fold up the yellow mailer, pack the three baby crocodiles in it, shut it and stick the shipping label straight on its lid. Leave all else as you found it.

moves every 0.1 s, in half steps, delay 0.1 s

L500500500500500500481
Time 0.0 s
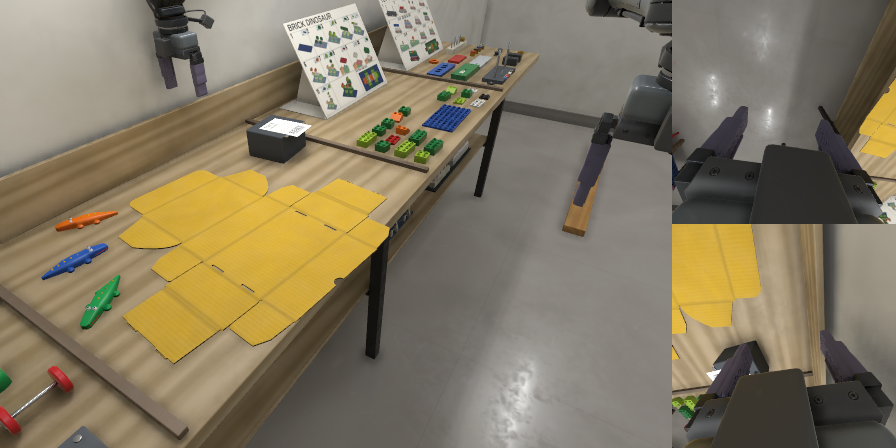C536 R410581501500600500415500553094e441474556 L581560343500600500415500553094e608515429

L499514516499492502500
L496536538498478503462
L493552556498470503500
L494554559497468505460
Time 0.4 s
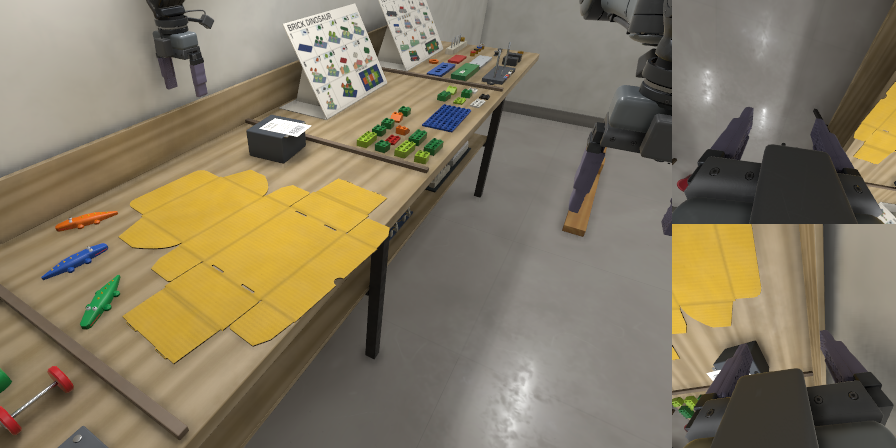C536 R410581501500600500415500553094e441474556 L580565348498600499410499543073e609518433

L493554556497466505472
L494554554497466505467
L494554554497468505500
L495554557498468503475
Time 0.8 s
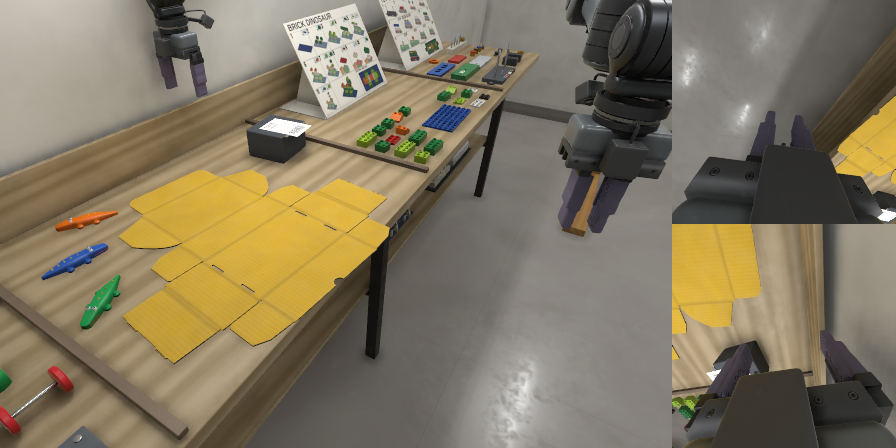C536 R410581501500600500415500553094e441474556 L579576359496600496402497522024e611522447

L495552557498468503500
L496552555495468504500
L496538541496476502500
L498516518499490502500
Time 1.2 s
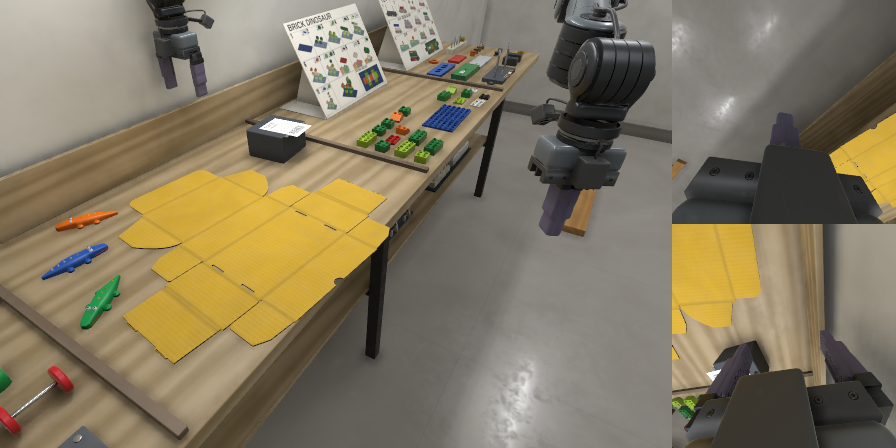C536 R410581501500600500415500553094e441474556 L578588372494600492400494497000e612524460

L500502500
hold
hold
R501502498
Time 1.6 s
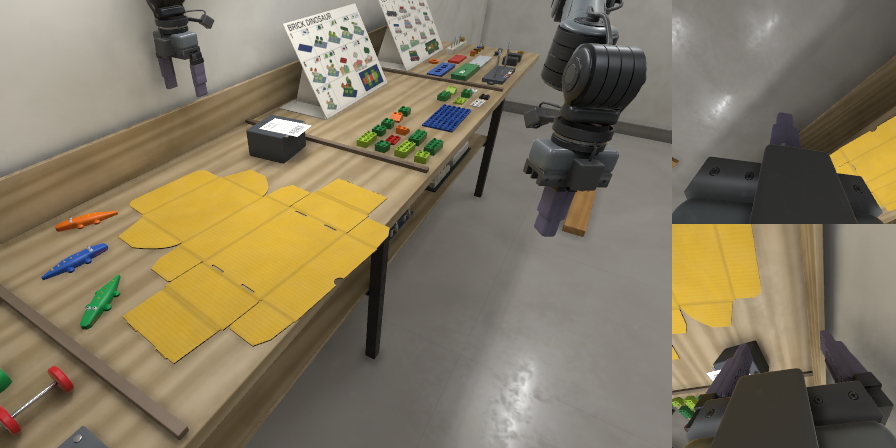C536 R410581501500600500415500553094e441474556 L578590374494599491400493493000e612525462

R508508488
R520520475498502503500
R534532461497504505500
R549542446494506505500
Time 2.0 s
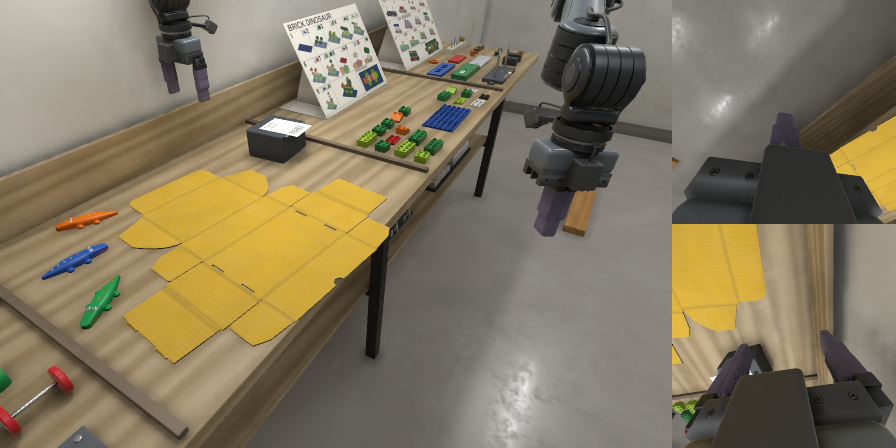C536 R413584497498600499416499553094e442476555 L578590374494599491400493493000e612525462

R563548429493510507500
R579552416491514506500
R596550403488516506500
R611546399487520508500e548574465
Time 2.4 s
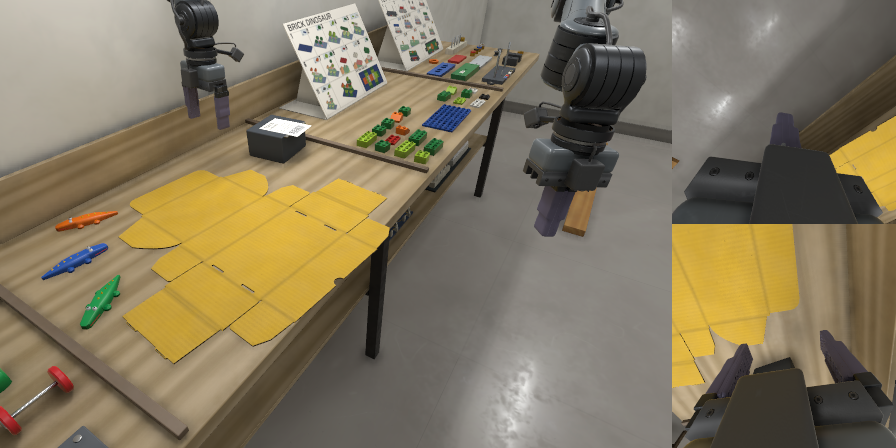C536 R428595480494600493421499561094e446487549 L578590374494599491400493493000e612525462

R625538396487524508500e558576465
R636526394485530504500e566572460 L500500500
R643512397484534501500e572568459
R652504410487534501500
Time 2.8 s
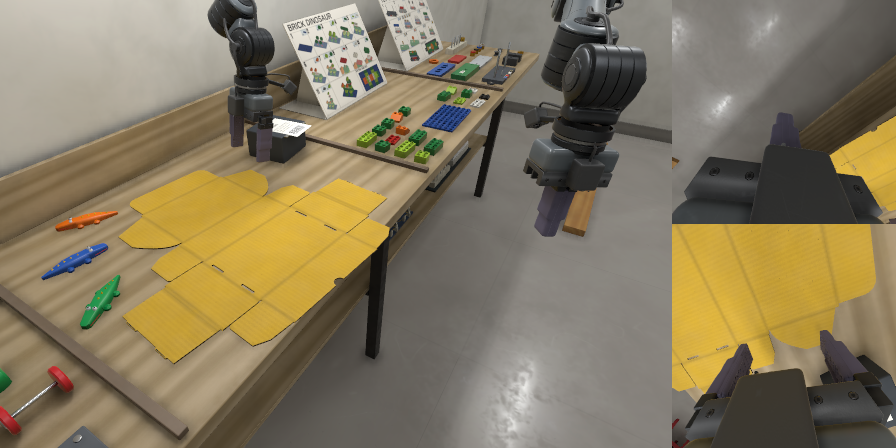C536 R457602457487598485435503576094e459503541 L578590374494599491400493493000e612525462

R667500430492530497500
R677498451497526493500
R678492467500524493500
R668482477503522492500
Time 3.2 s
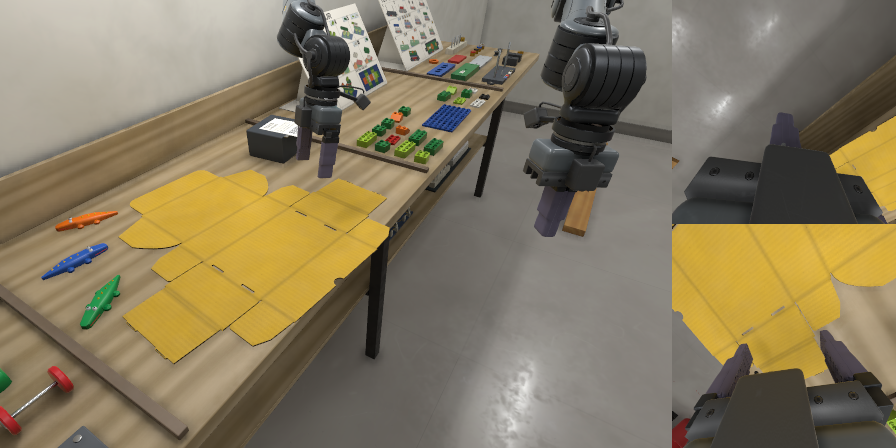C536 R494602443486598484454508588094e477516532 L578590374494599491400493493000e612525462

R653472482504520491500
R633466487504518491500
R614466493503516492500
R593468496505512493500
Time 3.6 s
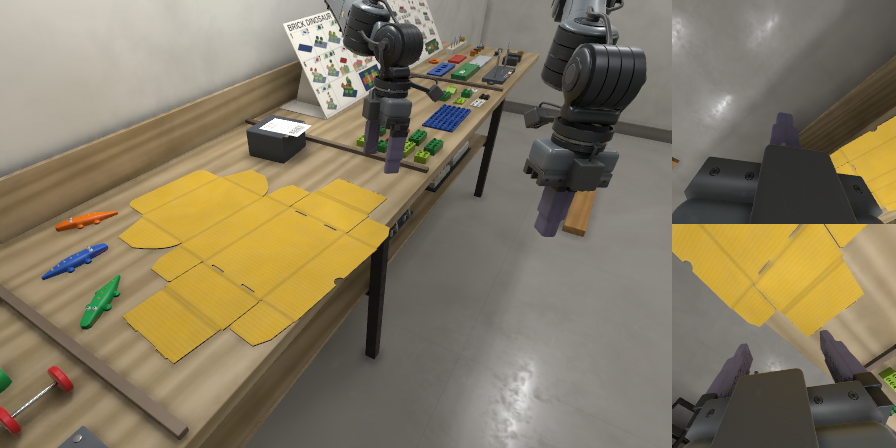C536 R526595439491599489468508594094e496523527 L578590374494599491400493493000e612525462

R570472497503510495500
R546480497502508497500
R522490500
R507498500
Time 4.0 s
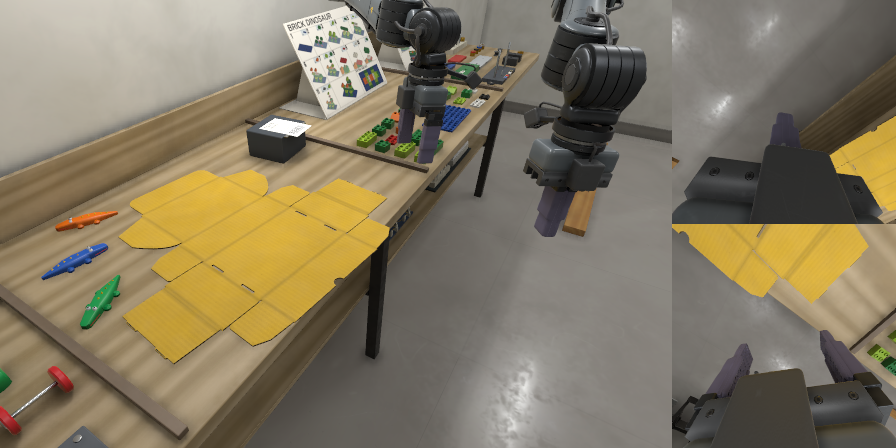C536 R540590439493599492475506597094e506524524 L578590374494599491400493493000e612525462

hold
R500500500
hold
B500500499
B501502495
B503506487
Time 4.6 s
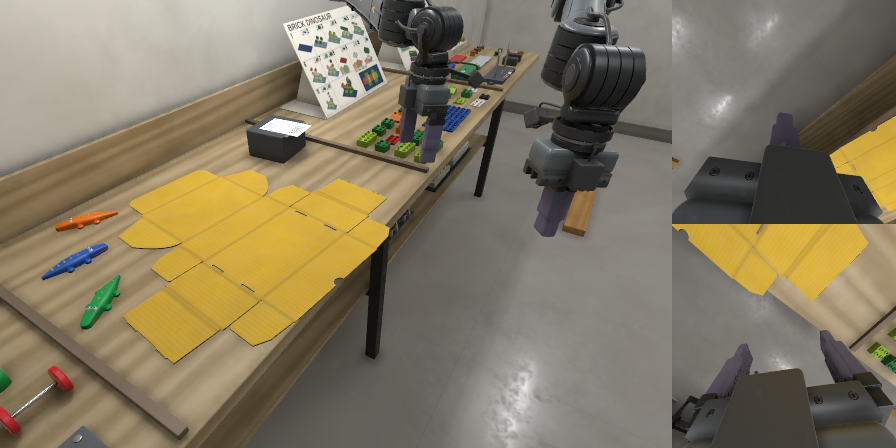C536 R540590439493599492475507597094e506524524 L578590374494599491400493493000e612525462

B505509478
B506512469
B507515462
B509518455
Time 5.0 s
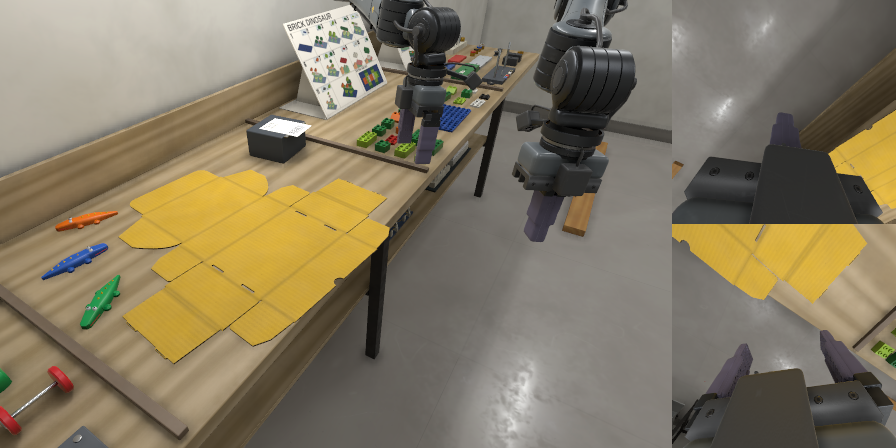C536 R538590437493599492481507598094e510524524 L571590370493599492400493499000e611525456

B511521448
B513523441
B514525436
B515527431
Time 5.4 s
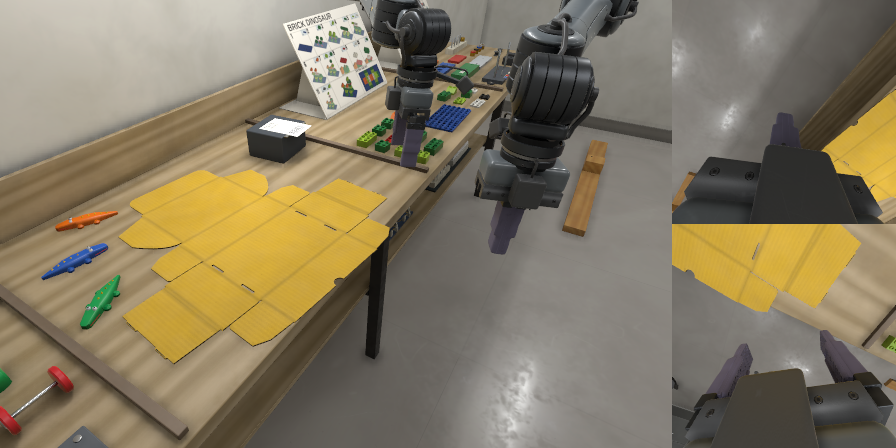C536 R532590435492599493497507600094e518524525 L555590363492599493401493515000e607525442

B516528427
B517529424
B517530421
B518531420
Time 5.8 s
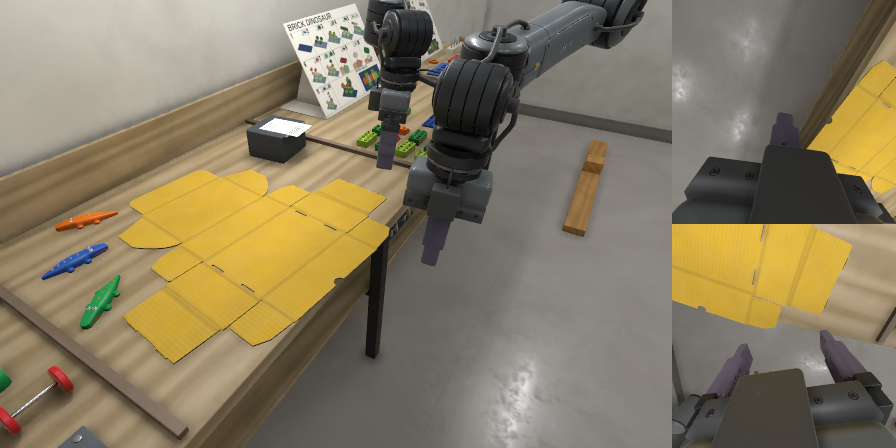C536 R524590433491599495519507598094e530524524 L530590358491599495407493536000e598525423

B518532419
B518532419
B517531421
B517530423
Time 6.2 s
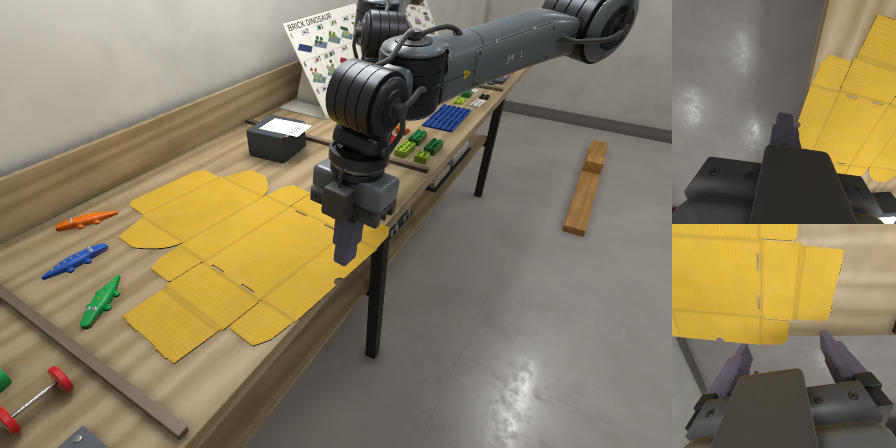C536 R514590433490599498543507590094e542524520 L501590359490599497419493558000e584525405

B517528426
B516527429
B514526433
B513524438
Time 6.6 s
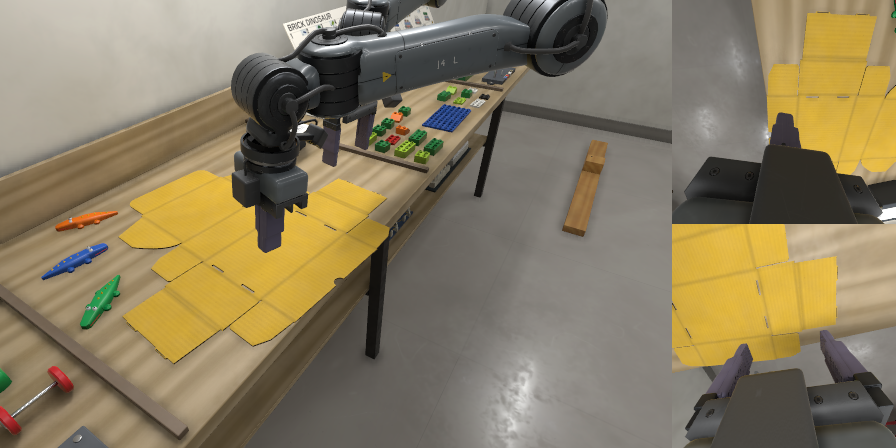C536 R506590435489599500560507580094e552524513 L478590365490599499433493574000e566525392

B512522444
B510519451
B509516458
B507514466
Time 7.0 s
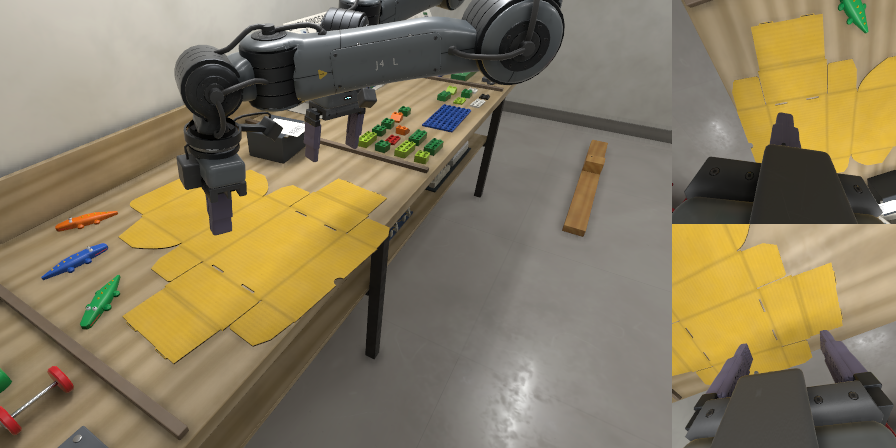C536 R498590438489599502575507566094e559524507 L457590375490599502449493586000e552525385

B505511474
B503507482
B502504490
hold
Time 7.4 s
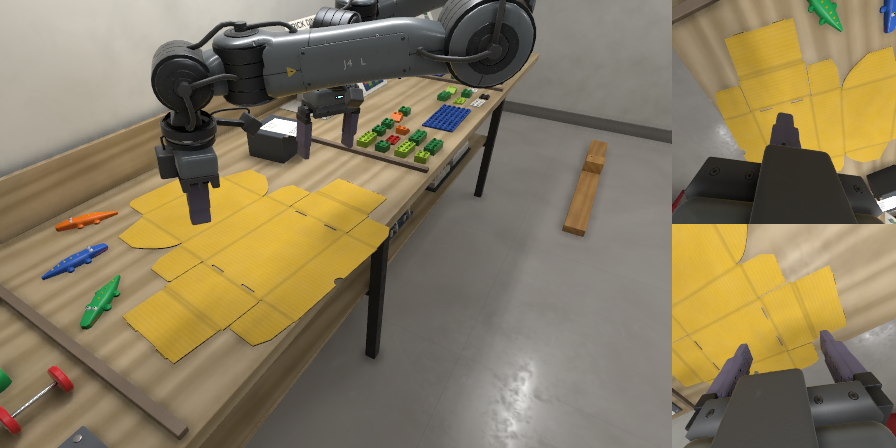C536 R496590440490599503580507559094e562524503 L449590381490599502456493590000e544525382

hold
hold
hold
hold
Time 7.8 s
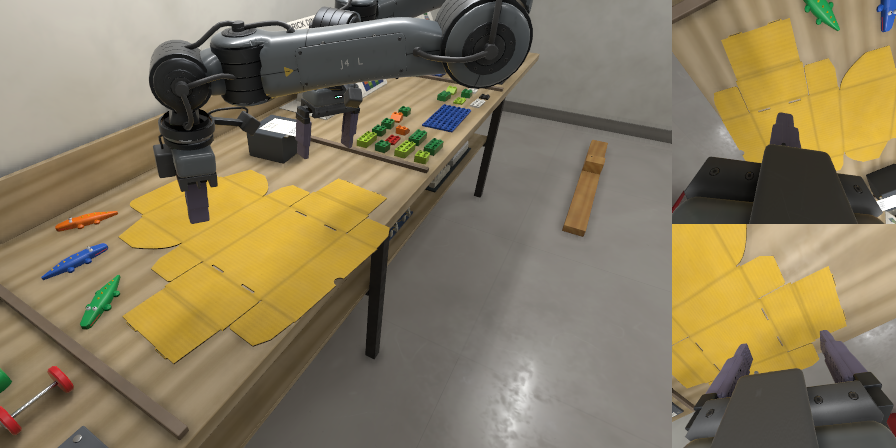C536 R496590440490599503581507559094e562524503 L449590381490599503457493590000e544525382

R499520497500500500481 L499520497
R501540496500500500462 L501540496
R501546496 L502546494
R501546496500500500460 L502546494
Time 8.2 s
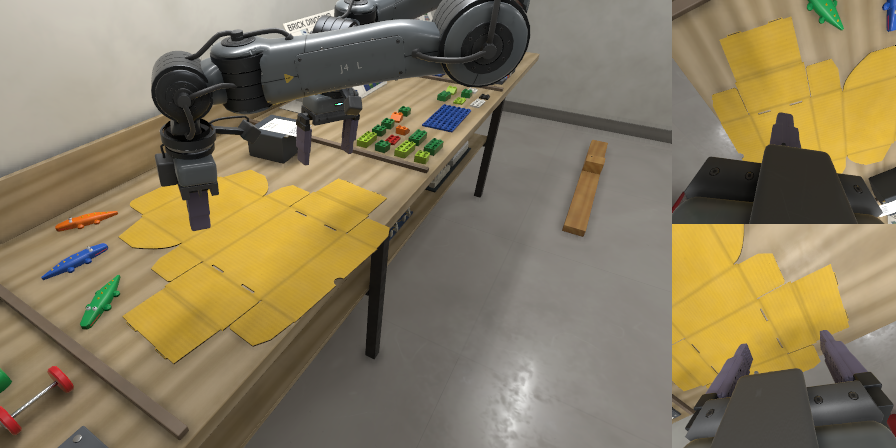C536 R496594439490599503581506559094e560524503 L449594381490599503457493590000e543524383

R501546496 L502546494
R499544494499498502460 L502546494
R500544493497498501460 L501544496
R501546496498500499460 L502544494500498500500
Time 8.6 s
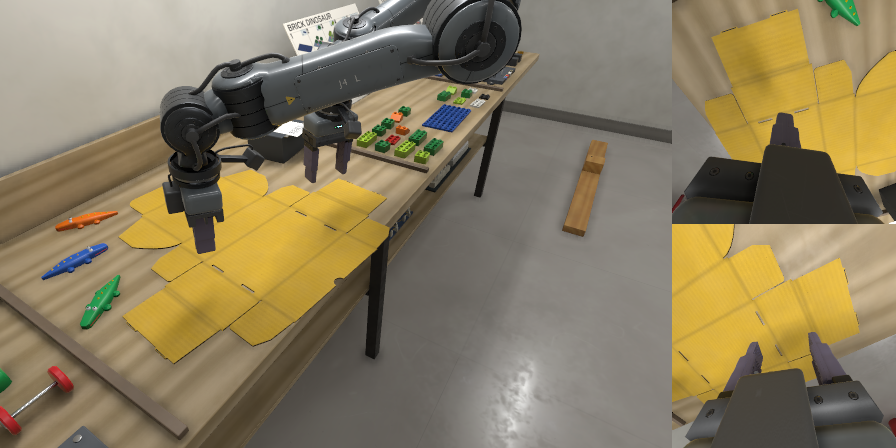C536 R496604438489599503580507559057e556523503 L449605379490599503457493590000e541524385

R501546496500500500460 L502546494
R502542494500500500471 L500542493
R501524496 L501526496
hold
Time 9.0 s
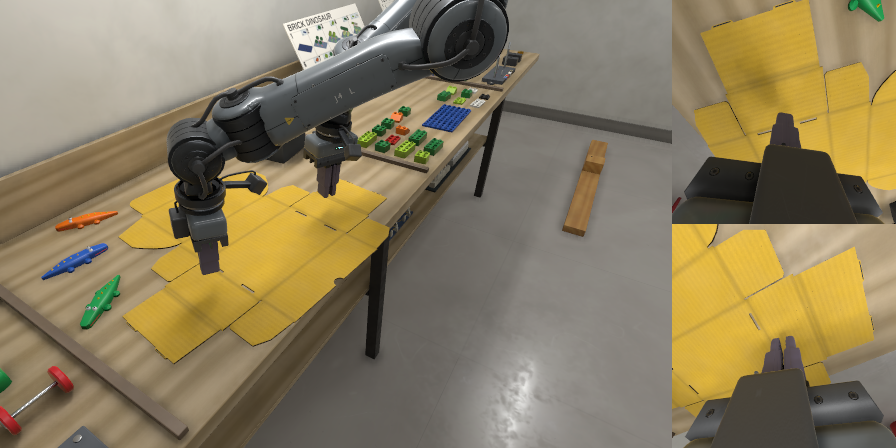C536 R496615437490599503580507559000e553523500 L450614378490599503456493590000e537523386

R500500500
hold
hold
hold
R500528500 L500528500
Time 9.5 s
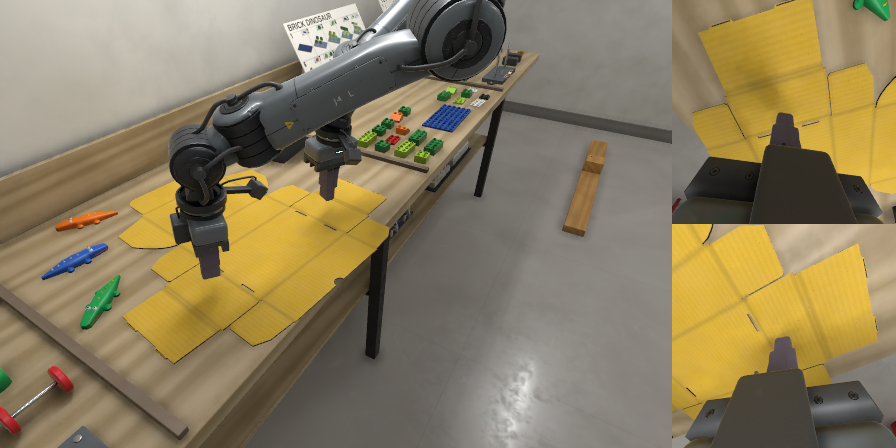C536 R496615437490599502580507559000e553523499 L450615378490599503456493590000e537523386

R500554500e476494481 L500554500
R500548500 L498548499
R498532503 L500530500
R500516517 L514516507
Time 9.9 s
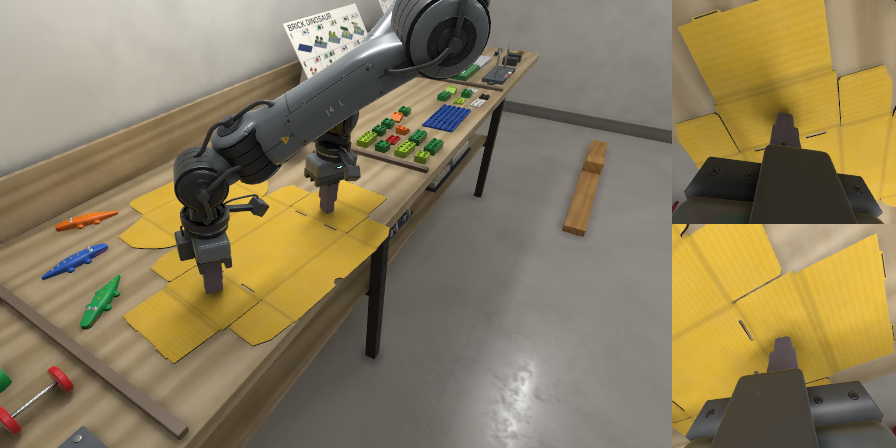C536 R496624437490599502580507559000e549522496 L449624378490599503456493590000e532523385

R502508536 L531508514
R503508556 L549508524
R505508567 L559508531
R503508573 L564510537
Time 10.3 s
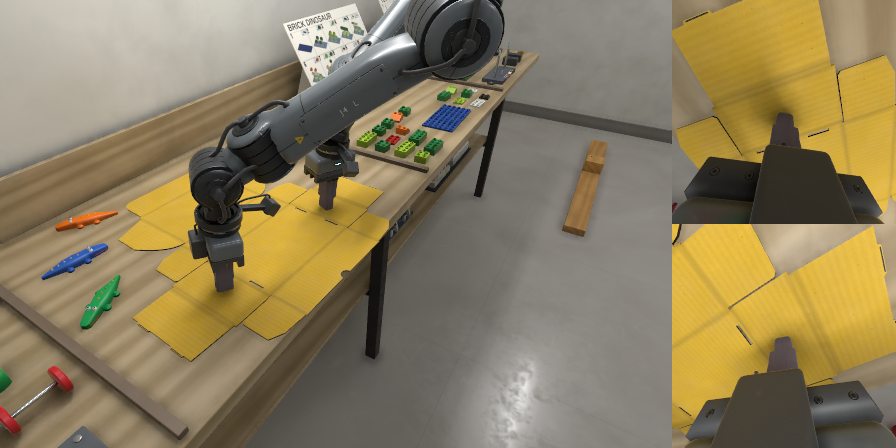C536 R495625443490599501580507559000e551522499 L455625380489599502456493590000e537523387

R503508573 L566510538
R501508569e508496544 L567508536
R501508566e505494542 L570508536e560498508
R500508568 L569510540e557498498
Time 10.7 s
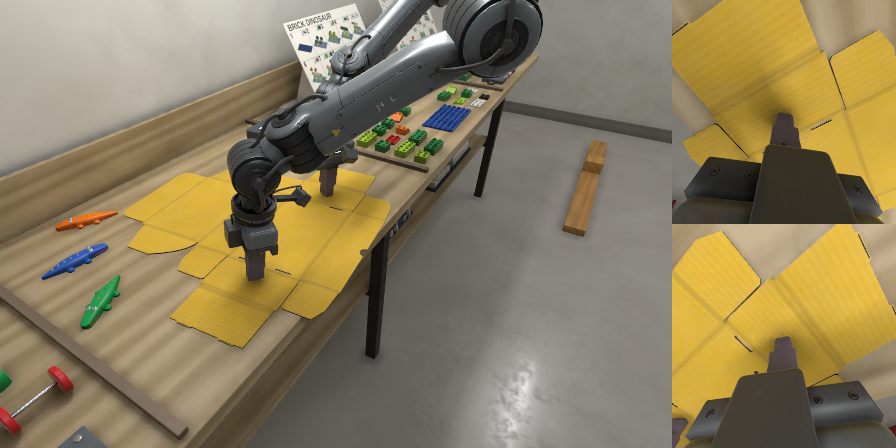C536 R495625455490599501580507559000e554522509 L465625386489599502456493590000e549524391

R501508559 L562510537e553498490
R499508548 L555510533e542498488
R500506546 L552508531e535498495
R502502533 L537504523
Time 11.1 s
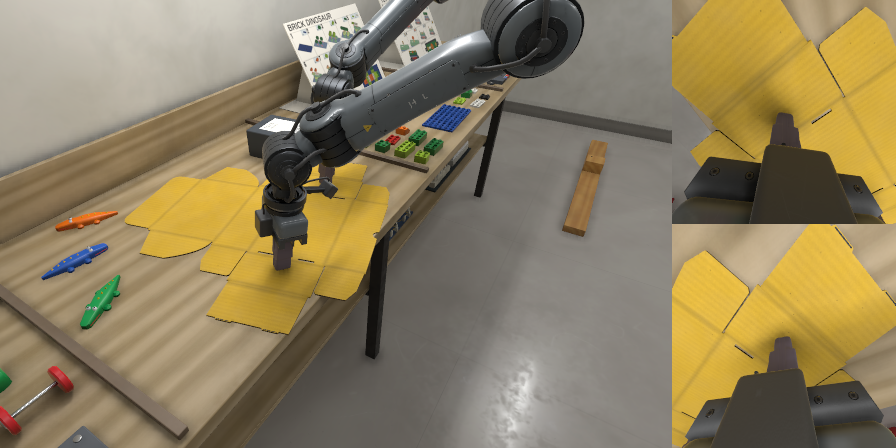C536 R494625467490600501580507559000e556521516 L478625394489599502456493590000e560523389

R503494517503500499510 L521496515
R497470498498506499507 L520470514501494498500
R489450485492512497514 L530448523501486498500e545492487
R480462476487520494500 L554462542501474496500e551488489
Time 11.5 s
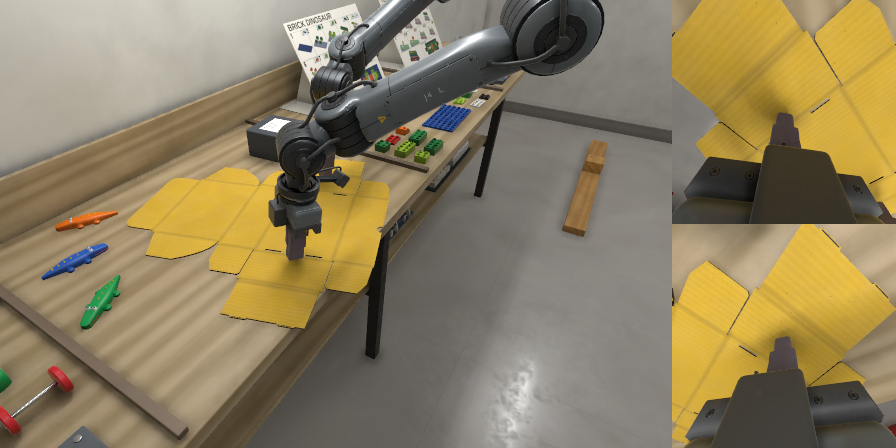C536 R493620469491600500582507556000e558521518 L483620398490599502453493588000e566523389

R474486467484526491525 L577490558501462496500e548488494
R472498464482528490500 L584502568501458496500e545488495
R471500461480530491535 L587504567502458494500e539488496
R468500458478532490500 L587502567502458494500e533488494
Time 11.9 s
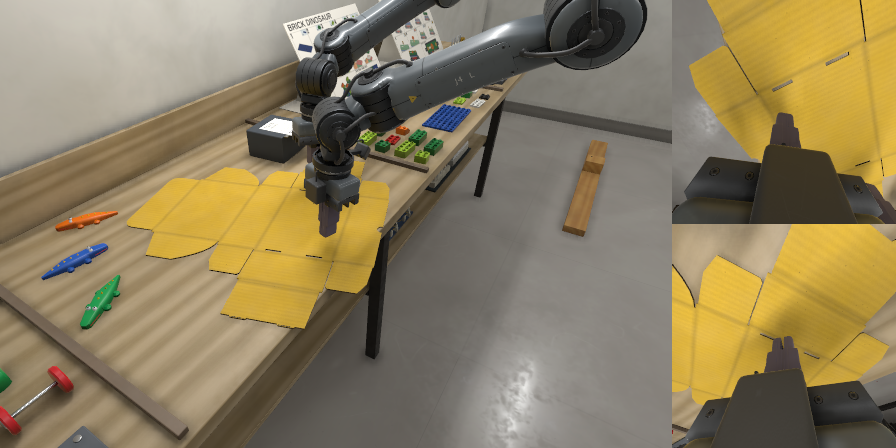C536 R488617461496599489592508538010e558523510 L500617410493600500430495572000e577520387

R467500460478532490528 L586504566501458496500e527490492
R467500460480530491500 L586504566501458496500e522492493
R468500461480530491511 L587504567502458494500e518492495
R466500462480530491500 L586504566502458494500e516494499
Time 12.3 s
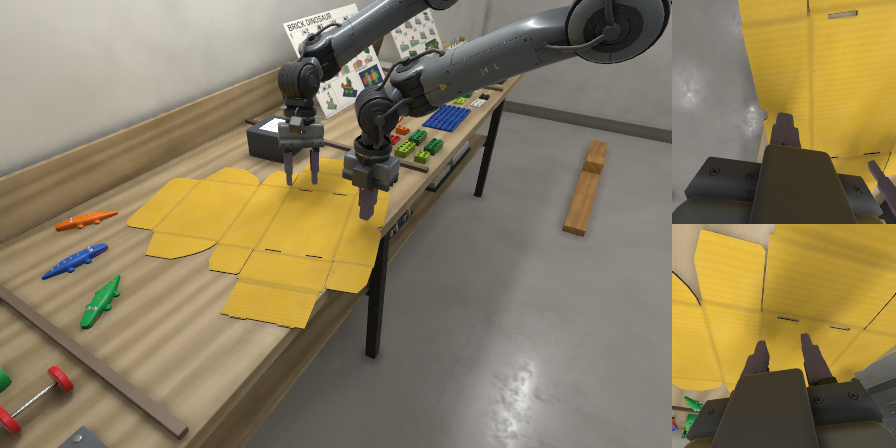C536 R481617452499596473599505514051e552523499 L519618425497600499411497546000e583518385

R467500463481528492500 L579504562502460494500e512494504
R480498476489518495500 L549500538502474497500e507496505
L515500513
hold
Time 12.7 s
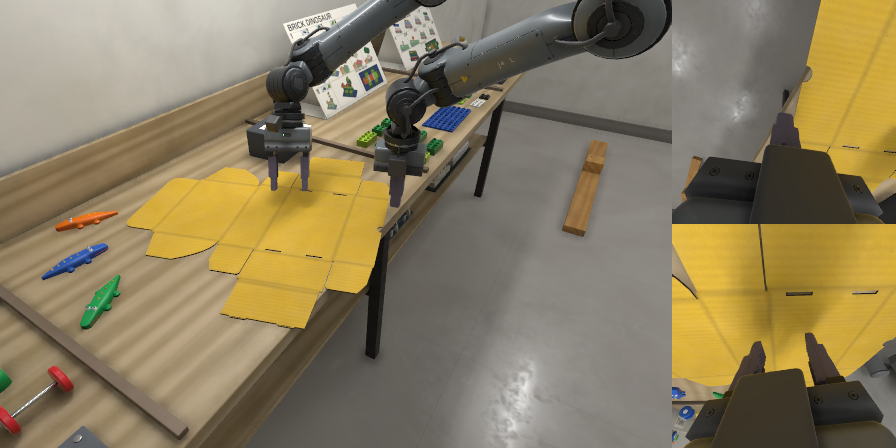C536 R475617446499593463600500497056e546521492 L532619436500600500403500524000e586517386

R502502501500500500500
R502502501
R500502500 L500502500
R500512500 L501510503500498500500
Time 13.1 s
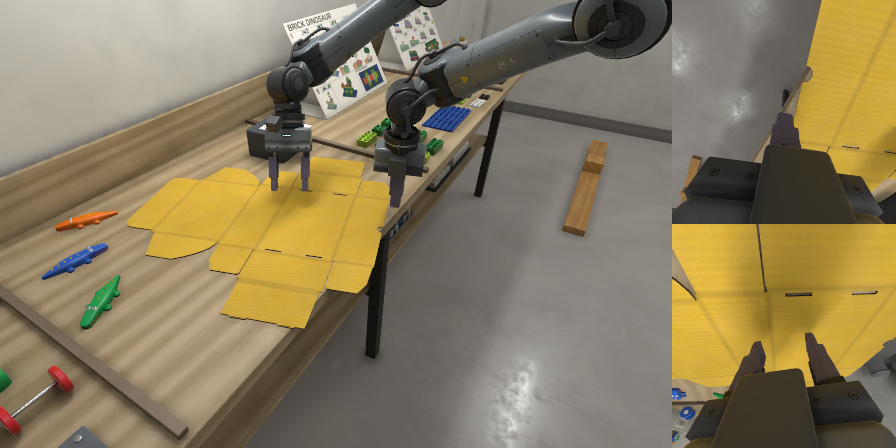C536 R475617446499593463600500497056e546521492 L532619435500600500403500524000e586517386

R500522500500498500500 L500520507e486506503
R502526501500496500500 L502524508500498500500e481508499
R503526499500496500500 L499524504500496500500e483508503
R503524499 L501522503e488506506
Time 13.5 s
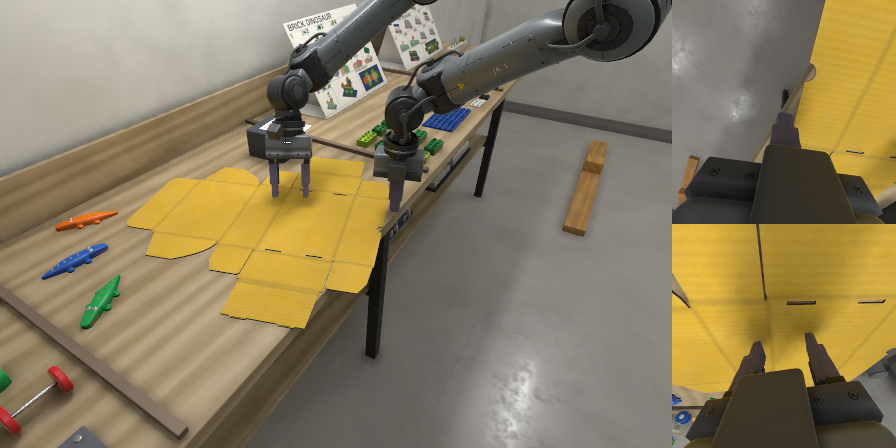C536 R476622446500593463600500499056e543520492 L532623437500600500402500522000e583517386

R502518501 L501520503
R500510500 L500512500
hold
hold
R500512500 L493504500
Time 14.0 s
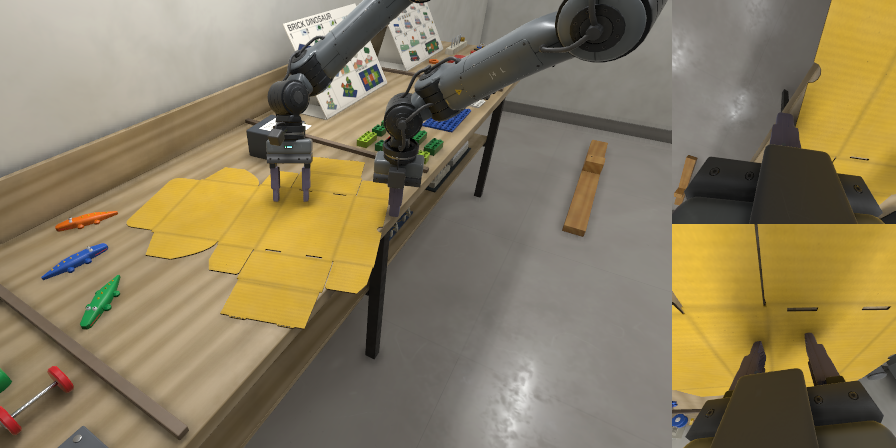C536 R476624446500593463600500500055e541519491 L532626437500600500402500521000e582518387

L484504501
R500514500 L476502503
L468502505e478510497
L475498505
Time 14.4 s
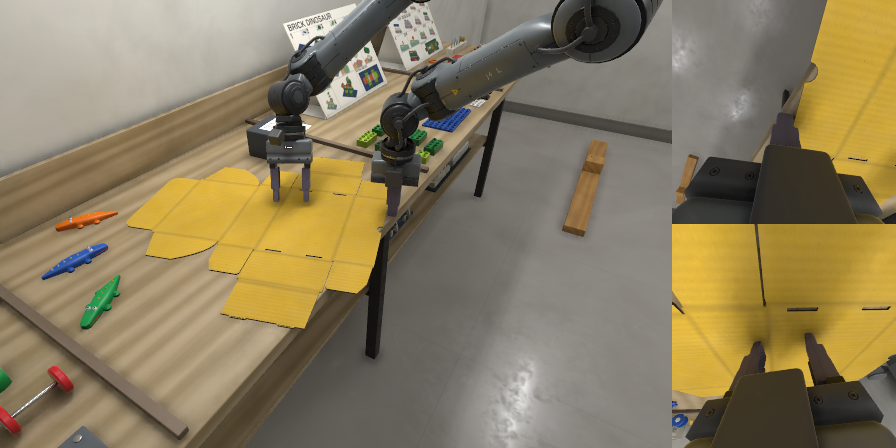C536 R476624446500593463600500500055e540519491 L530626438501600500402501521000e581518388

L484494501
L487484501
L487474501
L486466503
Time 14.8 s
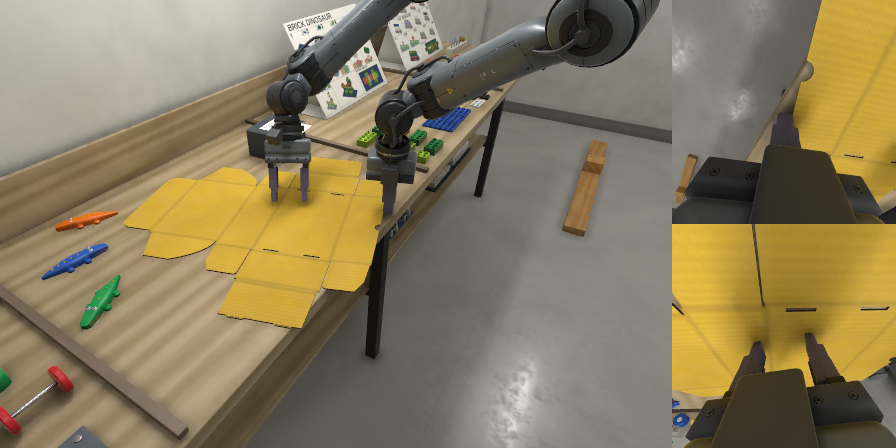C536 R475624446500593463600500499056e540519491 L529625438501600500402501521000e579519387

L483464503
L481464504
L483468503
L509486497
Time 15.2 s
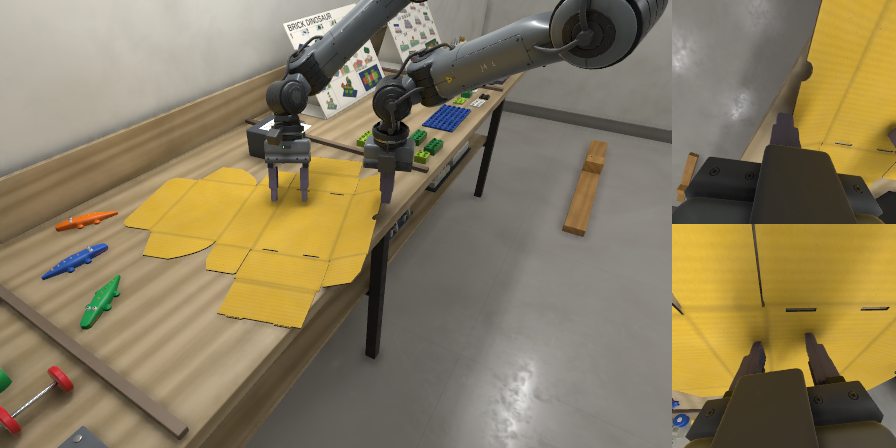C536 R475624446500593463600500499056e540519491 L527617438501600500402501521000e580519385

L536510491
L540540491
L515554496e493502514
L489536502
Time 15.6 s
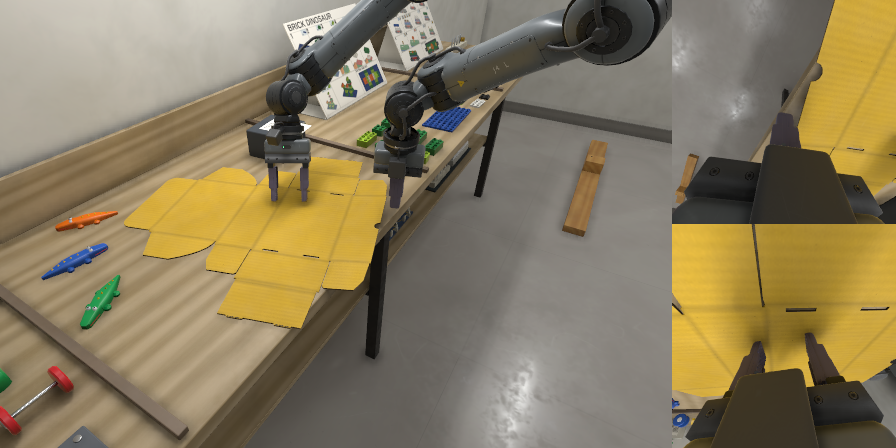C536 R475624446500593463600500499056e540519491 L532622437500600500402500521000e583518384

L476510503
L482490505
L489478502
L490468500
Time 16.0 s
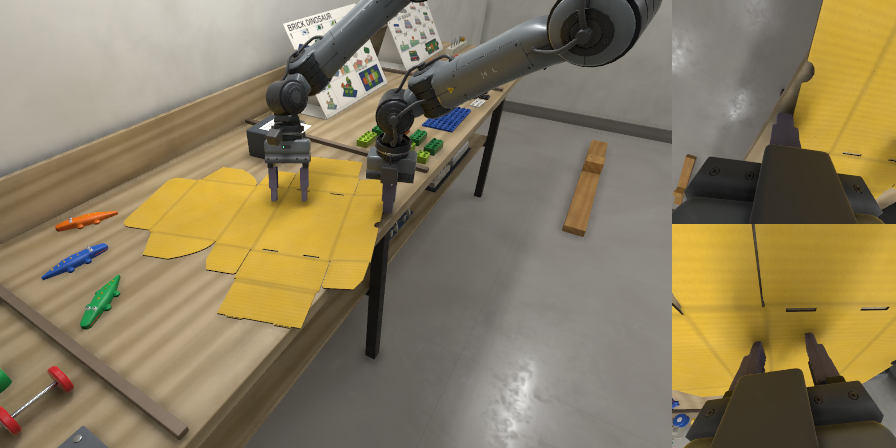C536 R475624446500593463600500499056e540519491 L529623438500600500402500521000e580519386

L483460503501500503500
L469456506501500513500
L458456508505500525500
L443462512507500532500e501502474
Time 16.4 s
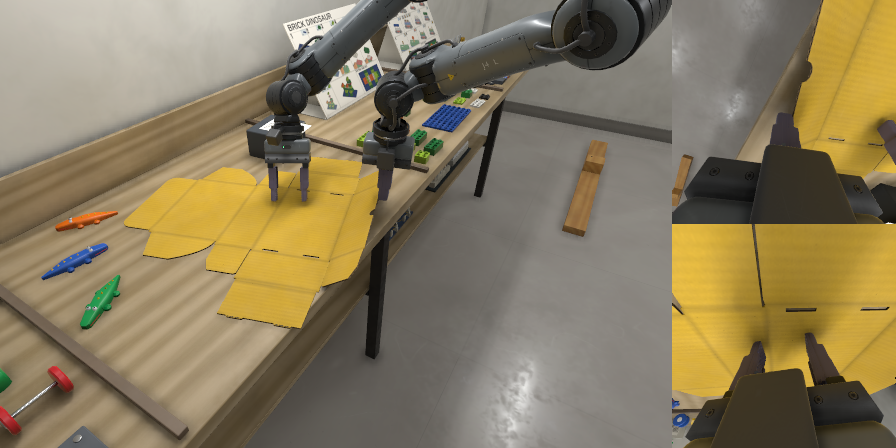C536 R475624447500593463600500499056e540519491 L525615439495600501402495521000e580519384

L433474512508500537500
L424488516509500540500
L429504515509502540500
L433516512509500540500
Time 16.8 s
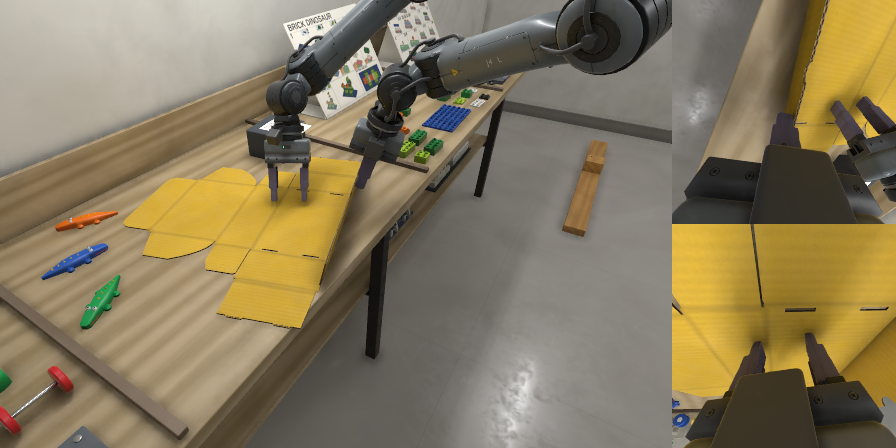C536 R475624447500593463600500499056e540519491 L513610441472596506406472520000e580520380

L439526511507500539500
L450532509507500536500
L459534506507500532500
L471530504505500518500
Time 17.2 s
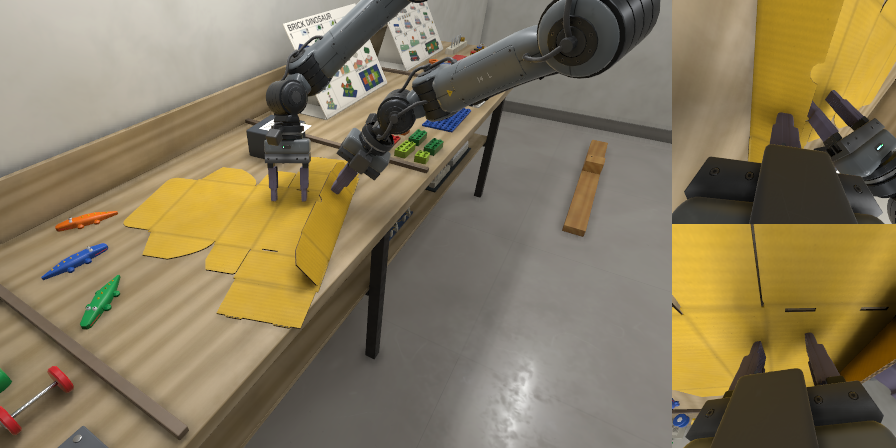C536 R475624447500593463600500499056e540519491 L499616444444582512420443517000e576521381

L479524502
L479526502e470508511
L480526501
L486518500
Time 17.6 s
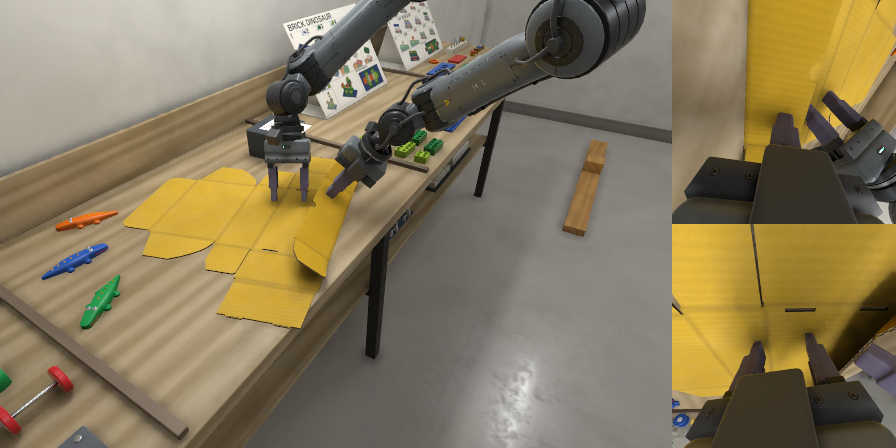C536 R475624447500593463600500499056e540518491 L497618445440579513423438517000e572522383

L494506498499500497500
L512488496496500488500
L533472491494500477500
R509508497 L555466487492500465500
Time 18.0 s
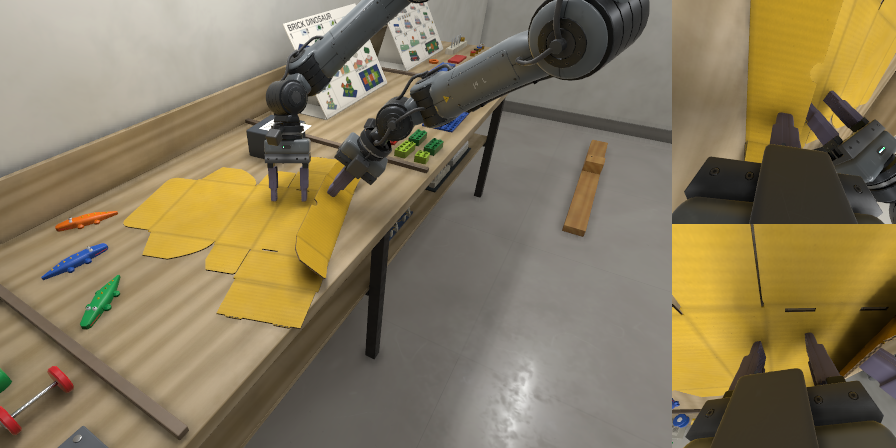C536 R475624447500593463600500499056e540519491 L499616445445583511419444518000e573522382

R511498502500498500500 L566466482491500460510e530488484
R518472527504496505500e548516533 L547462474493504471500
R521444551509494511500e582526554 L520458468495506487516
R531438560516492511500e589522554 L503460461495508494500
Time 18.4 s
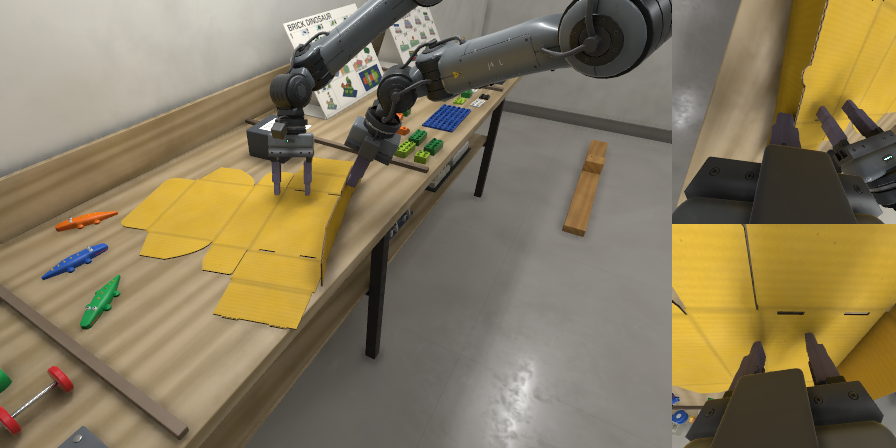C536 R477619450498594465600503501056e545521494 L509608439465593508409464522000e580520377

R536444557518492510500e579512547 L496466449496508495517
R541456550520494506500 L489480427494510491500
R547466544524494504500 L485488417494512488505
R550470540527494504500 L480492409495512487500
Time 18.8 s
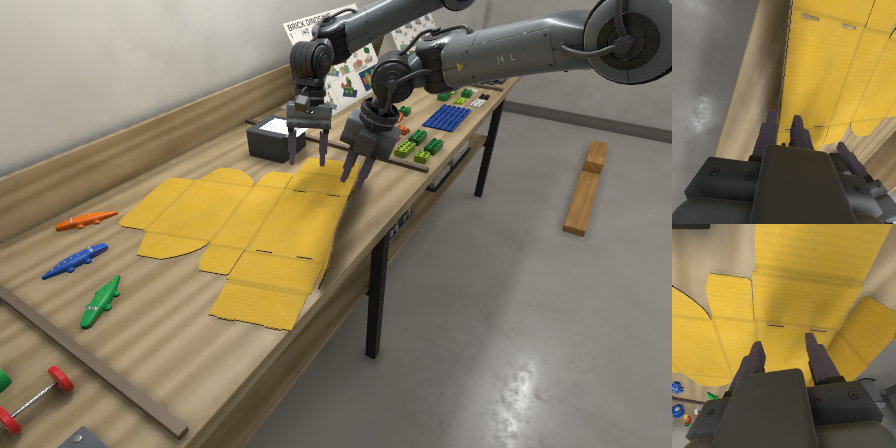C536 R484609461493597477599508507056e563524505 L508602429470595507409469528021e581518367

R554472537528496502500 L481494407493512485505
R559476531525496503500 L483496408494514488500
R563482524519496504494 L485498409495516489507
R576492506512496504500e529482564 L492504409494518491500
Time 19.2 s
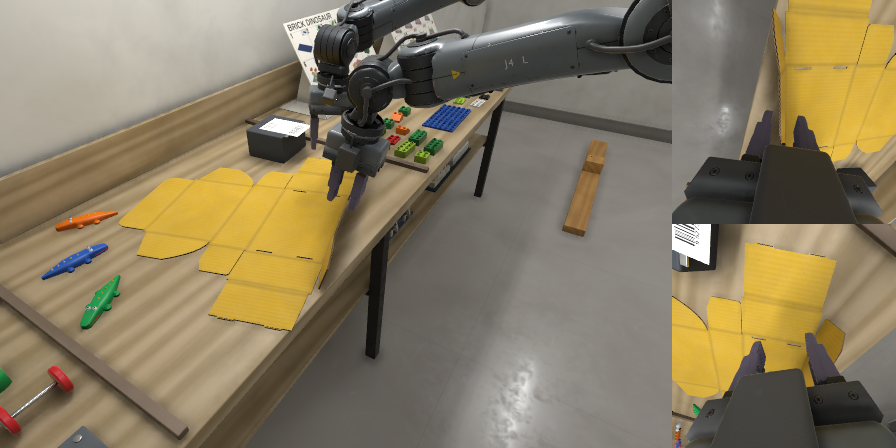C536 R498602470491600498599509513056e573523515 L504600406481598504410481540037e584516358

R584500490508496506489 L495510412495518494507
R587504482505496506500 L497512413495518497500
R586506481502496504500 L501512418497518498500e515494506
R553506486 L501506450498512499500
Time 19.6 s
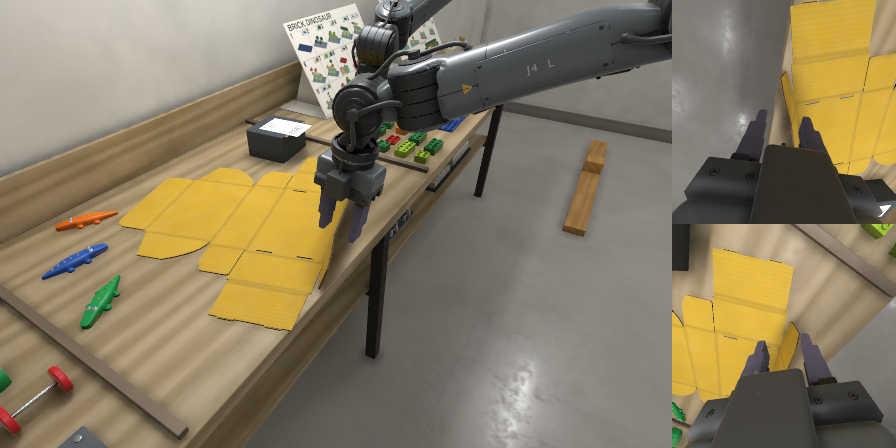C536 R516602468487599503598512516045e578518529 L503602387486599503416486553045e590513359

R518504495 L500502483
hold
hold
hold
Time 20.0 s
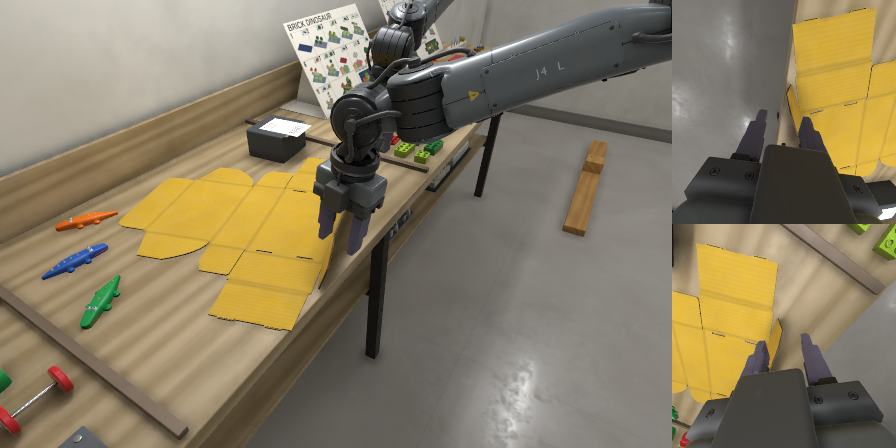C536 R521602467487599503598513517045e578517533 L503602382486599503418487556045e591513360

hold
hold
R493520493499500502497 L489520495501502498497
R487538487499502502500 L480540491501504498491
R482540490 L480542494500502500500
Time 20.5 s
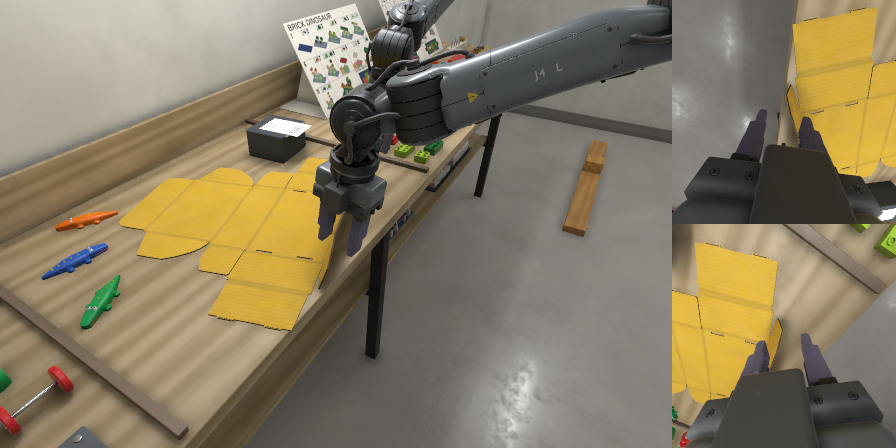C536 R521604466487599503598513517045e577517533 L502604382487599503418487556045e590514360

R488536499 L487538498500500500481
R491534503e480504491 L491536503500500500500
R488532504500500500471 L488532504500500500487
R482516505 L482514502
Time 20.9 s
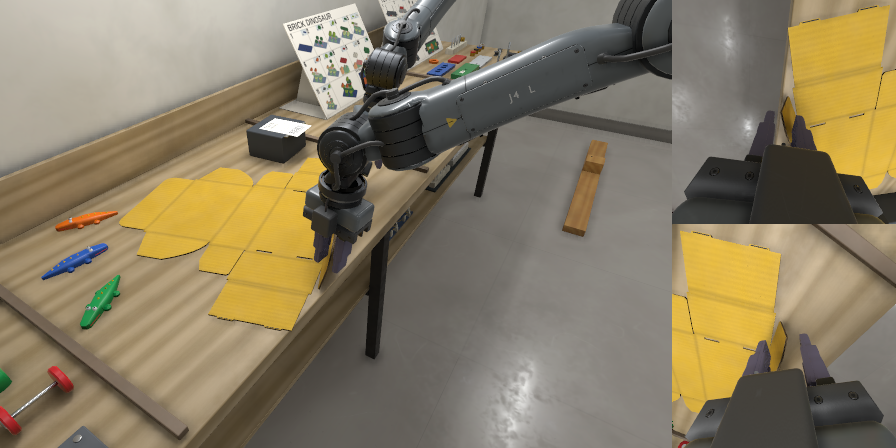C536 R518612465486599503598513516042e573519529 L499612381487599503419487557026e584517361

R479498505500498500471 L481500506500502500492
R471490504503492499500 L472494512497508501492
R463494504504482498500 L467496516496518499494
R458496498507462497500 L464498524496538499495
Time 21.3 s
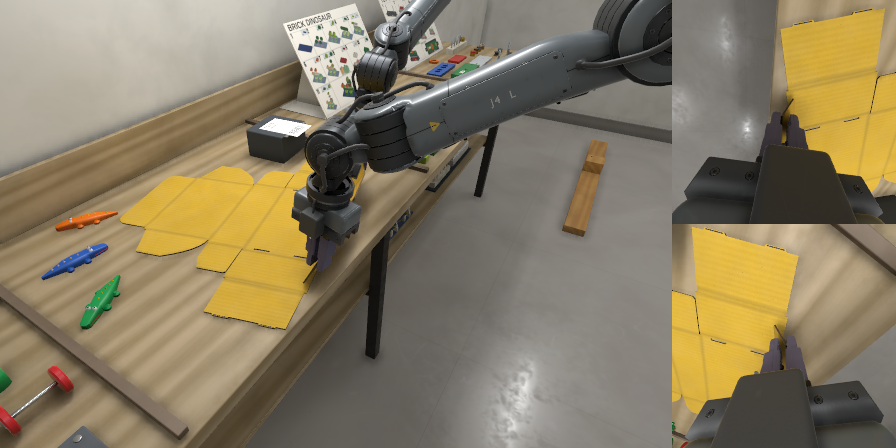C536 R512613466485599503597514518008e571519528 L493613382486599503420487558010e580518362

R454498490509442497500 L467500533491560499500
R450500480512420494500e423498478 L469504542488582496500e426508456
R450500470512404489500e407494470 L473504550486600495500
R460500460513396492500e406490467 L484504552486606495500
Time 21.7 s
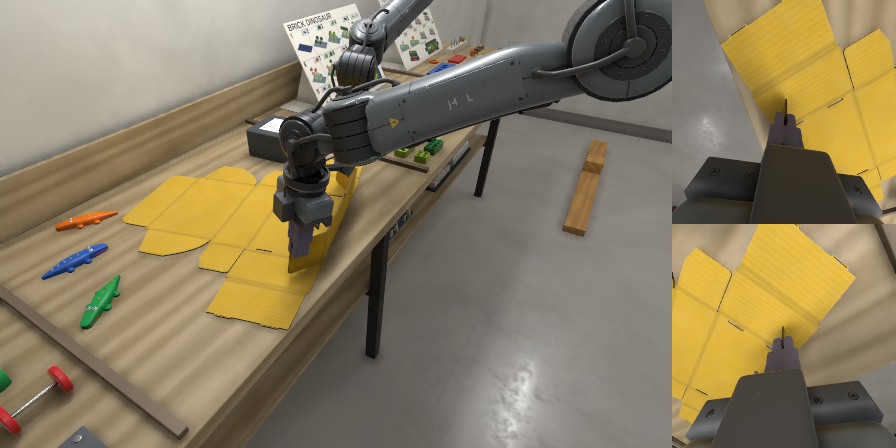C536 R502612464487599502581510557003e559519525 L484612389487599503451491587003e567521356

R473500455512396496500e412484469 L497502554488606499500
R484500453511398498500e419480469 L510502553490604500500
R494500452511402498500e429478468 L518502549490598500500
R502502458508412498500e443480470 L523504540492588502500
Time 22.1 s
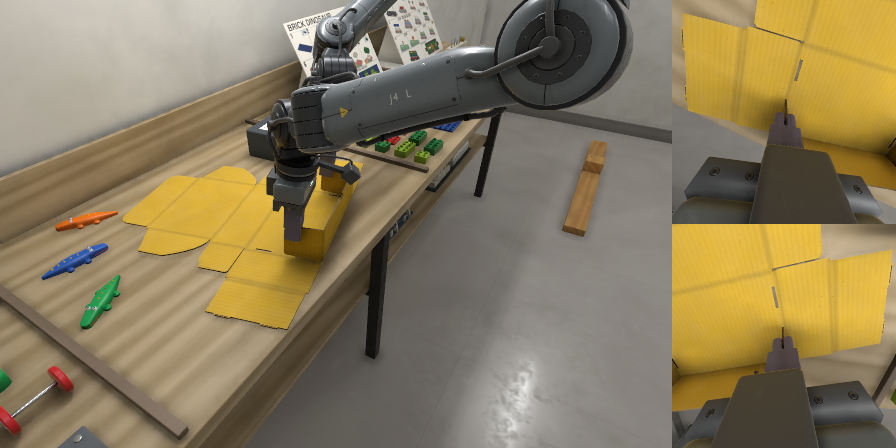C536 R495612456490599502526500597002e540516518 L482612399489599502519500598003e551520348

R507502466507428500520e457482475 L523504530493572500519
R505500482506458499500 L515504517496540499500
R502500497 L507504507
L503502502500502500500
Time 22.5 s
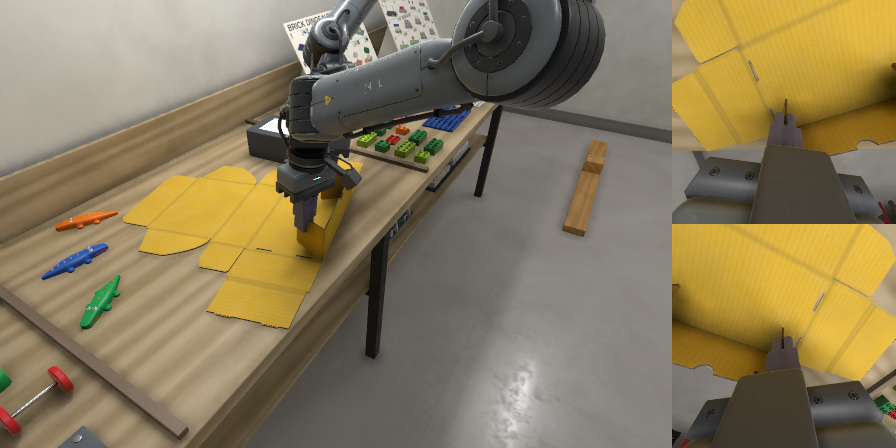C536 R495613447489599503465494593002e530513512 L486612407490599502572506569003e542518344

hold
hold
R500494500500498500518 L497494498500500500518
R501462513500488500500 L494462488500510500500
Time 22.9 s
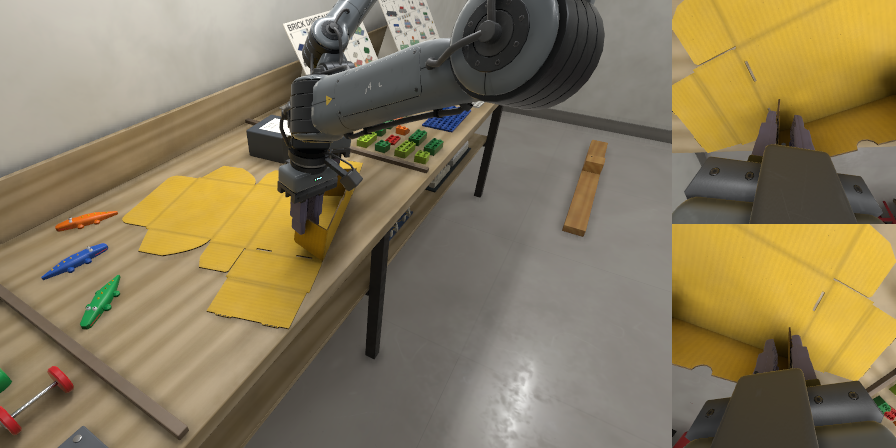C536 R496613447490599503464494593022e530513513 L487613407490599502573506568022e542518344

R504432527502476501509 L493432475499524502510
R521446534509454504500 L506446460493546507500
R542478531514434507506 L524478451489566512505
R553496529518426510500e477472537 L535494446490574515500
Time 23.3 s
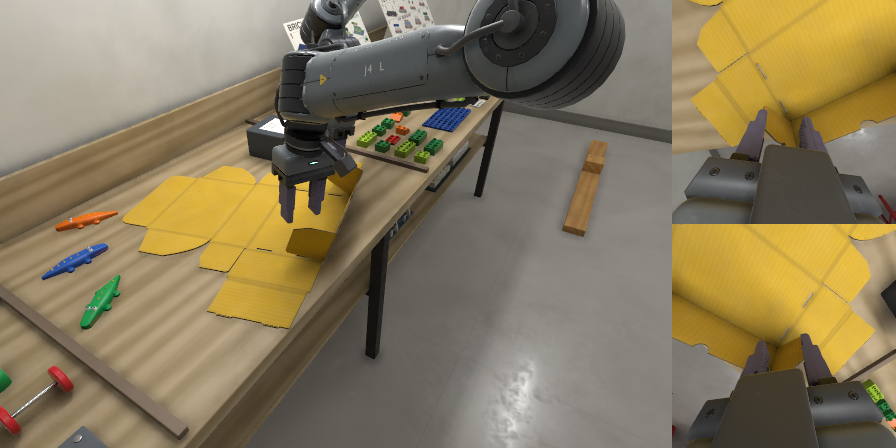C536 R496603451488599502452492587045e530510520 L485603403488599502581508558046e542515337

R552496531518426510505e470468533 L534496451491574516505
R549496531518426510500e468466529 L533494452489574516500
R551498532516432509500e465464522 L533496452490570515500
R533502533511458505500e475470519 L518502456494542508500
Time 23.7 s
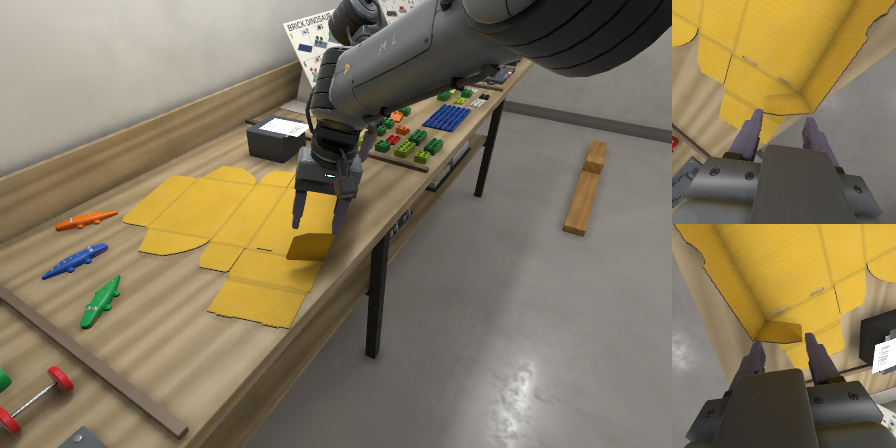C536 R509601458477597506411476539056e524504528 L493601391477597503597523497056e535501318

R513506533e491480520 L498506464498514503500
R501504523 L492504483
hold
hold
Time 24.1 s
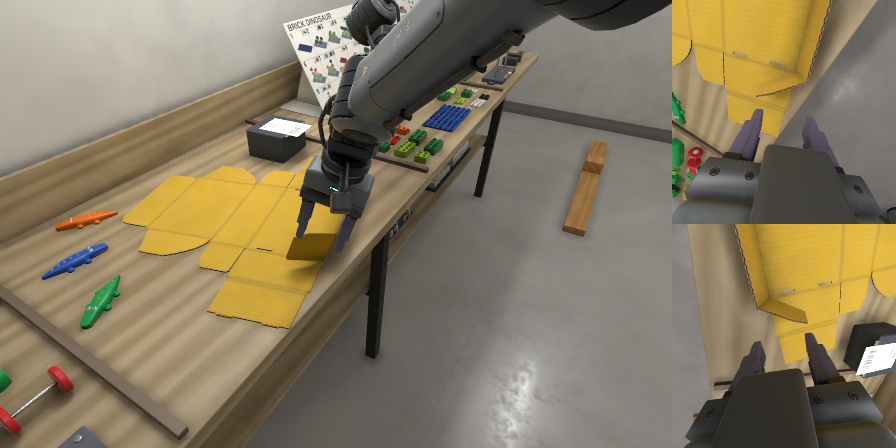C536 R514602465473596506406472521056e521499532 L495602384474596506594527478056e534494313

R501500498
R503502499499500502500 L499502502502500501500
R510510500502502508500 L503510502503502509500
R516520499504504515500 L505520503504504515500
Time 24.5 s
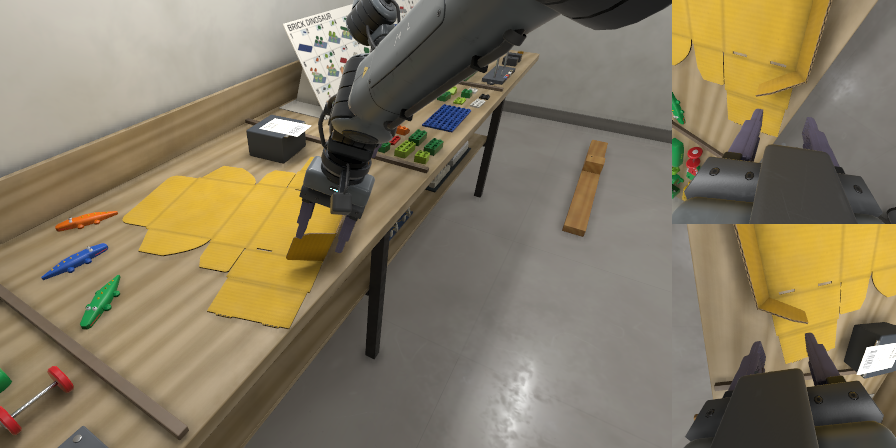C536 R514602465473596506406472521056e521499532 L495602384474596506594527478056e534494312

R507536497502504511500 L498536506502504511500
R486546495 L487546513501502506500
R476532481 L487532530
R483512464 L502512540
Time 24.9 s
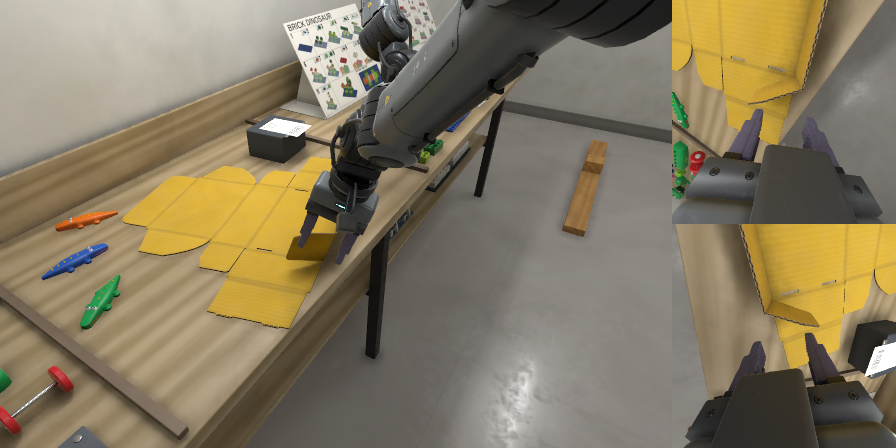C536 R514609464466594508409465523056e520501526 L494609385467594509591535477056e535498316

R488502453 L512502547
R485498451500500500491e502514462 L511498551498500499491
R484498453499500494500e502512465 L509498550499500494500
R485500455496500488477e505514472 L506500548498500489477
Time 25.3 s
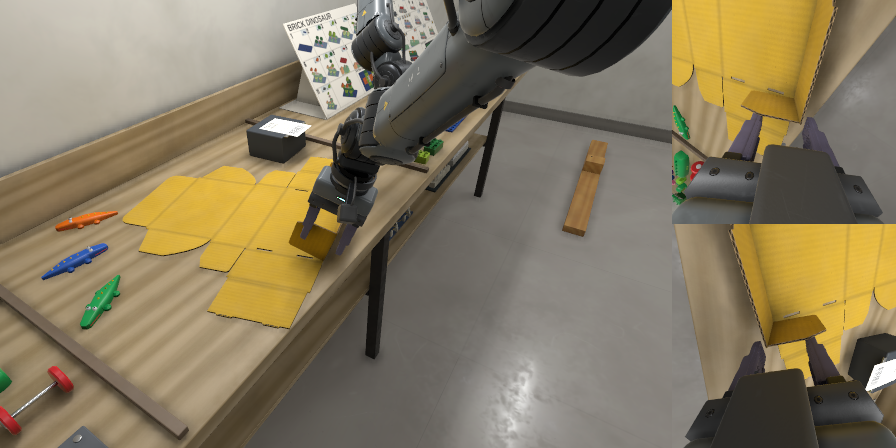C536 R511611456466594508409465523056e520504519 L495611394467594509591535477056e535504322

R487500459496500485500e505512475 L507502543496500485500
R491502464497500483464 L508502537495500482464
R492502473496500485500 L506502526497500483500
R496502481495500487475 L505502518497500486479
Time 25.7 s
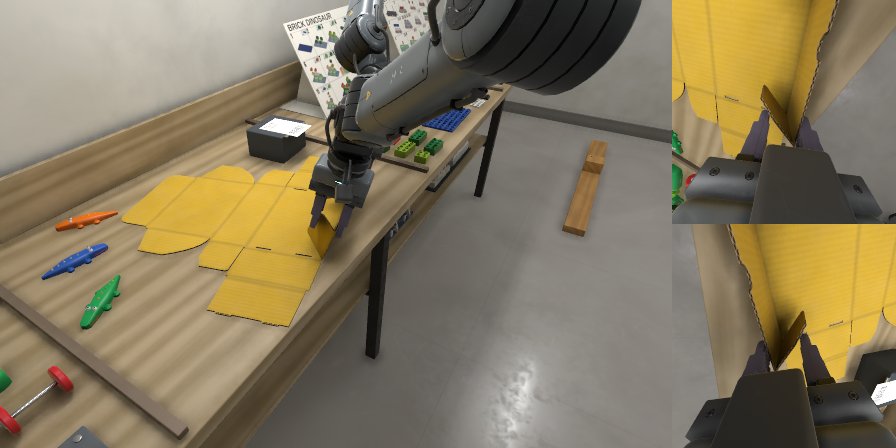C536 R508611446477597506406476524035e522507513 L497611404477597506594524476031e535509329

R500500490497500491500 L506502509498500492500
R503500495499500497494 L506500502499500497495
R507500497500500500494 L508500496498500499495
R506502499500500500495 L507502497500500500495
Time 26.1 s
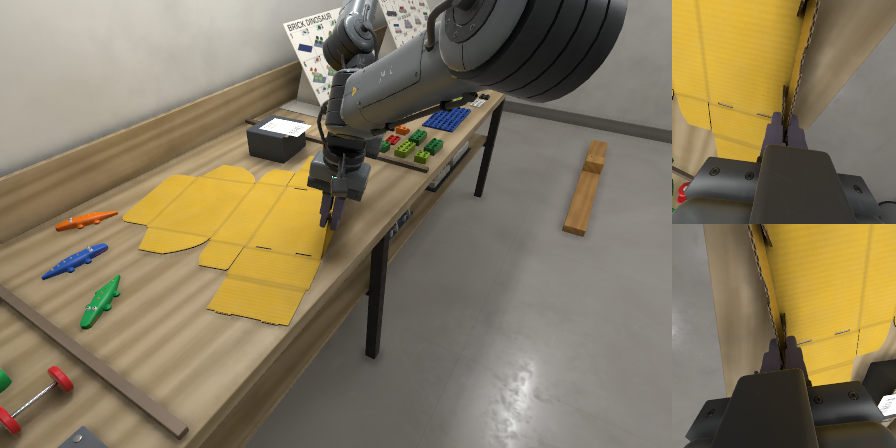C536 R507611443483598504405483524010e522507511 L498611407483598504595518476009e536511332

R503502499500498500495 L503502499500500500495
R502500501500498500495 L501500498500502500495
L500500500
hold
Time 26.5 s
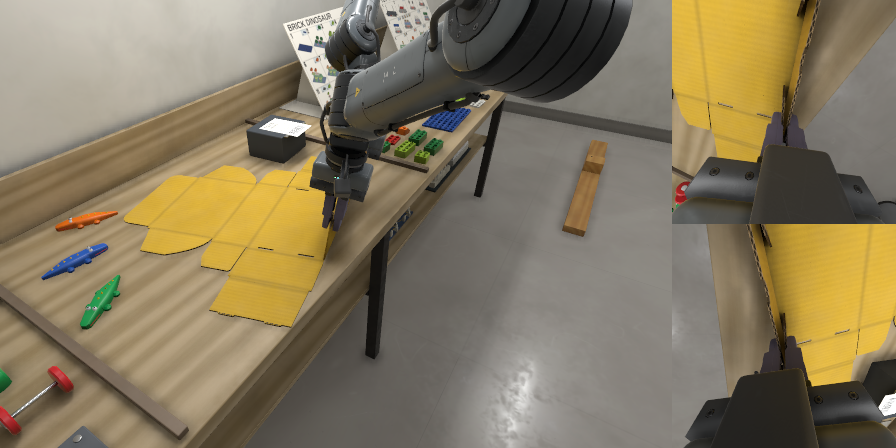C536 R508611443483598504405482524010e522508511 L499611406483598504596518476009e536511332

R500500500
hold
R500500500
hold
hold
R500500500500500500514 L500500500500500500515
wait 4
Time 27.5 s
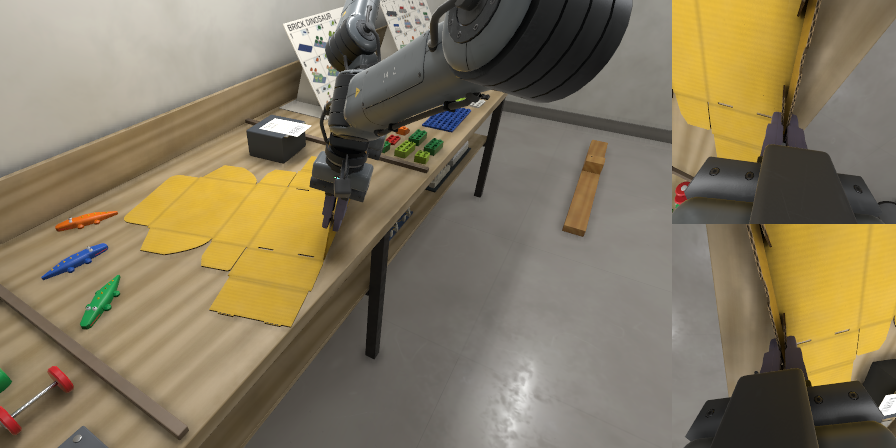C536 R508611443483598504405482525010e522508511 L499611406483598504596518477009e536511332

hold
hold
hold
R497500508500500500516 L495500494500502500516
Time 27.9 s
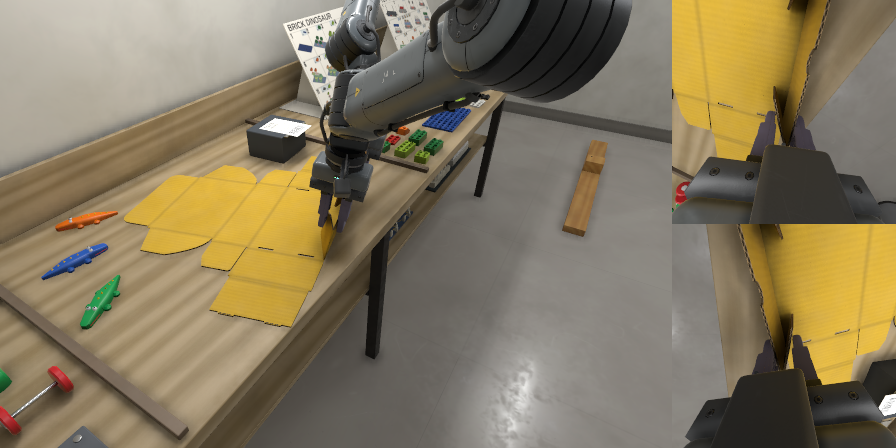C536 R508611443483598504405482524024e522508511 L499611406483598504596518476024e536511332

R492498522501500503500 L484498484501500503500
R495496535501500506518 L479496471501500506518
R504498547502498508500 L481498458503500507500
R514500558502500508500 L484500443503500507500
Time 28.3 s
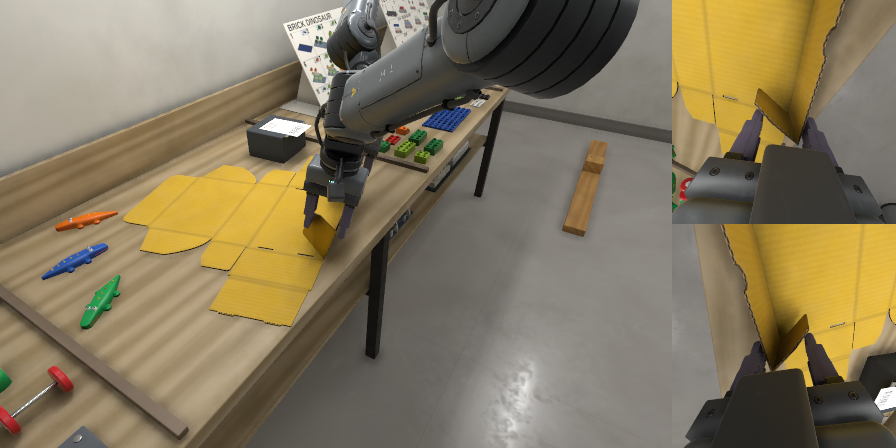C536 R507611449480598505405480524056e522507515 L495611402480598505595520476056e536509329

R520500567501500506500e499480555 L488500433501500506500
R512496571500506500486e499476558 L479496432502494501486
R497490571496516495500 L464488436502484494500
R473488564491534492475 L447488454504466488475
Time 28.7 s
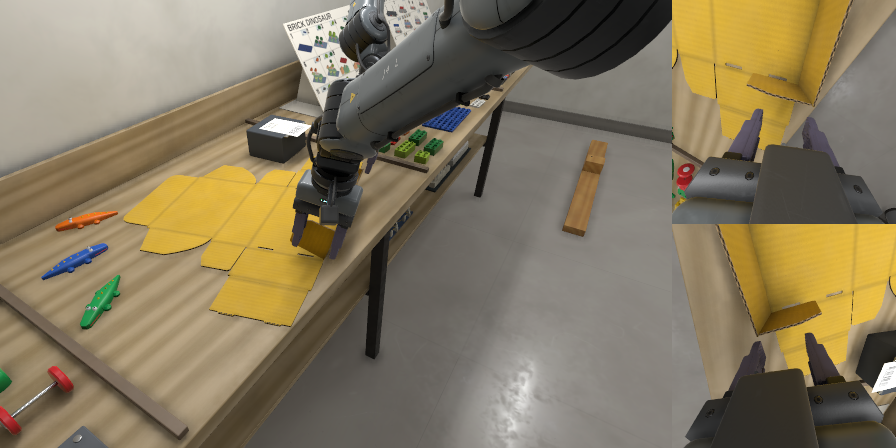C536 R511610463478597506406477527056e522502527 L491610387478597506595523480056e536503321

R447494553488556489500 L430494481505444486500
R432500543487570491483e519502518 L419500498507430486482
R428504538487576494500e511506505 L417504501507424486500
R429508533488578492493e509510494 L420508503506422487492
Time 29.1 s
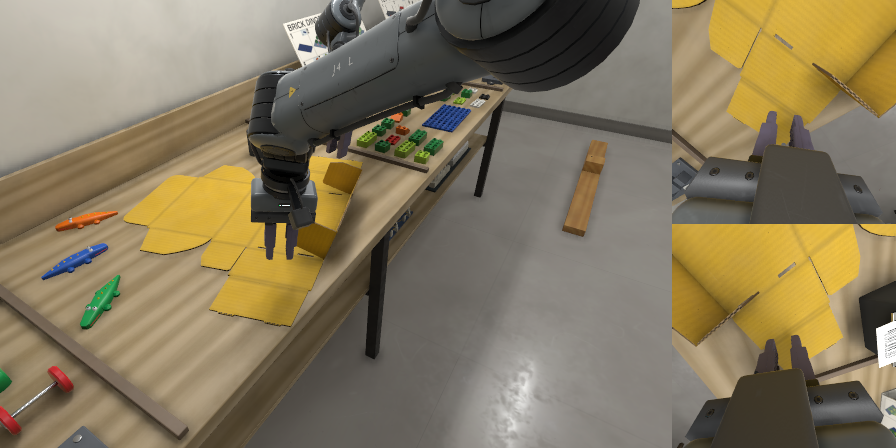C536 R499609475487599504427487567021e527501536 L475609383487599503596512524021e534507326

R430512532490576493500e504514483 L424512508505424489500
R429516529492574494495e496514473 L424514508502424489495
R429518526493576493500e490514462 L424518508501424491500
R428520523493576493492e482512451 L423520510500424493494
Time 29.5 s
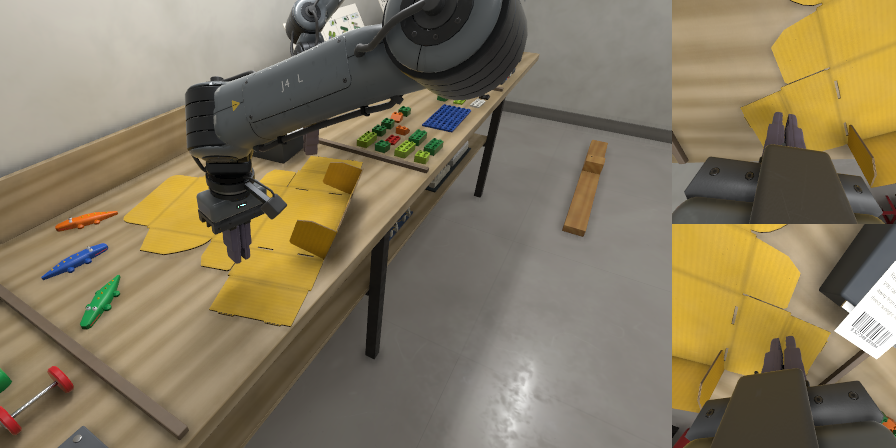C536 R483612481494600502476496597007e527503533 L458612385495600501567503574006e527515343

R429522522495576494500 L424522511501424491500
R446516519496558495500 L443516509500440493500
R474506509498528496500 L475506505499472497500
R496502502500506500500
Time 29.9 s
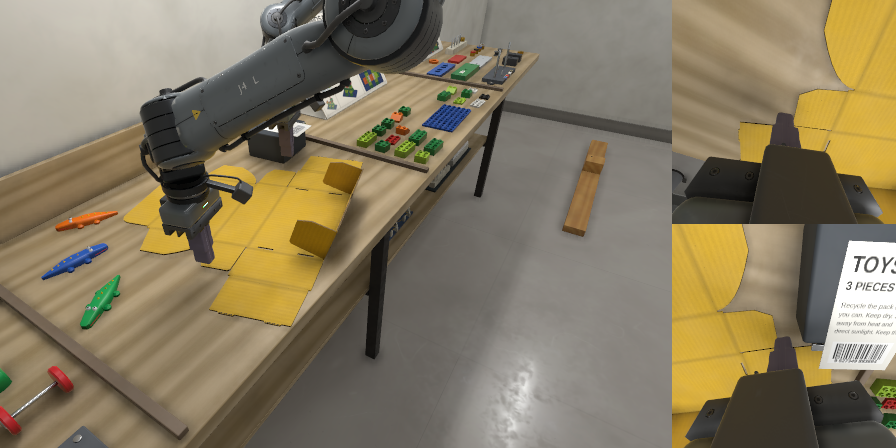C536 R470616486500600500524500597000e523505522 L444616387500600500525500597000e514515360

hold
hold
R498518506 L499520502
R500536507 L502538504
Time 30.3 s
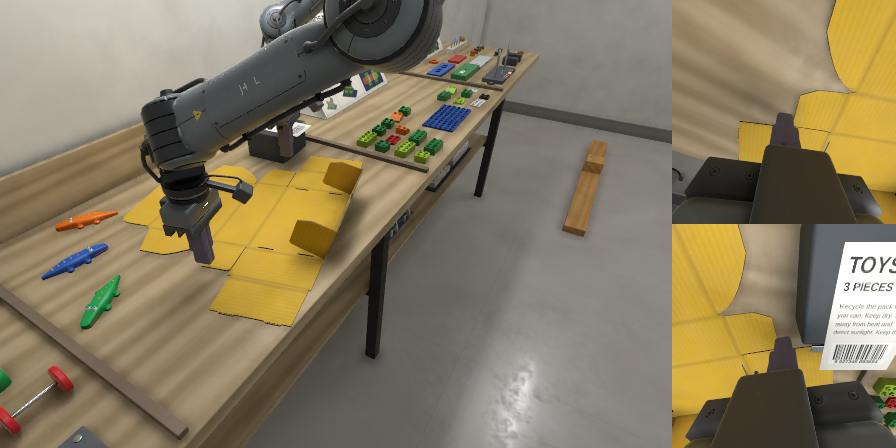C536 R470616486500600500524500597000e523505521 L445616387500600500525500597000e514515361

R502540504500498500500 L505538503
R499532502 L502530501499498502500
R498524499 L501526503
R498518499 L501520506500500500500
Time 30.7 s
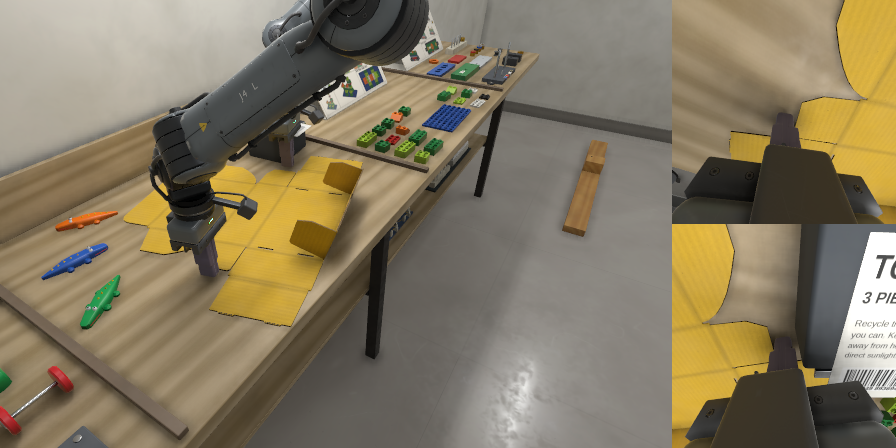C536 R470624487500600500524500597000e522506515 L445624388500600500524500597000e511514364

R500510500 L501510503
R500504500
hold
hold
R498502492 L501504506
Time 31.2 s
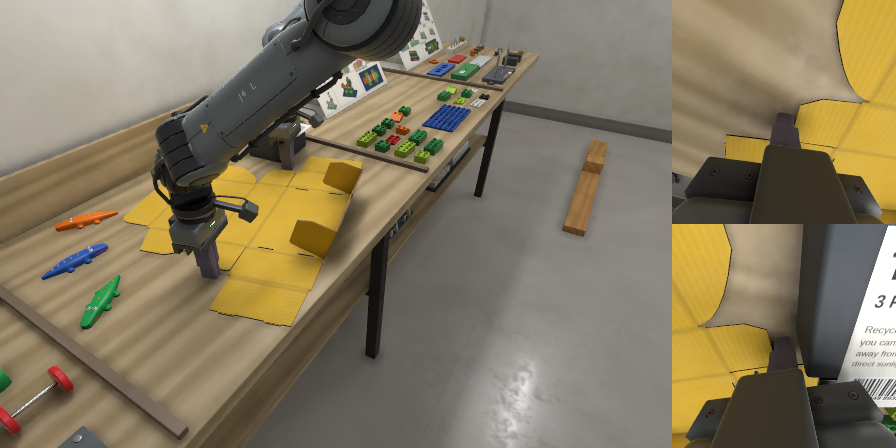C536 R470626487500600500524500597000e521507512 L445626388500600500524500597000e509514366

R497502486 L502504511
R496502481 L505502518
R496500481 L506502523
R498496489 L504498512
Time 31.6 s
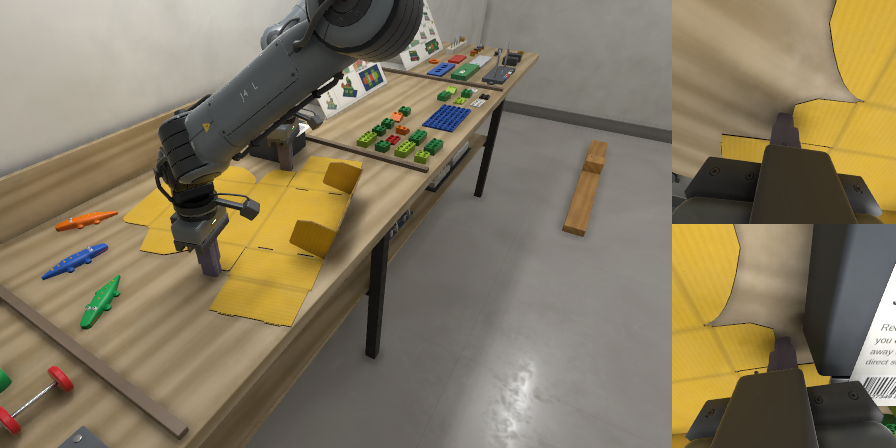C536 R469626485500600501524499597000e521507510 L446626390500600499524501597000e509514367

R498490489 L504492512
R497478486 L504478515
R495466482 L504468515
R494460477 L505462521
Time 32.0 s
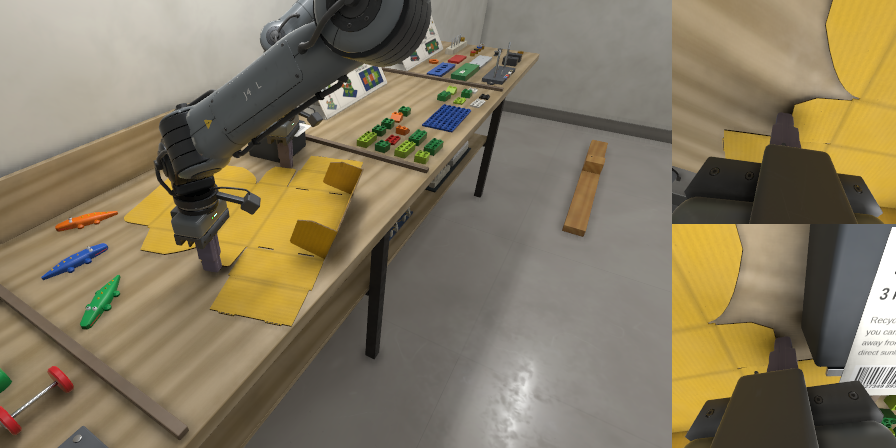C536 R469623485500600501524499597000e521507512 L446623391500600499524501597000e511515366

R493460478 L505464521
R499480497e500494522 L498484499
R506508523 L494510474
R507536529 L493534471
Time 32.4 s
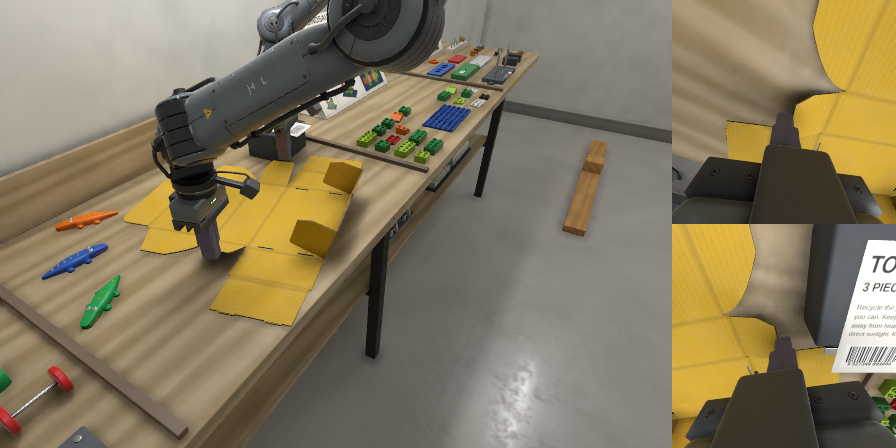C536 R469617484500600500524500597000e521505518 L446618391500600499524501597000e515516363

R504550512 L497548486
R498534489 L502534508
R494508477 L504508522
R492488483501500503500 L505490521501500503500
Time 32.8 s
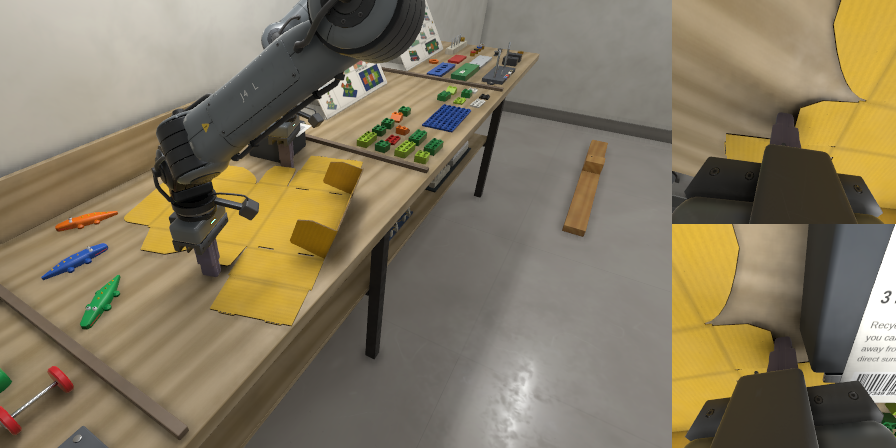C536 R469625485500600500524500597000e521506512 L446625390500600500524500597000e510514366

R495478487499500504500 L503480514502500504500
R492468483502500508500 L501470520504500508500
R488460475500500514500 L501462527505502513500
R485458465495500521500 L502458536510500517500
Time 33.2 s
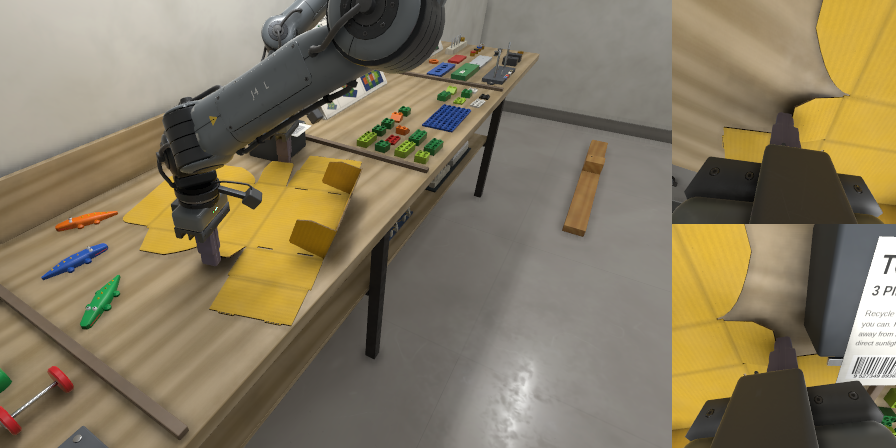C536 R468620483495600502524499597000e522506516 L445620392495600500524501597000e515516363

R483460457489500524500 L504462547515500517500
R481470443481502524500e517500531 L509472557520500514500e535510485
R481482436478502521500 L513486565520500509500
R484496443478502514500 L512496557518500505500
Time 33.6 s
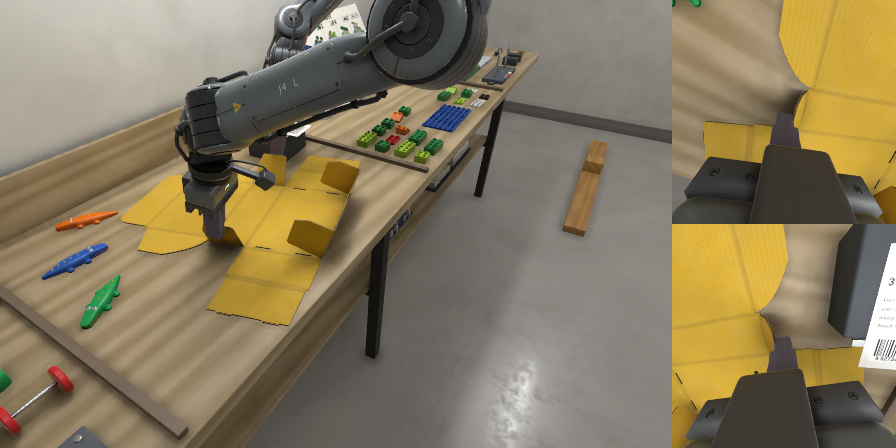C536 R465613475481598495524509597000e527507525 L446613401485598510524494597000e524519358

R488510450477500509500 L511508554517500500500
R489520456477500506500 L510520546515500496500
R490526462481500504500 L510526538512500496500
R493532468496500502500 L508530530503500499500
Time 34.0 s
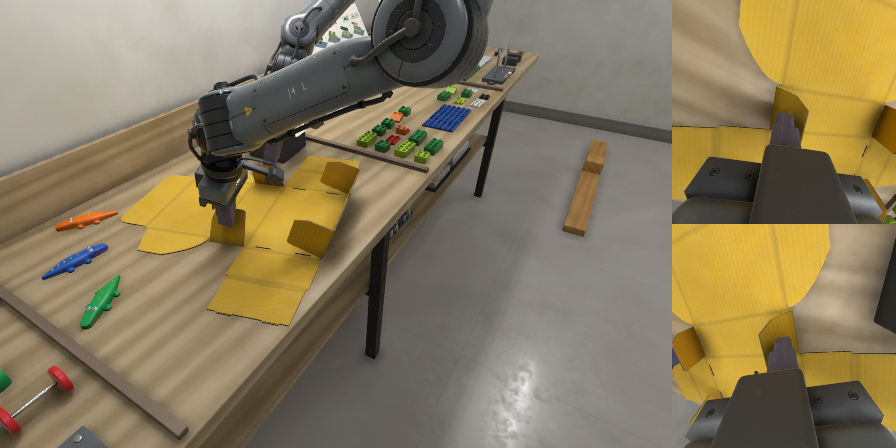C536 R462614464473594479523527593000e529509523 L449614412484596522524482596000e525520362

R496532473511500498500 L506532523493500503500
R498530482518500495500 L505532518488500504500
R496528488518500495500 L505530511488500504500
R499520494514500497500 L503520507492500502500
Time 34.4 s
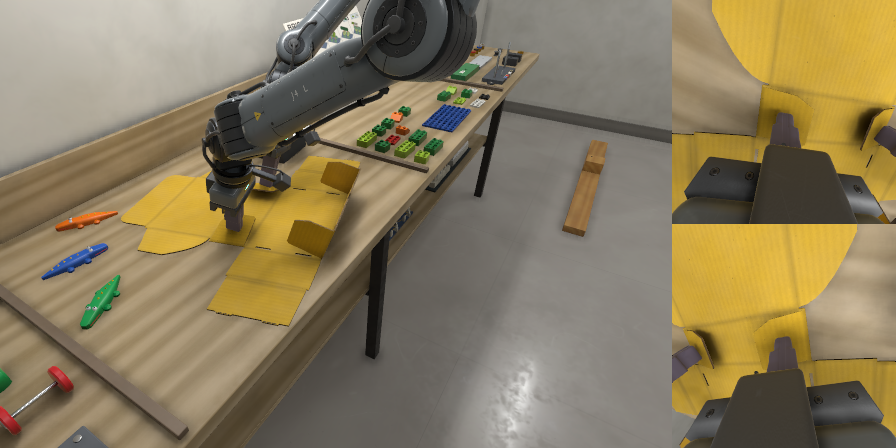C536 R460622458475596484523522595000e526510511 L450622418483597518524486596000e523520367

R499508497 L501510503
R500504500503500499500
hold
hold
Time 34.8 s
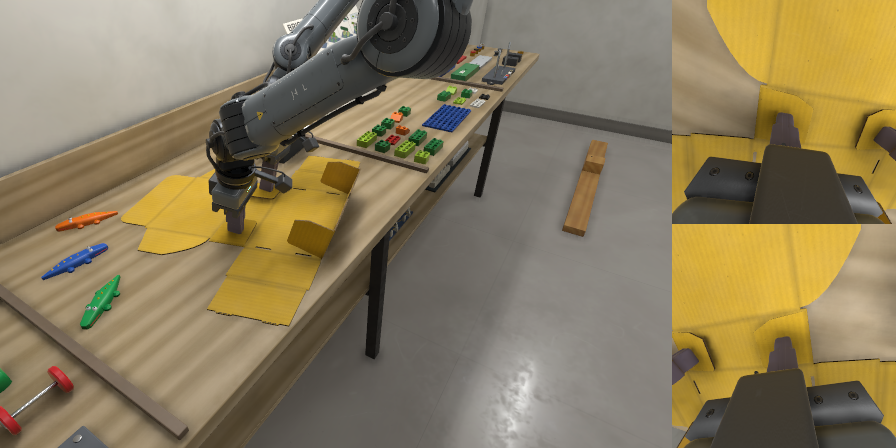C536 R460623457476596489523517596000e524510504 L450623419483597516524489596000e522520369

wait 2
R500502500497500501500
R501496503493500503500 L500496500504500501500
R503484507488500504500 L499484494508500498500
R504468519479500505500e518498576 L495466482514500497500
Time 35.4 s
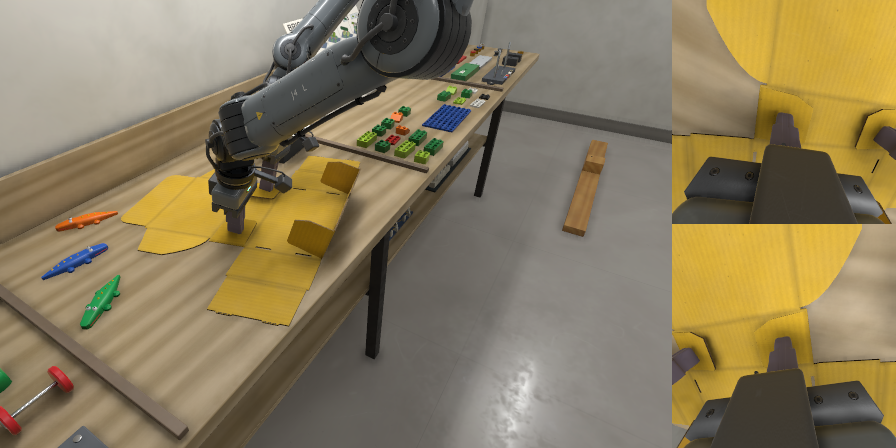C536 R460623457476596488523517596000e524510506 L450623419483597516524488596000e523520369

R507456529478500504510e523492591 L493454471514500497510
R511448530497500498509 L496448471502500497509
R512444521516498487517 L500446476490500493517
R509446516522498481500 L500450478482502490500
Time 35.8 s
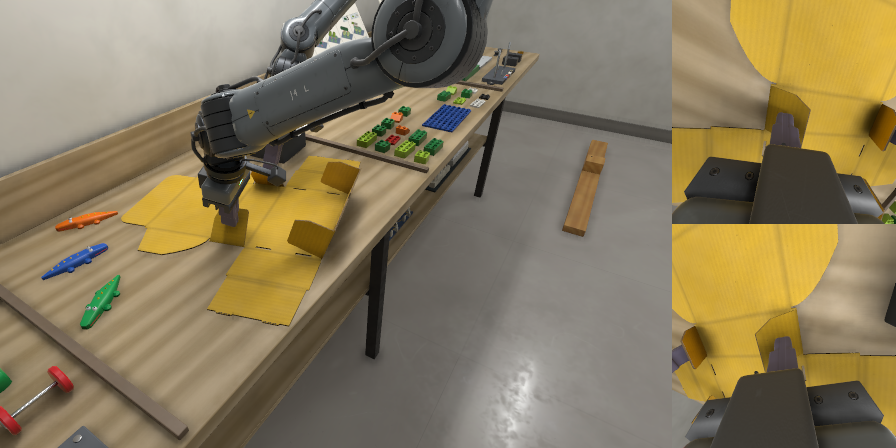C536 R461616462474594477523529593000e528509522 L450615414485596524524480595000e526521363

R503454517522498479526 L499458480482502488517
R504470515517496475500 L497472486482502483500
R499484512512496472536 L492484490483502479511
R495492511509498470500 L490492493483502476500
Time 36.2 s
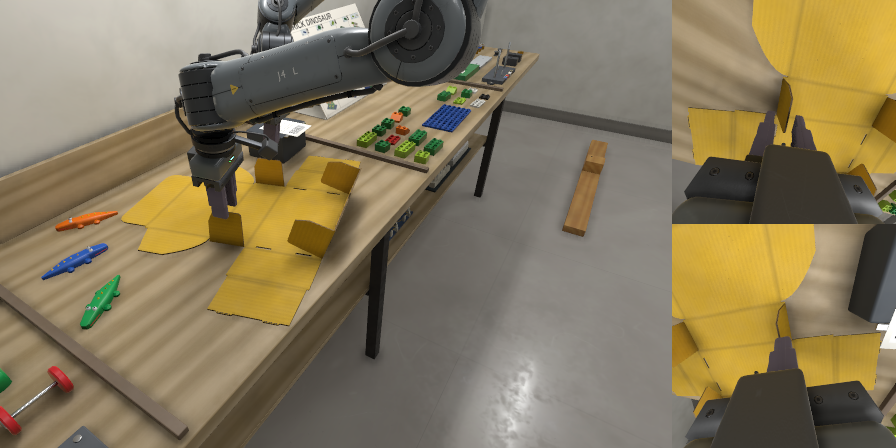C536 R464604466489599492524510597001e522505519 L450605409494599510524491597026e523520365

R496494509504498469500 L492496494483502476500
R499496504502500480500 L495496497489500485500
L500498500496500495500
hold
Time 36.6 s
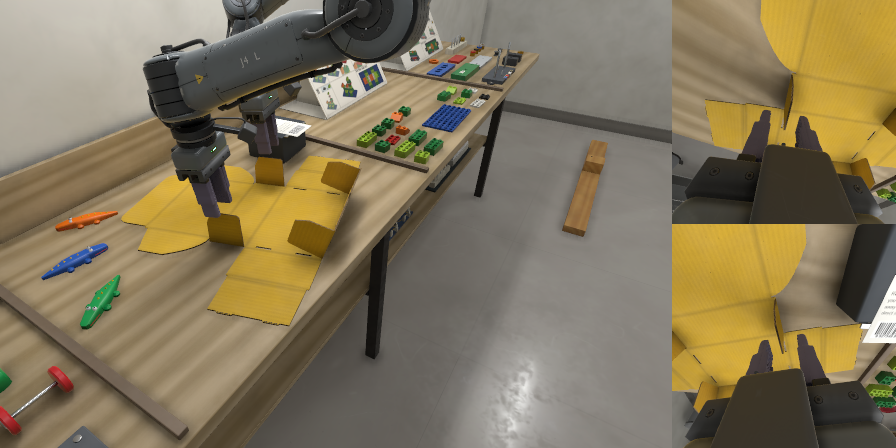C536 R462603468509599495524502597036e512500507 L447603408510600499524498597036e513516374

hold
R495520497500498500496 L496520502500500500495
R493540495500498500490 L497538505500498500490
R497544493 L501542506
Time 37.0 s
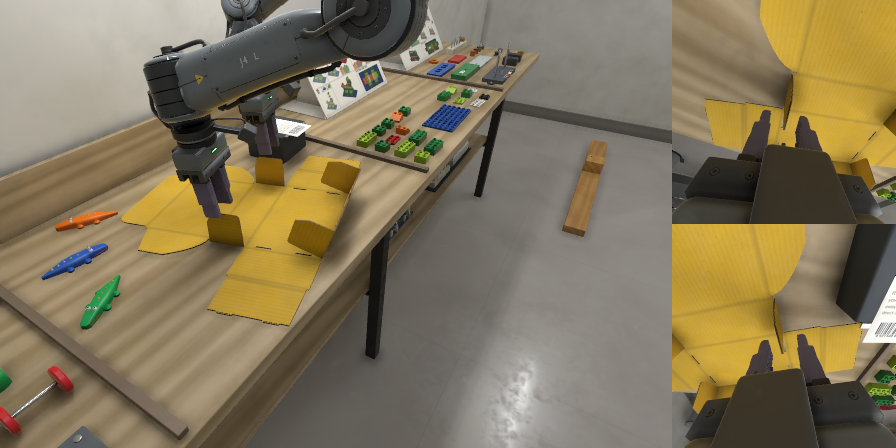C536 R462605468510599496523502597036e512500504 L448605409510599499524498597036e512516374

R500536493 L503538507500500500500
R501522496 L502522504
L500506500
hold
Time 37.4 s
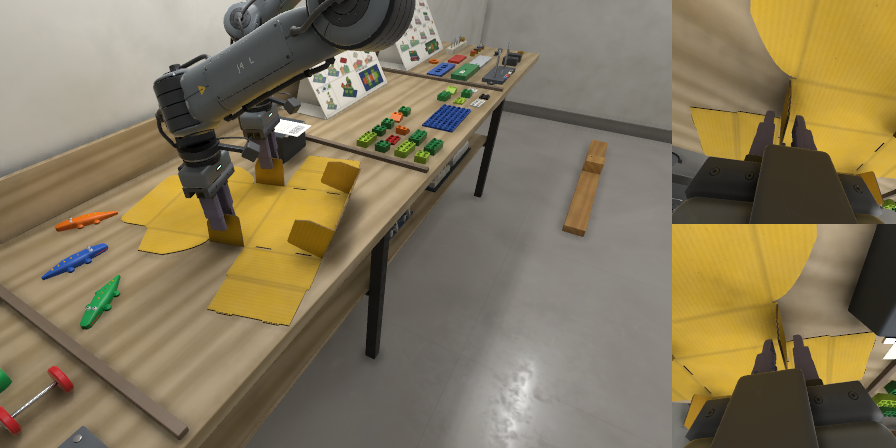C536 R462612466510599496523502597026e510499494 L448612410511599499523498597026e509514375

R499500502500500500474 L502500501500500500474
hold
hold
hold
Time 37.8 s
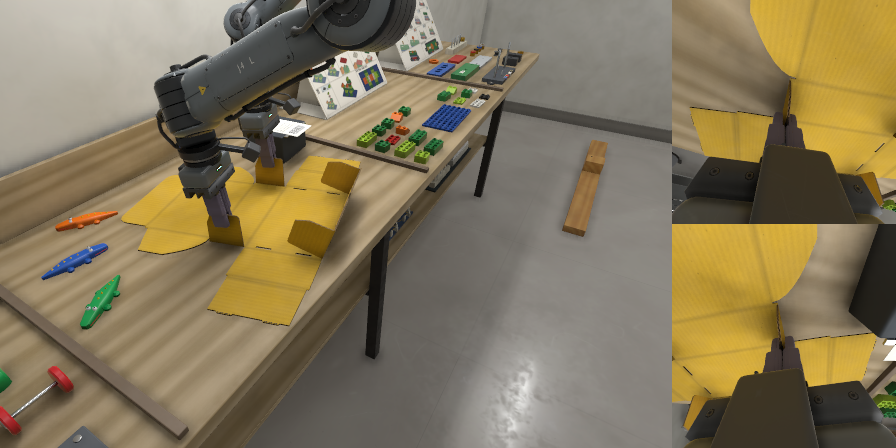C536 R462613466510599496523502597005e510499494 L448613410511599499523498597006e509514375

hold
hold
R499498502504500508500 L502498497502500508500
R506496499506500516500e528526573 L507496497503500517500
R519496496507500525500 L516496494505500525500
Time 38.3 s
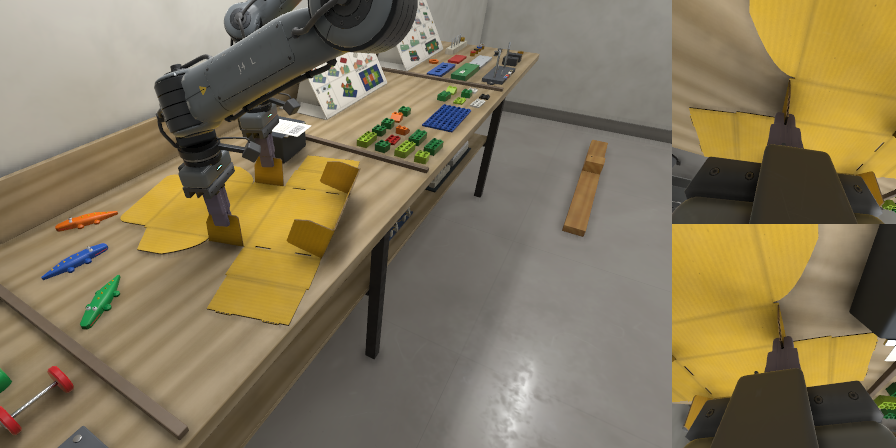C536 R461612466507600496523502597002e511500497 L448612410508600500523498597002e511515374

R522494496509500533500 L519494494507502532500
R525494493509500540500 L521494490507502539500
R528492490510500546500e543512571 L526494491510500546500
R532494488513500548500e530502552 L530496489512500550500
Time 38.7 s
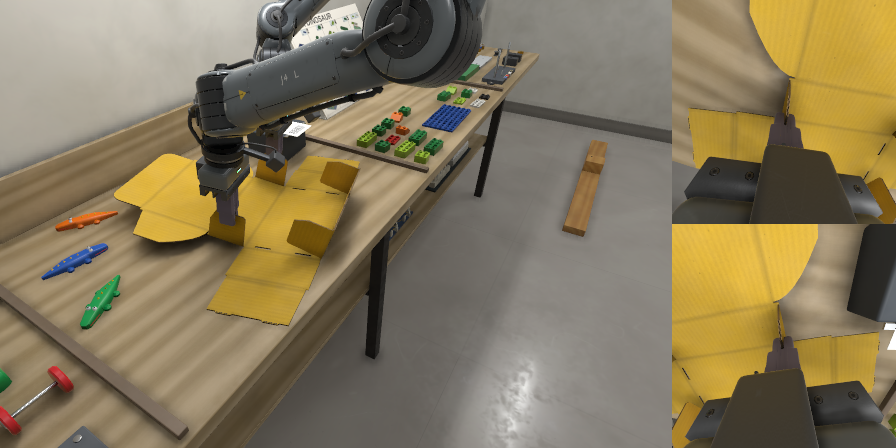C536 R465611465484599502523502597002e521506516 L452611409485599506524498597002e525520359

R533498487512500550500e511498530 L532498488512502550500
R532500488512500547500e494494505 L530500489510502548500
R528500490511500541500e479492481 L527502492511502544500
R518480488518498530500 L518502488518500530500
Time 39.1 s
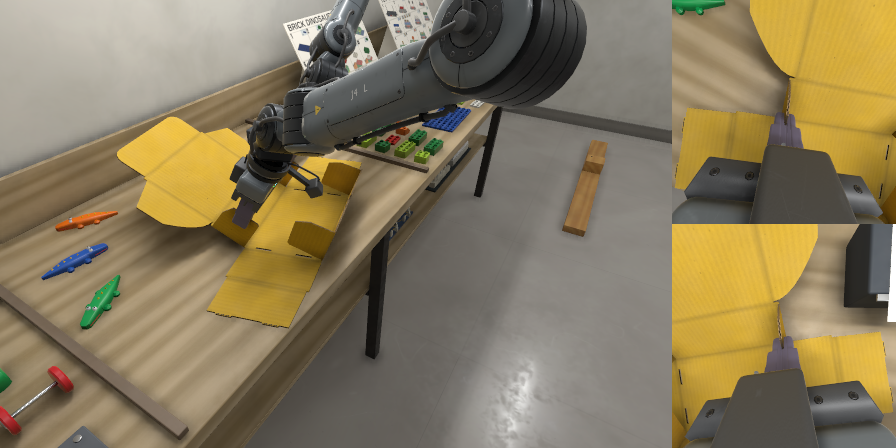C536 R472610463450586511523501597002e524506523 L458610407452586514525498597002e538517341

R505450479530498513500 L506502480528498512500
R494426467539498500500 L495504475539498500500e505482465
R489414456544500492500 L494504474544500492500
R487414448546500490500 L494506474546502490500
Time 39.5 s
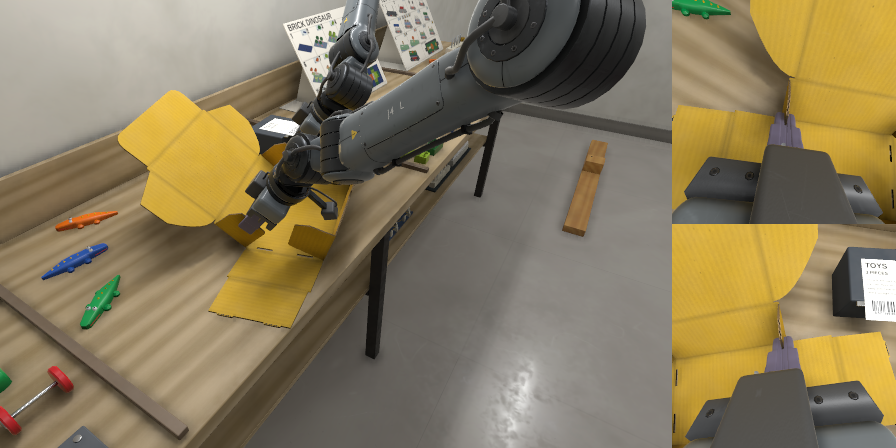C536 R474600458440576526522484596002e521506516 L460610403441575530525481595002e542514335

R488420443546500490500 L494510477544500489500
R490440454535500492500 L495508482535500492500
R495468472519500496500 L497504491518500495500
R501504506499500502500 L499502504497500501500
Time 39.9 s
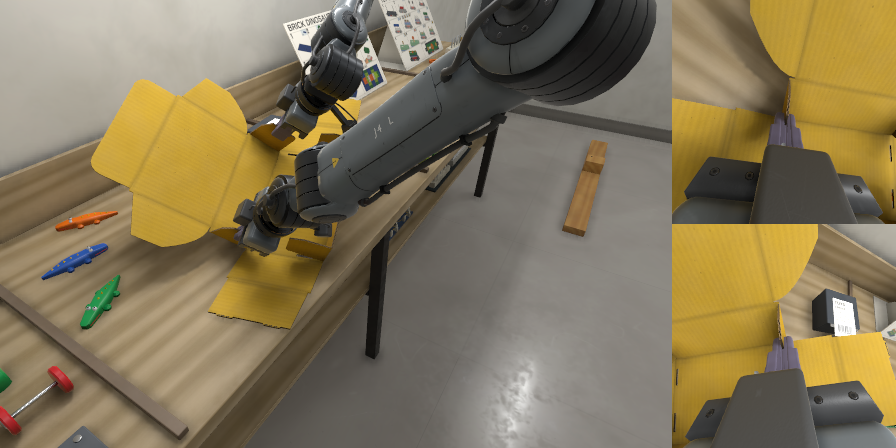C536 R472585448446569548520456587002e522509500 L459611398447567551523453585002e540511331

R508540535478500507500 L501498516474500506500
R513570555460498512500 L505494525459498511500
R514588561452498513500 L507494529452498513500
R513596552449498514500 L508492530449500514500
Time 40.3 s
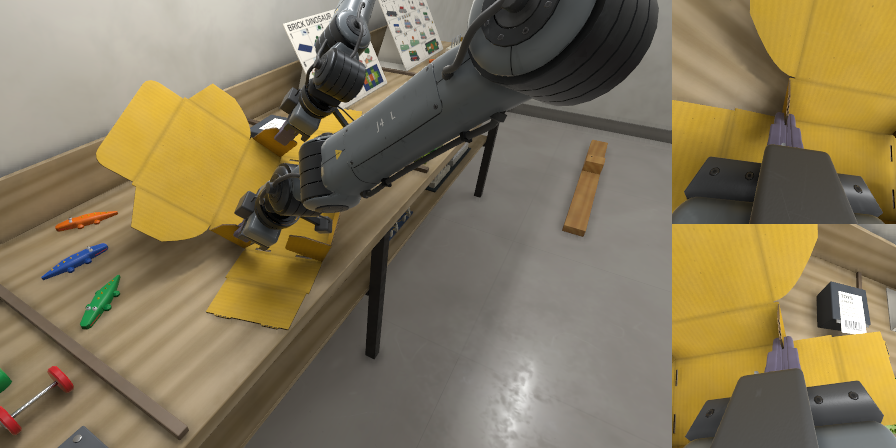C536 R472589451445571543522463590002e522508508 L459611399445570546524461589002e542512332

R511594541448498513500 L507488529448500513500e498522542
R508564535450498512500 L506462533449498514500e492520540
R506526531450498512500 L506426538451498515500
R505508528452498510500e517492553 L509410543452500513500
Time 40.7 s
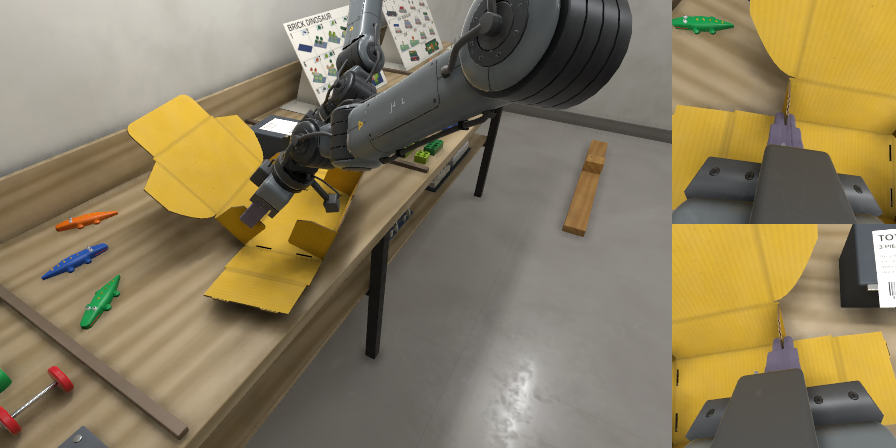C536 R475610462436576510523507597002e520504520 L461606407437577513526505596002e542516339

R506508526454500510500e541508550 L512412550455500513500e473526581
R507508522459500511500e550518540 L514424551459500513500e481530606
R505510521464500509500e551520528 L514436551463500511500e496526616
R503508514475500507500e542516517 L508456537474500509500e513518591
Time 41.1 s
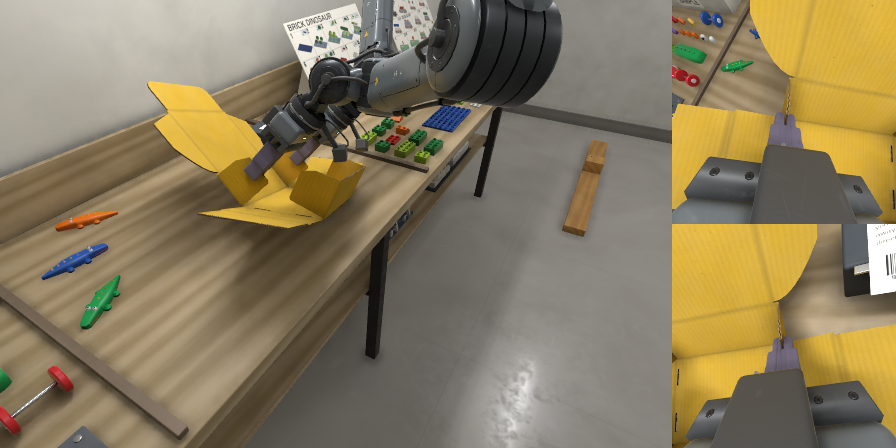C536 R477611468430569484521542588002e527504531 L463588417431571487524539589002e537522356

Re524510507 L504482515491500503500e519508540
R497500491511500498500e510506500 L495516482510500500500e527500475
R492496480532500493500 L485550455531500494500e532490415
R492494473543500491500 L484572443543502491500e534480390
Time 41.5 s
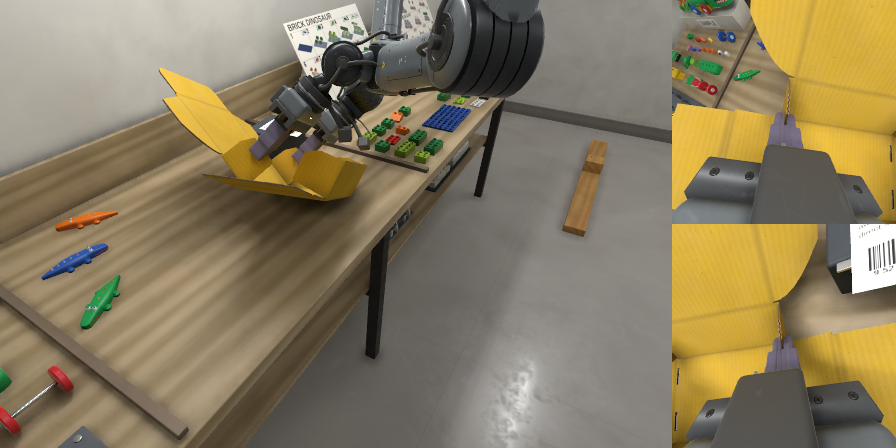C536 R477612470428566477520551584002e533506533 L465583421429568481523548585002e541524365

R493496471547502488500 L487582445546502490500
R496498473547502488500 L490584454546502490500
R498500479541500489500 L495578465541502489500
R497502483533500491514 L497562476533502491500
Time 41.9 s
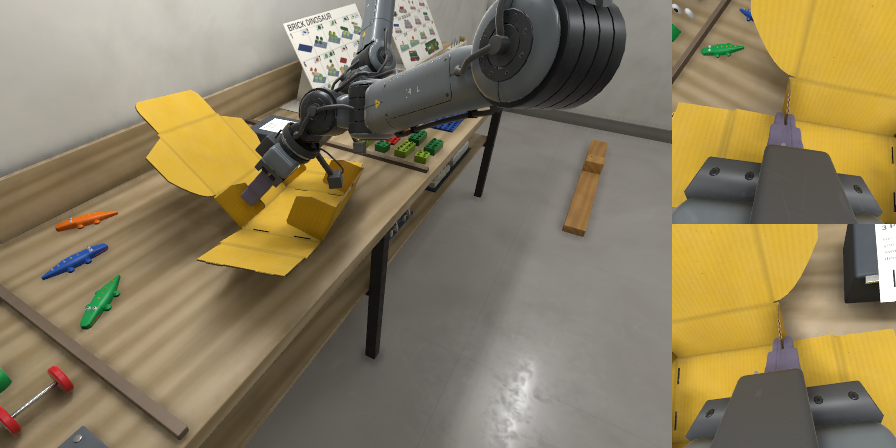C536 R475610464434575502523517596002e528507526 L461602409435576505525515596002e548520346

R500502493 L500534490518502495500
R501502498506500499500
hold
hold
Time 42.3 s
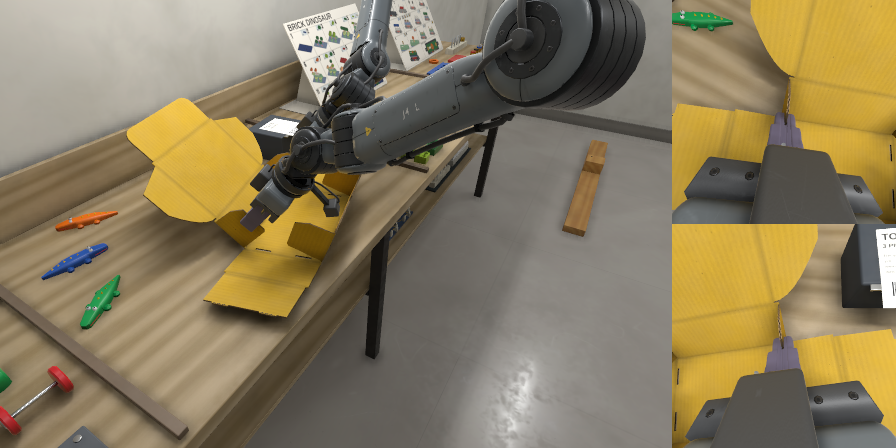C536 R475610462437577513523502597002e527509520 L461610405438576518526499597002e549518343

hold
R498500499499500494500
R496500499495500475500
R492500502491500457500
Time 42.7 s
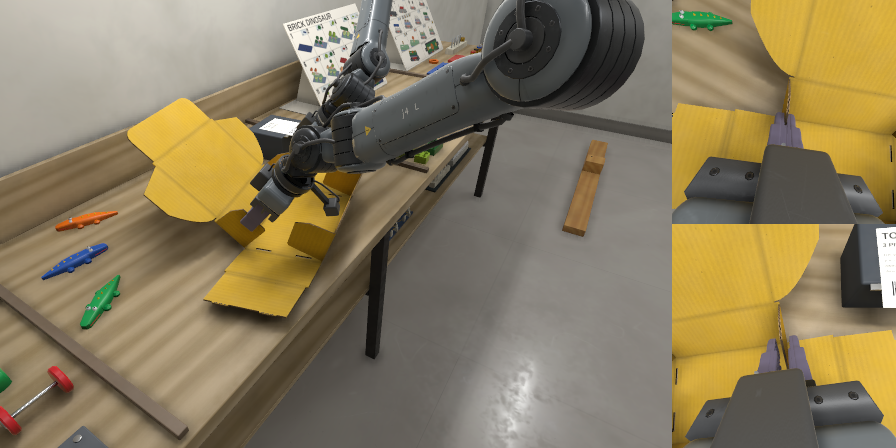C536 R475610462438577514523501597016e528509520 L461610406438577518526499597002e548518343

R489498505488500450500e537518506
R489496505487500448500e520518478
R489494502489502446500e499516446
R492494504488502443500e470504424
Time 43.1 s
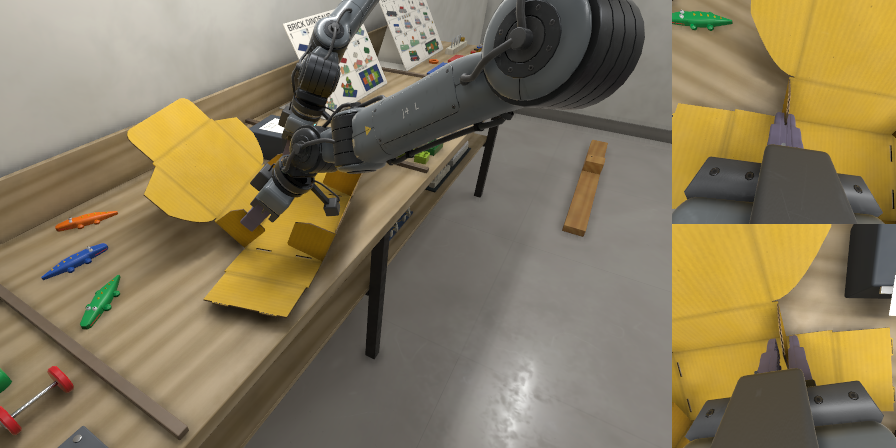C536 R473610462469595506523501597016e535513521 L461610406438577517526499597002e548518343

R493492503487500445500e446486417
R494492501490500452500e435474414
R497492498491500457500e433464417
R501494496494500474500
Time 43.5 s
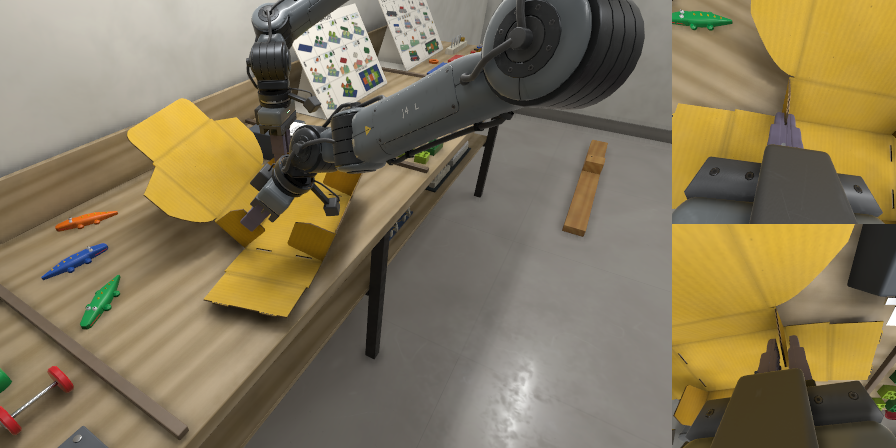C536 R471608463508600498524500597016e525511505 L461610406438577517526499597002e548518343

hold
R502500504501500498500
hold
hold
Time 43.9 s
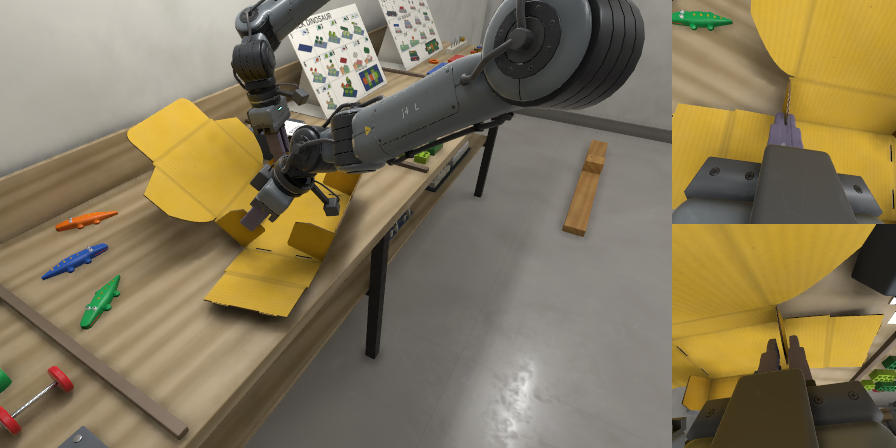C536 R471608463520598495524500597016e519507498 L461610406438577518526499597002e548518343

R500502500
R500504500501502498484
hold
hold
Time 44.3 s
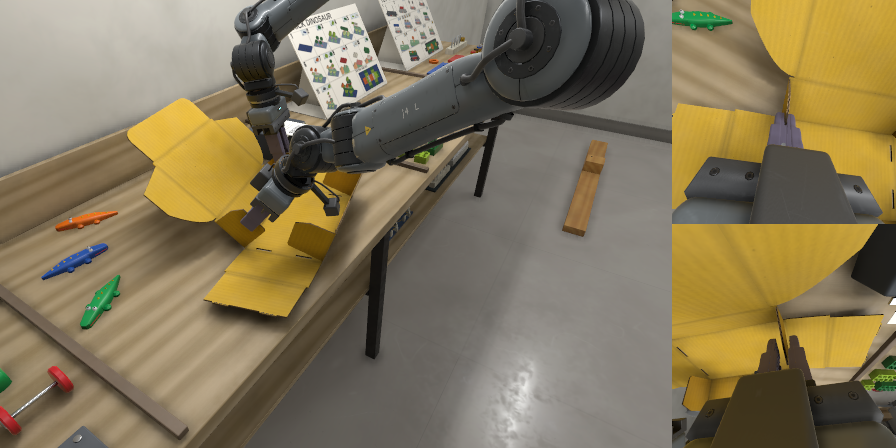C536 R471608463521598495525500597016e519507497 L461610406438577518526499597002e548518343

hold
hold
hold
hold
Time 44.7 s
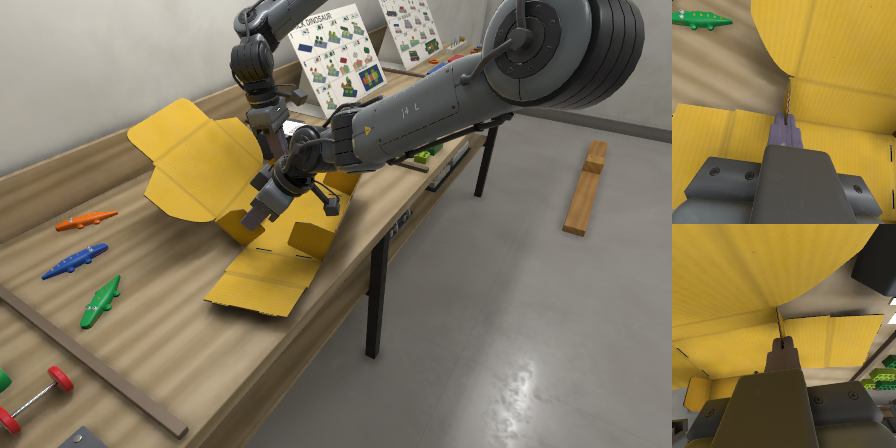C536 R471608462521598495525500597003e519506497 L461610406438577518526499597002e548518343

hold
L500502500500500500523
hold
hold
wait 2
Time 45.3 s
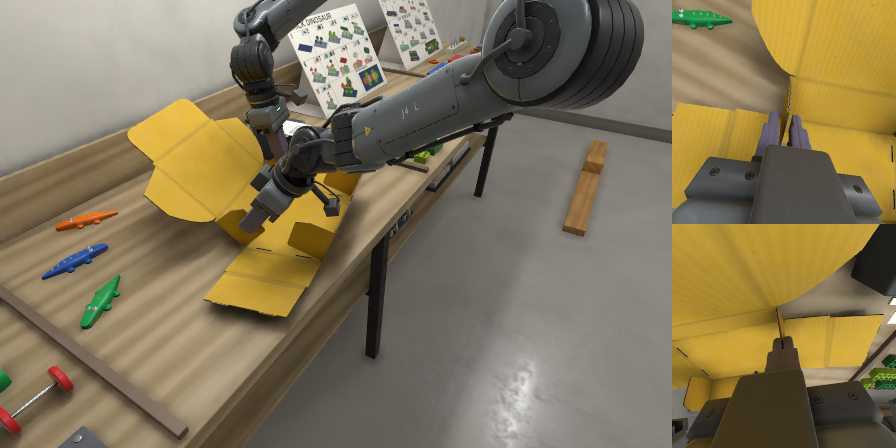C536 R471608463521598495525500597002e518506497 L461610406439577517526499597024e548518343

hold
L511478498500504500500
L530440492497510498500
R503502499501500506500 L540434488489522495505
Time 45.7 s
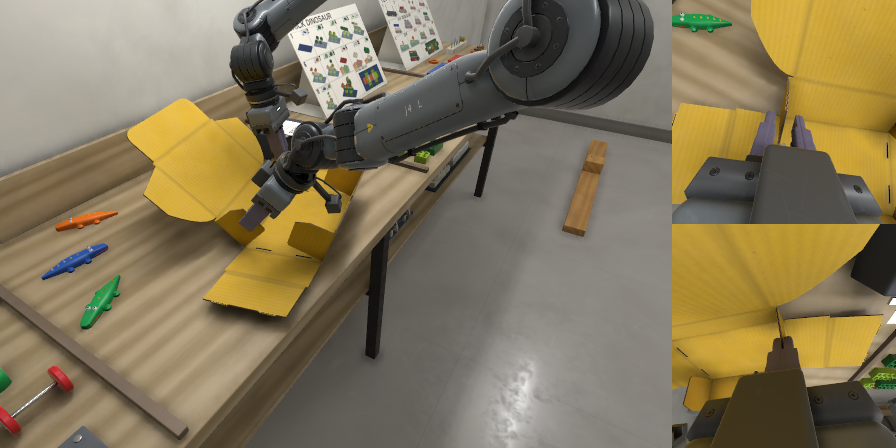C536 R471608463521598495525500597002e518506497 L462606405439577519528499596025e549518341

R508502498504500515500 L535460492482538490500
R514504500507500529500 L527484496477550487509
R519506496509500540500 L527494496476558486500e452470460
R527508492512500547500 L529496496472562484514
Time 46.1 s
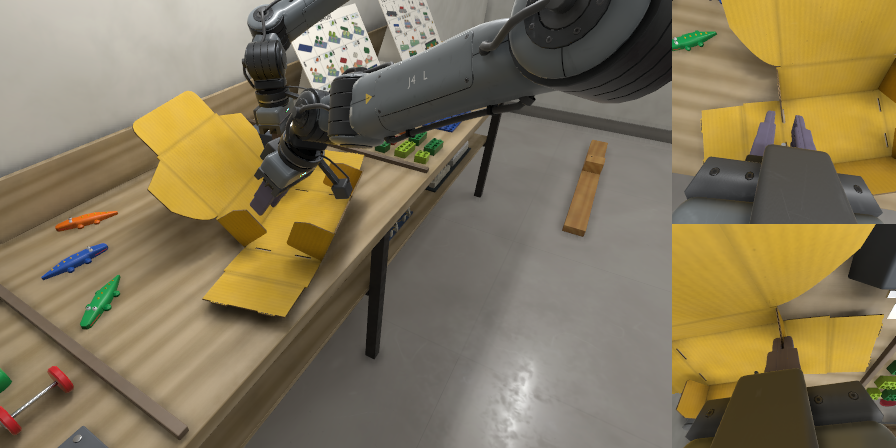C536 R473608462507600498525500597002e527512503 L470598404452584524556509582026e548511329

R531512490512500550500 L530496492471564482500
R534516489513498548500 L528498490471564482505
R534520489513498545500 L527496489472562484500
R530522492509498543500 L527496489472562484505
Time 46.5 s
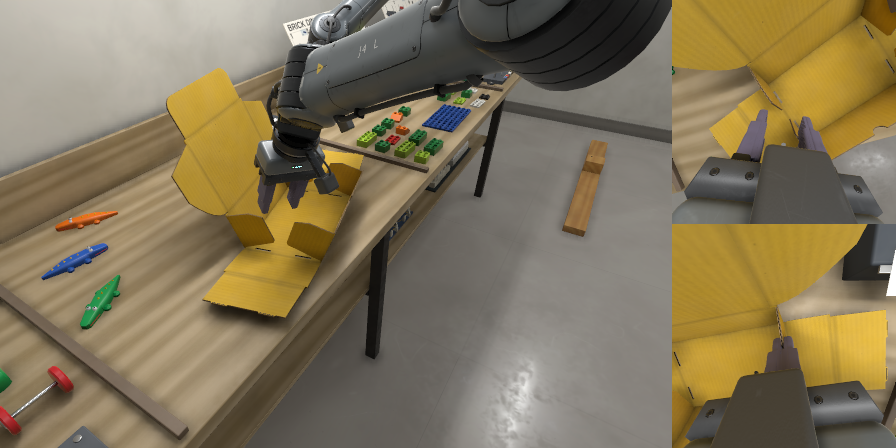C536 R479609460470595509526499597002e540515520 L476597402474594522589514544044e537506324

R528524495509498540500 L528496488471564482500
R524524497509498536500 L528496488469566481505
R516520499506500526500e472496464 L526494487469566481500
R509514501504500515500 L522494489474556485500
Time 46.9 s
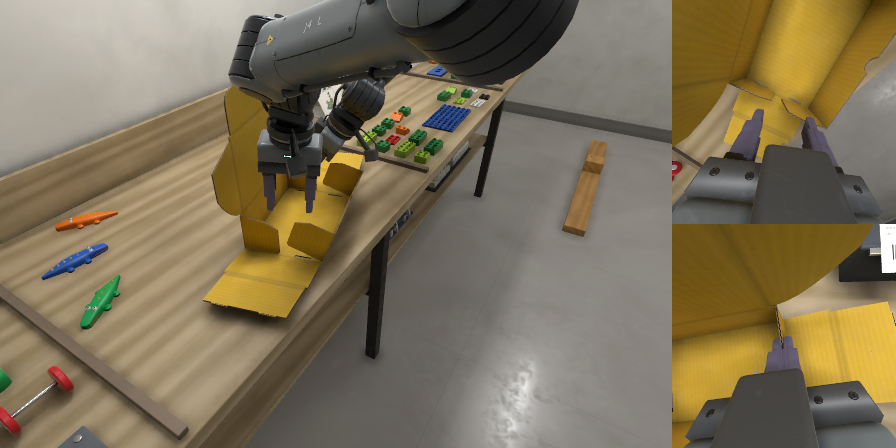C536 R484613459442580515525500597002e533512520 L482596399494599509600507494054e526506329

L511496495487530491500
L507500497495508497500
hold
hold
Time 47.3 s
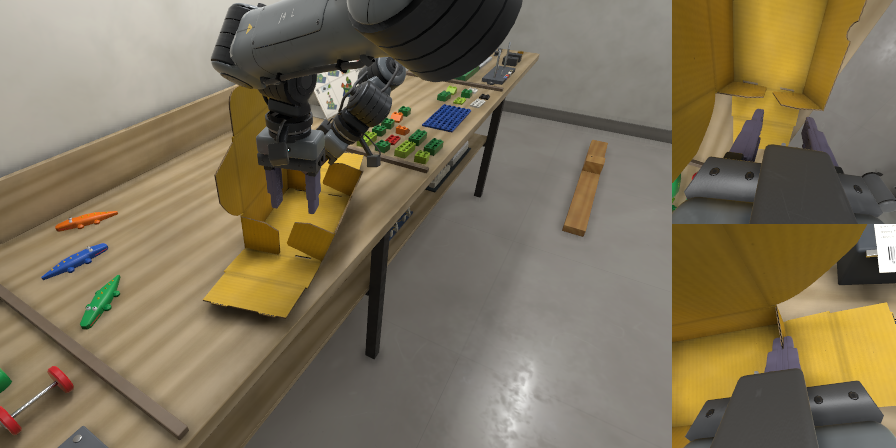C536 R484613459439578516525500597002e530511517 L484595398499600500597500474054e520507334

hold
hold
L507502500
hold
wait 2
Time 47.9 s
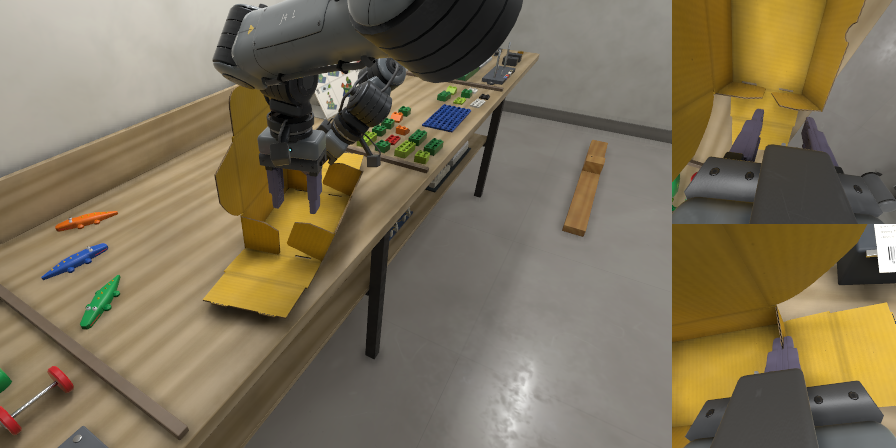C536 R484613459439578516525500597002e530511517 L484595398500600500597500475054e520507334

L503520499
L503538499
L504540501
L501530498
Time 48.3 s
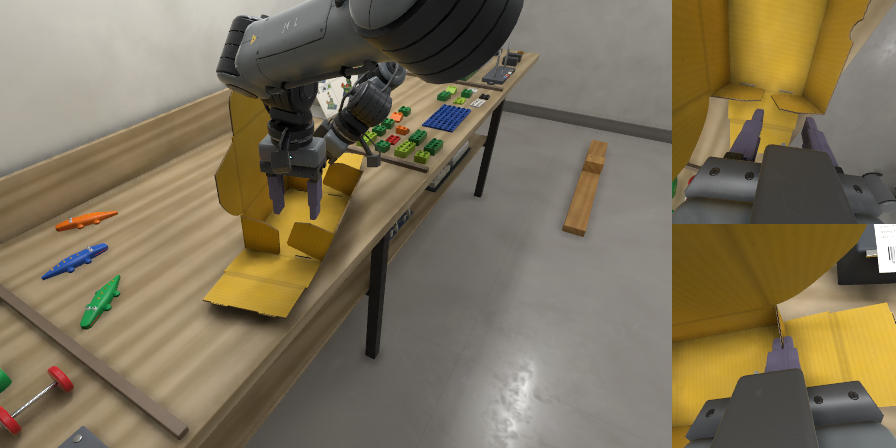C536 R484613459439578516525500597002e530511517 L485600398500600500597500475054e520508335

L500520500
L496512502
L489510505
L481510506
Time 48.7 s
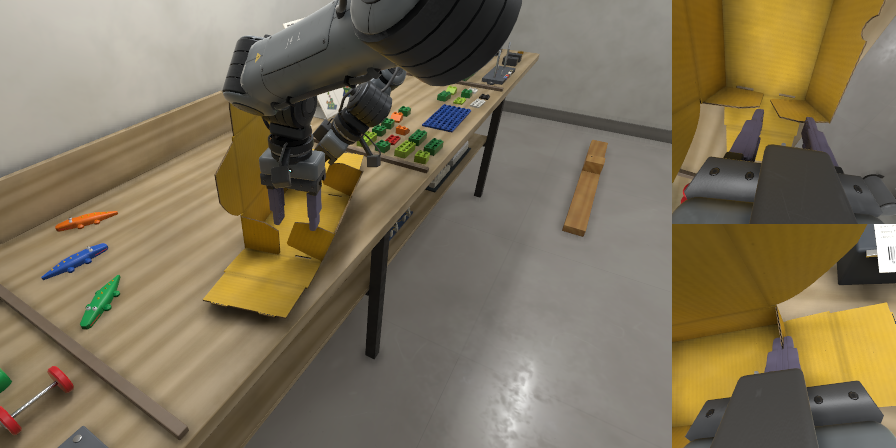C536 R484613459439578516525500597002e530511517 L484605399500600500597500475054e520509336

L479514505
L482516505
R506510502500500500500 L489514502
L497514501
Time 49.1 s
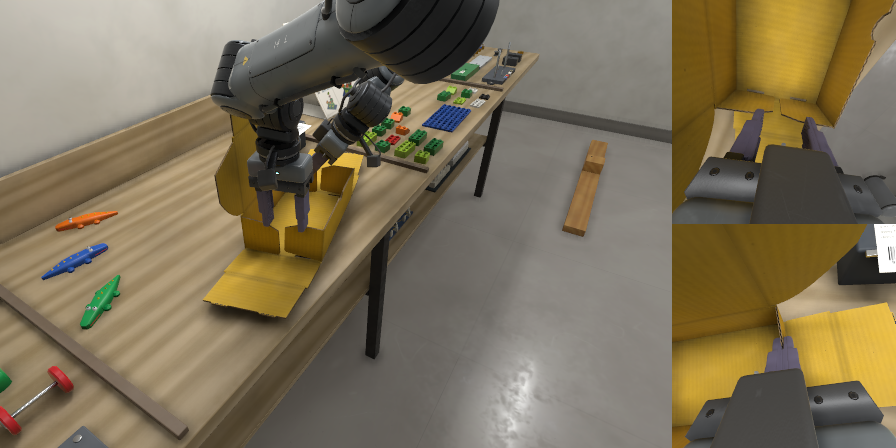C536 R484613459439578516525500597002e530511517 L478606400500600500597500475054e517509340

hold
hold
hold
R506502499
hold
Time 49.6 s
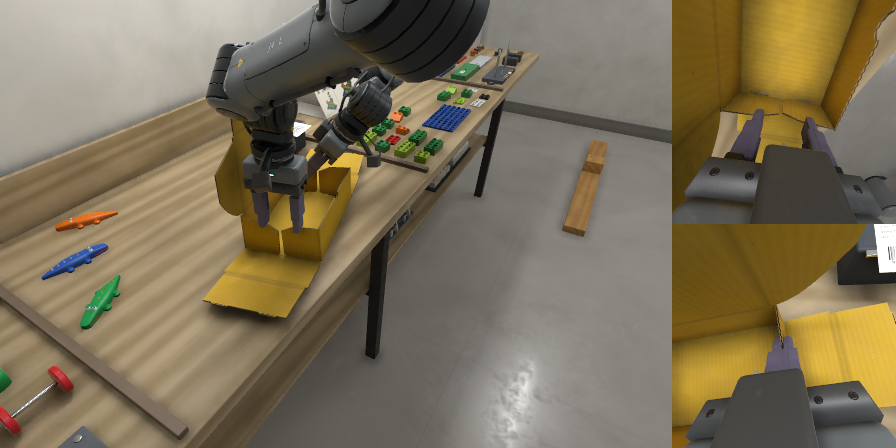C536 R484613459439577516525500597002e530511517 L477607401500600500597500475053e516510341

hold
hold
R503500499
hold
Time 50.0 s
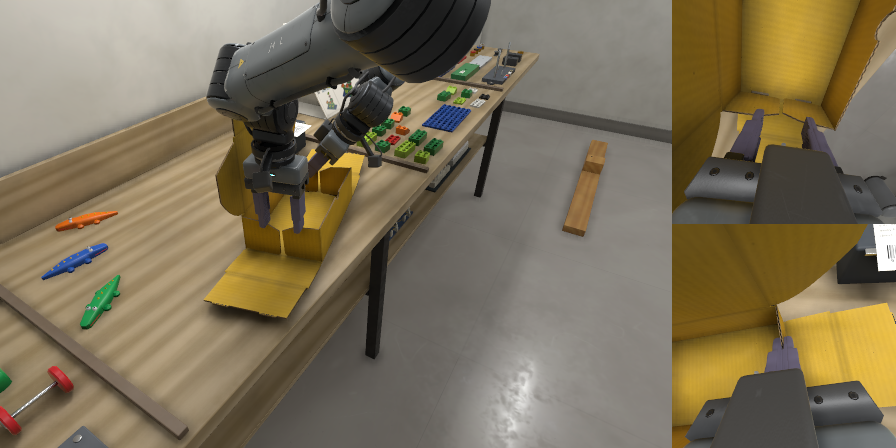C536 R484613459439578516525500597002e530512517 L477607401500600500597500475053e516510341

hold
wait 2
R500500500500500500523
hold
hold
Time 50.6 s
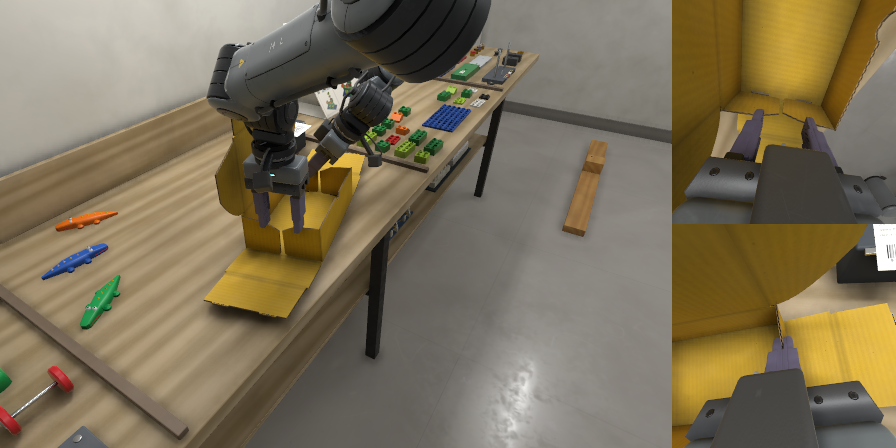C536 R484613459439578516526500597002e530512517 L477607401500600500597500475053e516510341

hold
R503502499
hold
hold
hold
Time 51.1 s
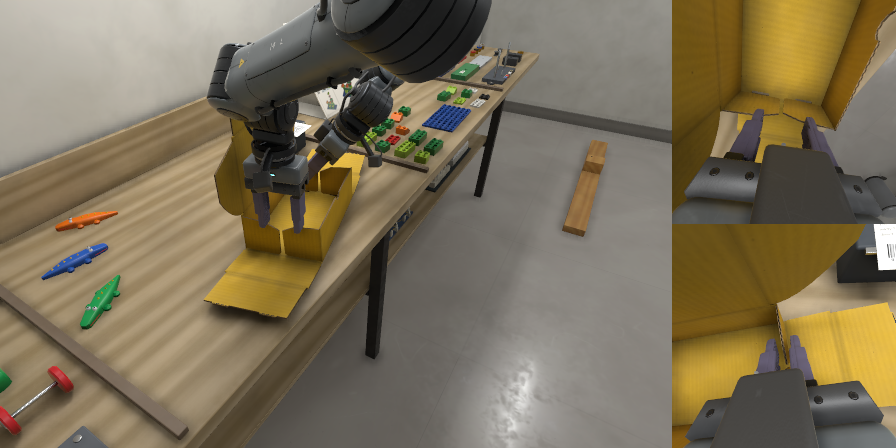C536 R485613459439578516525500597024e530512517 L477607401500600500597500475054e516510341

hold
hold
R507482500499500497500
R519450501497500493500
R526442518496500485494
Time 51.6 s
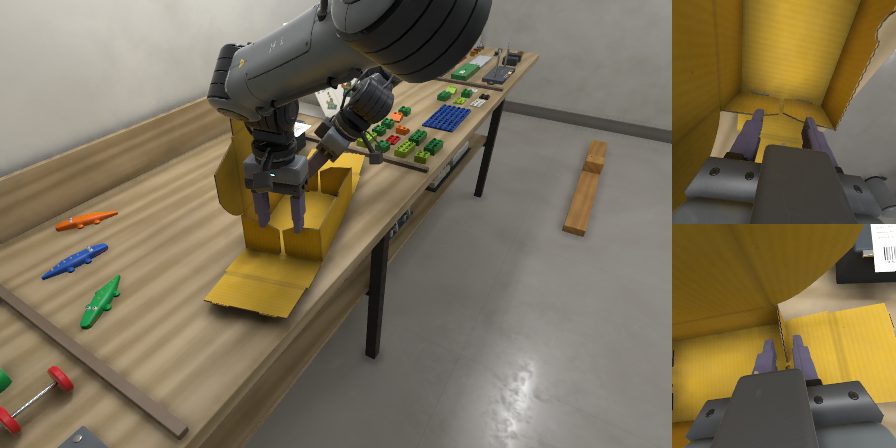C536 R485610459440579516525500597025e530511518 L477607401500600500597500475054e516510341

R529458546495500475500
R529474571492498470487
R530486584487498469500e593492591
R529500588484498470491e592488575
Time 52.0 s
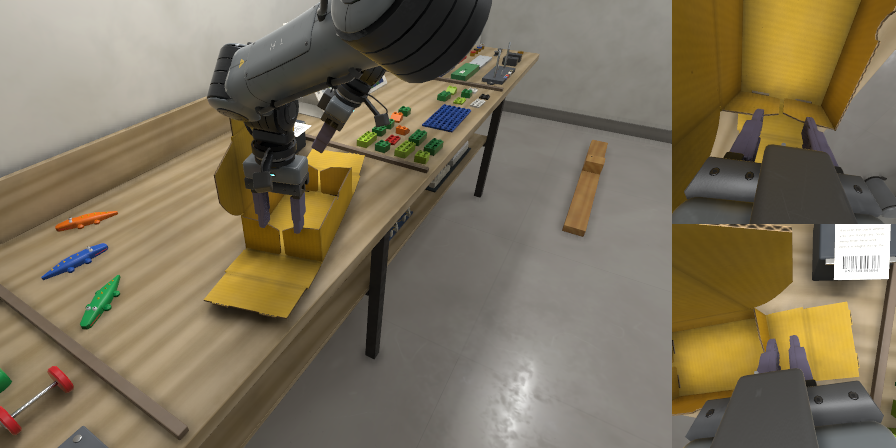C536 R492601470456589510525501597012e540508536 L477607401500600500597500475054e517510341

R526512586476496471500e575482561
R524524585469494474500
R524530582464494475500
R523534579461494476494
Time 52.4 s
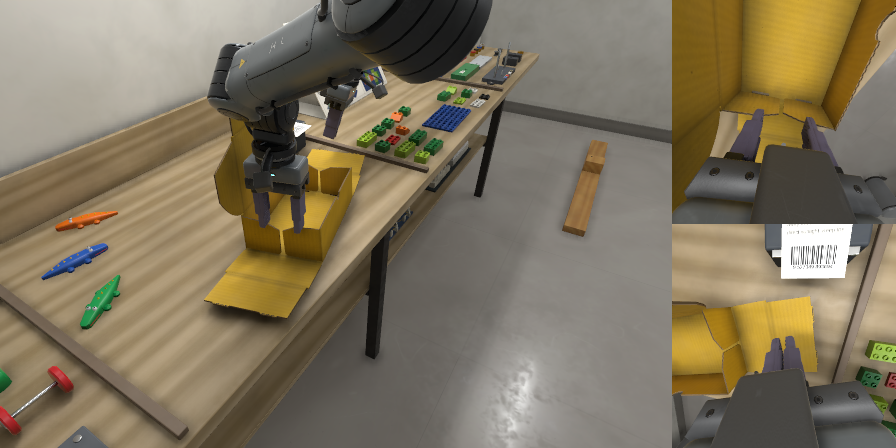C536 R497604489475597491523515596006e556504551 L477607401500600500597500475054e517510340

R522534578461494476500
R518524559469496481500
R510510528484498491500
hold
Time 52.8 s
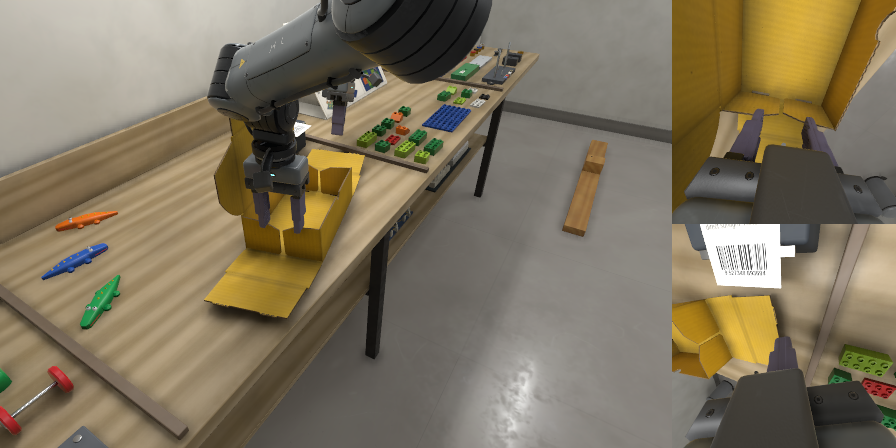C536 R501610503491594467523535591000e558499557 L477607401500600500597500475054e517510340

hold
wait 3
R503502499
hold
hold
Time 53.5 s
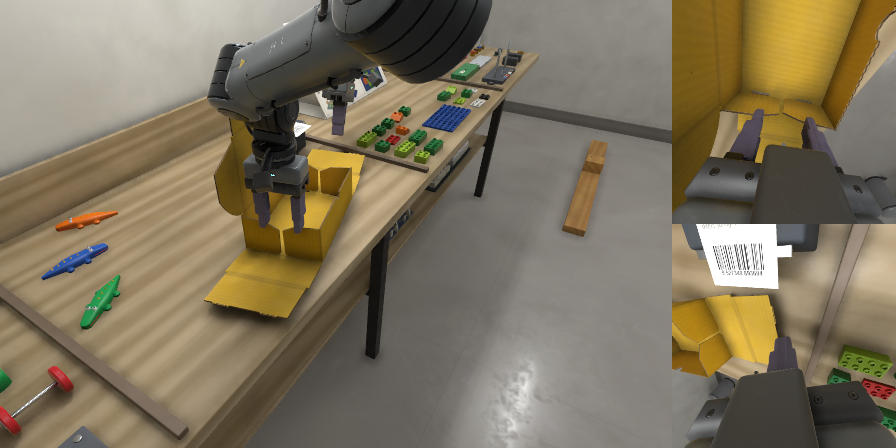C536 R501610503491594466523535591000e558499557 L477607401500600500597500475054e517510340

R503500499
hold
R503504499497500501500
R503528495489500502500
R505552489483502503500
R506560487488502504500
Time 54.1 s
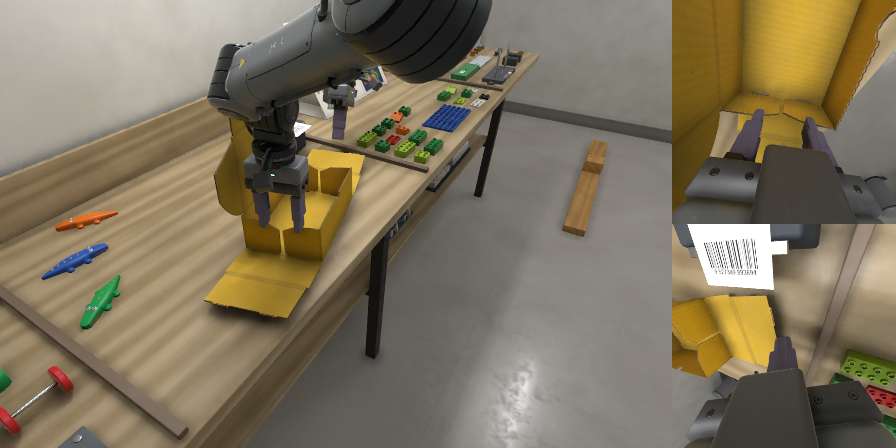C536 R501613503490592462523539589000e558500556 L477607401500600500597500475054e517510340

R502554487
R498532482
R494510477
R495490482e492496502
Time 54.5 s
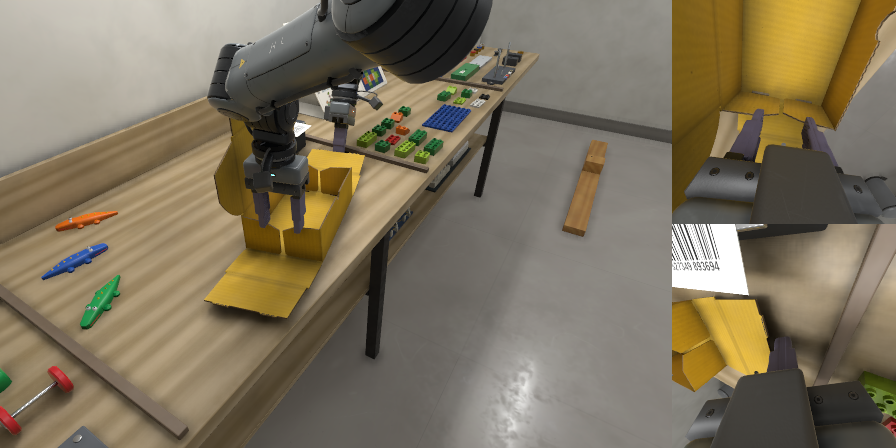C536 R501624498488590457523544587000e556506549 L477607401500600500597500475054e517510341

R498476489503500499500
R498462492504500501500
R497452486506502502500
R494444481512502504500
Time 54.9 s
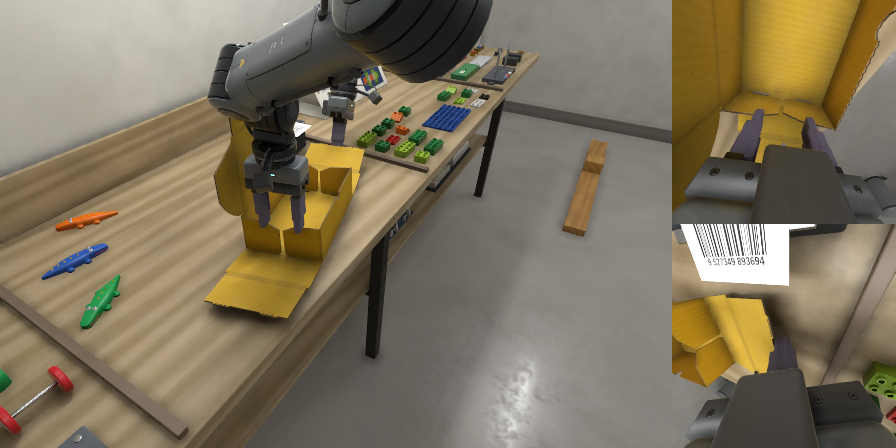C536 R500618496488591460523542588000e556504551 L477607400500600500597500475054e517509340

R493438475519504504500
R490438469527504506500
R488440465533504508500
R484442460539504510500
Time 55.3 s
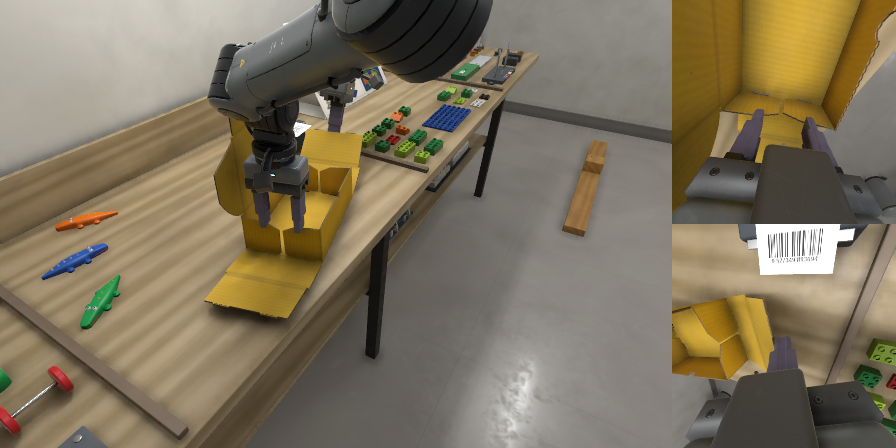C536 R498606491484595473524530592000e558501555 L477607400500600500597500475054e517509340

R483448461541504511500
R489468473526502508500
R498490492
hold
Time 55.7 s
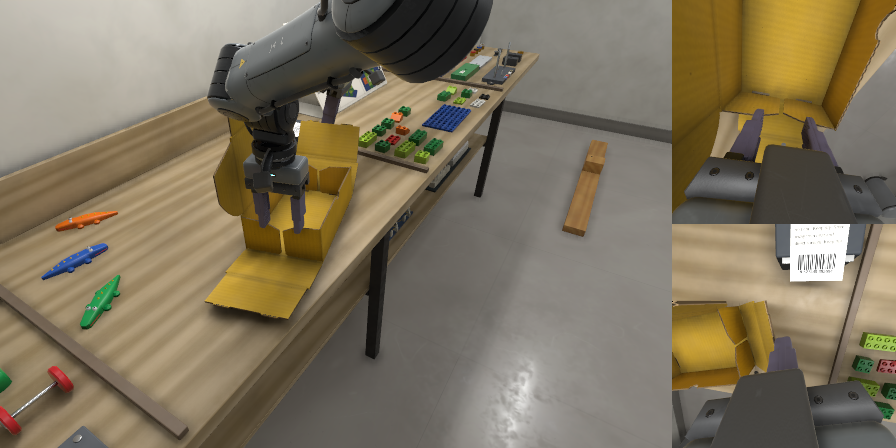C536 R495595484477597499525507597000e554505549 L477607400500600500597500475054e517510340

hold
R490492472509500504500
R480484445515500506500e466526450
R478486426511500505500
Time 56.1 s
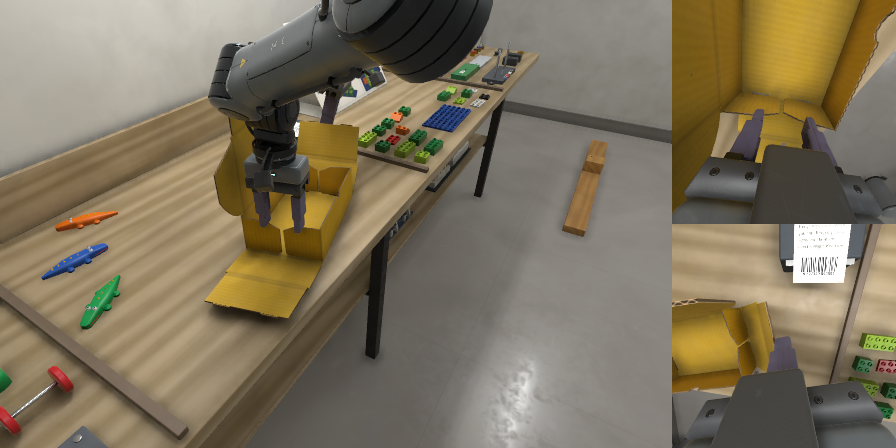C536 R494594480475597503525503597000e553506547 L477607401500600500597501475054e517509340

R481490429505500503510
R484494428502500501507
R484498431501500503519
R487502445501500506500
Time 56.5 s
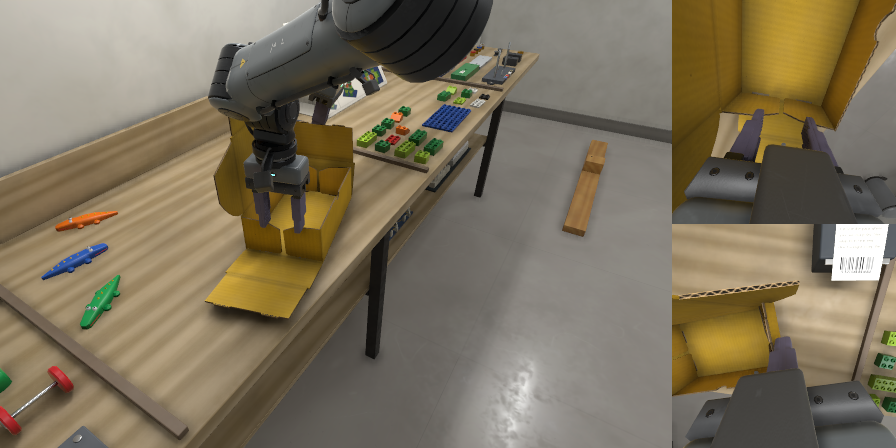C536 R489592465473596507525500597000e547512534 L477607401500600500597501475054e517509340

R491512464502500508538
R493522478502500508500
R494528484503498507540
R496532485501500503532
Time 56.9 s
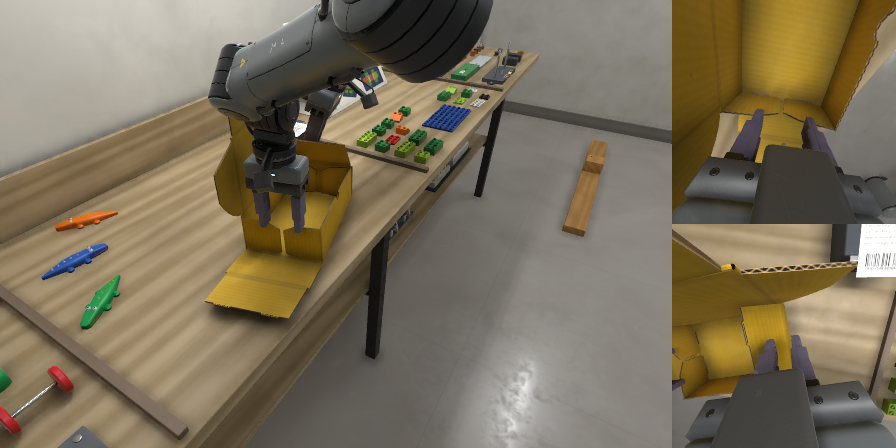C536 R487594457468594508525500597028e541513528 L477607401500600500597501475054e517509340

R496540485499500502520e474496482
R498550489e473496479
R500558493500500500496e480500476
R501562498e488502475
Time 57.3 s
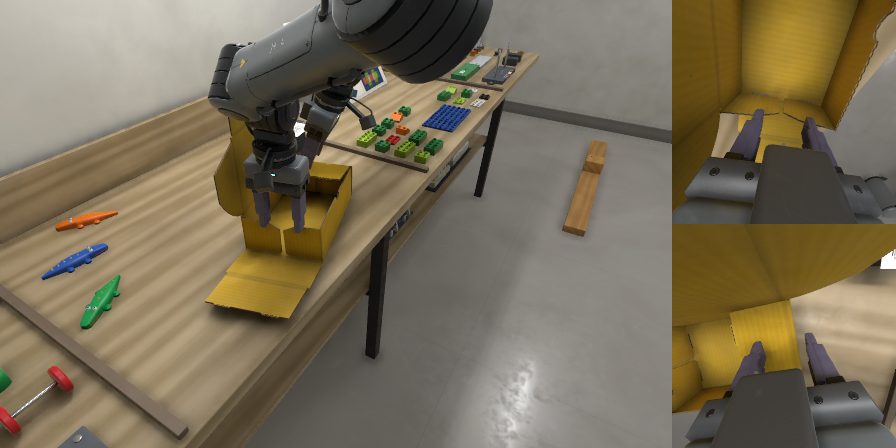C536 R486604454466594508525500597055e535512524 L477607401500600500597501475054e517510340

R502564501498500499488e492504473
R504564505
R504558508501500498482
R508534510
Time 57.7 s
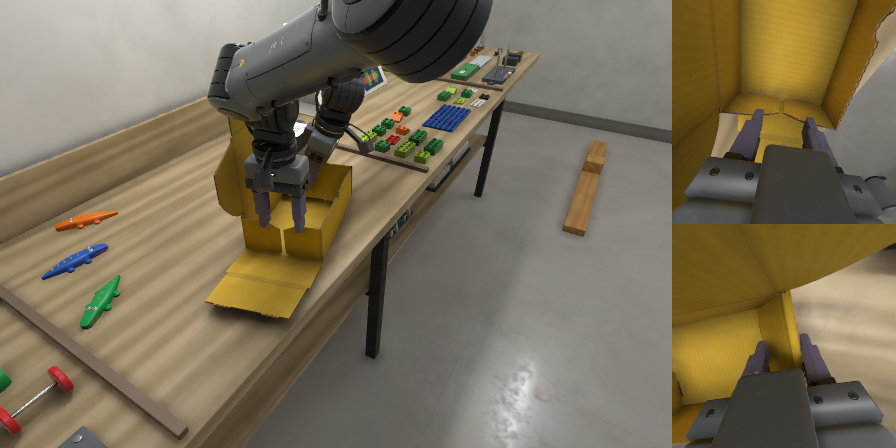C536 R486617455467594508525500597038e533513518 L477607401500600500597500475054e517510341

R505510506499498502479
R508502510503500509500
R509498516507500515490
R508498513506500512490
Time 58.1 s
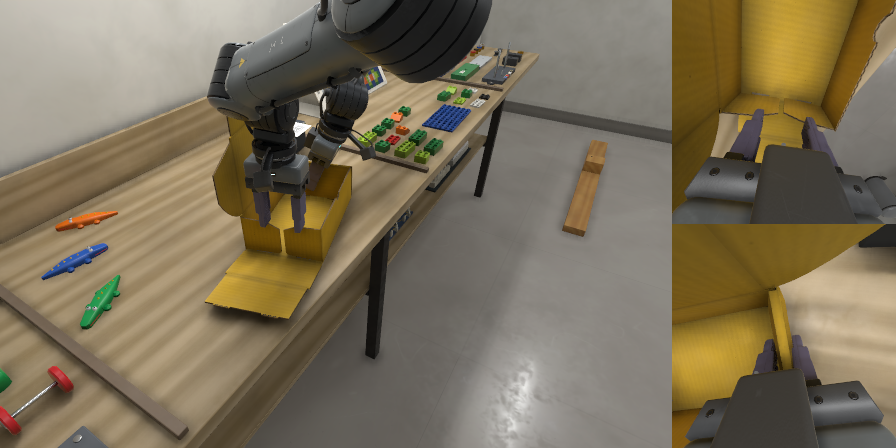C536 R486619457462592508525502597022e533513518 L477607401500600500597500475054e517510341

R506498509507500505490
R503498507506502499492
hold
hold
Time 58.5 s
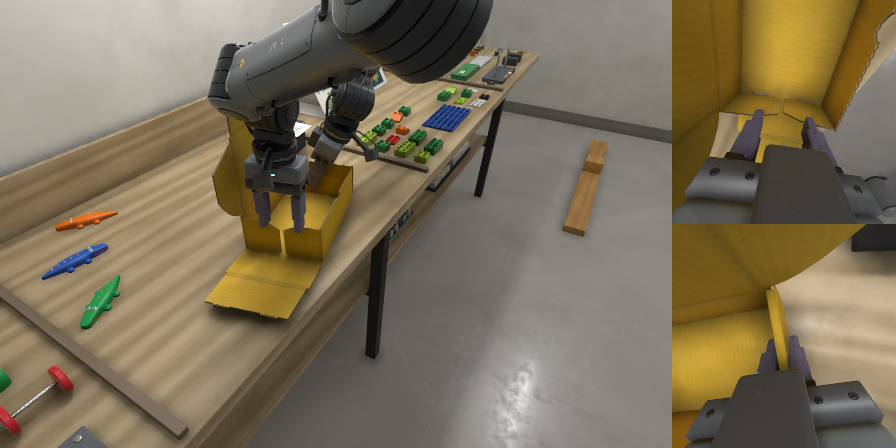C536 R487619457459591509525501597016e532512519 L477607400500600500597500475053e517510340

hold
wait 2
R502502504502500501510
R502504504502500501496
hold
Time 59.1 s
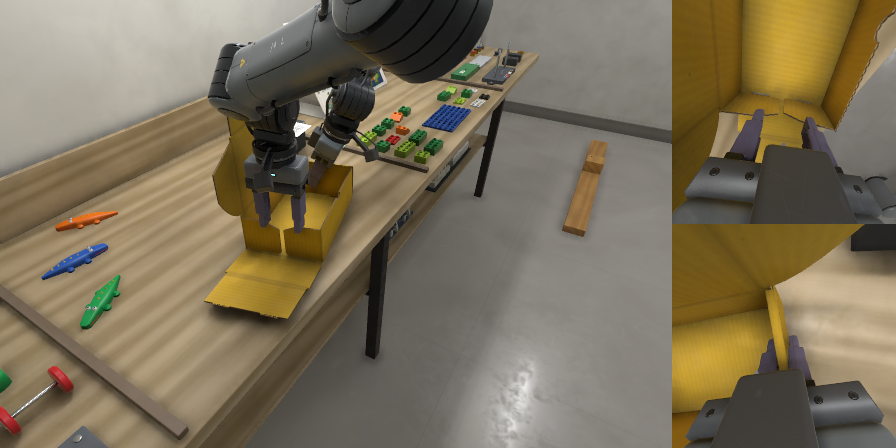C536 R487619457459591509525501597015e532512519 L477607401500600500597500475053e517510340

R502502504503498499492
R502500504
hold
hold
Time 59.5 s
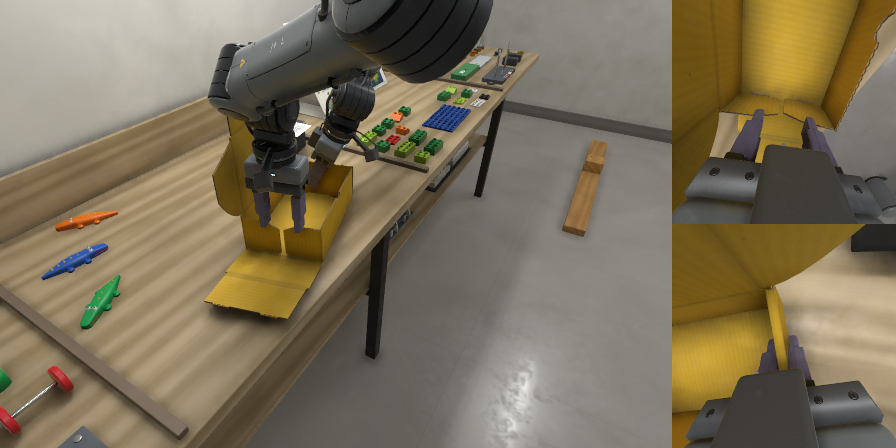C536 R487619458459591509525501597015e532512519 L477607401500600500597500475053e517510340

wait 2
R501502503502500501510
R501502503502500501497
hold
R501502503502500501493
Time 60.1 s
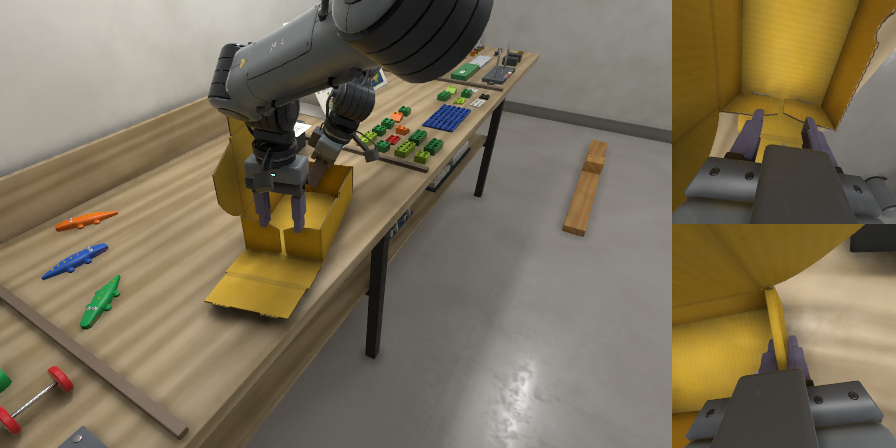C536 R487619458459591510525501597013e532512519 L477607401500600500597500475053e517510340

R501500503
hold
R503498499
hold
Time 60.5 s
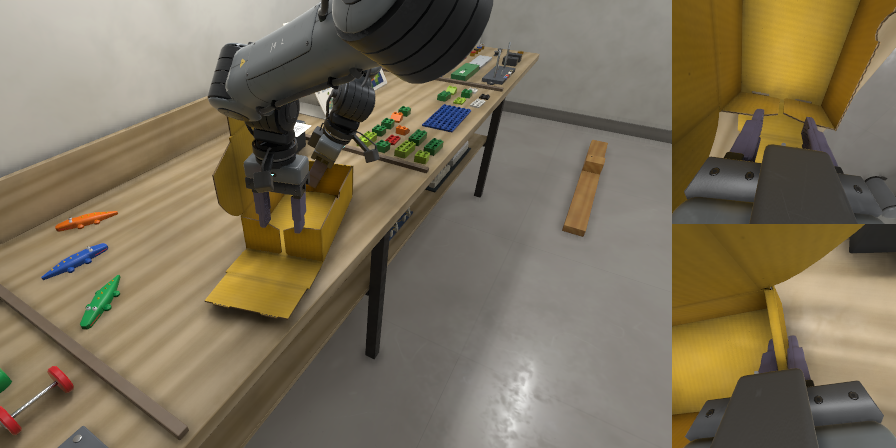C536 R487619458459590510525500597013e532512519 L477607401500600500597500475053e517510340

hold
R502502501500500500497
R502508501
R503514499
R503522499500500500496
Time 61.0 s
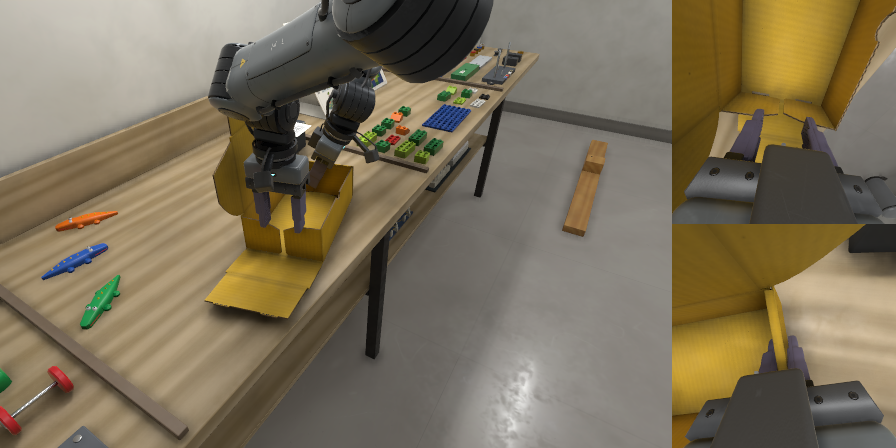C536 R487619458459590511525500597013e532512519 L477607401500600500597500475053e517510340

R503528499500498500497
R503526499
R503518499
hold
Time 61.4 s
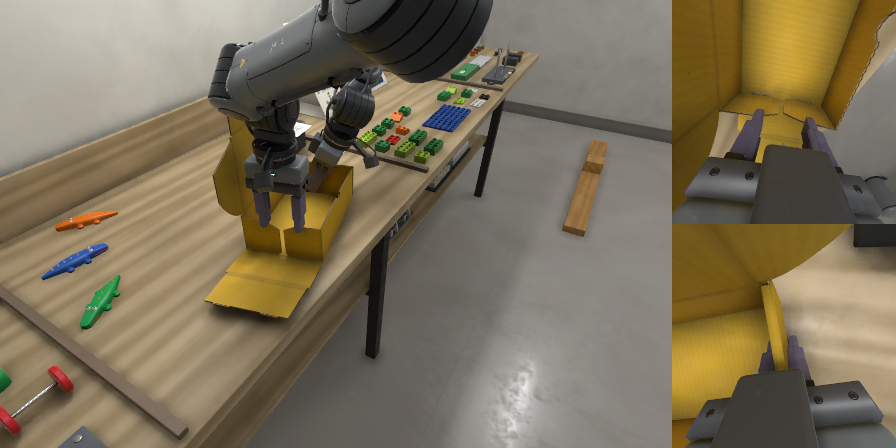C536 R487622458459591511525500597014e533513516 L477607401500600500597500475053e517509340

hold
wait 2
R501500498500500500500
hold
hold
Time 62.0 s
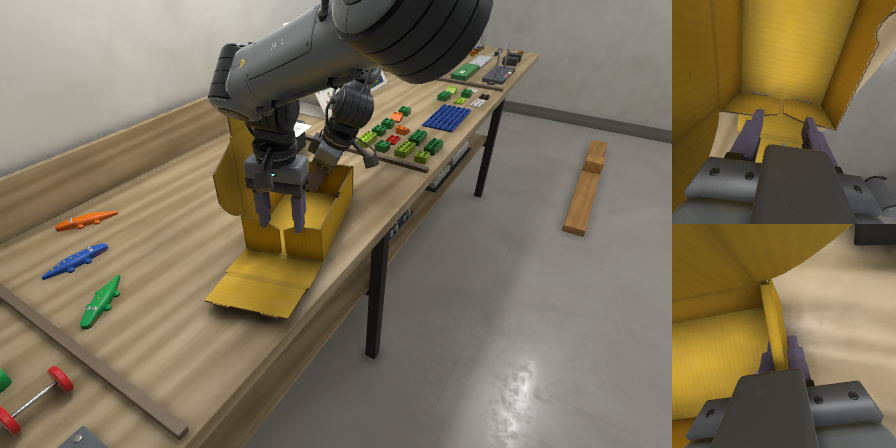C536 R487622458460591511525500597014e533513516 L477607401500600500597500475053e517510340

hold
R500500500500500500500
hold
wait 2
R500500500500500500503 L506484495498498499500
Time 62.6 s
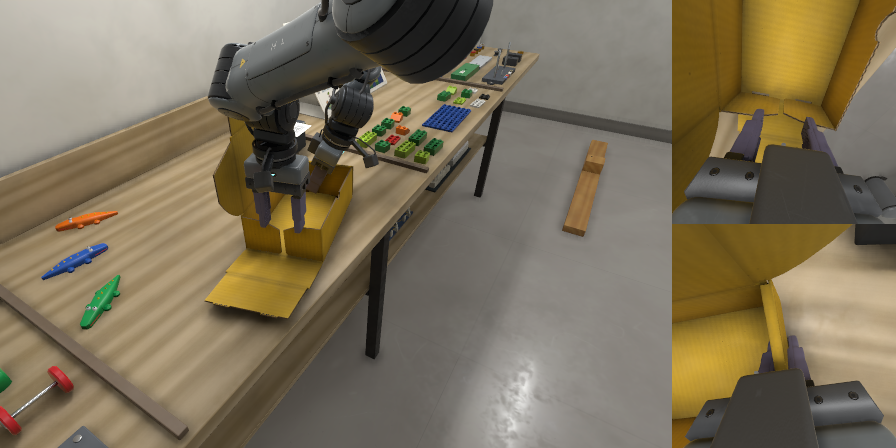C536 R487622458460591510525500597014e533513516 L477607401500600500597500475053e517510340

L506460487498490499486
L492464463500466500500
L480484438500438500471
R500504500501500503500 L476498425501422498500
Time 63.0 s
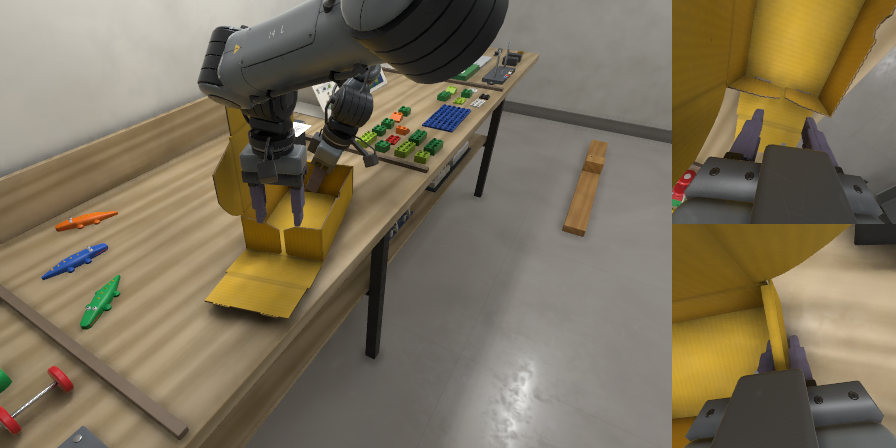C536 R487622458460591510525500597017e533513517 L477601397500600500599500487054e518509337

L474504421503418495471
R502500501 L473512419510418490500
R503496499502500501494 L476520418515416486494
R502496501 L478526419520418482500
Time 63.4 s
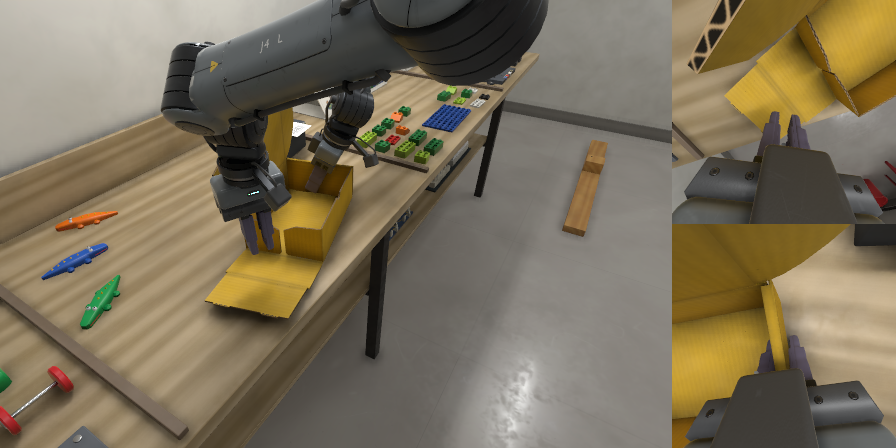C536 R487622458460591510525500597017e533513517 L471602380503600504589495546014e523507331

L477530421524420480492
R499500502 L474530421526422479500
L475528430524428480500
L486516457515454489500
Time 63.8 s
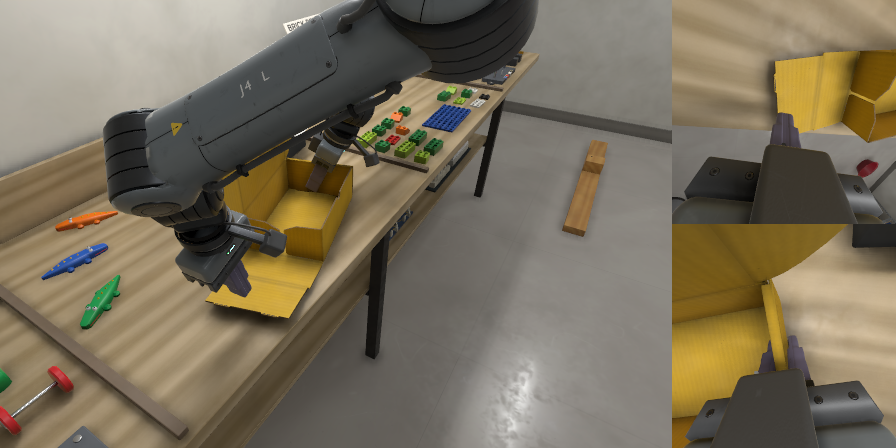C536 R487622458459591511525500597014e533513517 L466609360510595529536469588000e523506330

R500500500500500500496 L496506488505484496500
hold
hold
hold
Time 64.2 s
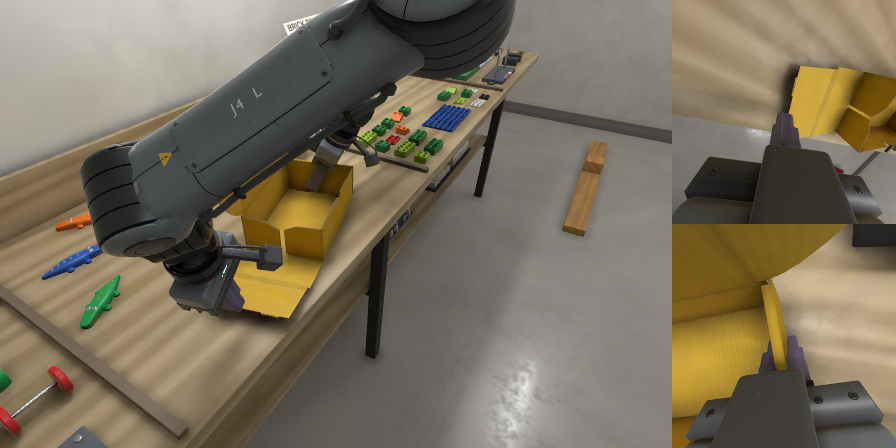C536 R487622458459591510525500597014e533513517 L464610357509593535523464591000e520506332

hold
L498500499
R499500502 L497500498
hold
hold
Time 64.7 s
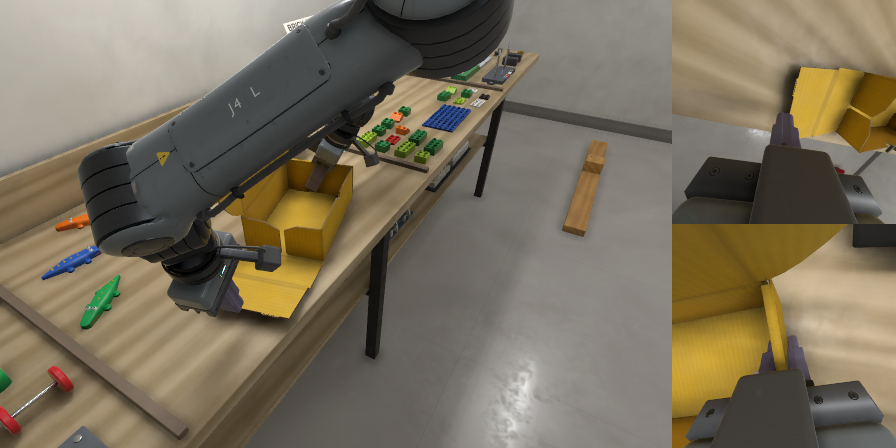C536 R487622458459591510525500597014e533513517 L464610356509593534523464591000e520506332

R500500500
hold
L501512503506500499500
L504534508512500496500
L505544511515500496500
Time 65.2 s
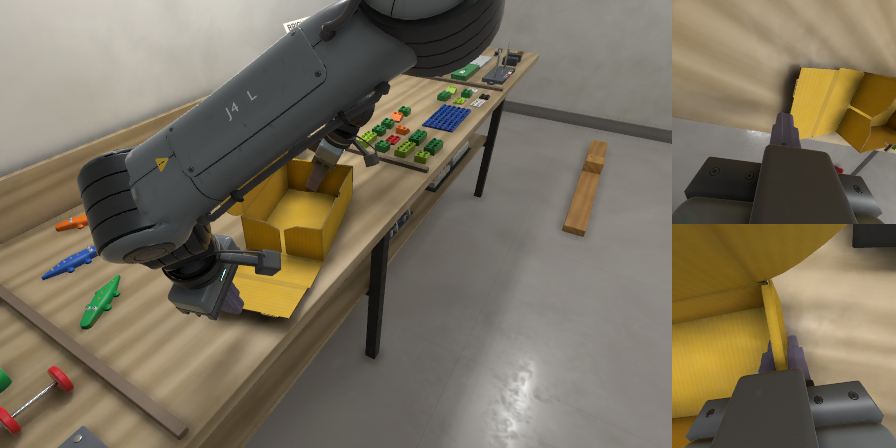C536 R487622458459591510525500597014e533513517 L464612356509593536523463590000e518506333

L502534508
L499522504
L502518501500500500500
L502518501
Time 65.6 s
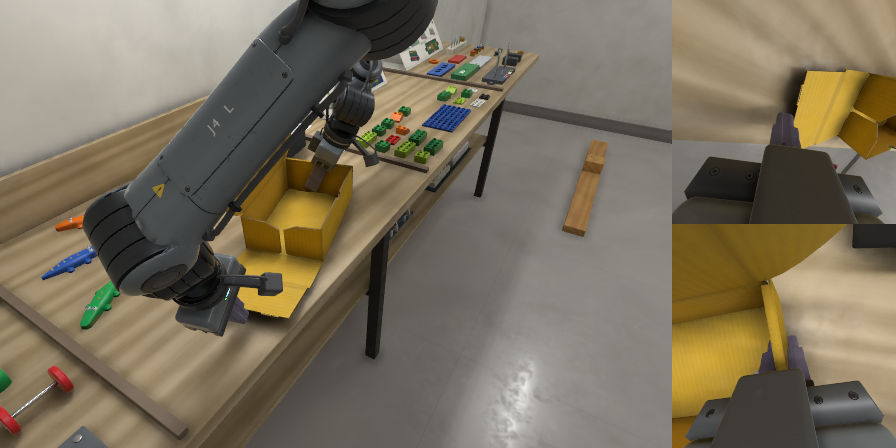C536 R487621458459591510525500597014e533513517 L465619359511590543522456587000e508505341

L485516490497498505500e471494524
L488516489495498504500e475494522
L510516510499500497500e492502519
L517512531e523518506
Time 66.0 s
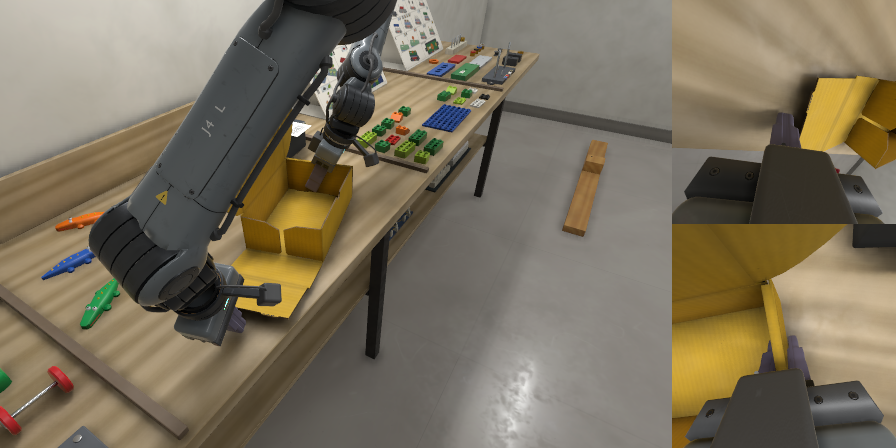C536 R487622458459591510525500597014e533513518 L464623357509591541522458588000e502504347

L514502529e548528490
L504484515e559526475
L502468508e564522467
L501458513498498503500
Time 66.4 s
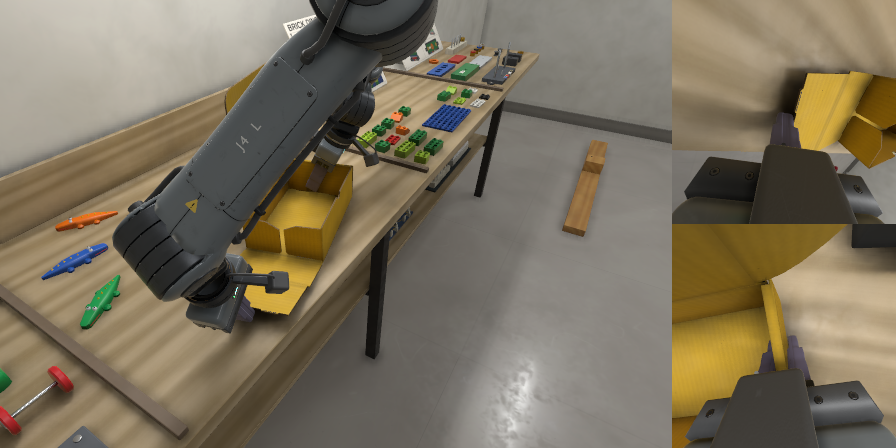C536 R487622458459591511525500597014e533513517 L466621362511590542522457588000e510508345

L505450518495498507500
L506444523490498510500
L504442529485496514500
L502440536482496519500
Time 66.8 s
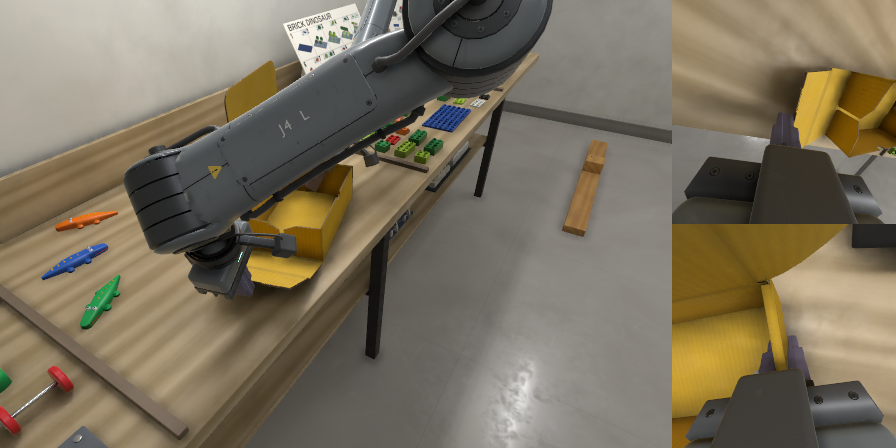C536 R487622458459591511525500597014e533513517 L467610366504593535523465591000e528513337

L503440541476496525500
L502444547470496530500
L503452546474496528500
L502472528486498517500
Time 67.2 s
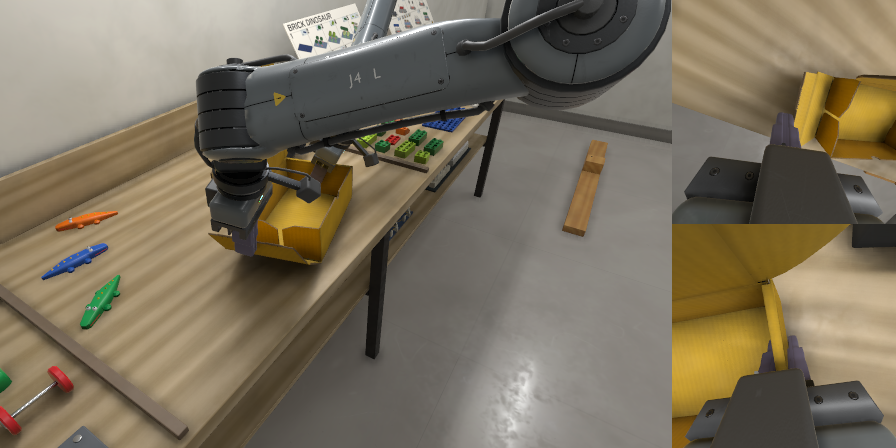C536 R487622458459591511525500597014e533513517 L467597375485598516525488596000e545514334

hold
hold
hold
hold
hold
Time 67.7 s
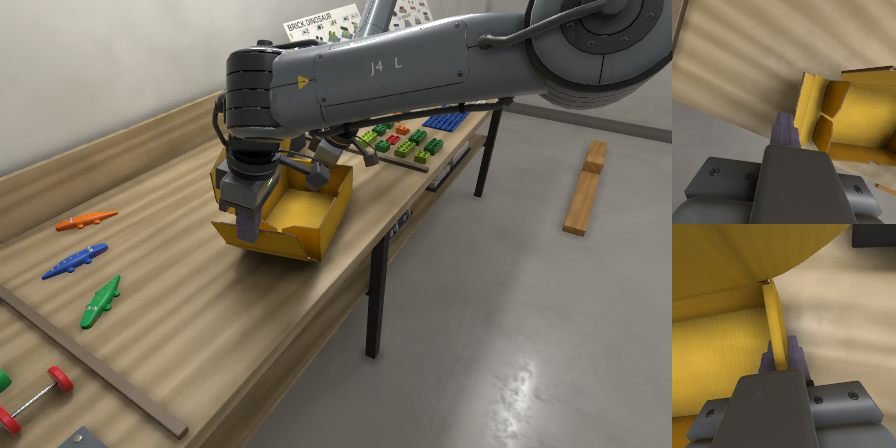C536 R487622458459591511525500597014e533513517 L467595377480597512525493597000e550513333

L499500502
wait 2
L501492530494500508500
L505486559491500513500
L515486573493500510500
L518490573497500505510
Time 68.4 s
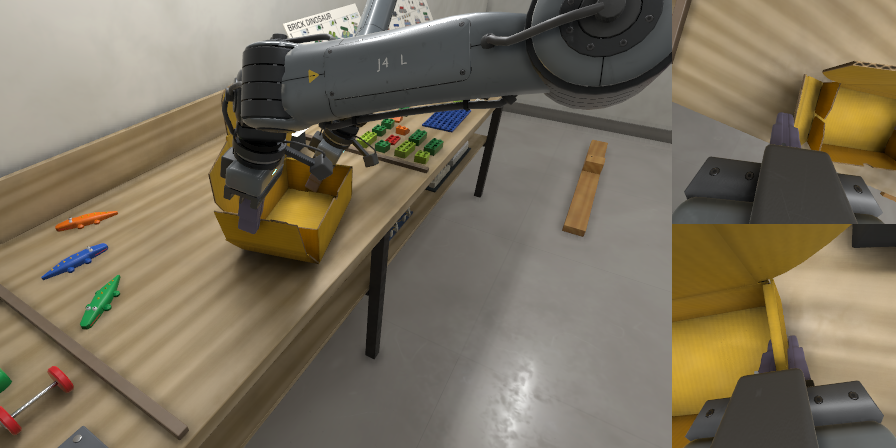C536 R487622458459591511525500597014e533513517 L467594381476597509525497597000e551514334

L519494571499500502507
L516496569501500503519
L512502557503500507500
L506512538503500509528
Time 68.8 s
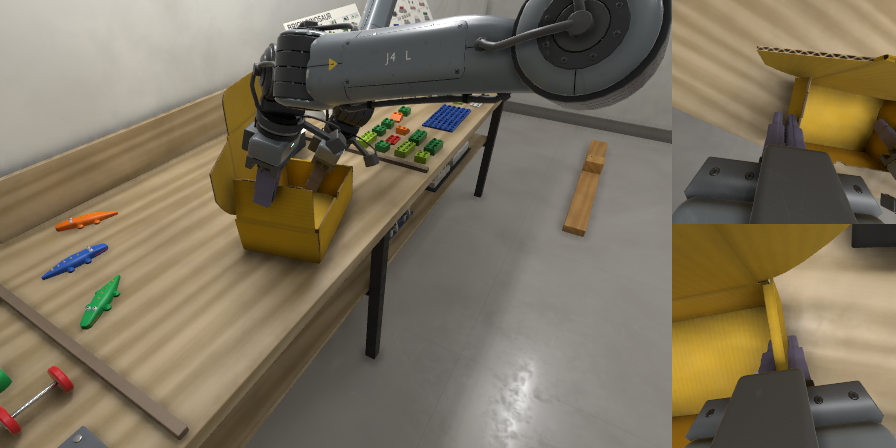C536 R487622458459591511525500597014e533513517 L472591398473596507525500597010e551516338

L504520522502500508500
L504524519501500506540
L502532518502500504531
L501540516502500501519
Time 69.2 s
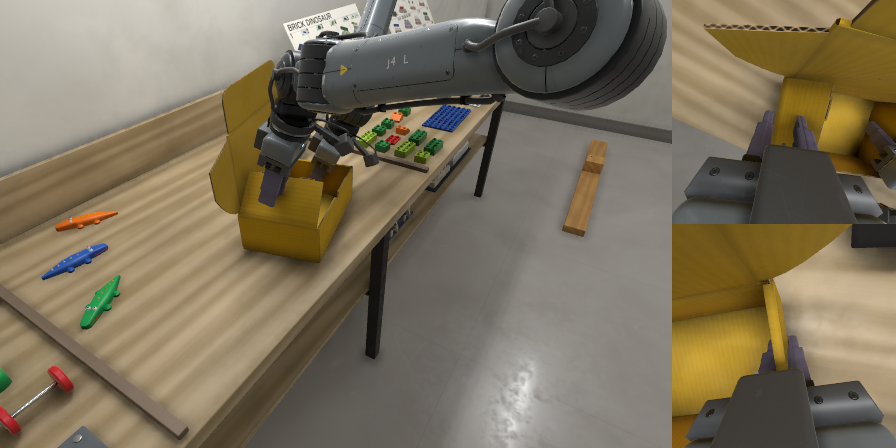C536 R487622458459591511525500597014e533513517 L473595405468594508525501597037e547515336

L502550511
L503558507500500500495
L502562501
L501562498500500500487
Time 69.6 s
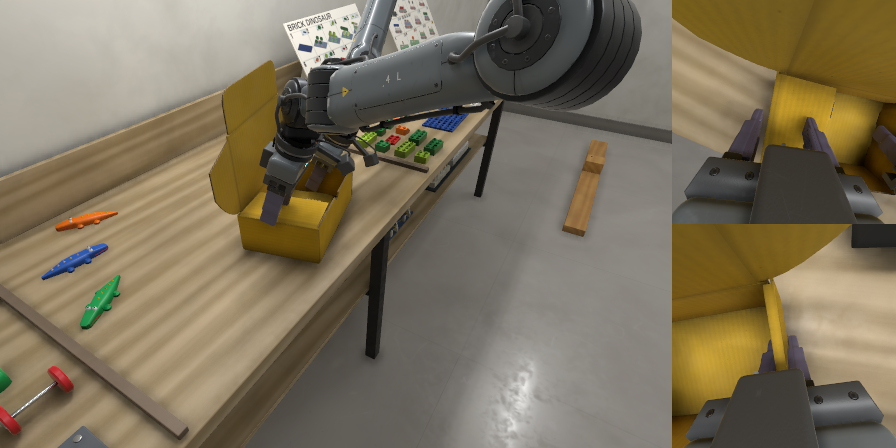C536 R487622458459591511525500597014e533513517 L473606407467594508525500597056e545517340

L501562496
L498558492500500500473
L502536494
L505514496502502501479e493498495
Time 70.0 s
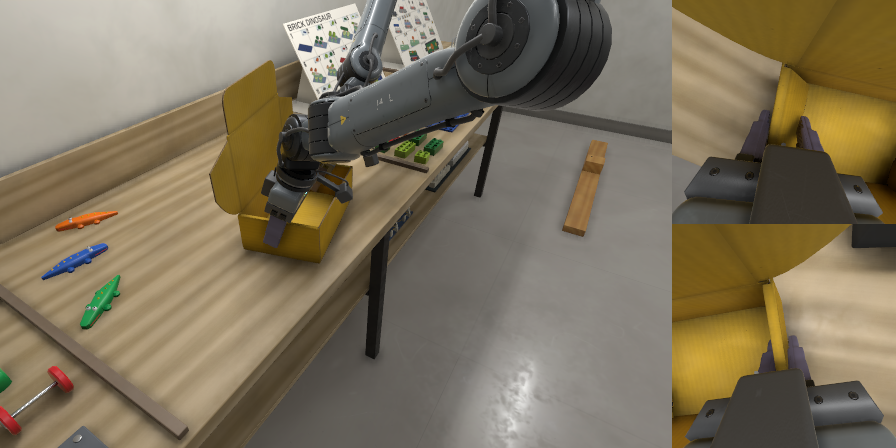C536 R487622458459591511525500597014e533513517 L472618405467594508524500597032e543519344

L504504491502500508500
L502500487500500517490
L501500488500498514490
L498500492497498508490
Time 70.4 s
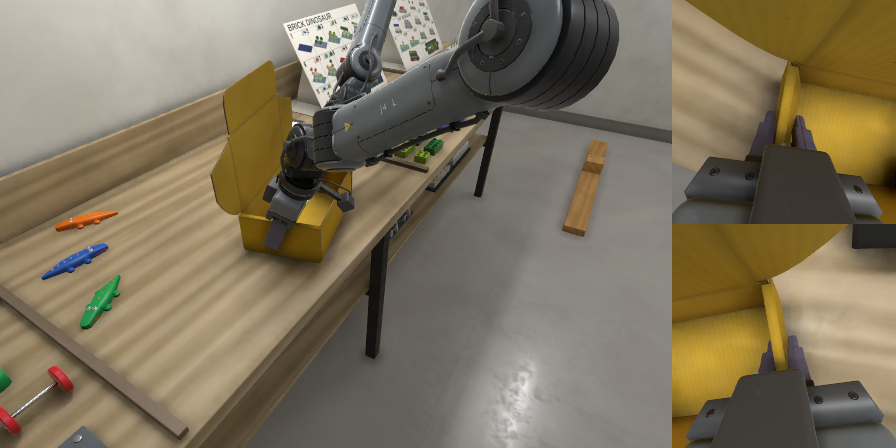C536 R487622458459591511525500597014e533513517 L472619405464592512525498597026e543517341

L496502495495498504490
L498502496494498501490
L498502496494498501490
L498502496494500501490
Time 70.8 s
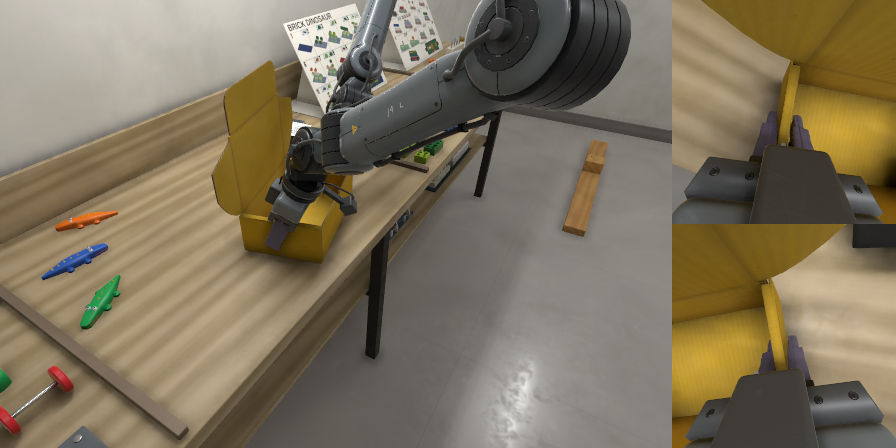C536 R487622458459591510525500597014e533513517 L473618404460591513525497597020e544517340

hold
hold
hold
hold
L498504499494498501510
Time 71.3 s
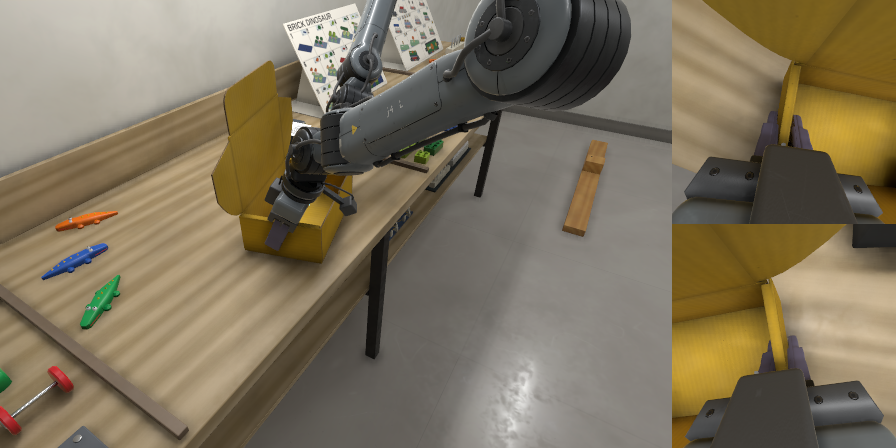C536 R487622458459591510525500597014e533513517 L472618404460591513525497597019e544517340

L498504499494498501494
hold
L498504499496500502491
L498500499496500502481
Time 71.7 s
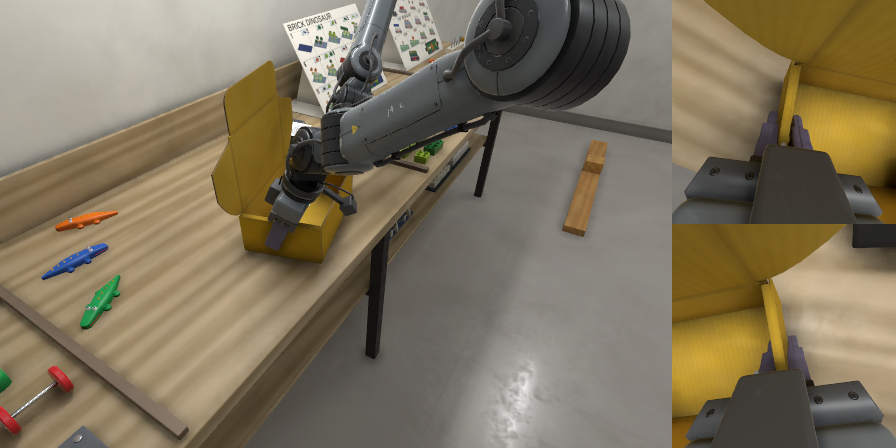C536 R487622458459591510525500597014e533513517 L473619404460591512525498597026e544517341

hold
hold
L500500500
hold
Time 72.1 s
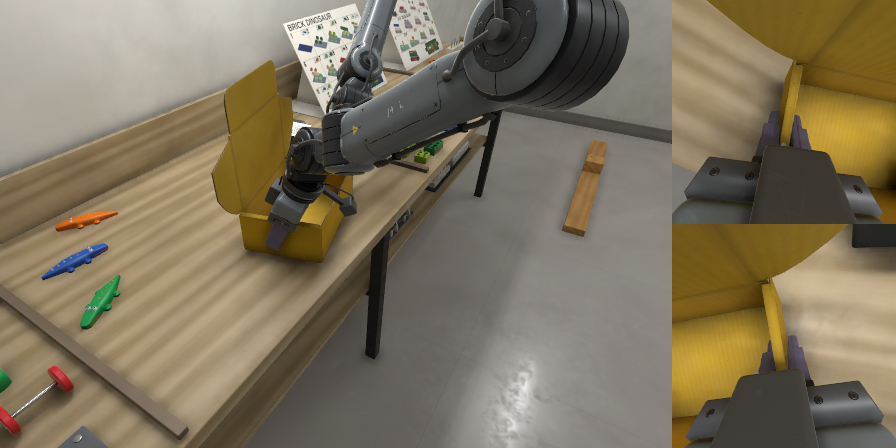C536 R487622458459591510525500597014e533513517 L472619403459591512525499597016e543517341

hold
L500502500497500501510
L500504500497500501496
L500502500
hold
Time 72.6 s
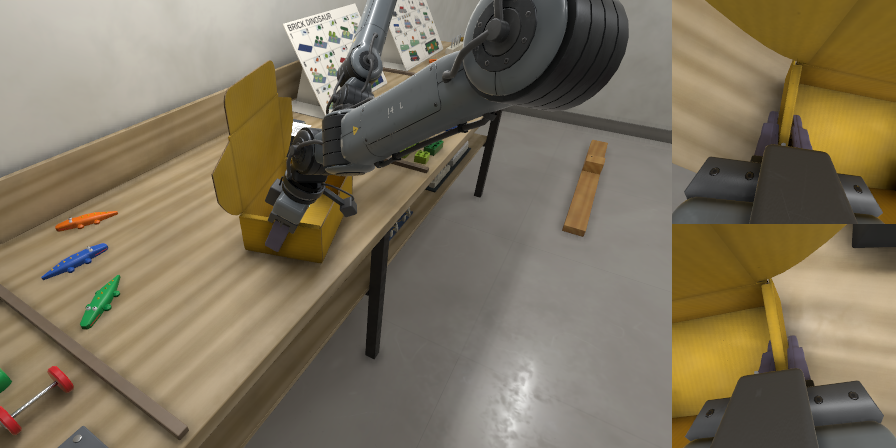C536 R487622458459591511525500597014e533513517 L472619403459591511525499597018e543517341

hold
hold
hold
L498500499497500501491
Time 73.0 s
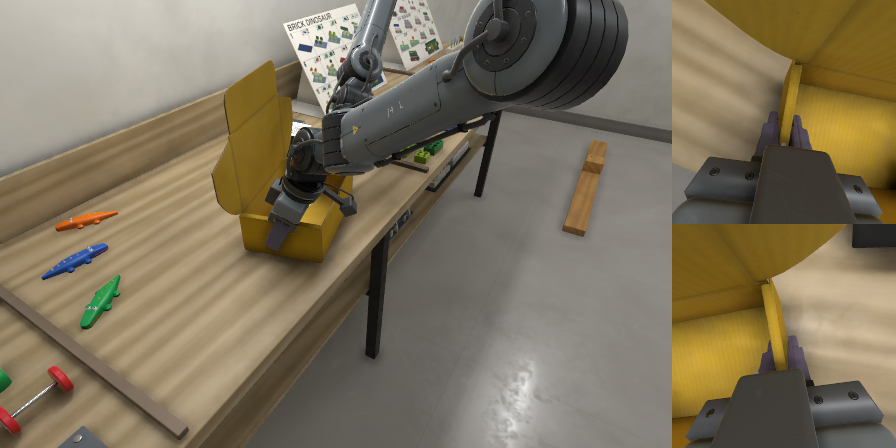C536 R487622458459591510525500597014e533513517 L472619404459591511525499597018e543517341

L498500499497500501491
L500500500497500501492
L500500500497500501492
hold
L500500500
hold
L500500500497500501510
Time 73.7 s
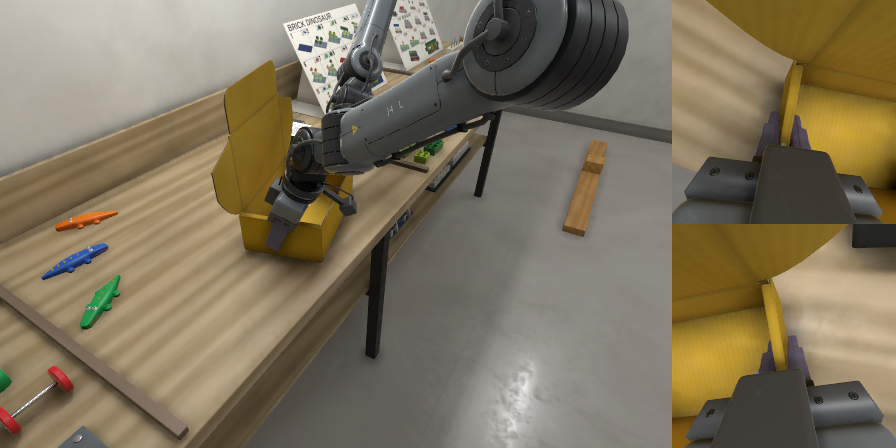C536 R487622458459591510525500597014e533513517 L472619403459591511525499597016e543517341

L500502500499500502504
L500504500
hold
hold
hold
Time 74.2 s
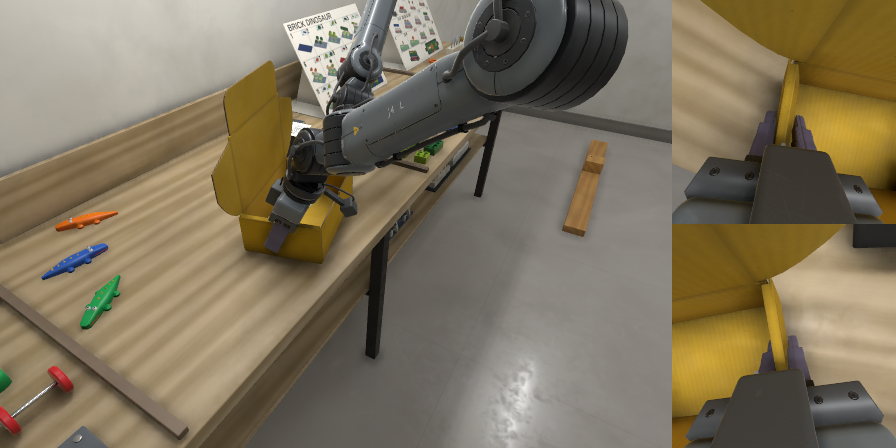C536 R487621458459591511525500597014e533513517 L472619404459590511525499597026e543517341

L498500499498500499490
hold
L500500500
hold
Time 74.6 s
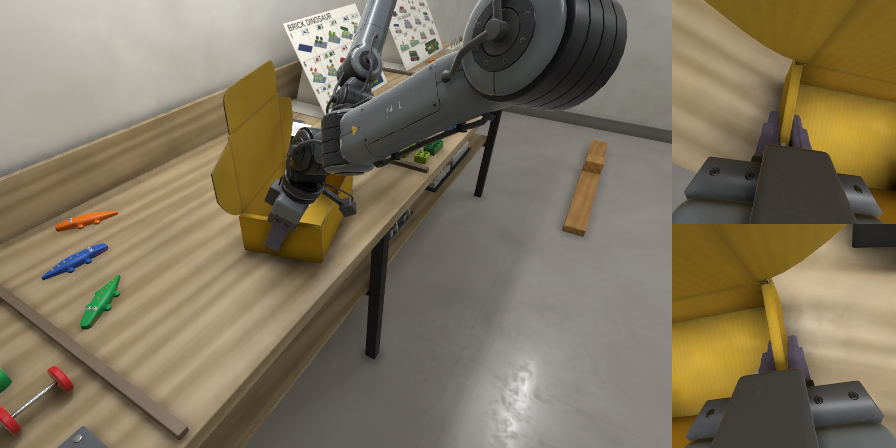C536 R487622458459591510525500597014e533513517 L472619403459591511525499597017e543517341

L500500500499500502492
L500498500
L500498500497500501500
hold
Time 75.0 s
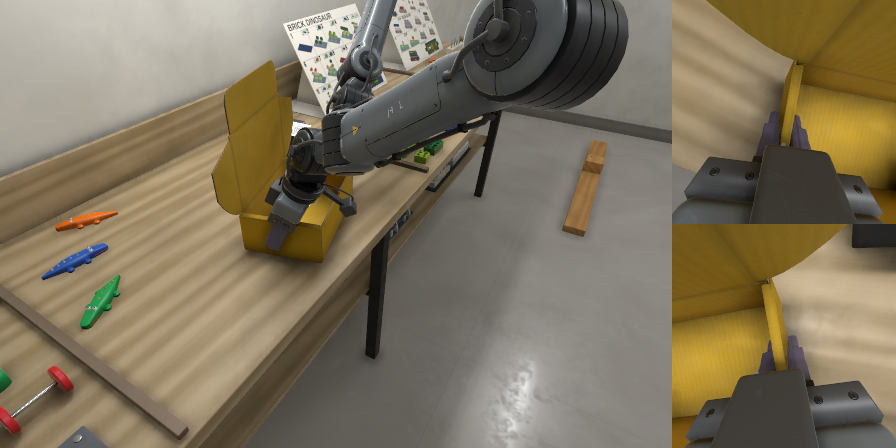C536 R487622458459591511525500597014e533513517 L472619403459591511525499597016e543517341

hold
L500502500500500500510
L500504500500500500496
L500502500
hold
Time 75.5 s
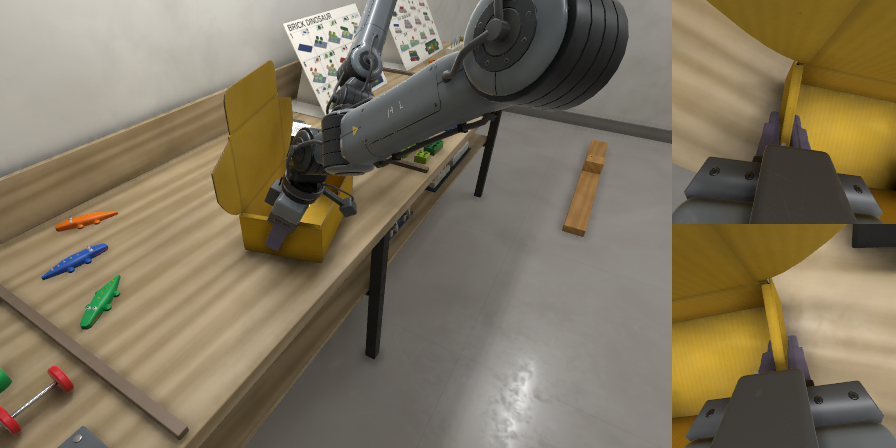C536 R487622458459591511525500597014e533513517 L472619403459591511525499597015e543517341

L500498500497500501490
L500498500497500501482
L498498499
hold
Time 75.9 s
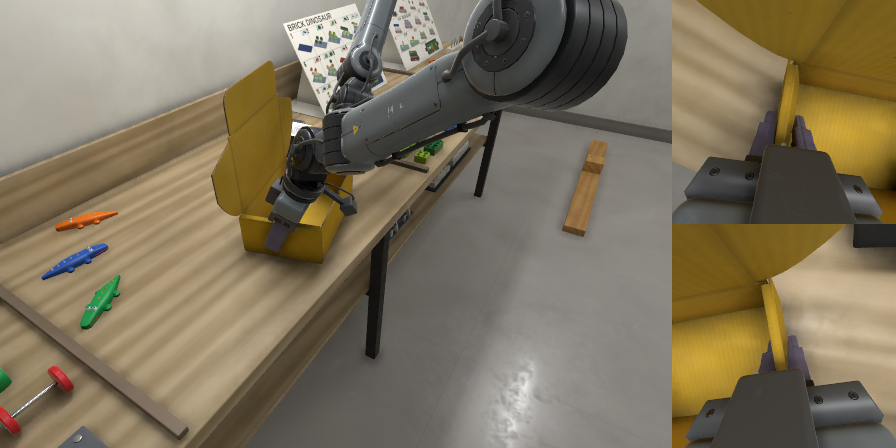C536 R487621458459591510525500597014e533513517 L472619404459591511525500597026e543517341

hold
hold
L500502500500500500500
L502502501
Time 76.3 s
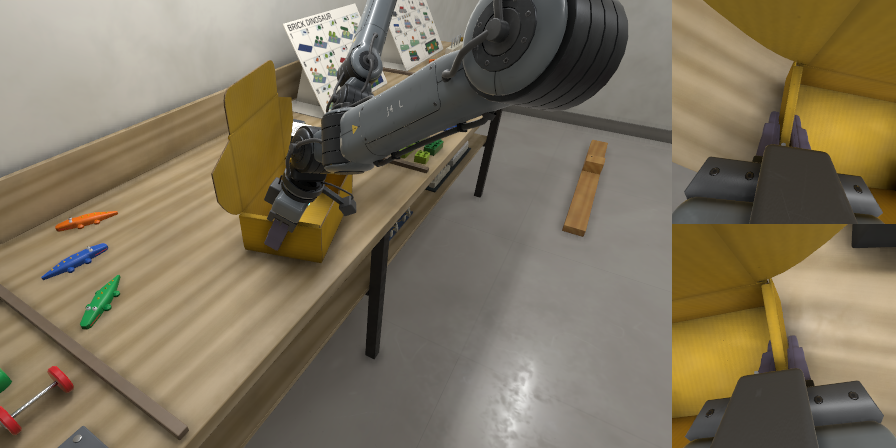C536 R487622458459591511525500597014e533513517 L472618403459591511525500597015e543517341

hold
R500500500 L500500500500500500500
L500502500500500500507
L500504500
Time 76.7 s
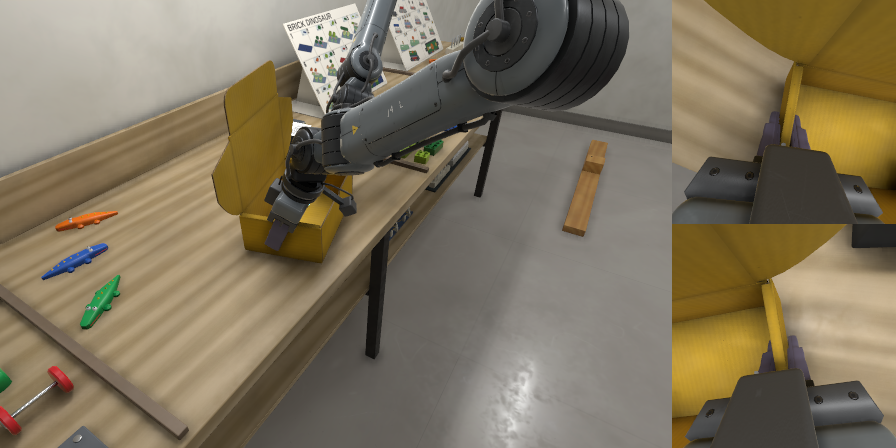C536 R487622458459591511525500597014e533513517 L472619403459591512525499597014e544517341

L502510501497500501500
L502518501
L502526501
L502526501
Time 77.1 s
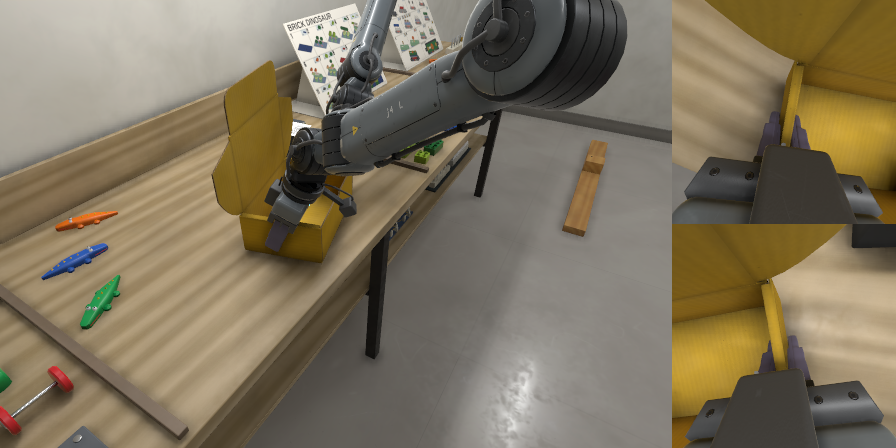C536 R487622458459591511525500597014e533513517 L472620403459591511525500597015e543517341

L502526501
hold
hold
L502504501501500503510
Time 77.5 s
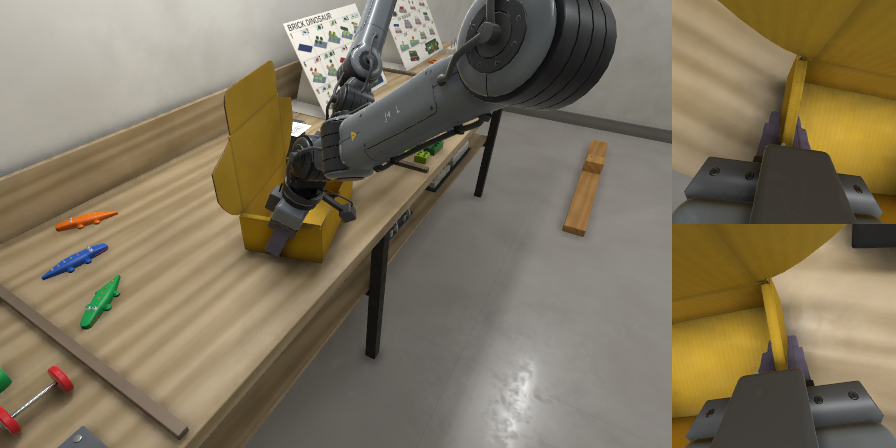C536 R487622458459591511525500597014e533513517 L472622403460591510525500597015e543518343

L502494501501500503496
L502492501
L500494500
hold
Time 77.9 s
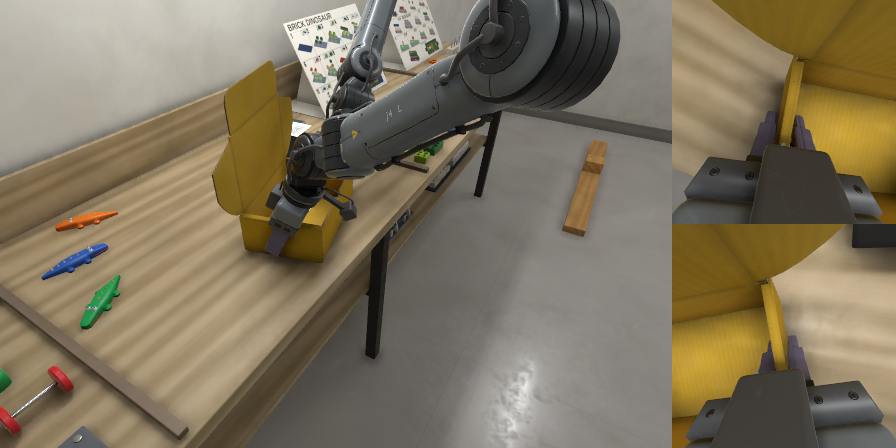C536 R487622458459591510525500597014e533513517 L473621403460591511525500597025e543518342

hold
hold
hold
R500500500 L500500500500500500505
L500502500500500500497
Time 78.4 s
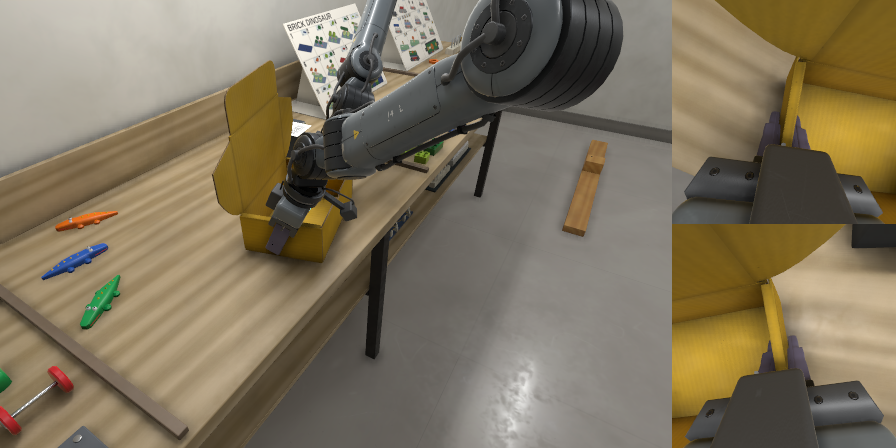C536 R487622458459591510525500597014e533513517 L472621403459591511525500597014e543518342

hold
L500500500500500500493
hold
L499498502
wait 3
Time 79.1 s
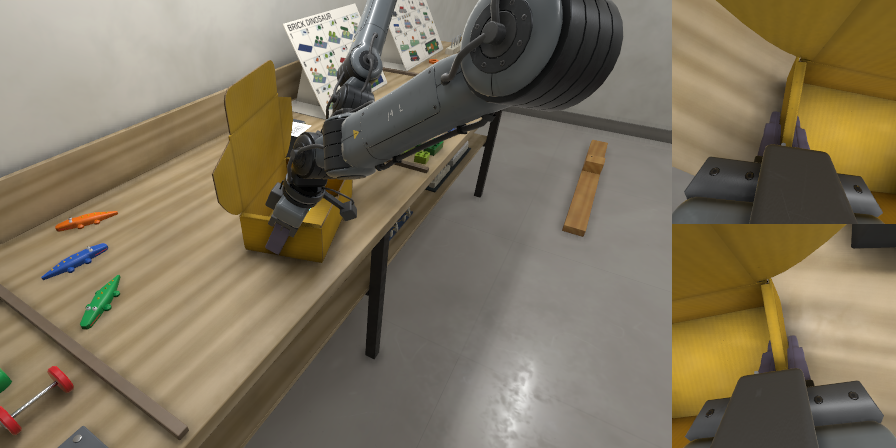C536 R487622459459591511525500597014e533513518 L472621403459591511525500597013e543518342

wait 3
L500500500500500500509
hold
L500504500
L502512501
L502518501
L502524501
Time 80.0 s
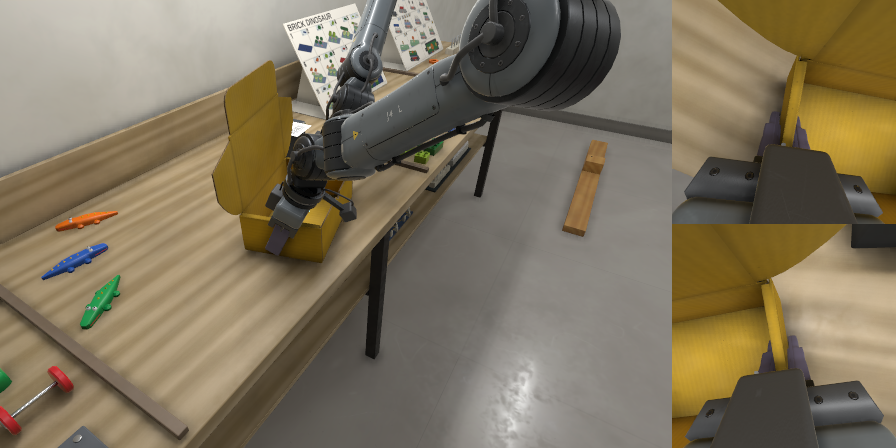C536 R487622458459591511525500597014e533513517 L472622403459591511525500597014e543518343

L502522501
hold
L500518500
hold
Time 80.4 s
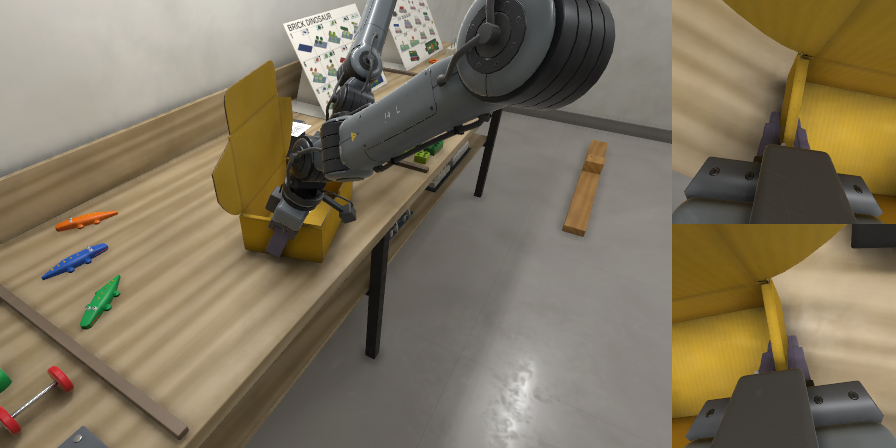C536 R487622458459591511525500597014e533513517 L472623403460591510525500597014e543518344

hold
R498500503 L500504500
R500500507 L501494503
R509500518500502500500 L504492515501502503500
R521500529500506500500 L511496530501506503500
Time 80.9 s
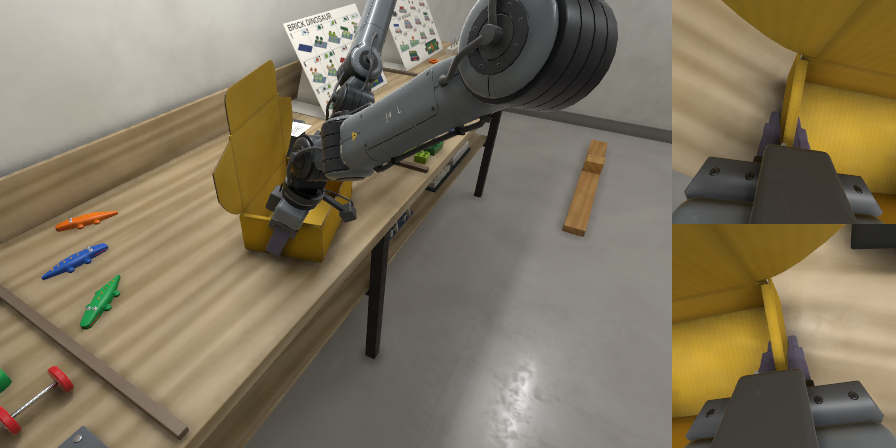C536 R487622459459591510525500597014e533513518 L472622403460591510525500597014e543518343

R537500545501512498500 L518498549502512501500
R552502555501516498500 L525498563500516500500
R557502561501516498500 L526498571500516500500
R557500561500516500500e523490545 L528500573502516501500
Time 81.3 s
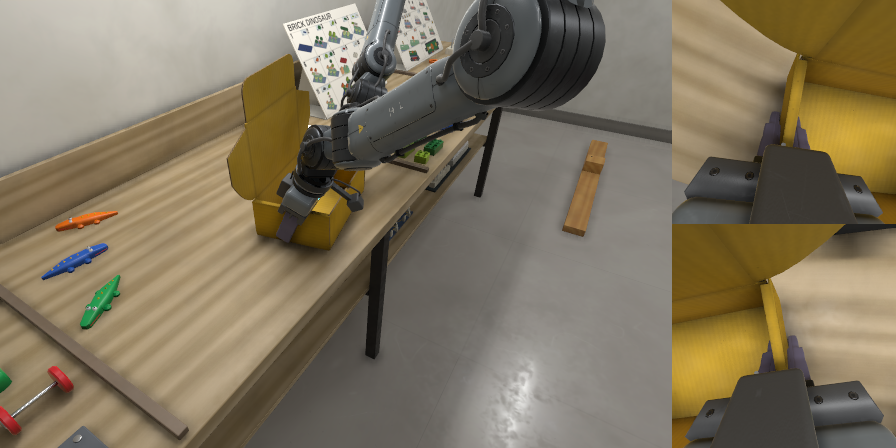C536 R495622467460591513532500595014e537513526 L476622413461591513532500595014e543520347

R557500559500516500500e519488542 L526500571502516501500
R555502557501516498500e523490540 L527500570502516501500
R557502559501516498500 L526498571502516501500
R554500556500516500500 L526498569500516500500
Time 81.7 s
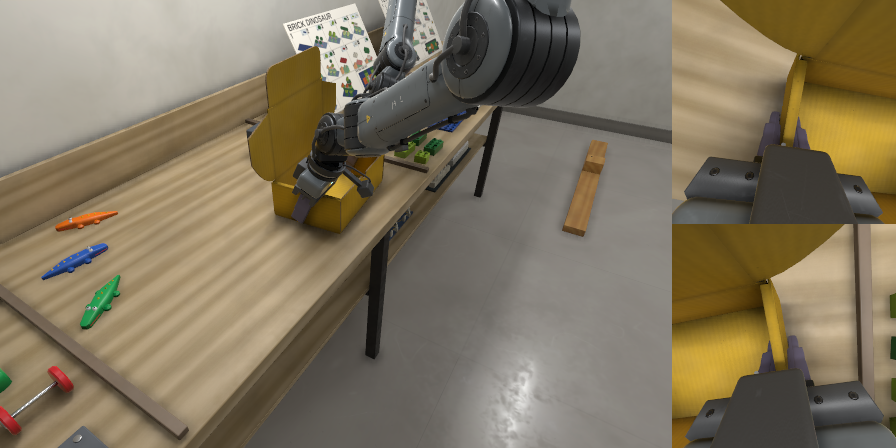C536 R509622482462591519545500589014e542510536 L483622431462591519545500589014e542522354

R544502545500512500500 L521500554500514500500e489504526
R529502532501508498516 L514500536502508501516e490502518
R514502515 L506500516502504501500
R504502505501502498500
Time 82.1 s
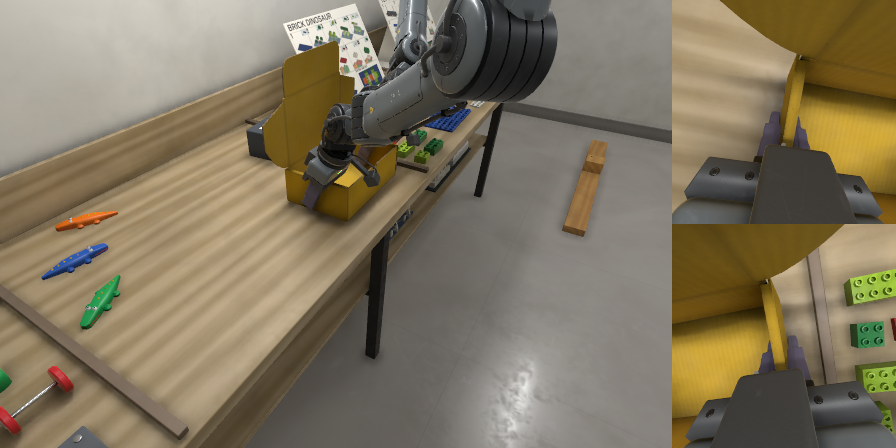C536 R517622491464591522552501585014e547508542 L487622442464591522552500585014e540523361

hold
hold
R501500498
R504492498 L503494499
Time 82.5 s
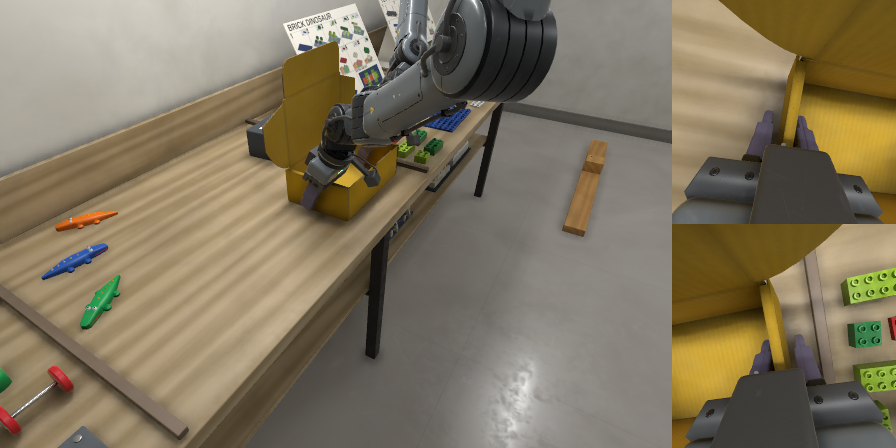C536 R517622491464591522553500585030e548508542 L487622442464590522552500585030e540523361

R518456488 L517458490
R532420481e486474531 L532422478
R545410480500498500500 L541410472498500499500
R548418490499494497504 L544416467498500496510
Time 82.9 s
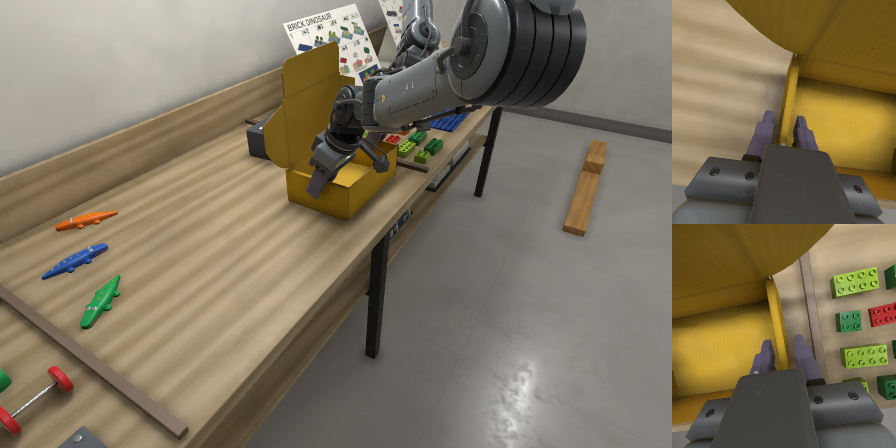C536 R523610488464591522552500585030e547505546 L492610439464591522552500585030e543522353

R565444511498486489500 L554438453494500491500
R580470528498480482507 L568466433490500486520
R591484541498474479500e519458550 L577480424491500482500e534468436
R593488545496472478503e531456550 L573486426491500482500
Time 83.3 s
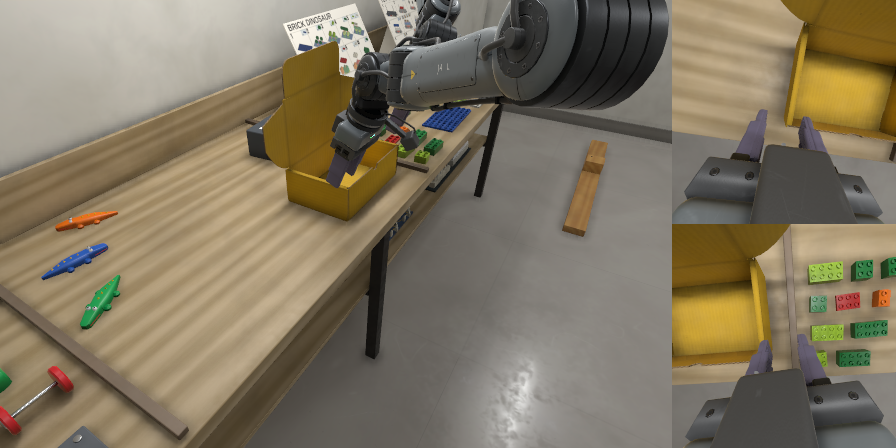C536 R538599491471594516541497591037e546497555 L505598427472594518553500585050e549517339

R592490546497472476500e559460552 L542492453492500490500
R590492545497474476500e574464548 L515500486
R554494530497484486500e550476530 L500502500498500499500
R516498509
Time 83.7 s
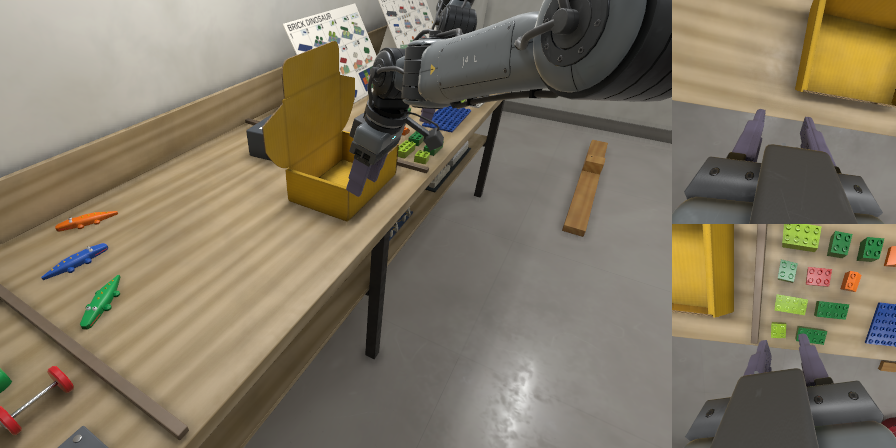C536 R556597500484598510523494597040e557488566 L513597419478596514553500585050e553512331

hold
hold
L502500501 B500500499
B500500493
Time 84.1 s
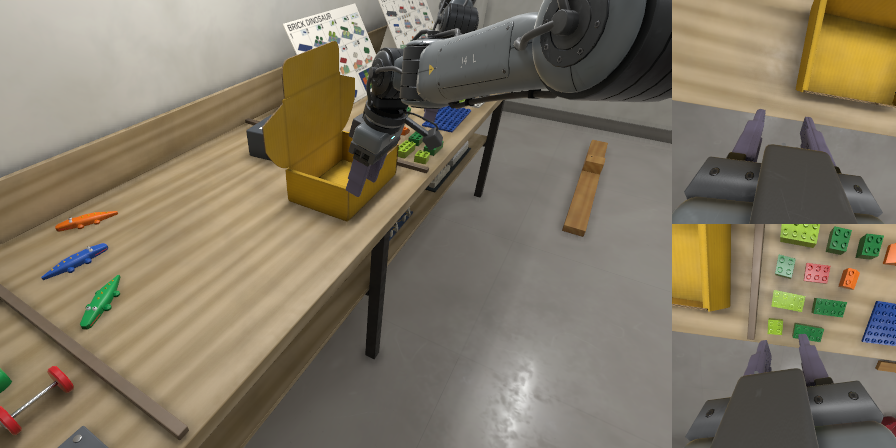C536 R558597501485598509521494598040e559487567 L513597419478597513553500585050e553512331

B499500481
B499501467
B498501455
B498501444
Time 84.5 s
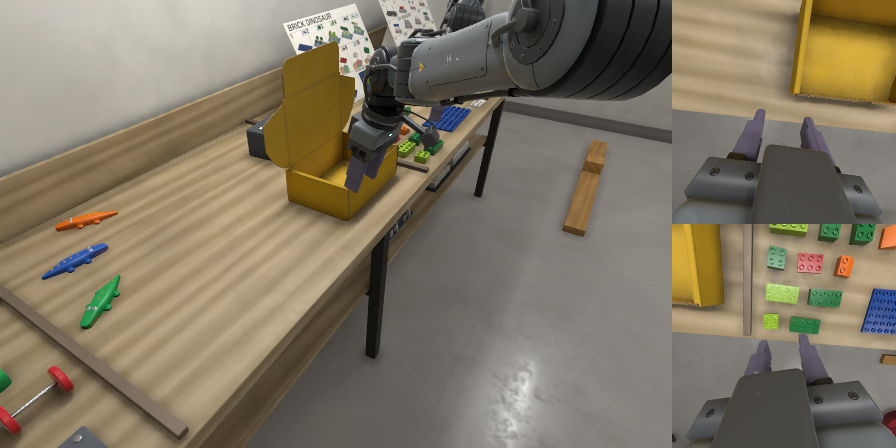C536 R563597502486598510528494596040e566487567 L512597423479597515559500581050e548512332

B498501436
B498501430
B497501428
B497501428
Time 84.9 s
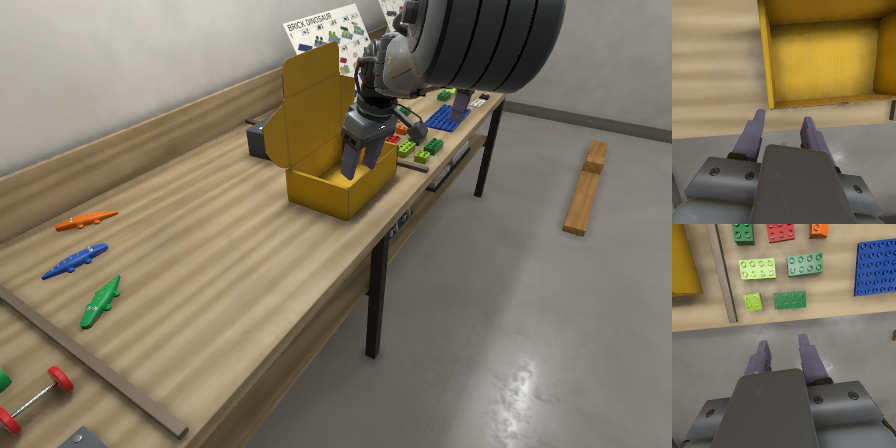C536 R577597501488598513547494588040e592487565 L511597434482597519574500568050e529512338

B498502430
B498502435
B498501443
B498500453
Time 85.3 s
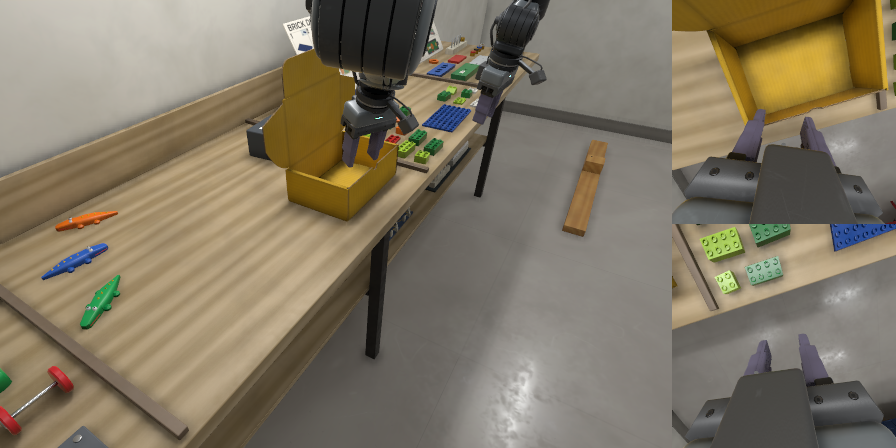C536 R592597497491598515564494577040e621487556 L513597445487597522586500551050e510512348

B499500465
B499501478
hold
hold
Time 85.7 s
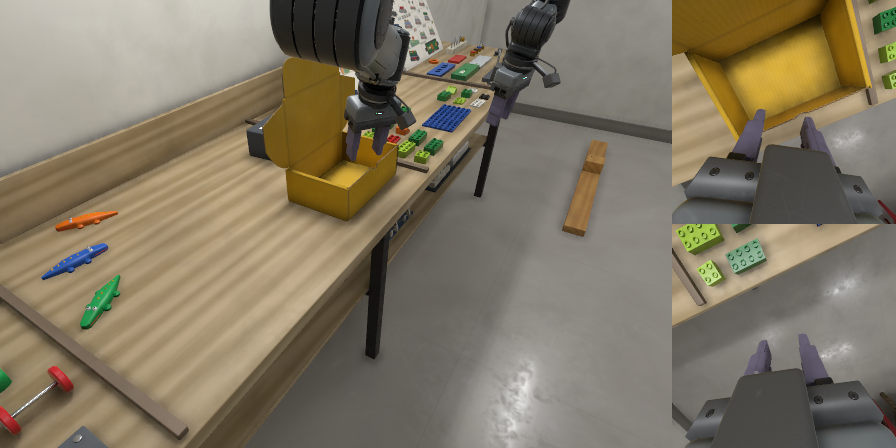C536 R598597495492598516571494570040e635487550 L515597450489597523590500543050e502512355

hold
hold
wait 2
R500498500 L500498500
Re503504502 Le498508496
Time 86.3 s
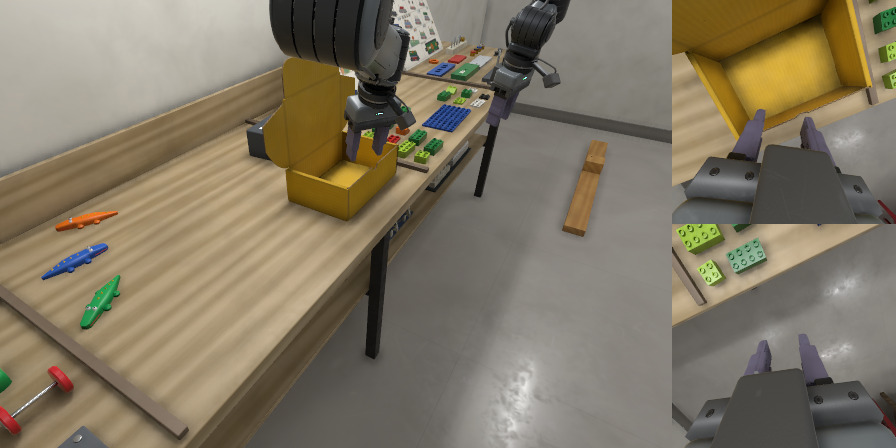C536 R598597495492598516571494570040e635487549 L515597450489597523590500543050e502512355

Re505510506 Le496518495
Re507514507 Le496524492
Re509516508 Le496526492
Re509518508 Le496530492
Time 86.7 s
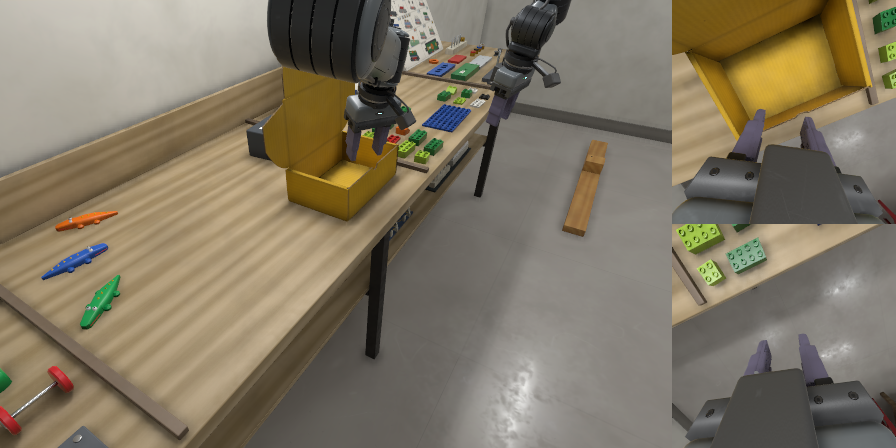C536 R598597495492598516571494570040e636489550 L515597450489597523590500543050e501515354

Re509520508 Le496532492
Re509520508 Le495532494
Re507520507 Le495532494
Re504520508 Le496530495
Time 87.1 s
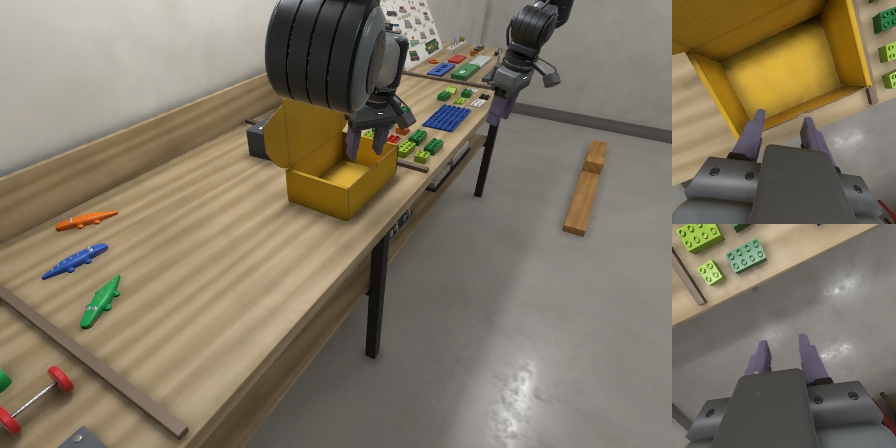C536 R598597495493599516571494570040e638493552 L515597450489597523590500543050e500522352

Re503518507 Le498528496
R499502502e499516504 L500502500e499522497
Re498514503 Le498516499
R500502500
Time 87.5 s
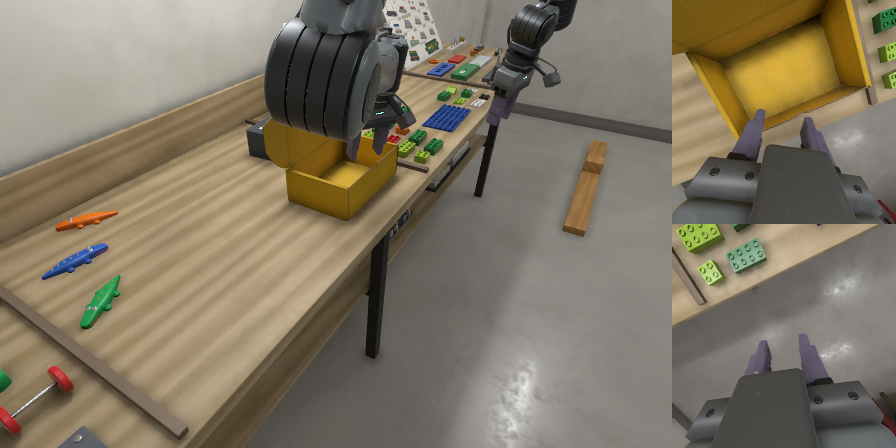C536 R598597495493598516571494570040e639497553 L515597450489597523590500543050e499528351

hold
hold
hold
hold
L476502479497474493503
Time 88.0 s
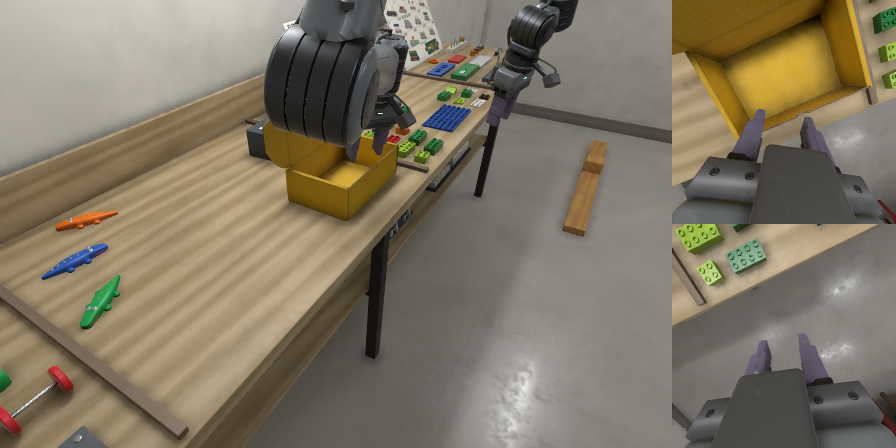C536 R598597495492598516571494570040e639498554 L515597450489597523590500543050e499529351

L451504454495446489504
L447506439494436488500
L442504443494436488506
L442504443494436488500
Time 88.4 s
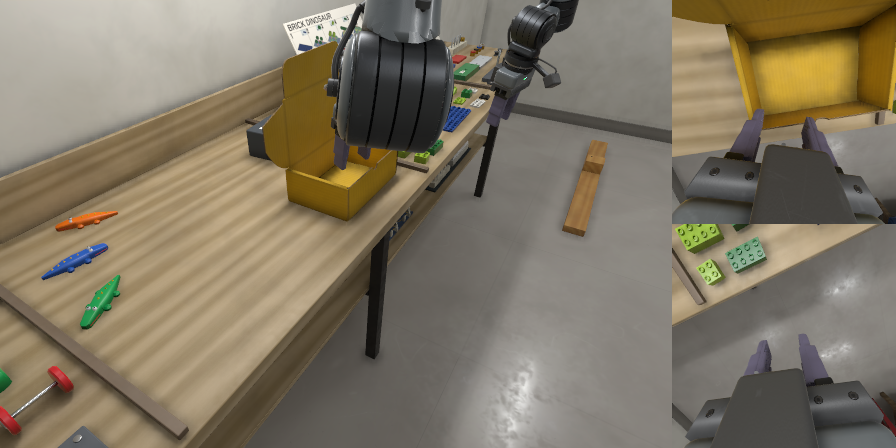C536 R598597495493599516571494570040e639498554 L507597442489598517572496569054e519529344

L443506441494436488500
L441504440492436490500
L442504443491436489503
L441504445492438490500
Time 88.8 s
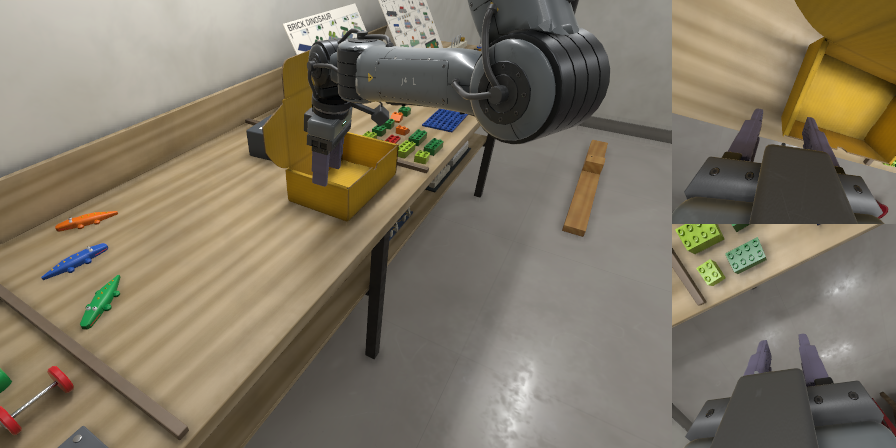C536 R598597495493598516571494570040e638498554 L496598431492599508537495593056e552529353

L439504448494440491500
L431506448496444492500
L420508447498446496500
L414508448498448499500
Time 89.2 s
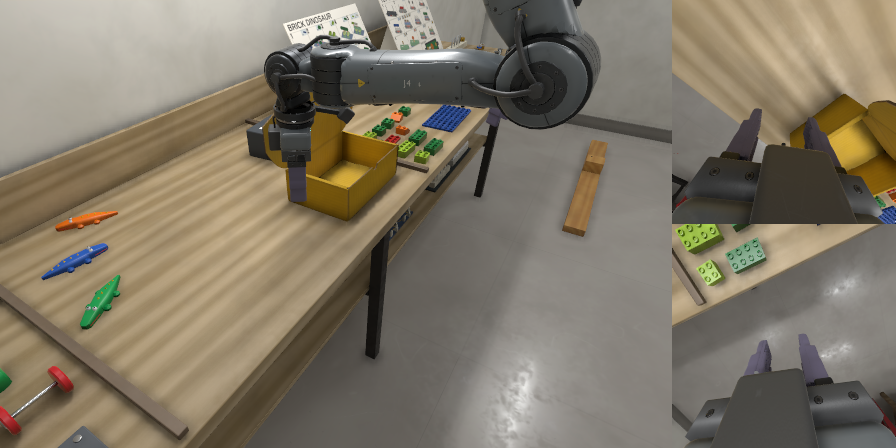C536 R598597495493598516571494570040e638498554 L481600417499600501486499599059e561534374

L409508449498452499500
L405508451500454500500
L403508450499454502500
L405508451499454502500
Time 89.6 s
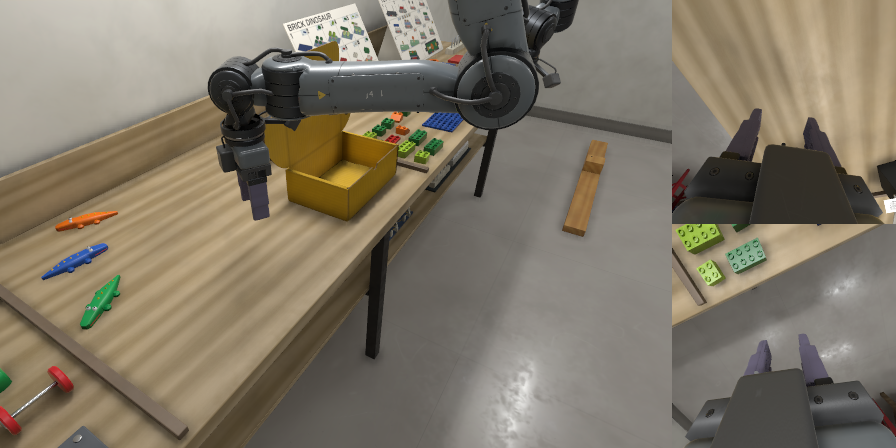C536 R598597495492598516571494570040e638498554 L462602405501600501451500587059e551541388

L404508449499454502500
L406510450499456502500
L406510450499456502500
L409508449500454500500
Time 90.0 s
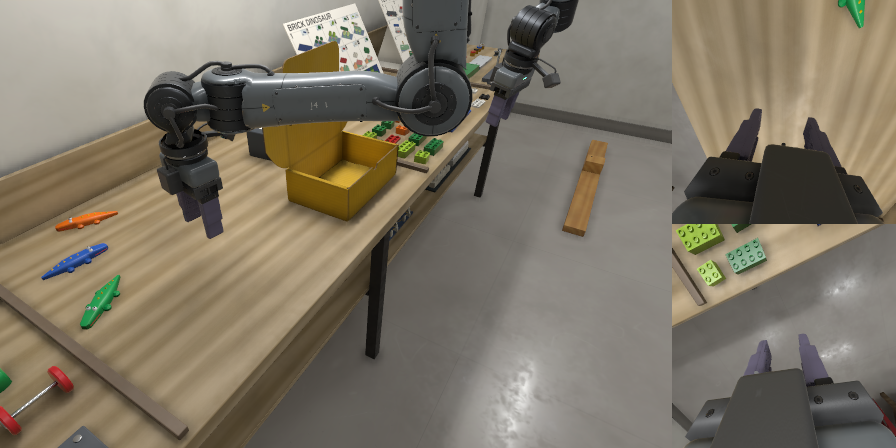C536 R598597495492598516571494570040e638498554 L442604394500600500424500565059e531545393

L409508449500454500500
L409508449499456502500
L409508449499456502500
L409510449499456502500
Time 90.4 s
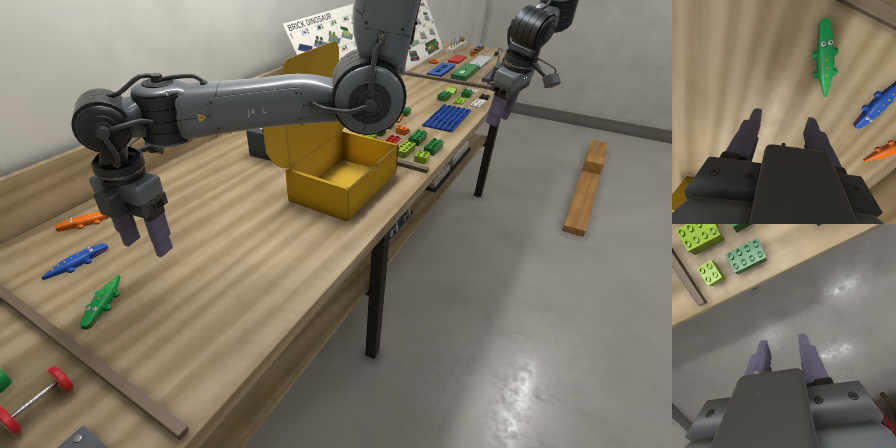C536 R598597495492598516571494570040e638498554 L424606384501600501408500539059e510544394

L414508453499458502500
L449504472500474500500
hold
L504502501
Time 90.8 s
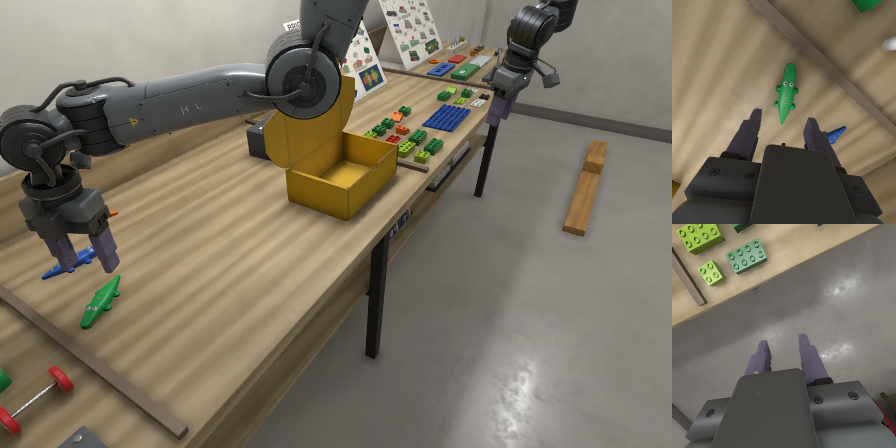C536 R598597495492598516571494570040e638498554 L404608374500600501400500507059e490538393

hold
L498506499499500502500
L499538502499496502500
L502570504498492499500
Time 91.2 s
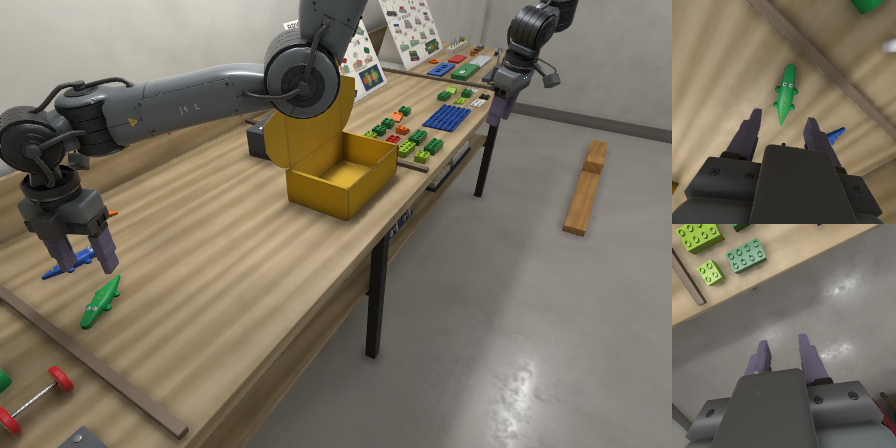C536 R598597495492598516571494570040e639498554 L404609374500600500400500507059e490539393

L501572506
L497556501
L498540499
L500526500
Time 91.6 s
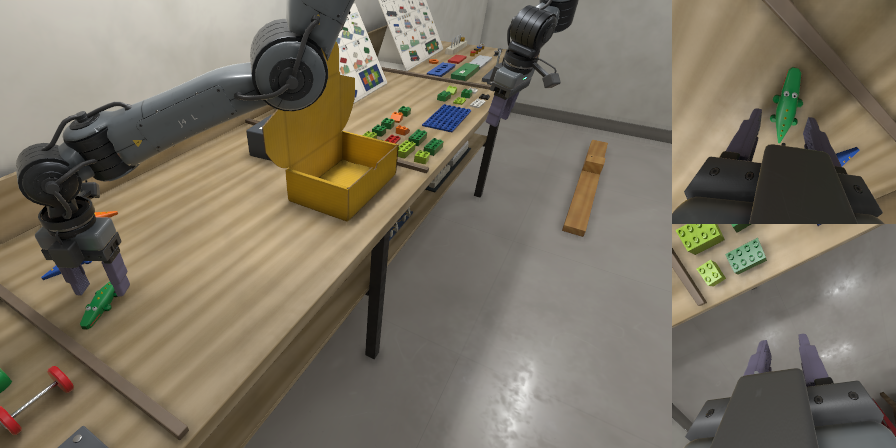C536 R598597495492598516571494570040e639498554 L404623374501600500400501503059e485536395

hold
L502504501
L502504501500500500472
hold
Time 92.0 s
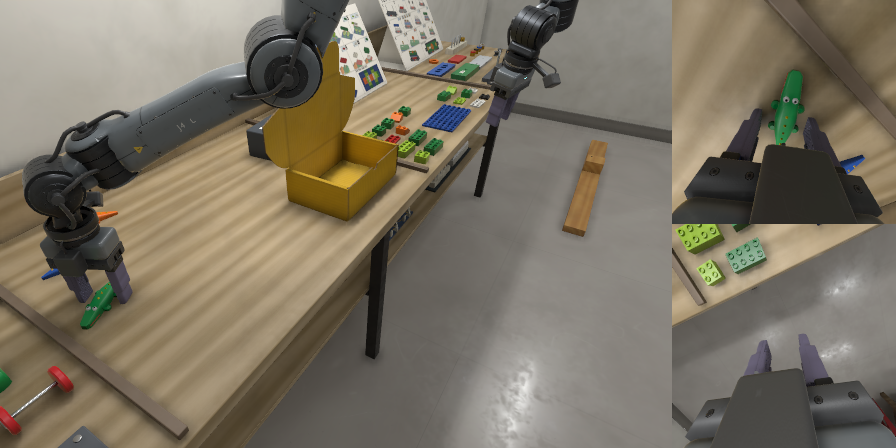C536 R598597495492598516571494570040e639498554 L404626374500600500400500503058e484536395

L503504499500500500500
hold
hold
hold
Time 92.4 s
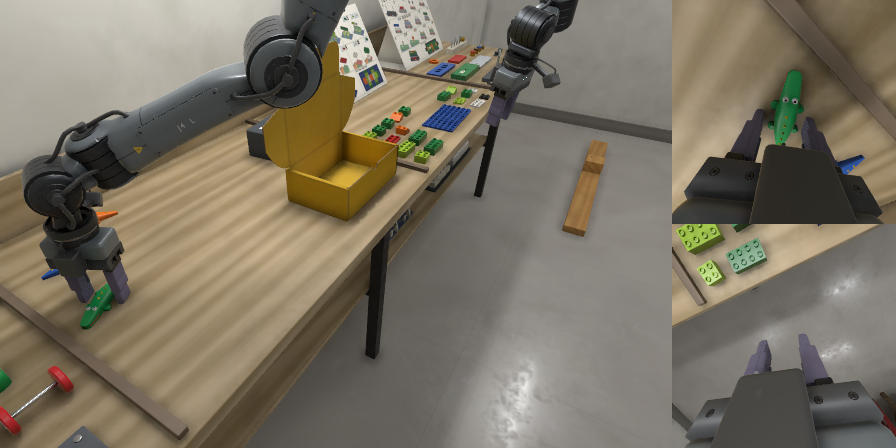C536 R598597495492598516571494570040e639498554 L404626374500600500400500503046e484536395

hold
hold
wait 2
L502458501
L506416502500502500500
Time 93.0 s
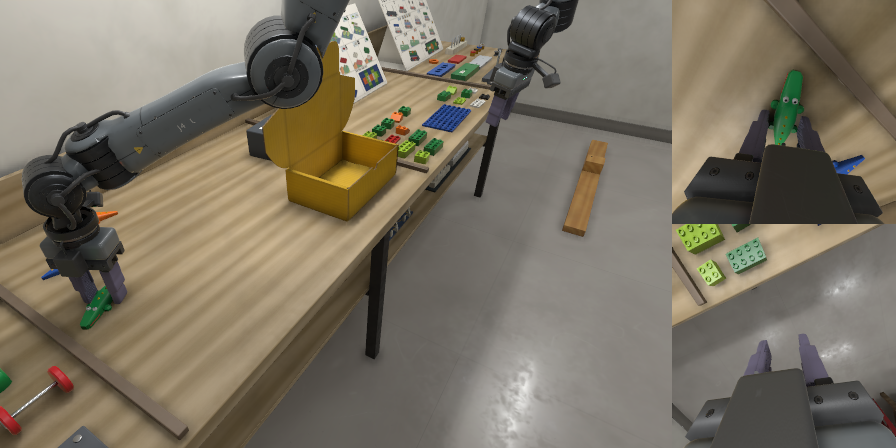C536 R598597495492598516571494570040e639498554 L405625374500600500400500503041e484536395

L521414512500510500500
L541434521500518500500
L568460535501528498500
L586478545501534498500
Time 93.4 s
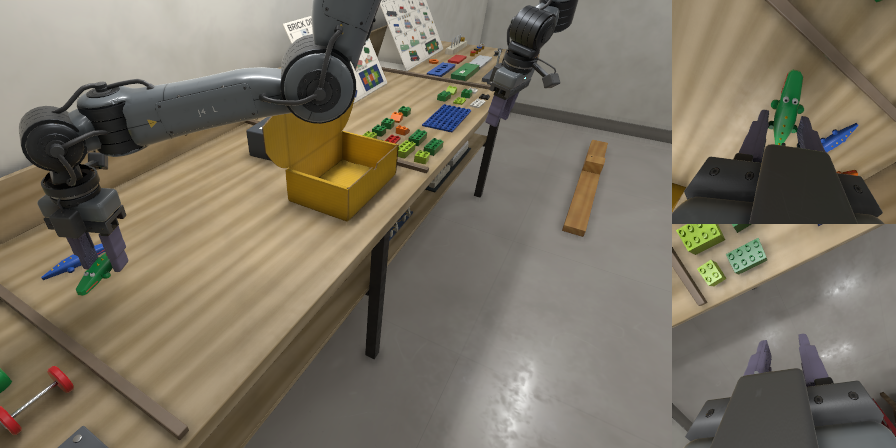C536 R598597495493598516571494570040e638498554 L411608377499600500401499513041e495541394

L595488549501538498500
L598490548501540498500
L598490548500542500500
L598490548500542500500
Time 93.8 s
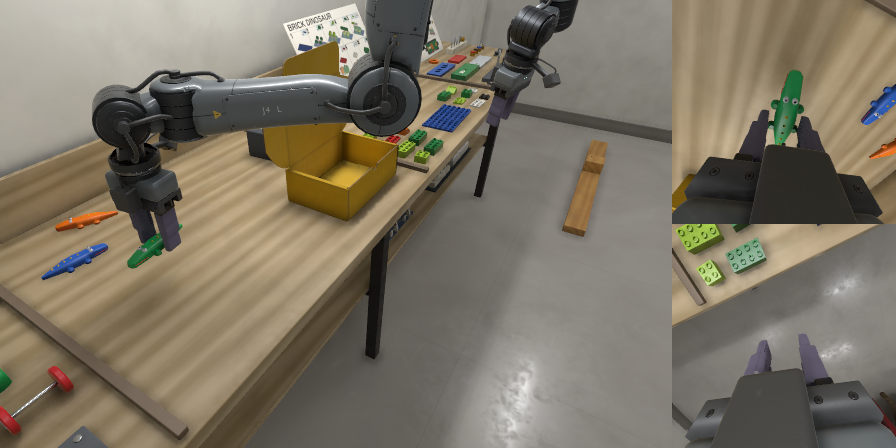C536 R598597495493598516571494570040e639498554 L431605387499600500409500541041e518545393

L595492549499540497500
L595490549499540497500
L595490546501540498500
L596492547503540499500
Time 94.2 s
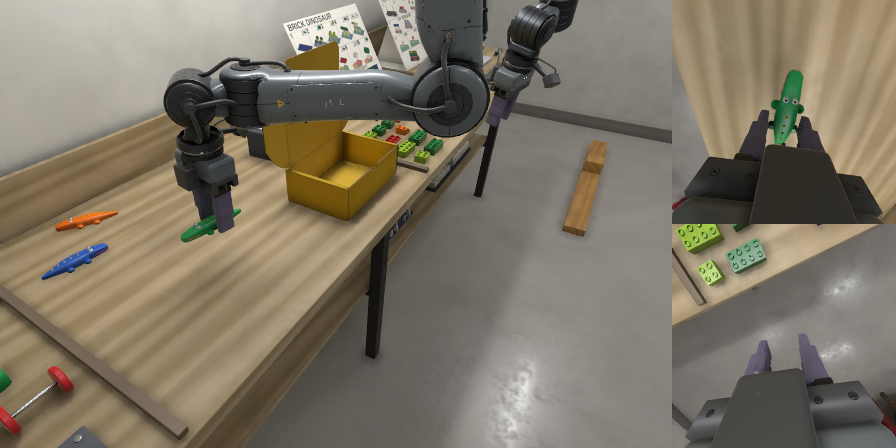C536 R598597495493598516571494570040e639498554 L453603398500600499426500567041e539544389

L594492547500540500500
L594490547500540500500
L592490546501540498500
L588492556501540498500
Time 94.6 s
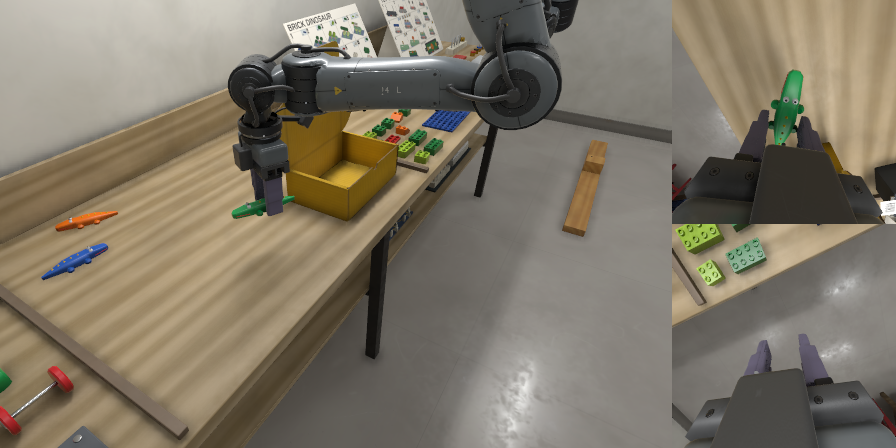C536 R598597495493598516571494570040e639498554 L471601407499600499447500585040e557537381

L576494567500540500500
L562498576500540500500
L551500588501540498500
L545502597501540498500
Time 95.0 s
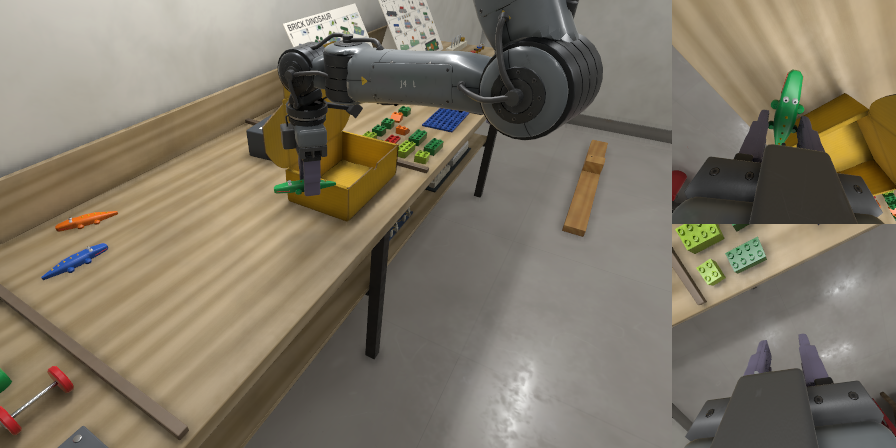C536 R598597495492598516571494570040e639498554 L490600423499600499479501598040e555532362

L544504598501540498500
L542504597501538498500
L541502599500538500500
L540502598500540500500
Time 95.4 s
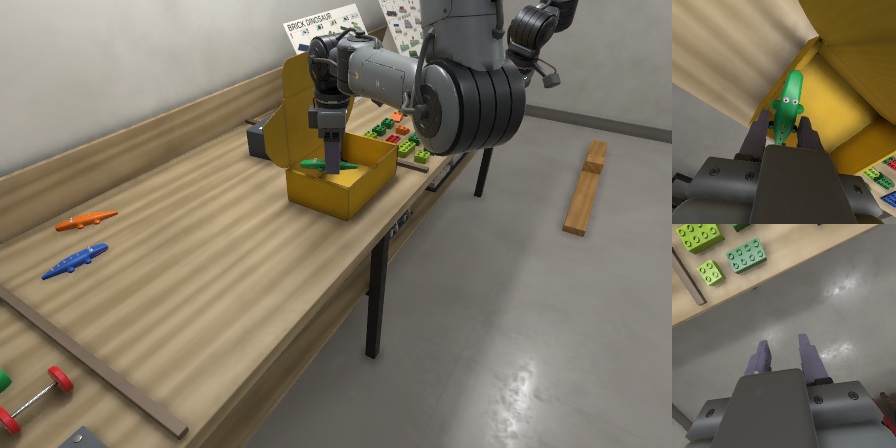C536 R598597495492598516571494570040e638498554 L499600442500600500505500600040e537537360

L538502597500540500500
L540502600501540498500
L541502599500540500500
L539502592500538500500
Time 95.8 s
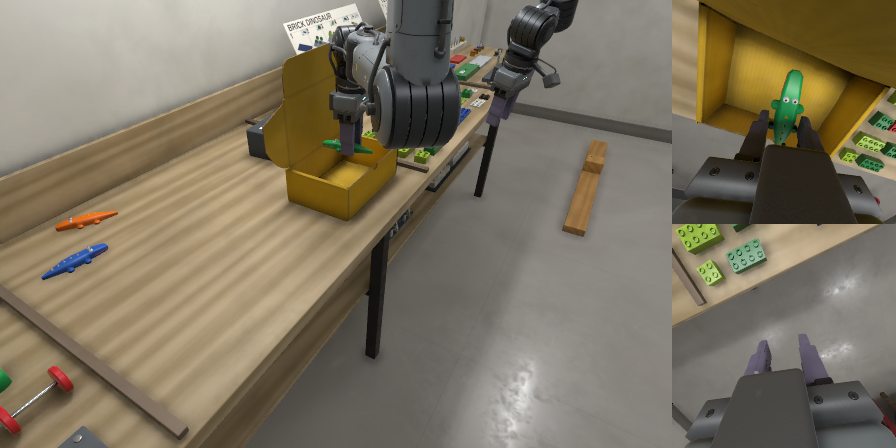C536 R598597495492598516571494570040e638498554 L510601466500600499539500592040e525543375

L522500556500522500500
hold
hold
hold
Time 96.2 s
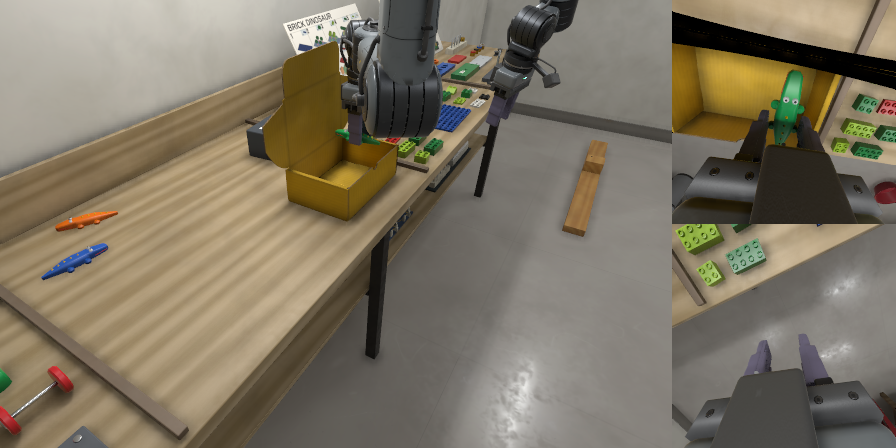C536 R598597495492598516571494570040e638498554 L515601476500600499552501586040e523545386

hold
hold
L500546500500502500500
L502590501
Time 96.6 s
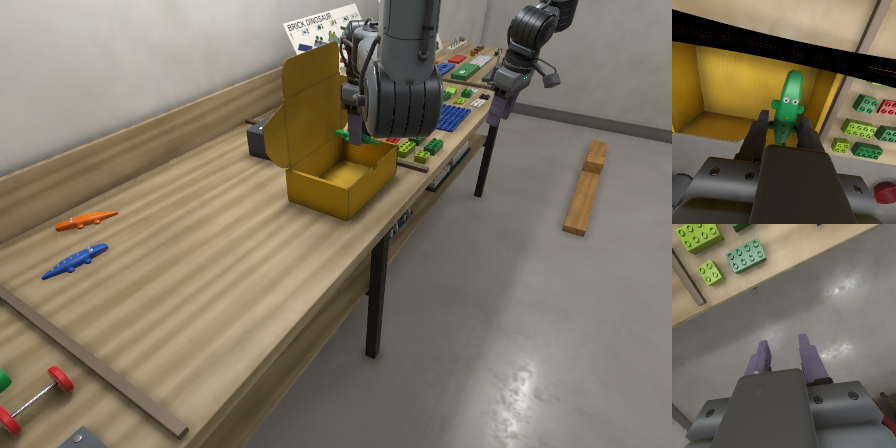C536 R598597495492598516571494570040e639498554 L514602476500600500552501586040e523545386

L502596501
L499580502503500499500
L498558499
L501536498502500501510
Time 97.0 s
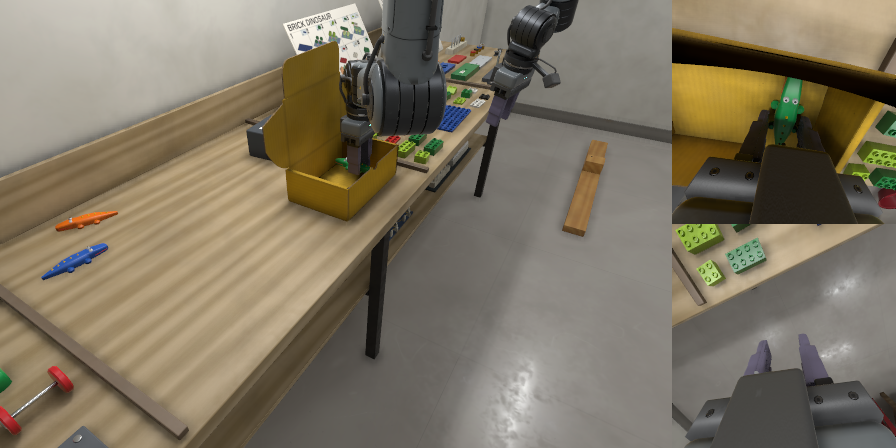C536 R598597495493598516571494570040e639498554 L514622476500600500552500585040e525545389

L500516500500500500508
hold
hold
hold
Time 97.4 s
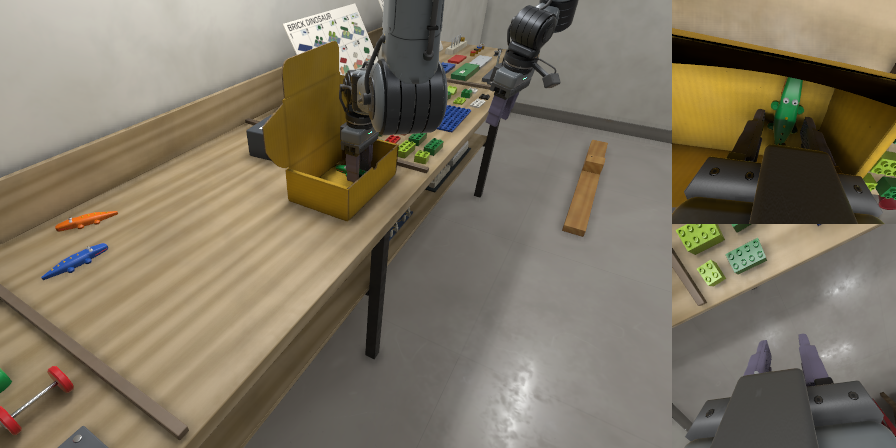C536 R598597495492598516571494570040e638498554 L514625476500600500552500585050e525545390

hold
hold
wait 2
L500452500
L500406500
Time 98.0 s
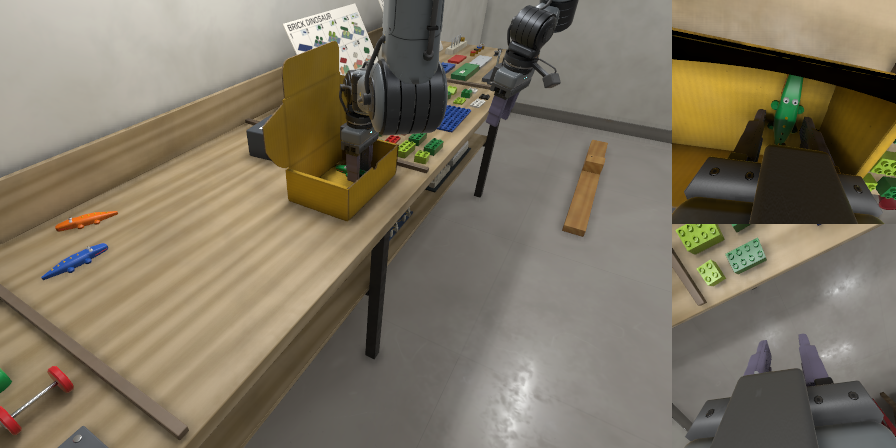C536 R598597495492598516571494570040e639498554 L515624476500600500552500585048e525545390

L498396496500498500500
L493408485501496503503
L476440454501488506500
L458472423502480508505
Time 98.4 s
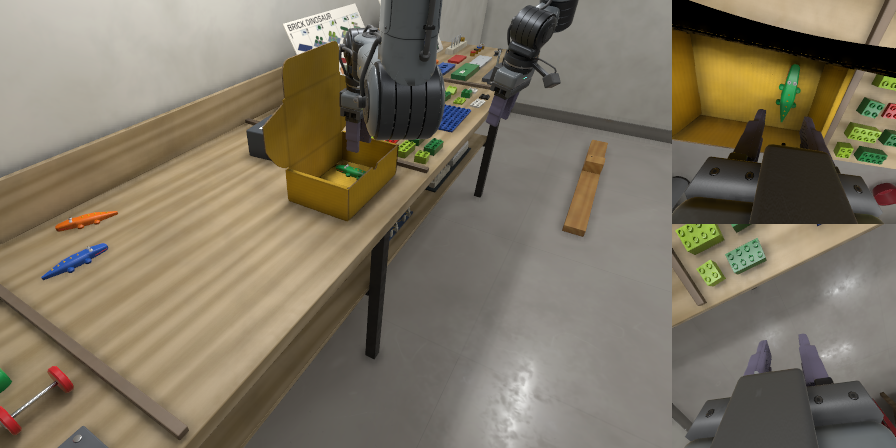C536 R598597495492598516571494570040e639498554 L513603474499600501550500587048e523545385

L451490406502476511500
L450494403503474514506
L449496402503472514500
L448496403504472512500
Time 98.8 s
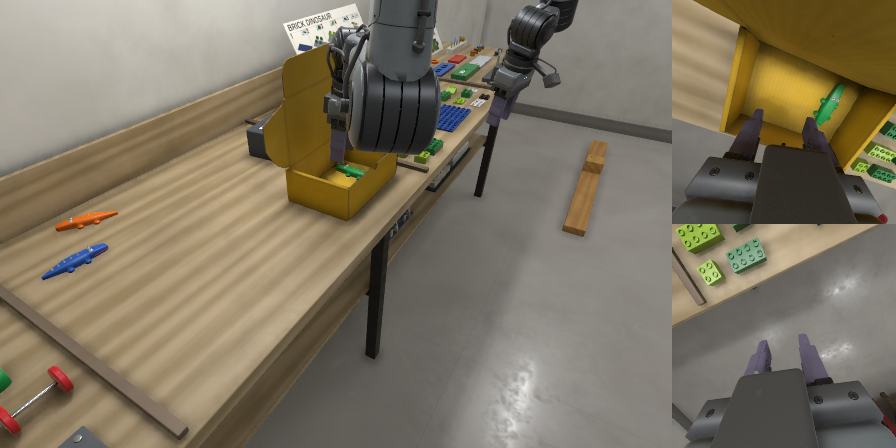C536 R598597495492598516571494570040e639498554 L502600454490599502532502595055e518540365

L448496403502474511500
L449498402502474511504
L448498403504474512500
L444496408504474512500
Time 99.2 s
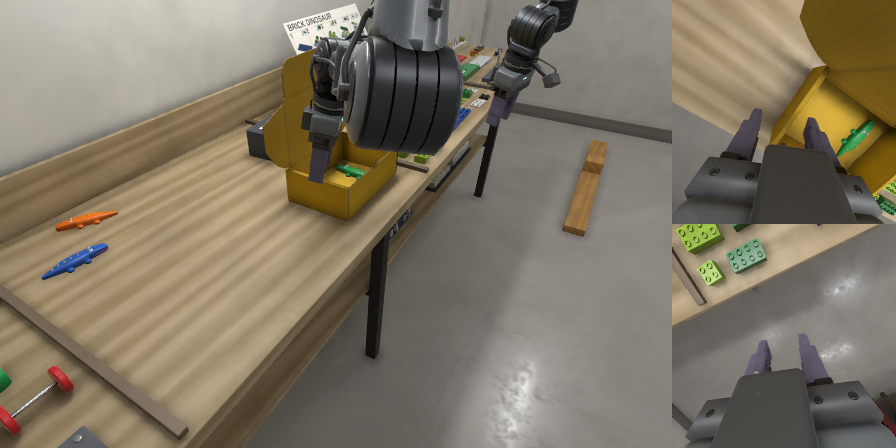C536 R598597495492598516571494570040e639498554 L491599432481598501512501599059e517530346

L432498426502474511500
L419502444500474507500e583508513
L405506461499474504500
L397508470499474502500
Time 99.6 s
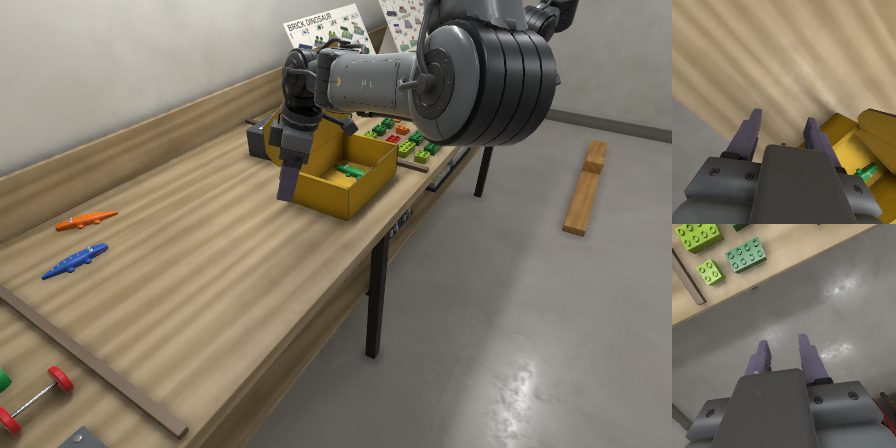C536 R598597495493598516571494570040e639498554 L475599417475597498492500600059e532526341

L394510478500474500500
L392510481500474500500
L392508481499474502500
L390508480499474502500
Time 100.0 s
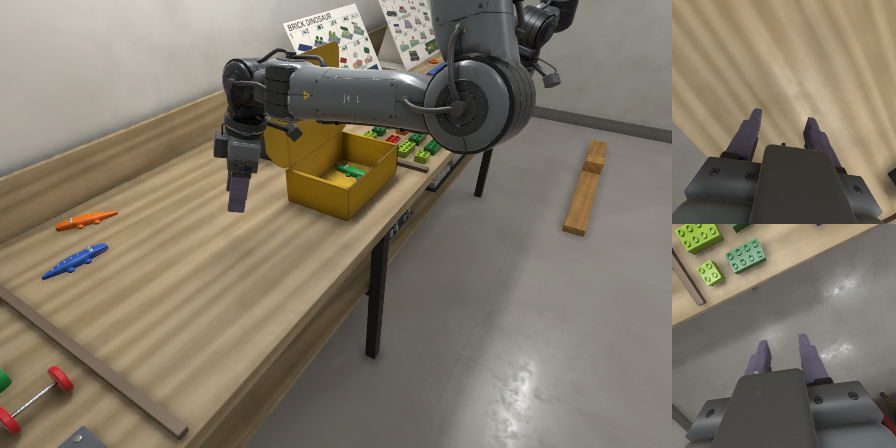C536 R598597495493598516571494570040e638498554 L452601411476597493472500596059e540537362

L392508481500474500500
L393508482500474500500
L393506480499474502500
L392506477499474502500
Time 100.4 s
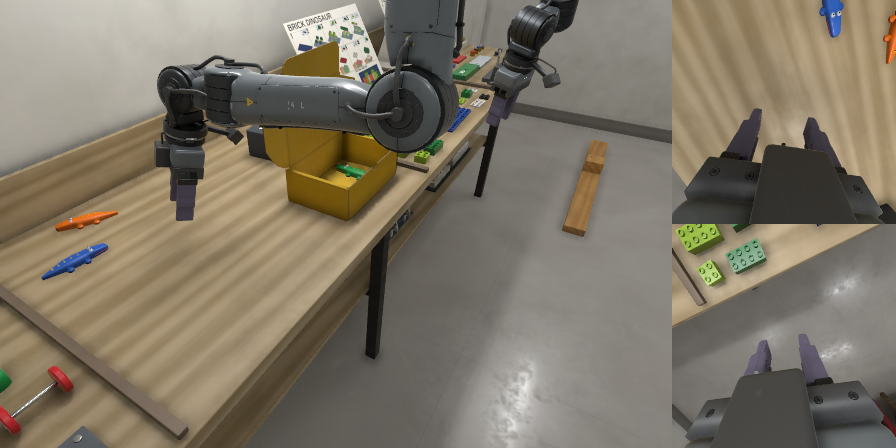C536 R598597495492598516571494570040e638498554 L428604407477597488454500589059e525543375

L393508480500474500500
L394508481500474500500
L394508481499474502500
L395508479499474502500
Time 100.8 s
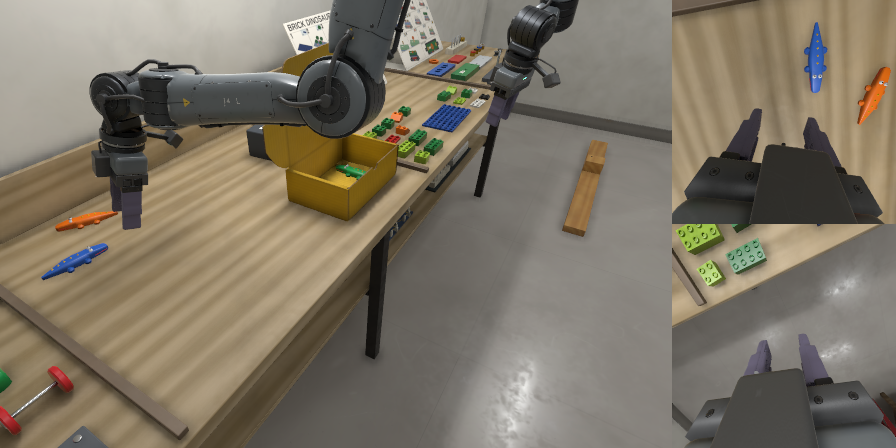C536 R598597495492598516571494570040e638498554 L407605403480597484439500579059e504543384

L395508479499474502500
L402506481500476500500
L440502488500486500500
L481500496
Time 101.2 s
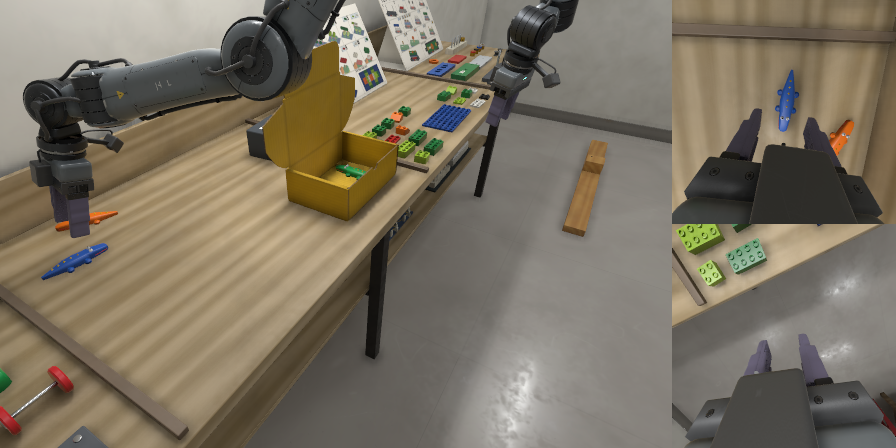C536 R598597495492598516571494570040e638498554 L382607398484597480423500564059e480533392

hold
hold
L502538501501500503500
L503574502
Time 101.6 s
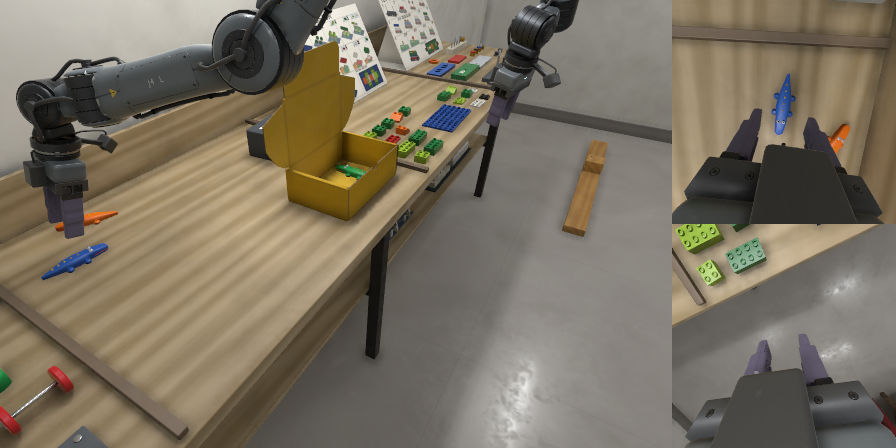C536 R598597495493598516571494570040e639498554 L382607398484597480423500564059e477532393

L508576503
L502556501
L498538499
L500526500
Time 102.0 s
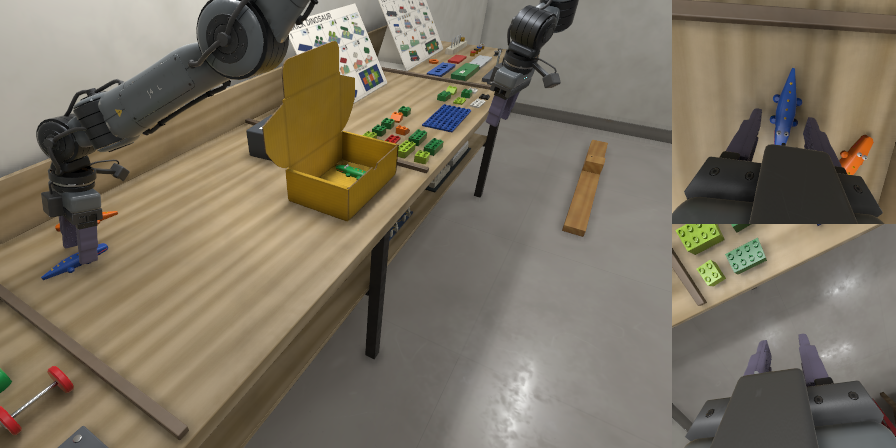C536 R598597495492598516571494570040e639498554 L382623398483597480423500564059e472528397

hold
L502504501
L502504501500500500471
hold
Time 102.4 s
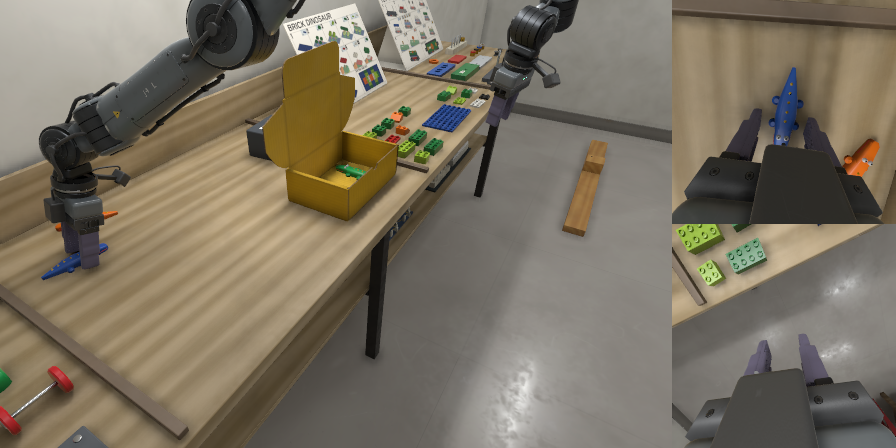C536 R598597495492598516571494570040e639498554 L382625398483597480423500564059e469525399

hold
hold
hold
hold
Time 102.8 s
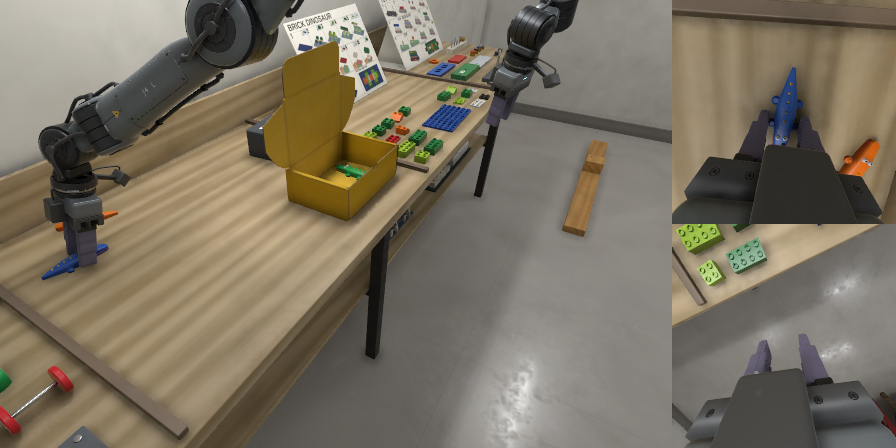C536 R598597495492598516571494570040e638498554 L382625398483597480423500564041e468525399

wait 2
L502468501
L502432501
L516422501500504500500
L534428504500508500500
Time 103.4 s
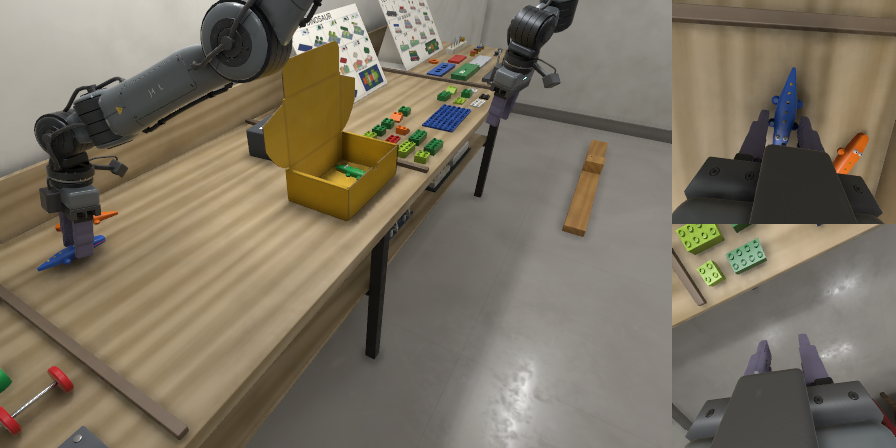C536 R598597495493598516571494570040e639498554 L383618399483597480423499564040e474530396

L560446508500514500500
L585466507498522499500
L601482509499526497500
L604486511501526498500
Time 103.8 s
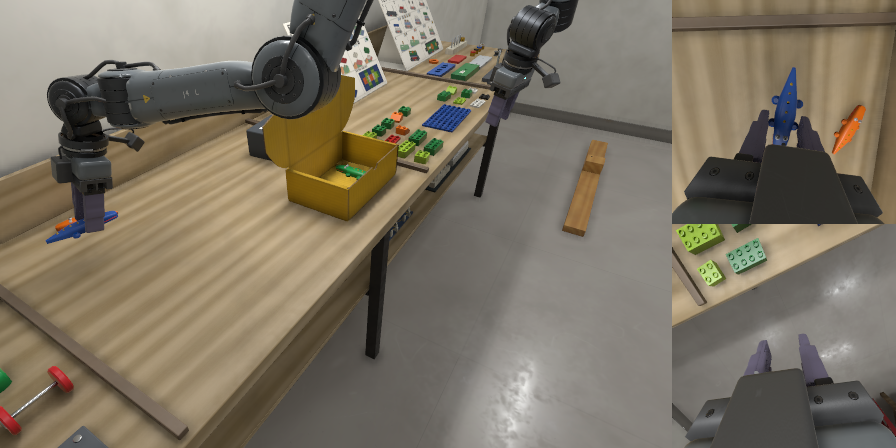C536 R598597495492598516571494570040e639498554 L392606400481596482429499570040e492539388

L606486512500526500500
L609488512500528500500
L607488510500528500500
L606486512499528497500
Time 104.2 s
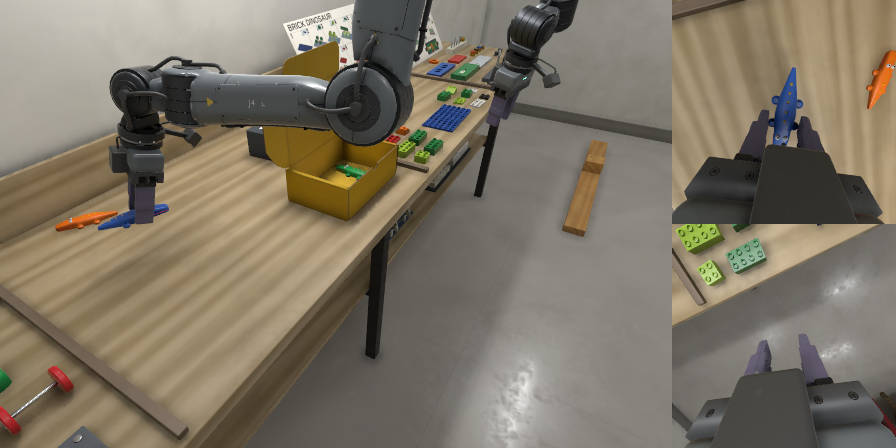C536 R598597495493598516571494570040e639498554 L418603402477596486447499585040e516544380

L606488512499528497500
L605490509500526500500
L605492506500526500500
L604494504500528500500
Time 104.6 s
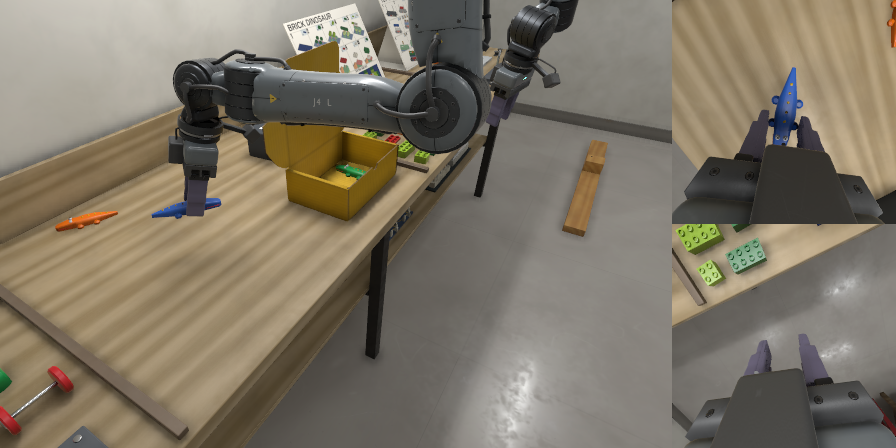C536 R598597495493598516571494570040e639498554 L441600404475596491466500594040e537541371

L605496502500528500500
L607500500501526498500
L606502498501528498500
L606502498500528500500
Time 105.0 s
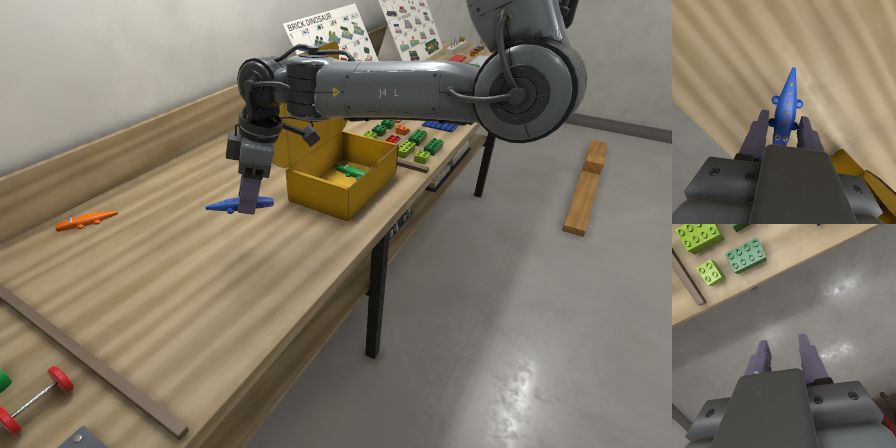C536 R598597495493598516571494570040e639498554 L464599405474596496486500599040e554531359

L600500503500528500500
L591500512500528500500
L576502538500526500500
L553502563500526500500
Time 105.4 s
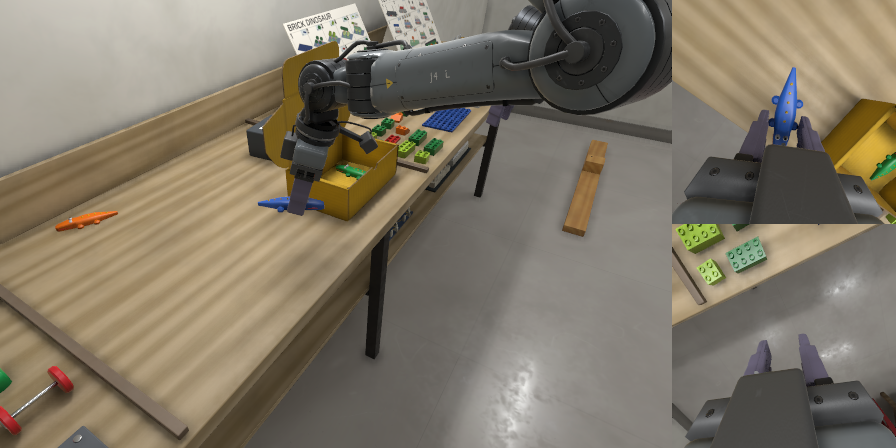C536 R598597495493599515571494570040e639498554 L484599405473596501505500600040e557517340

L533502586498528499500
L521504600498528499500
L515504605498528499500e407572565
L515504605499528497500e412566578
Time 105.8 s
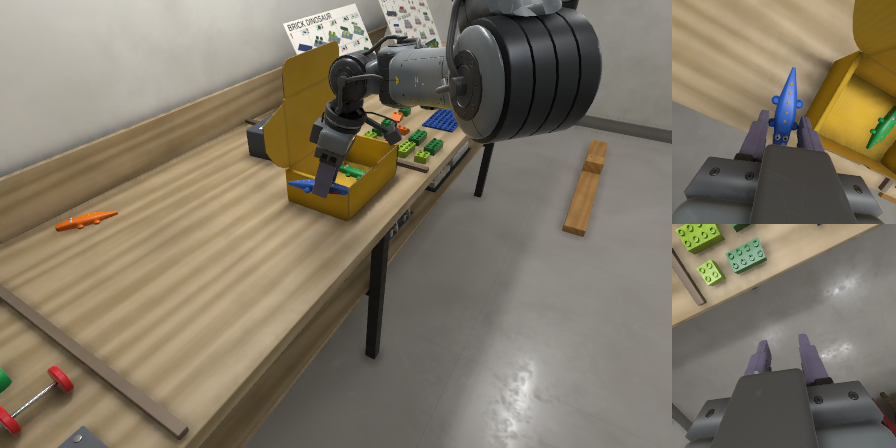C536 R598597495492598516571494570040e638498554 L495599423474596507529500596040e538526341

L516502608501528498500e411556584
L516502608500528500500e422546589
L511500583500520500500e454528570
L506498541501510498500
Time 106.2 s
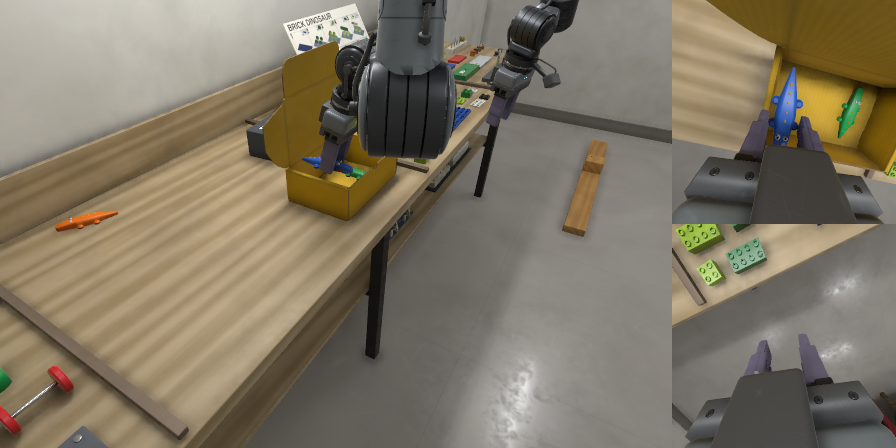C536 R598597495492598516571494570040e638498554 L498600444476596512546500589040e518538360

hold
L502500497500500500500
hold
hold
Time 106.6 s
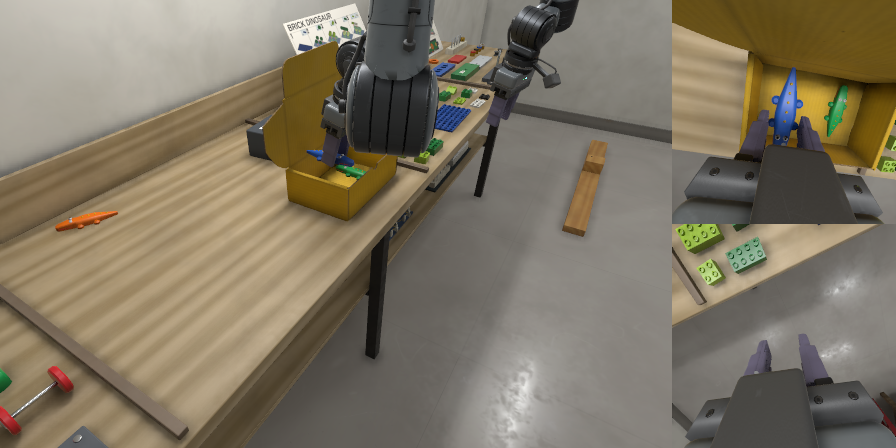C536 R598597495493598516571494570040e638498554 L500600451478597514552500585040e517540364

hold
hold
L499538502
L499578502
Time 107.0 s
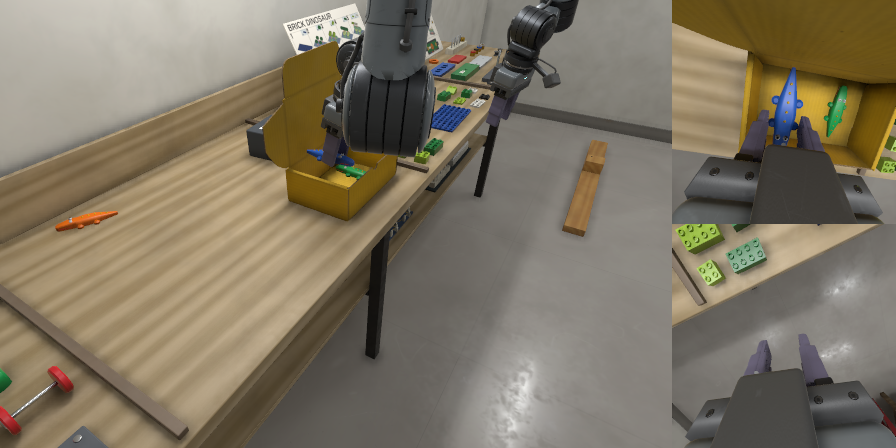C536 R598597495492598516571494570040e638498554 L500600451478597513552500585040e516540364

L507590497
L501584498
L498566499
L501542498501500498510
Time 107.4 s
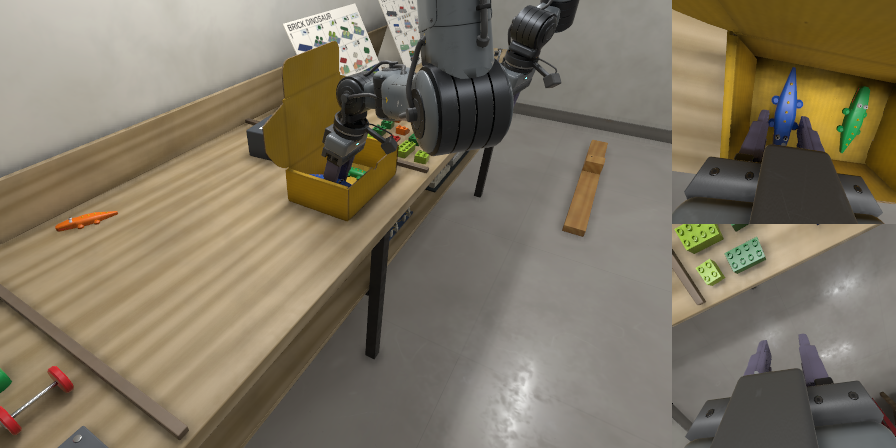C536 R599597495493598516571494570040e639498554 L500616452478597513552501585040e537539365

L501522498501500498509
hold
hold
hold
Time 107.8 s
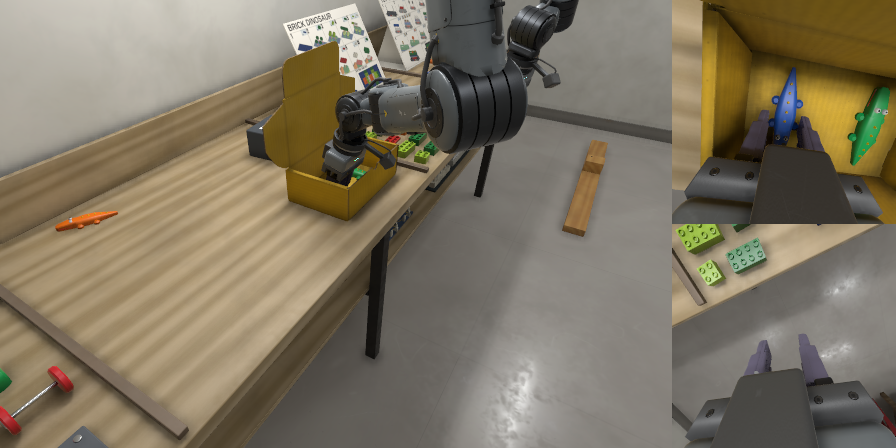C536 R598597495492598516571494570040e638498554 L499624451478597514552500585044e540539367

hold
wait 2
L499454502499500502500
L499410502
L498396496500498500500
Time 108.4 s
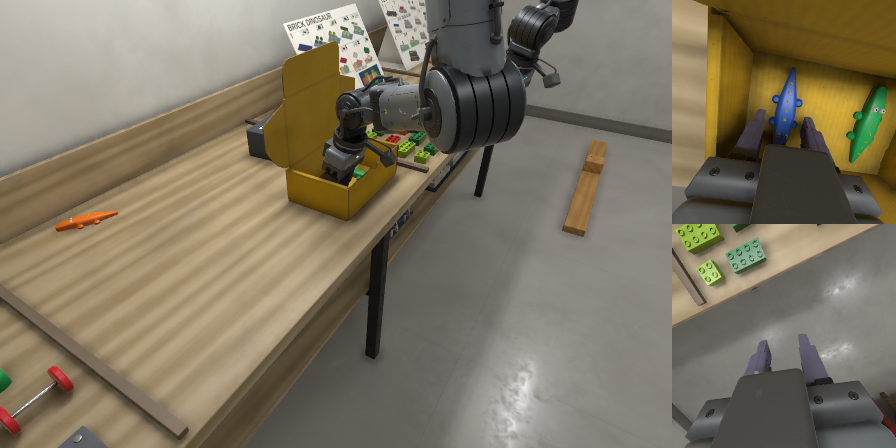C536 R598597495493598516571494570040e639498554 L500620452478597513552500585049e539539366

L499408484500496500488
L494440452500492500500
L489470420498486499476
L490488398498482499500
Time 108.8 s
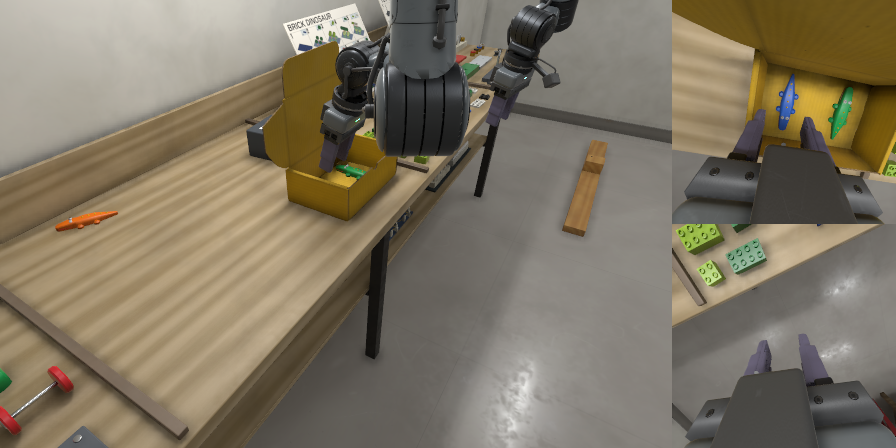C536 R598597495492598516571494570040e639498554 L498601447477596513549500587049e524538359

L485496395500482500474
L485498395500482500500
L485496395500482500494
L478496402502482501500
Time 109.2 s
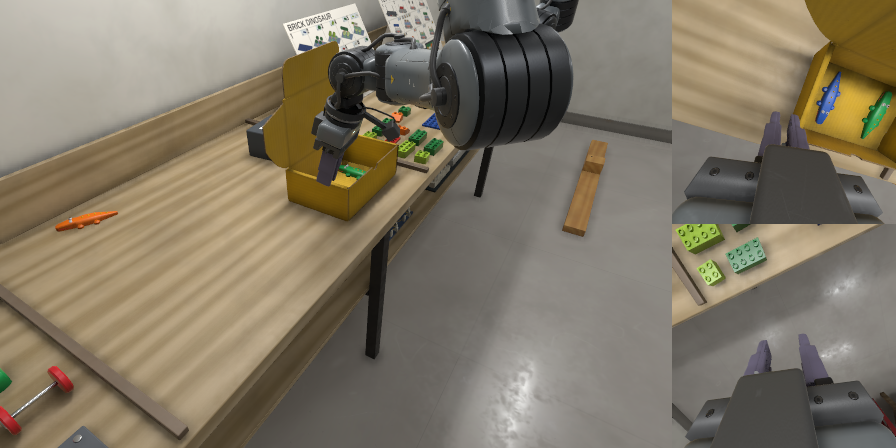C536 R598597495492598516571494570040e639498554 L496599427476597510539500592013e540525341

L467498414502482501495
L444498440500482500500
L422498468500482500500
L406498489499482502500
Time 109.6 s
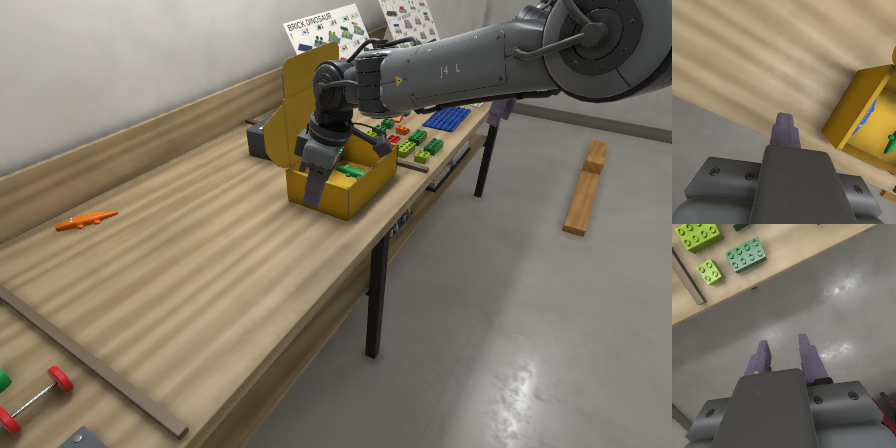C536 R598597495493599516571494570040e639498554 L488599406475597506524500597000e559515340

L397500497500482500500
L392500501500482500500
L395500505500482500500
L393500504500482500500
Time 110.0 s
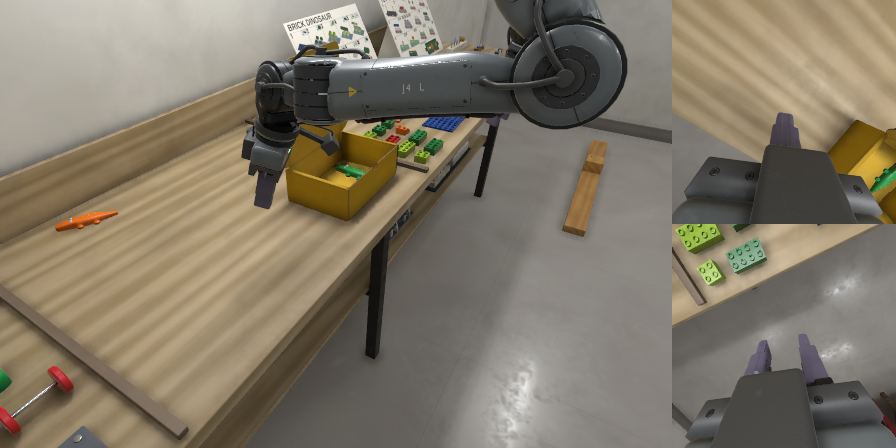C536 R598597495492598516571494570040e638498554 L469599404474597503511499599000e559531362

L394502510503482502500
L394504517505482506500
L396508521507484507500
L395512525509484508500
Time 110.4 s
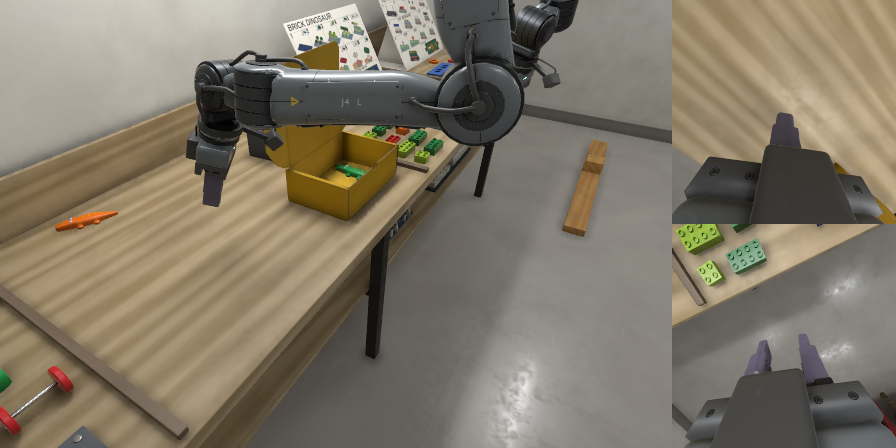C536 R598597495492598516571494570040e638498554 L443599407472596502495497600000e542542376

L396512531510482510500
L398512529512484511500
L398514529512484511500
L398514529513484509500
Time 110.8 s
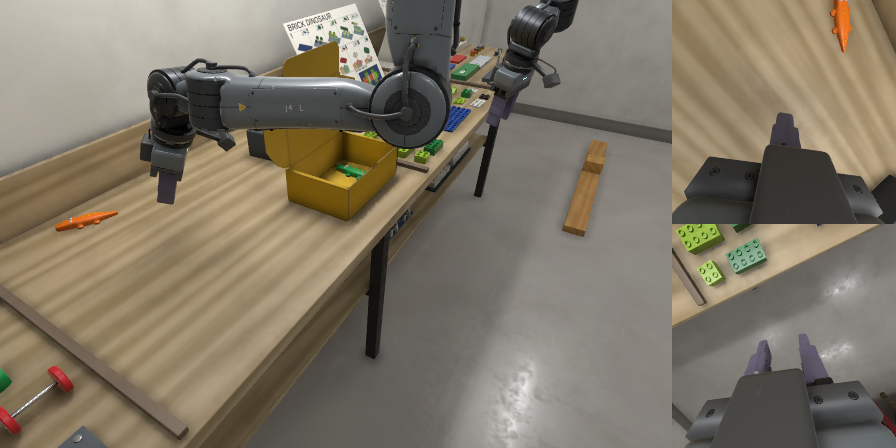C536 R598597495492598516571494570040e638498554 L420602413466594506483488598000e524545383

L396512531513484509500
L396512531512484511500
L398512529512484511500
L399514527512482511500
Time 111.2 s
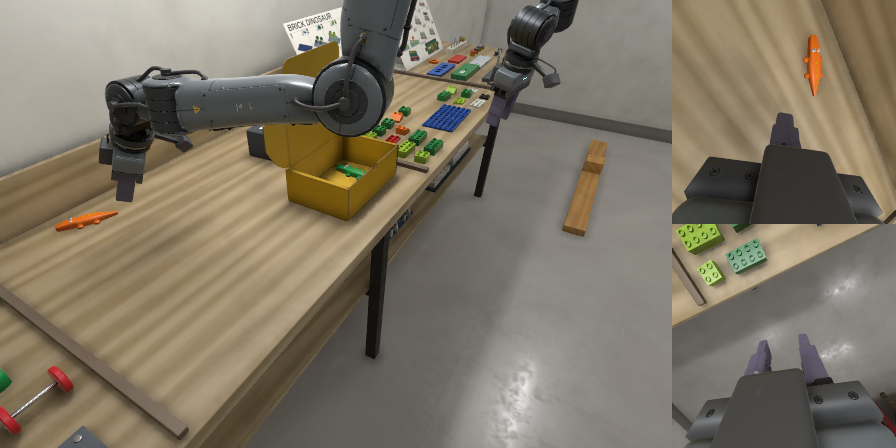C536 R598597495492598516571494570040e638498554 L397605420459591510472477593000e505544390

L398514529512482511500
L398514529510484510500
L404512526510486510500
L441506515507492507500
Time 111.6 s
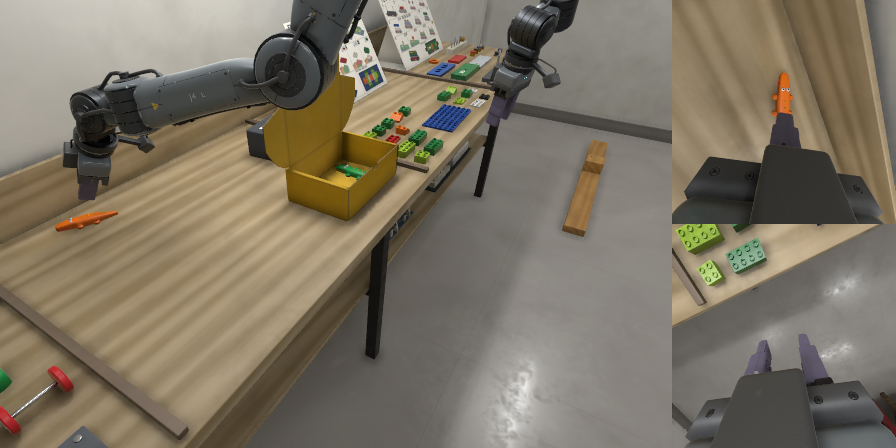C536 R598597495492598516571494570040e638498554 L374609427451586512462467587000e485536399

L482502505
L504504501500500500500
hold
L500502500
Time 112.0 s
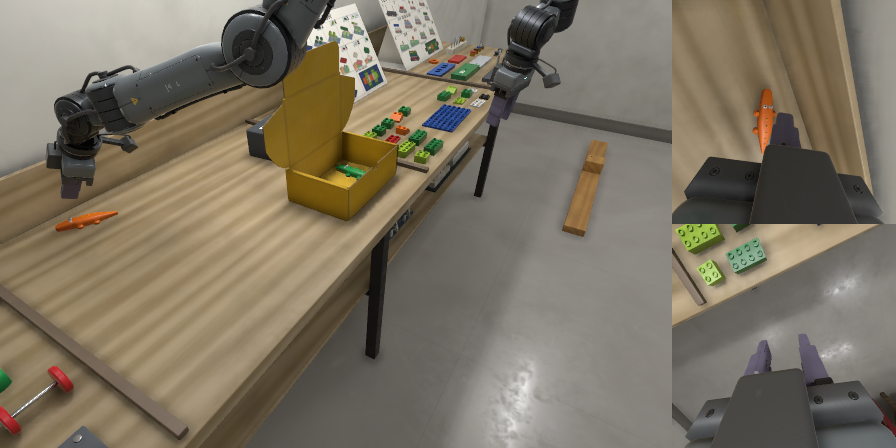C536 R598597495493598516571494570040e638498554 L366609429448585513460463584000e478532402

L502518501
L504536505
L503542507
L501538506
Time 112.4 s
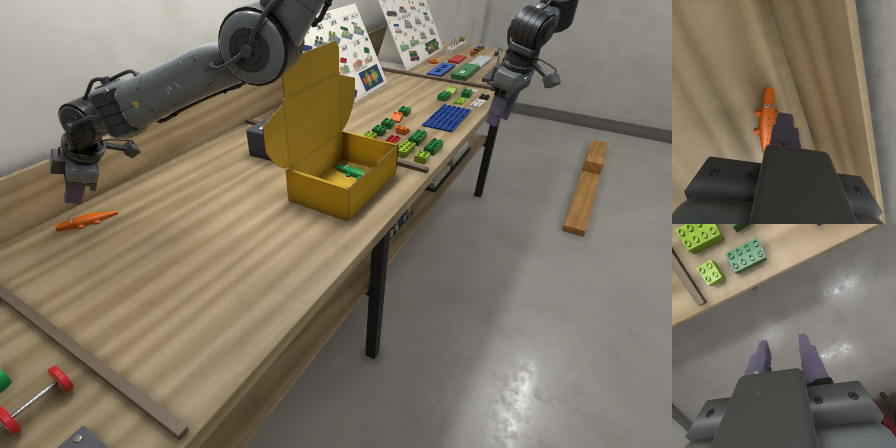C536 R598597495492598516571494570040e638498554 L367614429449585513460463584000e476531403

L501532503
L502522501
L504510501
L513508499
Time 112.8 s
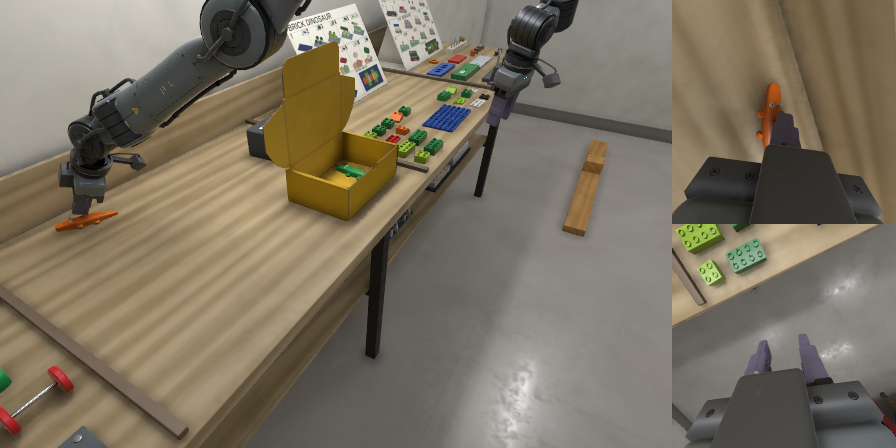C536 R598597495492598516571494570040e639498554 L367620430448585513460463584000e470526405

L532508500
L550508498
L557508498
L557508498e562536480
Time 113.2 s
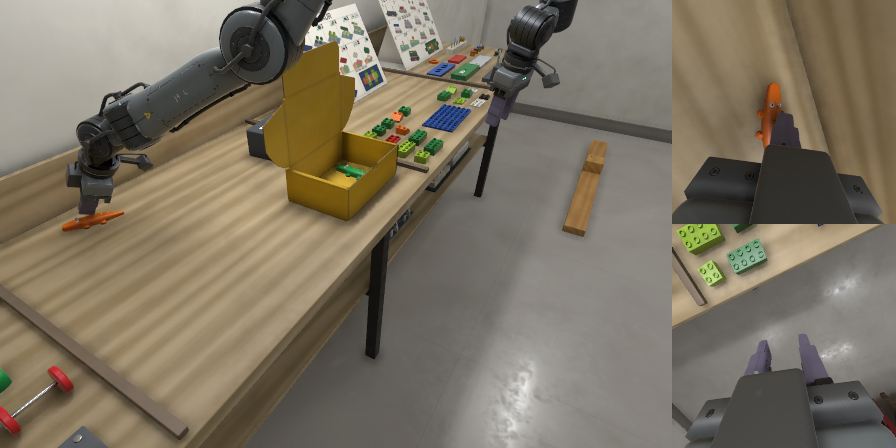C536 R598597495492598516571494570040e638498554 L372620430448584513460462584000e479533404

L554508499e557530481
L552504499498498496511e552524485
L539486500494498491500e532516493
L520466499490498486525
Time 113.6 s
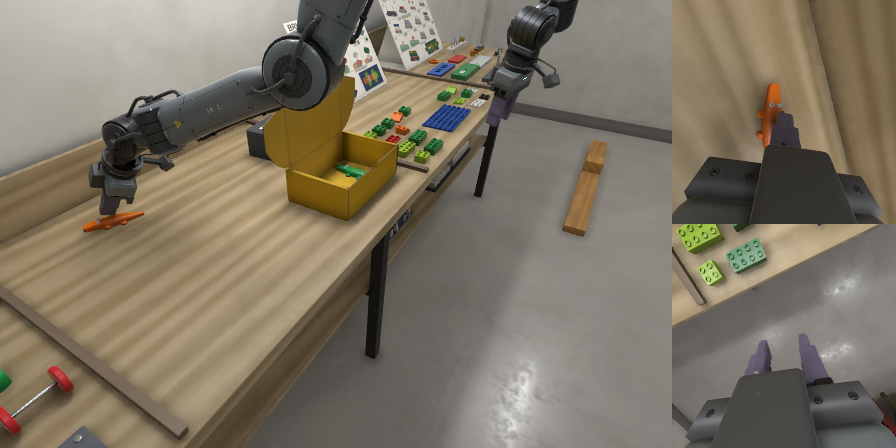C536 R598597495493598516571494570040e639498554 L383620430448585512460463584000e492540400

L507466500487498484500
L509480501485498480530
L516490501481496478500
L514492500480496476521
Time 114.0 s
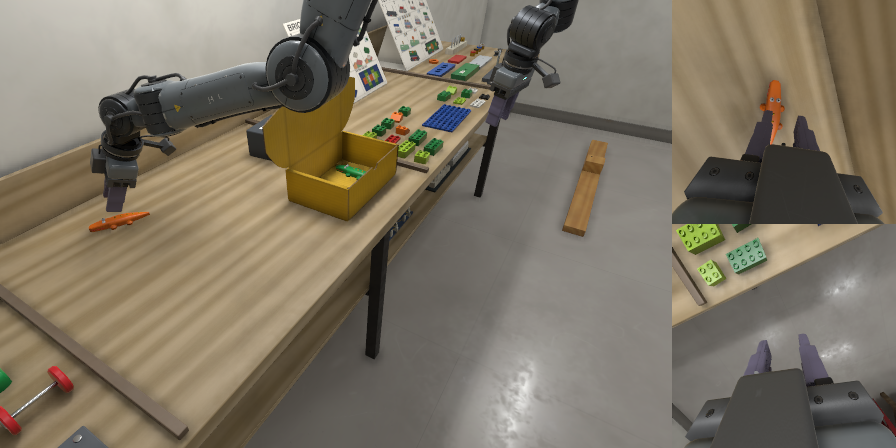C536 R598597495492598516571494570040e639498554 L386614430459591503455476586039e491539400

L514492500481496475500
L513490499481496478500
L508494498489498488500
hold
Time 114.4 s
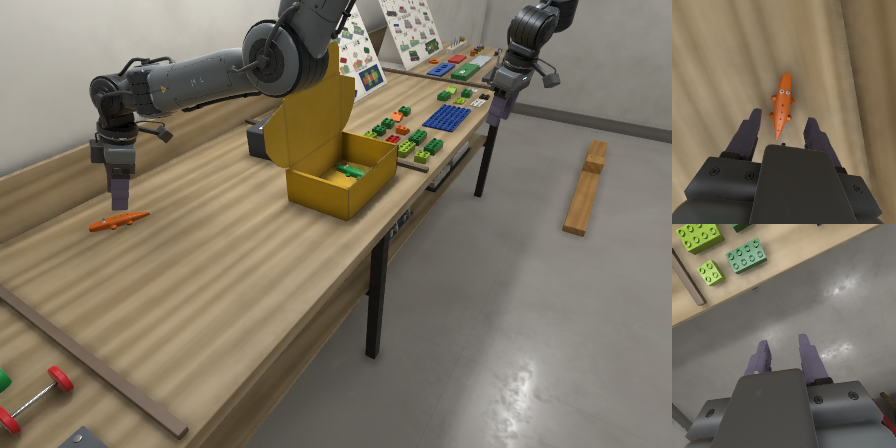C536 R598597495492598516571494570040e639498554 L390612430476596488450498587060e483535402

L503502499499500497500
hold
hold
L497518501
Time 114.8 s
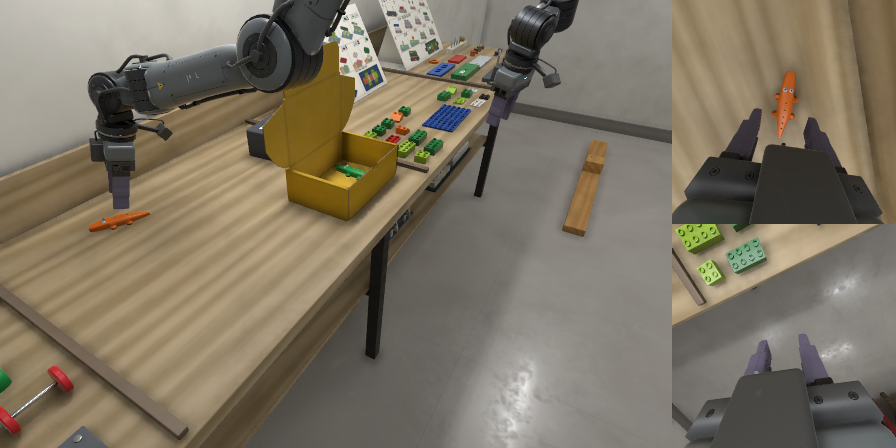C536 R598597495492598516571494570040e639498554 L390612430478597487450500586060e482534403

L496538502
L496546502
L497548501
L501540498
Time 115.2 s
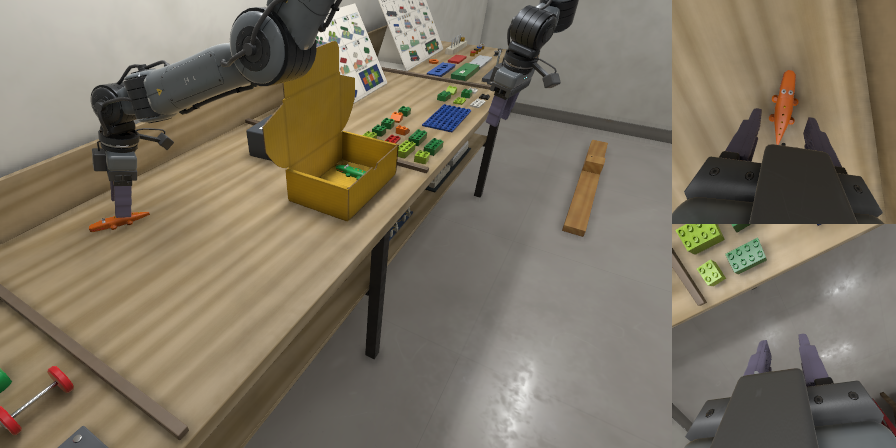C536 R598597495492598516571494570040e639498554 L389619430478597487450500586060e479532406

L501524498
L500512500
hold
L500504500499500502471
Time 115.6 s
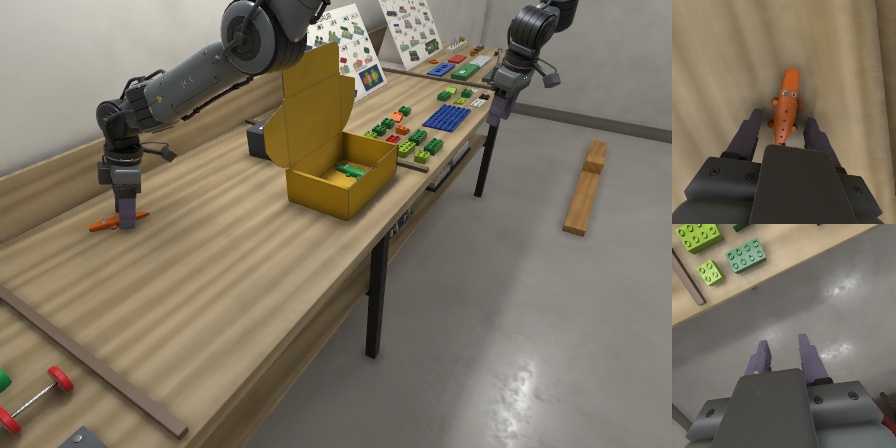C536 R598597495492598516571494570040e639498554 L389625430478597487450500586059e476530408

hold
hold
hold
hold
hold
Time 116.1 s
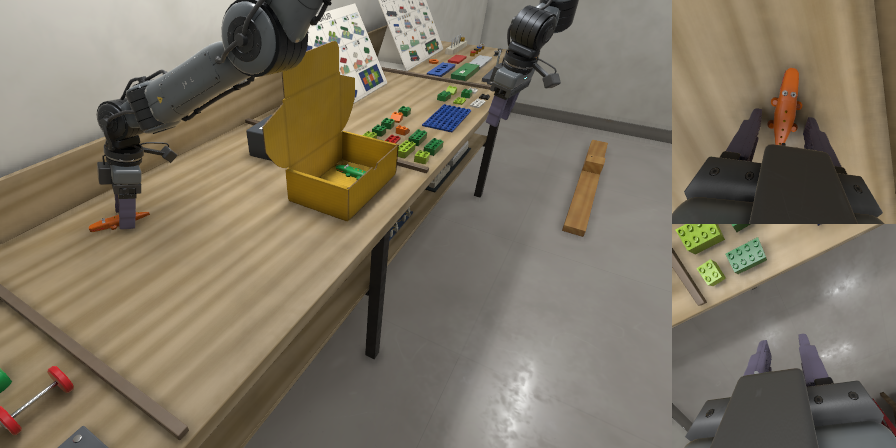C536 R598597495492598516571494570040e638498554 L389625430478597487450500586059e477530408

hold
hold
hold
hold
hold
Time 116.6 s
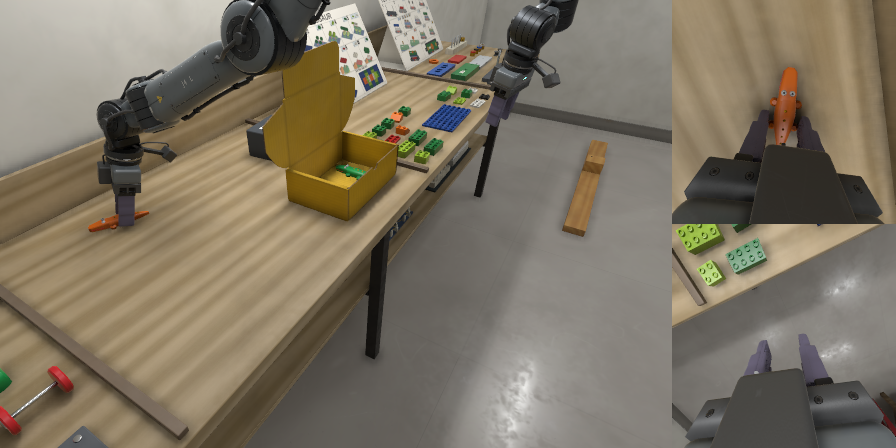C536 R598597495492598516571494570040e639498554 L389625430477597487450500586040e476530408

hold
L502458497
L508414496
L526412491500504500500
L546434486500510500500
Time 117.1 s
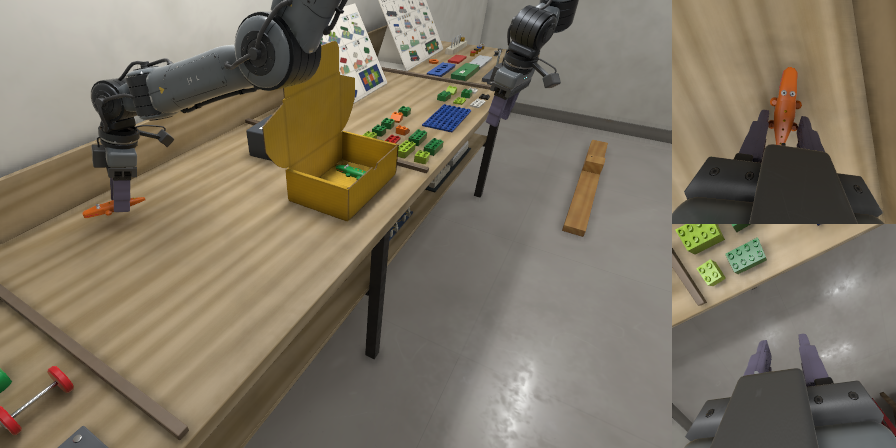C536 R598597495493598516571494570040e639498554 L390613429477596487450500587040e482534404

L573458475501514498500
L593474467501518498500
L603484464498520499500
L605486463498520499500
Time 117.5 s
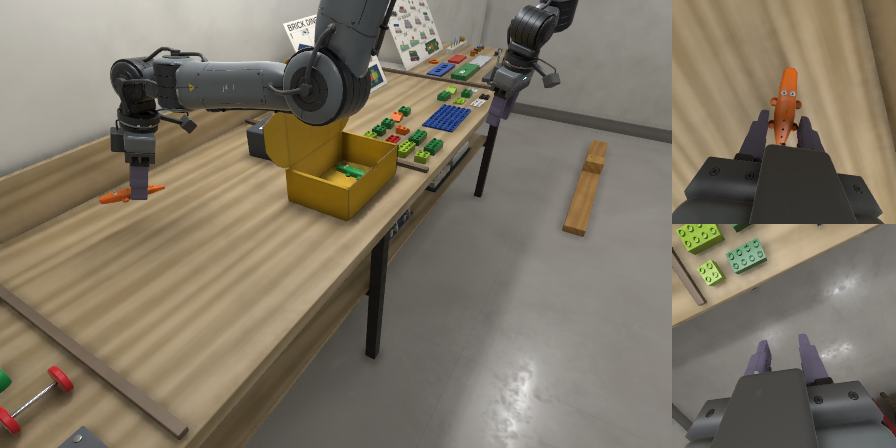C536 R598597495493598516571494570040e639498554 L407604423476597490461499592040e499542392

L604486465500520500500
L604486462500520500500
L603486464500520500500
L601488465499520497500
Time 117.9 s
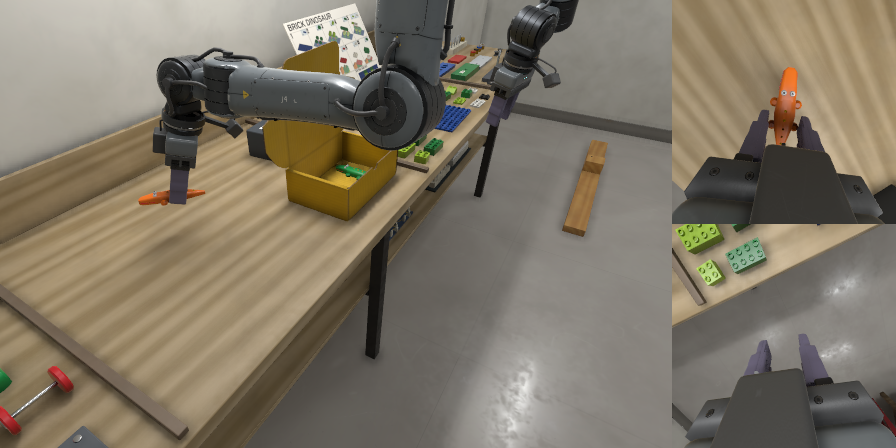C536 R598597495493598516571494570040e639498554 L427602416474596493473500596040e522544379

L602488468499520497500
L603490474500520500500
L607494482500522500500e593458445
L609498490500522500500e577448434
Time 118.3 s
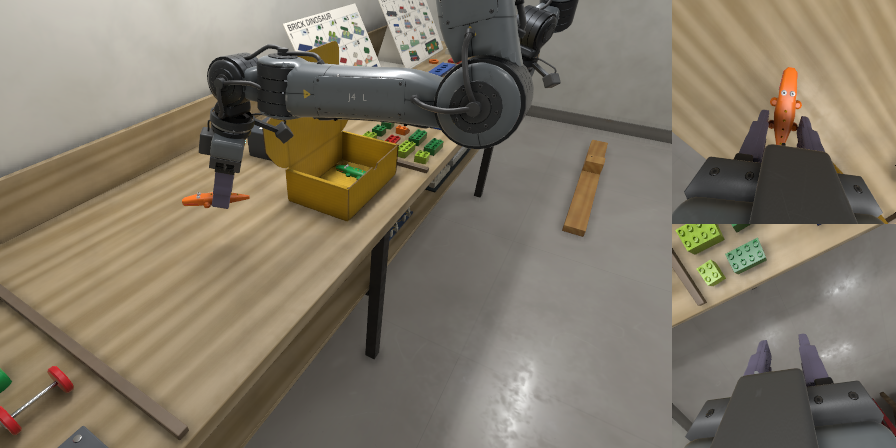C536 R598597495493598516571494570040e639498554 L453599409474596498491500600040e545539371

L608500494500520500500
L607502500500520500500
L604502504500520500500
L597500514501520498500
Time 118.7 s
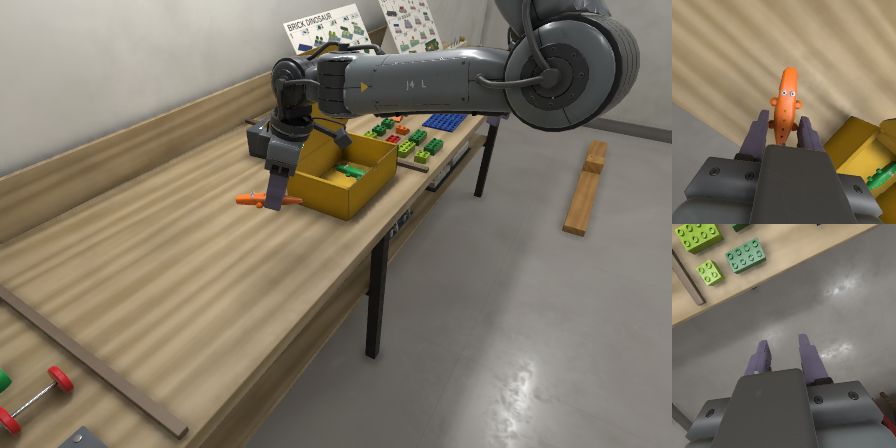C536 R598597495493598516571494570040e639498554 L477599408473596501507500600040e557526352

L582502539501522498500
L564502566500522500500
L545504587498520499500
L536504600498520499500e383574565
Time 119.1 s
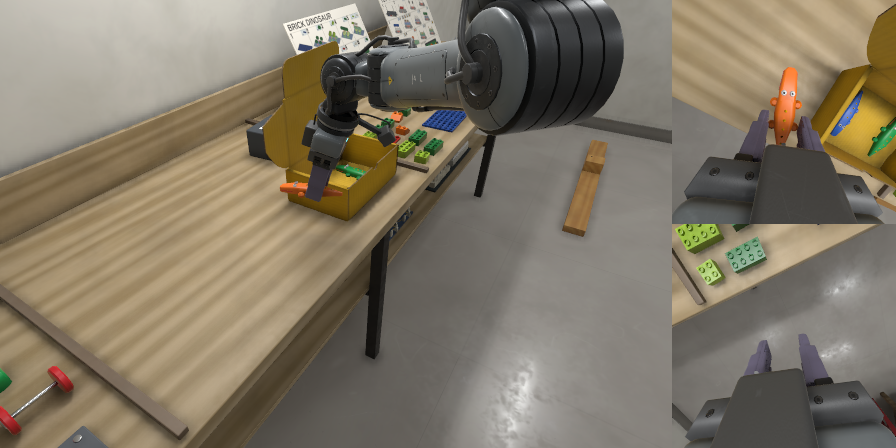C536 R598597495492598516571494570040e639498554 L493599418474596506523500597040e541520337

L533504608498520499500e395578596
L531502604498520499500e409568612
L527502591501518498500e422548607
L527502581501516498500e405528595
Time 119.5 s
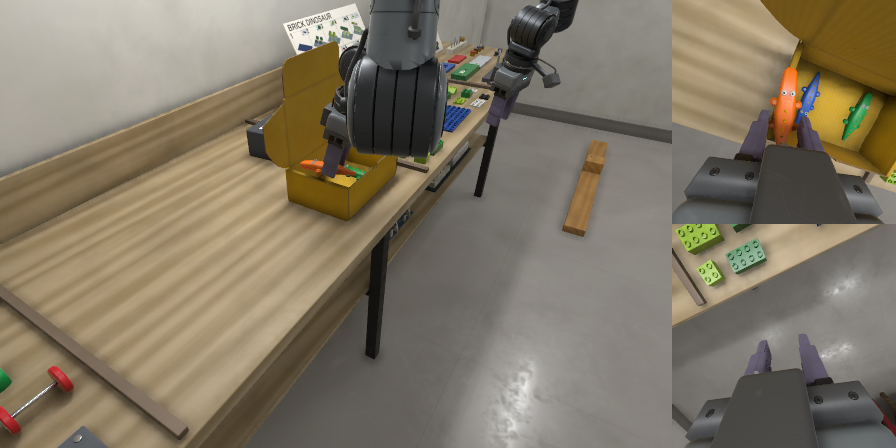C536 R598597495492598516571494570040e638498554 L500599441475596510538500593040e518536355

L524502577498514499500e402514590
L522500588498516499500e433506587
L529500592501518498500e476510571
L522500556501512498500e499508536
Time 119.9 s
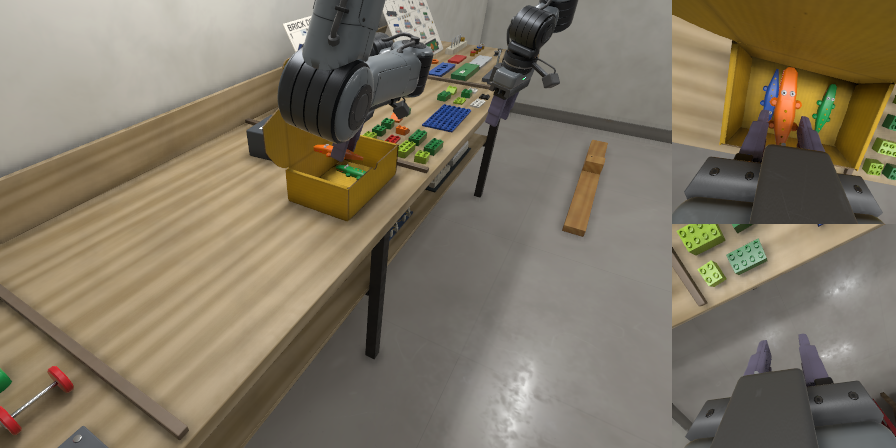C536 R598597495492598516571494570040e638498554 L505600459477596512549501587040e499540376

L510498517
hold
hold
hold
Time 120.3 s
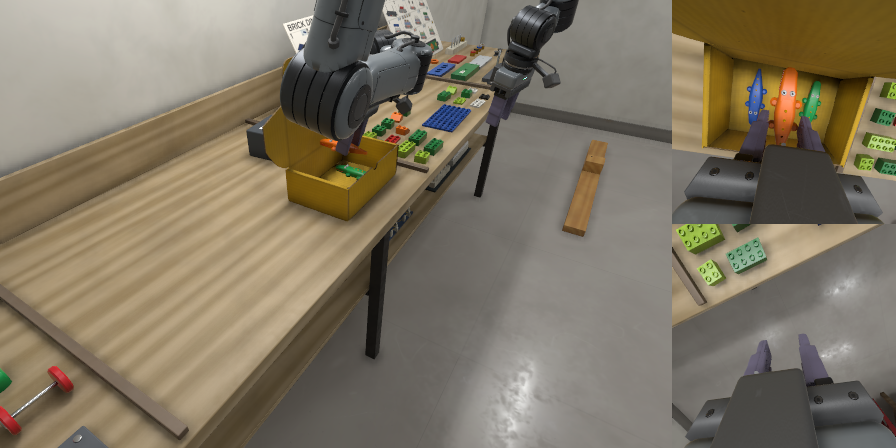C536 R598597495492598516571494570040e638498554 L507600464478597513552500585040e499541381

L499504502
L499530502e567512473
L502558501e613514459
L504572498
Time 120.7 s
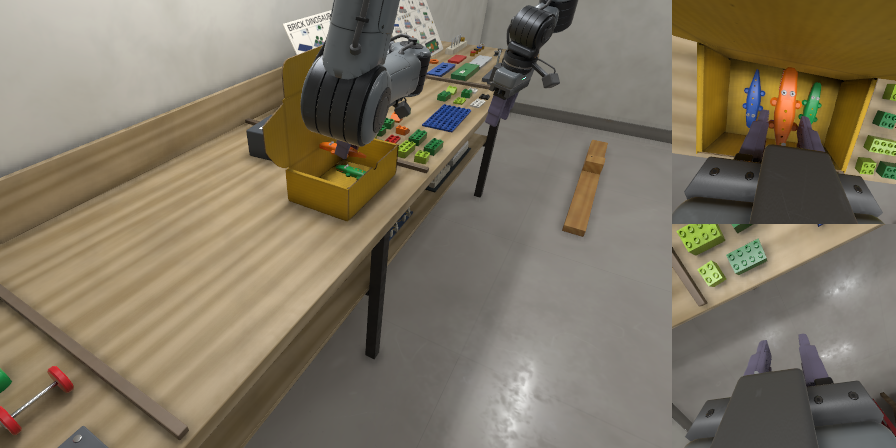C536 R598597495492598516571494570040e638498554 L507604465478597513552500585040e505542378

L501576498
L498576499
L501558498
L501536498500500500510
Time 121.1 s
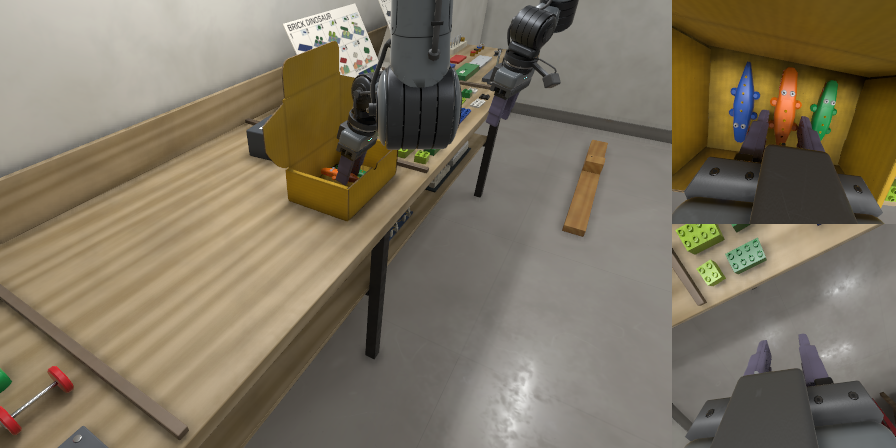C536 R598597495493598516571494570040e638498554 L507621464478597513552500586040e526543375

L498518499500500500508
hold
hold
hold
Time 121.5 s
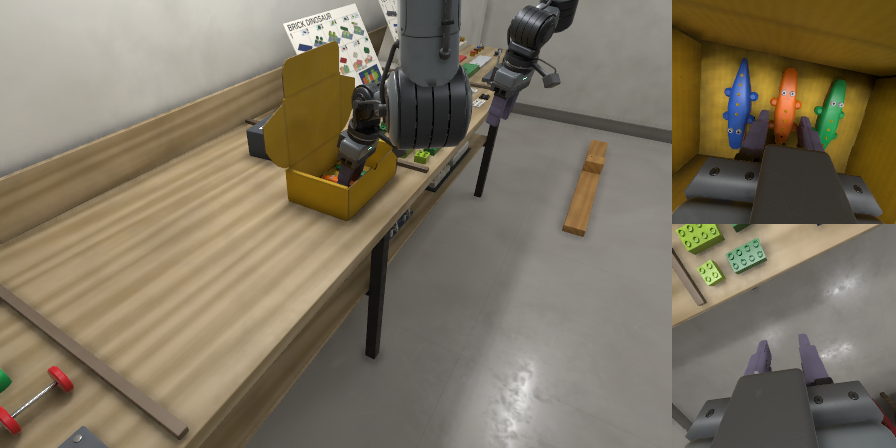C536 R598597495492598516571494570040e638498554 L507624464478597513552500586042e529543375

hold
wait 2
L500468500
L499434502
L499424502
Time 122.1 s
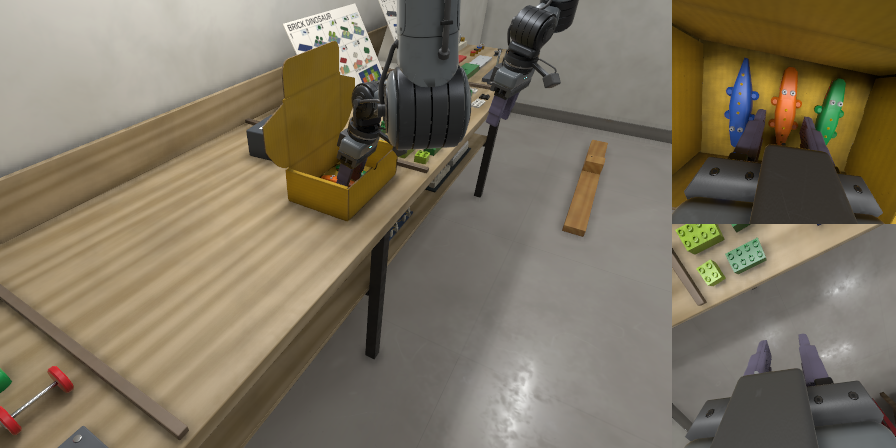C536 R598597495492598516571494570040e639498554 L507623464478597513552500586048e528543375

L499424502
L501424503500500500500e379492528
L499430502e351480541
L495460497
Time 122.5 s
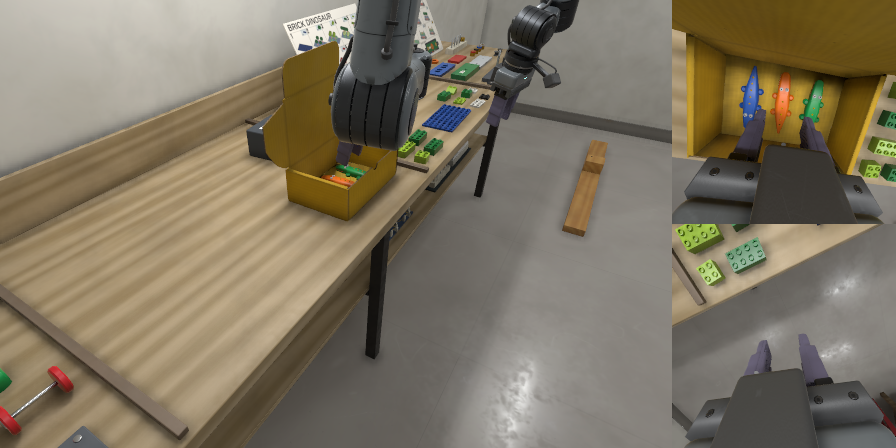C536 R598597495492598516571494570040e639498554 L507606464478597514552500586048e510543377

L498488496
hold
hold
hold
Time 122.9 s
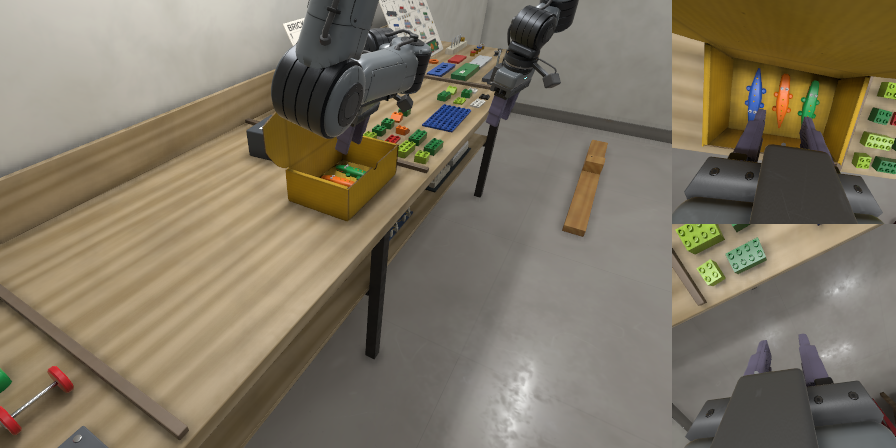C536 R598597495493598516571494570040e639498554 L508599464478597514552500586048e496540381

hold
hold
L500502500e515498493
Re499494497 Le532496488
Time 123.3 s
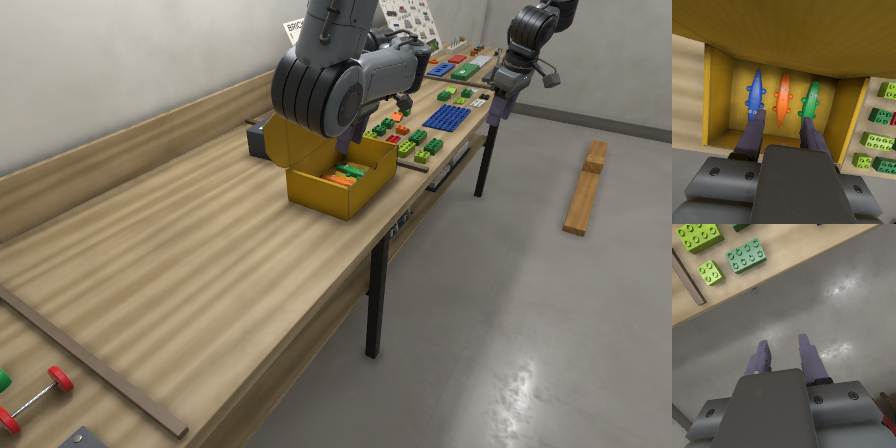C536 R598597495492598516571494570040e639498554 L507599464478597513552500586048e496540381

Re499490494 Le547492484
R500502500e499486494 Le557486481
Re497484493 Le562478480
Re495482494 Le564472481
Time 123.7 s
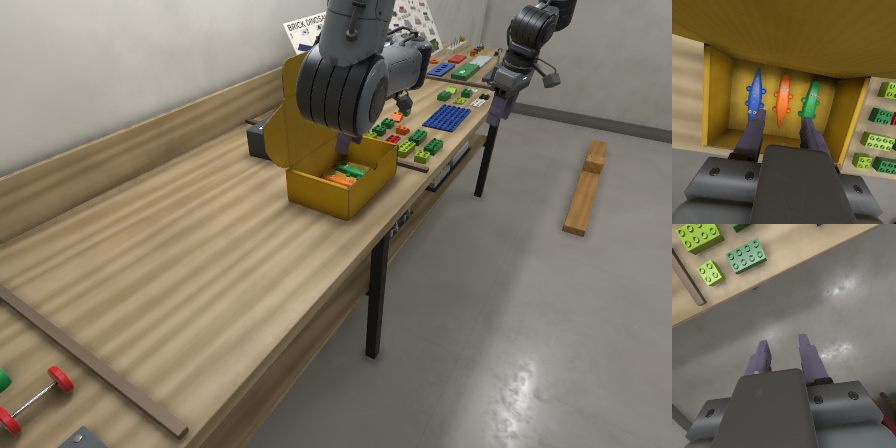C536 R598597495493598516571494570040e638496553 L507599464478597513552500585048e506538377

Re493480493 Le562466484
Re491480492 Le557462488
Re491480492 Le549460492
Re491480492 Le541460497
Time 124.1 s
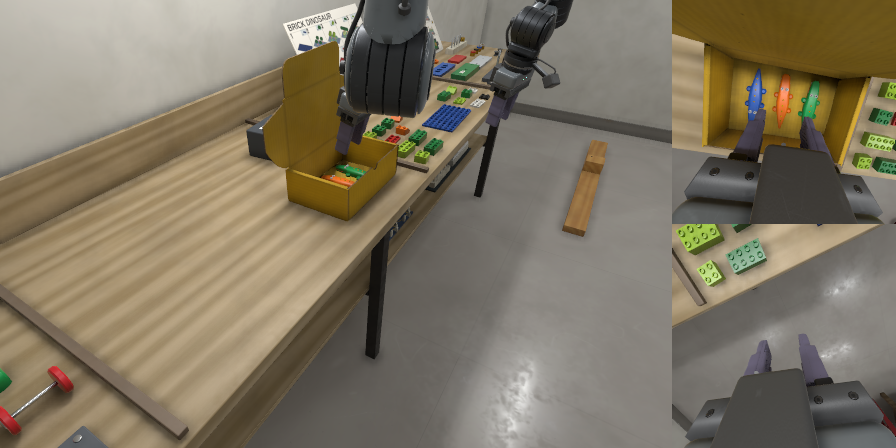C536 R598597495492598516571494570040e637492551 L507599464478597513552500586048e519531374

Re490480490 Le533460501
Re490480490 Le529460503
Re491480489 Le524460504
Re491482489 Le520464506
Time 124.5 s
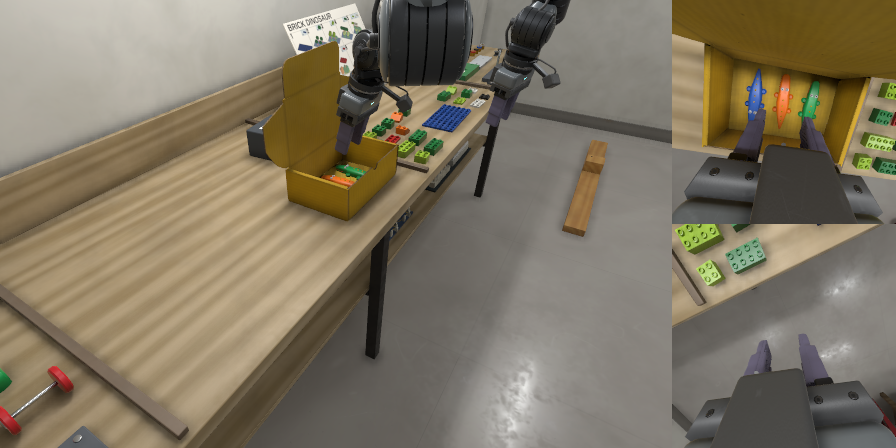C536 R598597495493598516571494570040e634487549 L507599464478597513552500586048e527522374

Re491484492 L500498500e515470506
R500498500e493486493 Le511476505
Re496488495 L500498500e507480505
Le503486502
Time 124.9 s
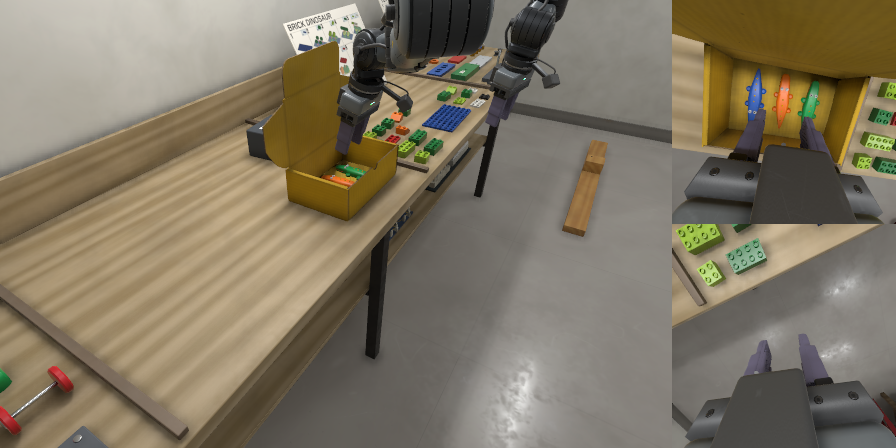C536 R598597495492598516571494570040e633484547 L507599464478597513552500586048e530515376

R498498499
hold
hold
hold
B497500501
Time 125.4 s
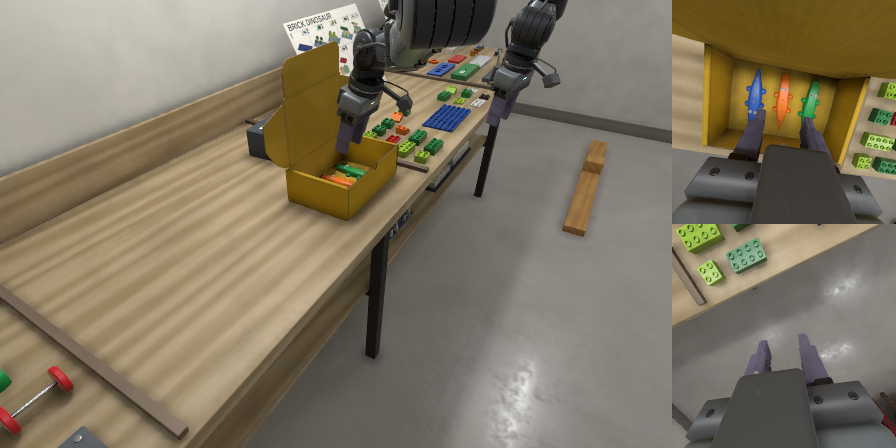C536 R598597495492598516571494570040e632483547 L507599464478597513552500586048e530514376

R500500500 B488498503
B475496505
B462493508
B451491511
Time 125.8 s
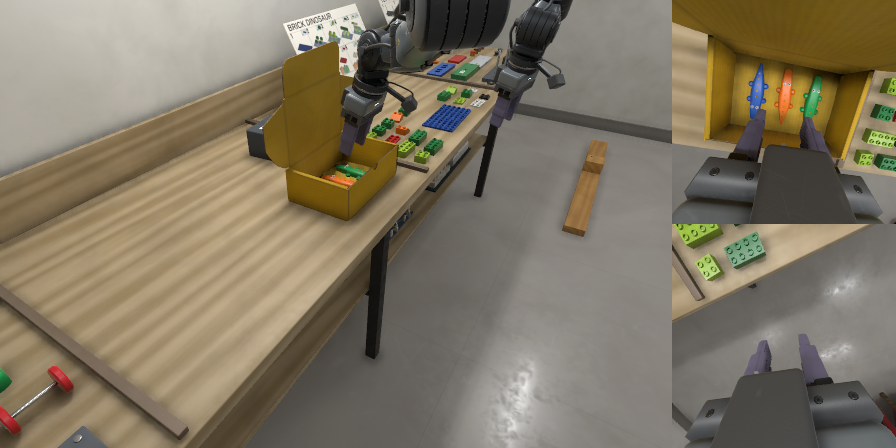C536 R600597493492598516570494571040e636483544 L509599462478597513551500586048e535514373

B444490513
B441490513
B443490512
B447491511
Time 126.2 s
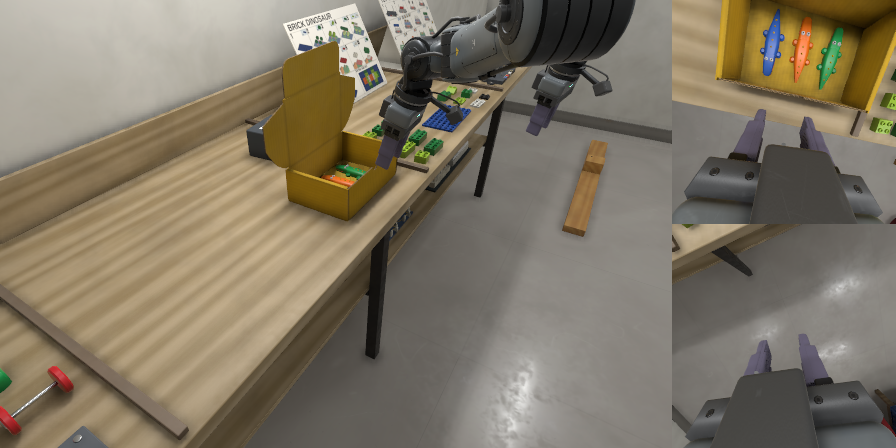C536 R617597482492599515568494573040e652483533 L528599447477597512548500588048e558514358

B455492510
B466494508
B479496505
hold
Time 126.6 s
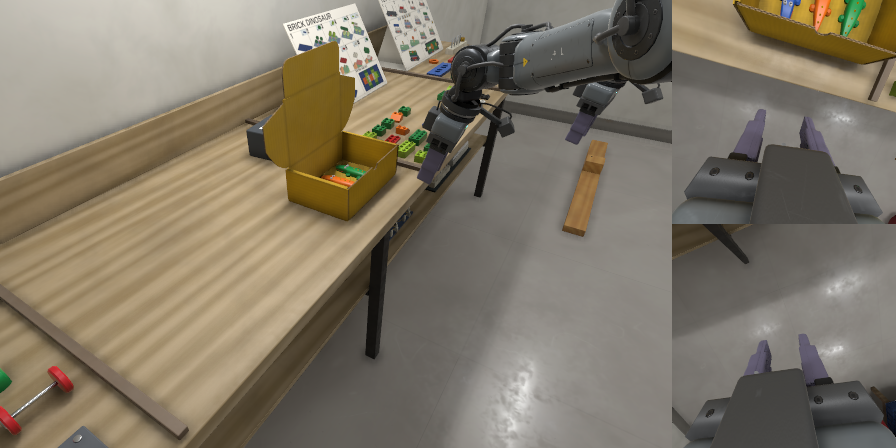C536 R636597470491599515565494576040e666483525 L548599433477597512545500589048e577514347

hold
hold
hold
hold
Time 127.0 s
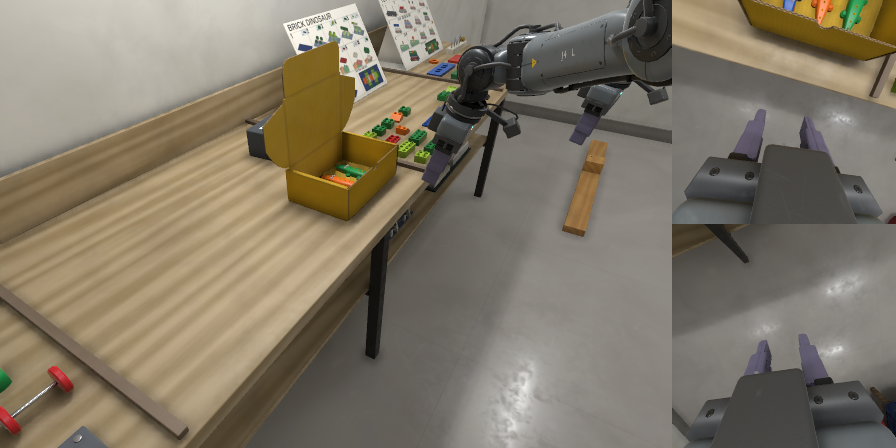C536 R637597470491598515565494576040e667483524 L548599432477597512545500589048e579514346

hold
R492500502500498500500 L493498500500502500500
R455496513500492500500 L457492495503512502500
R413492525499486502500 L419486491508522503497
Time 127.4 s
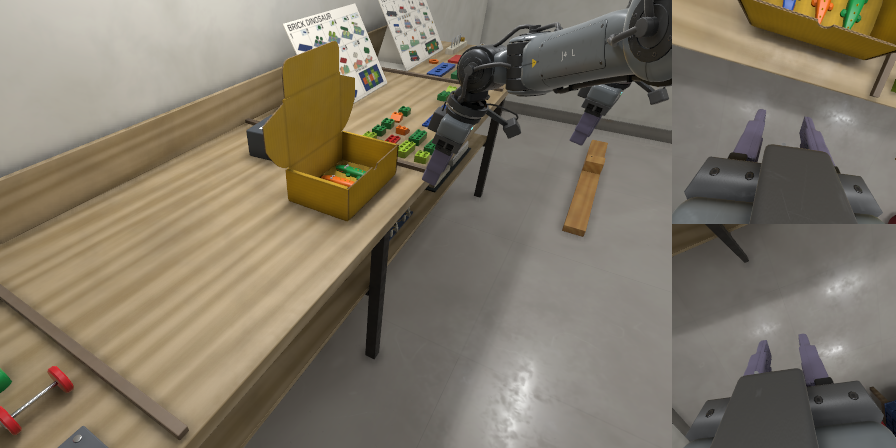C536 R637597470491598515565494576040e667483524 L548599432477597512545500589048e579514346

R392490530498482503500e469498510 L400482487509526504500
R394490531499482502500e460502509 L401482488511526505500
R394490531499482502500e456506504 L404482488511526505500
R393492528499482502500e451506500 L403482486509526504500
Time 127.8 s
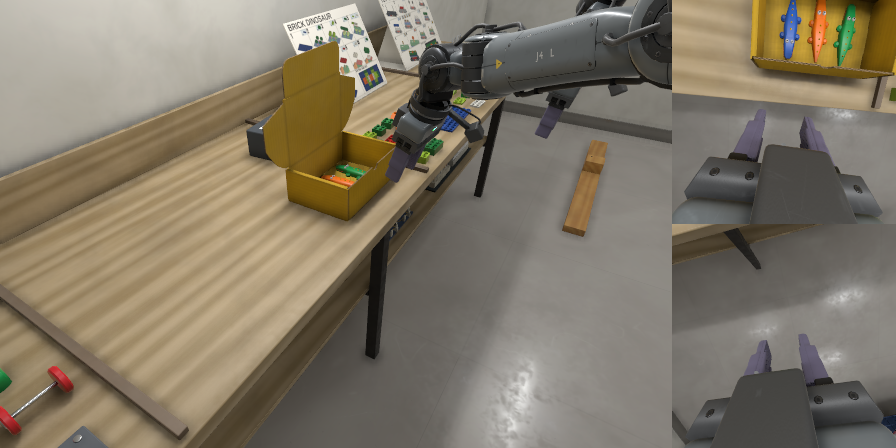C536 R616595476488598513555496584040e661483526 L529596430477595522561496579048e577513340

R394492531499482502500e447506500 L403482486509526504500
R394490531499482502500e441504501 L404482488511528505497
R396490531499482502500e440504500 L406482489511528505500
R395490530499482502500e436500497 L406480491511528502500
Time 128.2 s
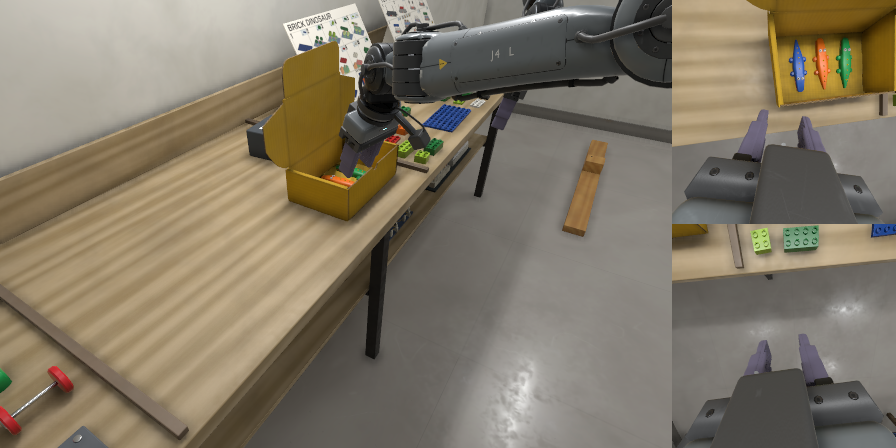C536 R595593482485598511544497590040e649484526 L510592427479592532574494567042e571513341

R395490530499482502500e433498495 L412478498512534504500
R393490528501480503500e432496492 L416474503513540506500
R396492528501480503500e431494491 L427472508514544507500
R395490530499482502503e429492487 L434470515517548507500
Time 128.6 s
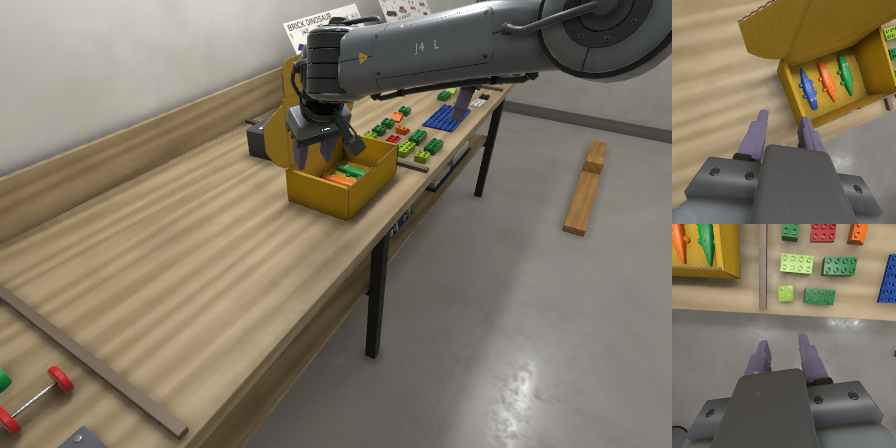C536 R569591489482598507529498596040e635484525 L488587426486588546590492543042e555512344

R395490532499482502500e428490485 L438470520519552508500
R396490531499482502500e429488480 L438466520519552508500
R399484530498476503500e430482481 L439466519519554508500
R406474530499468504500 L443468516517550507500
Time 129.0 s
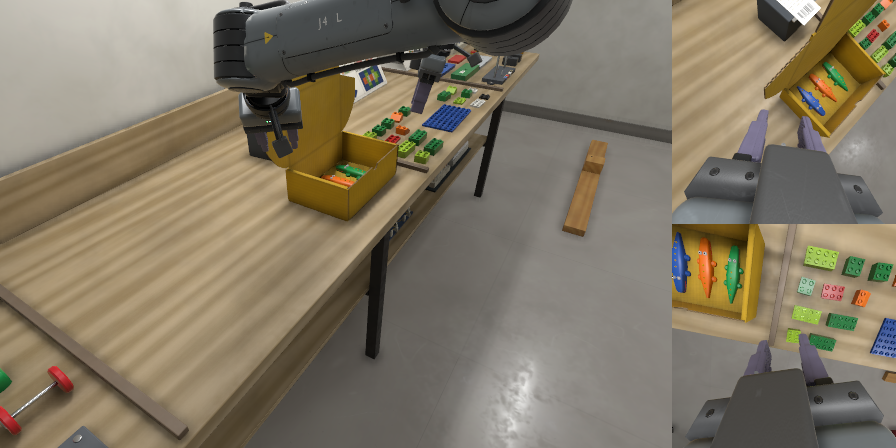C536 R546589496480598504515500599040e618482521 L474580430501580560600495505042e533506349

R417464533498458506500 L464480509509530504500
R428456531498448506500 Le473480508
R437452532498442506500
R435446531495440507500
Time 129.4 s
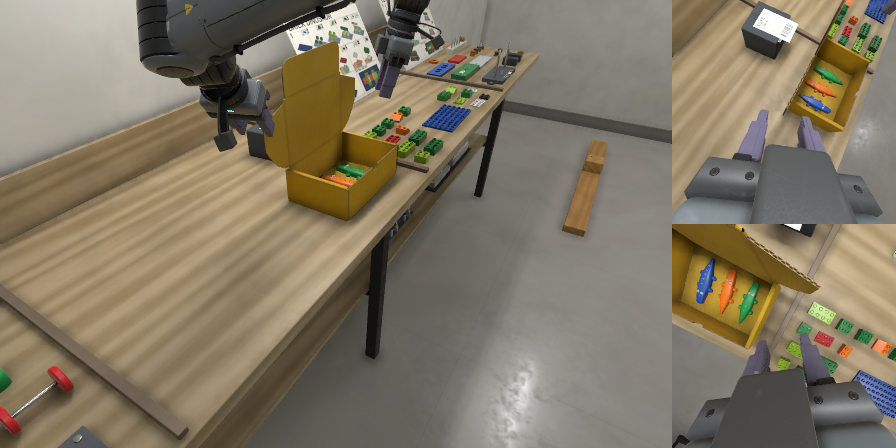C536 R528583502476597496489501599043e606475519 L465575432514575565598499480042e517497357

R434444532495438507500
R441448530497442508500 L500500500
R463468518499464504500
hold
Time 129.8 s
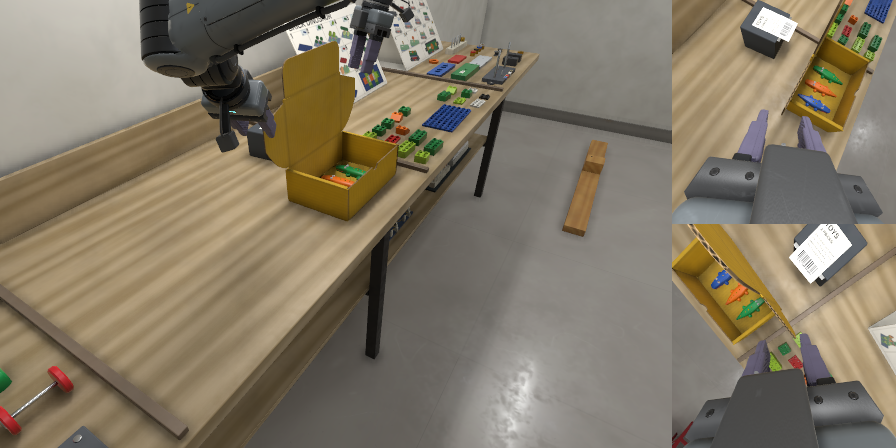C536 R513570510476595481441501581043e593466515 L466575432514575565598499481042e517497356

hold
hold
R493520495500500500496 L503516514500500500497
R490542490500500500493 L505534528500500500493
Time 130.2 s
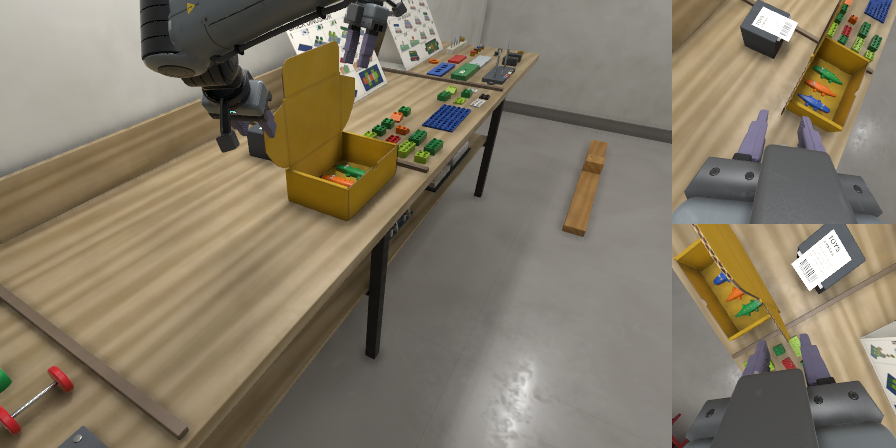C536 R511569511477595480437501578043e591464514 L466575432514575565598499481042e517497356

R489552485 L506538533
R489546488500502500481 L504534529500500500483
R494526491 L506522516
R502508497500500500488 L509506501500500500488
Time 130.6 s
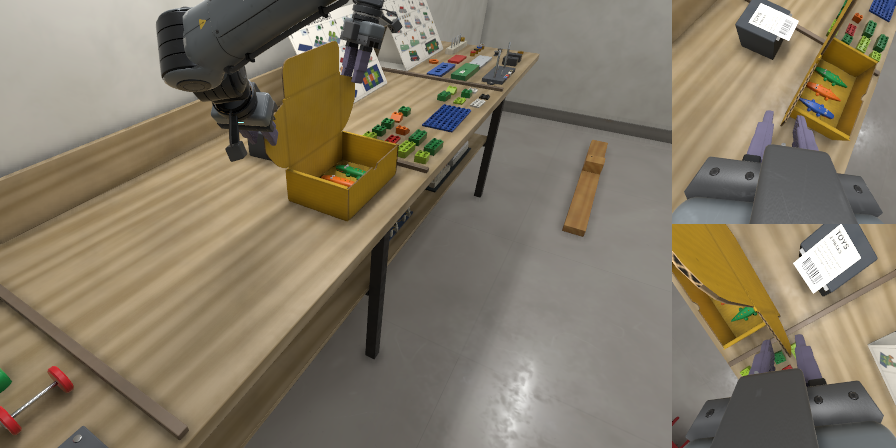C536 R509578508477595480437502578024e584471500 L467583438514575565598498480024e515495365

R508502498 L509500497
R508502496500500500495 L509500494500500500496
R507500493 L511500495
R508500491 L515500493
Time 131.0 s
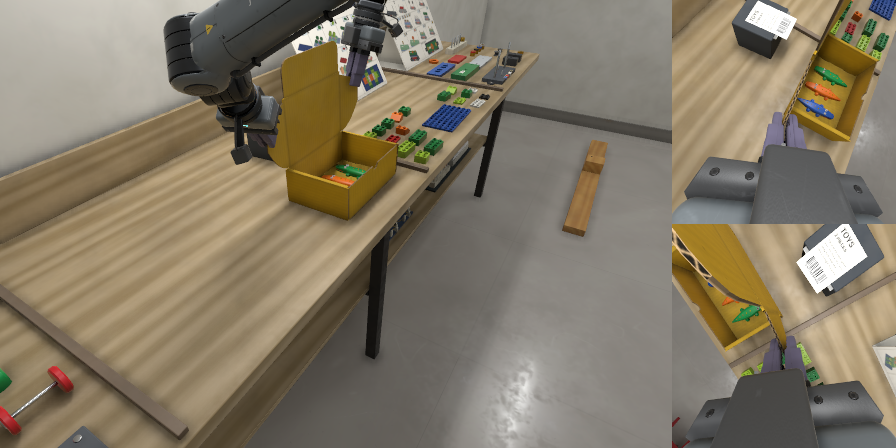C536 R510579507477595480437502578008e585471501 L469584438514575565598499480007e517497364

R508500491 L516500494
R507500490 L517500497
L510500500501500498495
R501500496
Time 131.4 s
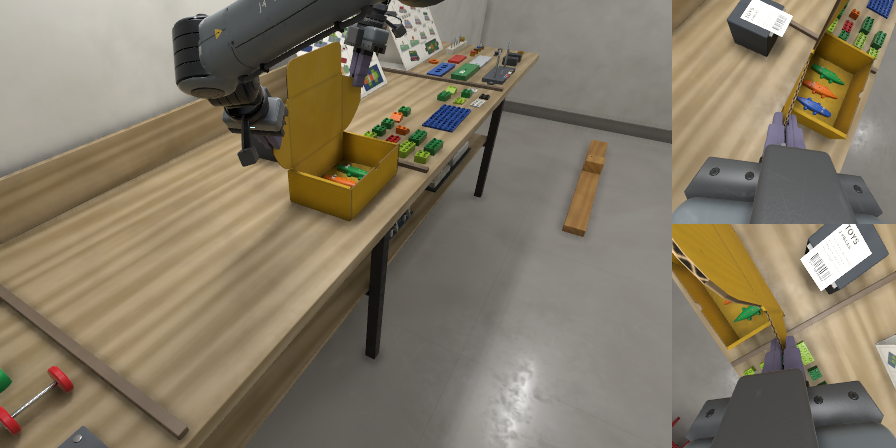C536 R512579506477595480437501578007e588471506 L472584437514575565598499481006e520499360

R498500499500500500495
hold
hold
hold
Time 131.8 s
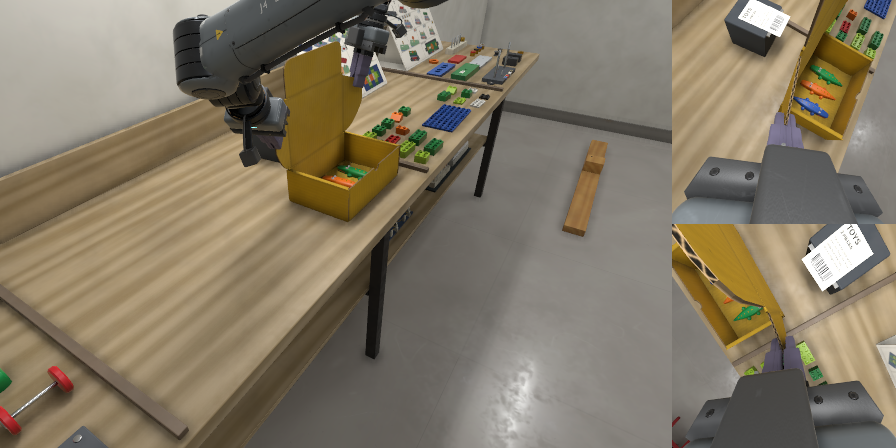C536 R512579505478595480437502578007e589471506 L472584437515575565598498480002e520499360

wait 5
R501500503
hold
hold
R506500495500524500500 L513502502499476502500
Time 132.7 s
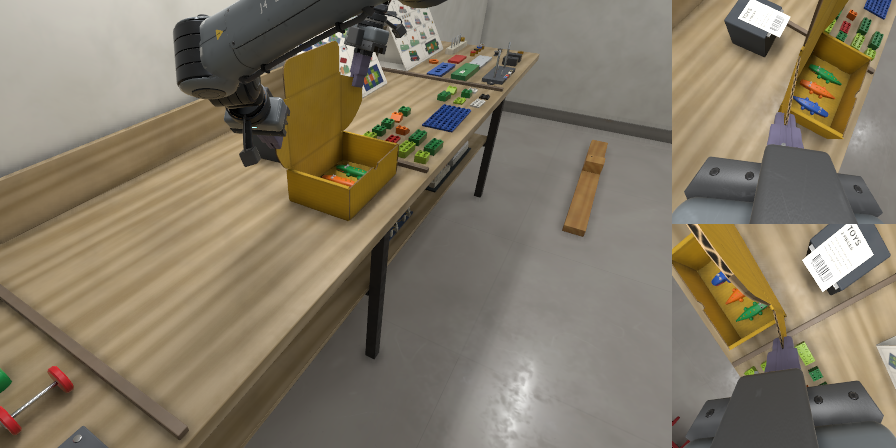C536 R512579505477595480437502578002e588471506 L472584437515575565598498480002e520499360

R510500485500550500500e545510543 L526502501499452502500
R517502475500562500500 L543504501500436500500
R510500471500568500500 L540502506500430500500
R506500470500572500500 L537500513500428500500e648540493
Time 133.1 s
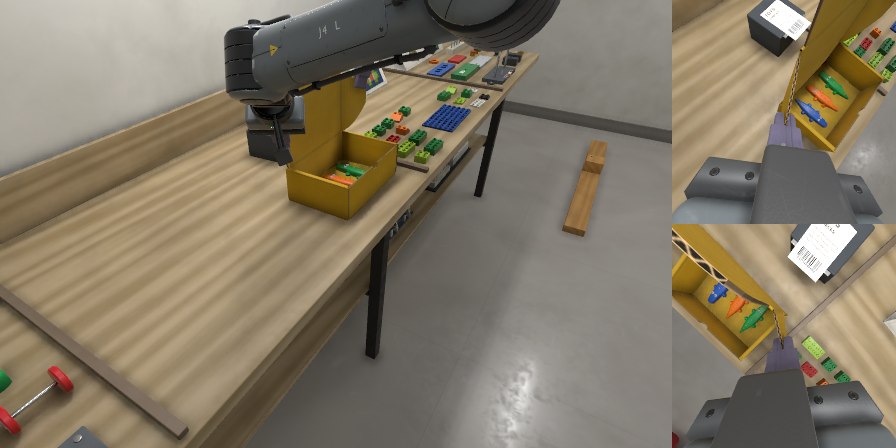C536 R514579502472595489464501593002e596473512 L477584437494575566599499510002e539509350

R502500470500572500500 L536502518502426501500
R499502470501570503500 L534502521503428502500
R500504468501566506500e506530477 L532504520504432505500
R503506468504558512500e512530482 L530508516509440511500
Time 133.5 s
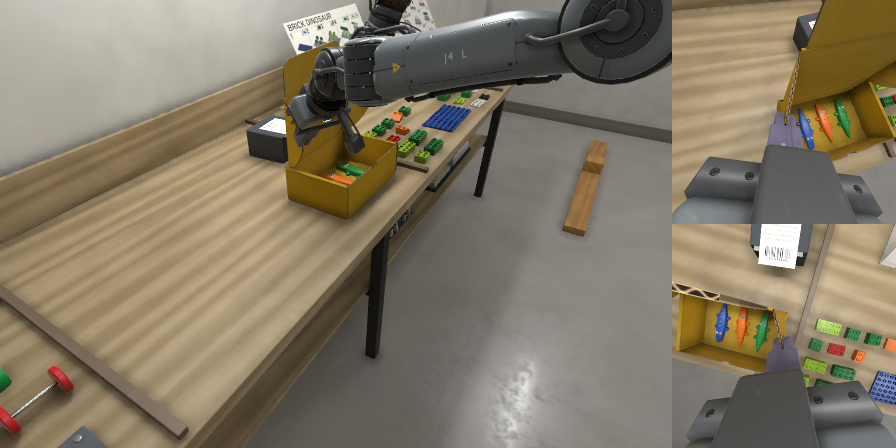C536 R515579496470595506518499598002e601480511 L485584440460575553579500561002e569515352

R505510472506546519500e523530487 L531512512514450515500
R514516473511532527500e536528501 L530518502517468521500
R520520478516518533500e536520511 L528524495521482529500
R526526479518508537500e526510511 L524528490522492535500
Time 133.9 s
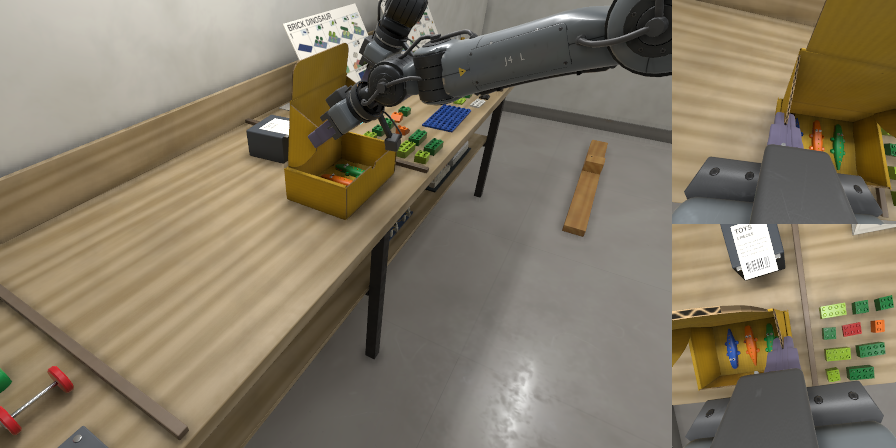C536 R516581491465591521550500587002e606487508 L490586443437566540554500584002e584515361

R530528482521502536500e508502503 L522530489522496535500
R527530485522500535500 L517532490521498534500
R523530487521498534500 L514530490519500532500
R516526491517498529500 L510526492515500527500
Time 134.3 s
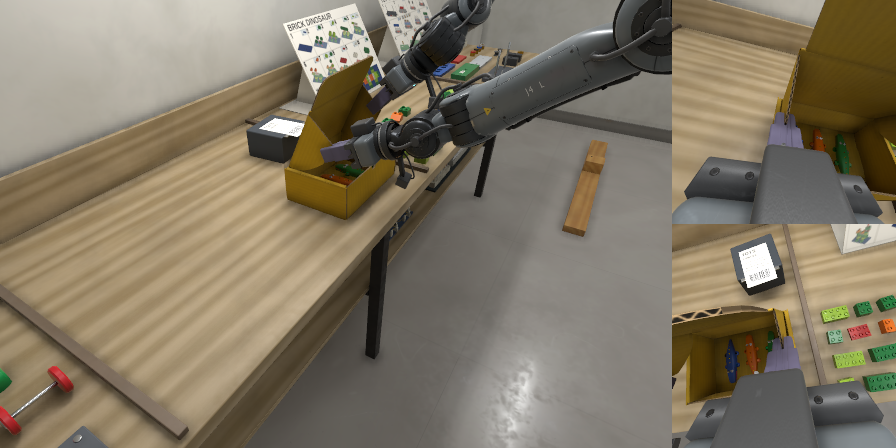C536 R521586486444575536555501583002e608489508 L495592441421541546549498587002e585515363

R511520495514498522500 L507520497512500521500
R506512499510498514500e500520468 L503512499508500513500
R503506499505498506518e507516483 L499506497501502506500
R500504500503498502500 L499502497499500502500
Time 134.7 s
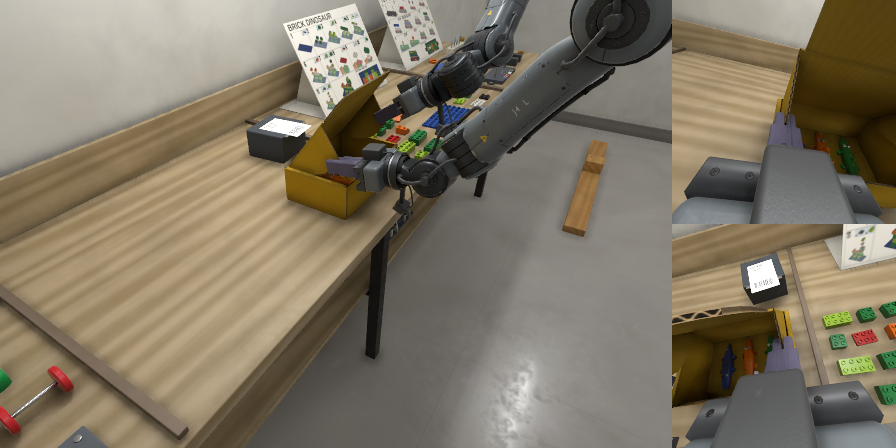C536 R525592485430557543554502584002e605492500 L497598439415518550550498586002e578515372

R500502500
L500500500
hold
hold
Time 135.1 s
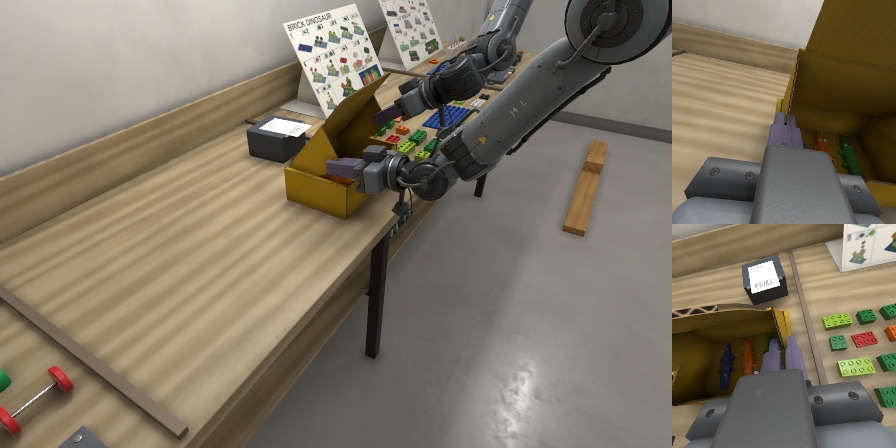C536 R525592485430556543553501585017e605493500 L497598439415518550550499586002e578515372

R504496498500500500503
R530476489505494496500e515492527
R556454485512484489507e530482552
R570446497520470478500e536468571
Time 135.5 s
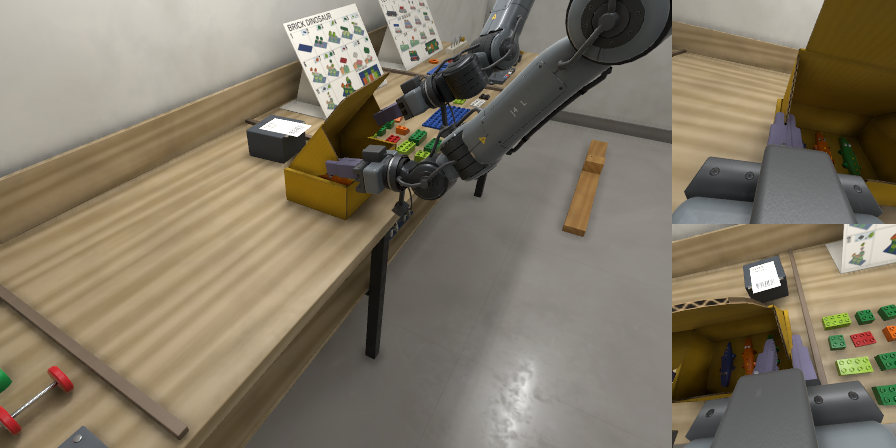C536 R527590483429556543551499586023e607492502 L497598439415518550550499586002e578515372

R564442513529460469508e540456579
R555442519533456467500e547452576
R543442515533452467507e552454570
R521442512533452467500e552460558
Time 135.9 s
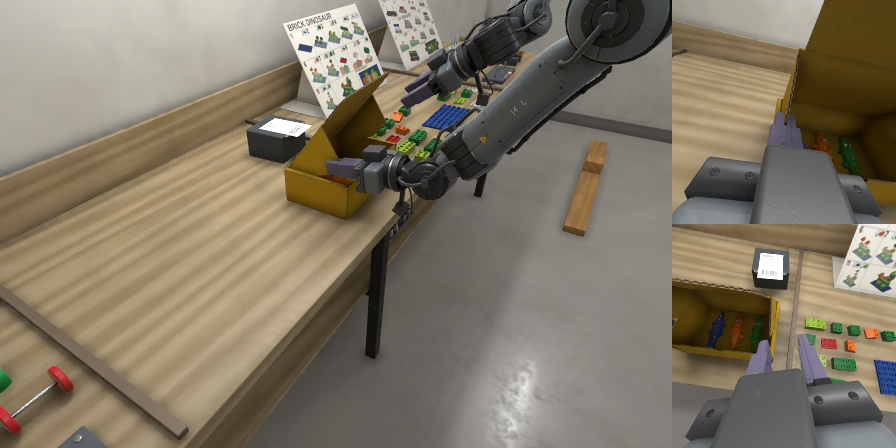C536 R541577484431564535524474593038e616484518 L497598439415518550550499586002e578515372

R496442509533454467507e537460545
R471442507533454467500
R455444505533454467507
R448446501532458468500
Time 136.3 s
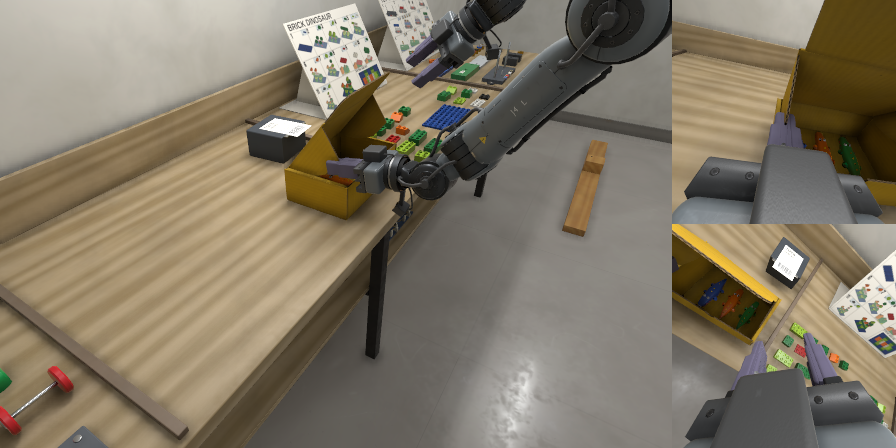C536 R542565486437573529481450585052e624475528 L497598439415518550550499586002e578515372

R447452493529460469506
R442464475524466473500
R436478456519474479506e428528446
R428492436516480484500e414526431
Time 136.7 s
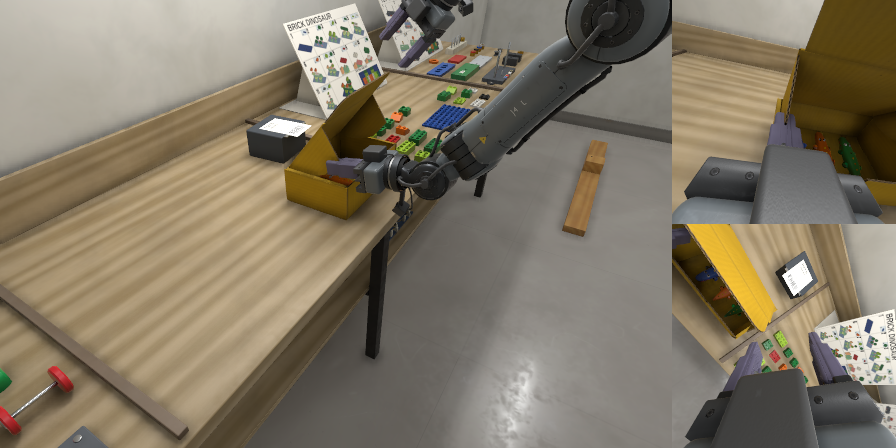C536 R529554484446580528446442562065e619477525 L497598439415518550550499586002e578515372

R425498429512484486507e413524421
R427500426511486488500
R431498431510486490500
R457498456506492495500
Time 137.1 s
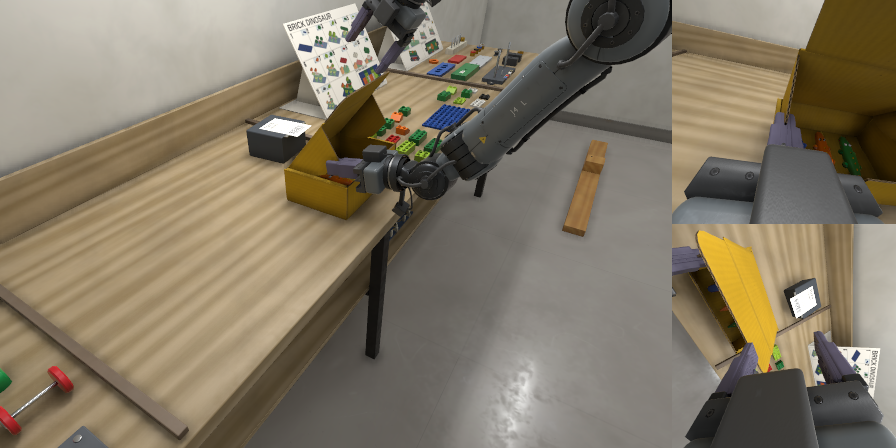C536 R515553472450582528434443549078e600482509 L497598439415518550550499586002e578515372

hold
R502500501
R502500501500498500500
hold
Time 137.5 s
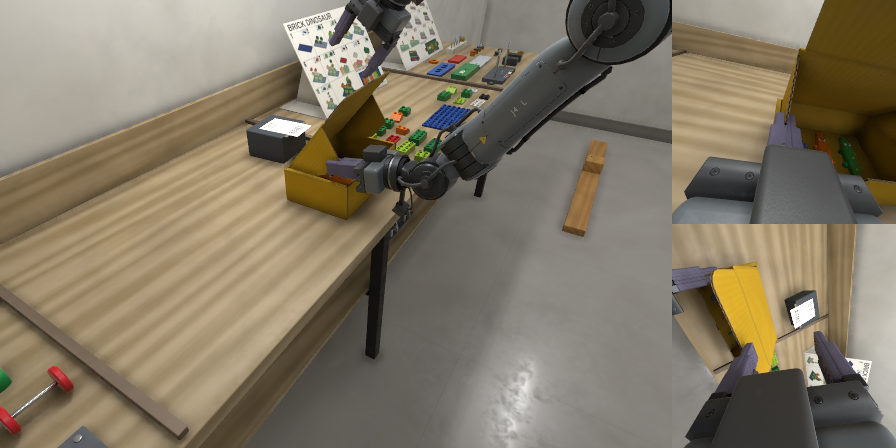C536 R508553464452583529430444543078e594482502 L497598439415518550550499586002e578515372

R500500500500500500500
R497504501
R486520510500498500500
R478536519
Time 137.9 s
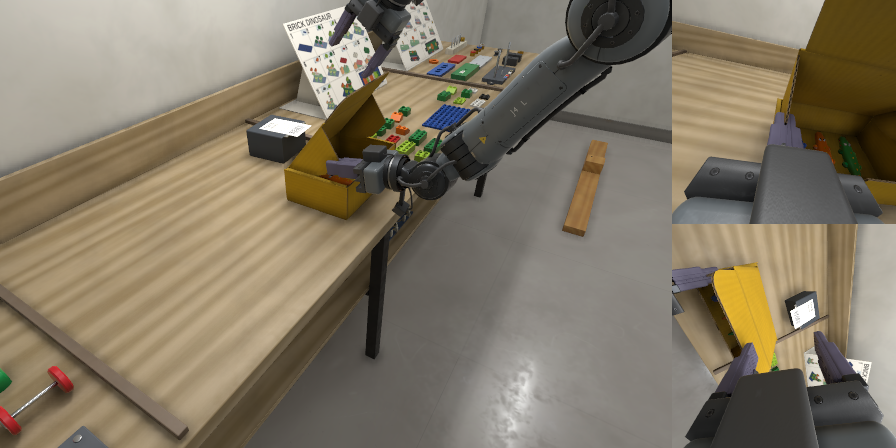C536 R507553464452583529429444543078e594482502 L497598439415518550550499586002e578515372

R490532510500498500500
R509522497
R516516491
R516514491
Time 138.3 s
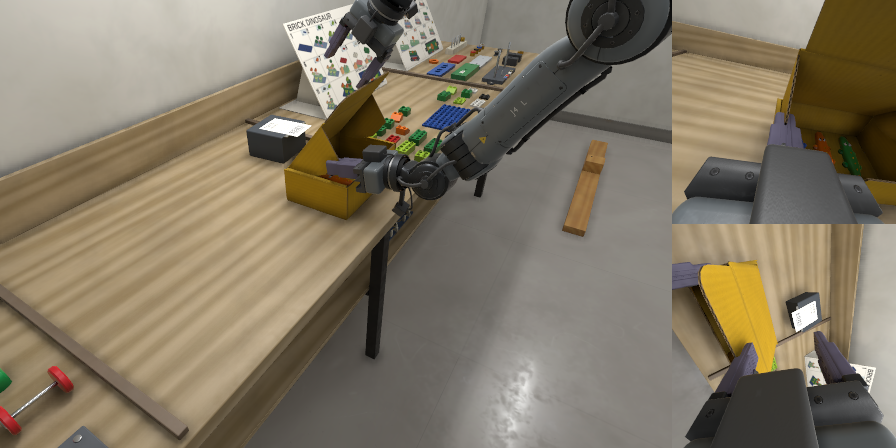C536 R506559466452583528428444542078e593481502 L497598439415518550550499586002e578515372

R518520488498500499500
R521528488498500496500
R518540491496500492500
R515550493494500488500
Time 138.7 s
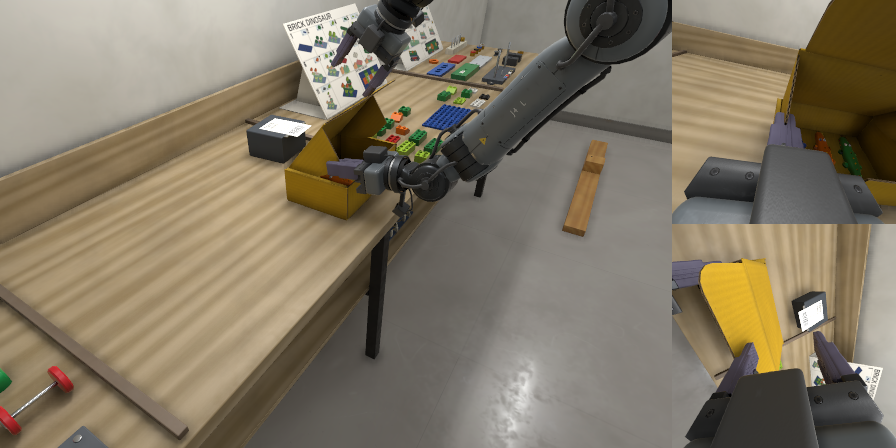C536 R509563464452583528428445542077e594482501 L498598439415517550550499586002e578515373

R507554497492500487500
R500556500492500487500e485506473
R492554504494500488500
R485548507494500488500
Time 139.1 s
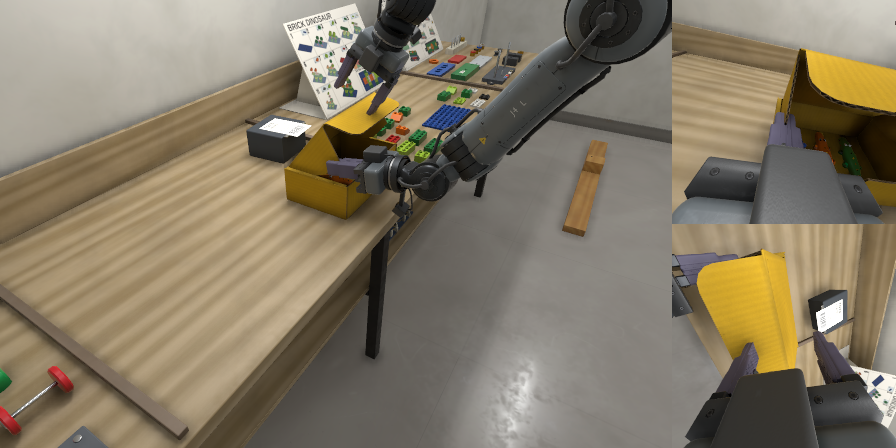C536 R510572463459588524424453545077e593484497 L498598439415517550550499586002e578515373

R480544511494500488500
R477538513496500492500
R483524510498500496500
hold
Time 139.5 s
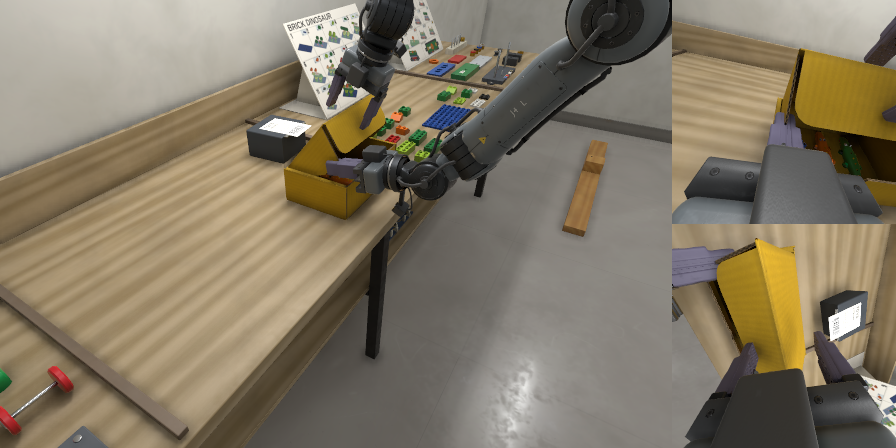C536 R506583465467593519420462547078e588485489 L497598439415518550550499586002e578515372

hold
R499502502502500501460
R499500502502500501460
R499500502500500500460
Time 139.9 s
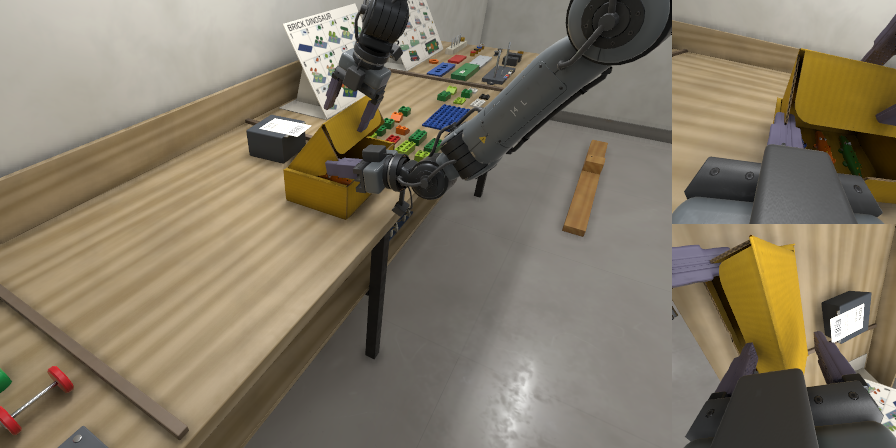C536 R505584466468593519420463547078e588485488 L497598439415518549550499587002e578515372

R499500502500500500460
R496500502501502503460
R496498502501502503473 L504502498502504501500
hold
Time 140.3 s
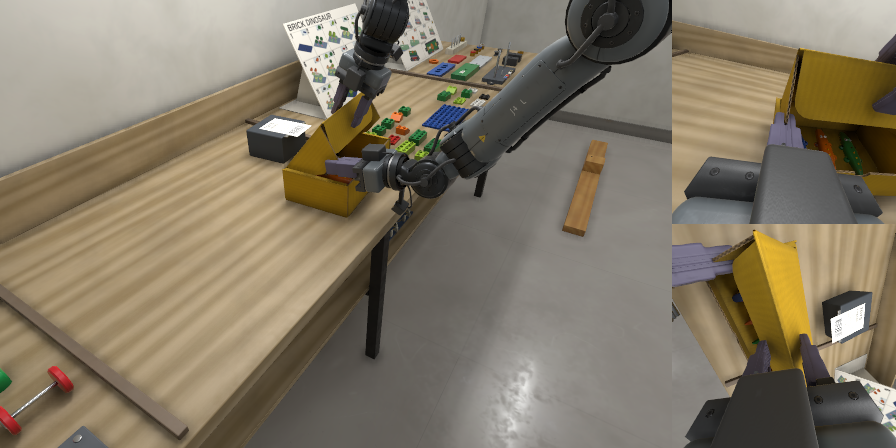C536 R506584466468593519420463547040e588485488 L497598439414518549549499587002e578515373

hold
L503500499
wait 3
L503500499502502501516
hold
hold
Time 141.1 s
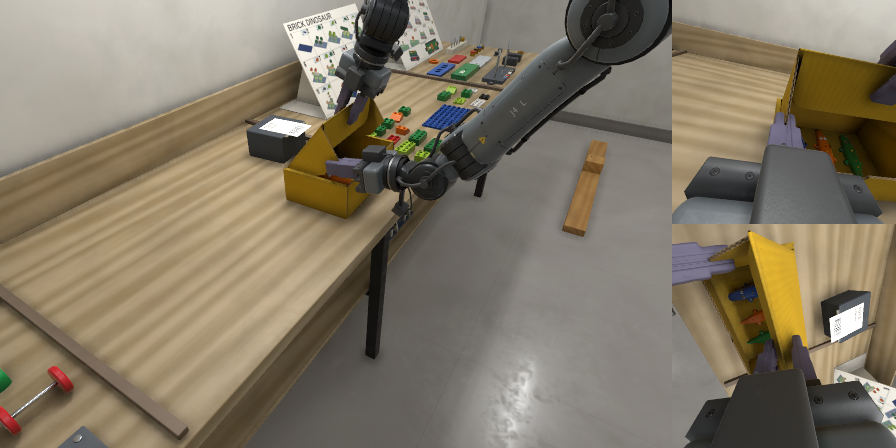C536 R505584466468593519420463547023e588485488 L497598439415517550550499586002e578515372

hold
hold
L498500499500500500500
L514496490
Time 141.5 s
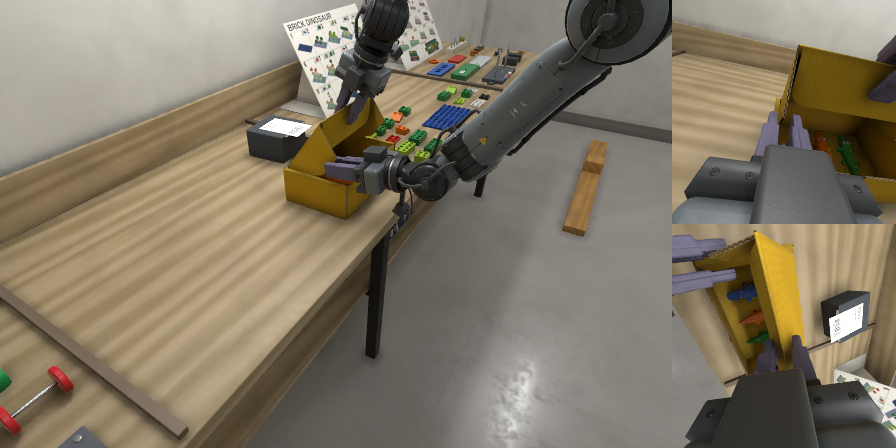C536 R505584466468593519420463547023e588485488 L498598439415517550551499586018e578515372

L541488475498498499500
R504506498502500504500 L542484456491498492500
R508512496506500509500 L511480442480502484500
R513518492510500514500 L479474432473506479500
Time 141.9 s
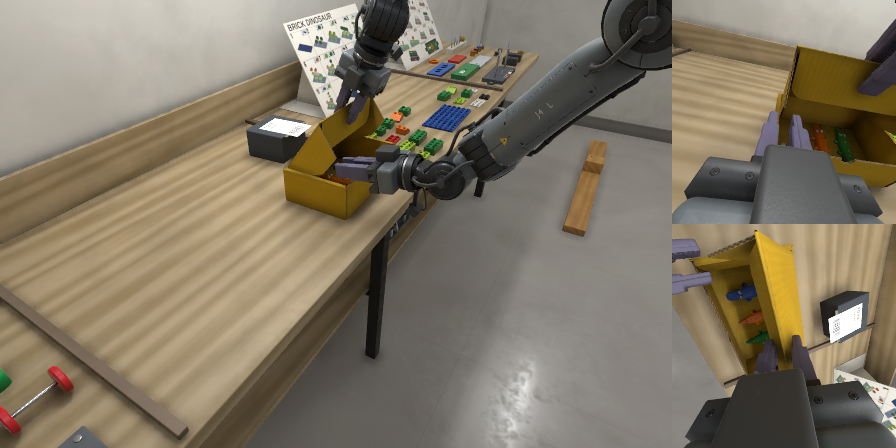C536 R505584466466592519420461547023e588485488 L504596434415521549550500587018e586515364

R517526490512500521500 L468472430470506477500
R521534488513500526500 L467470431468508476500
R522540489517500529497 L468470430469508474500
R521542490518500530500 L475476444476506481500
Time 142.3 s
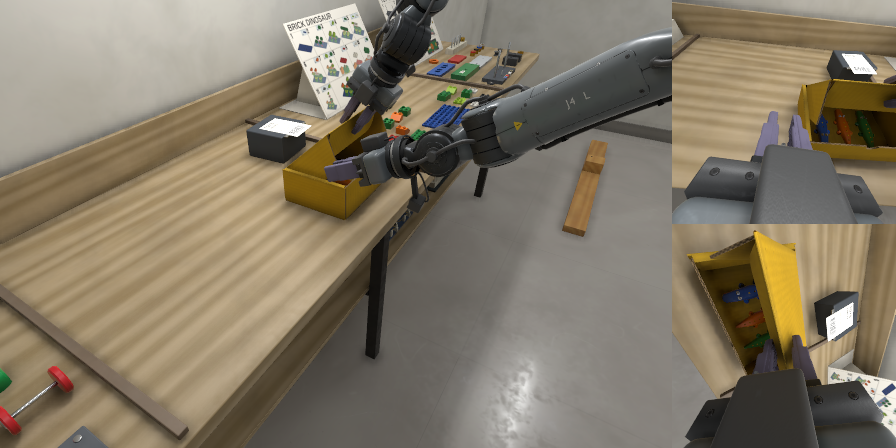C536 R509588464453584527428446543023e592488490 L498590419424546545555510583018e589511341

R517544492518500530500 L488488475488502492500
R513538495515500527500
R509530497511500522500
R506518499508500513500
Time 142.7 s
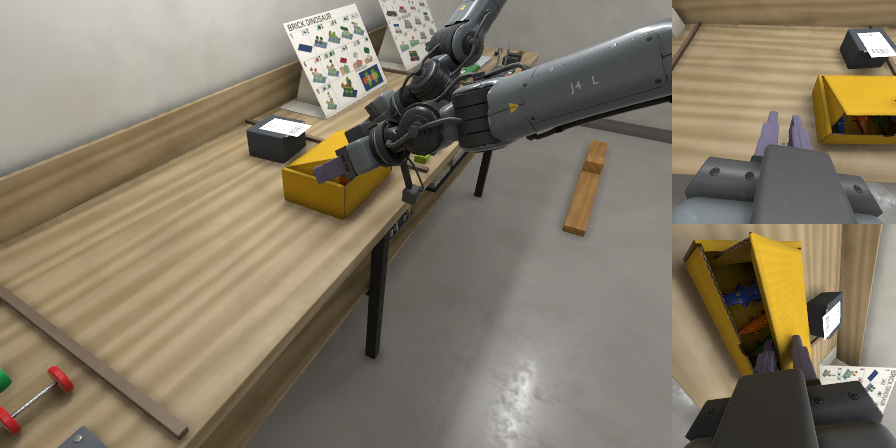C536 R512597462436568537442426534023e593493481 L495587411429557541558515580018e588509333

R503508499504500505500
hold
hold
R497482505496500492516 L508506513507500505500
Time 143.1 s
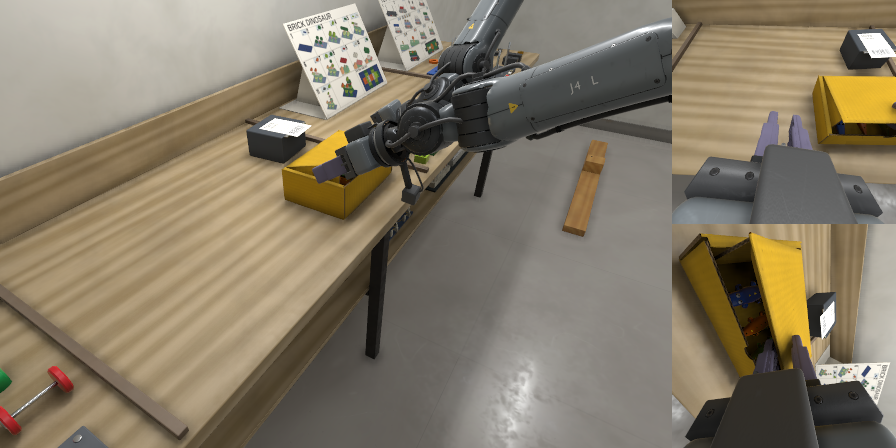C536 R513599461432562540447421532023e594495476 L495587411429557541558515580018e588509333

R490462508491500484522 L519512525513498509503
R482450512489500480500 L522514535515498513500
R482448509489500480500 L522512532515500513500
R485446507490500483500 L521512526515500513500
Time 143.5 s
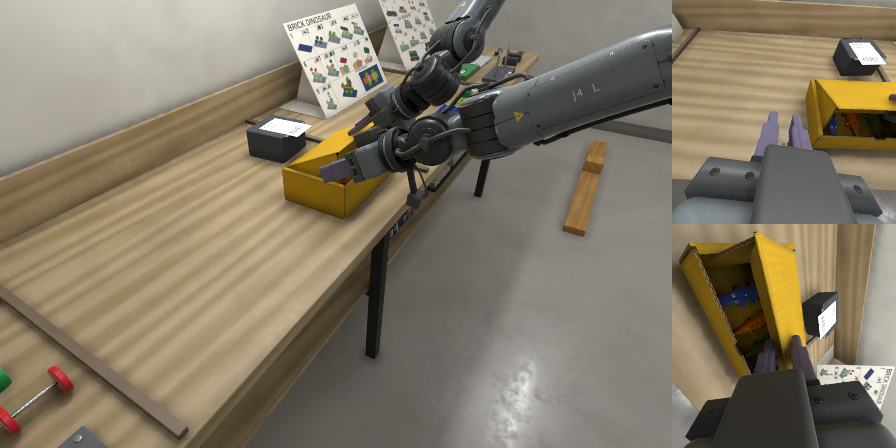C536 R511593463439570536440429536022e593491486 L498589416425549545557512582020e589510338

R492444504490500486500 L520514528515498513500
R501442498494500488500 L522514532515498513500
R509442494496500492500 L523512530515498513500
R512442489496500495500 L521512526514498515503
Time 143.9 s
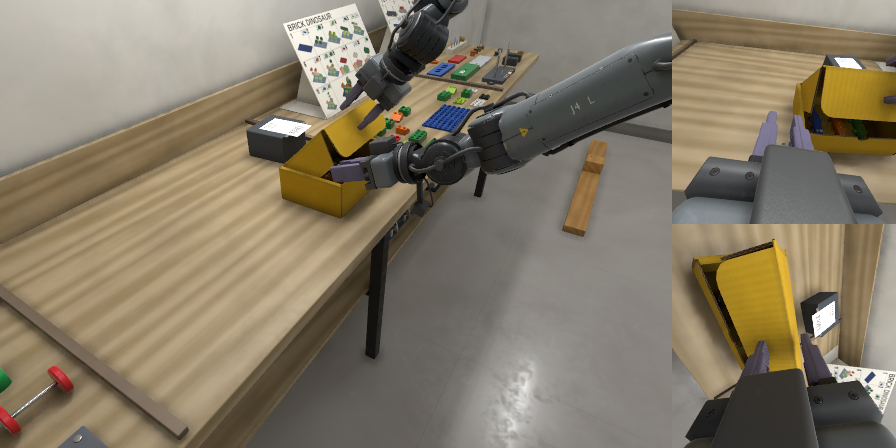C536 R510580463447579531432439540045e595488496 L503592423421536549555507583021e590512345

R514442490496502495500 L522512528514500515500
R514442490497502493500 L521512529515500513500
R512448489499500494500 L519512525514498512500
R508468496499500497500 L512506518
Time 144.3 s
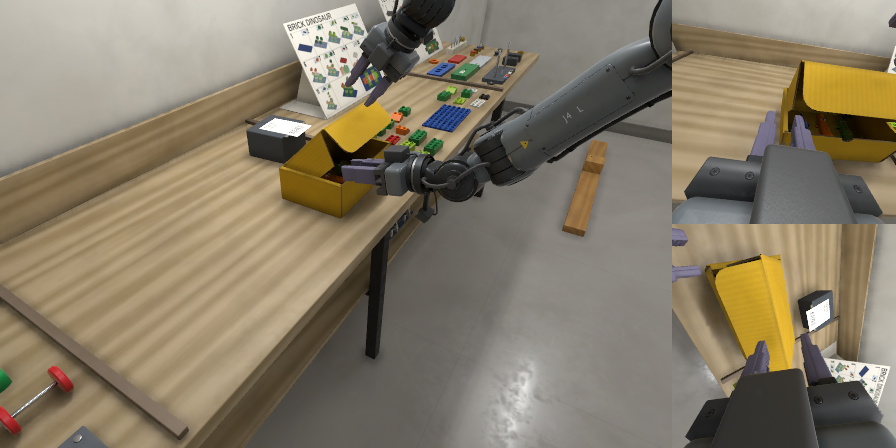C536 R513567461451582529430443542045e600488500 L507594429417521552554503584024e589514356

L504502508502500501500
R499500497
hold
hold
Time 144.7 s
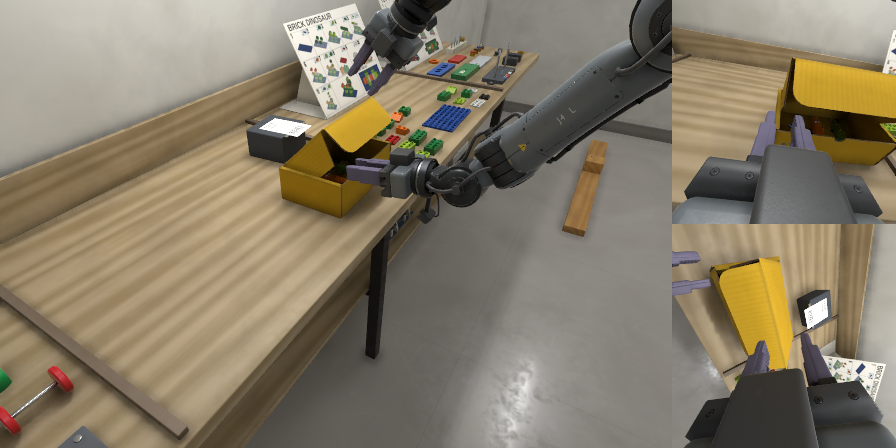C536 R514563460452583529429444542045e601489501 L509595431416517552553502585024e588514360

hold
L497502525500500500494
L493504549500500500488
L491500562
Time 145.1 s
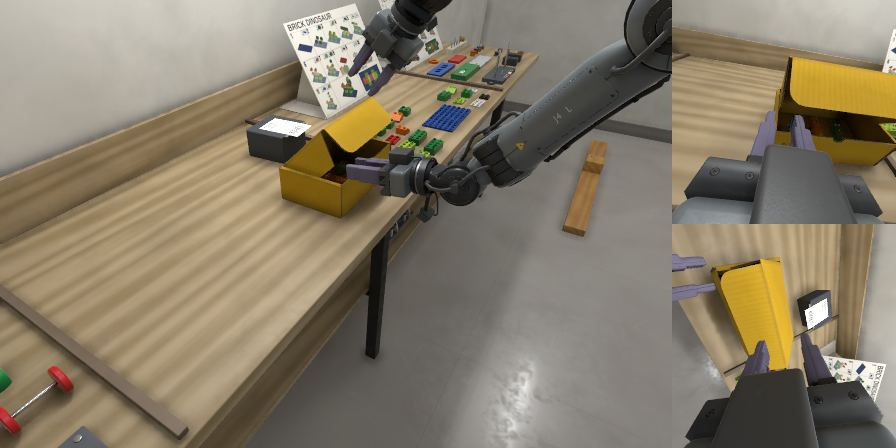C536 R514563460452583529429444542045e601489501 L509596434416517552553502585024e588514362

L491498552
L495482533
L495462514
L495454504
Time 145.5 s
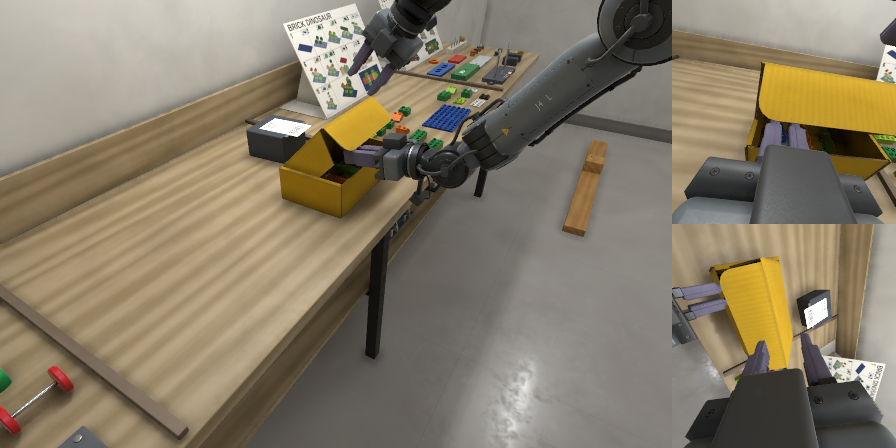C536 R514563460452583529429444542045e601489501 L507593444416517552553502585012e585515370

L492458502500500500506
L492490483
L498528460500500500512
L500546447
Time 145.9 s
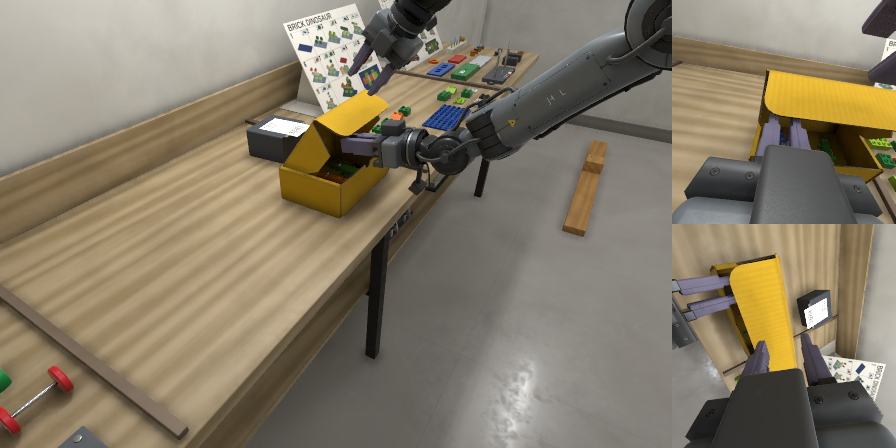C536 R514563460452583529429444542045e601489501 L506588442416518552553502585022e589514363

L498544450
L499526470
hold
L500502500
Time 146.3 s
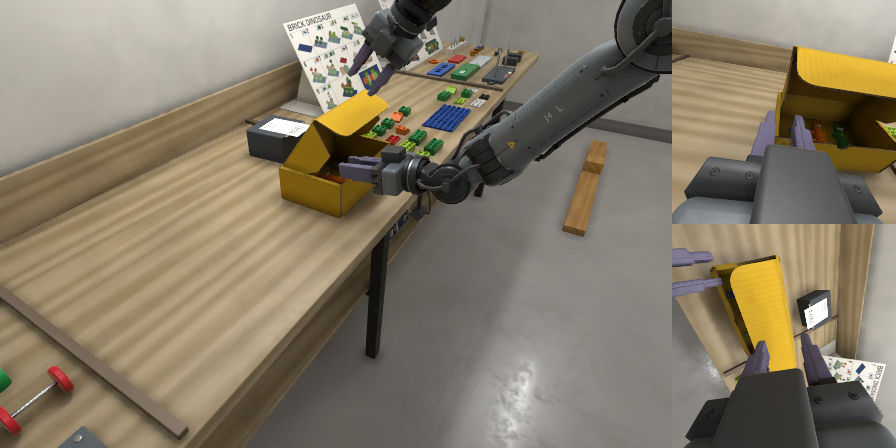C536 R514563460452583529429444542045e601489501 L505595433416517552553502585024e586515363

hold
L495500504
L471500517498500496500
L447500531496500492496
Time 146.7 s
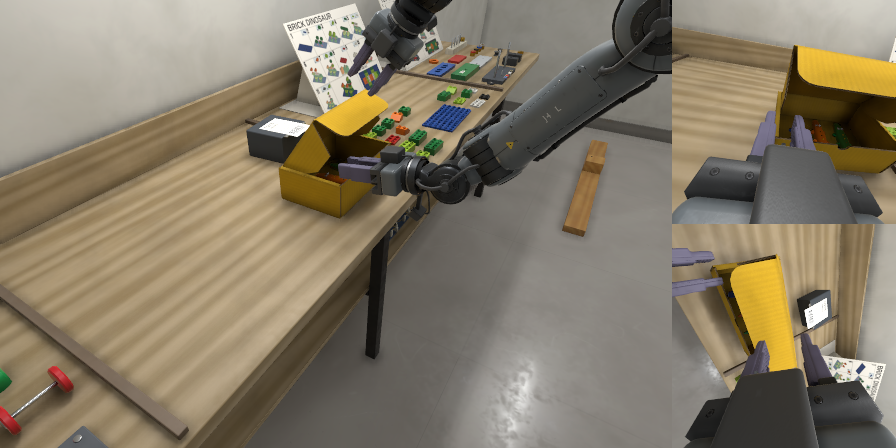C536 R514563460452583529429444542045e601489501 L505596434416518552553502585024e586515363

L440502534497500493500
L454508529
L475508515
hold
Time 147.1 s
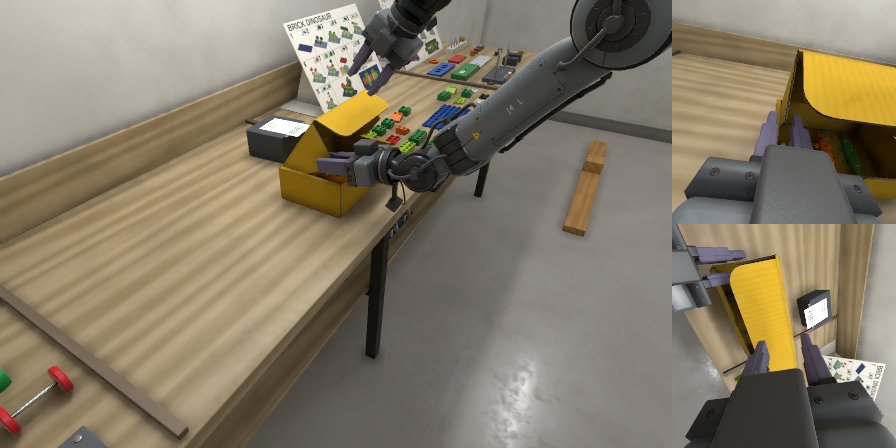C536 R514563460452583529429444542045e601489501 L493596441417522552553502585020e578516368

hold
L501500498498500499480
hold
L500500500
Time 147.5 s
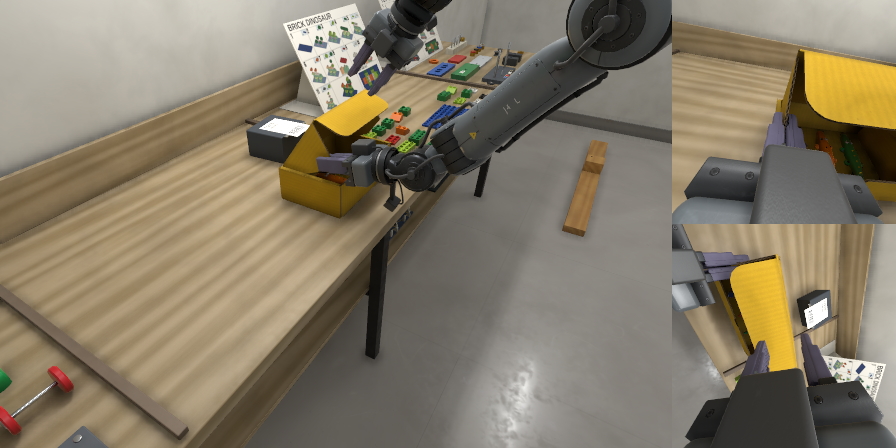C536 R514563460452583529429444542045e601489501 L493597441417523551553502585003e577516369

hold
L500500500502500501500
L502506501505498503500
L503510502508494506500
L505506503507496505500
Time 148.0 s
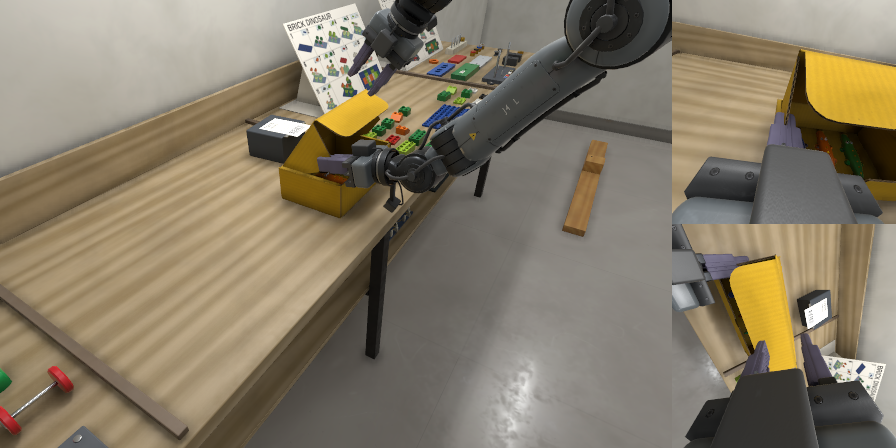C536 R514563460452583529429444542045e601489501 L493597440417522552553502585002e576516370

hold
hold
R487518508496500495517
R477536516492498487533
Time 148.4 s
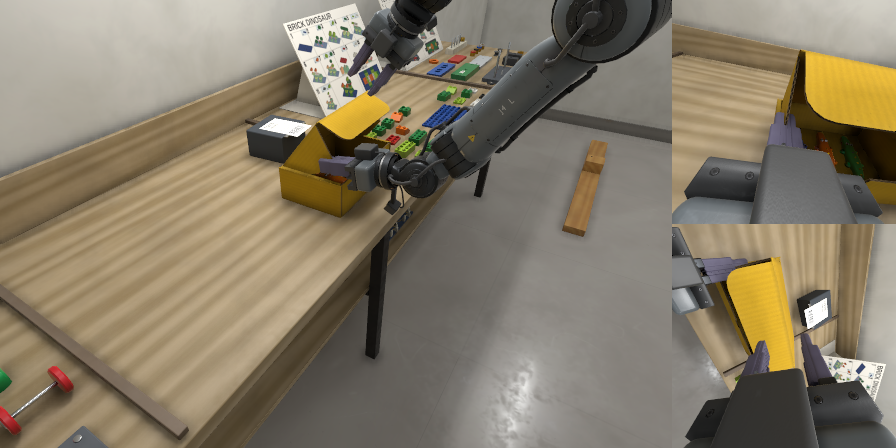C536 R514563460452583529429444542045e601489501 L494598441415518550551500586002e575515374

R473542518491498484500e478496475
R476542517492498487500
R481534514
R488528506498500496500
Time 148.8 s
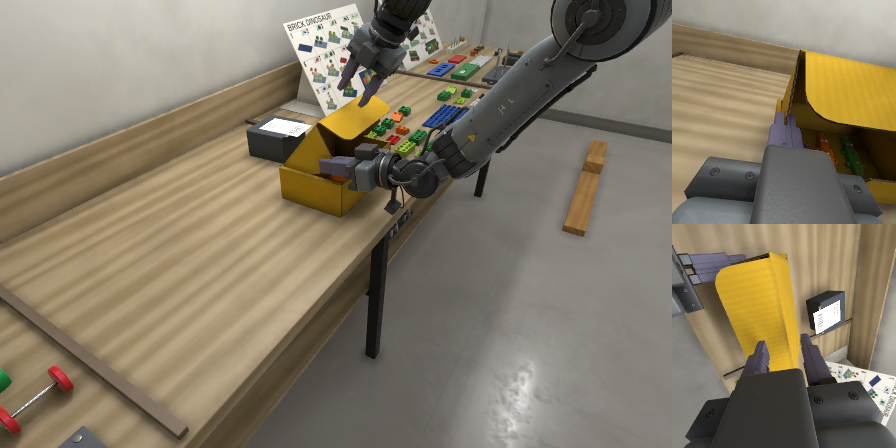C536 R509571463459588524424453544045e597489496 L494598441416518550551500586002e575515374

R488532506497500493500 L500500500
R484538509494500491500
R479538512494500491500
R477532513496500492500
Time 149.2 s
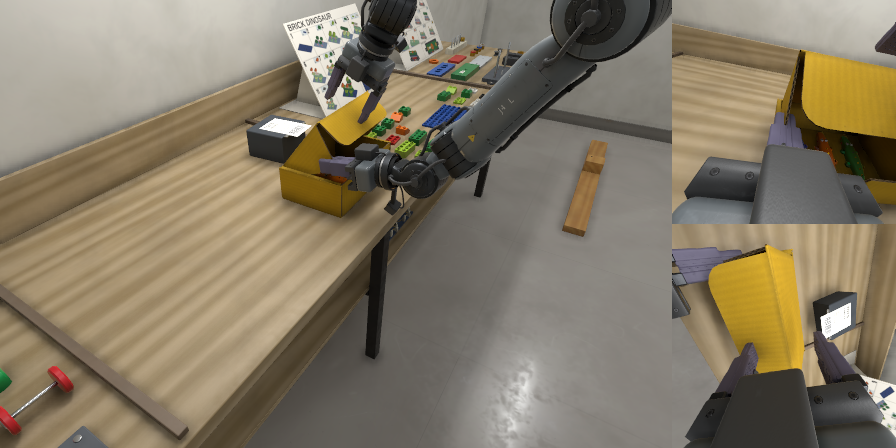C536 R505579466464591520421459546078e593489490 L494598441415518550551500586002e575515374

R483518510
hold
hold
R500502500500500500460
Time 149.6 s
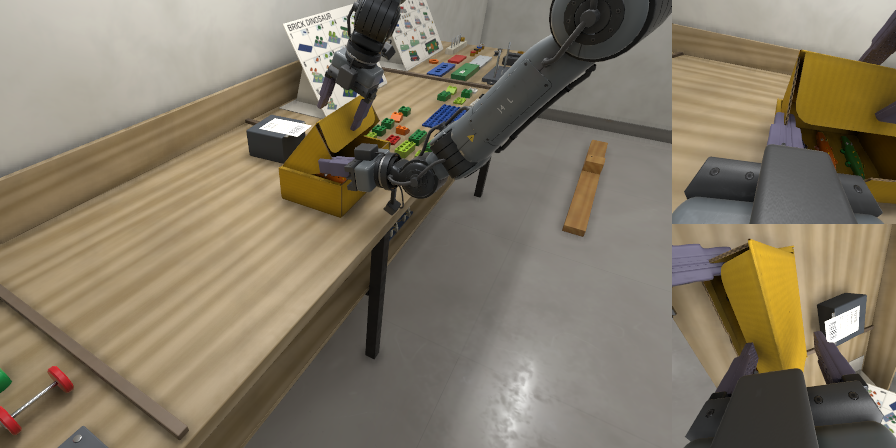C536 R502584468468593518420463547078e589487485 L494598441415518550551500586002e575515374

R500502500500500500460
R500500500500500500460
hold
hold
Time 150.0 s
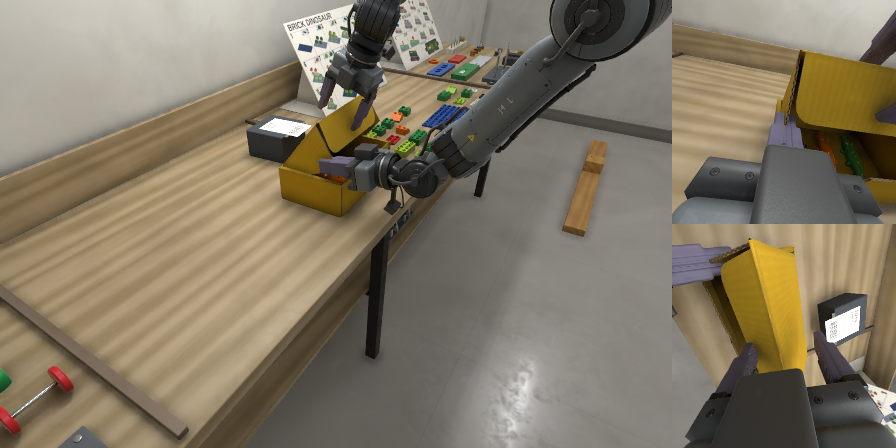C536 R502584468468593518420463547078e589487485 L494598441415518550551500586002e575515375

R499500502502500501460
R499500502502500501465
hold
hold
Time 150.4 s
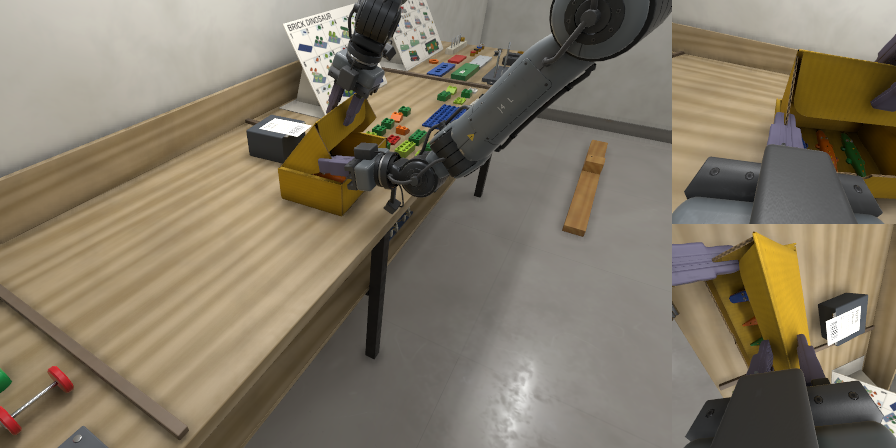C536 R502584468468593519419463546029e589488485 L494598441415518550551500586002e575515375

hold
R498498499
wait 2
L502500501502500501516
hold
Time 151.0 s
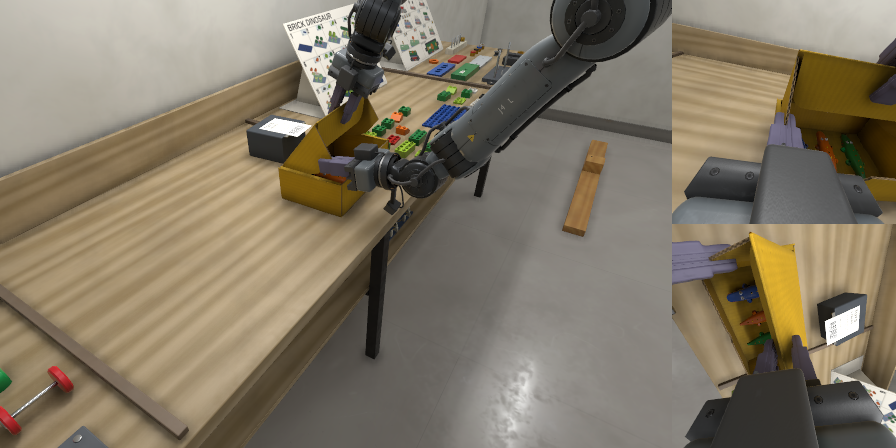C536 R502584468468593519419463546023e589487485 L494598441415518550551500586002e575515374

L502500501
hold
hold
hold
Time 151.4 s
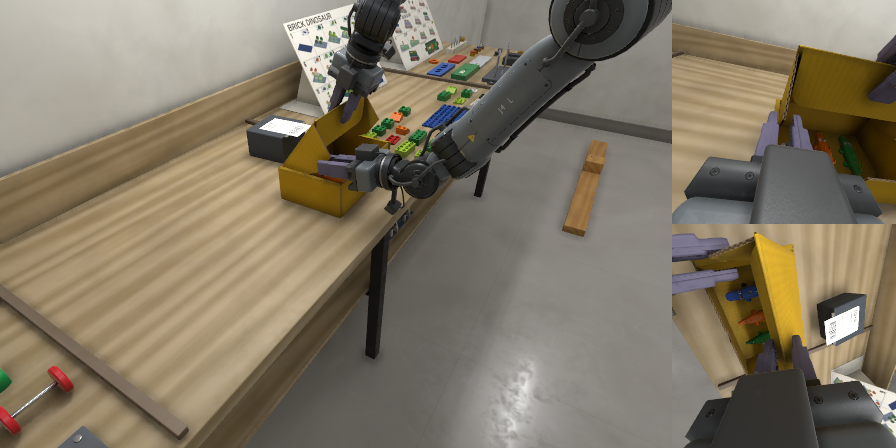C536 R502584468468593519420463546023e589487485 L494598441415517550551500586018e574515375

L516496491498498499500
L543490476499498497500
R504504498501502503500 L543484455493498493500
R508510496504500508500 L510478439481502485500
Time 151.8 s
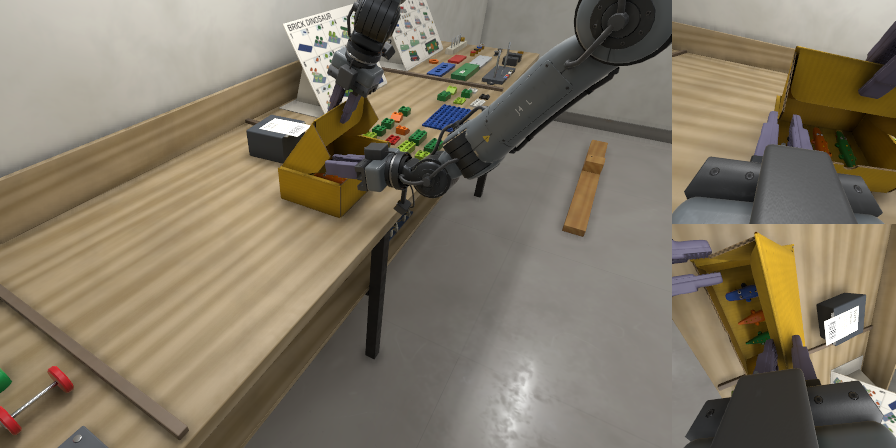C536 R502584468468593519420463546023e589487485 L498597439415518550550499586018e580515371

R512518494509500516500 L480474433473506479500e523490382
R517526490513500523500 L468472430470506477500
R521532488515500527500 L467470429469506474500
R522538489517500529500 L468470430469508474500
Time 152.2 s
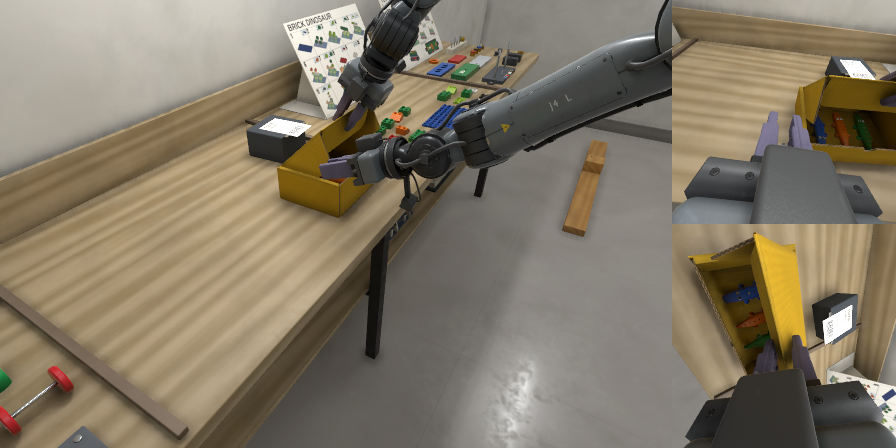C536 R505588466455586526426448543023e594490488 L496591422422543546554509584018e586513347

R520540489518500530500 L474476446476506481500
R517542492518500530500 L488488475488502492500
R515536496515500527500 L498498496497500498500
R511528498511500522500
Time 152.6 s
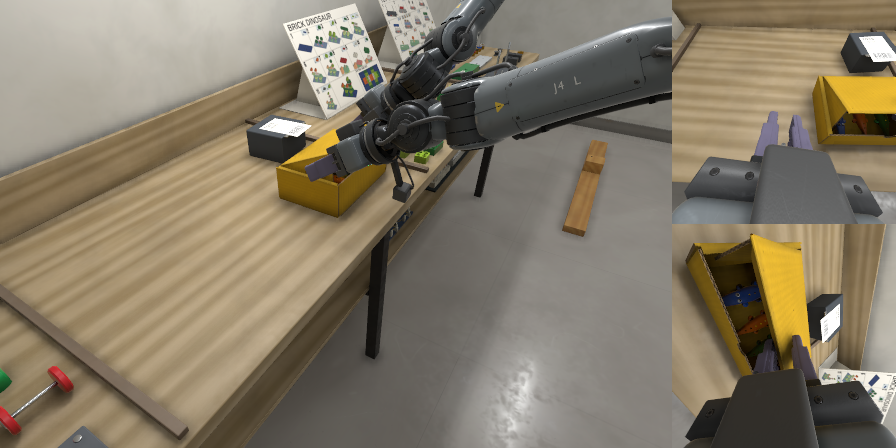C536 R508595464440572535438430536023e596495483 L492587413429557541558514580018e584510334

R504518498510500514497
L500502500
hold
hold
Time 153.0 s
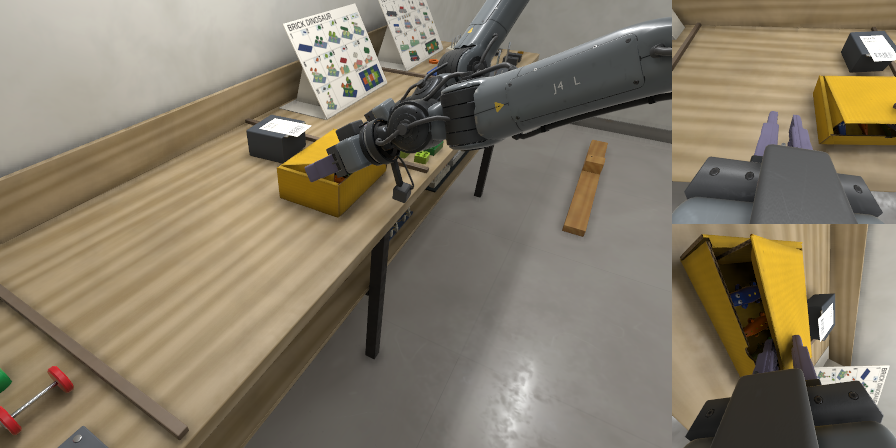C536 R510599463432562540446422531023e597498474 L492587413429557541558514580018e584510335

hold
hold
hold
R495482504496500492516 L508504513507500505500
R491462506491500484522 L519510525512500511500
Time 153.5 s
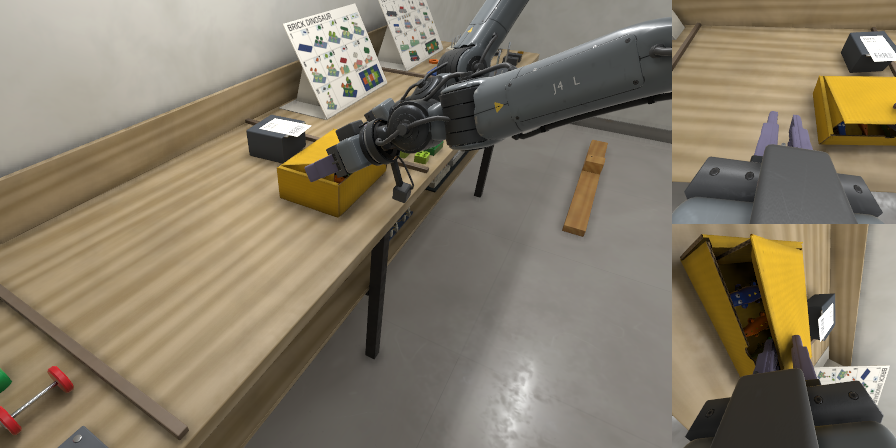C536 R510599463433563539445422531023e597498474 L492587413429557541558514580018e584510335

R485450511488500482500e490468568 L523514533515498513500
R483450510488500482500 L523514530515498513503
R485446507490500483500 L521512529515498513500
R493446503491500484500 L520512531515498513504
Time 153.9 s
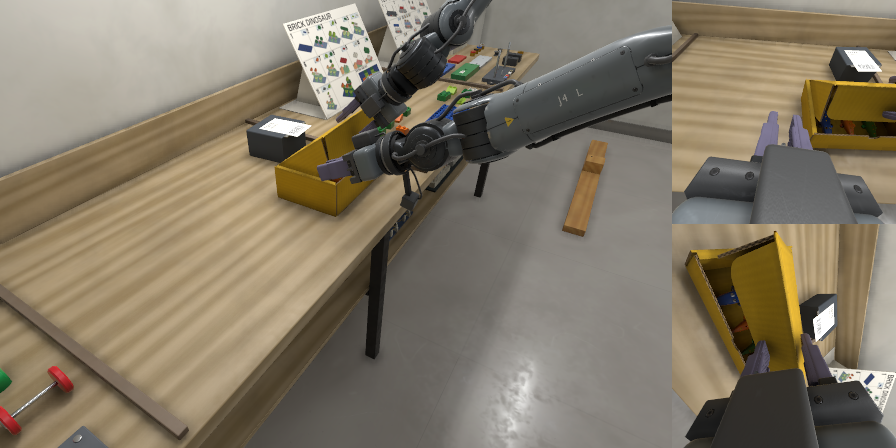C536 R507588465442574534436433538045e596492488 L497590420423545546556510582018e587511341

R501442498494500488500 L521512529515498513500
R509442494496500492500 L521512529514500515503
R513442492497500493500 L523512530514500515500
R514444490497500493500 L521512529515498513500
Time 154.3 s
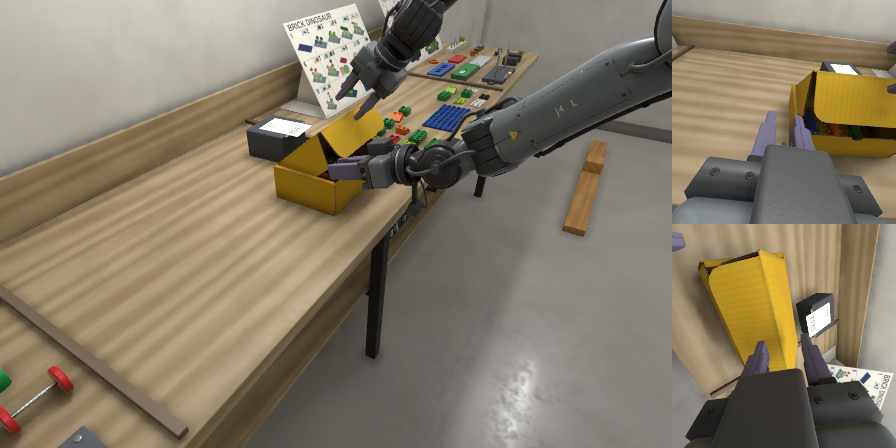C536 R508576464448580530431440540045e598490496 L501593427419531550554507584023e587513349

R514442490496500495500 L522512528515498513500
R511446491496500495500 L521512526514498512500
R508468496 L513506516
L504502505502500501500
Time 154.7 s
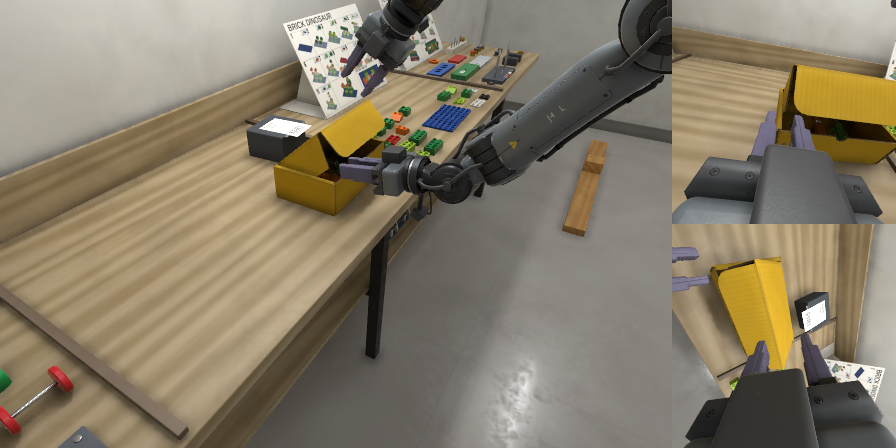C536 R510564462451583528428444542045e603491500 L506595433416518552553502585023e586514361

hold
L500500500
R499500502 L498500506500500500496
L497508522
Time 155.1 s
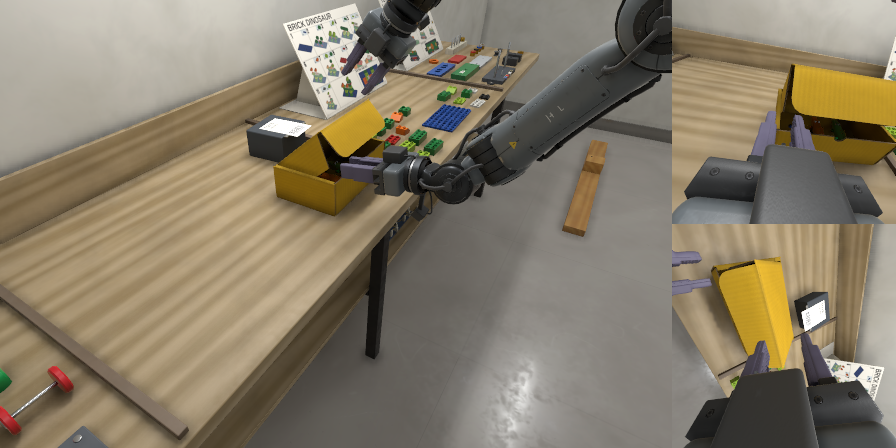C536 R511563462452583528428444542045e604492500 L506595433416517552553502585023e586514362

L493514542500500500491
L490516554
L490514549500500500491
L494498537
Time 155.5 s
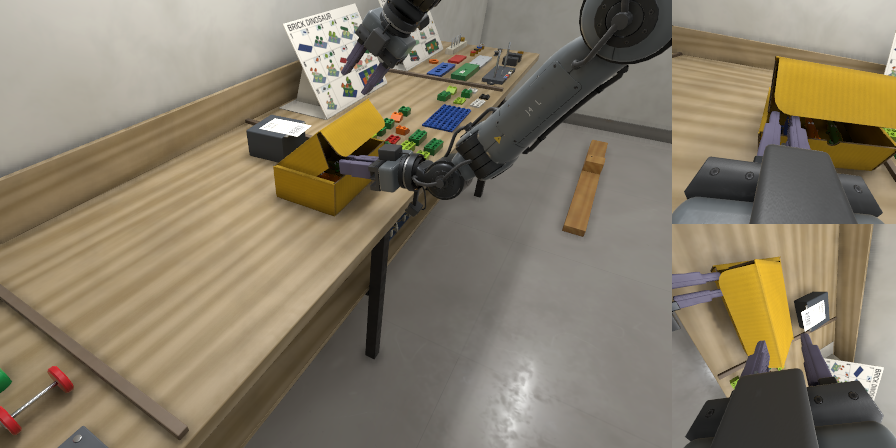C536 R510563462452583528428444542045e603492500 L505598440416517552553502585014e581515372

L497480522
L497466508
L496458502
L492454504
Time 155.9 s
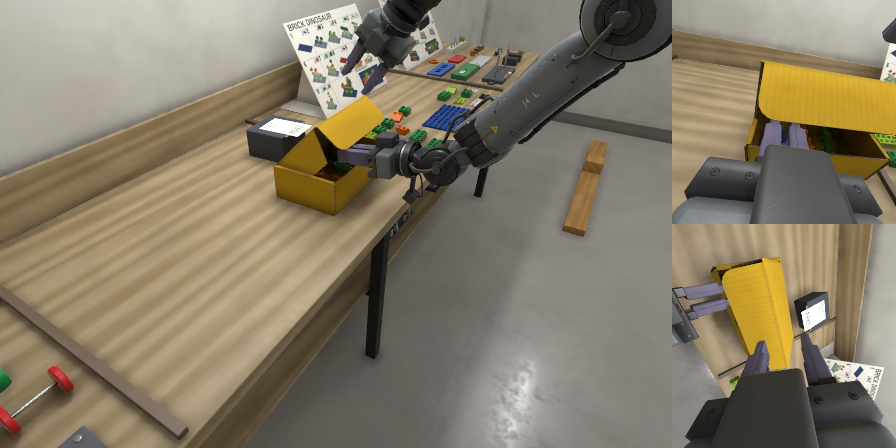C536 R511563462452583528428444542045e603492500 L504593446416517552553502585012e582515373

L489460502500500500506
L491492482
L497526459500500500512
L502542448
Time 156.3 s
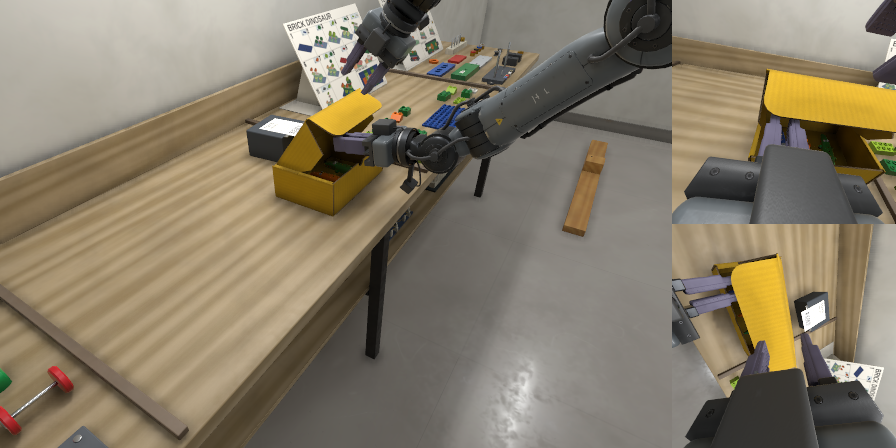C536 R510563462451583528428444542045e603492500 L502589444416518552553502585012e585515366

L502542451
L500526468
hold
hold
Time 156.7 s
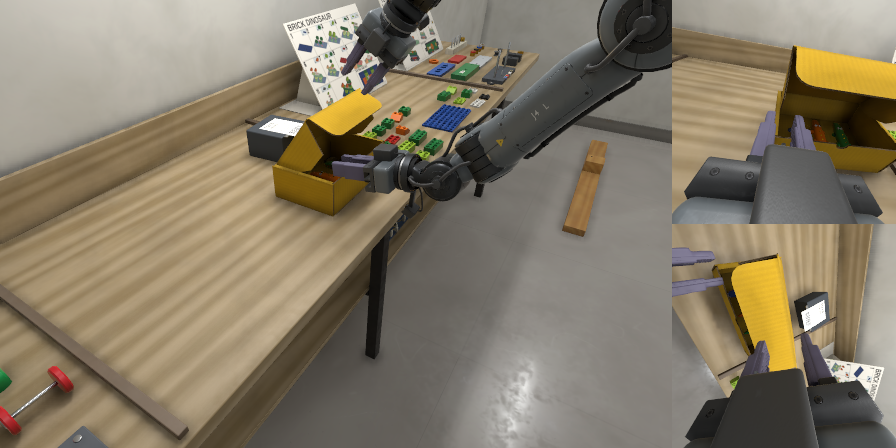C536 R510563462451583528428444542045e603492500 L502596435416518552553502585024e583515365

hold
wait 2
L470500516498500496500
L442502531497502493496
L436504536498502496500
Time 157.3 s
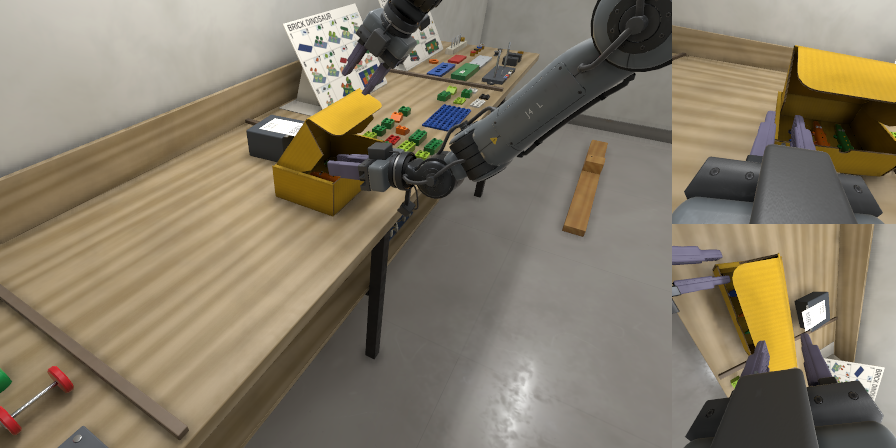C536 R511564462452583528428444542045e603492500 L498596438417520552553502585024e581515366

L455510527
L477506516
L492502504
hold
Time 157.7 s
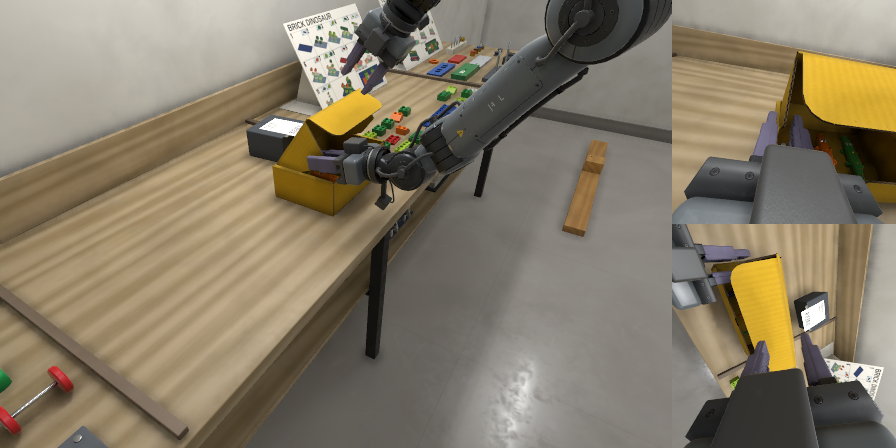C536 R510563462451583528428444542045e603492500 L489597443417521552554502584020e573515372

L501500498500500500480
hold
L500500500
hold
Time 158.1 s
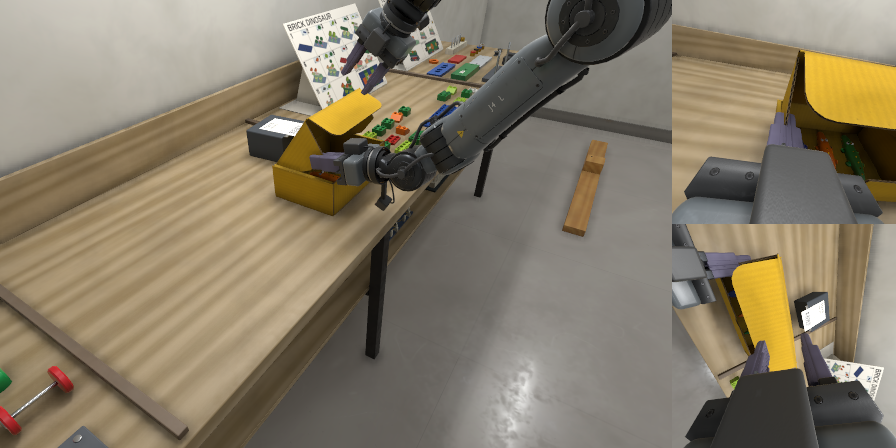C536 R510563462451583528428444542045e603492500 L489597442417521552554502584002e573515372

hold
L502504501503496502500
L503508502507494505500
L504506505505496503500
hold
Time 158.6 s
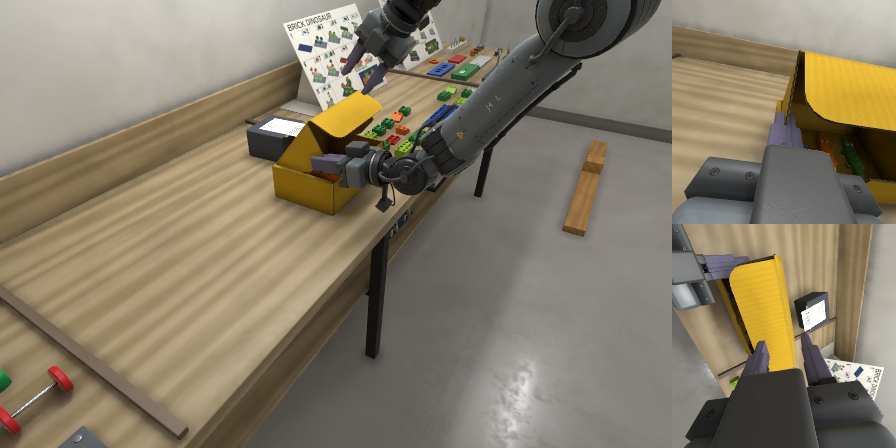C536 R510563462452583528428444542045e603492500 L490598443415517551551500586002e571515376

hold
R487518508497500493517
R474536516494500488533
R469542517490500486500 L498500499501500498500
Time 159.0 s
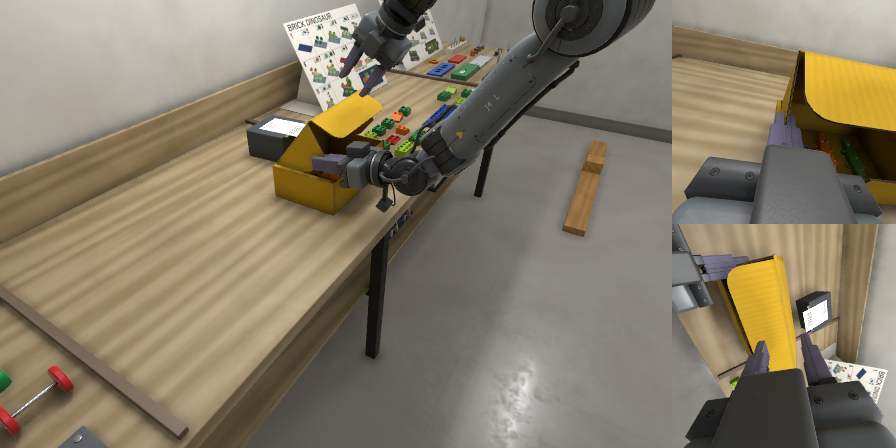C536 R509565463453584527427446542045e603492498 L490598443415517551551501586002e571515377

R473542515492500487500
R480534511496500492500
R487528508498500496500
R489532509497500493500
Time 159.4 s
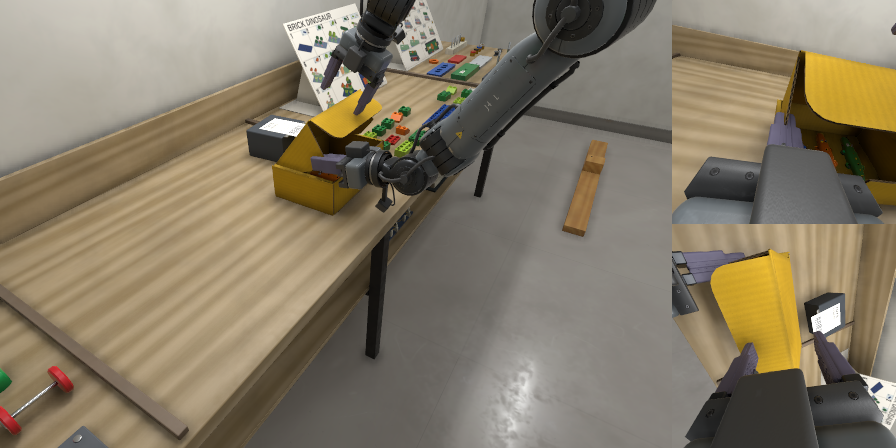C536 R503574467461589523423455545078e598492492 L490598443416517551551500586002e571515377

R484538509494500491500
R478538511494500491500
R477532513496500492500
R486518510
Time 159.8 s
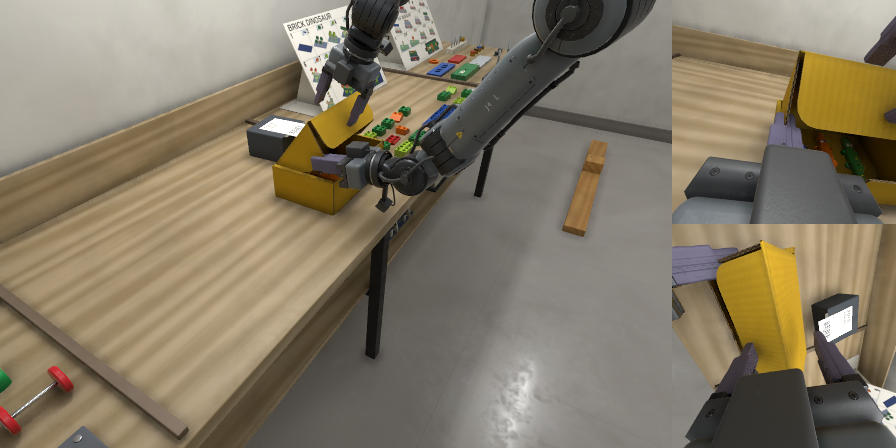C536 R499582469467592519420462547078e592490485 L490598443416517551551500586002e571515377

R495506504
hold
R499500502500502500460
R499500502500502500460
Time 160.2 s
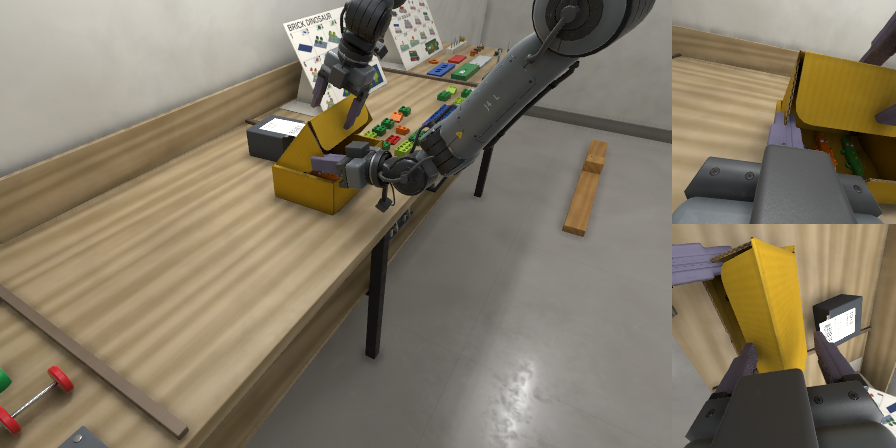C536 R498584470468593518420463547078e589488481 L490598443415517550551500586002e571515377

R500500500502500501460
R500500500502500501460 L503502499
R499500502500500500462 L503502499
hold
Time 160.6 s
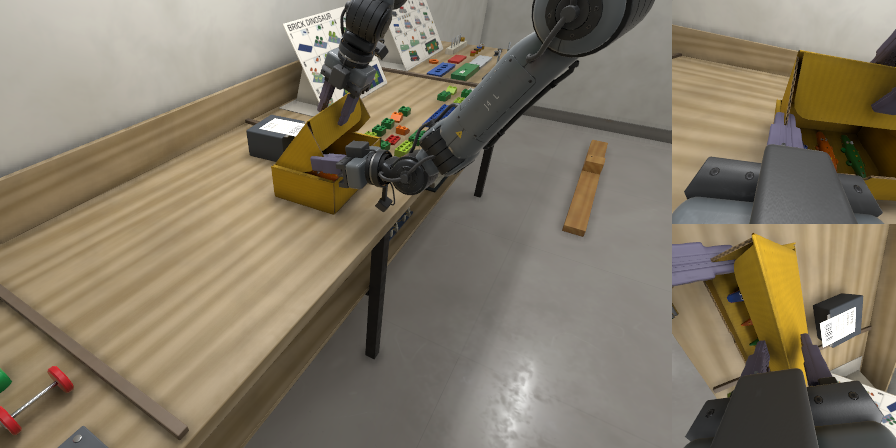C536 R498584470468593519420463547039e589489481 L490598443415517550551500586002e571515377

hold
hold
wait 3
L502500501500500500516
hold
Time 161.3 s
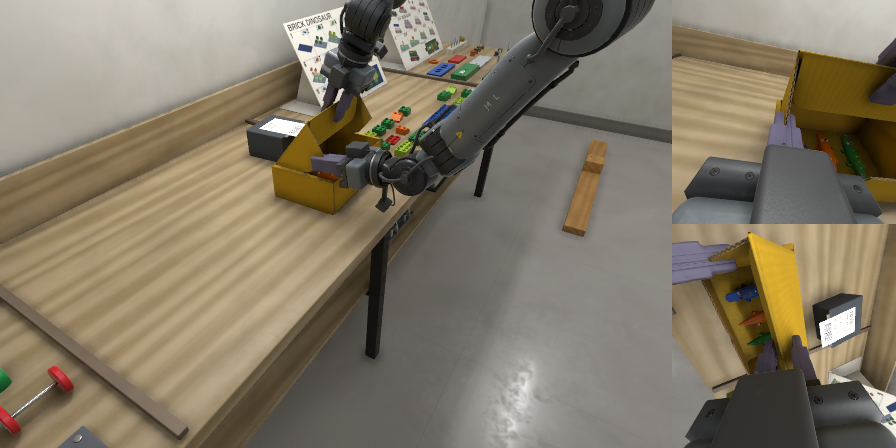C536 R498584470468593519420463547023e589488481 L490598443415517550551500586002e571515377

hold
hold
hold
hold
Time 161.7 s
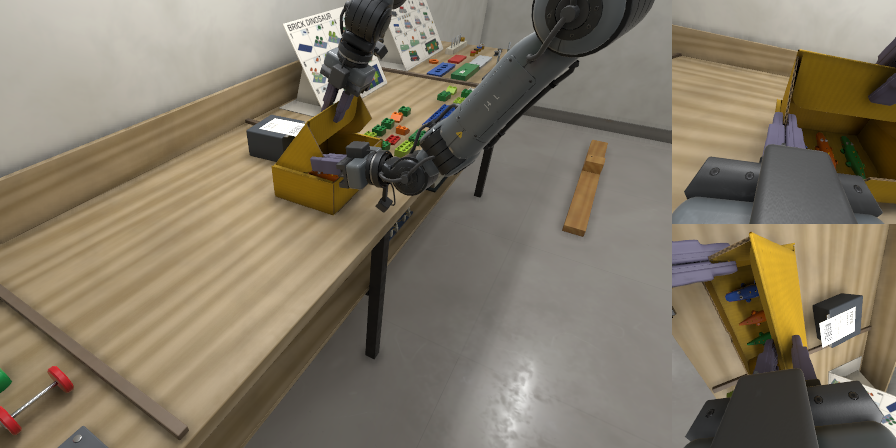C536 R498584470468593519420463547023e589488481 L490598443415517550551500586013e571515377

L503500495
L529494483501498498500
R502500501501500503500 L548486465498496496500
R507506497503500507500 L529482447486500488500
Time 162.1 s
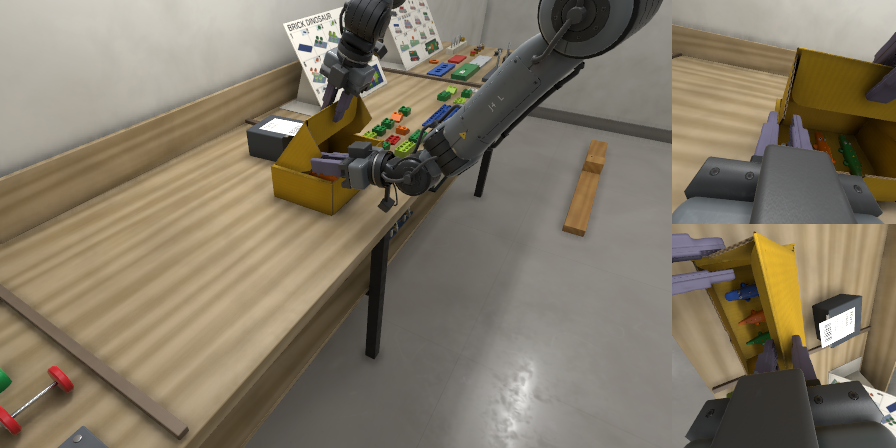C536 R498584470468593519420463547023e589488481 L491598442415517550551500586018e574515375

R511514495506500512500 L493476437476504481500
R512522489512500518500 L470470431471506478500
R518528488515500525500 L469470432469508474500e497486391
R523536487515500527500 L468470430469508474500e485484402
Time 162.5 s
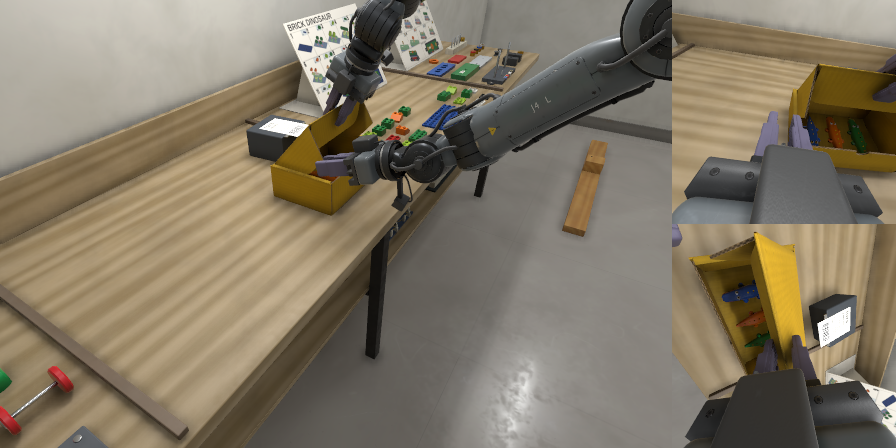C536 R500586469460589524424454545023e593491484 L493592428419536547552506585018e584514352

R522540489517500529500 L469472432471506478500
R520542489518500530500 L481482460483504486500
R517540492518500530500 L494494488493502495500
R512532496515500525500 L500502500498500499500
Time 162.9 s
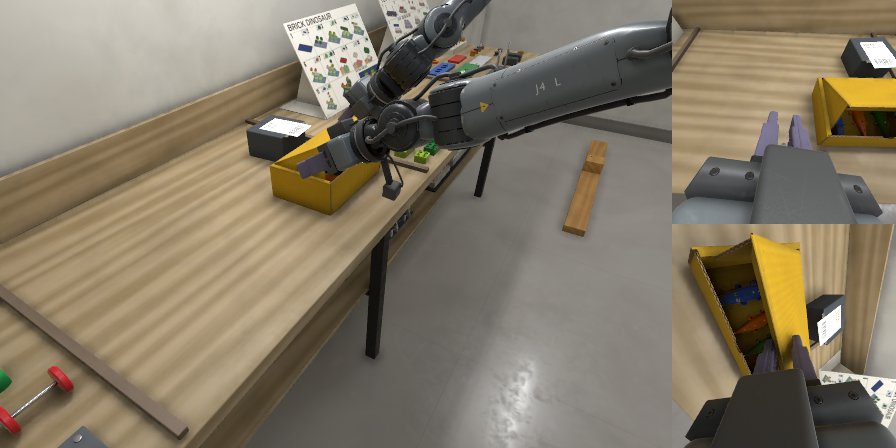C536 R503593466445577533434436539023e597496481 L488587416428556542558514580018e581511336

R507524497511500520500 L500502500
hold
R501504498
R500502500500500500500
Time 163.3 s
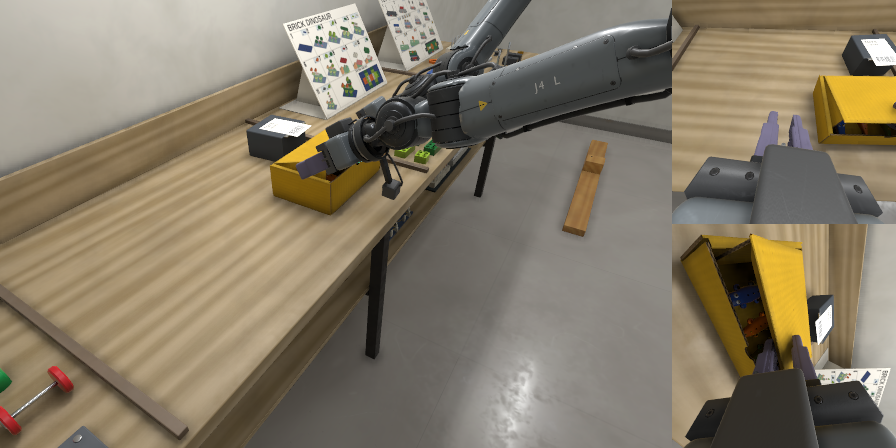C536 R506599465433562540446422532023e599500470 L488587415429557541558514580018e581511336

hold
hold
R508502496483500471500e490482549 L500500500486512510500
R515496489468502444537e486474573 L500500500469524520504
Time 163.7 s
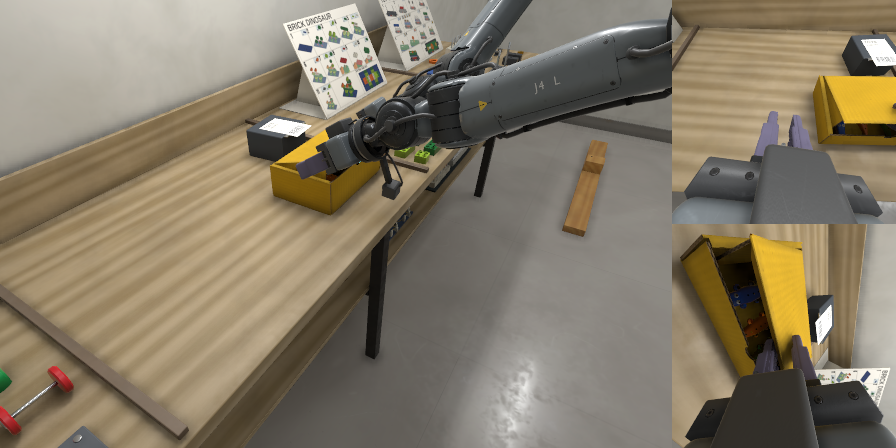C536 R506599465432562540447422532023e599500470 L487587415429557541558514580018e581511336

R506486495474500453500 L496498502463528526500
R503494492486498478500 L498500499459530528506
R515506489 L502502497458532529500
R526514484 L501500498458532529506
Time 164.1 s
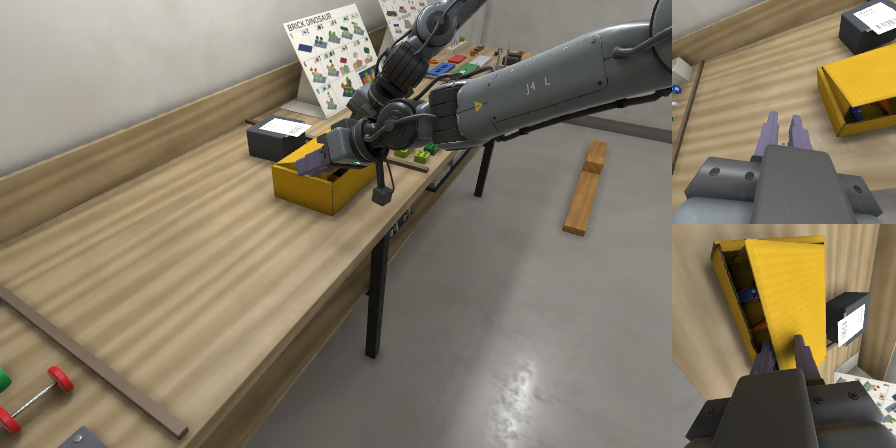C536 R508598463454584527427446543036e597496480 L487587415427555541567545559020e576510333

R527524485 L500500500457532527500
R518534488 L500500500457532527500
R509538494 L500500500458532529500
R505534496 L501500498458534529504
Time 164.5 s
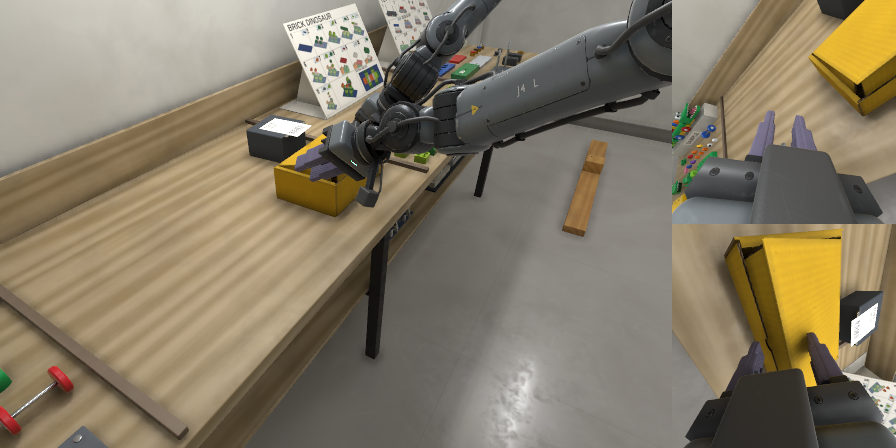C536 R512603461454585527427447543060e599498478 L487587415426553542565573523026e569509330

R504530498 L500500500456534528500
R503528499 L500500500459532528500
R501518498 L502500501469524520500
hold
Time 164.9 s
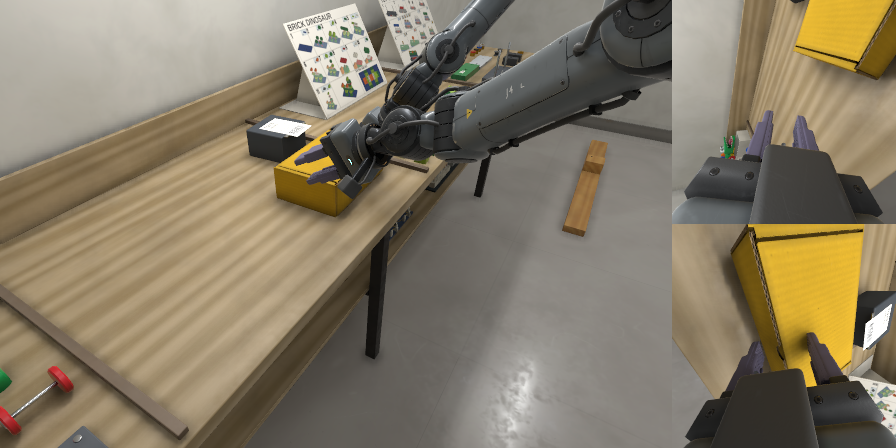C536 R513610460454585527427447543060e597499469 L487587415426550544547586482030e563508328

R503486502498502499500
R508460506
R510442514498504499500
R528450534496510502500
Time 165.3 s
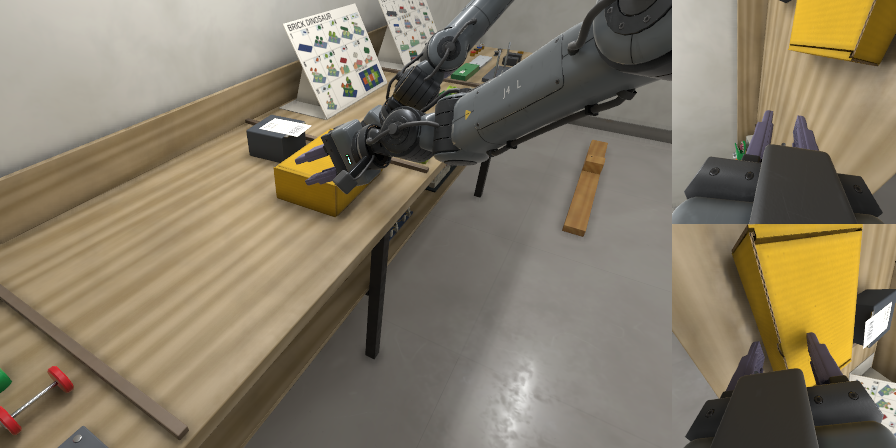C536 R514607460455585527427447544060e599499475 L487587415426550544543587475030e562508328

R550466554492518504500
R565478571491524503500e564498587
R567482573489526505500
R567484573489524505500
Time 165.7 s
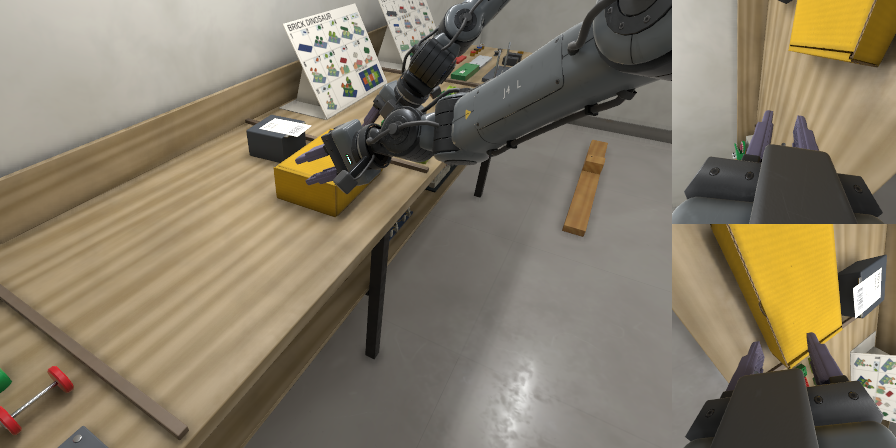C536 R524598471456585528435448555060e610499495 L488587415426550544543587475030e562508328

R569486572488524504500
R568484574489524505500
R568482571489524505500
R568484571489524505500e573480545
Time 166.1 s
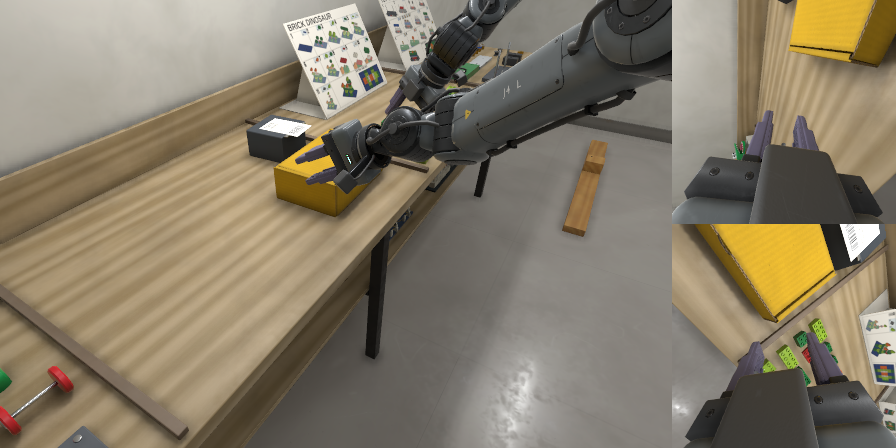C536 R537595485458586529446451569060e627497509 L488587415426550544543587475030e562508328

R568484571491526503500e571478542
R568484571491526503500e573478535
R568484571489524505500e573474531
R568484571489524505500e573470528
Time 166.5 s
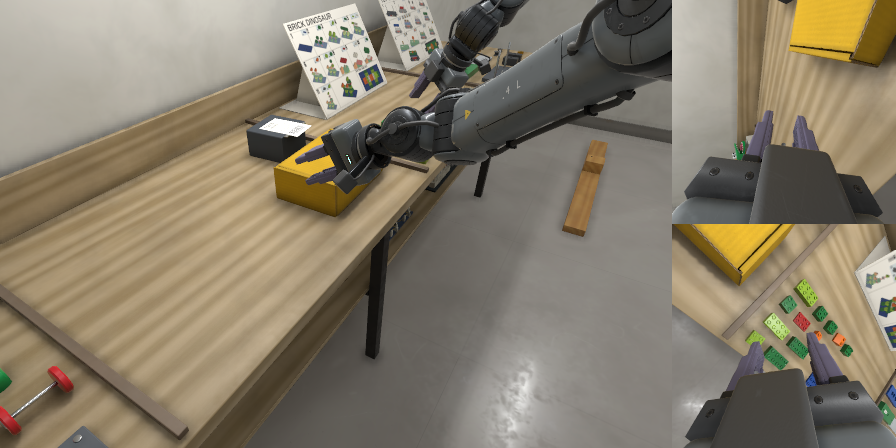C536 R554590502462587530465456583060e644493518 L487587415426550544543587475030e562508328

R563484567491522503500e563470524
R541490543493514503500
R514496515
hold
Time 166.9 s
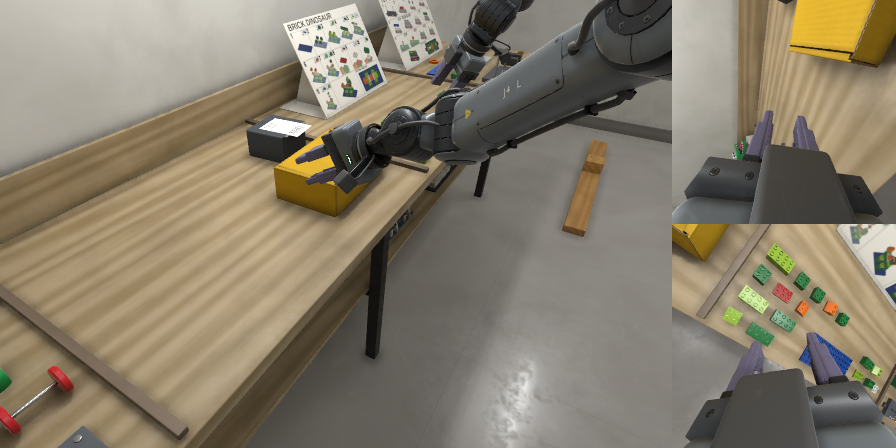C536 R567587516463588529479461590060e657487523 L488587415426550544543587475030e562508328

hold
B501500500
B507500502
B519501506
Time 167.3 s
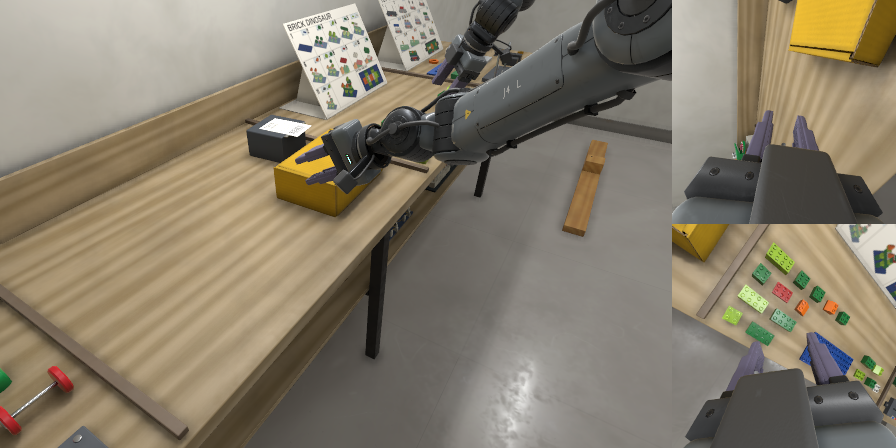C536 R567587516463588529479462590060e657487523 L487587415426550544543587475030e562508328

B532503510
B544504514
B553504517
B559504519
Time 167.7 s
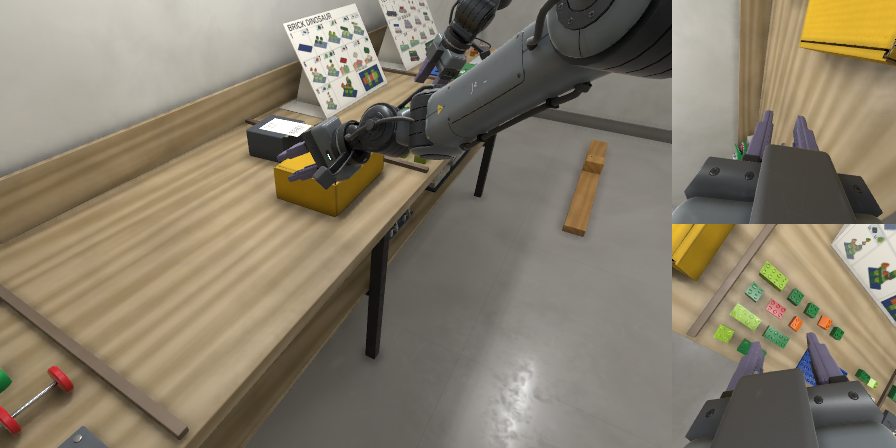C536 R553587521462588528477462589060e643487531 L477587418424550542544587476030e553508333

B560505519
B557505518
B551504516
B542503513
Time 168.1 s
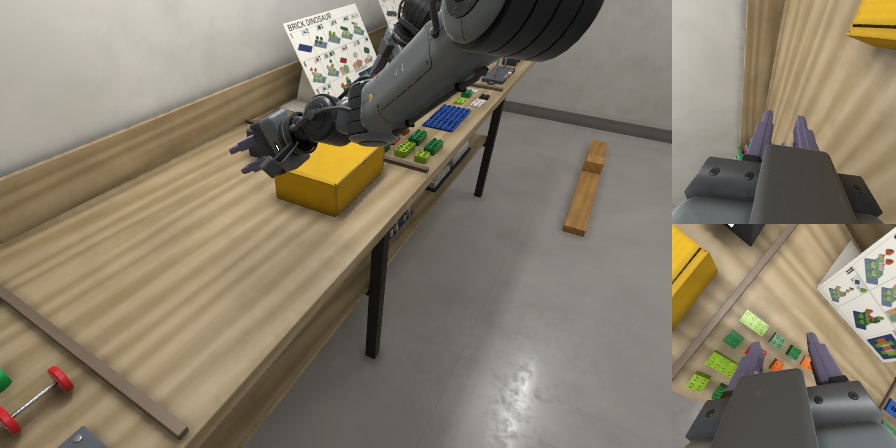C536 R528587531461588526472461588060e614487547 L457587425422550538545587478030e536508344

B530502510
B516501506
hold
hold
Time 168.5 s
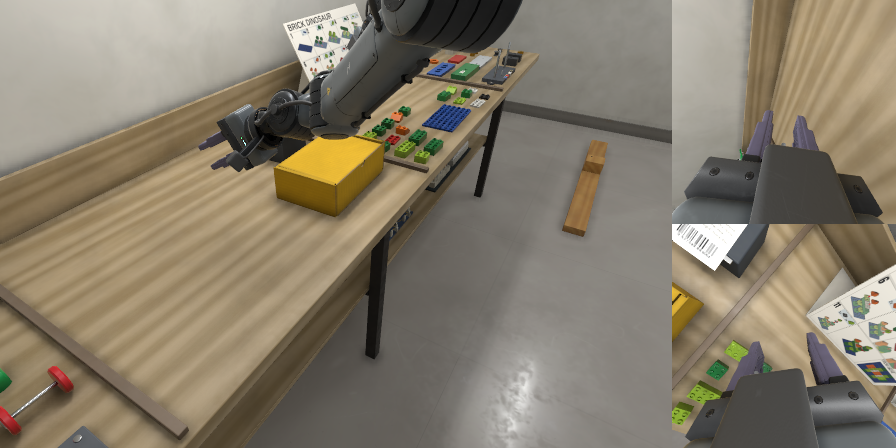C536 R508587537460588525469461587060e598487555 L441587428421550535546587480030e526508350

hold
hold
hold
hold
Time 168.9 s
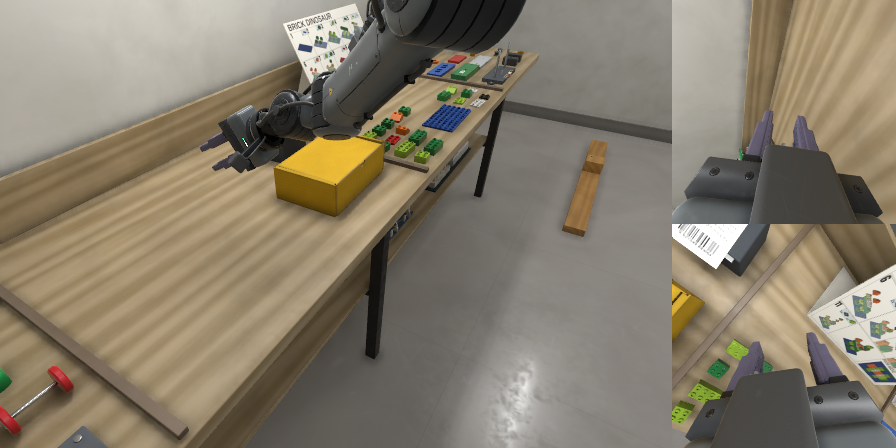C536 R509587537460588525469462587060e598487555 L442587428421550535546587480030e526508349

hold
R500498500 L500498500
Re504508505 Le501508491
Re507514507 Le500516486
Re509520508 Le500522483
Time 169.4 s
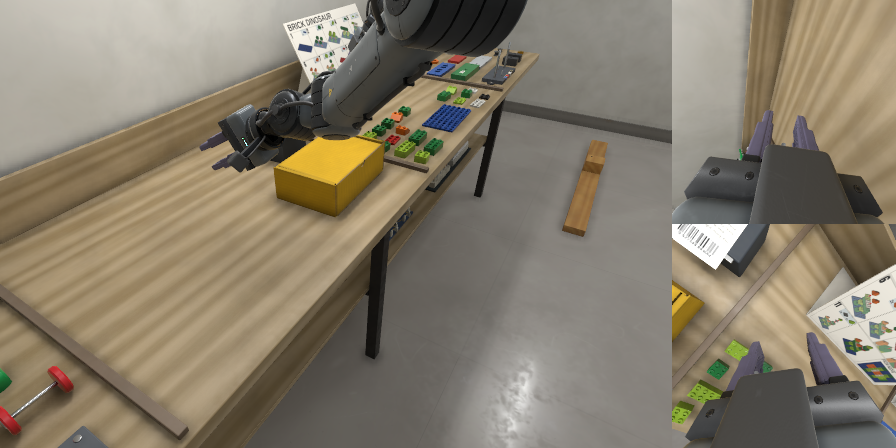C536 R509587537460588525469462587060e599487555 L442587428421550535546587480030e526508349

Re508522510 Le501524481
Re508524510 Le499526480
Re509524508 Le498526482
Re507522507 Le500524486
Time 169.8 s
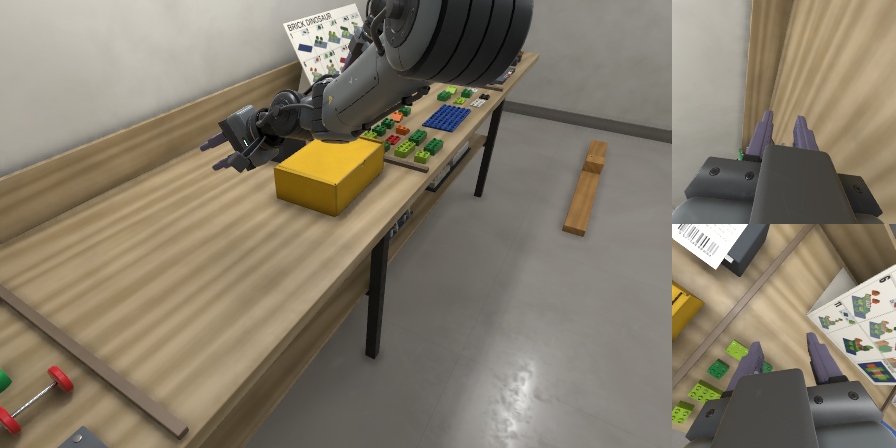C536 R509587537460588525469461587060e600492557 L442587428421550535546586480030e526513345

R500502500e505518506 Le501520488
Re502514504 L500502500e498514492
Le499508497
hold
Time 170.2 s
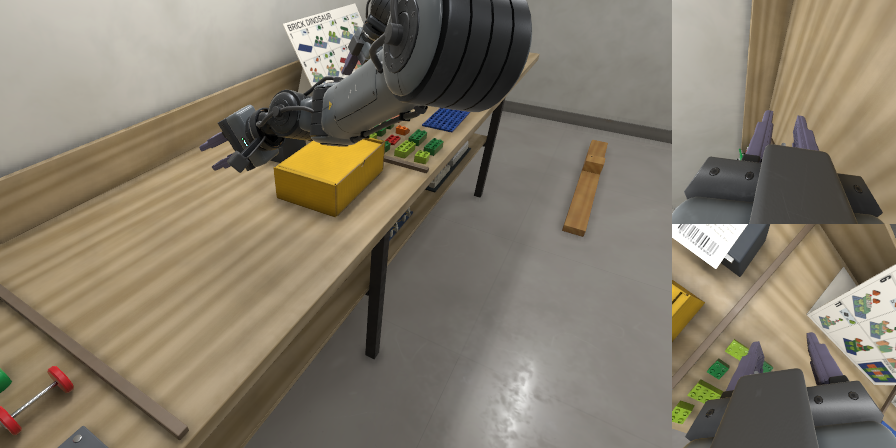C536 R509587537460588525469462587060e602496558 L442587428421550535546587480030e526518342

hold
hold
hold
Le488498496
Le465492491
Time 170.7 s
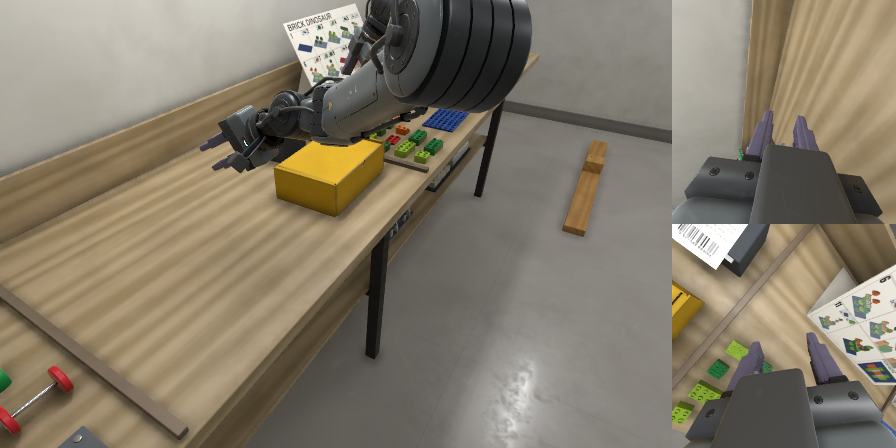C536 R509587537460588525469462587060e602496558 L442587428421550535546587480030e526518342

Le450488488
Le448486491
Le448486494
Le449484496
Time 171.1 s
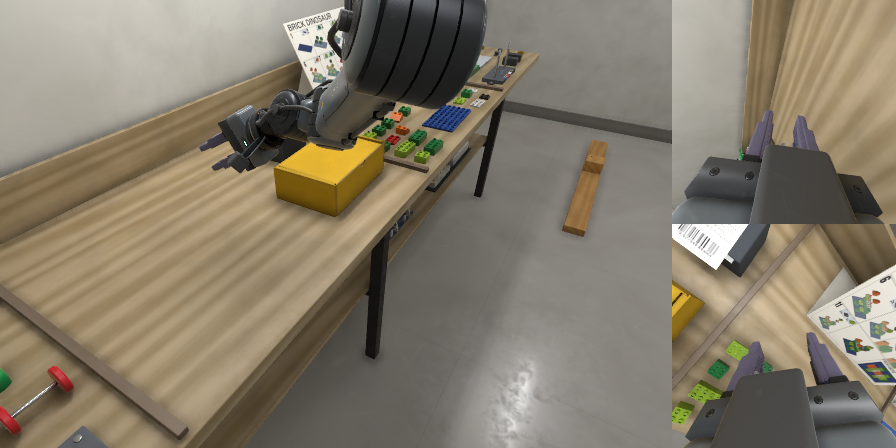C536 R509587537460588525469462587060e602497559 L442587428421550535546587480030e517516340

L506502512e461494507
L529506546498500499500e492518533
L551512581499500497500
L561514595498502496500
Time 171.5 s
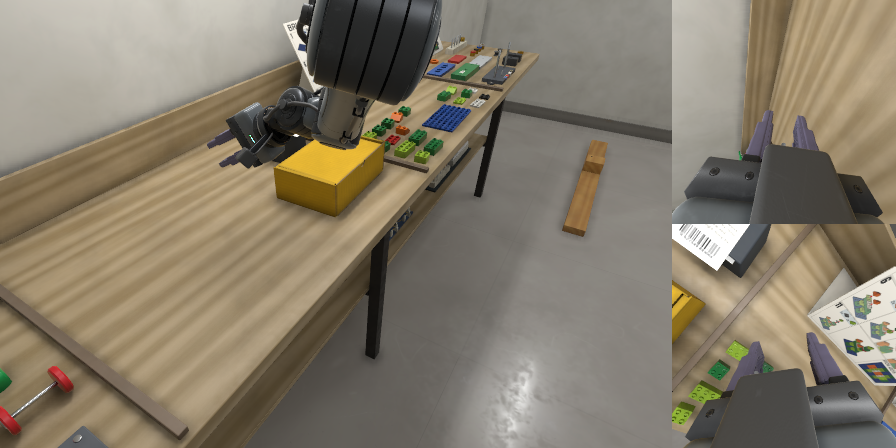C536 R509587537460588525469462587060e602497558 L446588434421551535546586480030e510516343

L556512595
L556514592499500497500
L559514594499500497500
L559512594498502496500
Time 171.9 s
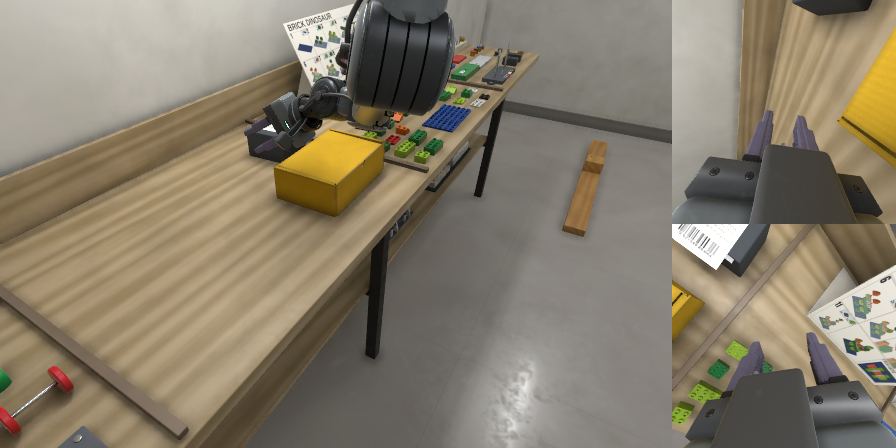C536 R509587537460588525469462587060e602497558 L459591455423553535548585479030e517525359

L556512592
L556512592499500497500
L559514591498500496500e529510592
L559512591498502496500
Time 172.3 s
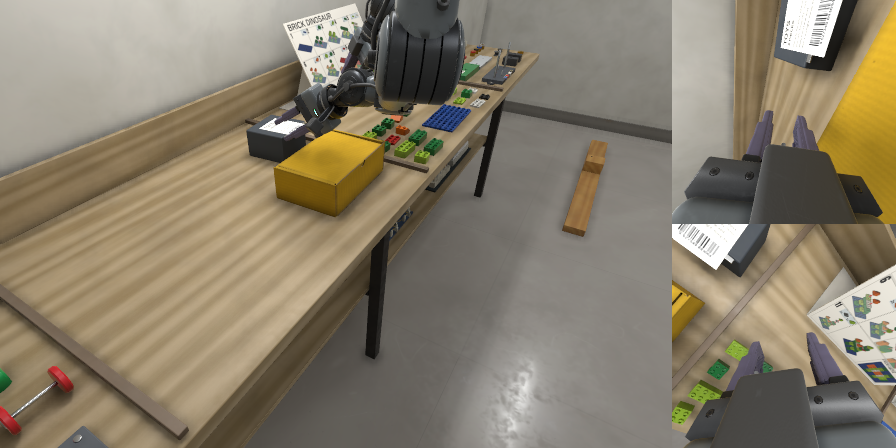C536 R509587537460588525469462587060e602497558 L472594476424555535550584477030e526530378

L556512592
L557512593499502497500
L551512581498502496500
L528506544
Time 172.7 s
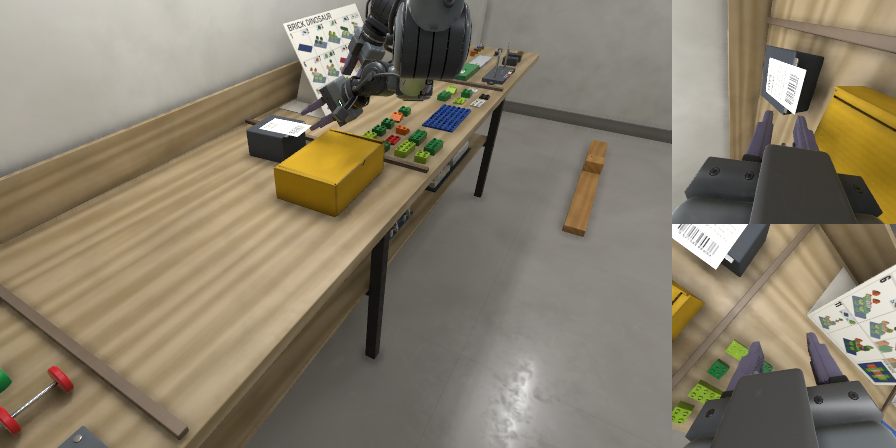C536 R509587537460588525469462587060e602497558 L483596494425556536551583476030e533530400

L508502510
hold
hold
Le493500500
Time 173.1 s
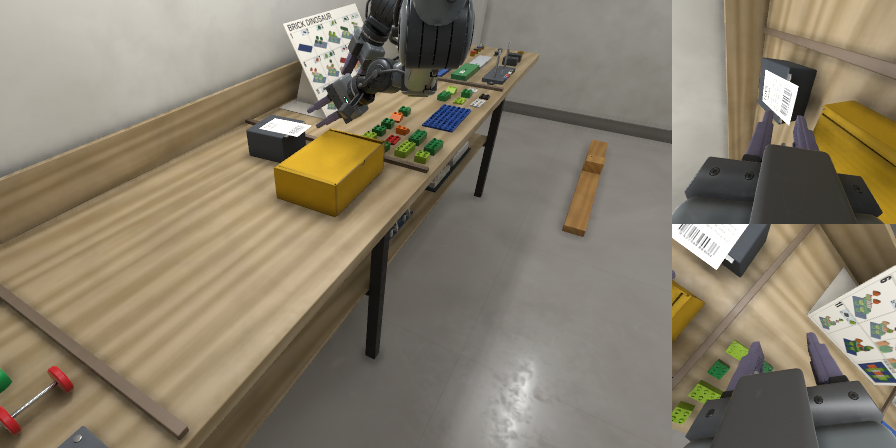C536 R509587537460588525469462587060e602497558 L487597499426557535552582475030e535528406

Le474500502
Le460500502
Le456500504
Le455498505
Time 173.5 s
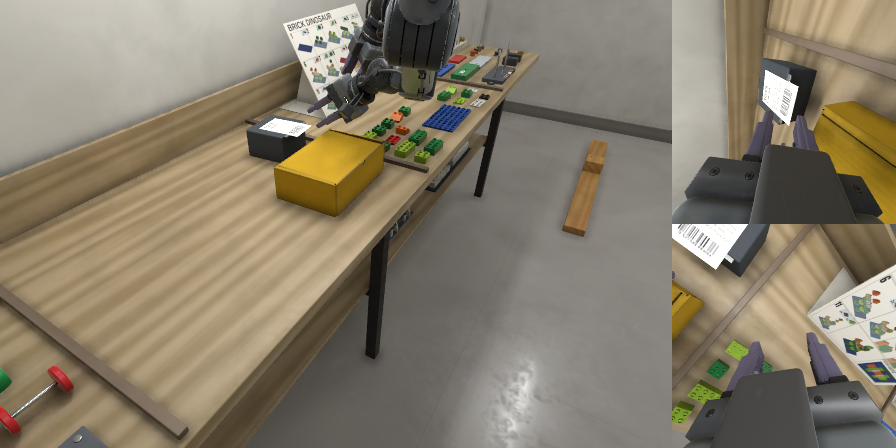C536 R509587537460588525469462587060e602497558 L487597499426557535552582475030e530528406

Le454496507
Le456494508
L496504502e462492510
L487518505e480492515
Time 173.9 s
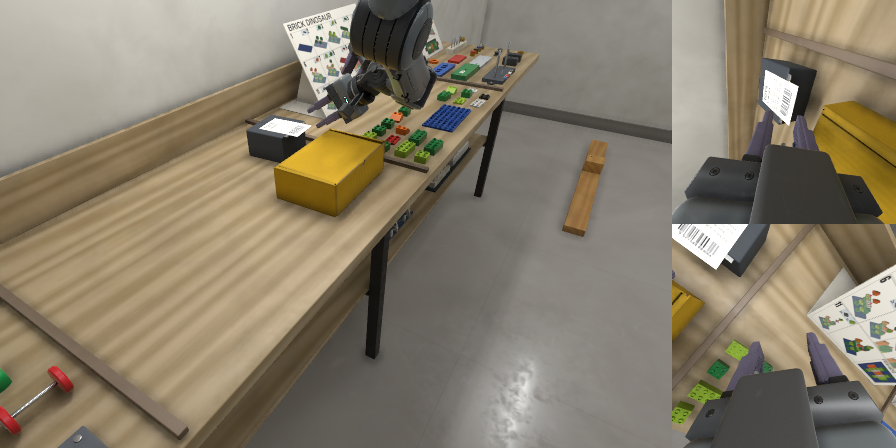C536 R509587537460588525469462587060e602497558 L487597499426557535552582475030e521527408

L476530510500498500500e498494520
L473532515
L473528515
L471518514
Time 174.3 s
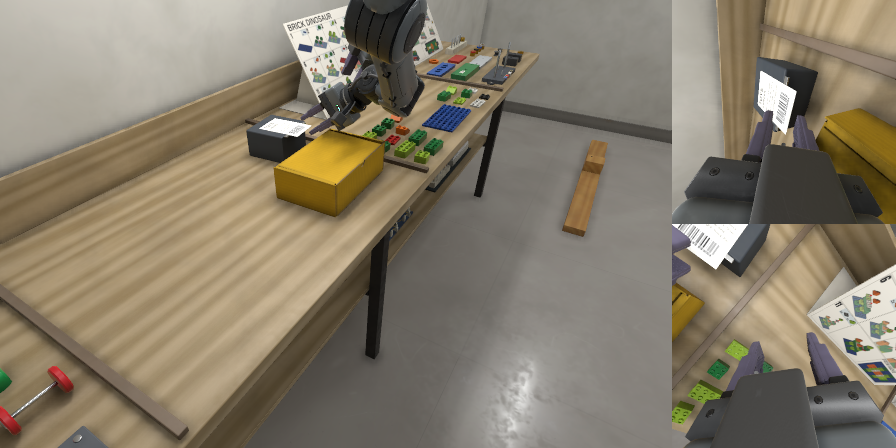C536 R509587537460588525469462587060e602497558 L482603502426557535552582476030e519526413

L473510511
L485504507
L496500502
hold
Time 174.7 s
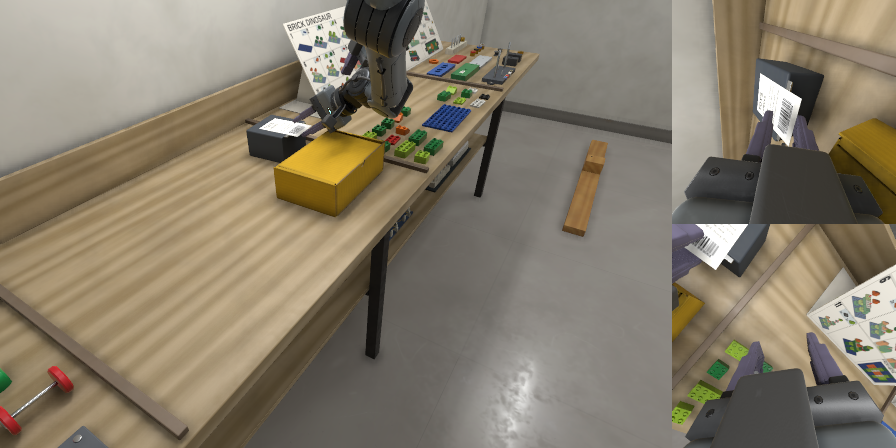C536 R509587537460588525469462587060e602497559 L477605504426557535552582476030e519524416

L500500500500500500470
hold
hold
hold
hold
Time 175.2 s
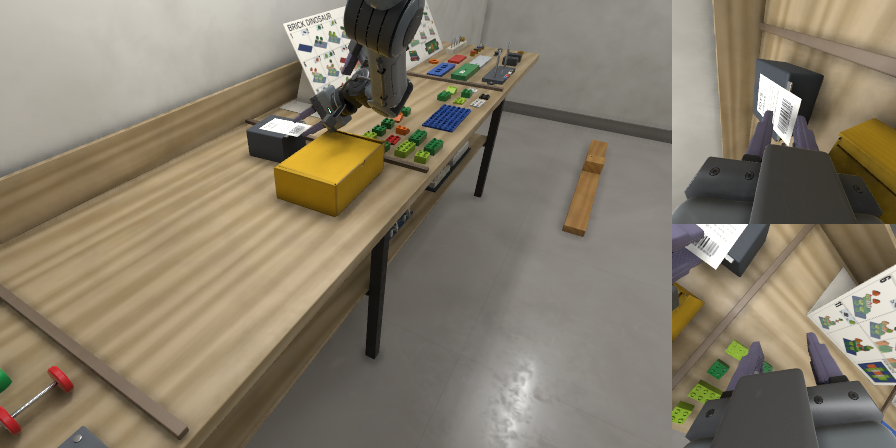C536 R509587537460588525469462587060e602497559 L477605504426557535552582476028e519524416

hold
hold
hold
hold
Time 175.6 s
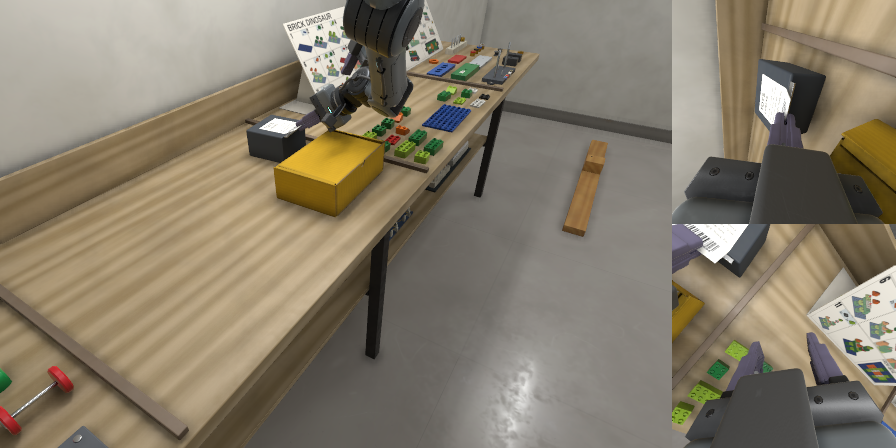C536 R509587537460588525469462587060e602497559 L477604504425556535551583476002e519524416

hold
R496506463496492488487 L513488495
R491512426490484476474 L524468490
R489514407488480472500 L536460483
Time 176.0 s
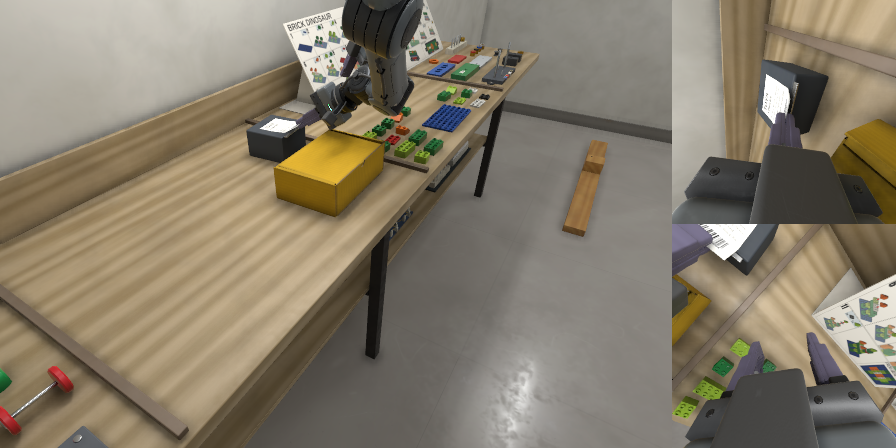C536 R509588534463590523465464586060e600498557 L477603504425556535551583476000e518525415

R491514411489480470462 L529456483
R488510414489482470500e414538448 L529454486
R488512412489482470474 L534454482
R490512413489480470500 L544454475
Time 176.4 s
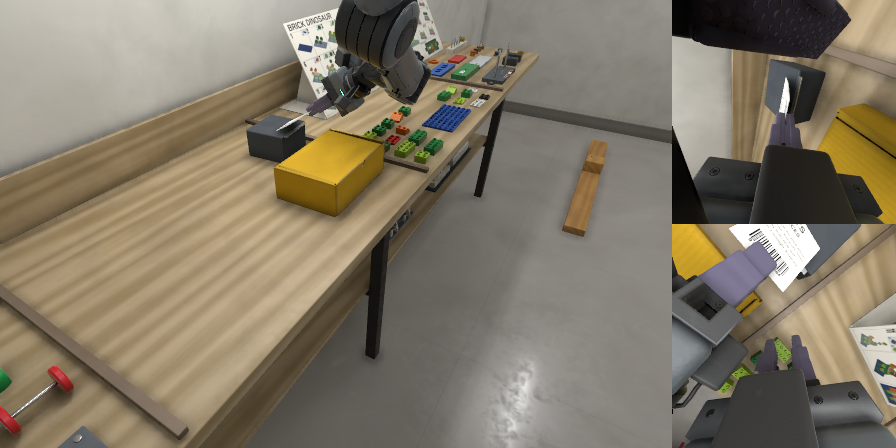C536 R506591512483598509445483582016e584508547 L485592500426557535552582475000e516526409

R489516417489482473500e409512442 L563446475503502502500
R487518445498492482500e427504457 L578446471507504505500e540514470
R502500501500500500500 L502500501500500500500e500500500
R499504519504506501500 L494508515
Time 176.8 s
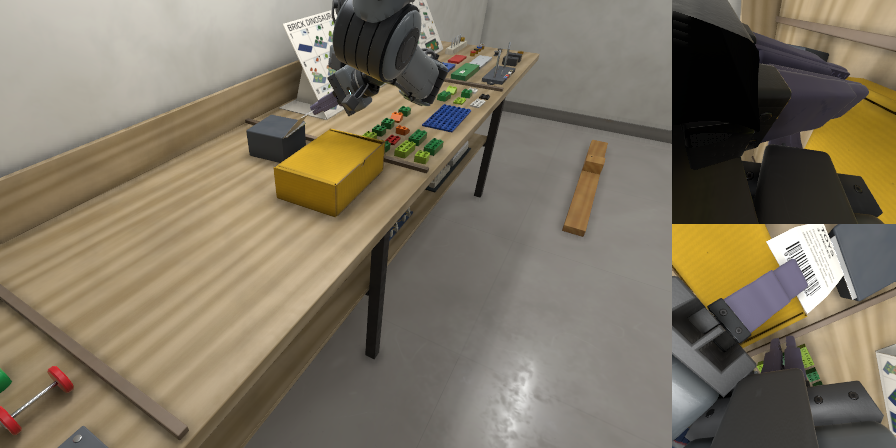C536 R507589498492600495431499573008e573510541 L489588489424555535551583479000e516528400

L489498509
hold
hold
R503502509 L505478482503502507500e508506474
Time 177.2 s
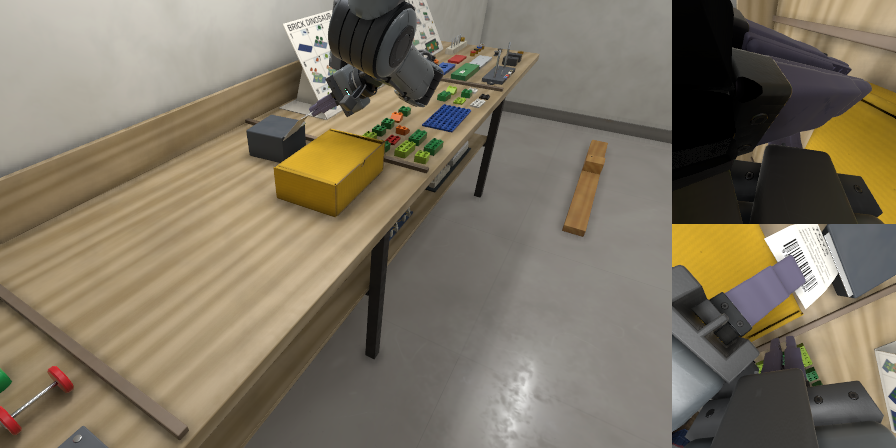C536 R507590500493600496432498574008e574510542 L487589491425556534551583477000e514527402

R504502512 L507460454505504511500e514510444
R506508516e496488512 L520460439506506512500e523512428
R504504508501500498500e489486512 L526474440508506513500e534510426
R494506501505502496500e478494497 L539492444509506516500e555508431
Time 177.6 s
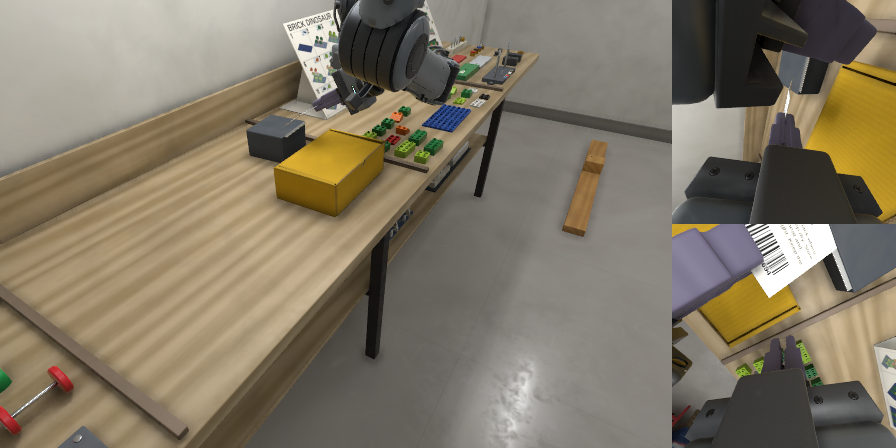C536 R508590502493600497433498574008e574509543 L489583483422551537545586478000e517529392

R490512490506504495500e466502482 L552506441509506516500e571504435
R484514481507504493500e457500478 L562512438508506517500e579500438
R484512484507504493500e451494479 L559512446508506517500e575494447
R490506490e468492490 L537510467505504511500e546494468
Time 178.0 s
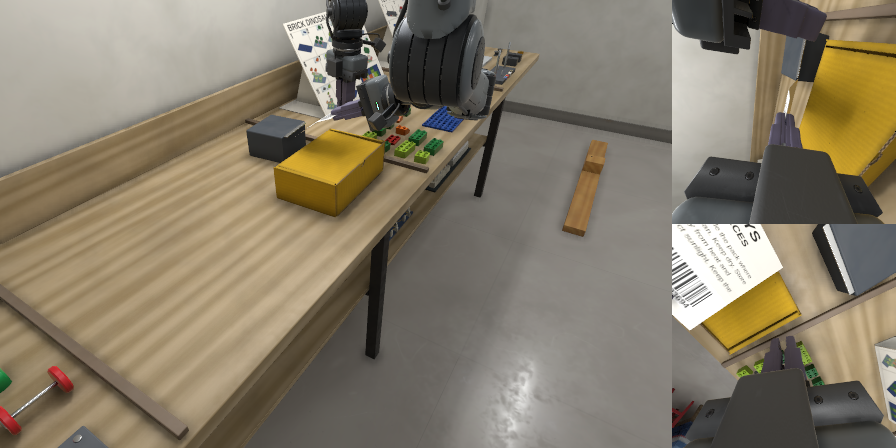C536 R505592500498600502435497576008e567508541 L502583469419537544532593482000e531530378

Le515498489
L499500502502500501500
hold
hold
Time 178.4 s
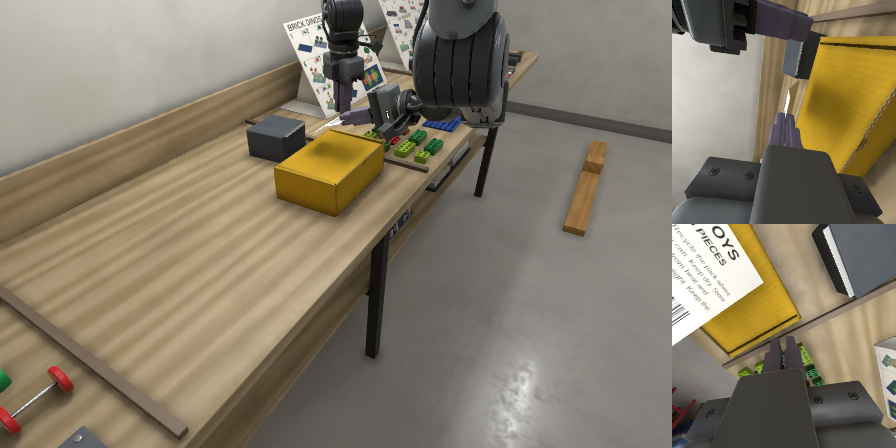C536 R504593499499600503435497576008e563507539 L505584466418534546529594483000e537530374

hold
hold
hold
hold
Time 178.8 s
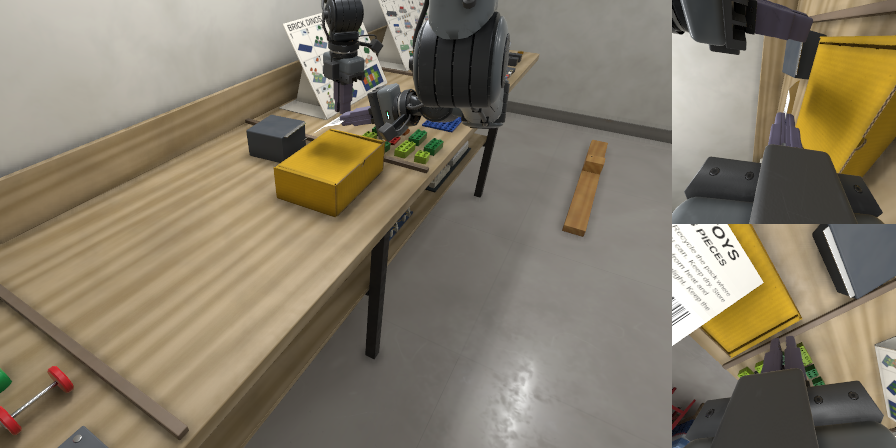C536 R504593499499600503435497576008e563507539 L505584466418534546529594483000e537530374

hold
R487502474 L500514500e510498500
R470504448 L499530497e524496500
R465504437 L498534492e529496500
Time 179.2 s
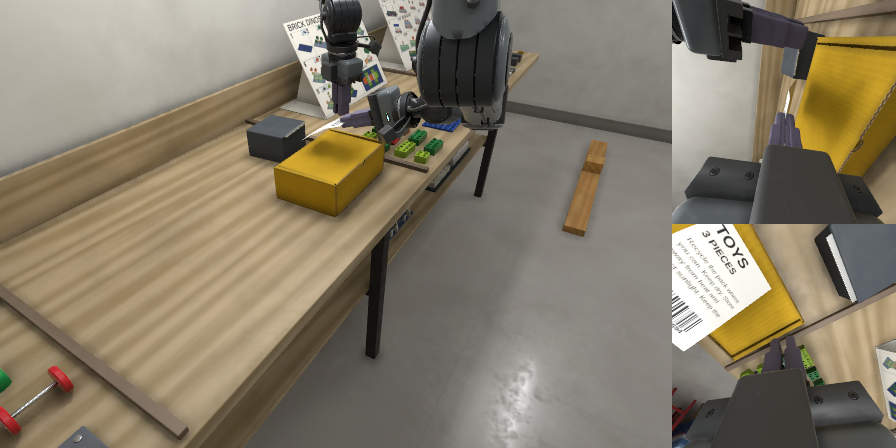C536 R502593495499600503435497576008e562507538 L505586466418534546529594483000e538530374

R468504441 L501532496e529496500
R468504444 L507532497501502498500e531496504
R466506443 L511534495e530494506
R472516449 L510532492
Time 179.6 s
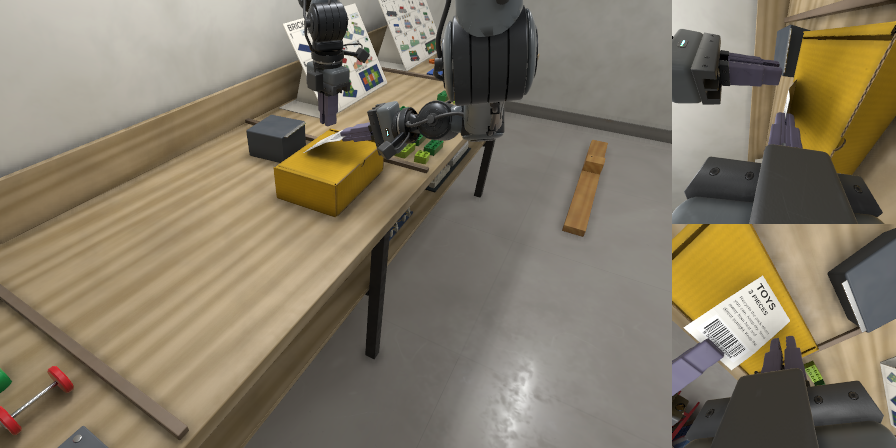C536 R496594484499600503435497576008e552509527 L505593465418534547529594484000e545529374

R478528461 L512532494
R485540473 L511532495
R490548483 L508530496
R496544492 L506518499
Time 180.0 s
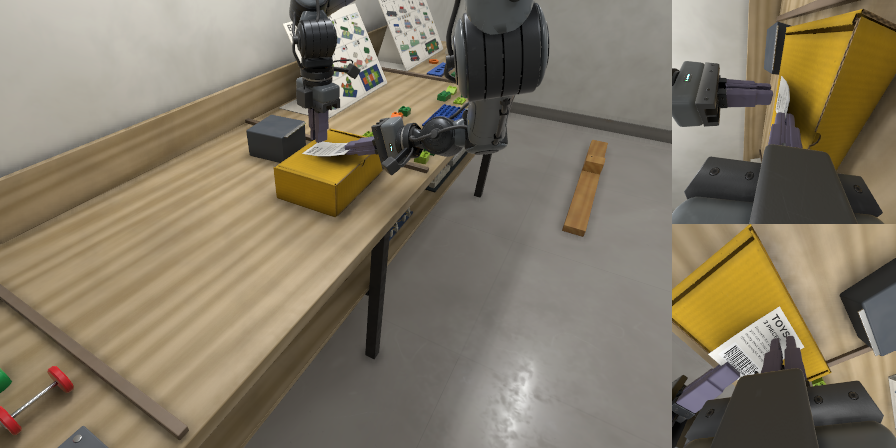C536 R491600475499600503435497576008e547509518 L507600463418534547530594483000e549528378

R499532497 L503506499498500499513
R499516497499502502500 L500500500
L500500500500500500500
hold
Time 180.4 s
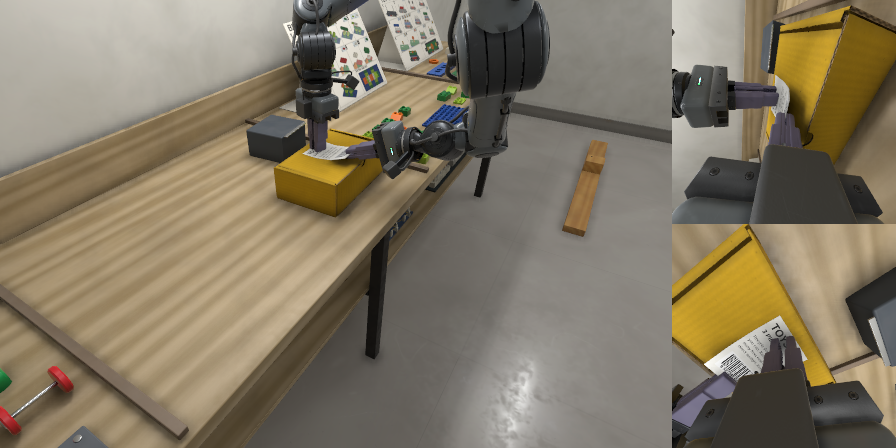C536 R490606474499600502435497576008e547510515 L508602463418534547530594483000e549528379

hold
hold
hold
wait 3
L499498494
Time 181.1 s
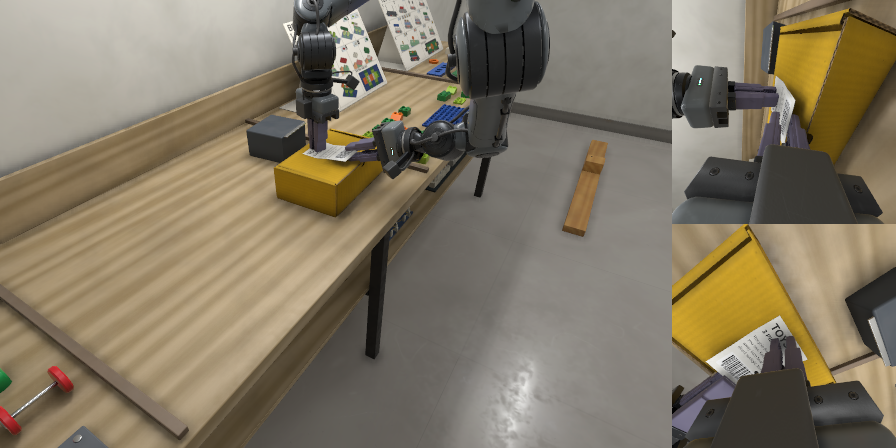C536 R490606474498600502436497576008e547510516 L508602464418534547530594483013e550528380

hold
hold
hold
L518492488e516494487
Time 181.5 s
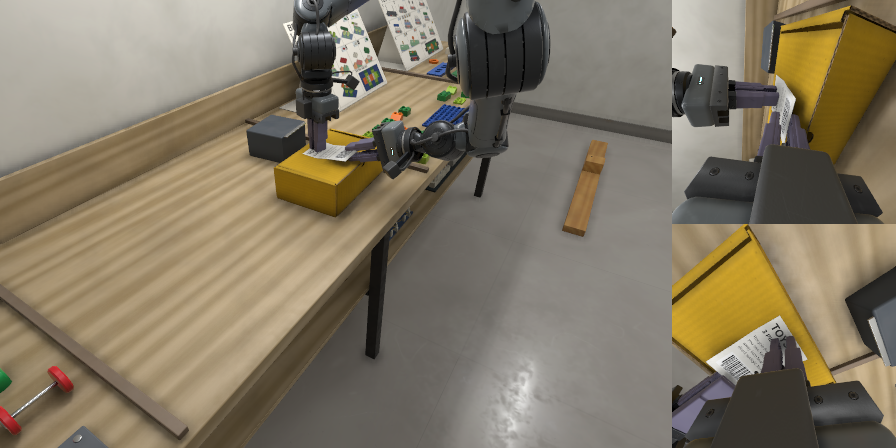C536 R490606474498600502436497576008e547510516 L508602463418534547530594483013e549528379

R502510497 L539482476500500500513e534488472
R511500491 L555474463e546482458
R522490486 L555464455499500502525e546478447
R534490479 L533464438
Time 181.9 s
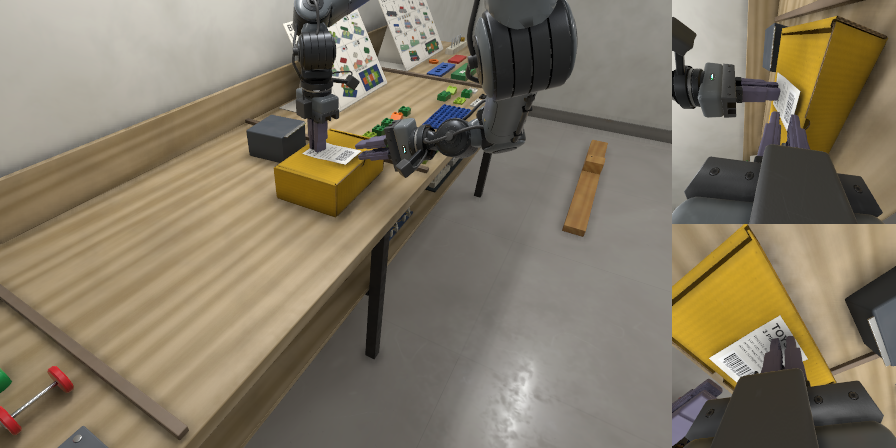C536 R490606473498600502436497577008e547511516 L515599459418534547530594483013e556526374

R538498480 L501470425500500500528
R526512484 L471476412e481476412
R512520494 L458478406502500501511
R504514498 L454480405
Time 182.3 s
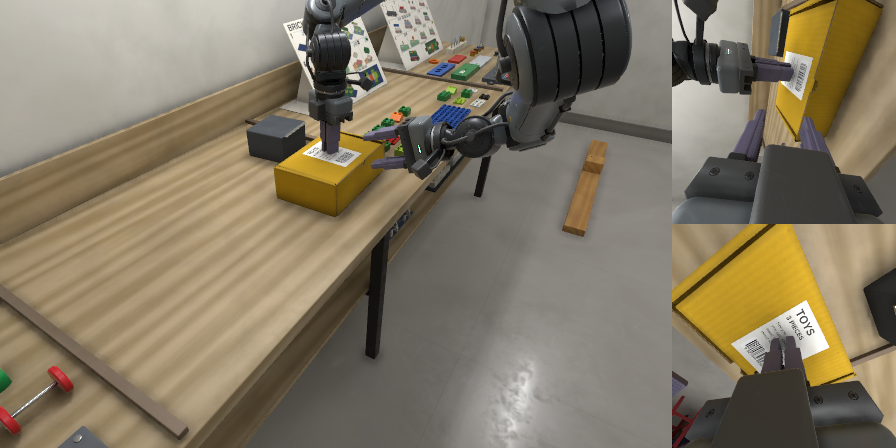C536 R497606469498600502436497577008e551513517 L517592443418535546530594483049e556521356

R504510498 L456482412
R512500494 L475488444
R522490489
R536488483
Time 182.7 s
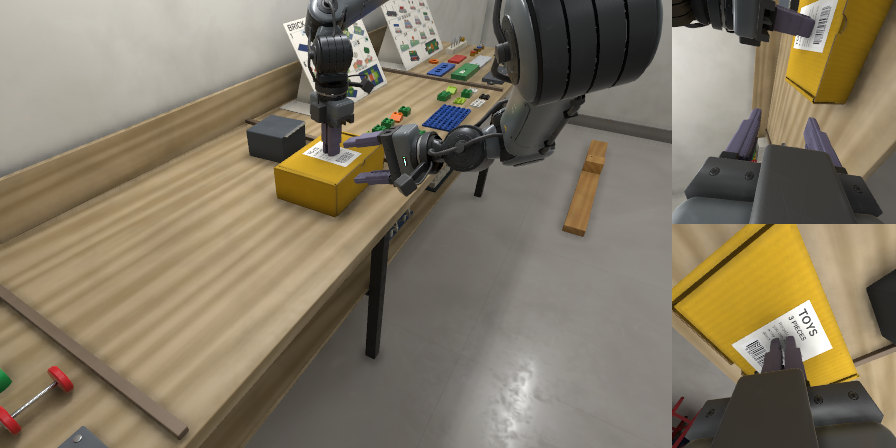C536 R498606468498600502436497577008e552514517 L508588425418534547530594483060e549515340

R538498480
R527512482
R513520492
R502514501
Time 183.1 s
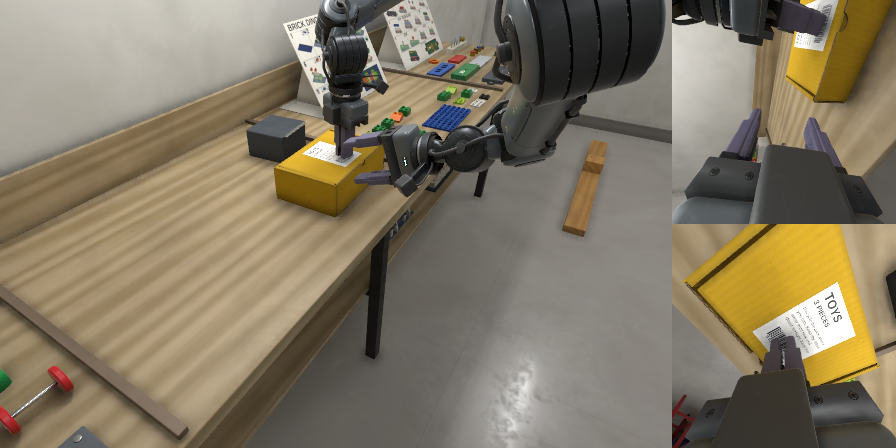C536 R505605465499600502436497577008e556516517 L509588425418534547530594483060e550515340

R502510501
hold
hold
hold
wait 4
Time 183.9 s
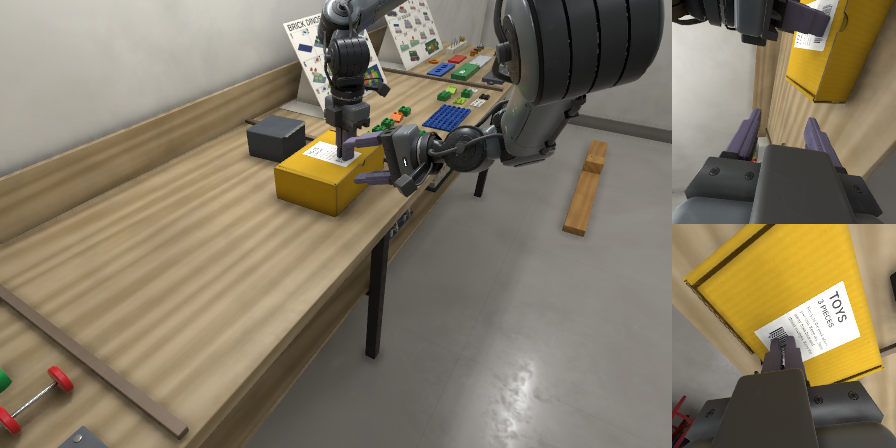C536 R506606464498600502436497577008e556516517 L508588425418534547530594483060e550515341

R505476506501500498503
R511442515501500498515e504494519
R522438539e512488542 L502500501
R532454563500500500527e514474568
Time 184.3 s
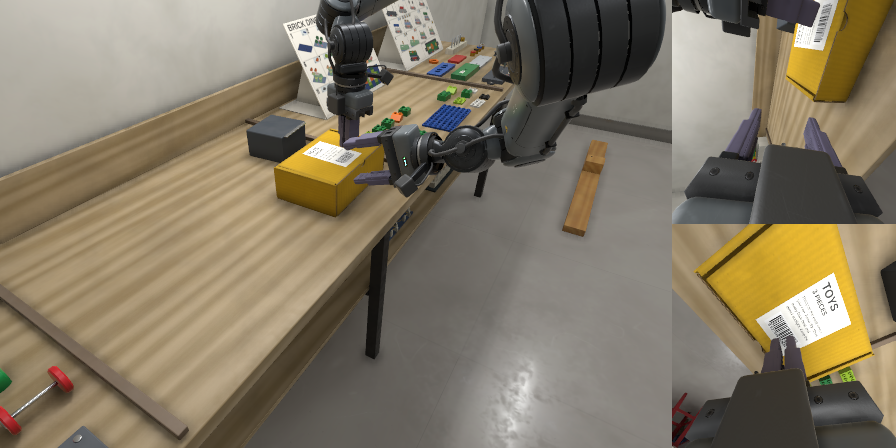C536 R508598466498600502436497576008e557516519 L508588425418534547530594483060e550515340

R544464574e510458587
R546464575500500500522e507444592
R546466575e506436589
R546466575501500498512e509428586
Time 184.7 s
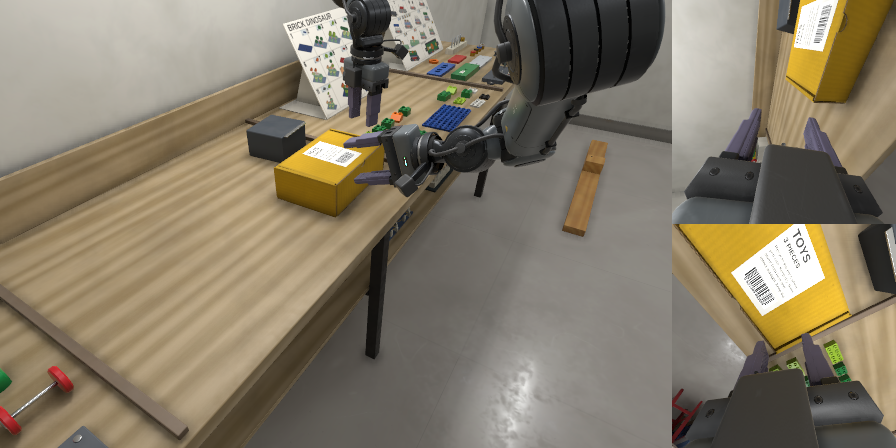C536 R517590482498600502436497576048e560507537 L509588425418534547530594483060e550515341

R546466575e512422581
R543470568e516424572
R527482543e511452541
R508494513e503484514
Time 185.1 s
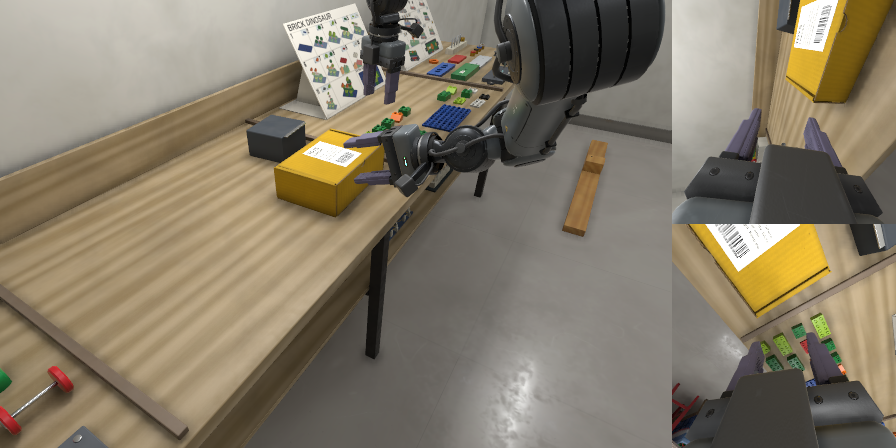C536 R527583498498600503436497576060e563491554 L509588425418534547530594483060e550515341

hold
hold
hold
R500500500
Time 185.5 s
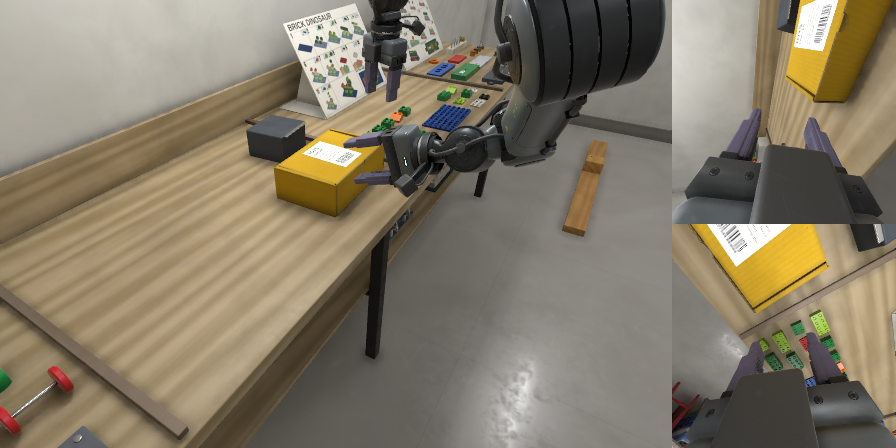C536 R527583498498600503436497576060e563489556 L509588425418534547530594483060e550515341

hold
hold
hold
hold
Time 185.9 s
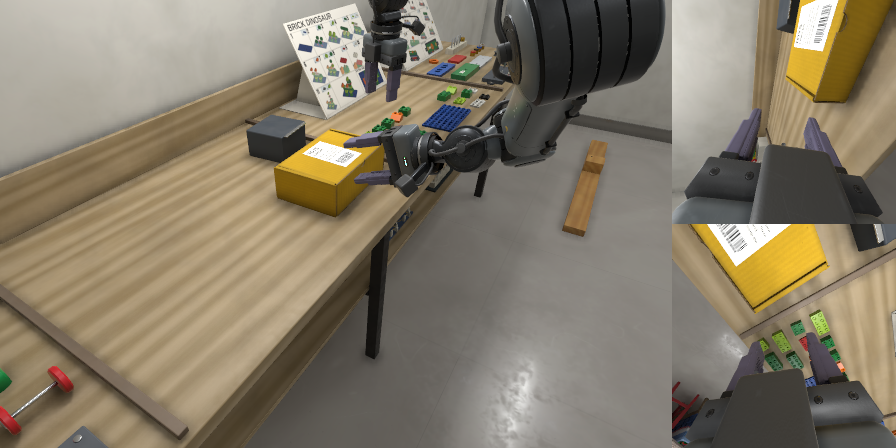C536 R527583498499600503436497576060e563489556 L509588425418534547530594483060e550515341

hold
hold
hold
hold
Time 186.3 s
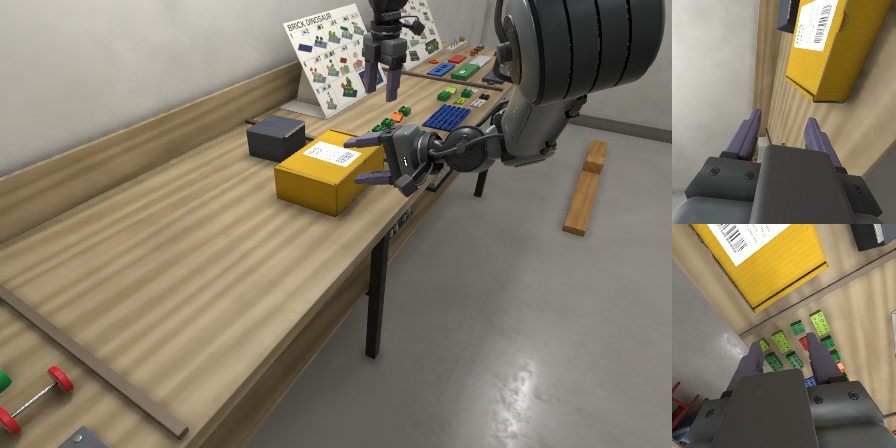C536 R527583498499600503436497576060e563489556 L509588425418534547530594483060e550515341

done
